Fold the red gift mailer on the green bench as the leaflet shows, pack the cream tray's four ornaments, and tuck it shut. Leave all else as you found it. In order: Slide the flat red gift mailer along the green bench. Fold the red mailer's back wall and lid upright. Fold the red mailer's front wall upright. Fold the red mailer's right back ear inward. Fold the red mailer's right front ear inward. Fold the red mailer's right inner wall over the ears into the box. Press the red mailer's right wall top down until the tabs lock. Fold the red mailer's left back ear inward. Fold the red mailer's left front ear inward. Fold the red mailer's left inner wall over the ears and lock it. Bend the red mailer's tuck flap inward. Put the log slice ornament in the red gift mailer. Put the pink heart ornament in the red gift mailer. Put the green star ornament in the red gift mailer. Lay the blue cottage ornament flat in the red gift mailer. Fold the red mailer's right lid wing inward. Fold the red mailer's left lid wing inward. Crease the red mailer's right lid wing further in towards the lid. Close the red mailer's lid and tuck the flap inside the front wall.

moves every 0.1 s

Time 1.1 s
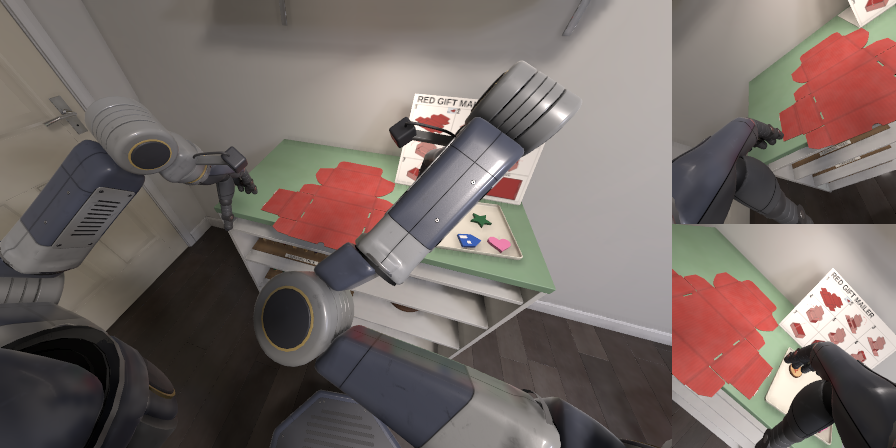C546 R546572338500600500515500599096t515488623i521606624m504606625r487607622l472604602e492563279 L449581345500600500485500401096t515512623i521394624m504394625r487393622l472396602e386572288

R501500499 L501499499
B501504498
B503513494
B506525488
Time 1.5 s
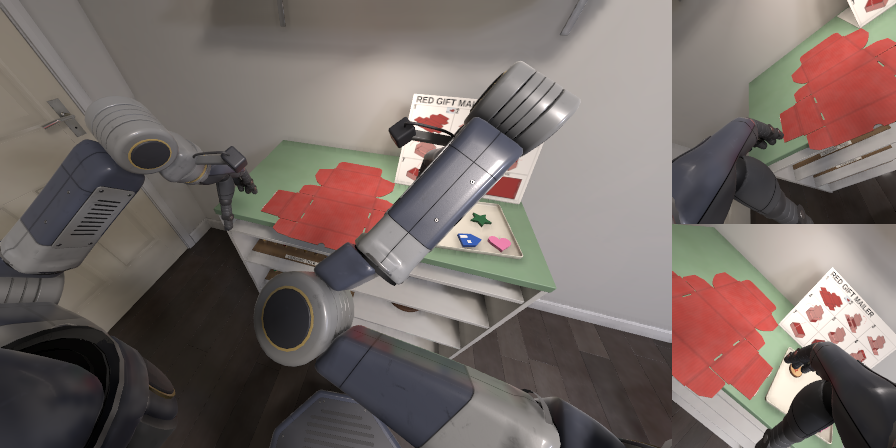C546 R545572339500600500515500599096t515488623i521606624m504606625r487607622l472604602e491564279 L448581346500600500485500401096t515512623i521394624m504394625r487393622l472396602e384572289

B510537482
B513546478
B514552476
R499499499 B514554474
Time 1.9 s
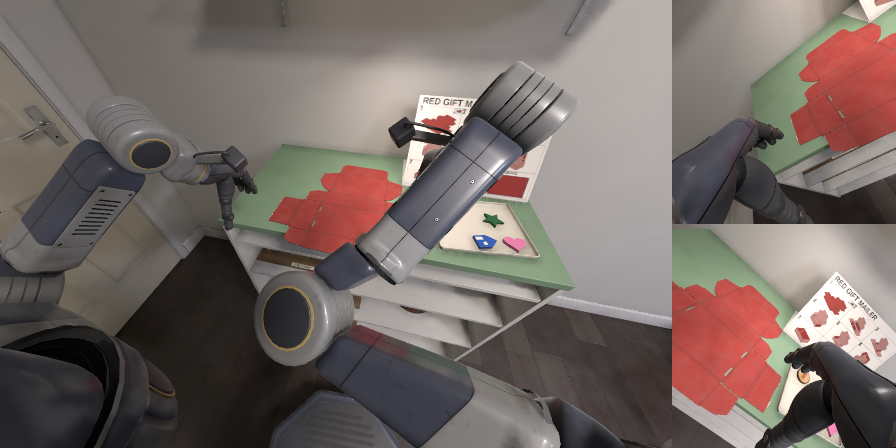C546 R546572339501600500515500599096t515488623i521606624m504606625r487607622l472604602e495564277 L448581346500600500485500401096t515512623i521394624m504394625r487393622l472396602e388572286

B514553474
B514549476
B512542480
B509533484
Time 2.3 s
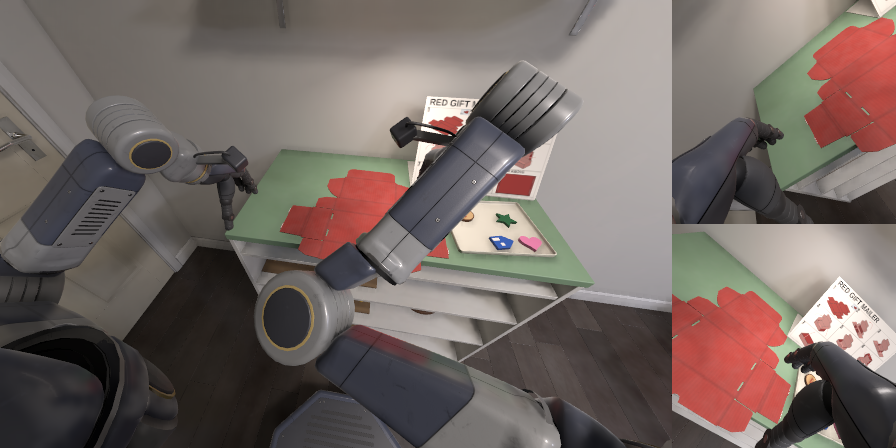C546 R546572338501600500515500599096t515488623i521606624m504606625r487607622l472604602e495563277 L449581345500600500485500401096t515512623i521394624m504394625r487393622l472396602e388571287

B505522490
B502509495
hold
hold
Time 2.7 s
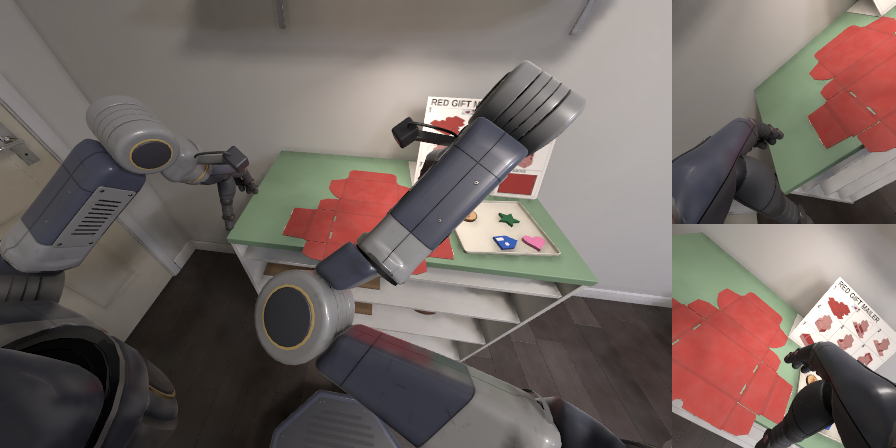C546 R547572338500600500515500599096t515488623i521606624m504606625r487607622l472604602e493563279 L449581345500600500485500401096t515512623i521394624m504394625r487393622l472396602e386571289

hold
hold
L497501500
hold
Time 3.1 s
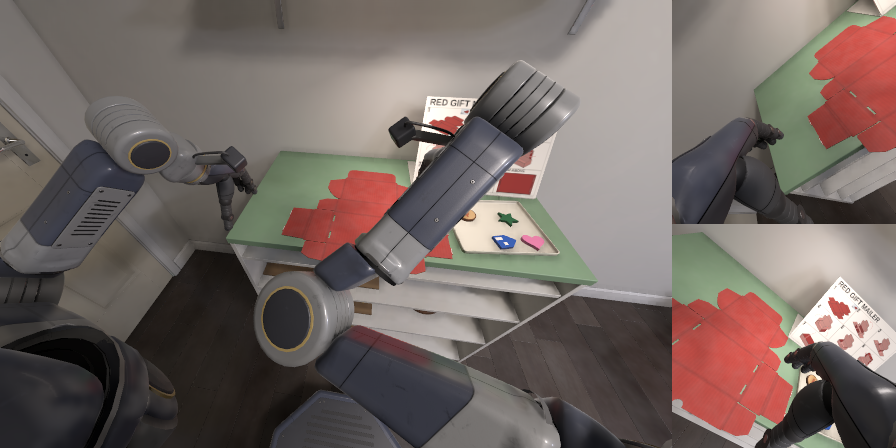C546 R546572338501600500515500599096t515488623i521606624m504606625r487607622l472604602e493564278 L449581345500600500485500401096t515512623i521394624m504394625r487393622l472396602e386572288

hold
hold
L509507509499501500500
R500500499 L516515522497502501500
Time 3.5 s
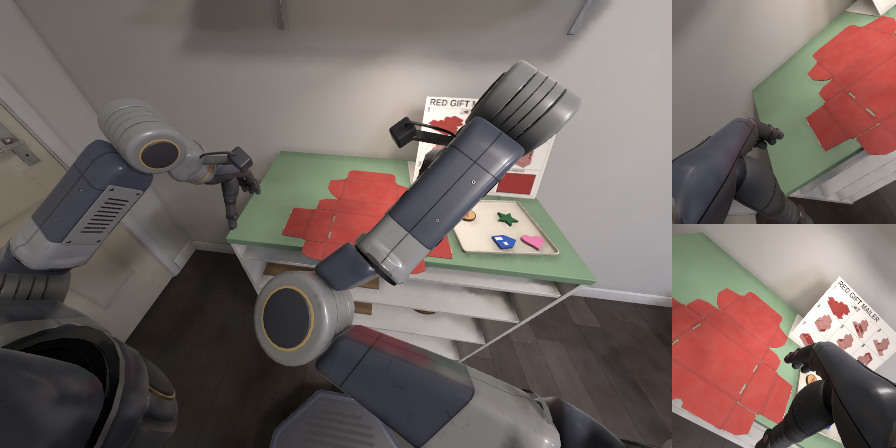C546 R546572339500600500515500599096t515488623i521606624m504606625r487607622l472604602e493563279 L451584349500600498484498401096t515512623i521394624m504394625r487393622l472396602e387572290

L524522532496504501500
L529525538496504501500
L531527540496504501500e525501530
L532528540496505501500
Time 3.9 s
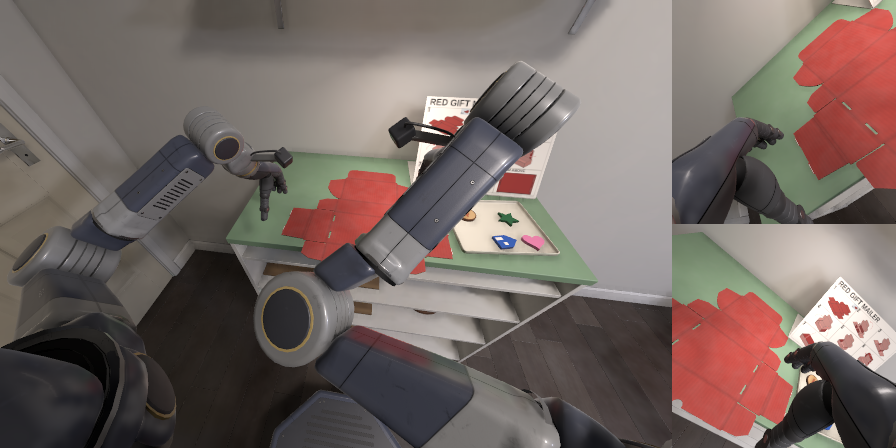C546 R546572338501600500515500599096t515488623i521606624m504606625r487607622l472604602e492564278 L463595365498600491478491403096t515512623i521394624m504394625r487393622l472396602e396573302

L530527538496505501500
L528525536496504501500
L522519528498503501500
L515513519499502501500
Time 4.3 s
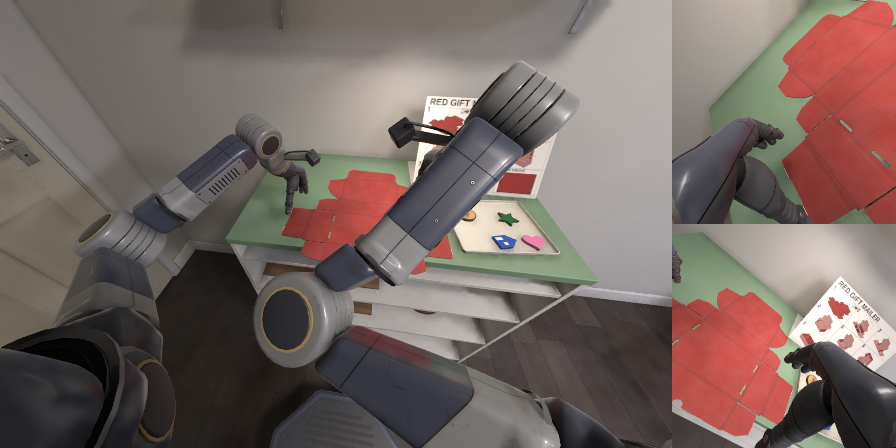C546 R546572338501600500515500599096t515488623i521606624m504606625r487607622l472604602e492564278 L473604378496599485473485405096t515512623i521394624m504394625r487393622l472396602e409574313

L508506509
hold
hold
hold
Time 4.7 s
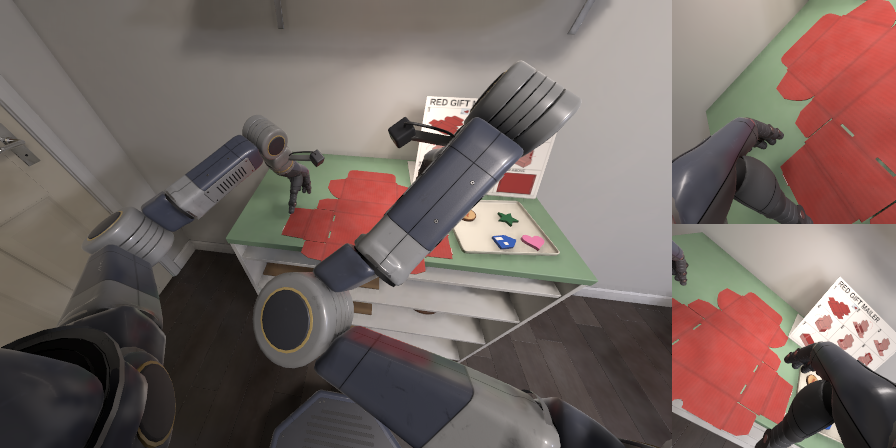C546 R546572338501600500515500599096t515488623i521606624m504606625r487607622l472604602e492564278 L474606380495599485472484405096t515512623i521394624m504394625r487393622l472396602e412574315

hold
hold
L501498498
L502498498
hold
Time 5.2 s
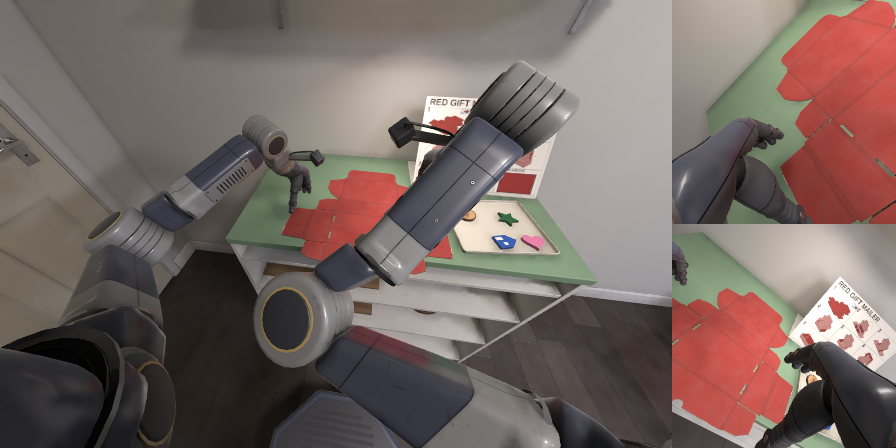C546 R546572338501600500515500599096t515488623i521606624m504606625r487607622l472604602e492564278 L475606380495599485472485405096t515512623i521394624m504394625r487393622l472396602e412574315

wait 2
R501499499
R502496501502500500500
R503491505504501499500e505502506
R505486510506501499500e507506510
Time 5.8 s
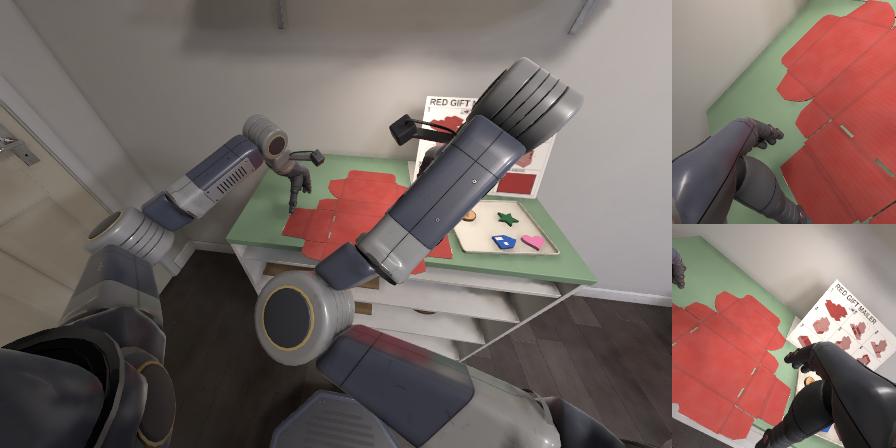C546 R546570340501600503516497599096t515488623i521606624m504606625r487607622l472604602e493564279 L475606380495599485472485405096t515512623i521394624m504394625r487393622l472396602e412574315

R506481514509501499500e510507513 Le499497500
R506476518512501498500e513509515
R506471520513501497500e515512517
R505467522515500497500e520512520
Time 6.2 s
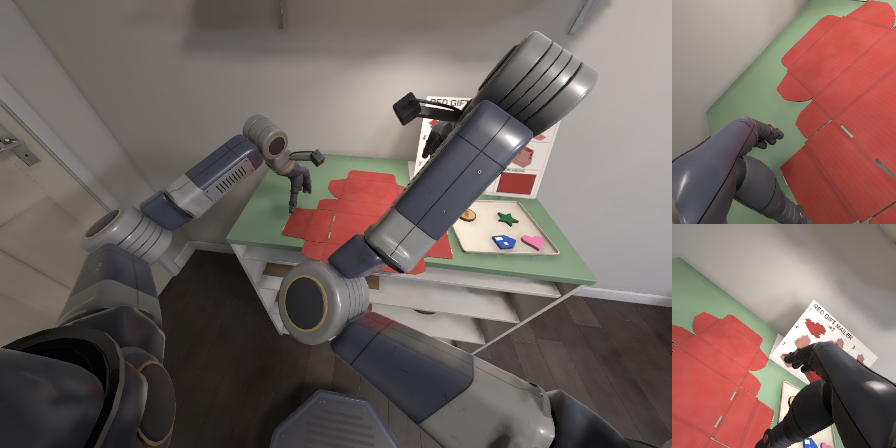C546 R548561347504599516517484597096t515488623i521606624m504606625r487607622l472604602e498568285 L475606380495599485472485405096t515512623i521394624m504394625r487393622l472396602e412573315

R503464523516499496500e523513521
R501464523516498495500e527515522
R496466524515497494500e532516523
R491470524514495494500e536518522
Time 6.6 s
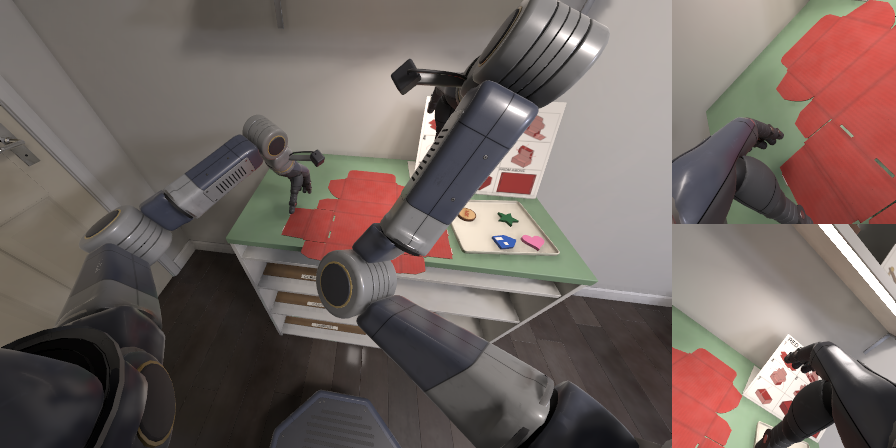C546 R548544360511591541511458590096t515488623i521606624m504606625r487607622l472604602e510573295 L475606380495599485472485405096t515512623i521394624m504394625r487393622l472396602e412573314

R487477524512493494500e539519520
R483486524509491494500e542518518
R480498524505490494500e544519515
R479513524501489494500e548519512
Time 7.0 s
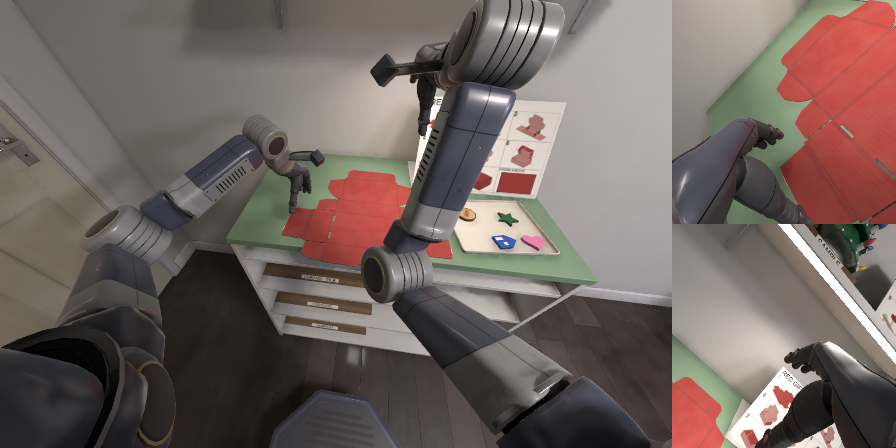C546 R541537372514583553496447584096t515488623i521606624m504606625r487607622l472604602e528581303 L475606380495599485472485405096t515512623i521394624m504394625r487393622l472396602e412573314

R480527523496489496500e551518509
R485534520494490498500e553514506
R491532514494491500500e552509503
R497524508494493501500e552501502
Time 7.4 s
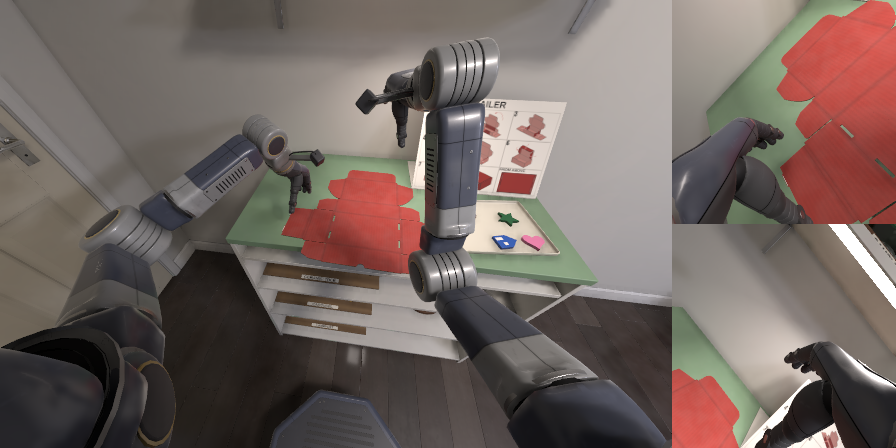C546 R534549380512586549482453586096t515488623i521606624m504606625r487607622l472604602e550587305 L475606380495599485472485405096t515512623i521394624m504394625r487393622l472396602e411573314

R503514503496495500500e554493501
R508510500496496500500e553487499
R512514498494498501500e552484495
R517521496492500501500e550484491
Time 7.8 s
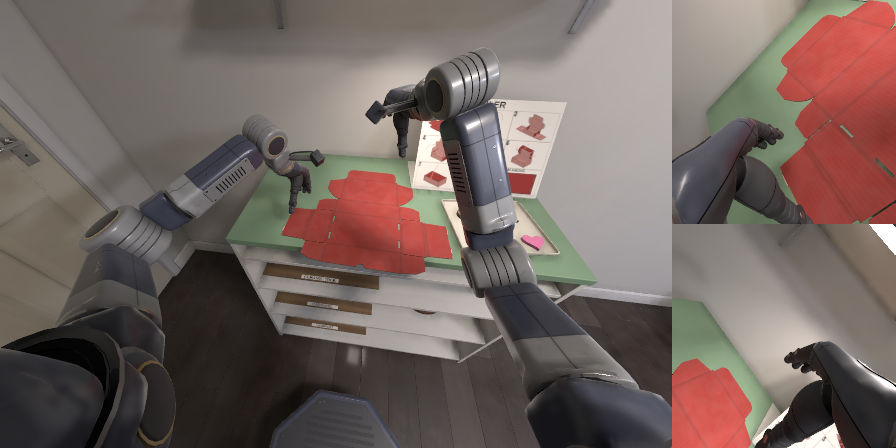C546 R536558382509590542476461589096t515488623i521606624m504606625r487607622l472604602e573582305 L475606380495599485472485405096t515512623i521394624m504394625r487393622l472396602e411573314

R521528494489501501500e548483488
R525533492487502501500e544485485
R529537490486505502500e541485482
R532538488486506502500e538485480
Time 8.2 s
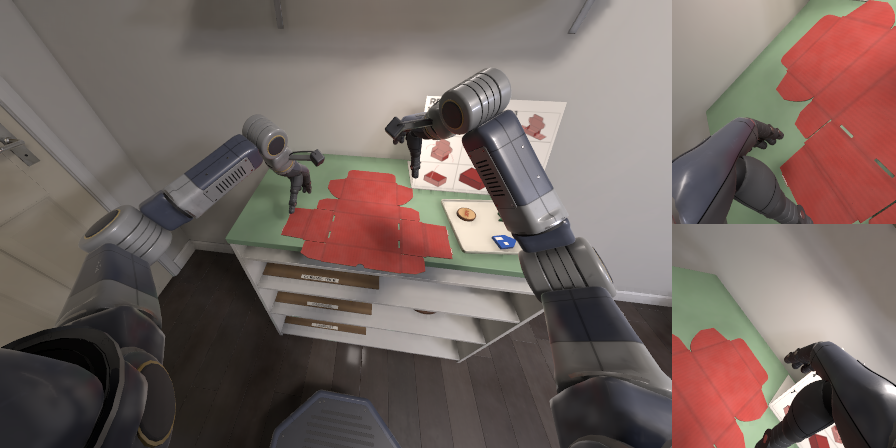C546 R546573378509597524480478596096t515488623i521606624m504606625r487607622l472604602e593575298 L475606380495599485472484405096t515512623i521394624m504394625r487393622l472396602e411573314

R533537486486507503500e533486480
R533536484486509503500e528488480
R532533483487509503500e524488481
R529529483488509504500e521488482
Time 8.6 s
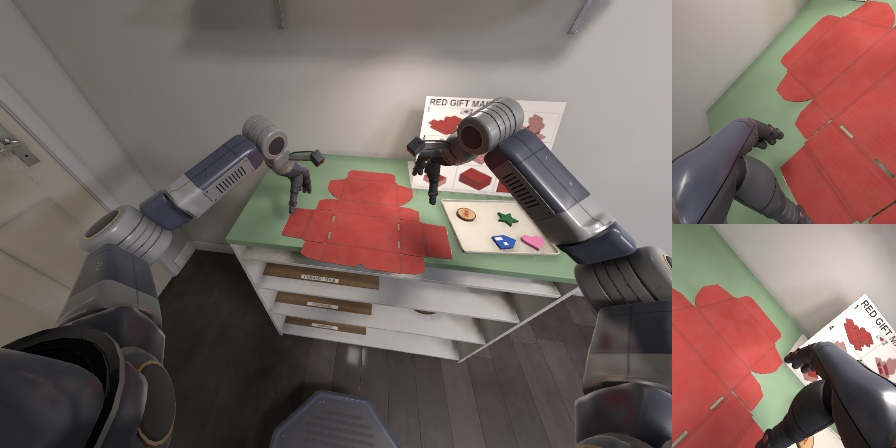C546 R559587372507600505492496600096t515488623i521606624m504606625r487607622l472604602e606570288 L475606380495599485472485405096t515512623i521394624m504394625r487393622l472396602e411573314

R527525483489509504500e516491485
R523521484491508503500e513494486
R519517487493506502500e510494489
R514512490495505501500e507495492
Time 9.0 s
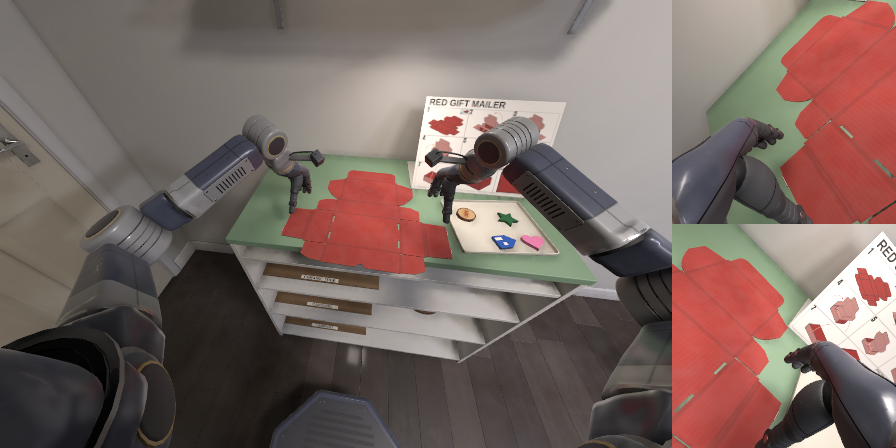C546 R570598365501599489504511599096t515488623i521606624m504606625r487607622l472604602e613567282 L475606380495599485472485405096t515512623i521394624m504394625r487393622l472396602e411573314

R509507493496503501500e504498495
R503503496498501501500e501498499
R501500498
hold
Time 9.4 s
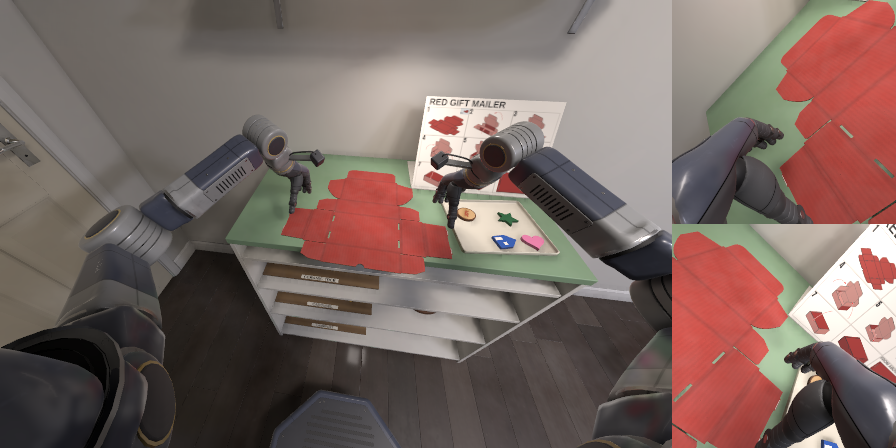C546 R573601362499599484508516598096t515488623i521606624m504606625r487607622l472604602e614565280 L475606380495599485472484405096t515512623i521394624m504394625r487393622l472396602e411573314

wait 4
R499499498
hold
hold
hold
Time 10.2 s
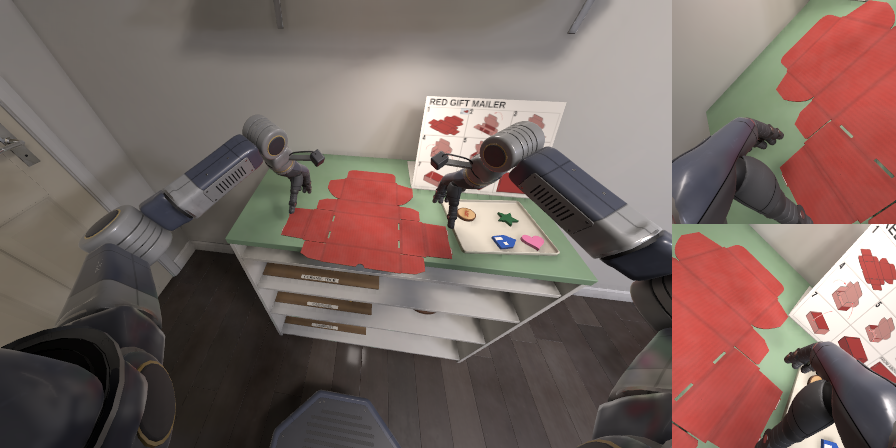C546 R573601362499599484507516598096t515488623i521606624m504606625r487607622l472604602e614565280 L475606380495599485472485405096t515512623i521394624m504394625r487393622l472396602e411573314

R500515499500501500500 L500512499
R500531499 L500524499
R500536499 L499526499
R500533499 L499522499
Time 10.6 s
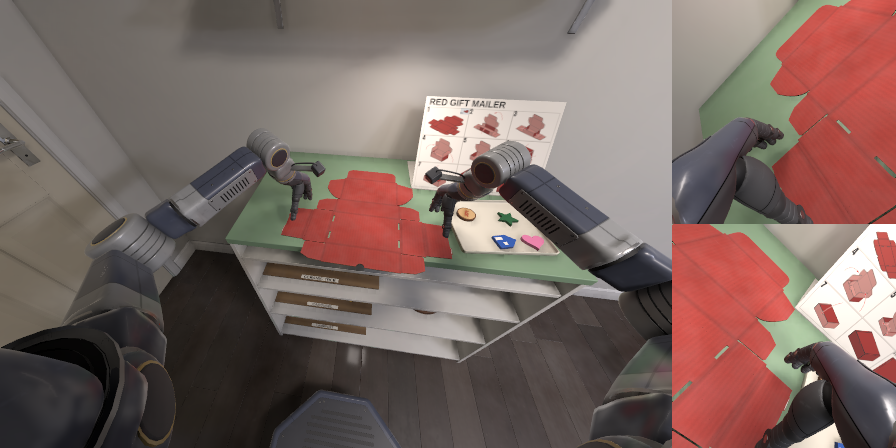C546 R573612362498599484508516598096t515488623i521606624m504606625r487607622l472604602e614572279 L474614380495599485472484405096t515512623i521394624m504394625r487393622l472396602e411578313

R500525498e499511498 L500517498
R500516498 L500512498
R500508499 L500506499
hold
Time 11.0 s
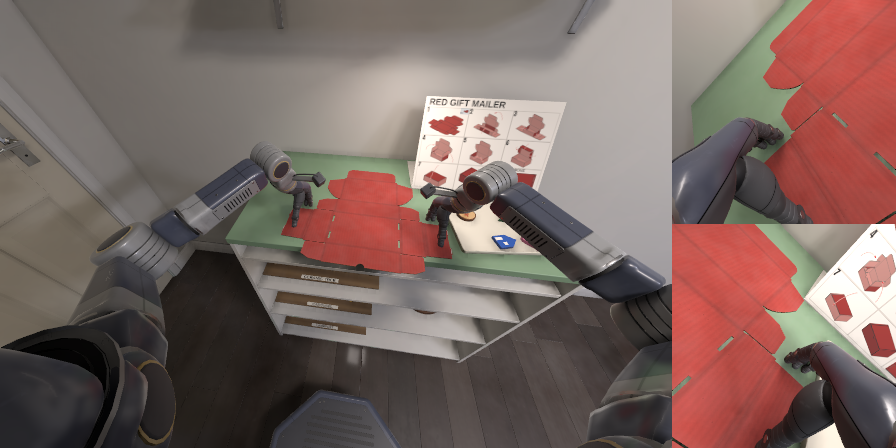C546 R573620362499599485508515598096t515488623i521606624m504606625r487607622l472604602e614575278 L475620380495599485472484405096t515512623i521394624m504394625r487393622l472396602e411581312

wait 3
L499500499
hold
Rm500501500 L499500500
L499500500
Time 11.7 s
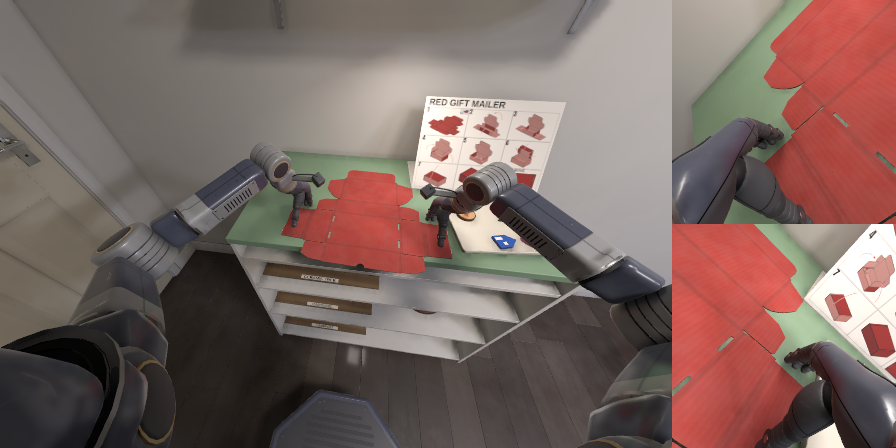C546 R573620362499599485508515599096t515488623i521606624m504606625r487607622l472604602e614576278 L474620380495599485472485405096t515512623i521394624m504394625r487393622l472396602e411581312

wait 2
R500503499m500502501 L500503499
R500506499 L500505499
L500505499
L500505499
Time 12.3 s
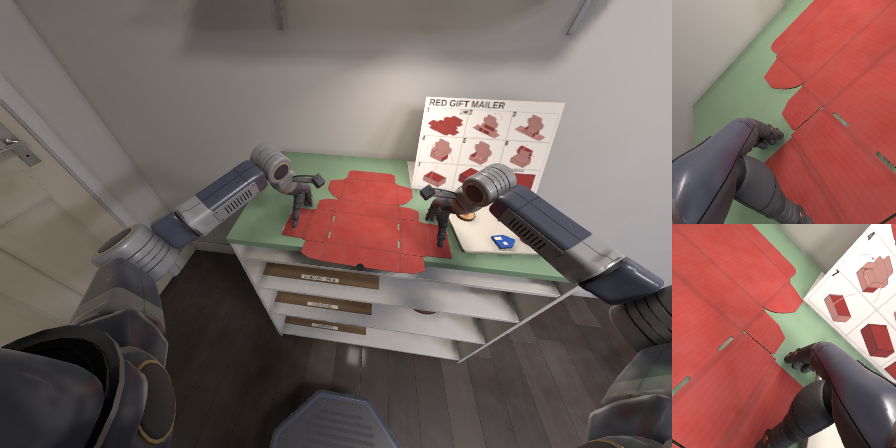C546 R573620363499599487508514599096t515488623i521606624m504606625r487607622l472604602e614576278 L474620381496599487472486405096t515512623i521394624m504394625r487393622l472396602e411582313

hold
R500506499
R499506497m500503500 L499504498
R498504491497500500500 L498502490m499499501e495499497
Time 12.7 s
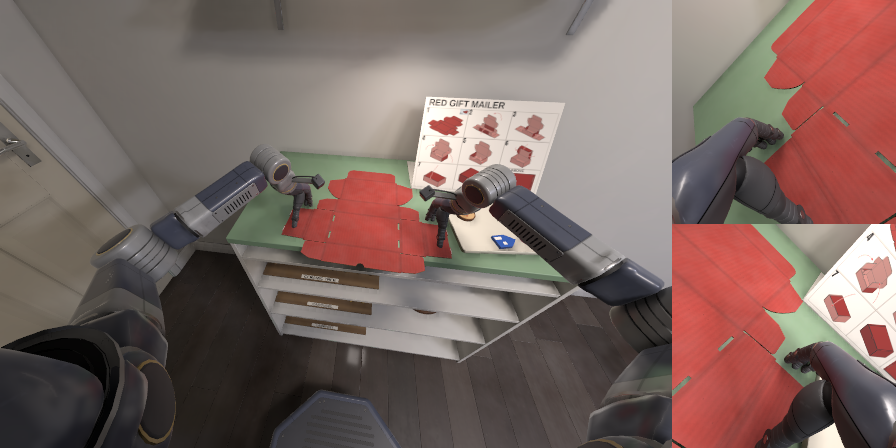C546 R573620362499599487509513599096t515488623i521606624m504607625r487607622l472604602e614576278 L474620381496599487472487405096t515512623i521394624m504392625r487393622l472396602e411582312

R497502483m500503500 L497500481e490500493
R496501477497498500500 L495500472498498500500e488502490
R496501474m501495502 L495500467m500505502
R496501476498498501500m501493502 L495501469498498500500
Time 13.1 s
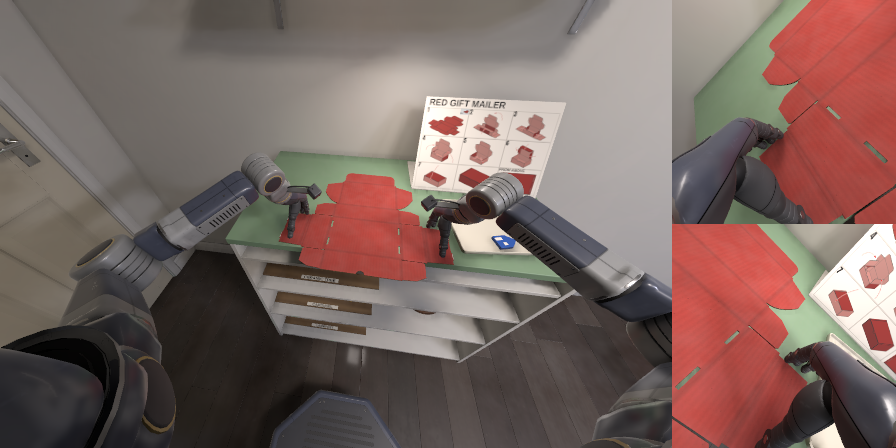C546 R572620353500599486507514599096t515488623i521606624m504612625r487607622l472604602e617577272 L472620369496599487474486405096t515512623i521394624m503391625r487393622l472396602e405584307

R497501480498498501500m500492502 L496501474498498500500m501505501
R498502488m500493501 L498501484
R499500495498499500500m500494501 L500499494
R500489500m500494501 L500489500m501504500
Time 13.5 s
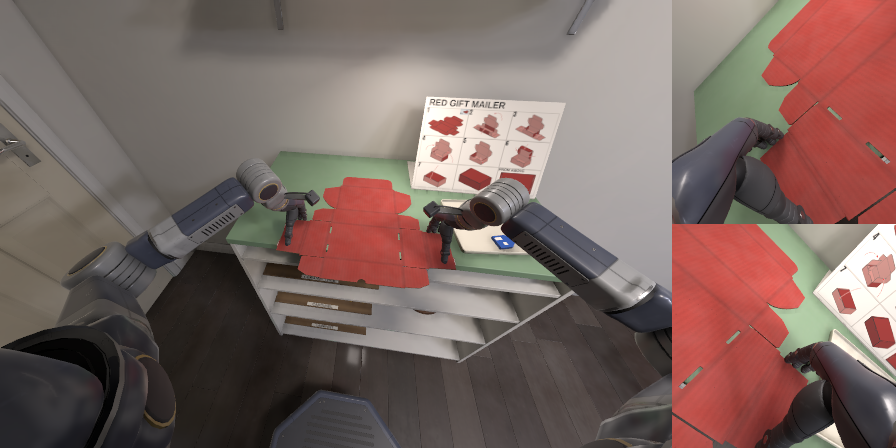C546 R571620349500599486505514599096t515488623i521606624m504606626r487607622l472604602e618578269 L472619364496599485475485404096t515512623i521394624m504395626r487393622l472396602e403585304

R496478501500498501500m500494501e500486507 L500476504498499499500
R480479496507492502500m500500499 L498470509491492489500m500499500e503488508
R461487488514484503500m500503499 L495473512483485478500m500497500e504496505
R451494483518480504500 L493479514478480471500e505506502
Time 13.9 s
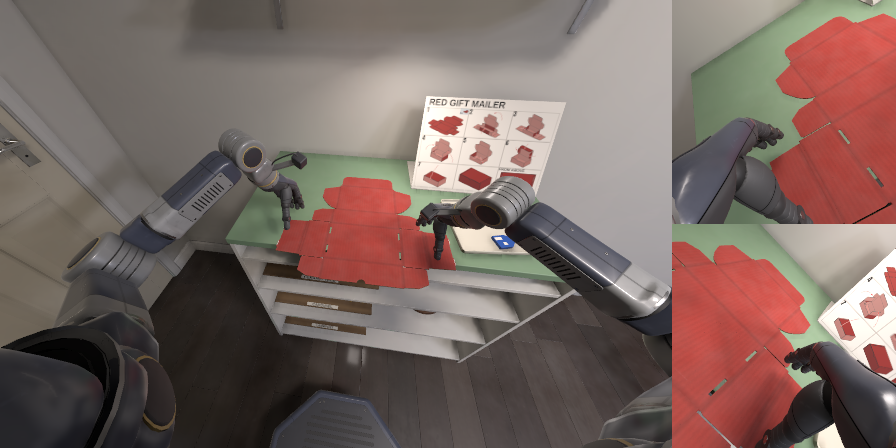C546 R559612347498600499488500599096t515488623i521606624m504605625r487607622l472604602e619577269 L471607368521593469485472405096t515512623i521394624m504394626r487393622l472396602e404581307

R447499482520479505500 L492484515476478468500e506512500
R446500482520478506500 L492487514475478466500e506515498
R446501482520478506500 L493488513475477466500e506516497
R448501483519479505500 L494489512475477467500e506518495
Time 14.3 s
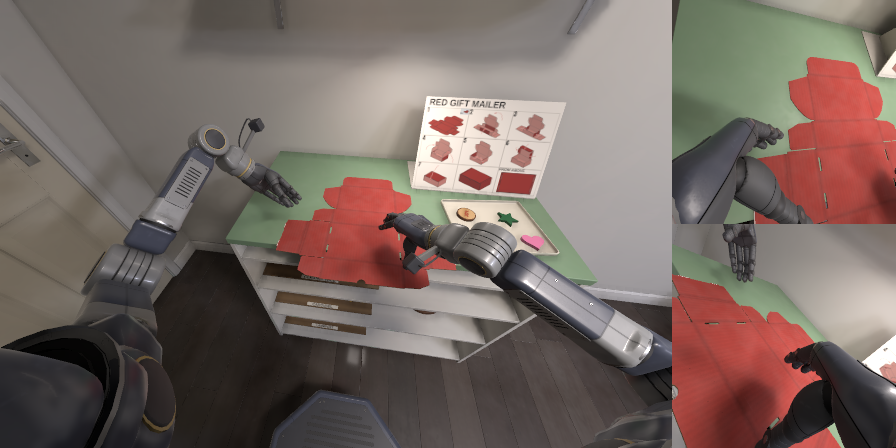C546 R535612341486595527458470586096t515488623i521606624m504606625r487607622l472604602e617589262 L470600374573552457494442419096t515512623i521394624m504394626r487393622l472396602e406588306

R452501484518480505500 L494489511475477467500
R464501487514484504500 L495489511475477467500
R477501491510490503500 L497489510475478467500
R489501495505495502500 L498489508475478467500
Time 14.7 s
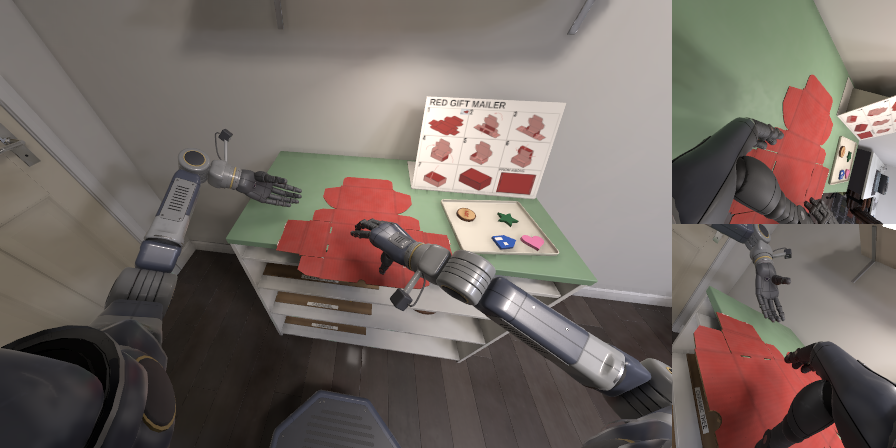C546 R521612337474588541444452568096t515488623i521606624m504606625r487607622l472604602e614598259 L469593380597494478482420443096t515512623i521394624m504394626r487393622l472396602e409598301

R497500498 L499490508475477467500e509534478
L501491508475477467500e512535474
L504494508477479469500e517533475
L508504507485487480500
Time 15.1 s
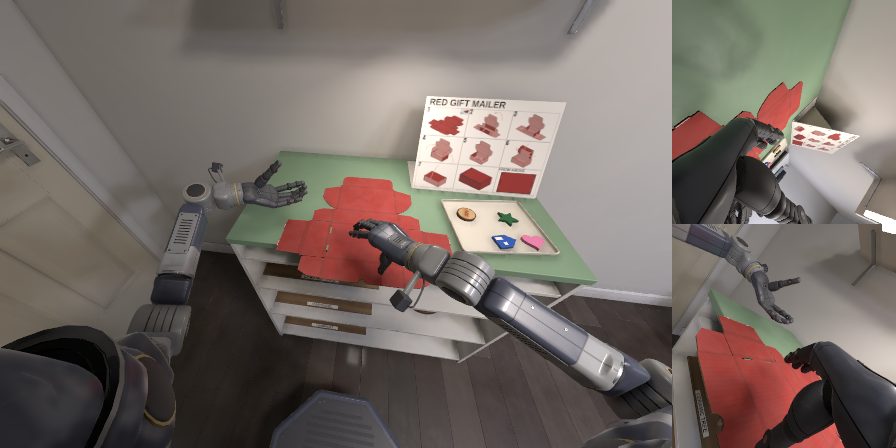C546 R521612337474588540444452567096t515488623i521606624m504606625r487607622l472604602e614599259 L470589385584449518458417463096t515512623i521394624m504394626r487393622l472396602e415613291

L511514505494495492500
L508512503
hold
hold
hold
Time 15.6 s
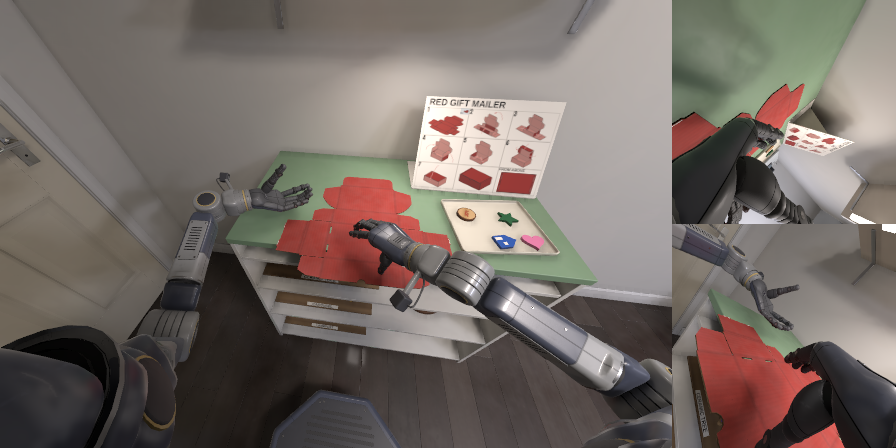C546 R521612337474588540444452567096t515488623i521606624m504606625r487607622l472604602e614599259 L472593387582447522456417465096t515512623i521394624m504394626r487393622l472396602e418616289

L500500498500500500500
L500500499
hold
R500500499
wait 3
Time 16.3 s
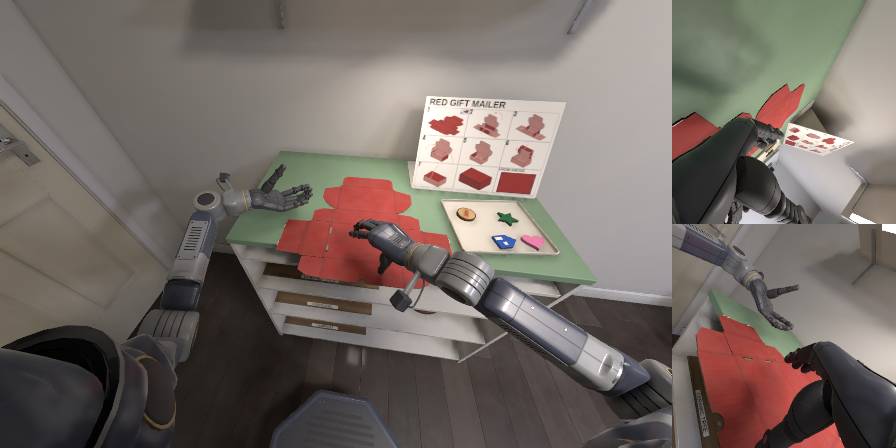C546 R521612337474588540444452567096t515488623i521606624m504606625r487607622l472604602e614599259 L472593387582447522456417465096t515512623i521394624m504394626r487393622l472396602e418616289

Rt517508502i501507497m500503500r500501500
Rt548539497i503520490m500514497r499508497l499502499
Rt558569480i504529482m500529491r498521491l496506496
Rt535587460i504530476m500538482r497525487l492512490
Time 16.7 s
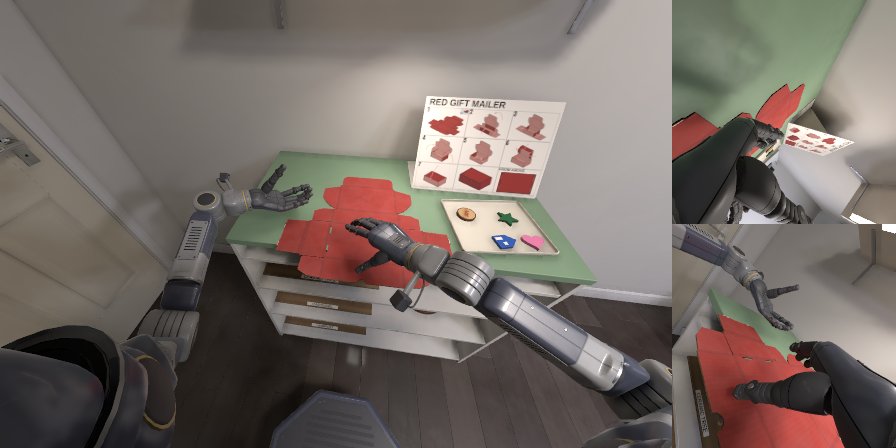C546 R521612337474588540444452568076t574539612i524630611m504630619r486623616l469608600e614599259 L472593387582447522456417465096t515512623i521394624m504394626r487393622l472396602e418616289

Rt494578455i503518483m501529481r496525482l491514488
Rt477548471m501514489l492513487
Rt486519488i501503497m500506494r498510490
Rt492506497
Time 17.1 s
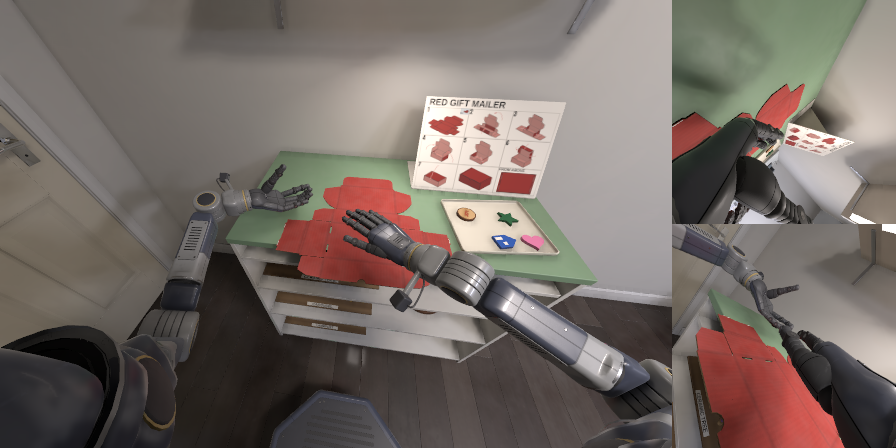C546 R521612337474588540444452568032t561601575i527644597m504652603r482644599l460622586e614599259 L472593387582447522456417465096t515512623i521394624m504394626r487393622l472396602e418616289

Rt495502500
Rt495502499l500501499 Lt517491502i501493497m500497499
Rt498501499 Lt548461497i502482491m500485497r499492498l499498499
Lt558432479i504470480m500473492r498479491l496494496
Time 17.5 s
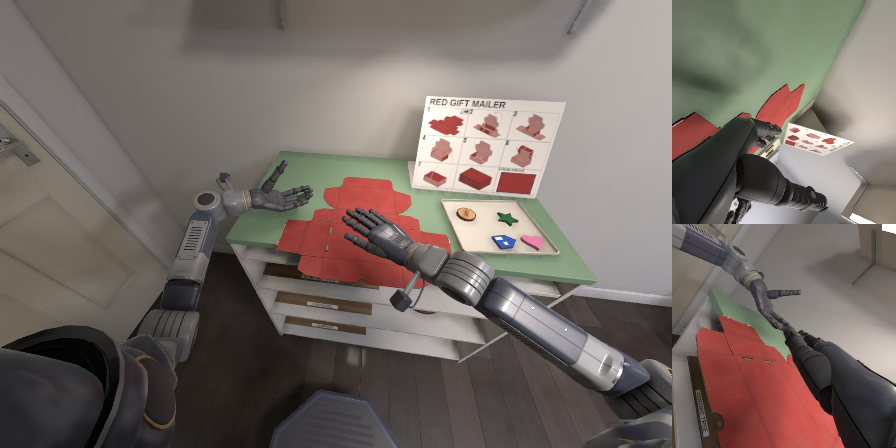C546 R521612337474588540444452567030t555604574i527644597m504653602r482645598l460623585e614599259 L472593387582447522456417465092t552489624i522382618m504383624r487387620l471394601e418616289

Lt535414460i505471477m500466484r497474486l492488490
Lt494422455m500474484r496475481l491486488
Lt477451471i502492491m500484488r497485487l492487487
Lt484480488i500496495m500491491r498491491
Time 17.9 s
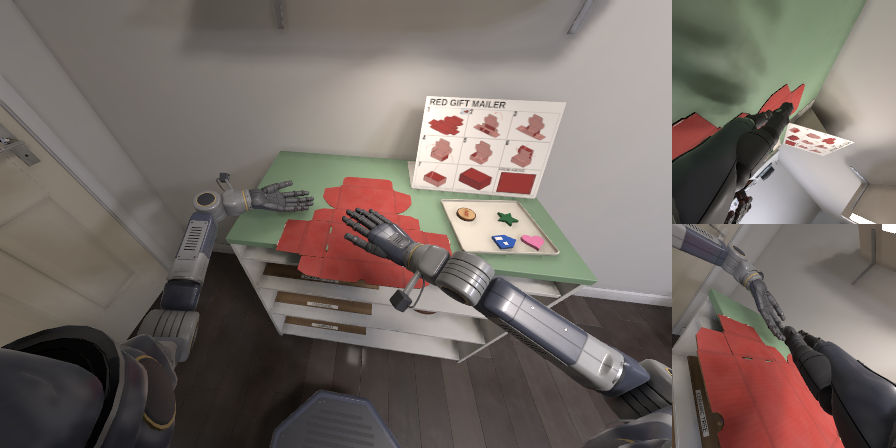C546 R521612337474588540444452568030t555604574i527644597m504653602r482645598l460623585e614599259 L472593387582447522456417465029t561399576i526361603m504350606r483359601l461379588e418616289

Lt492494498i500496496m500495495r499495496
R501502499 Lt496498500
R500515499 Lt496498499l500499499
R500529499501500499500 Lt496498499i500497496r500500499
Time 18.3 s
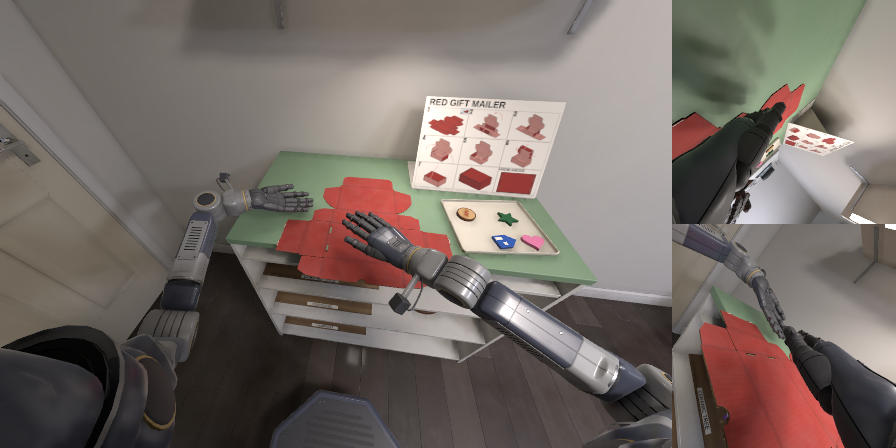C546 R521615337474588540444452567030t555604574i527644597m504653602r482645598l460623585e613600257 L472593387582447522456417465029t556396575i526358599m504346602r482355597l460377586e418616289

R500537499502500499500 Lt499500500r500499498
R501541499502500500500 Lt501500500r500500499
R500539499502500500500 Li501497496r500500501
R500534499503500500500
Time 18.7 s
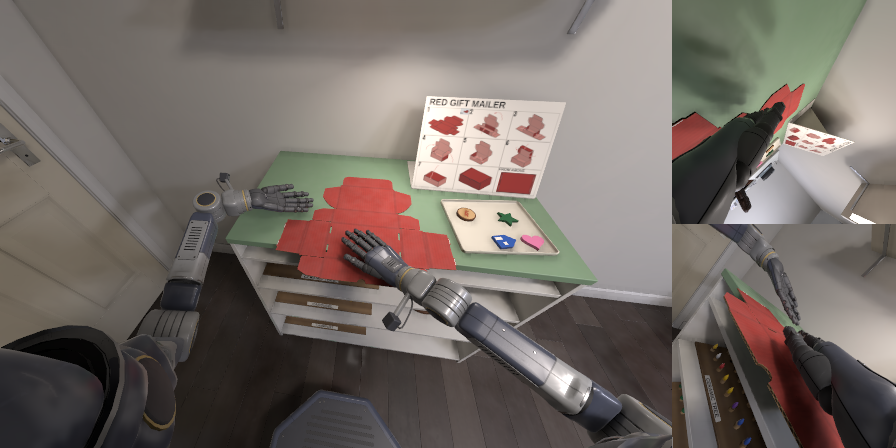C546 R521634338474586543443450566030t555604574i527644597m504653602r482645598l460623585e609609249 L472593387582447522456417465029t556396574i526358599m504346602r482354597l460377585e418616289

R500526501505500499500 L500499498
R501518502507500499500 Li500498497r500499499
R502511504512500498500t499500500 L500499499500499500500
R502507507517500497500i500497503 Li500497496r500499498
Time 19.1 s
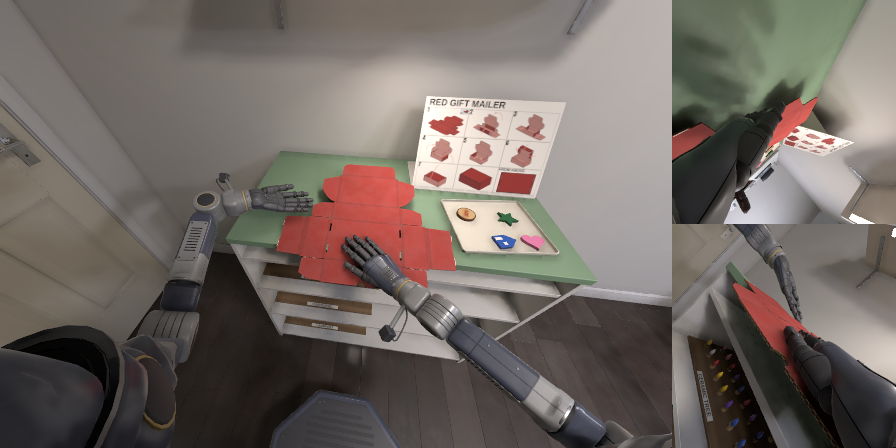C546 R521641340476579556442442557030t555604574i527644596m504654601r482645597l460623585e604615242 L472593387582447522456417464029t556396574i526358599m504346602r482354596l460377585e418617289

R502506508519500497500
R502506508519500497500t501500500i500498502 L502500500
R502506509519501496500t501500501i500500499 L515500507500501500500i500498498r500499498
R503505509517501496500t502500501 L530501514499503500500i500498497
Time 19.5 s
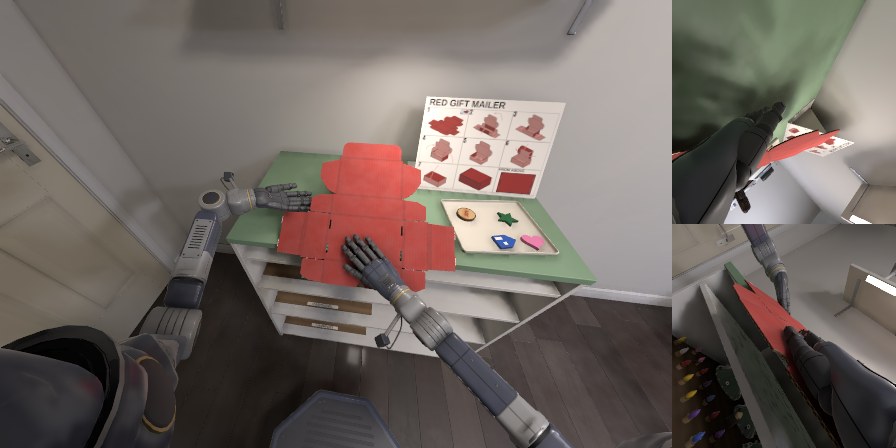C546 R522641345479561577440430539030t555604574i526644596m504654601r482645597l460623585e594623233 L477593389582447521456417465030t556396574i527356597m504346602r482357600l460377585e419616291

R502504505510500497500m501499501 L540501520499503499500i500498497
R502502502 L544502523499503499500i500500499r500498497
R502502501i501499501 L546502523498503500500i500501501
Ri501499502r501499501 L544501521498503500500
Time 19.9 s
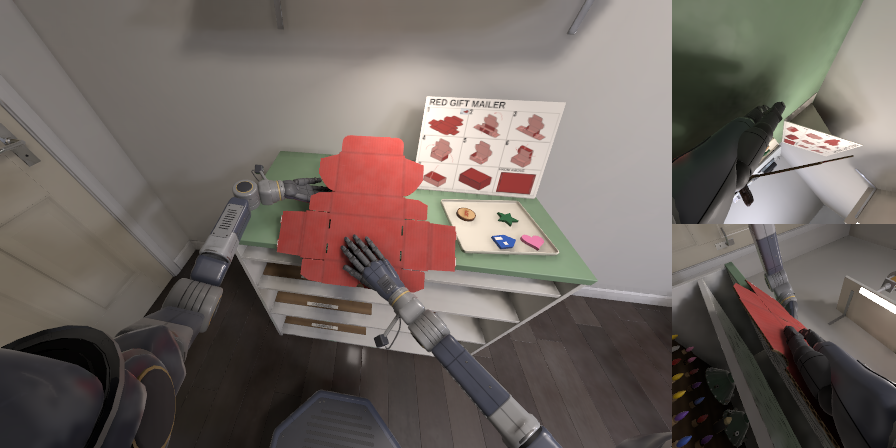C546 R522641345479556580439429534030t555604574i527644595m504654601r482645597l460623585e591625231 L496594399583447518453417469030t556396574i527356596m504346602r483358601l460377585e427611302

Rt501499501m501498502 L536501517499503499500
L527501513499502500500e515485518
Ri500498502 L514500507
Rt501499501m501498502
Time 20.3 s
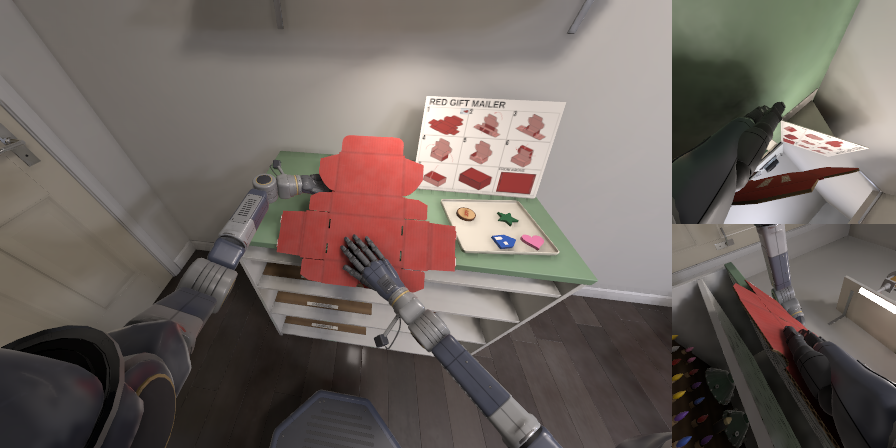C546 R521641345479556580439428534030t555604574i527644596m504654601r482645597l460623585e590625231 L505594404583447516452417471030t556396574i526356596m504346602r483358601l460377585e434605310

Ri500498502m501498503r500499502
hold
hold
Ri500498502r500497503
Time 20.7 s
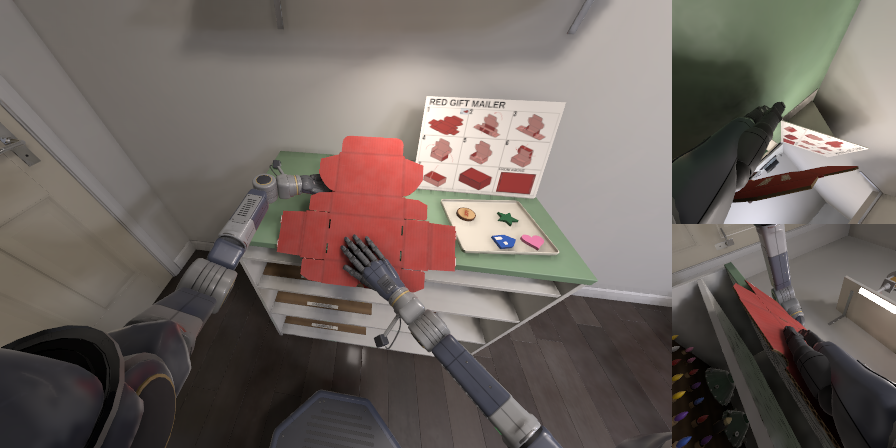C546 R521641345479556580439428534030t555604574i527644596m504654602r482645598l460623585e591625231 L505594404583447517452417471030t556396574i526356596m504346602r483358601l460377585e434605310

R501502498494501500500m501499501r501496503
R501501494486501501500i500498503r500498502
R501499492480501502500i500498503r500500499
R501498491478501502500m501498501
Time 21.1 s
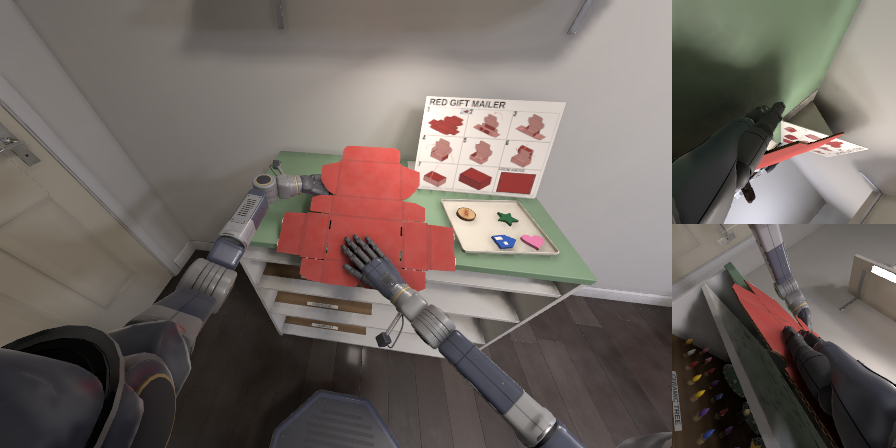C546 R521641342477570567441435548030t556603575i527644597m505654601r483645597l460623585e596621234 L505594404583447517452417471030t556396574i526356596m504346602r483358601l460377585e434605310

R500497490478500502500i499498502
R500497490477500502500t500501500
R500499491477501502500m500498502l500498502 L501497496504502501500
R500502492478501502500m500499502r499498502 L502493489513506504500
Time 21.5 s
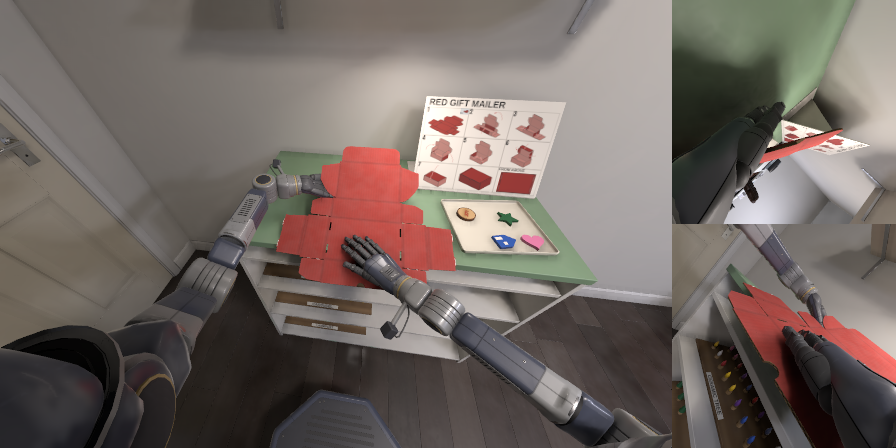C546 R520639337473586544444449565030t556604575i527643597m505655599r483647594l460625583e607612245 L505594402584447511452418468030t556396574i526356596m504346602r483358601l460377585e434605310

R500505494483501501500t500500499r499498503l500498502 L502490484519508507500
R501507497489501499500m500497504 L502489482520509508500l500502502
Rt499500500m500495506l500496504 L501488479520510508500
R501508499t499500500r498496505l500496504 L501490476520510508500l500501500
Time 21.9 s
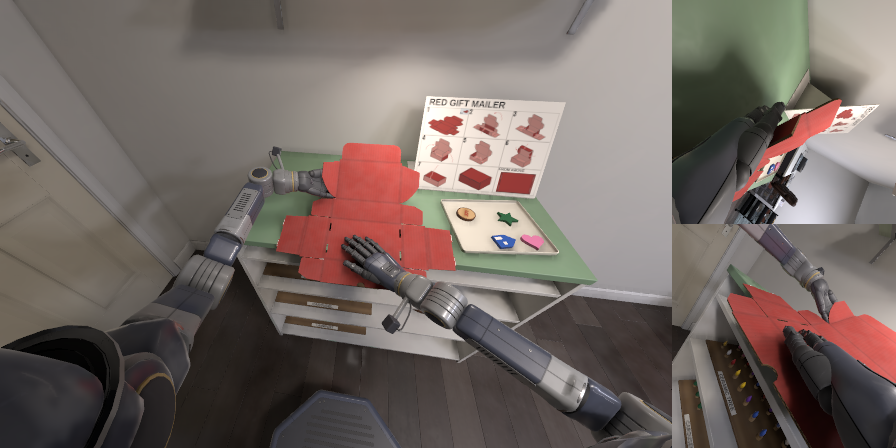C546 R520639336472588537445453569031t556604574i527644596m505656598r483649592l460626581e610608250 L506590393589457484455426450030t556396574i526356596m504346602r483358601l460378587e433603311

Rm499494507r498495506 L501492472520511507500l500499499
Rm499494508r498495507l500495506 L500493468520512507500l500498498
Rt501500500m499493508r498494507l500495507 L499496466519512508500r500498497e488500495
Rm499492509r499492509l500494507 L499500466518512508500r499497496l498500499
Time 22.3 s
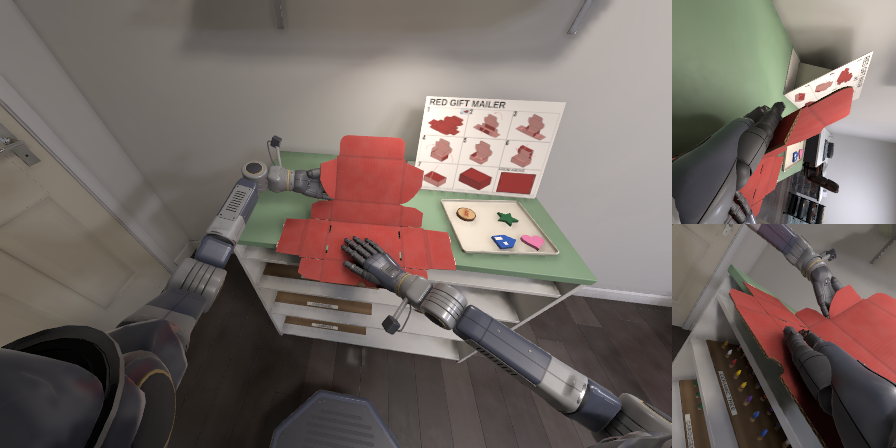C546 R520639336471589537445454569030t556604574i527644596m505655601r482646596l460623584e610608249 L506588379588476458453438437030t556396574i526356596m504346602r483358601l462376584e429603309

Rm499494507r499493508 L498503469518512507500l497501500
Rm499493507r499494507 L497507473518513506500r499496495
Rt499501500 L497509475519513505500r500496494
Rl501497503 L497512475519513505500r500497495l498501501
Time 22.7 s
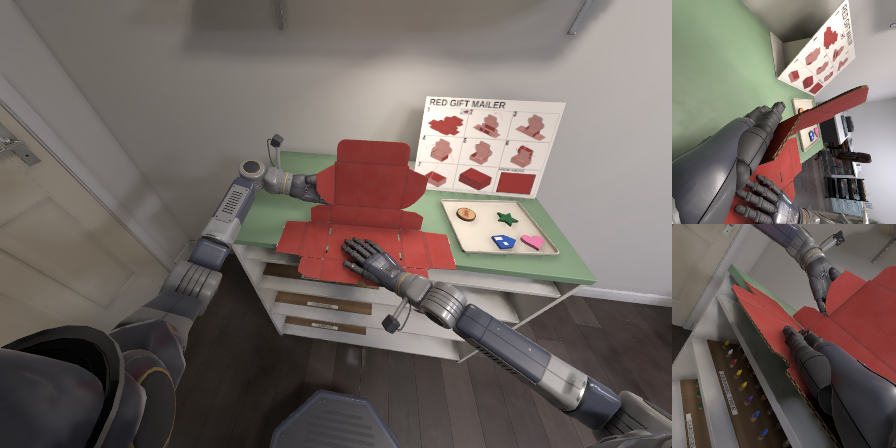C546 R520639336472589536445454569029t556604574i527643597m504653602r482644598l460621587e610608250 L504592367579498438444454431030t556396574i526356596m504346602r482357600l461377584e427604308

L496513476519512505500r500499499l498501501
Rm499495506l501498502 L496512476519512505500
Rt501500500r499496504 L495512477519512504500r500498497l498501501e493502495
L494512478519511504500r500499498l499501502
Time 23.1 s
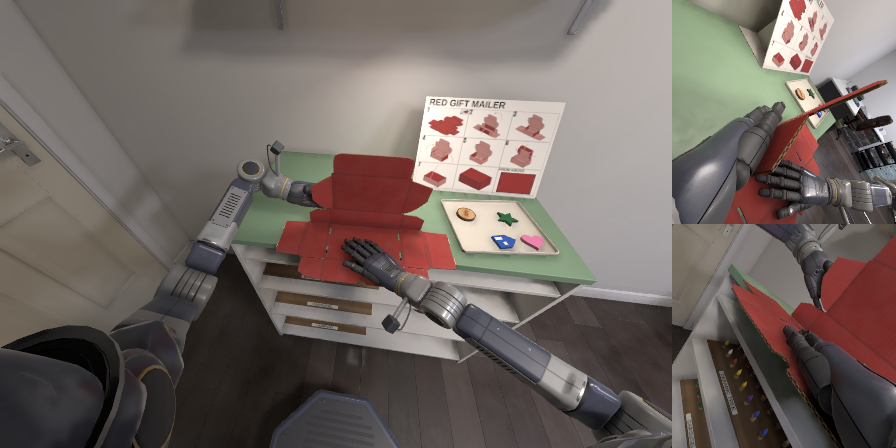C546 R520639336472589536444454569029t556604574i527643597m504653602r482645598l460621586e610608250 L501597358567521429435470430030t556396574i526356596m504346602r483356599l459377585e425605306

Rt501499500m499495505r500496504 L494513480519511503500l499501502
Rt497501501l501498502 L494513483520511503500t499501500r500500499l500501501
Rl501499502 L493514484520511503500
Rt494502500 L492514485520511502500r500499499l500499498
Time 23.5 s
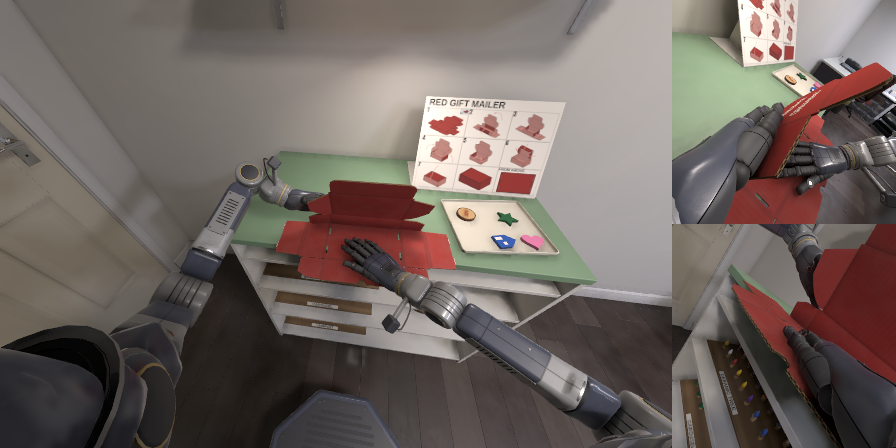C546 R520639336471589536445454569029t554604574i527644596m504653602r482645598l460622586e610608250 L497605349552549430424490436030t554396574i526356596m504346602r483359602l459378586e422607303

Rt497501500i500498503l501499501 L492515486521511502500t499500500r499496495l500500499
Rt502499500l501500500 L493517487521510503500t501500500r499496495l501500500
Rt504498500 L493518489521510503500t500500501r499497495e494505491
Rt504498500i500499501 L493518491520510502500t501500500r499497496e494505491
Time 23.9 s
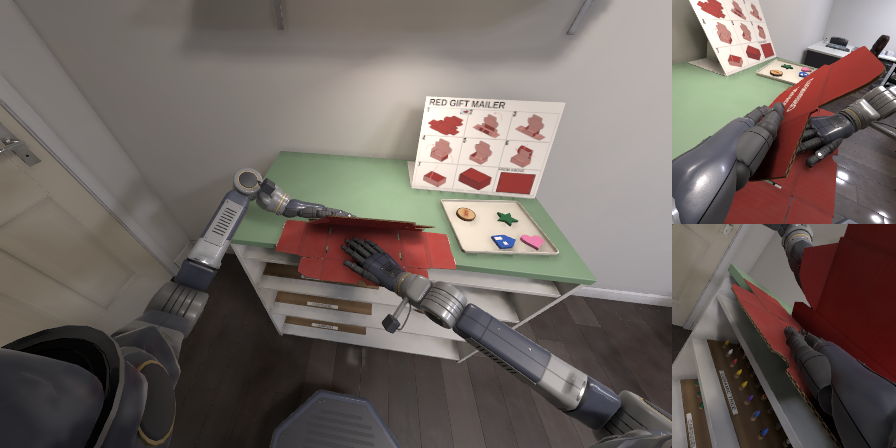C546 R520639336471589536445454570030t554604574i527644597m505653602r482645598l461623586e610608250 L493613345539572442414506449030t555397574i526356596m504346602r483356598l460378585e420610299

Rt502499500i500498502l500500501 L494517492518509501500t499500500r499498496e496506490
Rt504499500i500499501 L495515494516508501500t499499500r499499496
Rt504499500i499498502l499500500 L496514495514507501500
Rt501500500l499500499 L497514495513507501500
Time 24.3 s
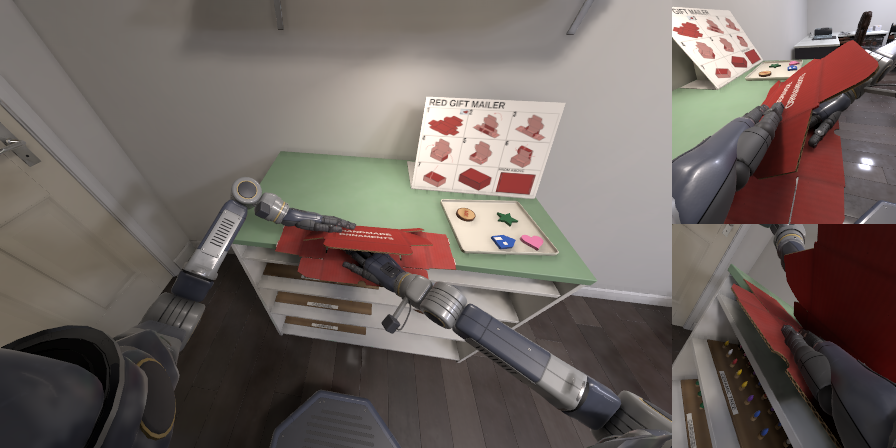C546 R520639336471589536445454570031t559603574i527644596m505654602r483645597l460623585e610608250 L491620344534584458410517460032t554396574i526354594m503343598r481354594l460377585e419613295

L497512495510505501500i501503503r500500498
Rt498500501i500497503 Lt501501500m502504505r501501500
Rl500500501 L500504496500503502500t502501501i502504505m503505506r501501502
L500503496t501501501i502505507m503506507r501502503
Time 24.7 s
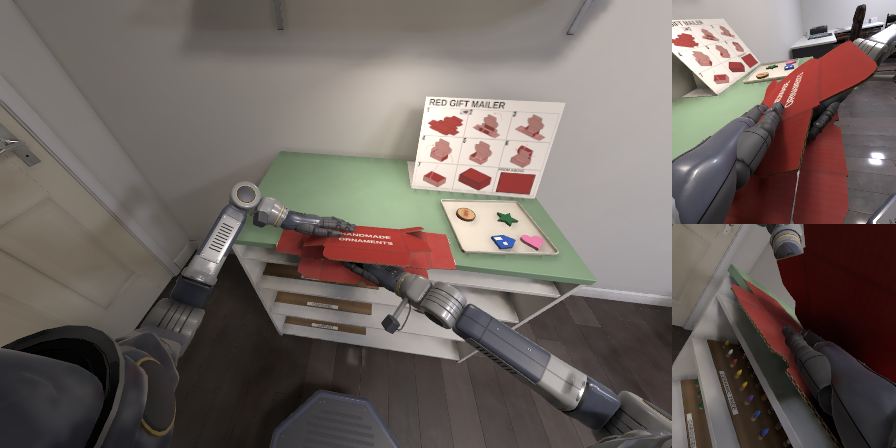C546 R520639336471589536445454570030t557603574i527644596m505654602r483645597l460623585e610608250 L490622344533587463409519464033t555396574i526353592m503342596r482353592l460377585e419615292

Rt499500500m498494506 Li502506507m504506508l501500501
Rl500501499 L500504495500502502500t502501501i502506507m504509510r501502503
Rt499501500l500501498 L500505495501503502500i502506507m504508509r501502504
Rt499501500 L499506495502504502500i502507508m504509510l500499499
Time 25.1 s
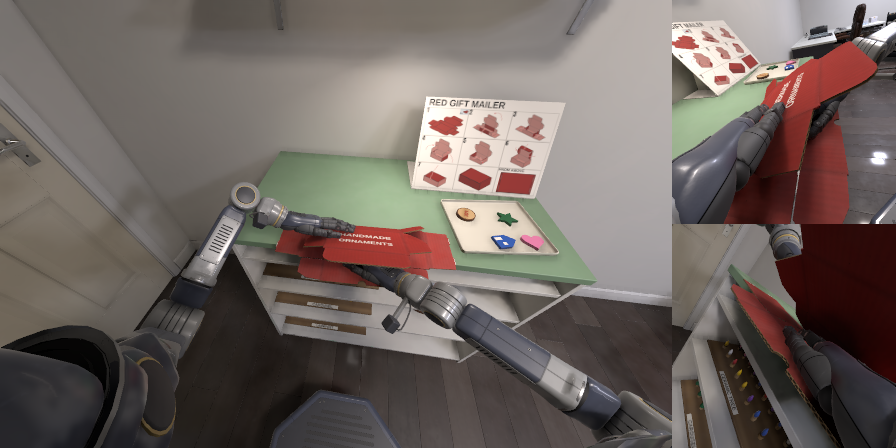C546 R520639336471589536445454570030t556604574i527643596m505653602r483645597l460624585e610608250 L490622344534587465409520464033t556396575i526354593m503343597r482353594l460377585e419615292

L499507495502504502500m504510511r501503504
Rt499500501r499496504l500500499 L500507495501504503500i502508509m503511512
Rt501499501 L500506495500504503500t501500500m503511513
Ri499497503 Li502509510m503512513r502503504
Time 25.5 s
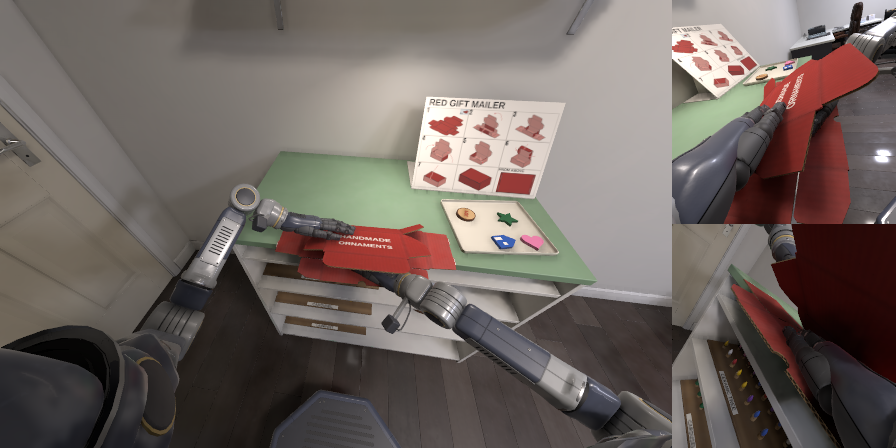C546 R520639336471589536445454569030t556604575i527643597m505653602r482644598l460622586e610608250 L490623344533588467409522466032t557397575i527355595m504344599r482354595l460376584e419616291

Lr502503505
Ri499497503l500501498 L500504495t501500500m503512512r502504505
Ri499497504 Lt499499500i501508509m503512512r502504505
Rt499500500m498495506l500501497 Lm503512513
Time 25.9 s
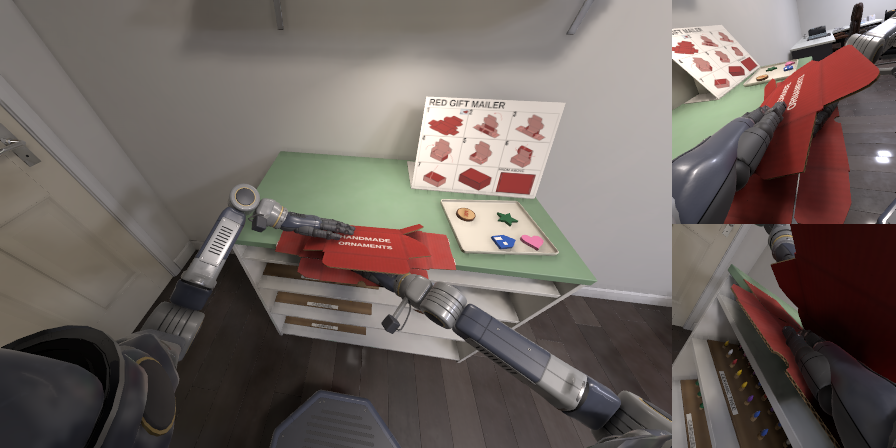C546 R520639336471589536445454569030t556604575i527643597m505653602r482644598l460622586e610608250 L490623344534588468409522466031t557397575i527356597m504345600r482355597l460376584e419616291

Rl499501497 Li501507508
Ri499497503r499497504l499501497 Li501507507m503512513r502504505
Rl499502496 Li501508508m503512512
Rt499501500l499503495 Li501507506m503513512r501503504
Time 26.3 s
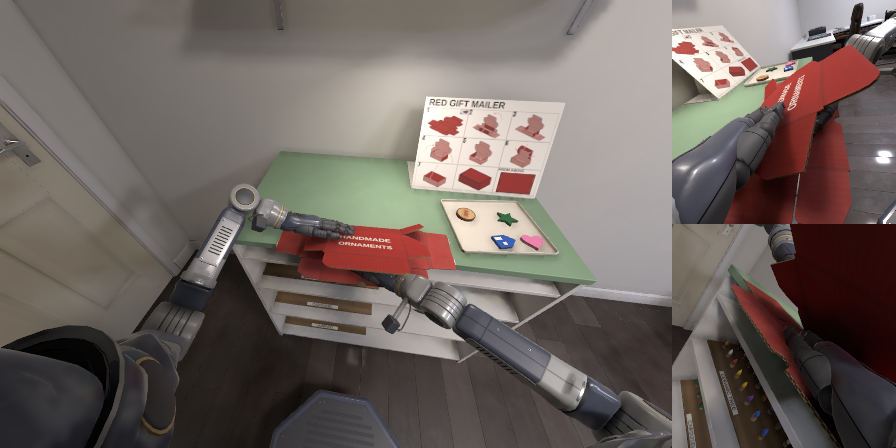C546 R520639336471589536445454569029t555604575i527643597m504653602r482645598l460623586e610608250 L490623345534588468409523466030t556396574i527357598m504346601r482355598l460376584e419616291

Rm498495505r499498503l499503494 Lr502504504
Rt500501500r499496504l499504494 Li501507506r502505506
Rl500502498 Li500507507m503513512
Rt501500500 Lr502504505
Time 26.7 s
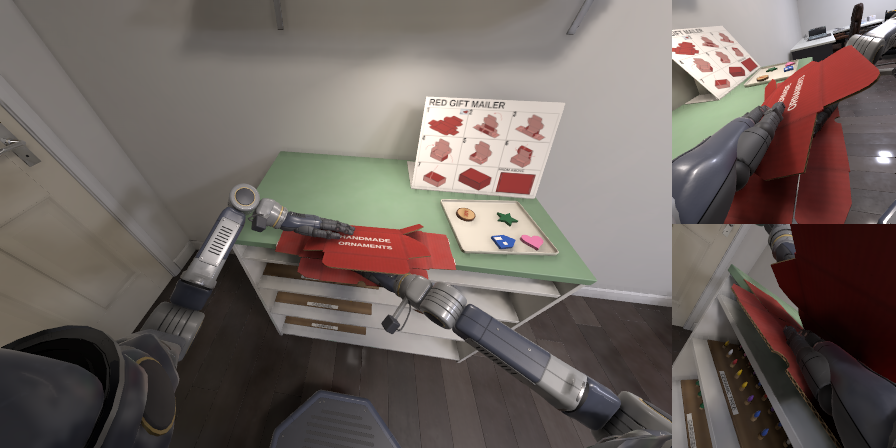C546 R520639336471589536445454569029t555604574i527644596m504653602r482645598l460625583e610608250 L490623345534588468409523466029t556396574i527358598m504346601r482356599l460376584e419616291

Rt499500500r499497503 Lm503513512r502503502
Ri500497504l500499501 Li500506506m503513513r502507507
Rt497501500 Li500507507r502502502
Rt500500501l500498502 Lr502502501
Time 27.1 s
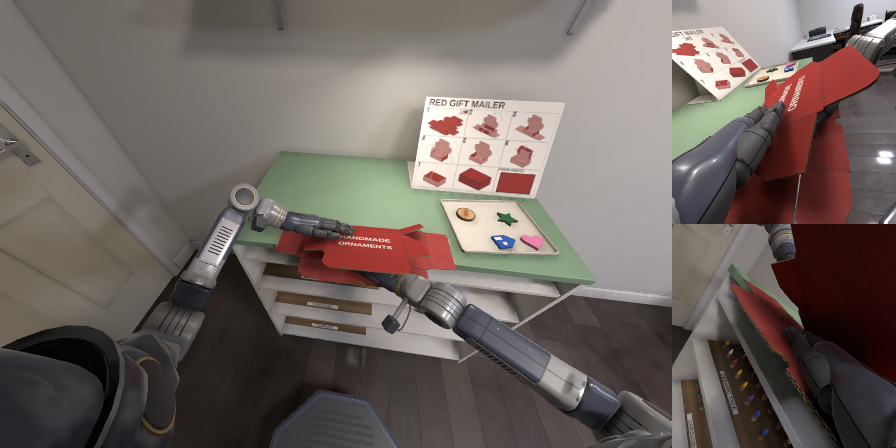C546 R520640336471589536445454569029t554605574i527644597m504654602r482645597l460624584e610608250 L490623345534588468409523466029t556396574i527358598m505347602r482357599l460376584e419616291

Rt500499500i500497503 Li500506506r502501500
Rt502499500i500498503 Lr502501500
R502506500496501498500r499496504 Li500505506m503512512r502501499
Li500505505
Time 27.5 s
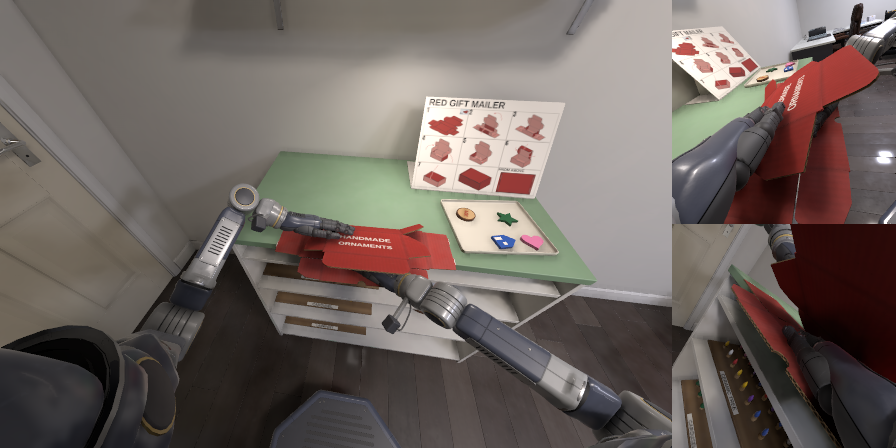C546 R520639336471589536445454569030t556604574i527644597m504654602r482645597l460623585e610607250 L490623345534588468409523466030t556396574i527357598m505346602r482355598l460376584e419616291

Li500505505r502501499
Rt501499500i499497503m498494506 Lm503512512
Rt500499500 Lm503512512r501499498
Rt498500500i500498502 Li500505505r500499498
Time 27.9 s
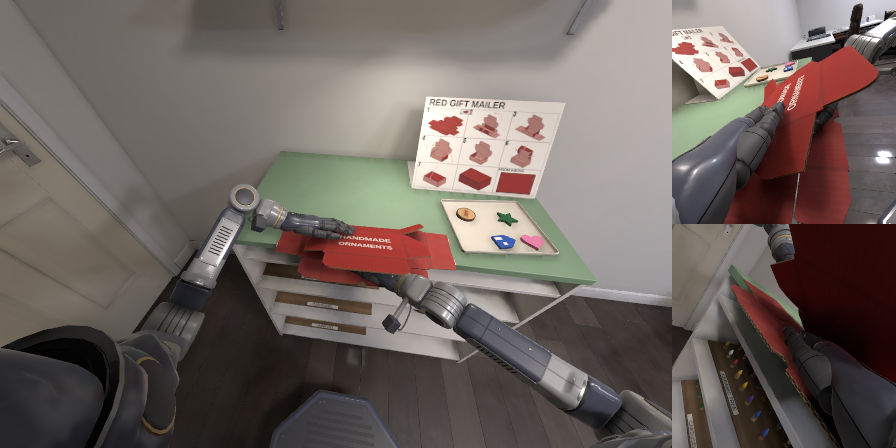C546 R520639336471589536445454569030t555604574i527644597m504653602r482645597l460623585e610607250 L490623344534588468409523466030t556396574i527357597m504346601r484355595l460376584e419616291

Rt503499500i500498502 Lr500498498
Rt504498500i500497503 Lr499500502
Lr499500502
Rt503499500r500497504 Lm503513512r499502503
Rt497501501
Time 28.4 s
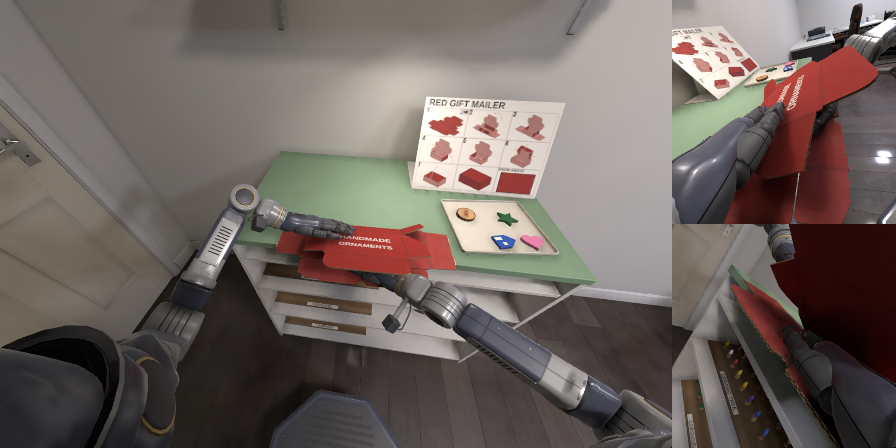C546 R520639336471589536445454569031t558602574i527643597m504653602r482645597l460623585e610607250 L490623344534588468409523466030t556396574i527357597m504345601r483354596l460376584e419616291

Rt495502501 Li500505506m503514513
Lm503515514
Rt501500500r499497503 Lr500501502
Rt500500501i499497503 Li500505505
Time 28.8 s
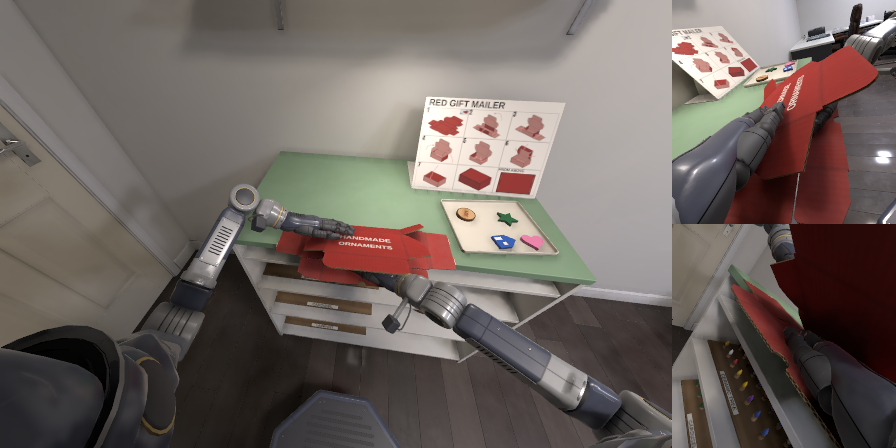C546 R520639336471589536445454569029t555604574i527643597m504653602r482645598l460623585e610607250 L490623344534588468409523466030t556396574i527357597m504346601r482354596l460376584e419616291

Li500504505m503515514
Rt498501500m497495506 Li500505505r500502502
Li500504504m503516515
Rt500500499i500497504 Li500504504
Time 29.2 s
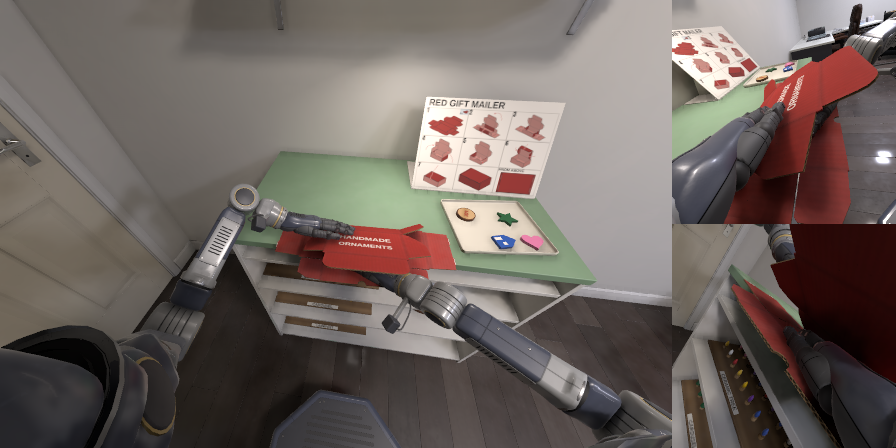C546 R520639336471589536445454569029t555604574i526643596m504654602r482645597l460623585e610607250 L490623344534588468409523466030t556396574i526357597m504346601r482355597l460376584e419616291

Li500505505
Rm498495506 Lm504516515
Rt500500501
Rt498500501m498496505 Li501504504m504516515
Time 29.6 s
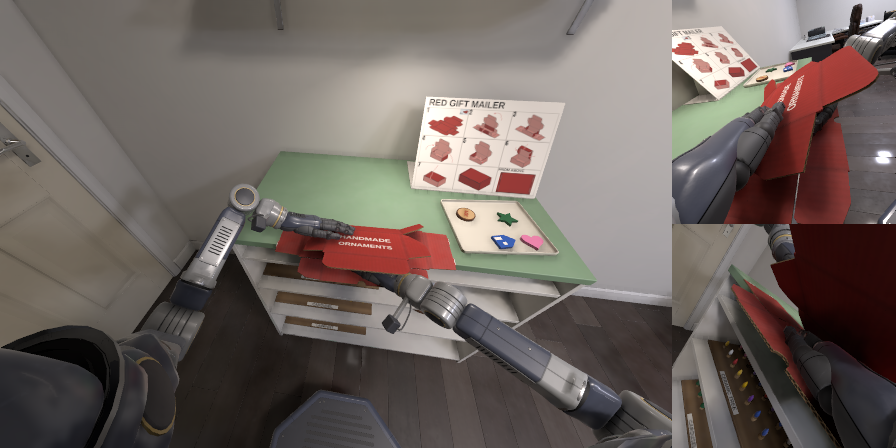C546 R520639336471589536445454569030t555604574i527644597m504654602r482645597l460623585e610607250 L490623344534588468409523466030t556396574i526357597m504346601r482355597l460376584e419616291

Rt499500501i500497503m498495506
Rt501500500m498495505r500497504 Lm504516516
Rt501500500
Rt501500500m498496504r500497503 Lm504517516
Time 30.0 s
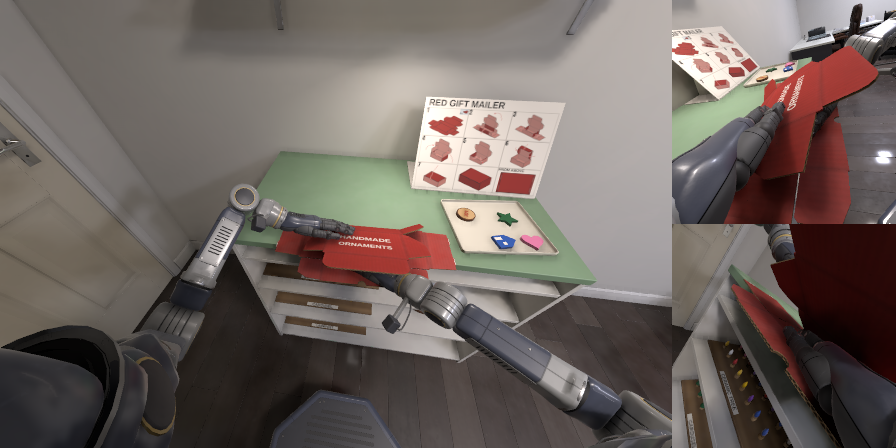C546 R520639336471589536445454569030t555604574i527644596m504654602r482645597l460623585e610607250 L490623344534588468409523466030t556396574i527357597m504346601r482355597l460376584e419616291

Rt502499500 Lr500502502
Rm498495505r499498502
Rt501500500i499496504r499496503
Rr499496504 Lm504517515
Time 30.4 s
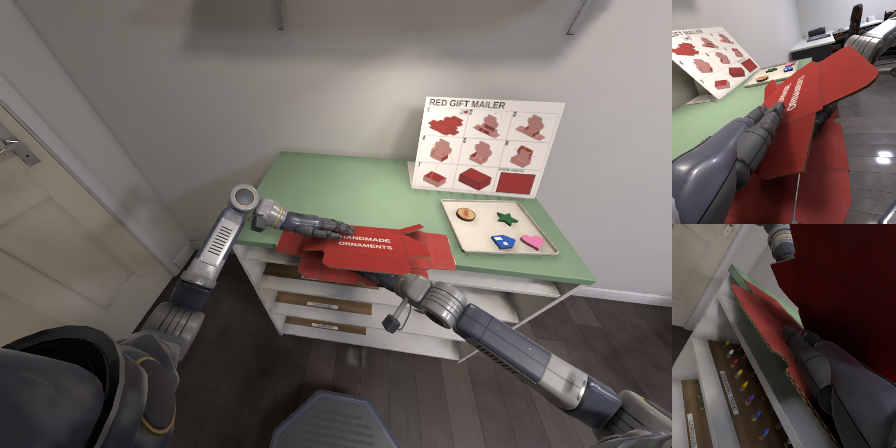C546 R520639336471589535445454570030t557604574i527643596m504654602r482645597l460623585e610607250 L490623344534588468409523466030t556396574i527357597m504346602r482355597l460376584e419616291

Rt499500500l501500500 Li500503504
Rt500499500r500495505 Lm504516514
Rt499500501m499495506r500496505 Lm504517515
Ri499496505r500496505 Li500503503
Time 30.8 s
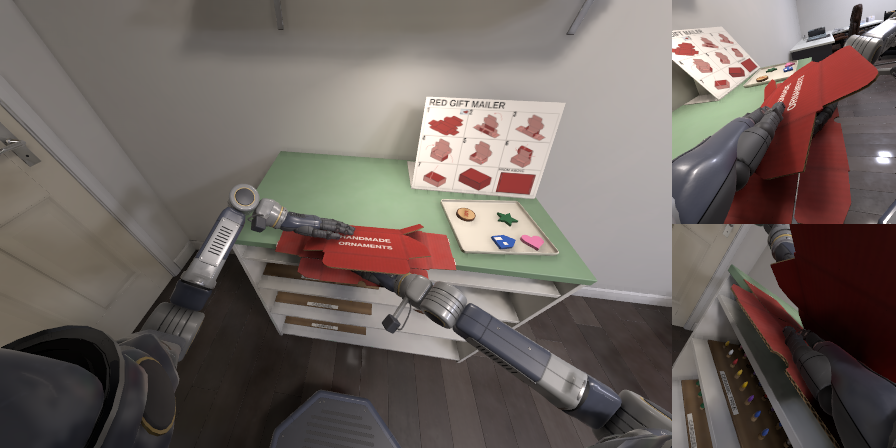C546 R520639336471589536445454570030t556604574i527643597m504654602r482645597l461623585e610607250 L490623344534588468409523466030t556396574i527357597m504346601r482355597l460376584e419616291

Li500502503
Ri499496504m499495505r499496504
Rt501500500m499496504 Li500502502
Rm499495504 Li500505505
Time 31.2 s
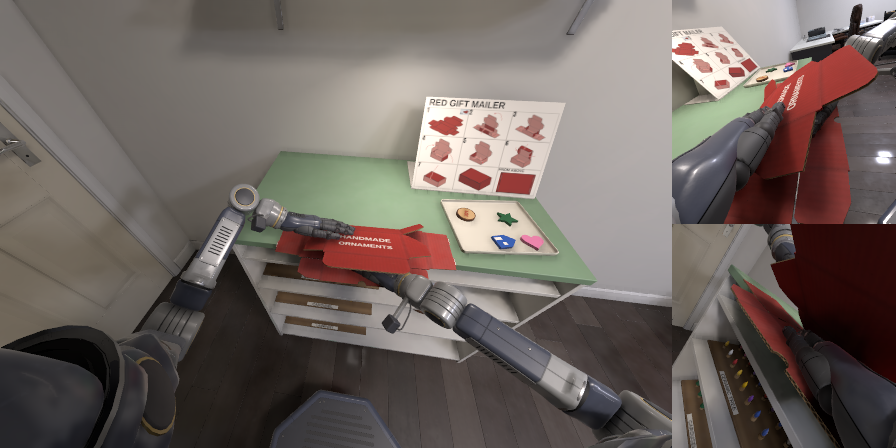C546 R520639336471589536445454569030t556604575i527643597m504653602r482645597l461623585e610607250 L490623344534588468409523466030t556396574i527357597m504346601r482355597l460376584e419616291

Rt499500500i499496504m499495505 Li500504504
Ri499496505l499500500 Li500502502
Rm499494506 Li500502502
Rt501500500
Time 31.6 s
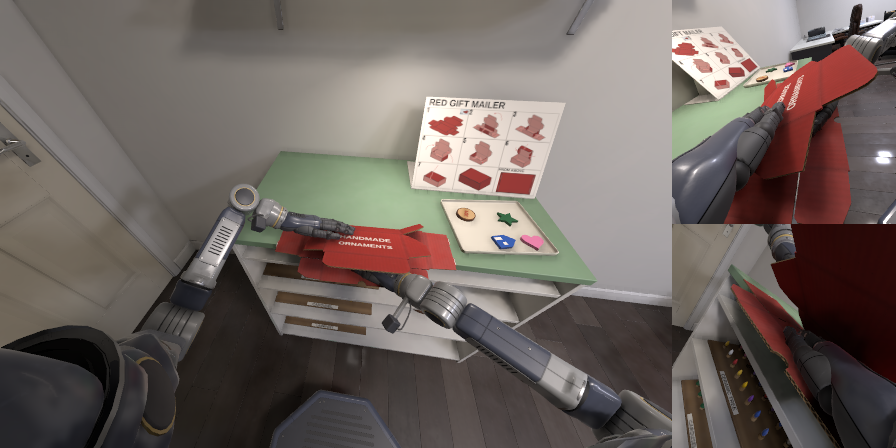C546 R520639336471589536445454569029t555604574i527643597m504653602r482645597l460623585e610607250 L490623344534588468409523466030t556396574i527357597m504346601r482355597l460376584e419616291

Rt500501500
R502507500t501500500i499496504m499495506 L502500496493500504500m504518516
L504491496483496503500
Rm499494507 L506484498476492502500m503517515
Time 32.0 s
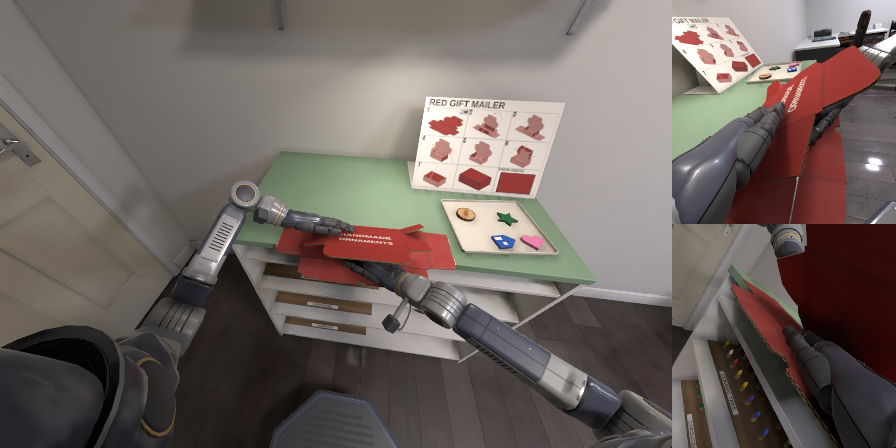C546 R520639336471589536445454569029t556604574i527643597m504653602r482645597l460623585e610607250 L491620344536585460410519460028t556396574i527358598m505349604r482356598l460376584e419615293

Rm499494506 L508480500473490501500i500501500r500499500
Rt501499500r499497504 L508478503473490500500i500498498m501513511r500499499
L508478506474489499500m500512509e501489514
Rt499500500i499497504m499495506 L508479510475488498500m499507505r500498498e501490513
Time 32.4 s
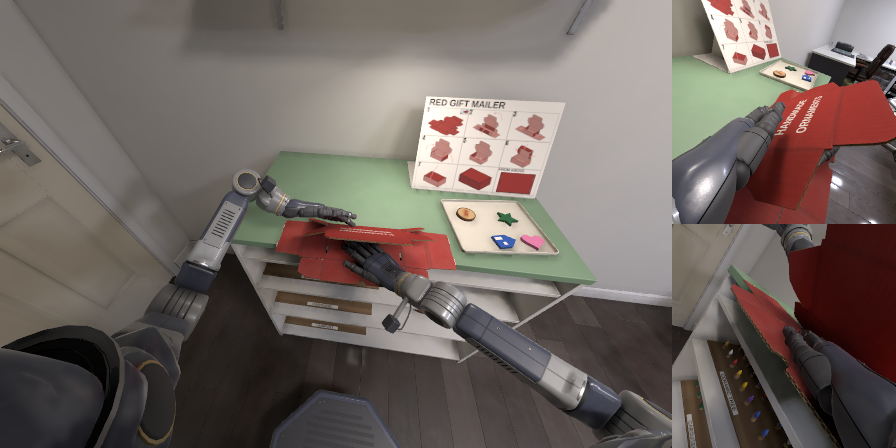C546 R520639336471589536445454569030t556603574i527643597m504653602r482645598l460623585e610607250 L495609345546561436420499440021t556396574i527357597m507363617r483358601l460376584e420610299

Rr499498503 L508481513475488497500m499502501r500497497e504492511
Rr500496504 L509482516475488496500m498497498
Ri499497503m499495505 L509483517476487496500m498495496r500498497
Ri499496504 L508485518477488497500m498494495r500499498
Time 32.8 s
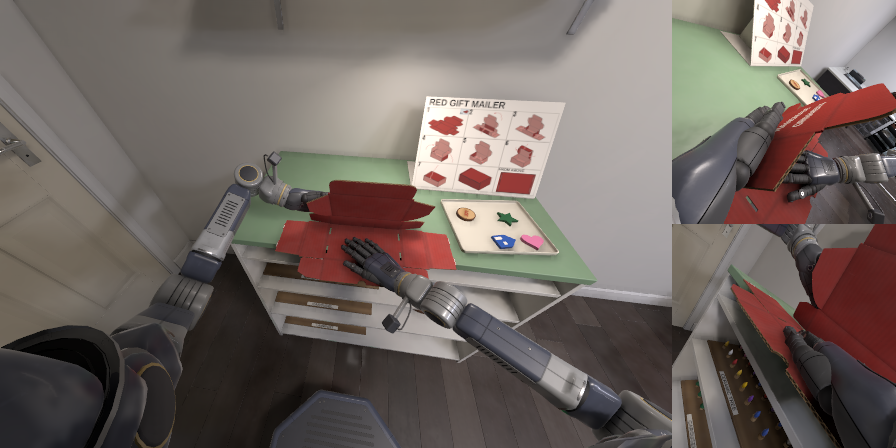C546 R520639336471589536445454569030t555604574i527643597m504653602r482645598l460623585e610607250 L500601352562533429431478431023t556396574i527357597m505360614r482354597l460376584e423608303

Ri500497503r499497503 L507487520478488497500m499492493r500501500l500501501
L507489520479488496500m499490491
Ri499497504 L505490520481489496500m500492492
L505491519483490496500m500494494l499500500
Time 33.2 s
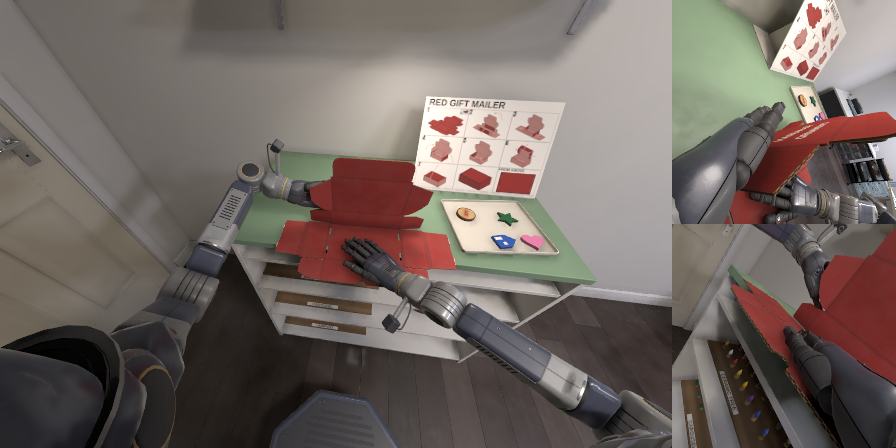C546 R520639336471589536445454570030t555604574i527644597m504654602r482645597l460623585e610607250 L503595361574508434441460430028t556396574i527357597m504349604r483355597l460377585e425606306

L504492518485490497500l500501500
Ri499495505 L494495513491492498500e496497500
L478498505501495500500e488499495
R501507501i499496504 L461502500510496503500l500499500e481503488
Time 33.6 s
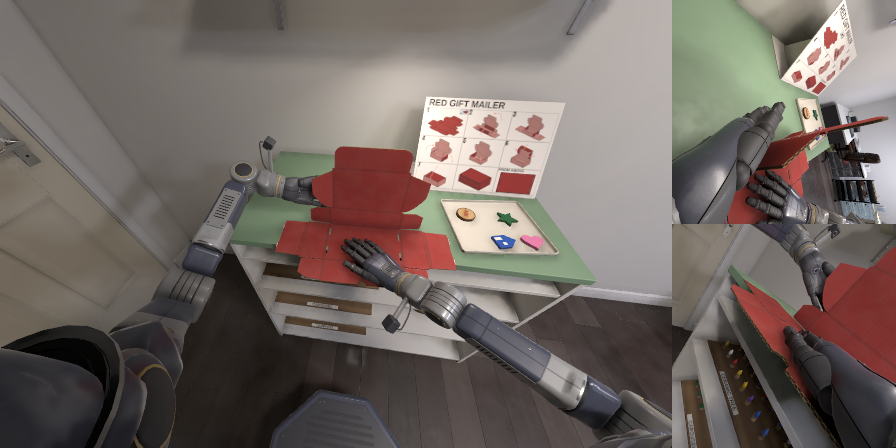C546 R520639336471589536445454569030t555604574i527643597m504653602r482645597l460623585e610607250 L497593366581502441448456427030t556396574i527357597m504347602r483355597l460378585e424606305

R501507502496503498500i499497503m499495506 L451505497517494506500e477507480
R501501502 L446507494524494509500e475508475
R501491501 L445509492532496513500l500500499e476508473
R507481498495499496500t501500500m499496504 L452508493536503517500
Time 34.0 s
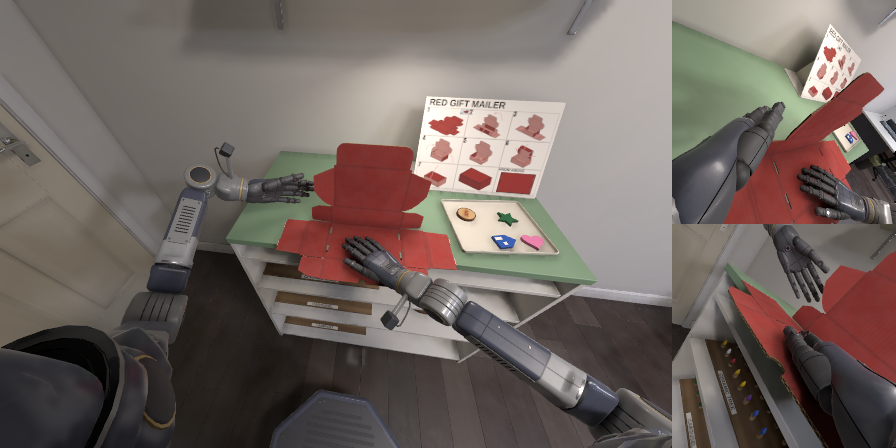C546 R521637336473590534445456572027t555604574i526641600m504650606r482642600l460623585e610608251 L474598364582537456459482410030t556396574i527357597m504347602r483355597l460377586e413609295

R517473491492495493500i500500499m499496504r500501500 L462504494536515520500
R524470484493490489500i501502498m500503497r501502498 L470500495534523522500
R527472478496487485500t499500500i501503497m501505495r501502498e532413516 L473500496533526522500l499498498
R526481471504484480500m501504495e522426501 L475501495533527522500
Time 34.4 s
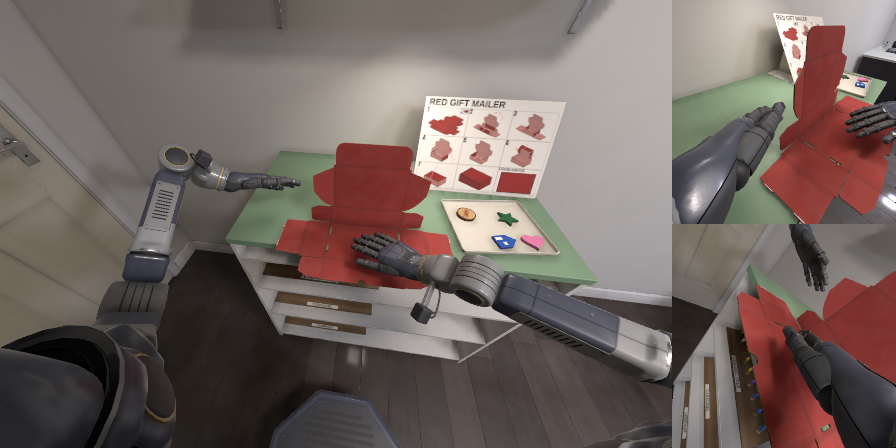C546 R531625328487596525428473564029t555604574i527643597m504653604r482645598l460623585e622580258 L459600363548580464432509427030t556396574i527357597m504347602r483355597l460377586e406601296

R521495463516481473500r500501499e513462484 L477501493533527522500
R518505459524478469500e508491473 L487502491533527522500l500499498
R517509460528478468500e506508464 L503503489533527522500
R515510465525480472500e503514461 L513503489530524520500l500501500
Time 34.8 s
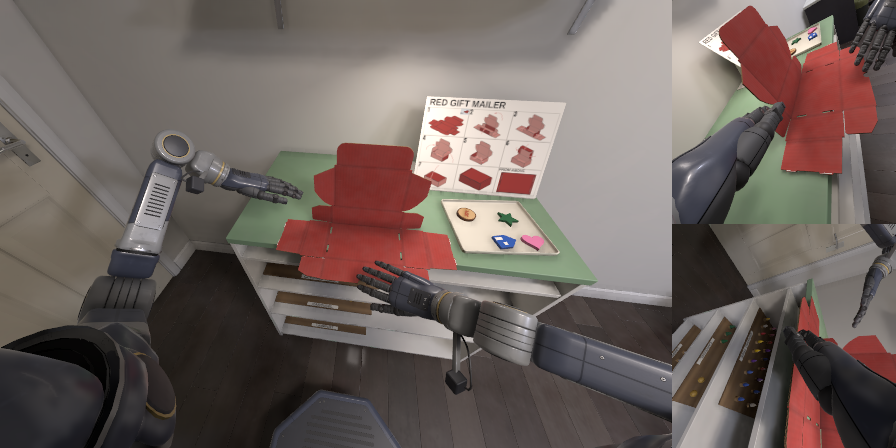C546 R540627313515580558405496530029t555604574i527643597m504653602r482645598l460623585e627572247 L455602361510600499406509466030t556396574i527357597m504347602r483355597l460376584e403597297

R511507473520484478500r500500499e501512464 L516503490524519516500l500501501
R507505483513490486500e499506476 L512502493515512510500
R502502493505496494500r500500499 L505501497506505504500
hold
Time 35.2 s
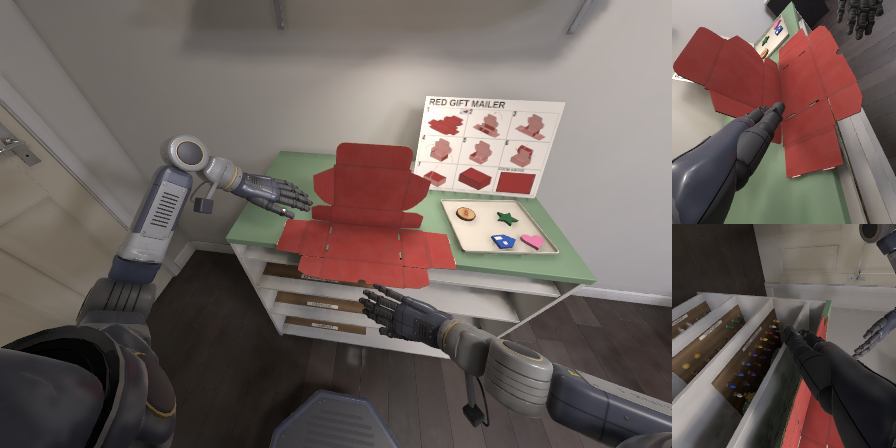C546 R543628308520567572402509518029t555604574i527643597m504653602r482645597l460623585e627575235 L458603360498598517402501481030t556396574i527357597m504347602r483355597l460377585e402598296

hold
Rr500500501
Rt503498501i500498502
Rt519481511i498490510m500494506r500498503l501500501
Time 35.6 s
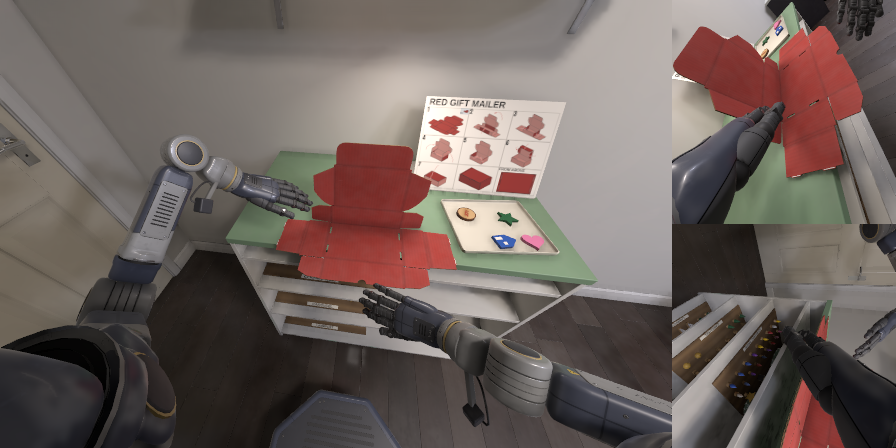C546 R543628307520567572402509519030t558602575i527642598m504653602r482645598l460623585e627575236 L458603360498599517402502481030t556396574i527357597m504347602r483355597l460377585e402598296

Rt522453530i496482517m500483515r502489511l502497504
Rt499426543i495474520m500468519r503478517l506491510
Rt456412539i496474516m499466514r504476516l509485514
Rt445431520i498483509m500473508r503480511l509486512
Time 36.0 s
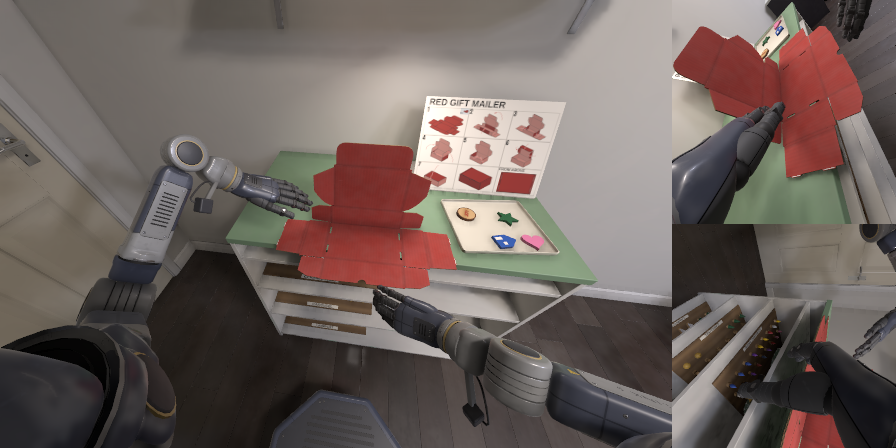C546 R543628307520567572402509519084t548515625i521612621m504616623r486620616l468611597e627575236 L458603359498599517402502481030t556396574i527357597m504347602r483355597l460377585e402598296

Rt460462503i500490504m500486503r502484507
Rt483482497i500496502r501489504l503496503
Rt490493498
hold
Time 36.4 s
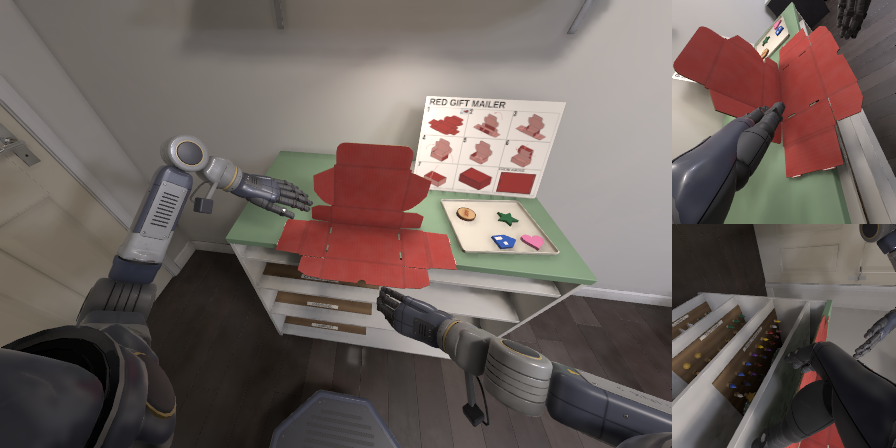C546 R543628307520567572402509519096t517488623i521606624m504607625r487607622l472605602e627575236 L458603359498599517402502481030t556396574i527357597m504347602r483355597l460377585e402598296

hold
Lt503502501i500502502
Lt518519511i498509510m500506506r500502503
Lt521547530i496519518m500517515r501509509l502503504
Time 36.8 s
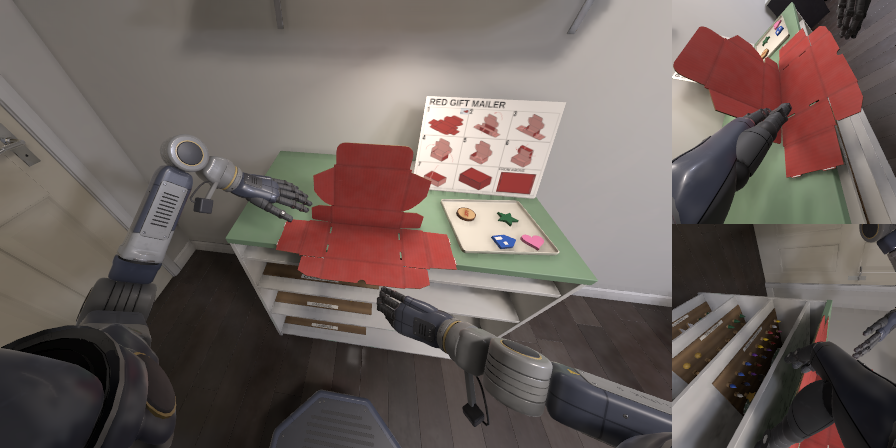C546 R543628307520567572402509519096t515488623i521606624m504607625r487607622l472605602e627575236 L458603359498599517402502481036t567407582i526362604m504351606r483357599l460377585e402598296

Lt499574542i495527520m500532519r503521518l505506507
Lt456588539i496526516m500534514r504530519l509512512
Lt446569520m500527508r503520512l509513512
Lt459535504i499509504r502515506l506510508
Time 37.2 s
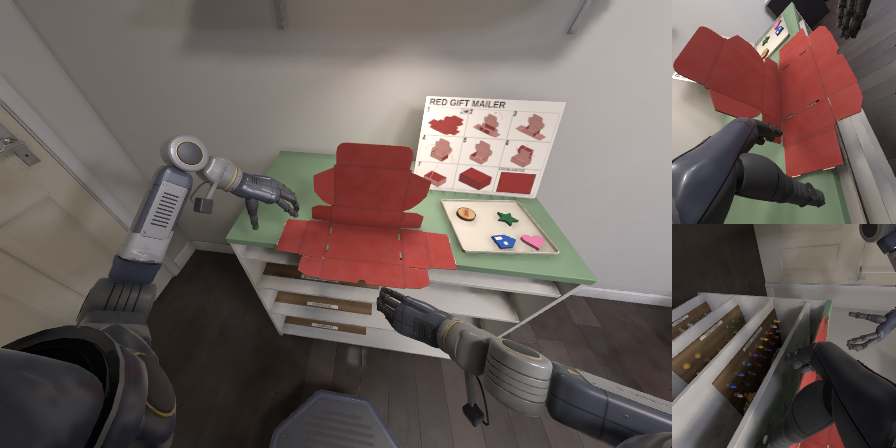C546 R543628307520567572402509519096t515488623i521606624m504607625r487607622l472605602e627575236 L458603359498599517402502481096t530501626i521391623m505390625r487386619l470391599e402598296

Lt483518497r501508503l502504503
Lt490508498i500502501l501503502
Re498507495 Ll502503502
Re496516486 Lr500501500
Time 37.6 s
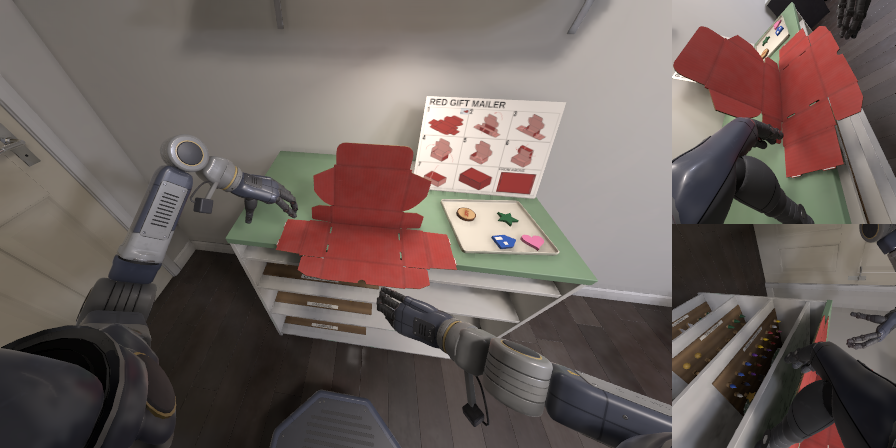C546 R543628307520567572402509519096t515488623i521606624m504607625r487607622l472605602e627576235 L458603359498599517402502481096t516512623i521394624m505393625r487393622l472396602e402598296

Re493522481
Re491524480 Ll500499500
Re489526480
R500501499e490522483 L506501499501501500500
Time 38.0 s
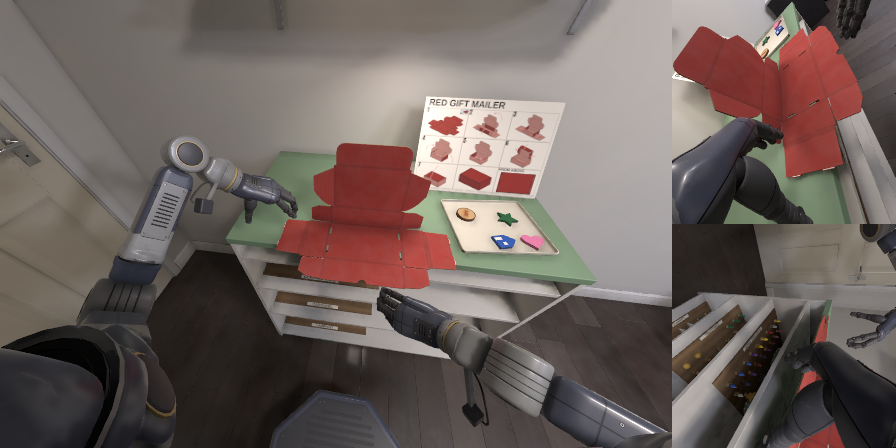C546 R543628308520567572402509519096t515488623i521606624m504607625r487607622l472605602e623587226 L458603360498599517402502481096t515512623i521394624m505393625r487393622l472396602e402598296

R500504500e494512491 L519504500502504500500
R501508501500499500500 L533508500502506500500
R501510501 L544511500503508500500e515503513
R501511501 L550513500504510500500e518502515
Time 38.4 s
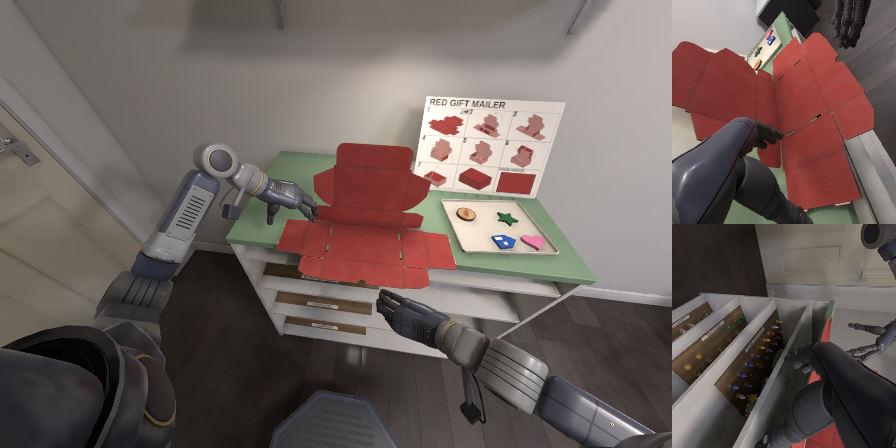C546 R543631308519567572402509518096t515488623i521606624m504607625r487607622l472605602e621590223 L474607360500598521400502492096t515512623i521394624m505393625r487393622l472397603e407599299

R500510501 L552513500504510500500e522502516
R500510501 L552513499503510500500e524502516
R500509501 L551513499503510500500e525501516
R500508501 L547514500503509499500e524501514
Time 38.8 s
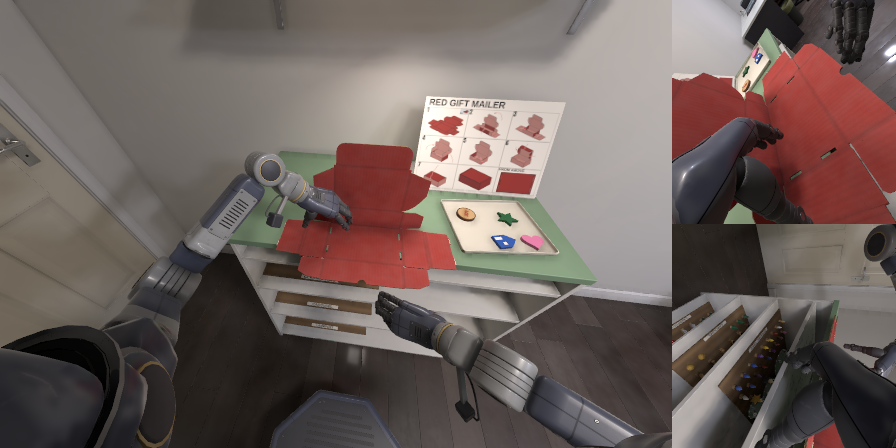C546 R543636309519567572402509518096t515488623i521606624m504607625r487607622l472605602e620592223 L497613360503597525400502507096t515512623i521394624m505393625r487393622l472397603e417599307

R500506501 L538516500503508500500
R500507504 L526516499503505500500
R501511512 L512515499502502500500
R502508516 L502515499500501501500
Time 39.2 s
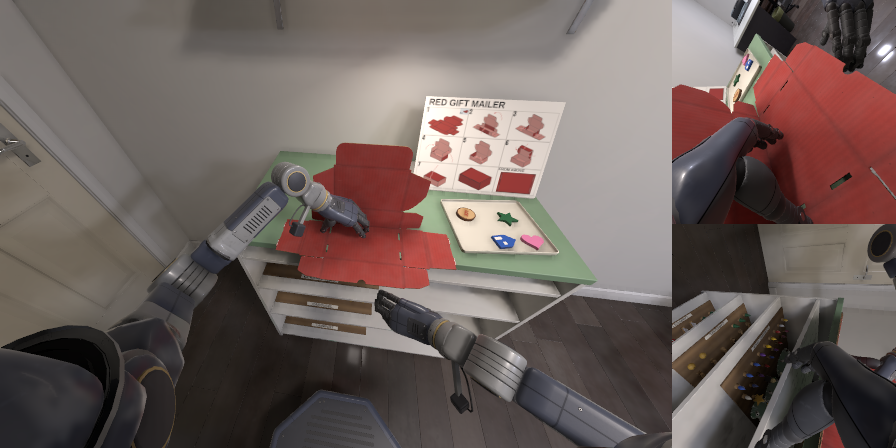C546 R543640313519567572402509518096t515488623i521606624m504607625r487607622l472605602e619594225 L506621360504596527401500513096t515512623i521394624m505393625r487393622l472397603e424601309

R501492513498500500500 L500514500500500501500
R501478507496500501500 L500511499
R500472504494500501500 L499510499m500501500
R501470506491501502500l498500500 Lm500501500
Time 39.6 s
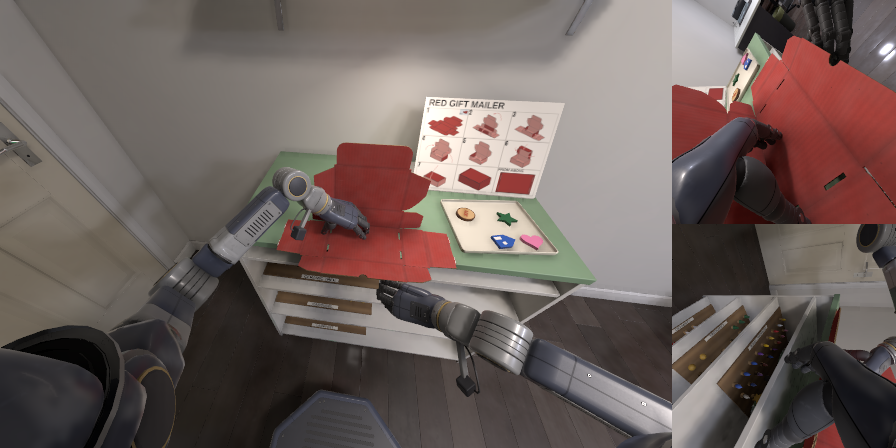C546 R544632317519572566402509517096t515488623i521606624m504607625r488607622l475604602e624586236 L507622361505596528401501513096t514513623i519394624m503393625r487393622l472397603e424603309

R500469511488502503500l497500500 Li502500500
R500470515485502503500l496501500e506450541 Lt502499500i503500500
R501471518482502503500l495501500e501449538 Li504500500m501501500
R501473521481502504500l495501500 Lt503498501
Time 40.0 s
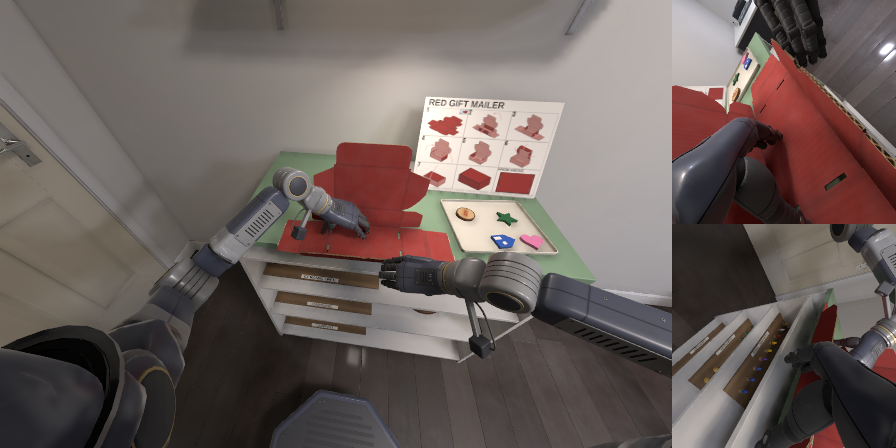C546 R545620322517587547402510517096t515488623i521606624m504607625r488607622l474604602e627565253 L507622361505596528401501513096t514514622i519395624m503394625r487393622l472397603e424602309

R501475525482503504500l495500500 Li504499500m502501501
R502479528483503504500 Lt503497501i505499500
R503487530483503504500l494501500 Lt503497501
R504496529484502503500
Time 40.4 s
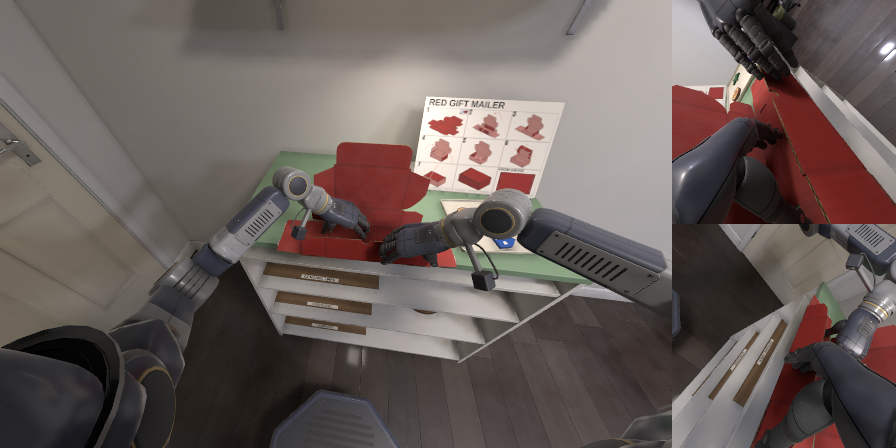C546 R545613331513596525402509517096t515488623i521606624m504607625r491607622l470605602e623558267 L507622361505596528401501513096t514513623i520394624m504393625r487393622l472397603e424602309

R504505525487502502500l499500500 Lt503497501
R503512517491502502500r497500500l503500500e491504517
R503515509e495504508
R503515504498502499500r496502500e499505502 Li504501501
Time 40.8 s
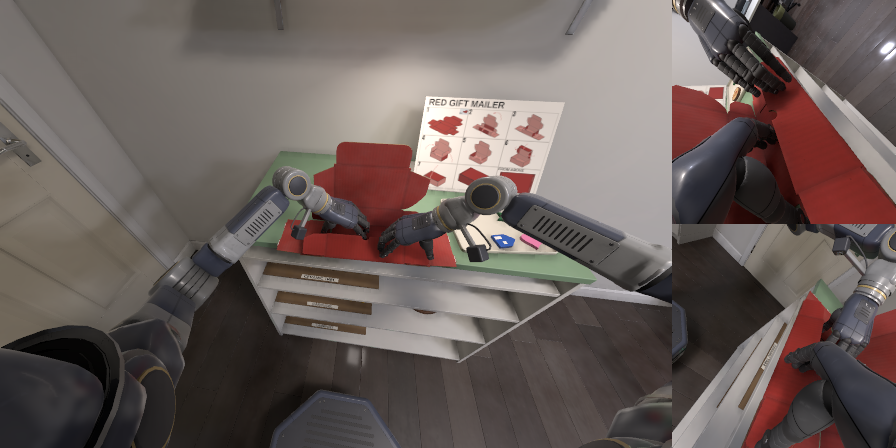C546 R545615337508599512401506516096t515488623i521606624m505607625r492605621l471605602e619560274 L507622362505596529401501512096t514513623i520393624m504393625r487393622l472397603e424603309

R503514502e498505503 Lt504496501
Rr495502501
Rr494502501 Lt504495501i505502501m501503500
Rr493502501 Lt504494501
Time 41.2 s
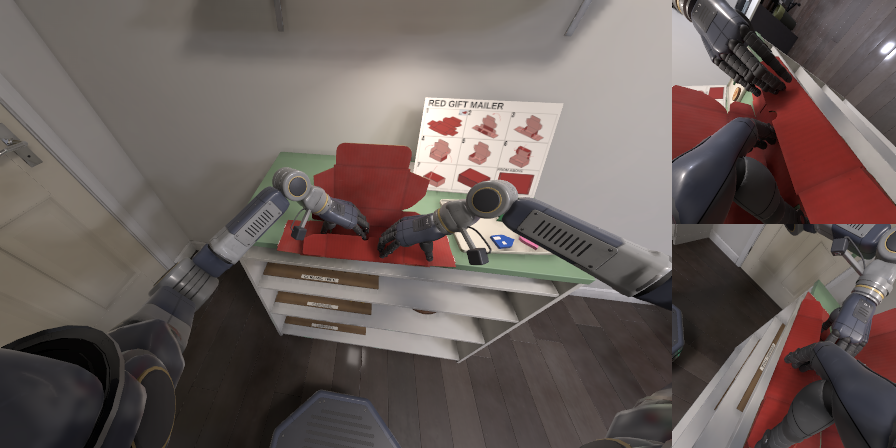C546 R545616338506599513401504516096t515488623i521606624m505607625r492606621l472605602e619563274 L506622362505596529401501512096t514513622i521393624m504393625r487393622l472397603e424603309

hold
Rr492502501 Lt505496501
Rr492502500 Li505503501m501503501
Rr491500501 Lt505496501i505504501
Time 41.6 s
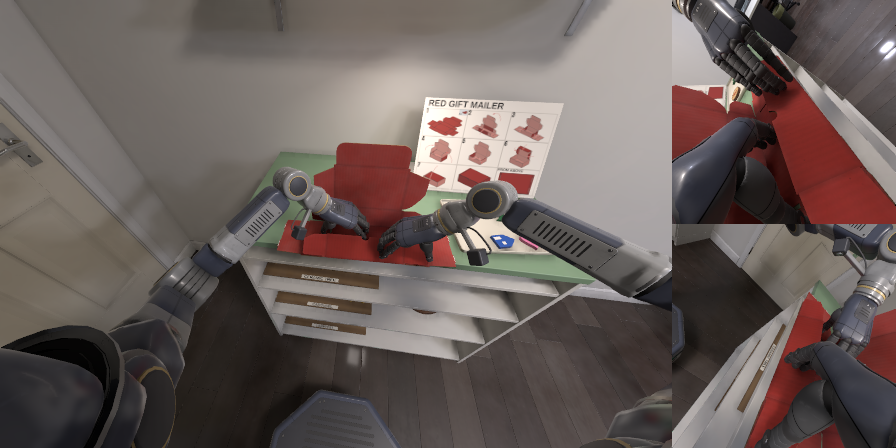C546 R545616337506599513401504516096t515488623i521606624m504607625r491608621l472605602e619563273 L506622362505596529401501512096t515512622i521393624m504394625r487393622l472397603e424603309

Rr491500501
Rr490500501 Li504504502
Rr490499501 Li504506503
Rr489499501 Lm500502501
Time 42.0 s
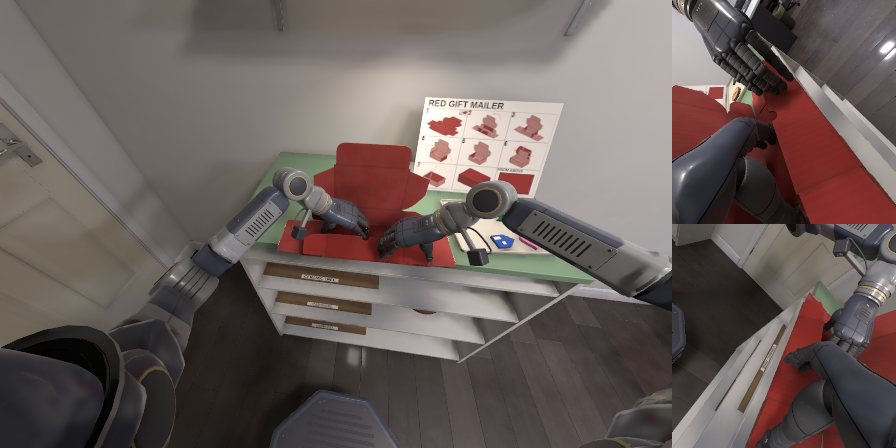C546 R545616337506599513401504515096t515488623i521606624m504607625r489608621l472605602e619563274 L506622362505596529401501512096t514512622i522393624m504394625r487393622l472397603e424603309

hold
Rr489498501 L499510499
Lt506496501
Lm501501500
Rr490498500
Lm501500500
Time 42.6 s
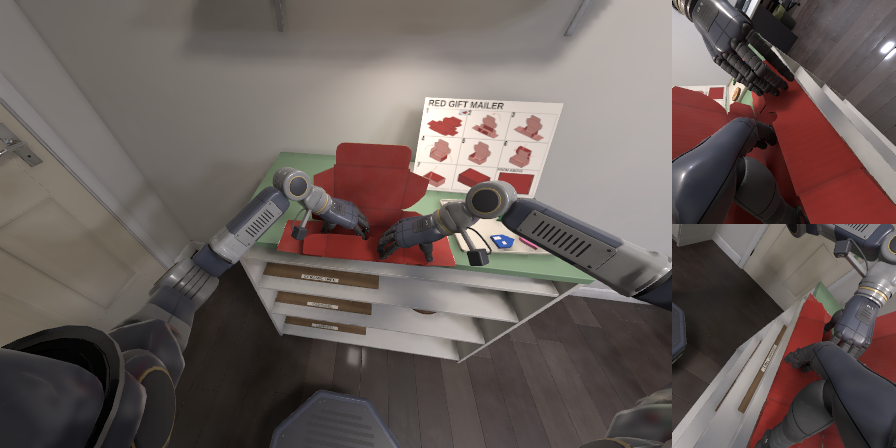C546 R545617337506599513401504515096t515488623i521606624m504607625r488608621l472605602e619563274 L507622362505596529401501512096t515512622i521395624m504395626r487393622l472397603e424603309

hold
Li503503501
hold
Rr491498502 Lm501499500
hold
Rr491497502
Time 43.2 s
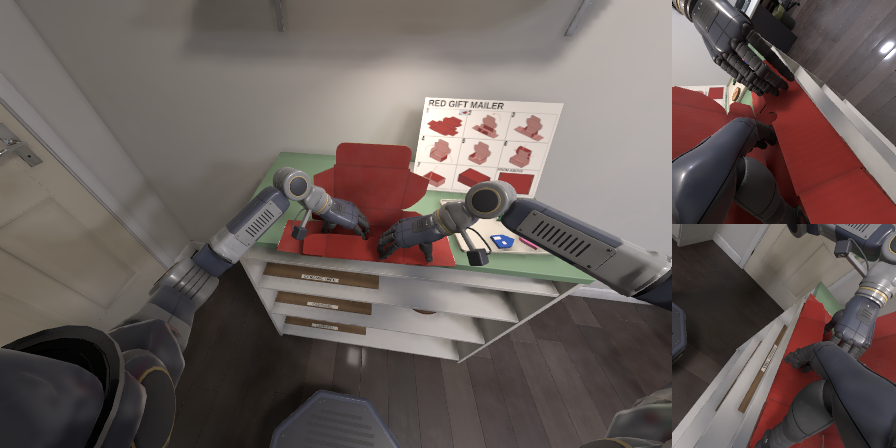C546 R545617337506599513401505515096t515488623i521606624m504607625r487607622l472605602e619563274 L507622362505596529401501513096t515512622i521395624m504395626r487393622l472397603e424603310

hold
Lt506496501
hold
Lm502498499
hold
hold
Lm499500500
hold
hold
Rr491497501 Li504502501
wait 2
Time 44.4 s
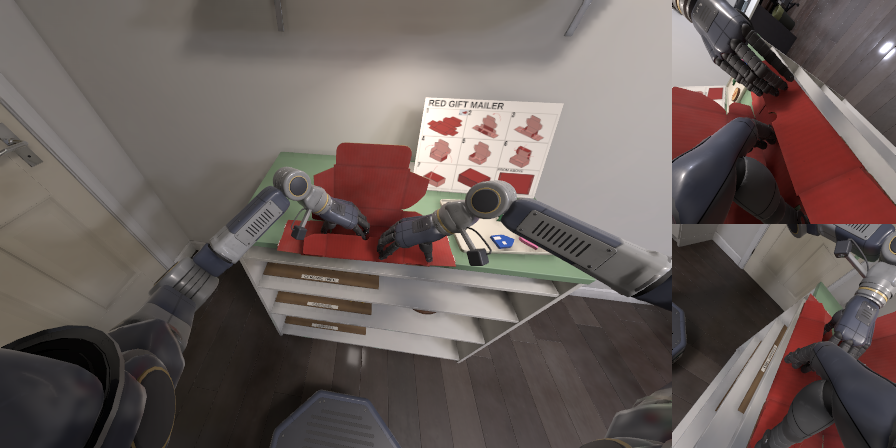C546 R545616337506599513401505515096t515488623i521606624m504607625r487607622l472605602e619563274 L507622362504596529401501513096t515511622i521394624m504393625r487393622l472397603e425602310

Lt507496501
hold
hold
hold
Lt506496501i504504501
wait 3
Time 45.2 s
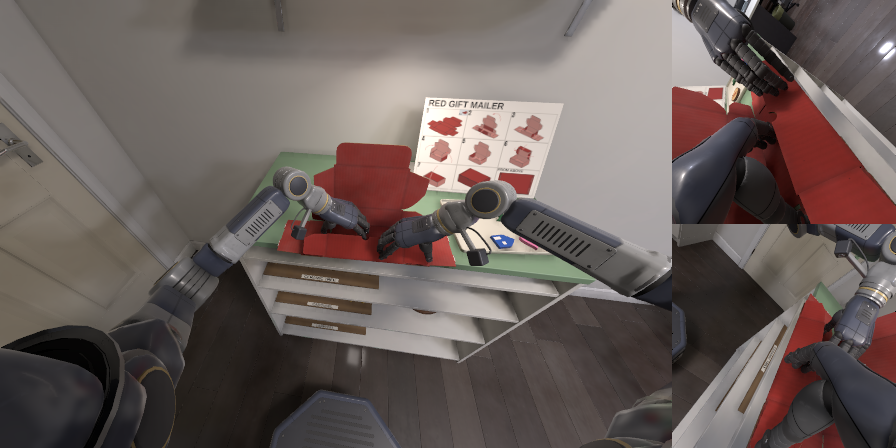C546 R545616337506599513401505515096t515488623i521606624m504607625r487607622l472605602e619563274 L506622362505596529401501513096t515511622i521393623m504393625r487393622l472397603e425602310

Rr491498501 Li504506502
Lt505496501
hold
Li504507503
L499510500499501502500
hold
Lt504496501
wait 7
Rr492498501
hold
Li505507503
hold
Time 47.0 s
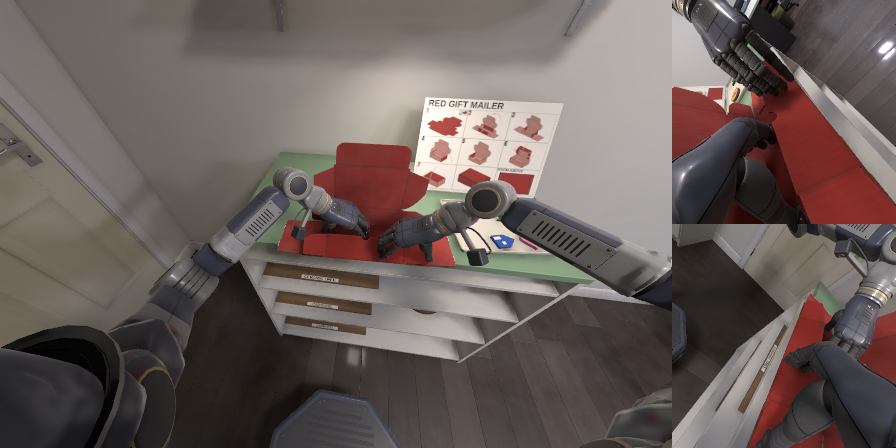C546 R545616337507599513401505515096t515488623i521606624m504607625r487607622l472605602e619563274 L506622362505596529401501513096t515511622i521394624m504393625r487393622l472397603e425602310

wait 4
Li504508503
hold
hold
hold
Li504508503
hold
hold
Rr492497501
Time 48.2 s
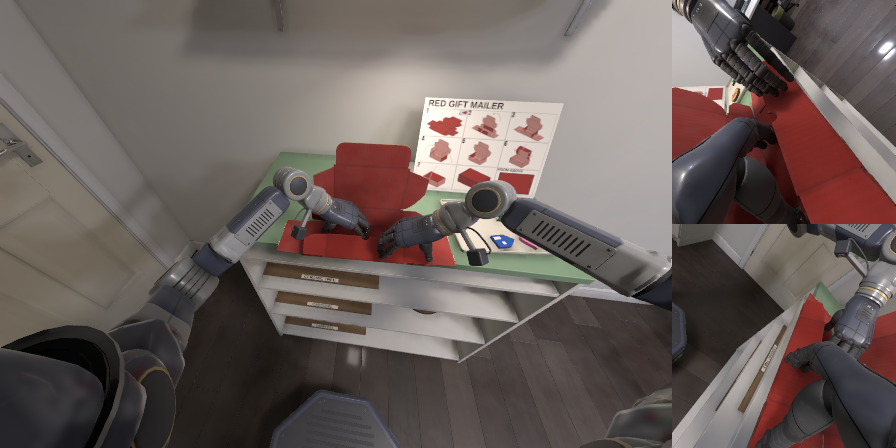C546 R545617337507599513401505515096t515488623i521606624m504607625r487607621l472605602e619563274 L507622362505596529401501513096t515512622i521395624m504393625r487393622l472397603e424602310

hold
hold
hold
hold
hold
Li505506502
hold
hold
hold
hold
Li505505502
hold
hold
Rr492497502
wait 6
Li504505502
hold
hold
hold
Rr492496501
hold
hold
hold
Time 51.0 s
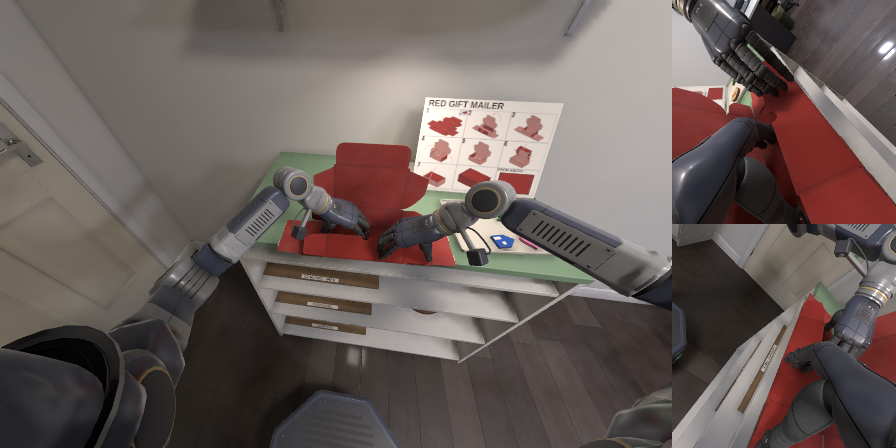C546 R545617337507599513401505515096t515488623i521606624m504607625r487607622l472605602e619563274 L507622362504596529401501513096t515511622i521395624m504393625r487393622l472397603e425602310

hold
Rr493497501
R504509504499503495500t500504501i500496501m500495500r496494501l500497502
R504501498503502495500t500511501i500488501m500488500r499487500l501491505
R505493491507501494500t500514501i500487501m500488500r500487501
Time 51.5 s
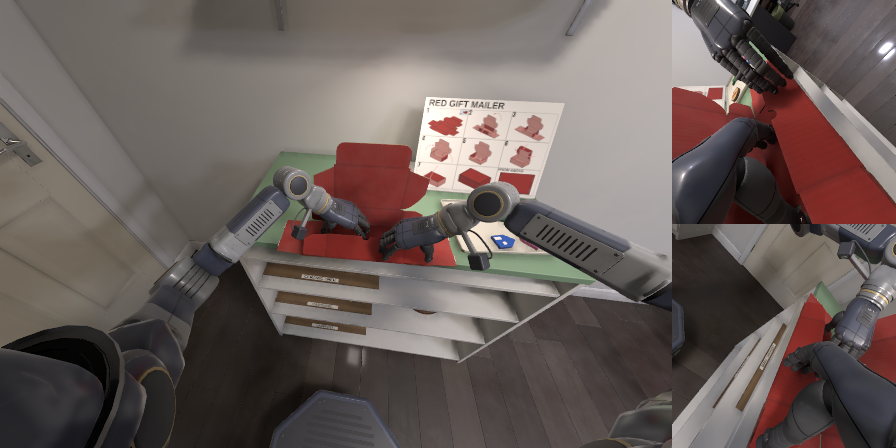C546 R546615335509598517401506515086t515496624i521596626m504598625r487600621l472599605e620562272 L507622361504596528401501513096t516511622i522394624m504393625r487393622l472397603e425602309

R504494483511501494500t500513500i500489500m500488500r500486501l500491504 Li504504501
R501499475513500496500t500512500i500489500m500488500r500487500l500491503e511490474
R499506475513499497500t500512500i500489500m500488500r500488500l500491502e510493475 Le500503498
R498511480511499497500t500506500i500489500m500489500r500488500l500492501
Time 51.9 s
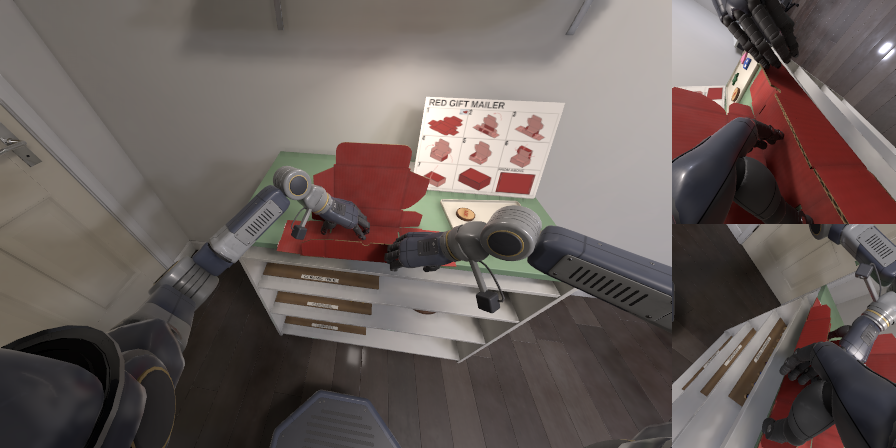C546 R546615327514592536402509516056t515512624i521582626m504583625r487584622l473587609e625558261 L507622361504596528401501513096t516512622i522395624m504393625r487393622l472397603e424602309

R498513485509500498500t500504500i500495500m500495500r500495500l500494500
R500512487507500499500t500503500i500497500m500496500r500496500l500495500
R510503483503500501500l500496500
R523492479497503504500t500501500i500498500m500499500 Li503502500
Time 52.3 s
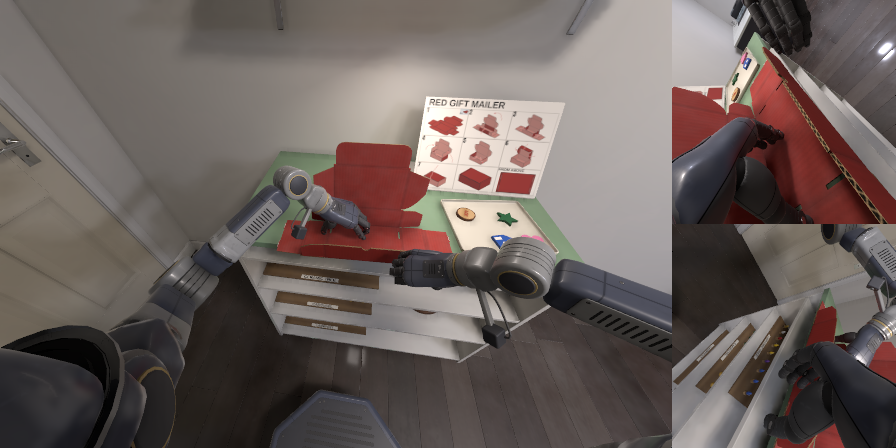C546 R547618321515589543402508516048t515515624i521578626m504578625r487579622l473581609e627560251 L507622361504596528401501513096t516512622i522395624m504393625r487393622l472397603e424602309

R539482483487513514500t500507499i500495499m500498499e506520442 Li503501500
R548476493478522526500t500502500i500498500m500499500
R546478511474525532500i500502500m499500500 Li503500500
R538485530474526532500i500503500 Li503499500
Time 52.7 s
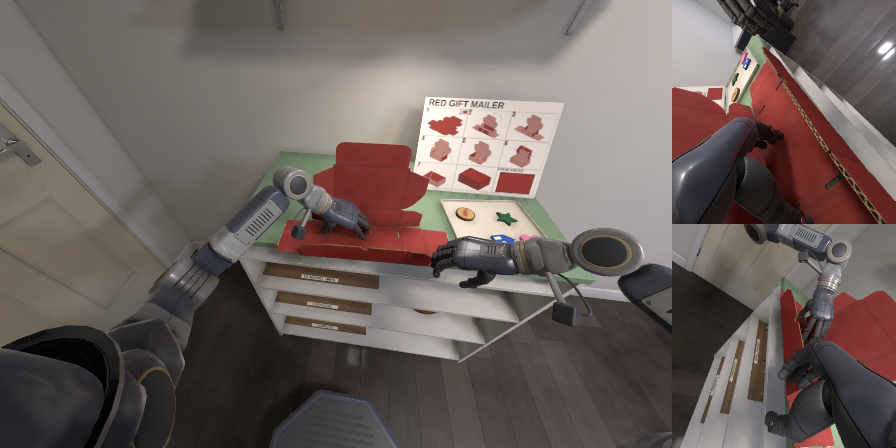C546 R567609319486598512415482549044t515517624i521576625m504577625r487578622l473580609e628569232 L506622361504596529401501513096t516511622i521395624m504393625r487393622l472397603e424602309

R526495549475524529500m500501500e498514533 Lt503496501i503499499
R516503561477522526500e496510548 Li503499499
R511507565479521525500e491513553 Li503499499
R510508564480521524500e487514551 Li503498499
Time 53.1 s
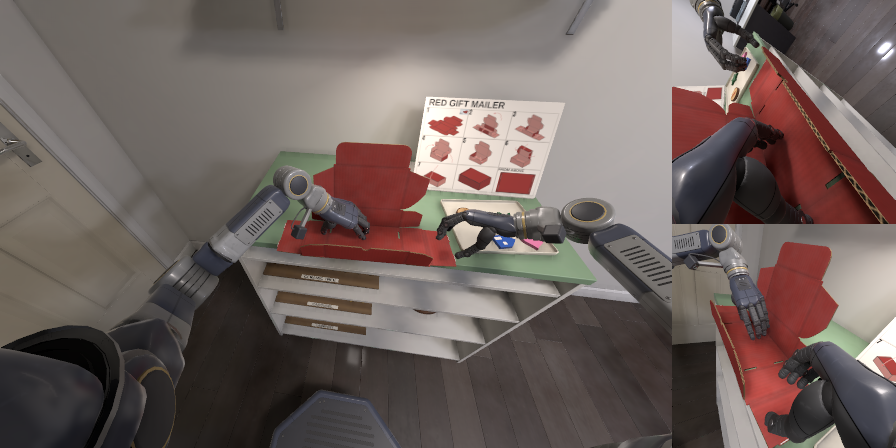C546 R573610344447585491446475580045t515517624i521577625m504577625r487578622l473580609e626575250 L506622361504596528401500513096t516511622i521394624m504393625r487393622l472397603e424602309

R510509564480521524500e482513550
R510509564480521524500
R510509561481520523500 Li503497499
R508509556482519521500e467515547 Li503497498
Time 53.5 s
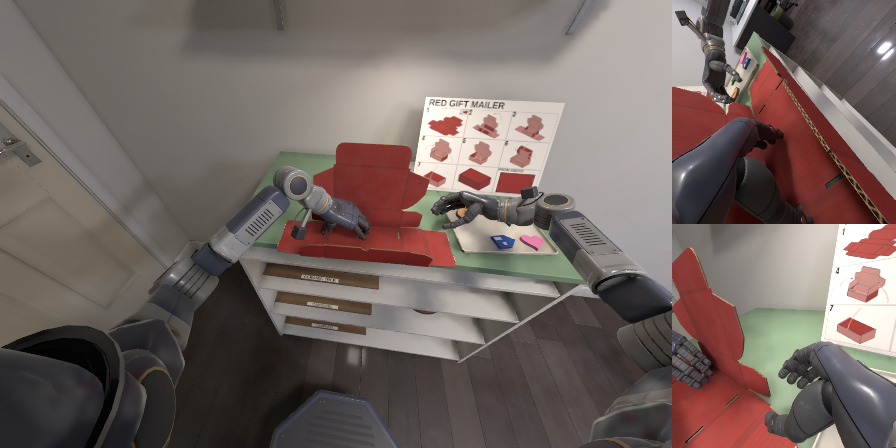C546 R577613370418557490480488597045t515517624i521577625m504578625r487578622l473580609e616581272 L506622361504596528401500513096t516511622i521394624m504393625r487393622l472397603e424602309

R506507545485516517500e469511540
R503506532489511512500e473505531 Li502497498
R501503517494506506500 Lm500501501
R499502506
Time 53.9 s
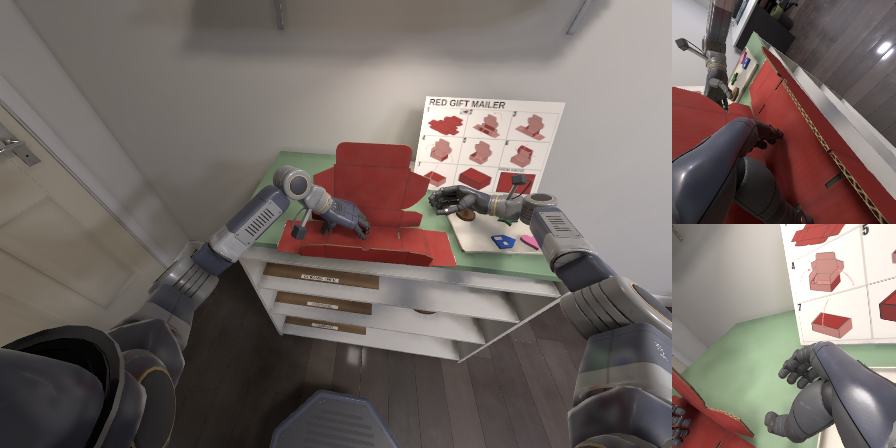C546 R579614382409542495495500600045t515517624i521577625m504578625r487578622l473579609e606583285 L506622361504596528401500513096t516511622i521394624m504393625r487393622l472397603e424602309

Li503496498
hold
Li503495498
hold
Rl498501500
Li502495498
Lm500502501
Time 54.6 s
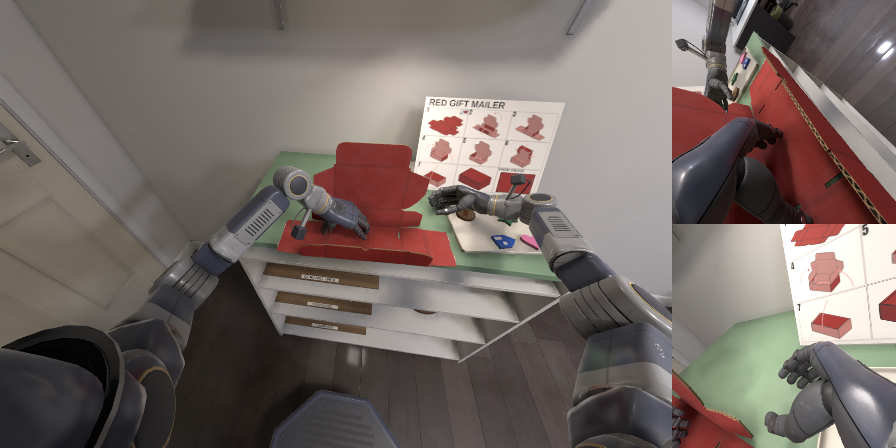C546 R579614382410543495495500600045t515517624i521577625m504578625r487578622l473580609e605583286 L506622361504596529401500513096t516511622i521393624m504393625r487393622l472397603e424602309

Li502496498
L499510499i501499499
hold
Li501499499
Li501499499
Rl498500500 Li501499499m501502501
Li501499499
Rl497501500 Li501499499
Lm502502500
Li500499499
Li500499499
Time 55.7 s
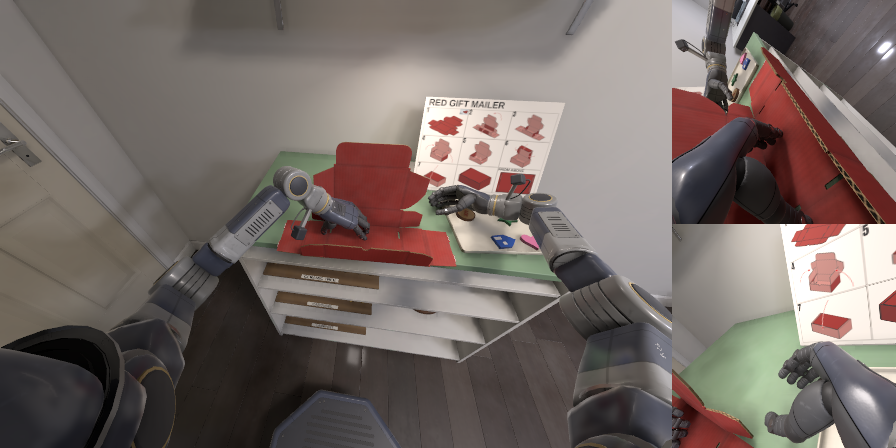C546 R579614382410543495495500600045t515517624i521577625m504578625r487578622l473580609e605583286 L507622361504596529401500514096t516511622i521392623m503394625r487393622l472397603e424602309

hold
Li501500499
Lm502502501
hold
Li500500499
Lm503501501
hold
R494500500
R478501501
R465501499 Lm503501501
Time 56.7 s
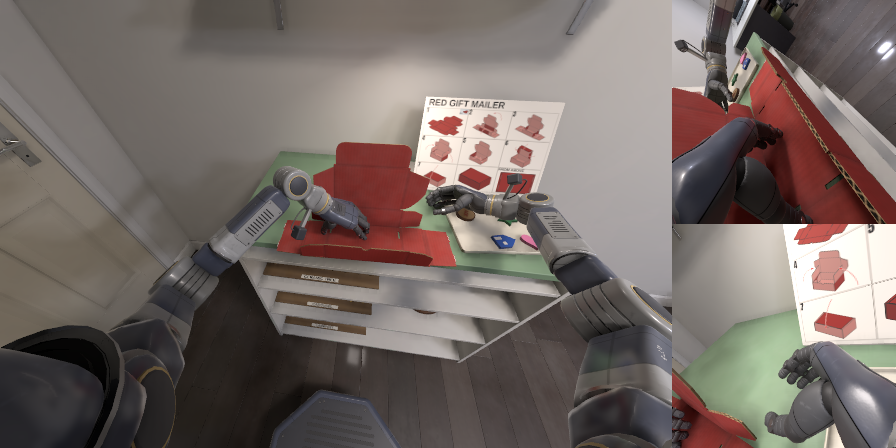C546 R575614382410543495495500600045t515517624i521577625m504578625r487578622l471580609e606585284 L507622361504596529401500513096t516512622i521392623m504394625r487393622l472397603e424602309

R463500493500499501500l501499500
R470499484e511508482
R479500475l502499500 Li500499499
R485500470l501500500 Li500499499m503501501
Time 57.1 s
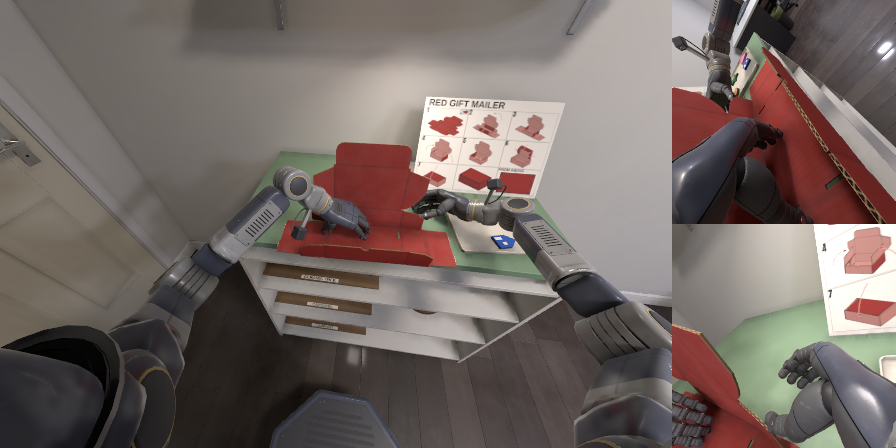C546 R562614376410542495494500600045t515518624i521577625m504578625r487578622l472580609e611589275 L507622361504596529401500513096t516512622i521392623m504394625r487393622l472397603e424602308

R483500471t499499500
R476500477t500498500
R469500486t501497500e504501492
R466500495t501495500
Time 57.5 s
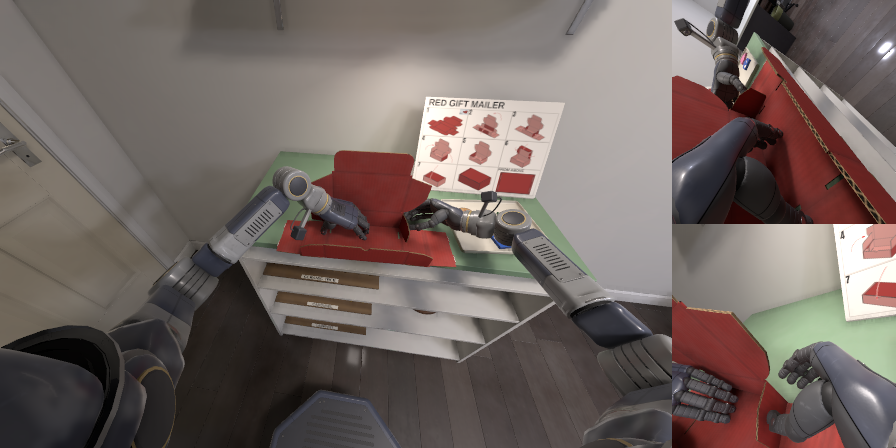C546 R554614367409542495495500600043t514520624i521577625m504578625r487578622l473580609e614592267 L506622361504596529401501513096t516512622i521392623m504394625r487393622l472397603e424602309

R469500504t501496500
R476500507t501497500
R488500505t501498501
Rt501500501
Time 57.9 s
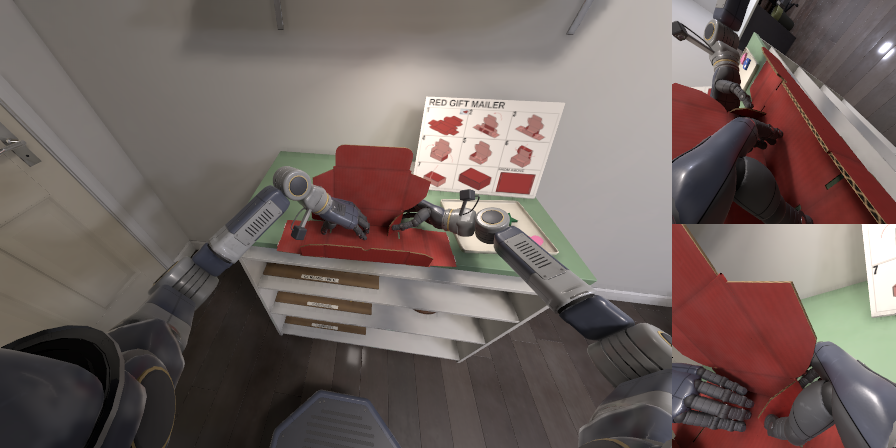C546 R542614368409542494494500600049t515514624i521577625m504578625r487578622l473580609e612592270 L507622361504596529401501513096t516511622i521392623m504394625r487393622l472397603e424602309

R500500500 Li499498499
Rt501502500
hold
Rt501502500
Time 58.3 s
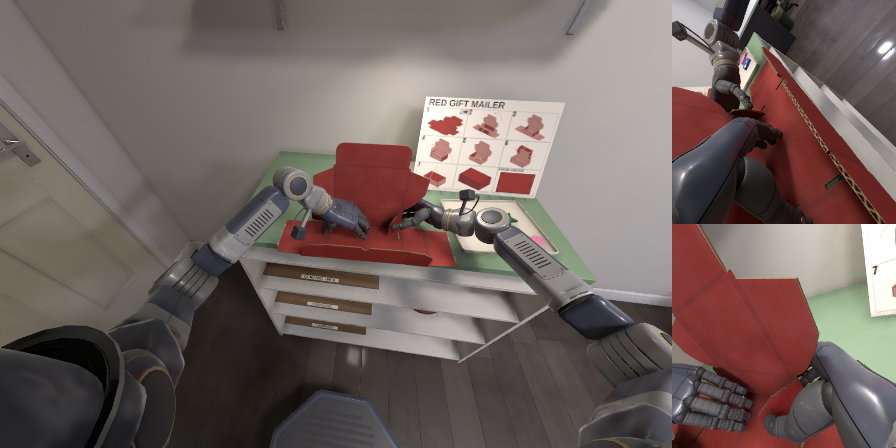C546 R543614368409542495494500600048t516515625i521577625m504578625r487578622l473580609e612592270 L507622361504596529401500513096t516511622i521392623m504394625r487393622l472397603e424602309

Rt500501500r500499500l500499500
Ri500496500m500495500r500495500l500494500 Li500498499
R499500501r500495500
Ri500495500m500495500r500495500l500495500
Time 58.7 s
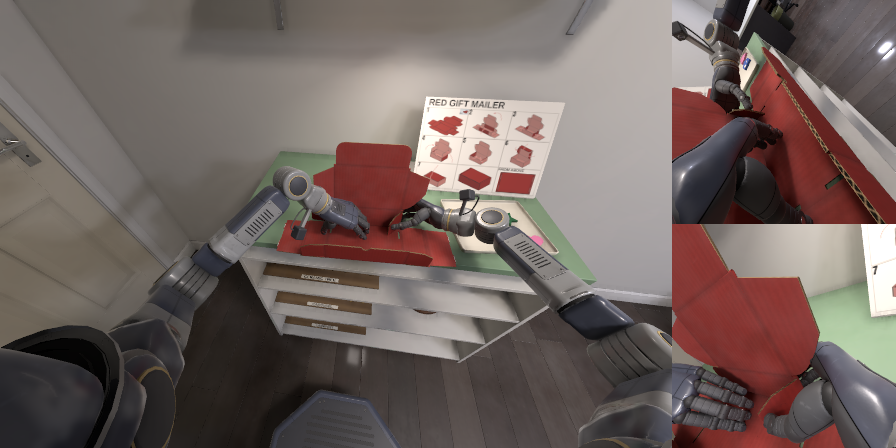C546 R542614368409542495494500600044t516515625i521574625m504574625r487574622l473575609e612592270 L507622361504596529401500513096t516511622i521392623m504394625r487393622l472397603e424602309

Ri500496500m500495500r500495500l500495500 Li501498499
Ri500496500m500495500r500494500l500495500
Ri500496500m500495500r500494500l500495500
Ri500496500m500495500r500494500l500495500
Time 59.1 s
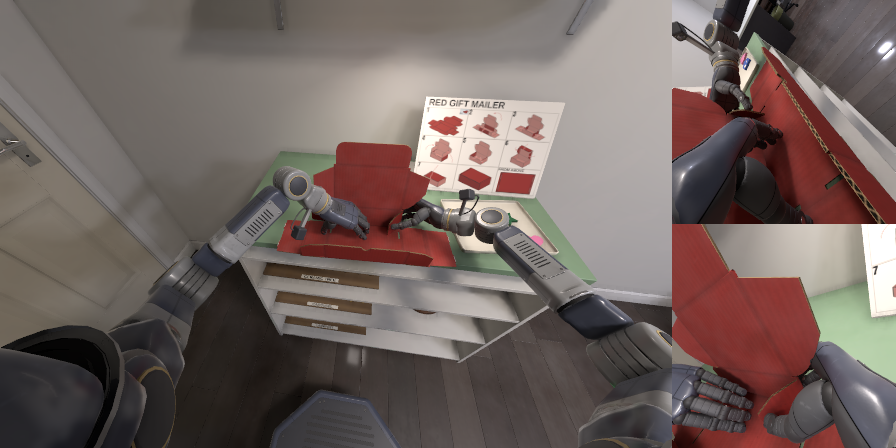C546 R542614368409542495494500600039t516515625i521570625m504568625r487567622l473569609e612592270 L507622361504596529401500513096t516511622i521393623m504394625r487393622l472397603e424602309

Rt499500500i500501500m500495500r500494500l500495500
Rt499503500i500499500m499500500r500497500
Rt501517498i500493499m500498499
Rt502529493i500486496m500494497 Lm502500500
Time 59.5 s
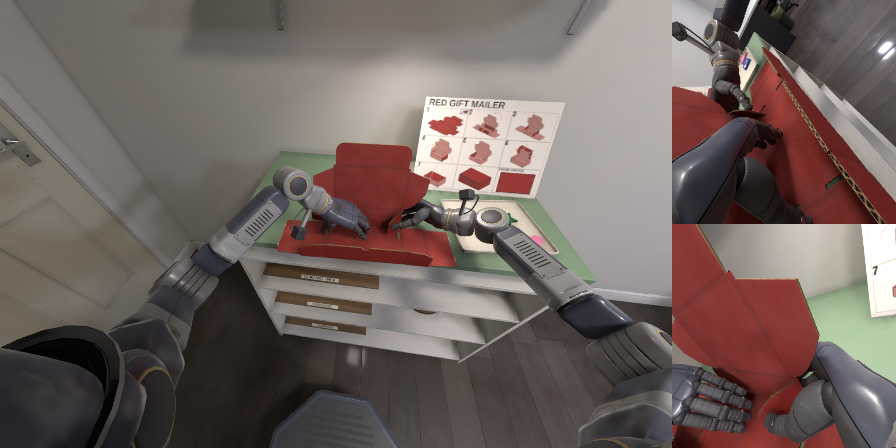C546 R542614368409542495494500600033t515519625i521568625m504566625r487563622l473564609e612592270 L507622361504596529401501513096t516511622i521393623m504394625r487393622l472397603e424602309

Rt503532490i499483494m501491496
R500500500t502519493i499485494m501491496
R500500501t501511496i499486496m500489497r500495500l500495500
Rt499502500i500490498m500492499r500494500l500494500
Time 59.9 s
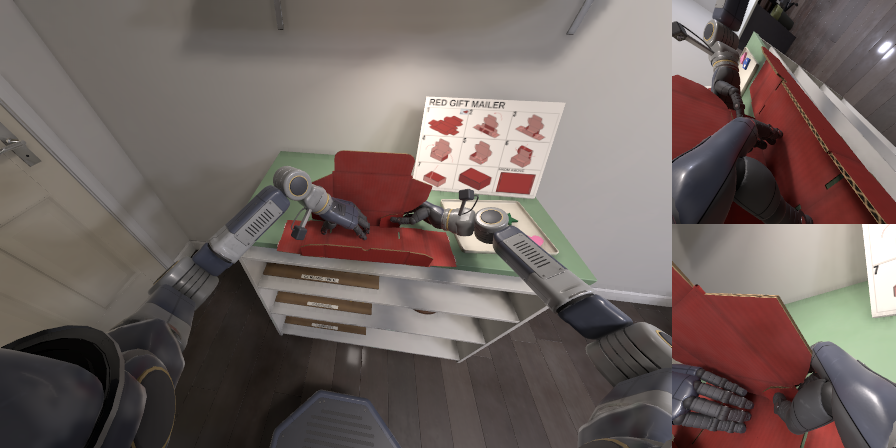C546 R542614369409542495494500600003t517540620i520558623m504558622r487561622l473563609e612592271 L507622361504596529401500513096t516511622i521392623m504393625r487393622l472397603e424602309

R501500501m500492499r500494500l500494500 Li501497499m502501501
Rt500507498i500489497m501492497r500495500l500496500 Li501497498
R500500501t501512496i500489496m500492496
Rt501516494i500488495m500491496r501494498 Li500499499
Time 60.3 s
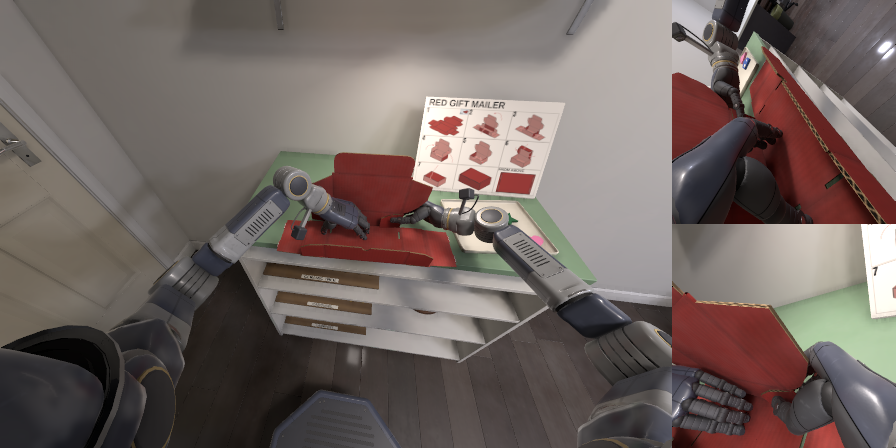C546 R543614369409542495494500600003t516537621i521555623m504555623r487555622l473556609e612592271 L507622361504596529401500513096t516511622i521392623m504393625r487393622l472397603e424602309

Rt501514495i499490496m500492497r501496498
R500500500t500513496m501491497r501495498l500497500
R500500501t500516495i499488496
Rt501519493i500487495m501490496 Li501498499
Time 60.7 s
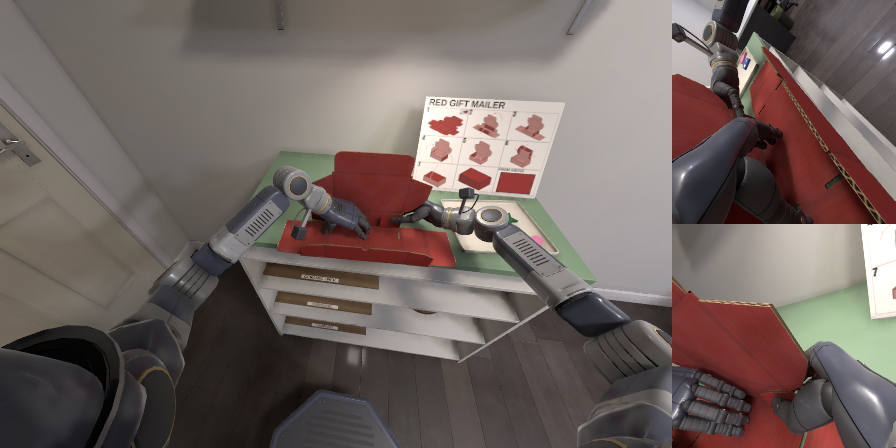C546 R543614370409542495494500600002t516536622i520554624m504554624r488553622l473554609e612592271 L507622361504596529401500513096t516511622i521392623m504393625r487393622l472397603e424602309

Rt501521491i500486494m501490495
Rt501524490i499484493m501488494l500497500
hold
Rr500496498
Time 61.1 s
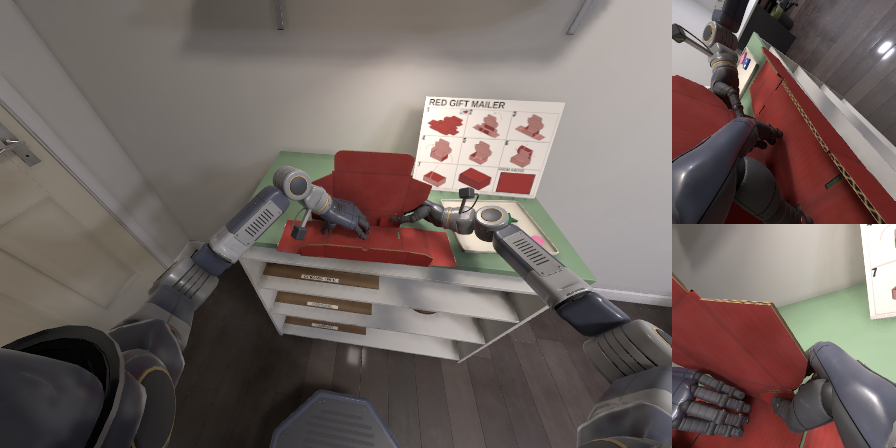C546 R543614370409542495494500600002t516536623i520553624m506553624r488553622l473551609e612592271 L507622361504596529401500513096t516511622i521392623m504393625r487393622l472397603e424602309

hold
hold
hold
Lm502502501
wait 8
Rt501523491m499487494
R498501499t500517494i501489495m499491495r501497499
R498501497t500505499i500497499m499497499r500499500
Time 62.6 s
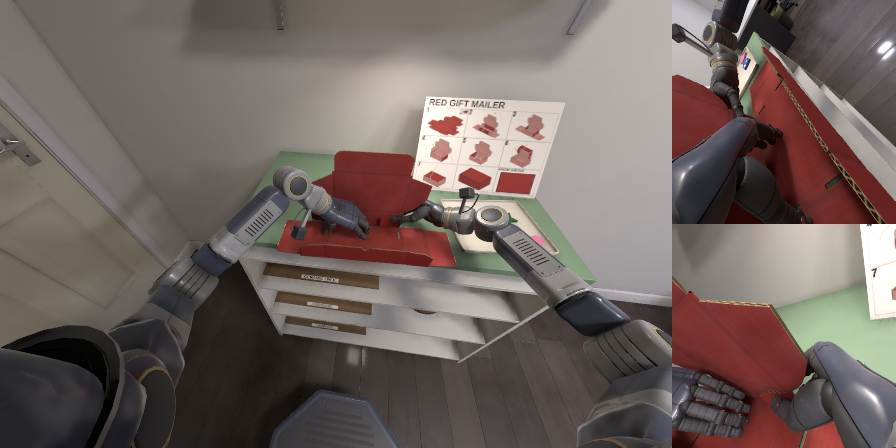C546 R543614370409542495494500600002t516535623i520553624m506553625r488552621l473551609e612592271 L506622361504596529401500513096t516511622i521392623m504393625r487393622l472397603e424602309

R498501496t500499500i499501500m500501500r500501500l500501500
R499501496t500499499i499503500m501502500r500502500l500502500 Lm501502501
R500501496t500498499i499504500m501503499r500504500l500503500
R501501495t500497499i500506500m500505499r500504500l500504500
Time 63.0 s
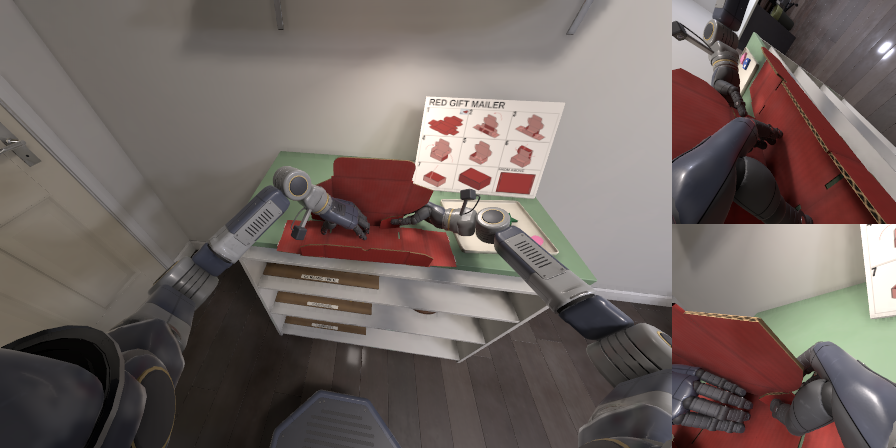C546 R543614368409542495494500600010t516532623i519557624m507557625r487557622l473554609e612592270 L507622361504596529401500513096t516511622i521392623m504393625r487393622l472397603e424602309

R502501495t500486501i500515501m500515500r499515499l500519500
R503500496t500483502i501514501m500518501r499520499l501525499
R504500496t499488502i501515501m499512501r501516499l500520499
R505500496m498507500r501509500l500510499
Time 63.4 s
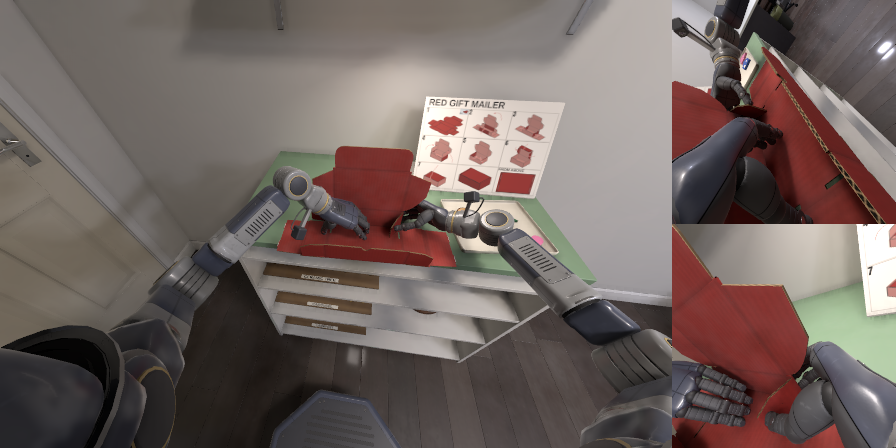C546 R544614367409542495494500600041t515517624i520572625m506574626r487576621l474578609e613593268 L507622361504596529401500514096t516511622i521392623m504394625r487393622l472397603e424602309

R505500497r501502500l499502500
R506499497i501501500
R508500496m499501500e504497496
R509500496
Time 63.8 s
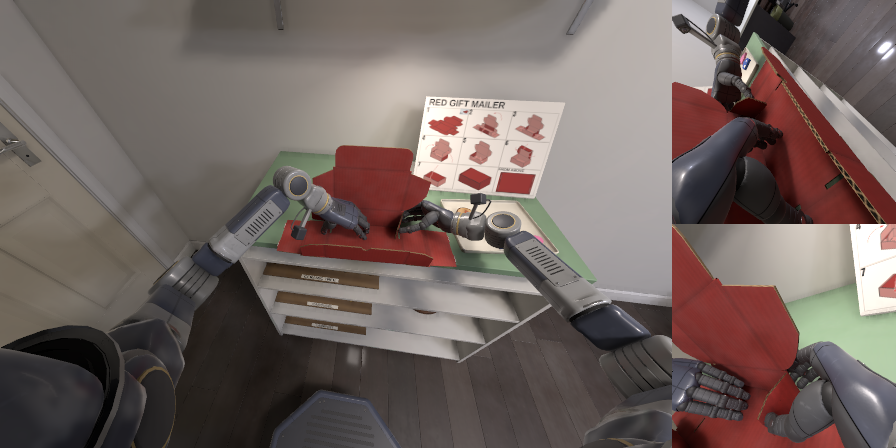C546 R548614365409542495494500600046t515516625i521578626m504577625r488578621l473580609e614592266 L507622361504596529401500514096t516511622i521392623m504394625r487393622l472397603e424602309

R509500496i500499500
R511500497
R513500497
R516500498
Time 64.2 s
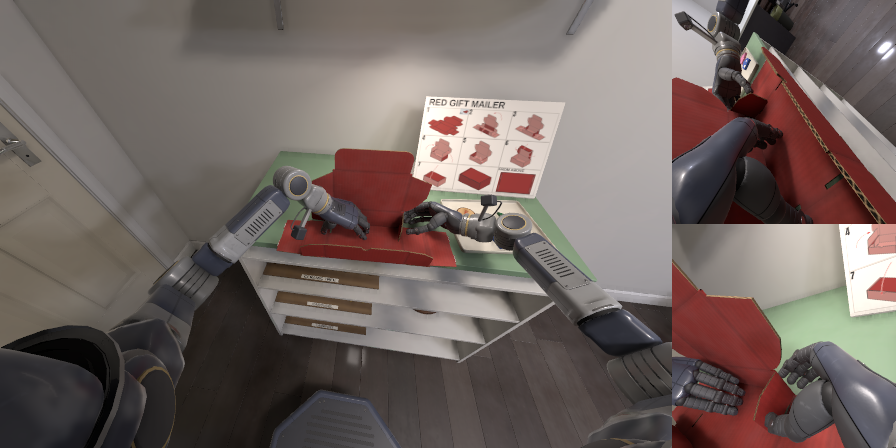C546 R553614363409542495494500600046t515516625i521578626m504577625r488578621l473580609e615592264 L507622361504596529401500514096t516511622i521392623m504394625r487393622l472397603e424602309

R519500499
R526500505
R532500509500499499500e500492508 Lm502502502
R536499502501497495500e504487506
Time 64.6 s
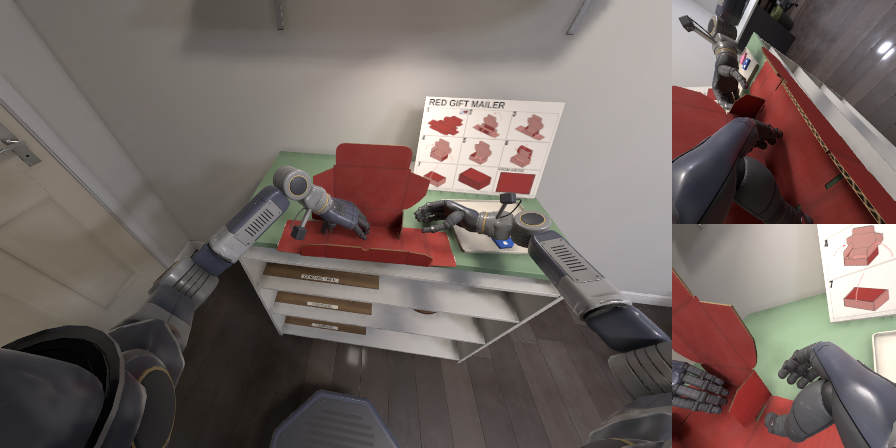C546 R566614365410543494493500600046t515516625i521577626m504577625r488578621l473580609e616591265 L507622361504596529401500514096t516511622i521392623m504394626r487393622l472397603e424602309

R536499489502495491500e508486496 Lm502502501
R523499467504492486500e515486479
R507498449505489481500
R499498441505487479500
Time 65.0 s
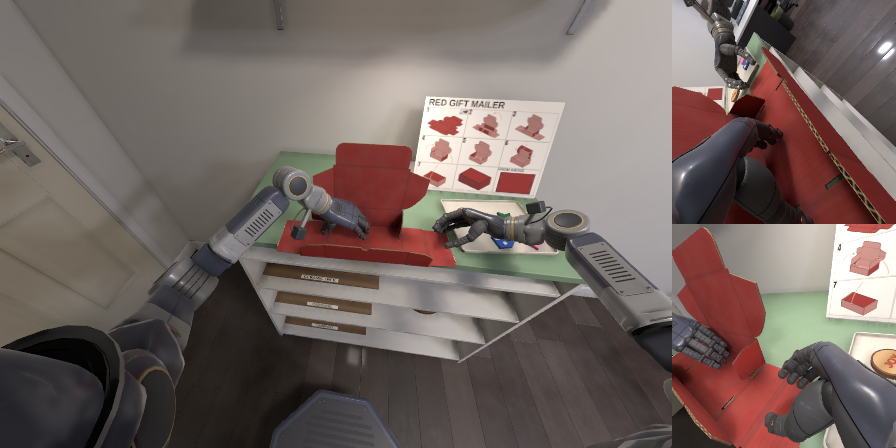C546 R574614348424564486479497598046t515516625i521577626m504577625r488578621l473580609e621585256 L506622361504596529401500514096t516511622i521392623m504394625r487393622l472397603e424602309

R498498441504487479500e515481458
R497499442504488480500e512479459
R491500447504492482500e509478458
R476500464502502487500e505481469
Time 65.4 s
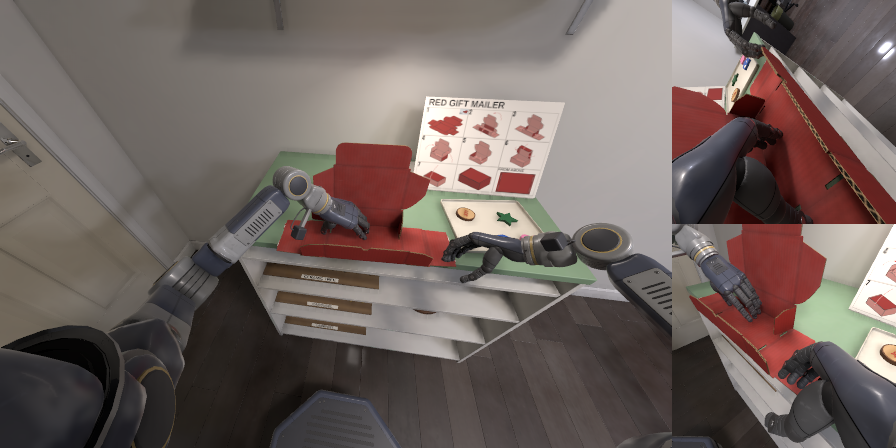C546 R572615325447583482467499594046t515516625i521577626m504577625r488578621l473580609e627577237 L506622361504596529401500513096t516511622i521392623m504394625r487393622l472397603e424602309

R463500485500510493500e504482486
R468500506500511498500e503485507
R479500521500508500500e502489522
R487500528500506499500i500501500e501489529
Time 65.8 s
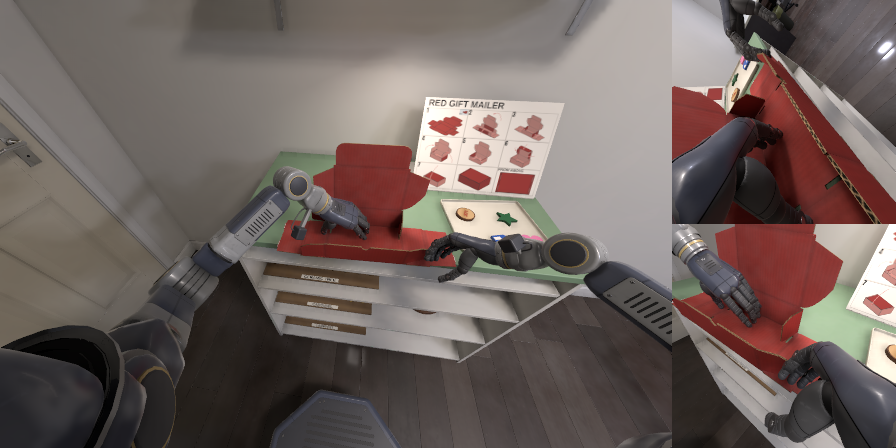C546 R562615328449585489480500598045t515516625i521576626m503577625r488578621l473580609e628570238 L507622361504596529401500513096t516511622i521392623m504394625r487393622l472397603e424602309

R487500528500507498500
R482500525500511495500 Li501497498
R475499519501514493500i500502500
R469499510501515493500e493482534
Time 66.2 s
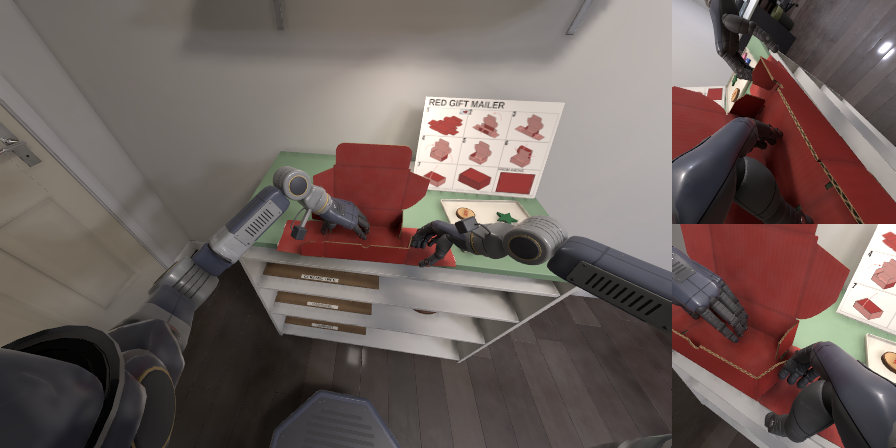C546 R552615339455589498497501600045t515516625i521576625m504577625r488578621l473580609e627559252 L507622361504596529401501513096t516512622i521392623m504394625r487393622l472397603e424602309

R467499504500515494500i500503500e491500534 Lm502501500
R471498501500513496500e491505531
R476498499501510498500i501502500e492505525
R486500498
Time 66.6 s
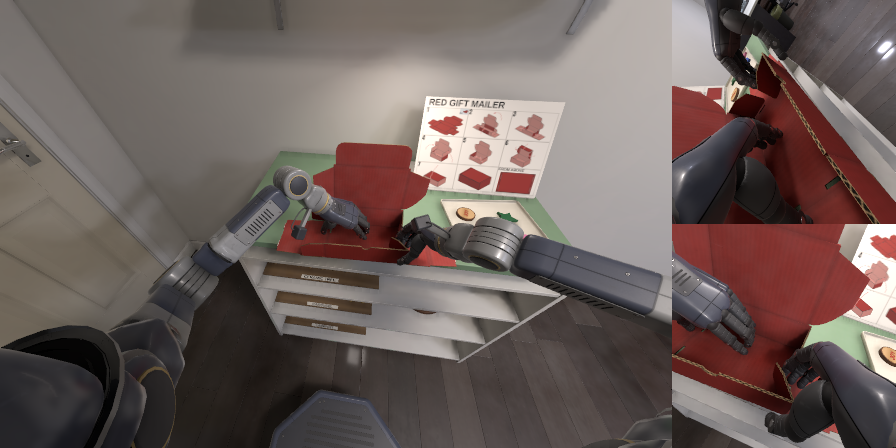C546 R542614339460591505513500599047t515516625i521579625m504577625r488578621l473580609e623559265 L507622361504596529401500513096t516511622i521392623m504393625r487393622l472397603e424602309

R496500499500502500500i501500500
R500500500i500499500
Lm502502501
Ri500498500
hold
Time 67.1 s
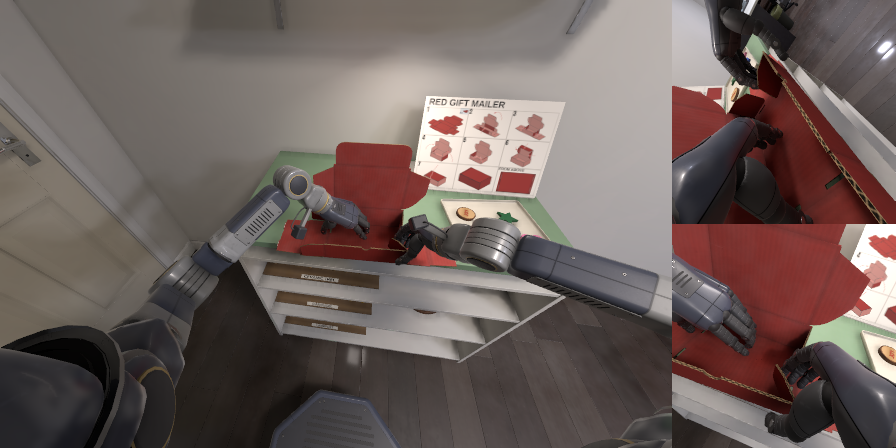C546 R541614339460591506515500599047t515516625i521578625m504577625r488578621l473580609e623560266 L507622361504596529401500513096t516511622i521392623m504393625r487393622l472397603e424602309

R499501500
hold
Lm502502502
Ri500498500
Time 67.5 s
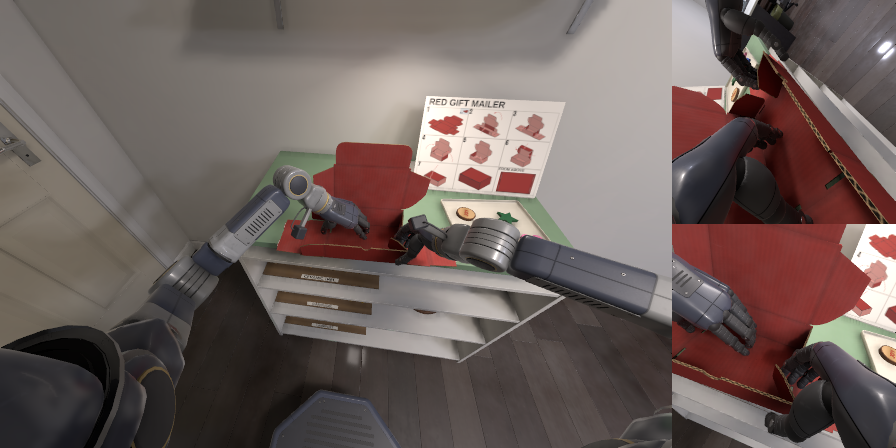C546 R541614339460591506515500599046t515516625i521578625m504577625r488578621l473580609e623560266 L507622361504596529401500513096t516511622i521392623m504393625r487393622l472397603e424602309

hold
hold
hold
Lm502502501
Rt500503500m500497500r500498500l500497500
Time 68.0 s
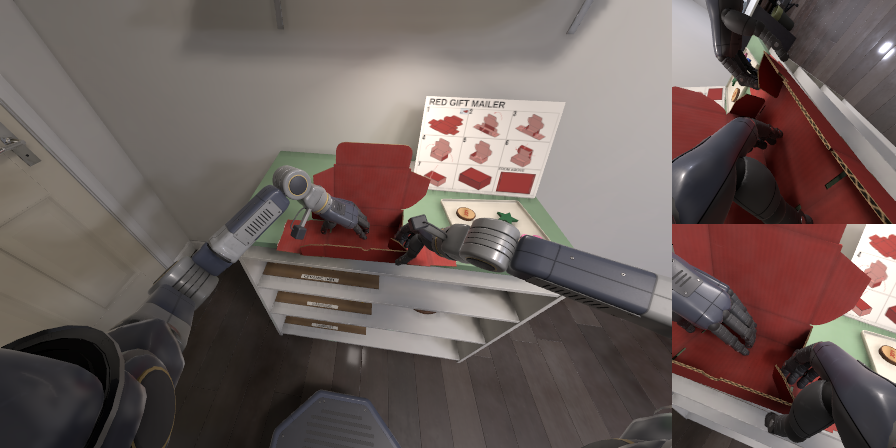C546 R541614339460591506515500599045t515516625i521577625m504577625r488578621l473580609e623560266 L507622361504596529401501513096t516511622i521392623m504394626r487393622l472397603e424602309

R499500500t500506500m500495500r500495500l500494500
R498500500m500495500
R497500500t500506500m500495500r500495500l500495500 Lm502502500
R497499499t500505500m500495500r500496500l500495500
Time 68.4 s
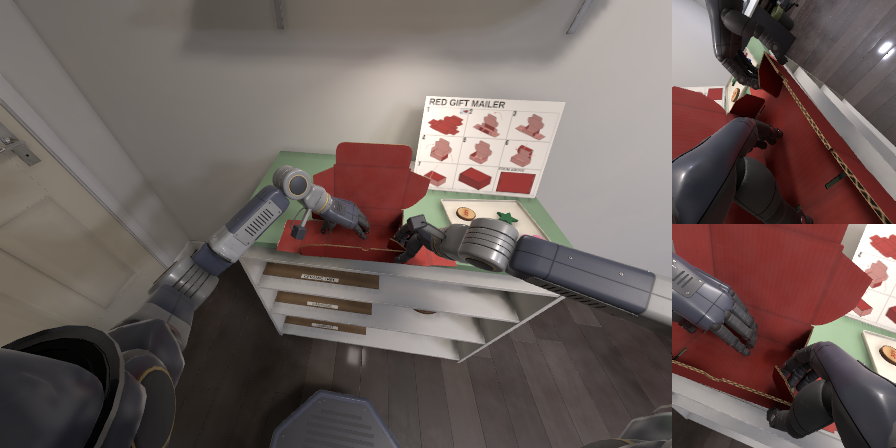C546 R540614339460591506515500599035t515523625i521576625m504571625r488572621l473573609e623560267 L507622361504596529401500513096t516511622i521392623m504394625r487393622l472397603e424602309

R497499499t500505500m500495500r500496500l500495500
R497500499t500506500m500495500r500496500l500495500
R497500499t500501500m500495500r500496500l500495500
R497500499m500495500r500496500l500495500
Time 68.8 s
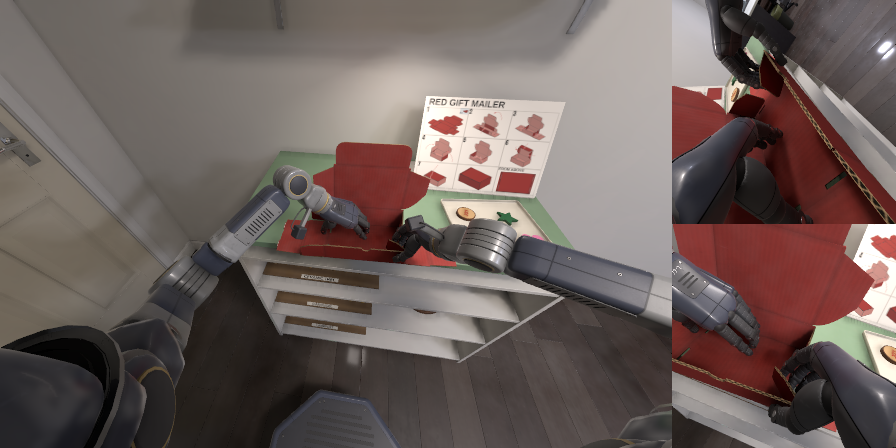C546 R539614338460591506515500599029t515527625i521576625m504565625r488567621l473567609e622560267 L507622361504596529401500513096t516511622i521392623m504394625r487393622l472397603e424602309

R497499500m500495500r500496500l500495500
R497499500t501505499i500498500m500499500r500498500l500501500
R498500499t501515496i500494499m500498498
R497500499t502517495i499492499m500497498
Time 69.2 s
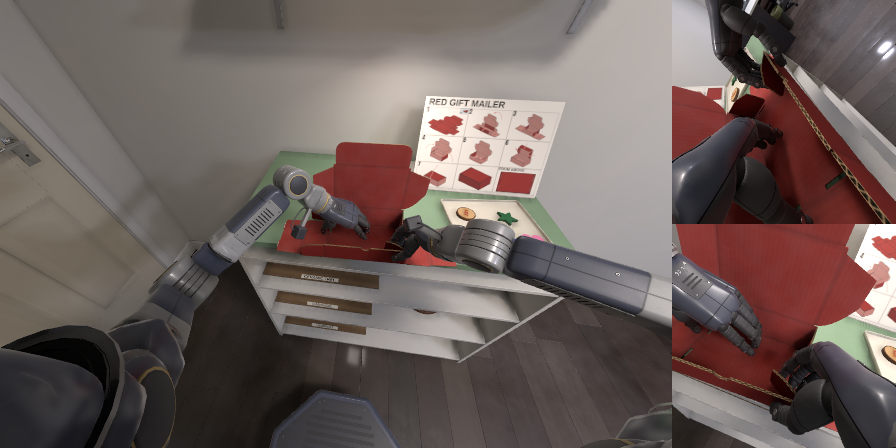C546 R538614338460591506515500599020t514533624i521572625m504563625r488564621l473566609e622560268 L507622361504596529401500513096t516511622i521392623m504394625r487393622l472397603e424602309

Rt502512496
Rt502508498i500495499m501493498r500499500l500499500 Li501498499
Rt501509498i500496499m501493497
R500499500t502512496i500495499m501493497 Lm501502502
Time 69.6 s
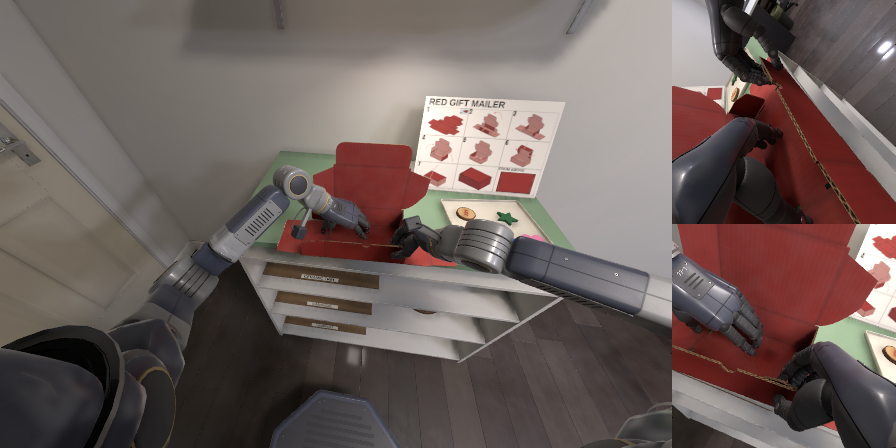C546 R538614338460591506515500599007t515540622i521565624m504558624r488563621l473565609e622560268 L507622361504596529401500513096t516511622i521392623m504394625r487393622l472397603e424602309

Rt501505499i500499500m500497499
Rm500497499
Rt502507497i500499500m500496498
Rt501502499i500502500m500497499
Rt501505499i500499500m500494499r500497500l500497500
hold
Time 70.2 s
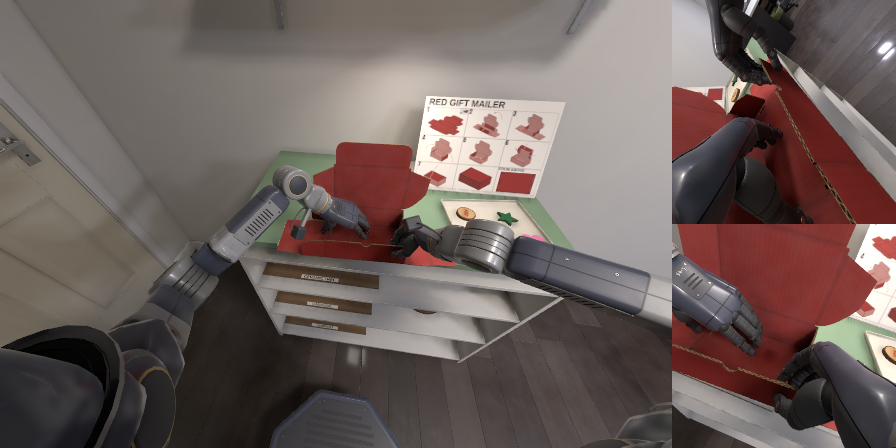C546 R538614338460591506515500599006t515540622i521564624m504557624r488561621l473563609e622560268 L507622361505596529401501514096t516511622i521392623m504394626r487393622l472397603e424602309

Rt501505499i500499500m500495498 Li501497498m502502500
Rt501506498i500499500m500494497r500498500l500498500
Ri500499500
Rt501508498i500498500
Rt502511496i500497499m501493497
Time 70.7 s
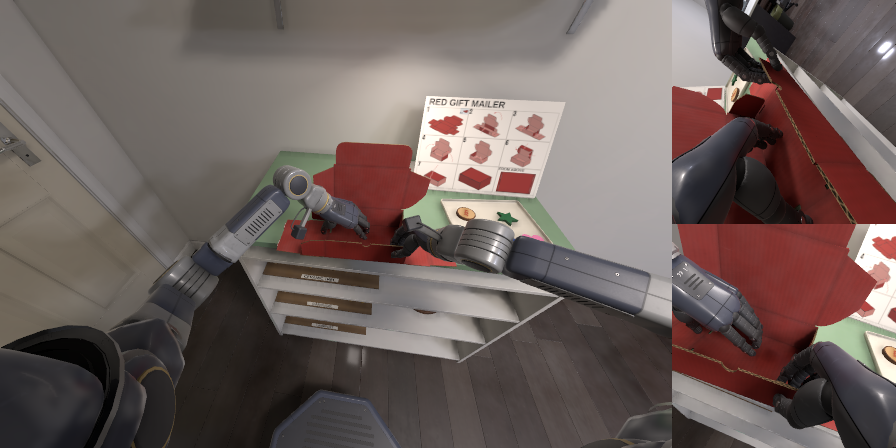C546 R538614338460591506515500599005t515540623i521562624m504557624r488559621l473561609e622560268 L507622361504596529401500513096t516511622i521392623m504394625r487393622l472397603e424602309

Rt502514495i500495499m501492497
Rt502517493i500495498m501491496
Rt503519492i500494498m500489495
Rt503522490i500492497m500488494
Rt503521490
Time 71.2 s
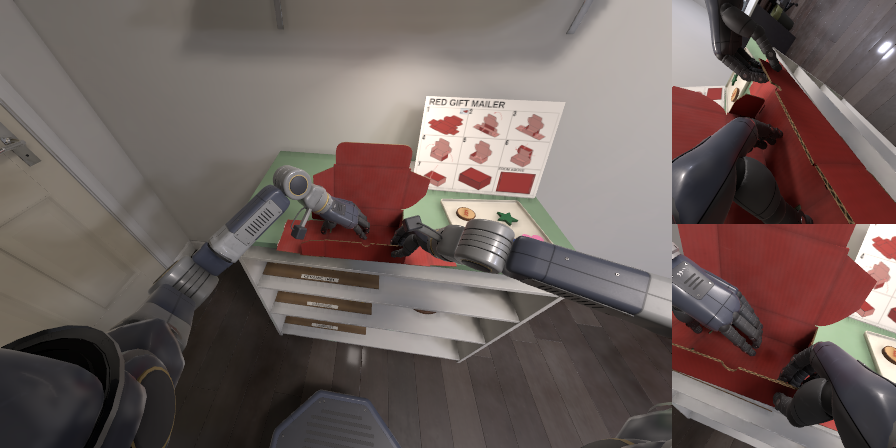C546 R538614338460591506515500599002t515542623i521560623m504557625r488559621l473561609e622560268 L507622361504596529401500513096t516511622i521392623m504394625r487393622l472397603e424602309

Rt503522490i500491497m501486494r500498500l499498500
hold
Ri499490497 Lm502502501
Rt502516493i499493498m500490495
R499500501t500505498i500498499m500497498
R499500503t500499500i501501500m500501500r500502500l500502500
R501500503t500498500i501503500m500502500r500503500l500503500
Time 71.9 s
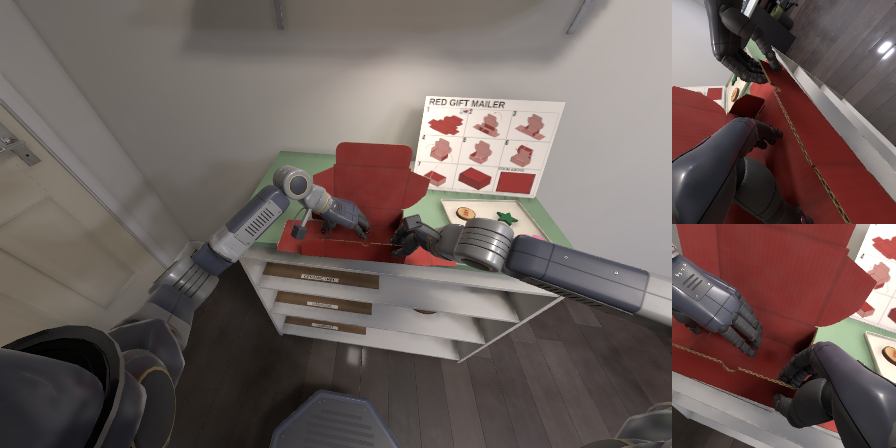C546 R538614339460591506515500599005t515539623i521561623m504558625r488558621l472560609e622560268 L507622361504596529401500513096t516511622i521392623m504394625r487393622l472397603e424602309

R502500503t500498500i500504500m500504500r500505500l500505500
R503500504t500496500i500505500m500505500r500506500l500506500
R503500504t500483500i500515501m500513500r500509500l500513500
R504501503t499476500i500518502m500516500r500514500l500515500
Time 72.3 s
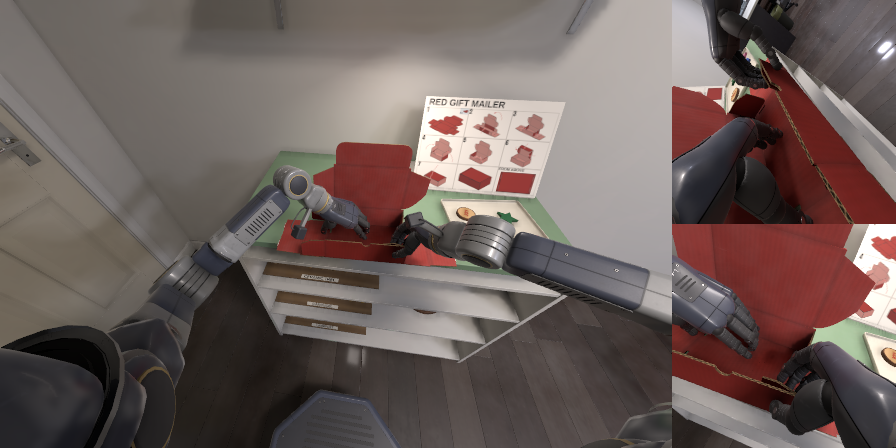C546 R539613340460591506515500599021t516531624i521569624m504565625r488565621l472568609e622560268 L507622361504596529401500513096t516511622i521392623m504393625r487393622l472397603e424602309

R505501502t499478499i500512501r500513500l500512500 Lm502502502
R505500502500499500500t500492500i500503500
R506500503500497500500t500501501e503495495
R507500503500496500500e502492494
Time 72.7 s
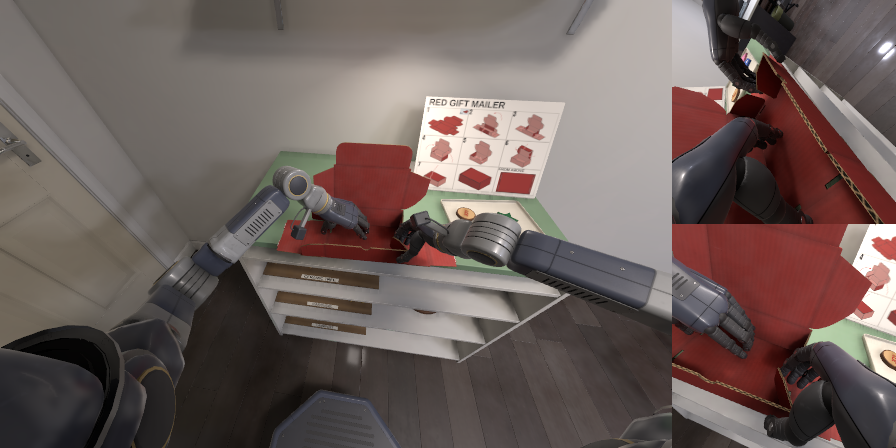C546 R542614341460591505512500599049t515514624i521580625m504577625r488578621l472580609e623560266 L507622361505596529401501514096t516511622i521392623m504394626r487393622l472397603e424602309

R508500502500496500500 Lm502502501
R509500502500496500500
R510500502500496501500
R512501501500495503500 Lm502502500
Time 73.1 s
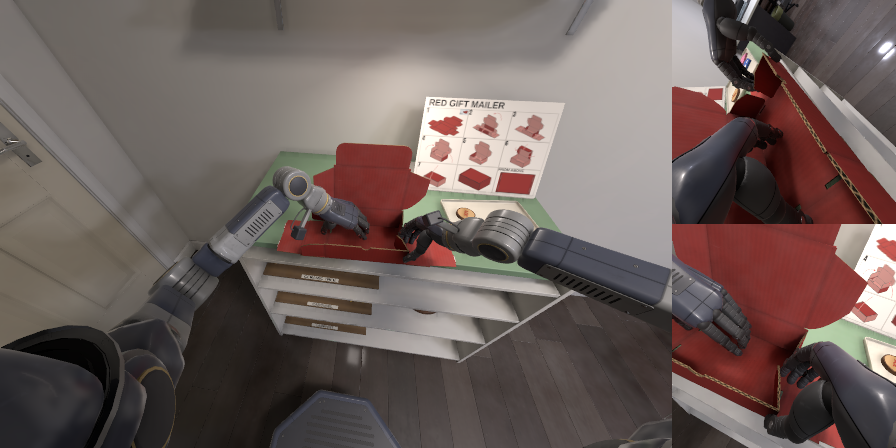C546 R546614342459591503506500600049t515514625i521580625m504577625r488578621l472580609e624558263 L507622361505596529401501514096t516511622i521392623m504394626r487393622l472397603e424602309

R515501500500493504500t500502499
R517500500500490505500i500498500 Li501498498
R519499500501487504500
R520495500507481499500
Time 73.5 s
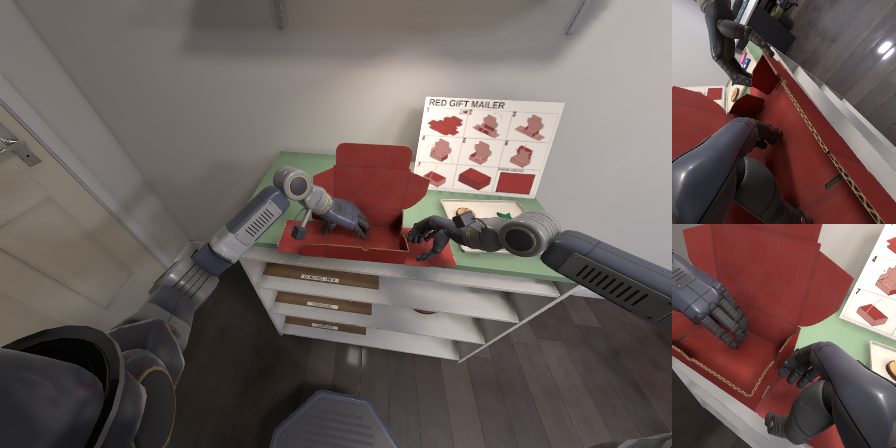C546 R553614342453588497492499600046t515516624i521578625m504577625r488578621l472580609e627561255 L507622361504596529401500513096t516511622i521392623m504393625r487393622l472397603e424602309

R522492500514474494500
R525491499520471492500e496553480
R529493496524470495500e488568478
R531497492528474502500
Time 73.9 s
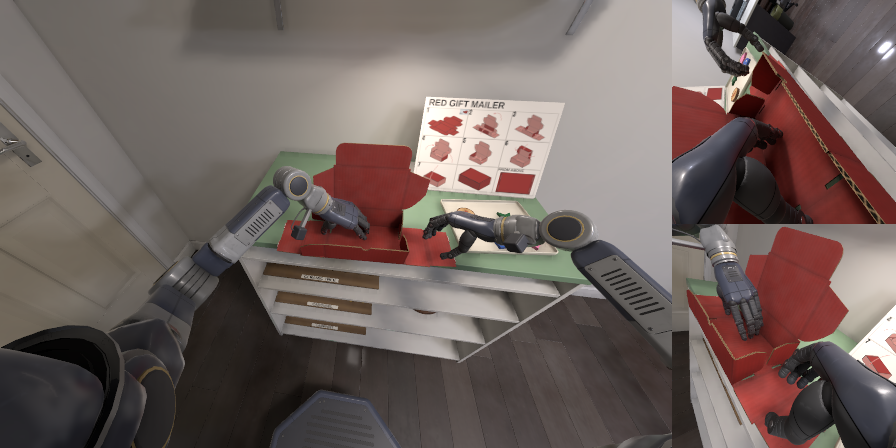C546 R565611341461592505453476585046t515516624i521578625m504577625r488578621l472580609e625583246 L507622361504596529401500513096t516511622i521392623m504393625r487393622l472397603e424602309

R531500489530478509500
R531503487531480513500
R529505487531482515500
R524505490526485514500 Li500498498
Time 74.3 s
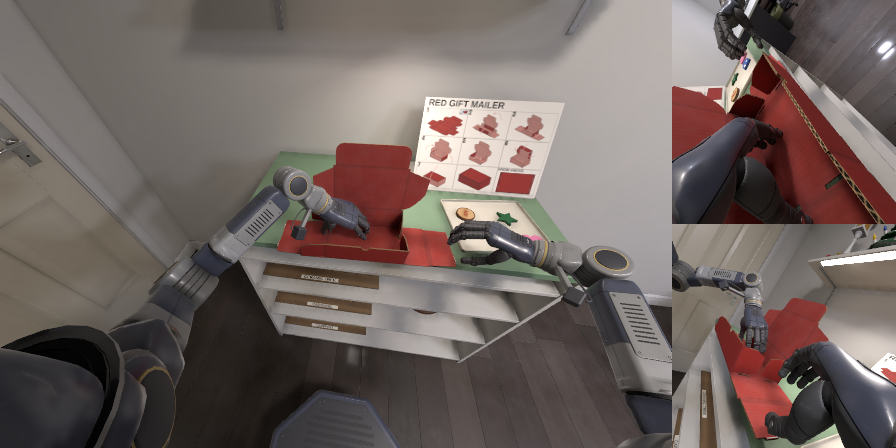C546 R579611336437571532442430542046t515516624i521578625m504577625r488578621l472580609e612606239 L506622361504596529401500513096t516511622i521392623m504394625r487393622l472397603e424602309

R518504493519489511500e491510511
R509502496510493506500
hold
hold
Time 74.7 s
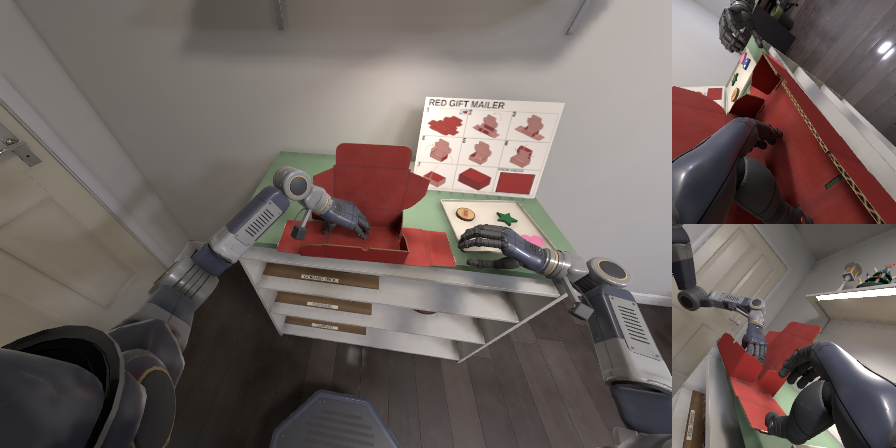C546 R582611334429561536445421527046t515516624i521578625m504577625r488578621l472580609e610609241 L506622361504596529401500513096t516511622i521392623m504394625r487393622l472397603e424602309

hold
hold
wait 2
Li501497499
Lm501502502
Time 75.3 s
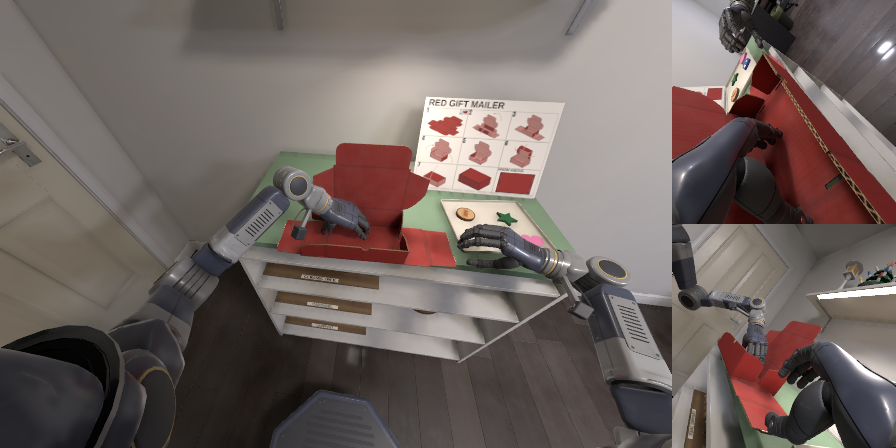C546 R582611335429562535445421528046t515516624i521578625m504577625r488578621l472580609e610609242 L507622361504596529401500513096t516511622i521391623m504394625r487393622l472397603e424602309

hold
Li501499499
Li501501500m502503501
Li501502500
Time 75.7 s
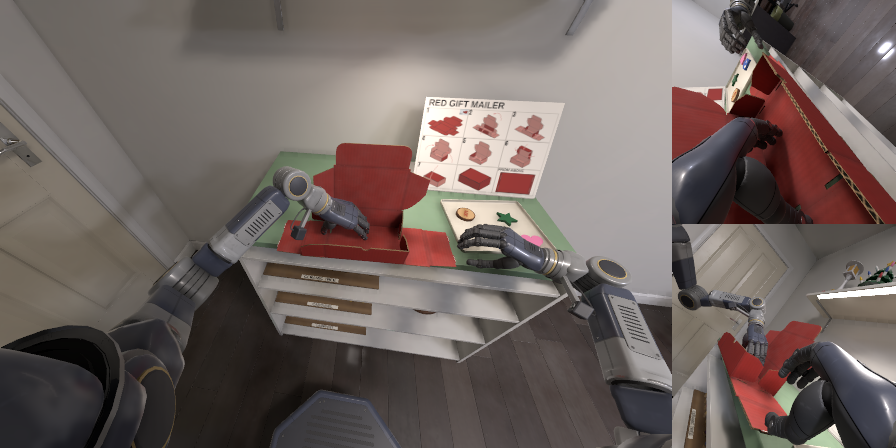C546 R582611335430562535445421528046t515516624i521578625m504577625r488578621l472580609e610609242 L507622361504596529401500514096t516511622i522391622m504394625r487393622l472397603e424602309

Li500503501
hold
Li500504502
Lm502502501
Li499505502
Li499505502
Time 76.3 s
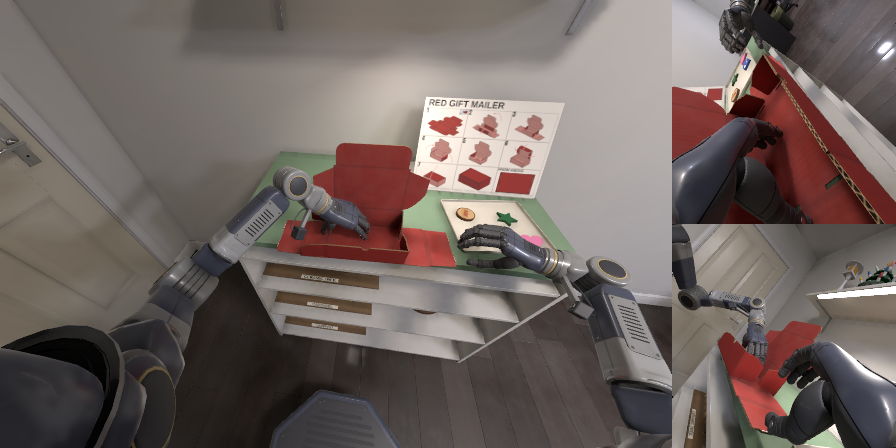C546 R582611335430562535445421528046t515516624i521578625m504577625r488578621l472580609e610609242 L507622361504596529401500514096t516511622i521392623m504394625r487393622l472397603e424602309

Li499506502
hold
Li500506502
hold
Li500507502
hold
Lm503501500
Li500507503
Li500508503
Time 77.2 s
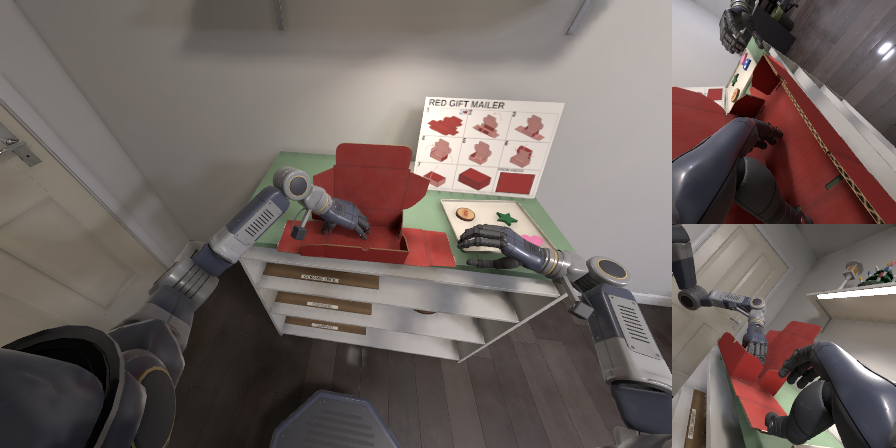C546 R582611335429562535445421528046t515516624i521578625m504577625r488578621l472580609e610609242 L507622361505596529401501514096t516512622i521393624m504394625r487393622l472397603e424602309

hold
L500503498498500502500i500508502
L502495495497500502500
L510494487493499501500
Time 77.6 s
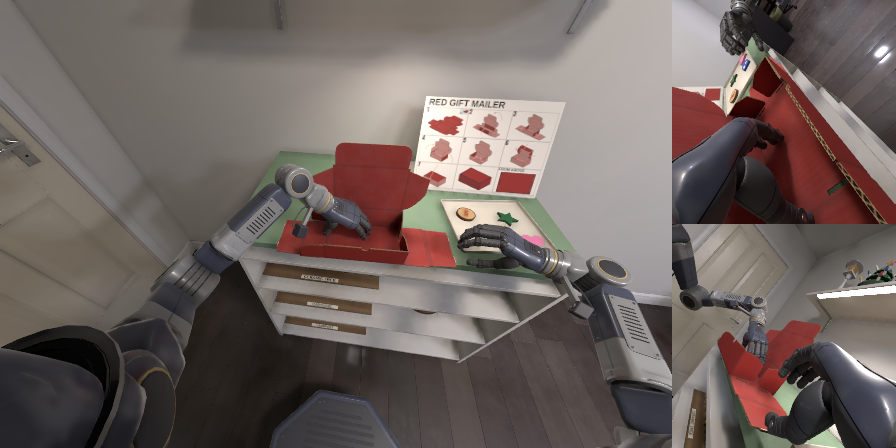C546 R582611334429562535445421528046t515516624i521578625m504577625r488578621l472580609e610609241 L508621359503597525401500513096t518508623i520400625m506395625r487393622l472397603e425601309

L518496478489497501500t498501501i501504501m499499500
R499499498 L523498473488497501500t497503500i500496499m498499500
L522499473488497501500t497504500i500494499m498499500e513497507
L514500475491498500500i500494499e507499503
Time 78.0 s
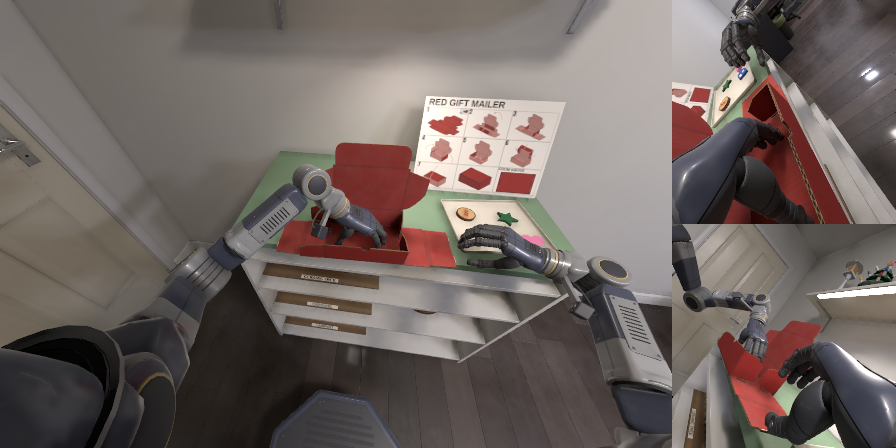C546 R582611334429562535445421528046t515516624i521578625m504577625r488578621l472580609e610609241 L517620347501600508400500509096t515512623i521396625m505394626r487393622l472397603e430600312

L505500479496499500500
L499500481498502500500
L496500483499504500500
L496500489
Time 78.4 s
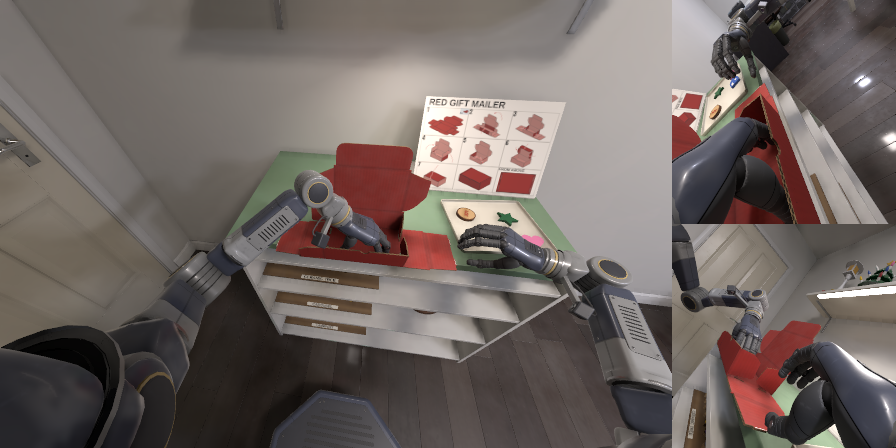C546 R582611334429562535445421528046t515516624i521578625m504577625r488578621l472580609e610609241 L517621340501600505401500512096t515512622i521396625m504394626r487393622l472397603e430602311

L497500497501501500500
L493499511504501499500i501497499
L486498524508501498500i500498499
L481498532511501498500
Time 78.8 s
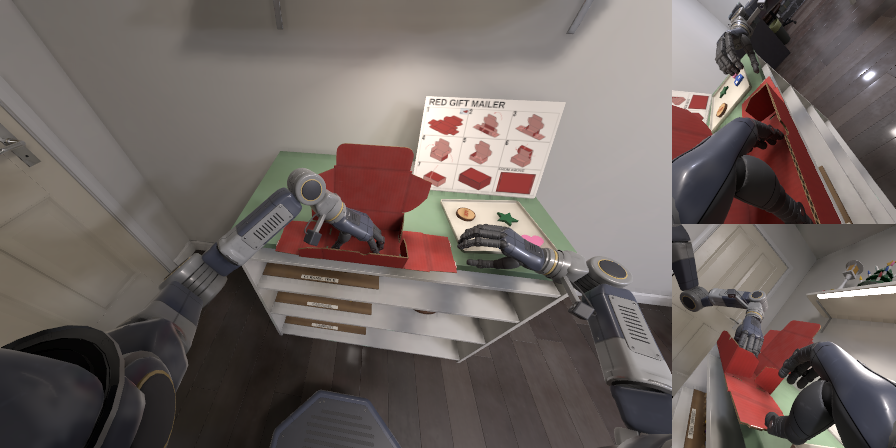C546 R582611334429562535445421528046t515516624i521578625m504577625r488578621l472580609e610609241 L513620347503599513401501513096t515512623i521396625m504394626r487393622l472397603e428602310

L480499534512501498500
L483501530510501498500
L486505523508500499500
L493510512505500501500
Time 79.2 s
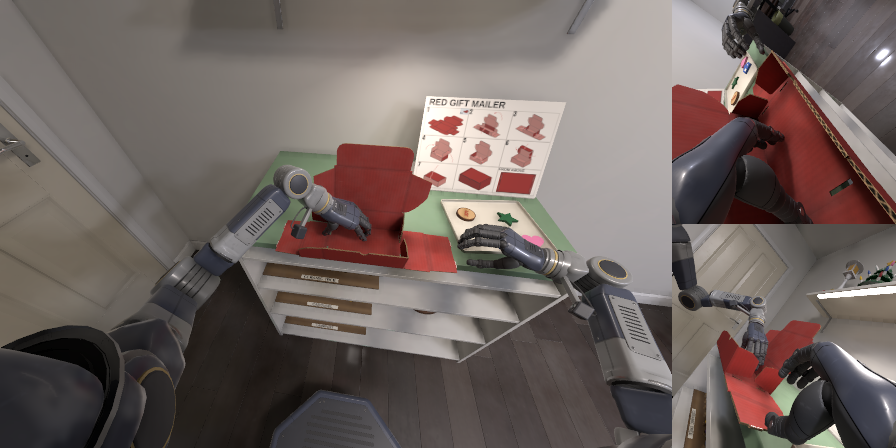C546 R582611334430562535445421528046t515516624i521578625m504577625r488578621l472580609e610609241 L507621359505597526401502514096t515512623i521398625m504394626r487393622l472397603e425602308

L497513503502500502500e498501499
L499511500
L499511500i501496499
hold
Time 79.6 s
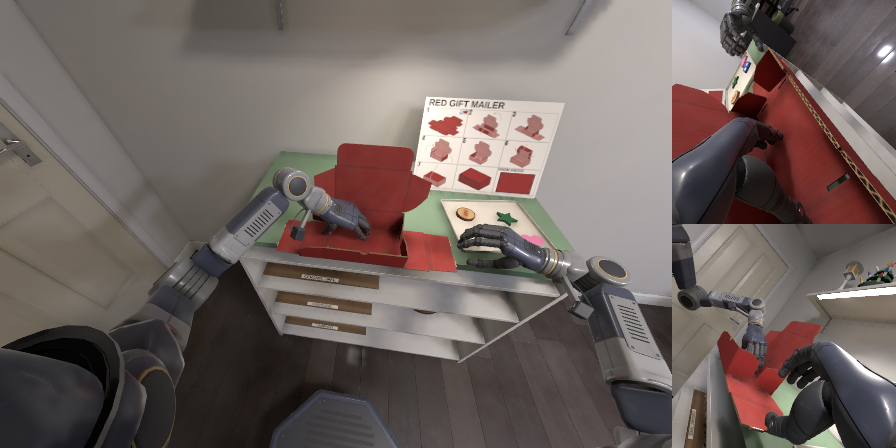C546 R582611335430562535445421528046t515516624i521578625m504577625r488578621l472580609e610609242 L507622360506596528401502515096t514512622i520395624m504393625r487393622l472397603e424602309

Li502497499
L501509500t501493502i502503501m500504500r500503500l500503502
L501498500i501505501m500506500r500505500l500504502
L500485500i501505501
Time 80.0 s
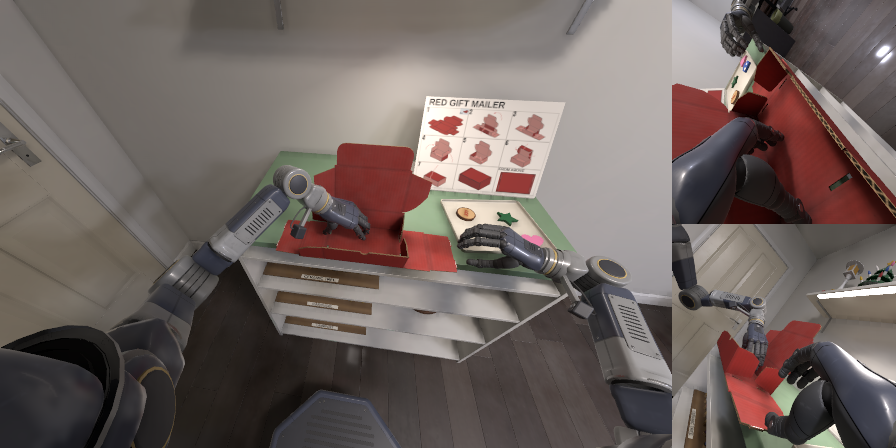C546 R582611335430562535445421528046t515516624i521578625m504577625r488578621l472580609e610609242 L507621360505596527401501515096t515509623i520397625m504396625r487397622l473400605e424602309

L500472497497494503500m500505500r500504500
L501464492494486504500r500503500
L501472486489475507500l499498499
L501483483485464509500t500503500e509479514
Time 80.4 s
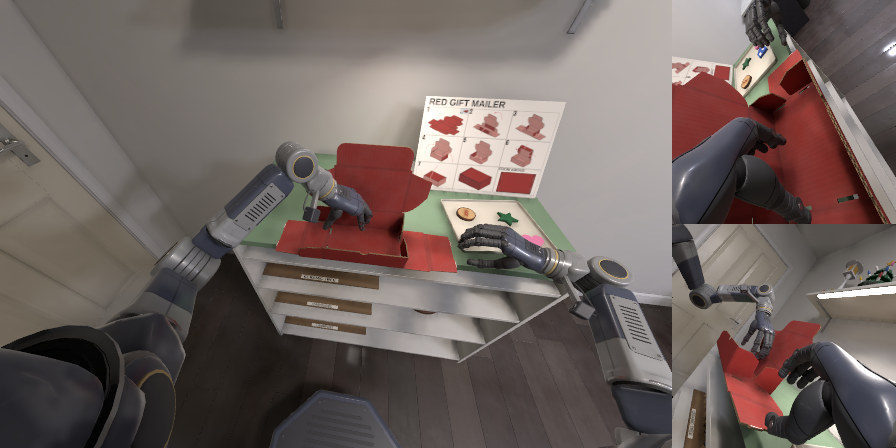C546 R582611334430562535445421528046t515516624i521578625m504577625r488578621l472580609e610609241 L507609356491599514401492487087t515504625i521405627m504401625r488401622l473404606e426594314

L501490483482459509500e512480514
L500492483482458509500t500493501i500497499m500503500
L499493482481458510500t500499500i500494498m500501500
L499494483482459509500t500500499i500496498m500499500e517483511
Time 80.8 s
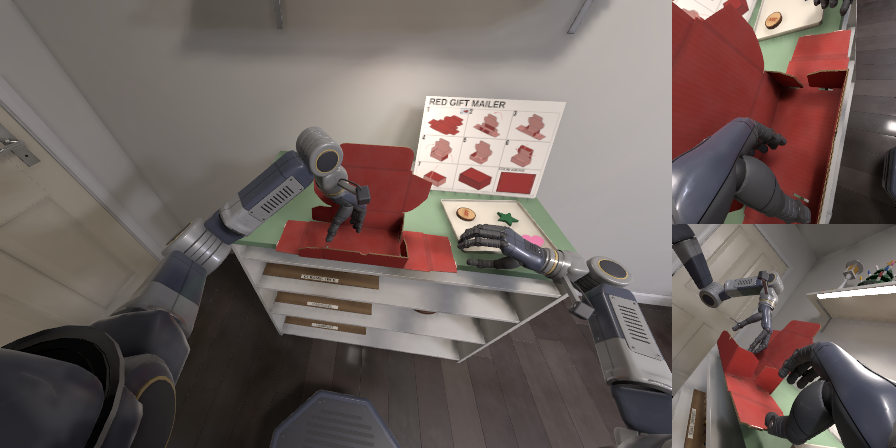C546 R582611334429562535445421528046t515516624i521578625m504577625r488578621l472580609e610609241 L506606347479595476429468437085t515504625i520404627m504403625r487401622l473404606e433587320

L499503486485466508500e506482508
L498513489489475506500i501496498m500499500e499484505
L498519496494486503500i501496498e495496500
L499521502e497504498
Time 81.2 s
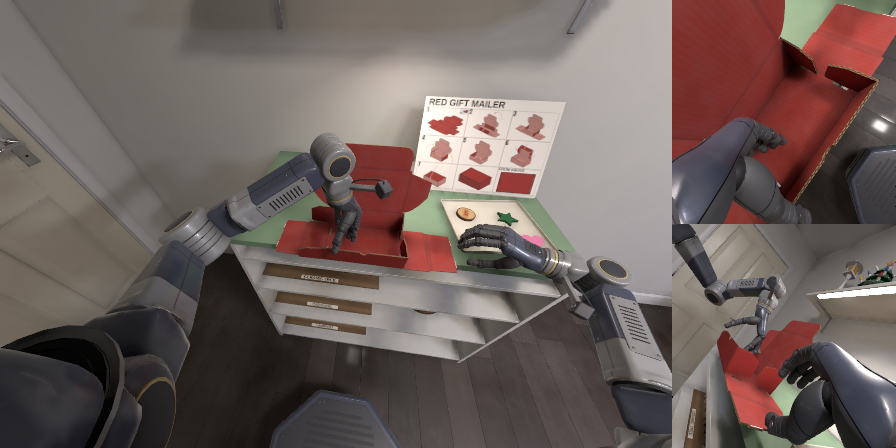C546 R582611334430562535445421528046t515516624i521578625m504577625r488578621l472580609e610609241 L506611343483589458455455423087t515505624i521405627m504401625r487401622l473404606e433581322

L500516507i500497498e501507498
L501509509i500496498e503503500
L501507506i500496498
L500508503i500496498
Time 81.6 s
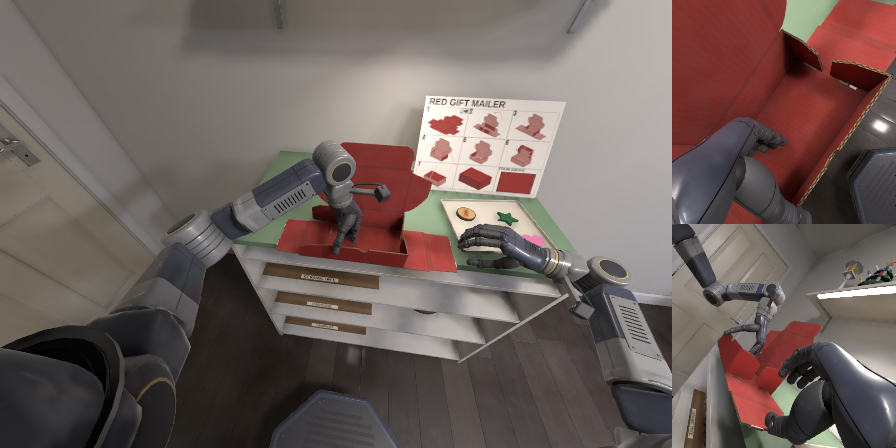C546 R582611334429562535445421528046t515516624i521578625m504577625r488578621l472580609e610609241 L507615346483589458454455423087t515507624i521406627m504403625r487401622l473403606e434583322

L499506500t499498501i500496498
L498505499i500497498
Lt499497501i500496498m500496501
Li501494497m500495501
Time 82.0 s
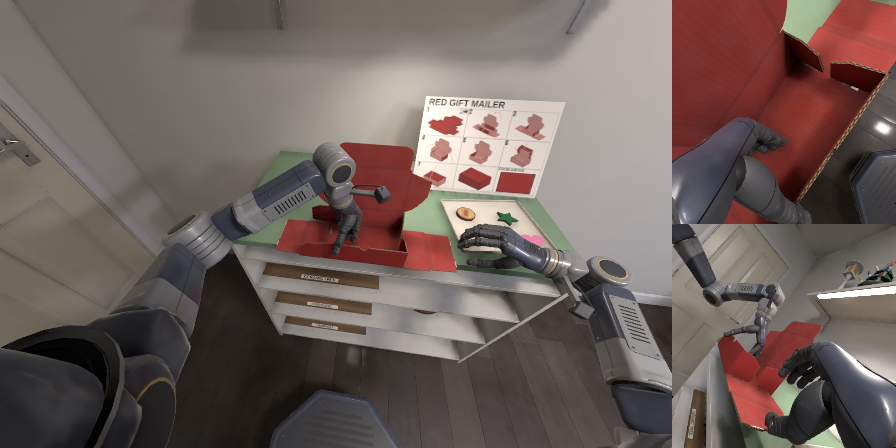C546 R582611334429562535445421528046t515516624i521578625m504577625r488578621l472580609e610609241 L507616347483590459454456423085t515506624i521407628m504405625r488402622l473403606e434583322

Lt500497501i501493496m500494501
R499501499 Li501491494m500493500
R498514496501502501500 Lt500497500i500492495
R496528492502503503500 Li500497499m500492500
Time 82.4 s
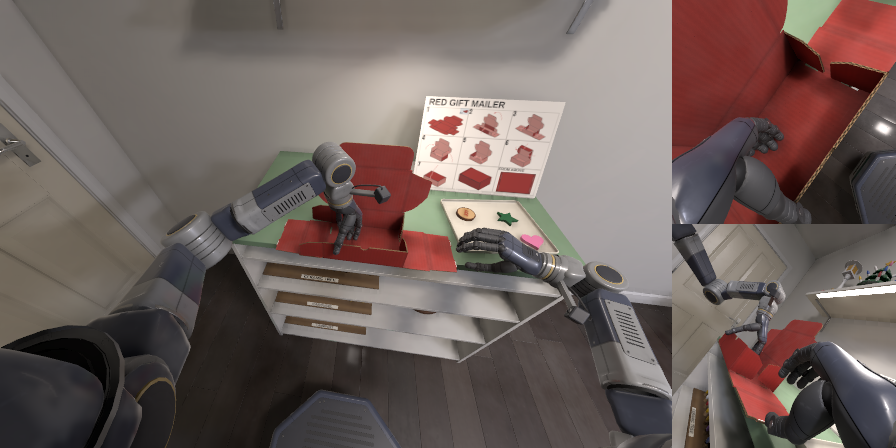C546 R582615333429560537447420528046t515516624i521578625m504577625r488578621l472580609e609610240 L507616347483590459454456423088t515505625i521397622m504405625r487401622l472403606e434583322

R487527495502503503500e483517490 Li500502503m500491500
R477517500501502502500e486513494 Li500507504m499490500
R474503504e491508498 Li500505503m499490500
R477490505e497502502 Li500505502
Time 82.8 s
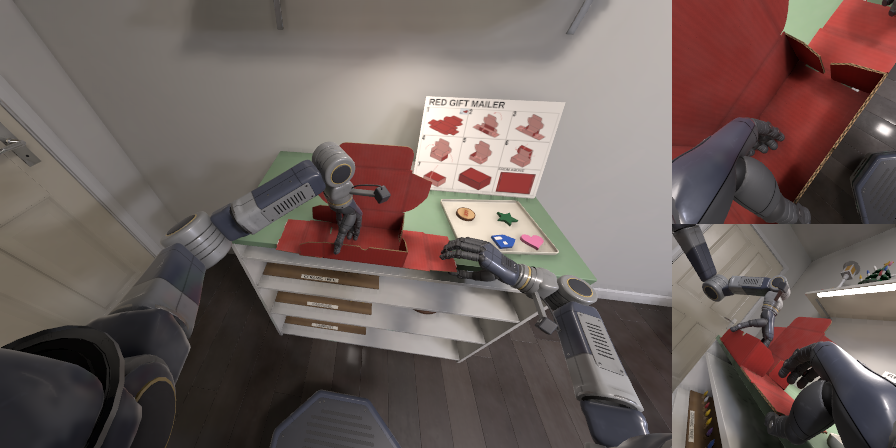C546 R573621334429558540450418528046t515516624i521578625m504577625r488578621l472580609e602617237 L507616347484590460454457422088t515503624i521398625m504403626r487401622l472403606e434583322

R484478504499497498500 Lt500500501i500506502m500490499
R490469502498494496500
R490466501498493495500t500500501 Lt500499500i500507501m500490499
R487467502498493496500e517481513 Lt500499500m500490499
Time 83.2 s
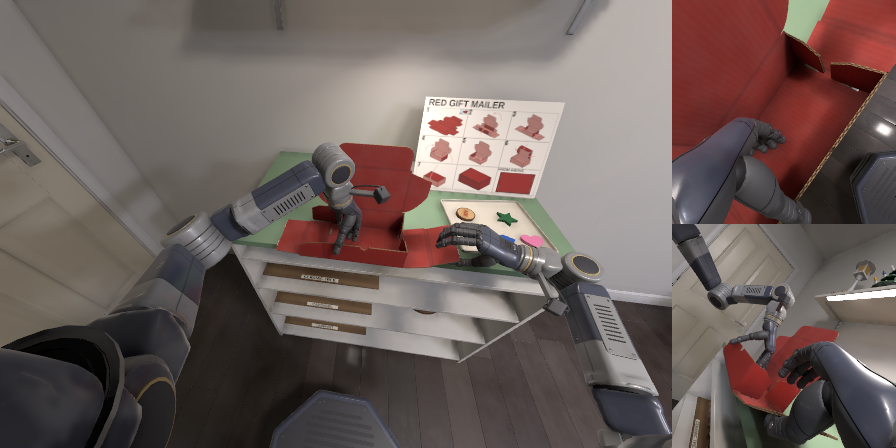C546 R568608335429563532443422526048t515514624i521578625m504577625r488578621l472580609e607612241 L507616347484590459454457422086t515504625i521404626m504403625r487401622l472403606e433583322

R483469503498495496500e516482513
R478471503498496496500e512484513 Li500497500m500489500
R475474503499498496500t500503500e509487512 Lt500499499
R472477504499499495500e507488512 Li500497499
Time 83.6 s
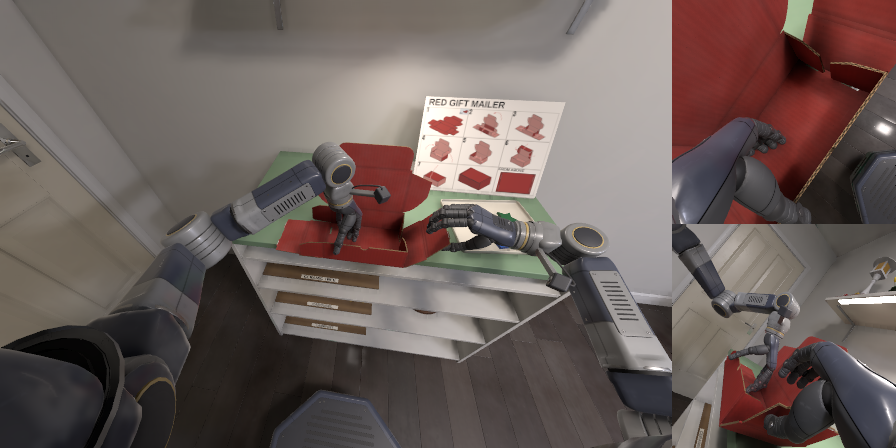C546 R559596336432568526436427525049t515514625i521578625m504577625r488578621l472580609e613604246 L507616347483590460454457423086t515504624i521404626m504402625r487401622l472403606e434583322

R470482505498500495500e506489513 Lm499488500
R468485505498500496500t500503499e504489514 Lt500501500
R470490504499500497500t500503499e503490513
R473493504500501497500
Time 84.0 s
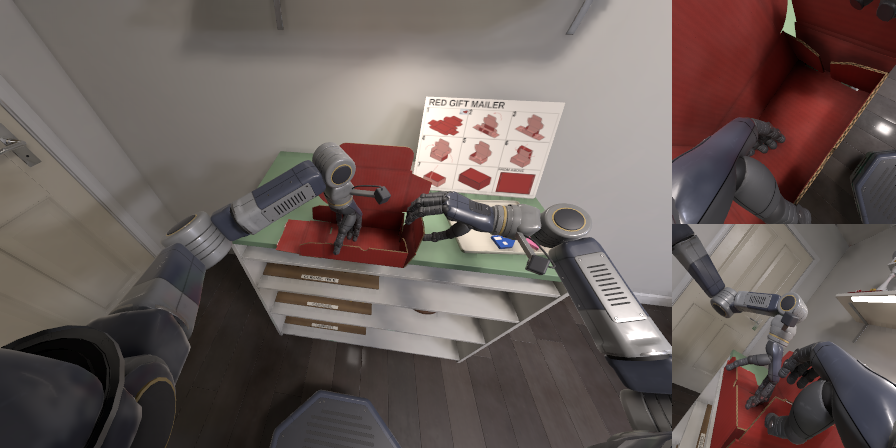C546 R547591338436573524432431526047t515516624i521578625m504577625r488578621l472580609e615600252 L507616347483590460454457423088t515505624i521401625m504402625r487401622l472403606e434583322

R483496502500501498500t500503500
R493499501 Lm500488500
Lm500487500
R500500500
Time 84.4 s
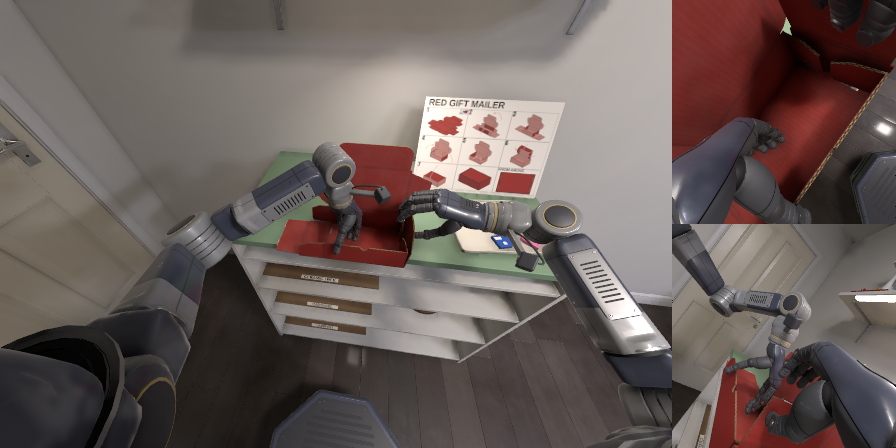C546 R543591339437574525431433527046t515517624i521578625m504577625r488578621l472580609e615598254 L507616347483590460454457423088t515505624i521401625m504402625r487401622l472403606e434583322

hold
Rt500501500
Rt501500500
R506502499
R520506496500500501500 Lm499486500
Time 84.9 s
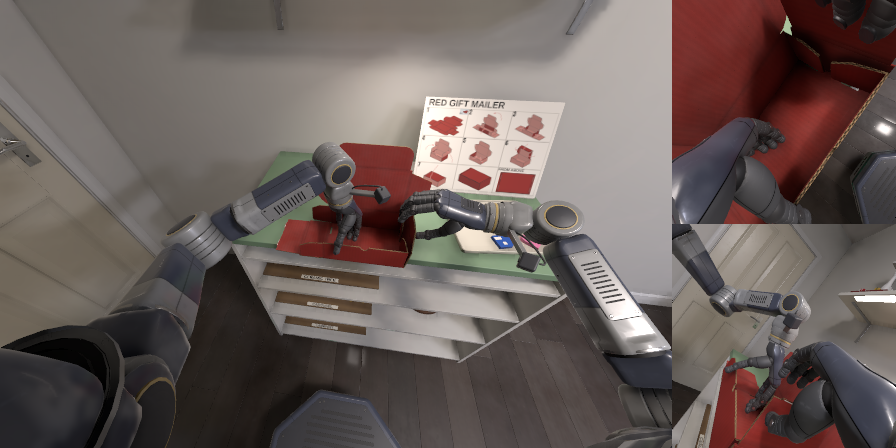C546 R545591339437574525431433527046t515517624i521578625m504577625r488578621l472580609e615599254 L507616347483590460454457422088t515505624i521401625m504402625r487401622l472403606e434583322

R532512493500499502500t500499500e499507485
R538519492500499502500e499508483
R542521494500498500500e500503490
R545517498499494497500e505492502
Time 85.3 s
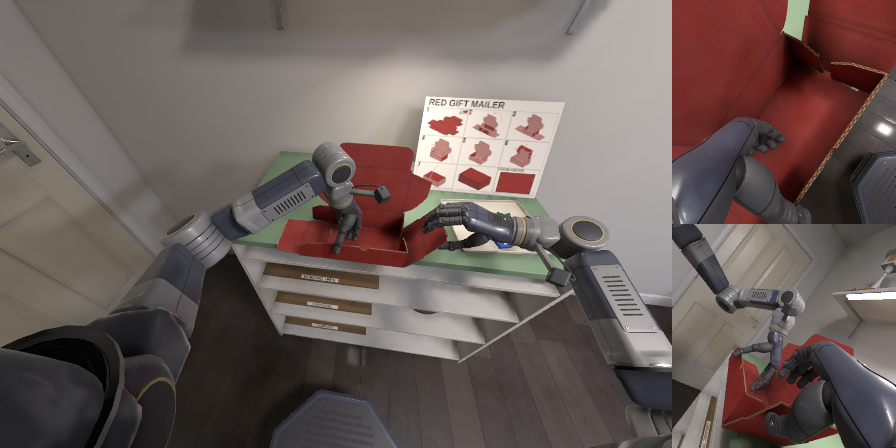C546 R561598336435572524432431526046t515516624i521578625m504577625r488578621l472580609e615602247 L507616347483590460454457422088t515505624i521401625m504402626r487401622l472403606e434583322

R547511501499490495500e510479516 Lm500486499
R549507502498488494500e511472525
R542511504498489494500e506475528
R524524507499492496500e498489525 Lm500485499
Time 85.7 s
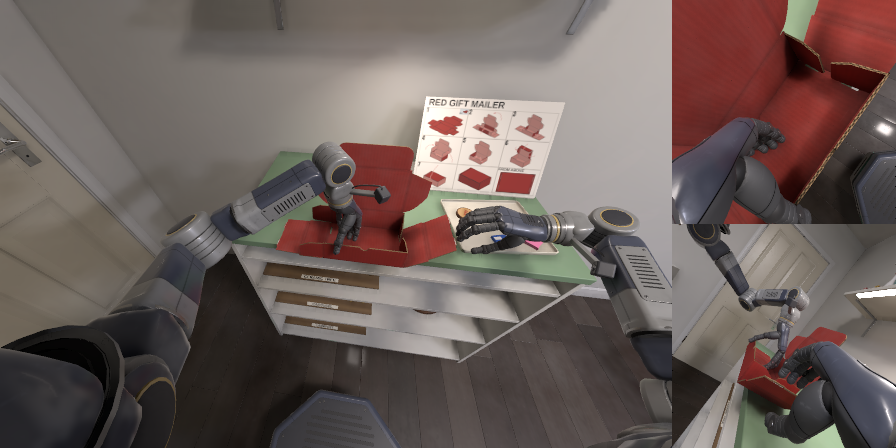C546 R581603336438577513425436516046t515516624i521578625m504577625r488578621l472580609e618593256 L507616347483590460454457422088t515505624i521401625m504402626r487401622l472403606e433583322

R501528509501495502500e492504519
R479516508502498512500e487517511
R470500506502499516500
R473490504501500511500 L498506498m500485498
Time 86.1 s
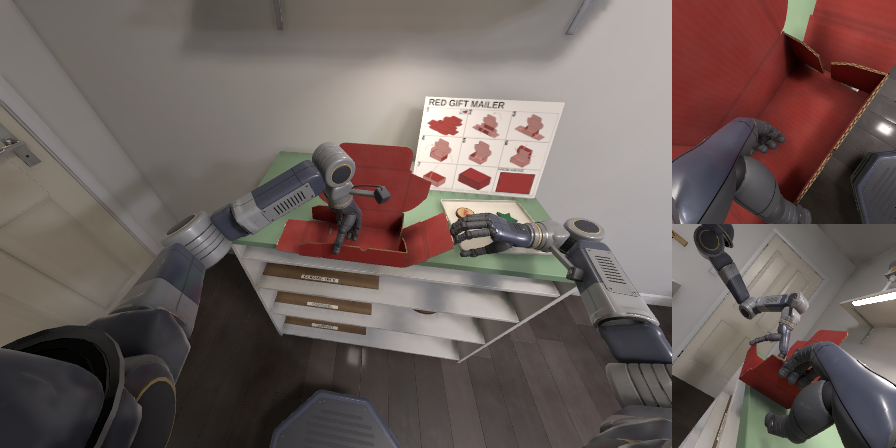C546 R577609339426566512434425510047t515516624i521578625m504578625r488578621l472580609e613598261 L507616347483590460454457422088t515505624i521401625m503402626r487401622l472403606e433583322

R475489504500500505500m499500501
R477488504m499498500 Lm501485498
R479485503500500500500
R478486503500500499500e501498501
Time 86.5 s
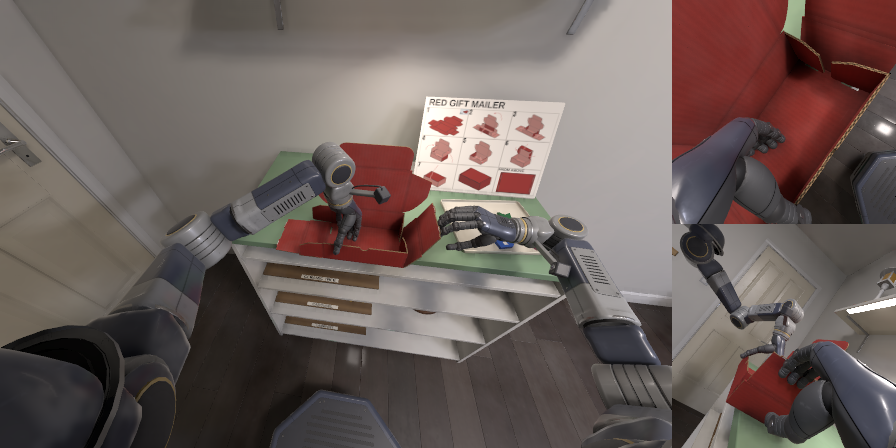C546 R567603340423563512438422510046t515516624i521578625m503577625r488578621l472580609e612600261 L507616347483590460454457422089t515505624i521401625m504402625r487401622l472403606e434583322

R477489503500500498500e501497502
R477491503500500498500e500498503
R476492503500500497500m501501501
R475494503499500496500
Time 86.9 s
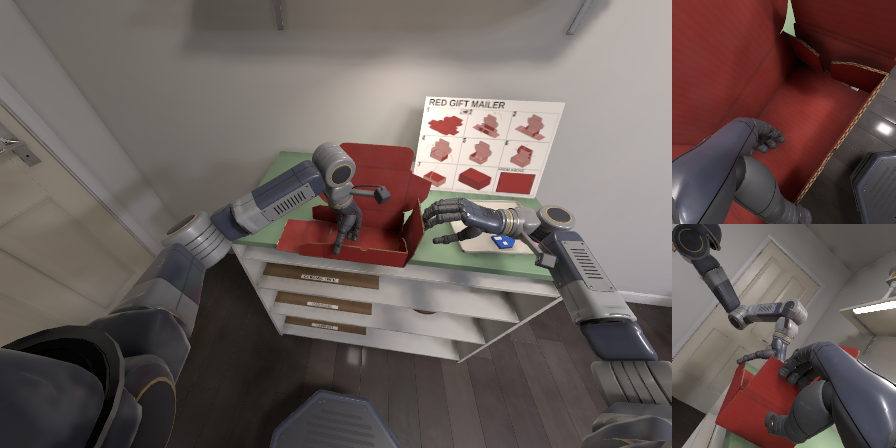C546 R559600341425565512436424510046t515516624i521578625m503577625r488578621l472580609e612599262 L507616347483590460454457422089t515505624i521401625m504402625r487401622l472403606e434583322

R475497504499500495500
R475500504499500492500 Lm500485499
R476504504498500488500i500500501e504487509
R478509503498500485500e506483510
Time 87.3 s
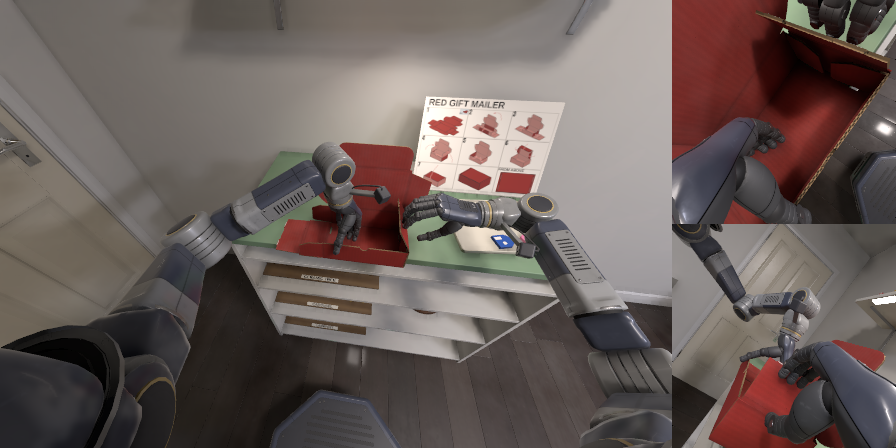C546 R547600343434575510426433512046t515516624i521577625m504577626r488578621l472580609e612596266 L507616347483590460454457422089t515505624i521401625m504401625r487401622l472403606e434583322

R480514503497500481500i499501501e505480512
R483518502497500477500e505475515
R489520502497500475500e505470516
R495519501496500476500i500500499e503470516
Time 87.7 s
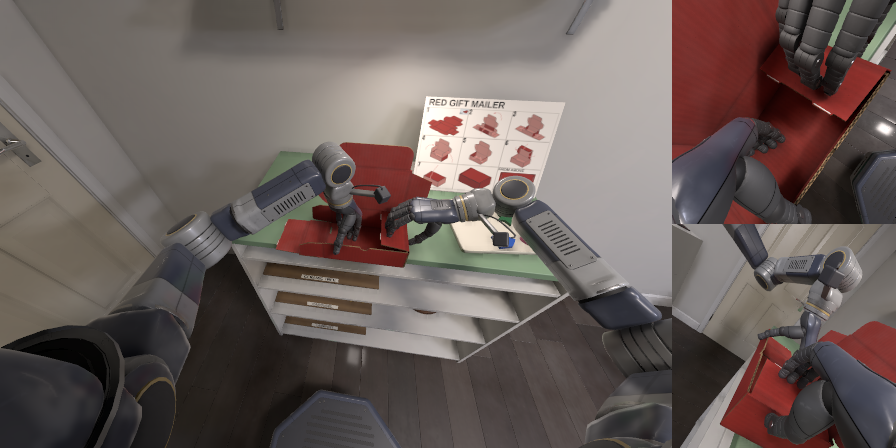C546 R542607344462592506409461514048t515515624i520578626m504579626r488578621l472580609e615585272 L507616347483590460454457422089t515505624i521401625m504401625r487401622l472403606e434583322

R499516500496501478500m499500499e500471517
R503514499497501478500e499472515
R505511499498500483500m499499500e498478512
R504506500499500492500
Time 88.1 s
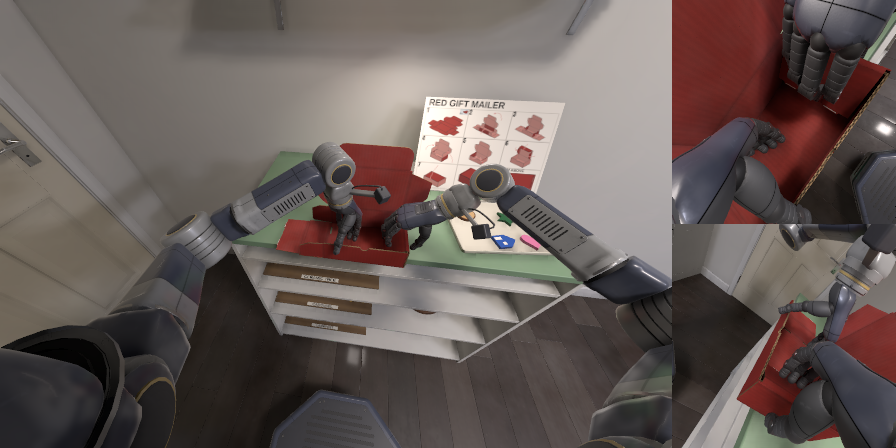C546 R544613344491600502402491516048t515516624i521578625m504579625r488578621l472580609e615574278 L507616347483590460454457422089t515505624i521401625m504401625r487401622l472403606e434583322

R501502500
Ri501499501 Lm500485499
Rm501499500
Rm501499500
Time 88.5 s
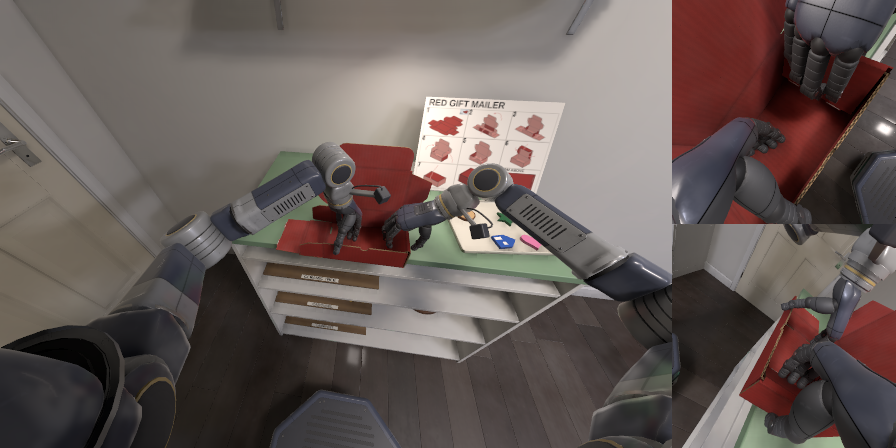C546 R544614344493600502402493516047t515516624i521578626m504578625r488578621l472580609e615573278 L507616347483590460454457422089t515505624i521401625m504401625r487401622l472403606e434583322

Ri500499500
R500501500499500499500t500505500m500500501r500495500l500495500
R501502500m500501500
R502503501500500498500t500505500m500500499r500495500l500495500
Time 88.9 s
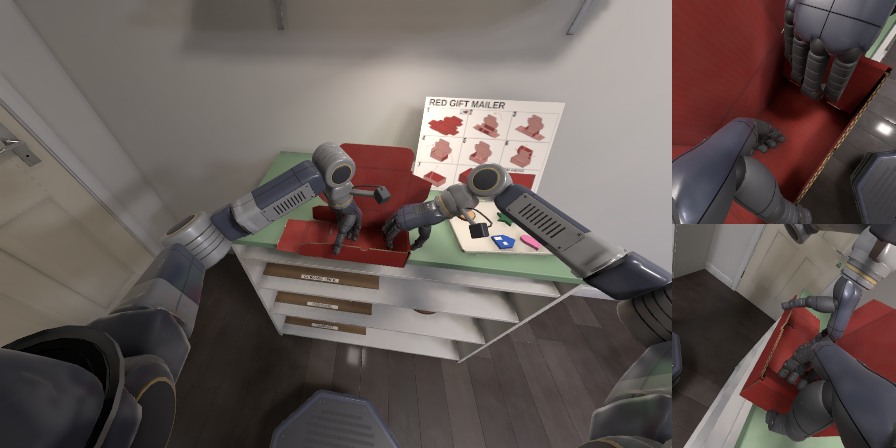C546 R544614344494600501402494516043t515520624i521578626m504579625r488575621l472576609e615573278 L507616347483590460454457422089t515505624i521401625m504401625r487401622l472403606e434583322

R502503501500500498500t500504500m500500499r499500500l500495500
R502503501500500498500t500504500r500501500l500495500
R503503502500500498500t500504500m500501501l500495500
R503503502499500498500t500504500l500495500
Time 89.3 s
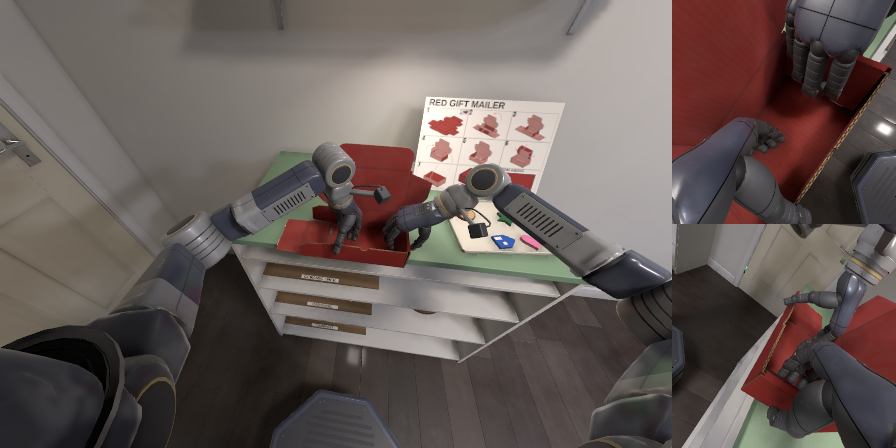C546 R546615345497600501401497516039t515525624i522578626m504579625r488576621l472569609e614573279 L507616347483590460454457422089t515505624i521401625m504401625r487401622l472403606e434583322

R502503501499500498500t500504500l500495500
R502503501500500498500t500504500l500495500
R502503501500500498500t500503500l501500500
R502503501500500498500t499503500l500501500
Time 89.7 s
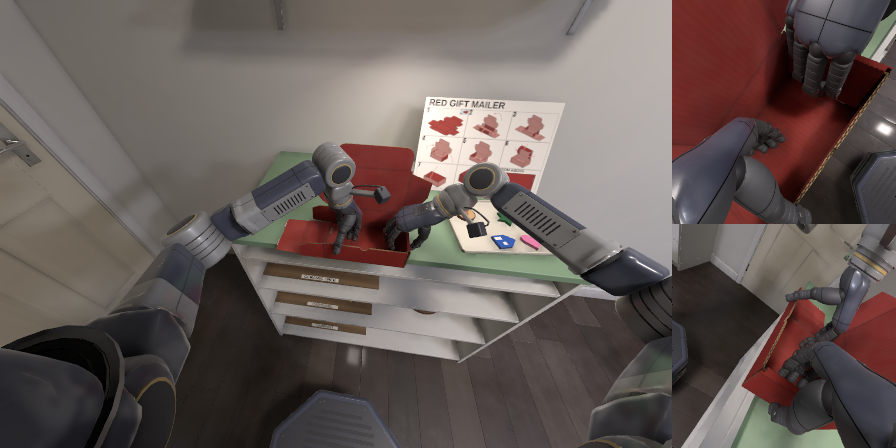C546 R546616345499600500401499516035t516529624i522578626m504580626r488576621l473567609e614572280 L507616347483590460454457422089t515505624i521401625m504401625r487401622l472403606e434583322

Rt499503500
Rt500503500 Lm499486499
Rt500503500
Rt500503500
Rt500503500
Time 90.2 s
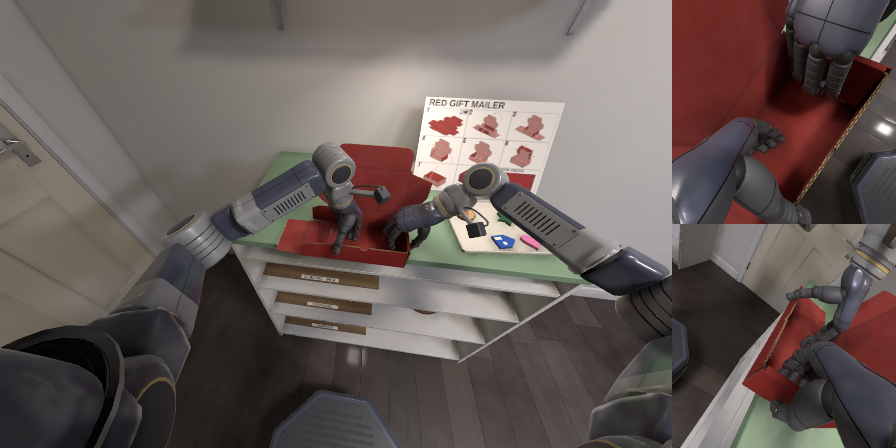C546 R547616345500600501401500515031t515533624i522578626m504580626r488576621l473569609e614572280 L507616347483590460454457422089t515505624i521401625m504401625r487401622l472403606e434583322

Rt500503500
Rt500503500
Rt500503500
Rt500504500
Rt501508497i499493499m500497499r500499500l499506500
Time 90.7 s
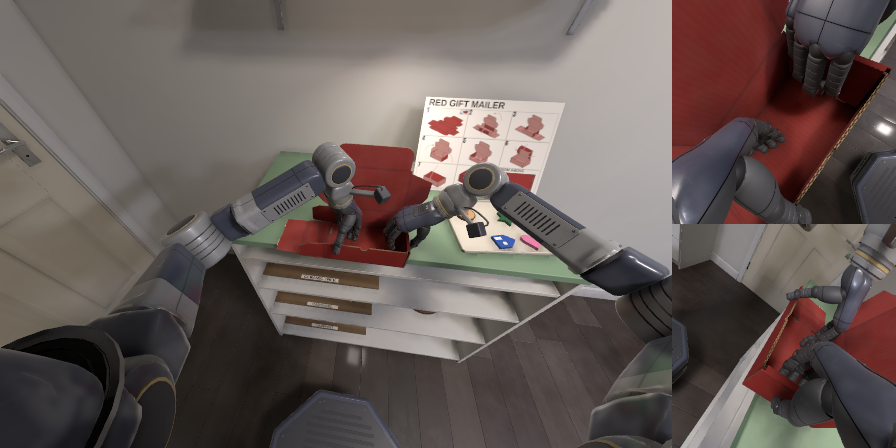C546 R547616345500600501401500515027t515537625i522578626m504580626r488576621l473569609e614572280 L507616347483590460454457422089t515505624i521401625m504401625r487401622l472403606e434583322

Rt502520491i499487497m500493498r500497500 Lm500486499
Rt504529485i499481496m500491498r500495499
Rt503526487l500501500
Rm500495499r500497500l500498500
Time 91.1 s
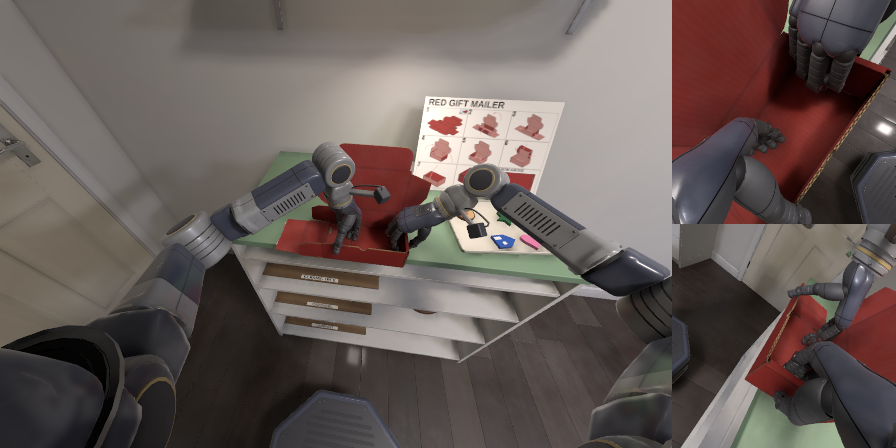C546 R547617345501600500401501516011t516545621i521570624m504572624r488572621l472574609e614572279 L507616347483590460454457422089t515505624i521401625m503402625r487401622l472402606e433583322

Rt502522489i500487497r500497500
Lm501485499
Rm500496499r500497500l500498500
Ri499487497
Rr500497499l500498500 Lm502485499
Rr500496499l500499500
Rr500497499l500501500
hold
hold
Rl500499500
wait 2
Rt502522489 Lt499500501
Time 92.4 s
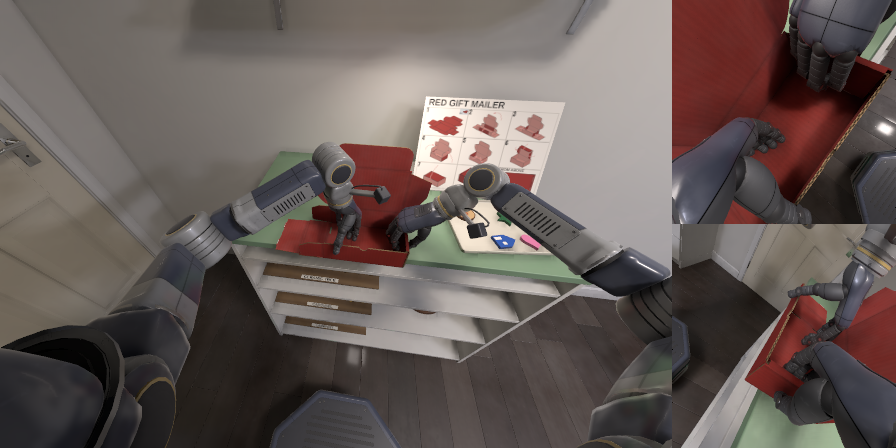C546 R547617345501600500401501516010t516544622i521569625m504570624r488569621l472571609e614572279 L507616347483590460455457422089t515505624i521401625m504402625r487401622l472402606e433583322

Rl500501500
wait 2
Rr500497499l500499500 Lt500497500
Lm502485498
Ri500488497
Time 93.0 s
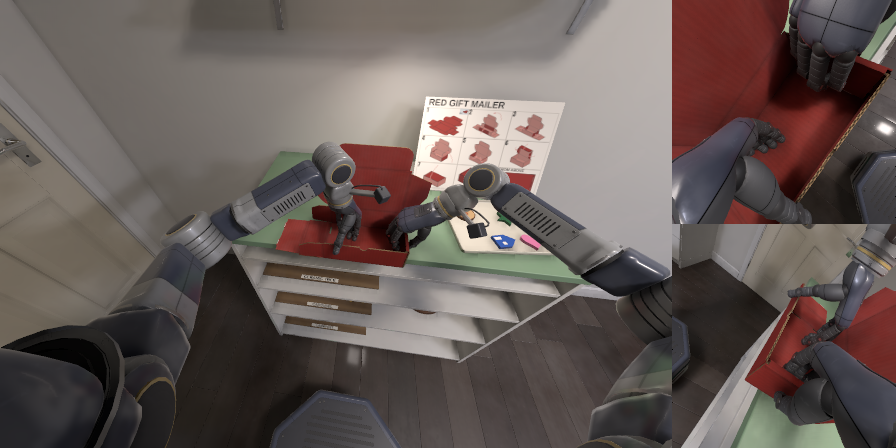C546 R547617345501600500401501516010t515544622i521569625m504570624r487569621l473571609e614572280 L507616347483590460455457422089t515505625i521401625m504401625r487401622l472402606e433583322

Rl500501500
Rt501522490 L499506498497500500500t499498500
hold
Rl500499500
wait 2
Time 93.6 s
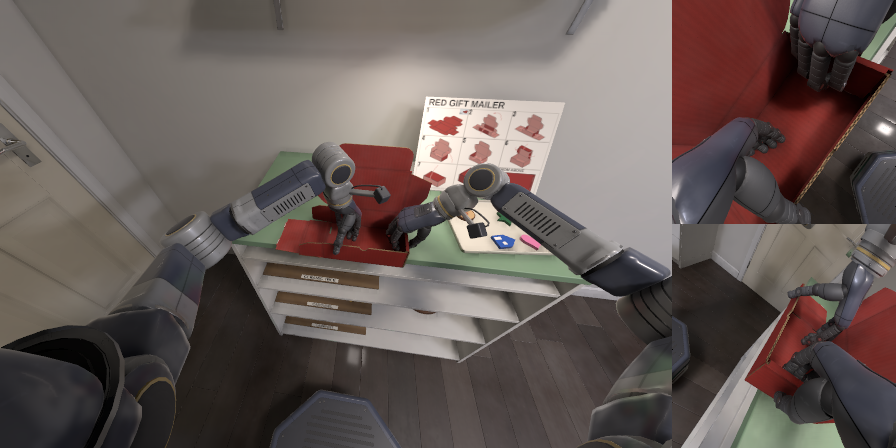C546 R547617345501600500401501516010t515544622i521569625m504570624r487569621l473571609e614572280 L507616347483590460455457422088t515505624i521401625m504401625r487401622l472402606e433583322

Rt501521489 Lt499500500m502486499
Rl500501500
hold
Rt501521490
Rl500499500
Lt500500501
Lt500500501
Rr500497499l500501500 Lt500499500
hold
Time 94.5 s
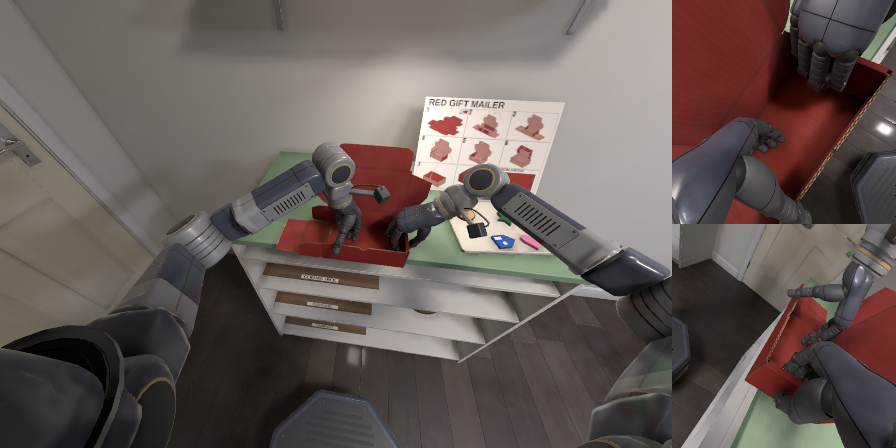C546 R547617345501600500401501516010t515544623i521569625m504570624r487569621l473571609e614572280 L507616347483590459455456422090t515506625i521401625m504401625r487401622l472402606e433583322

hold
Rm500496499l500499500 Lt500498499
Rt501520490
Lm501486500
Rr501497499
Rl499501500
Lt500501500
Lt500501501
Ri500489497
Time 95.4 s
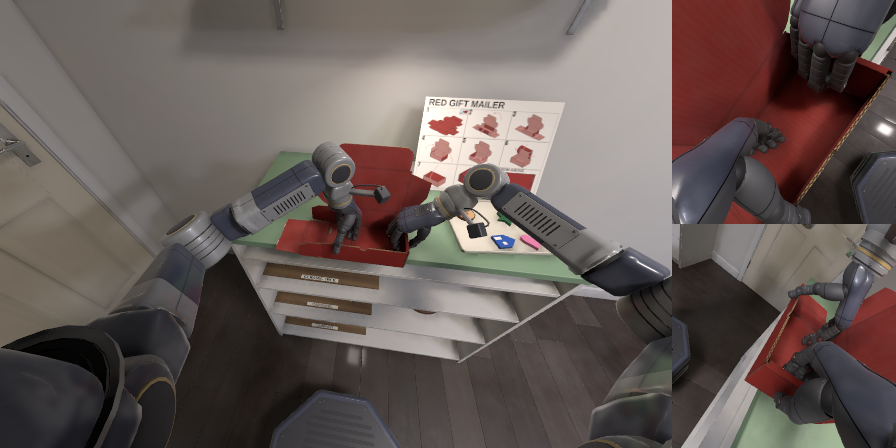C546 R547617345501600500401501516010t515544623i521569625m504569624r488569621l472571609e614572280 L507616347484590460455457422088t515505624i521401625m504402626r487401622l472402606e433583322

Rl500499500
hold
R496499500500500500500t500516493i500490498m500497499
R496500500499500498500t499512495i500493498m500499499l500501500 Lm502486498
R495502500499500496500t499509496i500495498m500500499r500498499
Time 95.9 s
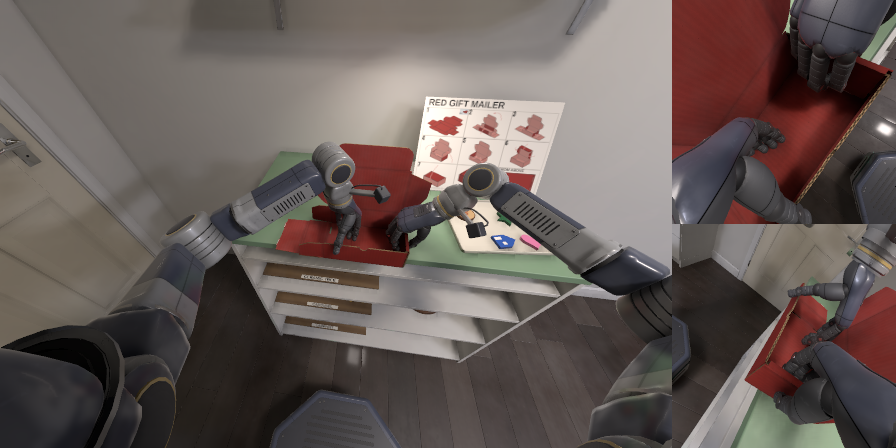C546 R547617345502600500401502516011t515543623i521569625m504570623r488569620l472571609e613571280 L507616347483590460455457422089t515505624i521401625m504401626r487401622l472402606e433583322

R495504500499500494500t500508497i500497499
R495505500499500494500t500507497i500498500m500501500r499500500
R496506500499500494500t500507498i500499501r500501501
R496507500499500494500i500499500m500502502
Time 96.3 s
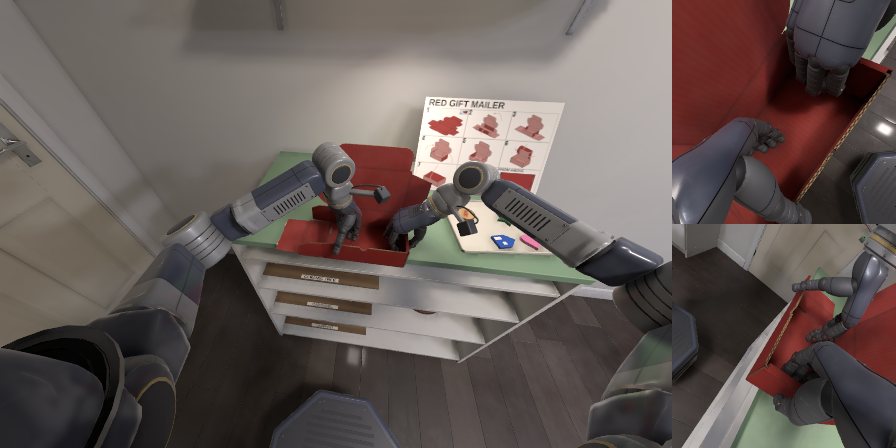C546 R547618345511599498402511516013t514541623i521569625m504570623r488569620l472572609e612568283 L507616347483590459455457422089t515505624i521401625m504401625r487401622l472402606e434583322

Rl500499500
Rt501509497m500500501
hold
R498501500500499500500l500499500 Lm501487500
Lt499499500
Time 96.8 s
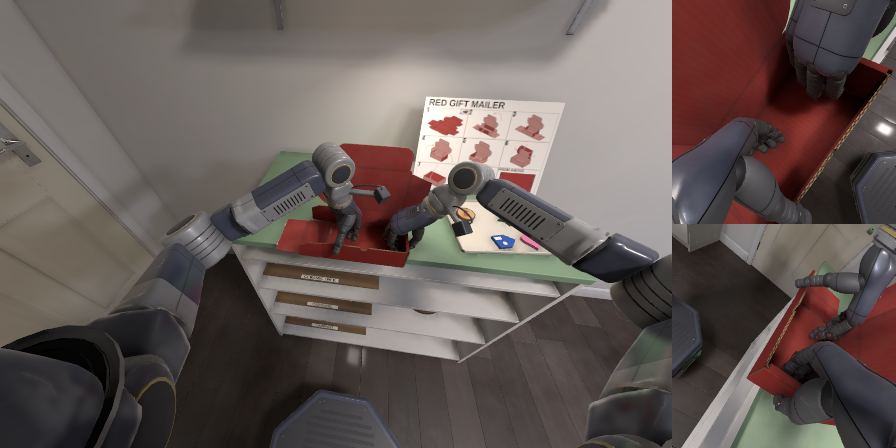C546 R547619345514599498402514516014t514541624i521570625m504571625r488569621l472571609e611567284 L507616347483590459455457422089t515505624i521401625m504401625r487401622l472402606e434583322

Rt501508498
Rt501506498
Rt500502499i500499500
Rt500499500i500501500m500501500r500501500l500501500 Lm501487499
Rt500498500i500502500m500503500r500503500l500503500
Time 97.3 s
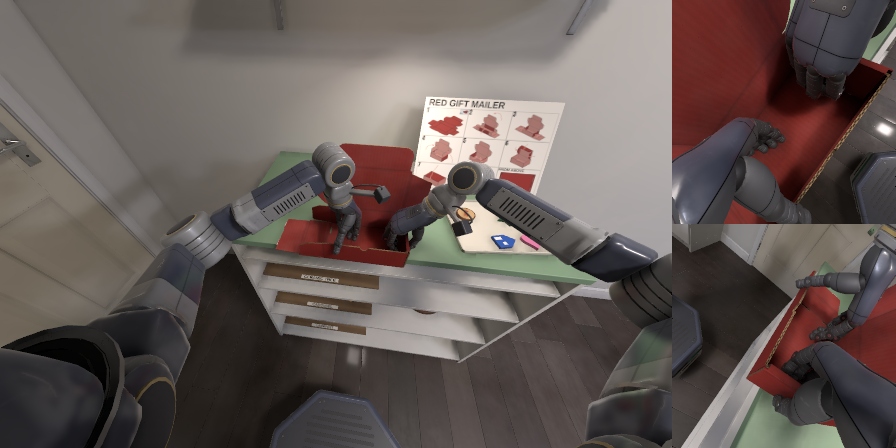C546 R547619345514599498402514516017t514539624i522571625m504572625r488570621l473571609e611567284 L507616347484590460455457422089t515505624i521401625m504401625r487401622l472402606e434583322

Ri500502500l500501500
Ri500501500m500501500l500499500 Lm500487499
Rm500498500r500499500
Rm500497500r500497500
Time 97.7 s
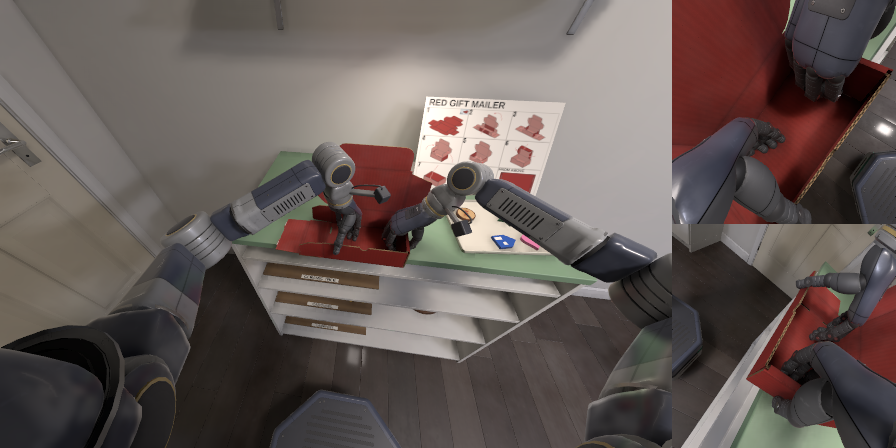C546 R547619345514599498402514516020t514538624i522573625m504574625r488572621l473571609e611568284 L507616347484590460455457422089t515505624i521401625m504401625r487401622l472402606e434583322

R499499500m500497500r500496500
R499490500500500503500e502497498
R500479501501500506500t500501499m500497500r500497500e504495496
R505473502502500509500i500498500e507500491
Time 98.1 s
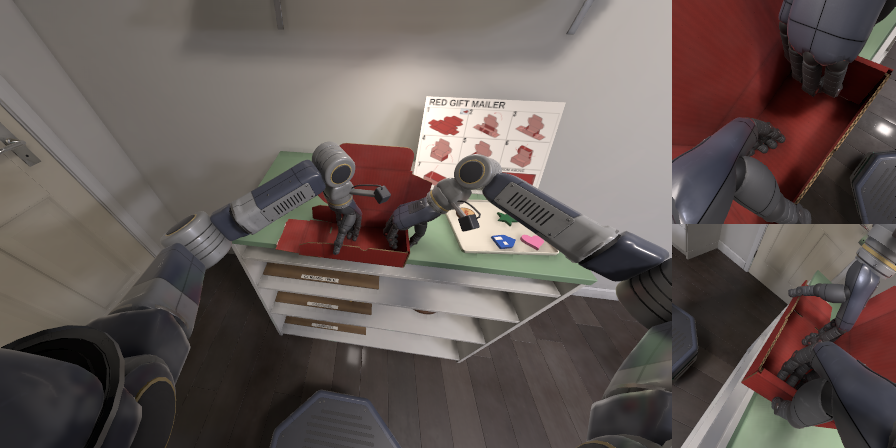C546 R546613345508600499402508515021t514536624i522573625m504571625r488569621l473571609e612566283 L507616347484590460455457422089t515505624i521401625m504401625r487401622l472402606e434583322

R509473502502500512500t500503499i500496500e508505489
R512476502501500513500i500494500m500498499r500498499e508506488
R513482502501500511500t500501500e506508490
R508496502501500506500i500497500r500499500
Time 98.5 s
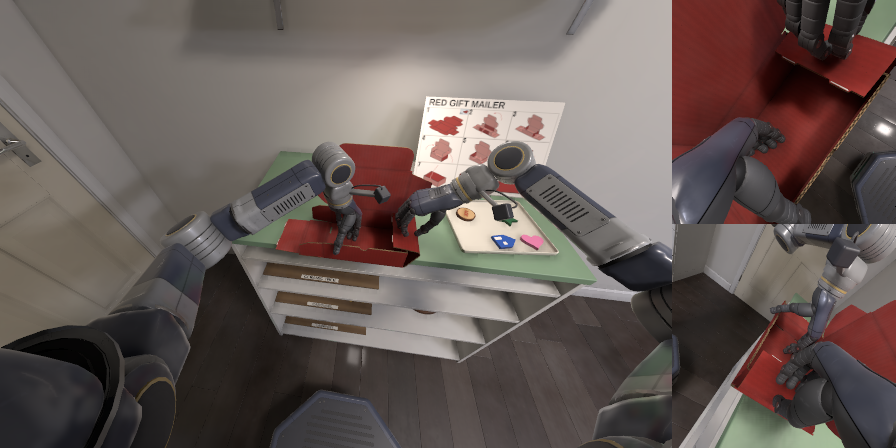C546 R551604347490600502402490516014t514539623i522566625m504569624r488567620l473571609e615569278 L507616347484590460455457422089t515505624i521401625m504401625r487401622l472402606e434583322

R501508501500500502500m500499500
R499508500i500499500m500497500
hold
Lm501487500
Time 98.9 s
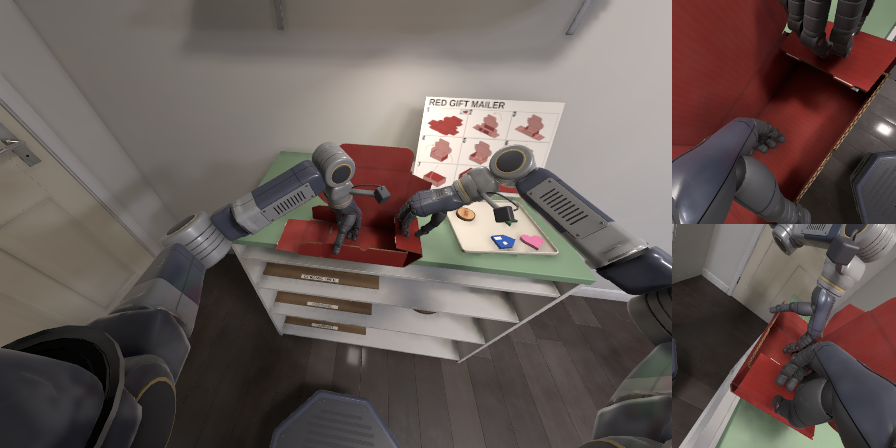C546 R551605347489599502402489516013t514538624i521565625m504567624r488567621l473571609e616571278 L507616347484590460455457422089t515505624i521401625m504401625r487401622l472402606e434583322

R499505500
Lm502487500
Ri500501500
hold
R499506500
R499508500 Lm501487499
R499510500 Lt501500500
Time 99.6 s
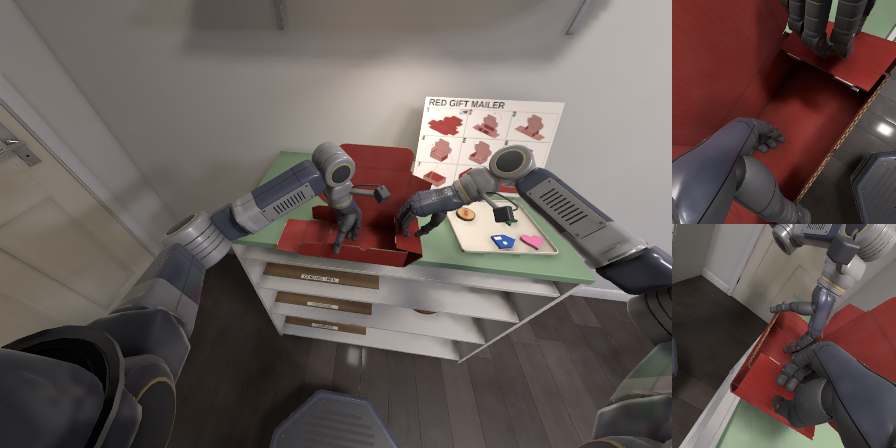C546 R551605347489599502402489516013t514538624i521565624m504567624r488567621l473571609e615571278 L507616348484590460455457422089t515505624i521401625m504401626r487401622l472402606e434583322

R499512500 Lm501488499
R499515500t501501500
R499517500i500502501
R499518500
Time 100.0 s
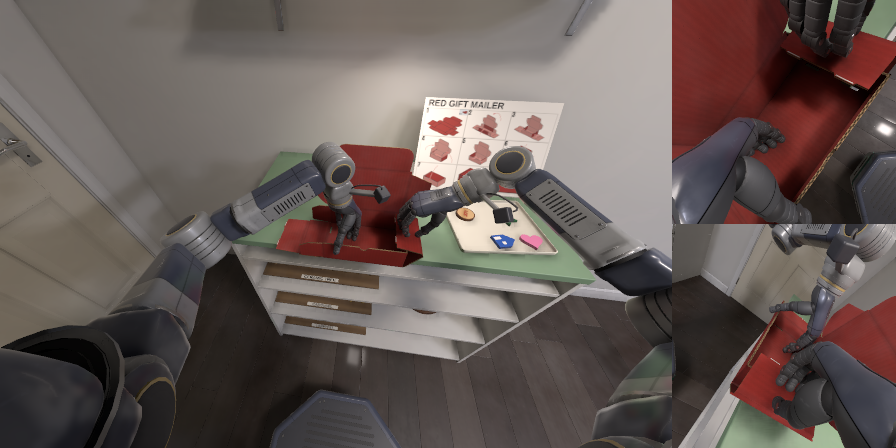C546 R551606347488599502402488516013t514537624i521564624m504566624r488567621l473571609e615572278 L507616348484590460455457422089t516505624i521401625m504400625r487401622l472402606e434583323

R499518500i500503502m500501501 Lt499500500
Rt501502500
Rt501503500i500504502 Lm502490499
hold
Ri500505502m500502501
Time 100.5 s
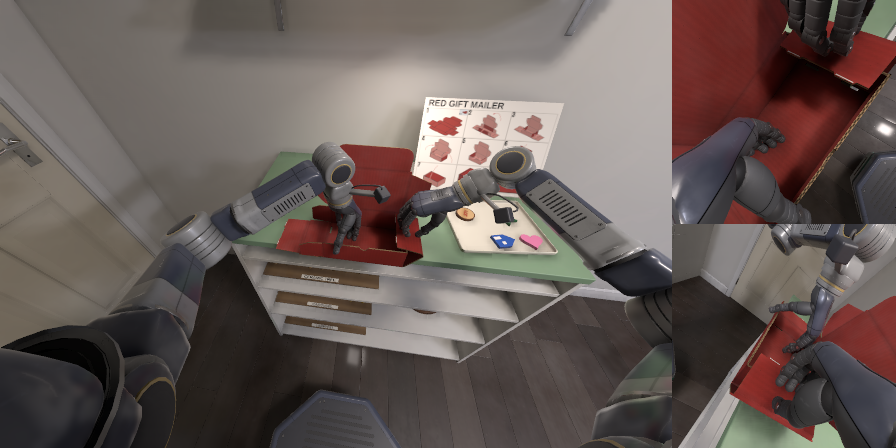C546 R551606348488599502402488516012t514537624i521564624m504565624r488567621l473571609e615572279 L507616348484590460455457422090t515505624i521401625m504400625r487401622l472402606e434583323

hold
Rt502504499i500506503 Lm502491500
R497510500
R495496501m500502501e499493503
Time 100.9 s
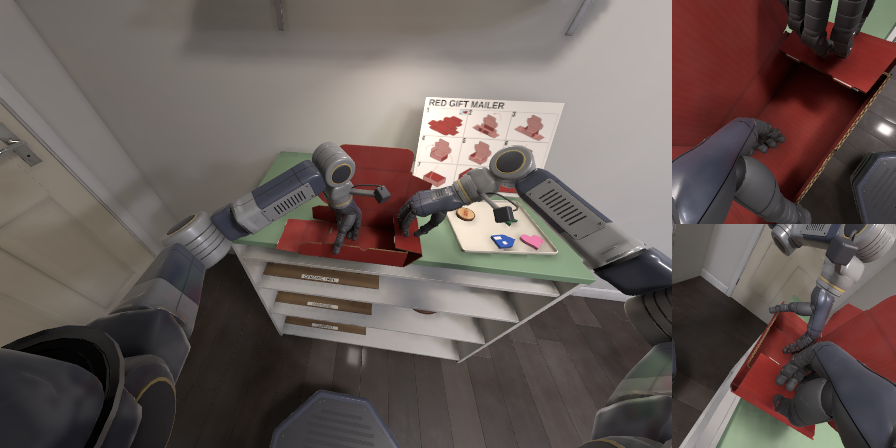C546 R551605347489599501402489516011t515541623i521567626m504567625r488567621l473571609e615572278 L507616348484590460455457422089t515505624i521401625m504401625r487401622l472402606e434583322

R496495501i500505501m501500500e500491502
R498503499t500499500i500502500m500499500 Lt500499500m501490500
R500508498t499498500i500500499
R501506498t499498500i500499499 Lm500489500
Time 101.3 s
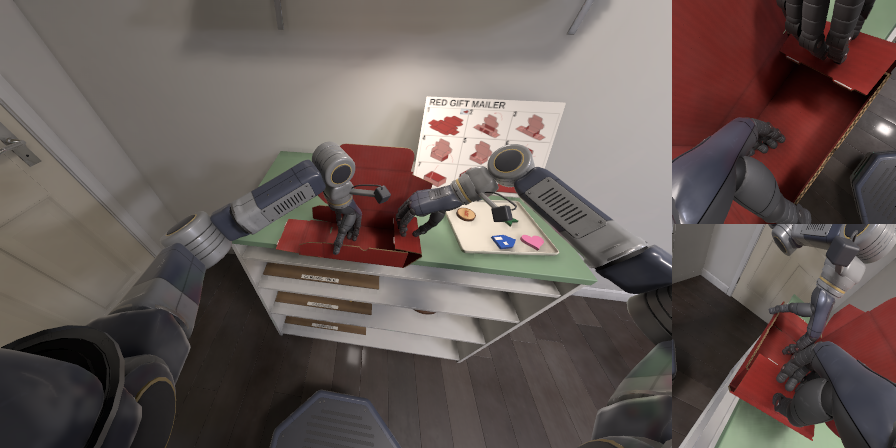C546 R550605347489599502402489516013t515541623i521570626m504566625r488567621l473571609e615570278 L507616347484590459455457422089t515505624i521401625m505401625r487401622l472402606e434583322

Rt499497500i500498499
Rt499497501i501497500
Ri501496500
Rt499498501
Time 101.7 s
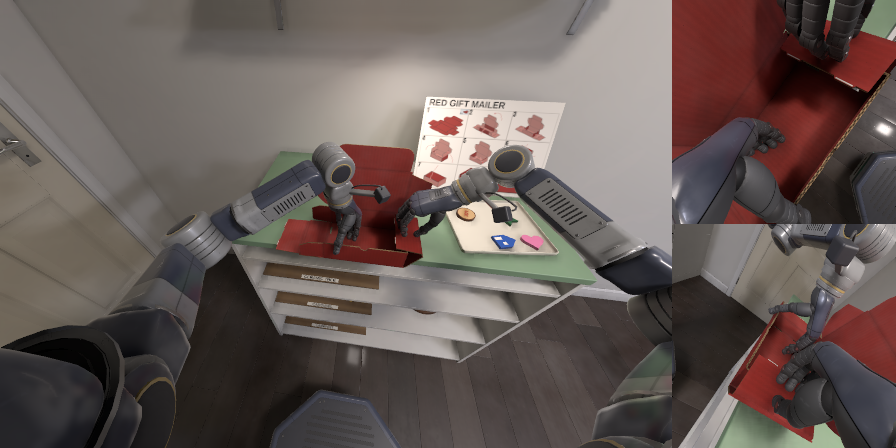C546 R550605347489599502402489516014t515538624i521567625m504566625r488567621l473571609e615571278 L507616347484590459455457422089t515505624i521401625m504401625r487401622l472402606e434583322

Ri501497499
Ri500498499
R500507499t499500500
R500509500
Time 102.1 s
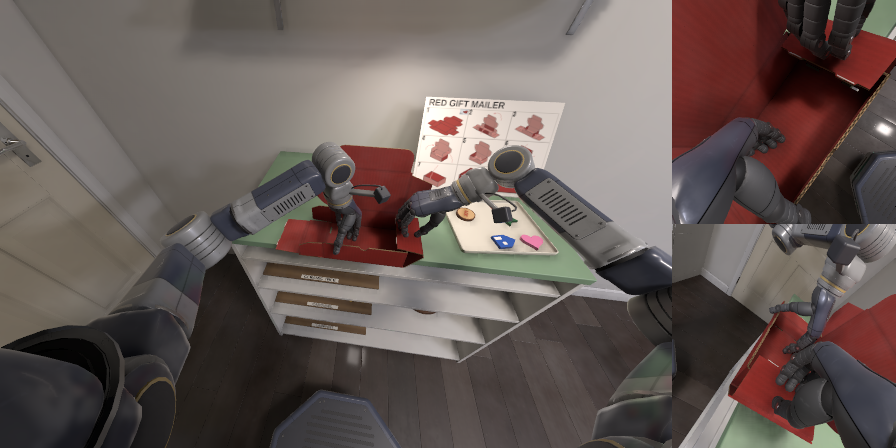C546 R550606347489599502402489516014t514537624i521565624m504566625r488567621l473571609e615571278 L507616347484590459455457422089t515505624i521401625m504401625r487401622l472402606e434583322

R500511500i500499500
R500514500t499501500m500501500
R500516500
R500518500
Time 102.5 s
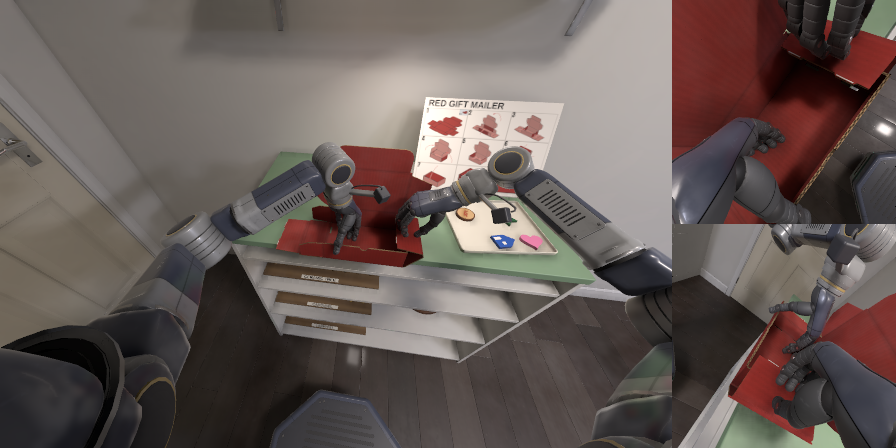C546 R550606347488599502402488516014t514537624i521565624m504566624r488567621l473571609e615571279 L507616348484590460455457422089t515505624i521401625m504400625r487401622l472402606e434583322

hold
R500518500t500502500i500499501
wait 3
Rt500503499 Lm501492501
hold
Ri500500501
Lm501492500
Rt500504499
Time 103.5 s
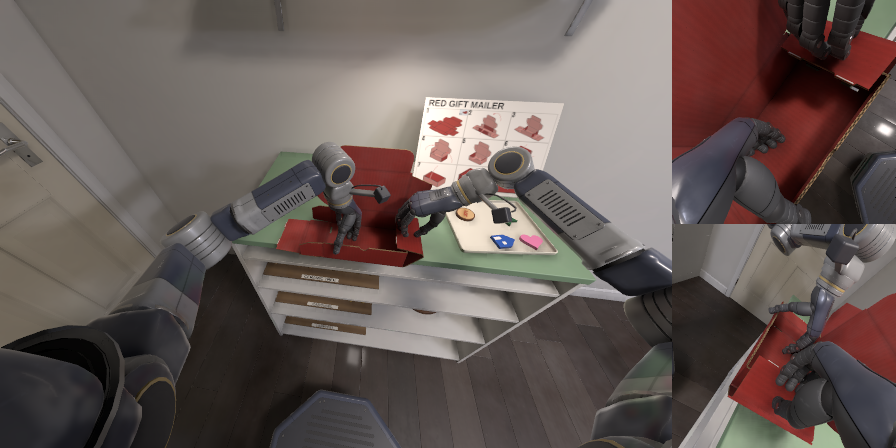C546 R550606348488599502402488516014t514537624i521565625m504566625r488567621l473571609e615572279 L507616348484590460455457422089t515505624i521401625m504401626r487401622l472402606e434583323

Lm501493500
Rt501504499
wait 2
Rt501504499i501500501
hold
Ri500500501
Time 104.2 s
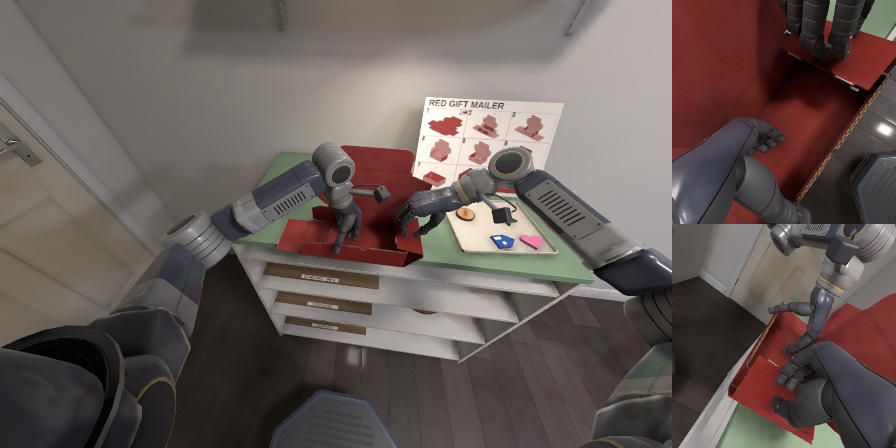C546 R550606348488599502402487516014t515538624i522566625m504567625r488567621l473571609e615572279 L507616348484590460455457422089t515505624i521401625m504401625r487401622l472402606e434583323

Rt500504499
Lm502494500
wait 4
Rt501504500
Lm501494500
hold
Rt500505500i500497500m500497500r500497500l500497500
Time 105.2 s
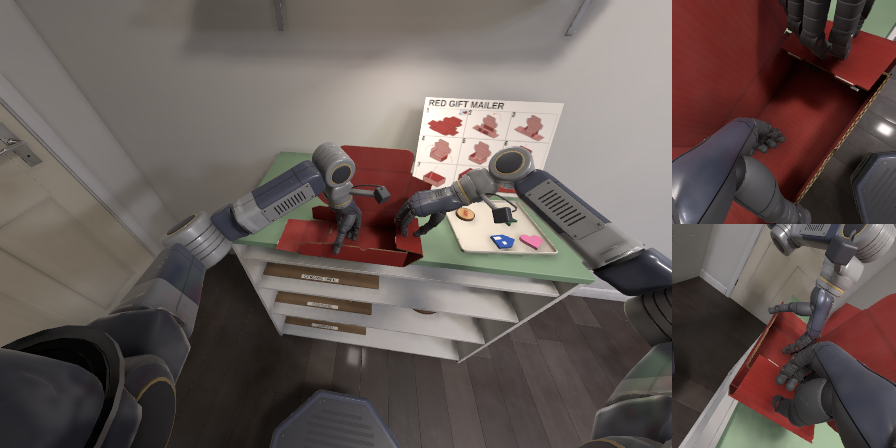C546 R551606348488599502402487516013t514539624i522566625m504567625r488567621l473571609e615572279 L507616348484590460455457422089t515505624i521401625m504401625r487401622l472402606e434583323

R499512500t500495500i500503500m500504500r500504500l500504500 Lt500503500i500498500m501492500r500497500l500497498
R499502500t500477501i500512500m500511501r500511500l500511500
R501494498501500503500t501473500i500515500 Lm501491500
R506489495502500511500t501472499i499515500m500508500r500507501e507509486
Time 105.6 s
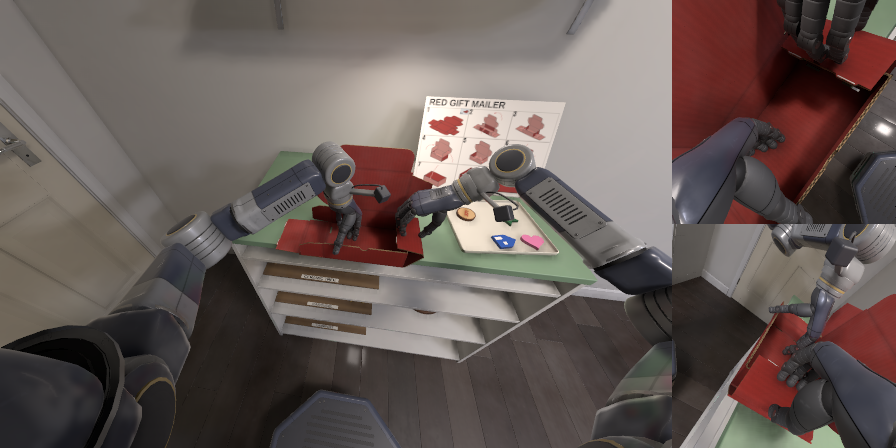C546 R551605346487599502402487516039t515521625i522576625m504575625r488575621l473579610e616572277 L507616347484590459454457422093t515509624i521401625m504402625r488399622l473403606e434583321

R512492492503500519500t500492499i499504500 Lm501488500
R516501490504500526500t500502500i500498500m500501500 Lt500498500i500498500
R517509490505500531500i500496500r500501500 Li500499500m501488500
R514514492505500532500e488551476 Lm501488500
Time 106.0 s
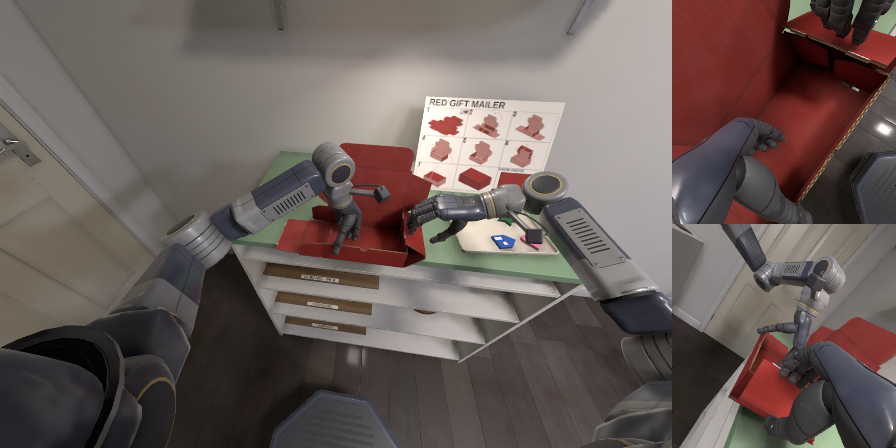C546 R555604343452587508414451514049t515514624i521579625m504578625r488578622l473581609e616589266 L507616347484590459455457422092t515507624i521399625m504401625r488398622l473403606e434583322

R503514496504500524500e487536487 Lm501487500
R490511500502500511500t500501500
R480506502499500499500 Lm501486499
R476501503498500489500 Lm501485499
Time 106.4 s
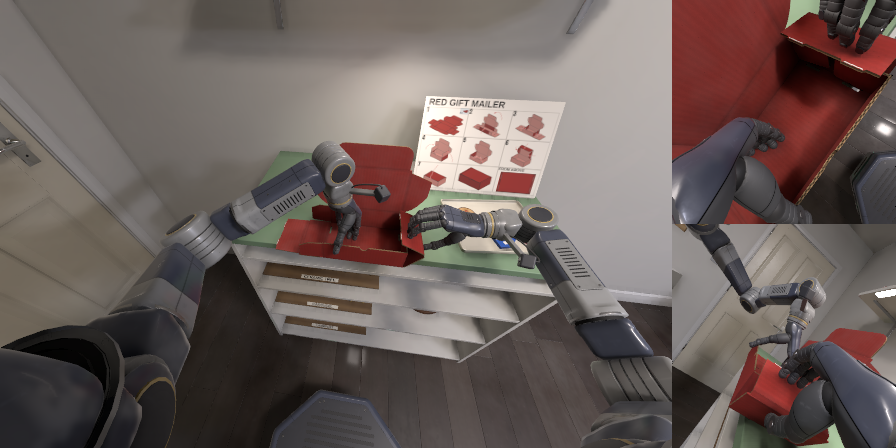C546 R553607342434574511427433512047t515515625i521578625m504578625r488578622l473581609e612598263 L507615347484590459455457422092t515507624i521399625m504402626r488398622l473403606e433583322

R475499504497500482500
R474499504497500479500e507469520
R478503503497500477500e506463522 Lm501484498
R486509502496500474500
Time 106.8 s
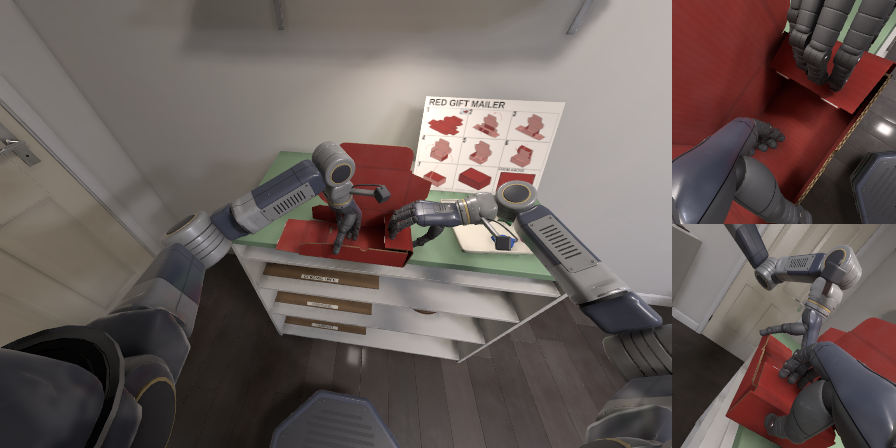C546 R543609344460592506410460514048t515515625i521578625m504578625r488578622l473581609e615586271 L507616347484590459455457422092t515507624i521399625m504401626r488398622l473403606e434583322

R495512500496500475500
R502512500497500477500 Lm501483498
R504509500498500484500m501500500
hold
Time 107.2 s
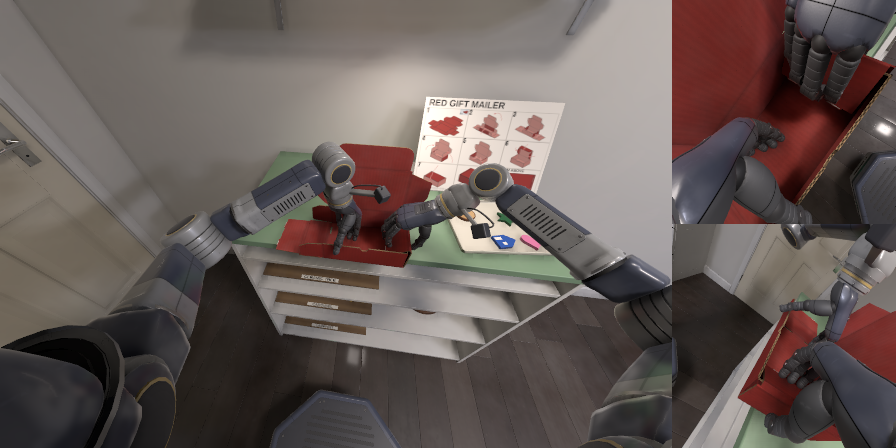C546 R544614344492600501402492516048t515516625i521578625m504579625r488579622l473581609e615574278 L507616347484590460455457422092t515507624i521399625m504401625r488398622l473403606e434583322

Lm500482497
R501501499
Rt500501500r500499500
R501502500500500499500t500505500i501500500r500495500l500496500
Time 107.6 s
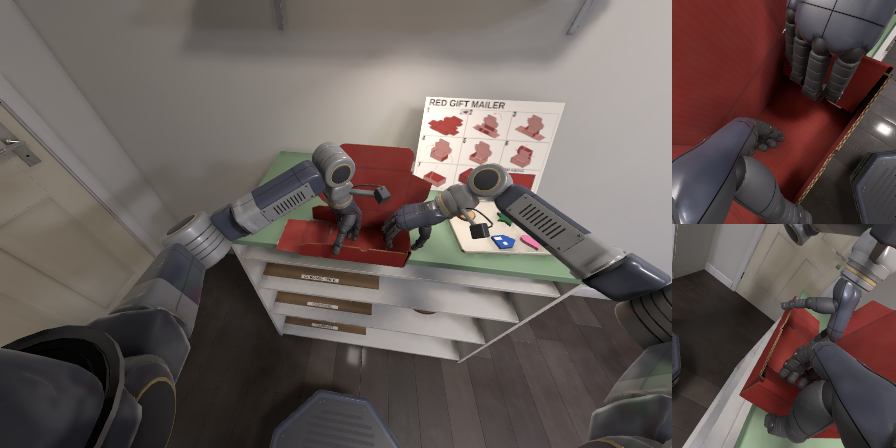C546 R544614344493600501401493516048t515516625i521578625m504579625r488578622l473581609e614574278 L507616347484590459455457422092t515507624i521399625m504400625r488398622l473403606e434583322

R502504501499500498500e500495502 Lm501482497
R502505502499500498500t500505500i500500501m499500500r500495500l500496500
R502505503500500498500t500504500i499500500r500500499l500496500 Lm501481497
R503506503500500497500t500504500l500496500 Lm501481498
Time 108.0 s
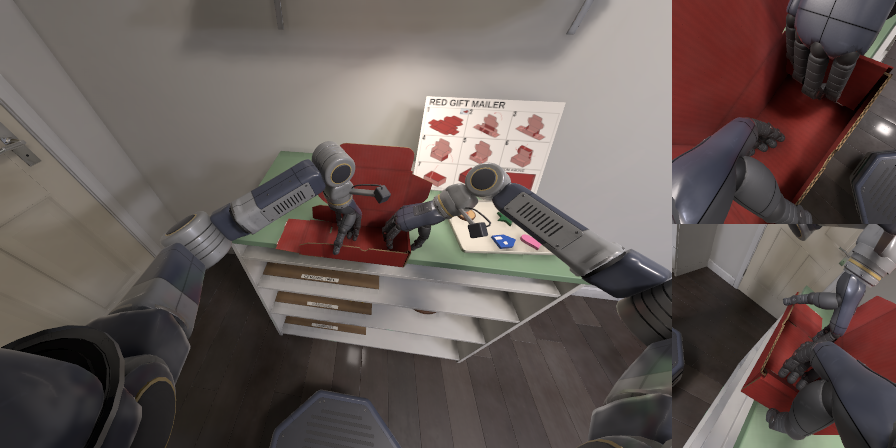C546 R545615345496600501401496516042t515522625i521579626m504579625r488575622l473575609e614572279 L507615347484590459455457422093t515507624i521399625m504400625r488398622l473403606e434583322

R503506502t500504500r500501500l500496500
R502505502499500498500t500504500l500496500
R502506502499501497500t500504500l500496500 Lm500480497
Rt500504500l500495500
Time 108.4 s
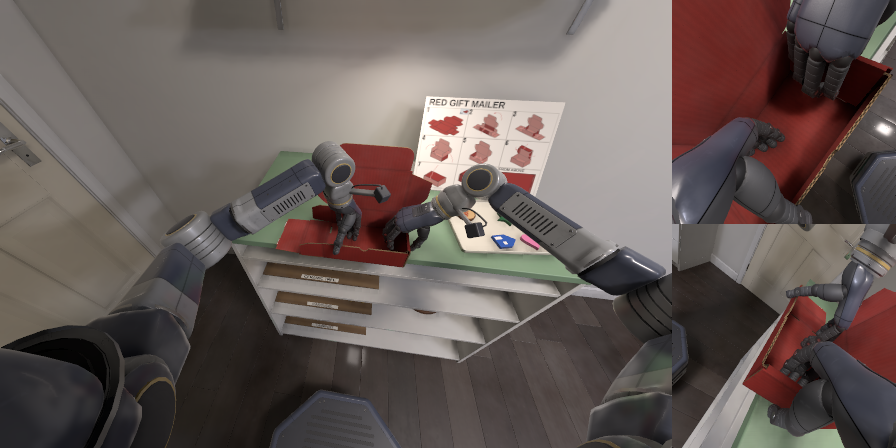C546 R546618345500600500401500516037t515527625i521579625m504579625r488576622l473570609e614572280 L507615347484590459455457422093t515507624i521399625m504400625r488398622l473402606e434583322

R501502501t500504500l499500500
Rt500504500l500501500
Rt500504500
R500500500500500500500t499504500
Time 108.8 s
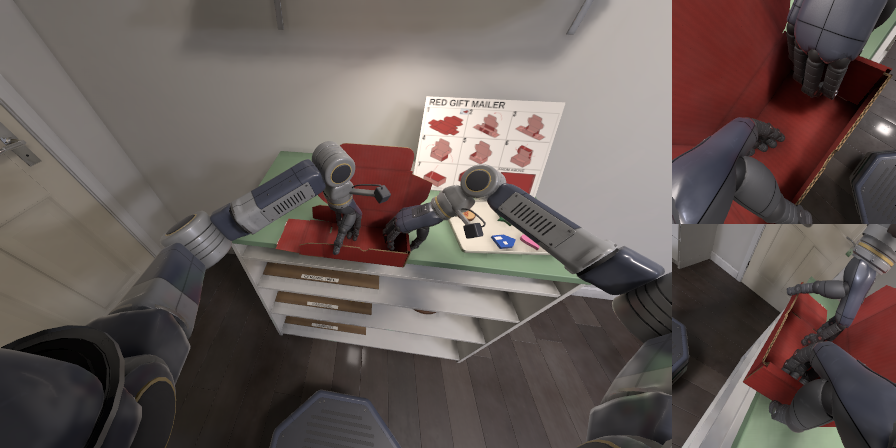C546 R547618346500600500401500516032t516531625i521579625m504579625r488576622l473571609e613572281 L507615347484590459455457422093t515507624i521399625m504400625r488398622l473402606e434583322

Rt499504500 Lm501479497
Rt500504500
Rt500504500
R500501500t500504500
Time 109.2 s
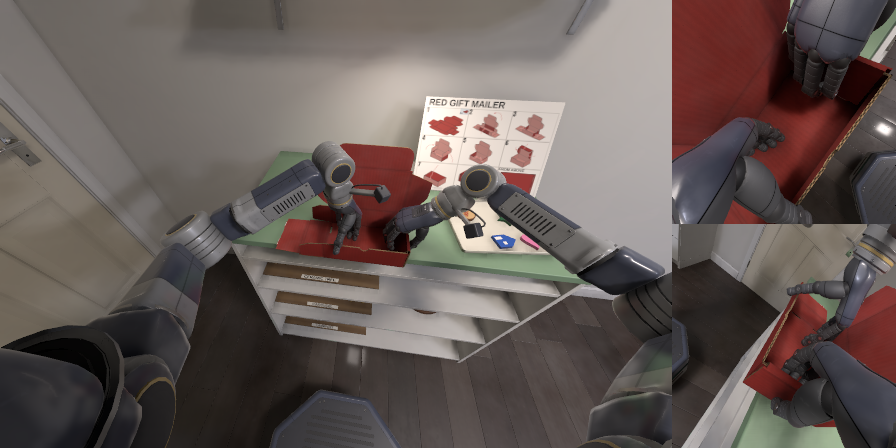C546 R547618346500600500401500516028t515536625i521579625m504579625r488576622l473571609e614572281 L507615347484590459455457422093t515507624i521399625m504400625r488398622l473402606e434583322

Rt500500499l500505500
Rt501512495i500493499m501496499r500498500
Rt503523489i500487498m501493498r500497499
R500500500t504530486i500484497m500491498r500495499l499500500
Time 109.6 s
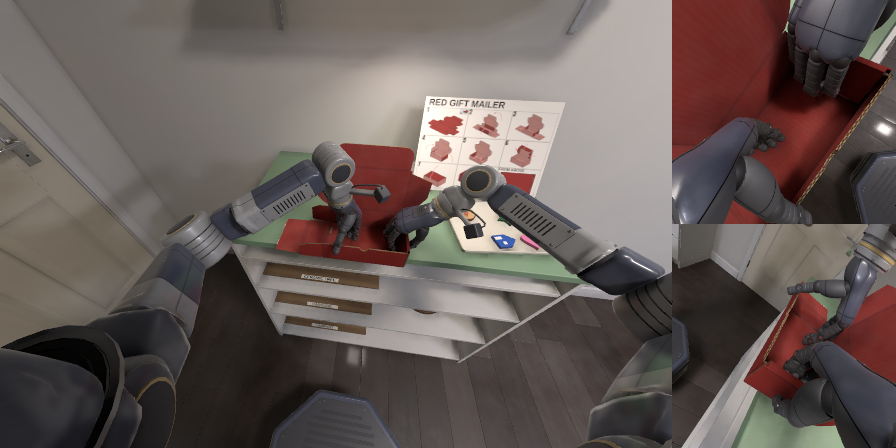C546 R547618346501600500401501516019t515541623i521574625m504575624r488575621l473575610e613572280 L507615347484590459455457422093t515507624i521399625m504400625r488398622l473402606e434583322

Rt503526487
Rt503523488i500491498m500496499r500497500l500499500
Rt502521490i500490498m500497500r500497500
Rm500497500l500499500 Lm503480497
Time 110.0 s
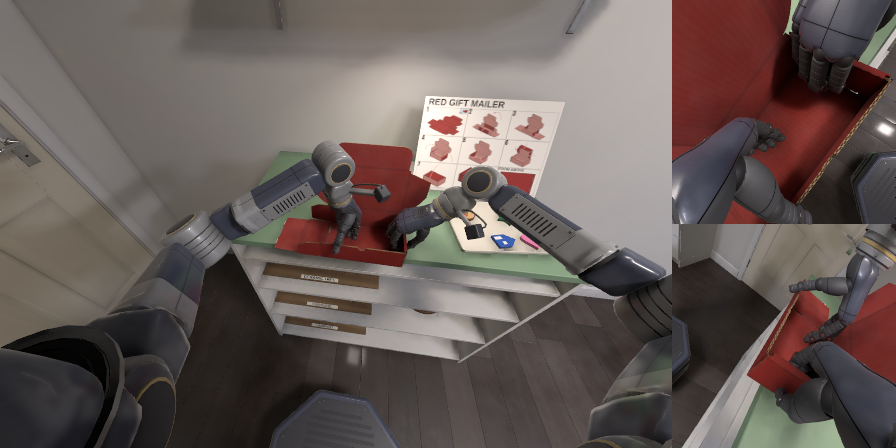C546 R547619345501600500401501516005t516548621i521567624m504569623r488570621l473574610e613572280 L507615347483590460455457422093t515507624i521399625m503399625r488398622l473402605e433583322

Ri500491498r500497500
Rt502521489i500490497m500497499 Lm504481496
Rt502522489m500496499r500497500l500499500 Lm504481496
Ri499490497 Lm504481497
Rl500499500
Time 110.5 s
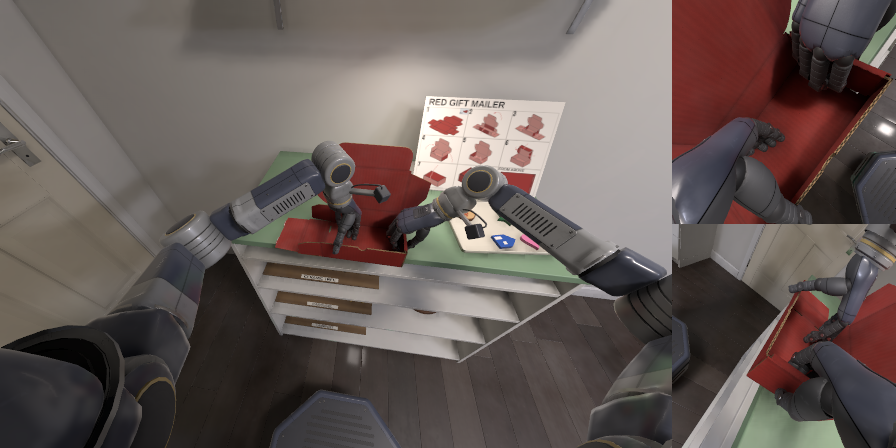C546 R548619345501600500401501516004t516548622i521567624m504568624r488567621l472573610e613572280 L507615347483590460455457422094t515507624i521399625m503398625r488398622l473401605e433583322

Rr500497499l500499500 Lm504482497
hold
Rl500499500
hold
Rl500498500 Lm504483497
Lm504483498
hold
Rt502522489l500498500
Lm505483498
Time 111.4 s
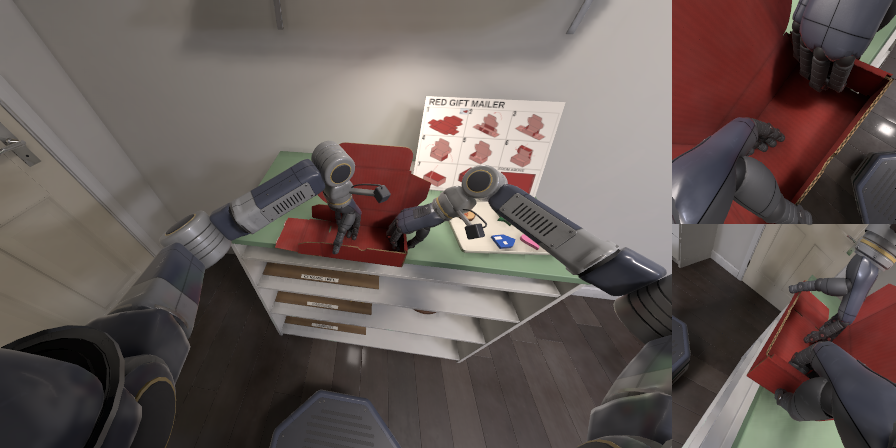C546 R548619345501600500401501516004t516548622i520567624m504567624r488567621l473570610e613572280 L507615348483590460455457422093t515507624i521399625m504398625r488398622l473401605e433583322

hold
Rm501496498 Lm505484498
Rl500501500
Lm504484498
Rt502521489r500497499 L500507497
Rl500499500
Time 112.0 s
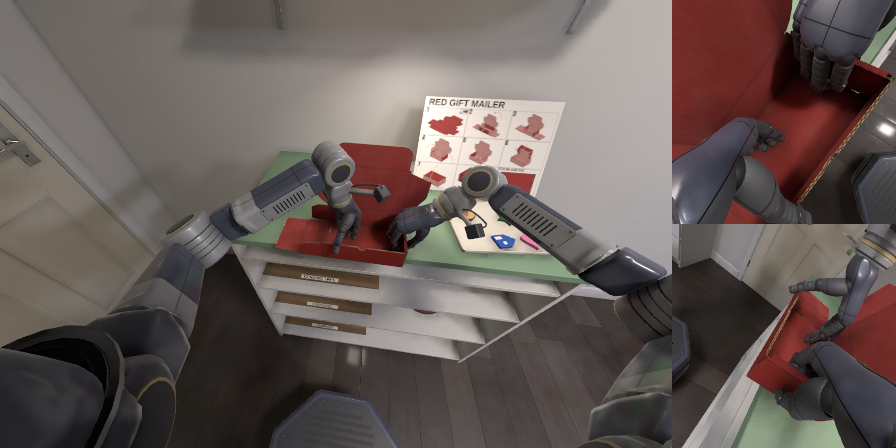C546 R548619345501600500401501516004t515548622i520567624m505567623r488567621l473570610e613572280 L507615348483590460455457421093t515507624i521399625m504398625r488398622l473401605e433583322

R495499500500500499500t500515493i500493499m500498499
R494500500500500497500t500511495i500496500m500499500r500498500
R494502501500499495500t499508497i500497500r500499500l500501500
R494503501499500494500t499507497i500499500m499500500 Lm504485498
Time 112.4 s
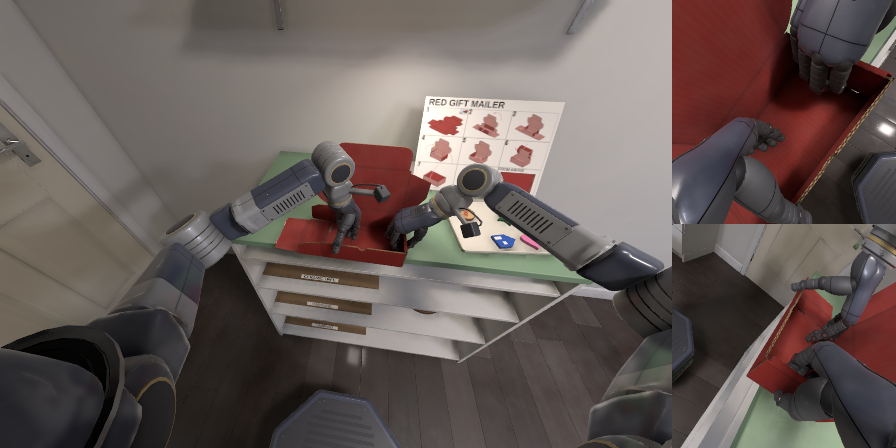C546 R547619346505600500401505516006t515546623i520566625m505567623r488566621l473569610e613570282 L507615348483590460455457421093t515507624i521399625m504398625r488398622l473401605e433583322

R495504501499500494500t499507497i500501500m500501500r500501500
R495505500499500494500t500508497i501500500m500503501
R496504500499500495500i501500500
Rt501508497 Lm503485498
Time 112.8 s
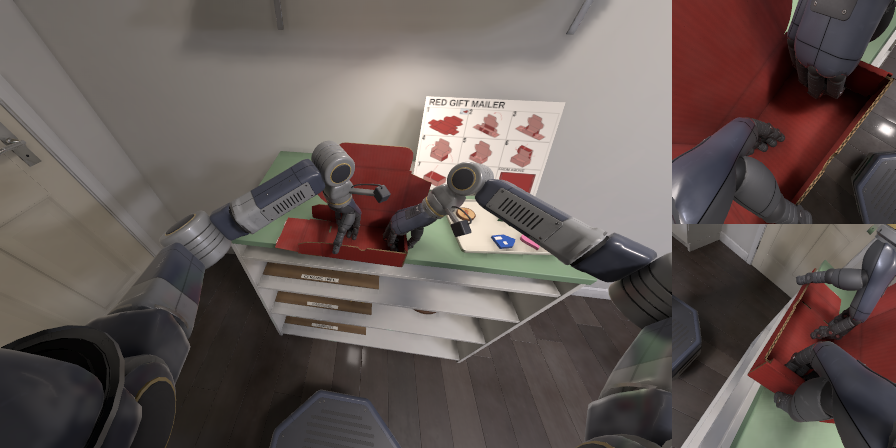C546 R547620346514599498402514516009t514544623i521567625m504569624r488567621l473570610e611567284 L507615348484590460455457422093t515507624i521399625m504398625r488398622l473401605e434583322

hold
Rt501508497i500500499 Lm503486498
Rt501507497
Rt500503499i499500500
Rt499500500i500500501
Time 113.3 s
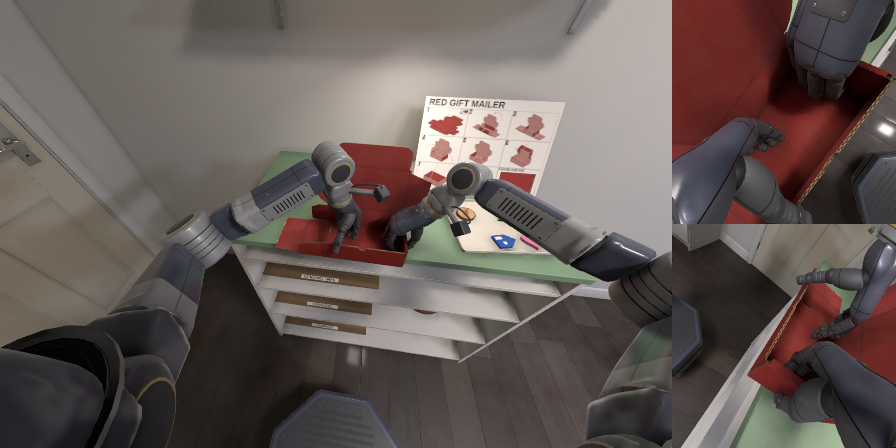C546 R547620346514599498402514516011t514543623i521568624m504570624r488567621l473570610e611567284 L507615348484590460455457422093t515507624i521399625m504398625r488398622l473401605e434583322

Rt500499500i500501501m500502500r500502500l500502500
Rt500498500i501502500m500503500r500503500l500504500 Lm503486499
R499501500t500498499i500504500m500505500r500504500l500505500
Rm500502500l500502500 Lm502486499
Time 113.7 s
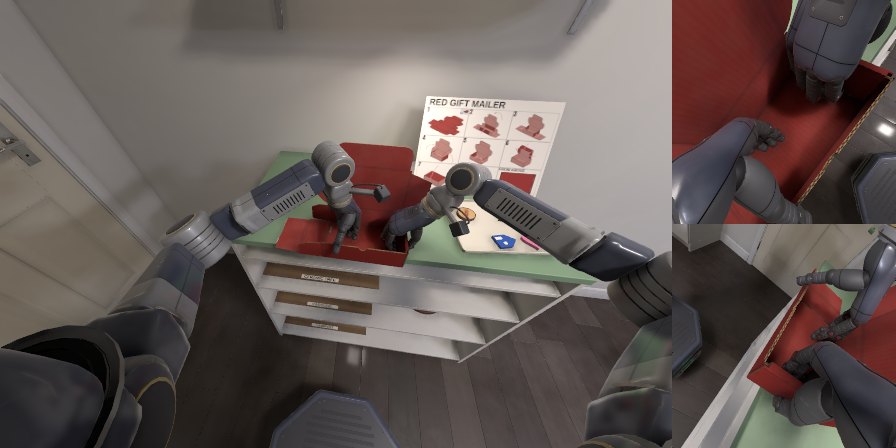C546 R546620346514599498402514516018t514539624i522571625m504573624r487570621l473574610e611567285 L507615348484590460455457422093t515507624i521399625m505398625r488398622l473401605e434583322

Rt501499499i500502500m500498500r500499500l500498500 Lm502487499
Rm500495500r500499500l500495500
Rm500495500
Ri500499500m500495500r500499500
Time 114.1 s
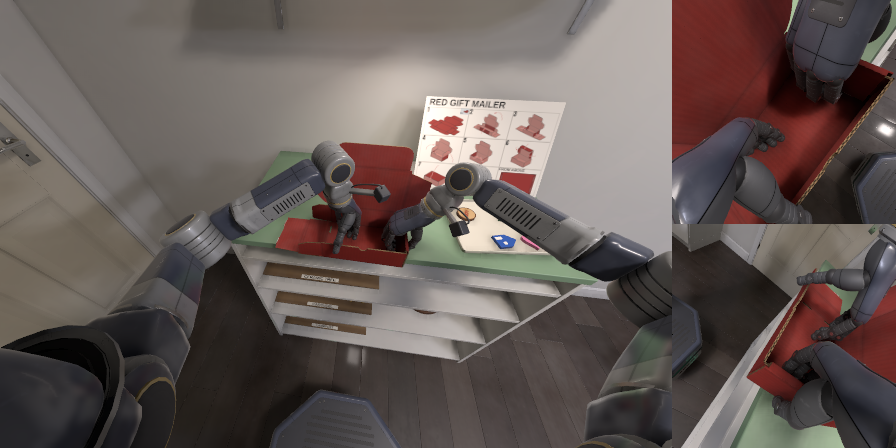C546 R546620346514599498402514516019t515538623i521573625m504570625r487571621l473570610e611567285 L507615348484590460455457422093t515507624i521399625m504398625r488398622l473401605e434583322

R500493500500500502500t500501500i500497500m500495499r500498500
R499482500501500505500i500495500r500496500e503496497
R499482500501500505500i500494500e503495497
Ri500495500m500497499 Lm501487499
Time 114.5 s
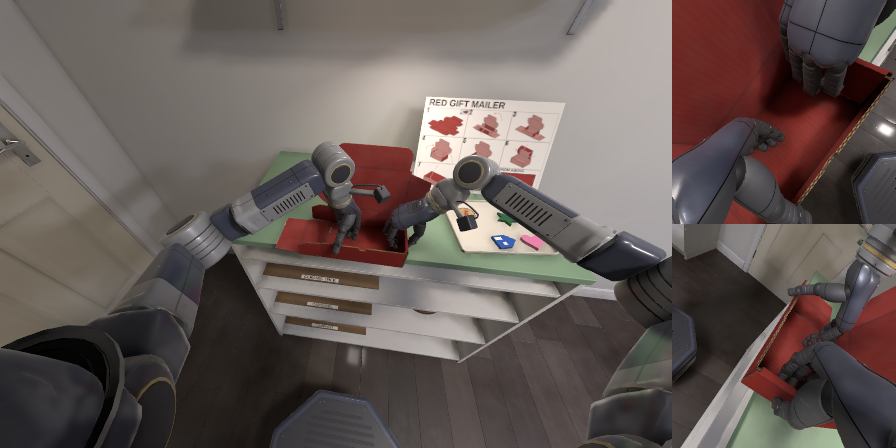C546 R546615346509600499402509516017t514536624i521568625m504568624r487567621l473570610e612567283 L507616348484590460455457422093t515507624i521399625m504398625r488398622l473401605e434583322

Ri500496500
Rt500503499i500496499
Rt500504499
Ri500496499
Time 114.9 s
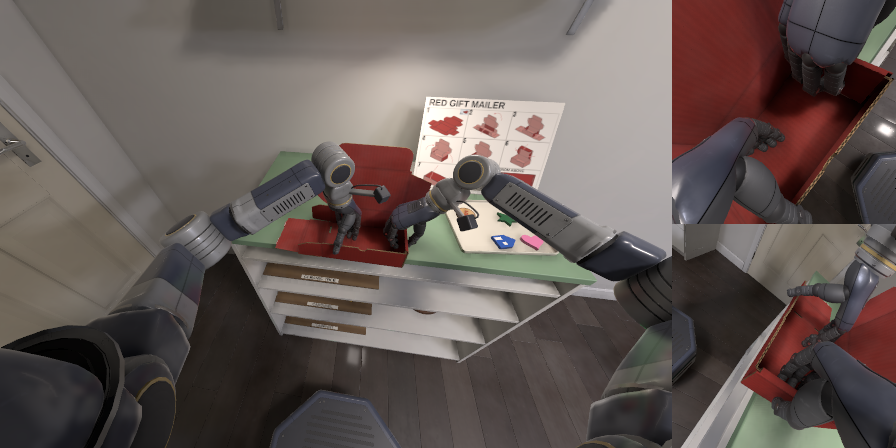C546 R546615346509600499402509516015t514536624i522566625m504566624r488567621l473570610e612567283 L507616347484590460455457422093t515507624i521399625m504399625r488398622l473401605e434583322

R500499500m500499500 Lm502488499
Rt500505499m500500499
Rm500501500
Rt500505499
Rt500505499i499496499
Rt500506499m500499501
Rt500506498m500498500
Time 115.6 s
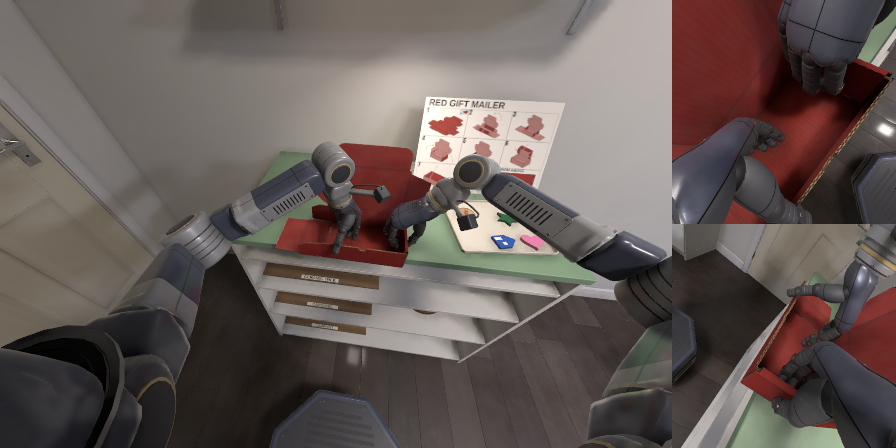C546 R546615346509600499402509516014t514537624i521566625m504567624r488567621l473570610e612566283 L507616348484590460455457422093t515507624i521399625m504399625r488398622l473401605e434583322

hold
hold
Rt500506498i500496499
Lm503488499
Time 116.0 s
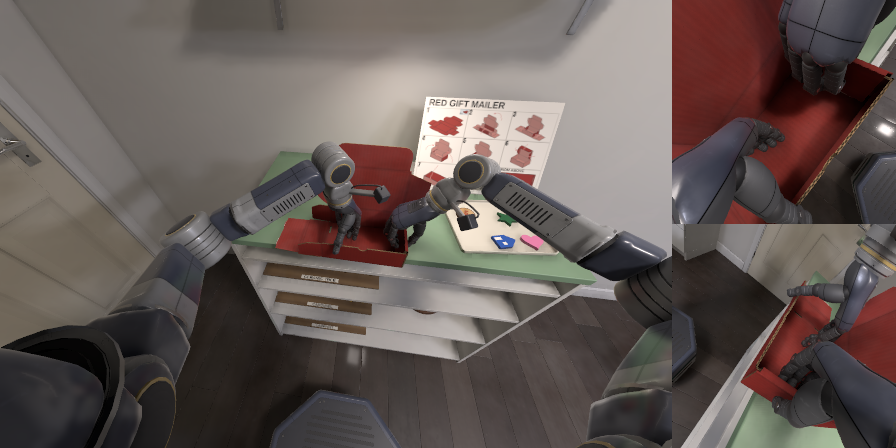C546 R546615346509600499402509516013t514538624i521565625m504566624r488567621l473570610e612566283 L507616348484590460455457422093t515507624i521399625m504399625r488398622l473401605e433583322

hold
hold
Rt500506497 Lm503489499
Rt500507497
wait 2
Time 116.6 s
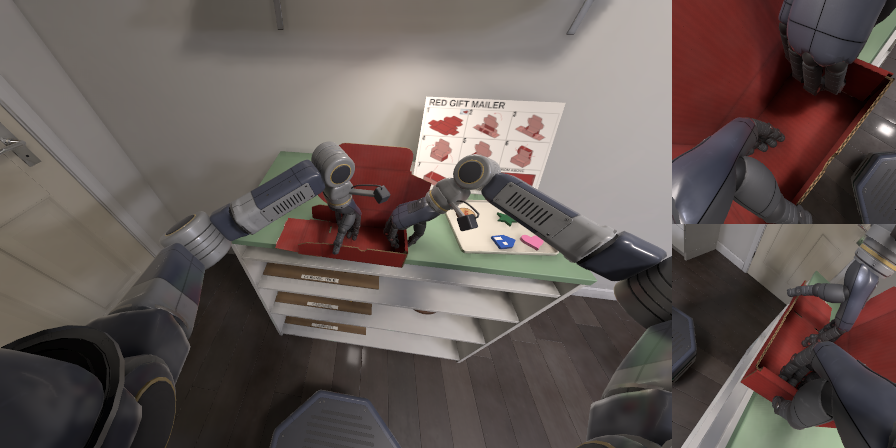C546 R546615346509600499402509516012t514538623i521565625m504565624r488567621l473570610e612566283 L507616348484590460455457422093t515507624i521399625m504399625r488398622l473401605e433583322

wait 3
Rt500507498i500497499
Rt501500500i500501500m500499501r500497500l499496500 Lt499500500
R500501499500500501500t501497501i500502501m500498502r500496500l499495500
R502503499500500502500t501497501m500497501r500496500l500494500
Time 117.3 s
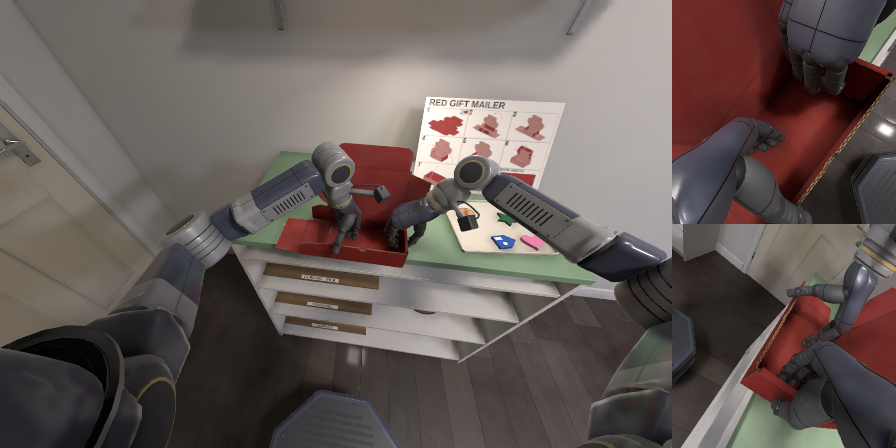C546 R546615346507600499402507516015t515535624i521566625m504565626r487564621l472566610e612567283 L507616348484590460455457422094t515507624i521399625m504399625r488398622l473401605e434583322

R503504499500500503500t501510497i500496499m500499499l500497500
R504504499501500503500t502522491i499489496m500496497 Lm502489499
R504505499501500503500t504529486i499485495m500494497r500496499 Lm501489500
R502504499500500503500t503523489m500494498r501495499
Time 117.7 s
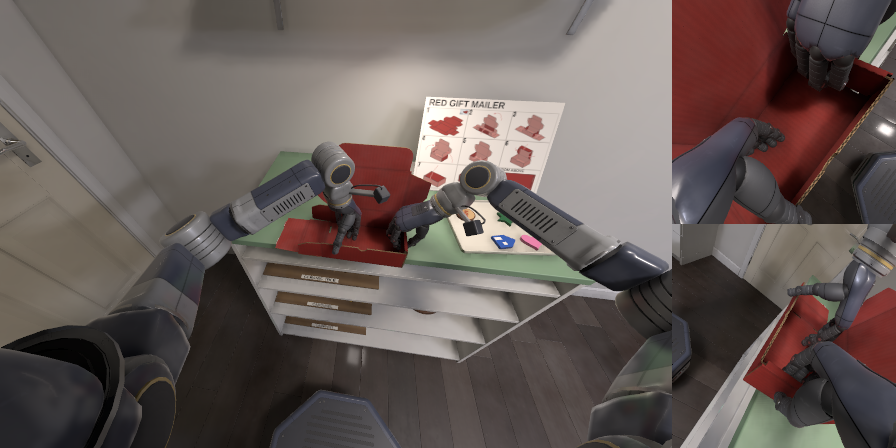C546 R547616345503600500401502516004t515543621i521562624m504563624r487562621l472563610e613570281 L507616348484590460455457422094t515507624i521399625m504399625r488398622l473401605e433583322

R502505499500500502500m500494498r501494498
R503506499500500502500i500487496
Rm500493498l500499500
Ri499486495
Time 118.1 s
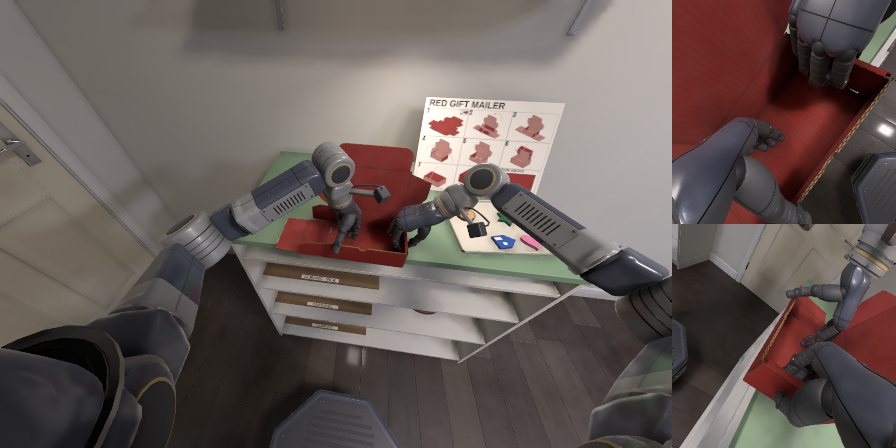C546 R547617346499600501401499516004t515544622i520562624m504563624r488562621l472563610e614572280 L507616348484590460455457422094t515507624i521399625m504398625r488398622l473401605e434583322

Lm502490499
hold
hold
Lm502490500
hold
hold
Lm502491500
hold
hold
Rt503520491r500494498
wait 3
R502507500499501497500
R502507500499501494500
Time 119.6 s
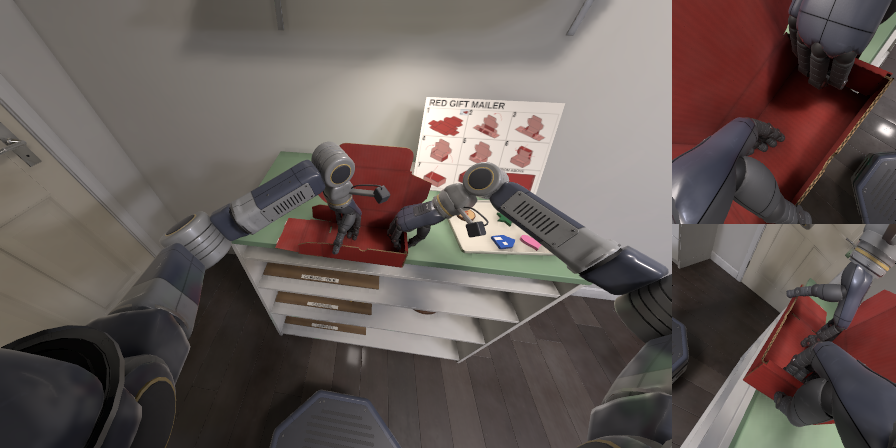C546 R547617346501600500401501516004t515544622i520562624m504562624r487562621l472563610e614572280 L507616348484590460455457422094t515507624i521399625m504398625r488398622l473401605e434583322

R501508500498500492500
R501509500498500492500
R501509500498501493500 Lm501492500
R502510500498501493500t504523488i500488496m501495498r501497499
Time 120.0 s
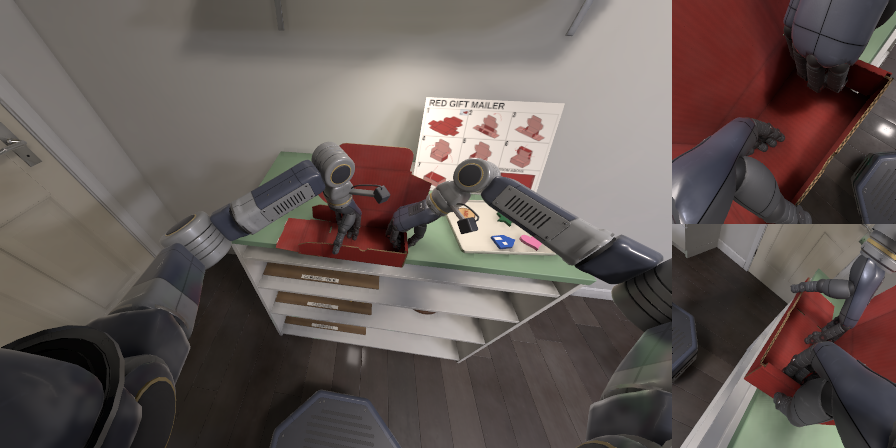C546 R547617346510599499402511516004t515543622i520561624m504562624r487561621l472563610e612568283 L507616348484590460455457422094t515507624i521399625m504398625r488398622l473401605e434583322

Re497493505
hold
Lm502492500
hold
Rt503521490i500489497m500496499r500498500
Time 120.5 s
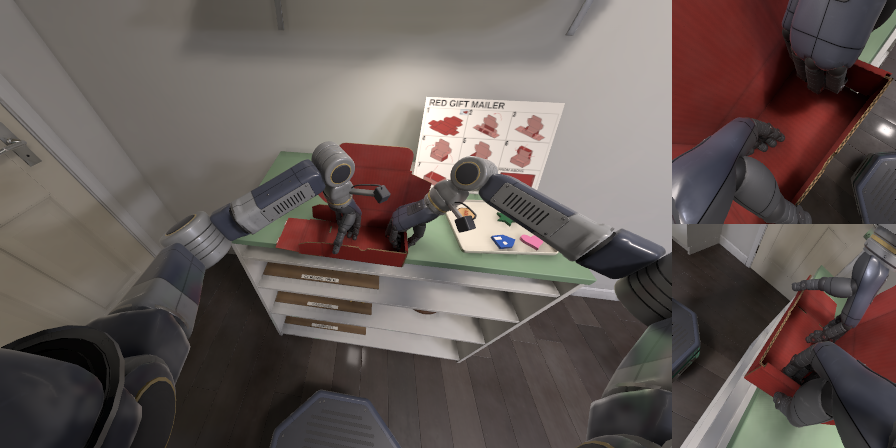C546 R547616346512599498402512516004t516543622i520562624m505562623r488562621l472563610e612565285 L507615348484590460455457422094t515507624i521399625m504398625r488398622l473401605e434583322

R502510499t502516493i500492498m500497500r500499500 Lm502493500
R501511499t501513495i500493499m500498500
R501512499t501511496i500495499m500499500
R500509500t501509497r500499500
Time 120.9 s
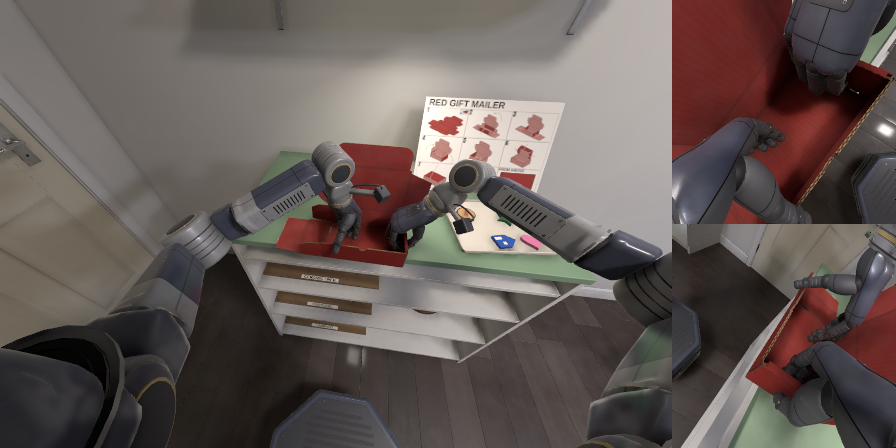C546 R547618346513599498402513516005t516542622i521562625m505563624r488562621l472563610e612566284 L507615348484590460455457422094t515508624i521399625m504399625r488398622l473401605e434583322

R500506499t501508497i500496499
Rt501507497m500499500 Lt501500501
Ri500497499
hold
Rt501505498i500498499m500499500
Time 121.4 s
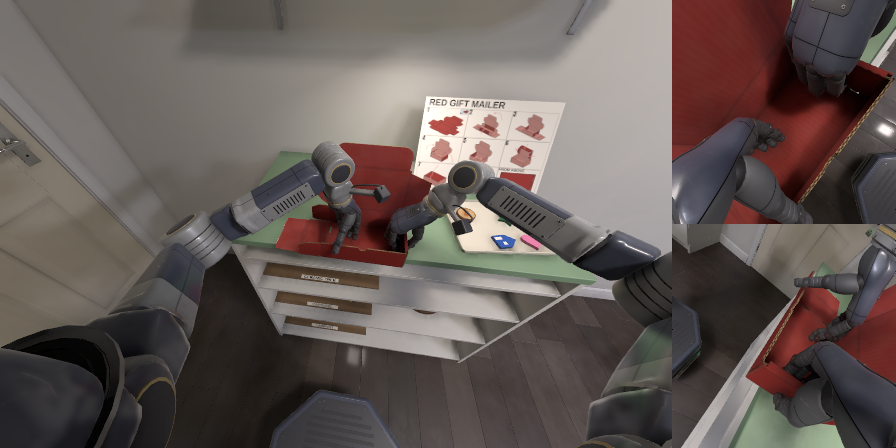C546 R547619346513599498402513516006t516542622i521562624m505563624r488562621l472563610e611566284 L507615348484590460455457422095t515509624i521399625m504399625r488398622l473401605e434583322

R500504499t500502500i500499500m500499500r500499500 Lt500498500
R499505499t500499500i500501500m500501500r500501500l500501500 Lt500497500
R499505500t500498500i500502500m500502500r500502500l500503500 Lt500498500
R499504500t500497500i500503500m500504500r500504500l500504500 Lt500498501
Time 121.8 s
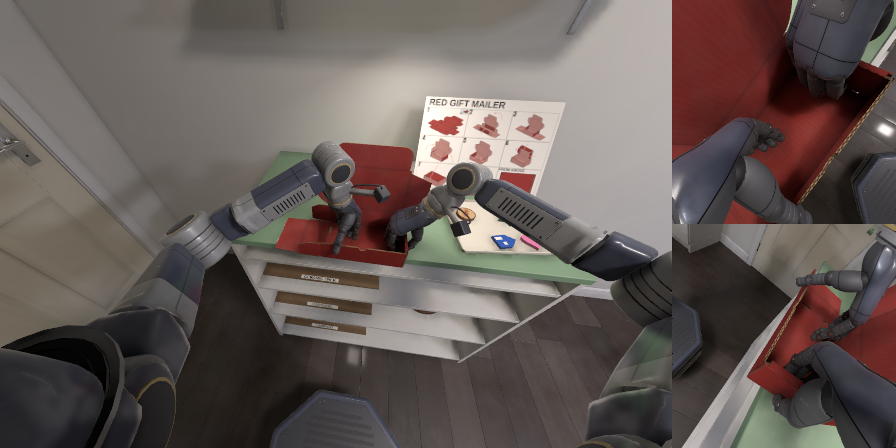C546 R546620345513599498402514516009t515540623i521564624m505564624r488563621l472564610e611567284 L507615348484590460455457422093t516507624i521399625m504399625r488398622l473401605e434583322

Rt500497500i500504500m500504500r500504500l500504500
Ri500502500m500501500
R497495500500500501500t500492501i500500501l500504500
R496488500501500502500t500491502m500499501
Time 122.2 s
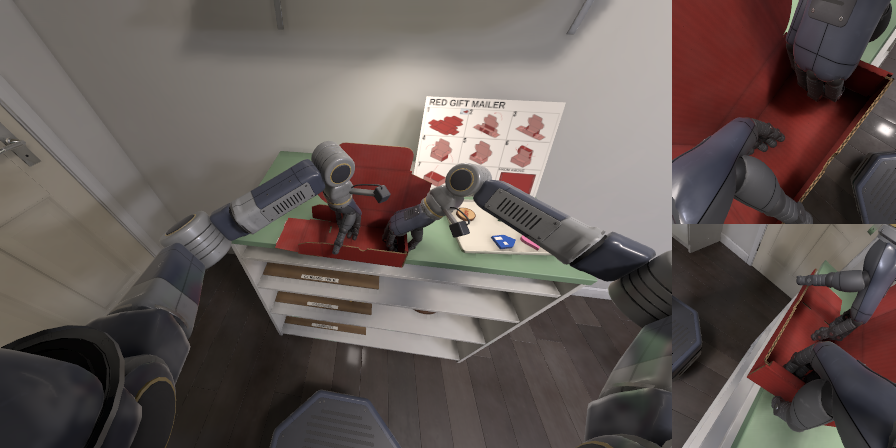C546 R546620345513599497402513516017t515535623i521567625m505567624r488567621l472568610e611567284 L507615347484590460455457422094t515508624i521399625m504399625r488398622l473401605e434583322

R498484500501500503500t500492501l500502500 Lt499497501
R500485499500500503500i500501500m500501500
R501491500500500502500t500497500i500501500
Lt499496501
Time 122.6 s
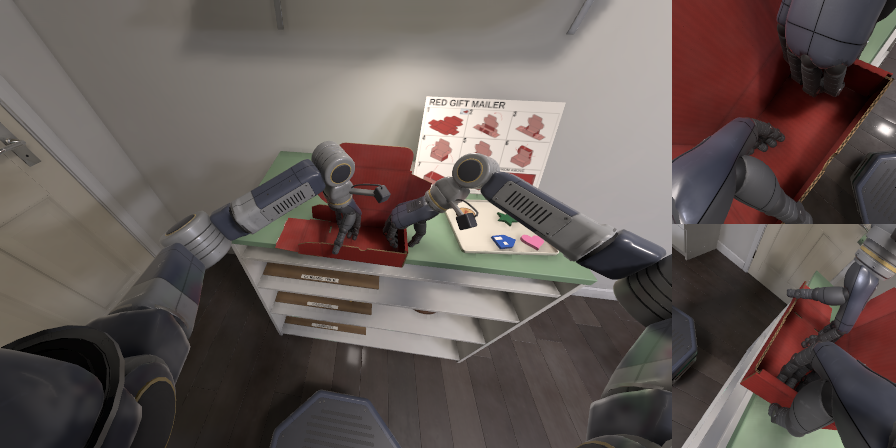C546 R545614346509600498402509516025t515527624i521567625m505567625r488567621l473570610e612566284 L507615347484590460455457422094t515508624i521399625m504399625r488398622l473401605e434583322

R500500500 Lm502492501
hold
R500498500500500501500
R504489501501500506500
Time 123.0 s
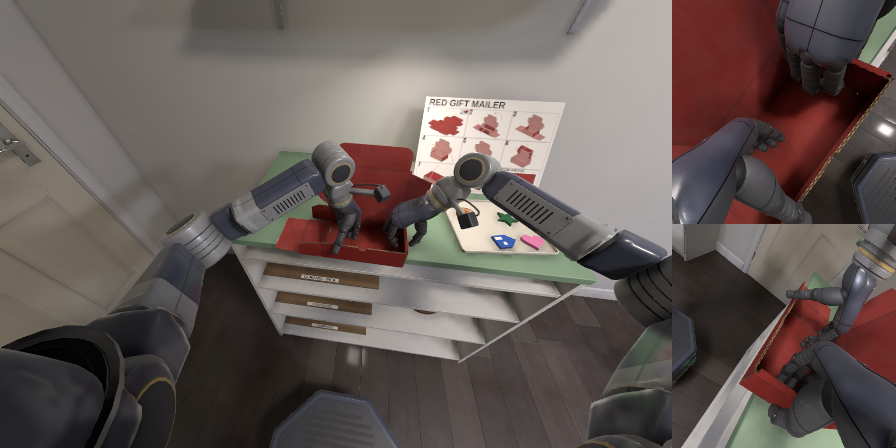C546 R545613346507600499402508516026t515526624i521567625m504568625r488567621l473570610e612566284 L507615348484590460455457422094t515508624i521399625m504399626r488398622l473401605e434583322

R510479502502500511500 Lt500496500
R513476501502500512500e509506487
R512480501502500511500e507503490 Lm502492500
R507494501501500507500
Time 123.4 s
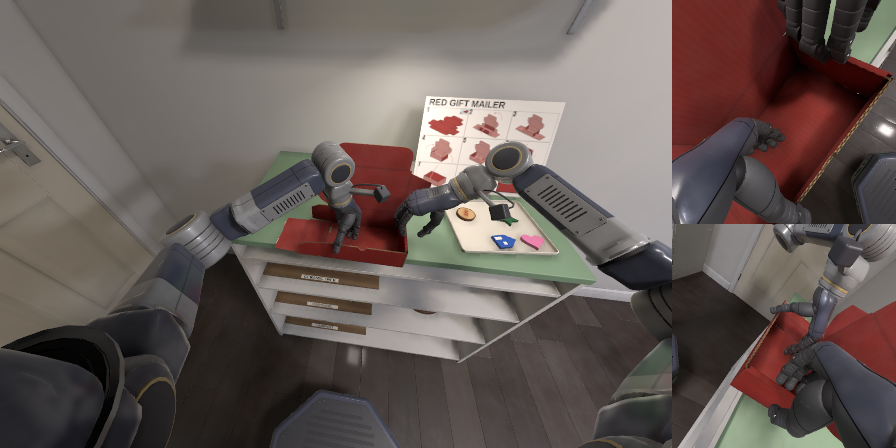C546 R550604347491600502402490516026t515526624i521568625m504568625r488567621l473570610e615568278 L507615348484590460455457422091t515505624i521399625m504399626r488398622l473401605e434583322

R502507500 Lt499500500
R500508499 Lm503492499
Rm499500501
Lt500500501
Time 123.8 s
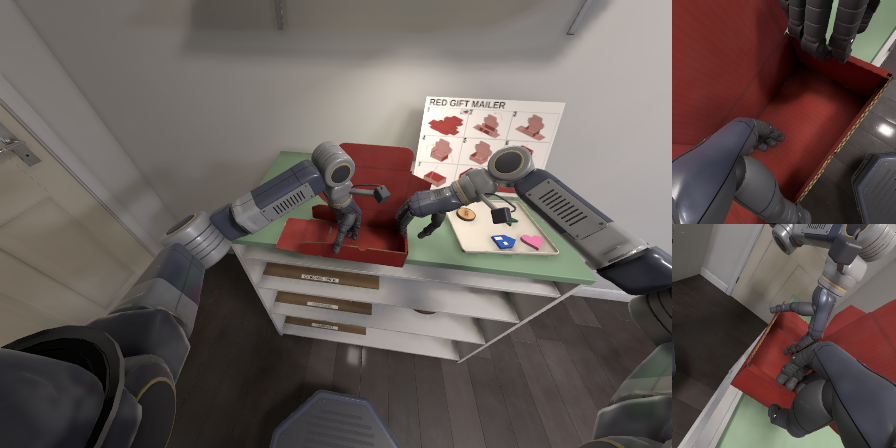C546 R550606347489599502402489516026t515526624i521567625m504568624r488567621l473570610e616570278 L507615348484590460455457422092t515506624i521399625m504399625r488398622l473401605e434583322

R500504500 Lt500501501m502492500
hold
R501506500
R501509500
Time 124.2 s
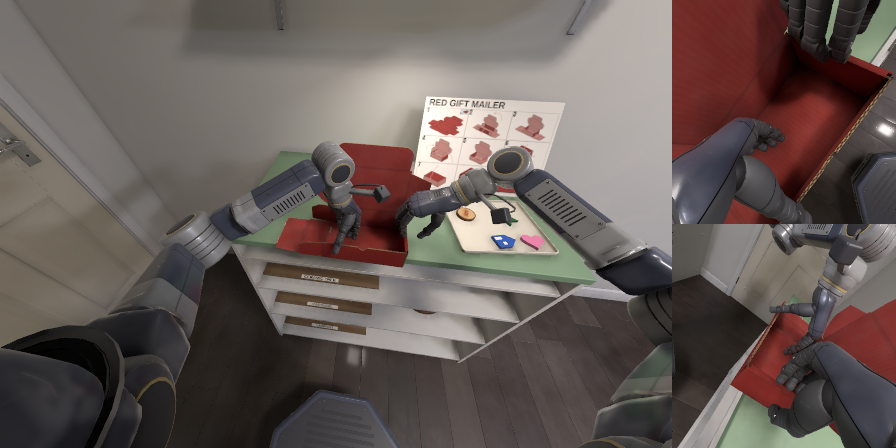C546 R550606347489599502402488516026t515526624i521567625m504567624r488567621l473570610e616571278 L507615348484590460455457422094t515507624i521399625m504399625r488398622l473401605e434583322

R501510500m500500502
R502512500
R502514500m500501503
R503516500
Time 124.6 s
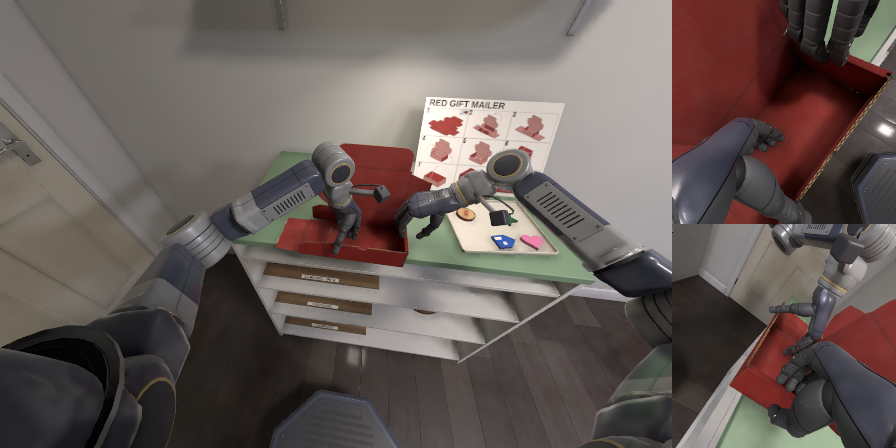C546 R549607347488599503402487516025t515526624i521567625m504565623r488567621l473570610e616572278 L507615348484590460455457422094t515507625i521399625m504398625r488398622l473401605e434583322

Rm500503504 Lm501494501
Lt500501500
Rm500504505
Rm500505505
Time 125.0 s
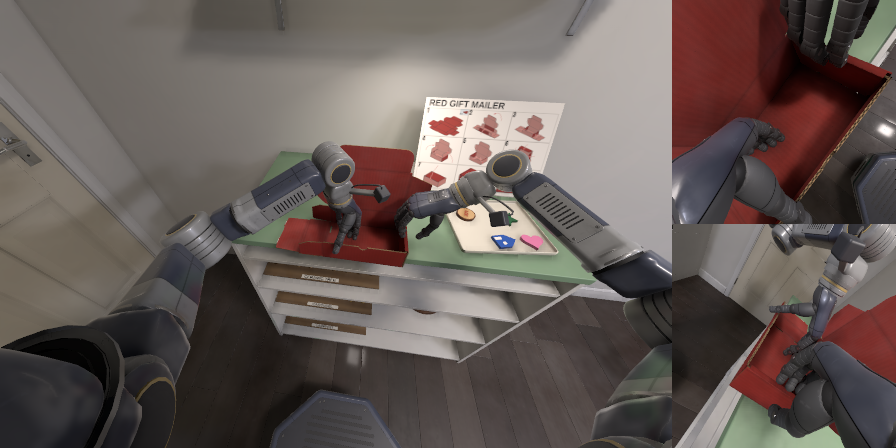C546 R549607348487599504402487516025t515526624i521568625m504565623r488567621l473570610e616572278 L507615348484590460455457422094t515508624i521399625m504398625r488398622l473401605e434583322

Rt500495500i500505500m499511505r500505500l500505500 L500505497t500496500i500505500m501501501r500504500l500504502
R504509499t500487500i500515500m499521505r500511500l500513500 L499496495t500489500i500513500m500511500r500511500l500511504
R503504499t500479500i500524499m499531504r500519501l500517500 L497485493497501501500t500489500i500512500r500511500l500511504
R500497499t500482500i500518500m500528501l500514499 L489470495502502498500t500490500i500512500m500511500r500511500l500509502
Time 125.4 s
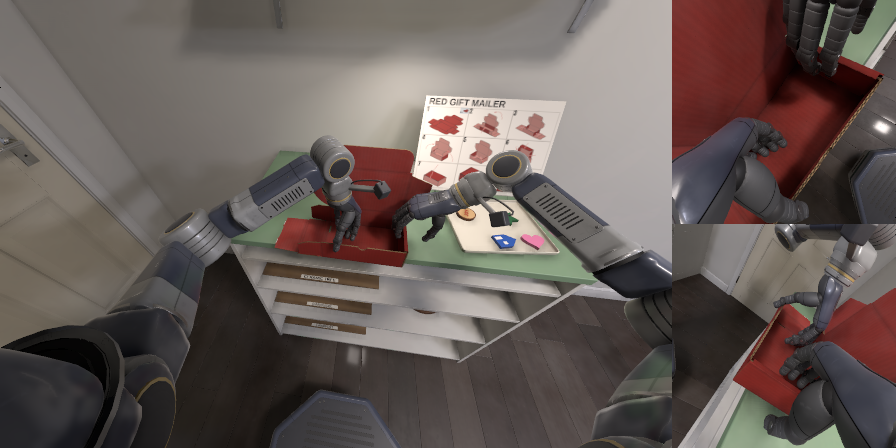C546 R550608346489599502402489516064t515510625i521587625m503591628r488583622l472587610e615572276 L506611345483590459454456423072t515497625i521412625m504408625r488409622l473412609e433582321

R498487498i500508500m500508498r500512500 L478461497508504494500t500489500i500512500m500512500r500511500l500506500
R498485497m501497498r500506499l500504499 L468465500518510486500t500489500i500505500m500512500r500511500l500504500e457504483
R498486498m500494498 L463475505526515480500t500491500i500505500m500505500r500505500l500504500e443524466
R498489499m500496499 L462481508530516477500t500498500m500505500r500504500l500504500e445541450
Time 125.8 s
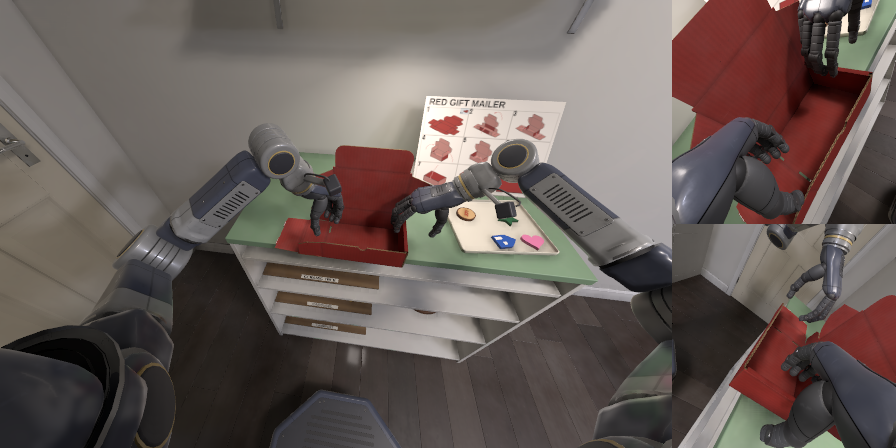C546 R550602346490599502402490516074t515503624i521591625m504592625r488591622l473591609e616569277 L493598349501599490435493424050t515485625i521421625m504420626r488420622l473418609e416585314

R496492501 L464483509531515477500t500502500i500501500m500501500e459550441
R485496505505500498500e496493507 L471486507527513481500t501490498i500506499m500505499l500501500e476547444
R471499509511501495500e494491510 L478490505520510485500t500498500i500501500m500501500
R460502512515502493500e489491516 L488495503511505492500t500493499i500504500m500503500
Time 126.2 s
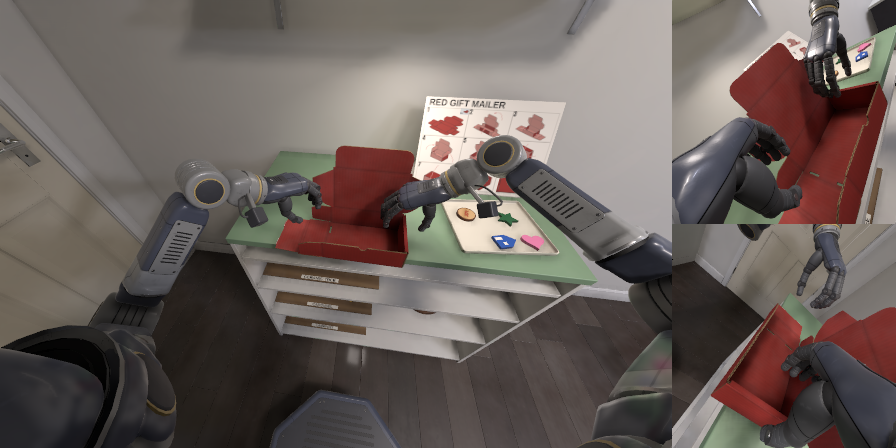C546 R541601350495599513402493516073t515503624i521591625m504591625r488591621l473591609e614566280 L482592353529593522428537442042t515481624i521425625m504423625r488422622l473420609e404604291

R456506514516502493500e486493518 L496499501t500503500i500498500m500499500
R466516510512501495500e488501514 Lt500503500i500498500
R481527505507501498500e493509507
R493530502e497513502
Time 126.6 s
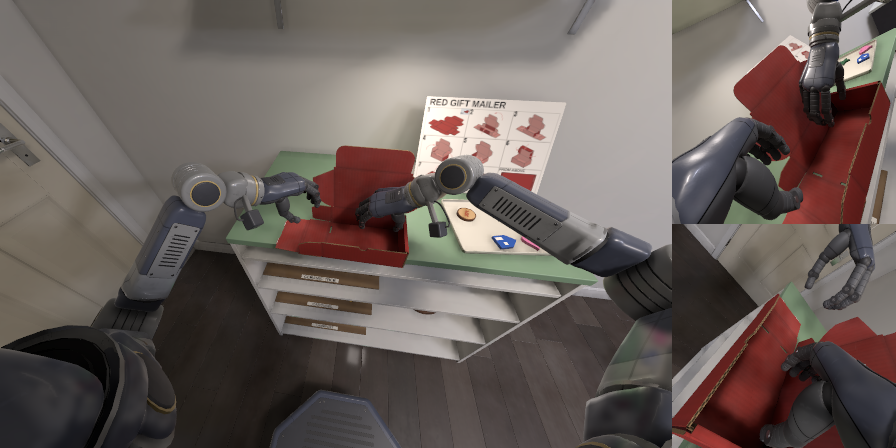C546 R530608354502596526402497517073t515503624i521591625m504591625r488591621l473591609e610566286 L482592353529593523427537442045t515483624i521423625m504423625r488422622l473420609e404606289

R499525500502500500500e498513500
R500515499
R500505498500500500500
hold
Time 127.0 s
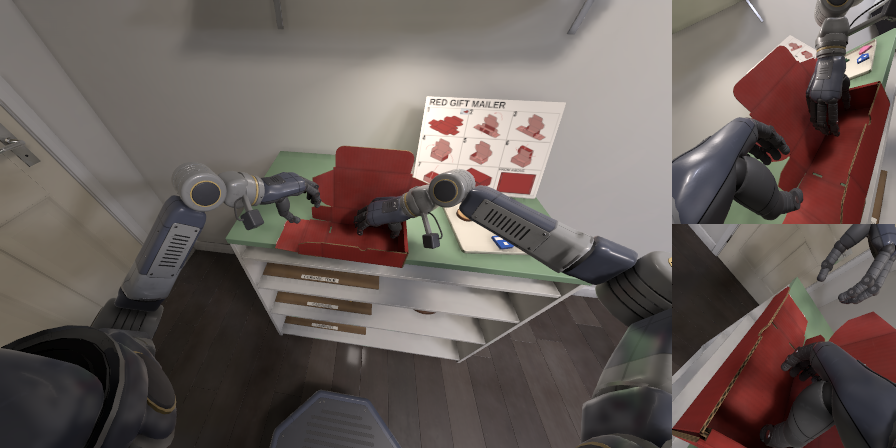C546 R529615355502596527402497517073t515503624i521591625m504591625r488591621l473591609e609569285 L482592353529593523427537442046t515484624i521423625m504423625r488422622l473420609e404606289

hold
L500499499
hold
R501499499
R501498498
L500499498
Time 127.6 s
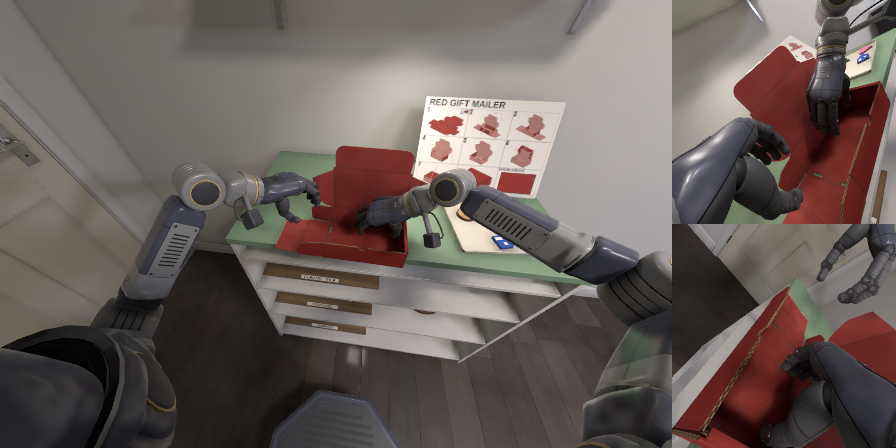C546 R529614355502596527402497517073t515503624i521591625m504591625r488591621l473591609e610569285 L482592353529593523427537442046t515484624i521423625m504423625r488422622l473420609e404605289

hold
R500500499
hold
R500507499
R500519500
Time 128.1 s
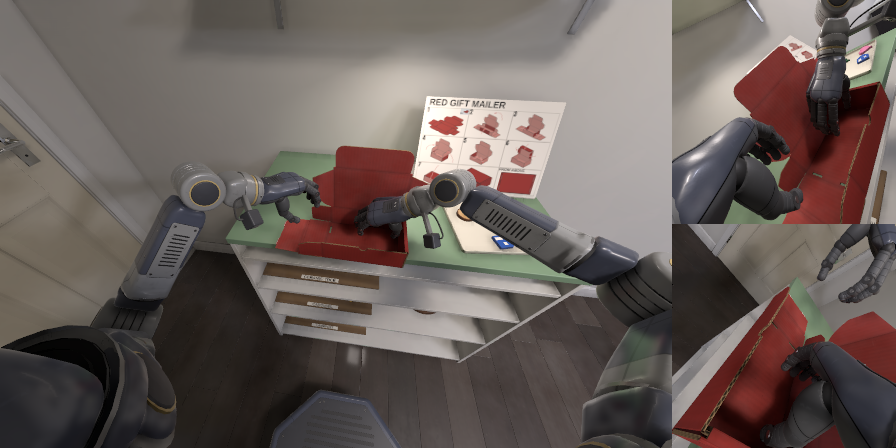C546 R529616355502596527402497517073t515503624i521591625m504591625r488591621l473591609e610570285 L482592353529593523427537442046t515484624i521423625m504423625r488422622l473420609e404605289

R501524500
R500522499
R500514499 L503498506500497500500
R502514500 L509495518500492500500
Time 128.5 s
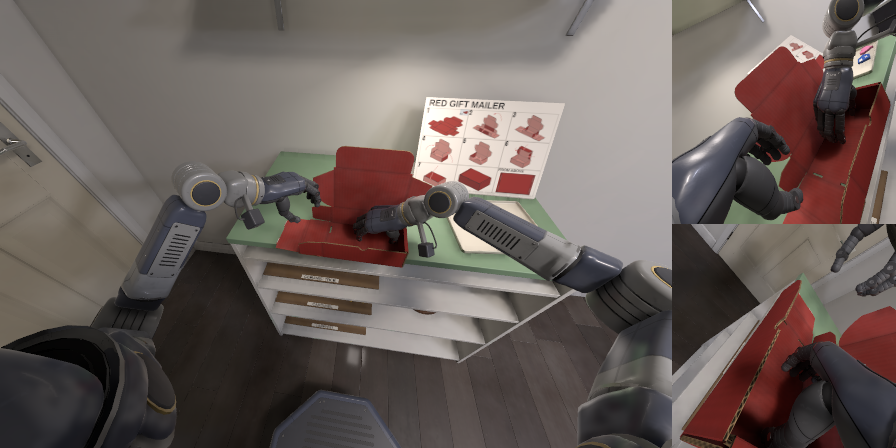C546 R529621355502596528402497518075t513501624i520591625m504591625r488591621l473591609e609574286 L482592354529593524428537442046t515484624i521423625m504423625r488422622l473420609e405605291

Rt503503501 L513495528500491500500
Rt504503501 L511496530500493500500
Ri502500500 L507498529
Rt505504501 L505499528
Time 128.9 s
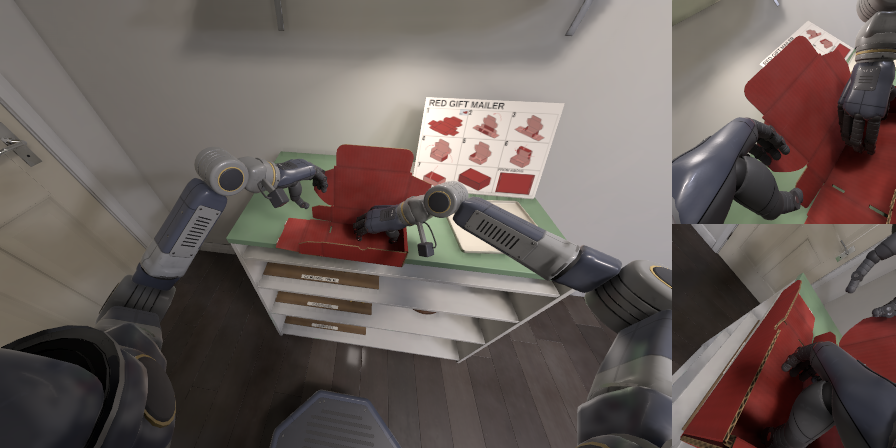C546 R529621356502596528402497518075t513501624i520591625m504591625r488591621l473591609e609574286 L487590367526593526435537434046t515484624i521423625m504422625r488423622l473420609e408601300

L503500524r500499500
L501500518e501494507
R503514500t505505501e500504498 L494500503e495499497
Rt506505501i502500501 L483501481r499498500e488509482
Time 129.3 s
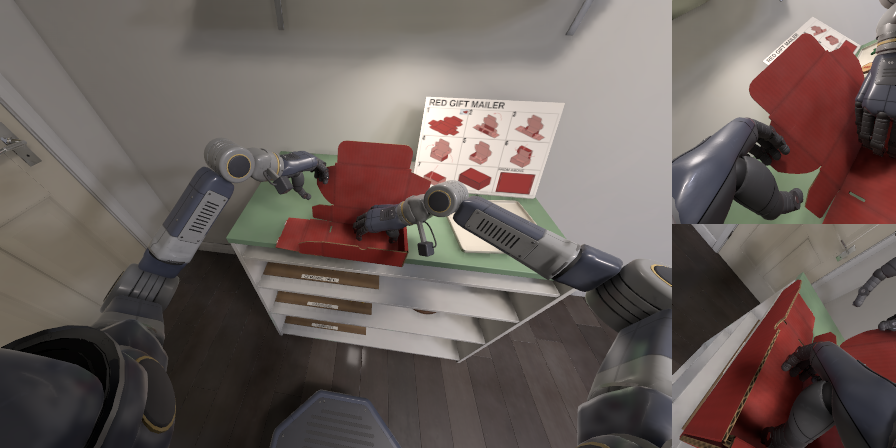C546 R529621356502596528402497518075t513501624i521591625m504591625r488591621l473591609e609573286 L487590373526593526434537434046t515484624i521423625m504422625r488423622l473420609e409598302

L470509475e485518469
Rt506506501 L460522487e487523464
L464529507492499493500e495518475
L479528527479496482500r500501500
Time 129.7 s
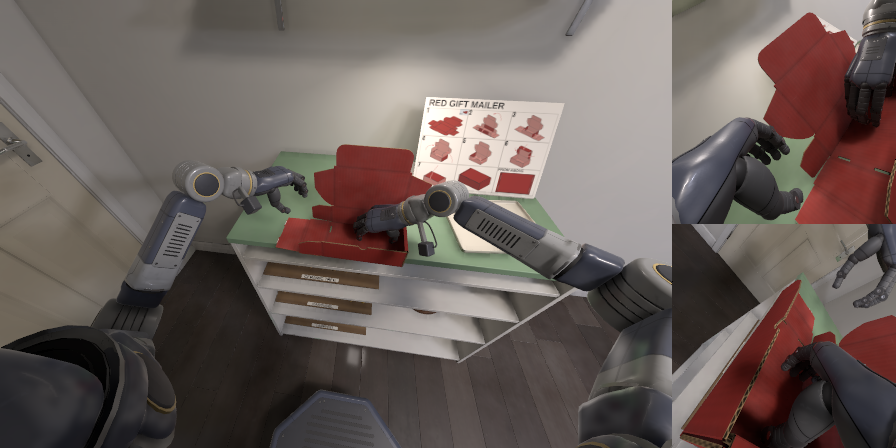C546 R529621356502596529402497518074t514502624i521591626m504591625r488591621l473591609e609573287 L472597368530593523437537432046t515484624i521423625m504422625r487422622l473420609e404606290

Rt507506501 L492525539471494475500
L500523543467494472500
Rt507507501i501499500 L503522542467494472500
L503521538469494474500
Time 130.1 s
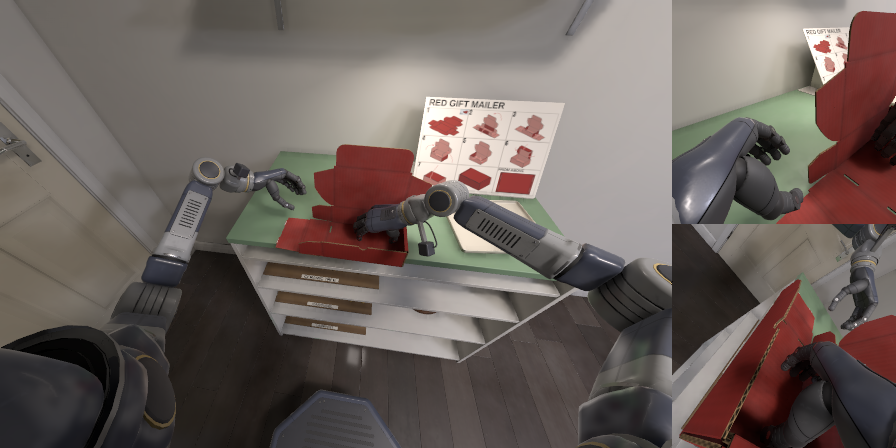C546 R529621356502596528402497518074t514502624i521591626m504591625r488591621l473591609e609573286 L472607384565575486456522413046t515484624i521423625m504422625r487422622l473420609e412604300

Rt507507501 L506520533473494476500
L518517523478495481500
L530513510484496486500
Rt508508501 L534507495491497493500e509511496
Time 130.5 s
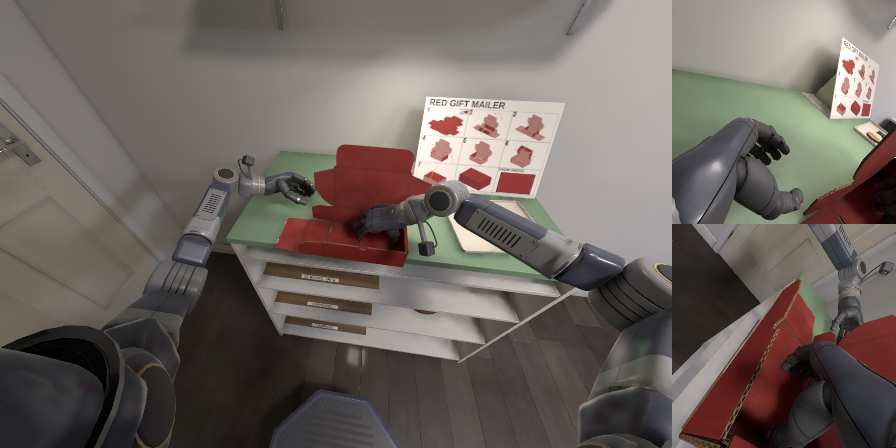C546 R529621356502596528402497517074t514502624i521591625m504591625r488591621l473591609e609573286 L480612393584544470465502406046t515484624i521423625m504422625r487422622l473420609e422602308

L530503482
Rt508508501 L517501472
Rt508508501i501498500 L507501468
Rt508509501 L508501469
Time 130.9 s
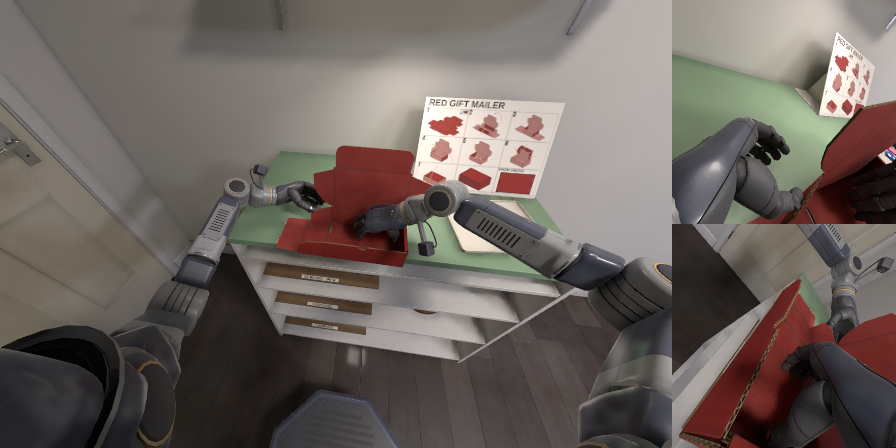C546 R529621356503596528402498517074t514502624i521591625m504591625r488591621l473591609e609573286 L488613382586542470467500406044t515482624i521423625m504422625r487422622l473420609e421611299

L515501472
L524501478
L529500486t500503501
Ri500497501 L531500495e506501503
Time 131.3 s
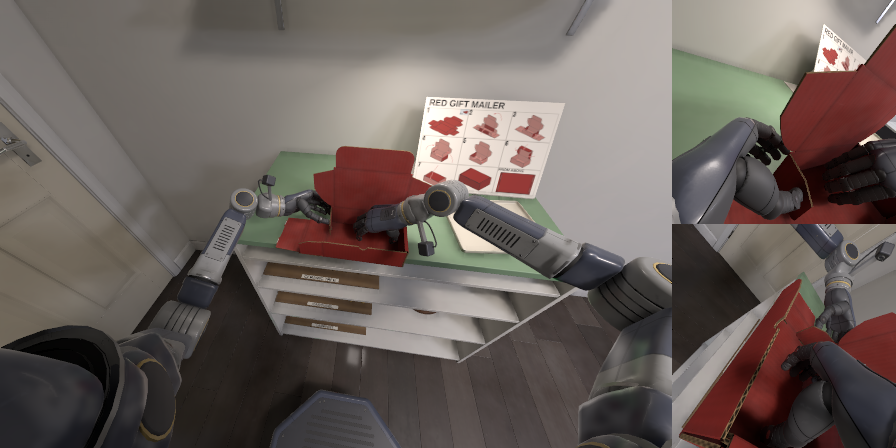C546 R529621356503596528402498517074t514502624i521592625m504591625r488591621l473591609e609573286 L498613373585542470467500406046t515484624i521423625m504422625r487422622l473420609e422617293

Rt509510501 L526501501e505497506
L515501502
hold
hold
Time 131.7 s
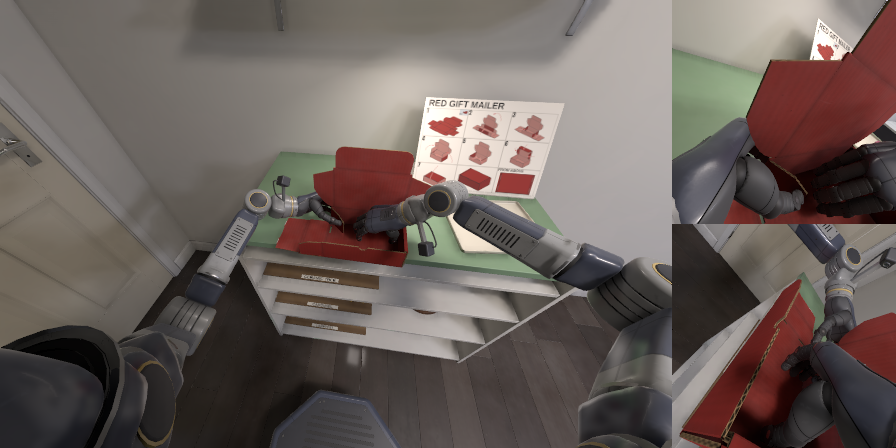C546 R529621356503596528402498517074t514502624i521592625m504591625r488591621l473591609e609573286 L505614373585542470466500406048t515485625i521423625m504422625r487422622l473420609e424616295

L500500500
Rt509510500i500496500 Lt501499499
Li500505500m500505500r500505500l500505500
L500500501
Rt510511501i500495501 L500500502i500505500m500505500r500505500l500504500
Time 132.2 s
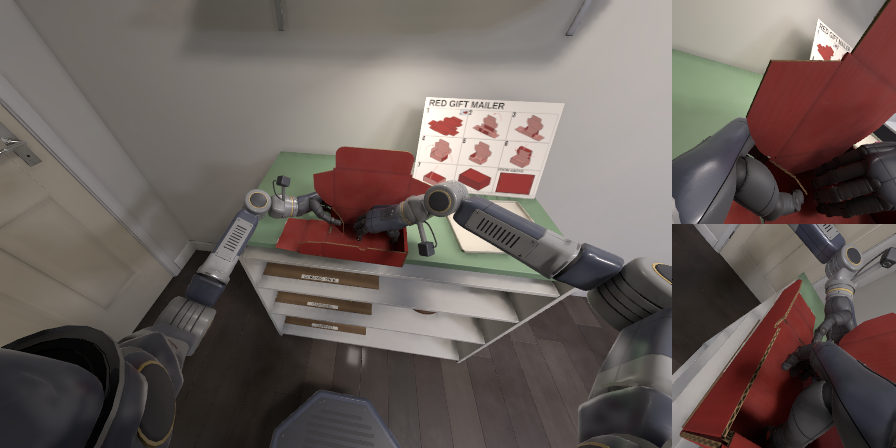C546 R529621356503596528401498517074t514502624i521592625m504591625r488591621l473591609e609573286 L505614372585542470466500406044t515485624i521427625m504426625r487426622l473424609e424616295

Lt500499500i500505500m500505500r500506500l500505500
L501500502i500505500m500505500r500506500
Li500505500m500505500r500506500l500505500
Ri501494501 L500500502t500499500i500505500m500505500r500506500l500505500
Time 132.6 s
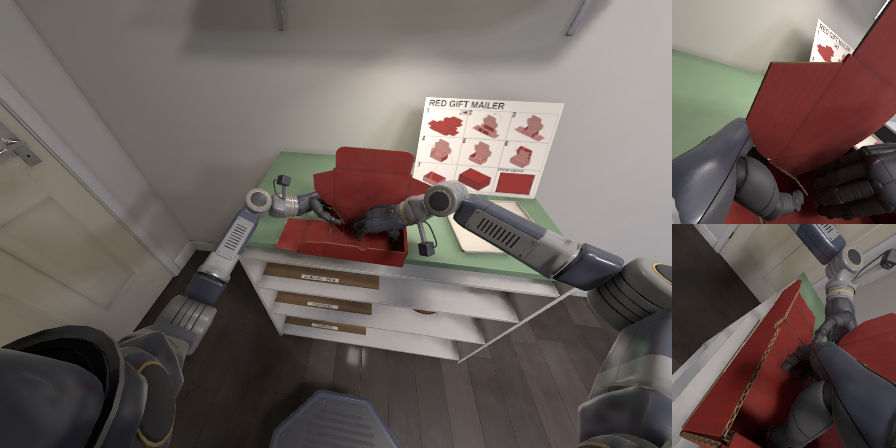C546 R529621356502596528401498517074t514502624i521592625m504591625r488591621l473591609e609573286 L505613373585542470466500406037t515486624i521434625m504433625r487434622l472430609e424616295

L500501502i500505500m500505500r500506500l500505500
L500501502i500505500m500505500r500506500l500505500
Rt510512501 L500500502i500505500m500505500r500506500l500505500
L501500502i500505500m500505500r500506500l500505500
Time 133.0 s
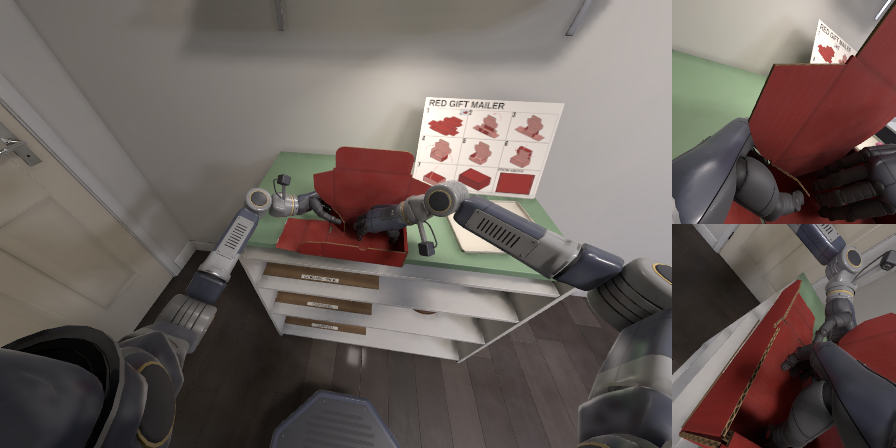C546 R529621356502596528402497517074t515502624i521591626m504591625r488591621l473591609e609573286 L505613374585542470466500406032t515486624i521439626m504440625r487442622l472437609e424615296

Ri500494500 L501500502i500500499m500505500r500506500l500505500
Li500499500m500505500l500506500
Ri500493500 Lt500495500i500501500m499500500r501502499l500505500
Lt501482498i499508498m500502498r501503499
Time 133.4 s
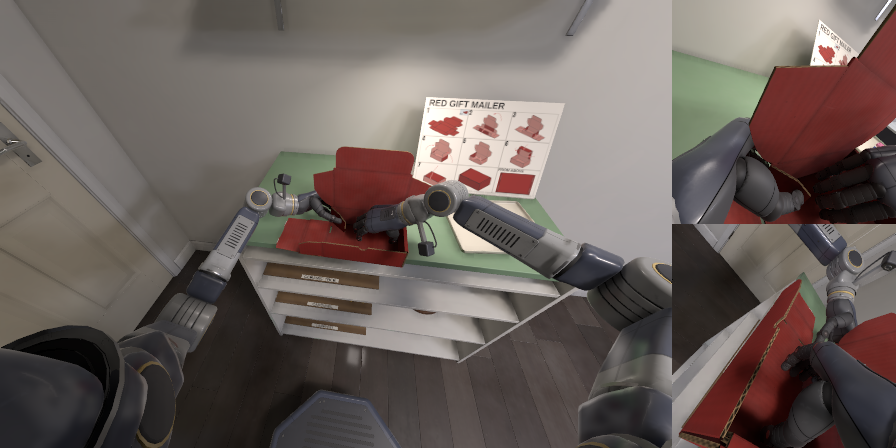C546 R529621356503596528401498517074t515502624i521591625m504591625r488591621l473591609e609573286 L505613374585542470466500406028t515484624i521440625m504442626r487445622l472444609e424615296

Lt502470494i499515495m500506497r501504498
Rt510513500 Lt503468491i499517493m501509495r501507497
Ri499493501 Lt502480493m501509495r501508497
Lt501483494i499518493m501512496r501506497l500506500
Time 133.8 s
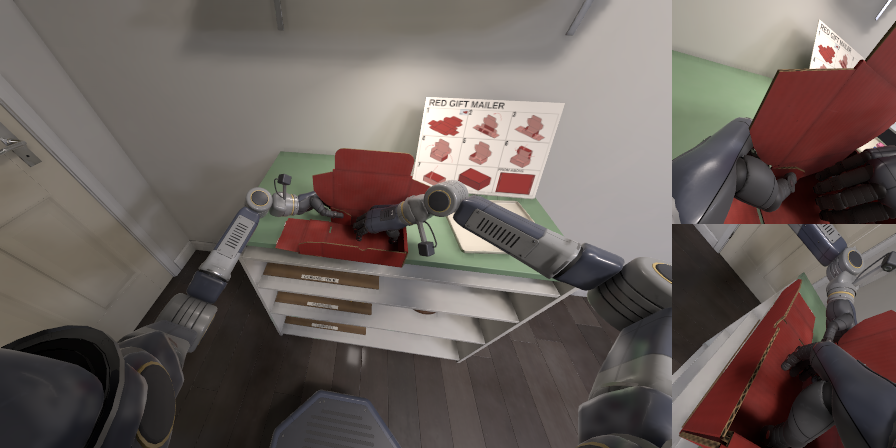C546 R529621356503596528401498517074t515502624i521592625m504591625r488591621l473591609e609573286 L505613374585542470467500406003t516464621i521446624m505446623r488447621l472444609e424615296

Ri499492501 Li499519493r501506497
Rt510513501 Lt501482493i499519493m500512496r501506497l501505500
Rt510513501 Lt502480492i499520492m500512495
hold
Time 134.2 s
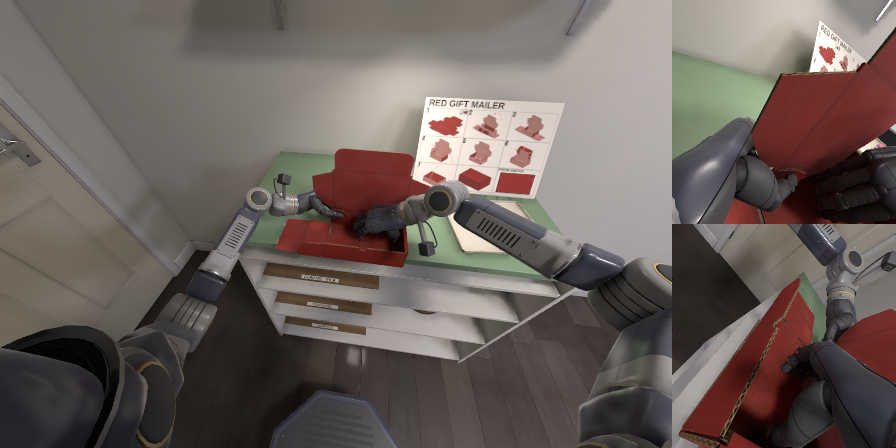C546 R529621356503596528401498517072t515503624i520589626m504591625r488591621l473591609e609573286 L505613374586542470467500406002t516466622i520448625m507449625r488450620l472451610e424615296

Ri501495500
hold
Ri501497500
Ri501499500
Ri502500500 Lm498511494r500502499
Ri502501501
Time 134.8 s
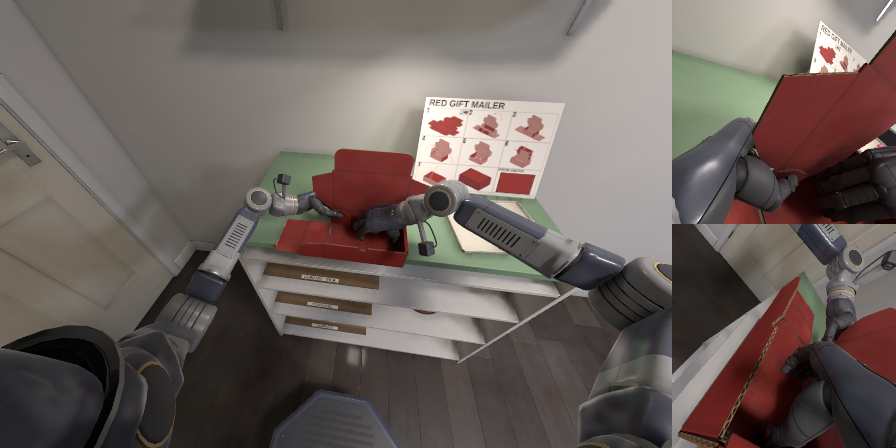C546 R529621356503596528402498517070t516503624i520587625m504591625r488591621l473591609e609572286 L505613374586542470467500406002t516466623i521449625m508449625r488451620l473451610e424615296

Ri502501501
Rt508512500i502502501 Lm496512493
hold
Ri502503500
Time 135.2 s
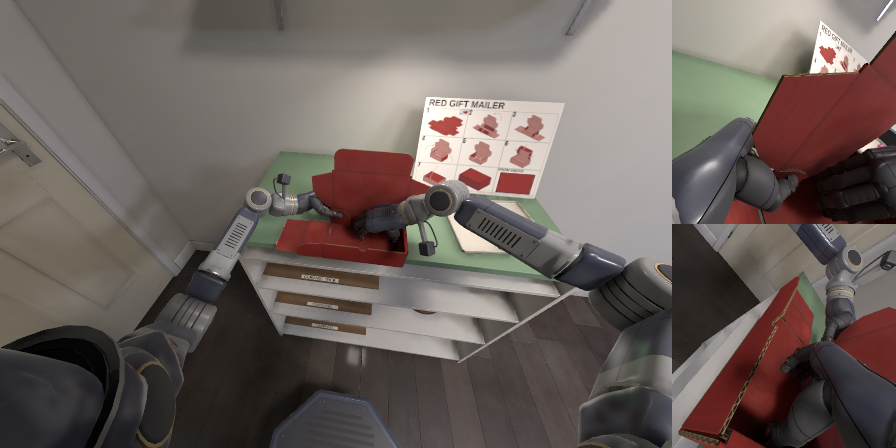C546 R530621356503596528402498518070t516504624i521588626m504591625r488591621l473591609e609573286 L504613374586542470467500406002t516467623i521450625m509450625r488451620l473451610e424615296

hold
Rt507510500i501504499
Ri501504500
Rt507509501i501504500 Lm497513492r500501500
Ri502505500
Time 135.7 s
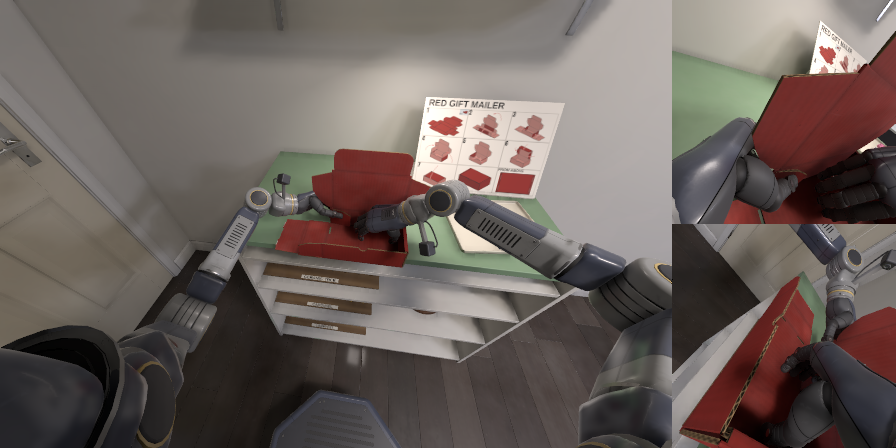C546 R530621356503596528402498518070t516505624i521588626m504591625r488591621l473591609e609573286 L504613374586542470467500406002t516467623i521449625m505450625r488450620l473451610e424615296

Rt507509501 Lm499512493
Rt507508501i502506500 Lm501510495r500502499
Rt506508501 Li499518491m503508496
Lt501484495i499513494m503506497r500501500
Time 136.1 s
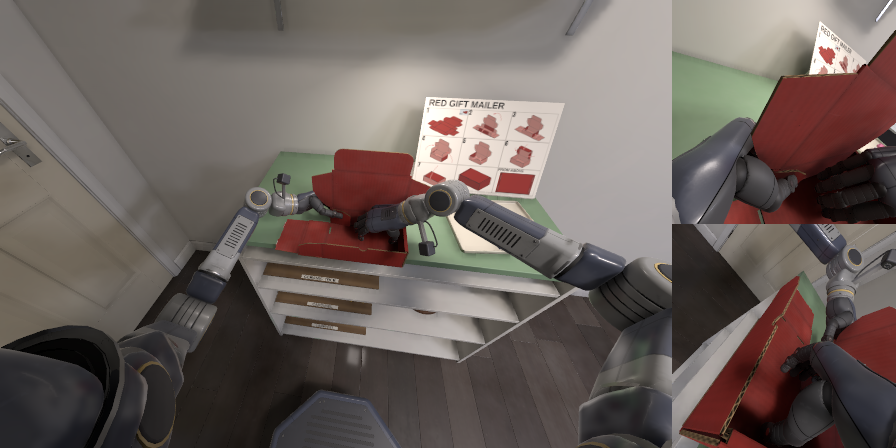C546 R530621356503596528402498518070t516505625i521588626m504591625r488591621l473591609e609572286 L504613374586542470467501406002t515467623i520449625m503450625r487451620l473451610e424615296

Rt506507500i502507499 L501501496t500495499i500504499m500502499
Ri502507499 L500501494t500501500i501499500m498500500r500499500l500499500
Rt506506500i502508499 L500502494t500503500i501498500m498499500r500498500l500497500
L499502495t500504500i500498499m499498499r500496500l500496500
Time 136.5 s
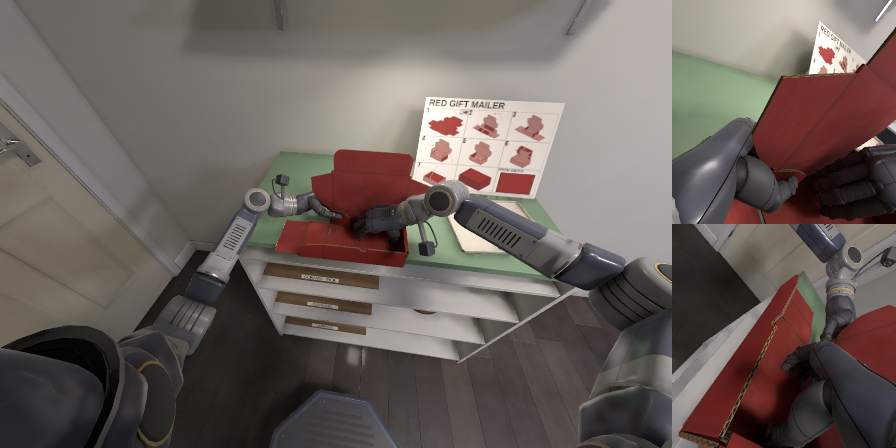C546 R530621356503596528402498518071t516504624i521591625m504591625r488591621l473591609e609572286 L504613373586542470467501406007t515469623i521446626m501447625r487449621l473450609e424616295

Rt505506501 L499502495t500504500i500497499m499496499r500496500l500495500
Ri501503500 L498502495t500513501i500486500m498482501r500485501l499481500
L496502496t500521501i500476498m502476499r501474500l500479501
Rt506506501i500501500 L495501497t500519500i500477497m502481499r500478500l500483500
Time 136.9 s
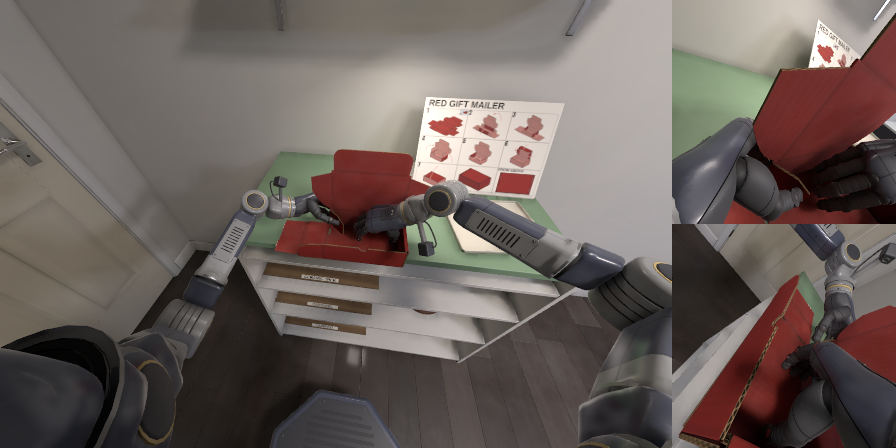C546 R529621356503596528402498518073t515504624i521594625m504591625r488591621l473591609e609572286 L503613372585542470466500406038t515483624i521430626m500429626r487432622l472432610e423617294

L494500498t500508500i500490499m503492499r501491499l501490499
Ri501500500 L494501499t500499500i500501501m502500500r500499500l500493499
Rt506506501i501500500 L493501499m502501501
L492500499
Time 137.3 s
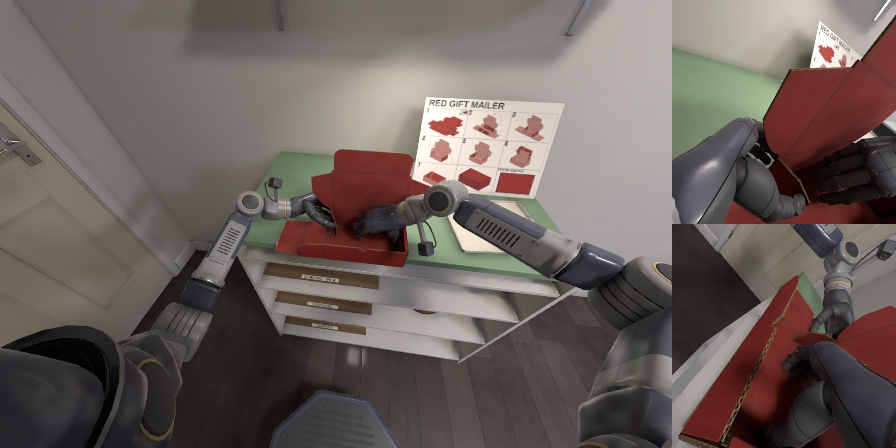C546 R529621356503596528402498518074t515503624i521593625m504591625r488591621l473591609e609573286 L500613371585542470467500406052t515489624i521422625m504422625r487422621l472420609e423617292

Rt506506501i501500500 L490500499
Ri501499500 L490501499
L489501500t500498500
L487500502t500496500
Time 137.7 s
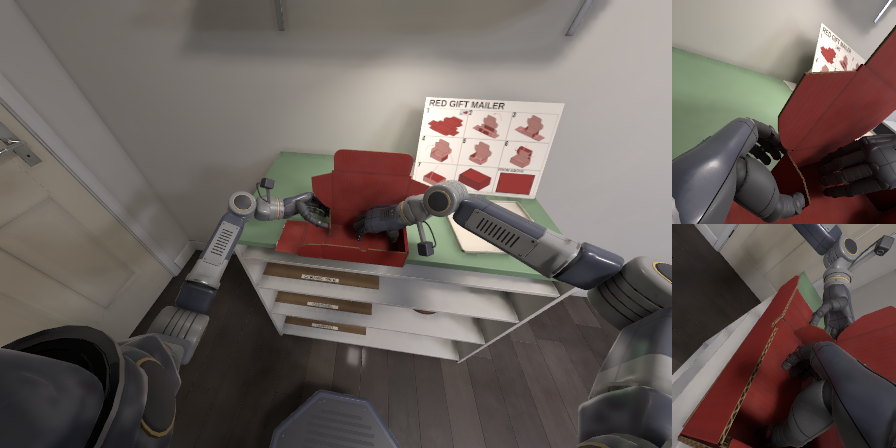C546 R529621356503596528402498518074t515503625i521593625m504591625r488591621l473591609e609572287 L496614370585542470467500406051t515488624i521422625m504422625r487422621l472420609e421618291

Ri500498501 L484500503t500495500
L481500505
L477500513
Rt507506500 L472501517500501501500e490487511
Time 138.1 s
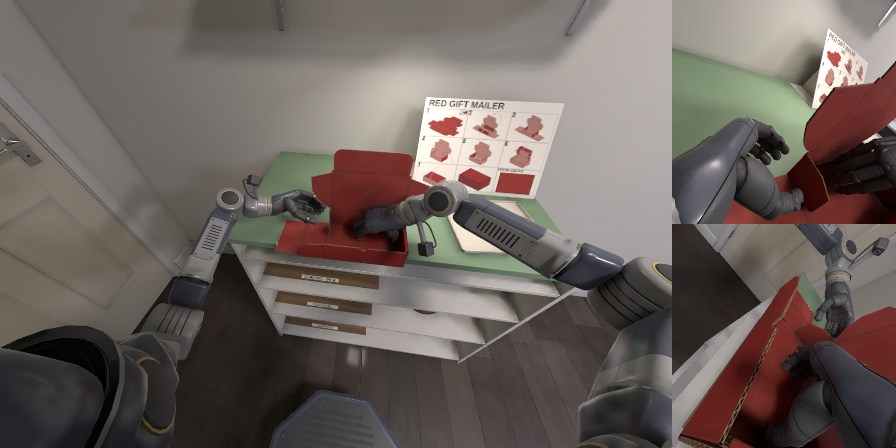C546 R529621356503596528402498517074t514503625i521592625m504591625r488591621l473591609e609573287 L486613374585542470466500406047t515484624i521422625m504422625r487422621l472420609e419616292

Ri501497500 L465501512502503504500e486485510
Rt502505500i500498500m500499500 L461500500505505508500e483487504
Rt501509501i500495500m500498500 L470498476507508513500e482496489
Rt501507501i500496500m500499500 L480498454509511517500e482504477
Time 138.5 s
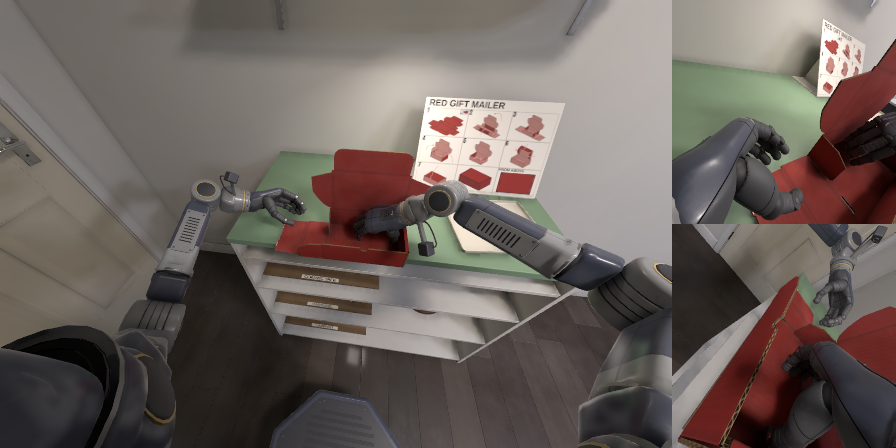C546 R529621355503596528402498517074t514502624i520591625m504589625r488591621l473591609e609573286 L471613369575557466457502410047t515484624i521422625m504422625r487422621l472420609e413611292

Rt501506501 L485499444510513518500e484507472
Rt502505501i501498501 L487500443510513518500e486506471
Rt502504501m500501500 L488500444510512519500
L495500447508509518500
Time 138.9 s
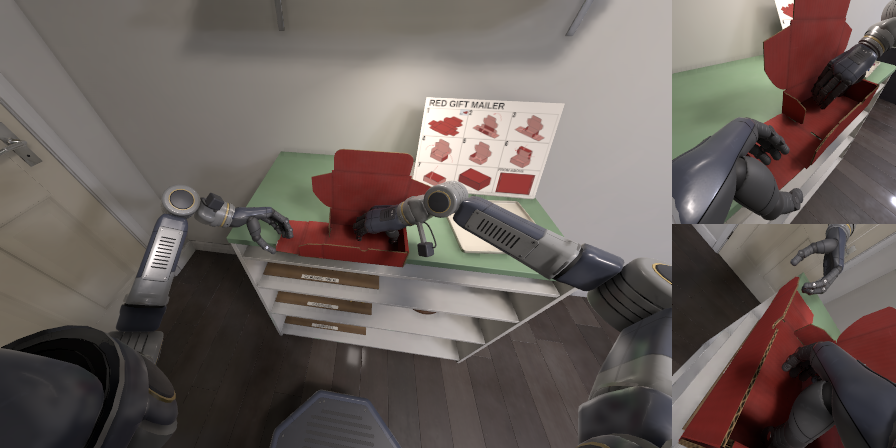C546 R529621356502596528402497518074t513502624i520591625m504590625r488591621l473591609e609573286 L463614344550580466442502419046t515484624i521422625m504422625r487422621l472420609e406614280

Rt502503500 L515500459505499512500
L532501476502490506500
Rt502504500 L533500497500489502500
L526500514500492500500
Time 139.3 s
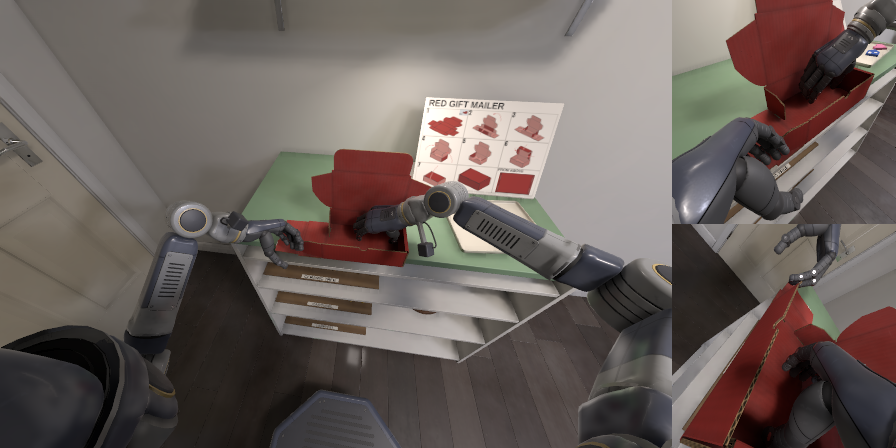C546 R529621356502596528402497518074t513502624i520592625m504590625r488591621l473591609e609573287 L474614338546585475452500412046t515484624i520424625m504422625r487422621l472420609e410620273

Rt502503501 L521501524501494501500e500493519
Rt502502501 L522501524501493503500e499491522
Ri501499500 L525501519501489505500m500501500
L529500512502486506500i501498501
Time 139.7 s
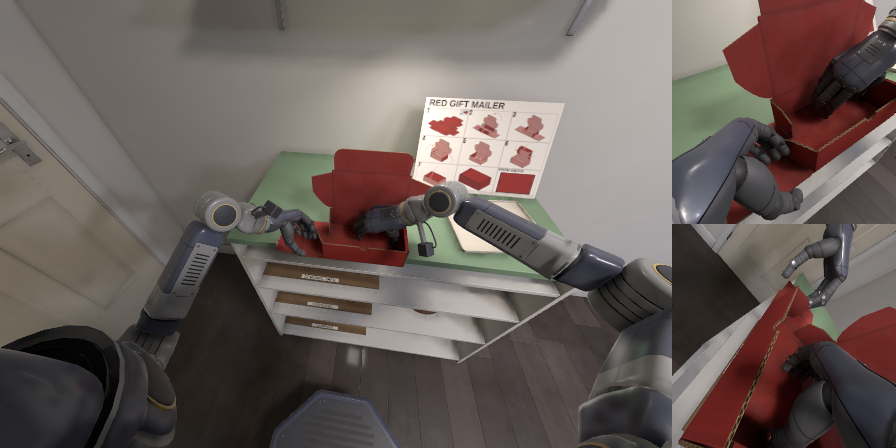C546 R529621356502596528402497518074t513501624i520591625m504590625r488591621l473591609e609573286 L484614346544588483465499406046t515484624i521424625m504423625r487422621l472420609e411616282

L532500503502485507500
L532499497502486506500
L529499493502488503500
L523499492501491501500
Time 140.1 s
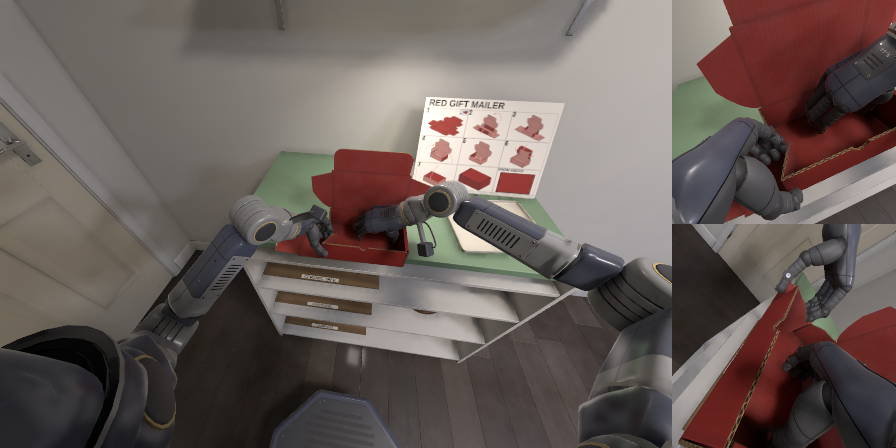C546 R529621356502596528402497518074t513501624i520591625m504590625r488591621l473591609e609573286 L496614345541591494484500401046t515484624i521422626m504423625r487422621l472420609e416615290

L512501494500495500500
L504501499i500500499
hold
hold
Li500501500
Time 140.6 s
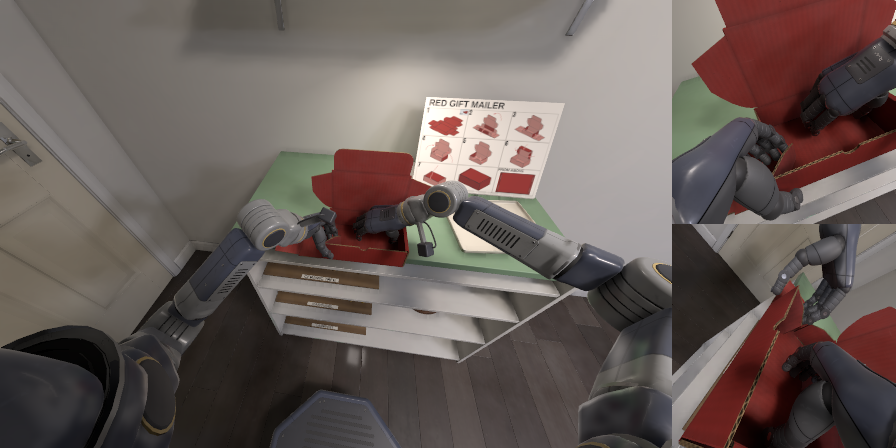C546 R529621356503596528402497518074t513501624i520591625m504590625r488591621l473591609e609573286 L498614344541591495487500401046t515484624i521422625m504423625r487422621l472420609e419616291

hold
L500501501
L501503502500500501500
Li500501500
hold
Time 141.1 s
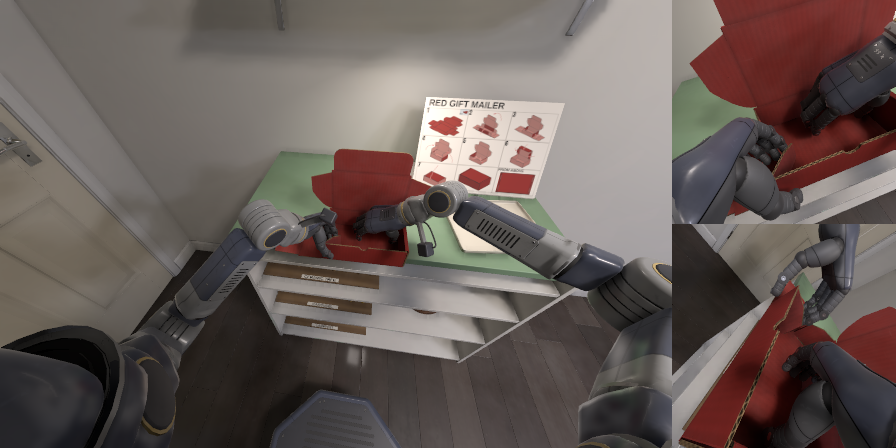C546 R529621356503596528402497518074t513501624i520591625m504590625r488591621l473591609e609573286 L498614344540591495487501401046t515484624i521423625m504423625r487422621l472420609e419616291

Li500501500
hold
Lt500496500m500505500r500505500l500505500
L501500499i500499500
L502500498t500496500m500505500r500505500l500505500
L503500498t500496500m500505500r500505500l500505500
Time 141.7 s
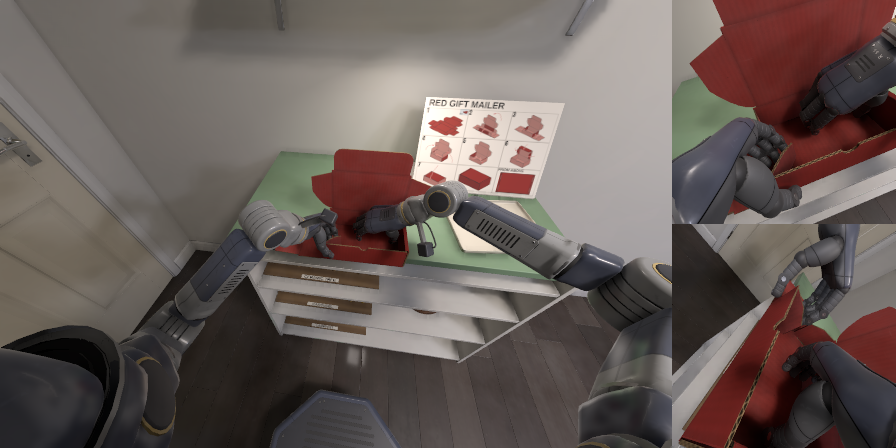C546 R529621356503596528402497518074t513501624i520591625m504590625r488591621l473591609e609573286 L498614344540591495487500401040t515479624i521421625m504429625r487428621l472426609e419616291

L503500498500499500500m500505500r500505500l500505500e499498501
L502500498t500497500m500505500r500505500l500505500
L502500498t500497500m500505500r500505500l501505500
L502500498t500497500m500505500r500505500l501505500
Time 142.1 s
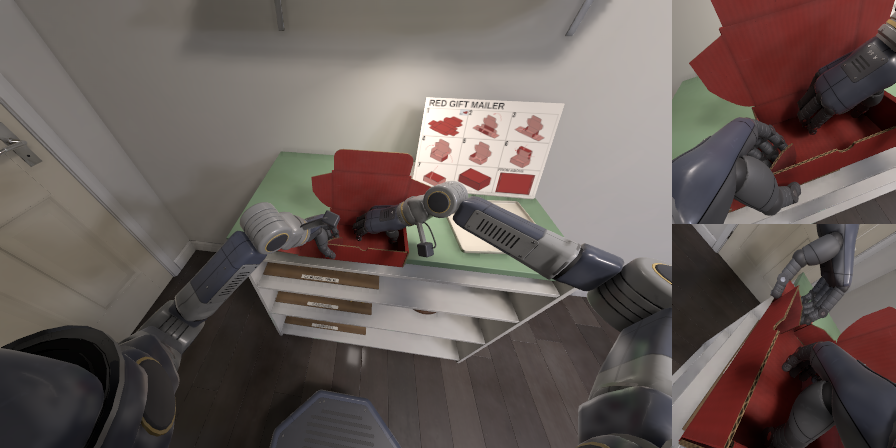C546 R529621356503596528402497518074t513501624i520591625m504590625r488591621l473591609e609573286 L499614343540591496488501401033t515476624i521421625m504434626r487434622l472433609e419616292

L502500498t500496500m500501500r500505500l500505500
L502500498499499500500r500505500l500505500
L503500497t500496500r500505500l500505500
L503500498t500496500r500505500l500505500
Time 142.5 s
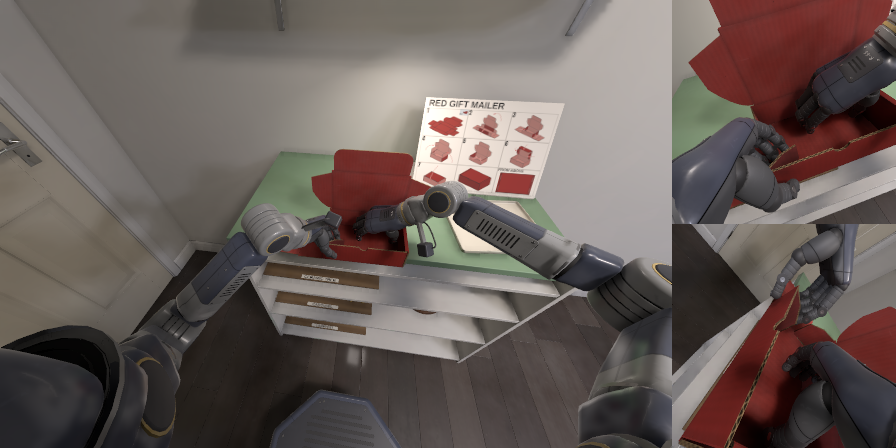C546 R529621356503596528402497518074t513501624i520591625m504590625r488591621l473591609e609573286 L500614341540591495489500401029t515471624i521421625m504434626r487441622l472439609e419616292

L502501498500500500500t500496500r500505500l500505500
Lt500496500r500505500l500505500
Lt500497500r500500499l500506500
Lt500496500r500500499l500504500
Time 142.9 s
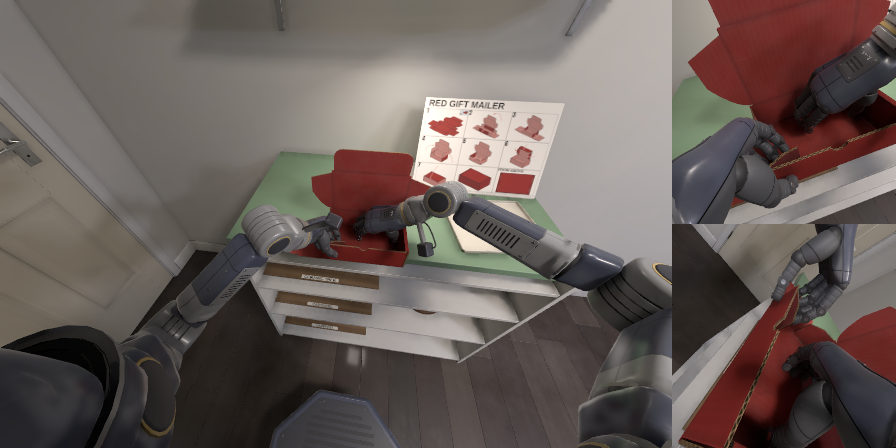C546 R529621356502596528402497518074t513501624i520591625m504590625r488591621l473591609e609573286 L500614341540591496489500401024t516467624i521421625m504434626r487442622l472446609e419616292

Lt499496500
L501500500
Lt500496500
Lt500496500
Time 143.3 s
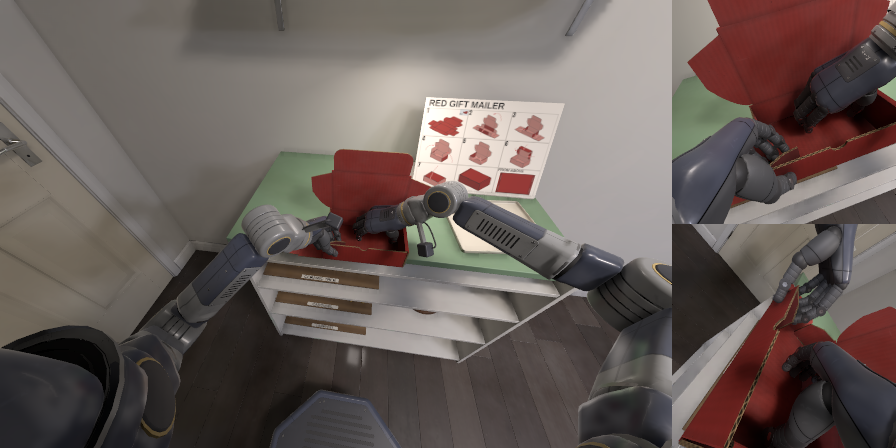C546 R529621356503596528402497518074t513501624i520591625m504590625r488591621l473591609e609573286 L500614341540591496489500401020t515463624i521421625m504434626r487442622l472447609e419616292

Lt500496500
Lt501494498i500504500m500504499r501492500l500487500
Lt502482492i500511498m501507497l500485500
Lt503474487i499515497m501510496
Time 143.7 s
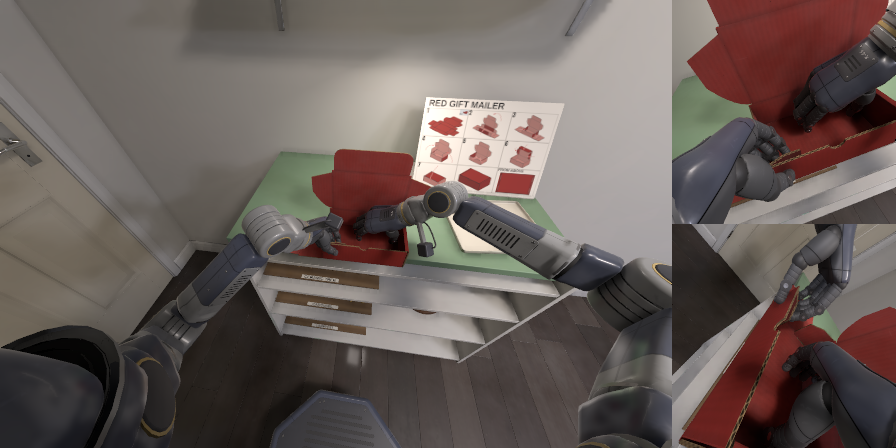C546 R529621356503596528402497518074t513501624i519591625m504590625r488591621l473591609e609573286 L500614340540591495489500401008t515457623i521429624m504437625r488435622l472435610e420616292

Lt503481491i500508498m500507497
Lt503485493i500504500m500507498r500502499
Lt504482491i500503500m500509497r500504499
Lt504480490i500505499m500510496
Lr500501500
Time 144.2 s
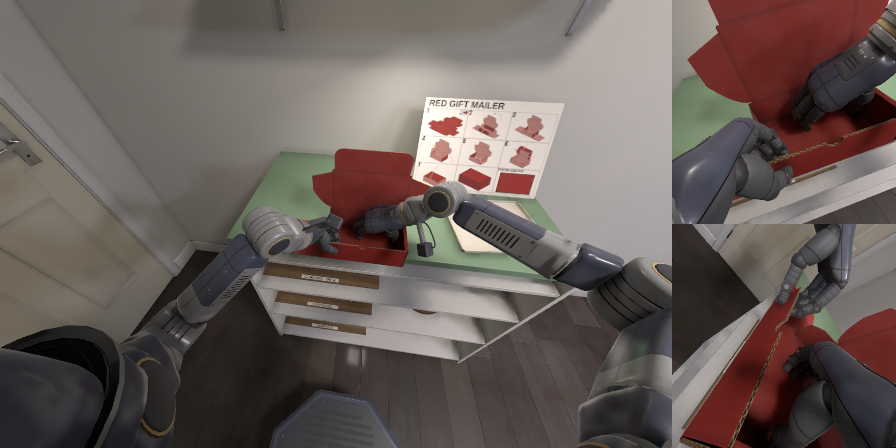C546 R529621356503596528402498518074t513501624i519591625m504590625r488591621l473591609e609573287 L500614340540591495489500401003t514454622i521435623m504437625r488438621l472433609e420616292

Lt504478489i500506498m501512495r500502500l500502500
hold
Lt505478489i500506498r500503499
Ll501501500
hold
Lm500512496l500501500
hold
hold
Lt505477489i499507498m501513495
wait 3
L501500504t503484493i500505499m500508497
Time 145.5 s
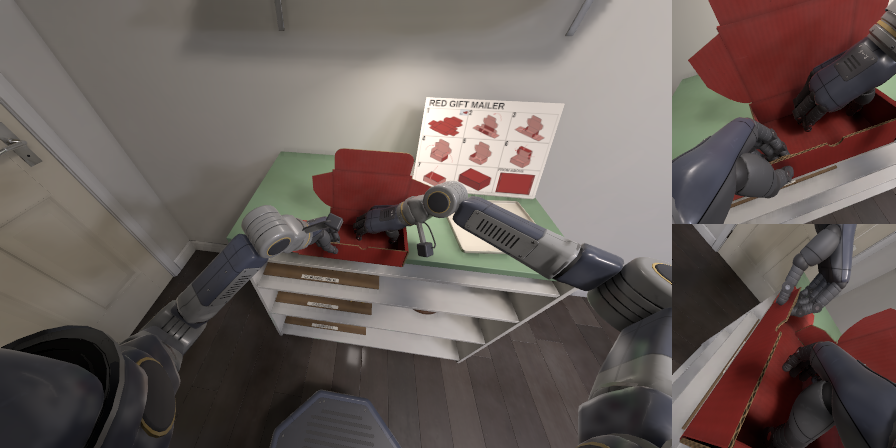C546 R529621356503596528402498518074t513501624i519591625m504590625r488591621l473591609e609573287 L500614340540591495489500401002t515454623i520436623m504438626r488438621l472435609e420616292

L501500506t501496499i500501500m500502500r500501500
L500500507t500501500i500498500m500499500r500499500l500499500
L499500507t500501499i500497500m500497500r500497500l500497500
L498501507t500501499i500495500m500495500r500495500l500496500
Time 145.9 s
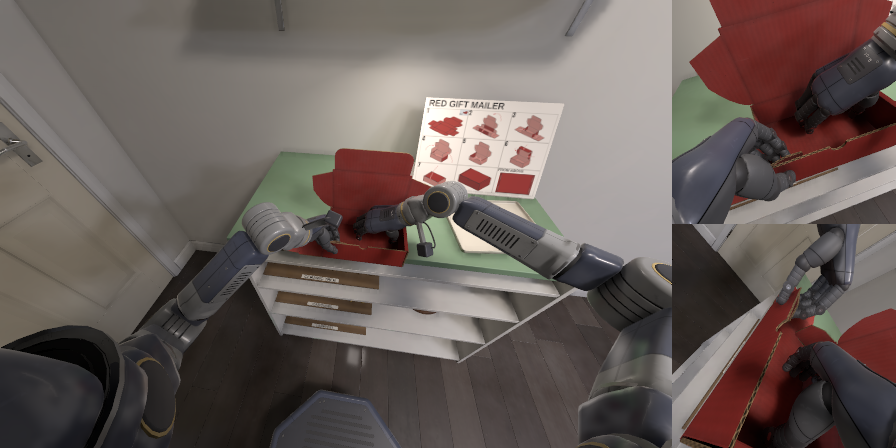C546 R529622356503596528402498518074t513502624i519591625m504590625r488591621l473591609e609573287 L500614342540591495488500401011t515461624i520433623m504436626r488437621l472433609e419615293

L497501507t500503499i500494501m500494500r500494500l500494500
L496501506t500519500i500482502m500488500r500486501l500488500
L496501506t499525499i501477501m500489500l500489500
L496501505500501500500t500521499i501484500
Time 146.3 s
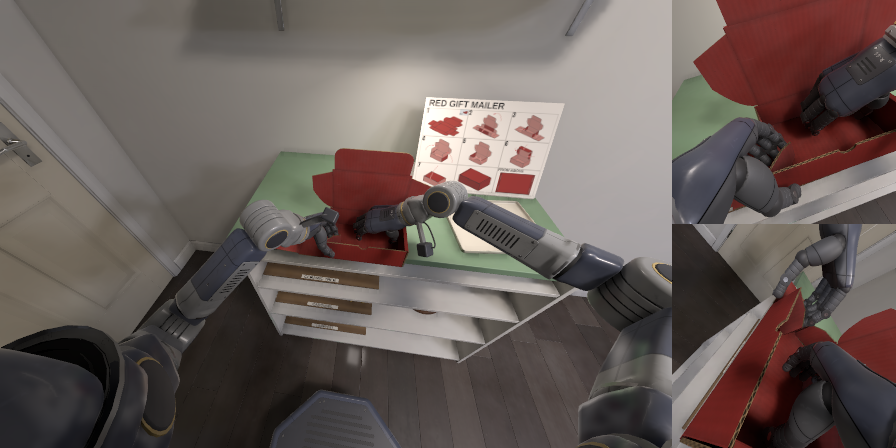C546 R529622356503596528402498518074t513501624i519591625m504590625r488591621l473591609e609573286 L498614344540591495489500401050t515482624i521412625m504424626r488423622l472421610e419615292

L496501505500503500500t500507500i500496500
L494500505500503500500
L493500505500503500500t500497501
L492500505500504500500i500501500
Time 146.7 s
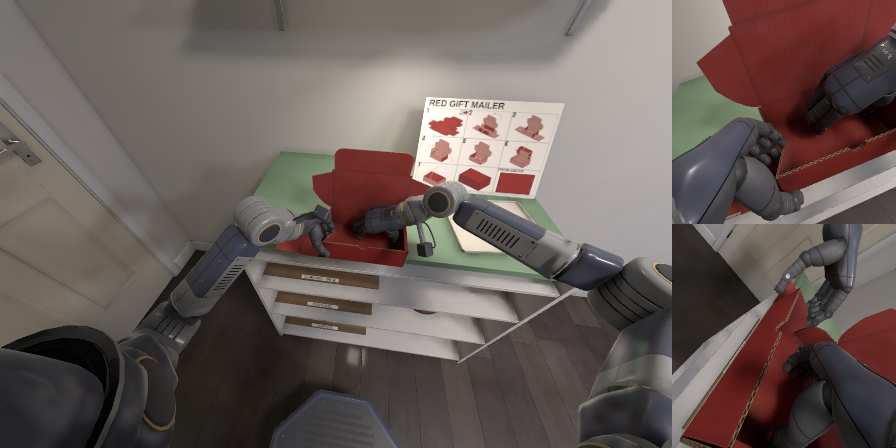C546 R529622356503596528402498518074t513501624i519591625m504590625r488591621l473591609e609573286 L495614346540591494484500401053t515485624i521411625m504422626r488422622l472420610e417615291

L491500506500505499500
L489501505499506498500
L487502504499507497500e490501490
L484501504499509495500i500502500e489500489
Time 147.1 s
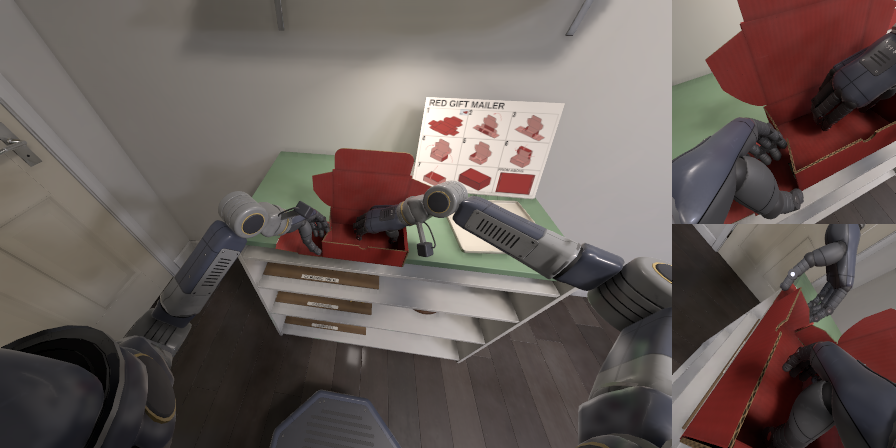C546 R529621356503596528402498518074t513501624i519591625m504590625r488591621l473591609e609573286 L490614348543590488474500403052t515484625i521412625m504422626r488422622l472420610e414615288

L482500505499512495500i500505500
L480496506506518499500i500506500
L478493506515524503500i500506500
L475492505521528503500i500506500
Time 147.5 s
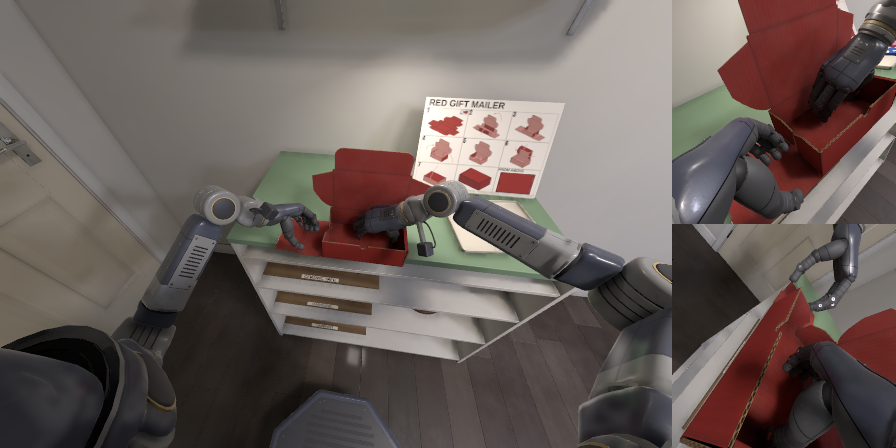C546 R529621356503596528402498518074t513501624i519591625m504590625r488591621l473591609e609573286 L482612350541590487451510413049t515484625i521418625m504422626r488422622l472420610e409614284

L472493504524530500500
L468496502527527492500
L466500498527523484500
L466503495527520478500
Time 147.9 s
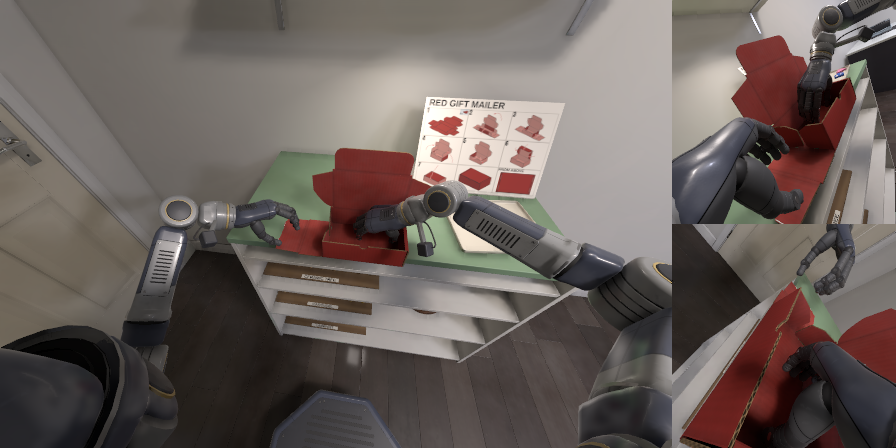C546 R529621356503596528402498518074t513501624i519591625m504590625r488591621l473591609e609573286 L468610351549587505427545449047t515484625i521422625m504422626r488422622l472420610e409619274

L469504495526518476500
L474505496522515480500
L481504498516511485500
L491502499509507492500
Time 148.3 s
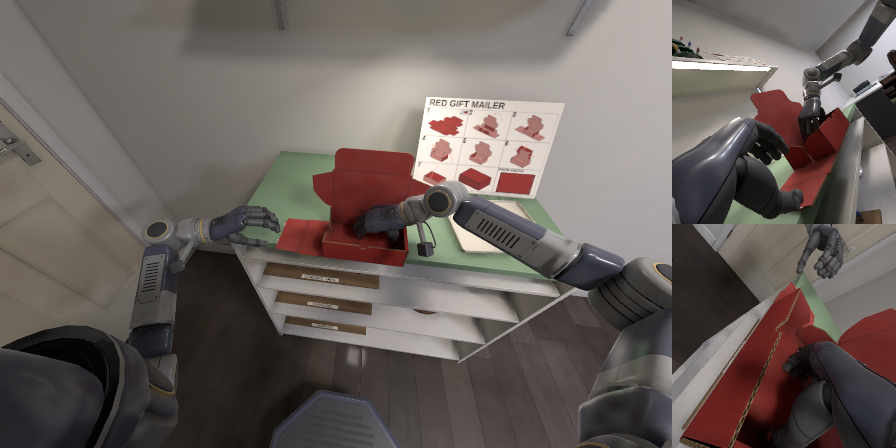C546 R529621356503596528402498518074t513501624i519591625m504590625r488591621l473591609e609573286 L457610349576563517439577484047t515484625i521422625m504422626r488422622l472420610e415623270

hold
hold
hold
hold
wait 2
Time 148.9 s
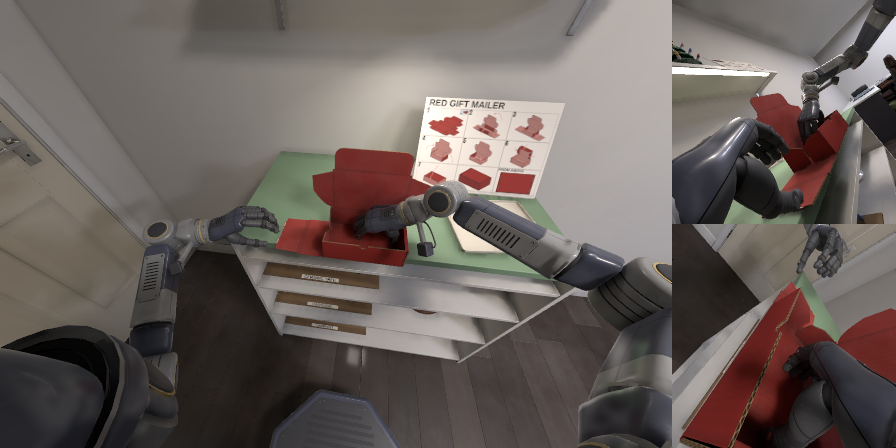C546 R529621356503596528402498518074t513501624i519591625m504590625r488591621l473591609e609573286 L456611349577562516440579488047t515484625i521422625m504422626r488422622l472420610e415623271

L502500500
hold
L502501501
hold
hold
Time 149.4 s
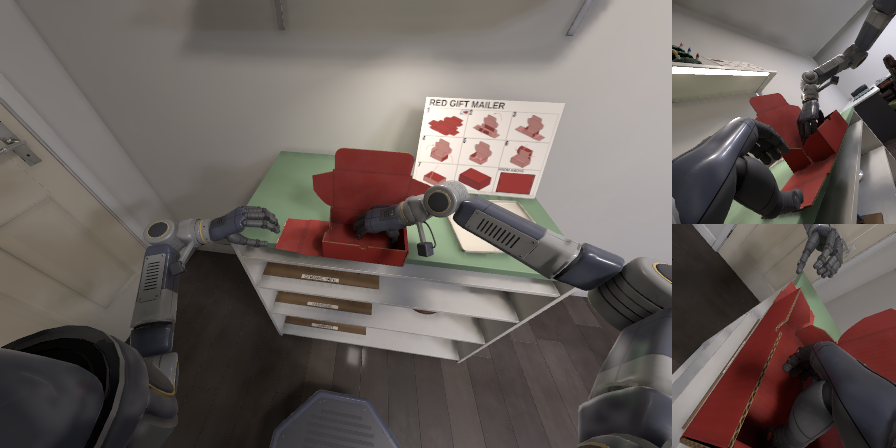C546 R529621356503596528402498518074t513501624i519591625m504590625r488591621l473591609e609573286 L457611349577562516440579488047t515484625i521422625m504422626r488422622l472420610e415623271

L501516504500500498500
L503530507500501496500e505502500
L513528506500501496500
L523517504
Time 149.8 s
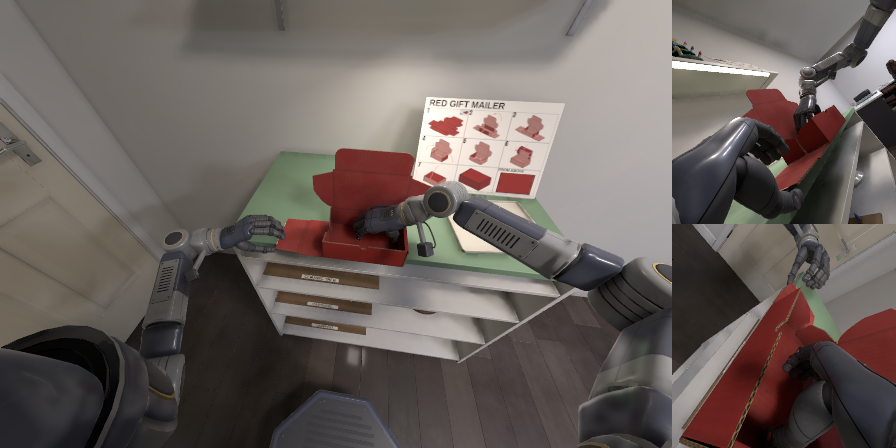C546 R529621356503596528402498518074t513501624i519591625m504590625r488591621l473591609e609573286 L461621351580558516444582489047t515484625i521422625m504422626r488422622l472420609e417624271

L527503501500501500500
L523489500500501501500
L515477500500503503500
L510470500500506504500
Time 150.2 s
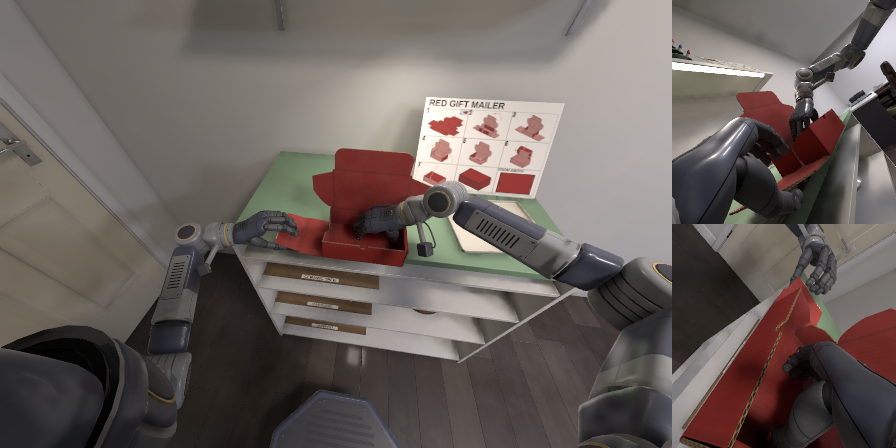C546 R529621356503596528402498518074t513501624i519591625m504590625r488591621l473591609e609573286 L469614351579560513441580491047t515484625i521422625m504422626r488422622l472420609e419625272

L510467500499507504500e484486518
L513468499499506505500e485485518
L518470498500505505500e490487517
L522472497500504505500t500498499
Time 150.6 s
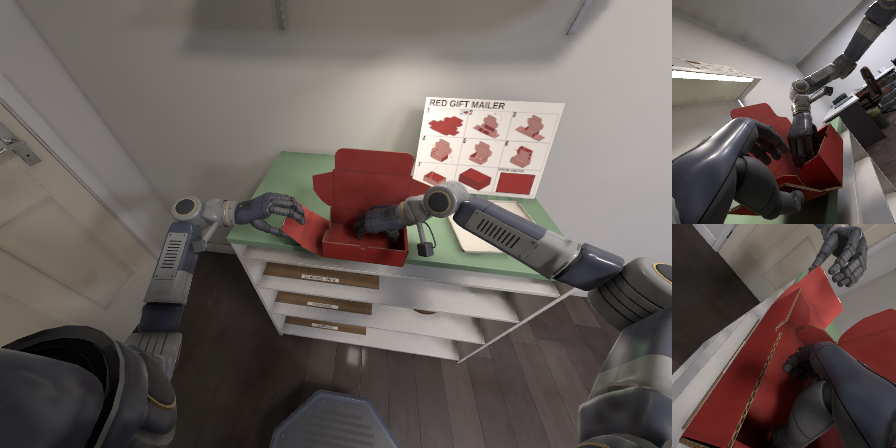C546 R529621356503596528402498518074t513501624i519591625m504590625r488591621l473591609e609573286 L474603350576565506435576496049t515486625i521422625m504422626r488422622l472420609e413619280

L525475497499502504500
L528479497499500504500t501497499
L531483496500500505500
L532486496500500505500t501497500e499492513
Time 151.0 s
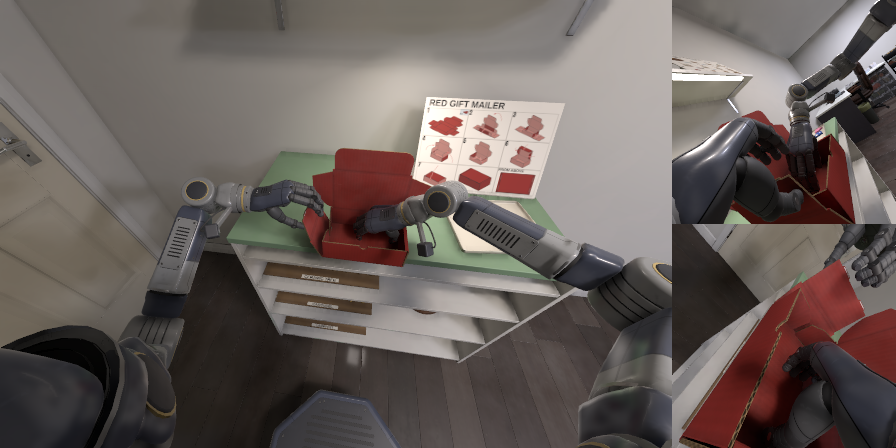C546 R529621356503596528402498518074t513501624i519591625m504590625r488591621l473591609e609573286 L487592348570571504429570496048t515485624i521422625m504422626r488422622l472420609e413615286

L530490497500500504500e500492512
L526494497500500503500t500497500e502495510
L516497498
hold
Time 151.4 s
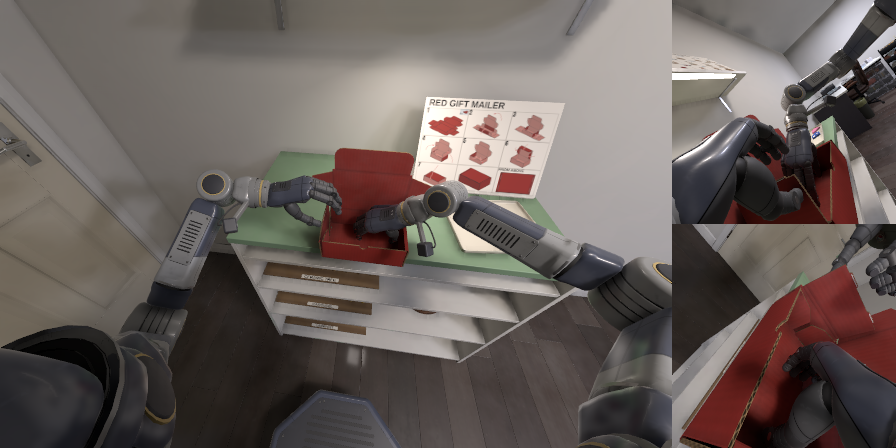C546 R529621356503596528402498518074t513501624i519591625m504590625r488591621l473591609e609573286 L495590347567574504426567496047t515484624i521422625m504422626r488422622l472420609e413612291

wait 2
Lt500499500
Lt500499501
L500501501
hold
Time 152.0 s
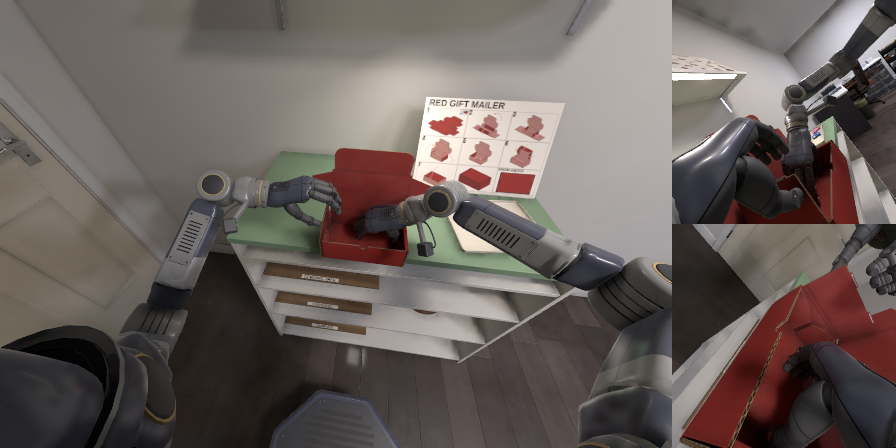C546 R529621356503596528402498518074t513501624i519591625m504590625r488591621l473591609e609573286 L495590347567574504426568496046t515483625i521422625m504422626r488422622l472420609e413612291

hold
hold
L486505502500500499500
L470510504t500501499
L462517506500500498500
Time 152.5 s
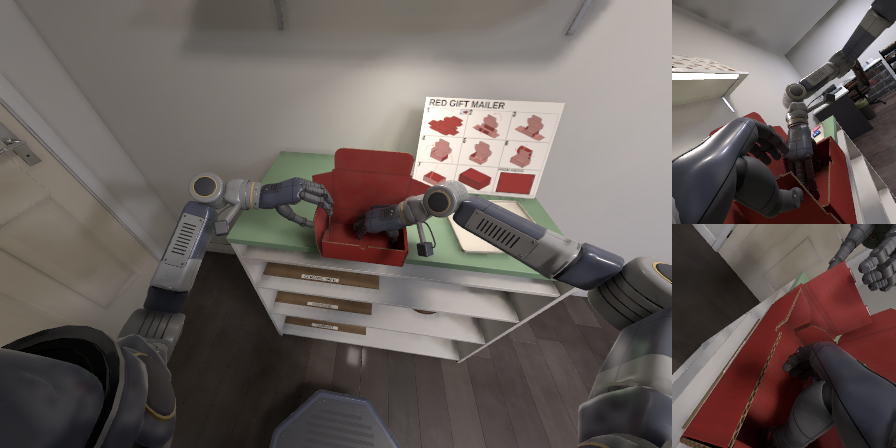C546 R529621356503596528402498518074t513501624i519591625m504590625r488591621l473591609e609573286 L490591347568573504427568496046t515483625i521422625m504422626r488422622l472420609e412614288

L460521507e493503487
L457519510500504502500t500501500e488492499
L455515514500508505500e486480513
L454510517500511506500e485470524
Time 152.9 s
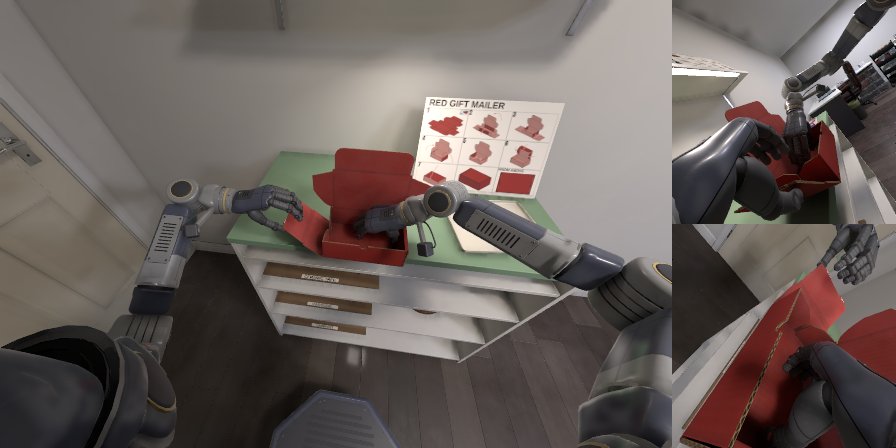C546 R529621356503596528402498518074t513501624i519591625m504590625r488591621l473591609e609573286 L469600352567574500426567501047t515484624i521422625m504422626r488422622l472420609e408611287

L456508518500513506500
L472519516500510505500
L493531512499506501500
L515523504498503492500
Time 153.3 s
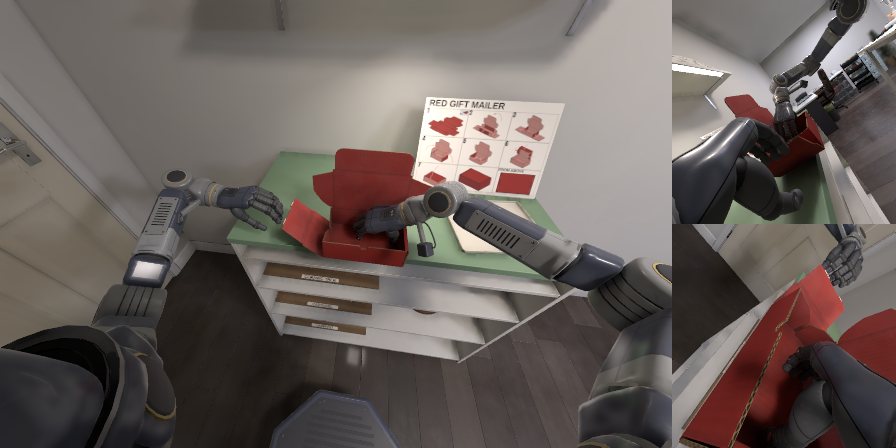C546 R529621356503596528402498518074t513501624i519591625m504590625r488591621l473591609e609573286 L457609358563577490424564512047t515484624i521422625m504422626r488422622l472420609e407602296

L529506498498500484500
L529493496498499486500e512516495
L526490497498500494500m499501500e507508498
L523486498499500498500e504504500
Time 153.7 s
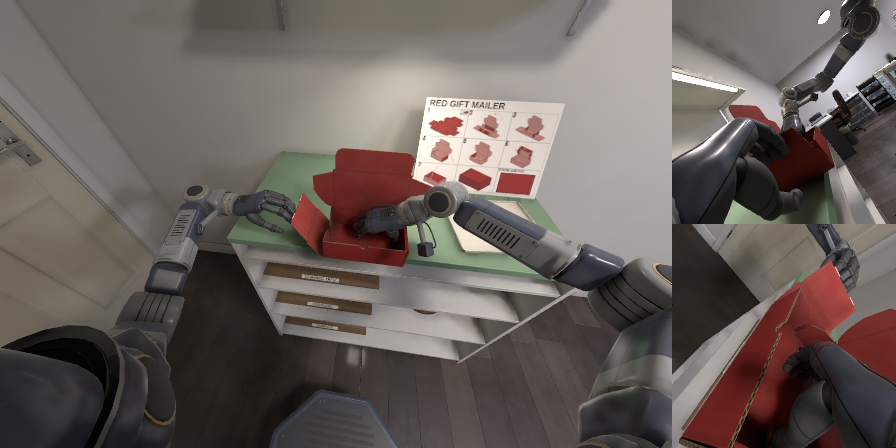C546 R529621356503596528402497518075t513501624i519591625m504590625r488591621l473591609e609573286 L468607357576564488437577510047t515484624i521422625m504422626r488422622l472420609e412608295

L521485497500500499500e504503500
L521487497e503502501
L522489497500500501500
L523491497500500502500m500499499
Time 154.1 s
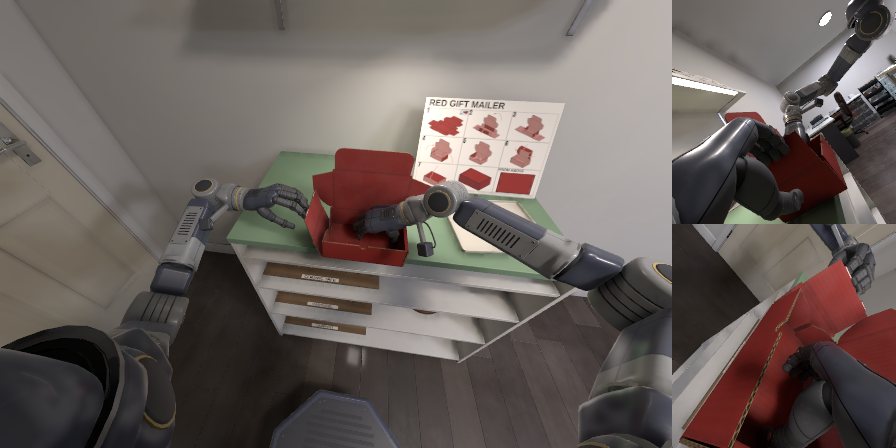C546 R529621356503596528402498518074t513501624i519591625m504590625r488591621l473591609e609573286 L477601355576563488437577510047t515484624i521422625m504423625r488422622l472420609e414609295

L524492497500500503500
L525494497501500503500m501499500
L525496497501500504500
L525499497501500507500i501499500
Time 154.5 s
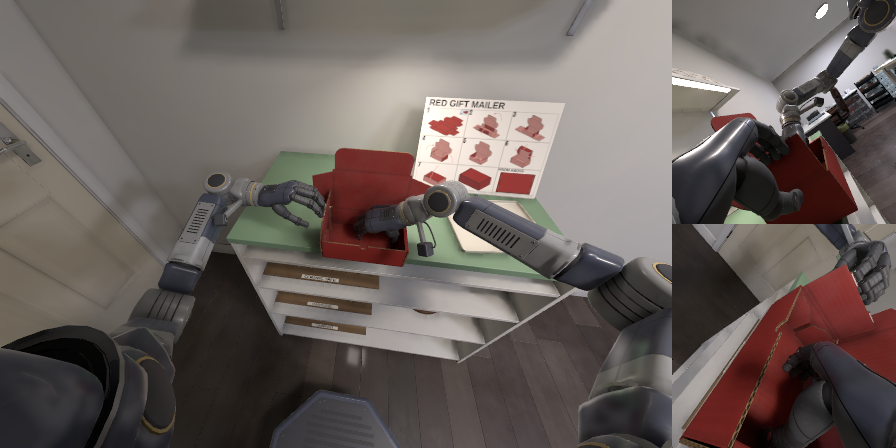C546 R529621356503596528402498518074t513501624i519591625m504590625r488591621l473591609e609573286 L487598354573567489433574511047t515484624i521423625m504422625r488422622l472420609e416609297

L524502497501500510500e499493507
L523507497502500514500
L522513497503500518500
L519517497503500521500i500497501m499500500
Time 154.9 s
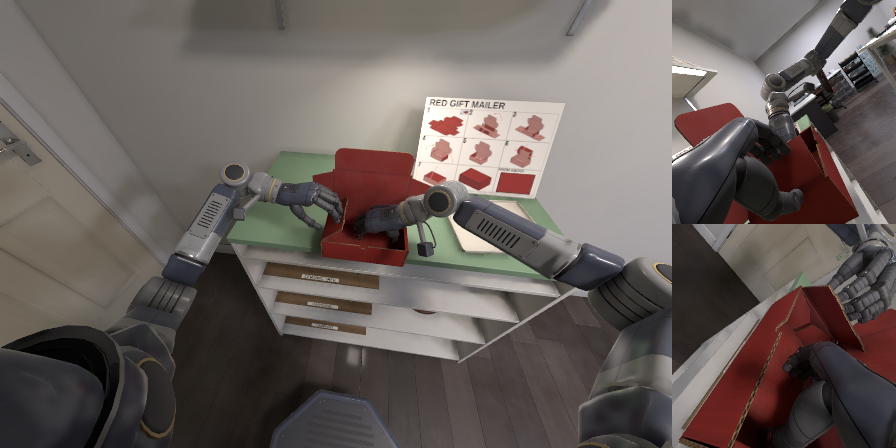C546 R529621356503596528402498518074t513501624i519591625m504590625r488591621l473591609e609573286 L496602352557581491420558513047t515484624i521423625m504422625r488422622l472420609e416605301

L514520498504499524500
L508520499504499525500i499500500e497478515
L503519500503500523500t501495500i500503499m500501500r500505500l500505500e498476516
L499516501503500522500t501491499i500505499m500502500
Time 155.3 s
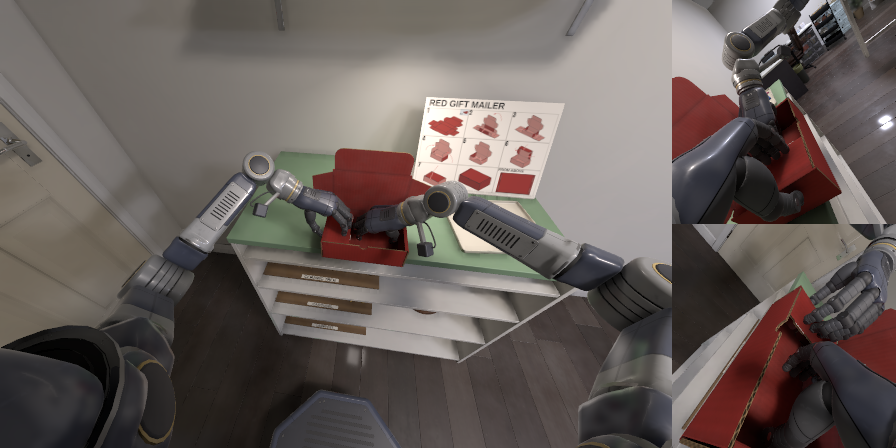C546 R529621356503596528402498518074t513501624i519591625m504590625r488591621l473591609e609573286 L498610352525597496405526515049t515485624i521422625m504421625r488423622l472421610e415596308

L495512502503500520500t501491500
L496507502502500512500t500495500
L498503501t500496500i500504500m500504500l501502500
Lt499506500i500499500m500501500r500494500l501495500
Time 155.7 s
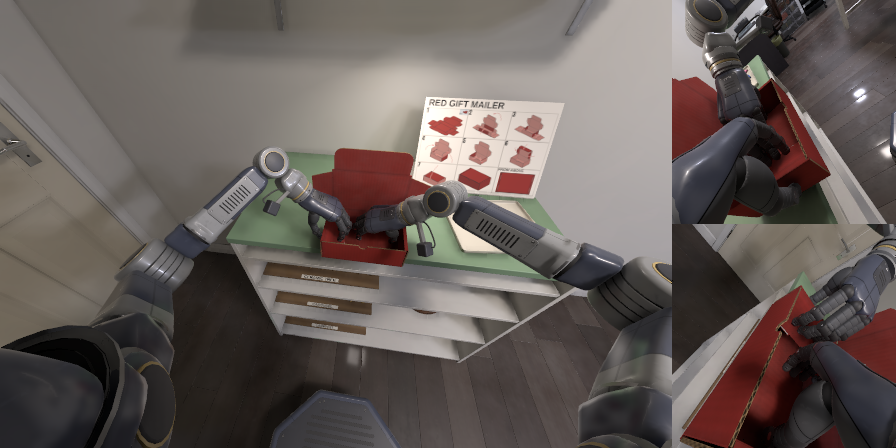C546 R529621356503596528402498518074t513502624i519592625m504590625r488591621l473591609e609573287 L496613352507600499401507516039t516477624i521424625m504422625r488427622l472425610e415591312

Li500498500
Lr500496500
Lt500496500r500505500l500503500
L499502502500500501500m500501500r500505500l500503500
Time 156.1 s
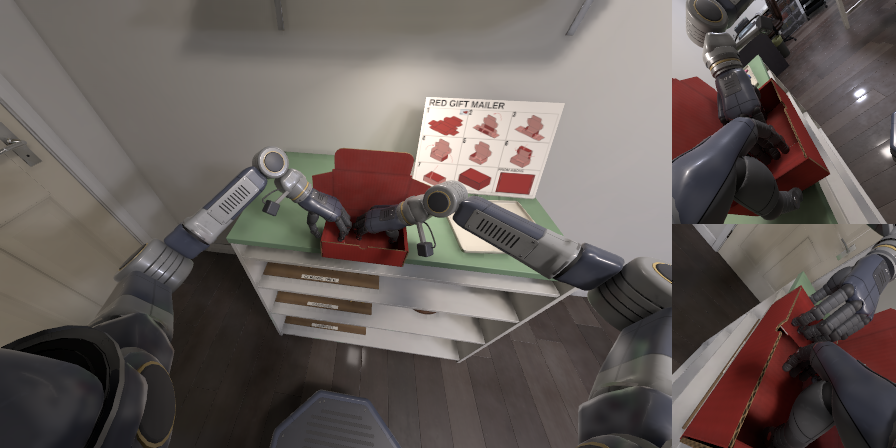C546 R529621356503596528402498518074t513502624i519591625m504590625r488591621l473591609e609573286 L496613352507600499401507516046t515483624i521422625m504421625r488421622l473420610e415591311

L498503503500500502500r500505500l500503500
L498504504500500503500t500497500m500501500r500502500l500503500
L497504504t500497500r500501500l500503500
L497504504500500502500l500503500
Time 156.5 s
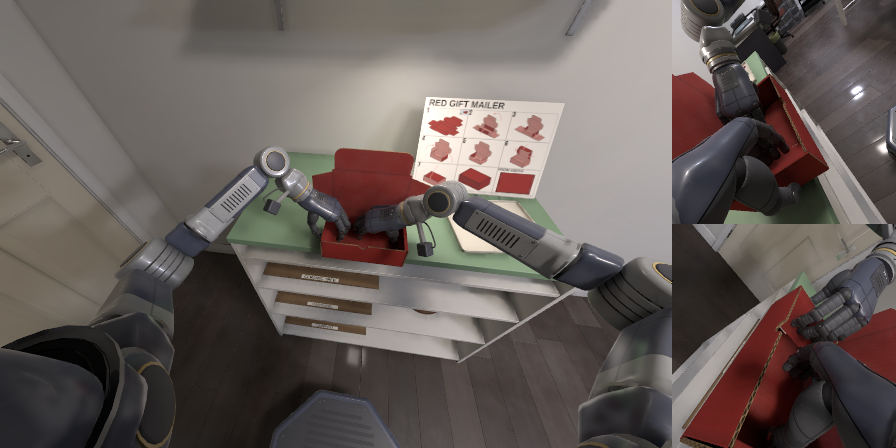C546 R529621356503596528402498518074t513502624i519591625m504590625r488591621l473591609e609573287 L495615353504600499401504516040t515476624i521421625m504421625r488425622l473425610e416590312

L497504504501500503500t500497500l500504500
L498504504501500503500r500501500
L498504504t500498500l500504500
L498503503500499502500t500498500l500505500
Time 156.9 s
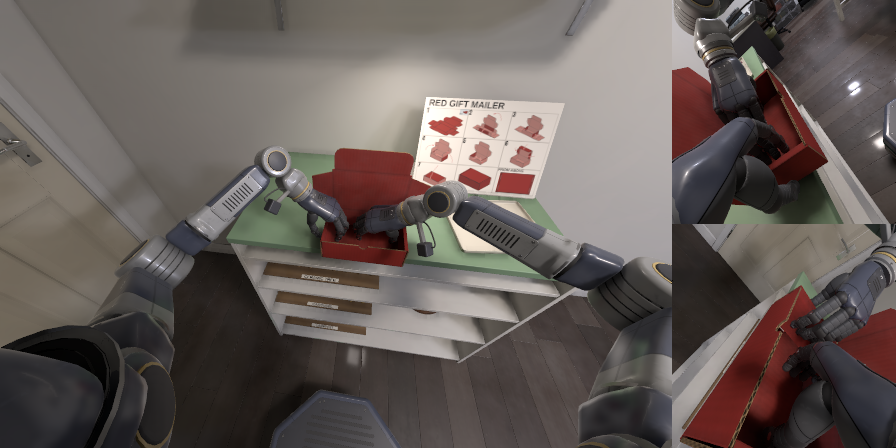C546 R529621356503596528402498518074t513502624i519591625m504590625r488591621l473591609e609573287 L494616355501600500401501516037t515474624i521421625m504421625r488425622l473430610e416589313

L499502501t500498500l500505500
Lt500498500r500501500l500501500
Lt500498500
Lt500498500
Lt500498500
Li500502500m500502499l500494499
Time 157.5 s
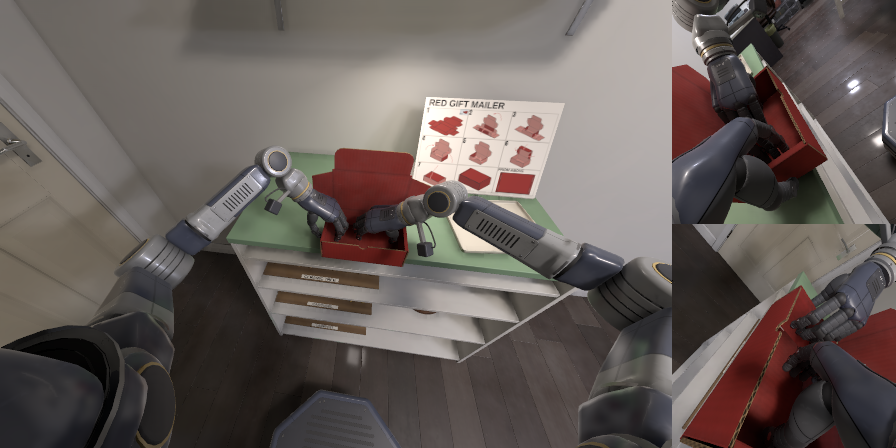C546 R529621356503596528402498518074t513502624i519591625m504590625r488591621l473591609e609573286 L494616355500600501401500515033t516470624i521422625m504421625r488425622l473431610e416589313

Lt500496499i500504500
Lm500503500
Lt500497499l500499500
Li500503500m500502500r500501500
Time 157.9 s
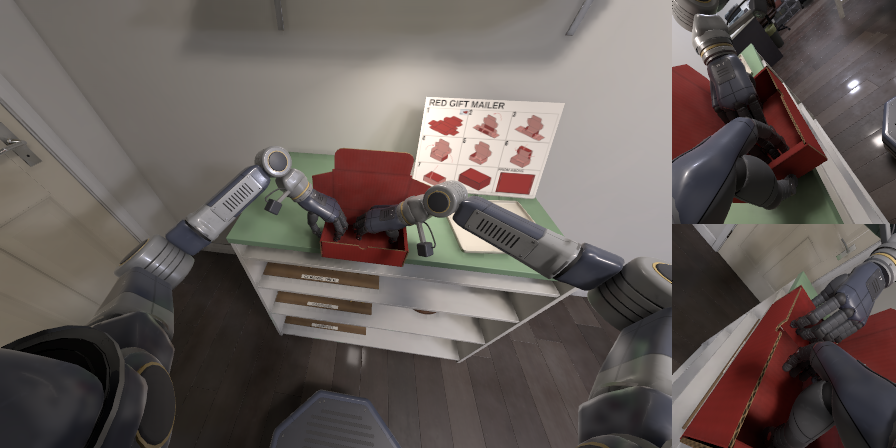C546 R529621356503596528402498518074t513502624i519591625m504590625r488591621l473591609e609573286 L494616355500600500401500515028t516466623i521424625m504423625r488425622l473426609e416589313

Lt500499500r500501500l500501500
Lt500499500m500502500
Lr500501500
Lt500499500i500503500l500501500
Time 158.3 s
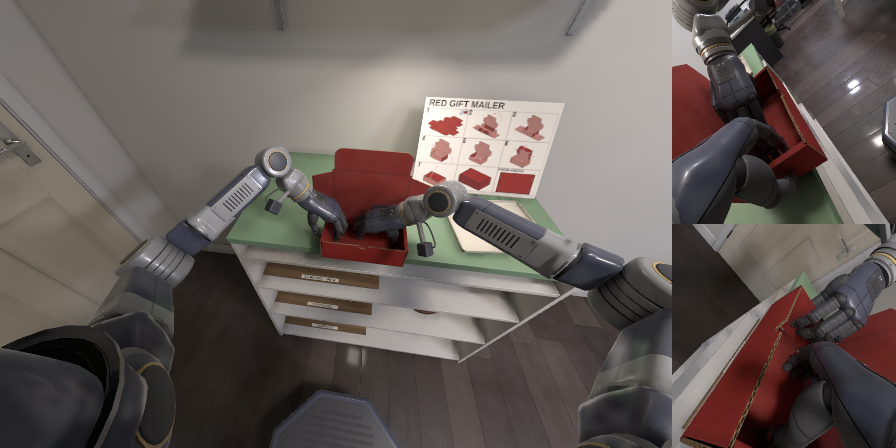C546 R529621356503596528402498518074t513502624i519591625m504590625r488591621l473591609e609573286 L494616355500600500401500515026t516465623i521424625m504424625r488426622l473426609e416589313

Lr500501500
Lt500499500m500502500
Li499503499r500501500
L499502501m500503499
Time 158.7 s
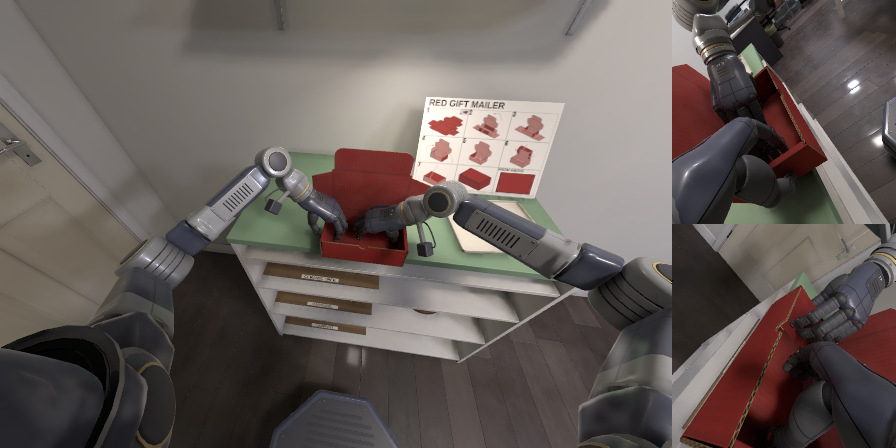C546 R529621356503596528402498518074t513502624i519591625m504590625r488591621l473591609e609573286 L494616355500600500401500515025t516465623i521425625m504424626r488426622l473427609e416589313

L499503501t500499499i500503499r500501500
L498504501i500503500
L498503501t500499500r500501500
L498503501t500498500i500503500r500502499
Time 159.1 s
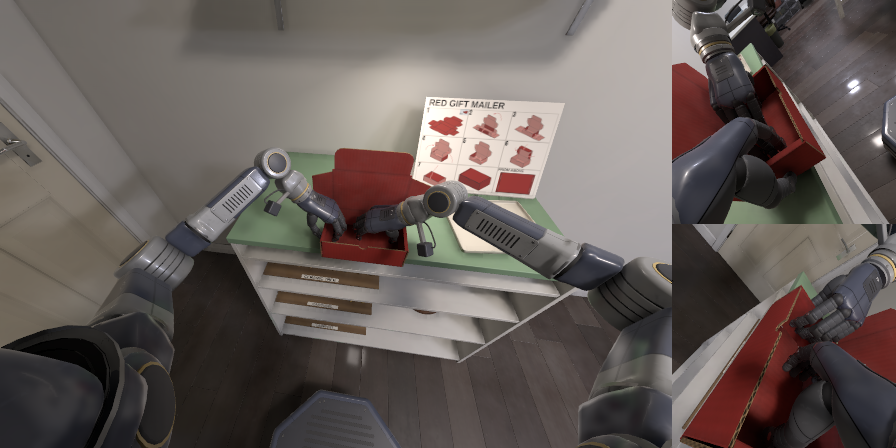C546 R529621356503596528402498518074t513502624i519591625m504590625r488591621l473591609e609573286 L493617355500600500401500515023t516464622i521426625m504426625r488427622l473427609e416590312

L498504501t500497500m500502500
L498504501t500497499i500504500
Lt500496499i500505500m500503500
Lt500495498i500506499
Lt500494498i500507498m500504499l500501500
Lt500493498i500508499
Lm500505499
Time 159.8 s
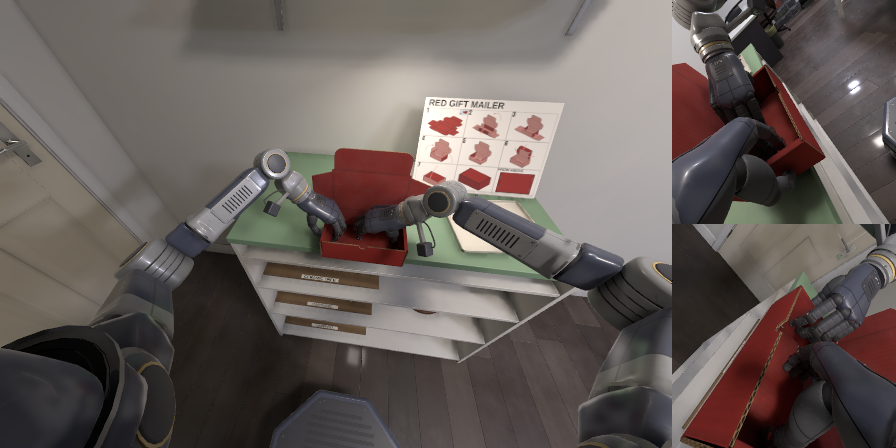C546 R529621356503596528402498518074t512502624i519592625m504590625r488591621l473591609e609573287 L493617355501600501401500515019t516461622i521427625m504426625r488427621l473428609e415590312

Lt501492497i500508499l500501500
L497503501t501491496i499509498
L496503501t501490496i499510498r500502500
L496503501t501489496m501506499l500501500
Lt501489496i500511498r500503500
Lt501488495i500512498m500507499
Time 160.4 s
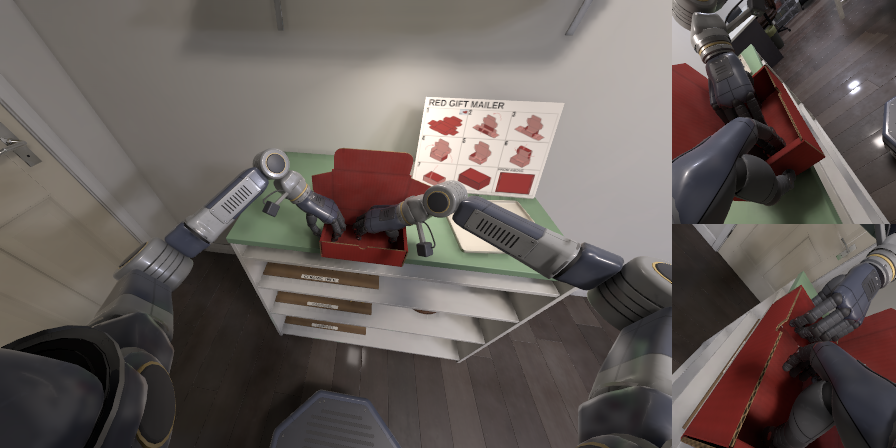C546 R529621356503596528402498518074t512502624i519592625m504590625r488591621l473591609e609572287 L493617355501600501401501516018t516459622i521427625m504426625r488427621l473430609e415590312

Lt502487494i500513497m500507498r500504499l500501500
Lt502486494m500508498
Lt502485494i500514497
Lt502484493
Lt502483492i499515497
Lt502482492m500509498
L495503502t502481491i499516496
L494503502
hold
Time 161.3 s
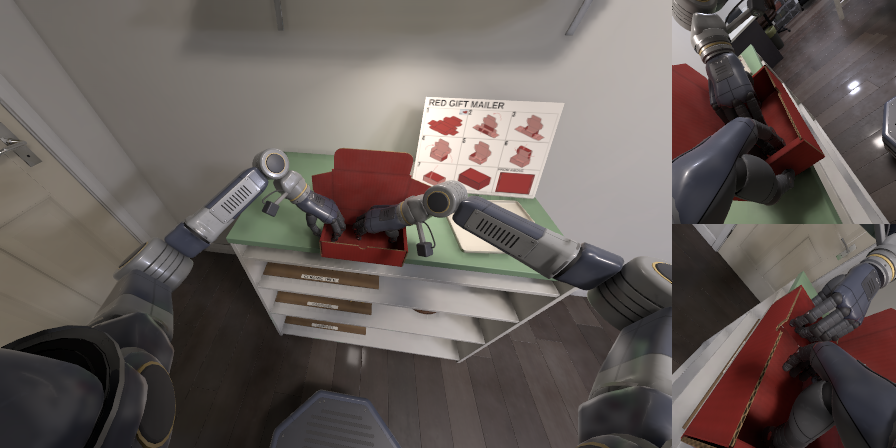C546 R529621356503596528402498518074t512502624i519592625m504590625r488591621l473591609e609572287 L492617355501600500401501516017t516459622i520426625m503426625r488427621l473430609e415590312

hold
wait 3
L496501502
L497500502
L498498501
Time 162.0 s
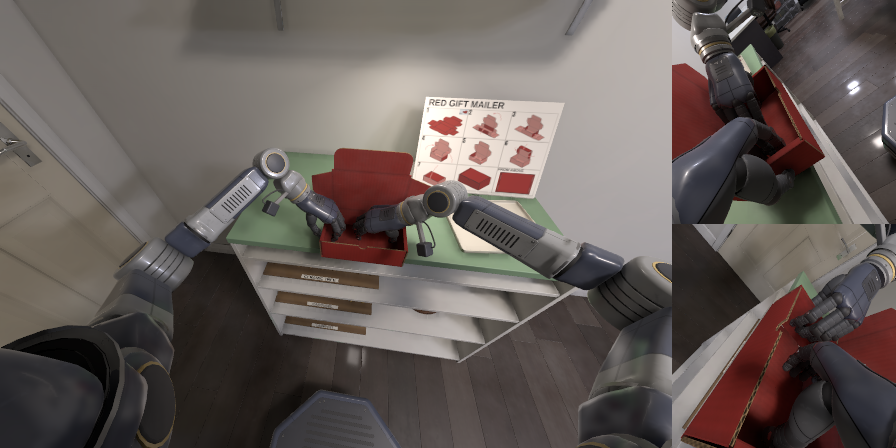C546 R529621356503596528402498518074t512502624i519592625m504590625r488591621l473591609e609572287 L492617355501600500401501516017t516459622i520427625m503426625r488427621l473430609e415590312

L498497501
L499496501t503481491i500518496m501511497r500505499l500501500
L500494501
L500494501500500500500
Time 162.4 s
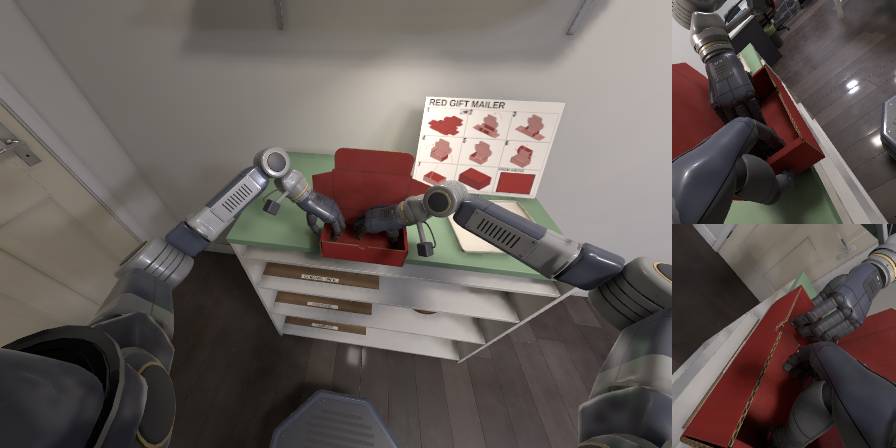C546 R529621355503596528402497518074t513502624i519592625m504590625r488591621l473591609e609572286 L493617355499600500401499516014t516458622i521430625m504430624r488430621l473431609e415590312

Lt503479490l500501500
hold
Lt502480490i500513496m500507498r500503500
Lt502480490i500513496r500502500l499501500
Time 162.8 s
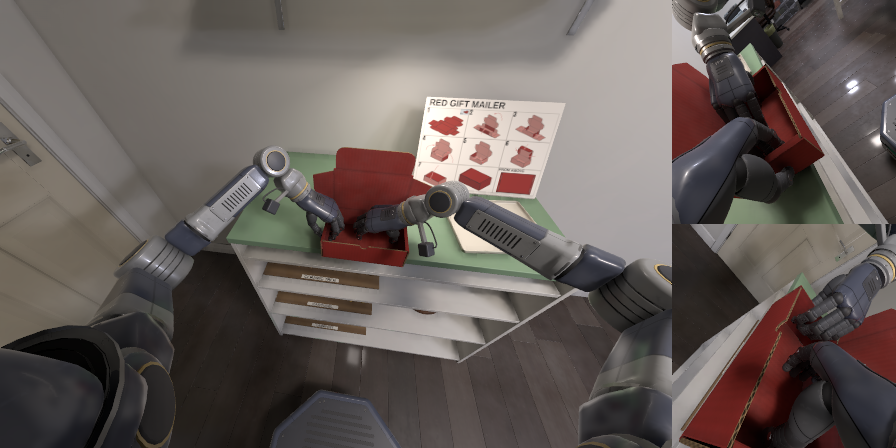C546 R529621356502596528402497518074t513501624i519591625m504590625r488591621l473591609e609573286 L492616355500600500401500516007t516456621i521435624m504434624r488433620l473431609e416589312

hold
Lt502480490m500505499r500502500l500501500
Li499511497l500501500
Lt502480490l500501500
Lt503479490m500505499r500502500l500501500
Li500512496m500505498l500501500
Lt503478489m500506498l500501500
L502498500500500500500t502481491i500511497m501505498
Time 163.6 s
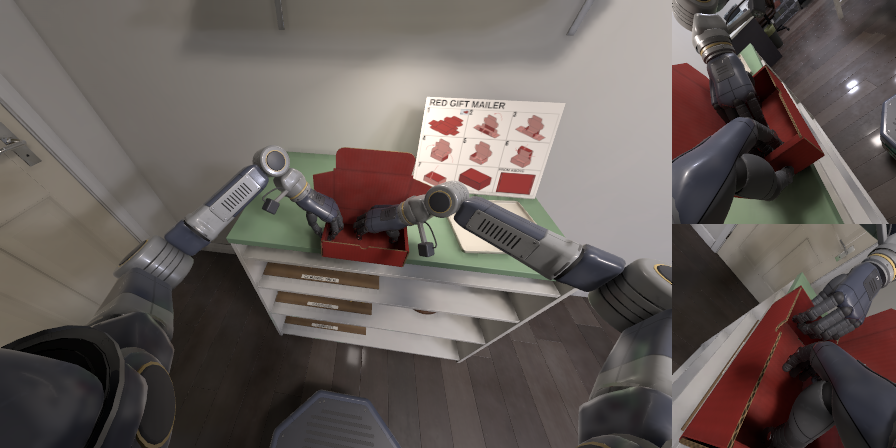C546 R529621356502596528402497518074t513501624i519591625m504590625r488591621l473591609e609573286 L492616355500600500401500516004t516455622i521436624m504435624r488435621l473434609e416589312

L503500500500500502500t501485494i500508498m501504499l500501500
L504502500501500505500t501489495i500507498m500503499r500501500
L504504500501500506500t501491496i499505498m500502499e502491505
L504505499501500506500t500492497i499504499m500501500
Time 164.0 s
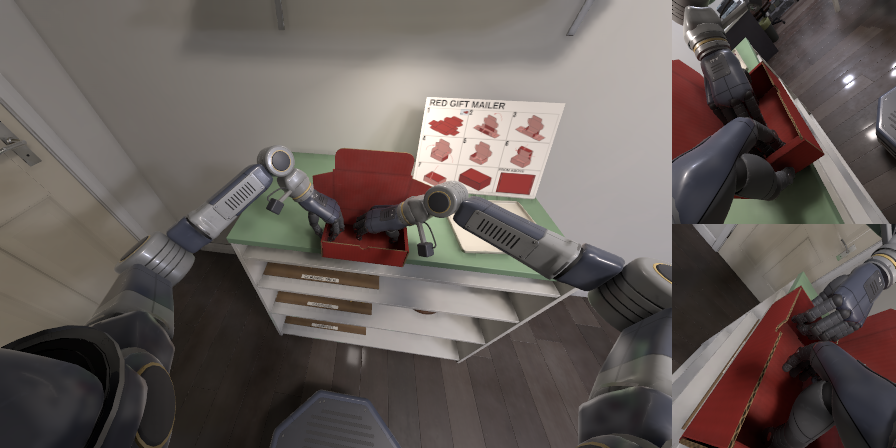C546 R529621356503596528402498518075t513501624i519591625m504590625r488591621l473591609e609573286 L493617355495600501401495516005t516456623i521436624m504436624r488435621l473434609e417587314

L504507500501500506500t500493497i500502499
L504509500501500506500i500502500m500500501
L503508500500500504500i500501500
hold
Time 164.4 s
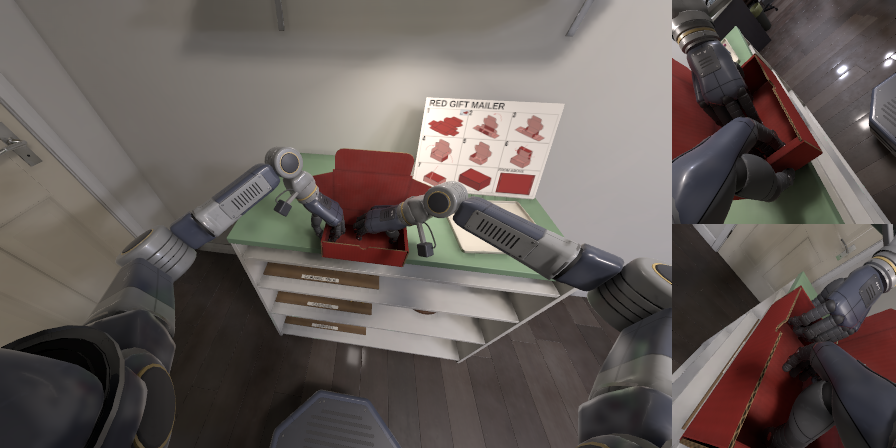C546 R529622356503596528402498518074t512501624i519591625m504590625r488591621l473591609e609573286 L493619355487599503402487515007t516458623i521437624m504436625r488436621l473434609e418586315

Li500501500
Lt501493498
Lt501495499i500501500
L503504500t500498500i500501500
L503505500t500501500i500499500m500499500r500499500l500499500
Lt500501499i500497500m500497500r500497500l500497500
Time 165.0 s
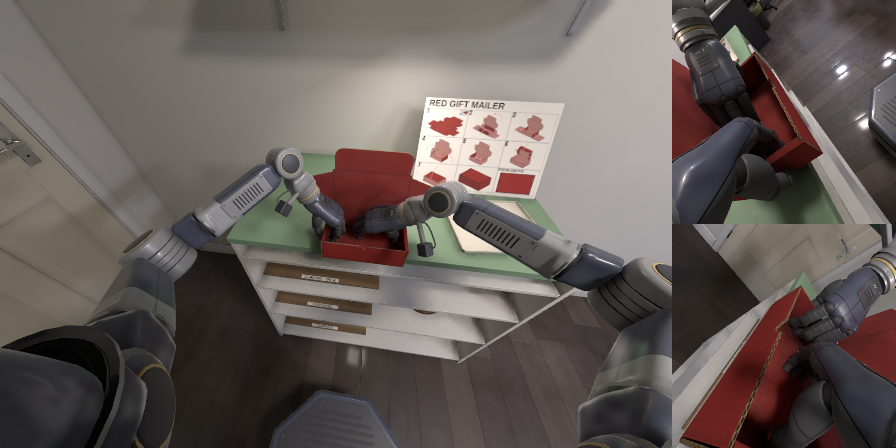C546 R529622356503596528402498518074t512501624i519591625m504590625r488591621l473591609e609573286 L493619355487599503402487515009t516460624i521436625m504435625r488436621l473434609e418586315

L502504499t500502499i500496500m500496500r500496500l500496500
L502504499t500502499i500496500m500496500r500496500l500496500
Li500499500m500499500r500499500l500499500
L502496500500500499500t500501500i500503500m500502500r500502500
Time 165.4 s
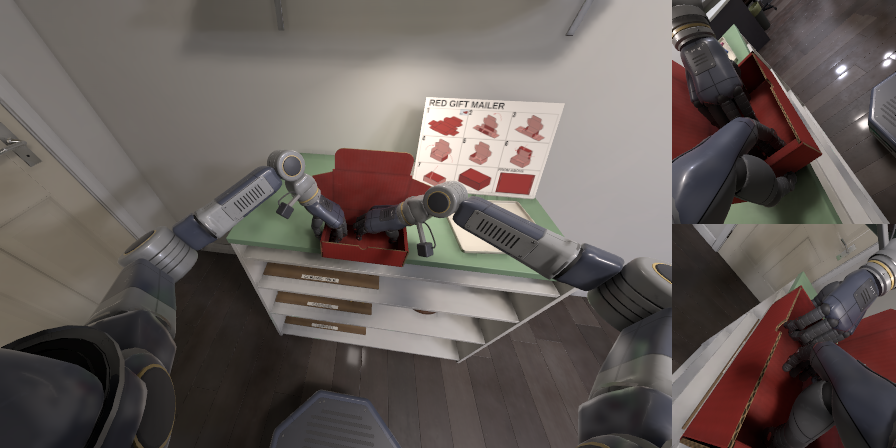C546 R529622356503596528402498518074t512501624i519591625m504590625r488591621l473591609e609573286 L494620355487599502402486516017t515463623i521432625m504431625r488431621l473430609e418586315

L503488500499500498500m500502500
L502484500499500497500
L501486501500500497500t501498499
L501491501500500498500
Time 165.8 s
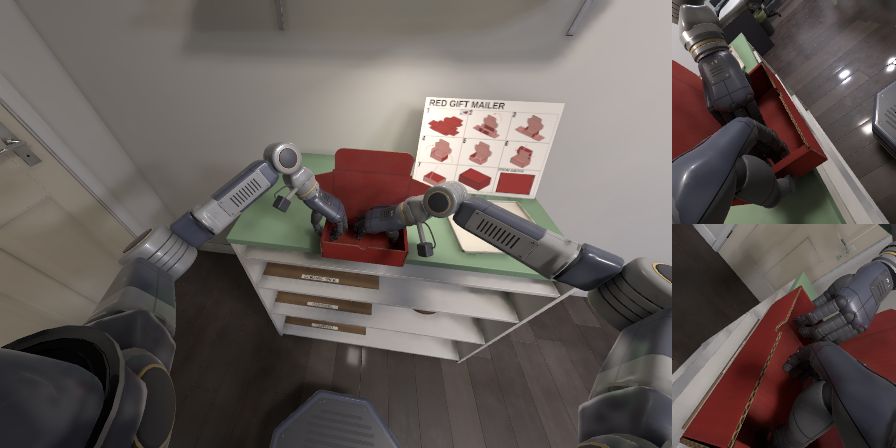C546 R529622356503596528402498518074t512501624i519591625m504590625r488591621l473591609e609573286 L494615354490600502402490516017t515466624i521435625m504433625r488434621l473431609e418585315

L501497500t501497499
Lt500496499
hold
L500498501500500499500
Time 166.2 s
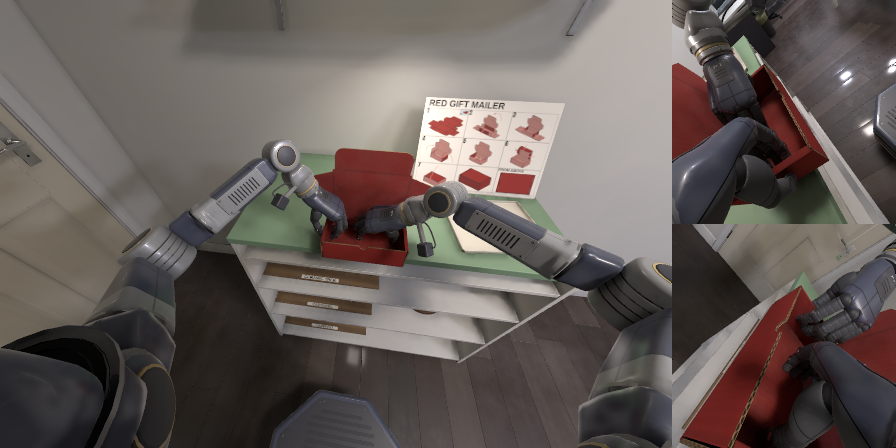C546 R529622356503596528402498518074t512501624i519591625m504590625r488591621l473591609e609573286 L494614354491600502402491516016t516465623i521435625m504433625r488434621l473431609e418585315

L496489503499500495500t501495499
L492479505498500490500
L490476506498500488500
L489480506498500489500t499507501i500499500e491500495
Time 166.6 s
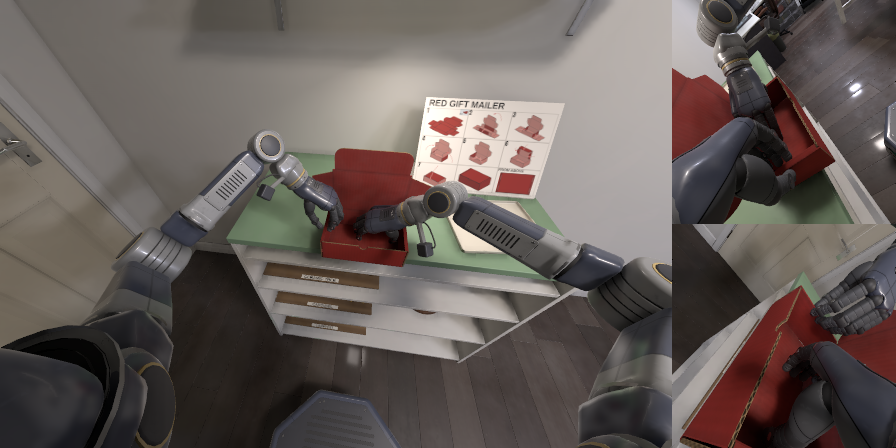C546 R529622356503596528402498518074t512501624i519591625m504590625r488591621l473591609e609573286 L492606356504600500401504516012t516461622i521435625m504433625r488434621l473431609e415586314

L493495504499500493500t499508501
L498508502t499509501i500499500r500499500
L501509500t500506501i500499500r500499501
Lt500505501i500499501
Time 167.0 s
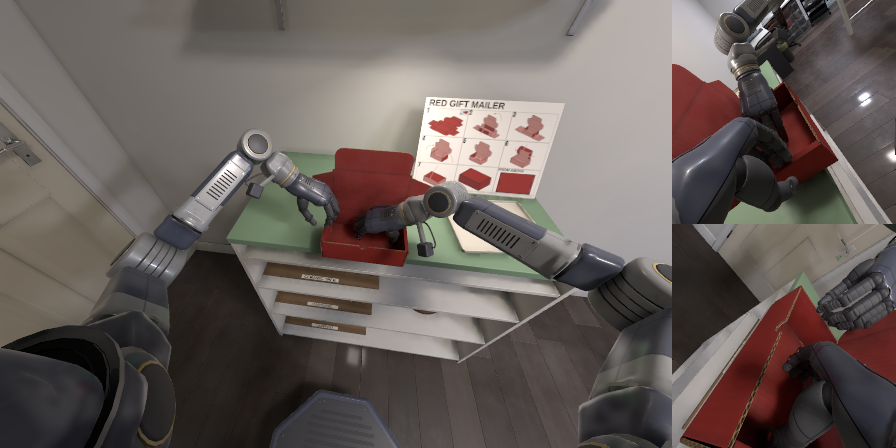C546 R529621356503596528402498518074t512501624i519591625m504590625r488591621l473591609e609573286 L490606357511599499402511516021t515470624i521434625m504434624r488433621l473431609e414587312

Lm500499501
hold
L500504500499500501500i500499500m500498502
L500506500
L500508500
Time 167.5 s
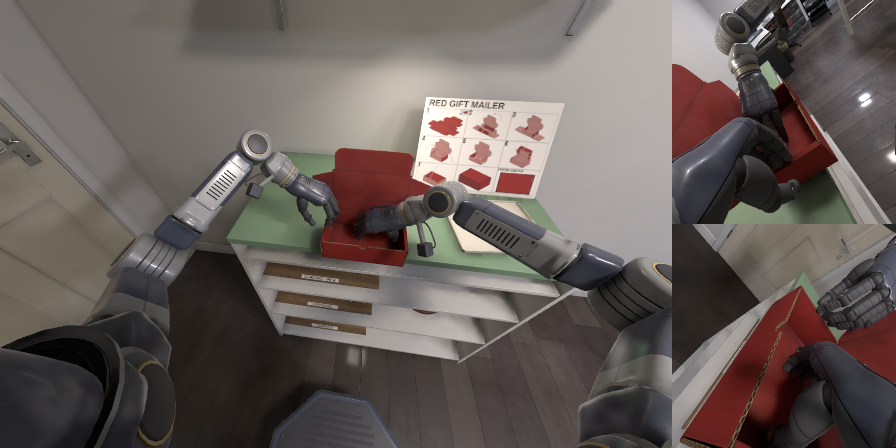C546 R529621356503596528402498518074t512501624i519591625m504590625r488591621l473591609e609573287 L490606357512599499402512515025t515473624i521433625m504434624r488433622l473431609e414587312

L500511500
L500513501
L499514501m500497503
L499515501m500496504
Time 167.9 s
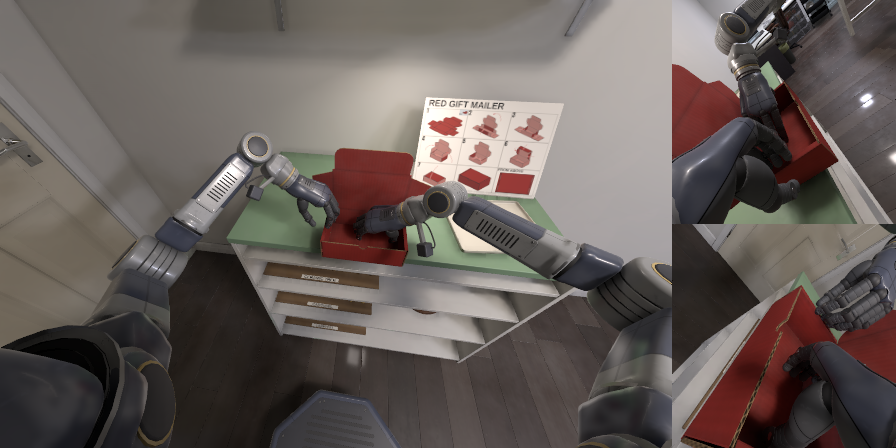C546 R529622356503596529402498518074t512502624i519592625m504590625r488591621l473591609e609573287 L490606358513599499402513516024t515473624i521433625m504434623r488433622l473431609e414588312

hold
L498515501
Lm499495505
Lm499494506
L499513501t500504500i500495500m499489506r500495500l500495500
L498503501t500511500i500487499m500482505r500490500l500489500
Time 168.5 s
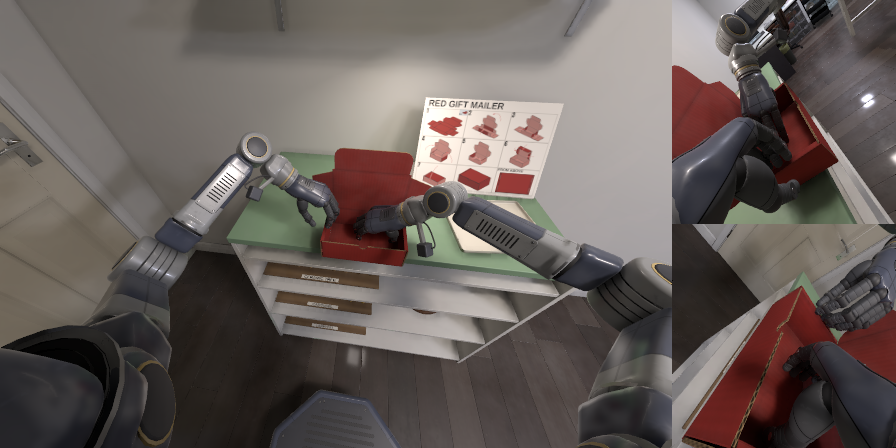C546 R529622356503596529402497518074t512502624i519592625m504590625r488591621l473591609e609573287 L490606358513599500402513516026t515474624i521432625m504434623r488431622l473429609e414589312

L497490502498499502500m500480505r500490500l500491500
L491473503493496494500i500494500m500480503l500495500e495490502
L483457505488493486500i500500501m500500498e491491498
L477450508483489479500m500507497e492498495
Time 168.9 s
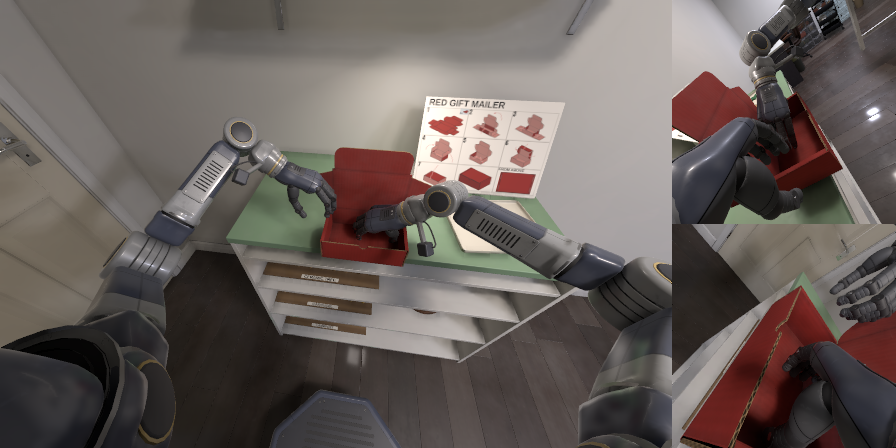C546 R529621356503596528402497518074t512501624i519591625m504590625r488591621l473591609e609573286 L486595358522597491403523508051t515484624i521421625m504414628r487422622l473420609e412585312

L478449512480487474500m500508498e496504495
L491452521479487473500e504502502
L508455528480488475500e513499509
L520460531482489477500e519498513
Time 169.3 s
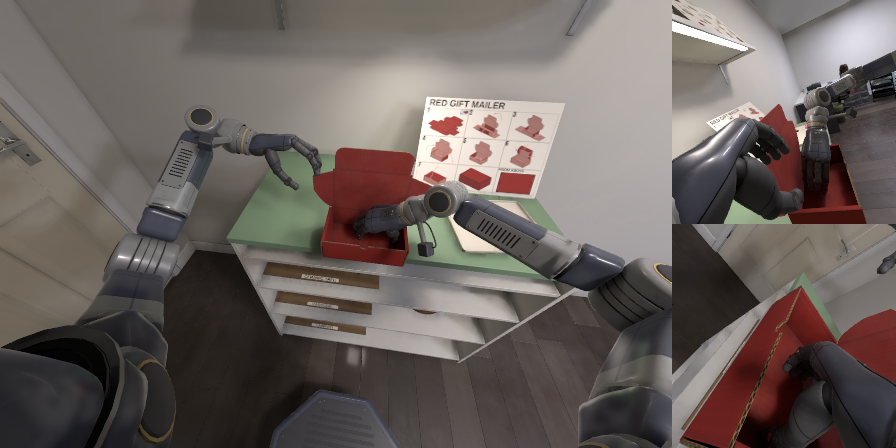C546 R529621356503596528402497518075t512501624i519591625m504590625r488591621l473591609e610573286 L483575364556578474417554482047t515484624i521422626m504422626r487422622l473420609e414586313

L524465531485490480500
L521474525488492485500
L515483517492494490500
L508492508496497495500
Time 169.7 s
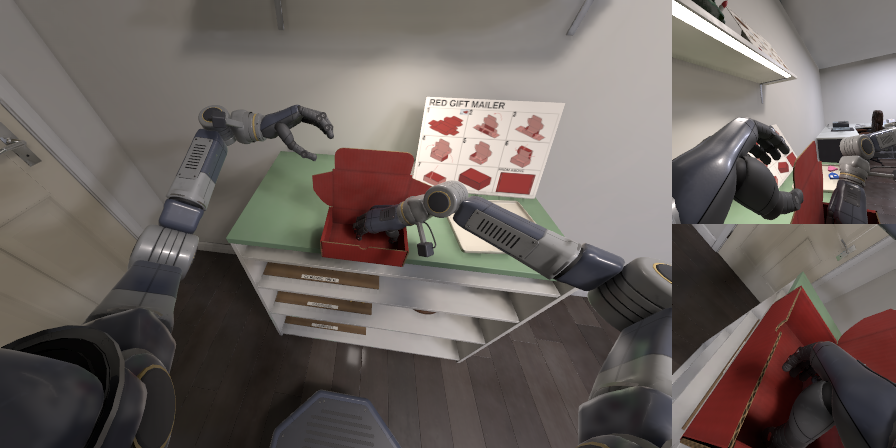C546 R529621356503596528402497518074t512501624i519591625m504590625r488591621l473591609e609573286 L492560376579553468439567459047t515484624i521422626m504422626r487422622l473420609e421585317

hold
hold
L501501501
hold
L503502500
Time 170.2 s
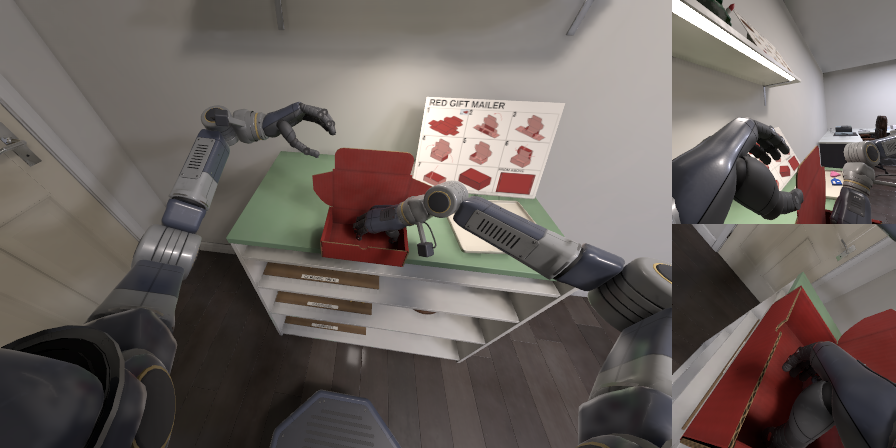C546 R529621356503596528402497518074t512501624i519591625m504590625r488591621l473591609e609573286 L493559376580551468440568457047t515484624i521422626m504422626r487422622l473420609e421585317

L511508499
L521515498
L527519497
L528520496501500500500
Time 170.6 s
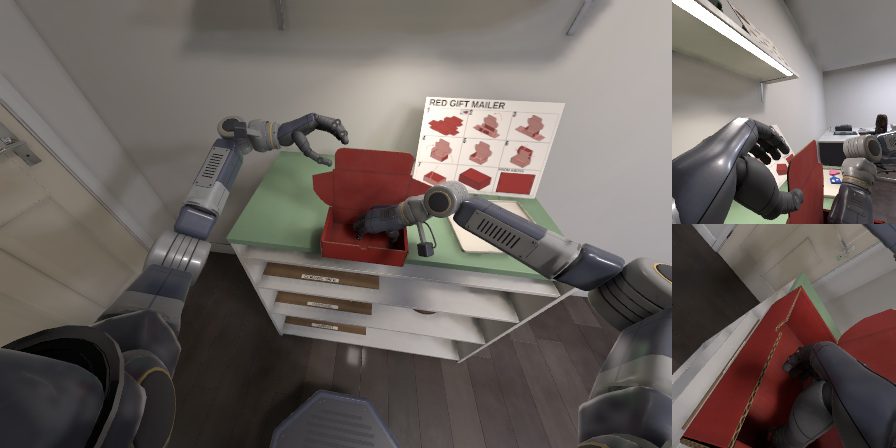C546 R529621356503596528402497518074t512501624i519591625m504590625r488591621l473591609e609573286 L502565375580551468440568458047t515484624i521422626m504422626r487422622l473420609e424589317

L524518497506500499500e507512496
L519515497512500498500
L510509496521500497500
L503504494528500496500
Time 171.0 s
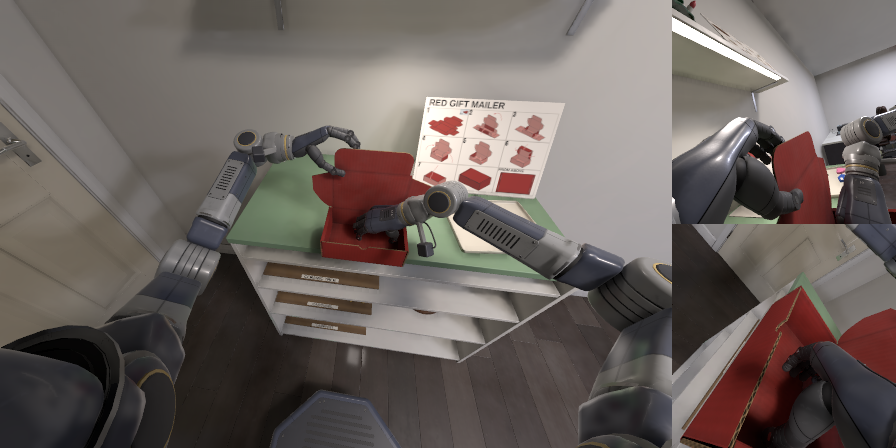C546 R529621356503596528402497518074t512501624i519591625m504590625r488591621l473591609e609573286 L508570374582554481443578476047t515484624i521422626m504422626r487422622l473420609e427595315

L499502492531499495500
L499502491531500495500e500514491
L499504491531500495500
L499506491531500496500t496500500
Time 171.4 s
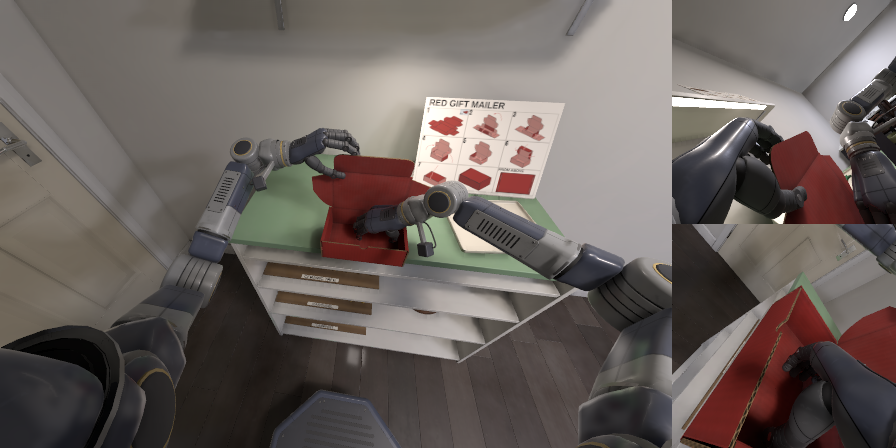C546 R529621356503596528402497518074t512501624i519591625m504590625r488591621l473591609e609573286 L508571370586550507449585514047t521483624i520420626m504422626r487422622l473420609e428601311

L500509491531501496500t493500500
L500512492532501496500t491501500i502504500
L501516493532501495500t490503500e505514490
L501520494529501496500t490504500i502505500e504513489
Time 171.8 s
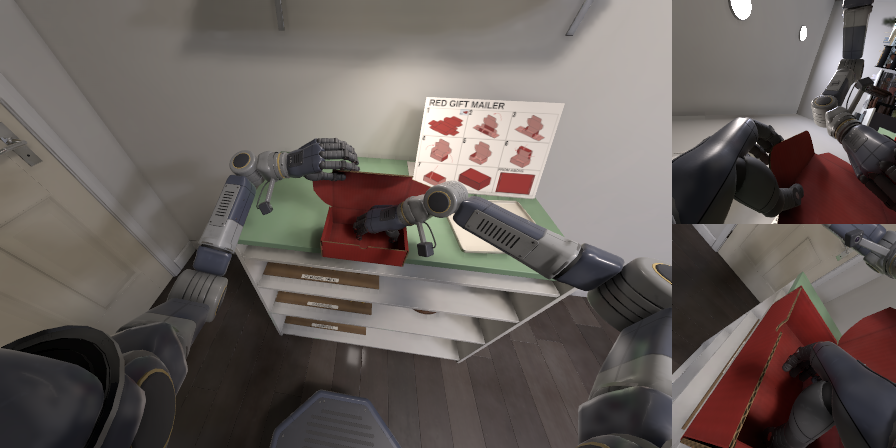C546 R529621356503596528402497518074t512501624i519591625m504590625r488591621l473591609e609573287 L507575367589535528455573552043t516479624i520420626m504422626r487422622l473420609e430608307

L501524497519501498500t491506500i502505499e504511491
L501524500508501500500t494508500i502505499
L501517502t496510500i502505499
L501509502500500501500t497510500
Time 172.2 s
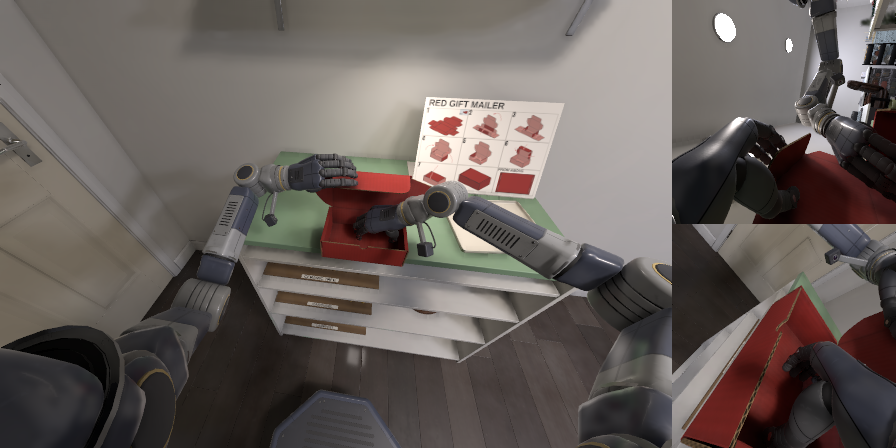C546 R529621356503596528402497518074t512502624i519591625m504590625r488591621l473591609e609573287 L507581366590530531457567560044t512481624i522422625m504422626r487422622l473420609e431612304

Lt498510500
Lt499510501i501504500
Lt500509501
Li500504500
Lt500507500
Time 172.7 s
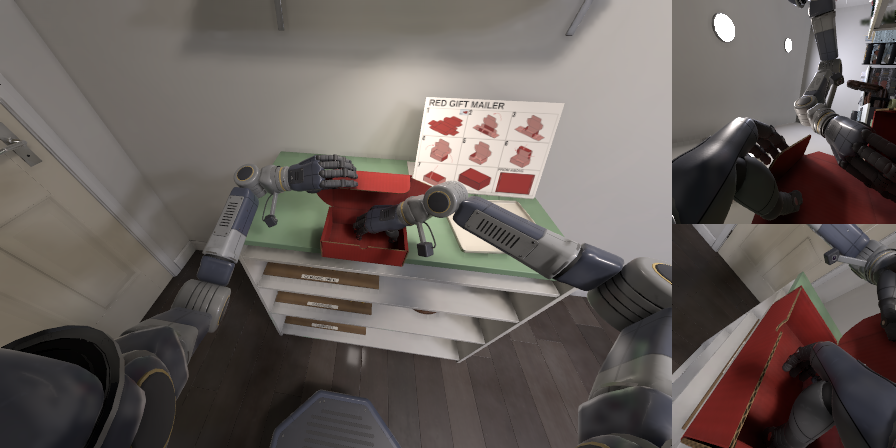C546 R529621356503596528402497518074t512502624i519591625m504590625r488591621l473591609e609573287 L507581366590530531457567561048t513485625i522423625m504422626r487422622l473420609e431612303

L501501503
L501491504495500501500t500505500
L501481505489500502500i500503500
L501480506480500503500t499501500m500501500r500503500l500502500
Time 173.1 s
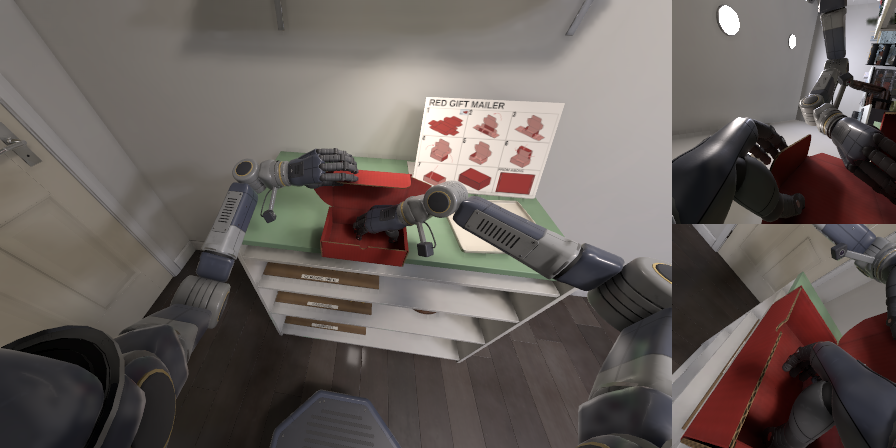C546 R529621356503596528402497518074t512501624i519591625m504590625r488591621l473591609e609573286 L507577367590534529456571555052t515490625i521424625m504422626r487422622l473420609e431610305

L501485506473500504500t500492499m500502499r500507500l500506500
L501490505473500504500t501485498i499505499m500504499e492487508
L498493505477500504500t502483498i499507499m500504499
L484493505486500502500t500502500i500496500m500498500r500494500l500495500
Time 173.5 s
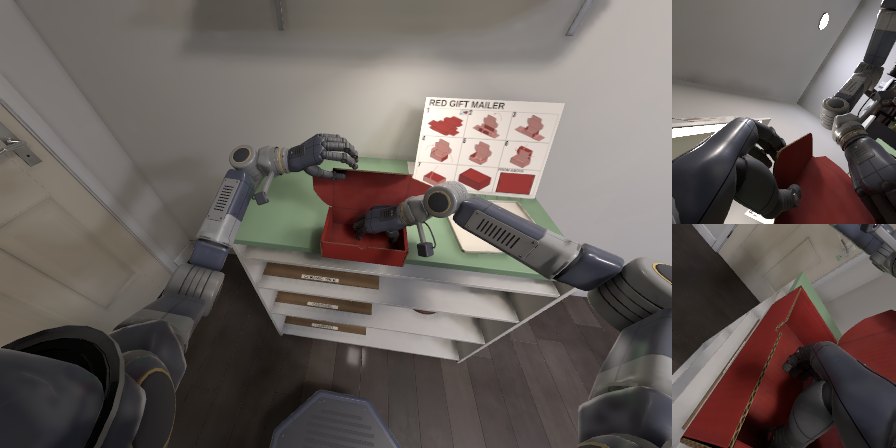C546 R529622356503596528402497518074t512501624i519591625m504590625r488591621l473591609e609573286 L507572368587548513451583525034t515477623i521429625m504426625r487428622l473426609e428605309

L468492504
L455490505
L449490504499499502500t500503501e478489497
L446494497494493506500e468494487
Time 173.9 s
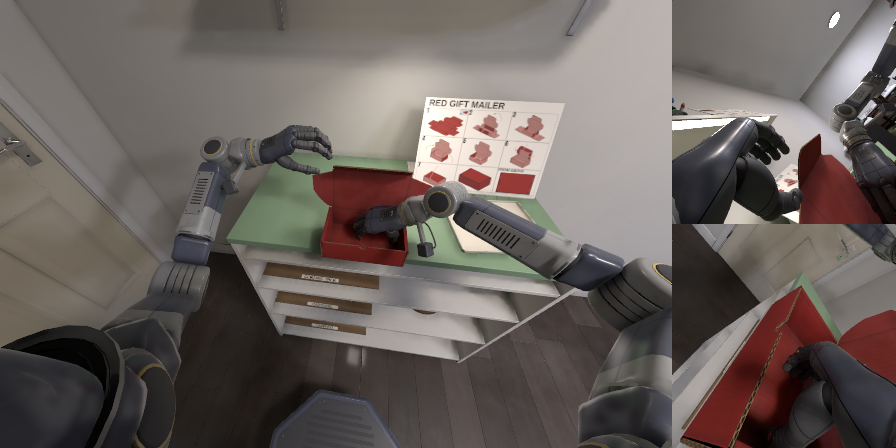C546 R529622356503596528402497518074t512501624i519591625m504590625r488591621l473591609e609573286 L489568370586549512449584521047t515484624i521423625m504422625r487422622l473420609e421601308

R503512500500499500500 L445499489487486511500
R501506502503497500500 L448506479480479517500
R498500504507495501500 L452511472476474522500
R494499508514493501500 L454514470474472524500
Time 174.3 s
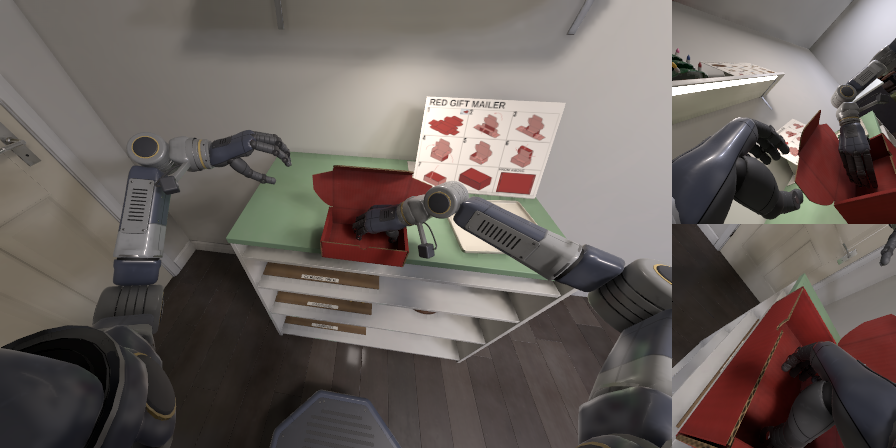C546 R529621356502594533401497514074t515501624i520590625m504590625r488591621l473591609e609573285 L465571362567572518430569482047t515484625i521422625m504422625r487422622l473420609e403601293

R490500510521490501500t500503500 L457513471474472522500e460480465
R488500510524488501500t501501500 L465510475479477517500
R489500511523489501500e498518494 L476507482485485512500
R494500515516493500500 L489504491492493507500
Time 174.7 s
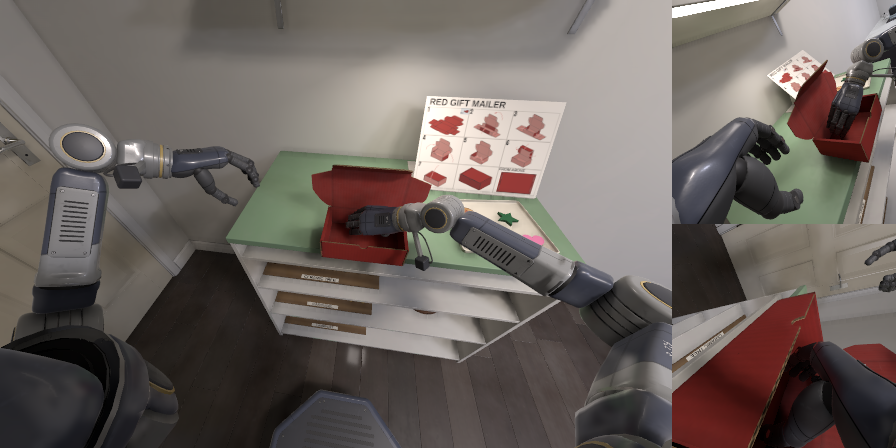C546 R523620362494579561400495497072t515503624i521590625m504590625r488591621l473591609e609581282 L448577352539591511429537440047t515484625i521422625m504422625r487422622l473420609e390594281

R499501518508496500500 L497501498
R502500521
R503500524 L501499499500500500500
R504499526
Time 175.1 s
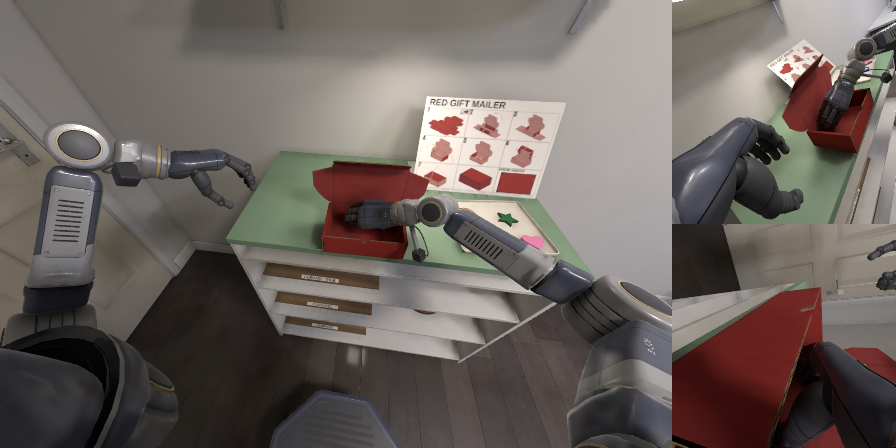C546 R524621372492574566400495493072t516503624i521590625m504590625r488591621l473591609e605584285 L447577351537593509430534438047t515484625i521422625m504422625r487422622l473420609e389593280

R504499526
R504500523500499500500t499500500e486500513
R503499518e489498511 L501500499
R501491502e499495503
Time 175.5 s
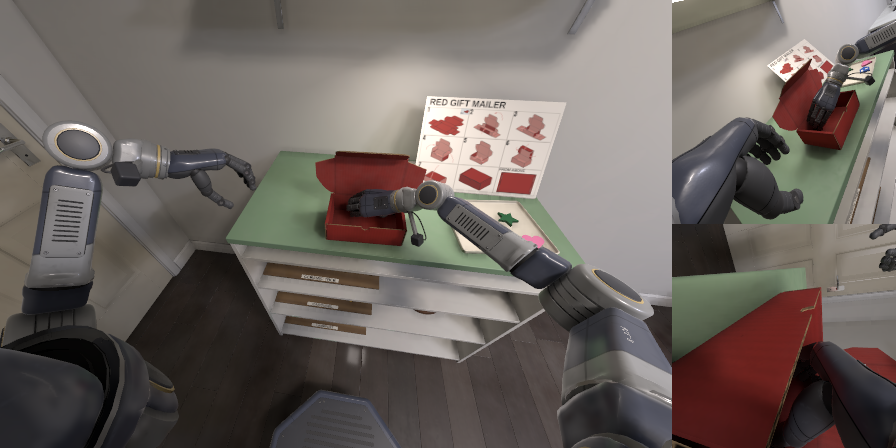C546 R525621381491575566400495492072t515503624i521590625m504590625r488591621l473591609e600584290 L447577351537593509430534437047t515484625i521422625m504422625r487422622l473420609e389593280

R499483485e510491495
R501472474e517485491
R503464471e519481489
R508461470498502501500e519477488
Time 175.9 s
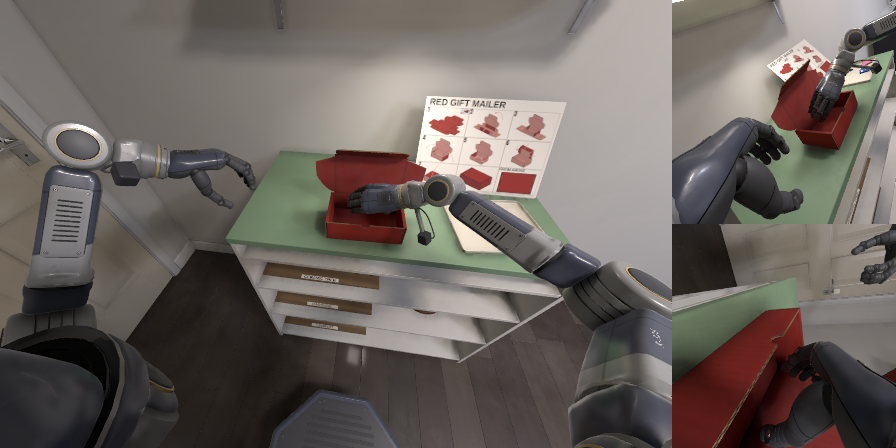C546 R525609374491574566400495493072t515503624i521590625m504590625r488591621l473591609e606577287 L447577351537593509430534438047t515484625i521422625m504422625r487422622l473420609e389593280

R515463471493505501500e519473487
R531472473485511502500e520473483
R547483476477516503500e519477480
R556488478474519504500e518481477
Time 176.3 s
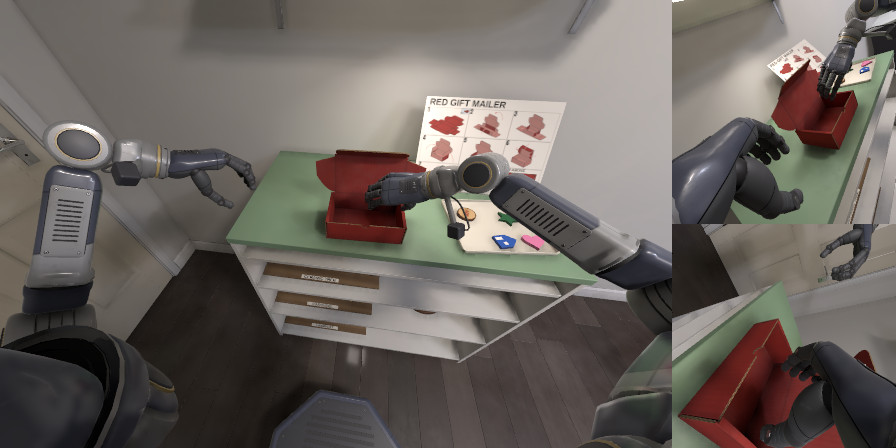C546 R538597361498586550401492509072t515503624i521590625m504590625r488591621l473591609e615566279 L447577351537593509430534438047t515484625i521422625m504422625r487422622l473420609e389593281

R558489479473520504500e515480479
R557490479473519504500e512482482
R553491481475518504500e508484484
R542492485480514503500e505488490
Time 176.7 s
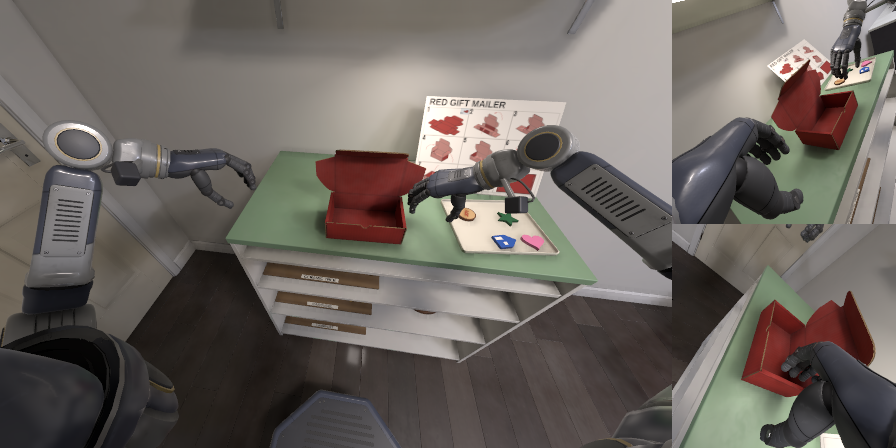C546 R562593351501599513408496540072t515503624i521590625m504590625r488591621l473591609e621558269 L447577351537593509430534438047t515484625i521422625m504422625r487422622l473420609e389593281

R529495489486510502500e502490495
R514498494492505500500e500493499
R504499498e499499502
R500499500500500500500e499500502
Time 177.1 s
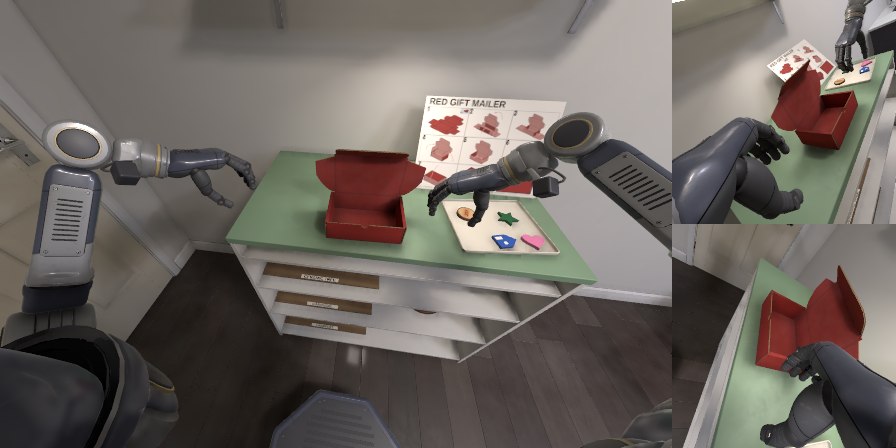C546 R570592348500600500412501548072t515503624i521590625m504590625r488591621l473591609e622555268 L447577351537593509430534438047t515484625i521422625m504422625r487422622l473420609e389593281

Re500502500
hold
hold
hold
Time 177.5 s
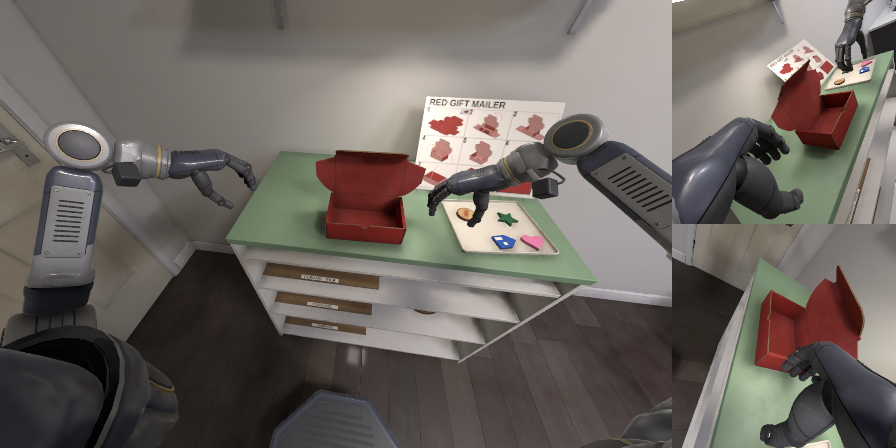C546 R570592348500600500412500548072t515503624i521590625m504590625r488591621l473591609e622556268 L447577351537593509430534438047t515484625i521422625m504422625r487422622l473420609e389593280

hold
L500499498
L499498497
hold
hold
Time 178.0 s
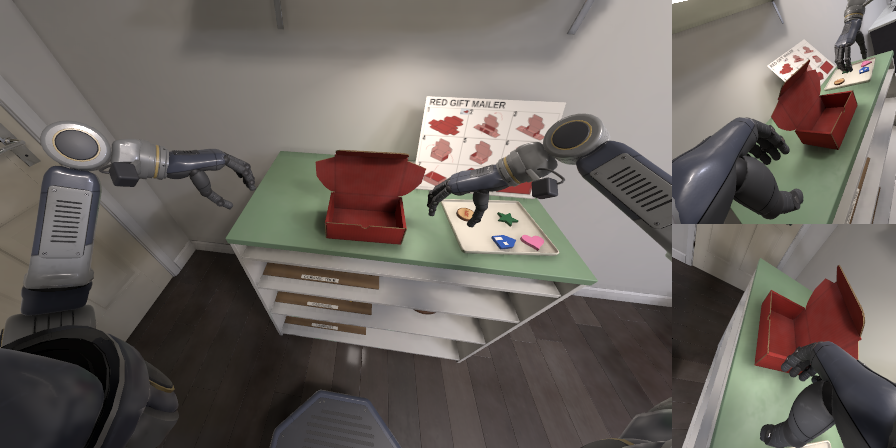C546 R570592348500600500412500548072t515503624i521590625m504590625r488591621l473591609e622556268 L447577351537593509430534438047t515484625i521422625m504422625r487422622l473420609e389593280

hold
B502497500
B508488500
B517475500
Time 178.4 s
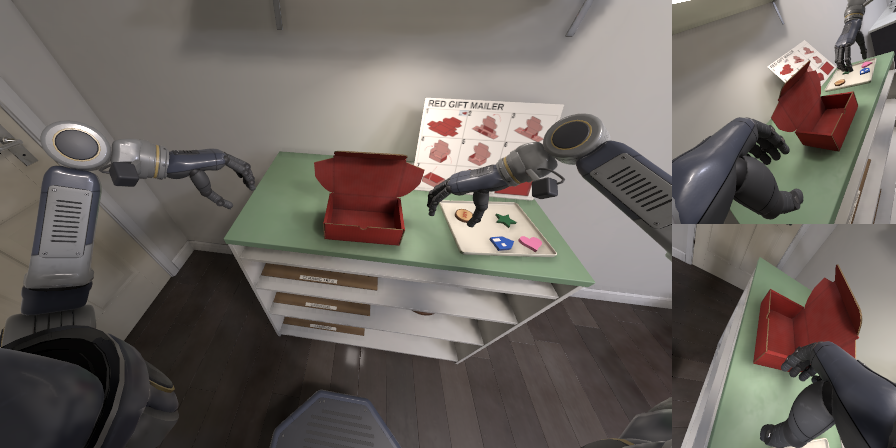C546 R571592348501600500412500548072t515503624i521590625m504590625r488591621l473591609e622556268 L447577351537592509430535438047t515484625i521422625m504422625r487422622l473420609e390593281

B525464500
B529458500
B529459500
B524466500
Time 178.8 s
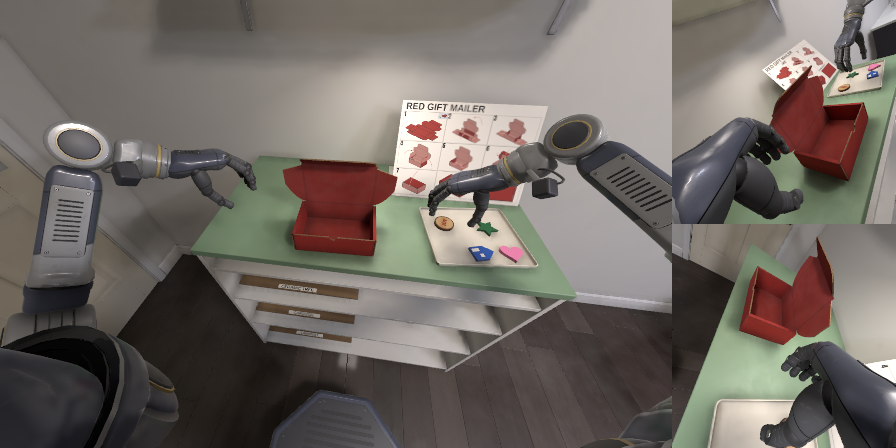C546 R570593348499600500412500548072t515503624i521590625m504590625r488591621l473591609e620556267 L447577351536593509429534438047t515484625i521422625m504422625r487422622l473420609e388593280

B516477500
hold
hold
hold
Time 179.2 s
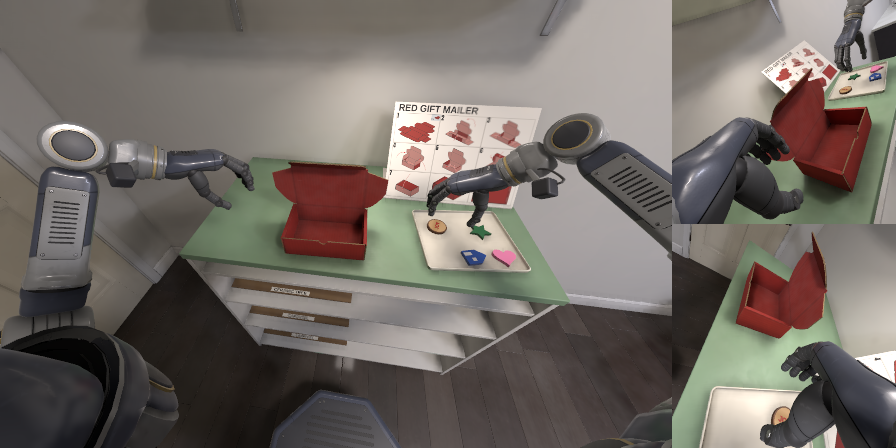C546 R570592348500600500412500548072t515503624i521590625m504590625r488591621l473591609e622556268 L446577350537593509430534438047t515484625i521422625m504422625r487422622l473420609e389593280

hold
hold
hold
hold
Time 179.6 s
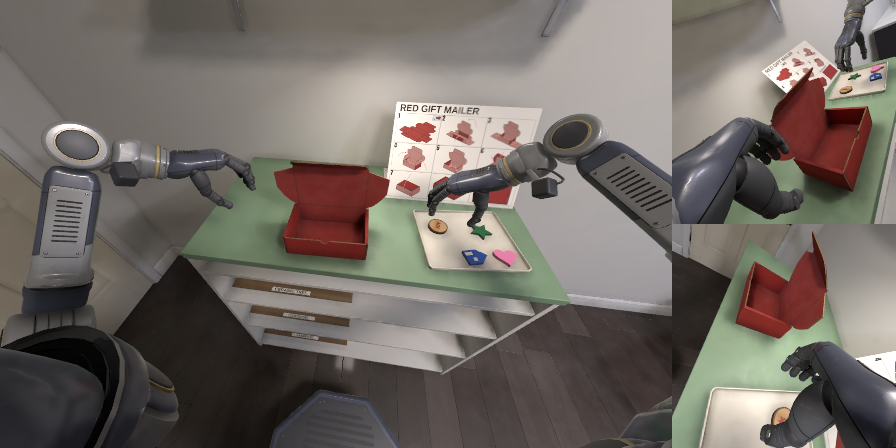C546 R570593348500600500412500548072t515503624i521590625m504590625r488591621l473591609e621556268 L447577351537593509430534438047t515484625i521422625m504422625r487422622l473420609e389593280

hold
hold
hold
hold
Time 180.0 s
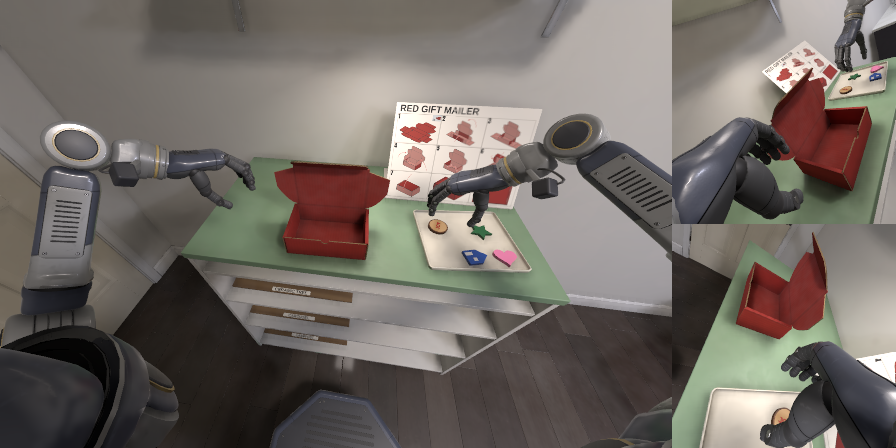C546 R570592348500600500412500548072t515503624i521590625m504590625r488591621l473591609e622556268 L447577351537593509430534438047t515484625i521422625m504422625r487422622l473420609e389593280

Rt500498500i499503500m500495499r500499500
Rt500494500i498508500m500478491r500483497l501494502
Rt500489500i496511500m501458470r501457479l504468499
Rt501488499i496510499m502463456r502455459l507449477
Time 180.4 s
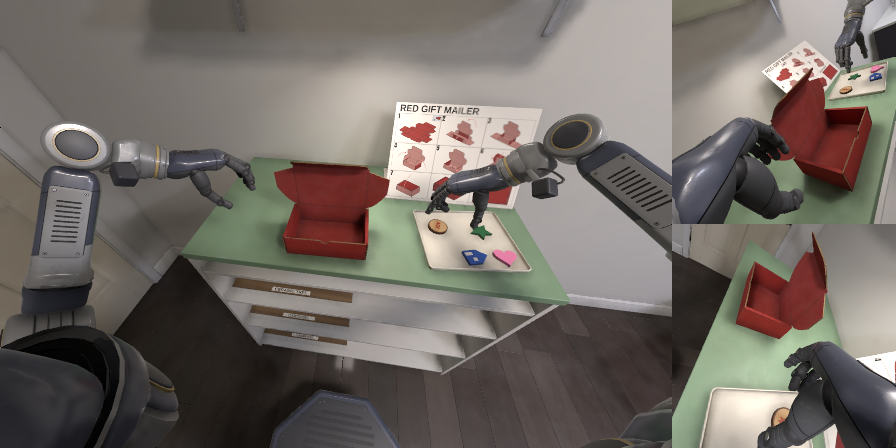C546 R570592348500600500412500548069t515494625i518601625m505554604r488557608l476567610e622556268 L447577351537593509430534438047t515484625i521422625m504422625r487422622l473420609e389593280

Rt501491498i497506498r502472451l504460456
Rt500496499i498503499r501491472l502484458
Rm501498493l499500478
Rm500500495r500500498l500502492
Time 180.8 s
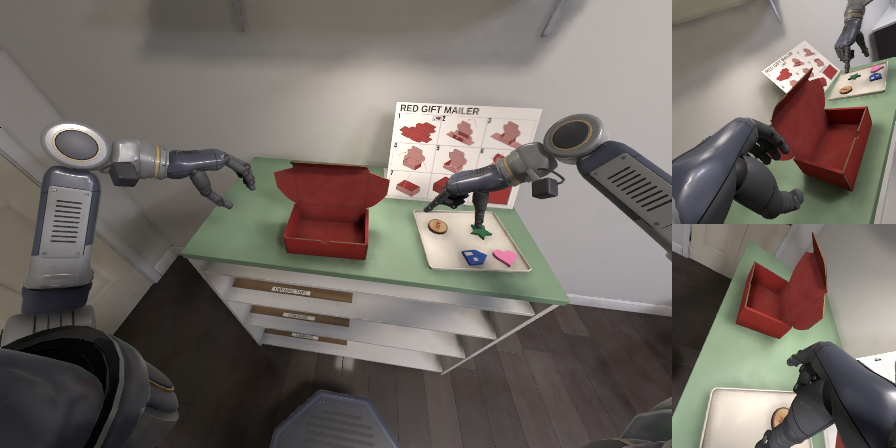C546 R570592348500600500412500548071t515488623i515605624m506543576r490539570l478539563e622556268 L447577351537593509430534438047t515484625i521422625m504422625r487422622l473420609e389593280

Rm500500497l500501496
R501501501501501499500t500504501i500496501r500501496l501500497
R504506510506505496500t500512501i500488501
R507512521511510492500t500513501i500488501
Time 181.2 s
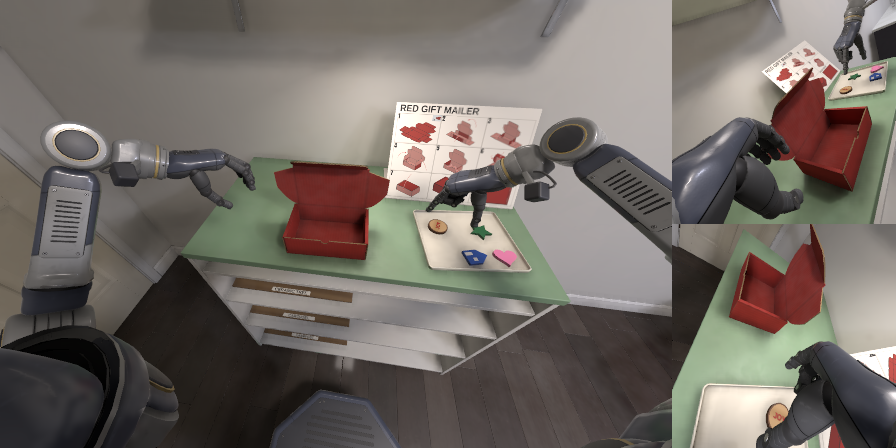C546 R571594352504600506415501553058t515496624i515595626m506544575r490540566l479539560e622556268 L447577351537593509430534438047t515484625i521422625m504422625r487422622l473420609e389593280

R510518531516515488500t500513500i500490499
R512521536518518486500t500512500i500490500e498491503
R510517530516515488500t500504500i500499500e497490505
R506511520512510492500t500510500i500490500m500500499r500500499l500500499e497493505
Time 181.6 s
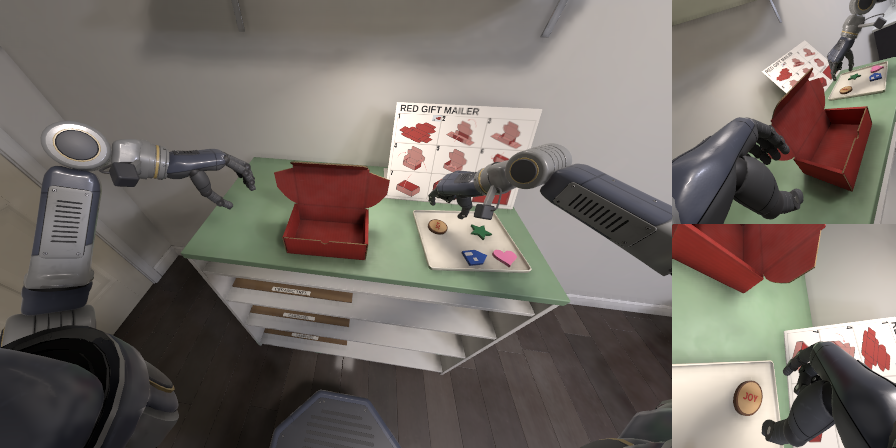C546 R577602366525594524429501571042t515508624i515587626m506544574r490540566l479539560e621554269 L447577351537593509430534438047t515484625i521422625m504422625r487422622l473420609e389593280

R503505509507505496500t500503500i500497500m501500500r501500500l500500499
R501501502t500504500i500496500m501500500l500500501
Rt501508499i501491499m500500499r500500499l501500500
Rt501519497i502481497m500500497r499500497l500500498
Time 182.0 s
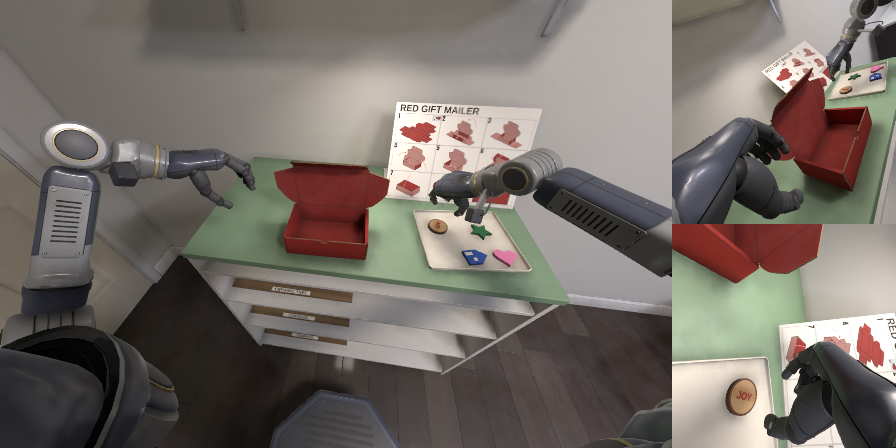C546 R577603368528592527431500573027t515517624i516576625m507544574r490540565l479539559e621552269 L447577351537593509430534438047t515484625i521422625m504422625r487422622l473420609e389593280

R500502499t500493500i500507500m499500500r499500500l501500500
R501514498t499484501i499517501l500500501
R502527497m500500502r500500502
R502532497t500493500
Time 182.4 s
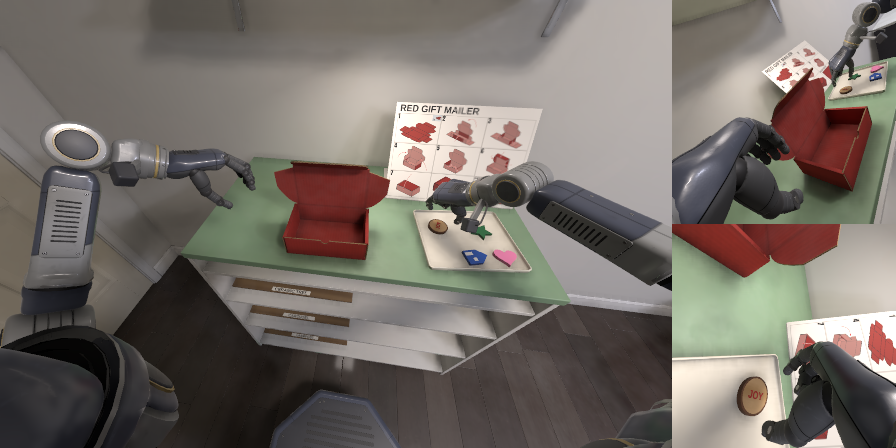C546 R578611367528592527431500573044t515506624i515588625m506544574r490540566l479539560e621556269 L447577351537593509430534438047t515484625i521422625m504422625r487422622l473420609e389593280

R501531498e500513502
R501526498
R500520499
R500511499
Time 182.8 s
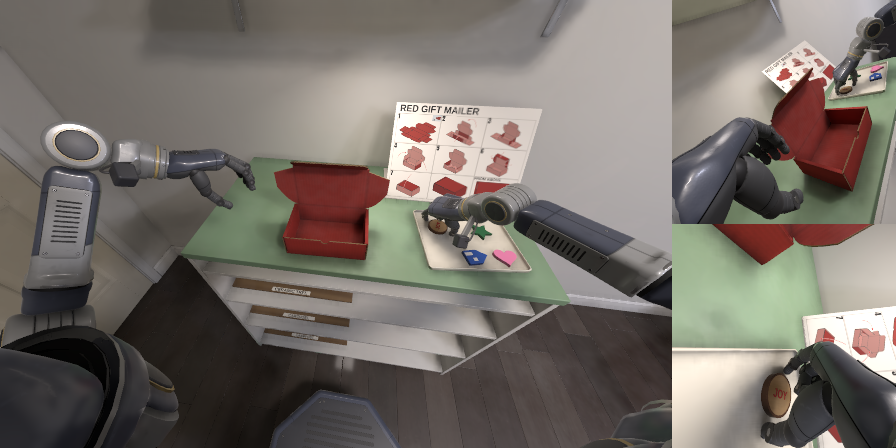C546 R578621367528592527431499573046t514504624i515588625m506544574r490540566l479539560e621562269 L447577351537593509430534438047t515484625i521422625m504422625r487422622l473420609e389593280

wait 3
Rt502506500i501495500
hold
Ri500494500
Rt501506500i500494500
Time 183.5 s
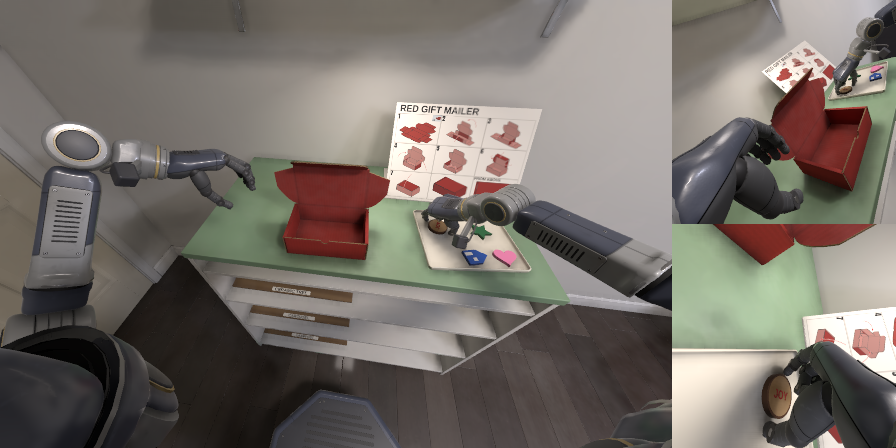C546 R578621368528592527431499573042t513507624i514585625m506544574r490540566l479539560e621562270 L447577351537593509430534438047t515484625i521422625m504422625r487422622l473420609e389593280

Ri501494500
Ri501494500
Rt502505500i501494500
hold
Rt502504500i501495500
Rt502505500i501495500
hold
Rt502504500
Rt502508500i501491500m500500497r500500498l500500498
Rt503512499i502488499r500500497l501500497
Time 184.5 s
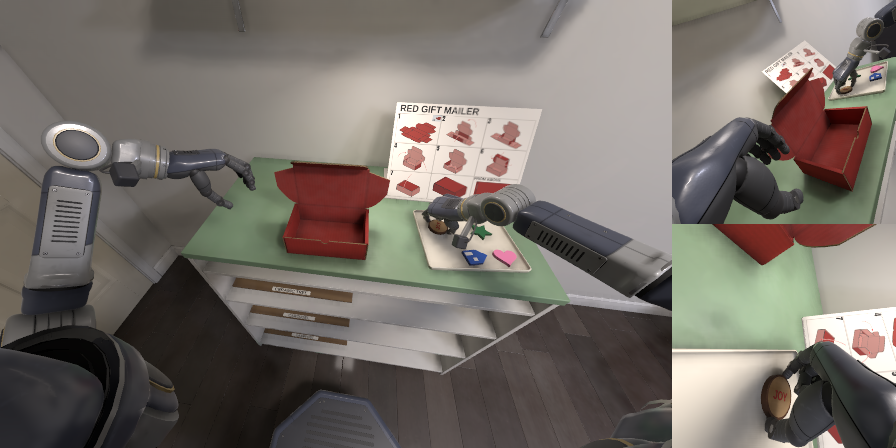C546 R578621368528592528431499573035t513512624i514580625m506544574r490540566l478539559e621562269 L447577351537593509430534438047t515484625i521422625m504422625r487422622l473420609e389593280

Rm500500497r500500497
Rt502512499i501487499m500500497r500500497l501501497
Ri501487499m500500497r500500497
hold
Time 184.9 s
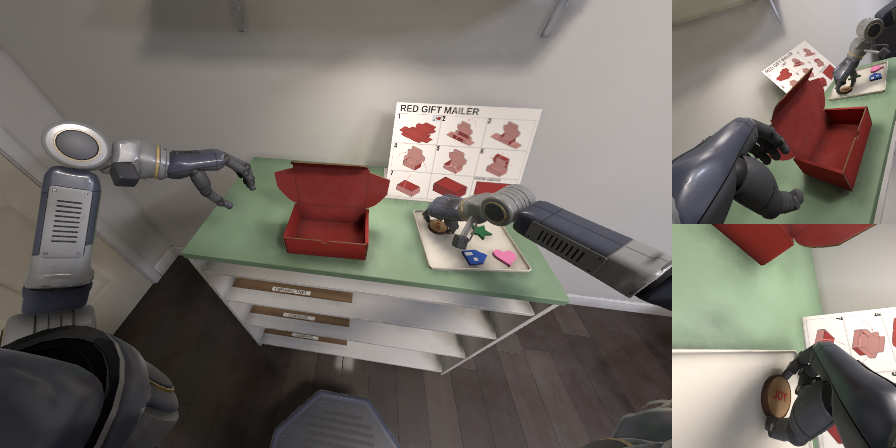C546 R578621368528592528431499573033t513513624i514579625m506544569r490540561l479540555e621562269 L447577351537593509430534438047t515484625i521422625m504422625r487422622l473420609e389593280

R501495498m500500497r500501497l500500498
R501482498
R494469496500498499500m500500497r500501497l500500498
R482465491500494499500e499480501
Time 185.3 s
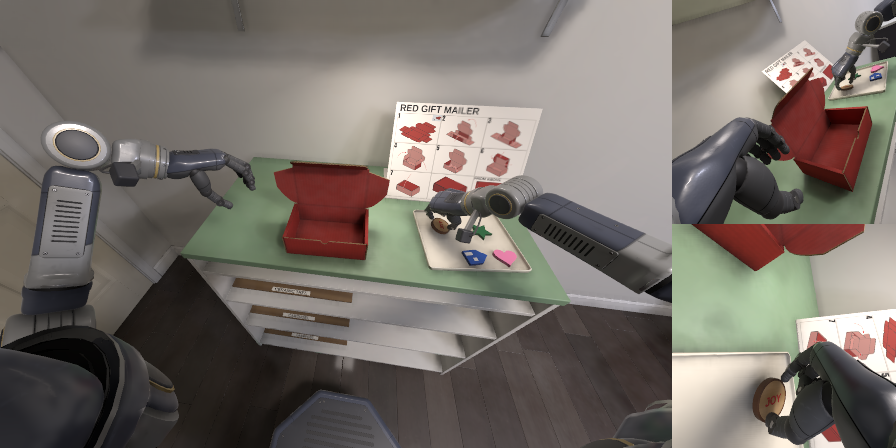C546 R577616367528592527431500572028t514516624i515574625m506544566r490541559l479540553e621559269 L447577351537593509430534438047t515484625i521422625m504422625r487422622l473420609e389593280

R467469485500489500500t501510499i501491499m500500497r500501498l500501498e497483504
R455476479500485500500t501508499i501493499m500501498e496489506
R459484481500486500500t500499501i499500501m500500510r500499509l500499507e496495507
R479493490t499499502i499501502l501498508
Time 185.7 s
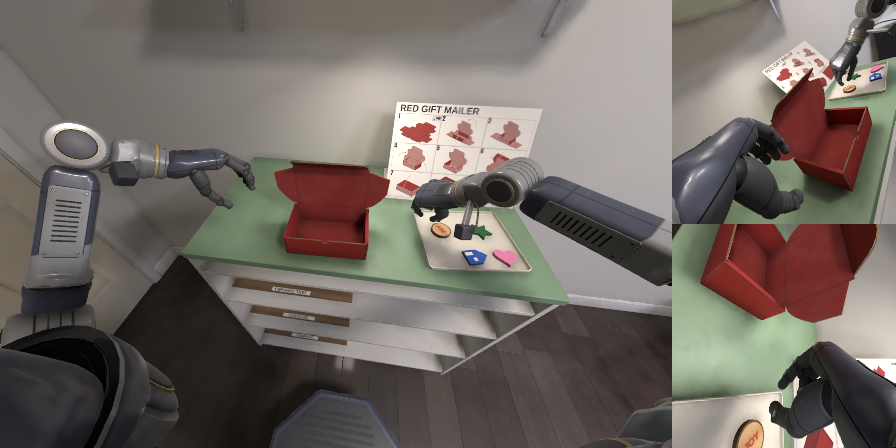C546 R560604360523592532418500558009t516529623i516562624m506544566r490541559l478540553e620553270 L447577351537593509430534438047t515484625i521422625m504422625r487422622l473420609e389593280

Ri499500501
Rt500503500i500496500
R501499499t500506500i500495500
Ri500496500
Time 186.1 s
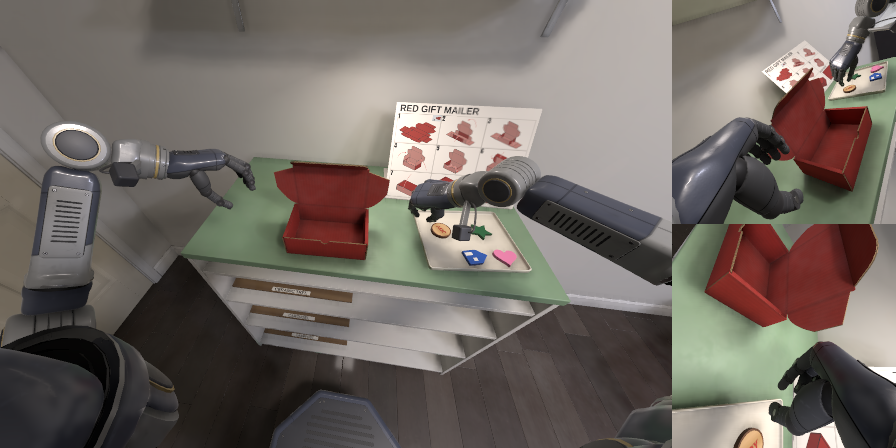C546 R559603359522592533417500556007t515530624i515561625m506544574r490540566l479539559e620553271 L447577351537593509430534438047t515484625i521422625m504422625r487422622l473420609e389593280

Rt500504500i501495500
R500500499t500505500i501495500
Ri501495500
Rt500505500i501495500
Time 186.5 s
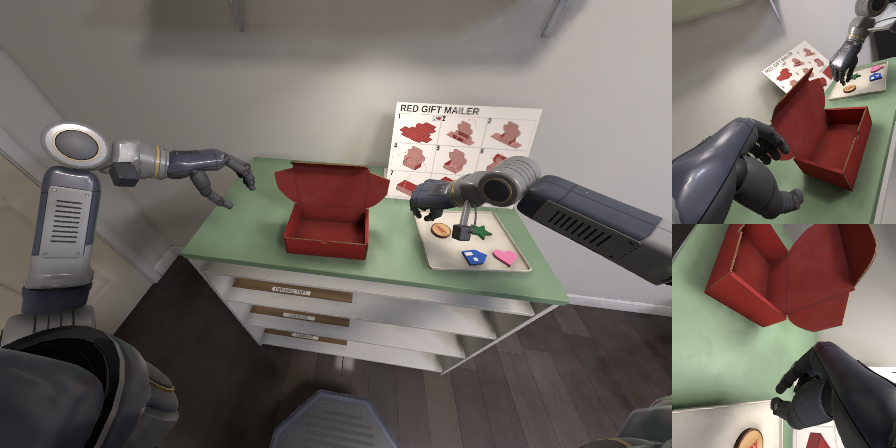C546 R559603359522592533418500557000t515536624i517555626m506544574r490540566l479539559e620553271 L447577351537593509430534438047t515484625i521422625m504422625r487422622l473420609e389593280

Rt500499500i500499500
Rt500489500i498514500
Rt500480500i498522500
Rt500475500i499528500
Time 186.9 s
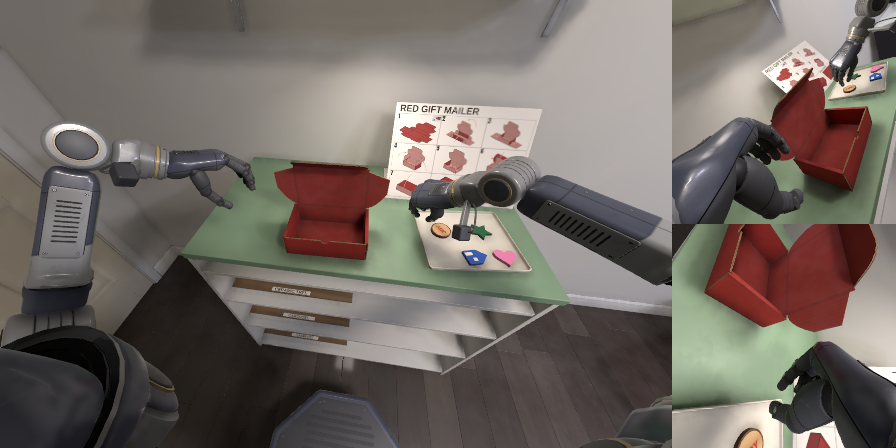C546 R559603360522592533418500557013t515527625i515565626m506544574r490540566l479539559e620553271 L447577351537593509430534438047t515484625i521422625m504422625r487422622l473420609e389593280

Rt500478500i500523500
Ri500514499
hold
hold
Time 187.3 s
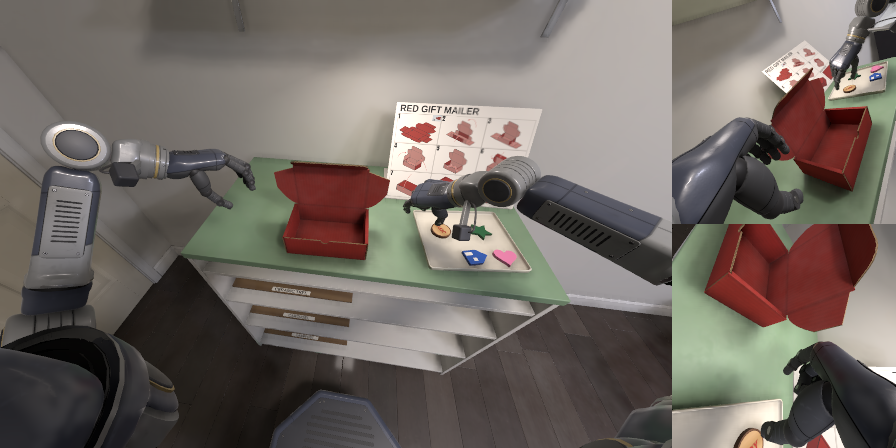C546 R559603359522592533418500557045t515506625i515588625m506544574r490540566l479539559e620553271 L447577351537593509430534438047t515484625i521422625m504422625r487422622l473420609e389593280

hold
hold
hold
R507500500500510500500
R515501503500522500500
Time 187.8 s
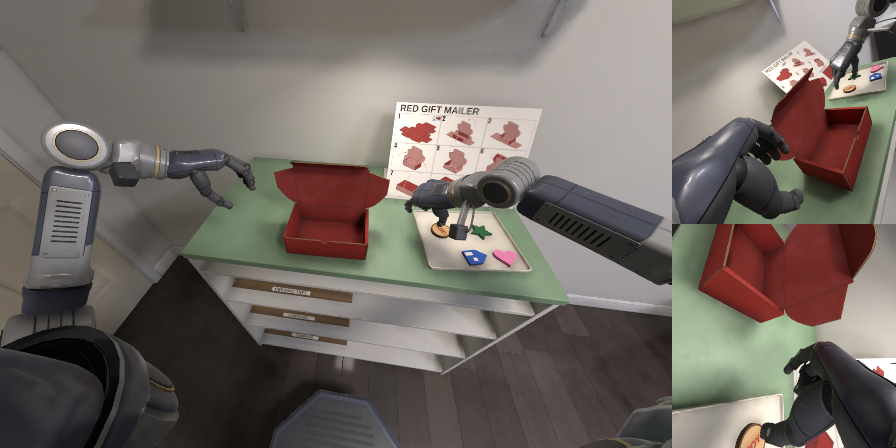C546 R561604360526592530424500565046t515505625i515589625m506544574r490540566l479539559e620552271 L447577351537593509430534438047t515484625i521422625m504422625r487422622l473420609e389593280

R519501504500528500500
R520500504500530500500
R520500505501531500500e491490512
R520501505501531500500e490492514
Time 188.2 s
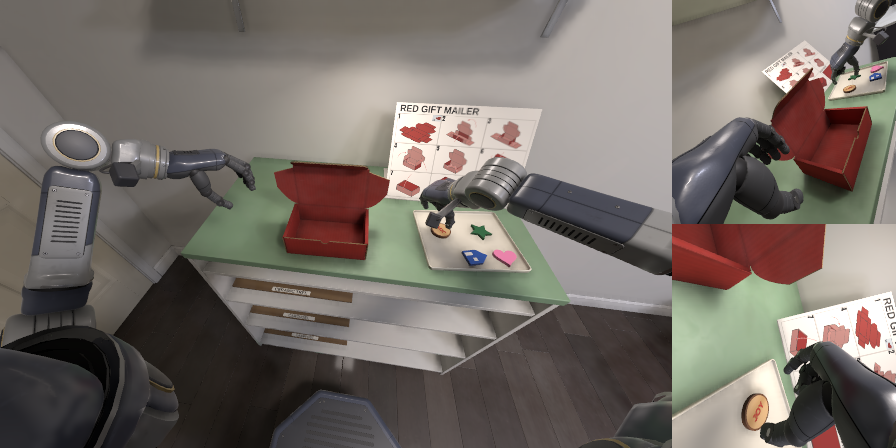C546 R570604362536592516460500592046t515505625i515589625m506544574r490540566l479539559e618547273 L447577351537593509430534438047t515484625i521422625m504422625r487422622l473420609e389593280

R521502505500531500500e488493516
R521503505500530500500e487497518
R516510504500524500500e490505516
R510521502500515500500e493511513
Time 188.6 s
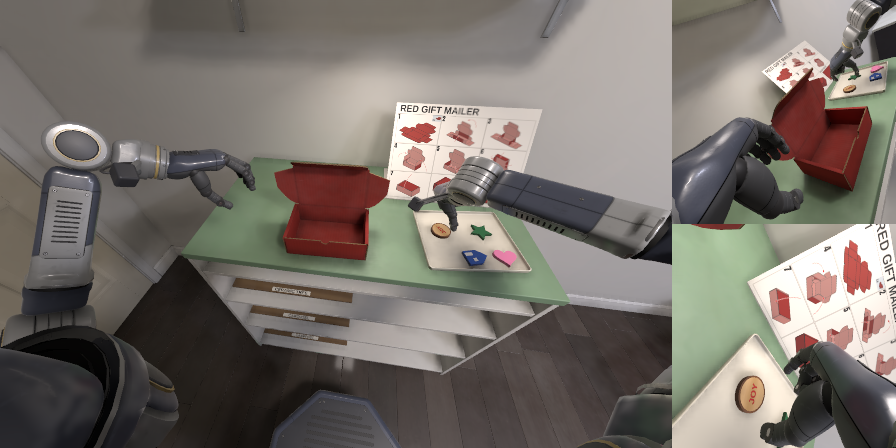C546 R578608363539592500499500600046t515505625i515589625m506544574r490540566l479539559e613546280 L447577351537593509430534438047t515484625i521422625m504422625r487422622l473420609e389593280

R505527500500507500500e496512508
R502528499
R501524499
R500521499501500500500
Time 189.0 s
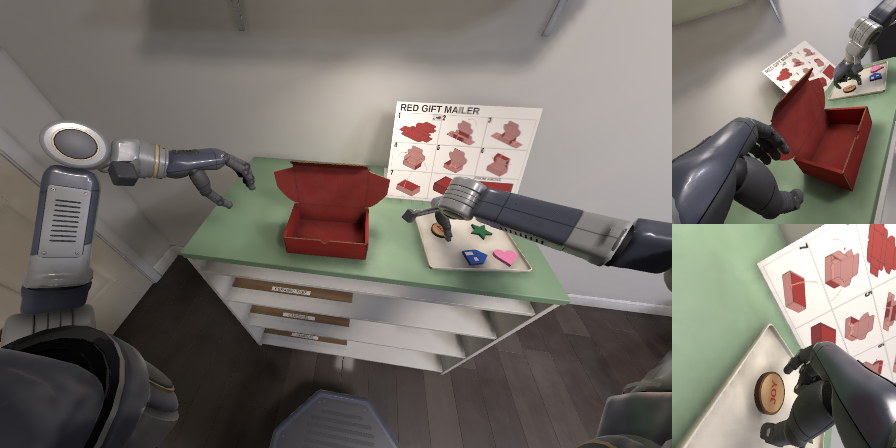C546 R579619363539592499502500600046t515505625i515589625m506544574r490540566l479539559e612551282 L447577351537593509430534438047t515484625i521422625m504422625r487422622l473420609e389593280

R500513498
R500504498500500500500
hold
R501502499
Rt502502500i500496501
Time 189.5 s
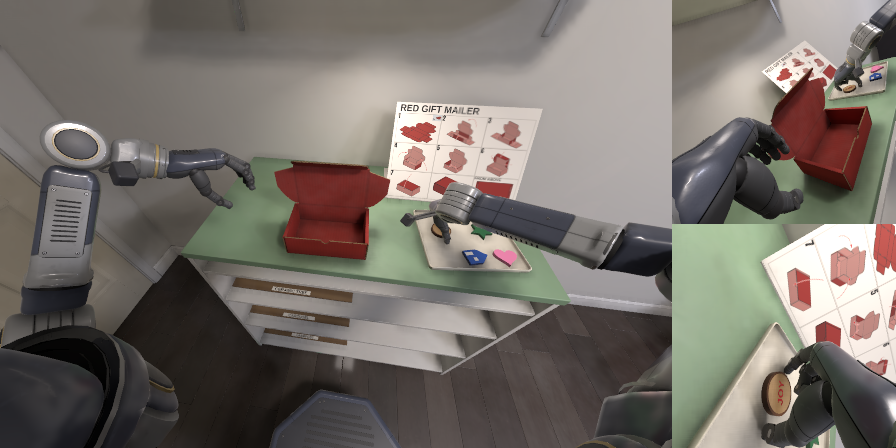C546 R579621364539592499503500600047t514504624i515589625m506544574r490540566l479539559e612553283 L447577351537593509430534438047t515484625i521422625m504422625r487422622l473420609e389593281

R501502499502500500500t501504500i500494500
R501502499503500500500
R501503499503500501500t502505500i500496500
Ri500495500
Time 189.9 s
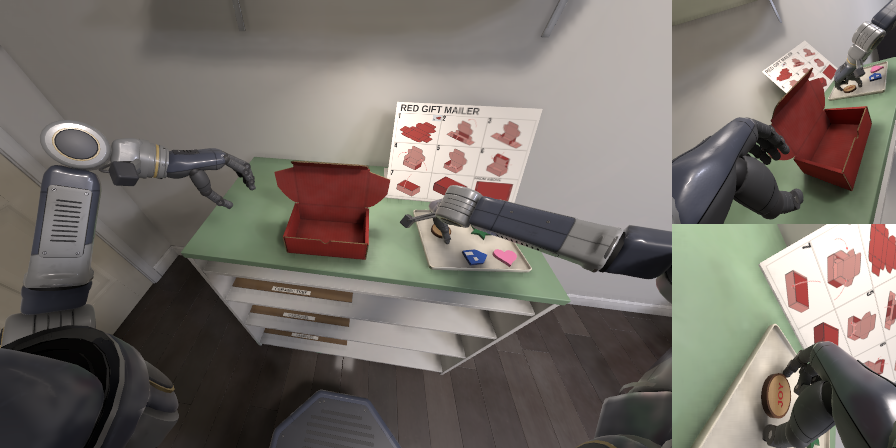C546 R579621364539592502503497600044t512504624i515583625m506544574r490540566l479539559e613554283 L447577351537593509430534438047t515484625i521422625m504422625r487422622l473420609e389593281

R502503499i500495500
Rt503506500i500495500
Ri500495500
Rt503507501i500495500
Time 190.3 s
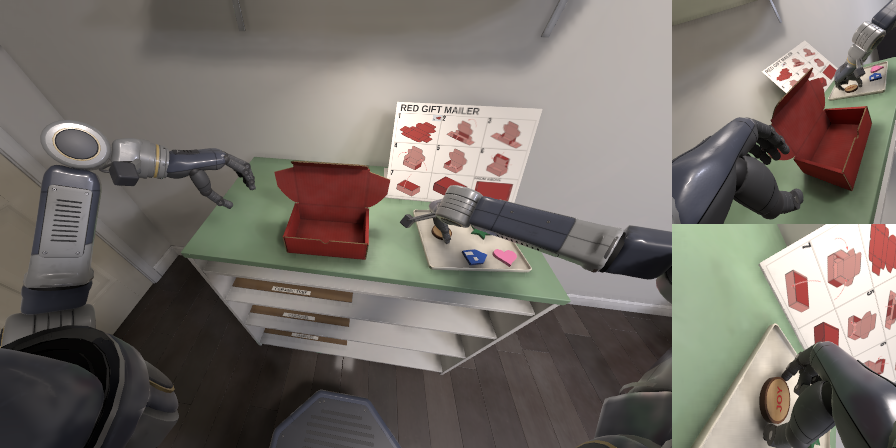C546 R579621364539592502503497600040t512505624i515576625m506544574r490540566l479539559e613554283 L447577351537593509430534438047t515484625i521422625m504422625r487422622l473420609e389593281

Rt503507501i500495500
Ri500495500
Rt504503501i501498500
Rt504507500i501494499m500500498r500500499l500500499
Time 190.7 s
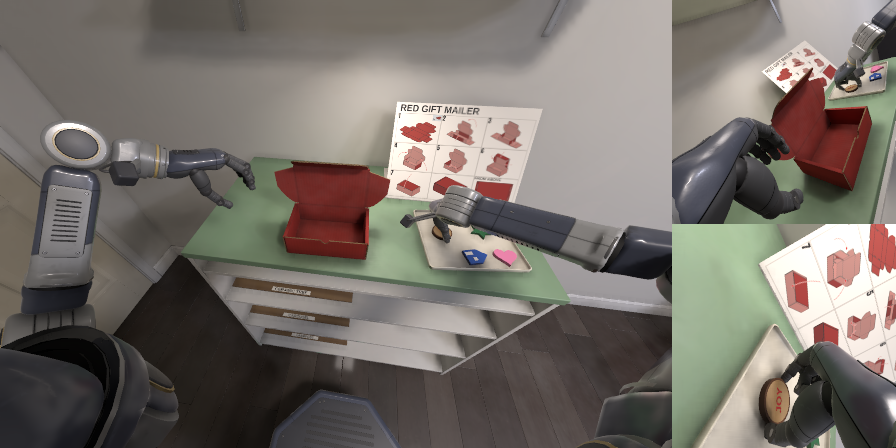C546 R579621364539592502503497600038t511506624i515574626m506544574r490540566l479539559e613554283 L447577351537593509430534438047t515484625i521422625m504422625r487422622l473420609e389593281

Rt504512500i501490498m500500497r500500497l500500497
R501500498t504514500i501489498m500500497l501500497
R502496498i501489498m500500497r500500497
R501485499t504514500m500500497r500500497l501501497e500488498
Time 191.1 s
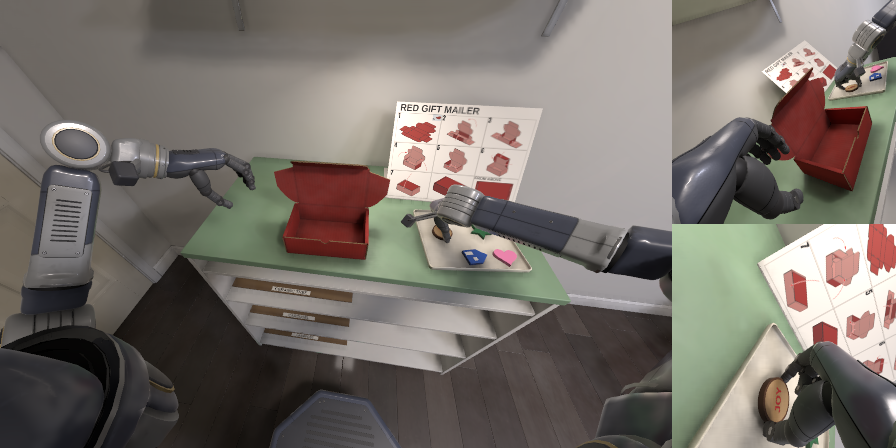C546 R579620364539592502503497600036t513507624i515573625m506544571r490540563l479539557e613554282 L447577351537593509430534438047t515484625i521422625m504422625r487422622l473420609e389593280

R499473499501499500500t501514499m500500497r500500497
R488467494500491500500m500500497r500500497l500500498
R475467489500481500500m500500497r500500497l500500498
R462473485500470500500e507486487
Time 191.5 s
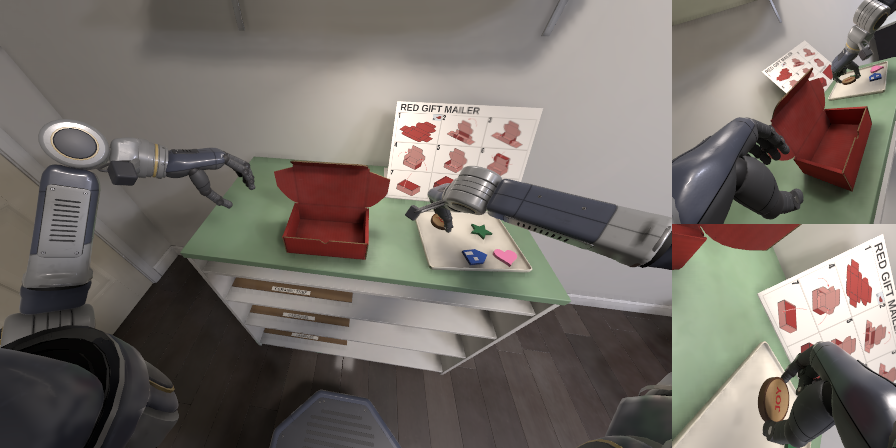C546 R573608362538592508488496599036t514508624i515573625m506544567r490540559l479539553e614546278 L447577351537593509430534438047t515484625i521422625m504422625r487422622l473420609e389593280

R453481482500462500500t500513499m500500497r500501498l500501498e506490488
R449485480500459500500e507505491
R448486481500459500500e505516497
R447488485500463500500m500501498r499501499l500501499
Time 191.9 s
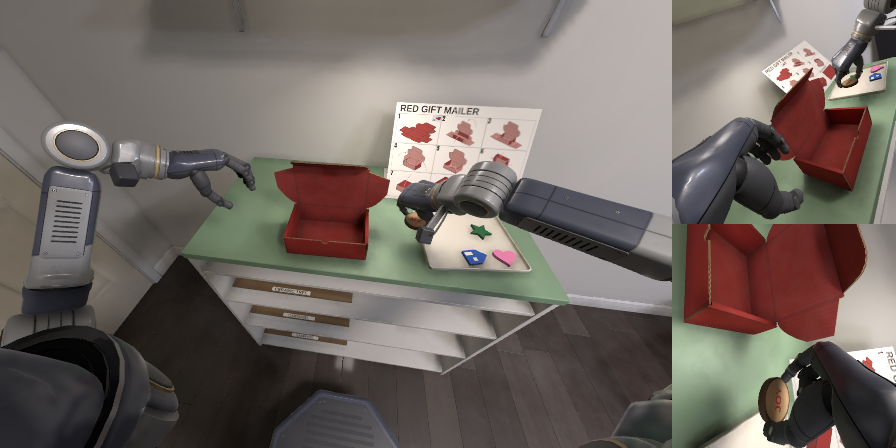C546 R548600355526592530430497571036t513508624i515573625m507544564r491541557l479540552e617547275 L447577351537593509430534438047t515484625i521422625m504422625r487422622l473420609e389593280

R446491489500468501500
R445495495500475501500e483505525
R446499500500482501500t500513500r500501499l500501500
R448502503500488500500
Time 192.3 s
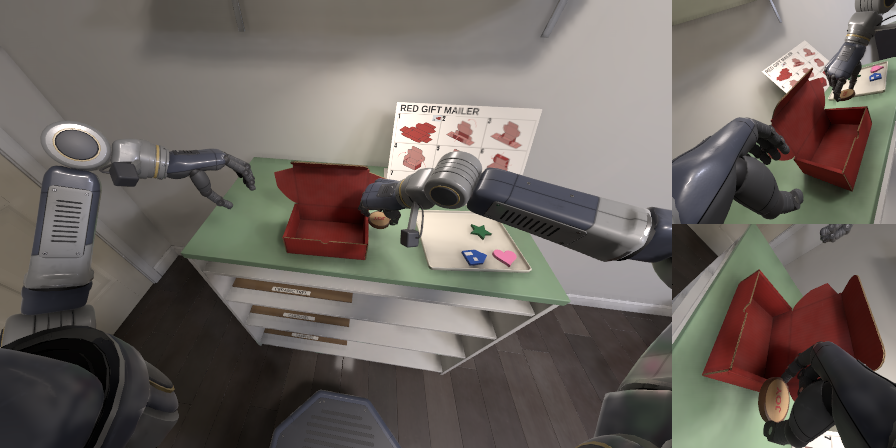C546 R524598354514592537410496543036t513508624i515573625m507545562r490542556l478542551e610549285 L447577351537593509430534438047t515484625i521422625m504422625r487422622l473420609e389593280

R449503505500492500500e467504533
R450504506500493500500e464503531
R450504506500493501500e462502528
R450504505500493501500
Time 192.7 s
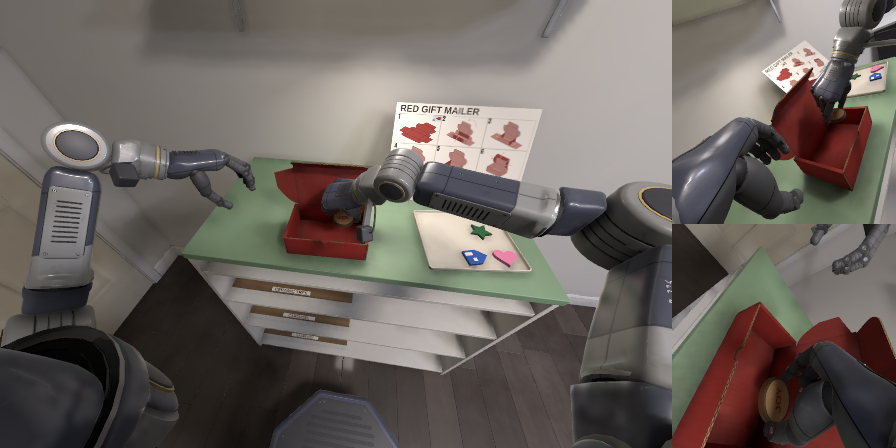C546 R501601357510592538406497533036t512508624i515573625m507545562r490542556l478542551e595550298 L447577351537593509430534438047t515484625i521422625m504422625r487422622l473420609e389593280

R452503505501493500500
R460502504501494500500
R471501503500495501500e474503511
R485501501e487501505
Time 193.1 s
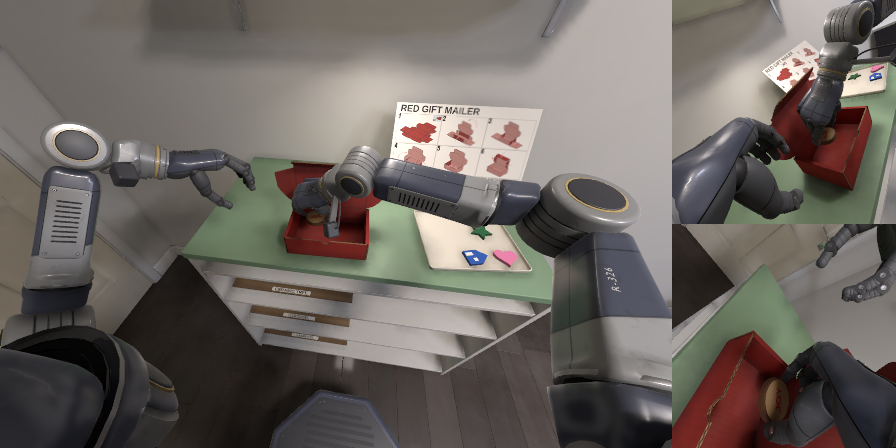C546 R486602359507592538403497526036t512508624i515573625m507545562r490542556l478542551e581552306 L447577351537593509430534438047t515484625i521422625m504422625r487422622l473420609e390593280

Re495502502
R501499499
hold
R500500499
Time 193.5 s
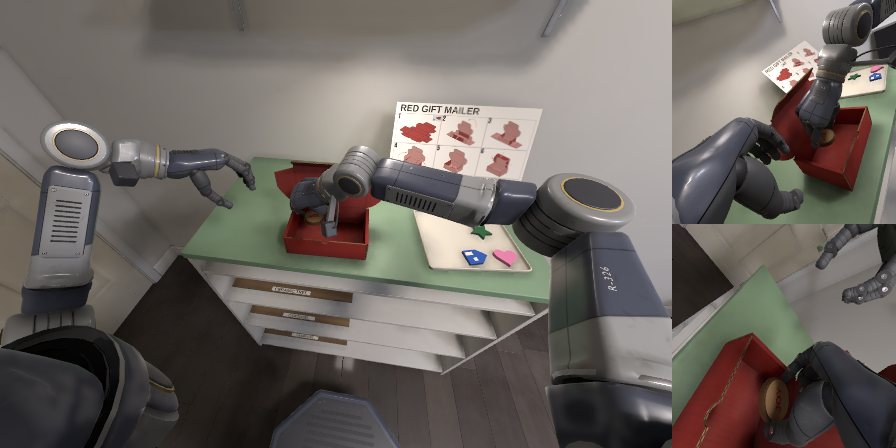C546 R485602359507592538403496525036t512508624i515573625m507545562r490542556l478542551e579553306 L447577351537593509430534438047t515484625i521422625m504422625r487422622l473420609e389593280

R501508502
R502518507
R503525510t500513499i502488498r500501500
R503528511
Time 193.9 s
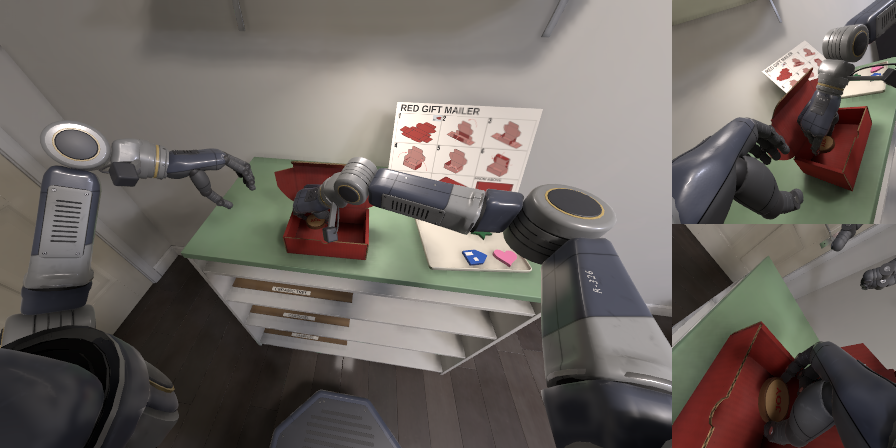C546 R485610363506592538403496525036t512508624i516573625m507545562r490543556l478542551e579557307 L447577351537593509430534438047t515484625i521422625m504422625r487422622l473420609e389593280

R503527510e495513502
R503524509e496511501
R502518507
R502514505
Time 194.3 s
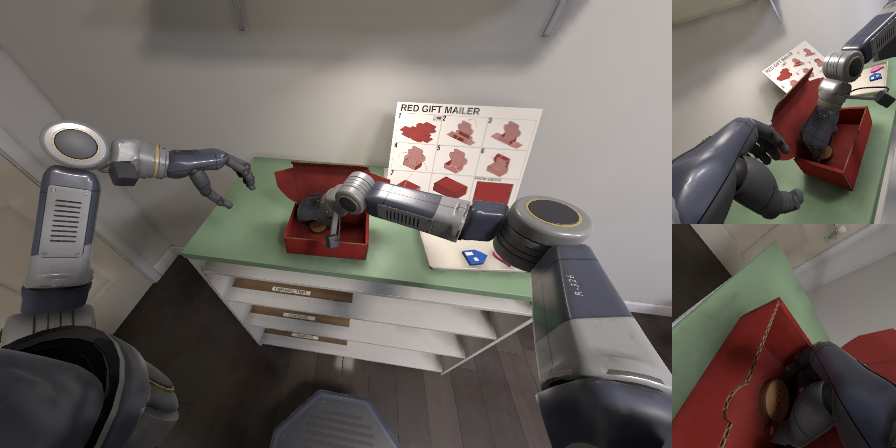C546 R486620367507592538403496525036t511508624i516573625m507545562r490543556l478542551e577563307 L447577350537593509430534438047t515484625i521422625m504422625r487422622l473420609e389593280

R501508502
R501502500
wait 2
Rt501508500i500493499
R501499498t500501500i500499500
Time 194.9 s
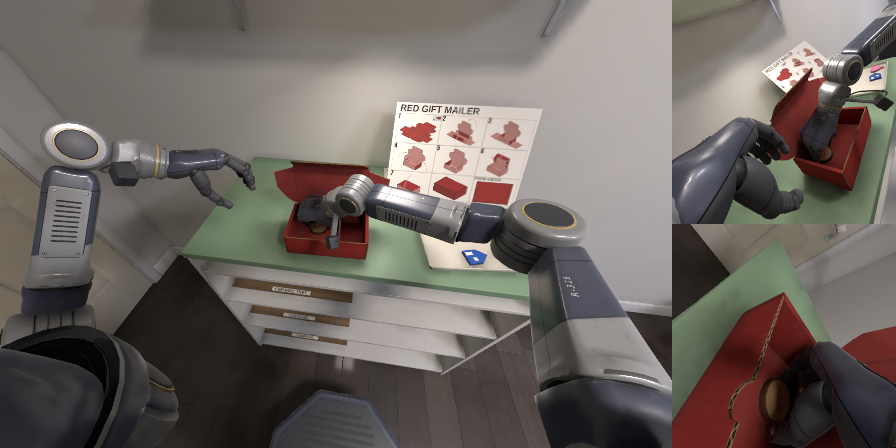C546 R486621368506592539403496525036t511508624i516573625m507545562r490543556l478542551e577564307 L447577351537593509430534438047t515484625i521422625m504422625r487422622l473420609e389593280

Rt500499500i500501500
R501496497t500498500i500502500
R500484492t500497500i500504500
R499471487t501495500i500508500m500499502r500499501l500499501
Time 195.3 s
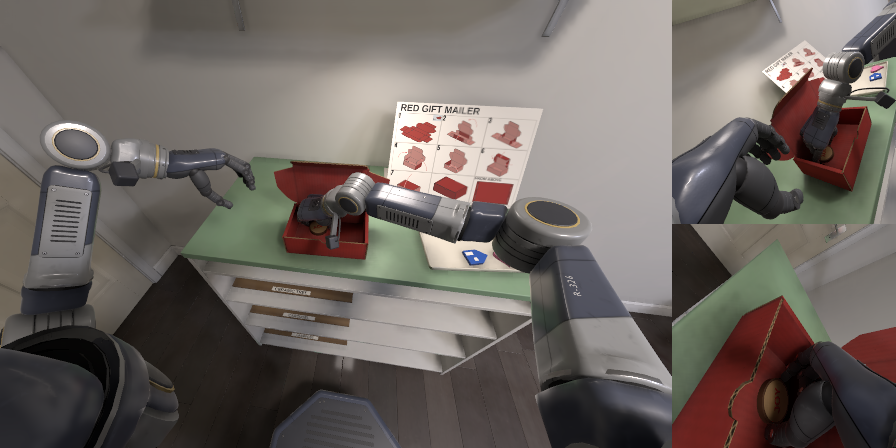C546 R486618366506592538403496525040t510505624i515576626m507545562r490543556l478542551e577563307 L447577350537593509430534438047t515484625i521422625m504422625r487422622l473420609e389593280

R499463484t503498500i500509500m500499506r500500503l500500503e505478499 Le501500501
R503462482t504502500r500498505l500499504e507475497
R522468483t503505500i500503500m500500506r500499503l501498506
R543477485m500500506r500497504
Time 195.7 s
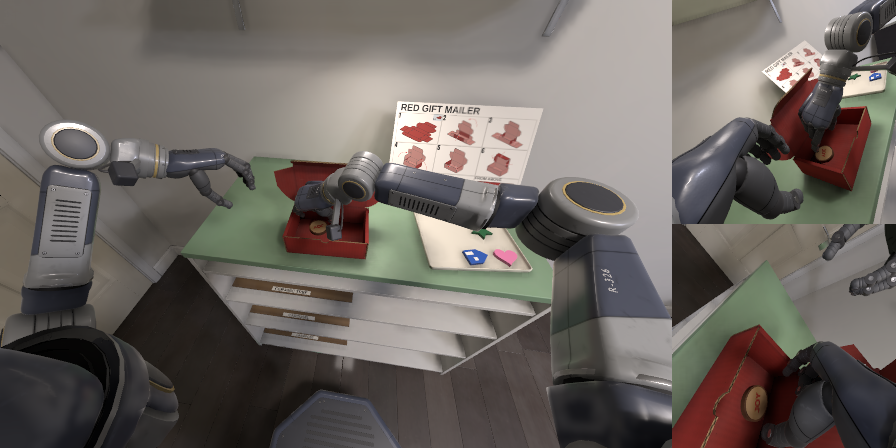C546 R489603360507592539403496525044t514505624i515585626m507544569r490541561l478540556e584553305 L447577351537593509430534438047t515484625i521422625m504422625r487422622l473420609e390593280

R557486488m500500505r500498504l500500502e548498475
R563492489l500500502e548501470
R565494490r500500502e548505464
R564495490m500500501e544509461
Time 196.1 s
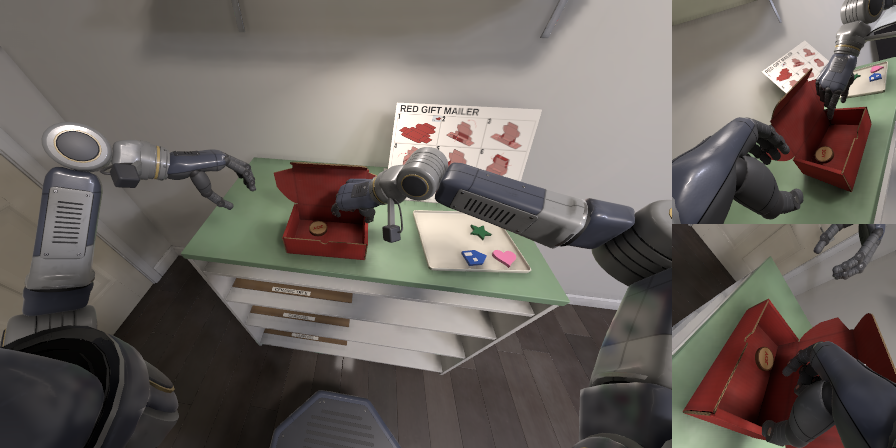C546 R511600355506592539403496525042t515507624i515585626m506544573r490539564l478540559e604554291 L447578351537593509430534438047t515484625i521422625m504422625r487422622l473420609e389594280

R564496490r500501501l501499501e539510459
R564497490500501499500e533512458
R564500490500503499500e529512457
R564501490499505500500e524512457
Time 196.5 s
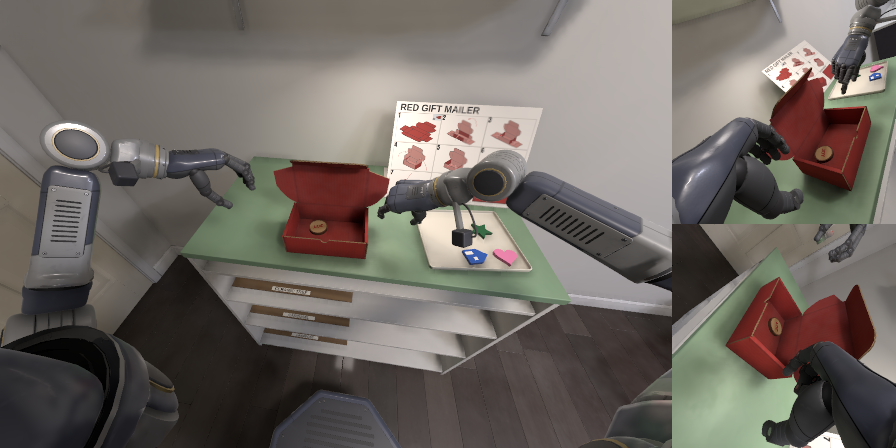C546 R543597351508592539404496527042t515508624i515585626m506544574r490540566l479539560e620558272 L447577351537593509430534438047t515484625i521422625m504422625r487422622l473420609e389593280

R564502491499507500500e520512457
R563505490500507500500e515514459
R563505490500507500500e512510460
R563505491500507500500e508510465
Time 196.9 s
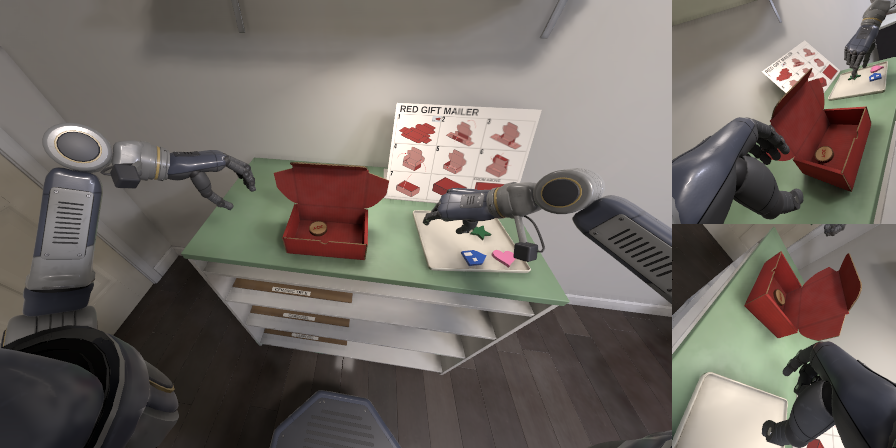C546 R571600347511592538407496537042t515508624i515585626m506544574r490540566l479539560e627564253 L447578351537593509430534438047t515484625i521422625m504422625r487422622l473420609e389593280

R562505491499508499500e505509470
R562505491499508499500e503509473
R561504491500507499500e501509477
R558504491500506500500e500508482
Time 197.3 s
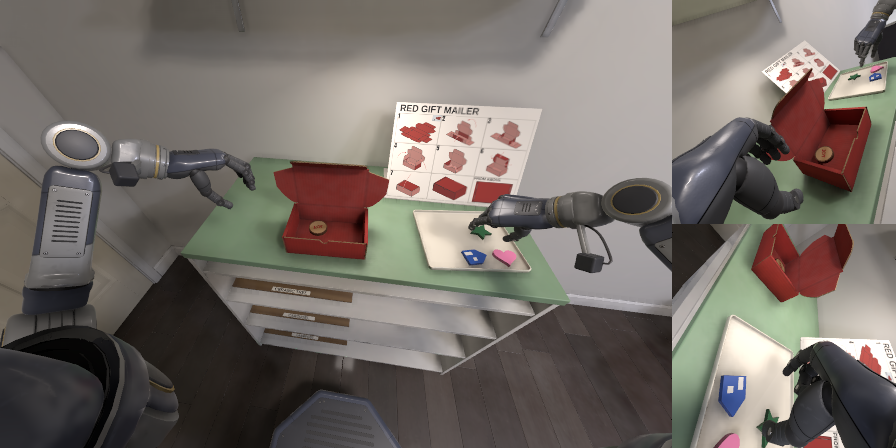C546 R598602343515592536412496547042t515508624i515585626m506544574r490540566l479539560e628569240 L447577351537593509430534438047t515484625i521422625m504422625r487422622l473420609e389593280

R546503493500505500500e500504489
R531503495500504500500e500502493
R514501497
R504499498500501499500
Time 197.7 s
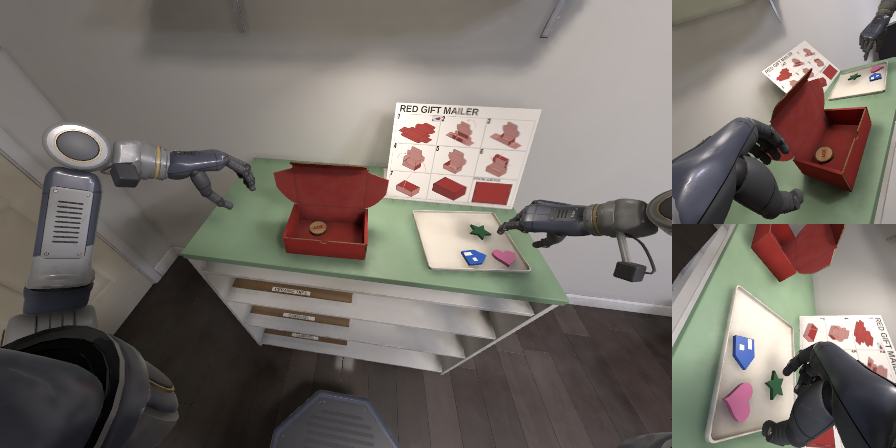C546 R613604340517592535415496552042t515508624i515585626m506544574r490540566l479539560e628571236 L447577351537593509430534438047t515484625i521422625m504422625r487422622l473420609e389593280

hold
R499499499
hold
hold
hold
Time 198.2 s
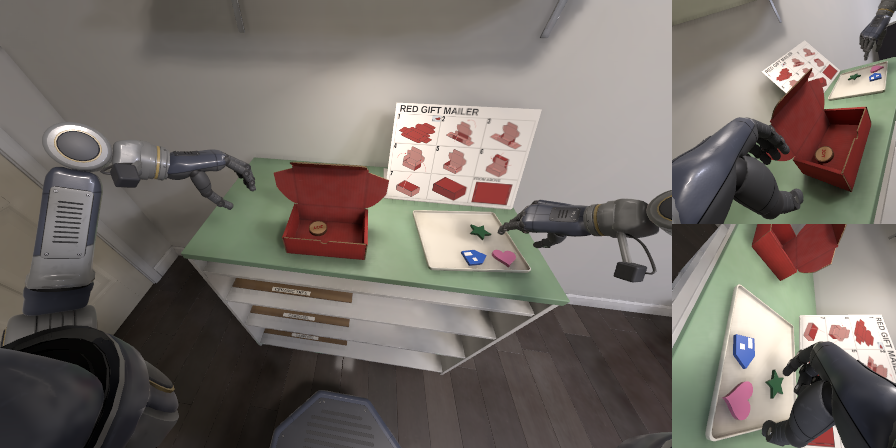C546 R613604340518592535415496552042t515508624i515585626m506544574r490540566l479539560e628570236 L447578351537593509430534438047t515484625i521422625m504422625r487422622l473420609e389593280

R498500499
hold
hold
hold
R501514499500506500500t501498500i500502500
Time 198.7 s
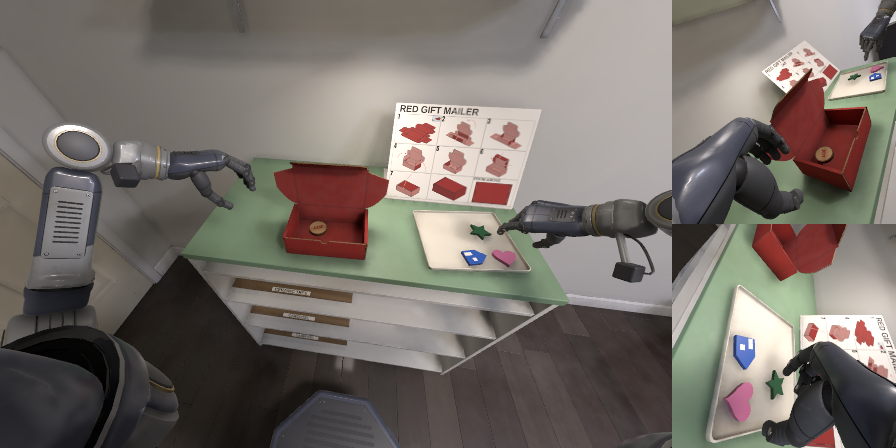C546 R613604340518592535415496552042t515508624i515585626m506544574r490540566l479539560e628570236 L447578351537593509430534438047t515484625i521422625m504422625r487422622l473420609e389593280

R503528499500511500500
R503532498500511500500e498512492
R503530498500508500500e498510494
R501526499e498510497
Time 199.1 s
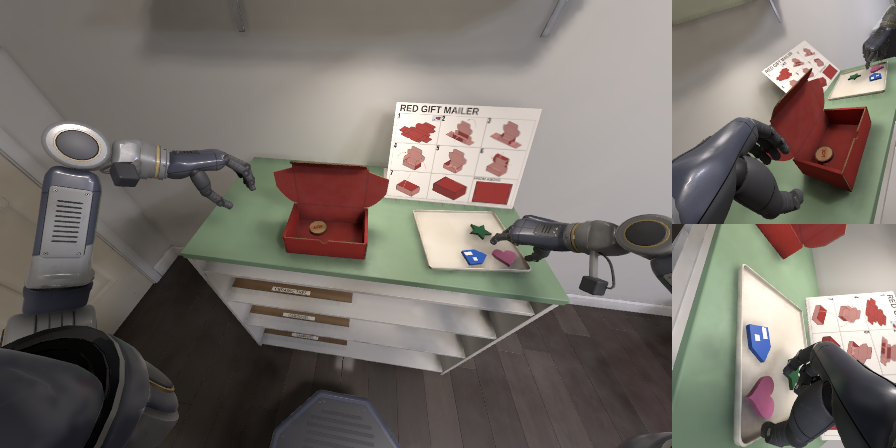C546 R614616340523592532423497564044t515506624i515587626m506544574r490540566l479539560e627575233 L447577351537593509430534438047t515484625i521422625m504422625r487422622l473420609e389593281

R500520499e497512499
R500511499e498508500
Re500501500
hold
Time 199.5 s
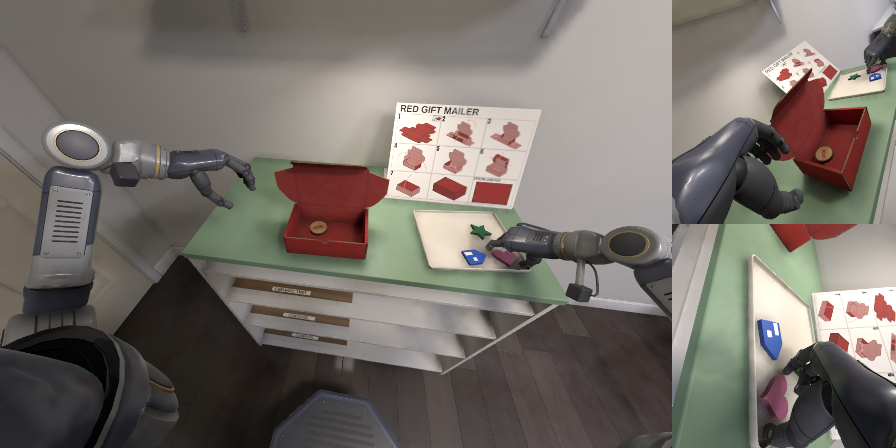C546 R614621340523592532424497565045t513505624i515587626m506544574r490540566l479539560e627577233 L447577351537593509430534438047t515484625i521422625m504422625r487422622l473420609e390593281

R501503499500500501500t503501501
Rt503506501i500497500
Rt502506501i500496500
Rt502505500i500496500
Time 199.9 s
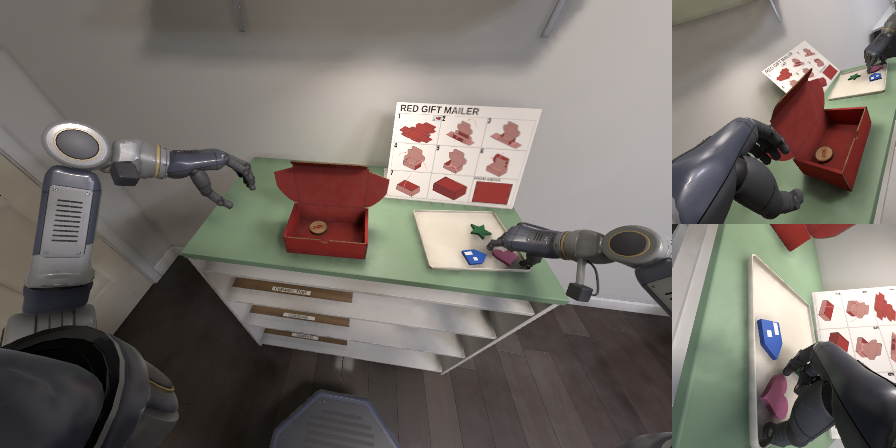C546 R614621340524592532424497565043t513506624i515585626m506544574r490540566l479539560e627577233 L447577351537593509430534438047t515484625i521422625m504422625r487422622l473420609e389593281

Rt502504500i500496500
Ri499495500
Rt502505500
Ri500495500
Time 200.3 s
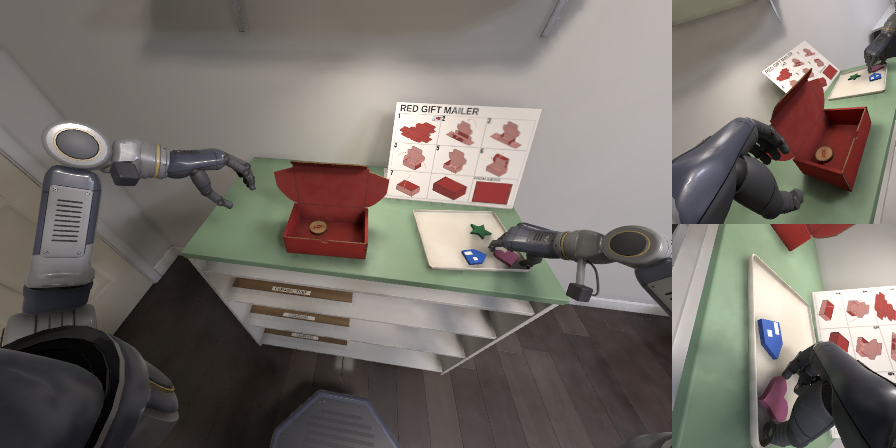C546 R615621340524592531424497565039t513507624i515579626m506544574r490540566l479539560e627577233 L447577351537593509430534438047t515484625i521422625m504422625r487422622l473420609e389593281

Ri500495500
R500503500t503506501i501494500
Ri500494500
Ri500494500
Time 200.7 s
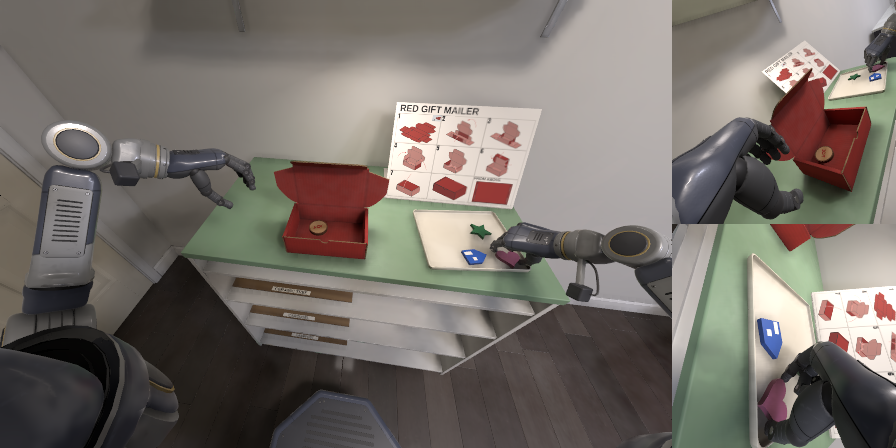C546 R615621340524592532424497565034t512510624i515574626m507544574r490540566l479539560e627577233 L447577351537593509430534438047t515484625i521422625m504422625r487422622l473420609e389593281

Rt503501500i500498500
Rt504505500i501494499m500500499l500500499
Rt504510499i502490498m500500497r500500497l500500497
Rt504513499i502488497
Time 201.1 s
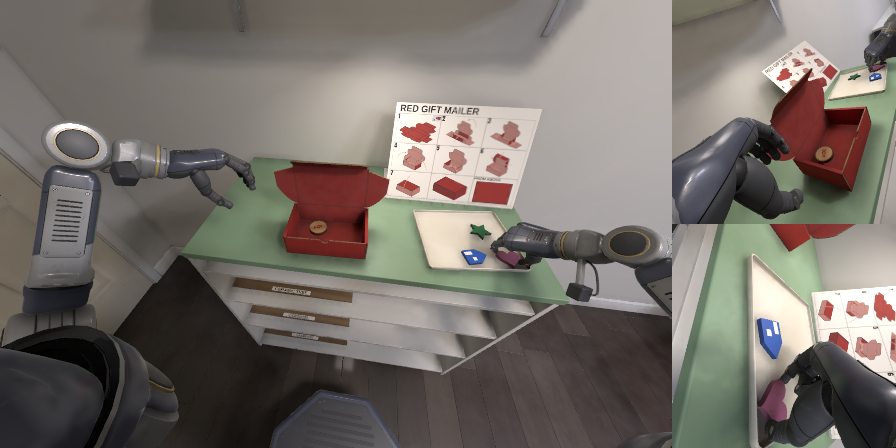C546 R615621340524592532424497565033t512510624i515571625m507544572r490540564l479539558e627577233 L447577351537593509430534438047t515484625i521422625m504422625r487422622l473420609e389593281

Ri501490498m500500497r500500497l501500497
Rt504514499i501489498m500500497r500500497l501501497
Rm500500497r500500497
Rm500500497r500500497l500500498
Rm500500497r500500497l500500498
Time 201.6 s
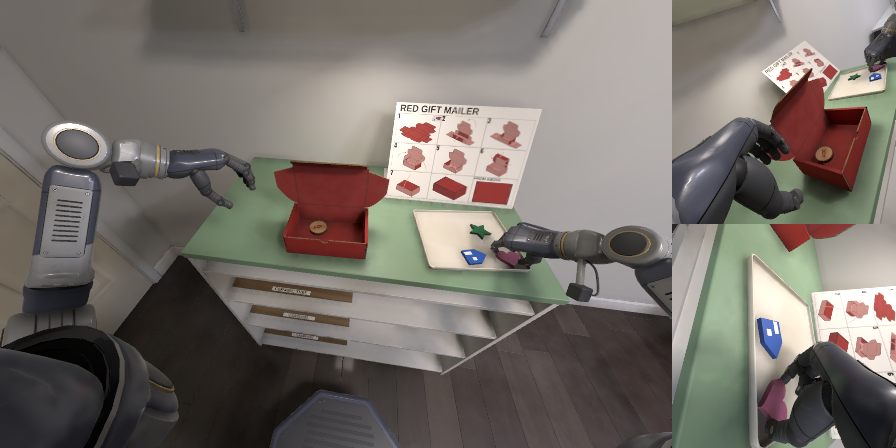C546 R615621340523592532424497565032t512511624i515571625m507544569r490540560l479540555e627577233 L447577351537593509430534438047t515484625i521422625m504422625r487422622l473420609e389593281

hold
R500500499m500500497r499501498l500501498
R500495499
R500483499
R497472499t501514499m500501498r500501499l500501499
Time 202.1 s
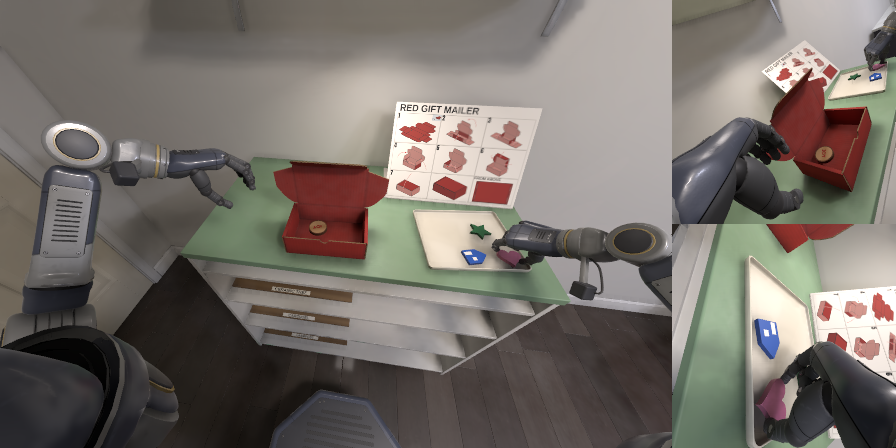C546 R614618340523592532424497565032t514511624i515571625m507544564r490541557l479541552e627576232 L447577351537593509430534438047t515484625i521422625m504422625r487422622l473420609e389593281

R485469500500498500500
R471471503500496500500e503482511
R456479506500494500500i501488497r500502499e503482515
R447487507501493500500e501487521
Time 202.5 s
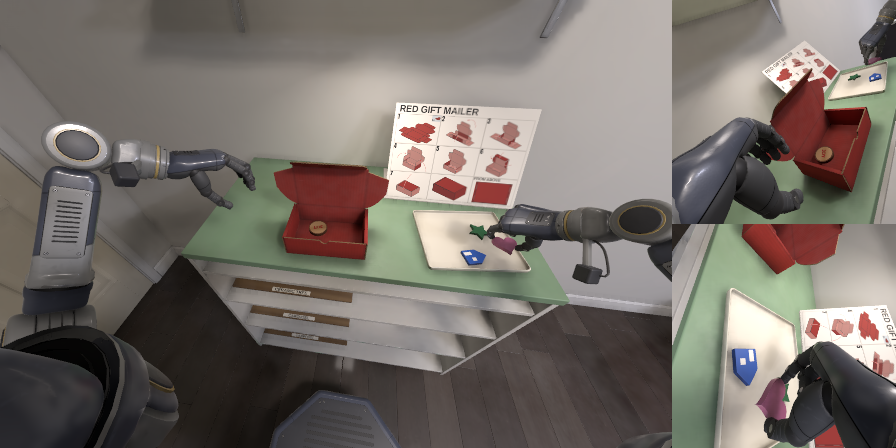C546 R603607342521592533420497561032t514511624i515571625m507545563r490542556l478541551e628569237 L447577351537593509430534438047t515484625i521422625m504422625r487422622l473420609e389593281

R443491507500492500500e500492524
R442491507500492500500e498490530
R442491507500492500500e496489534
R443491507500492500500t500513499i502488498e494488536
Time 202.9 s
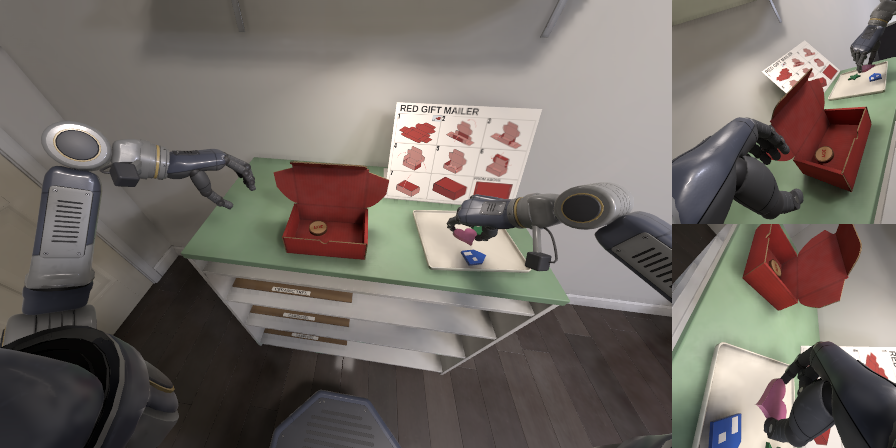C546 R577603346517592535414497551032t514511624i515571625m507545563r490543556l478541551e628564249 L447577351537593509430534438047t515484625i521422625m504422625r487422622l473420609e389593281

R443491507501492501500e490489539
R443491507501492501500e488490539
R443492507500492500500e485490541
R444493507500492500500e481491542
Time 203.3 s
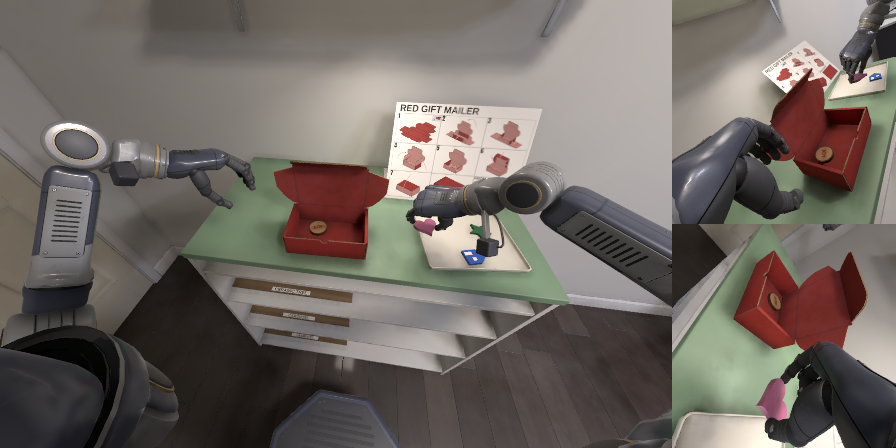C546 R552599349513592537408497540032t513511624i515572625m507545563r490543556l478541551e623559266 L447577351537593509430534438047t515484625i521422625m504422625r487422622l473420609e389593280

R446496507500493500500e479493540
R447499507501495501500e476494538
R448502507501495501500e472495537
R450504507500495500500
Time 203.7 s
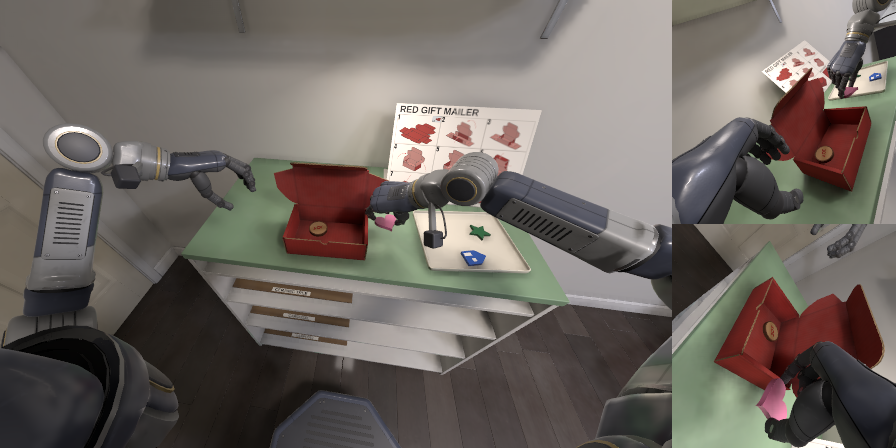C546 R528599353509592538405497531032t513511624i515572625m507545563r490543556l478541551e612555283 L447577351537593509430534438047t515484625i521422625m504422625r487422622l473420609e389593280

R452504507500496500500
R455505506501497500500e470500528
R464505504501497501500e473499522
R475503503
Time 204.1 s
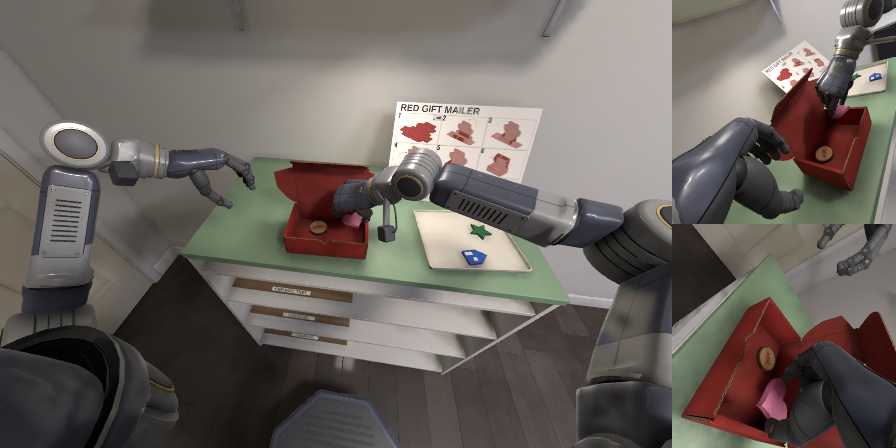C546 R509601356507592538403497526032t513511624i515572625m507545563r490543556l478541551e599555296 L447577351537593509430534438047t515484625i521422625m504422625r487422622l473420609e390593280

R488501501
R497500499500499500500
hold
hold
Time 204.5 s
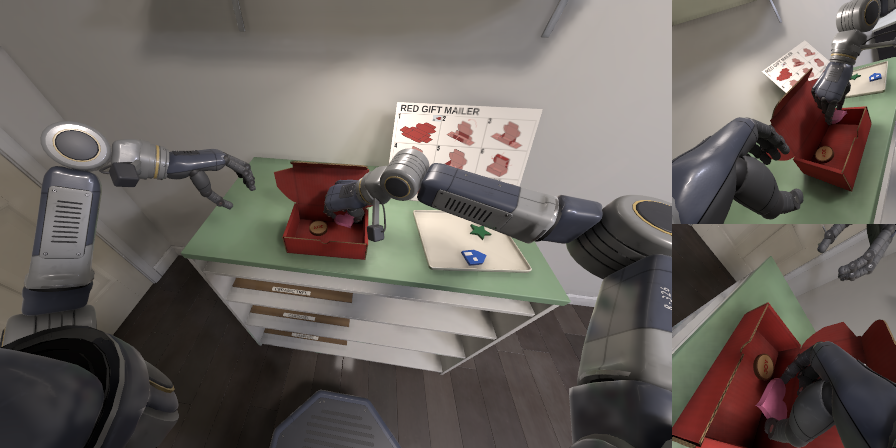C546 R505602357507592538403497525032t513511624i515572625m507545563r490543556l478541551e597555298 L447577351537593509430534438047t515484625i521422625m504422625r487422622l473420609e389593280

hold
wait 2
R502500498
hold
R502499499
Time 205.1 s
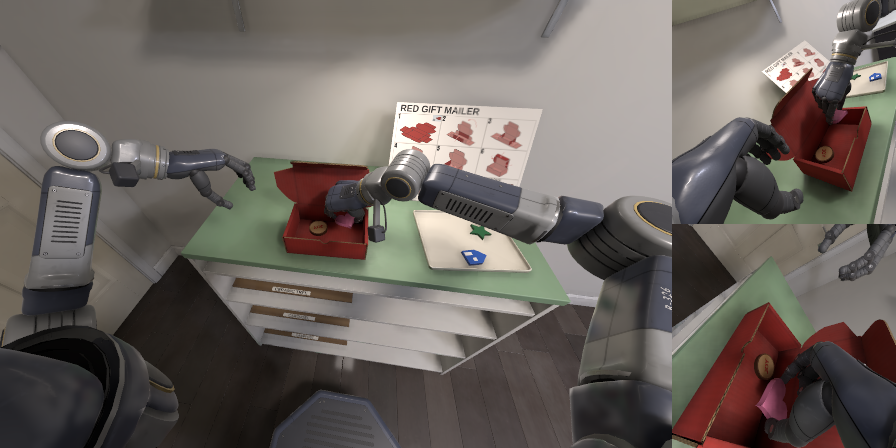C546 R506602357507592538403497525032t513511624i515572625m507545563r490543556l478541551e597555297 L447577351537593509430534438047t515484625i521422625m504422625r487422622l473420609e389593280

hold
hold
R501510504
R502521509
R502527511
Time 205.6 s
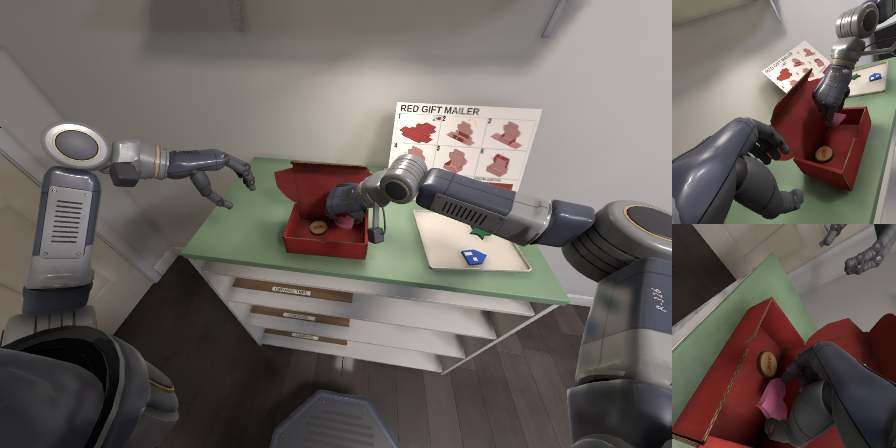C546 R506605359507592538403497525032t513511624i515572625m507545563r490543556l478541551e596559298 L447577351537593509430534438047t515484625i521422625m504422625r487422622l473420609e389593280

R502527511e495516503
R502526510e496514502
R503523509e497514501
R502519506e497511501
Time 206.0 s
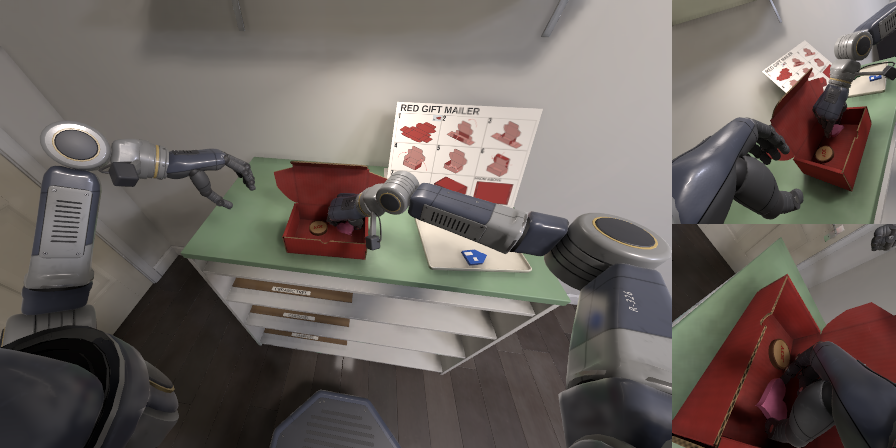C546 R507618364507592538403497525032t513511624i515572625m507545563r490543556l478541551e595565299 L447577351537593509430534438047t515484625i521422625m504422625r487422622l473420609e389593280

R501513504
R501506502
Rt500513499
hold
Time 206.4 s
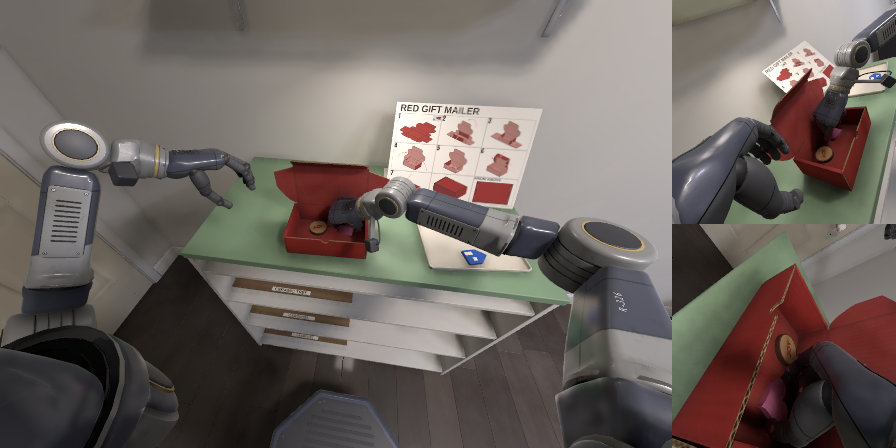C546 R507621366507592539403497525032t512511624i515572625m507545563r490543556l478541551e594567299 L447577351537593509430534438047t515484625i521422625m504422625r487422622l473420609e389593280

hold
Rt501506500i501494499
R501499498t501500500i501500500
Rt500499500i500502500
R501496497t500498500i500503500
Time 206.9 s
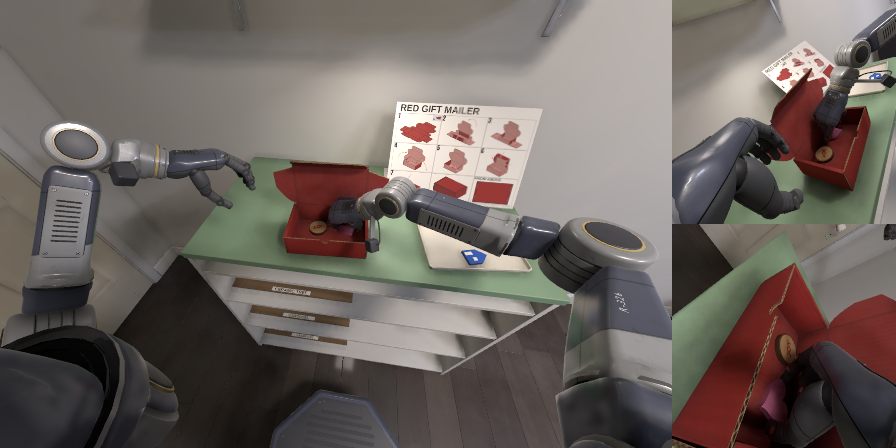C546 R507621366507592539403497525034t511510624i516573626m507545563r490543556l478541551e594567299 L447577351537593509430534438047t515484625i521422625m504422625r487422622l473420609e389593280

R500485492t500497500i500504500
R499472487t501496500i500508500m500499503r500499502l500499501
R498463484t503500500m500499507r500497503l501497503
R503461482t503504500m500498507r500498506l501498505e508477495 Le501500501
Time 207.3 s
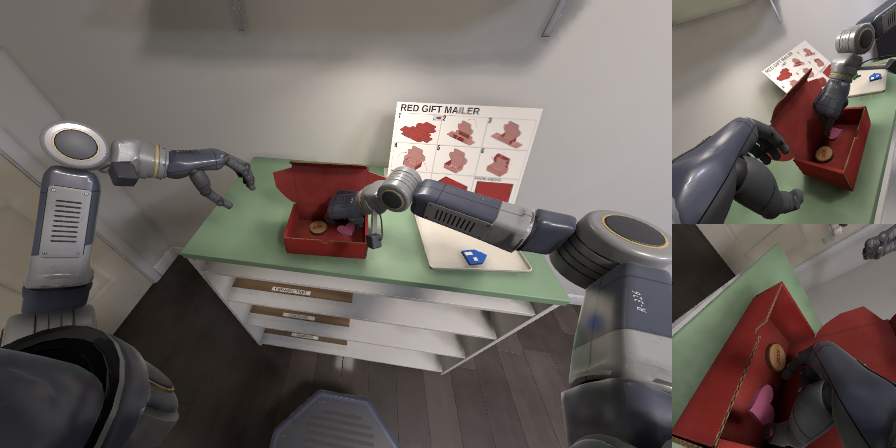C546 R506613362507592539403497525040t512507624i515579626m507544564r490542557l478541552e596561298 L447577350537593509430534438047t515484625i521422625m504422625r487422622l473420609e389593280

R521467483m500500506r500499504l500499503e521482485
R541475484m500500505l500500502e531491475
R556483487r500500502l500500502e539500465
R562490489e537506461 Le500499500
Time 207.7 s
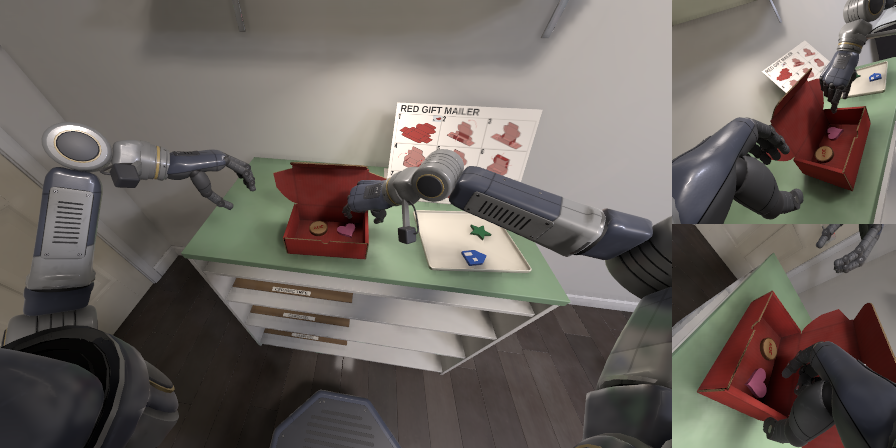C546 R522600355507592539403497525037t515511624i515582626m507543573r490540562l478539556e609557288 L447578351537593509430534438047t515484625i521422625m504422625r487422622l473420609e390594280

R564494493498503501500r500500502l501500502e532510462
R564497497497506501500r500500502e526511464
R564500503496508502500r500500502l500500502e519509469
R563503507495510503500r500500502e514508474
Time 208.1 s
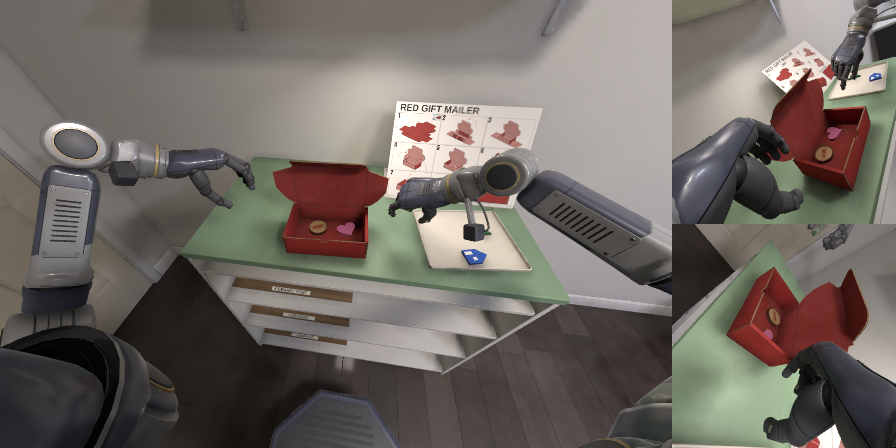C546 R546598353507593536405496531037t515511624i515582626m507543574r490540564l479539558e620560271 L447577351537593509430534438047t515484625i521422625m504422625r487422622l473420609e389593281

R563504509494512503500
R563505509494512502500
R563505509494513502500e505504487
R563505509494513503500e503500492
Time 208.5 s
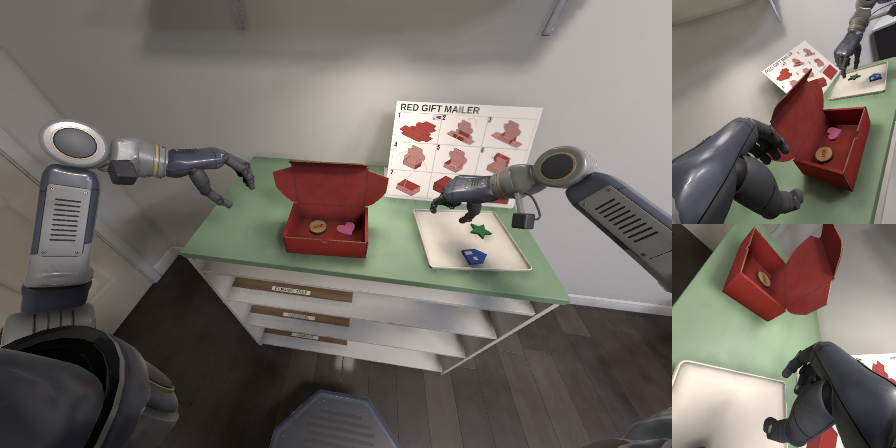C546 R577600357508596525413495550037t515511624i515582626m507543574r490540566l478539560e624564263 L447577351537593509430534438047t515484625i521422625m504422625r487422622l473420609e389593280

R562505510494512503500e501499497
R558505509494511502500
R545503507496509501500
R531501504497507501500
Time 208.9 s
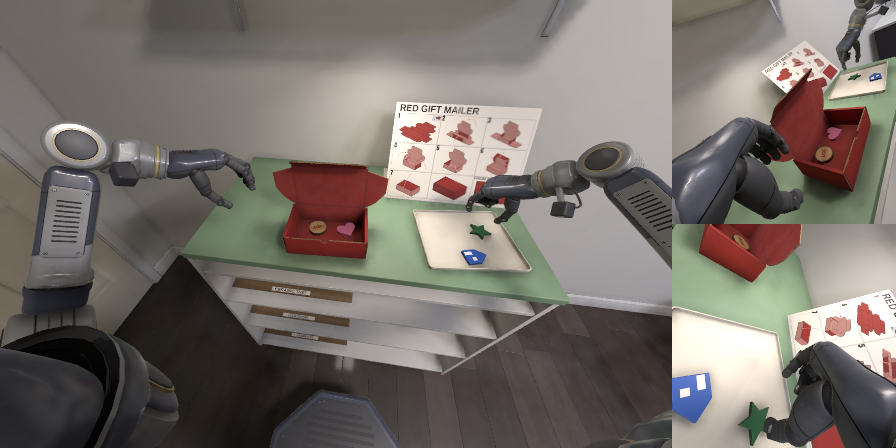C546 R602603361508598516423496563037t515511624i515582626m507543574r490540566l478539560e624564263 L447577351537593509430534438047t515484625i521422625m504422625r487422622l473420609e389593280

R515500501
R504499500
hold
hold
hold
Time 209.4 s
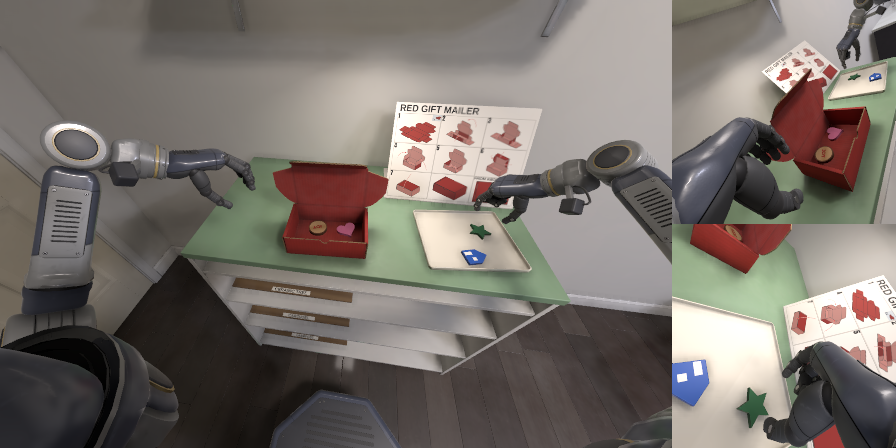C546 R606603361508599514425497566037t515511624i515582626m507543574r490540566l478539560e624564263 L447577351537593509430534438047t515484625i521422625m504422625r487422622l473420609e389593280

hold
R499500499
hold
R499499499
R499499499
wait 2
R501514498t501502500i500499500
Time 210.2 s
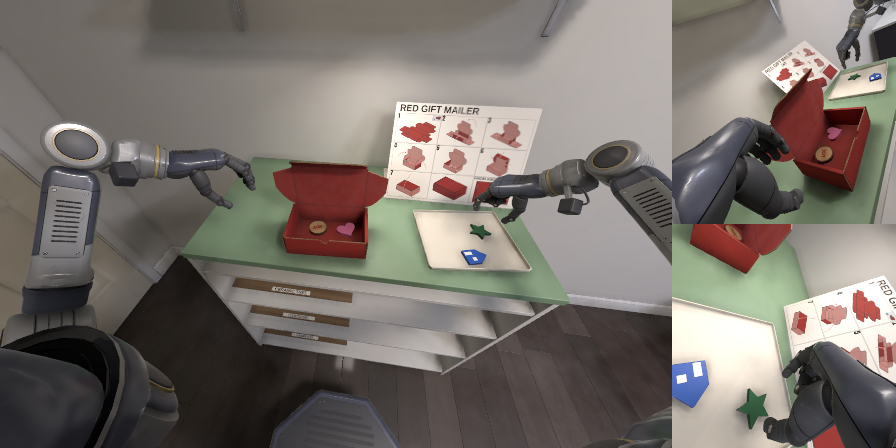C546 R605603361508599514425497566037t515511624i515582626m507543574r490540566l478539560e623564263 L447577351537593509430534438047t515484625i521422625m504422625r487422622l473420609e389593280

R503529498t501506500i500494500m500500499r500500499l501500499e499514498
R503534498t500503500i499497500m500500501r500500501l501500500e499515497
R502530498t500503500i500497500m500500501r499500500e498516498
R501525498t500507500i500493499m500500499r500500499l500501499e498514499
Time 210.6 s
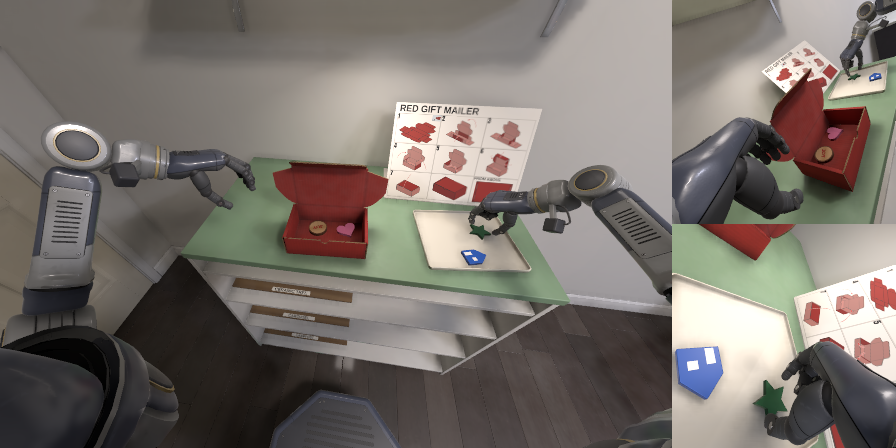C546 R606617361508599514425497566031t515515624i515578626m507543574r490540566l479539559e623571262 L447577351537593509430534438047t515484625i521422625m504422625r487422622l473420609e389593280

R500519499t500501500i500498500m499500500r500499500l500501500
R500511499i500502500r500500501l500500501
Rm500500501r500500501
R500504499
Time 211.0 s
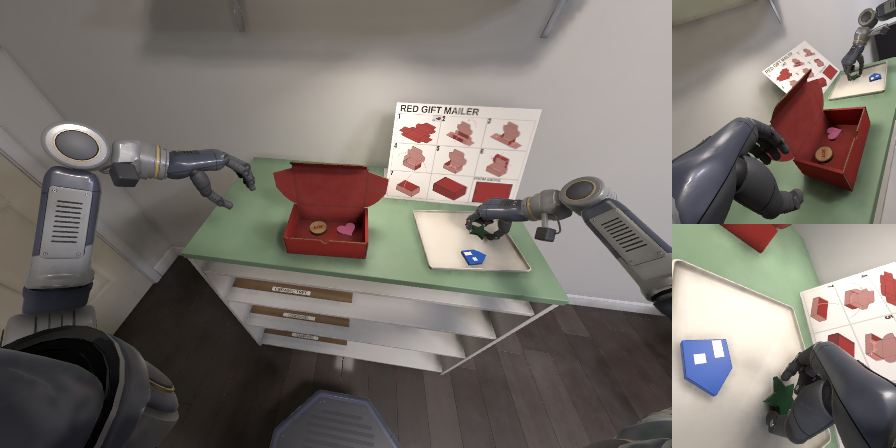C546 R607621361508599514425497566027t514518624i515577625m506543574r490540566l479539560e623573263 L447577351537593509430534438047t515484625i521422625m504422625r487422622l473420609e389593281

hold
Rt501503501i500496500
Rt501504501i500495500
Ri500495500
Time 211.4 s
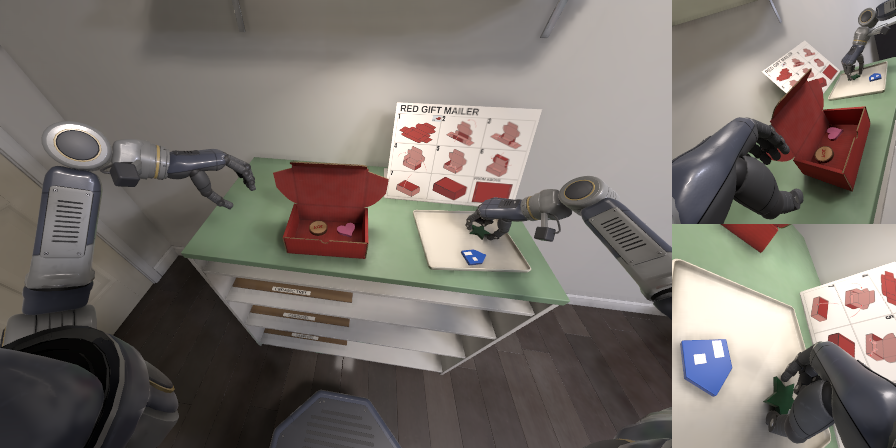C546 R607621361508599514425497566025t514519624i515574625m506543574r490540566l479539560e623573263 L447577351537593509430534438047t515484625i521422625m504422625r487422622l473420609e389593281

Rt501504500i500495500
Rt501505500i500495500
Ri500495500
Ri500495500
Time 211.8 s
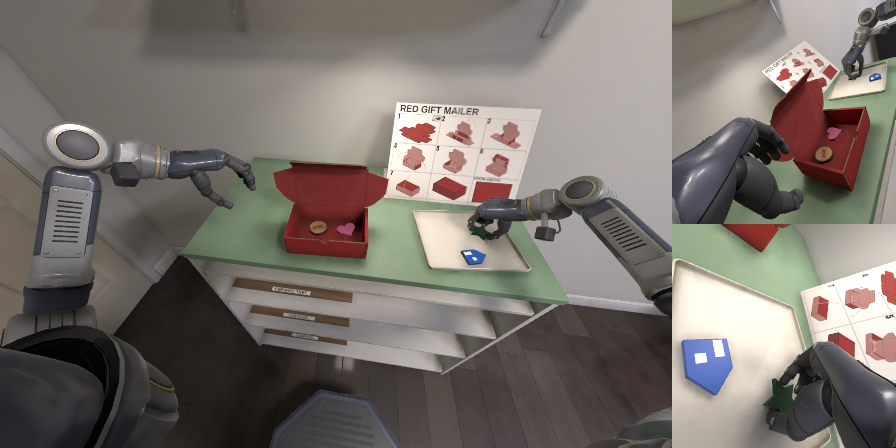C546 R607621361509599514425497566021t515520625i515569625m506543574r490540566l479539560e623573263 L447577351537593509430534438047t515484625i521422625m504422625r487422622l473420609e389593281

Rt501506500i500495500
Ri500495500
Rt501502500i500499500
Rt501506499i501496499m500500499r500500499l500500499
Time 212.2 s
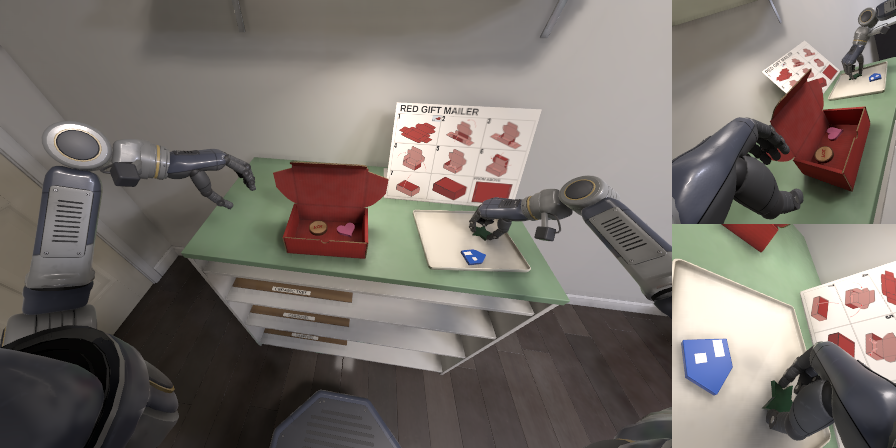C546 R607621361509599513425497566019t515520625i515565626m506543574r490540566l479539560e623573263 L447577351537593509430534438047t515484625i521422625m504422625r487422622l473420609e389593281

Rt501511498i501492497m500500497r500500497l500500497
Rt501514497i501489496l501500497
Ri501491497m500500497r500500497l501501497
Rm500500497r500500497l501501497
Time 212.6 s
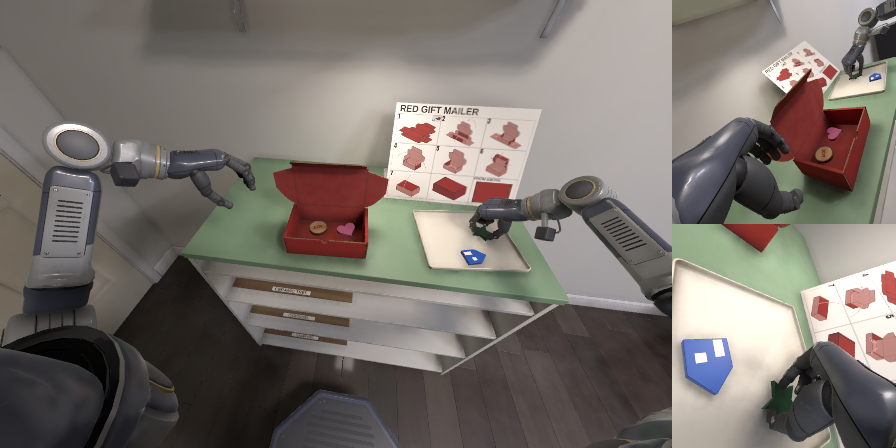C546 R607621361509599513425498566018t515520624i515563625m506543572r490540563l479539557e623573263 L447577351537593509430534438047t515484625i521422625m504422625r487422622l473420609e389593281

Rt501514498i501492498m500500497r500500497
Rm500500497r500500497l500500498
Rm500500497r500500497l500500498
hold
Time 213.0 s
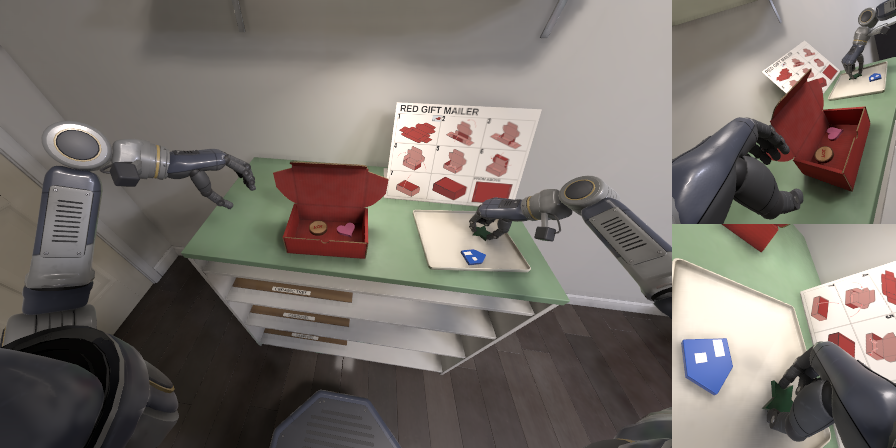C546 R607621361509599513425497566017t514521624i515563625m507544567r490540559l479540553e623573263 L447577351537593509430534438047t515484625i521422625m504422625r487422622l473420609e389593281

R500500500m500500497r500501498l500501498
R500495500
R499483500
R496471498i502489497m500501498r499501499l500501499
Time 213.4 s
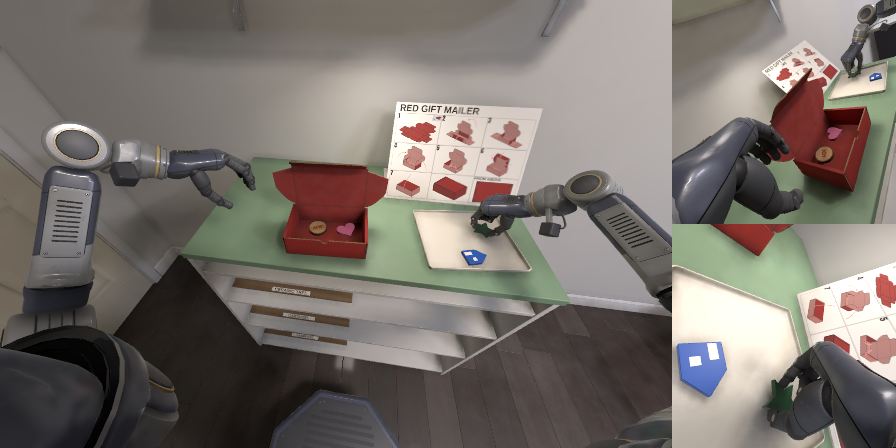C546 R606616361508599514425497566016t515523624i515564625m507544564r490541557l478541552e623572262 L447577351537593509430534438047t515484625i521422625m504422625r487422622l473420609e389593280

R484468493501498500500e503484499
R469471488501495500500e503485498
R455479485500493500500r500502499e502490498
R446487483500492500500e501492500
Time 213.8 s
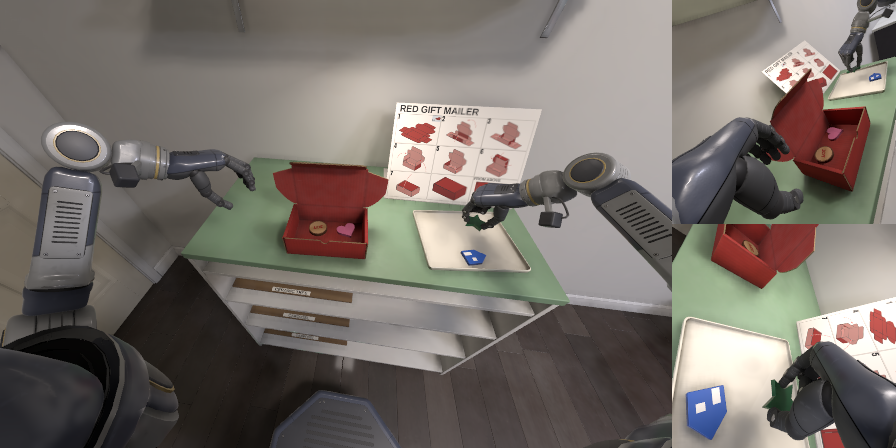C546 R591606356507599515420497560017t515522624i515564625m507545563r490543556l478542551e624566261 L447577351537593509430534438047t515484625i521422625m504422625r487422622l473420609e389593280

R443490482500491500500e500492502
R442490481500491501500e498495506
R442491481500491501500e496495511
R443491481500490500500e495492514
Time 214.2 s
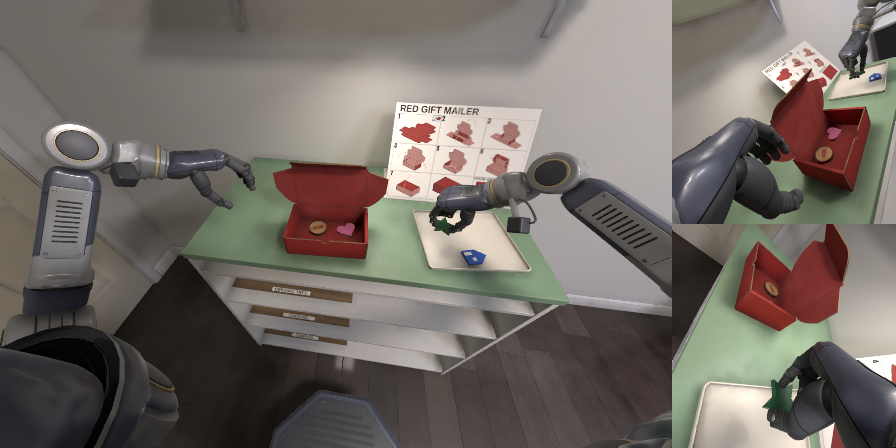C546 R565602349505599516412497548017t515522624i515564625m507545563r490543556l478542551e624563263 L447577351537593509430534438047t515484625i521422625m504422625r487422622l473420609e389593280

R443491482500491500500e492491519
R443491483500491501500e490491523
R443492486500492501500e485491528
R444495490500493500500e482491531
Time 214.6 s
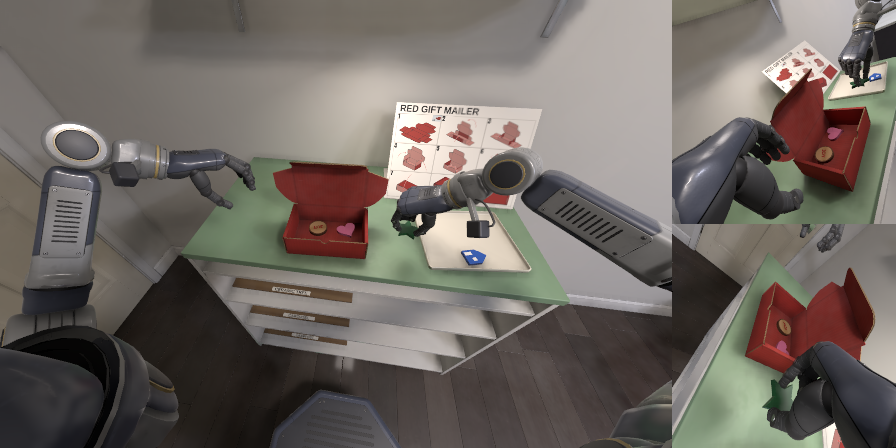C546 R540598342503599516407497536017t515523624i515564625m507545563r490543556l478542551e620558272 L447577351537593509430534438047t515484625i521422625m504422625r487422622l473420609e389593280

R445498495500494500500e478493534
R446500500500496501500e475493534
R448502504500497501500e470495535
R449504506500497500500e467497534
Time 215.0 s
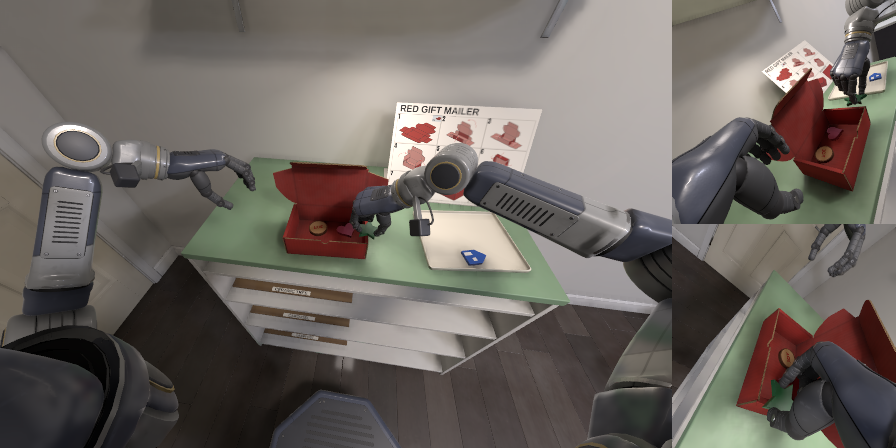C546 R516599343502599516405497530017t515523624i515564625m507545563r490543556l478542551e609555287 L447577351537593509430534438047t515484625i521422625m504422625r487422622l473420609e389593280

R449504506500497500500e464496532
R449504506501498501500e462497529
R450503506501498501500e461500526
R452503505501497500500e460502523
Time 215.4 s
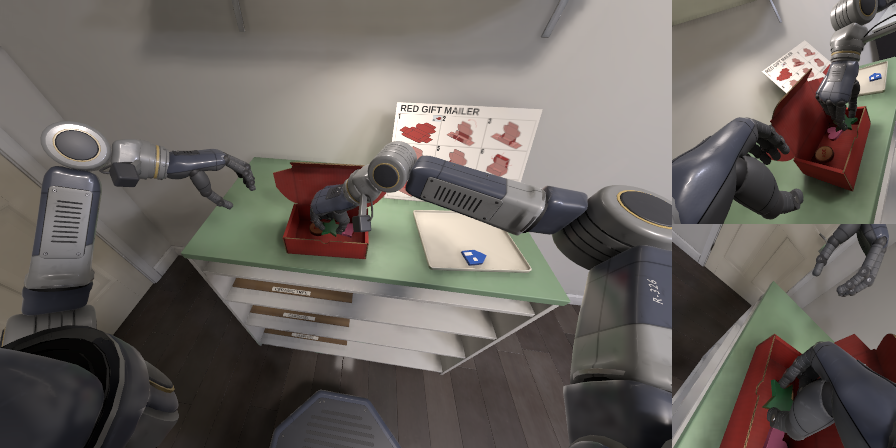C546 R494601347501599516404497526017t515523624i515564625m507545563r490543556l478542551e592553300 L447577351537593509430534438047t515484625i521422625m504422625r487422622l473420609e389593280

R462503504e466501517
R473502503500499501500e475502511
R487500501
hold
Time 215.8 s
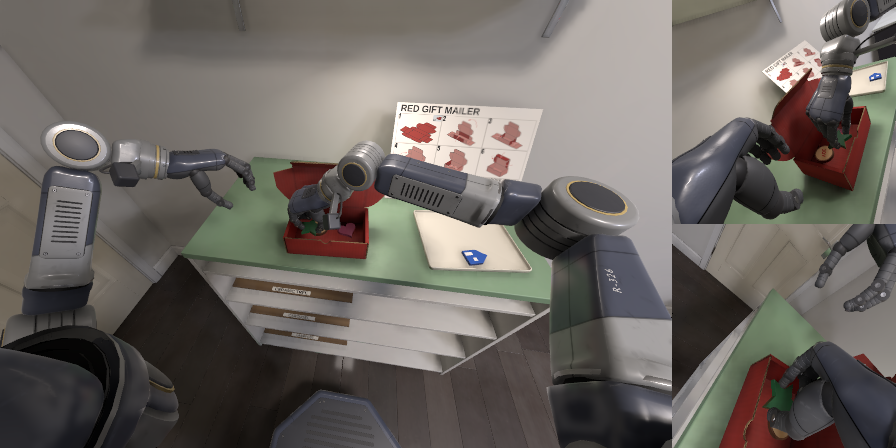C546 R484602348501599515403497525017t515523624i515564625m507545563r490543556l478542551e581554306 L447577351537593509430534438047t515484625i521422625m504422625r487422622l473420609e390593280

R502499499501500500500
hold
R500501499
R500510500500499500500
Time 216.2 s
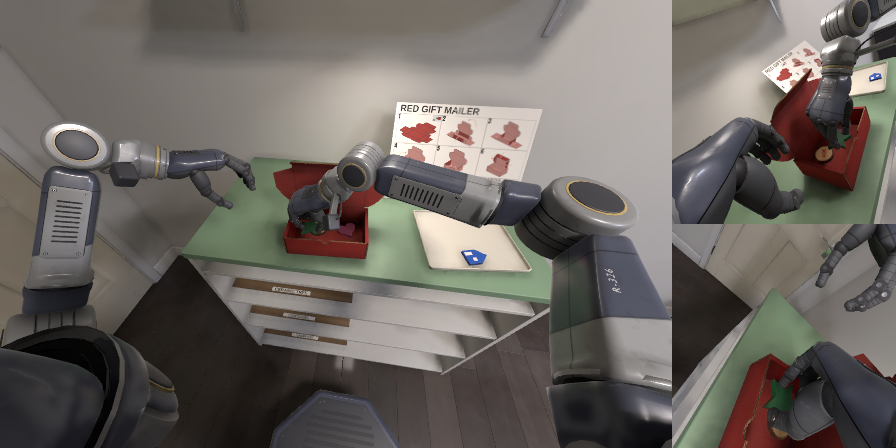C546 R484602348501599516403497525017t515523624i515564625m507545563r490543556l478542551e581554306 L447577351537593509430534438047t515484625i521422625m504422625r487422622l473420609e390593280

R501520501
R502526502500499501500
R502528503e498516501
R501526503t500505499i500496499m500501500e497512501
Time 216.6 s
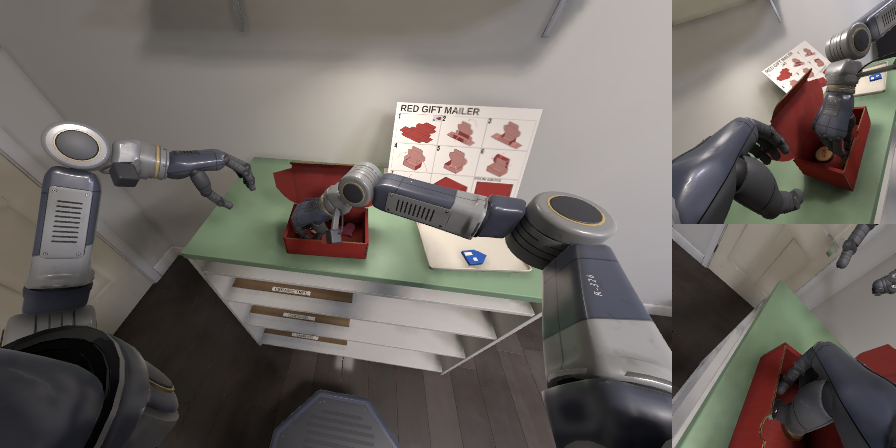C546 R484614350500599516403496523000t516534622i517554622m507545563r490543556l478542551e581560306 L447577351537593509430534438047t515484625i521422625m504422625r487422622l473420609e389593280

R500523503t499497502i498506503m499499512r500497510l501497509
R501520502t500498502i499505503
R501513501t500500501i500502502
R502509500500500499500t500504501i500498501
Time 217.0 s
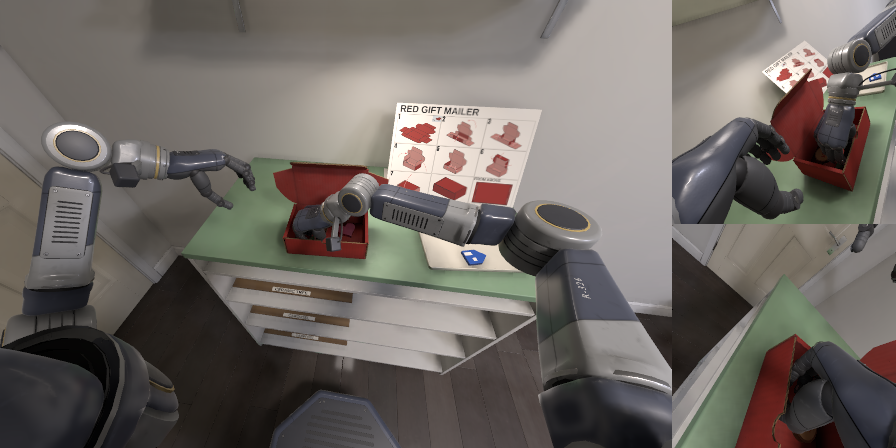C546 R483620351499599517403495523001t515533624i516555624m506543574r490540566l479539560e580564307 L447577351537593509430534438047t515484625i521422625m504422625r487422622l473420609e389593281

Rt500504500
Rt500505500i500498501
Rt500507500i500497501
Ri500497500
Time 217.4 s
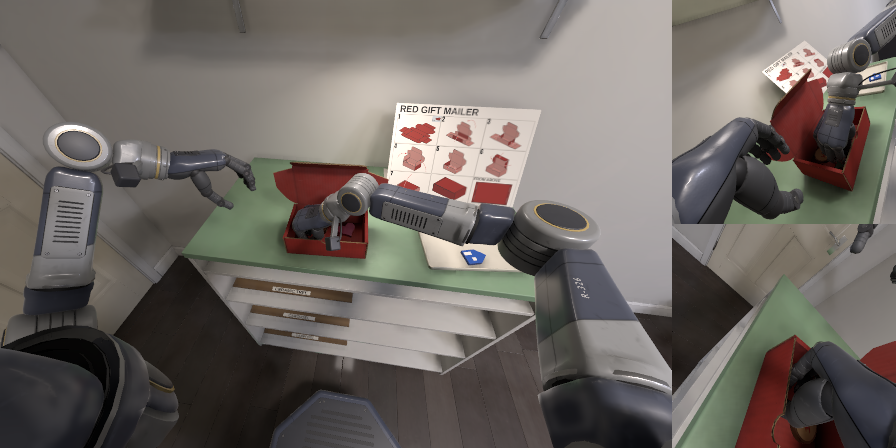C546 R483619352499599517403495523000t515535625i516553626m506543575r490540566l479539560e580564307 L447577351537593509430534438047t515484625i521422625m504422625r487422622l473420609e390593281

Rt500500499i499504500
Rt500489498i498517498
R502509500t501480498i499526499
R503507499t501479498i499529497
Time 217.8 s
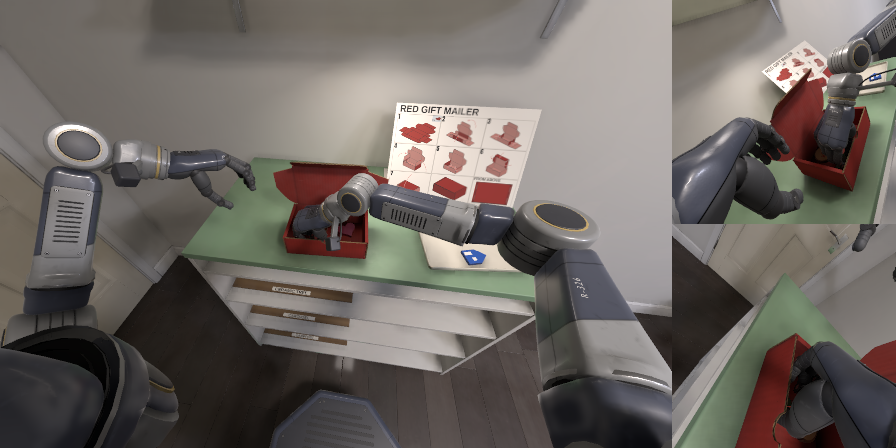C546 R484620352500599516403496523016t515524624i516566623m506544575r490540566l479539560e579564307 L447577351537593509430534438047t515484625i521422625m504422625r487422622l473420609e390593281

R502503498t500482499i499526498
R501489495t499498500i499514499
R500471493t499504502i499498503e502484500
R502462492i500490504e503478499 Le500499500
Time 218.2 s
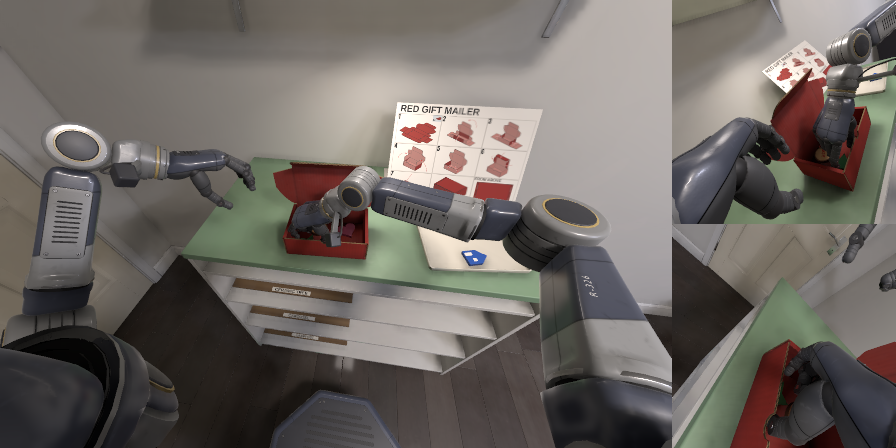C546 R484613349500599516403497523031t515517624i514583624m506544575r490540566l479539560e580562306 L447578350537593509430534438047t515484625i521422625m504422625r487422622l473420609e390593280

R507460491t500503501i500489502e507478497
R524468492e520485491
R543478491i500497500e535493483
R556487491e544501476
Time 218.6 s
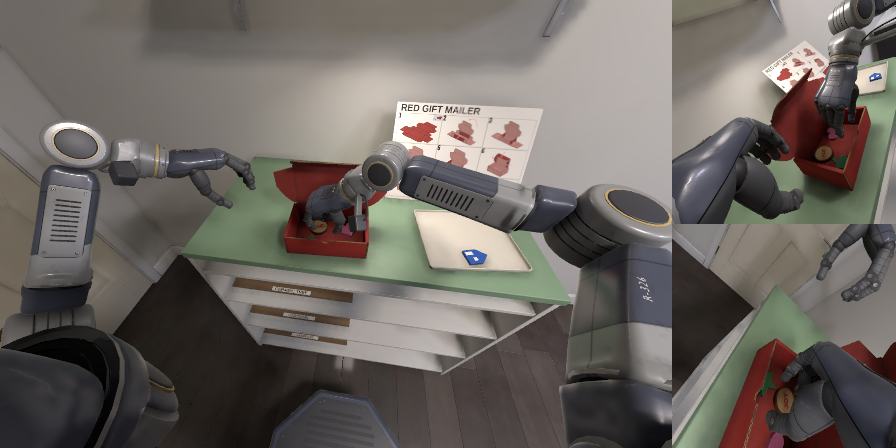C546 R497600346500599516403496523025t515519624i515575625m506543574r490540566l479539560e590554302 L447577351537593509430534438047t515484625i521422625m504422625r487422622l473420609e390593280

R560492491e545505471
R560495491e542507468
R560496492e538509466
R560496493e535511464
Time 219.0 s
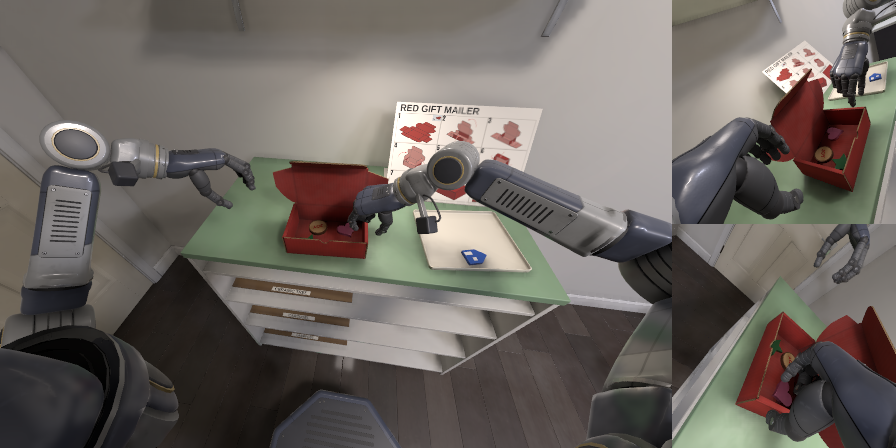C546 R523598343500599517403496523025t515519624i515575625m506543574r490540566l479539560e609557287 L447577351537593509430534438047t515484625i521422625m504422625r487422622l473420609e389593280

R560497493500501500500e530510464
R560499494500503500500e525509464
R561502496499506500500e522510463
R561504498499508500500e517508466
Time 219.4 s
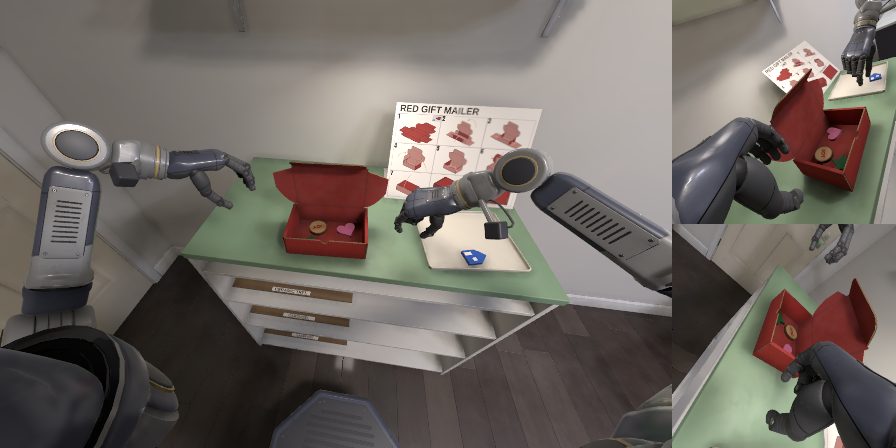C546 R549599341501599516405496530025t515519624i515575625m506543574r490540566l479539560e621562270 L447577351537593509430534438047t515484625i521422625m504422625r487422622l473420609e389593280

R560505499500508499500e515508466
R559506500500509499500e511509470
R559506500500509500500e508506474
R558506500500509500500e506505477
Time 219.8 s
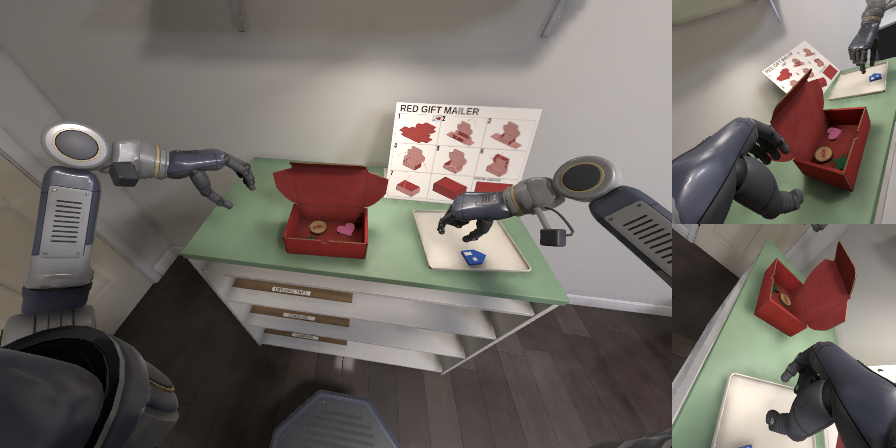C546 R576601341503599516409496542025t515519624i515575625m506543574r490540566l479539560e626565256 L447577351537593509430534438047t515484625i521422625m504422625r487422622l473420609e389593280

R554506499500509499500e504507481
R542504499500507499500e502504488
R528503499500504500500e501501494
R514501499500502500500
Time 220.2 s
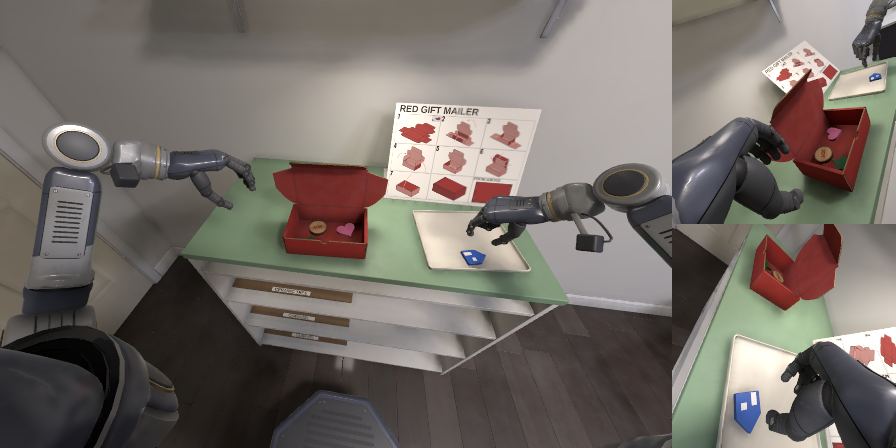C546 R592603341504599516413496550025t515519624i515575625m506543574r490540566l479539560e627567249 L447577351537593509430534438047t515484625i521422625m504422625r487422622l473420609e389593280

hold
hold
hold
R502514497500492500500t500495500i500504500
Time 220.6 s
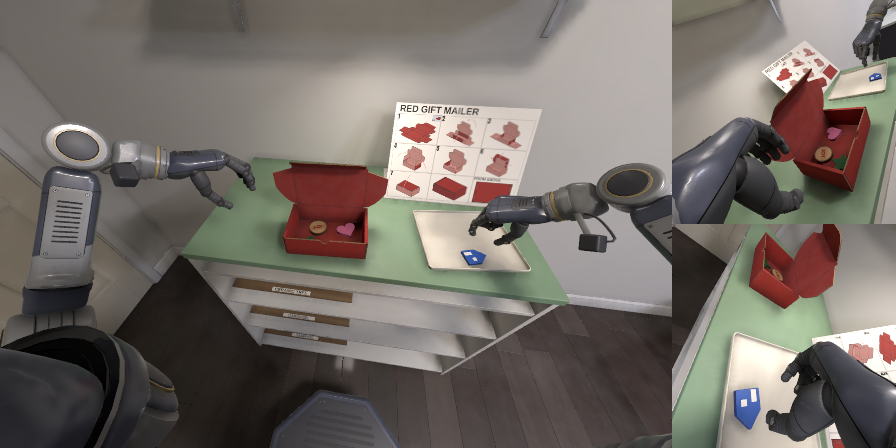C546 R593604341504599516413496549025t515519624i515575625m506543574r490540566l479539560e628567248 L447577351537593509430534438047t515484625i521422625m504422625r487422622l473420609e389593280

R504529495500485500500t500487500i500512500
R504534496500486500500e496518507
R503531497500490499500i500507500e497512504
R502525497500495499500
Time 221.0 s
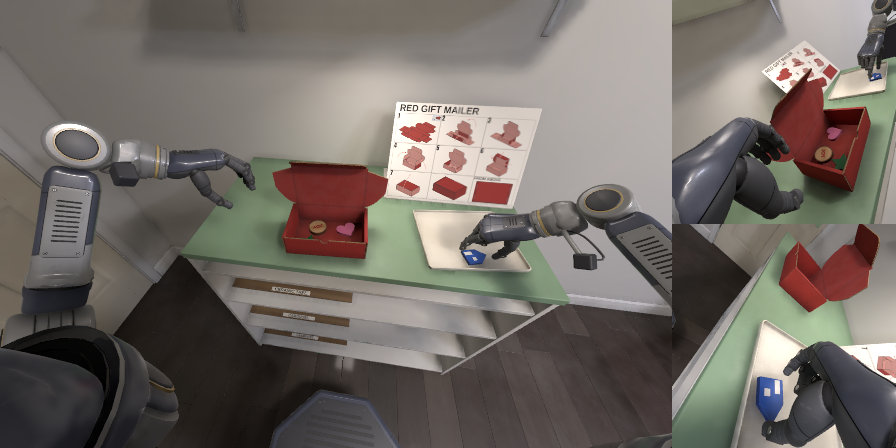C546 R594618339502599516405497532043t515507625i515587625m506543575r490540566l479539560e626574250 L447577351537593509430534438047t515484625i521422625m504422625r487422622l473420609e389593280

R501519498500498500500
R500511499
hold
hold
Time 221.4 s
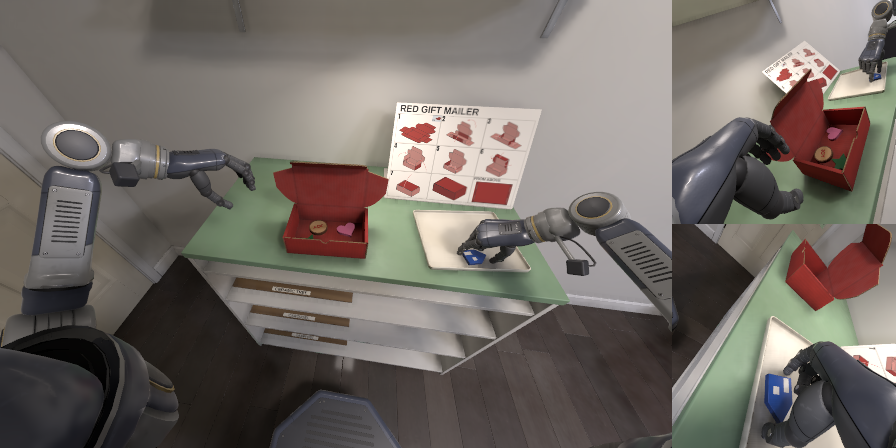C546 R594621340502599516405497531045t514505624i515587625m506543575r490540566l479539560e626577251 L447577351537593509430534438047t515484625i521422625m504422625r487422622l473420609e389593281

Rt501501500
R501504499t501505500i500496500
Ri500495500
Rt501506500i500495500
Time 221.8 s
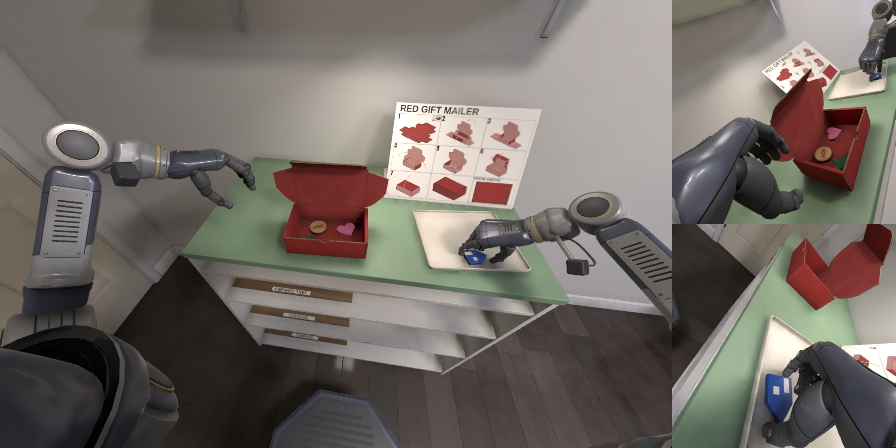C546 R595621340503599516405498531042t514506624i515583625m506543575r490540566l479539560e626577251 L447577351537593509430534438047t515484625i521422625m504422625r487422622l473420609e389593281

Ri500495500
Rt501506501i500495500
Ri500495500
Rt501506500i500495500
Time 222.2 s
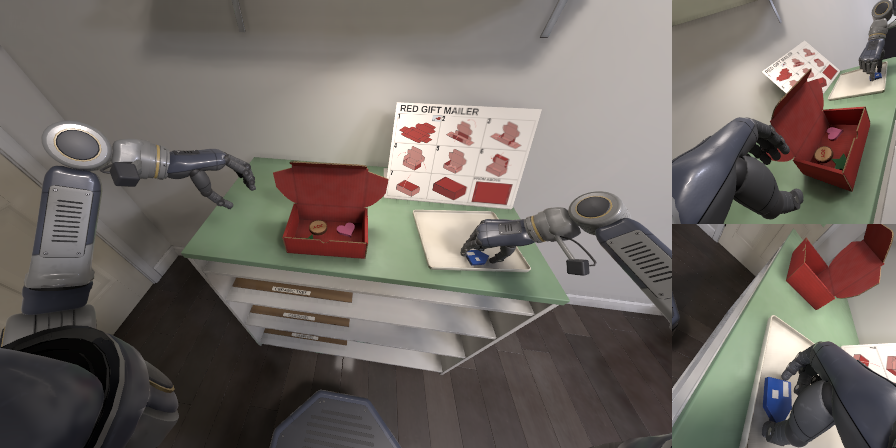C546 R595621340503599516405498531038t514507624i515577626m506543575r490540566l479539560e626577251 L447577351537593509430534438047t515484625i521422625m504422625r487422622l473420609e389593281

Rt501505500i500495500
Ri500495500
Rt501506500i500495500
Ri500494500
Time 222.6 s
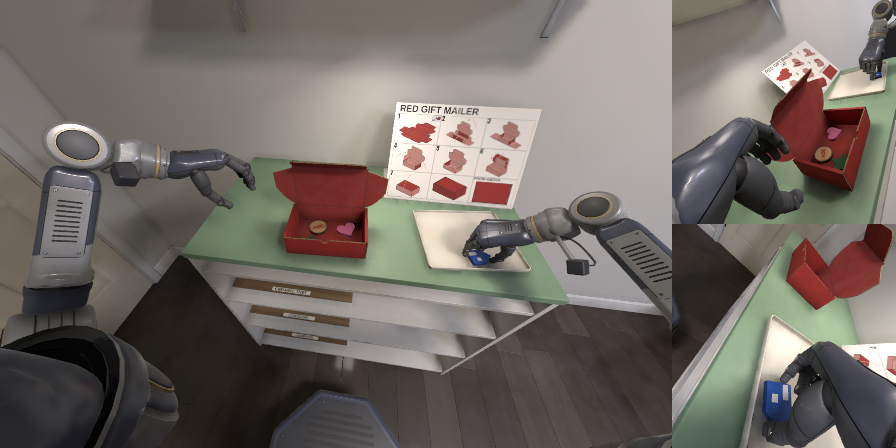C546 R595621339503599516405498531035t514507624i515572626m506543574r490540566l479539560e626577251 L447577351537593509430534438047t515484625i521422625m504422625r487422622l473420609e389593281

Ri500494500
Rt501507500i500494499
Rt501507500i500493499
Rt501507501i500494500
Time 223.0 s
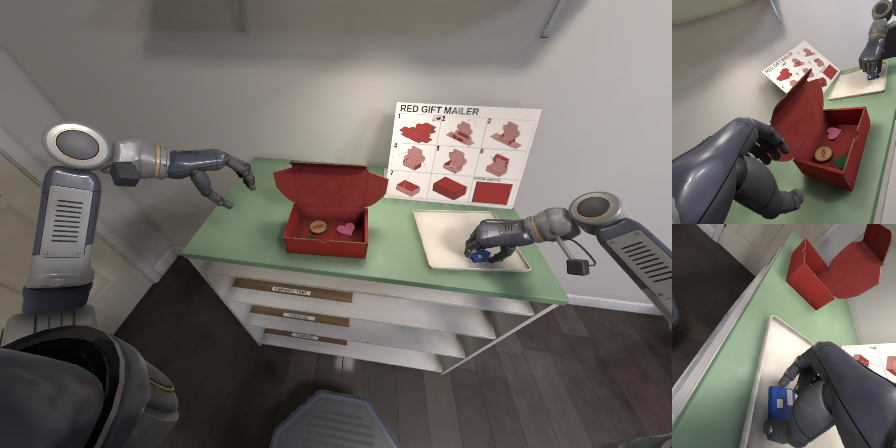C546 R595621340503599516405498531029t514510624i515565625m506543574r490540566l479539560e626577251 L447577351537593509430534438047t515484625i521422625m504422625r487422622l473420609e389593281

Rt501507500
Rt501507500i500496500
Rt501507500i500494500
Rt501507500
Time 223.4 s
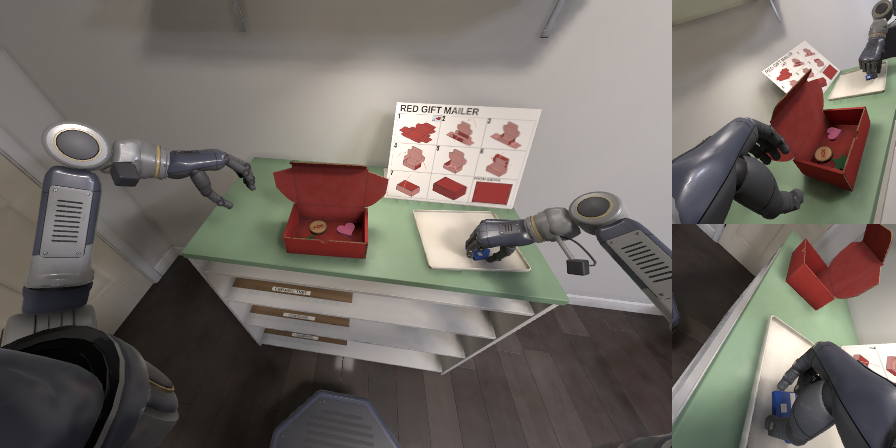C546 R595621340502599516405497531023t514514624i515560626m506543575r490540566l479539560e626577251 L447577351537593509430534438047t515484625i521422625m504422625r487422622l473420609e389593281

Rt501507500i501494500
Rt501507500i501493499
Rt501507500i501492499
Rt501507500
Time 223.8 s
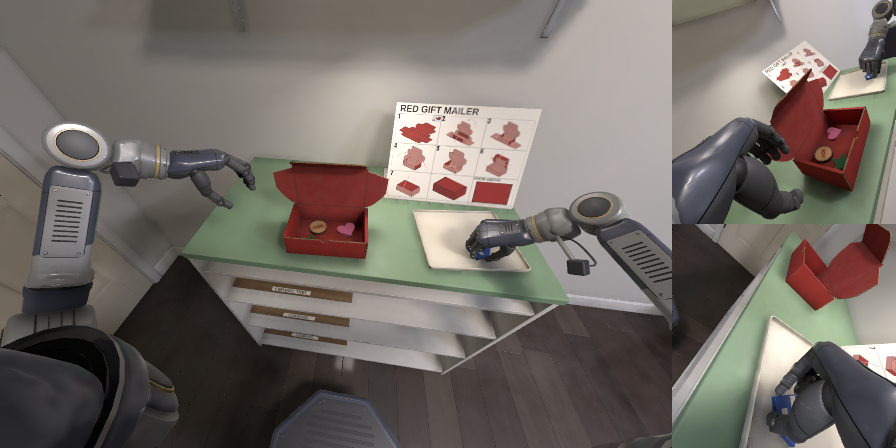C546 R595621340502599516405497531015t513518624i516553626m506543575r490540566l479539560e626577251 L447577351537593509430534438047t515484625i521422625m504422625r487422622l473420609e389593281

Rt501507500
Rt501507500
R499504500t502508500i500499500
Rt502509500
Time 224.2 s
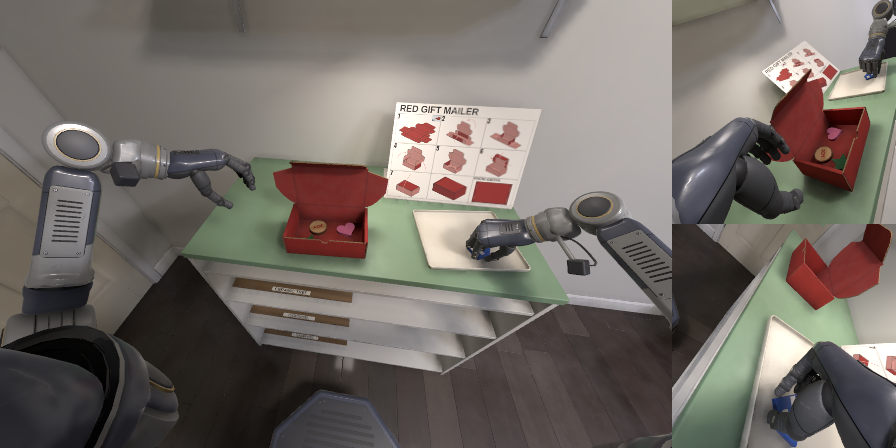C546 R595621340503599516405497531012t513521625i517551626m506543575r490540566l479539560e626577251 L447577351537593509430534438047t515484625i521422625m504422625r487422622l473420609e389593281

Rt502510500
Rt501510500
Rt501510499
Rt502510499
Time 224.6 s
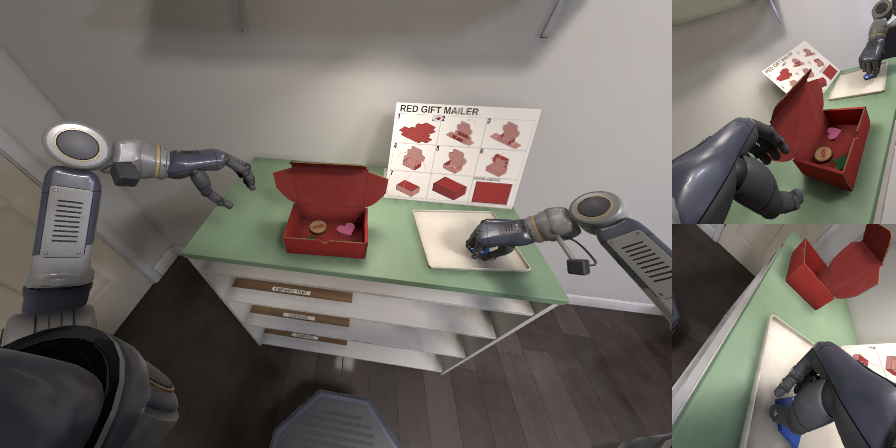C546 R595621340503599516405497531004t513528625i517551625m506543575r490540566l479539560e626577251 L447577351537593509430534438047t515484625i521422625m504422625r487422622l473420609e389593281

Rt502510499
hold
Rt502508500
Rt502507500
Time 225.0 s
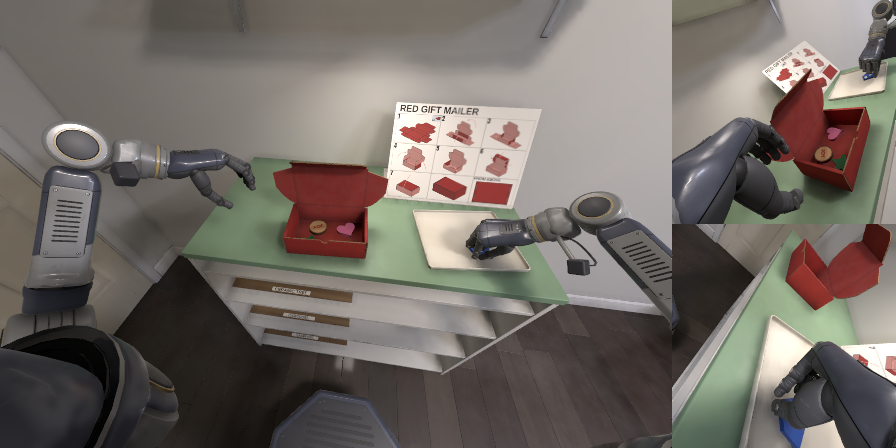C546 R595621340502599516405497531000t513535625i517551625m506543575r490540566l479539560e626577251 L447577351537593509430534438047t515484625i521422625m504422625r487422622l473420609e389593281

Rt502507500
Rt502505499i500499500
Rt502508497i501495498m500500499r500500499l500500499
Rt503511496i502490496m501500497r500500497l500500497
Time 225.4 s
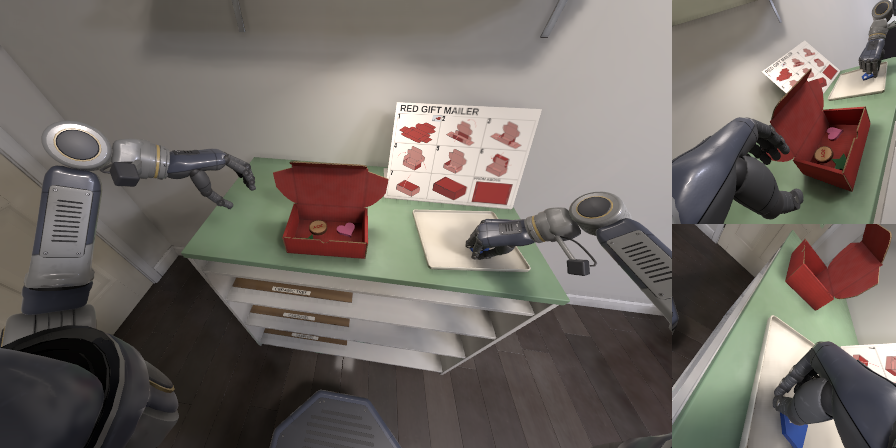C546 R595621340502599516405497531000t513539624i517550625m506544574r490540565l479539559e626577251 L447577351537593509430534438047t515484625i521422625m504422625r487422622l473420609e389593281

R499500499t503513496i502488496l501500497
R499495499m500500497r500500497l501501497
R499483500t502508498i501493498m500500497r500500497l501501497
R497471499t502503499i501497499m500500497r500500497
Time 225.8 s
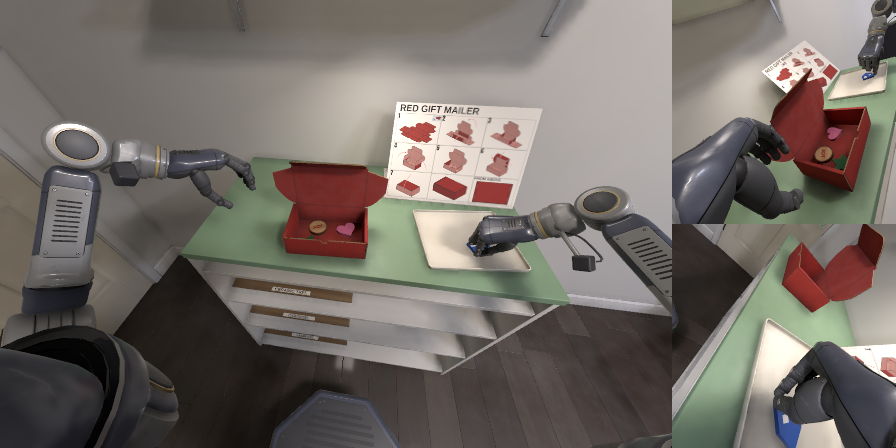C546 R594616339502599516405496531000t513540624i517549625m506544570r490540561l479540555e625576251 L447577351537593509430534438047t515484625i521422625m504422625r487422622l473420609e389593280

R483467499i501499500m500500497r500501498l500501498e502482506
R467470500500499500500t501502499i500501500m500500499r500501500l500500501e501482510
R453478502500498500500t501504499m500500502r500500502l500500502e498485517
R443484502500498500500i500499499e496489520
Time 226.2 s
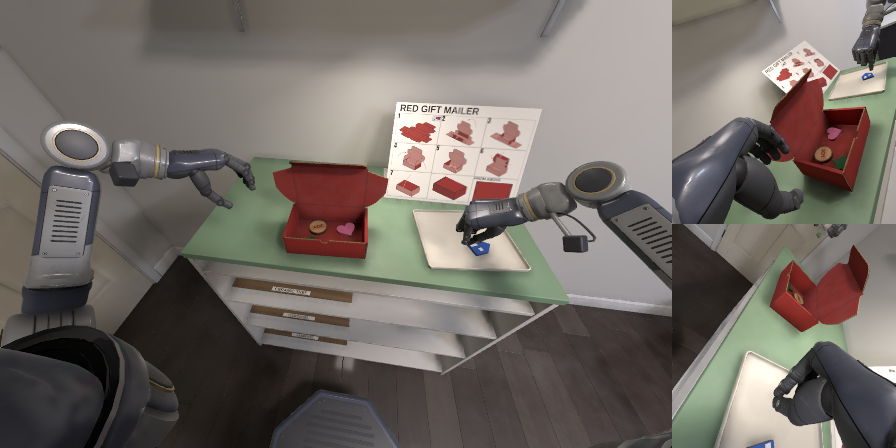C546 R578605340501599516404497529000t514538625i518549625m506543569r490541561l479540556e626569255 L447577351537593509430534438047t515484625i521422625m504422625r487422622l473420609e389593280

R439487502500498500500t501504499i500501500m500500502r500500502l500500502e493489526
R439488502500498500500t501503499m500500502r500500502e491491528
R440489502501498500500l500499501e488490531
R441490502501498501500r500500501l500499501e485489533
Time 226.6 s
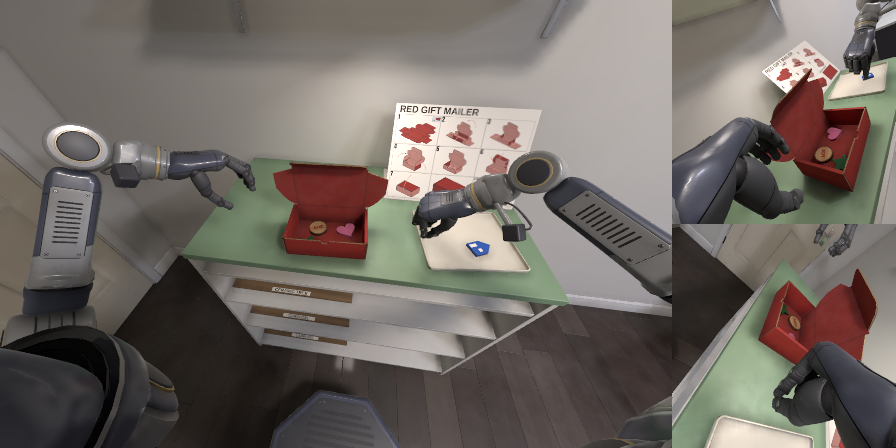C546 R551601342501599516404497526000t514538625i518549625m506543572r490540564l479539557e622564267 L447578351537593509430534438047t515484625i521422625m504422625r487422622l473420609e389593280

R442492502500498501500t501504498e481488536
R443495504e479489536
R445500505501499500500t501505499i500501500e475492536
R446503505t501506499i500500499m500500499r500500499l501501499e471493535
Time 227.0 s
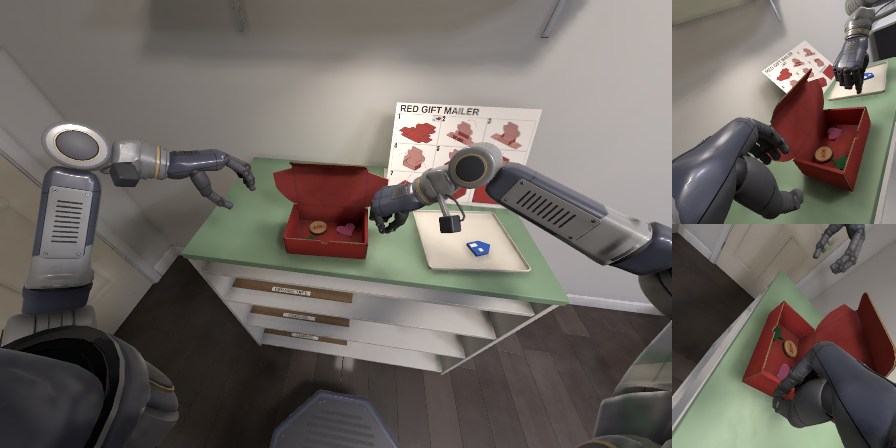C546 R526599344501599516403497524000t513538624i518548625m506544572r490541564l478539558e613559282 L447577351537593509430534438047t515484625i521422625m504422625r487422622l473420609e389593280

R448505506500499501500m500500498r500500498l501501498e469494533
R451505506500499501500t501504498i500501500e470497529
R461505505i500502500e473497523
R473504502m500500501r500500501l500500501
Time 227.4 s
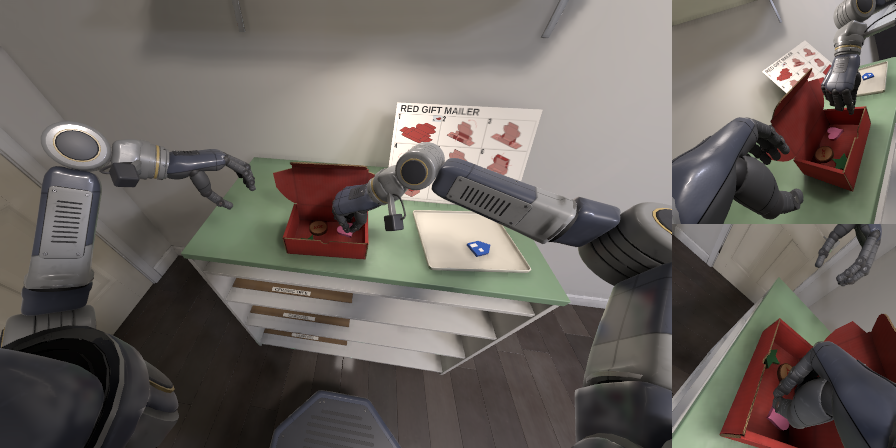C546 R507602347501599515403497523000t513538624i518548625m506544570r490541562l479540556e600556295 L447577351537593509430534438047t515484625i521422625m504422625r487422622l473420609e389593280

R487502501t501505499i500501500m500501500r500501500l500499500
Rm500500499r500501499l500500499
hold
Rm500500499
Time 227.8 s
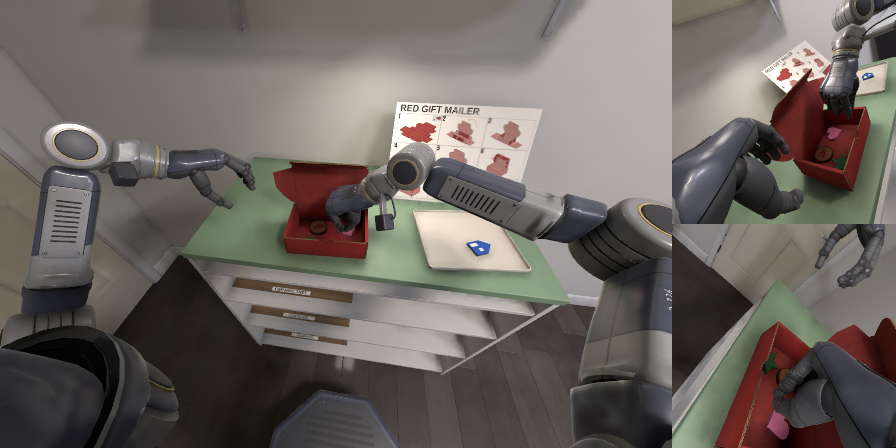C546 R505602347500599516403497523000t513538624i518548625m506544569r490541561l479540556e597556297 L447577351537593509430534438047t515484625i521422625m504422625r487422622l473420609e389593280

R501499498
Rt501504498
Ri500502500
Ri500501500
R506500499500501500500t501503499i500502500
R520500499500506500500t501494501i499512503m500500502r500499501l500500501
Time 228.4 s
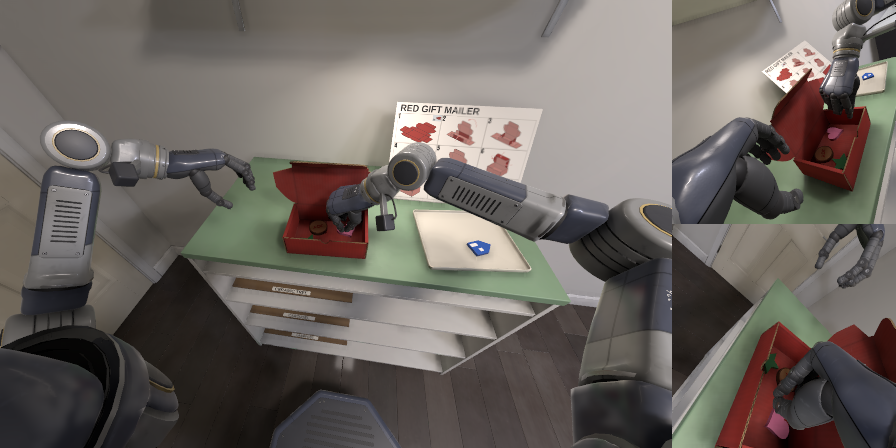C546 R505602347500599516403497524000t513538624i518548625m506544569r490541561l479540555e598556297 L447577351537593509430534438047t515484625i521422625m504422625r487422622l473420609e389593280

R536500500500513500500t501480501i498529504m500500504r500499503l500500502e525496480
R551500500501518500500t501474500i498532501m500500505r500498503l500500503e533492470
R559500499501520500500i498524499r500500502l500500502e533492465
R562501499500522500500t500491499i499514497r500500502e531492462
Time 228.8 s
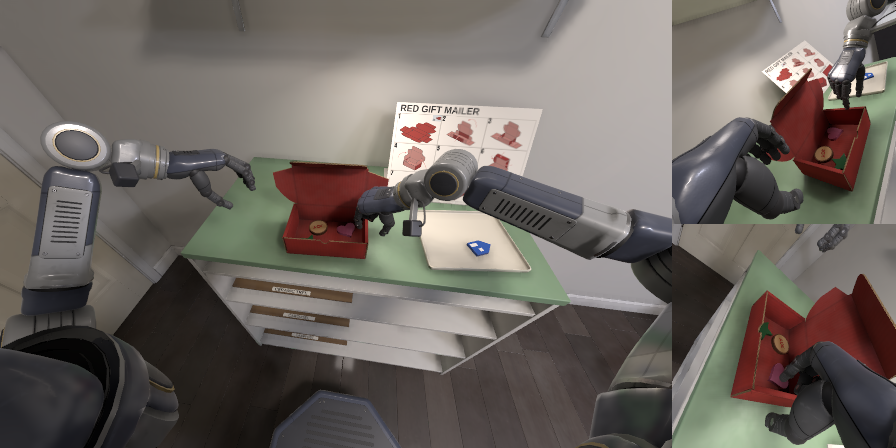C546 R526602347504599516412496547032t515514624i516578627m506544574r490540564l479540558e611553284 L447577351537593509430534438047t515484625i521422625m504422625r487422622l473420609e389593280

R562500500499522500500t500498500i499503498l500499501e527493462
R562500500500522500500i500499499e523494462
R561501500500522500500t500501500e519496464
R561501500500522500500i500499500e515496466
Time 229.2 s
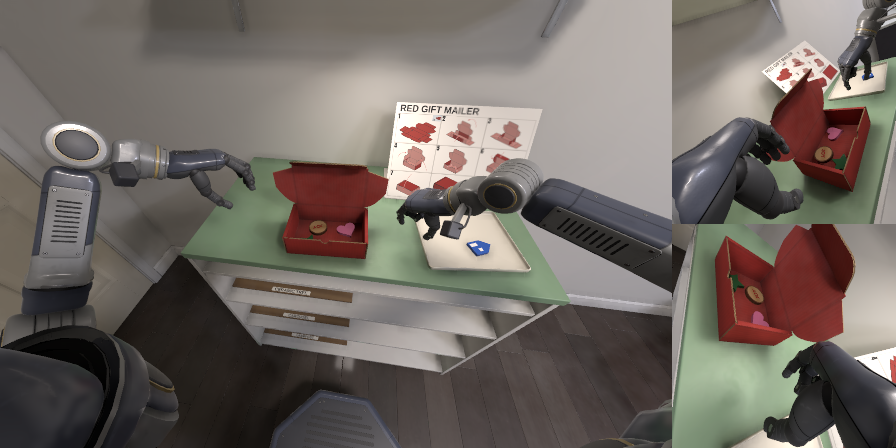C546 R553602348509599513433496574036t514512624i515582626m506544574r491540566l478539559e622551267 L447577351537593509430534438047t515484625i521422625m504422625r487422622l473420609e389593280

R561501500500522500500e511495469
R562500500500521499500t501501501i500499500e508495472
R561500501500521499500e507496474
R559501501500521500500t500501500e505497478
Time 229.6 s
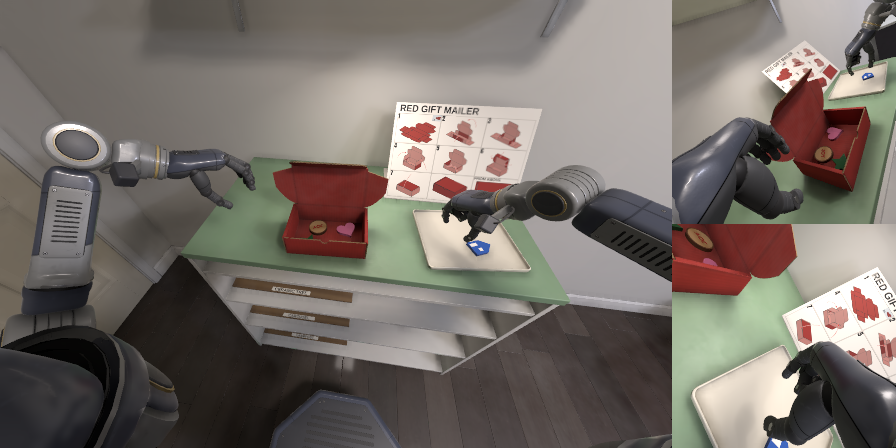C546 R580603348513599510460496592035t515513625i515581626m506544574r490540566l478539559e626549253 L447577351537593509430534438047t515484625i521422625m504422625r487422622l473420609e389593280

R554500500500520500500e503497483
R542500499500515499500e502498488
R527500499500509499500e500498496
R512499500500504500500
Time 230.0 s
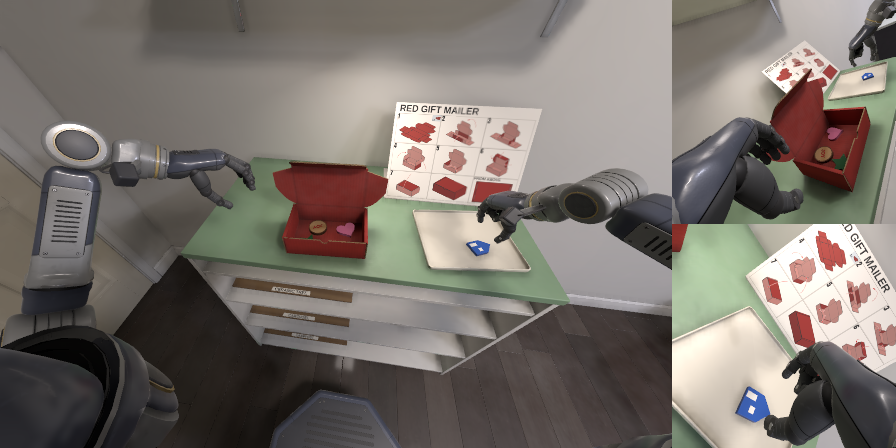C546 R599603348515599506482496598034t515513624i515581626m506544574r490540566l478539559e627548247 L447577351537593509430534438047t515484625i521422625m504422625r487422622l473420609e389593280

R502499500500501500500
hold
hold
R500514498500498500500t500496500i500503500
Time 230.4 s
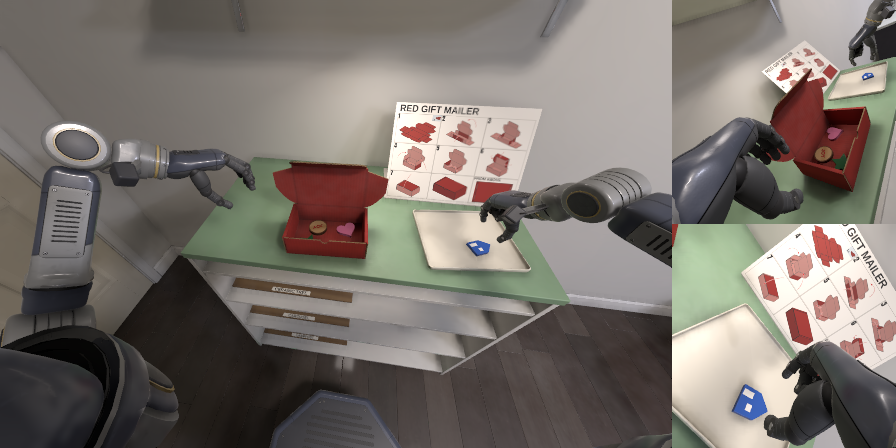C546 R600603348515599506483496598034t515513624i515581626m506544574r490540566l478539559e627548247 L447577351537593509430534438047t515484625i521422625m504422625r487422622l473420609e389593280

R501529498500497500500
R502533498500497500500
R501530498500497500500e501515501
R500525499
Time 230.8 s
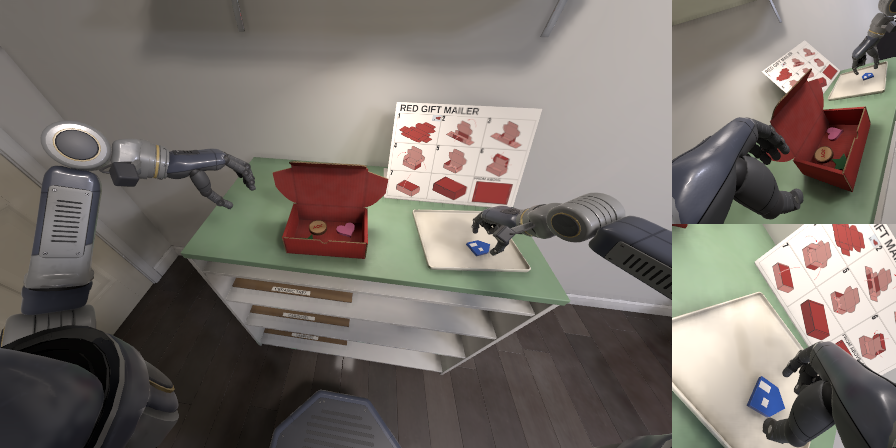C546 R600615348514599506479497598039t515510624i515583626m506544574r490540566l478539559e628556247 L447577351537593509430534438047t515484625i521422625m504422625r487422622l473420609e389593280

R500519499
R499511499
hold
hold
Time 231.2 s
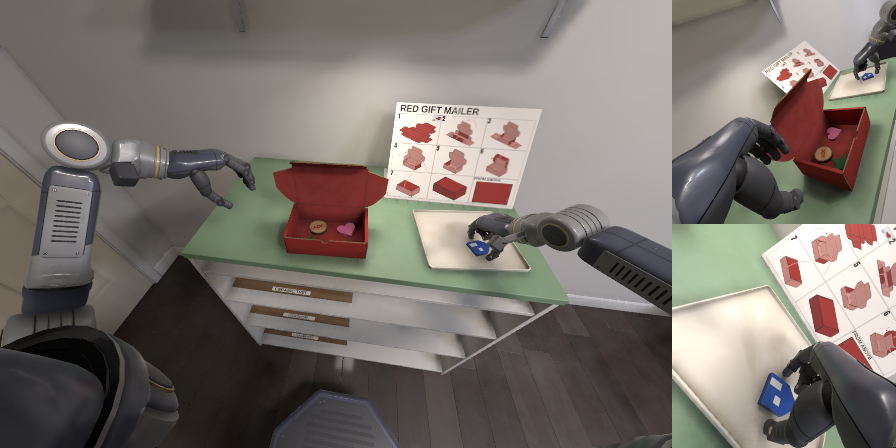C546 R600621348514599506478497598039t514509624i515583626m506544574r490540566l478539559e628558248 L447577351537593509430534438047t515484625i521422625m504422625r487422622l473420609e389593281

Rt502501501
Rt502506501i500496500
R501502498501500500500i500495500
Rt502504500
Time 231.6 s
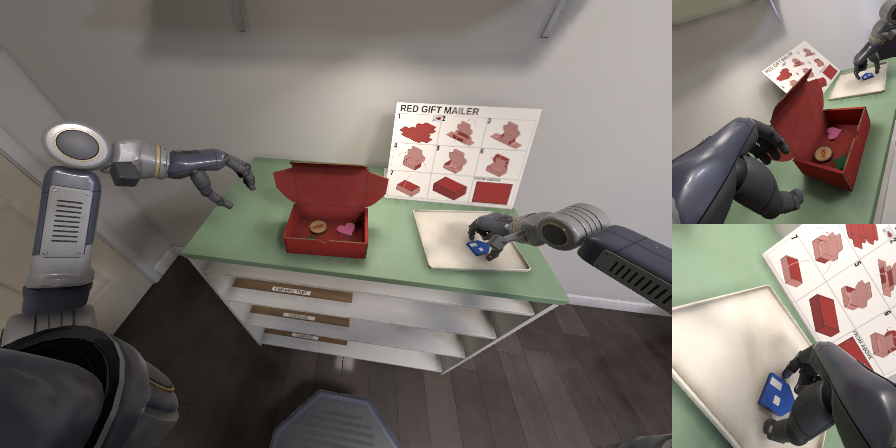C546 R600621348515599506478497598038t514510625i515581626m506544574r490540566l478539559e628558248 L447577351537593509430534438047t515484625i521422625m504422625r487422622l473420609e389593281

R501502499t501503500i500495500
R500502500t501504500i500495500
Ri500495500
Ri500494500
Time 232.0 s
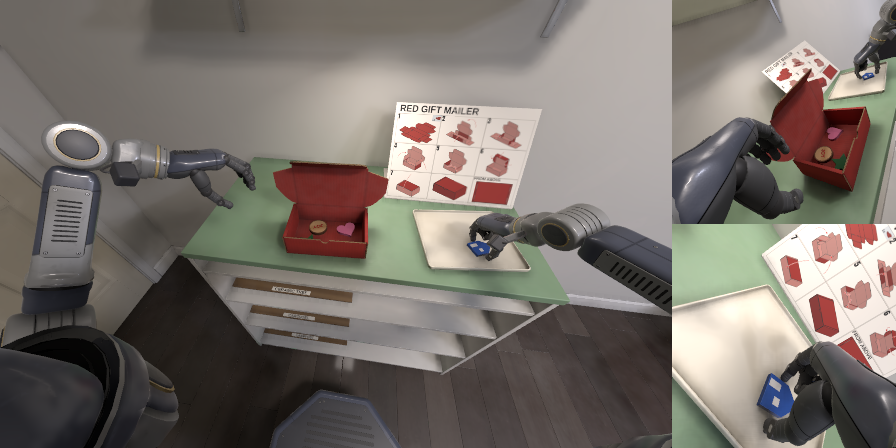C546 R600621348515599506478497598034t514510625i515574626m506544574r490540566l478539559e628558248 L447577351537593509430534438047t515484625i521422625m504422625r487422622l473420609e389593281

Rt501505500i500494500
Ri500494500
Rt501505500i500494500
Rt501506500i500494500
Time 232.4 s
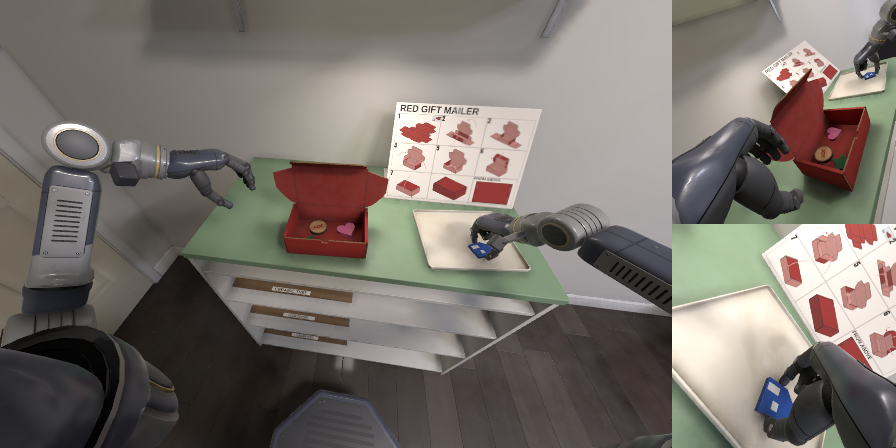C546 R600621348515599506478497598029t514511625i515567626m506544574r491540566l478539559e628558248 L447577351537593509430534438047t515484625i521422625m504422625r487422622l473420609e389593281

R500501499t501505500i500496499
R500498499t501509499i501493497m500500498r500501498l501500499
R500493499t502514498i502489496m500500497r500500497l501501497
R500482499m500500497
R498472498500499500500t501508499i501492498m500500497r500500497l501500497e499484500
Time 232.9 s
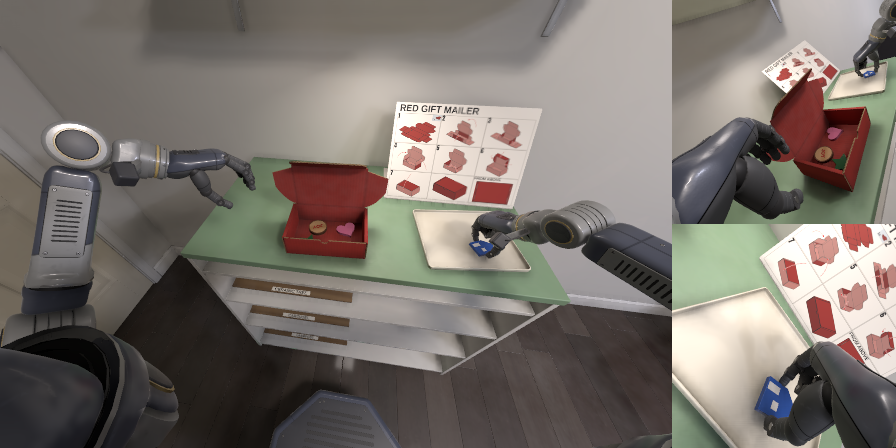C546 R600617348514599507478496598027t515513624i516567625m507544572r491540563l479540557e628557247 L447577351537593509430534438047t515484625i521422625m504422625r487422622l473420609e389593280

R486469497500494500500t500505500i500495499m500500497r500500497l500500498e499484501
R472471496500489500500m500500497l500500498e499488503
R458479495500483500500m500500497r499501498e498493509
R447486494500478500500l500501499e497498515
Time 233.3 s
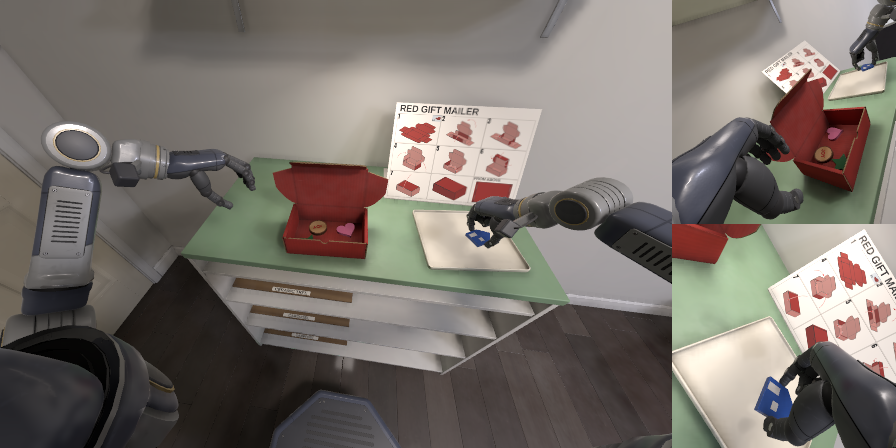C546 R589606347513599509463497593029t515512624i515567625m507544568r490540560l479540554e627551248 L447577351537593509430534438047t515484625i521422625m504422625r487422622l473420609e389593280

R443490493500477500500e496502520
R443490493500477500500e495503523
R443490493500476501500e492504528
R443490493500476501500e490505531
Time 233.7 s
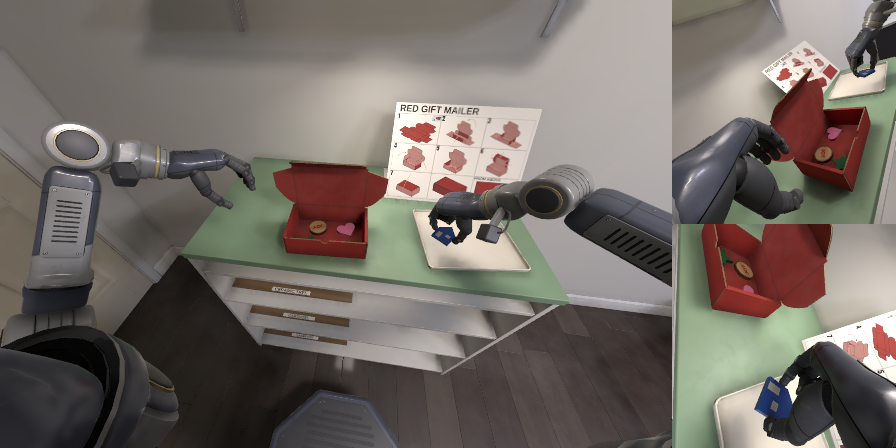C546 R564601344510599513433497574029t515512624i515567625m507544567r490541560l479541554e625552258 L447577351537593509430534438047t515484625i521422625m504422625r487422622l473420609e389593280

R444491494500478500500e488503533
R445493495500479500500e484502536
R446495498500481501500e481502537
R447498500500483501500
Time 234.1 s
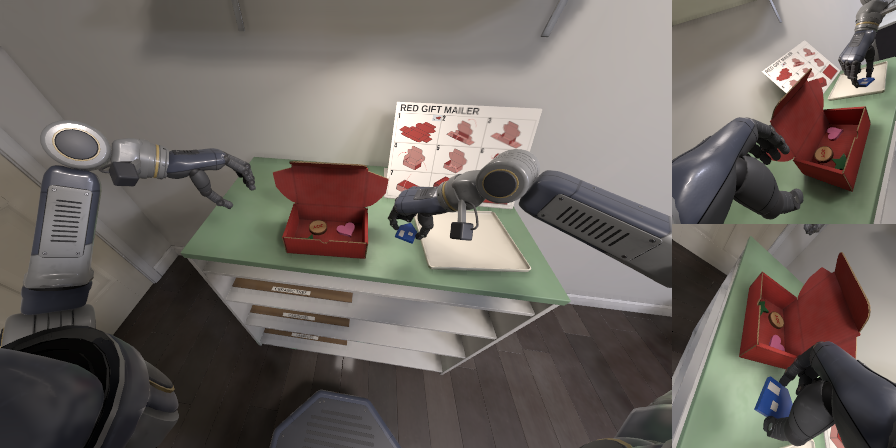C546 R542598343506599515414497551029t515512624i515567625m507544567r490541560l479541554e619552273 L447577351537593509430534438047t515484625i521422625m504422625r487422622l473420609e389593280

R449501502500486500500
R451504504500488500500t499506499e472504536
R452506506500490501500e469503534
R454506506500491501500e469503530
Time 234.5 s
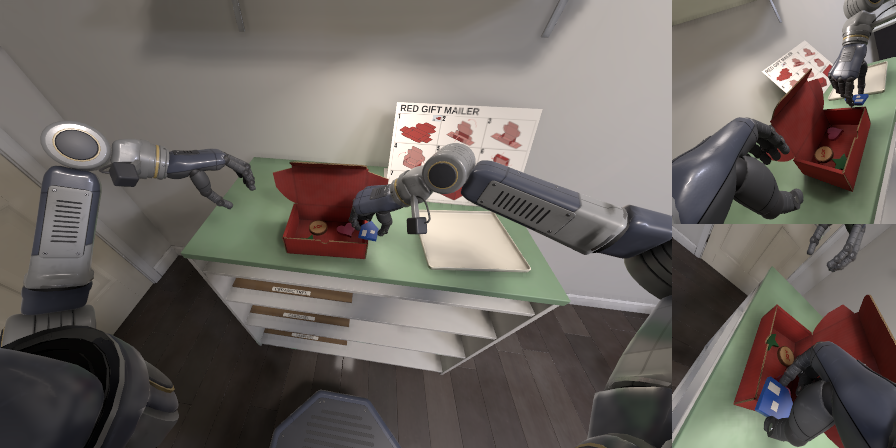C546 R517600345502599515405497531028t514512624i515567625m507544567r490541560l479541554e606554289 L447577351537593509430534438047t515484625i521422625m504422625r487422622l473420609e389593280

R464504504501493500500t500506500i501494499r500501500e472505524
R475502502501495500500t500508500i501493499r500501499e480505516
R488501500t500506500i501494499m500500499l500500499e491503507
Ri500495499
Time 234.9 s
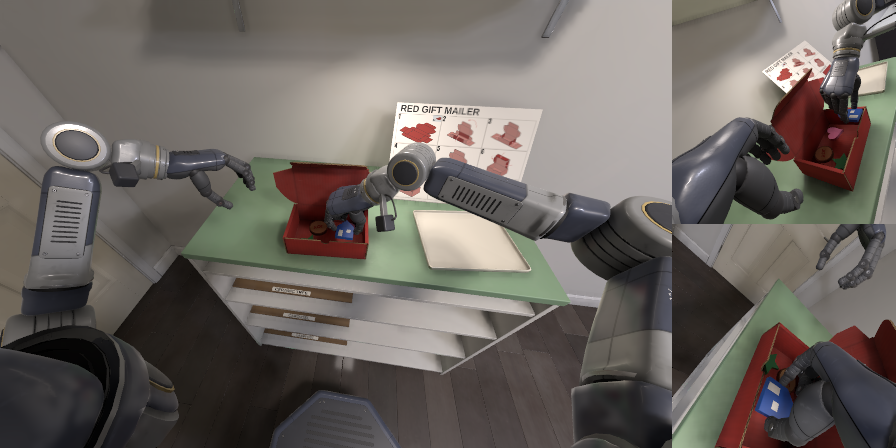C546 R505602347501599516403497523028t514513624i515567625m507544566r490542559l478541553e598555297 L447577351537593509430534438047t515484625i521422625m504422625r487422622l473420609e390593280

hold
Rm500500501l501500501
Rr500500501
hold
hold
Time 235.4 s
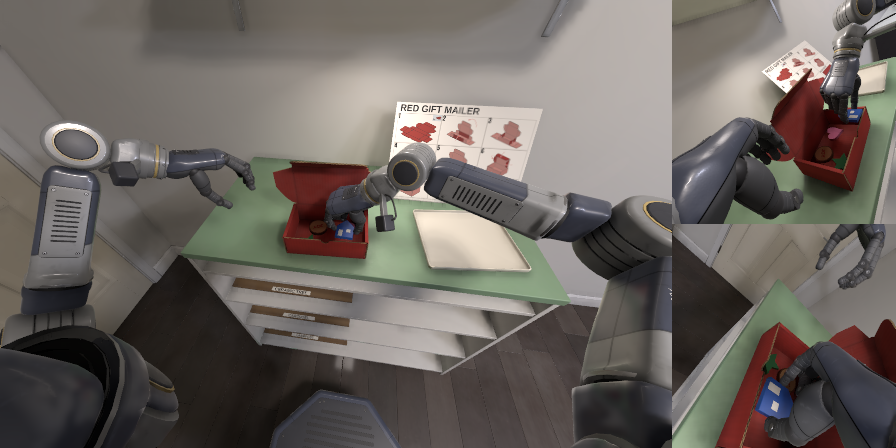C546 R505601347500599516403497523028t514513624i515568625m507544567r490542560l479541554e598555297 L447577351537593509430534438047t515484625i521422625m504422625r487422622l473420609e389593280

hold
hold
R501514502
R501529504
R501536505e499519501
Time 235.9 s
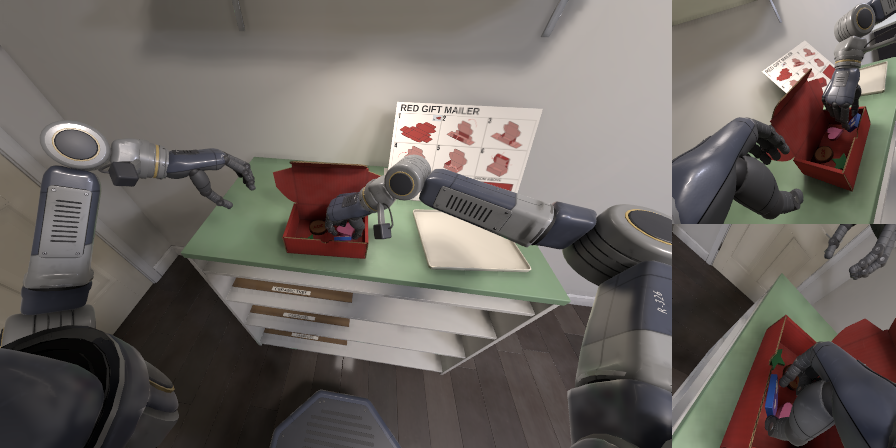C546 R505610348500599516403497523024t514516624i515565625m507544567r490542560l479541554e597559297 L447577351537593509430534438047t515484625i521422625m504422625r487422622l473420609e389593280

R501535505t502506500i501494499e498517501
R501527504t502505500i501494499
R501518501t501503500i500500501m499500508r500498506l500498506
R501509500t500505500i500500501
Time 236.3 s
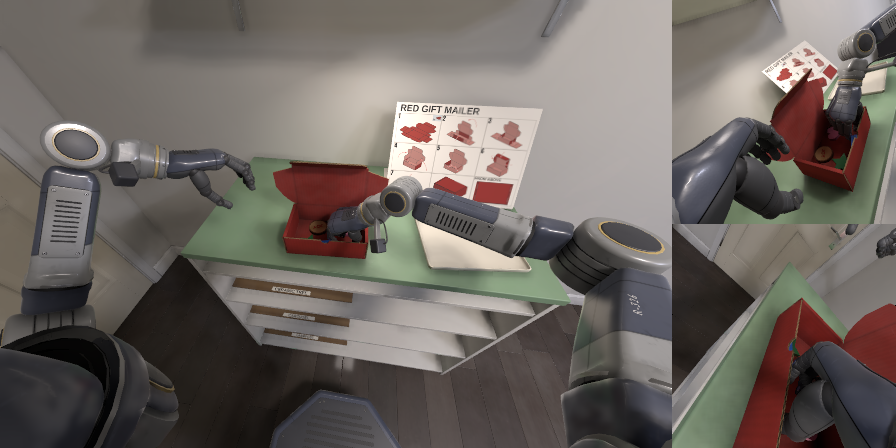C546 R505621350500599516403497523017t515521624i516561625m506544571r490540563l479539557e596565298 L447577351537593509430534438047t515484625i521422625m504422625r487422622l473420609e389593280

Rt500505500i500499501r500499505
Rt500505500i500496500m500500501
Rt500505500i500496500
Rt500505500i500495500
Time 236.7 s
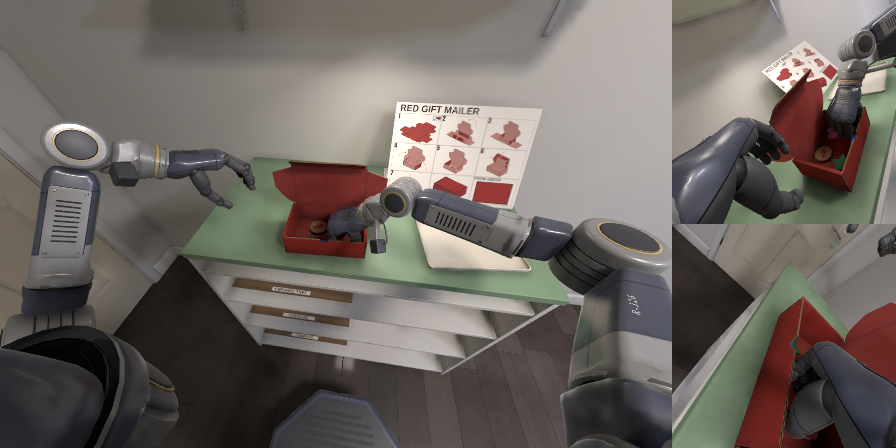C546 R505621350501599516403497523010t515526624i516558625m506544574r490540566l479539560e596565298 L447577351537593509430534438047t515484625i521422625m504422625r487422622l473420609e389593280

Rt500505500i500495500
Rt500505500i501495500
Rt500505500i501495500
Rt500505500
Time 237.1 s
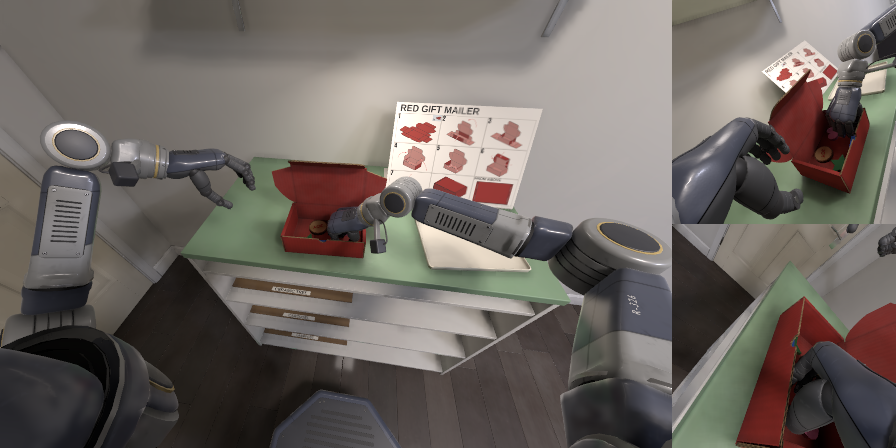C546 R505621350501599516403497523002t515531624i517552626m506544574r490540566l479539560e596565298 L447577351537593509430534438047t515484625i521422625m504422625r487422622l473420609e389593280

Rt500506500
Rt500506500
Rt500506500
Rt500506500
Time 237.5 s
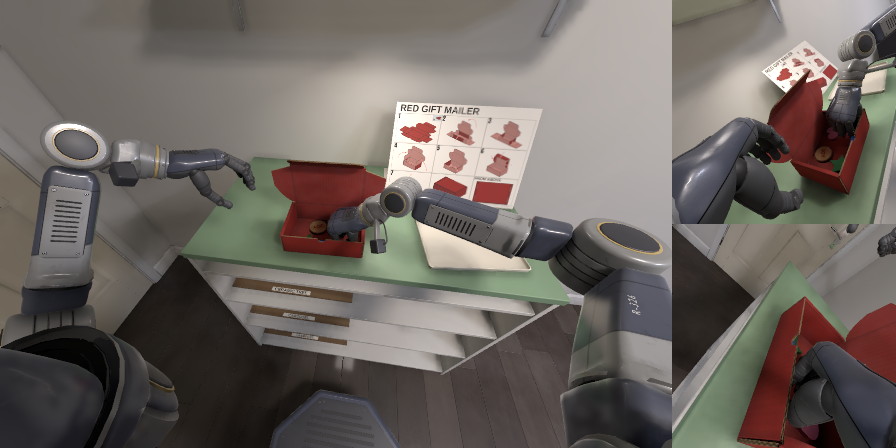C546 R505621350501599516403497523000t515537625i517551625m506544574r490540566l479539560e596565298 L447577351537593509430534438047t515484625i521422625m504422625r487422622l473420609e389593280

Rt500506500
Rt501504499i500498499
Rt501508497i501493497m500500499r500500499l500501499
Rt501510496i501490496m500500497r500500497l501500497
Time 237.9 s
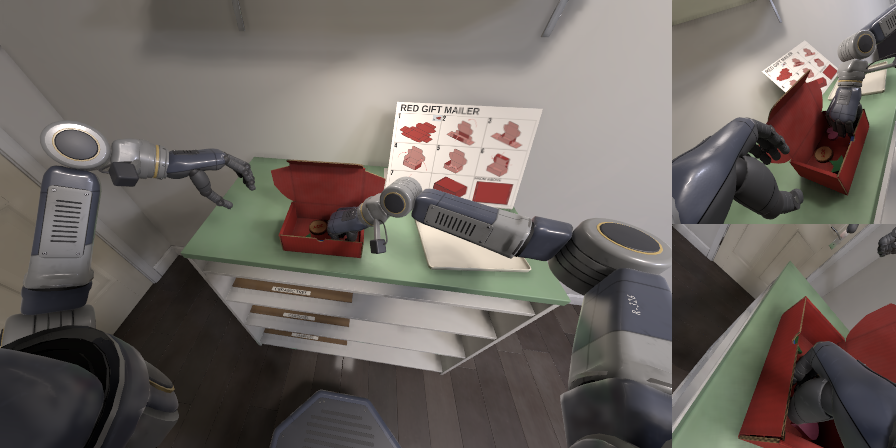C546 R505621350500599516403497523000t515540624i517550625m506544573r490540566l478539559e596565298 L447577351537593509430534438047t515484625i521422625m504422625r487422622l473420609e389593280

Rt501505499i501495499l501500497
Rt501505499m500500497r500500497l501500497
R500497499t501504499i501496499m500500498
R499487500t501499499i500502500m500500499r500500499l500501500
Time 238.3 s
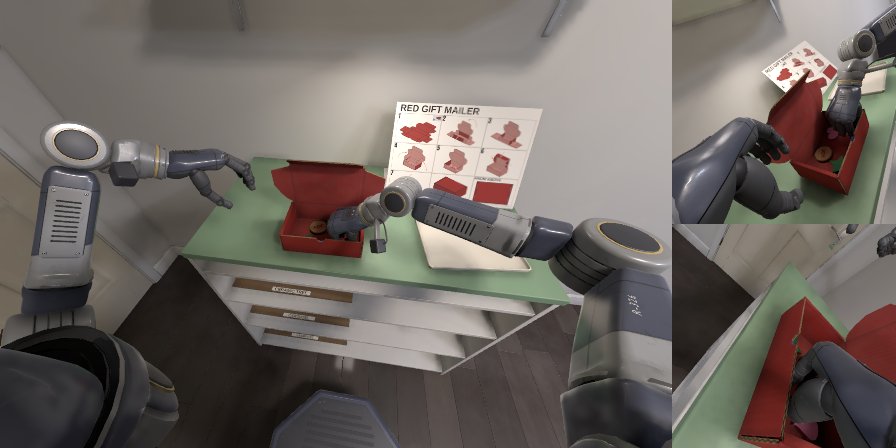C546 R505621350500599516403497523000t514540625i517551626m506544570r490540562l479539556e596565298 L447577351537593509430534438047t515484625i521422625m504422625r487422622l473420609e389593280

R497475501t500491500i498512501m500500503r500500502l500500502
R495466499499500499500t501487500i498517501m500500504r500501503l500500503
R493464496496499497500t500489500i498515500r500501503l500500502e489478507 Le500499501
R487474493489495493500i499509499m500500502r500500502l500500502e473477515
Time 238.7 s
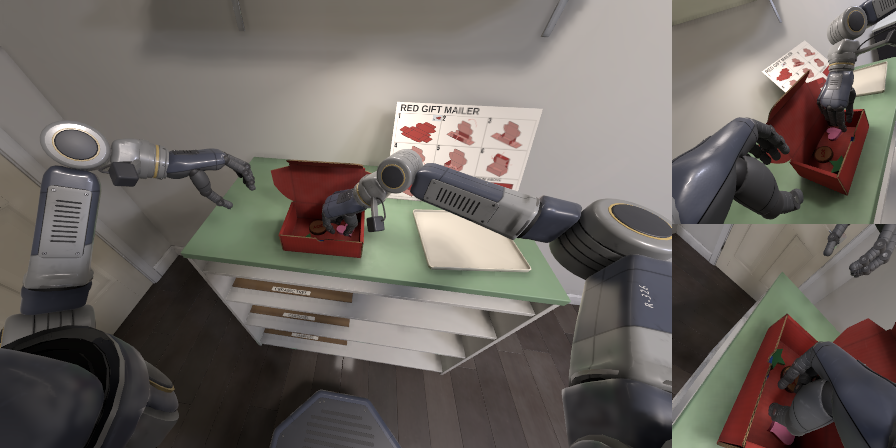C546 R502606350504599511402501522012t515527625i515565626m506544574r490541565l479539559e594558300 L447577351537593509430534438047t515484625i521422625m504422625r487422622l473420609e389593280

R482488491483493490500i499504499
R484500492485494491500
R490509494491496494500
R497513496496498497500i500501500
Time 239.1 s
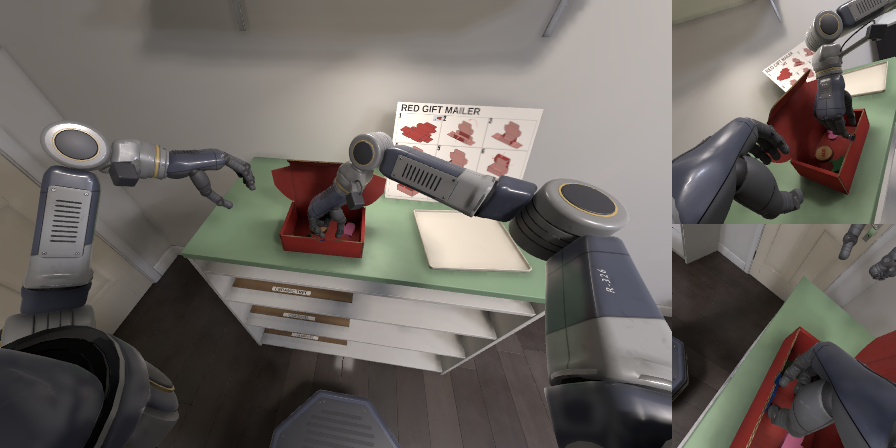C546 R497607346515599493402516512014t515526624i515567626m506544575r490540566l479539560e580555306 L447577351537593509430534438047t515484625i521422625m504422625r487422622l473420609e390593280

R501512497
R502507498
hold
hold
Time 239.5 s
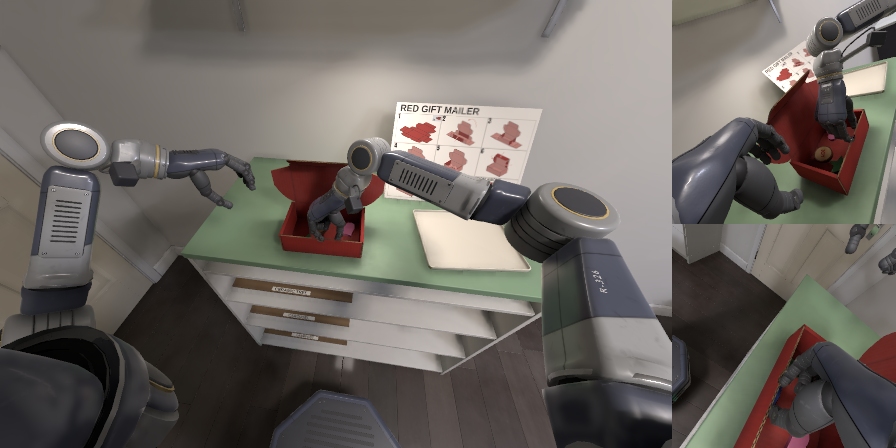C546 R496609346515599493402515512014t514526624i515567625m506544575r490540566l479539560e579557307 L447577351537593509430534438047t515484625i521422625m504422625r487422622l473420609e389593280

hold
R502502500501500500500
R502502502503500500500
R503502503504500499500i499503500
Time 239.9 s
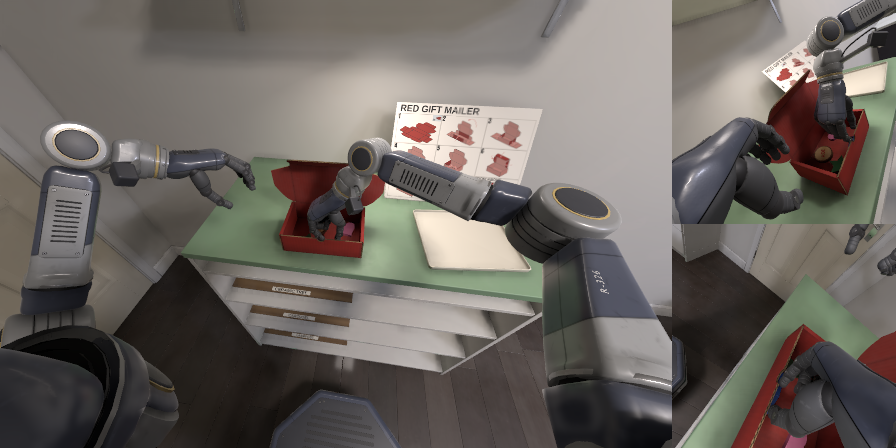C546 R496609347514599496402515512014t515526624i515566625m506544575r490540566l479539560e579557307 L447577351537593509430534438047t515484625i521422625m504422625r487422622l473420609e389593280

R503502504504500499500
R503503504504500499500
R503504503504500499500
R503504503503500499500
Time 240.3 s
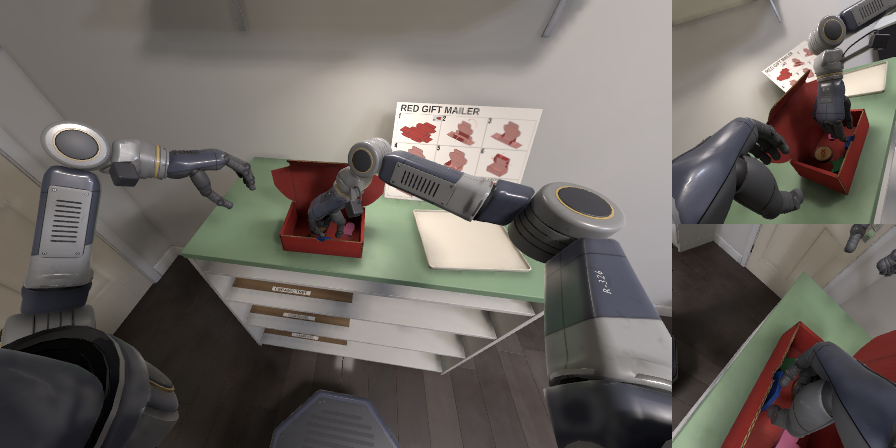C546 R497609349515599500402515513015t515526624i515567625m506544575r490540566l479539560e580556306 L447577351537593509430534438047t515484625i521422625m504422625r487422622l473420609e389593280

R503504503504500499500i500502501
R503505504505500498500
R503506505506500498500e500497500
R502508505506500498500e501496499
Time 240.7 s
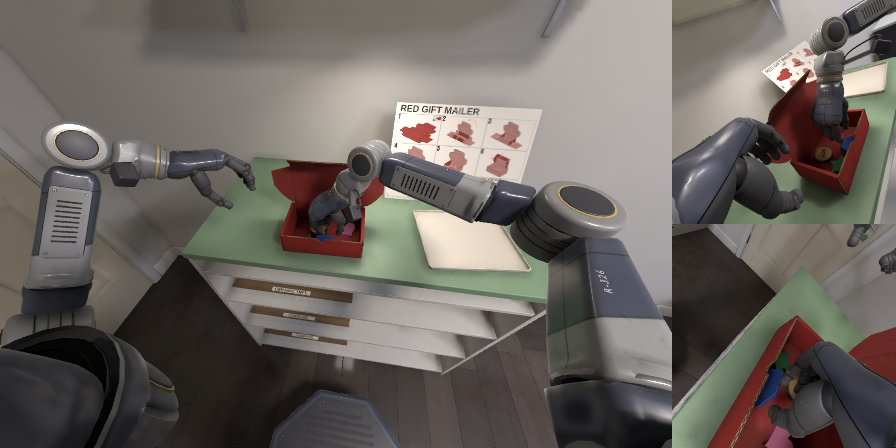C546 R497610352516598507402515514015t515526624i514569626m506544575r490540566l479539560e580556306 L447577351537593509430534438047t515484625i521422625m504422625r487422622l473420609e389593280

R503506502505500499500e502497499
R503493499502500500500e502496499
R504482496498500500500i500499500
R504477494496500500500
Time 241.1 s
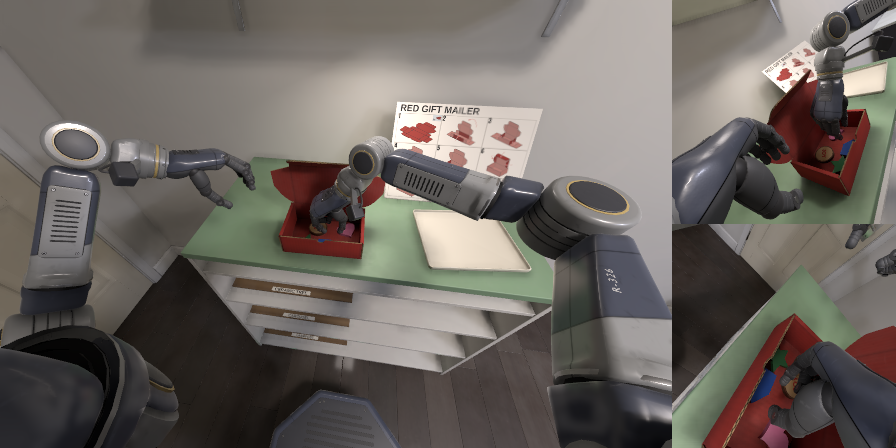C546 R498607352517598509402515514015t515526624i515569626m506544575r490540566l479539560e581553306 L447577350537593509430534438047t515484625i521422625m504422625r487422622l473420609e389593280

R504476493495500501500
R504479494496500501500
R504483495497500500500
R502490497
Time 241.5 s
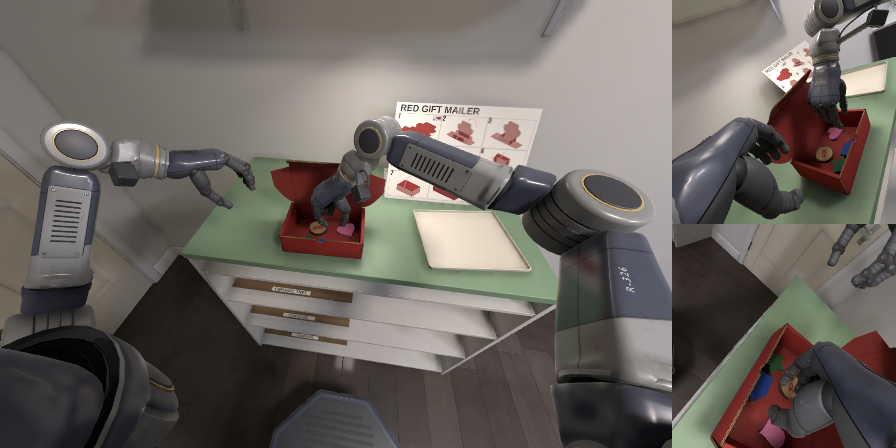C546 R500599350516599504402515514015t515526624i515568626m506544575r490540566l479539560e582550305 L447577351537593509430534438047t515484625i521422625m504422625r487422622l473420609e389593280

R501497498
hold
hold
R501514498499500500500e501506500
R501529497498500500500e499514502
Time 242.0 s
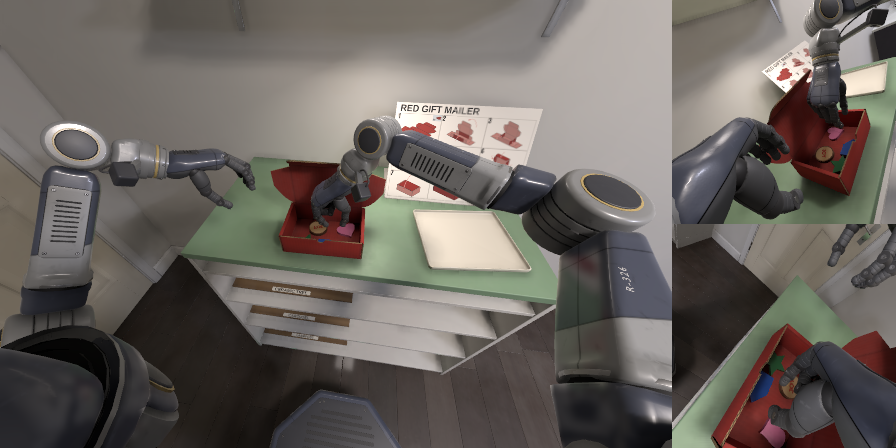C546 R500601349516599503402516513015t515526624i515568626m506544575r490540566l479539560e582551305 L447577351537593509430534438047t515484625i521422625m504422625r487422622l473420609e389593280

R500536497498500501500e501519501
R500535498498500501500
R501528498
R501519499
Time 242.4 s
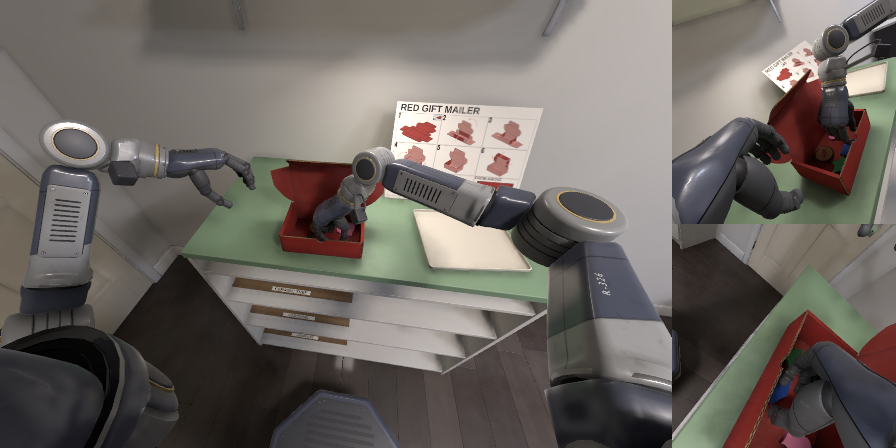C546 R499616349516599500402516513015t515526624i515568626m506544575r490540566l479539560e582559306 L447577351537593509430534438047t515484625i521422625m504422625r487422622l473420609e389592280

R501510503
R501502506
R503494506
R503484504
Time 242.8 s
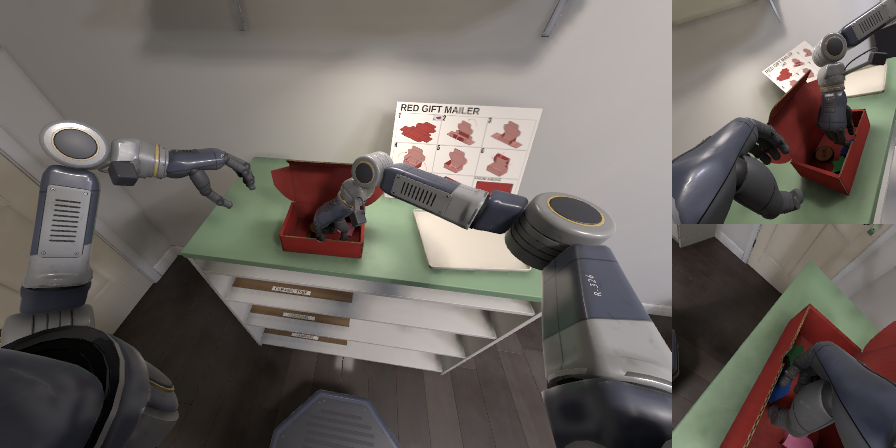C546 R500617351516599500402515513015t515526624i515567626m506544574r490540566l479539560e581560306 L447577351537593509430534438047t515484625i521422625m504422625r487422622l473420609e389593280

R502470498e500483500
R503461493e503478498
R504462492e504480497
R503471493e501484498
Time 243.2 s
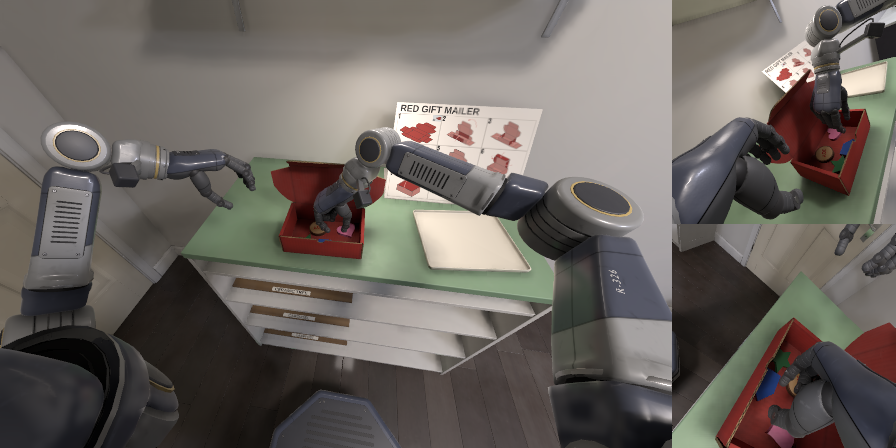C546 R500605350516599500402515513015t515526624i515568626m506544574r490540566l479539560e582553305 L447577350537593509430534438047t515484625i521422625m504422625r487422622l473420609e389593280

R502483495e500491499
R501494498
hold
hold
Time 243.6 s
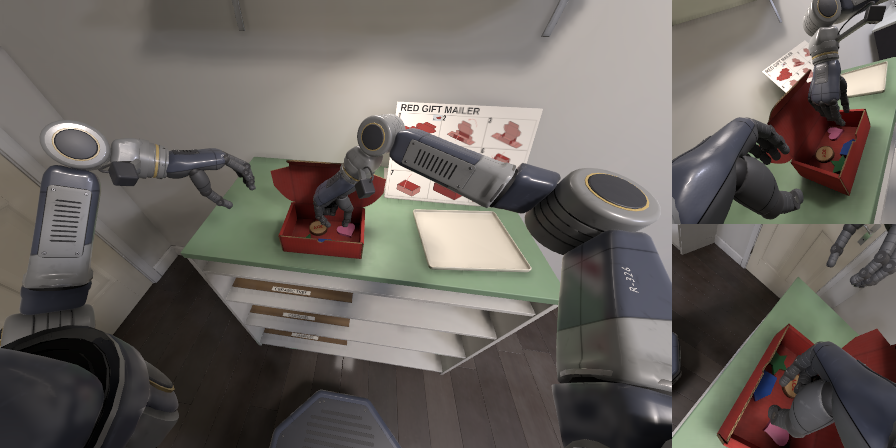C546 R501599349516599500402515513015t515526624i515568626m506544575r490540566l479539560e582550305 L447577351537593509430534438047t515484625i521422625m504422625r487422622l473420609e389593280

R499516498
R498532498501500500500
R498538498e499517502
R498535498501500500500
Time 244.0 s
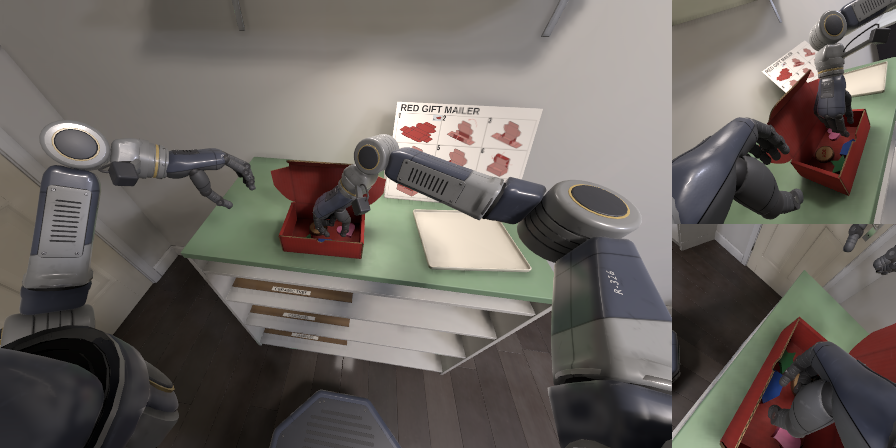C546 R500608349516599500402516513015t515526624i515568626m506544575r490540566l479539560e582555305 L447577351537593509430534438047t515484625i521422625m504422625r487422622l473420609e389593280

R499528498501500500500
R500519498
R501509499
hold
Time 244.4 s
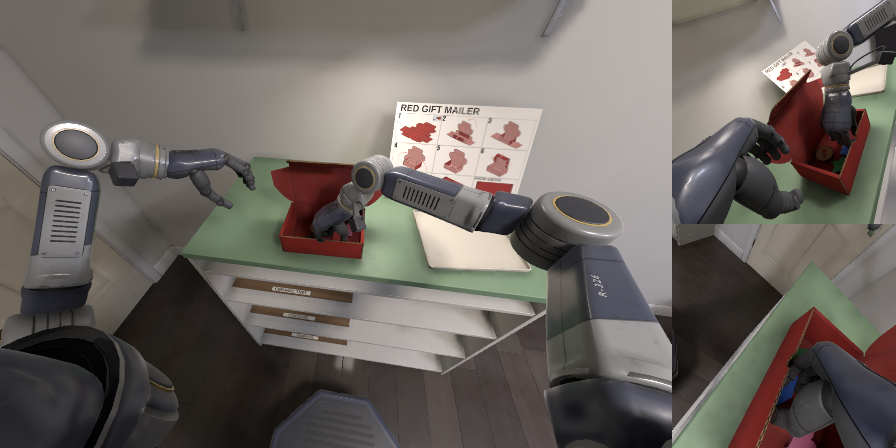C546 R499618348515599501402515513014t515526624i515566625m506544574r490540566l479539560e582560306 L447577351537593509430534438047t515484625i521422625m504422625r487422622l473420609e389593280

R502503500
R502503502
R503503503501500499500
R503503504i499504500
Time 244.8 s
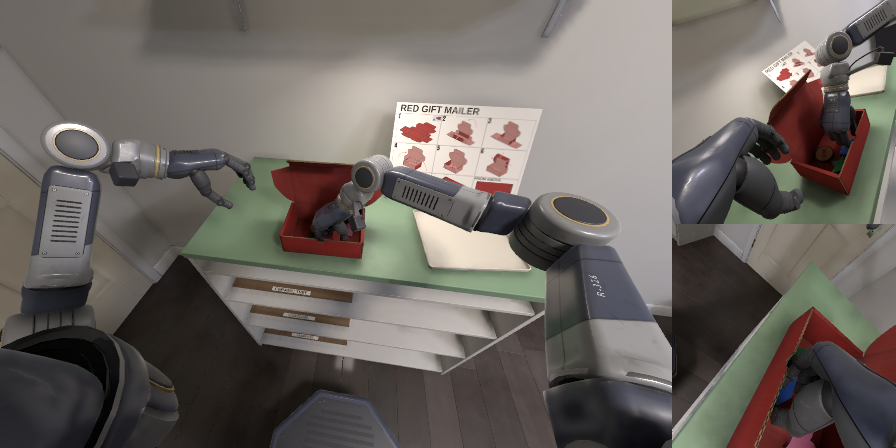C546 R499618349515599502402515513014t515526624i516565625m506544574r490540566l479539560e582560306 L447577351537593509430534438047t515484625i521422625m504422625r487422622l473420609e389593280

R503503504
R503503504i499505501
R503502504501500499500
R503502504i499505502
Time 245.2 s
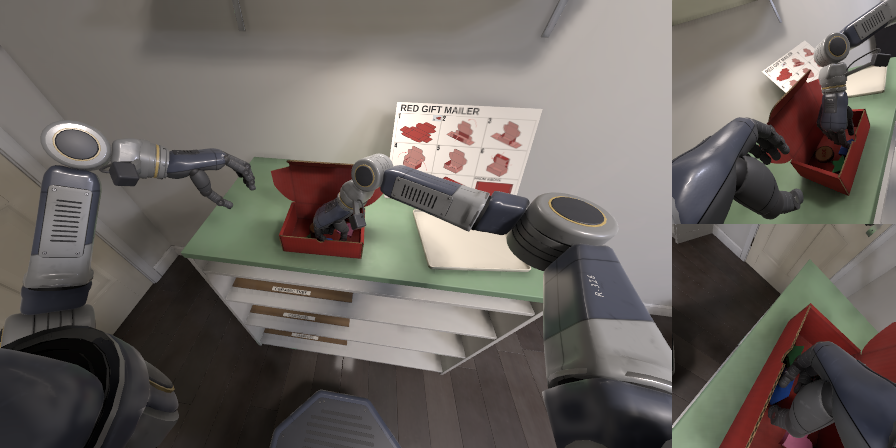C546 R499618351515599503402515513014t515526624i516565625m506544575r490540566l479539560e581560306 L447577351537593509430534438047t515484625i521422625m504422625r487422622l473420609e389593281

Ri498506501
R502501500
R503491500i498506501
R503479499e500487500
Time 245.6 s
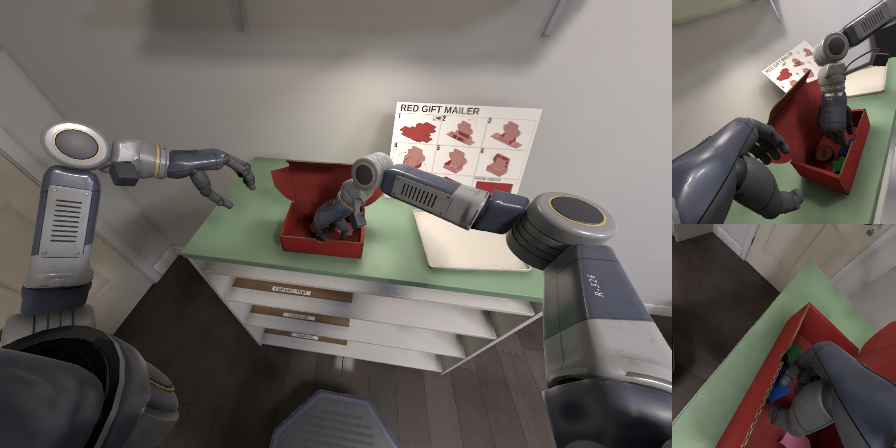C546 R500617352516599503402515513016t515526624i514570626m506544575r490540566l479539560e581560306 L447577351537593509430534438047t515484625i521422625m504422625r487422622l473420609e389593280

R504467494499500500500i500500501e502481499
R506461490498500500500i501497500e505481497
R507465490498500500500i501497499e504483497
R506474493498500500500
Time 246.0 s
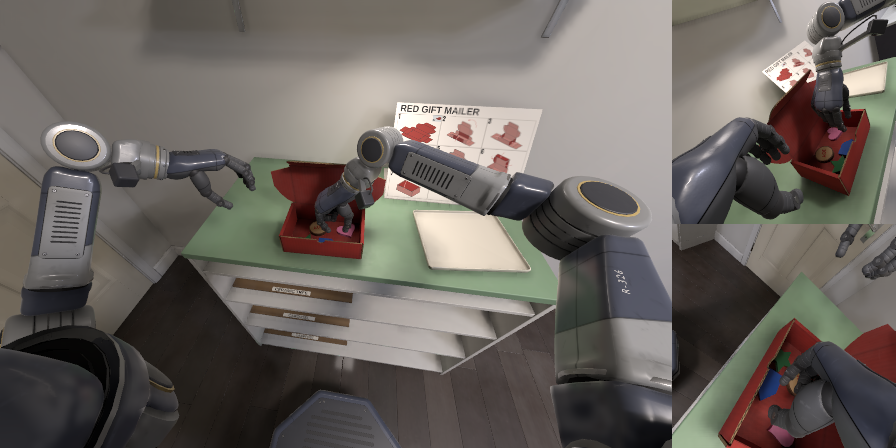C546 R502603349516599501402516513015t515526624i515568626m506544574r490540566l479539560e583552305 L447577350537593509430534438047t515484625i521422625m504422625r487422622l473420609e389593280

R504486496
hold
hold
hold
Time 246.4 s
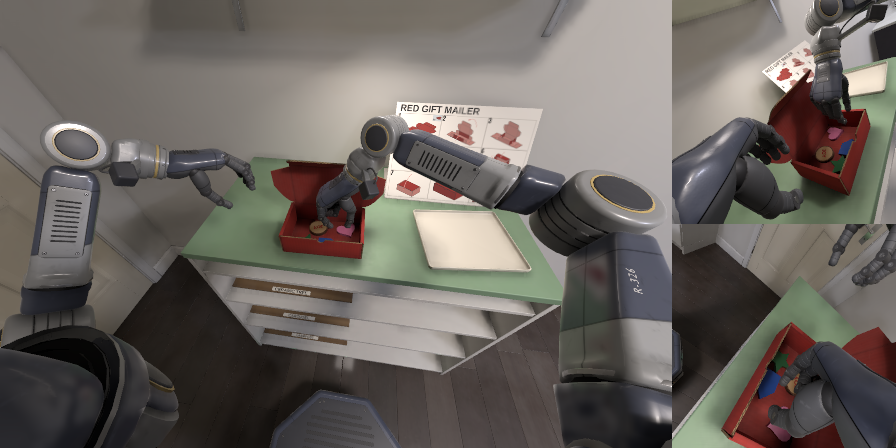C546 R502599348516599500402516513015t515526624i515568625m506544574r490540566l479539560e584550304 L447577351537593509430534438047t515484625i521422625m504422625r487422622l473420609e389593280

R517498495t501496500i500505500 L513492499503497498500t500496500i500504501m500504501r500504500l499504500
R535497492t501490500i500510500 L527485501505494495500t500495499i500502500m500501500
R551496490500501501500t500491500e538501479 L540478502507492493500t501485497i500506499m500503499
R559496490499503502500e542502473 L548474503509490492500t500496500i500503500m500502500
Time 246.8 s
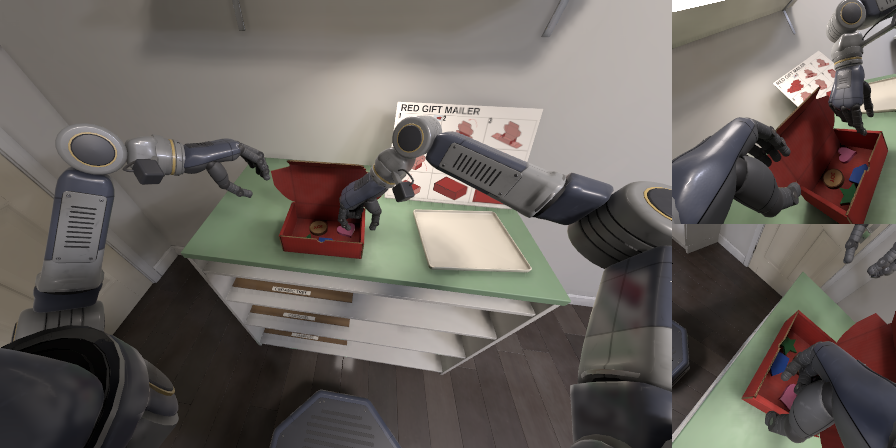C546 R515598345516599500402515513027t515518624i515576625m506544575r490540566l479539560e595551298 L457571352542589518437542435037t515477624i521426625m504425625r487425622l472424609e391594282

R560494497495511508500e543510468 L552476503510488491500t501493499i500505500m500503500
R554491505490521516500e538519468 L552480504510487491500t500507501i500498500m500500501
R540490514486530523500e529525473 L554487504511487490500
R526491521484535527500e519528479 L556492504511488490500i500497500
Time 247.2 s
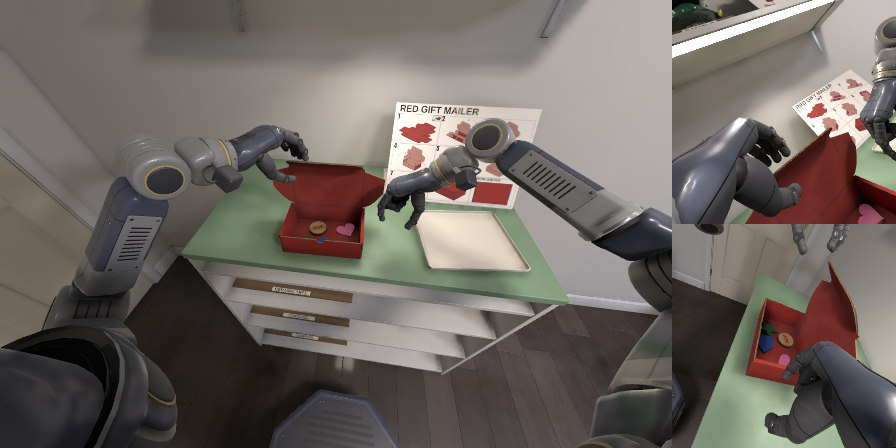C546 R538594348484597484412494547030t515516624i515578625m506544575r490540566l479539560e611558285 L483563355548577542459562433038t515479624i521426625m504426626r487425622l472424609e396594291

R519492527483536528500e513526483 L555498504511488490500
R517492532483537528500e508524487 L550501504510488490500e547527526
R517492539483537528500e504523491 L539501502508491492500e544525517
R517492544483537528500e500520496 L526501501506493495500e531517509
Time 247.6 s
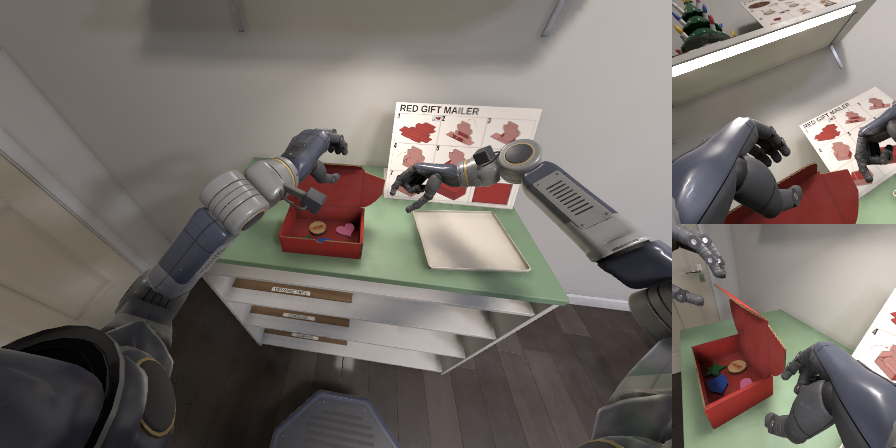C546 R544590364436575483457483589030t515516624i515578625m506544575r490540566l479539560e615569278 L503562357550564558477574437039t515480624i521426625m504426626r487425622l472424609e413602301

R516493548483537528500e497516501 L511501501504496497500
R514493548485535526500e496510503
R509495539488528520500e496504504
R506496527491520514500e496500506
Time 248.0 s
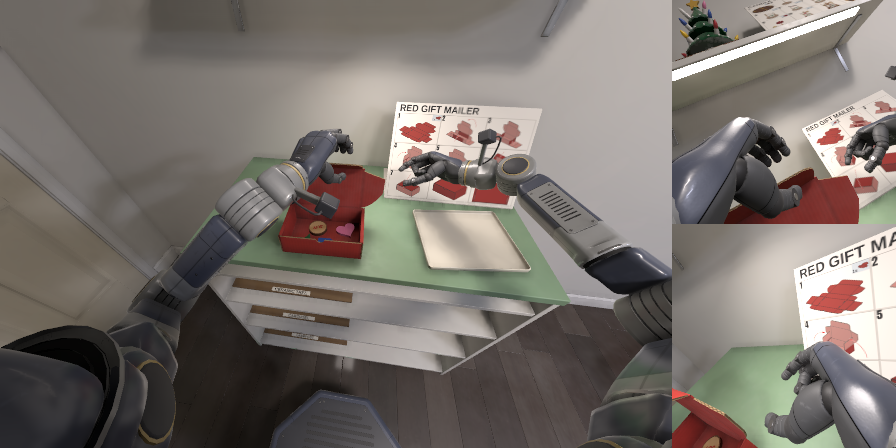C546 R549586384411546507506497600030t515516624i515578625m506544575r490540566l479539560e614573278 L505562357550562561480576438039t515480624i521426625m504426626r487425622l472424609e417604302

R502497513496510507500e498498503
R500498503499503502500e499499501 L500499499
hold
hold
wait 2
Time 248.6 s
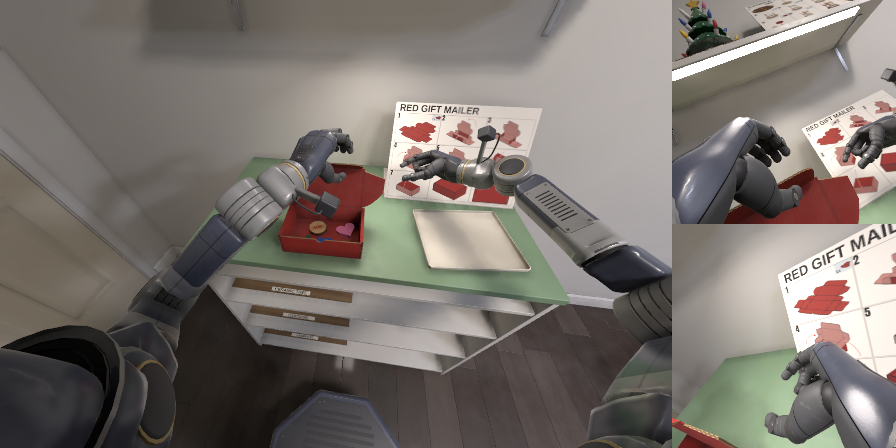C546 R550586386410542511512500599030t515516624i515578625m506544575r490540566l479539560e614573279 L505562358550562561480576438039t515480624i521426625m504426626r487425622l472424609e417604302

R498499498
R497499498
hold
hold
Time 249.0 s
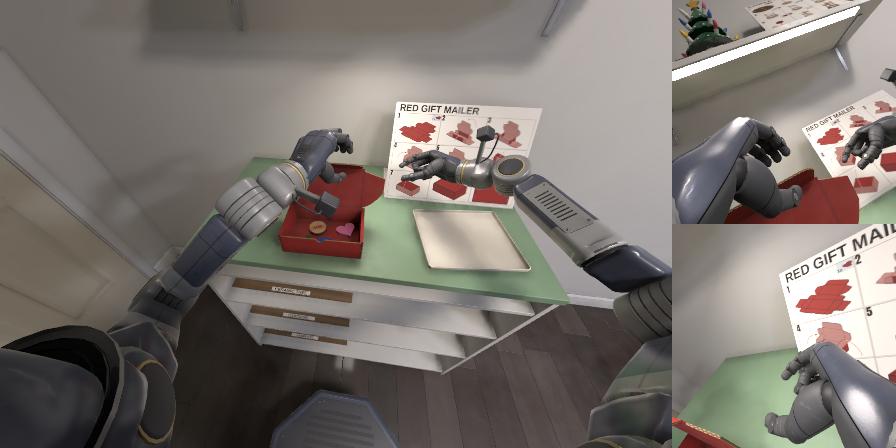C546 R549586386410542511512500599030t515516624i515578625m506544575r490540566l479539560e614573279 L505562358550562561480576438039t515480624i521426625m504426626r487425622l472424609e417604302

hold
Rt500499500i500501500
Rt500493501i501508501m500501511r500499505l500499501
Rt500483501i503517501m499512532r499502527l501497513
Rt500478499i505523499m498541546r496528550l499509537
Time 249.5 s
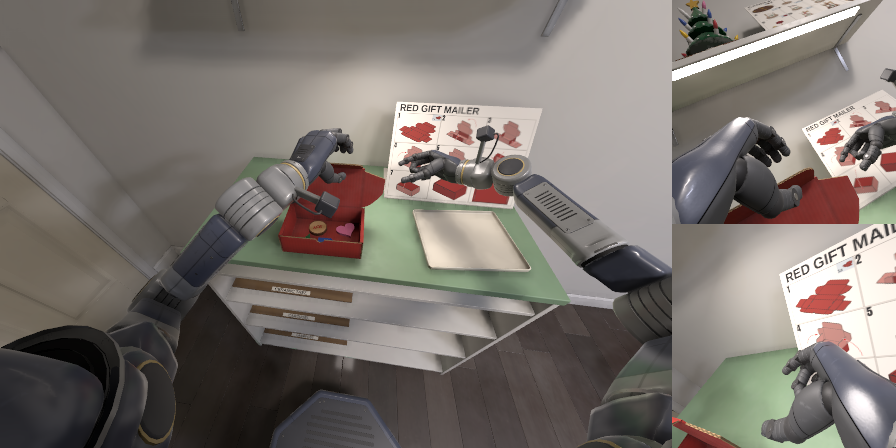C546 R549586386410542511512500599052t515504626i517592627m505549600r490539586l480536570e614573279 L505562358550562561480576438039t515480624i521426625m504426626r487425622l472424609e417604302

Rt500480497m499554536r496561547l494542546
Ri503510498m499542515r498558524l492562527
Rm500522501r501531504l495549504
Rm500512500r501514498l500522494
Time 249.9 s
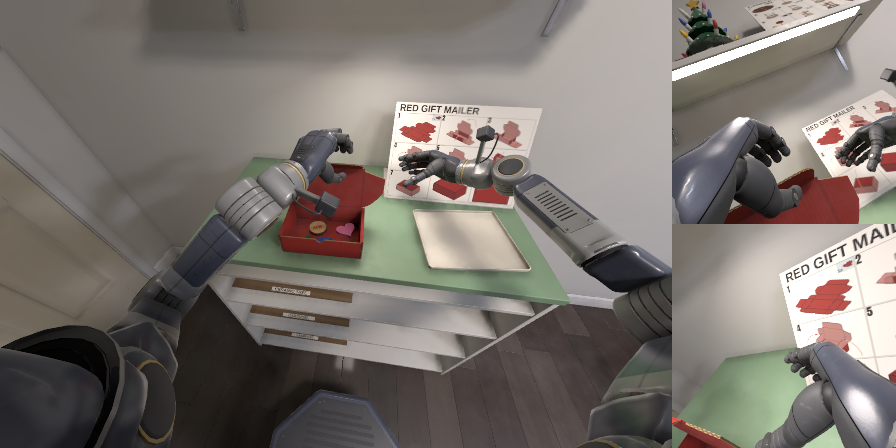C546 R549586386410542511512500599096t515488623i521606624m504601625r487600623l472597606e614573279 L505562358550562561480576438039t515480624i521426625m504426626r487425622l472424609e417604302

Rm500507500r500508499l500510495
Rr500506499
hold
hold
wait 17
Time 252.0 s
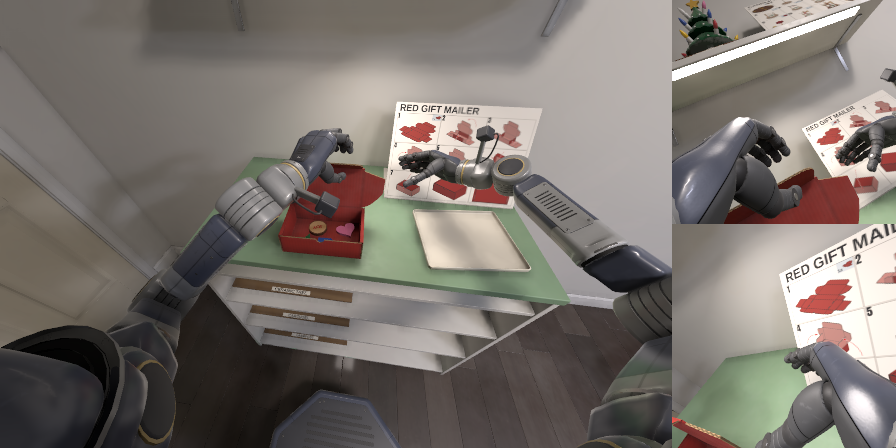C546 R549586386410542511512500599096t515488623i521606624m504606625r487607622l472604602e614573279 L505562358550562561480576438039t515480624i521426625m504426626r487425622l472424609e417604302

R489499499t500508502i500497501m500497500r500497500l500498501 L500508508501500500500
R479499499t500518502i500489501m500488500r500488500l500492504 L500517517503500500500
R474500499t500517501i500489501m500488500r500488500 L500519520
R475500499t500512500i500489500m500488500r500489500 L501516519
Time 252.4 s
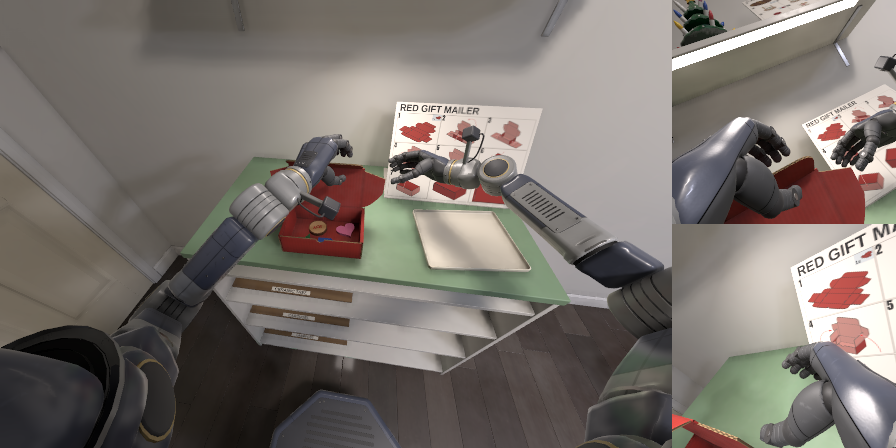C546 R542586386410542511512500599077t515503625i521595626m504596625r487596622l472598606e612572281 L505568364550561562480578440039t515480624i521426625m504426626r487425622l472424609e417609298

R477499499500501500500t500511500i500489500m500488500r500488500l501493503e495492508 L502513517
R480499498t500507500i500489500m500488500r500488500l501487503e496491507 L502511513
R489499498t500507500i500489500m500489500r500489500e497495505 L501506507
Rt500505500i500500499m500501500r500496500
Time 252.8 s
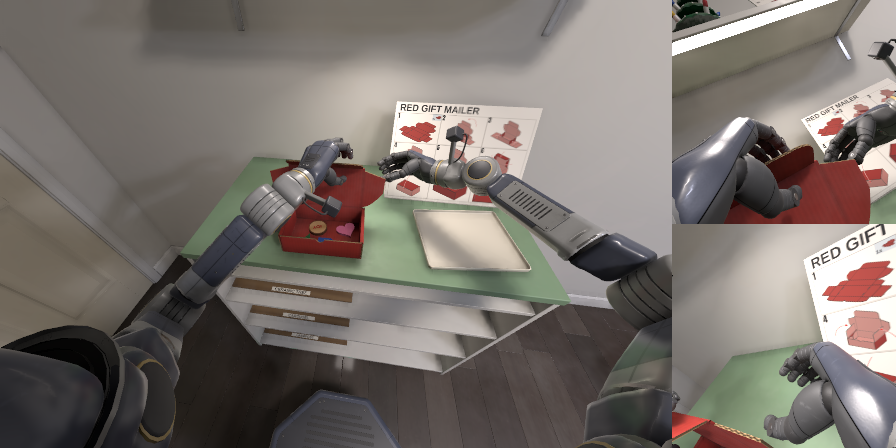C546 R534586386410542511513500599051t515514624i521580626m504580625r487581622l473584609e611568283 L506573370550561562480578440039t515480624i521426625m504426626r487425622l472424609e418610297

R500499499t501516498i500496500m500499500r500497500l500497500
Rt500501500i500498500m500498500r500498500l500497500
Rt501508498i500490499m500492499
R499499499t500493501i500498500m500497500 L499500499
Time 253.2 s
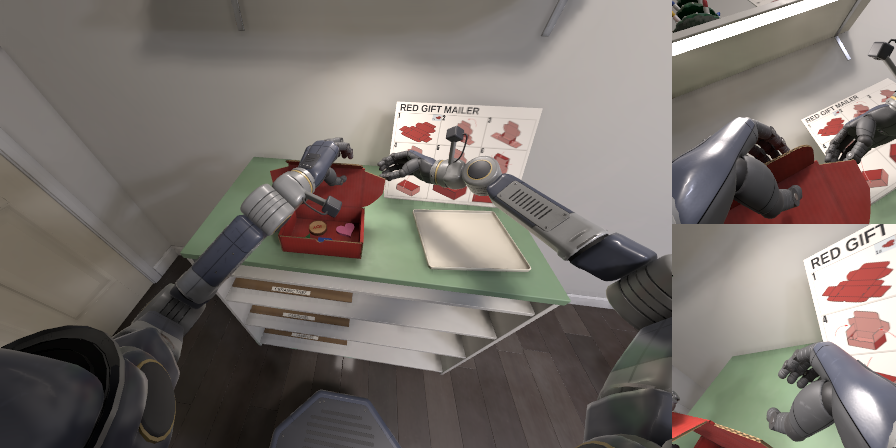C546 R534586386410542511513500599038t515523623i521575625m504577625r487579622l473581609e611568283 L506572370550561562480578440039t515480624i521426625m504426626r487425622l472424609e418610297

Lt500495500i500504500m500506499r500506500l500506500
hold
Li500504500m500506500r500506500l500506500
Lt500497500i500504500m500504500r500506500l500505500
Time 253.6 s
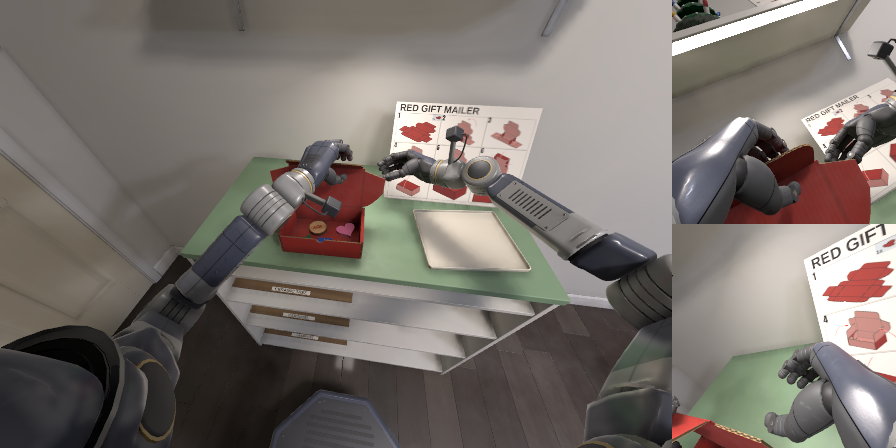C546 R534586386410542511513500599046t515516625i521577625m504578625r487579622l473581609e611568283 L506573370550561562480578440030t515476624i521430625m504432625r487431622l472430609e418610297

Lt500497500i500504500m500505500r500506500l500505500
Lt500497500i500504500m500505500r500506500l500505500
Lt499496500i500504500m500505500r500506500l500505500
Li500504500m500505500r500506500l500505500
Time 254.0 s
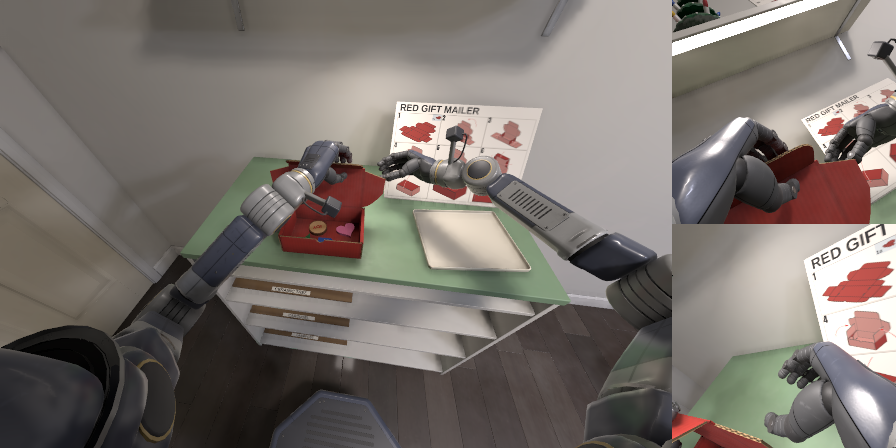C546 R534586386410542511513500599046t515516625i521577625m504578625r487579622l473581609e611568283 L506573370550561562480578440021t515472624i521435625m504438625r487439622l472436609e418610297

Lt500496500i500504500m500505500r500506500l500505500
Lt500496500i500504500m500505500r500506500l500505500
Lt500496500i500504500m500505500r500506499l500505500
Lt500496500i500504500m500505500l500505500
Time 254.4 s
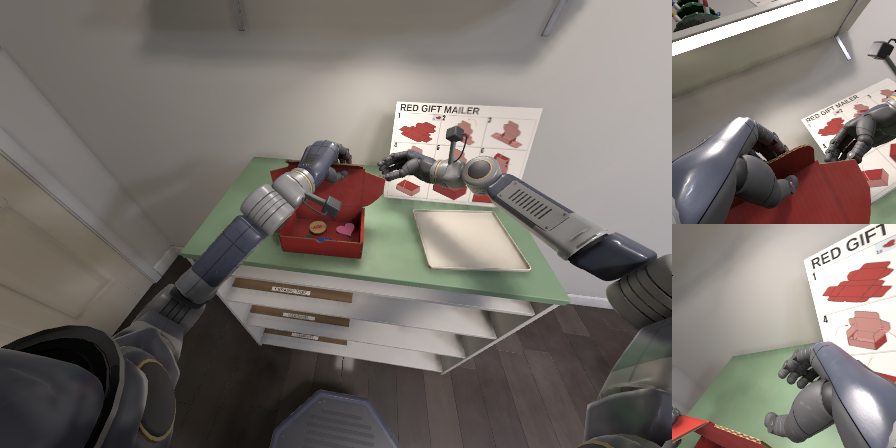C546 R534586386410542511513500599046t515516625i521577625m504578625r487579622l473581609e611568283 L506573370550561562480578440010t515467624i521440625m504444625r487447622l472443609e418610297

Lt500496500i500504500m500505500r500501500l500504500
Lt500496500i500504500m500501500
Lt500496500i500505500
Lt500495500i500505500m500499499
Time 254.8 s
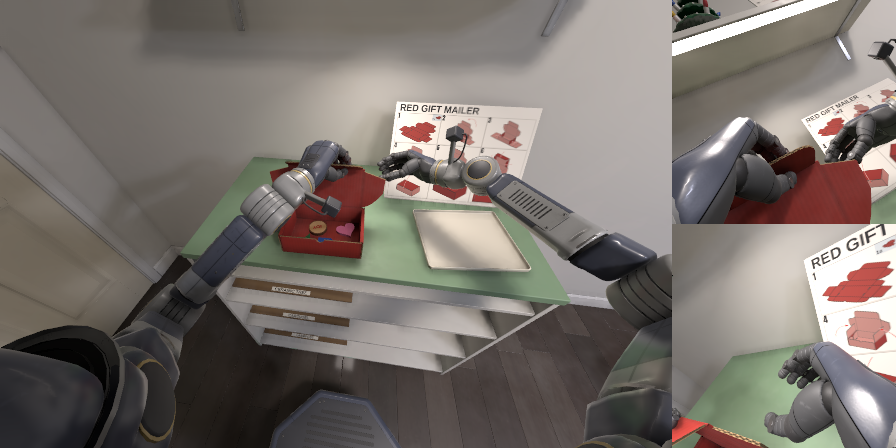C546 R534586386410542511513500599046t515516625i521577625m504578625r487579622l473581609e611568284 L506572370550560562480578440002t515462624i521445626m504446626r487448622l472447609e418610297

Lt500495500i500500499
Lt500496498i500504498m500502499r500501499l500503500
Lt501486494i499510496m501505498r500503499
Lt503477489i499515494m501508497r501503499
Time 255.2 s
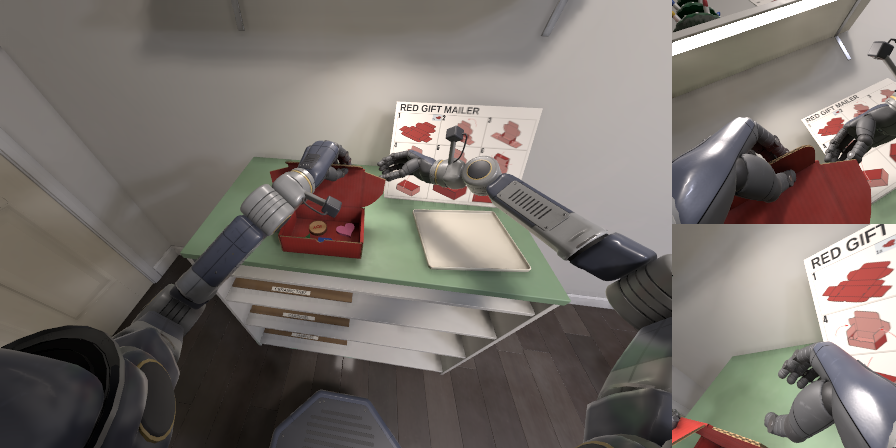C546 R534586386410542511513500599046t515516625i521577625m504578625r487579622l473581609e611568283 L506573370550561562480578440000t515460624i521446625m504447625r487449621l472449609e418610297

Lt503474488i499516494m501508497r501503499
Li498516493r501503499
hold
L500501499
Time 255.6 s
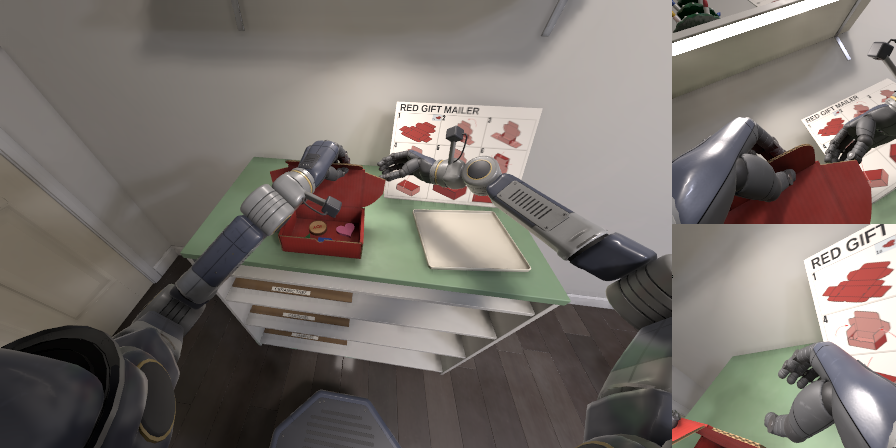C546 R534586386410542511513500599046t515516625i521577625m504578625r487579622l473581609e611568284 L506572370550560562480578440000t515459624i518447625m505448625r488450621l472450609e418610297

Lm500507496
L499502499
R497500493 L500503499500500500500
R494500482
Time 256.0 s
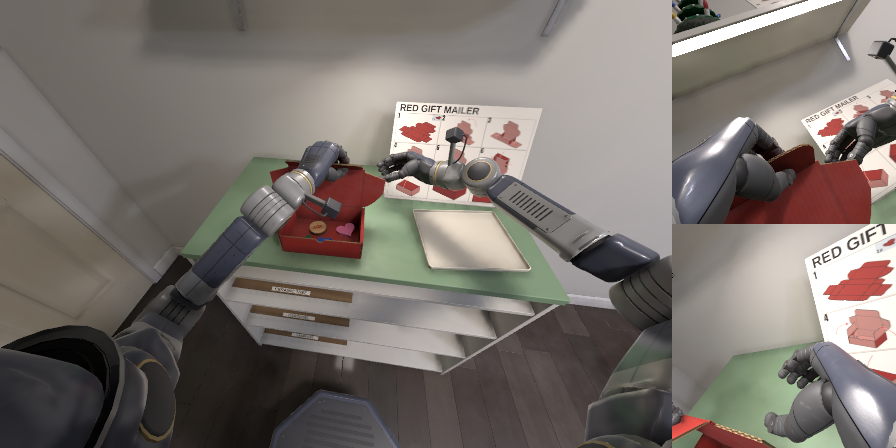C546 R533586384410542511513500599046t515516625i521577625m504578625r487579622l473581609e611568283 L506573370550560563480578441000t515459623i517446625m504448625r488449622l472450609e418611296

R491499473
R489499471
R484499474
R478499478t501497500e502476500
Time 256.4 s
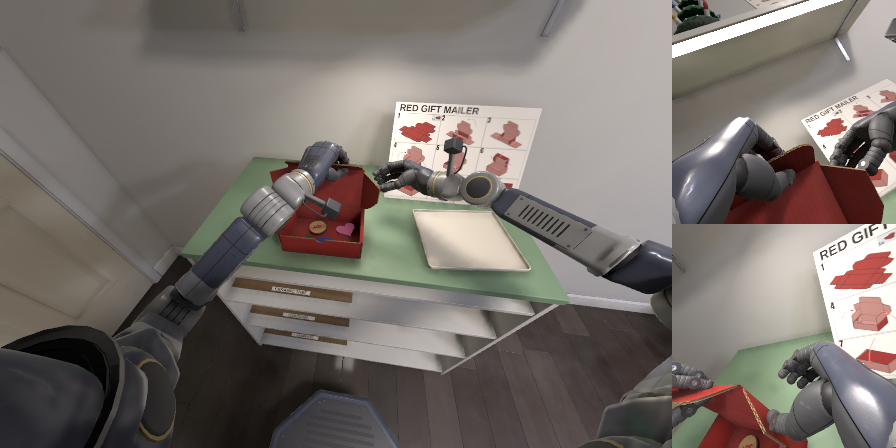C546 R529586374410542512513500599042t514520624i521577625m504578625r487579622l473581609e616563278 L506573370550560563480578441000t515459623i517446625m504448625r488449622l472450609e418611296

R472499485t501495500e495471507 L499502501
R469500493t502493500e487473516
R469500501t502493500e482476520 Lt502476489i502516493r500504498
R472499507t502495500e480481521
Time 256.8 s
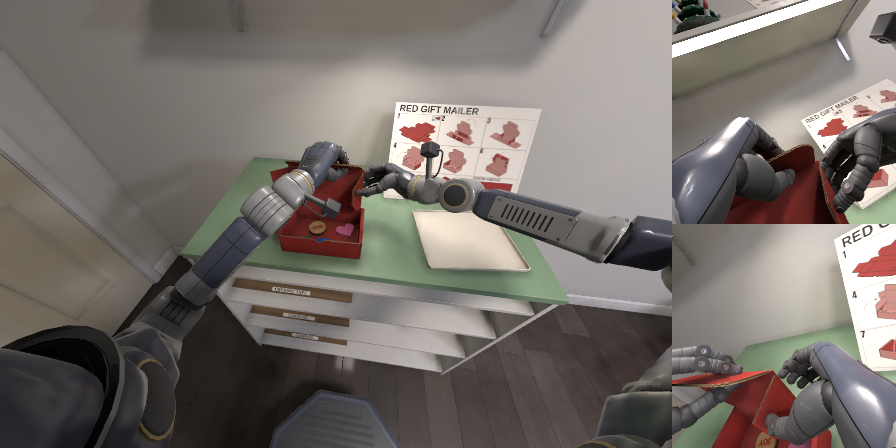C546 R517586371410542511513500599047t514515624i521577625m504578625r487579622l473581609e612551283 L506573370550560563480578441000t515459623i517446625m504448625r488449622l472450609e418611296

R480499508e484489516
R490499504t502499501e491493508
Rt502501501e497499503
R500499500
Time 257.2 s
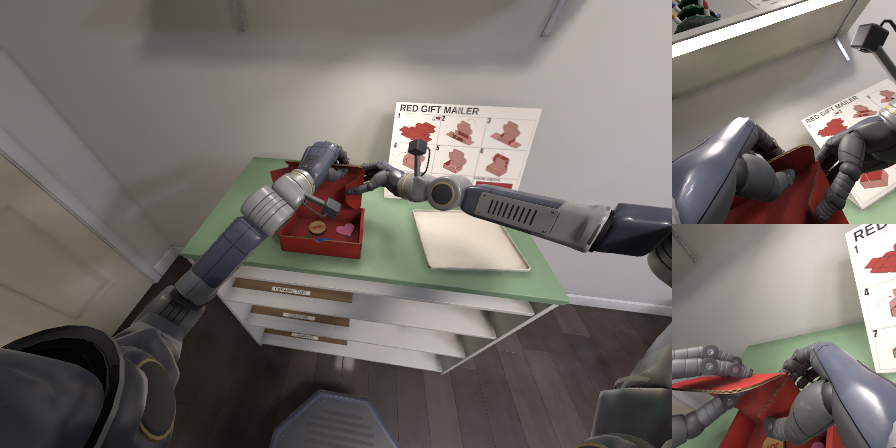C546 R512586373410542511512500599050t515512625i521577625m504578625r487579622l473581609e608548287 L506573370550560562480578441000t515459623i517446625m504448625r487449621l472450609e418611296

R500499500t501503500
Rt501504500
Rt500501500i500495500m500495500r500495500l500495500
R498500500
R497500500i500495500m500495500r500495500l500495500
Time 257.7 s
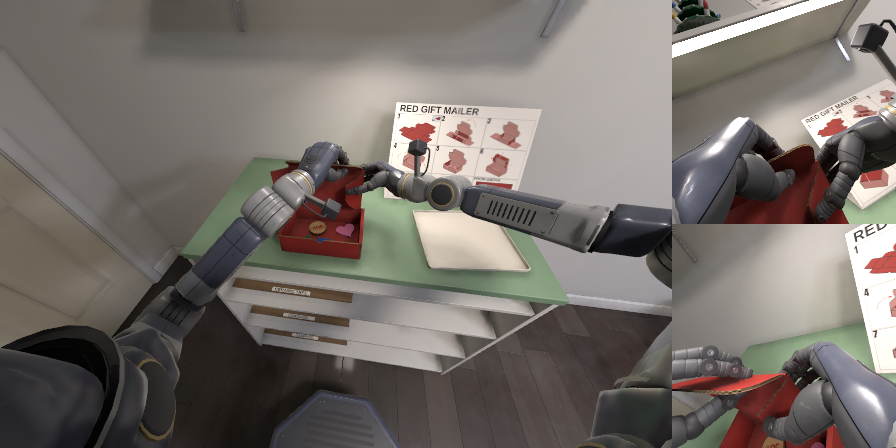C546 R512586373410542511513500599048t515512625i521574625m504575625r487576622l473578609e607548287 L506573370550560563480578441000t515459623i517446625m504447625r487449621l472450609e418611296

R497499500i500495500m500495500r500494500l500495500
R497499500i500495500m500495500r500494500l500495500 Lt501477489i502517492
R497499500i500495500m500495500r500494500l500495500
R497500500i500495500m500495500r500494500l500495500
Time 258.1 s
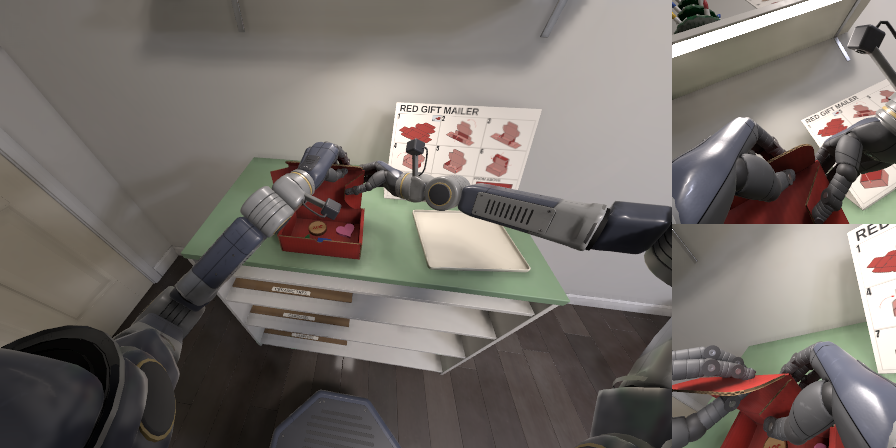C546 R511586374410542511513500599041t514512625i521567625m504568625r487568622l473571609e607547288 L506573370550560563480578441000t515459623i519446625m504448625r487449621l472450609e418611296

R497500500i500495500m500495500r500494500l500495500 Li501516493
R497499500i500495500m500495500r500494500l500495500
R497499500i500495500m500495500r500494500l500495500 Li499514494
Ri500495500m500495500r500494500l500495500 Li497510496
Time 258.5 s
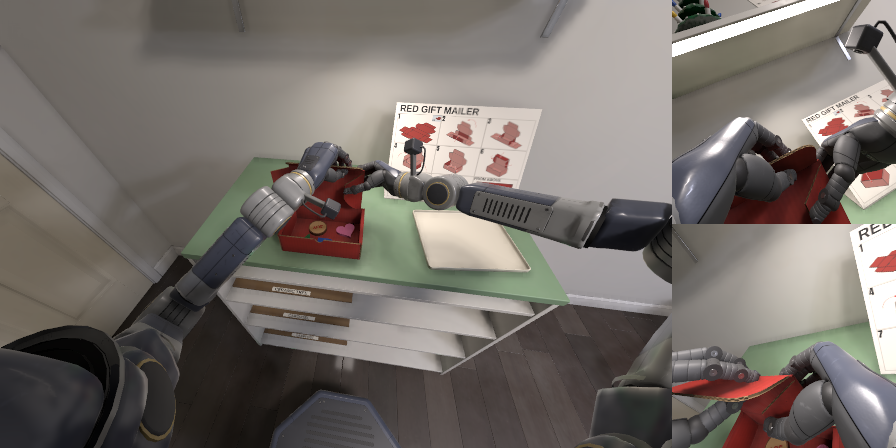C546 R510586374410542511513500599034t514512625i521561626m504561626r487560622l472564609e606546288 L506573370550560563480578441000t517460624i524447625m504448625r487450621l472450609e418611296

R499500499i500494500m500495500r500494500l500495500
Ri500494500m500494500r500494500l500495500 Li498512495
Ri500494500m500494500r500499499l500495500
Rt501506500i500498500m500499500r500498499l500494500
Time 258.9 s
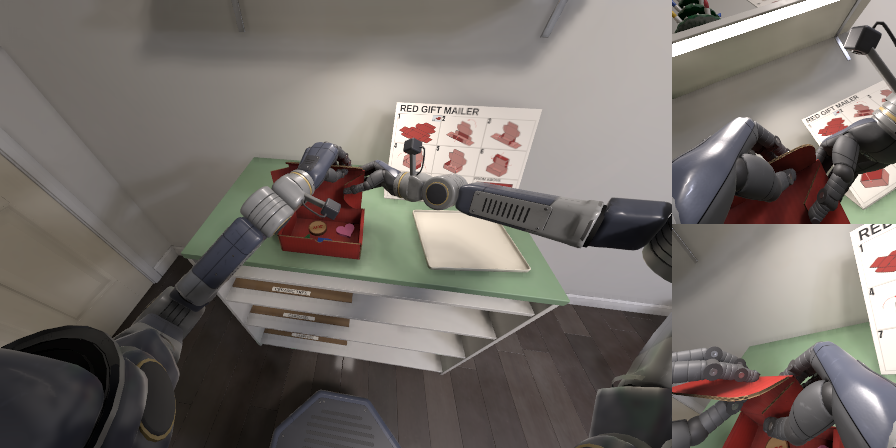C546 R510586374410542512513500599029t514511625i521555626m504555626r487555622l472558609e606546289 L506573370550560563480578441000t516459623i522446625m504448625r487449621l472450609e418611296

Rt501520498i499494497m500498498r501497499l500494500
Rt502531493i499488494m500494496r501496499
Rt503535490i499482491m500490495r501494497l501497499
Rt502523492r501494497l502496499
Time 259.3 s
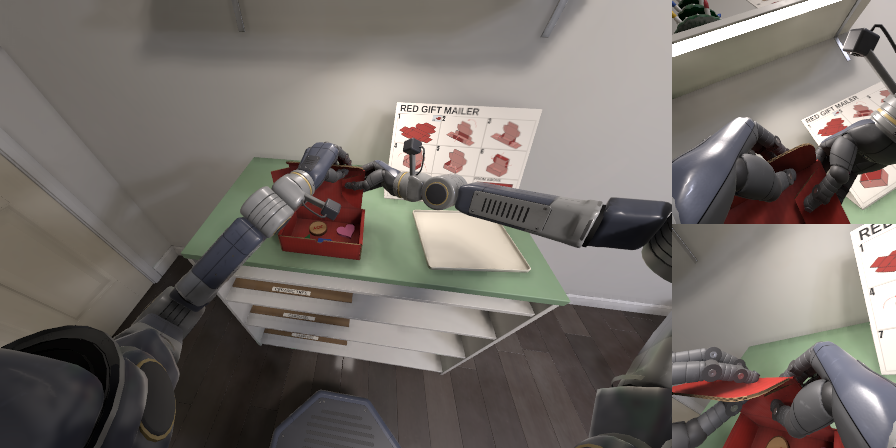C546 R510586374410542512513500599004t515533622i519552624m504553624r488553621l472552609e606546289 L506573370550560562480578441000t516459623i522446625m504448625r487449621l472450609e418611296

Rt502520493i500480492m501489496
Rt502521493i502479493m501488496l501497499
Rt502522492i501479491m501488495r500497499
hold
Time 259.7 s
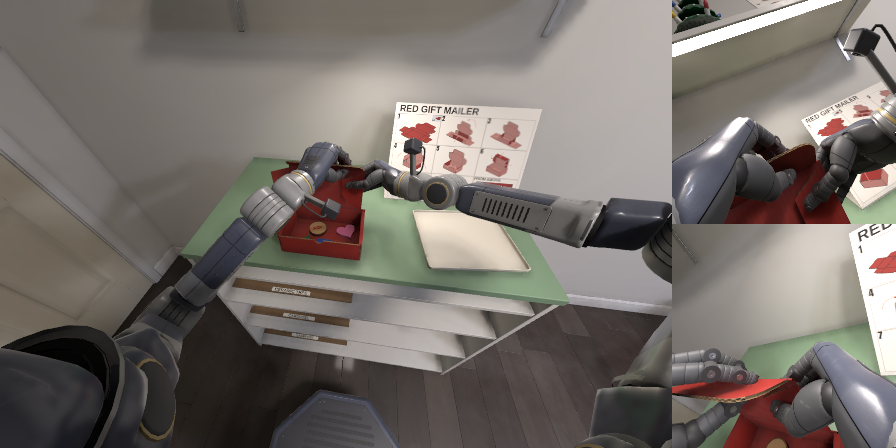C546 R510586374410542512513500599003t515532623i521549625m502550625r488550620l473550609e606546288 L506573370550560562480578441000t516459623i522446625m504448625r487449621l472450609e418611296

hold
hold
Lt498477489i498513494
hold
Rm503489494l499499500
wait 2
Rt501523491m503488493l500498500
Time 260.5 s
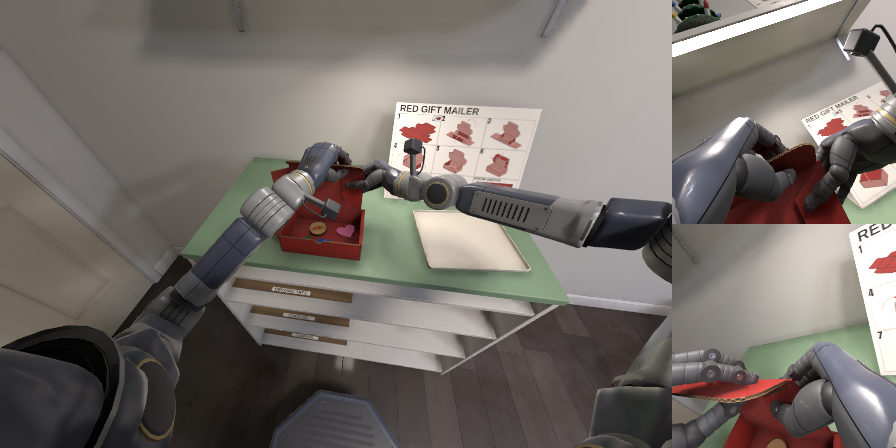C546 R510586374410542512513500599003t515531623i521549625m502549625r488550620l472549609e606546288 L506573370550560562480578441000t516459623i523446625m504448625r487449621l472450609e418611296

hold
Lt498478490r501505498
Rm499490494l501498499
hold
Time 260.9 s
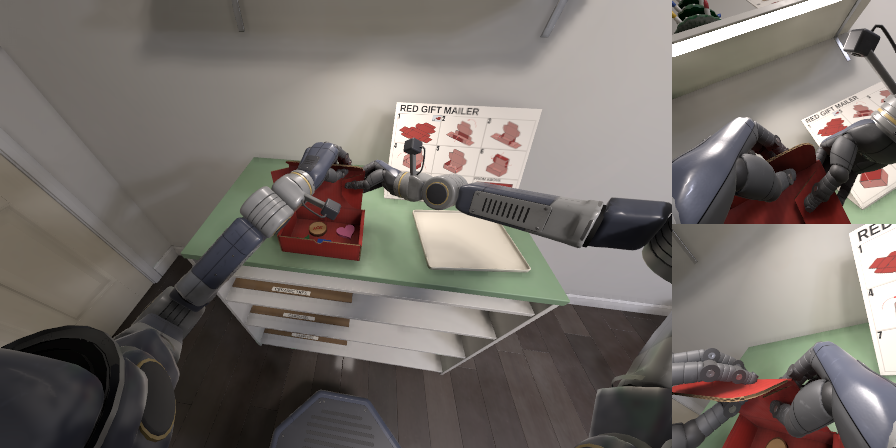C546 R510586374410542512513500599003t516531623i521549625m505549625r488550620l472549609e606546288 L506573370550560562480578441000t516459623i523446625m504448625r487450621l472450609e418611296

hold
Rt500523491m503488493r500499500
Rt500512497i499490496m502494497l500499500
Rt499500500i500499500m499500500r500500499l500501500
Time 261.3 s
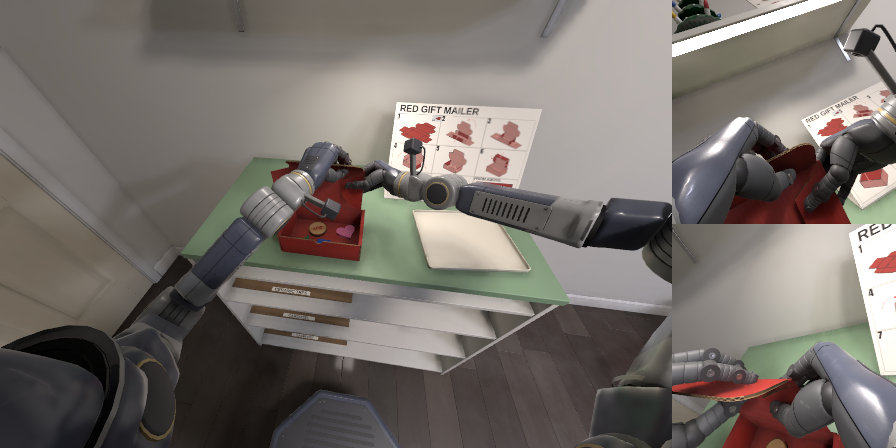C546 R510586374410542512513500599004t515531623i521549625m503550625r488550621l472549609e606546288 L506573370550560562480578441000t516459623i523446625m504448625r487450621l472450609e418611296

Rt500499500i500501500m497501500r500502500l500502500
Rt500498499i500503500m499502499r500503500l501501499
Rt500496499i500503499m499503499r500504500l498504500
Rt500493500i500514500m499513501r500509501l499512501
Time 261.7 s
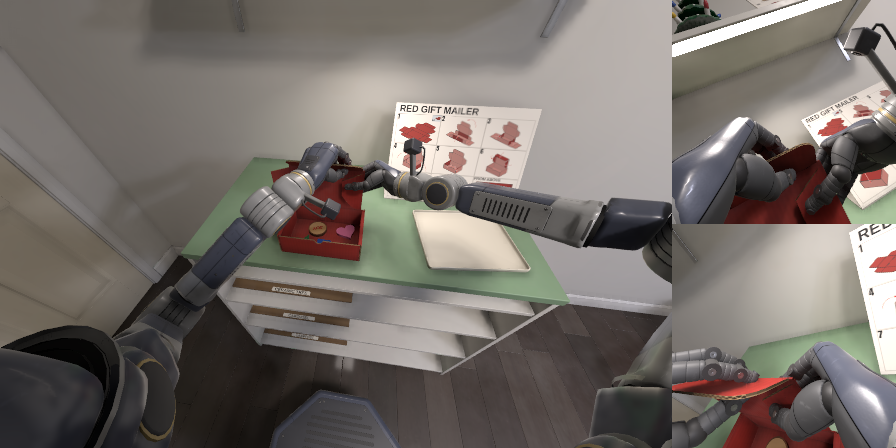C546 R510586374410542512513500599010t515527623i521552626m501553625r488553620l472551609e606546289 L506573370550560562480578441000t516459623i523446625m504448625r487450621l472450609e418611296

Rt500484501i500520498m500524500r499520502l500525500 Lm501508496r501506497
Rt500476501i500532497m501527500r499522501l501527500
Rt501472500i500524500m501519500r499522500l501524500
Rt501476498i500515501m502514500r501514500l501514500
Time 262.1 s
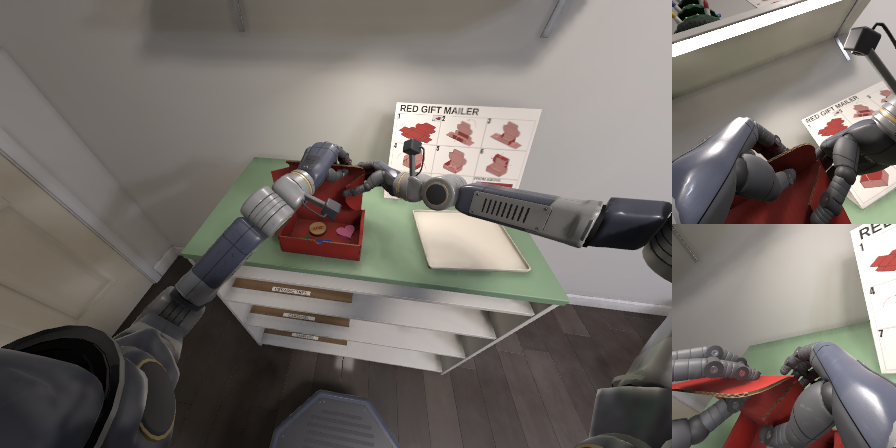C546 R510586374410542511513500599072t515497624i521586625m502583625r486581622l472586610e606546289 L506573370550560562480578441000t516459623i523446625m505448625r487450621l472450609e418611296

Rt500487498m502507500r501511500
Rt500503501l501503499
Rt499509502l500502499
Rt500510502
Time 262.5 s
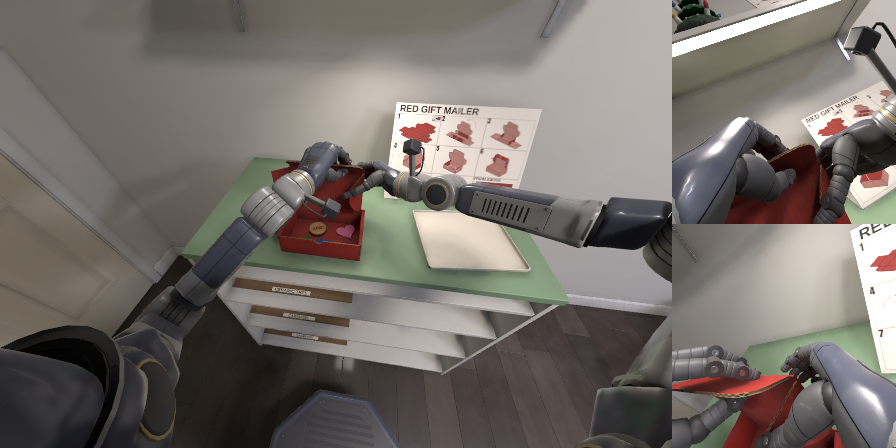C546 R510586374410542511513500599079t515494624i521588625m504588625r487589622l473589609e606546289 L506573370550560563480578441000t516459623i523446625m505448625r487450621l472450609e418611296

Rt500509501
Rt499508501
hold
Rt498507501
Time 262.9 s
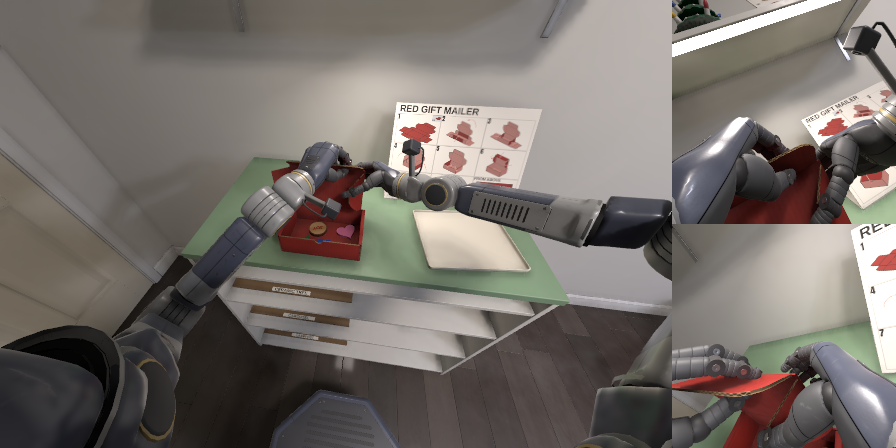C546 R509586374410542511513500599076t516497624i521588625m504588625r487589622l473587610e605545289 L506573370550560563480578441000t516459623i523446625m505447625r487450621l472450609e418611296

Li497514494r502507496
hold
hold
Rt499505500
Li500515494r501506497
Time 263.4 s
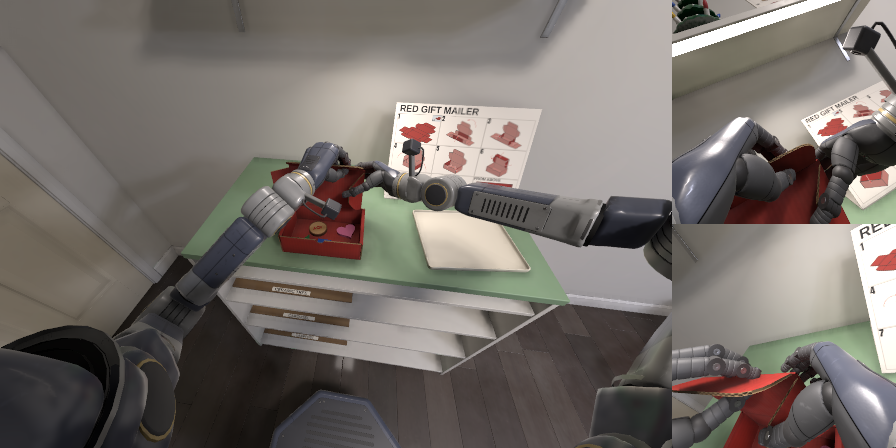C546 R509586374410542511513500599073t515500624i521588625m504588625r487589622l473587610e605545289 L506573370550560562480578441000t516459623i520446625m505447625r488450621l472450609e418611296

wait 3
Li497514494
Rt499504501
Rt499503501
hold
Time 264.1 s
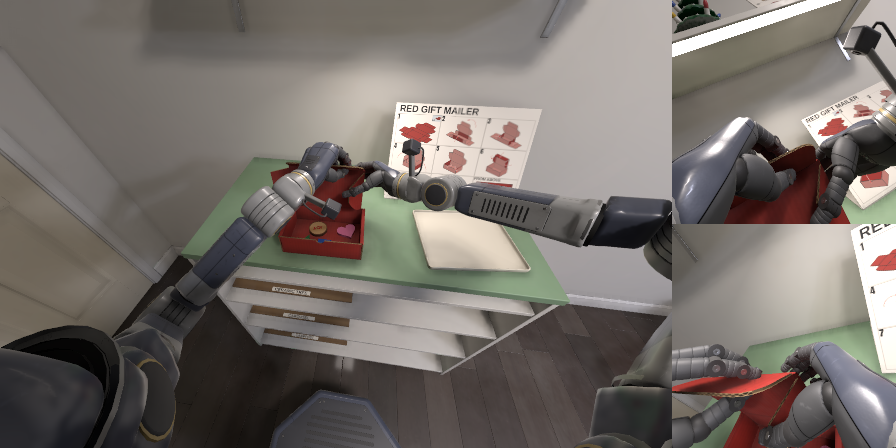C546 R509586374410542511513500599074t515499625i521588625m504588625r487589622l473587610e605545289 L506573370550560563480578441000t516459623i522446626m505447625r488450621l472450609e418611296

hold
hold
Rt499504500
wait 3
Rt499503500
hold
hold
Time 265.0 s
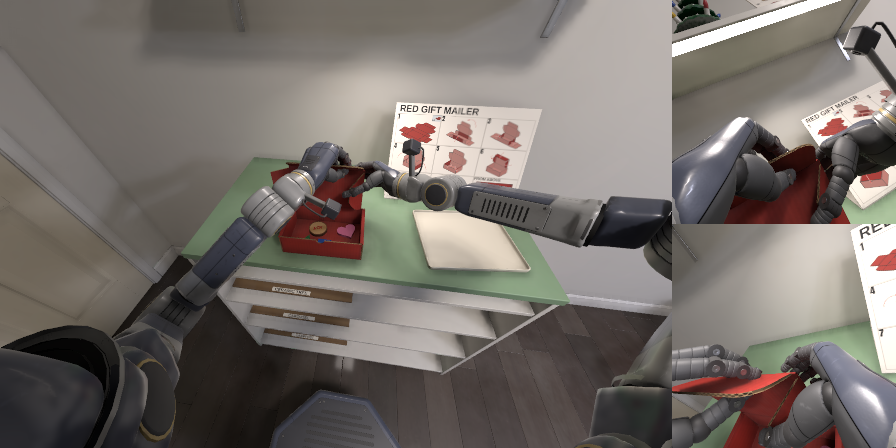C546 R509586374410542511513500599074t515499624i521588625m504588625r487589622l473587610e605545289 L506573370550560563480578441000t516459623i522446626m505447625r488450621l472450609e418611296

hold
hold
Lt498479491m500509495
hold
hold
hold
Rt499503501
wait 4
R501499499t499504500
R501499498
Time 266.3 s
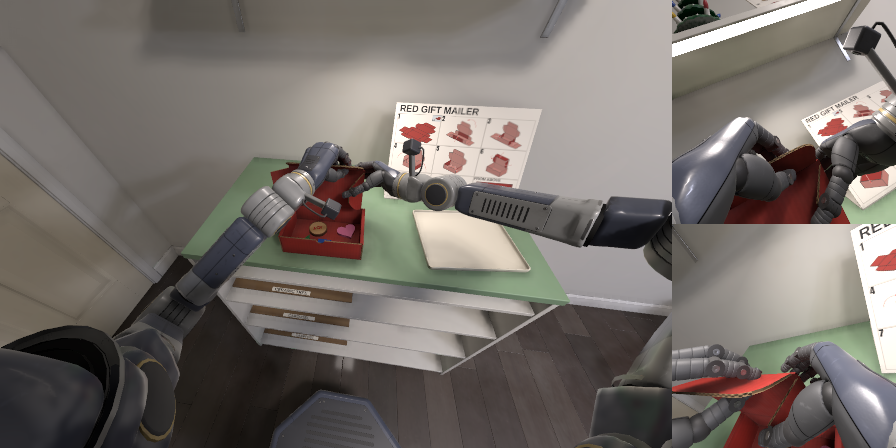C546 R510586374410542511513500599074t515499625i521588625m504588625r487589622l473587610e605545289 L506573370550560562480578441000t516459624i522446626m504448625r488450621l472450609e418611296

R502499497
R503499497
R504500496
R505500496t500503500
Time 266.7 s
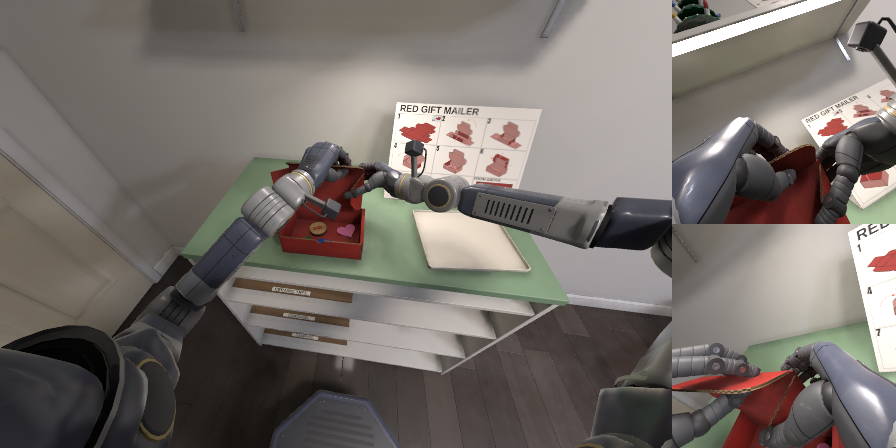C546 R511586372410542512513500599073t514500624i521588625m504588625r487589622l473587610e606545288 L506573370550560562480578441000t516459624i522446625m504448625r488450621l472450609e418611296

R506499496
R507499496
R508499496e507508494
R510499496t500502501e508509493
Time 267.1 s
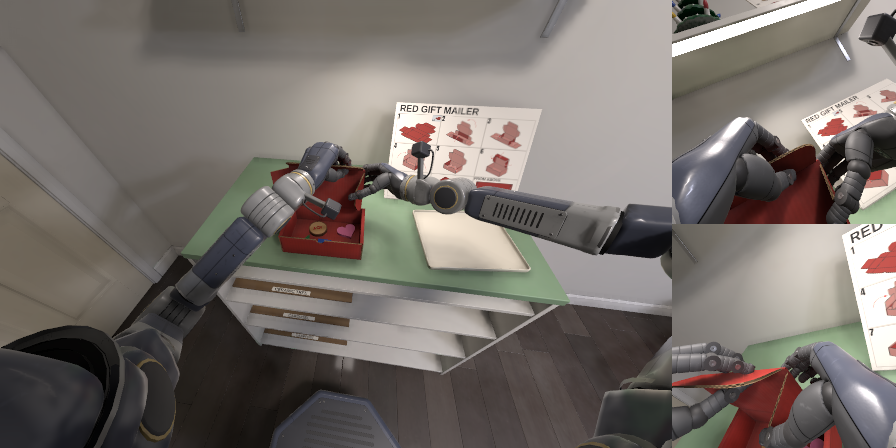C546 R514586371410542512513500599074t515500624i521588625m504588625r487589622l473587610e609546285 L506573370550560563480578441000t516459624i522446625m504448625r488450621l472450609e418611296

R512499495
R513500495
R515500495
R517499495
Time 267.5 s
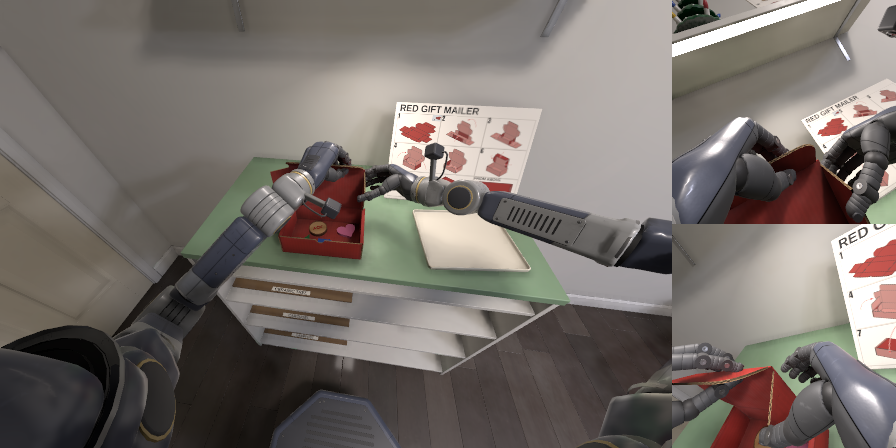C546 R519586369410542512513500599073t515500625i521588625m504588625r487589622l473587610e614551281 L506573370550560562480578441000t516459624i522446625m504448625r488450621l472450609e418611296

R519499494
R521500493t500499500
R522500494t500500499
R521499495t500502499
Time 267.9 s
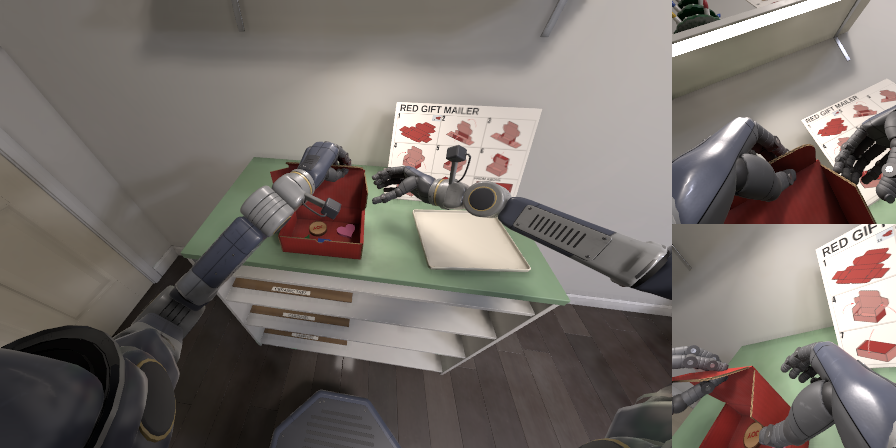C546 R529586367410542512513500599072t515501625i521588625m504588625r487589622l473587610e619559273 L506573370550560562480578441000t516459624i522446625m504448625r488450621l472450609e418611296

R516499497t500504500
Rt500504500
hold
hold
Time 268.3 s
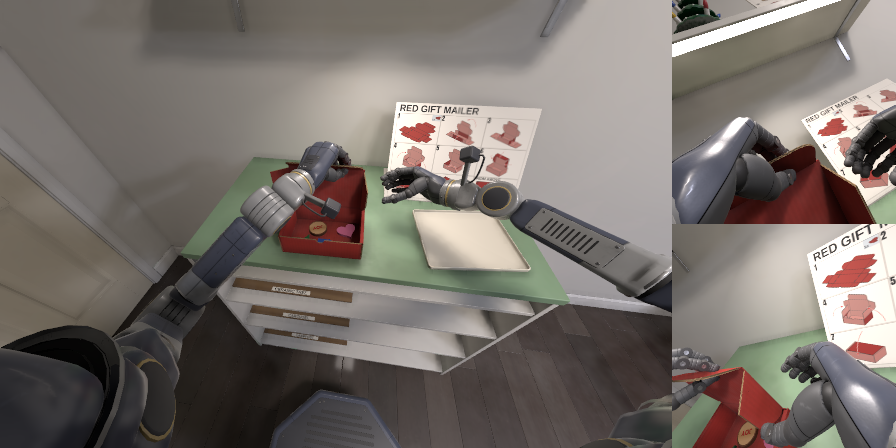C546 R533586366410542512513500599068t515505624i521588625m504588625r487589622l473588610e620563270 L506573370550560562480578441000t516459624i522446625m504448625r488450621l472450609e418611296

R499500499
hold
hold
R500500499
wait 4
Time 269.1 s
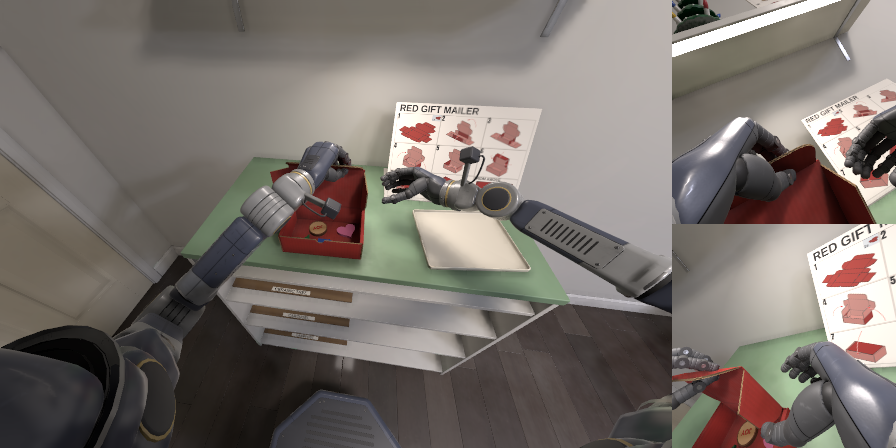C546 R533586366410542511513500599067t515506624i521588625m504588625r487589622l473588610e621563270 L506573370550560562480578441000t516459624i522446625m504448625r488450621l472450609e418611296

Re499512500
Re498521500
Re497524500
Re497522499
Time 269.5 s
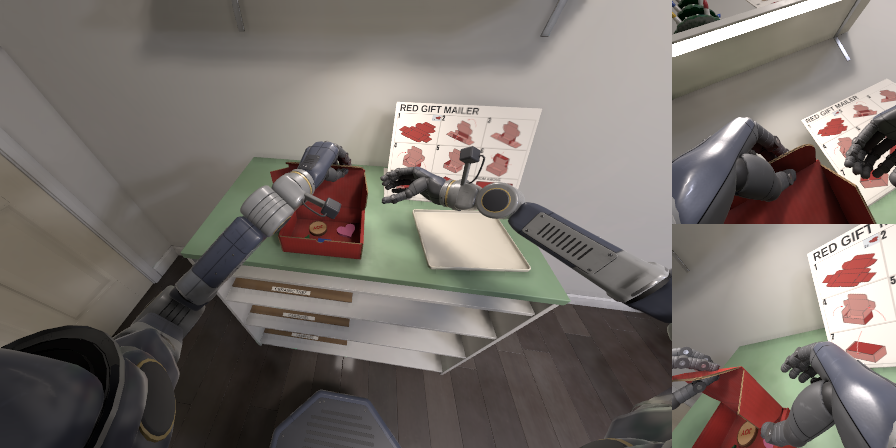C546 R533586366410542511513500599067t515506624i521588625m504588625r487589622l473588610e620570270 L506573370550560563480578441000t516459624i522446625m504448625r488450621l472450609e418611297

hold
hold
hold
Rt500506500i500494500m500494500r500495500l499497500 L500501500t498486494i499510496m500505497r500504498
Rt500512500i500488500m500488500r500489500l499491500 L500500500t499497499i500502499m500501499r500501500
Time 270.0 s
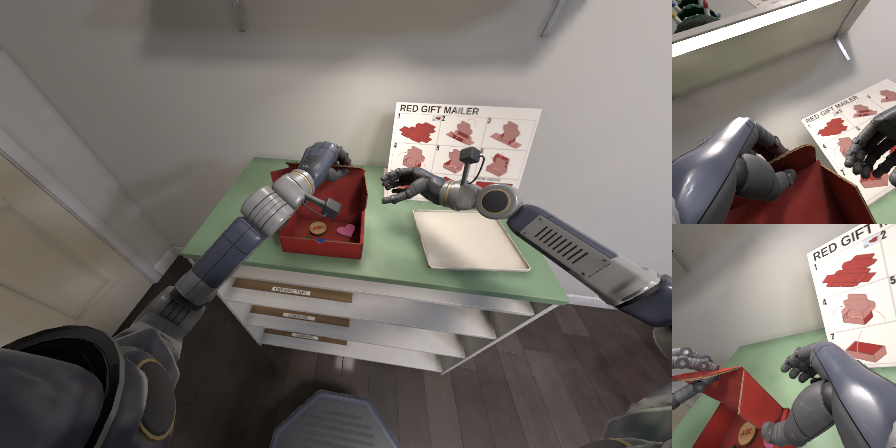C546 R533586366410542512513500599065t515507624i521587625m504586625r487588622l473586610e620573269 L506573370550560562480578441000t516459624i522446625m504448625r488450621l472450609e418611296

Rt500512500i500488500m500488500r500488500e496515501 Lt500501500i500499500m500499500r500499500l500499500
Rt500503500i500499500m500499500r500493500e492529501 Lt500502500i500497500m500498500r500497500l500497500
Rt501513498i500494499m500497499r500496500l500498499e489534501 L500500499t500503500i500497500m500497500r500496500l500496500
Rt500503500i500497500m500497500e486535501 Lt500505500i500495500m500494500r500493500l500494500
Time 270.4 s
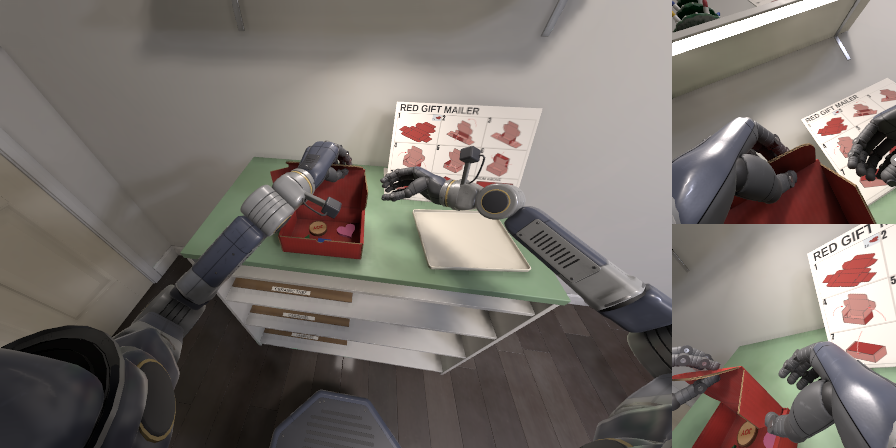C546 R533586366410542511513500599044t515519624i521577625m504578625r487576622l472578610e617582269 L506573370550560562480578441003t516462624i522443626m504445625r488447621l472447609e418611297

Rt500503500m500497500e483535502 Lt499513500i500487500m500487500r501488500l500482500
Rt501513497i500492499m500494499e481533503 Lt499520500i499481500m500484500r500479500l500476500
R499499499t500498500i500499500m500499500e479531504 Lm500486501l500481500
Re477529504 Lm500489501r500489500l500489500
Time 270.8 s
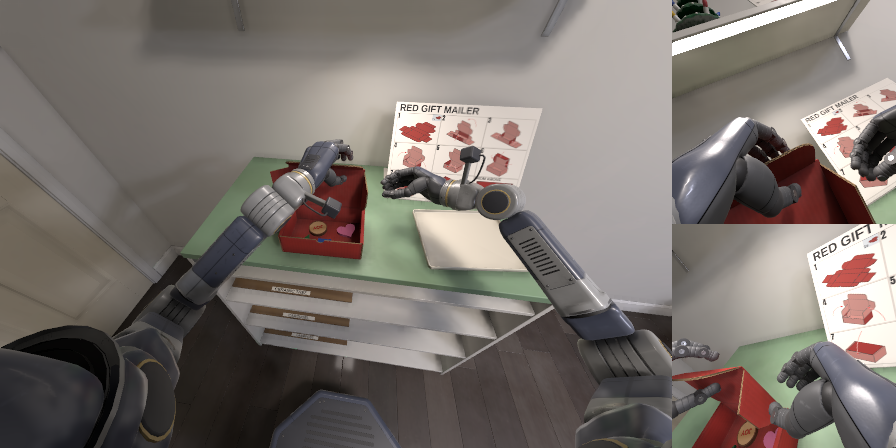C546 R533586366410542511513500599027t516528623i521570625m504572625r487575622l473577609e609597270 L506573370550560562480578441039t515480624i521425626m504428625r488427621l472424609e418611297

Re475527505 Lr500495500l500496500
Ri500502500e473525505 Li500499500
Re473523506
Re473520506
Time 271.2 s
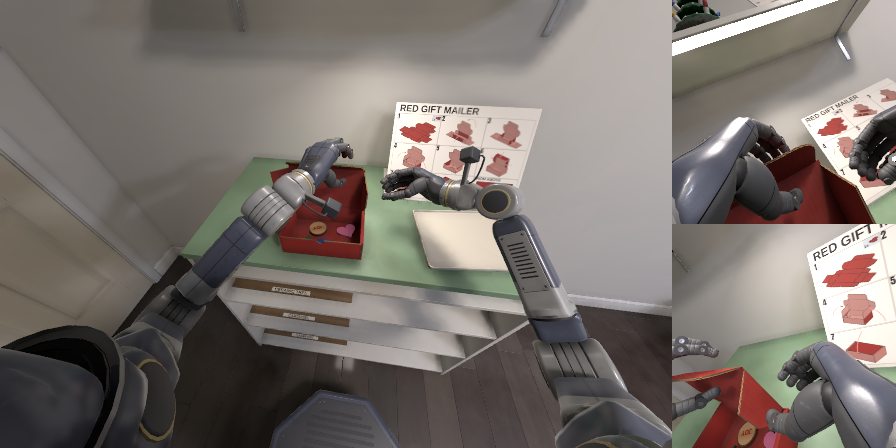C546 R533586366410542511513500599038t515520624i521574625m504573625r487575622l473577609e598608272 L506573370550560562480578441046t515484624i521423626m504422626r488422621l472420609e418611296

R500499499e473517506
R509494498e484508504 L500497496
R521486496 L499494492
R514474494505501495500 L499488485
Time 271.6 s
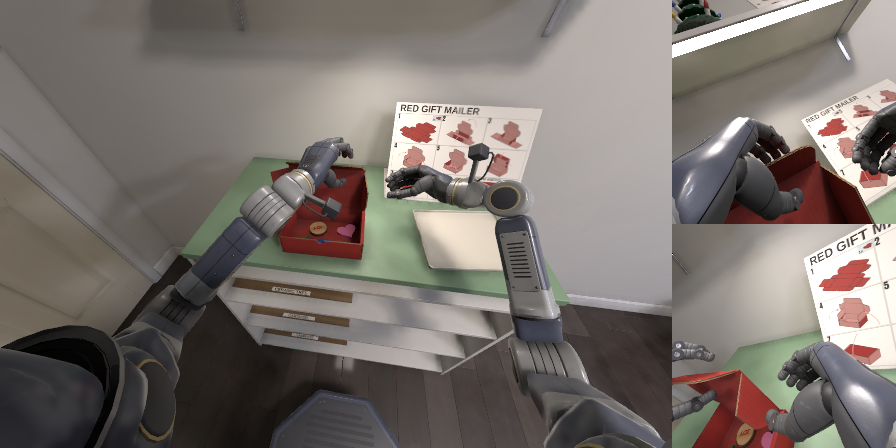C546 R538583365410542511513500599039t515520624i521574625m504573625r487575622l473577609e592612273 L506572369550560562480578441047t515484624i521423626m504422626r488422621l472420609e418611296

R495465492512503488500 L498482479e495492506
R471464491517504484500 L490481479498501498500
R452467492519504482500 L478484485494501496500
R442473494519505480500 L465495501489502494500
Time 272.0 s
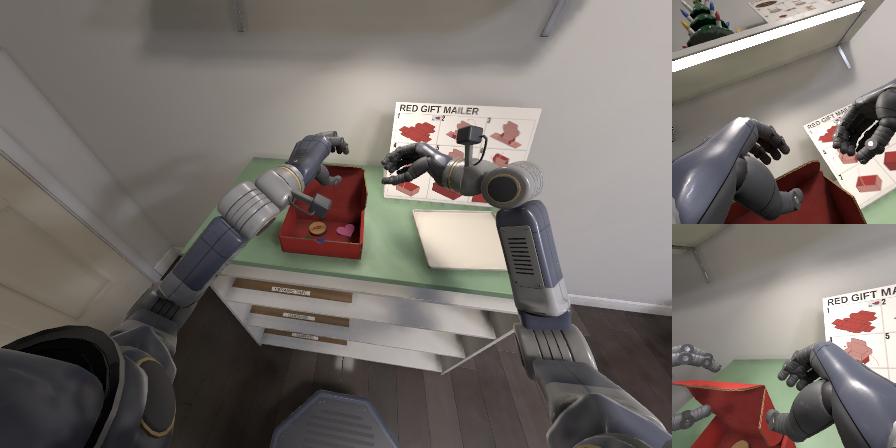C546 R528569363422557527515475596039t515520624i521574625m504573625r487575622l473577609e593606280 L501565361552561559482576438047t515484624i521423626m504422626r488422621l472420609e414607297

R441478494520505480500 L455507519484504491500
R440484493521505480500e477483530 L448514529481504489500
R439490493522506479500e470484529 L446514530481504488500
R440495492522506479500e464487526 L447514529481504488500
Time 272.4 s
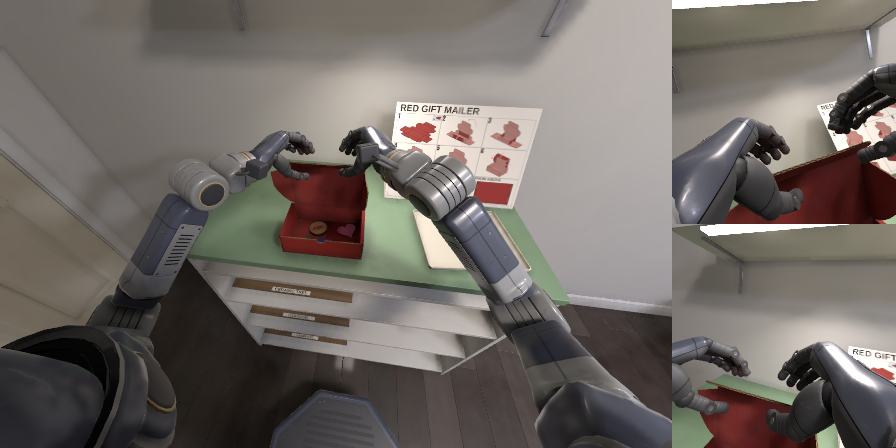C546 R506563362442566548510447584039t515520624i521574625m504573625r487575622l473577609e583598294 L484569370562566542487562422047t515484624i521423626m504422626r488422621l472420609e402603289

R443499492521505480500e462489522 L447514529481504488500
R454501494518504484500e467490516 L448515530481504488500
R468500496513503489500 L450515530481504488500
R483499497507502494500 L458516530480504488500
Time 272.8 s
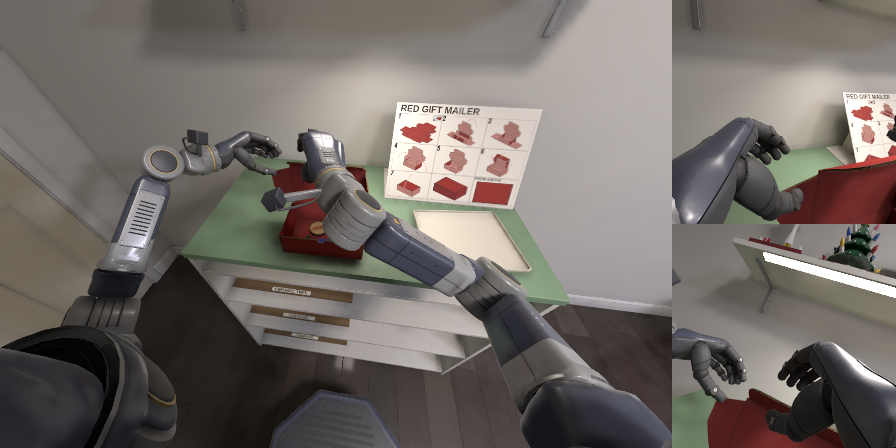C546 R483563360465561571497423564039t515520624i521574625m504573625r487575622l473577609e569593301 L458577384578561516491535407047t515484624i521423626m504422626r488422621l472420609e399599289

L469518531479504488500
R502500499501500500500 L476519530478504487500
L483517526480504489500
R501499499500500500500 L488513520485503491500
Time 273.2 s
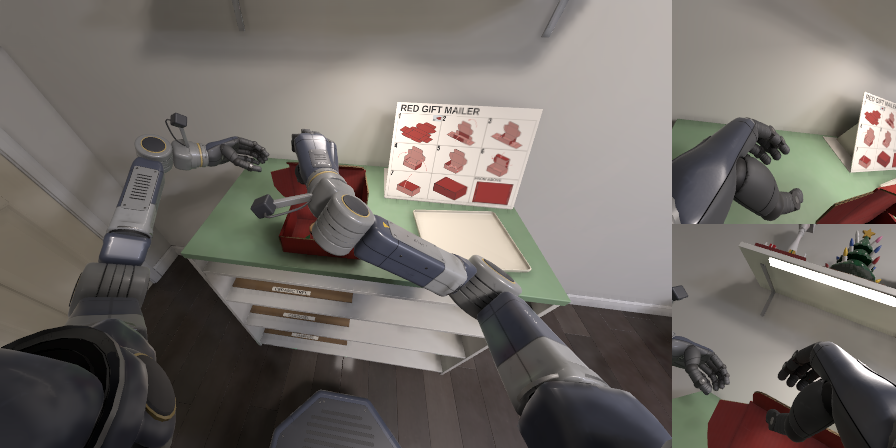C546 R481563360467560573496422562039t515520624i521574625m504573625r487575622l473577609e567593301 L447584397588547492488506401047t515484624i521423626m504422626r488422621l472420609e403589301

L494507510492501495500
hold
hold
hold
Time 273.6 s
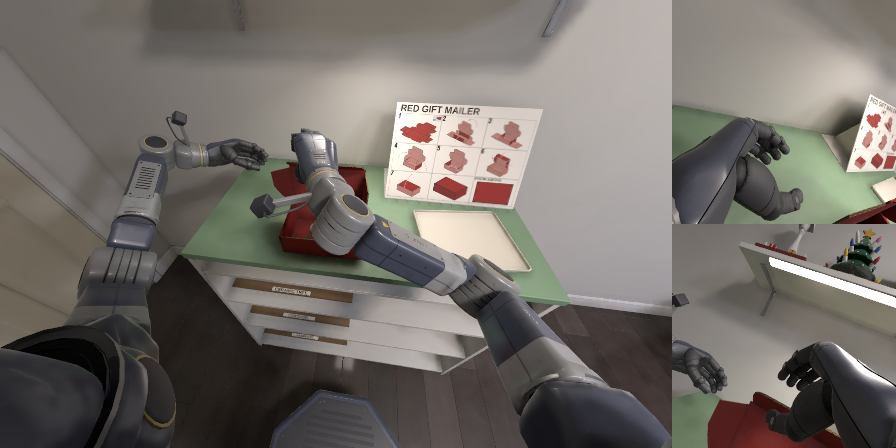C546 R481563360467560573496422562039t515520624i521574625m504573625r487575622l473577609e567593302 L445586399590542488487500401047t515484624i521423626m504422626r488422621l472420609e405586305

hold
hold
R502500499
R503499499 L502499499
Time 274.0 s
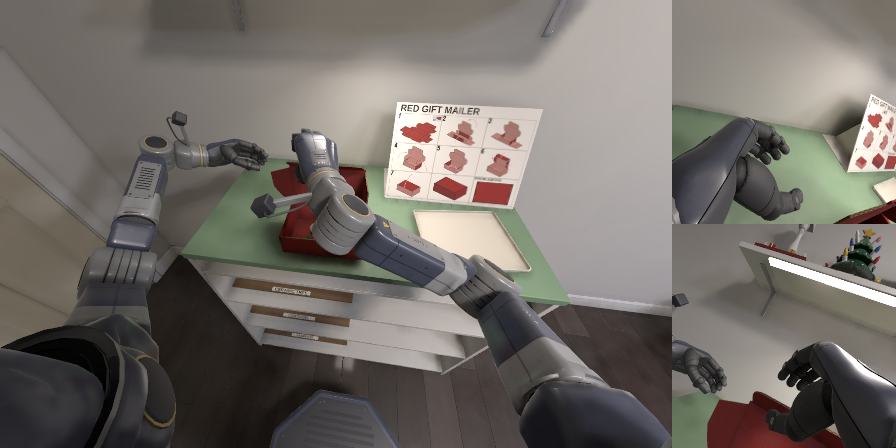C546 R481563360467560573496422562039t515520624i521574625m504573625r487575622l473577609e567593301 L445586399590542488487500401047t515484624i521423626m504422626r488422621l472420609e405587305

hold
hold
hold
R502508506501500500500 L510499495
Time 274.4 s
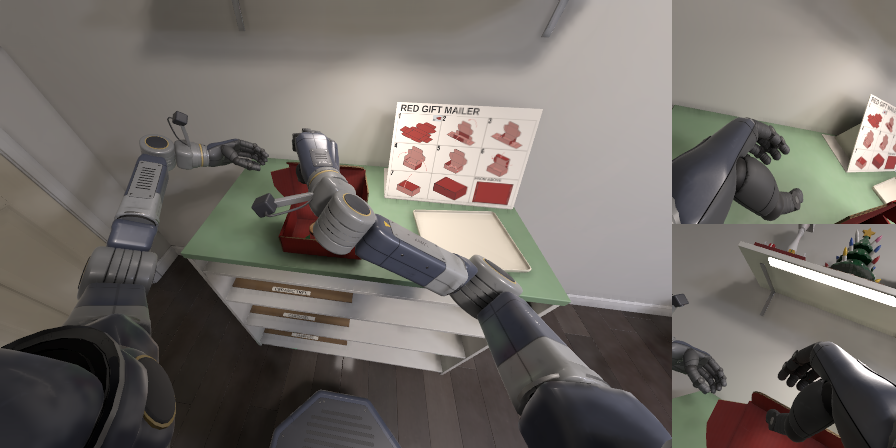C546 R481563360467560573496422562039t515520624i521574625m504573625r487575622l473577609e567593301 L445586399590542488487500401047t515484624i521423626m504422626r488422621l472420609e405587305

R503517514502500500500 L520499492
R504518518502500500500 L525499492501500500500e500510495
R503515518 L525499492e500508495
R502512517 L523498492501500500500
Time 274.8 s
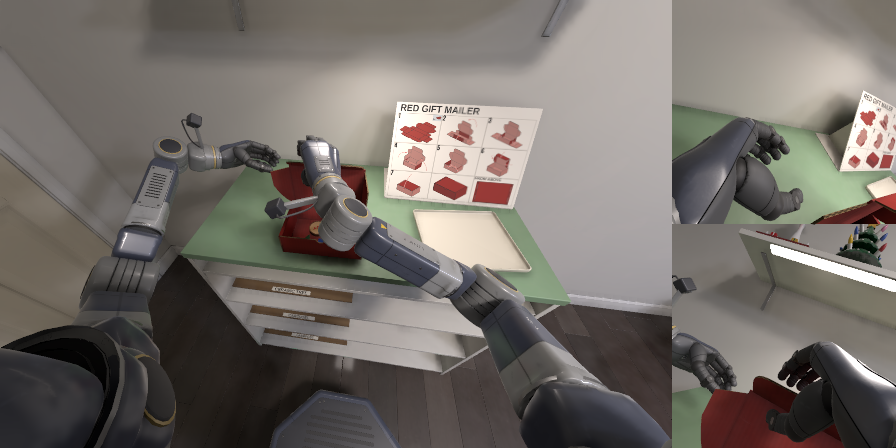C546 R482570369467559574495421561039t515520624i521574625m504573625r487575622l473577609e569597299 L456586396590542489487501401047t515484624i521423626m504422626r488422621l472420609e404591302

R502510514 L519499493
R502506507 L511499495
hold
hold
hold
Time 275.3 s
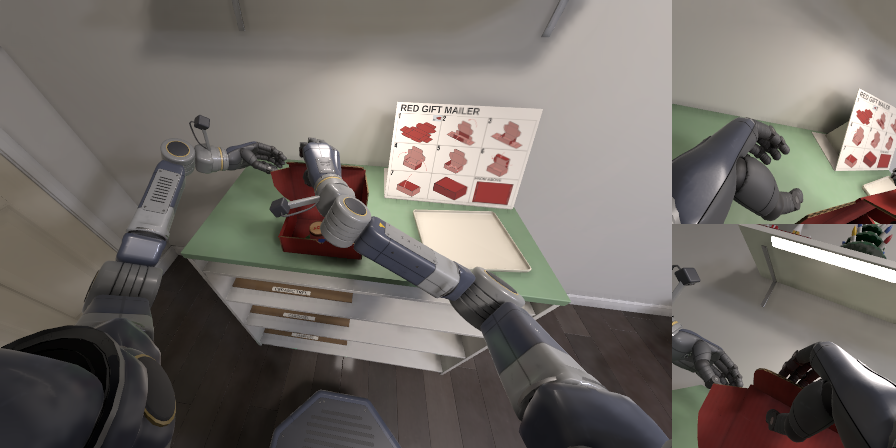C546 R483573372467559574495421561039t515520624i521574625m504573625r487575622l473577609e570598298 L460586395590542489487501401047t515484624i521423626m504422626r488422621l472420609e405593301

hold
hold
R501498498 L501498499
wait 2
L501499498
hold
Rt500504500i500496500m500496500r500495500l500497500
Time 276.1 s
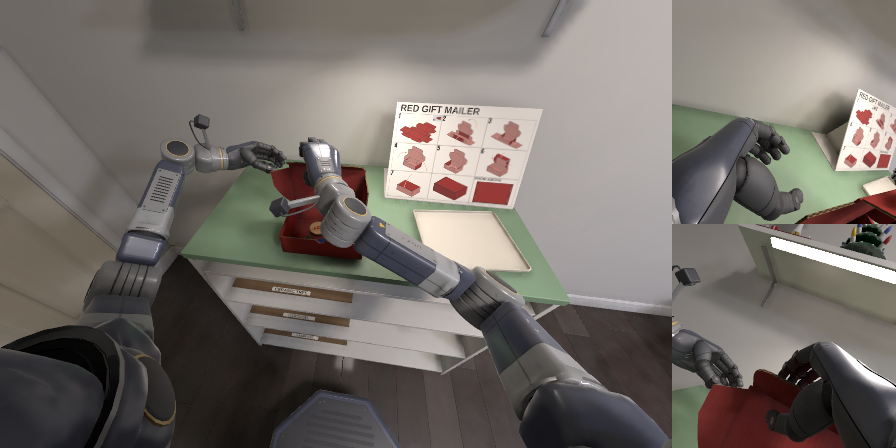C546 R483573372467559574496421561039t515520624i521574625m504573625r487575622l473577609e570598298 L460586395590542489487501401047t515484624i521423626m504422626r488422621l472420609e405593301

Rm500495500r500494500l500496500
Rt500504500i500496500m500495500r500494500l500496500
Rt500504500i500496500m500495500r500494500l500495500
Ri500496500m500495500r500494500l500495500
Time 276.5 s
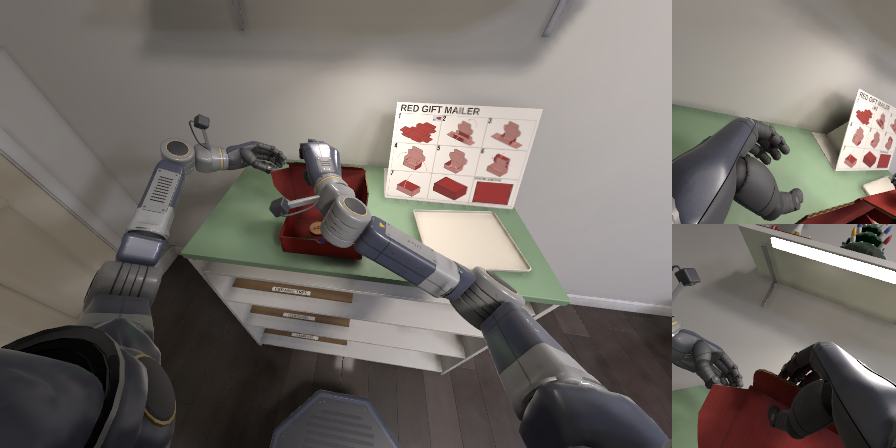C546 R483573372467559574496421561028t515525624i521569625m504567625r487567622l473571609e570598298 L460586395590542489487501401047t515484624i521423626m504422626r488422621l472420609e405593301

Rt500503500i500496500m500495500r500494500l500495500
Rt500503500i500496500m500495500r500494500l500495500
Rt500504500i500496500m500495500r500494500l500495500
Rt500504500i500496500m500495500r500494500l500495500
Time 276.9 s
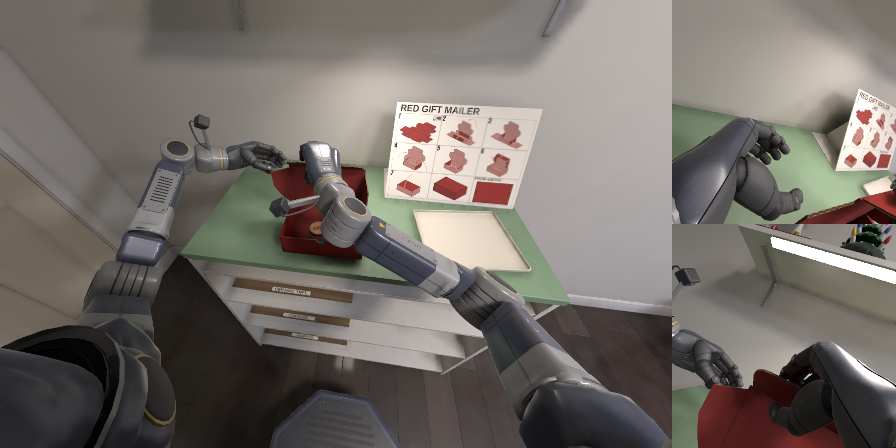C546 R483573372467559574496421561018t515529624i521564625m504561625r487560622l473565609e570598298 L460586395590542489487501401047t515484624i521423626m504422626r488422621l472420609e405593301

Rt500504500i500495500m500495500r500494499l500495500
Rt500504500i500495500m500495500r500494499l500495500
Rt499504500i500495500m500495500r500495500l500495500
Rt499504500i500495500m500495500l500494500
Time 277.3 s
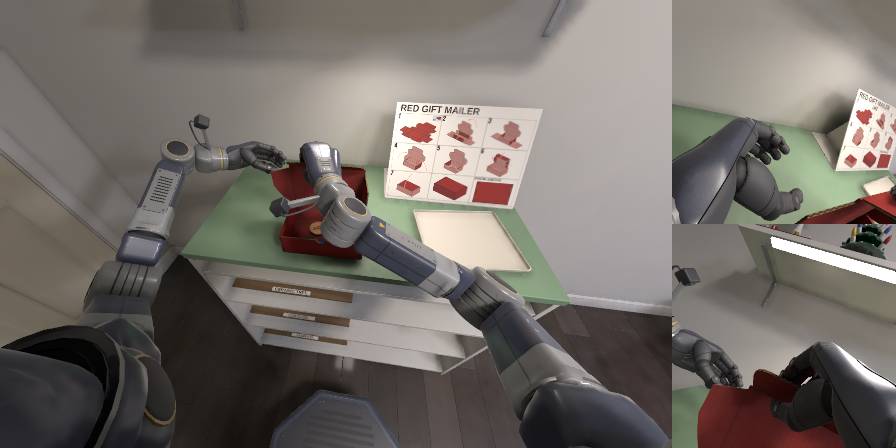C546 R483573372467559574496421561008t515534624i521558625m504555626r487552622l473558609e570598298 L460586395590542489487501401047t515484624i521423626m504422626r488422621l472420609e405593301

Rt500504500i500495500m500499500l500495500
Rt500505500i500495500
Rt500505500
Rt500503500i500500499
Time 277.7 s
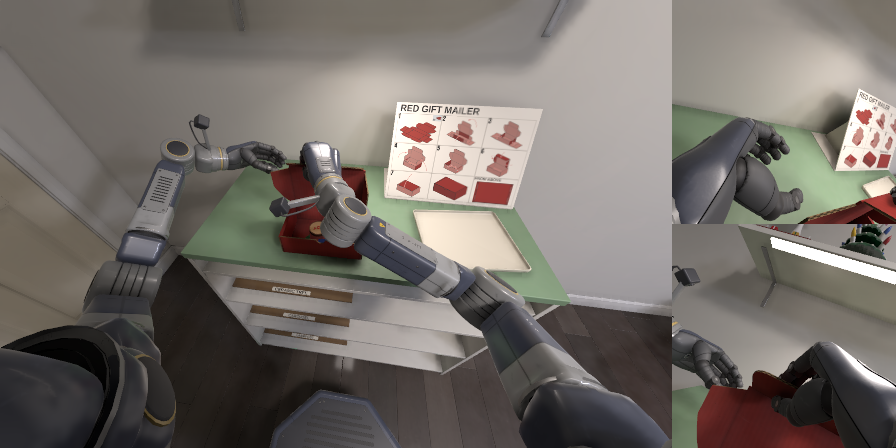C546 R483572372467558574496421561001t515538624i521554626m504553626r487551622l473554609e570598298 L460586395590542489487501401047t515484624i521423626m504422626r488422621l472420609e405593301

Rt501509496i500493497m501496498r500496500l500495500
Rt502519492i499487495m501493497
Rt503526487i499482493m501492496r501495498
Rr501494497
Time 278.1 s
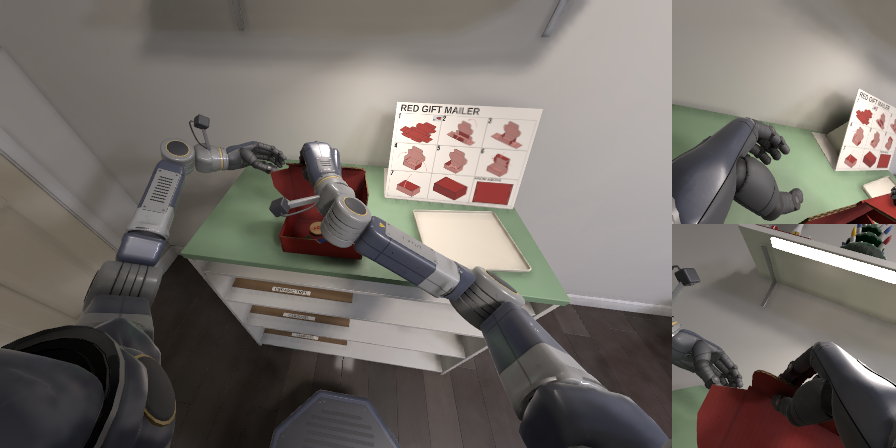C546 R483572372467559574496421561000t516539624i524552626m504551625r487549623l473549610e570598298 L460586395590542489487501401047t515484624i521423626m504422626r488422621l472420609e405593301

Rt502526488
Rm500495498
R501501499m500496498e502498501
R501502499
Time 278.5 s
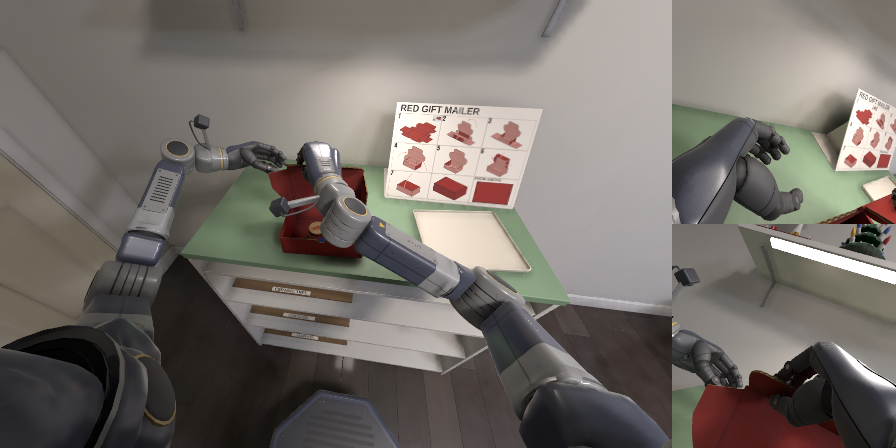C546 R483572372467558574496421561000t518538624i528551625m505550624r487548622l473549609e570598298 L460586395590542489487501401047t515484624i521423626m504422626r488422621l472420609e405593301

R501502499t499528487i492484492r502495498
R501503499 L501499497
Rr502493497 L502499487
Rt500526488i500484493m500494497 L504500475
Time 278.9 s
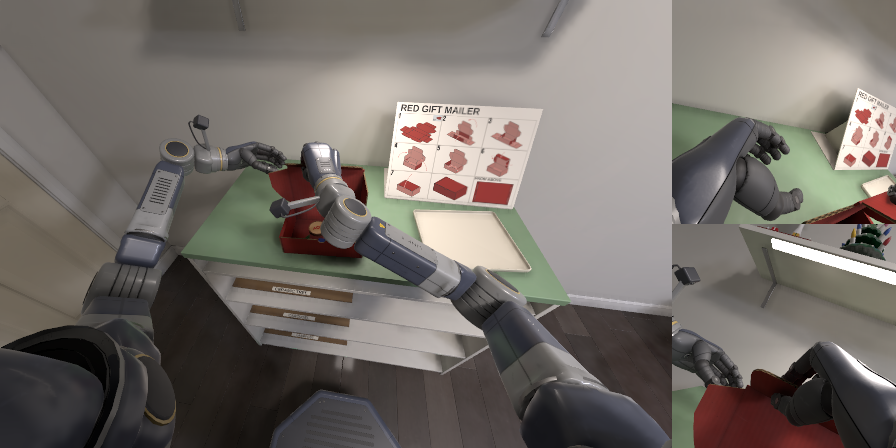C546 R483573372467558574495420560000t517540624i518552625m504551625r488549623l473549610e570598298 L460586393590542489487501401047t515484624i521423626m504422626r488422621l472420609e404594300

L505500470
L506499470e492513480
L513499472e495511483
Rt499525488r501493496 L520500476t501504501e499511487
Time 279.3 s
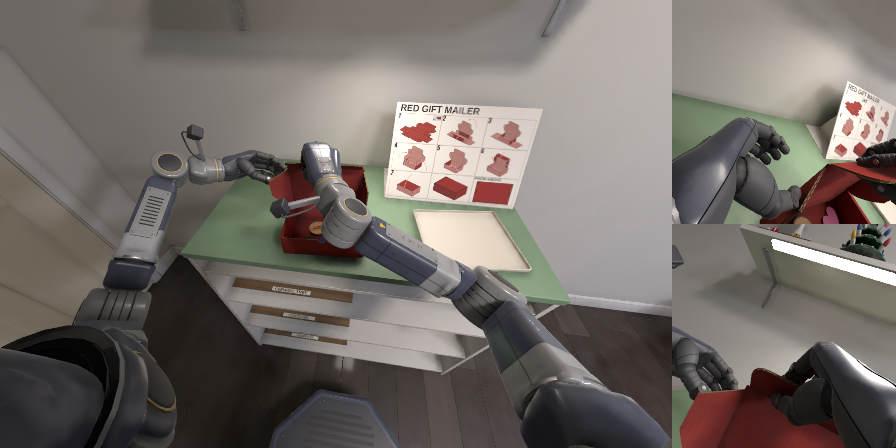C546 R483572372467558574495420560000t517540624i519552625m504551625r488549623l473549610e571598299 L462586381590542490488501401042t514480623i521422626m504422626r488422621l472420609e401600291

Rt498525488r501492496l501499499 L527500483t501506501e503508495
L530500490t501508502e505505501
L531499498t502506501e507501507
L527499503e507499509
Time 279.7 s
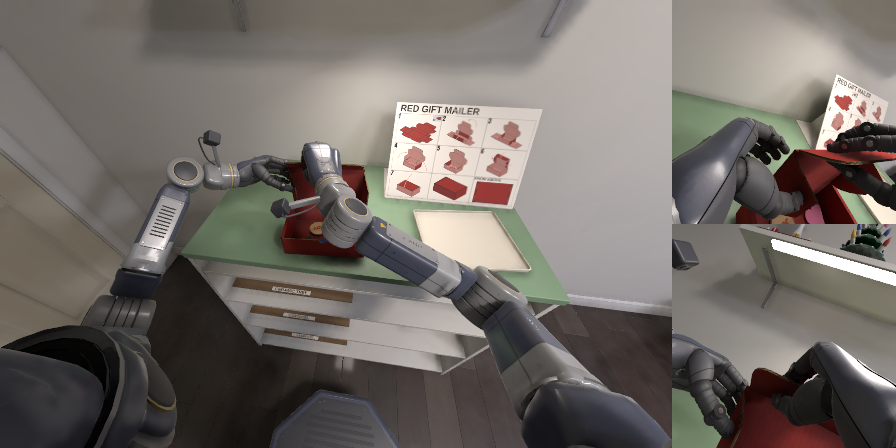C546 R483572372467558574495420560000t517540624i518552626m504551625r486549623l473549609e571598299 L474586376590542489487501401049t513486625i521422626m504422626r488422621l472420609e403603290

L517500502t503501500e504499507
Rt498524489r503491495
Lt502498500
Lt501497500
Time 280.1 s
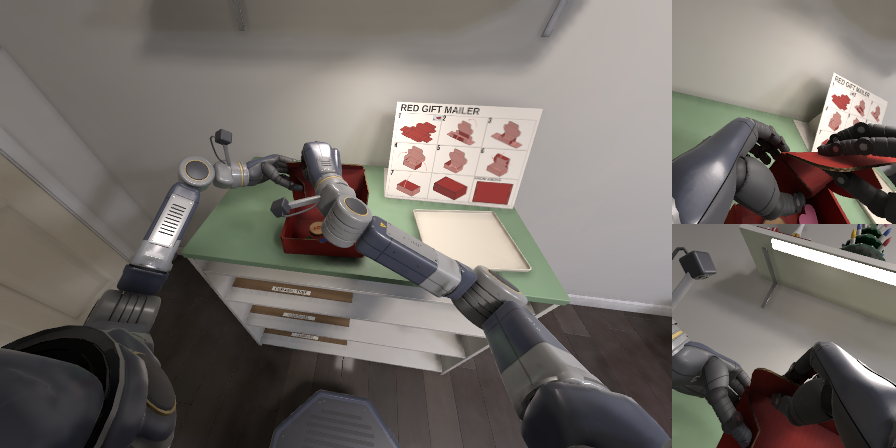C546 R483572372467558574495420560000t517540624i518553626m504552625r487549622l473549609e570598299 L478586377590542489487501401051t515488625i521423626m504422626r488422621l472420609e404603292

Lt501500500i500505500m500505500r500504500l500503500
Rt497524489m500494498r502492496l500499500 L502499500t500500499l500504500
L503499500i500506500m500505500r500505500l500504500
L504499499t500499500i500506500m500505500r500505500l500504500
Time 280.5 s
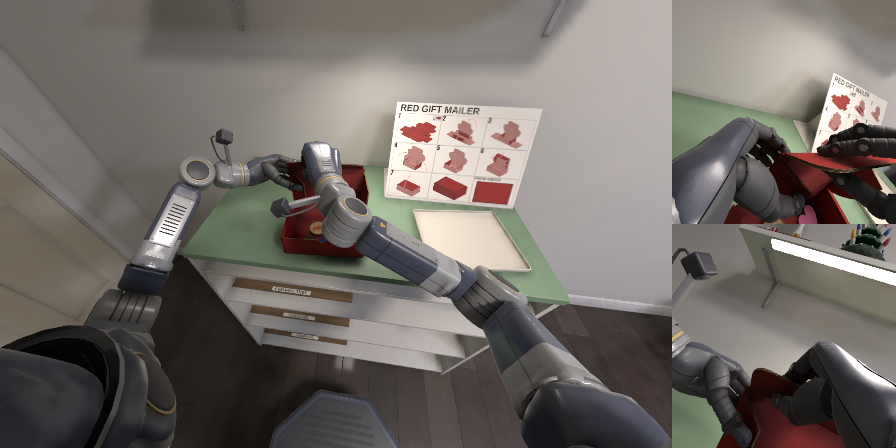C546 R483572372467558574495420560000t516540624i518553626m503551625r488549622l472549609e570598299 L478586377590542489487501401046t514489624i521429626m504428626r488427621l472424609e404602292

Li500506500m500505500r500504500l500504500
L504499499i500506500m500506500r500504500l500504500
Rt496524489 Li500506500m500506500r500504500l500505500
L504500499i500506500m500506500r500504500l500505500
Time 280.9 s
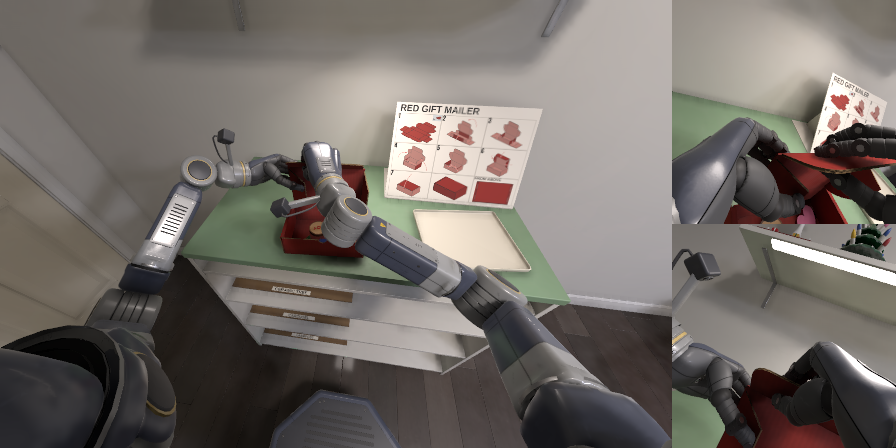C546 R483572372467558574495420560000t516540624i518553626m503551625r488549622l472549609e570598299 L479585377590542489487501401038t514489625i521437626m504435626r488432621l472430609e404602292

Li500506500m500506500r500504500l500505500
L504500499i500506500m500506500r500504500l500505500
Li500506500m500506500r500504500l500506500
L503499500i500506500m500506500r500504500l500506500
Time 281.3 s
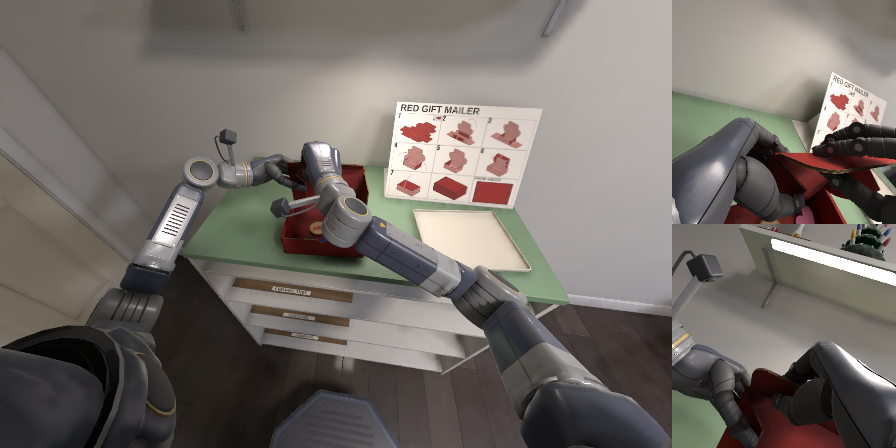C546 R483572372467558574495420560000t516540624i518553626m503551625r488549622l472549609e570598299 L480586377590542489487501401030t514489625i521444626m504443626r488437621l472437609e404603293

Li500507500m500506500r500504500l500506500
Rt495524489r501492495l501499499 Lt501494500i500504500m500503500r500505500l500507500
Lt501485498i499505497m500502498r500512500l500510500
Lt502476496i499509495m500503497
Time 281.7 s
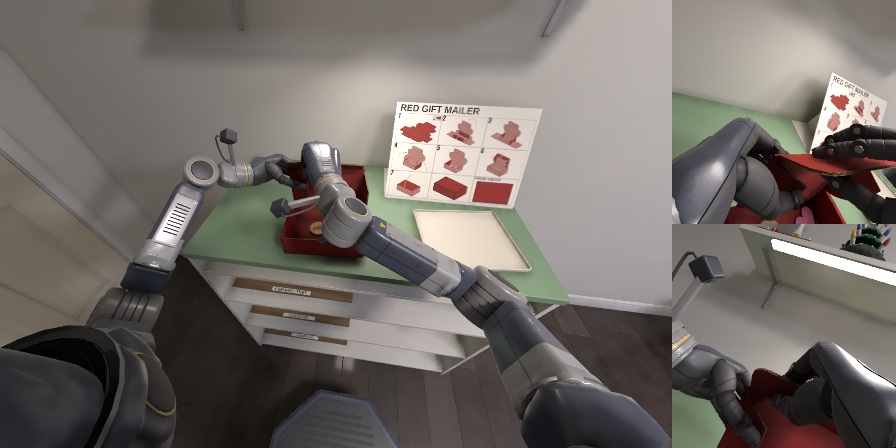C546 R483572372467558574495420560000t516540624i518553626m503551625r486549622l472549609e570598299 L480585377590542489487501401019t515481624i521448626m504447625r488447622l472447610e404602293

Lt502474494i499513493m500505496
Li499514493m501507496r501505498
Lt501486496i499514493r501505497
Lt501484495i498515492m500506497r501505497
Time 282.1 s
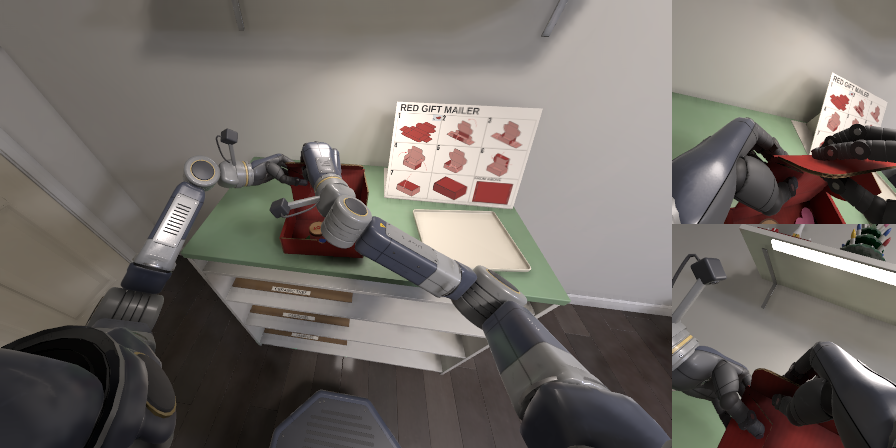C546 R482572372466558574495420560000t515540624i518552625m503551625r486549622l472549609e570598299 L480586377590542489487501401004t515469622i518450624m505450623r488450621l472449610e404602293

Rt494524488r503491496l501500500
Lt502478492i499521491m500512496l500502500
Li496520492m501511497
Lt501477492
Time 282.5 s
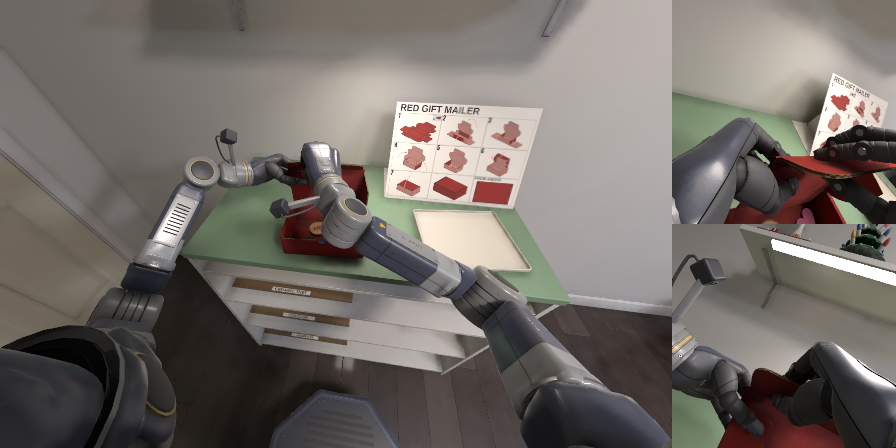C546 R482572371466558574495420560000t515540624i518552625m503551625r488549622l473549609e570598298 L480586378590542489488501401003t516470623i522452625m507452624r488451621l472451610e404602293

Li496520490m498510495
hold
hold
hold
Rt493524489r501492496l499500500
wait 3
Rr502491495l501499500
hold
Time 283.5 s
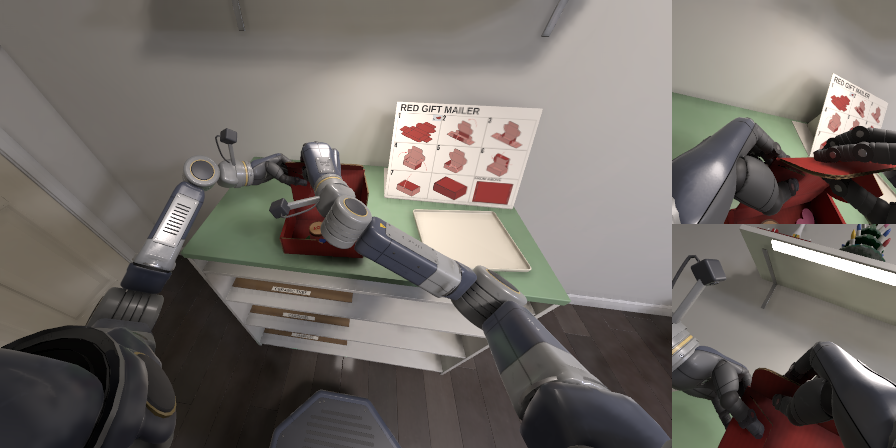C546 R482572371466558574495420560000t515540624i518552625m503551625r486549622l472549609e570598299 L480585378590542490488501401003t515471623i522453624m504453624r488452620l472451610e404602293

hold
Lt500487497i498509496m500505498r500501499
Lt500499500i500499500m500501500r500501500
L501500496t500501500m500499500r500498500l500498500
Lt500503499i501499500m500498499r500497500l500497500
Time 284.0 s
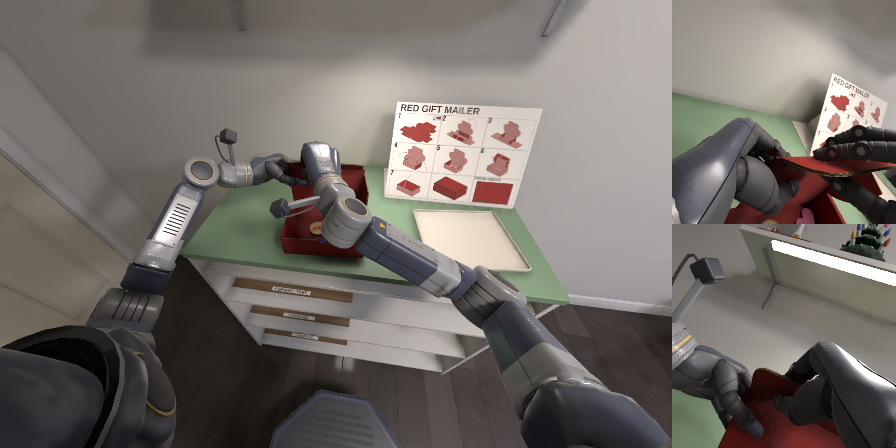C546 R482572371466558574495420560000t515540624i518552625m503551625r486549622l472549609e570598299 L480585377590542489488502401008t515473623i522450625m504450625r488450621l473450610e404603293

Rr504490495l499500500 Lt500504499i500498500m500497499r500496500l500496500
Lt500507500i500490500m500486502r500492500l500488500
Lt500514501i499475499m500474501r500481501l500478500
Rt493523489r502491495 Lt501522501i499466498m501476499r500479501l500472500
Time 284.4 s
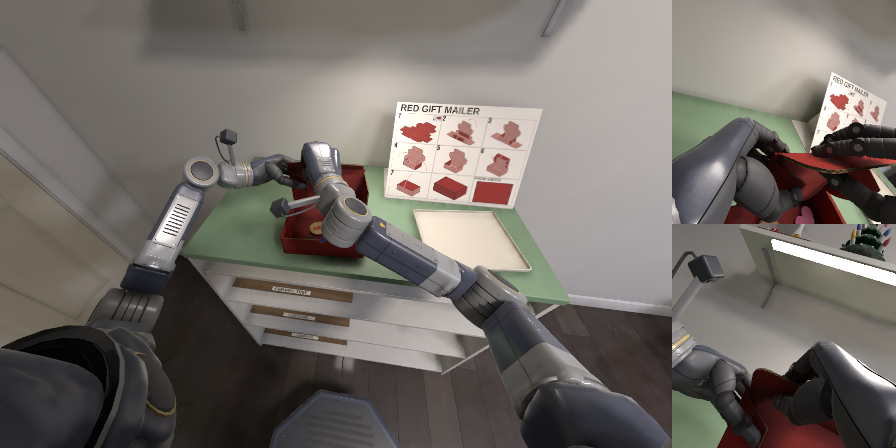C546 R483572372467558574495420560000t515540624i518553626m503551626r488549622l471549609e570598299 L480586377590542489487501401040t515486624i522432625m504429626r488435621l472432610e404603293

Lt501525500i499472500m500481499r500477501l500473499
Lt501524497i500486500m500486499
Lt500515498i500497501m500491500r500487500
Lt500498501l500498500
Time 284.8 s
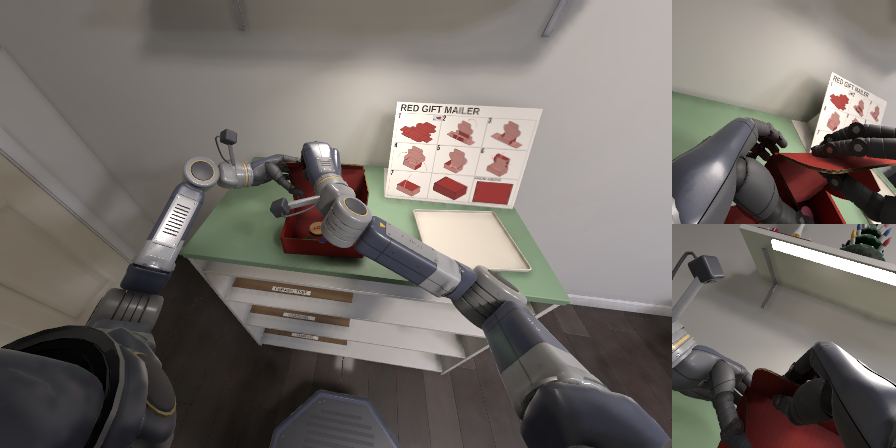C546 R483572372467558574495420560000t515540624i518553626m503551626r488549622l471549609e570598299 L480586377590542489487501401086t516513622i521411626m504412625r488414622l472410609e404603293

Lt499491502i500501500
Lt500489502
Lt499491501
Lt499493501
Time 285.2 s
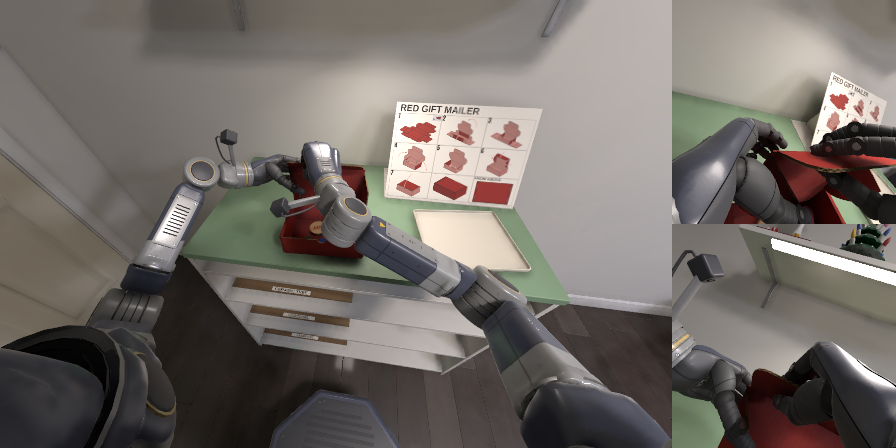C546 R483572372467558574495420560000t515540624i518553626m503552626r488549622l471549609e570598299 L480586377590542489487501401077t516504624i521412625m504412625r488411622l473411609e404603293

Rr501492495l502499500 Lt499493501
hold
hold
hold
Lt499495501
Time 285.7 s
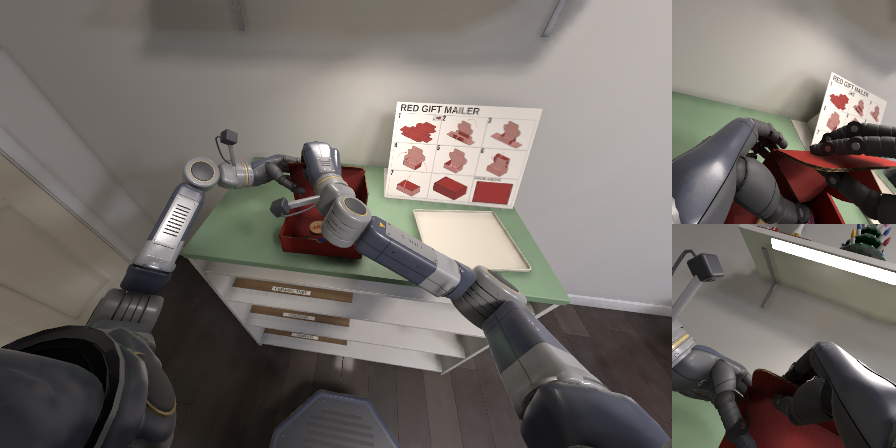C546 R483572372467558574495420560000t514540624i518553626m503552626r487549621l473548609e570598299 L480586377590542489487501401075t515502624i521412625m504412625r488411622l473411609e404603292

Ri501483492m501494496l499500499
hold
Ri499486494m501494497l498500500
Ri495492497m501495498l501500500
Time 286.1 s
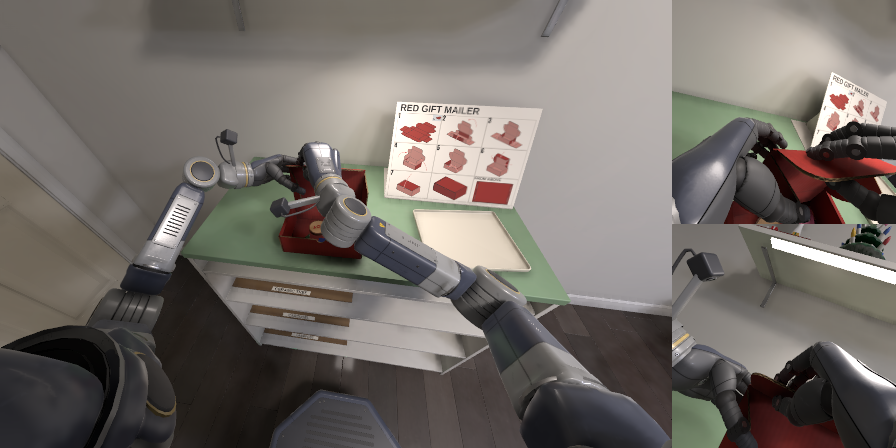C546 R483573372467558574495420560000t514539624i526551625m503551625r487549621l472548609e570598299 L480586377590542489487501401074t516501625i521412625m504412625r488411622l473411609e404603292

Lt498496500
Ri498487494
Rt495523489i499485494 L500499500
Lt499497500
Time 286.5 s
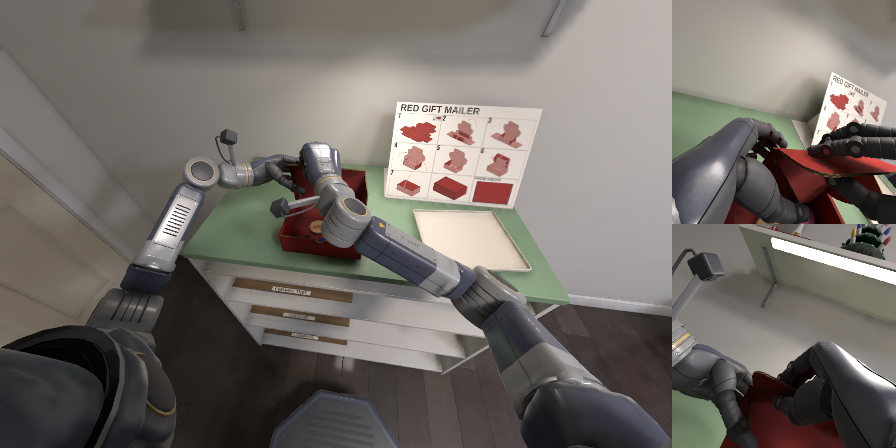C546 R483573372467558574495420560000t513540624i523553626m504552625r486549621l473548609e570598299 L480586377590542489487501401074t515501624i521412625m504412625r488411622l473411609e404603292

Lt499498500
Rt495524489i496487495m501494497
hold
hold
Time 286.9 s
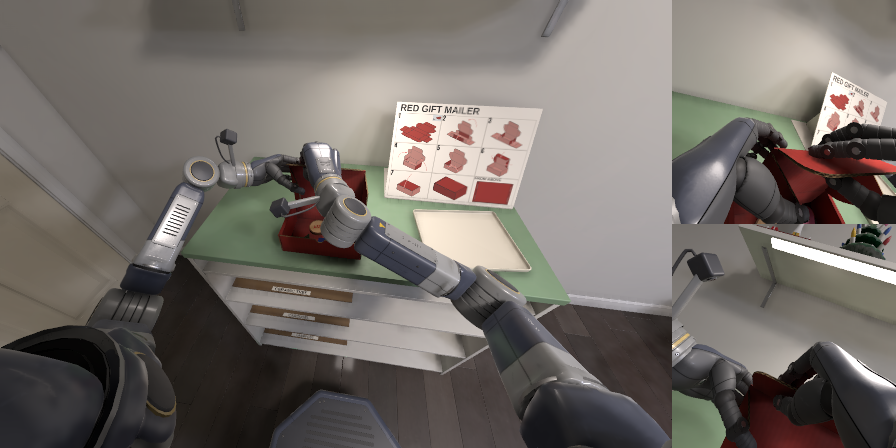C546 R483573372467558574495420560000t513540624i521553626m504552625r486549621l473548609e570598299 L480586377590542489487501401074t515501624i521412625m504412625r488411622l473411609e404603292

Rt496523489i499485493
hold
Lt500498501
hold
hold
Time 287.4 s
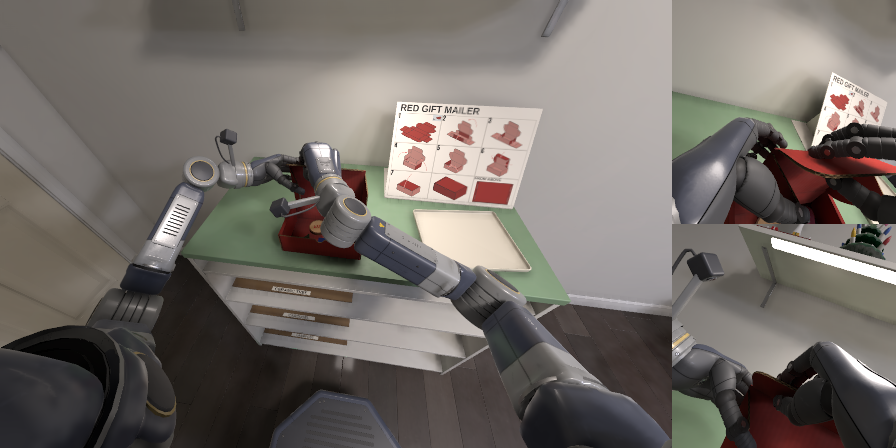C546 R483573372467558574495420560000t513540624i523553626m504552625r486549621l473548609e570598299 L480586377590542489487501401075t515502625i521412625m504412625r488411622l473411609e404603292

Rt497524489i497486494
hold
hold
Rt498524489i499485493
hold
hold
Lt500496500
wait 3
Lt500497500
hold
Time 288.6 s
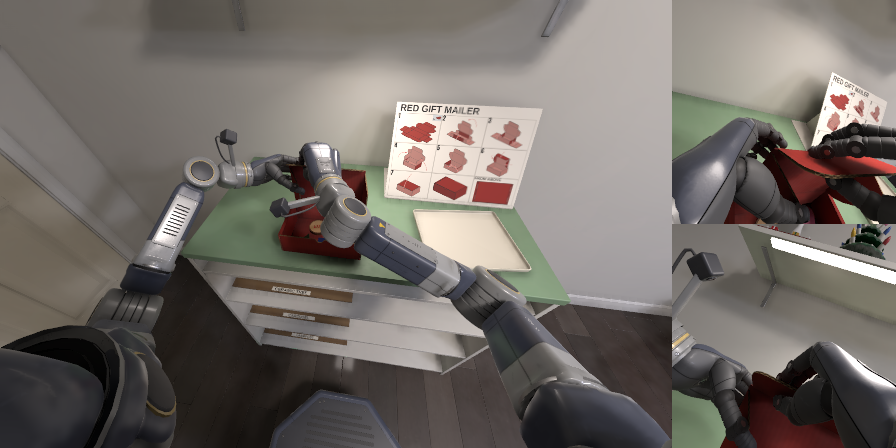C546 R483573372467558574496420560000t514540624i523553626m504552625r486549621l473548609e570598299 L480586377590542489487501401074t515501624i521412625m504412625r488411622l473411609e404603292

Rt499524489 L500499499
L500499498
L499499497
L497499497t500498501
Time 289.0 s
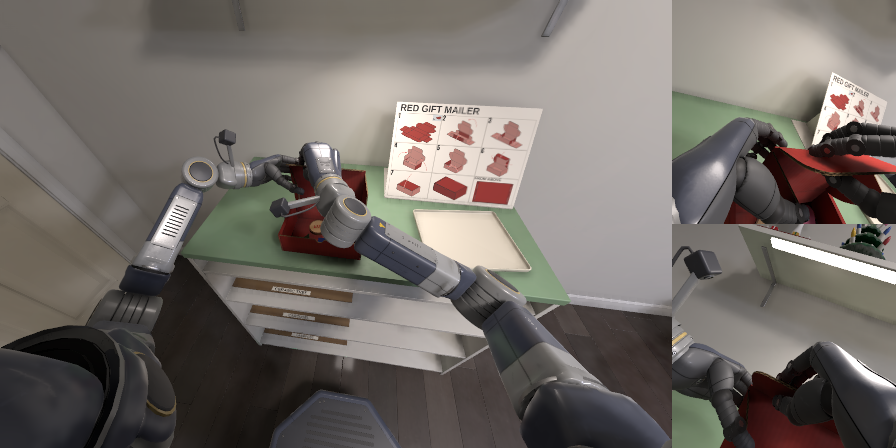C546 R483573372467558574496420560000t514540624i523553626m504552625r487549621l473548609e570598299 L480586376590542489488501401074t515501624i521412625m504412625r488411622l473411609e404603292

L496499497
L496499497
L495499497
L494499497t500499500
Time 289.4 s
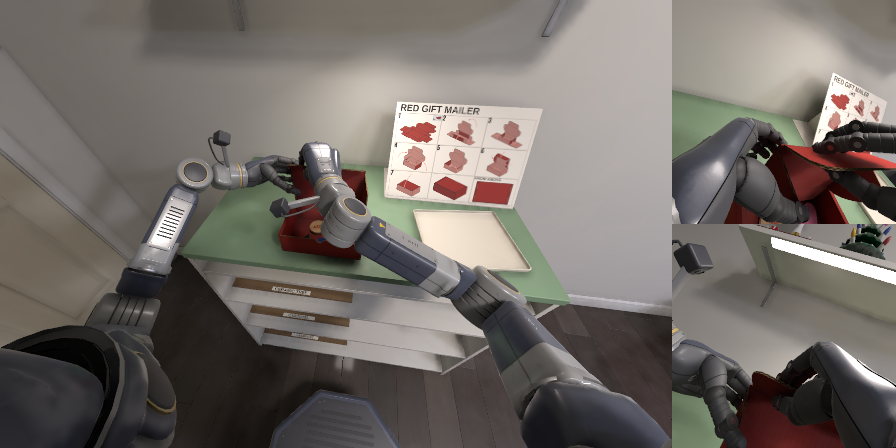C546 R483573372467558574495420560000t514540624i523553626m504552625r487549621l473548609e570598299 L477586376590542489487501401074t515501625i521412625m504412625r488411622l473411609e403603291

L492500497
L490500498
Rt500525489 L489499498
L488499498
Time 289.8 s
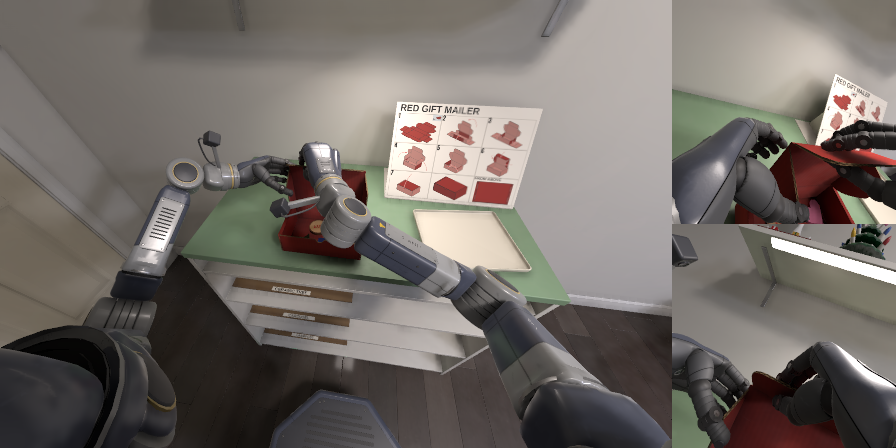C546 R483573372467558574495420560000t515539624i523553626m504552625r487549621l473548609e570598299 L472585375590542489487501401074t515500625i521412625m504412625r488411622l473411609e403604289

L485500498t500501500
L483499499t500499500e495497496
Rt500525488i496484493 L481499499t500497500e494496496
L479499499t500495500
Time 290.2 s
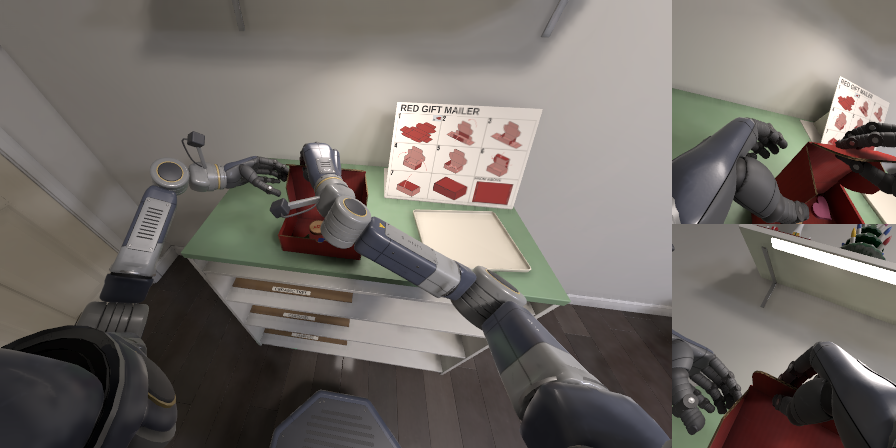C546 R483573372467558574495420560000t514540624i518553625m504552625r487549621l473548609e570598298 L464586375590542489487501401072t515499625i521412625m504412625r488411622l473411609e401603287

L478499499t500495500
L479499501
L484499501
hold
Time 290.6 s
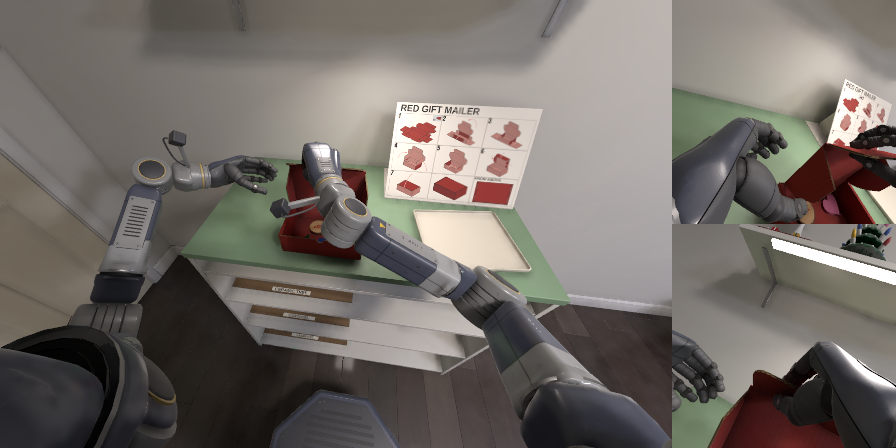C546 R483573372467558574495420560000t514540624i517553625m504552625r487549621l473548609e570598299 L456586376590542489487501401068t515495625i521412625m504412625r488411622l473411609e399602286

L500500499
hold
hold
Rt500524489i503483493m500493497
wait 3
Rt499513495i503490496m501497498r501496498 L504513502502511505500t500509500i500491500m500491500r500491500l500493497
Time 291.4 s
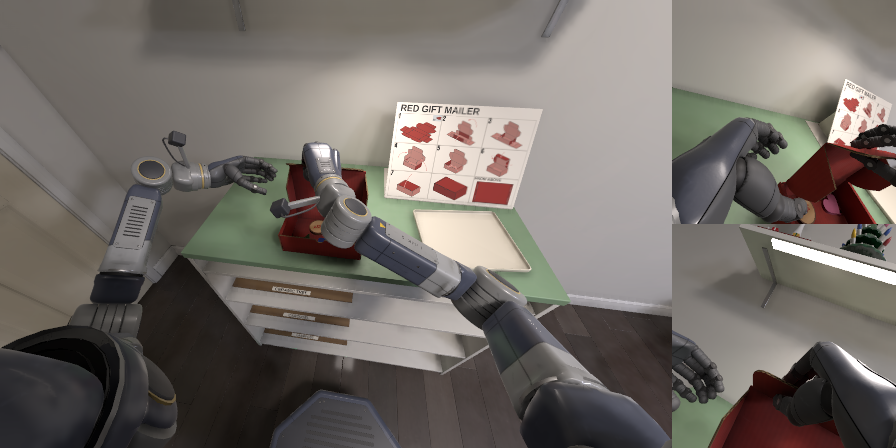C546 R483573372467558574495420560000t514540624i517552625m503551625r487549621l473548609e570598299 L456586376590542489487501401068t515495625i521412625m504412625r488411622l473411609e399602286

R501500499t500501500i499500500m501500500r500499500 L506528505504523510500t500515499i500487500m500484500r500488500l500487494
R501498498t500499500i499502500m500502500r500502500l500502500 L508537508505530514500i500490500r500489499
R501495494t500498500i498503500m499503500r500503500l500503500 L512540506505532515500r500492499
R500488485t500497500i499504500m499504500r500504500l499504500 L522536499505525511500i500497500r500496500l499495497e520482531
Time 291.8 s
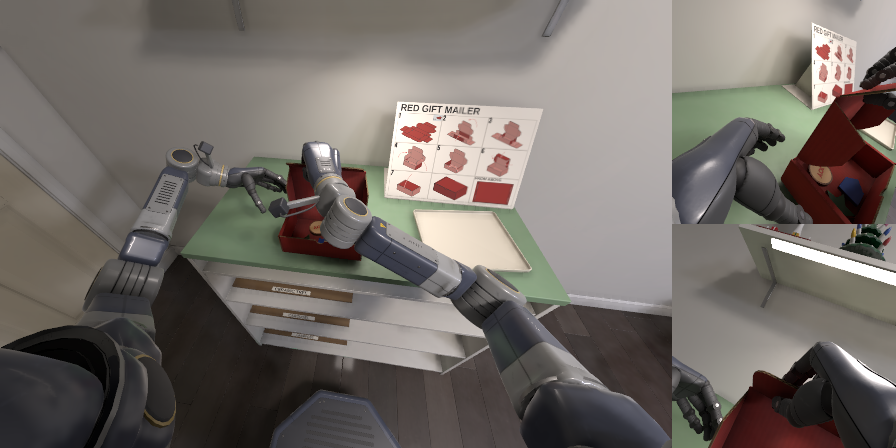C546 R483571370467559574495421561003t514537624i516555626m503554625r486551621l473550609e570597298 L459604377566560456444501417096t515510624i521399625m504396625r488397621l473401605e405593301

R498481477t500493500i499510501m500510501r500507499l499509500 L531530492503515507500e516498514
R497475476497501499500t500485500i502515500m501511500r499518501l499518501 L529521489502507504500e510507503
R497471483491502498500t500479500i501516500m499521501r500521501l499524501 L522513491i500499500
R497470507479503497500t501479500i502518499m500521500r501521501l500525501 L512506496
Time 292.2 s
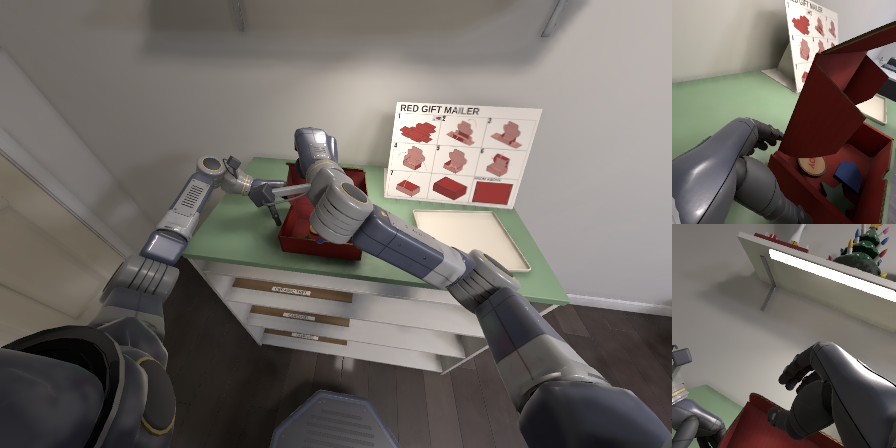C546 R481561363470566568495427569039t514519625i517573626m503573626r486572622l472573610e566591303 L470612374559564451436500423096t515510624i521396625m504396625r488396622l473401605e410594305

R498472529468504495500i503515499m501516499l501515500
R498483533466504495500r501510500l501508499e467443517
R498497529469503496500t500498500i503504500l501504499e470456508 L500499499
R500506527473503497500m500501500e470465503
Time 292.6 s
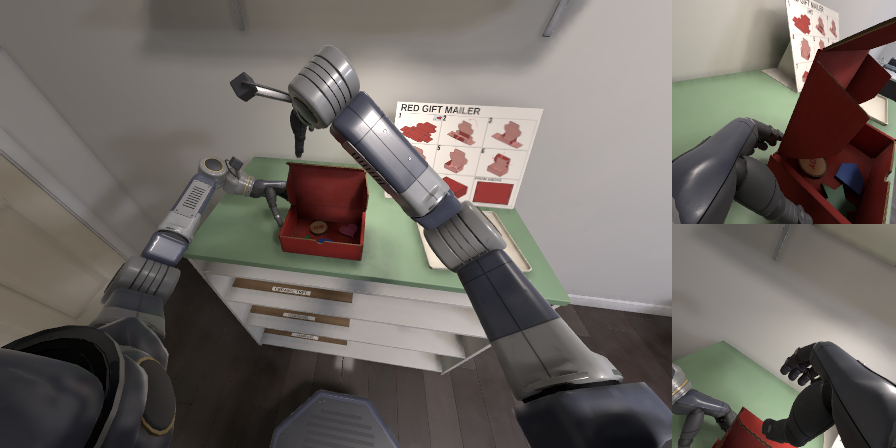C546 R480557374477591534496464593060t515509624i520585625m504584625r487584622l473585609e552568310 L470613374559564451436500423096t515510624i521397625m504396625r488396622l473401605e410595304

R500510525477503497500e472467500
R501510519483503498500e476474498 Le500498501
R502506510491502499500
hold
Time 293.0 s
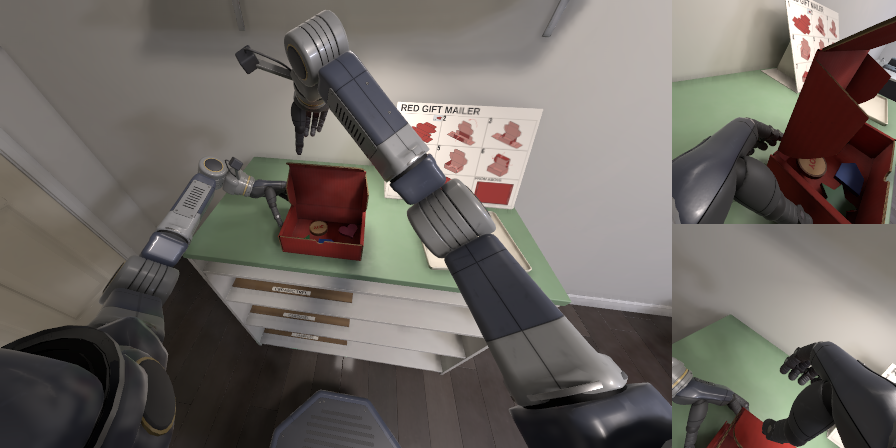C546 R480561381480598509498491600061t515509624i521585625m504584625r487585622l473587609e543557310 L470613373559564451436500423096t515510624i521397625m504396625r488396622l473401605e410595304

hold
hold
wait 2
R501500499
R502500499
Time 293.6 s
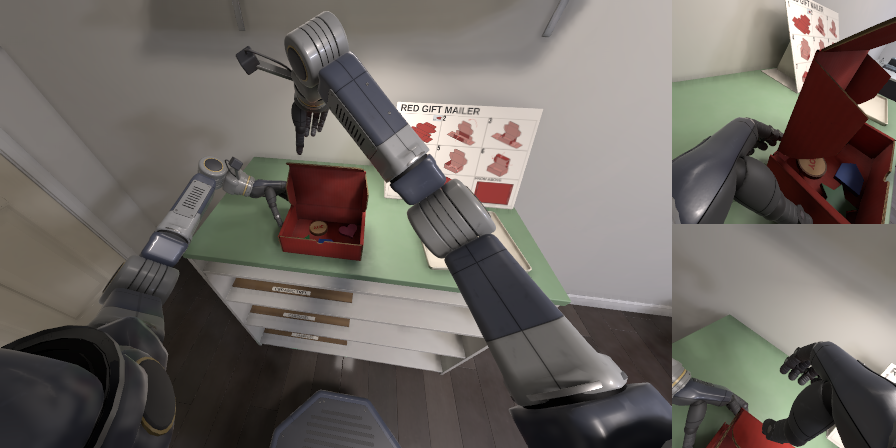C546 R480561382481598510499490599061t515509624i521585625m504584625r487585622l473587609e542557310 L470613374559564451436500423096t515510624i521397625m504396625r488396622l473401605e410595304

R502500499
hold
hold
R500506490500501500500 L500499495
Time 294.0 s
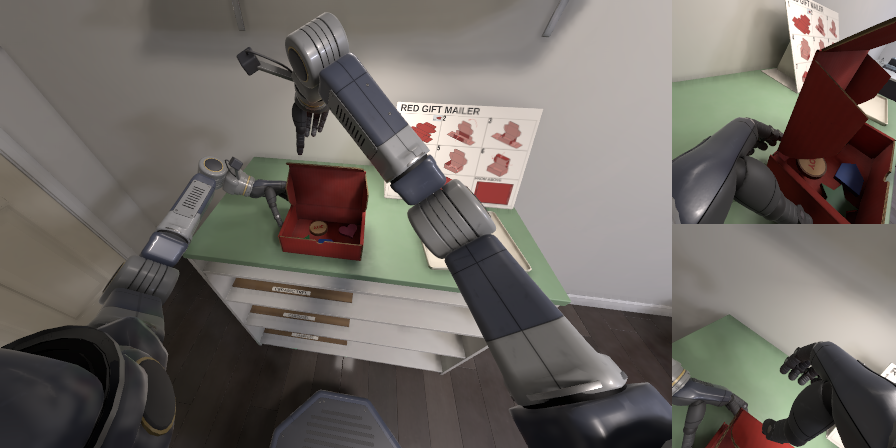C546 R480561381481598510499490599061t515509624i521585625m504584625r487585622l473587609e543558310 L470613373559564451436500423096t515510624i521397625m504396625r488396622l473401605e410595304

R500512481500502500500 L500499492500501500500
R499513477501502500500 L501499490
R498511475 L501499491500501500500
R498511475501500500500 L500500494500501500500
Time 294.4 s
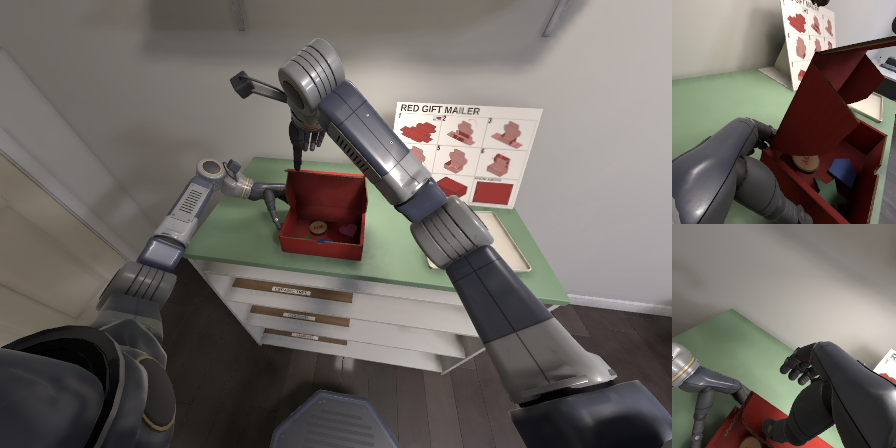C546 R479567372481597512501488599060t515510625i521585625m504584625r487585622l473587609e546565310 L470613370558564451435500424096t515510624i521397625m504396625r488396622l473401605e409596302

R497511475
R497513476501500500500
R498514477
R498514480501500499500
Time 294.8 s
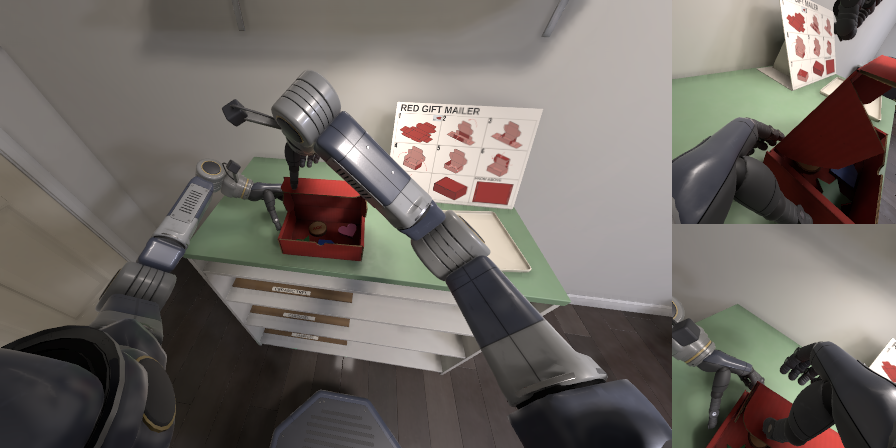C546 R478572362481597513501487599059t515510624i521585625m504584625r487585622l473587609e547572309 L470613370558564450435500424096t515510624i521397625m504396625r488396622l473401605e409596302

R498512483t500498500e504508499
R499507490
R501502496
hold
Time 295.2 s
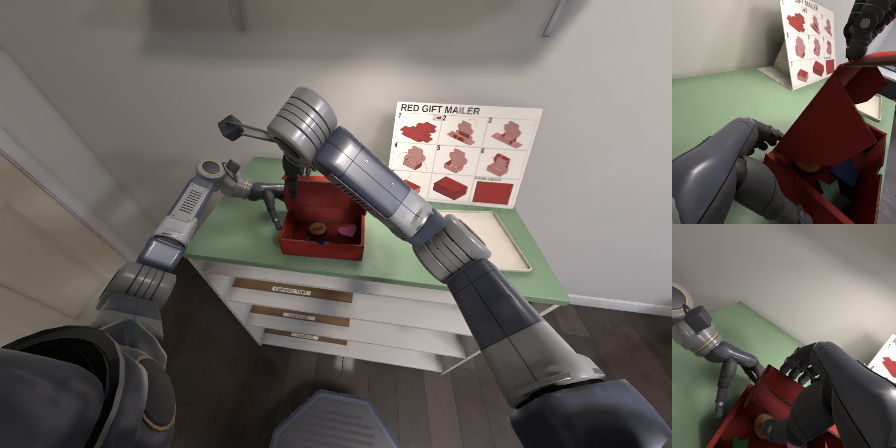C546 R477575359481597514501486599061t515509624i521585625m504586625r487585622l473587609e549574309 L470613370558564450435500424096t515510624i521397625m504396625r488396622l473401605e409596302

Rr500500499
hold
R501498499t500504500i500496500l500496500
R501486499t500505500i500495500m500500501l500495500
R501471499i500495500m500500501l500495500
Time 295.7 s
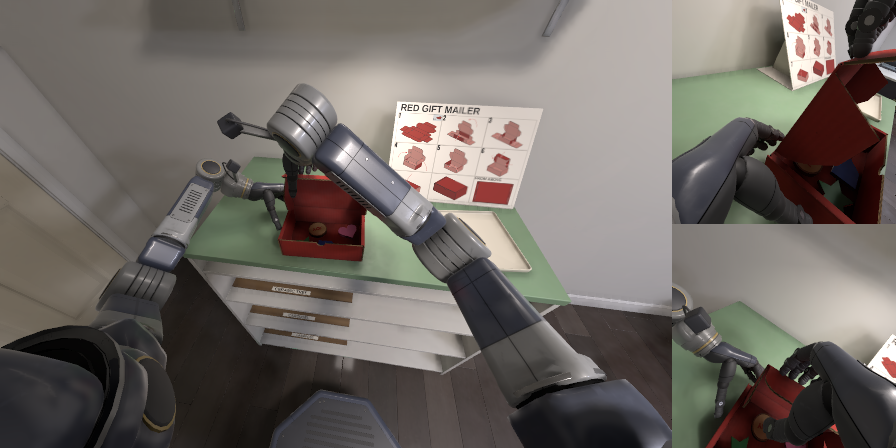C546 R477573359482597514501486599057t515512624i521582625m504586625r487585621l473583609e548573309 L470613370558564450435500424096t515510624i521397625m504396625r488396622l473401605e409596302

R504462498500500502500t500504500i500496500m500500499
R511462496501500504500t501506500i500497500m500497499r500499500
R531476493502499509500t500502500m500496500r500496501
R552492490502499515500m500495500r500495501e547528497
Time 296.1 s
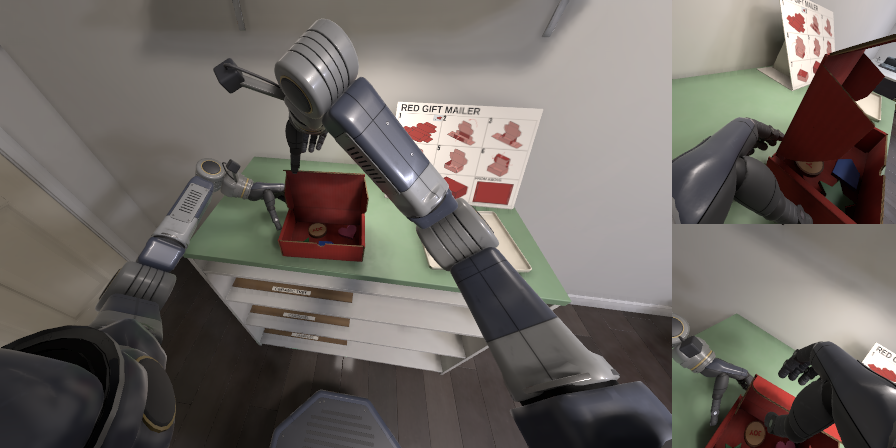C546 R483559358475596515501485599048t515517624i521578625m504583625r487583621l473581609e551568310 L470613370558564450435500424096t515510624i521397625m504396625r488396622l473401605e409596302

R563503488501499519500m500495500r500495500e555544489
R564509488502498520500t500506499i500497500m500499500e551552479
R562515491502498521500t501515498i500492499m500498500e545559469
R560521495502498522500t500499500i500501500
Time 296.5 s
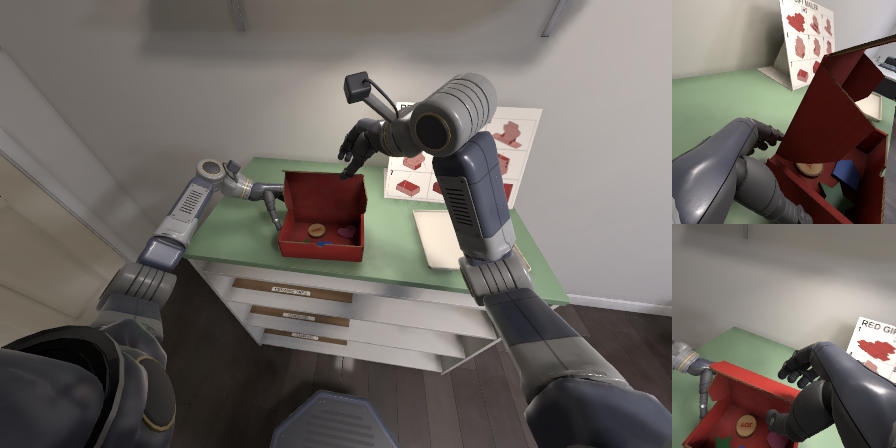C546 R509562353447583517504483598039t515523624i521574625m504579625r487579621l473581609e573590301 L470613370558564450435500424096t515510624i521397625m504396625r488396622l473401605e408596302

R555529504502498523500t500493501
R549537514502499524500
R542542520502499524500 L501499499
R536542522502499523500
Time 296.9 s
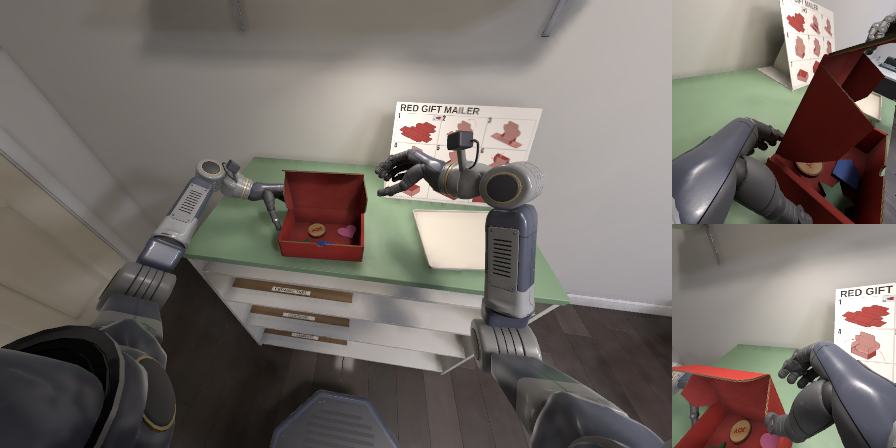C546 R527574357424562518508482598046t515516625i521577625m504578625r487579621l473581609e577616280 L470613370558564450435500424096t515510624i521397625m504396625r488396622l473401605e408596302

R527534518502499518500
R518523512502500512500
R509511505501500506500
hold
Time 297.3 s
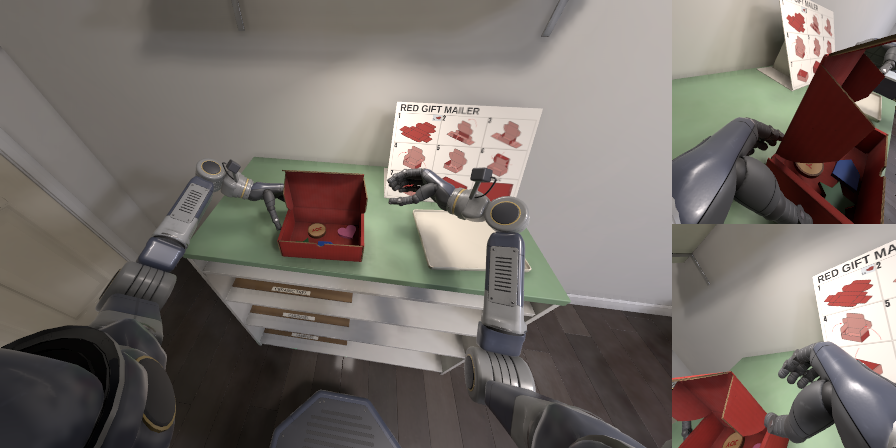C546 R538586365411541518511481598047t515516625i521578625m504578625r487579621l473581609e574623271 L470613370558564450435500424096t515510624i521397625m504396625r488396622l473401605e408596302

hold
hold
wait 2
R498499498
hold
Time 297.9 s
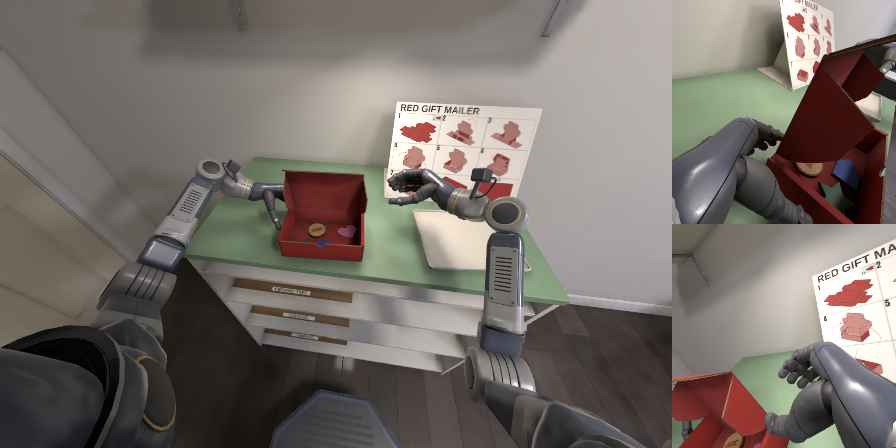C546 R537586364411541518511481598047t515516625i521578625m504578625r487579621l473581609e574623271 L470613370558564450435500424096t515510624i521397625m504396625r488396622l473401605e408596302

hold
R500499499
hold
R499499499
R492499500498500500500 L500499496500499500500
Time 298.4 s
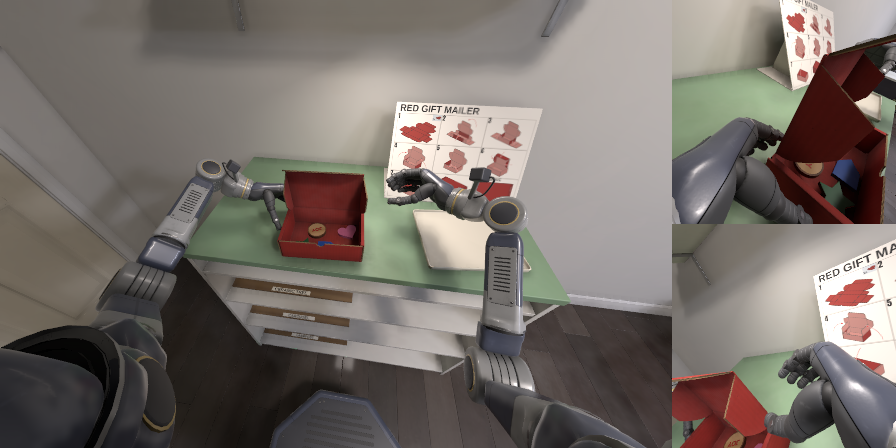C546 R536586365411541518511482598047t515516625i521578625m504578625r487579621l473581609e574623271 L470613370558564450435500424096t515510624i521397625m504396625r488396622l473401605e408596302

R482499502496499500500 L499499493500497500500
R477499503495499501500 L498500491500496500500
R476499502495499501500 L498500492500497500500
R476499500496499500500 L499499495500498500500
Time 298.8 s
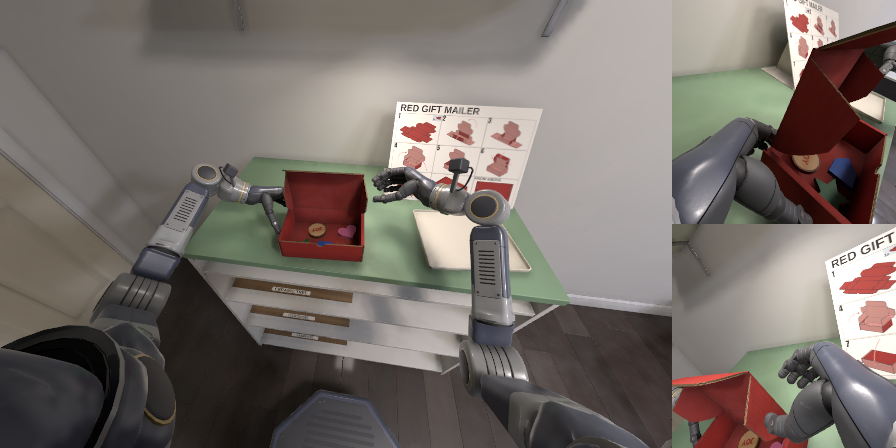C546 R526586366410542513510489599047t515516625i521578625m504578625r487579621l473581609e572621274 L469613367561564453439500421096t515510624i521397625m504396625r488396622l473401605e406599298

R476499499
R476499499
R477500501
R479499504
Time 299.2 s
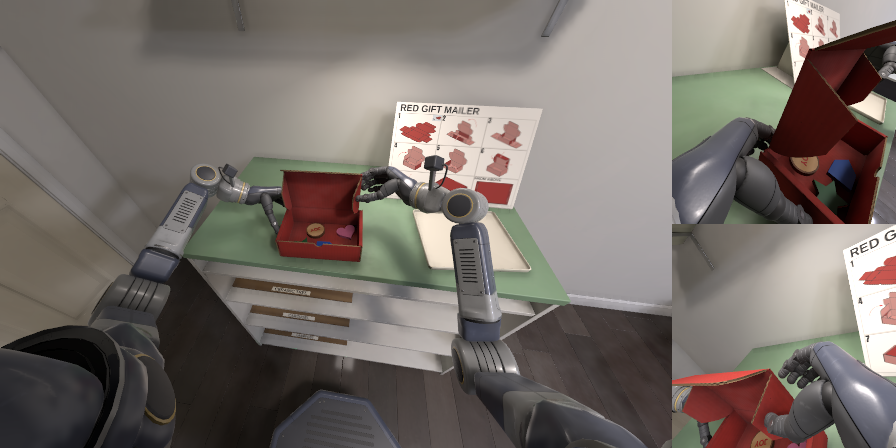C546 R516586367410542513509490599047t515516625i521578625m504578625r487579621l473581609e569621276 L469613367561564453439500420096t515510624i521397625m504396625r488396622l473401605e406600297

R481498506
R489499504
R497500501
Rt500500499
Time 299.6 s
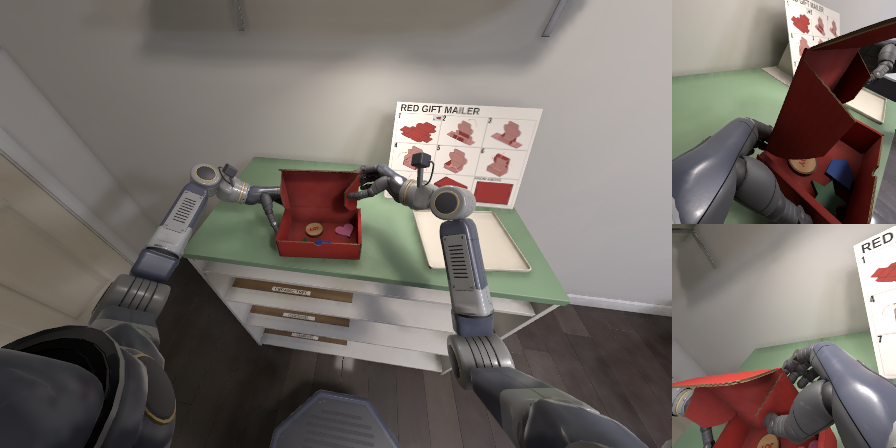C546 R512586368410542513509490599047t515516625i521578625m504578625r487579621l473581609e568620278 L469613367561564453439500420096t515510624i521397625m504396625r488396622l473401605e406600297

hold
hold
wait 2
R502500499t500501501
hold
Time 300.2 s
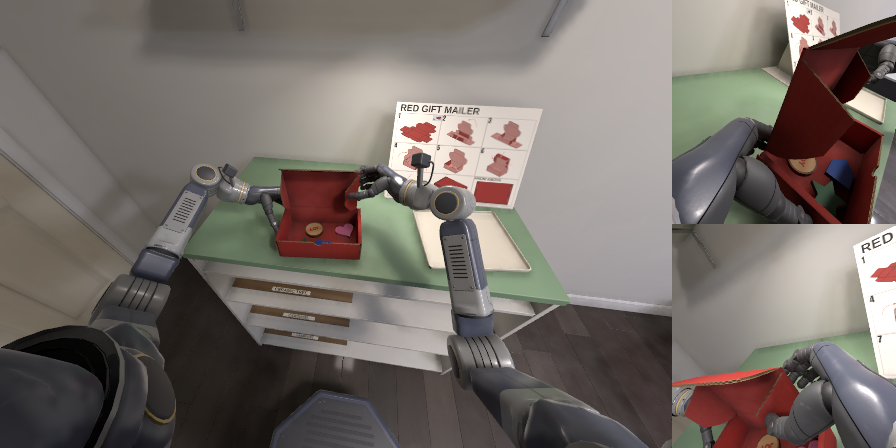C546 R512586368410542513509490599047t515516624i521578625m504578625r487579621l473581609e568620278 L469613367561564453439500420096t515510624i521397625m504396625r488396622l473401605e406600297

hold
hold
R500499499i500495500m500495500r500495500l500496500 Lt501499500
R499499499
R498499499i500495500m500495500r500495500l500496500 Li500499499
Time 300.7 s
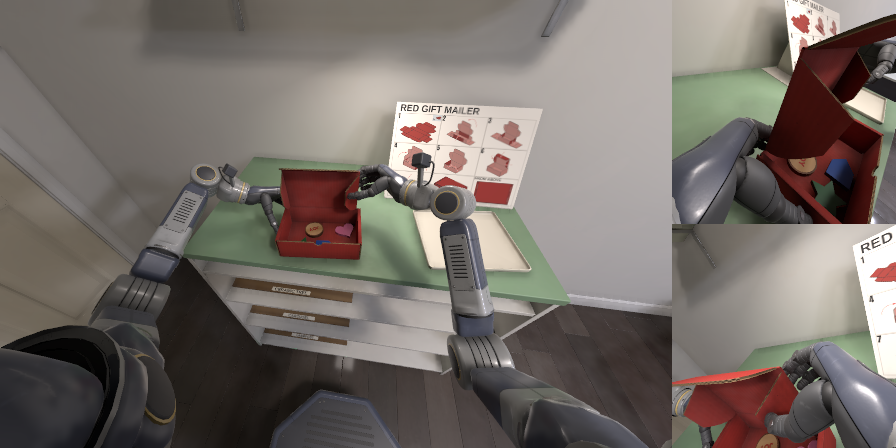C546 R512586369410542513509490599043t515516625i521574625m504574625r487575621l473577609e568620278 L469613367561564453439500420096t515510623i521397625m504396625r488396622l473401605e406600297

R497499498i500495500m500495500r500495500l500496500
Ri500495500m500495500r500495500l500496500 Li500498499
R498499499i500495500m500495500r500495500l500496500
R498500499i500495500m500495500r500495500l500495500 Lt501497500
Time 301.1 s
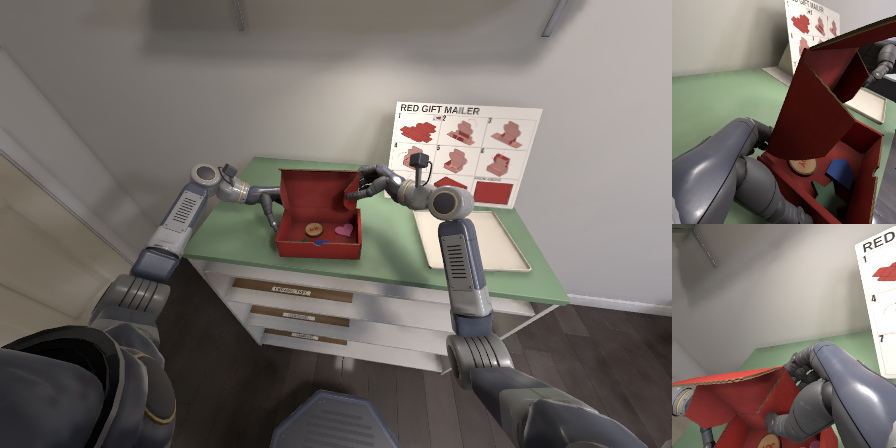C546 R511586369410542513509490599036t515516625i521568625m504568625r487569621l473573609e567620278 L469613367561564453439500420096t515510623i521399626m504396625r488396622l473401605e406600297

R498500499i500495500m500495500r500495500l500495500 Lt501496500i500496498
R498499499i500495500m500495500r500495500l500495500 Lt501496501i500495498
Ri499500500m500495500r500495500l500495500 Lt501496501
R499499498i500502500m500495500r500495500l500495500
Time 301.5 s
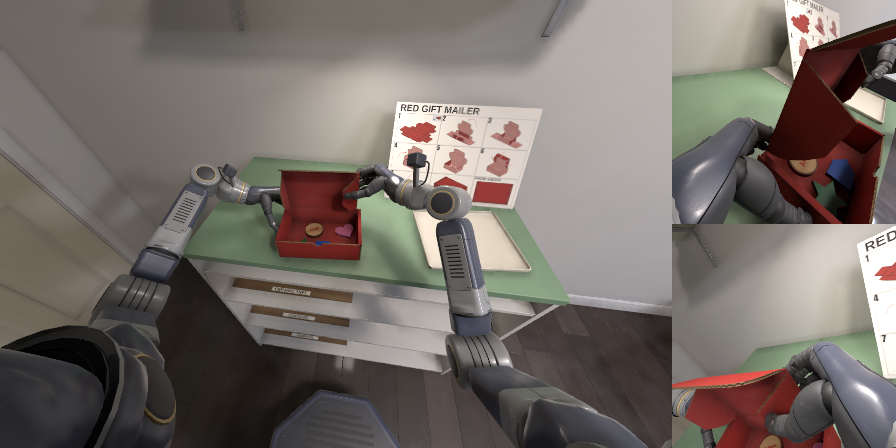C546 R510586369410542513509490599032t515516625i521563626m504562625r487562622l473566609e567620278 L469613367561564453439500421096t515508623i521398625m504396625r488396622l473401605e406600297

Rt501508499i500496499m500499499r500495500l500493500 Li500498499
Rt501519497i500490498m500498499
Rt502526494i499487496m500496498r501497499
Ri499490496r501496498 Lt500498500
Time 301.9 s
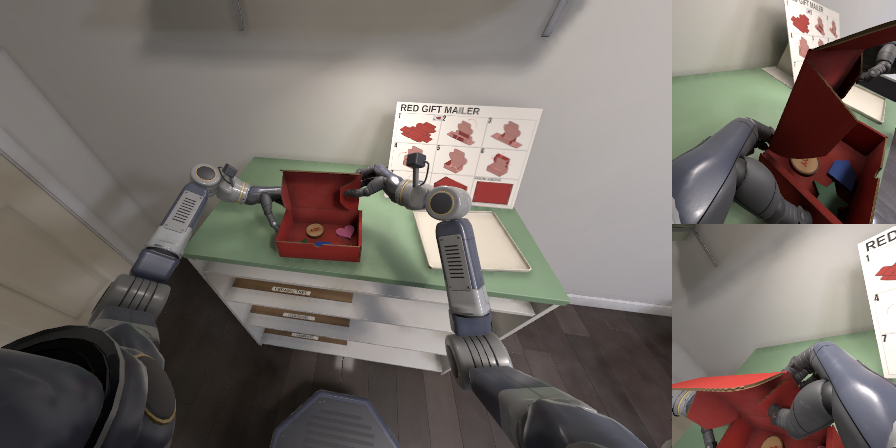C546 R510586368410542513509490599012t515531623i521557624m504559624r487558621l473559609e567620278 L469613367561564453439500421094t516507624i521400626m504396625r488396622l473401605e406600297

Rt501515496i500487496m500493498r500497499l500496500
Rt501509498i500488497r500499500l500495500
Rt501511497i499487496m500494499l500495500
Rt501514495i499487495m500494499r500499500l500496500
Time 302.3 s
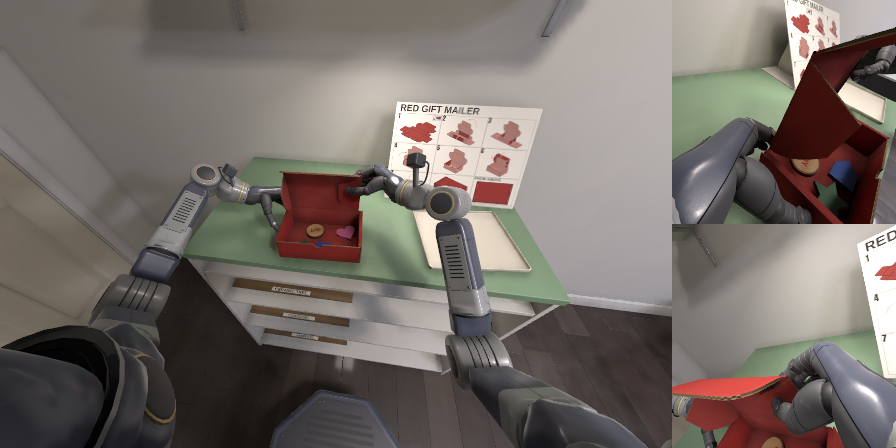C546 R510586369410542513509490599003t516535622i521553624m504554623r488556621l473555609e567620278 L469613367561564453439500421093t515506623i520400626m504396625r488396622l473400605e406600297

Rt501516495i499487495m500494499l500496500
Rt501517494i500486495l500496500
R500500499t501519493i499486494m501494497r500499500l501498499
Rt502523491i499484493m501493497r500499500l501498499 Lt501500500
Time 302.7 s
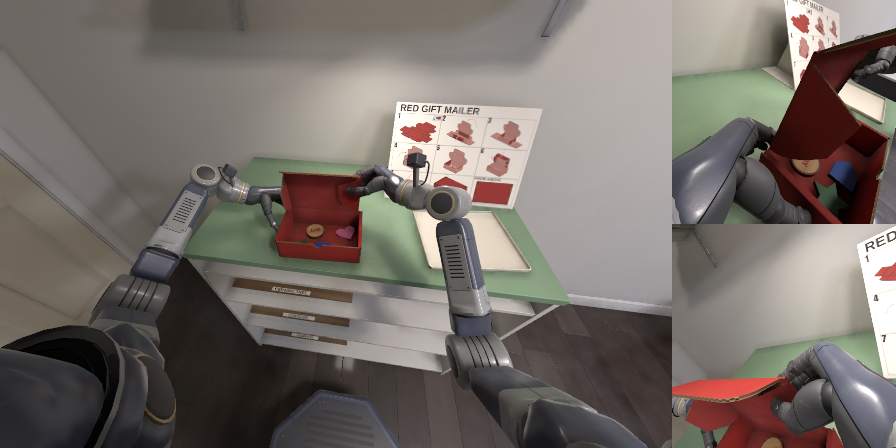C546 R510586369410542513509490599002t516534623i522551624m504552624r488555621l472551610e567620278 L469613367561564453439500421093t515506623i520400626m504396625r488396622l473400605e406600297

Rt502526489i498483492m501493496r500498500l501498499
Rl501499499
Rt503527489i501481492m500491496
Rr500498499l500499500
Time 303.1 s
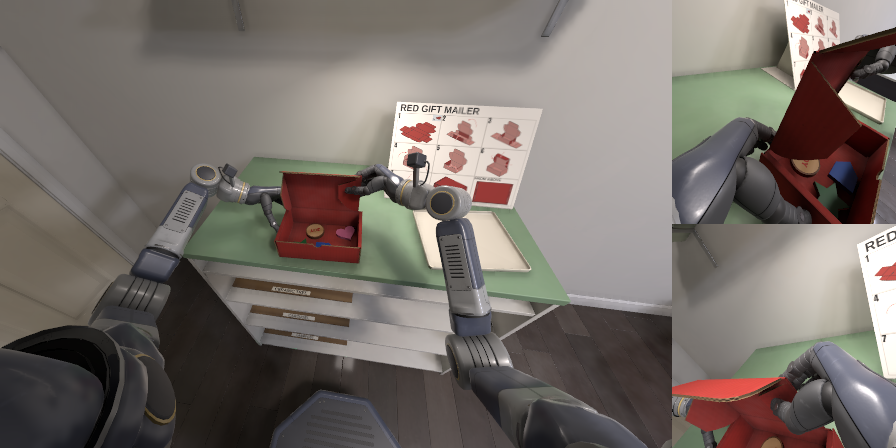C546 R510586369410542513509490599002t516534623i521551625m504551624r488553621l473551609e567620278 L469613367561564453439500421093t515506623i520400626m504396625r488396622l473400605e406600297

hold
hold
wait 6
Rt501528488i498483491m502491495
hold
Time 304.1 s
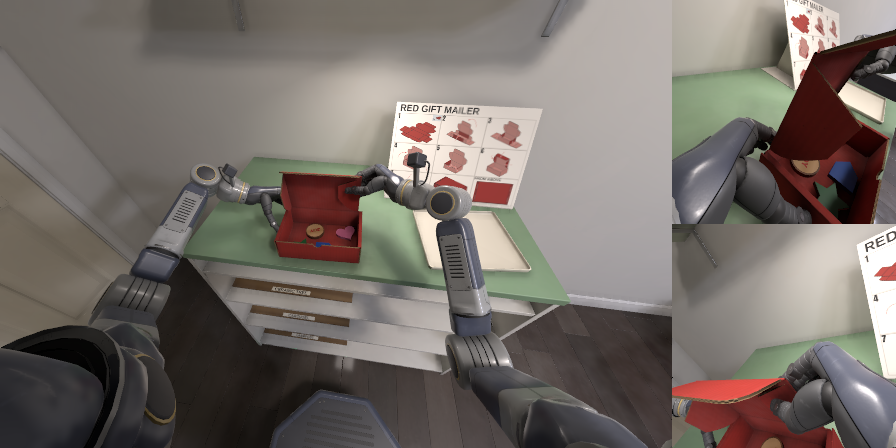C546 R510586369410542513509490599002t516534623i521550625m504551624r488552620l472551609e567620278 L469613367561564453439500421093t515506623i520400626m504396625r488396622l473400604e406600297

hold
hold
hold
Ll499498499
hold
Lt502499500
hold
Rm499490494l501499499
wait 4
Rt501527489l500500501
hold
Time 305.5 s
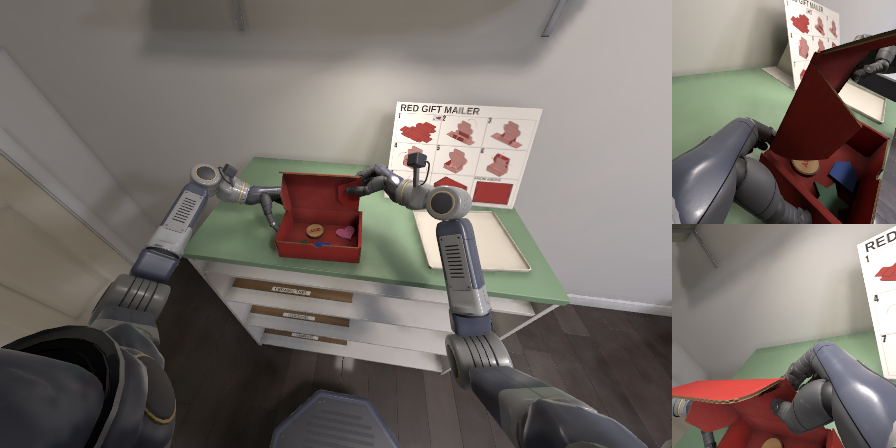C546 R510586369410542513509489599002t515534623i520550625m505551624r488552620l473551610e567620278 L469613367561564453439500421093t516506623i520400626m504396625r488396622l472398604e406600297

Rm500489494r500500501l500499500
Rt500514495i500491496m500495497r500500501l500500499
Rt500501500i500501500m499500500r500500499
Rt500499500i500502500m498502500r500501499l500502500
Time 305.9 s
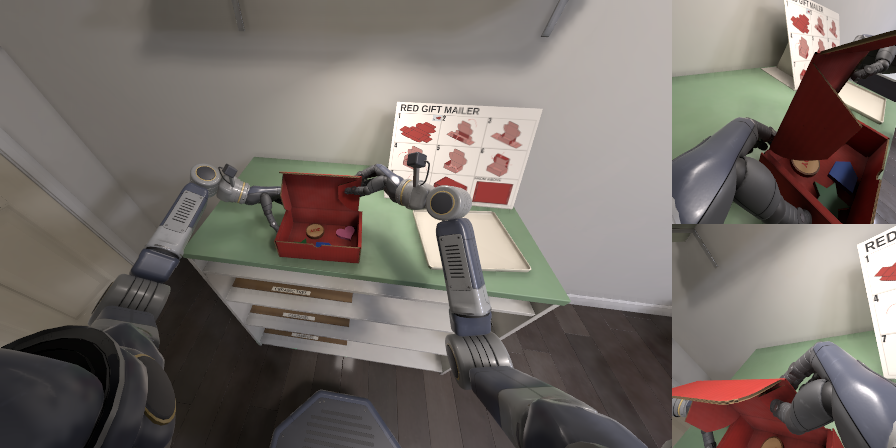C546 R510586369410542513509490599004t515532624i520551625m506552625r488552620l472552609e567620278 L469613367561564453439500421093t516506623i520400626m504396625r488396622l472398604e406600297

Rt500498500i500502500m500503500r500503500l499503500
Rt500497500i500503500m500504500r500504500l500504500
Rt500493500i499515501m500508500r500509500l500512500 Lt501499500
Rt500484500i500521499m500522500r500516501l500518501
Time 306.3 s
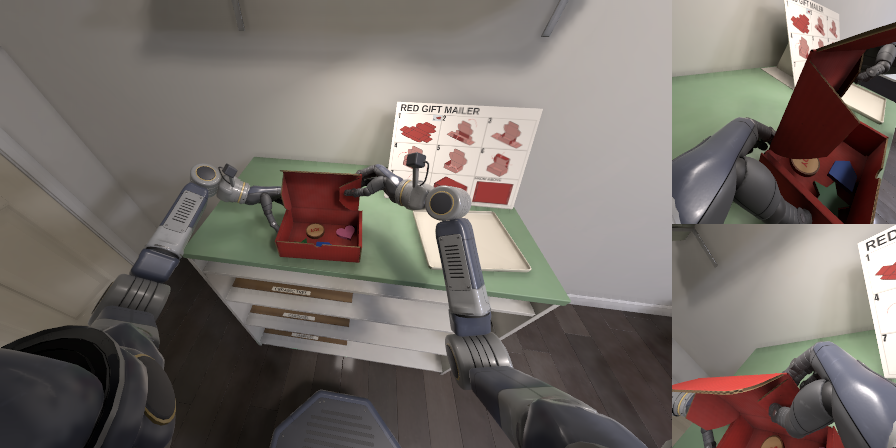C546 R510586369410542513509490599020t515526624i519562626m506560625r488560620l472561609e567620278 L469613367561564453439500421093t516506623i520400626m504396625r488396622l472398604e406600297

Rt500474499i501523499m499527500r500520502l500524500
Rt501470498i501522500m499524500r500521502l499523500 Lt500502501
Rt501475497m498515500r500514501l501515500 Lt499504501
Rt500494500i501507500m499506500r500511499
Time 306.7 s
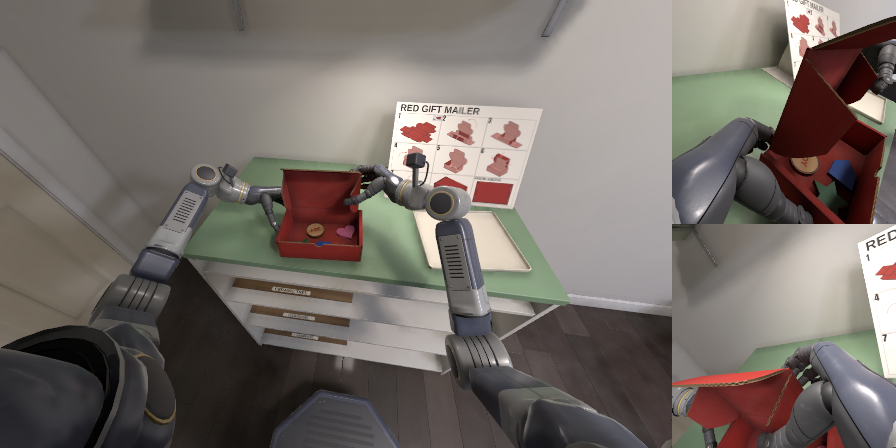C546 R510586369410542513509490599080t516493622i520587625m504588625r487583622l472588610e567620278 L469613367561564453439500420096t516509624i520400626m504396625r488396622l472398604e406600297

Rt499508502l501503499
Rt499513502
Rt500510501
Rt500507500
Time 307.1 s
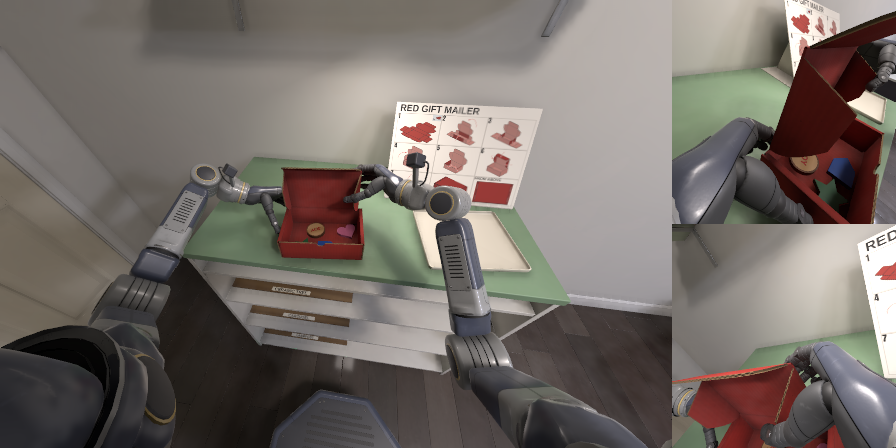C546 R510586369410542513509490599068t515505624i521588625m504588625r487588621l473588609e567620278 L469613367561564453439500420096t515510624i520400626m504396625r488396622l472398604e406600297

hold
R501499498t500503500 Li501496499
R501499497 Li501495499
R502500496t500499500 Li501497499
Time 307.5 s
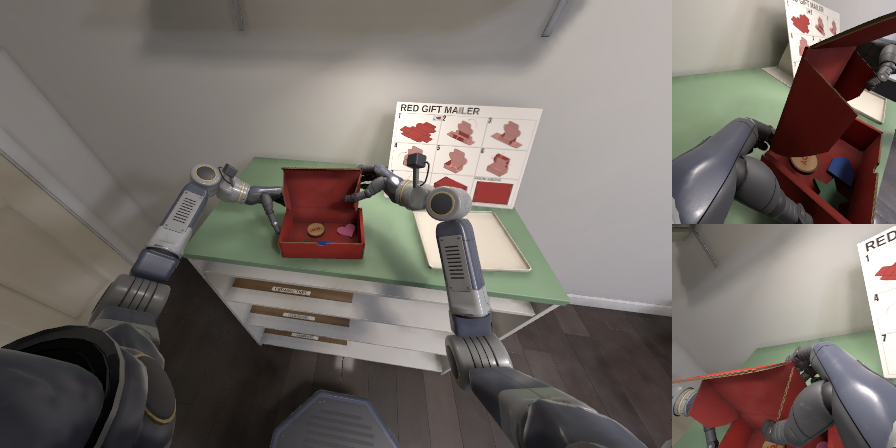C546 R510586368410542513509490599065t515508624i521588625m504588625r487588621l473589609e567620278 L469613367561564453439500420096t515510624i521397625m504396625r488396622l472398604e406600297

R503500496t500498500e505500498 Li500499500
R505500496
R506499496
R506500495t500499500
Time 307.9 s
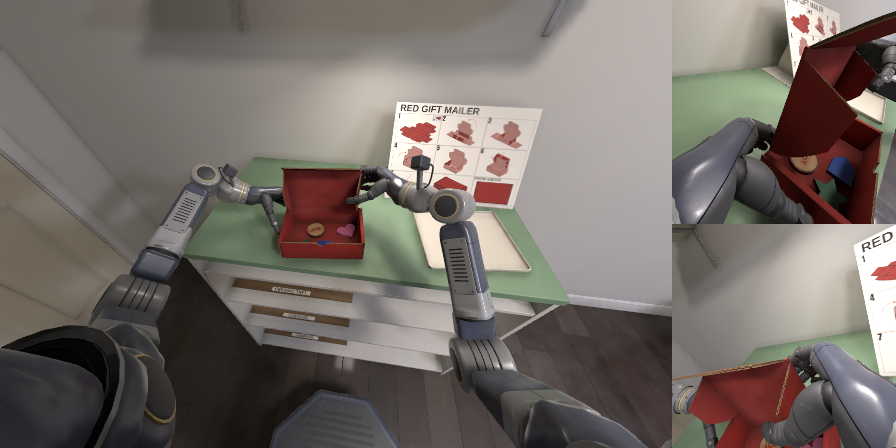C546 R512586367410542513509490599067t515506624i521588625m504588625r487588621l473589609e568620277 L469613367561564453439500421096t515510624i521396625m504396625r488396622l472398604e406600297

R508500495
R509500495
R510499496
R512499496
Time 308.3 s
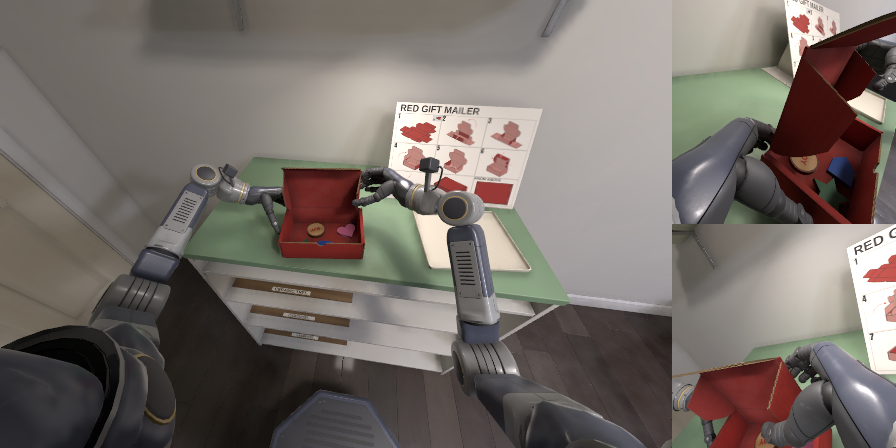C546 R515586365410542513509490599067t515506624i521588625m504588625r487588621l473589609e569621275 L469613367561564453439500420096t515510624i521396625m504396625r488396622l472398604e406600297

R514499495
R516500494
R518500494
R521500495
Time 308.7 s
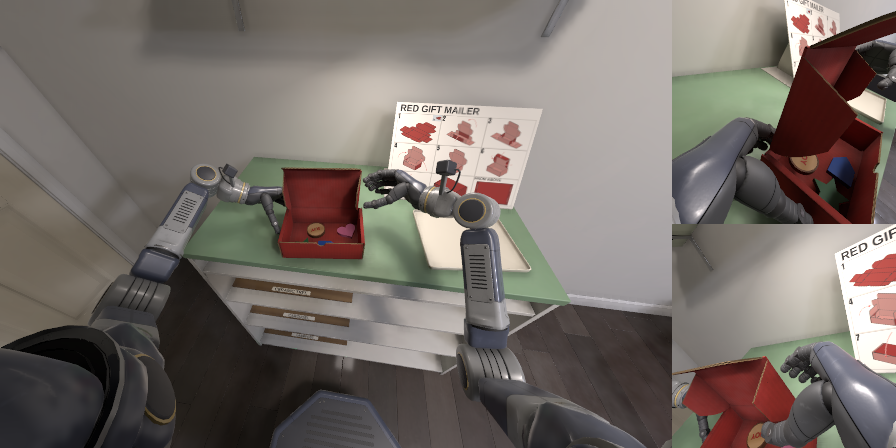C546 R522587363410542513509490599067t515506624i521588625m504588625r487588621l473589609e571622273 L469613367561564453439500420096t515510624i521396625m504396625r488396622l472398604e406600297

R523499495
R523500495
R522500496
R517499497
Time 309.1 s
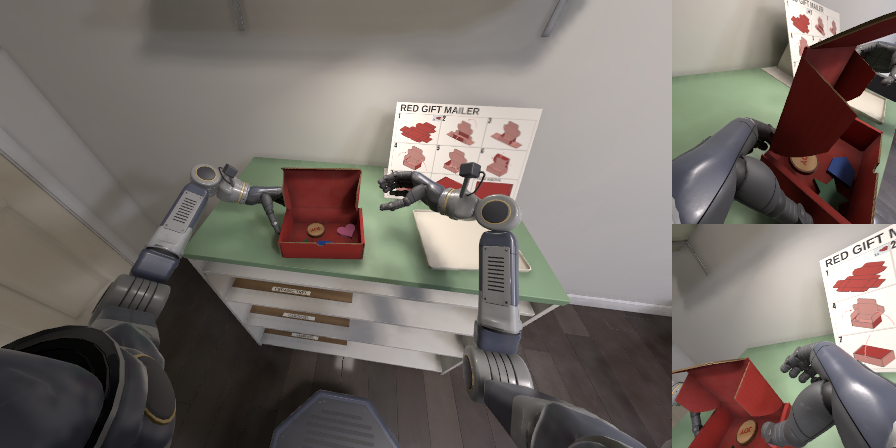C546 R532587362410542513510490599067t515506624i521588625m504588625r487588621l473589609e573622272 L469613367561564453439500420096t515510624i521396625m504396625r488396622l472398604e406600297

R509499498
hold
hold
hold
hold
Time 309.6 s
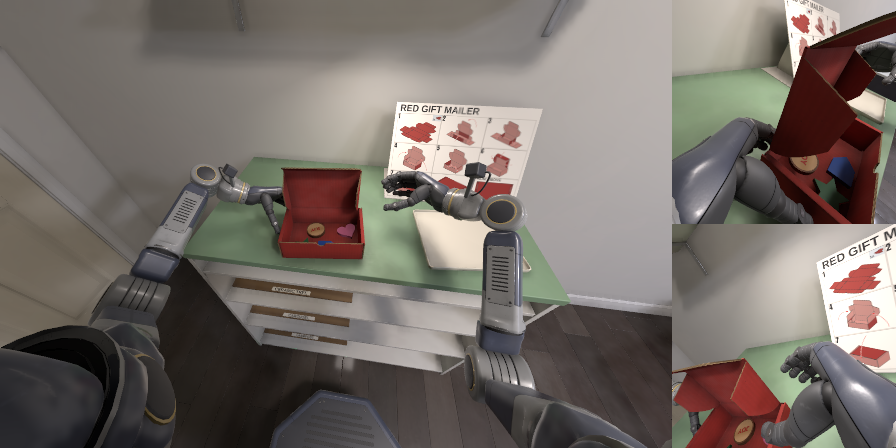C546 R533587362410542513509490599067t515506624i521588625m504588625r487588621l473589609e574622272 L469613367561564453439500420096t515510624i521396625m504396625r488396622l472398604e406600297

R490484496500500496500t500503500i500497500m500496500r500497500l500498500
R479467492500499491500t500506500i500496500m500499500
R470455490500498486500t500503500i500498500m500497500l499500500
R463450492500498483500t500506500i500496500
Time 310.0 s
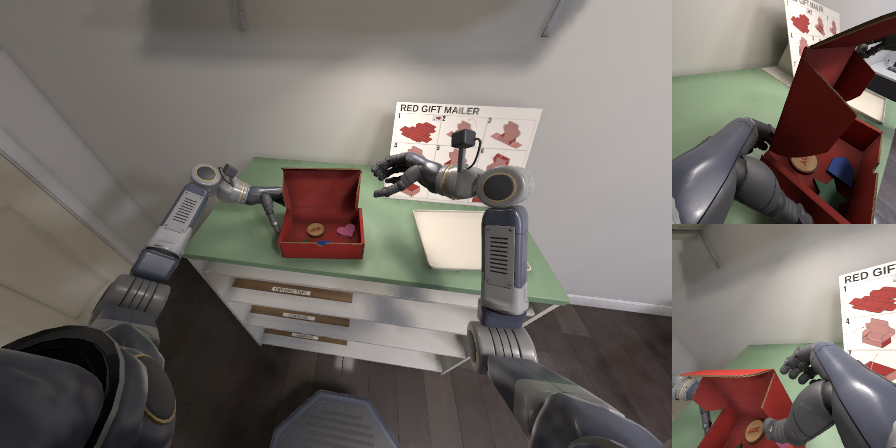C546 R523572359418556511506489599060t515510624i521584625m504586625r487586621l473584611e576615281 L469613367561564453439500420096t515510624i521396625m504396625r488396622l472398604e406600297

R453454499501498479500t500499500i500500501
R446464508501498475500i500501500e487433552
R441478518501498473500e475432545
R439490525501498472500e462435535
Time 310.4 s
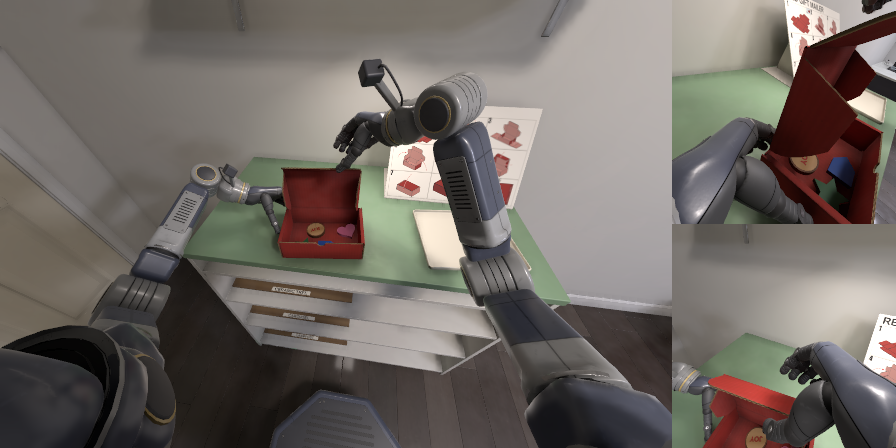C546 R500561365444583509498488599060t515509624i521585625m504585625r487585621l473585610e571587303 L469613367561564453439500420096t515510624i521396625m504396625r488396622l472398604e406599297

R440497527501497472500
R443499526501497474500
R456499521501498480500 L501499498
R470499514502499486500
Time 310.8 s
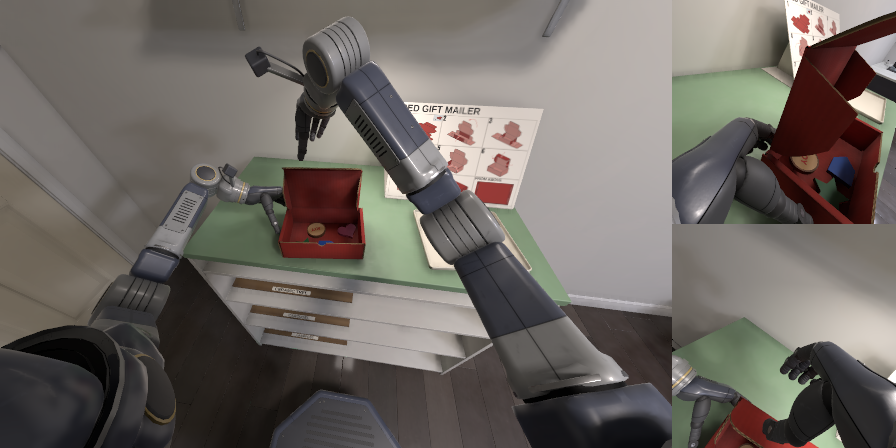C546 R480560375476597507490490599060t515509624i521585625m504585625r487585621l473585610e549563310 L469613367561564453439500421096t515510624i521396625m504396625r488396622l472398604e407600297

R486500507
R497501502501500498500
hold
hold
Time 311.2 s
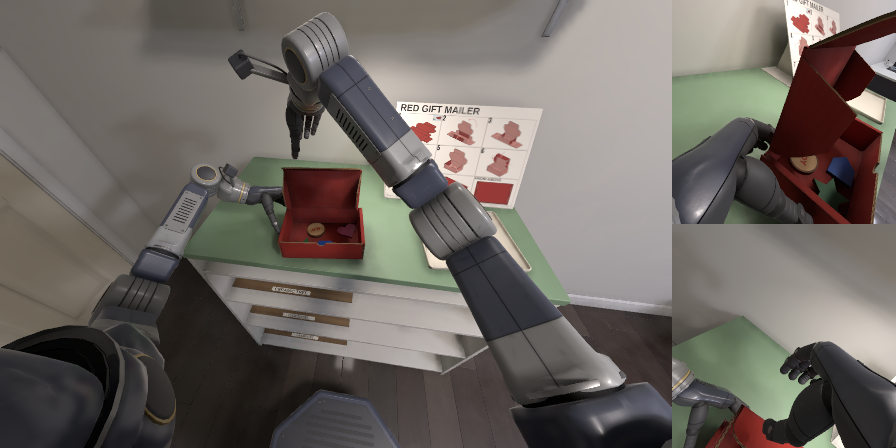C546 R477561377480598508490489599060t515509624i521585625m504585625r487585621l473585610e543559310 L469613367561564453439500421096t515510624i521396625m504396625r488396622l472398604e406600297

hold
R501500498
R501504493 L499499497500498500500
R500512485500499501500 L497499494500495500500
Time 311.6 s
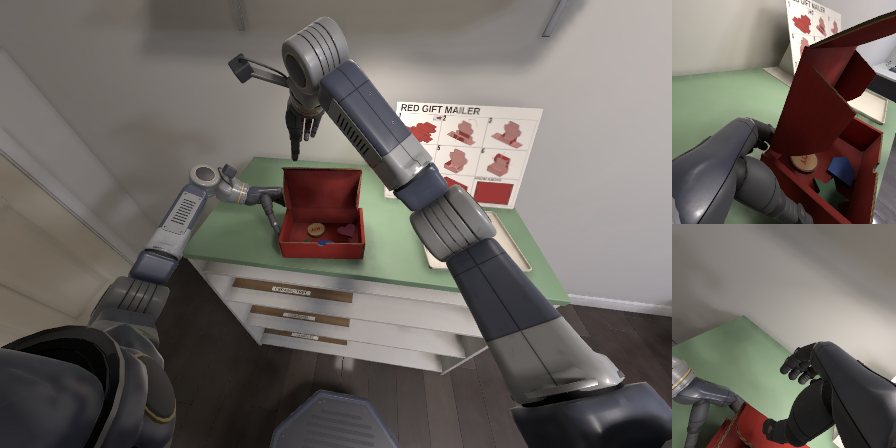C546 R477562375480598509490489599060t515509624i521585625m504585625r487585621l473585610e544560310 L469613366562564455441500419096t515510624i521396625m504396625r488396622l472398604e406600296

R500516478 L497499493500494500500
R501514474501500500500 L498499496
R500513473e511516499
R500514473501500500500
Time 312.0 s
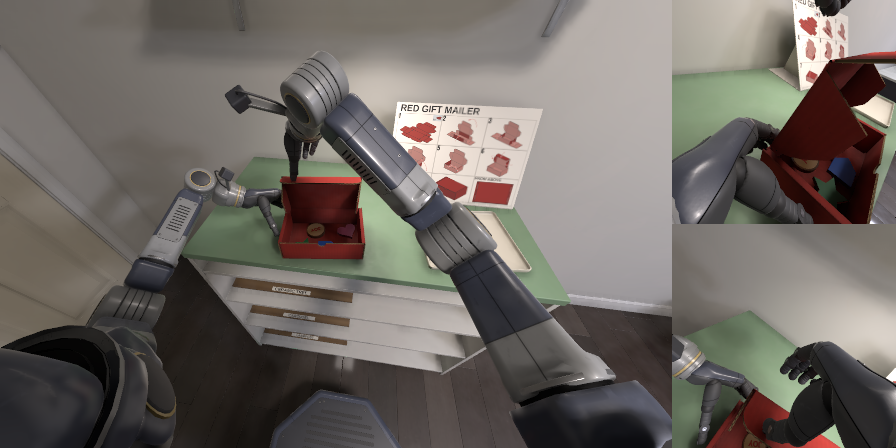C546 R477569364479597510489488599060t515510624i521585625m504585625r487585621l473585610e549569310 L468613366564564457445500417096t515510624i521396625m504396625r488396622l472398604e405602293

R500515473
R500517475501500500500
R500519477502500499500
R500520479
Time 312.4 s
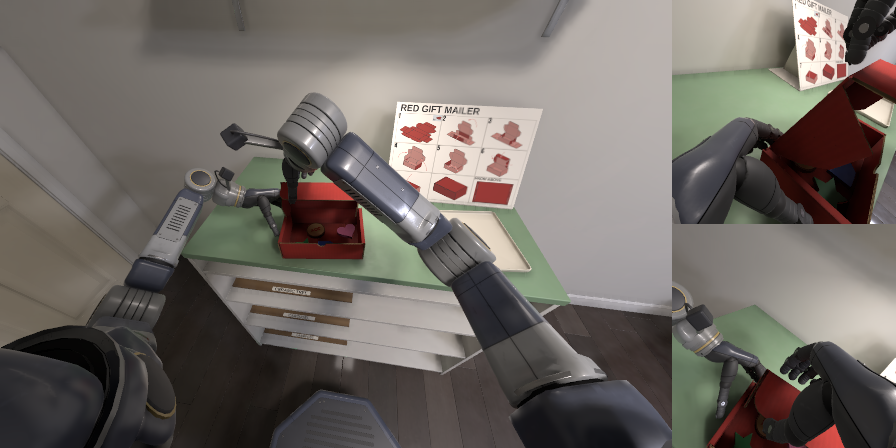C546 R476576354480597513489485598060t515510624i521585625m504585625r487585621l473585610e551576309 L468613366564564457445500417096t515510624i521396625m504396625r488396622l472398604e405602293

R501520485501500500500
R501521491501500500500
R501519496502500500500m500499501
R501517498503500500500
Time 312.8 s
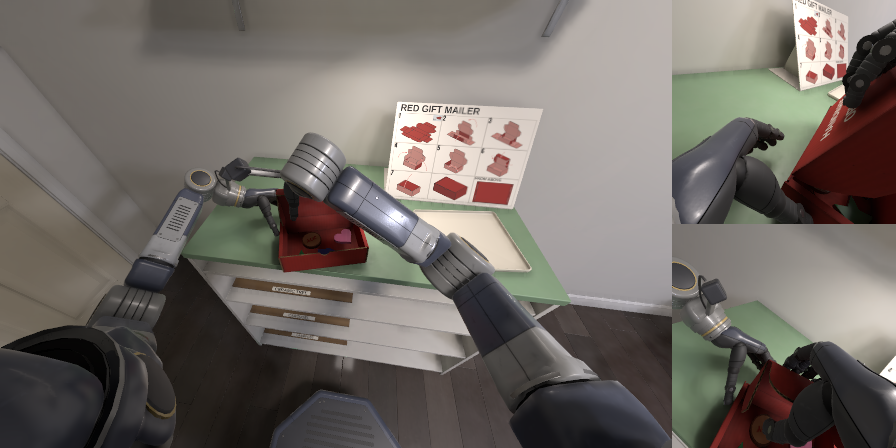C546 R476584351480597515489483598061t515509624i521585625m504585625r487585621l473586610e554584307 L468613366564564457445500417096t515510624i521396625m504396625r488396622l472398604e405602293

R501517500504500500500l500502499e508511496
R501518502504500500500l500501498
R501522505504500500500
R501523510504500500500l498498499
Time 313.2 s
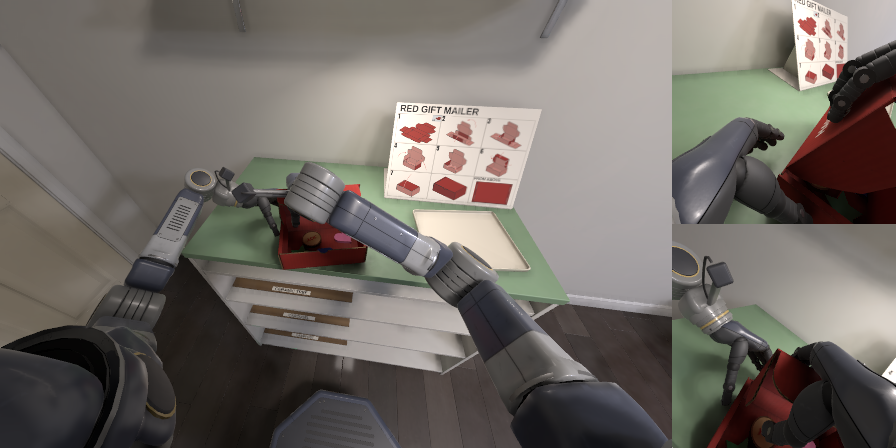C546 R476590353480595522488475596063t515507624i521585625m504585626r487585621l474589608e556588306 L468613366564564457445500417096t515510624i521396625m504396625r488396622l472398604e405602294

R502518509503501501500t500503500
R502511505500501501500i500498500m500499499l498498500
Rt499504501
R502508502i500497501
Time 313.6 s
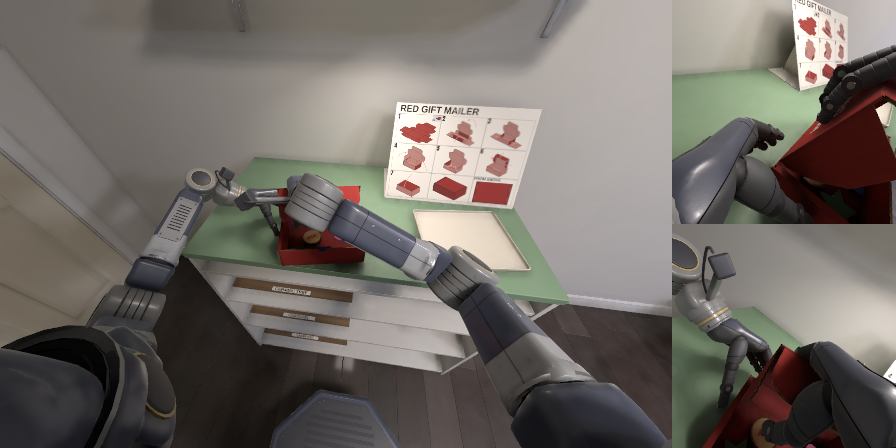C546 R476593355481595527488471595064t516507624i521586625m504586625r487585621l472589607e557590305 L468613366564564457444500417096t515510624i521396625m504396625r488396622l472398604e405602294

Rt499504501m500498500l500497501
Rt499503500m500499500r500497500l500493502
Rt500507500i500496500r500495500l501493502
Rt500509500i500495500m500498500 L500500501
Rr500499500l501497501
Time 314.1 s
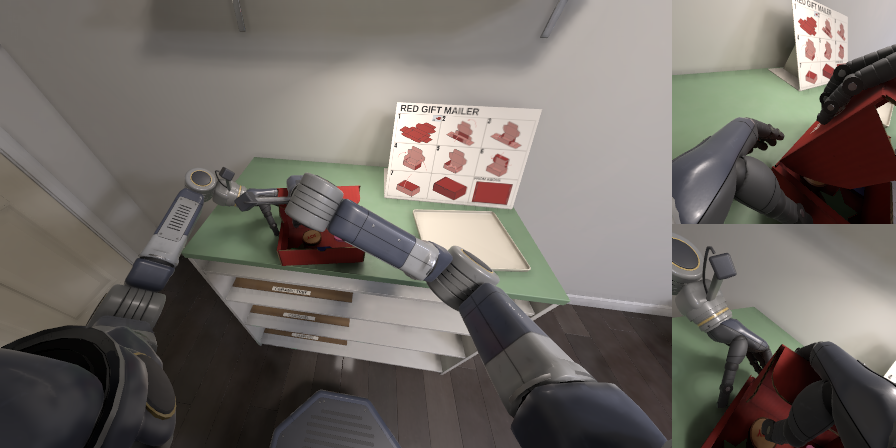C546 R476592355482594527487470595062t516509624i521586626m504585625r487583621l472586608e558590305 L468613366564564457445500417096t515510624i521396625m504396625r488396622l472398604e405602294

Rm500498500r500499500l500497501
Rt499506500
Rt499505500m500499500l500496501
Rt499503500i500497500r500499500
R502508505t499501501i500498500
R502508508t498500501m499500500
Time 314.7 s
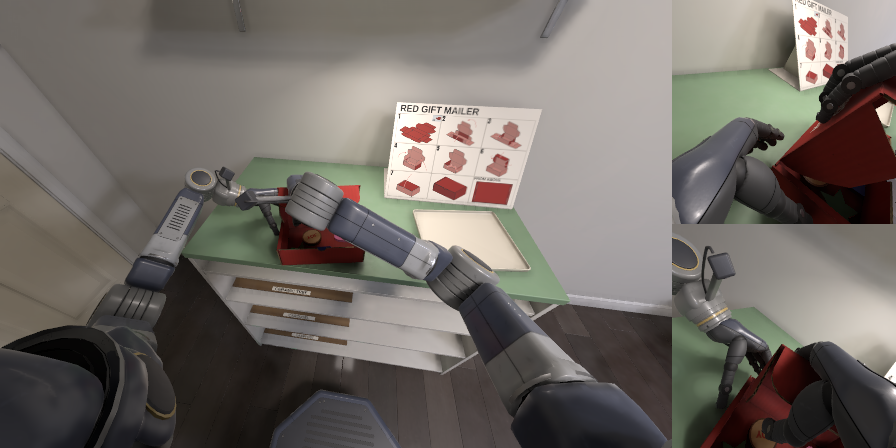C546 R476592356482595527487470595062t516509624i521586626m504585625r487583621l472586608e558590305 L468613366564564457445500417096t515510624i521396625m504396625r488396622l472398604e405602295

R502508509i500499500m500501500
R502508510t499504500i500497500m500499500l500497501
R502509510t499509500i500496500r500499500
R502509510
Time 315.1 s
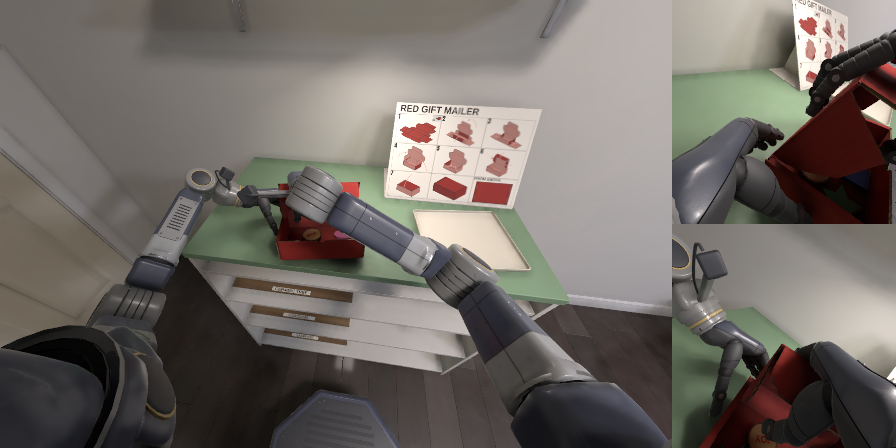C546 R476592359482595527487471595060t516510624i521585626m504585625r487583621l472586608e557589306 L468613366564564457445500417096t515510624i521396625m504396625r488396622l472398604e405602294

hold
R502508503t499505500
Rt499504500
Rt498502500i500498500
R502507500t498500500m500501500
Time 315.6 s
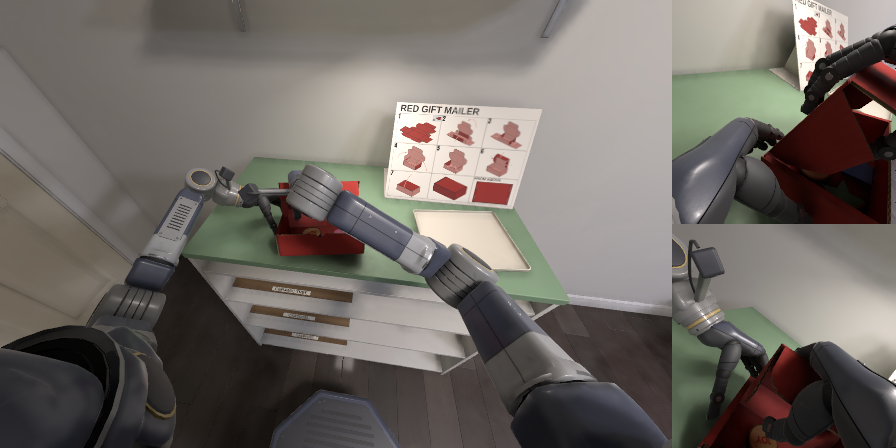C546 R476593360482595527487471595059t516511624i521585626m504585625r487583621l472586608e557589305 L468613366564564457444500417096t515510624i521396625m504396625r488396622l472398604e405602294

R502507498t498500500i500499500
R502507496t499500500
R502507496r501500500
R502506495t499504501i500496500m500499500l500498500
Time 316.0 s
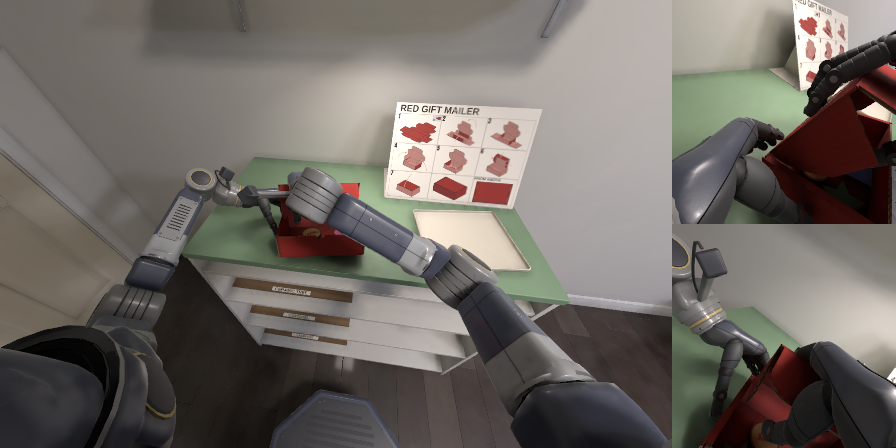C546 R476593359482595527488471595064t516508624i521587626m504586625r487584621l472585609e557589305 L468613366564564457445500417096t515510624i521396625m504396625r488396622l472398604e405602294

R503506495t499508501i500495500m500498500r500499500l500499500
R503506495i500494500r500499500
R502507495l500498501
R502507496t499506500i500493500m500497500l500497501e504502499
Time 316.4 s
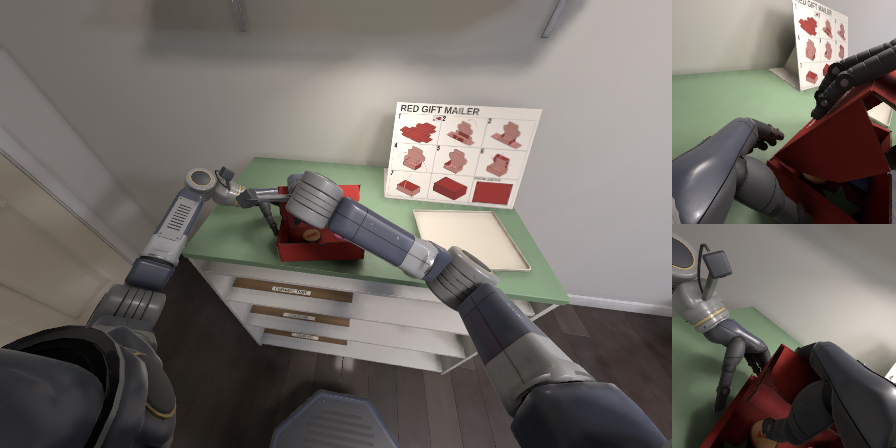C546 R476593356482594527488470595062t516510625i521587626m504587625r488585622l472587608e557590305 L468613366564564457445500417096t515510624i521396625m504396625r488396622l472398604e405602294

R502507497
hold
Ri500495500
Rt499503500m500498500
Rt499502500i500497500m500499500r500499500l500498501
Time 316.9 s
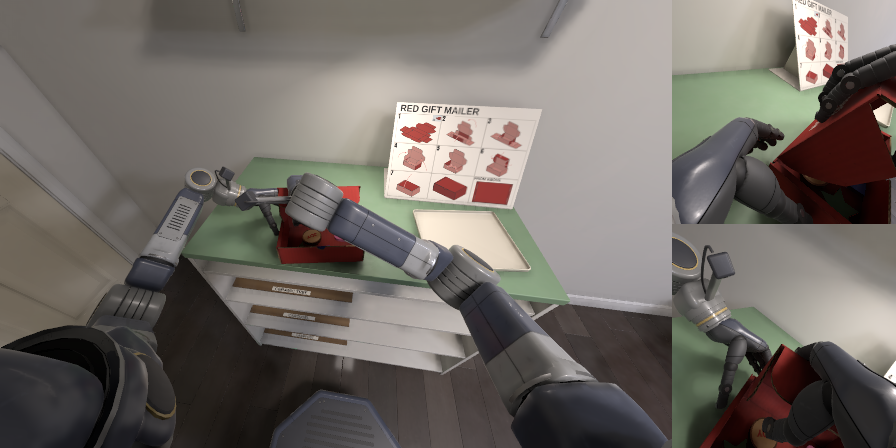C546 R476593355482594527488470595061t516510624i521587626m504586626r488585622l472586608e558589305 L468613366564564457445500417096t515510624i521396625m504396625r488396622l472398604e405602294

R502505500t500501500i500499500l500499500
R502502499t500500501i500501500m500501500r500501500l500501500
R502499499t500499500i500502500m500502500r500502500l500502500
R502497499t500498500i500503500m500503500r500504500l500503500
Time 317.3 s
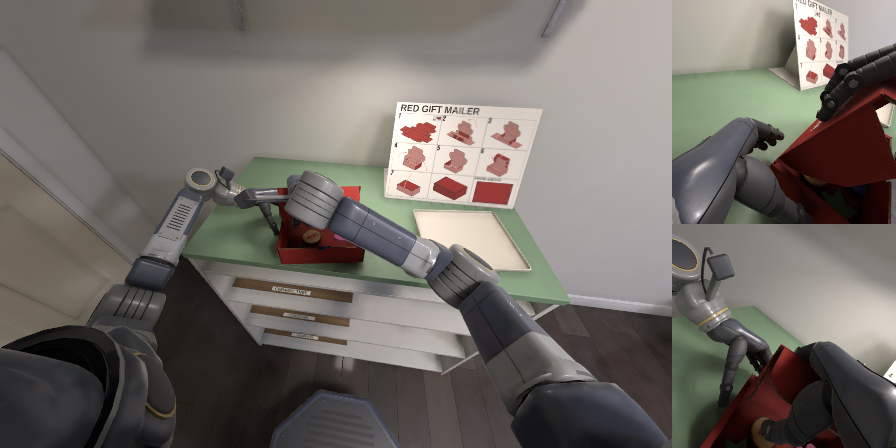C546 R476592355481595526488472595066t516508624i521589625m504588626r487586622l472589608e558589305 L468613366564564457445500417096t515510624i521396625m504396625r488396622l472398604e405602294

R502493497t500497500i500504500m500504500r500505500
R502487495t499492500i500506500m500505500r500507500l500508498
R502480493t498492500i500503500
R501475491t499495500i500499500l501505498
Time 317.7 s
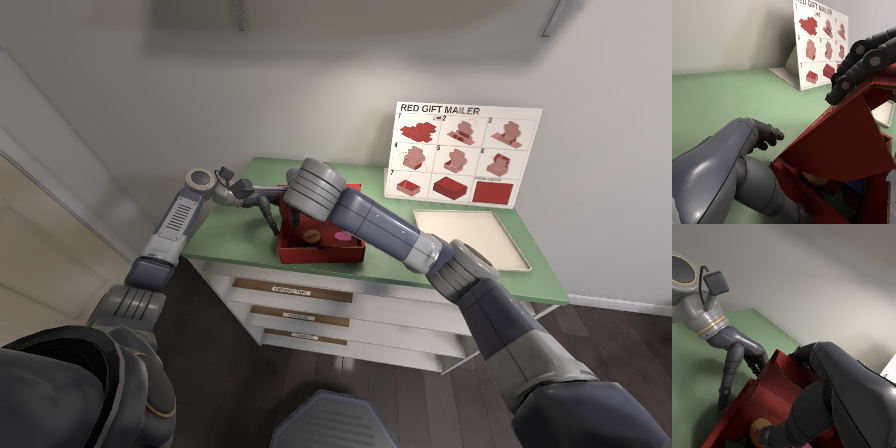C546 R477586353480595525489473596080t515499624i521594626m504593626r487594622l472598606e557587306 L468613366564564457445500417096t515510624i521396625m504396625r488396622l472398604e405602293

R501473490t499499500i500499500l501499500
R501472491t500501500i500499500l500497501
R501472491e495481506
R501473491t500501500
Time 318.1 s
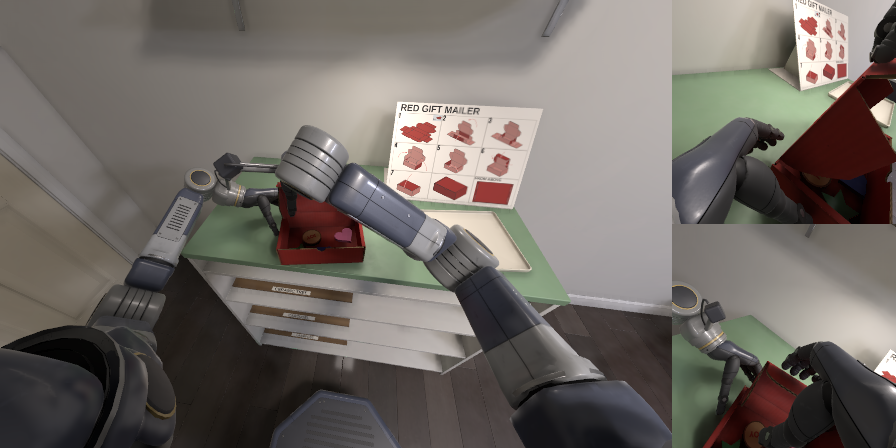C546 R477574349480595525489473596079t515500624i521593625m504594626r487594622l473592608e554580308 L468613366564564457445500417096t515510624i521396625m504396625r488396622l472398604e405602293

R501472495499500500500
R500474502497499500500
R499481514495497500500
R498488525493495500500
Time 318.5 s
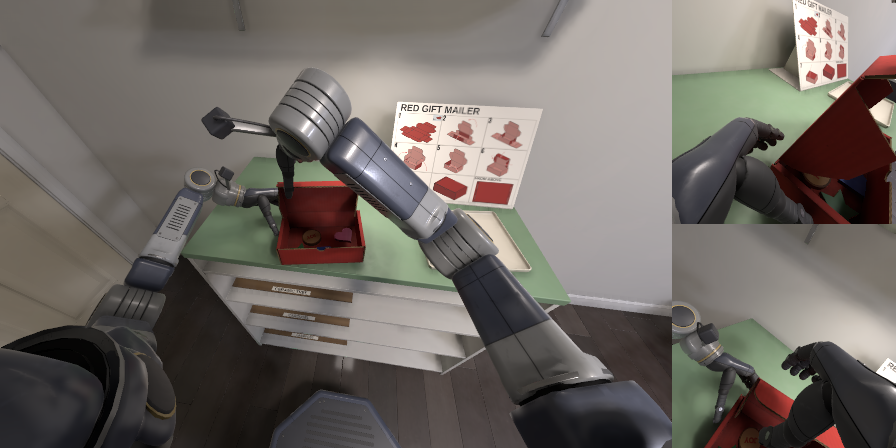C546 R476564353480596518486479597078t515500624i521593625m504594626r487594622l473592608e551572310 L468612366564564457444500417096t515510624i521396625m504396625r488396622l472398604e405602294

R499493527492495500500
R499495523494496501500
R499497513497498501500 L501499498
hold
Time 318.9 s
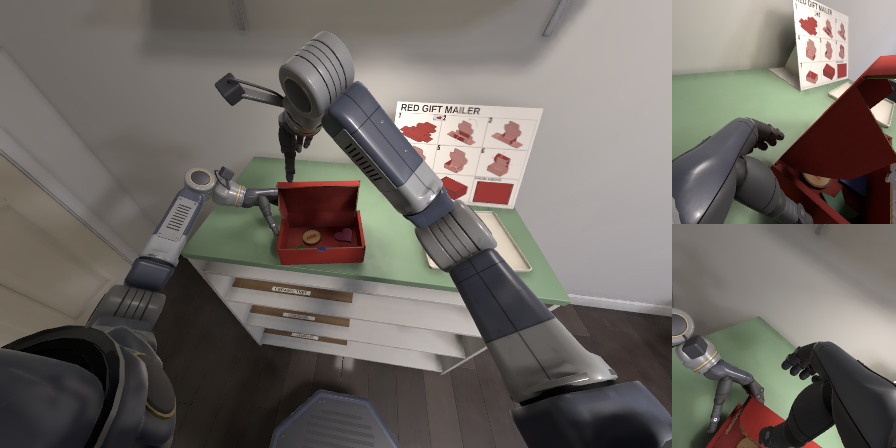C546 R475563361479597509481487597078t515500624i521593625m504594626r487594622l473592608e548567310 L468613366564564457444500417096t515510624i521396625m504396625r488396622l472398604e405602293

hold
hold
R501504502500501500500t500504500i500496500m500496500r500496500l500495501 L499500494500498500500
R501508506499501500500t500505500i500495500m500495500r500495500 L498500489500497500500
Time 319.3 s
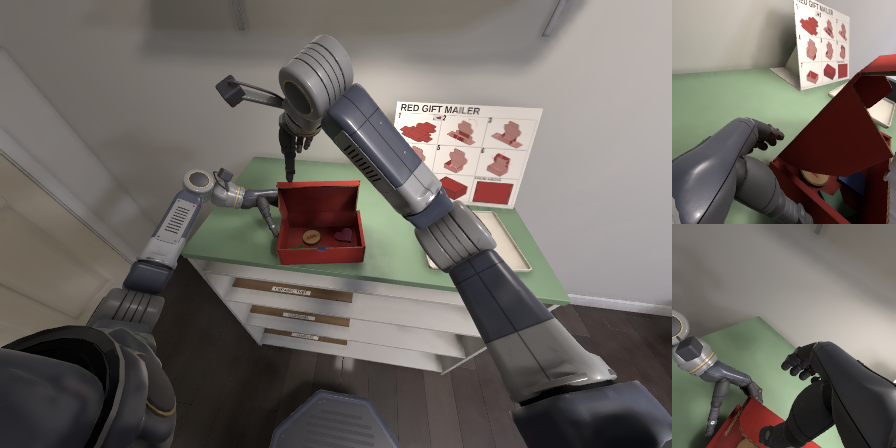C546 R475564362479597509482487597074t515502624i521591625m504591626r487592622l473587610e548568310 L467613364565564458446500416096t515510624i521396625m504396625r488396622l472398604e404603292

R501510505499501500500t500505500i500495500m500495500r500495500l499498500 L497499487501496501500
R501510501499501500500t500505500i500495500m500495500r500495500l499502499 L497499488501496501500
R501510495t500501500i500499500m501500500r500496500e503504500 L499499492500498500500
R501509489t500509500i500496500m500498499
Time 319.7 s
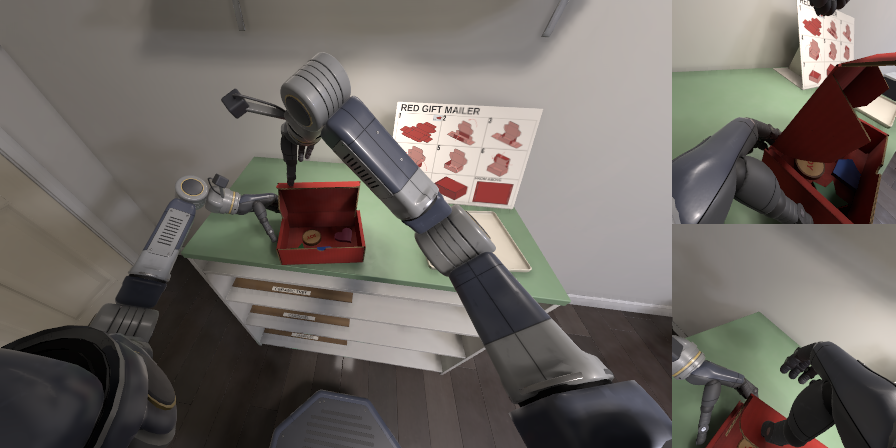C546 R475569362479597508483488598065t515507624i521586625m504587626r488586622l474583611e549570310 L466613361566564462450500414096t515510624i521396625m504396625r488396622l472398604e403606287

R502509486501500500500t501518499i500491500m500495499 L501499499500500500500
R502508485t501523497i500488499m500493499
R501508485t499494500i500502500m500499501
R501509485501500500500t499483501m500502501
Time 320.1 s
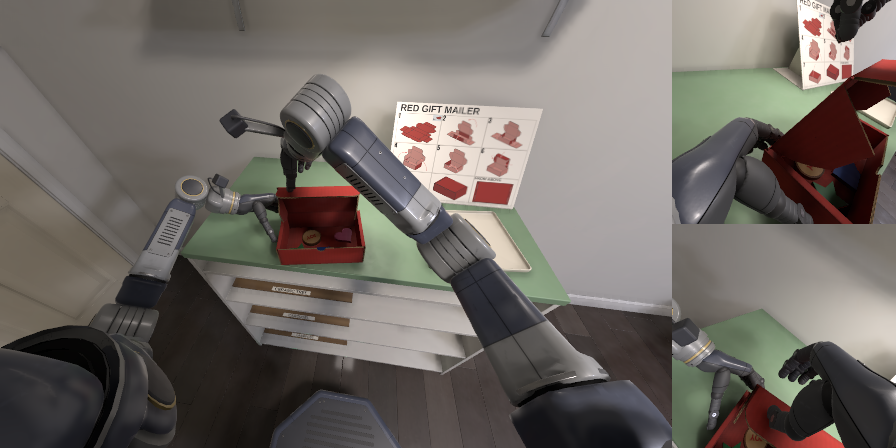C546 R475572356479597509483487598047t515519624i521580625m504583625r488585622l474583611e550574309 L466613361566564462450500413096t515510624i521396625m504396625r488396622l472398604e403606287

R501509486t499479501
R502510486501500500500t499486500
R502510487
R501509488
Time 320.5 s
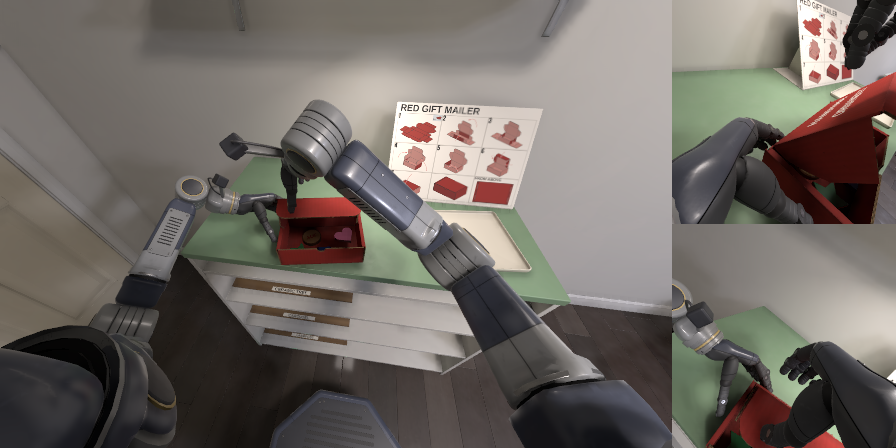C546 R476577350479597511483486597066t515503624i521584626m504584626r488585622l474583611e552579308 L466613361566564462450500414096t515510624i521396625m504396625r488396622l472398604e403606287

R501506492t500499500
Rt500501500
Rt500503500
Rt500504500
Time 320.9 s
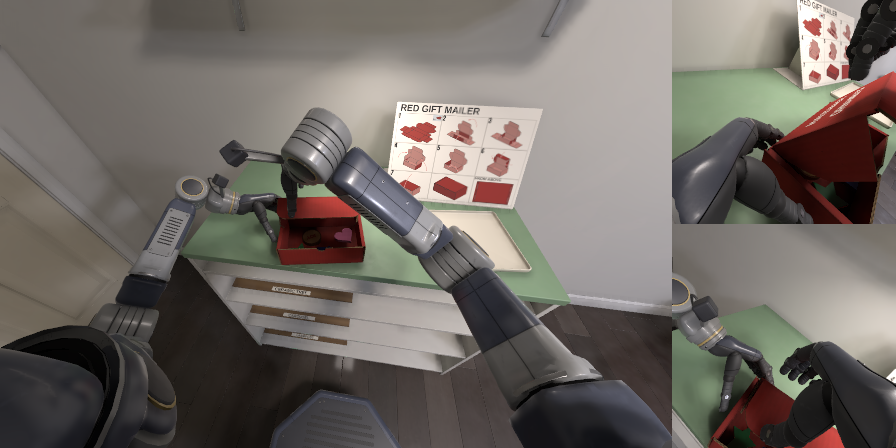C546 R476578349479597510483486598065t515504624i521584626m504584626r488585622l474583611e552580308 L466613361566564462450500414096t515510624i521396625m504396625r488396622l472398604e403606287

R501499499501500500500t500504500
Rt500504500
Rt501504500
L501499498
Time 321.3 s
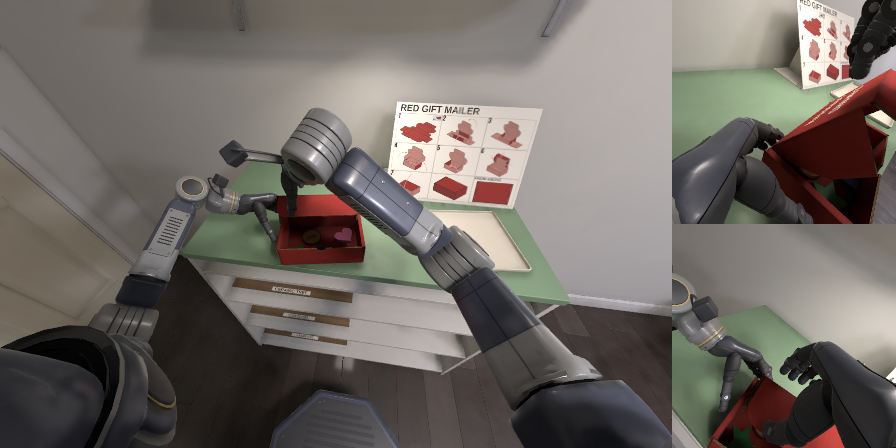C546 R476578349479597511483485597061t515508624i521584626m504584626r488585622l474584611e552580308 L466613361566564462450500414096t515510624i521396625m504396625r488396622l472398604e403606287

Rt501503500
hold
Rt501502500
hold
R501501499t500506500i500495500m500495500r500495500l499499499 L501499498
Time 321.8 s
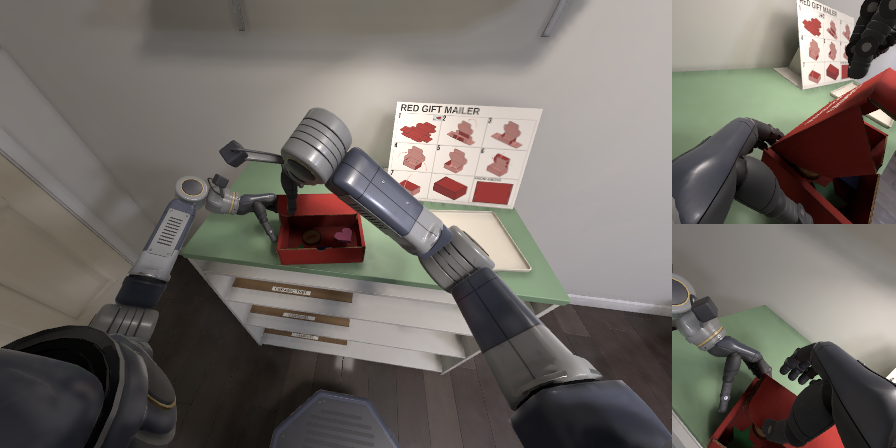C546 R476578349479597511483485597060t515509624i521584626m504584626r488585622l473584611e552580308 L466613361566564462450500414096t515510624i521396625m504396625r488396622l472398604e403606287

R501502498500500500500l499496499 L501499497
R501503497i500495500m500495500r500495500l499497498 L501499497
R501504497t500501500i500499500m500499500r500496500
R501504497t501508499i500496499m500498499
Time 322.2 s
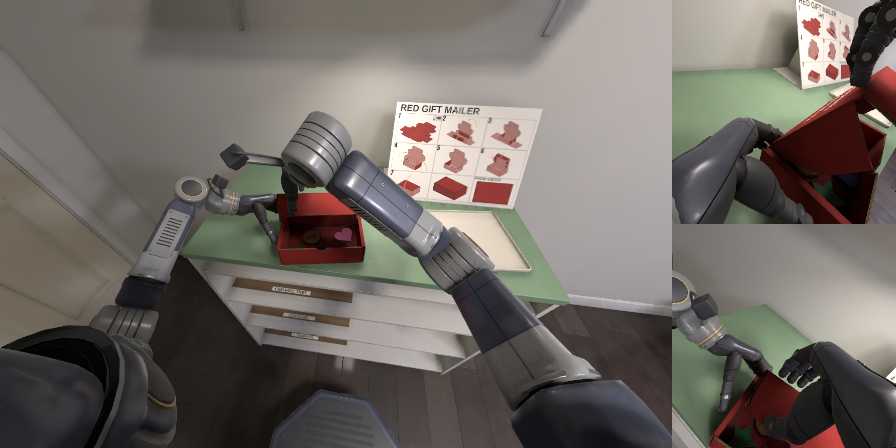C546 R476579349479597511483486597050t514514624i521579626m504579626r488580622l473579610e553581308 L466612360566564462450500414096t515510624i521396625m504396625r488396622l472398604e403607286

R501504497t501516498i500492499m500495499
R502504497500500500500t502521497i500490499m500494499r500495500l500496500
R502504497t501507500i500496500m500498500
R502506497t500500501i500497500m500497500r500492500l500492500
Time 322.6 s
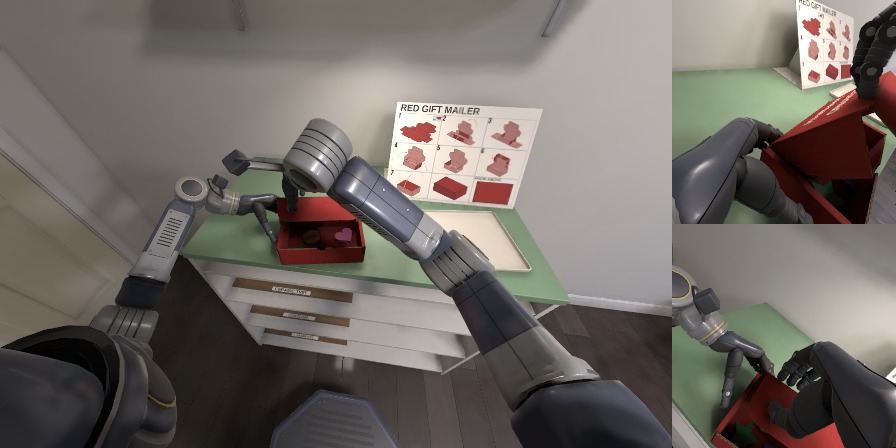C546 R476581348479597510483486597029t516529623i521572625m504574625r488574622l473576609e553582307 L466612360566564462450500414096t515510624i521396625m504396625r488396622l472398604e403607286

R501511496502500500500t499498501i500497500m500497500r500493500l500493500
R501514495504500500500t498495500i500502500m500502500r500505500l500505500
R501515495504500501500t498499500i500499500m500498500r500496500l500496500e509512495
R501516496504500501500t498495500i500504500m500504500r500507500l500507500e510512495
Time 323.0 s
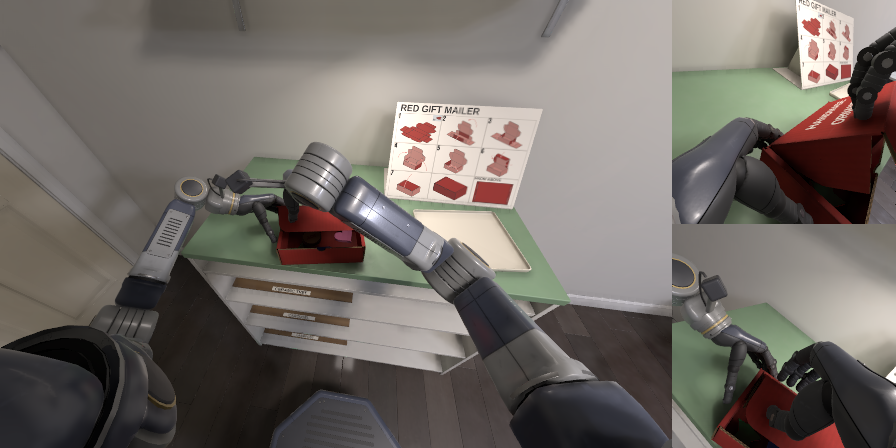C546 R476586346479597514483482597034t516523624i521572625m504573625r488572622l473574609e555587306 L466613360566564462450500414096t515510624i521396625m504396625r488396622l472398604e403607286

R502516497505500500500t498492501i500505501m500504501
R501516498505500500500t498492501
R501516498506500500500t498495500i500502500
R501513499505500500500t498498500 Li500502501
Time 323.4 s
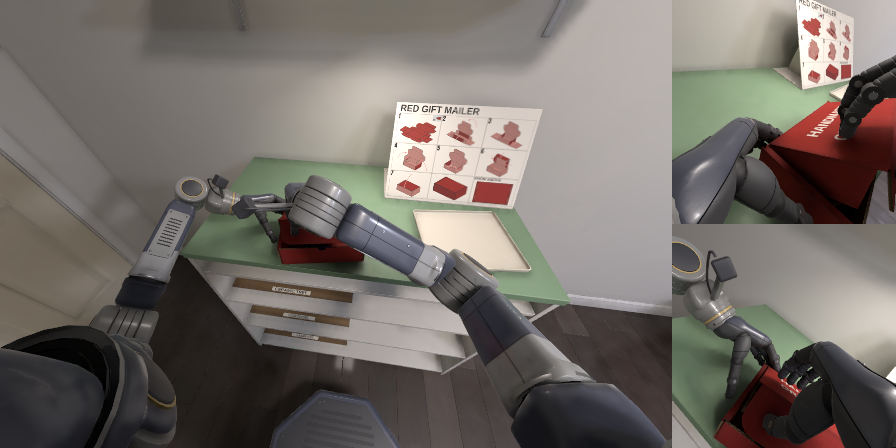C546 R476593345479595521483475595049t516513625i521577626m504577626r488577622l473579609e558592303 L466613360566564462450500413096t515510624i521395624m504396625r488396622l472398604e403607286

R501506499t498501500
Rt498503500
Rt498505500 Li500504501
Rt498506500
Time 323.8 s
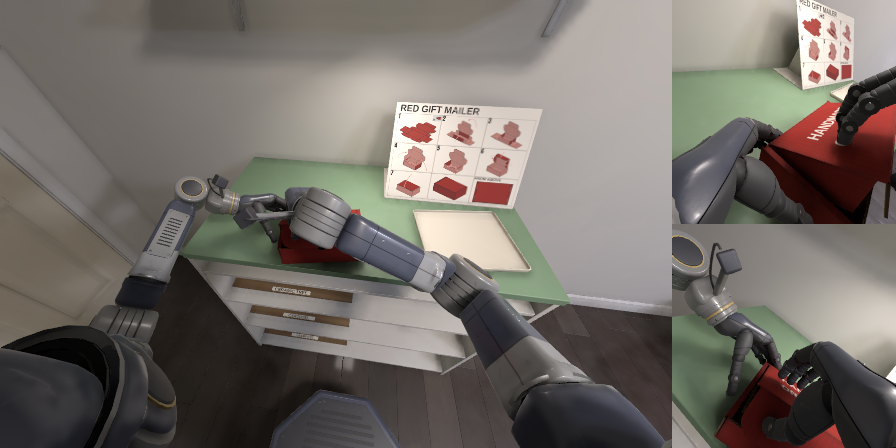C546 R476594345479595523483473595051t516511625i521576625m504577626r488577622l473580609e559594303 L466612360566564462450500413096t515510624i521395624m504396625r488396622l472398604e403607286

R502500501t498507500 Li500504501
R502500503t498508500
R501500505t498509499
R501500505t497510499
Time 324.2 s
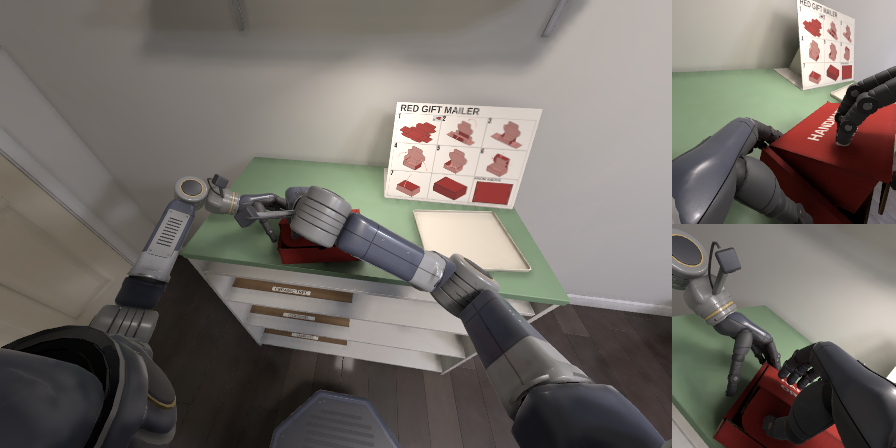C546 R476594346479595523483473595049t516512625i521576625m504577626r488577622l473580609e559593303 L466612361566564462450500413096t515510624i521397625m504396625r488396622l472398604e403606286

R501500505
R501500505t498509499 Li501503501
R501500504t498509499
Rt498510499
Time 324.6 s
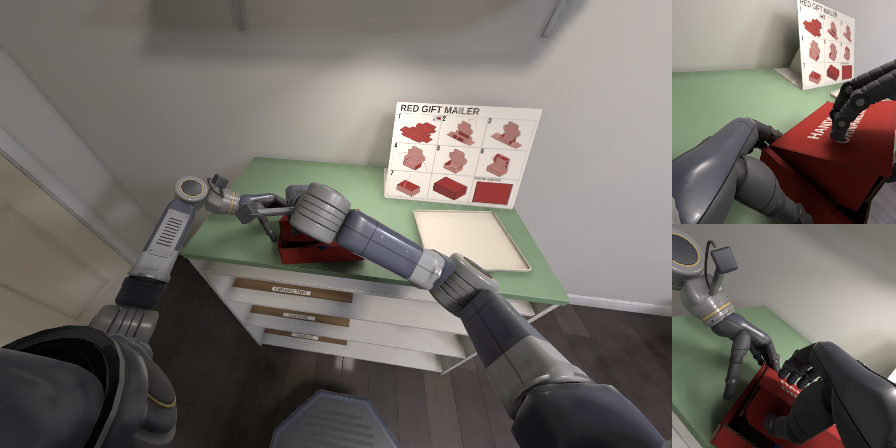C546 R476594347479595523483473595046t515515624i521576625m504577626r488577622l473580609e559593303 L466612361566564462450500413096t515510624i521397625m504396625r488396622l472398604e403606286

hold
hold
R502505500500499500500
R502509499
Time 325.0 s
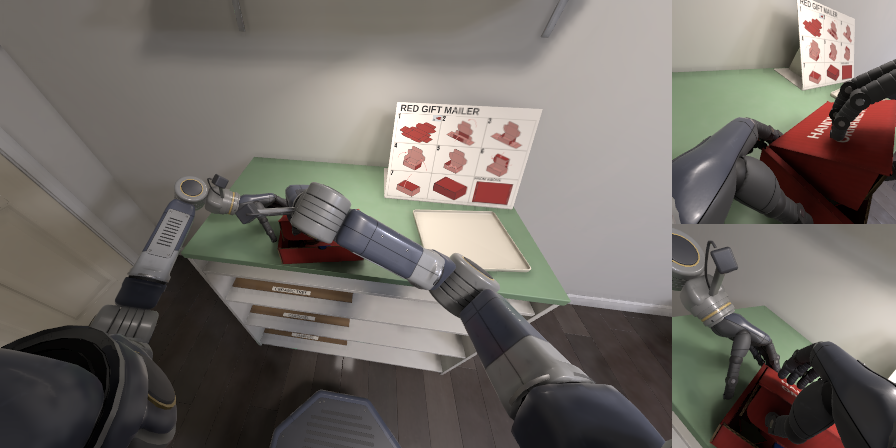C546 R476595347478595522482474595045t515517624i521577625m504577626r488577622l473580609e559594303 L466612361566564462450500413096t515510624i521396625m504396625r488396622l472398604e403606286

R502511499500499500500
R501511499t498508500
R502511498502500500500
R502511498504500500500
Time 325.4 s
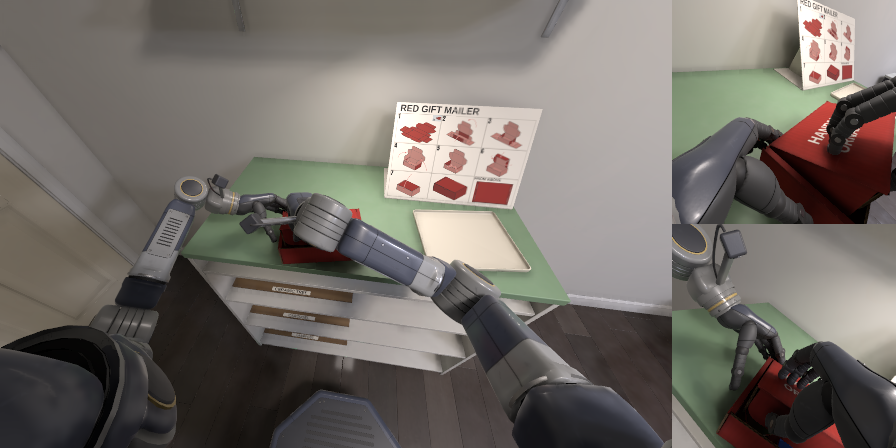C546 R476599346478595522481474595045t514517625i521577625m504577626r488577622l473580609e560597301 L466612361566564462450500413096t515510624i521396625m504396625r488396622l472398604e403606286

R502511498505500501500t499508499
R502511497506500501500e508508494 Li501503500
R501508498m500499500e506504497
Re502502498 Li502503500
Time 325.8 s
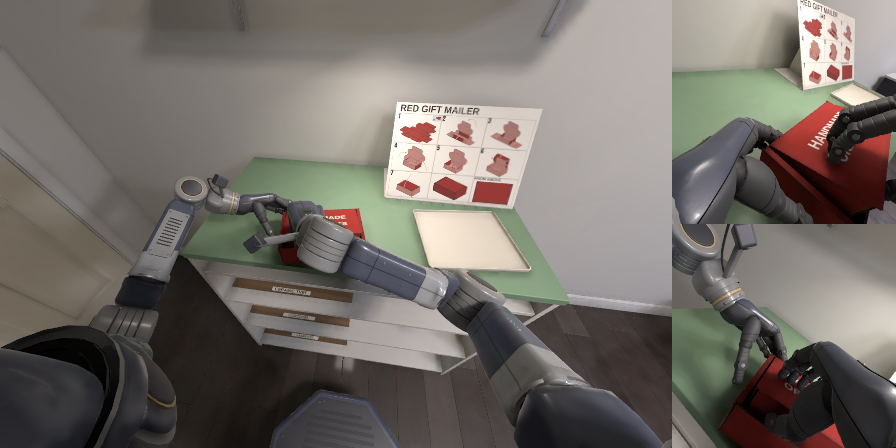C546 R476602345478593529481466592046t514516625i521577625m504579625r488577622l473580609e563600299 L466612361566564462451500413096t515510624i521396625m504396625r488396622l472398604e403606286

hold
Li502502500
Rt500505499i500505500m500502501r500504500l500504500 Li501501500
R502502501497500500500t499495500i500513500m500512501r500513500l500509500
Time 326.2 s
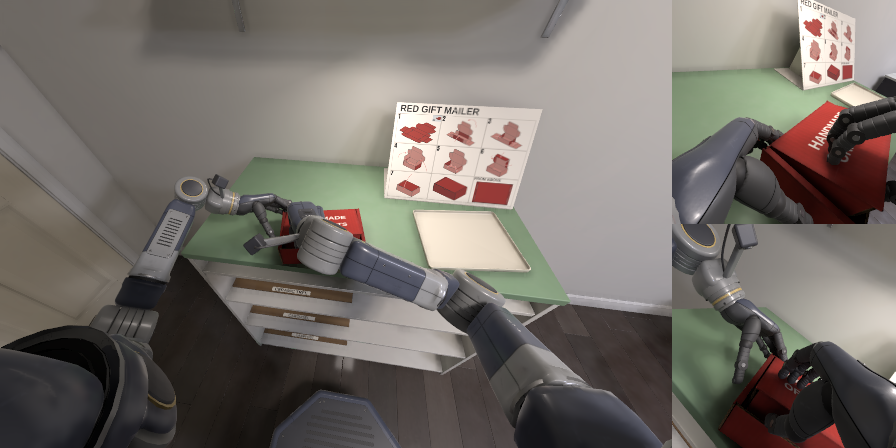C546 R476603345478593529481466592047t514516625i521577625m504578625r488578622l473580609e563600298 L466613361566564462451500413096t515510624i521397625m504396625r488396622l472398604e403607286

R502501502494500500500t499486500i500518500m500521500r500517500l500514498 Li501500499
R502500502493500500500t499483500m500518499r500514500 L502500497i501499499
R502501500493500500500t498483499m500507499l500506498
R502499500494499500500t499489499m500499500l500503499 Li501497498
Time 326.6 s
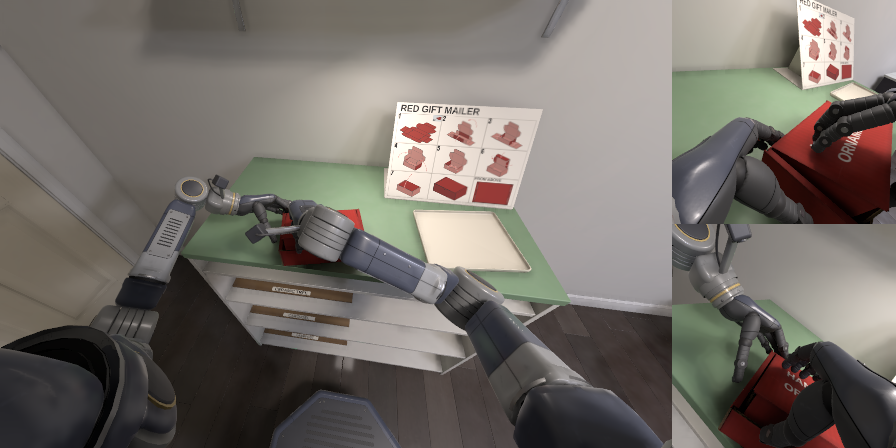C546 R477603345478595520481475595083t514499625i521595625m504599625r487596622l473595607e562599299 L466613360566564462450500413096t515510624i522399626m504396625r488396622l472398604e403607286

R501498500495499500500t500495499 Li500495498
R501498500494500501500t501501500 Li500494497
R501499499494500501500t501503500
R502500499494500500500 Li499498499
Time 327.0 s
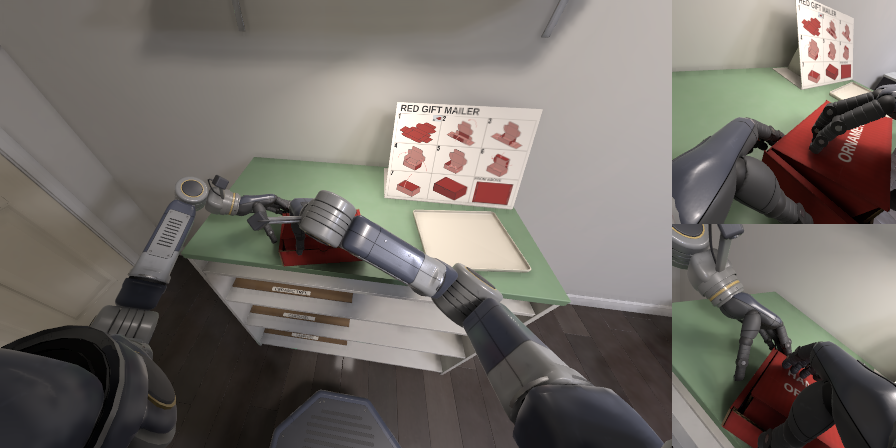C546 R477603345477597512480483597085t514496624i521596625m504597625r487597622l473596607e561598300 L466613360566564462450500414096t515510624i522397625m504396625r488396622l472398604e403607286

R502500500494500499500 Li499499500
R501501499494499499500t500501500
R500504499494500499500
R500506499493500499500m499498501
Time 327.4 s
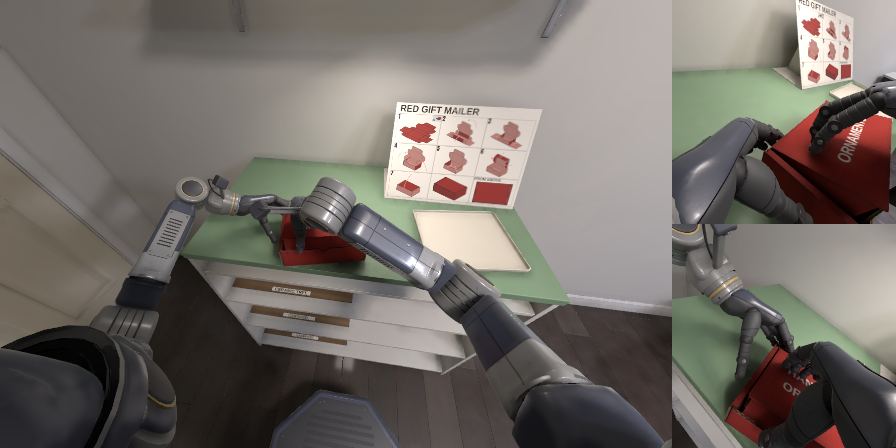C546 R477603345478597503480492598084t515498624i521596625m504597625r487597622l473596607e559596301 L466613360566564462450500414096t515510624i521396625m504396625r488396622l472398604e403607286

R500506499493500498500
R501505500493500498500
R501505499493500499500m500498501
hold
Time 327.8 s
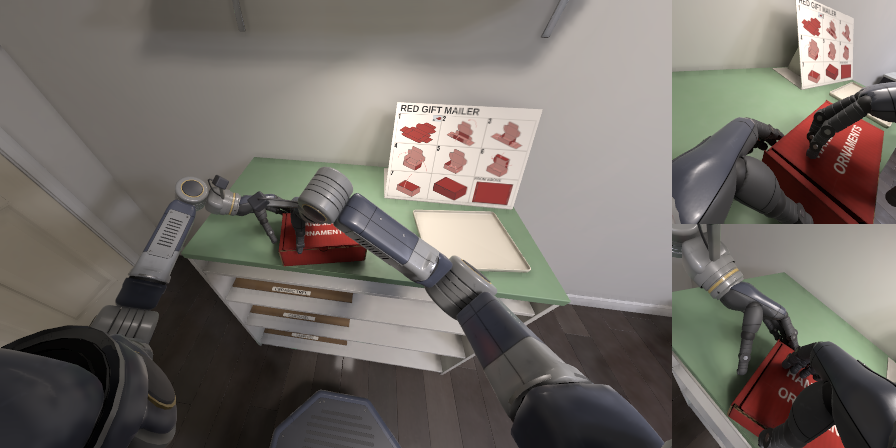C546 R477604345480598495480501598083t515498624i521596625m504597625r487597622l473596607e558594302 L466613360566564462450500414096t515510624i521396625m504396625r488396622l472398604e403607286

hold
hold
R500502498t500497500i500504500m499501501r500503500l500504498 L493496503500497500500t500503499i500498499m500498500r500497500l500497498
R501497498t500490499i500508500m499508501r500510500l500507496 L484491507500495500500
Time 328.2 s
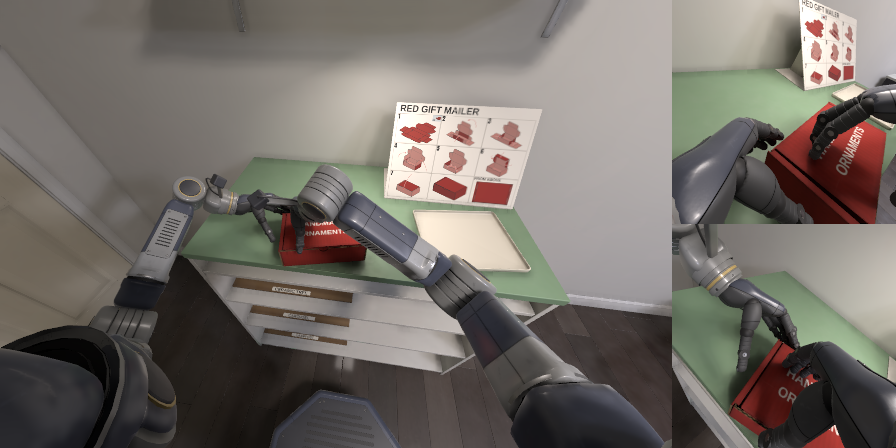C546 R477604345480598494480502598087t515496624i521599625m504598626r487599622l473598606e557594303 L464612361567564464452500412096t515511623i521396624m504395625r488394622l473398603e403607286

R503489496m499510501l499507496 L472485506m500498500e489488501
R506480493i500505499m500509500l499506497 L464479500501499501500e484483500
R510472489m500503499e503485507 L462473489504498508500
R512470487 L465469478507497517500
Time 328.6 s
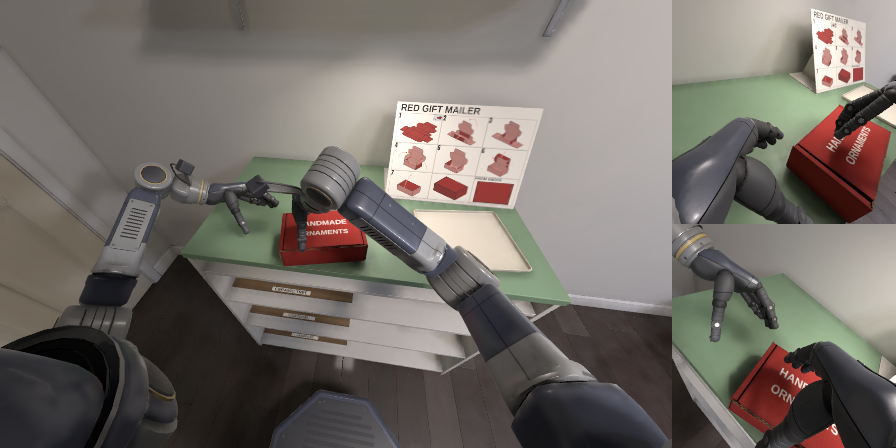C546 R480594342480598493480503598096t515488623i521606624m504607626r487607622l472604603e558590304 L449602360563571469456500410096t515513623i521394624m504394625r488393622l473398604e396600284

R511474488m500499499 L473466464511497526500
R508481491 L480466454514496533500
R505489495 L483468451515495535500
L485470454514495534500e477465475
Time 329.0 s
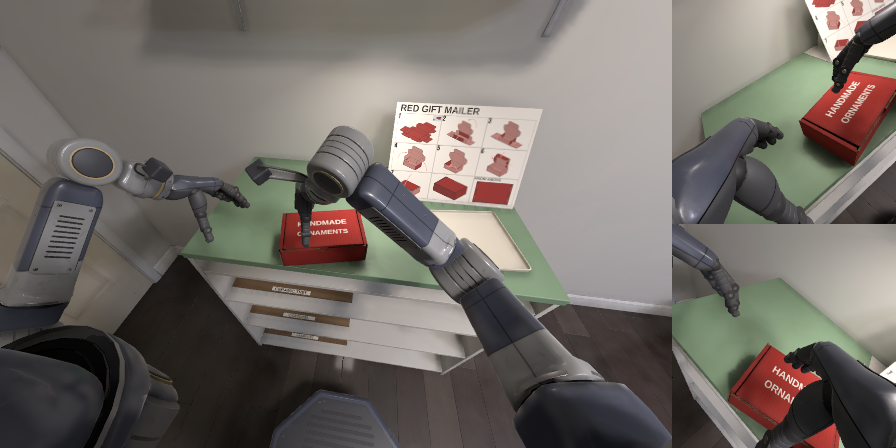C546 R482588339480598493480503598096t515488623i521606624m504606625r487607622l472604602e558586306 L438590344529595487462499408096t515513623i521394624m504394625r488393622l473398604e385590273

L489477465511497527500e483468482
L494485476507498518500e490477489
L497492487503499509500
hold
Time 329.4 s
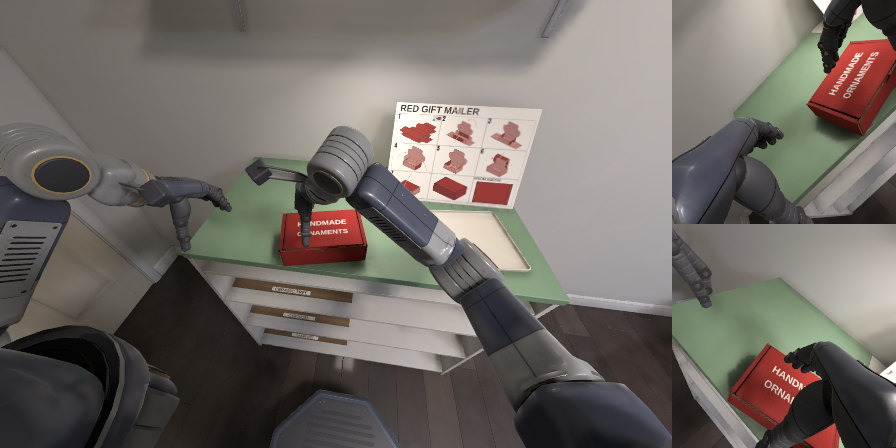C546 R482588339480598493480503598096t515488623i521606624m504606625r487607622l472604602e558586306 L433584334499600500466500406096t515513623i521394624m504394625r488393622l473398604e379579267

hold
hold
hold
hold
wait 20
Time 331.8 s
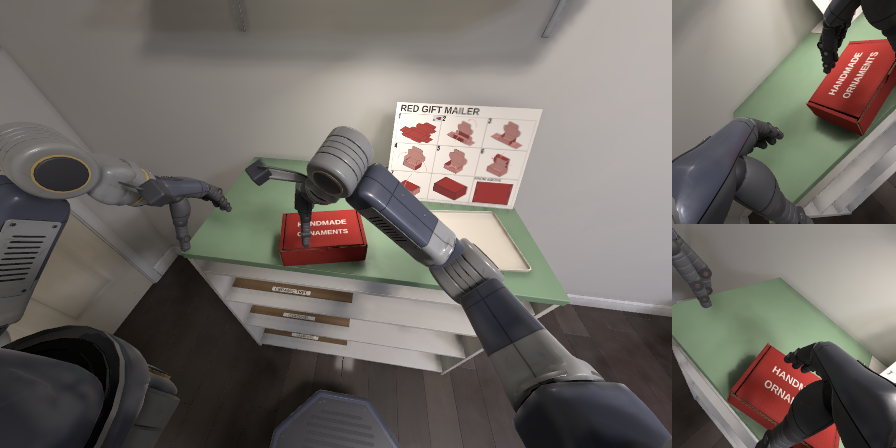C546 R482588339480598493480503598096t515488623i521606624m504606625r487607622l472604602e558586306 L433584334500600500465500406096t515513623i521394624m504394625r488393622l473398604e379579267

R504505493507487496500
R506510488514473492500
R508512485517466490500
R509513483519464489500e530512490
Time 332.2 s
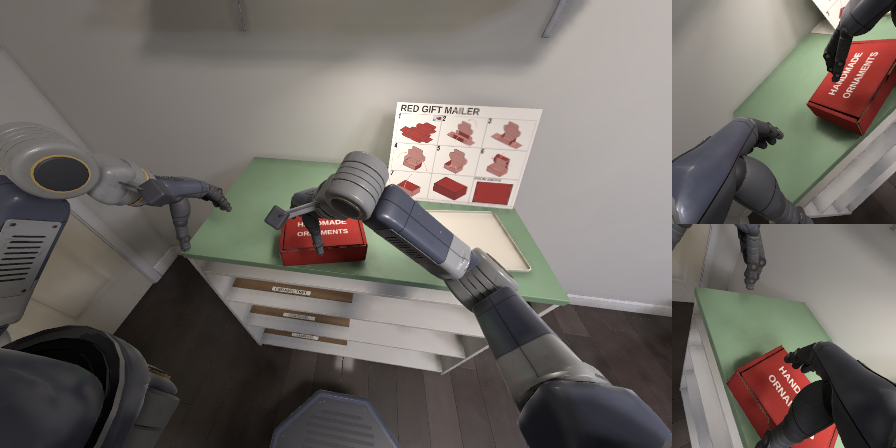C546 R485592335492599508443489581096t515488623i521606624m504606625r487607622l472604602e565590304 L433584334500600500465500406096t515513623i521394624m504394625r488393622l473398604e379579267

R509515483519463489500e532511488
R510515483519463490500e531512485
R510515483519463490500
R511515483519463489500
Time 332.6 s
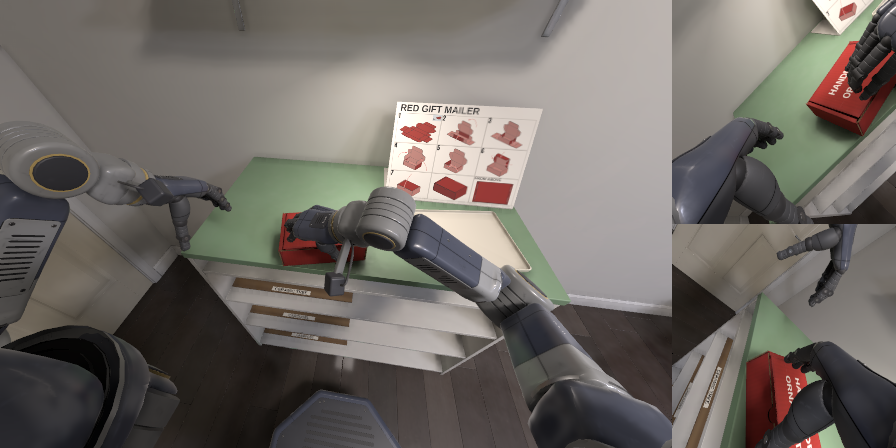C546 R489599329497594534407485533096t515488623i521606624m504606625r487607622l472604602e579595297 L433583334500600500465500406096t515513623i521394624m504394625r488393622l473398604e379579267

R511515484519462489500
R511516485519463490500
R509522489516469491500
R507529494512477493500e516509482
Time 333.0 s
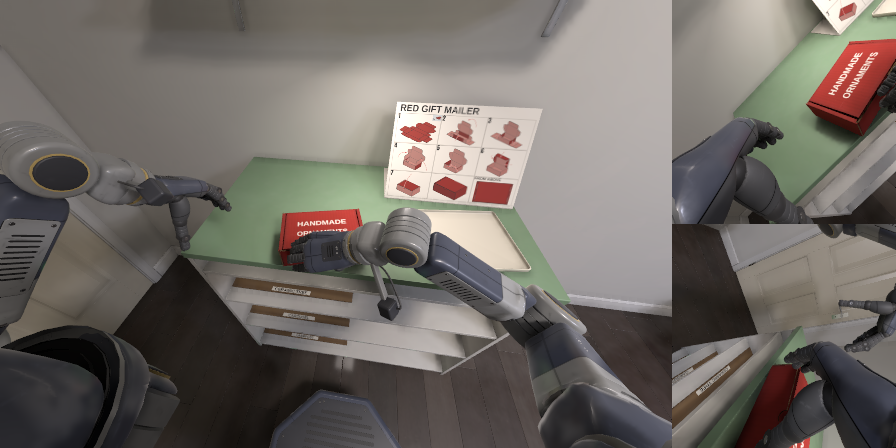C546 R492607324487584553402497481096t515488623i521606624m504606625r487607622l472604602e589599289 L433583334500600500465500406096t515513623i521394624m504394625r488393622l473398604e379579267

R504531500507487496500
R501529506
R500519511
R500507514
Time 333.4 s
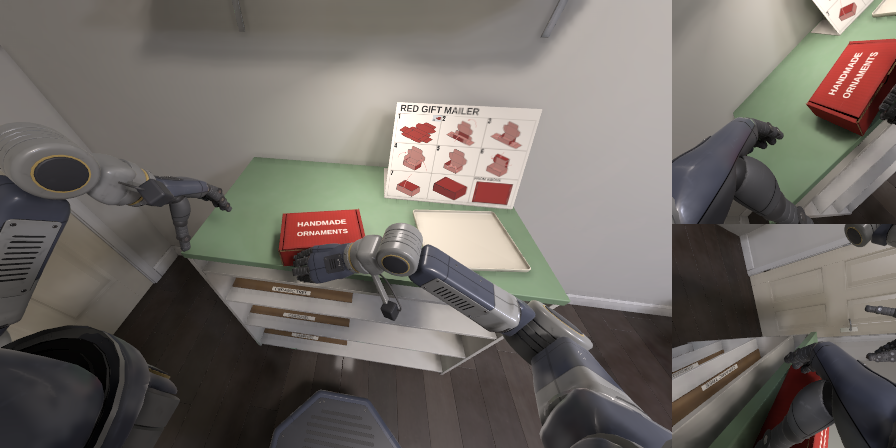C546 R493618327485582556403500474096t515488623i521606624m504606625r487607622l472604602e591604284 L433584334500600500465500406096t515513623i521394624m504394625r488393622l473398604e379579267

R498501514500502500500
R496499513500505500500
R494499511500509500500
R493499510500511500500
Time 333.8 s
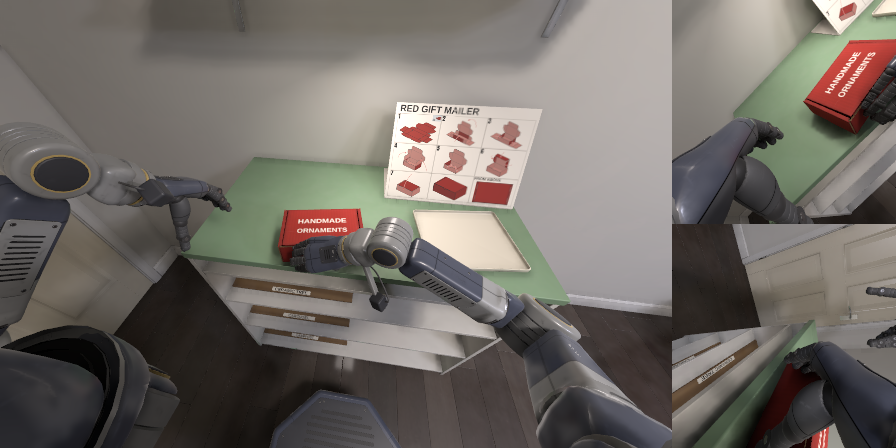C546 R491618333490582556402500482096t515488623i521606624m504606625r487607622l472605602e588603287 L433584334500600500465500406096t515513623i521394624m504394625r488393622l473398604e379579267

R492499510500512500500
R492499509500512501500
R496499505501508501500
Rl499500500
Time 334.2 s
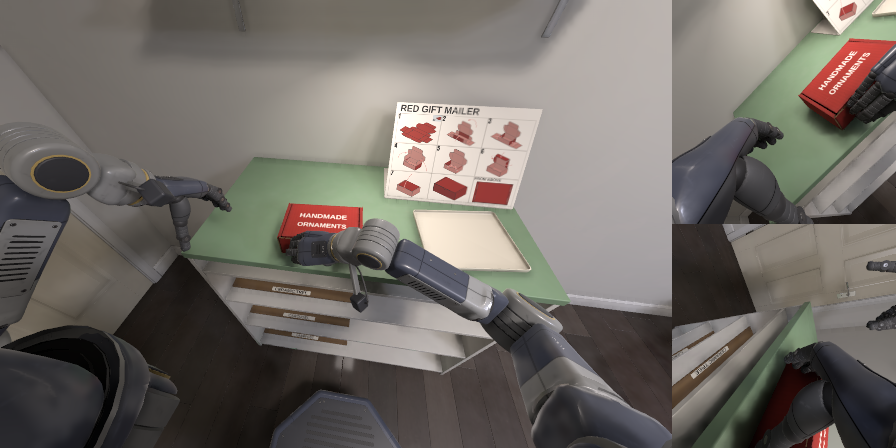C546 R488618337498582557400500497096t515488623i521606624m504606625r487607622l472605602e583603290 L433584334500600500465500406096t515513623i521394624m504394625r488393622l473398604e380579267

R501499499
R501499499500500500500
hold
Rl500501499
hold
R501498495l500502499
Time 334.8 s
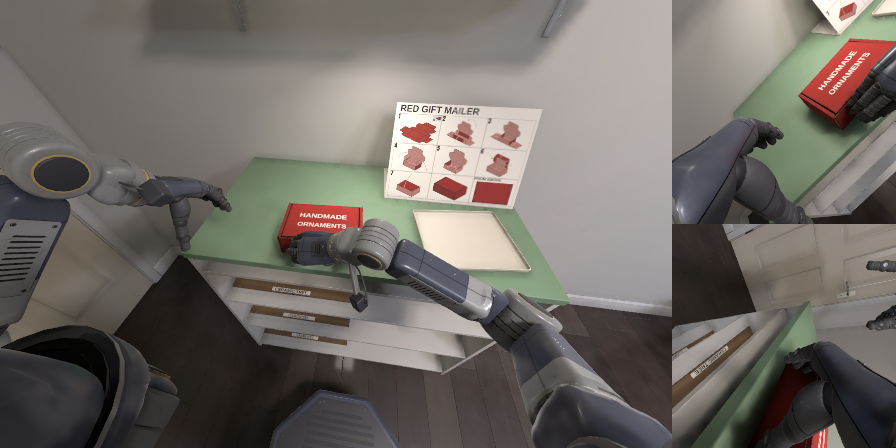C546 R488618337498582557400500497096t515488623i521606624m504606625r487607622l473602603e583603290 L433584334500600500465500406096t515513623i521394624m504394625r488393622l473398604e379579267

R502494486
R505484481
R511470482e508486507
R518461485499501500500
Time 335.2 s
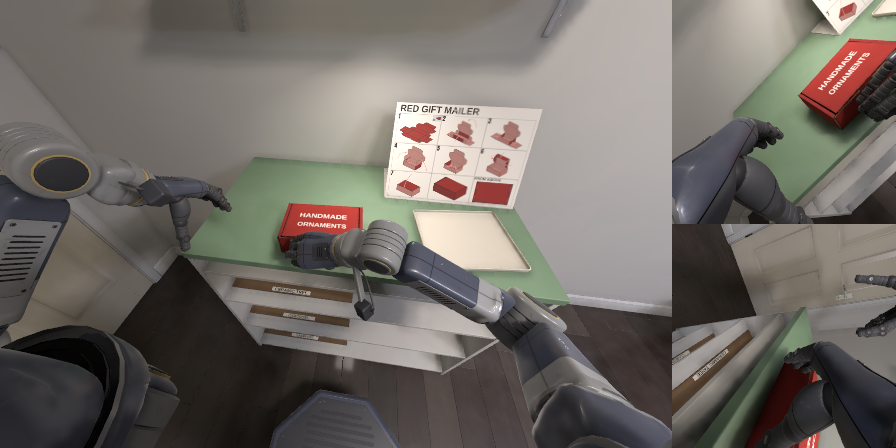C546 R491610331498582558400500498096t515488623i521606624m504606625r487607622l472605602e585601291 L433584334500600500465500406096t515513623i521394624m504394625r488393622l473398604e379579267

R523459487498504501500
R529462491495511503500l500499500
R539469498491521506500
R548477505487530509500
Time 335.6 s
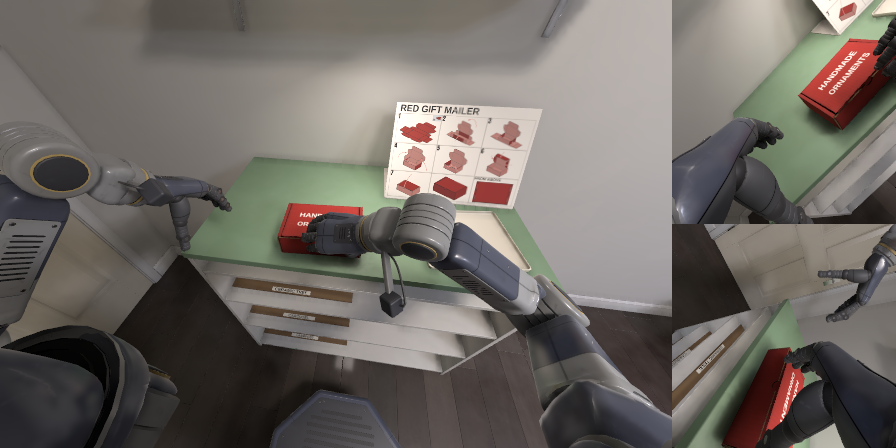C546 R504595328503586551401495515096t515488623i521606624m504606625r487607622l472604602e590595292 L433584334500600500465500406096t515513623i521394624m504394625r488393622l473398604e379579267

R553483510485535511500
R554486511485537511500e517496490
R555487511484538511500e517493491
R555487512484538511500
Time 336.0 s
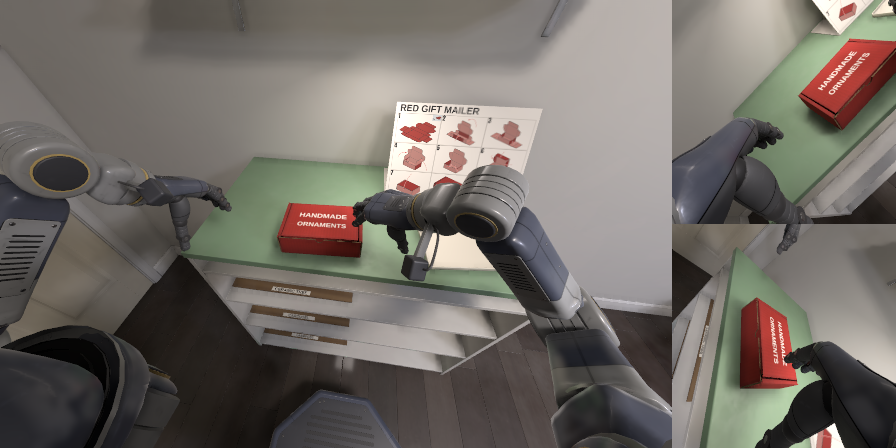C546 R527588331509596526425489566096t515488623i521606624m504606625r487607622l472604602e597594287 L433584334500600500465500406096t515513623i521394624m504394625r488393622l473398604e379579267

R554488512484537510500e521483492
R548490510486533509500e530471488
R538492507490525507500e525474488
R524494504494516504500e516483492
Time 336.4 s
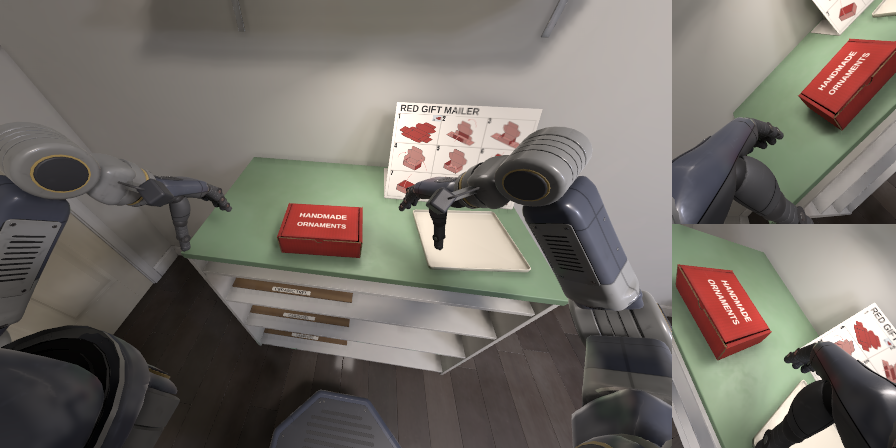C546 R547584335501600503466498594096t515488623i521606624m504606625r487607622l472604602e608585282 L433584334500600500465500406096t515513623i521394624m504394625r488393622l473398604e379579267

R510497501497507502500e507491497
hold
hold
hold
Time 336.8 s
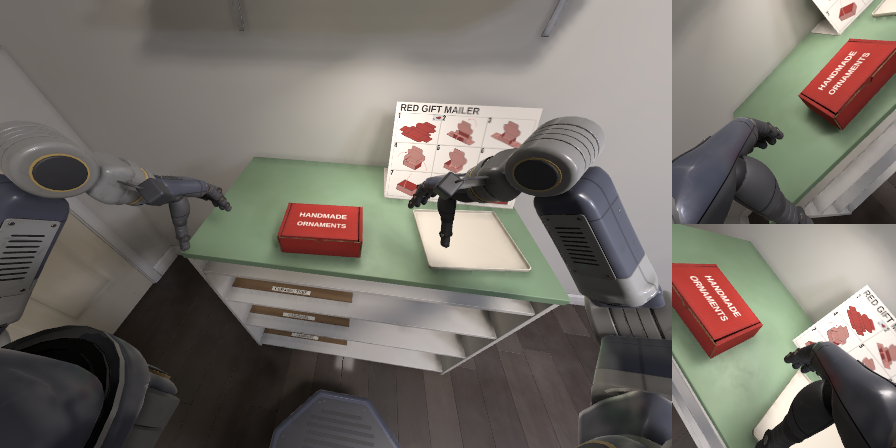C546 R550583335500600500472500596096t515488623i521606624m504606625r487607622l472604602e610582281 L433583334500600500465500406096t515513623i521394624m504394625r488393622l473398604e379579267

hold
hold
hold
hold
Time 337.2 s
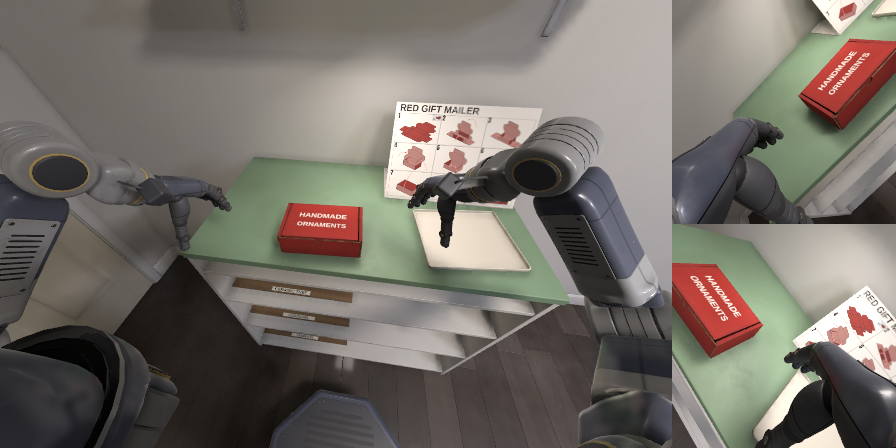C546 R549583335500600500472500596096t515488623i521606624m504606625r487607622l472604602e609582281 L433583334500600500465500406096t515513623i521394624m504394625r488393622l473398604e379579267

hold
hold
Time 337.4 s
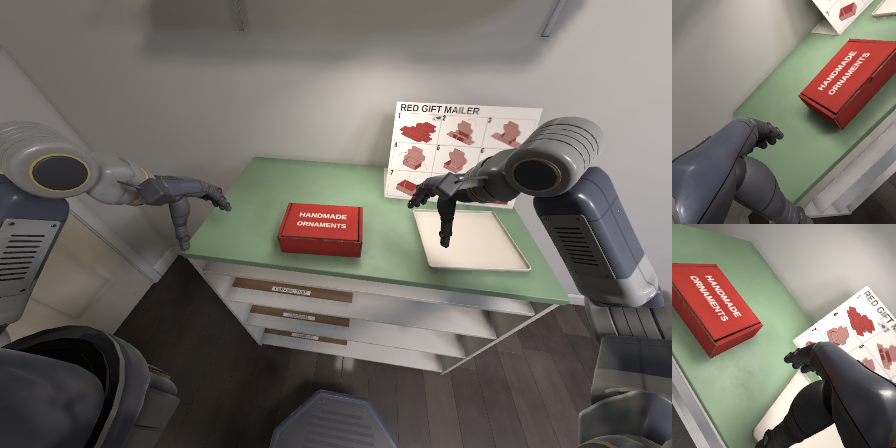C546 R549583335500600500472500596096t515488623i521606624m504606625r487607622l472604602e609582281 L433583334500600500465500406096t515513623i521394624m504394625r488393622l473398604e379579267

hold
hold
hold
hold
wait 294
done
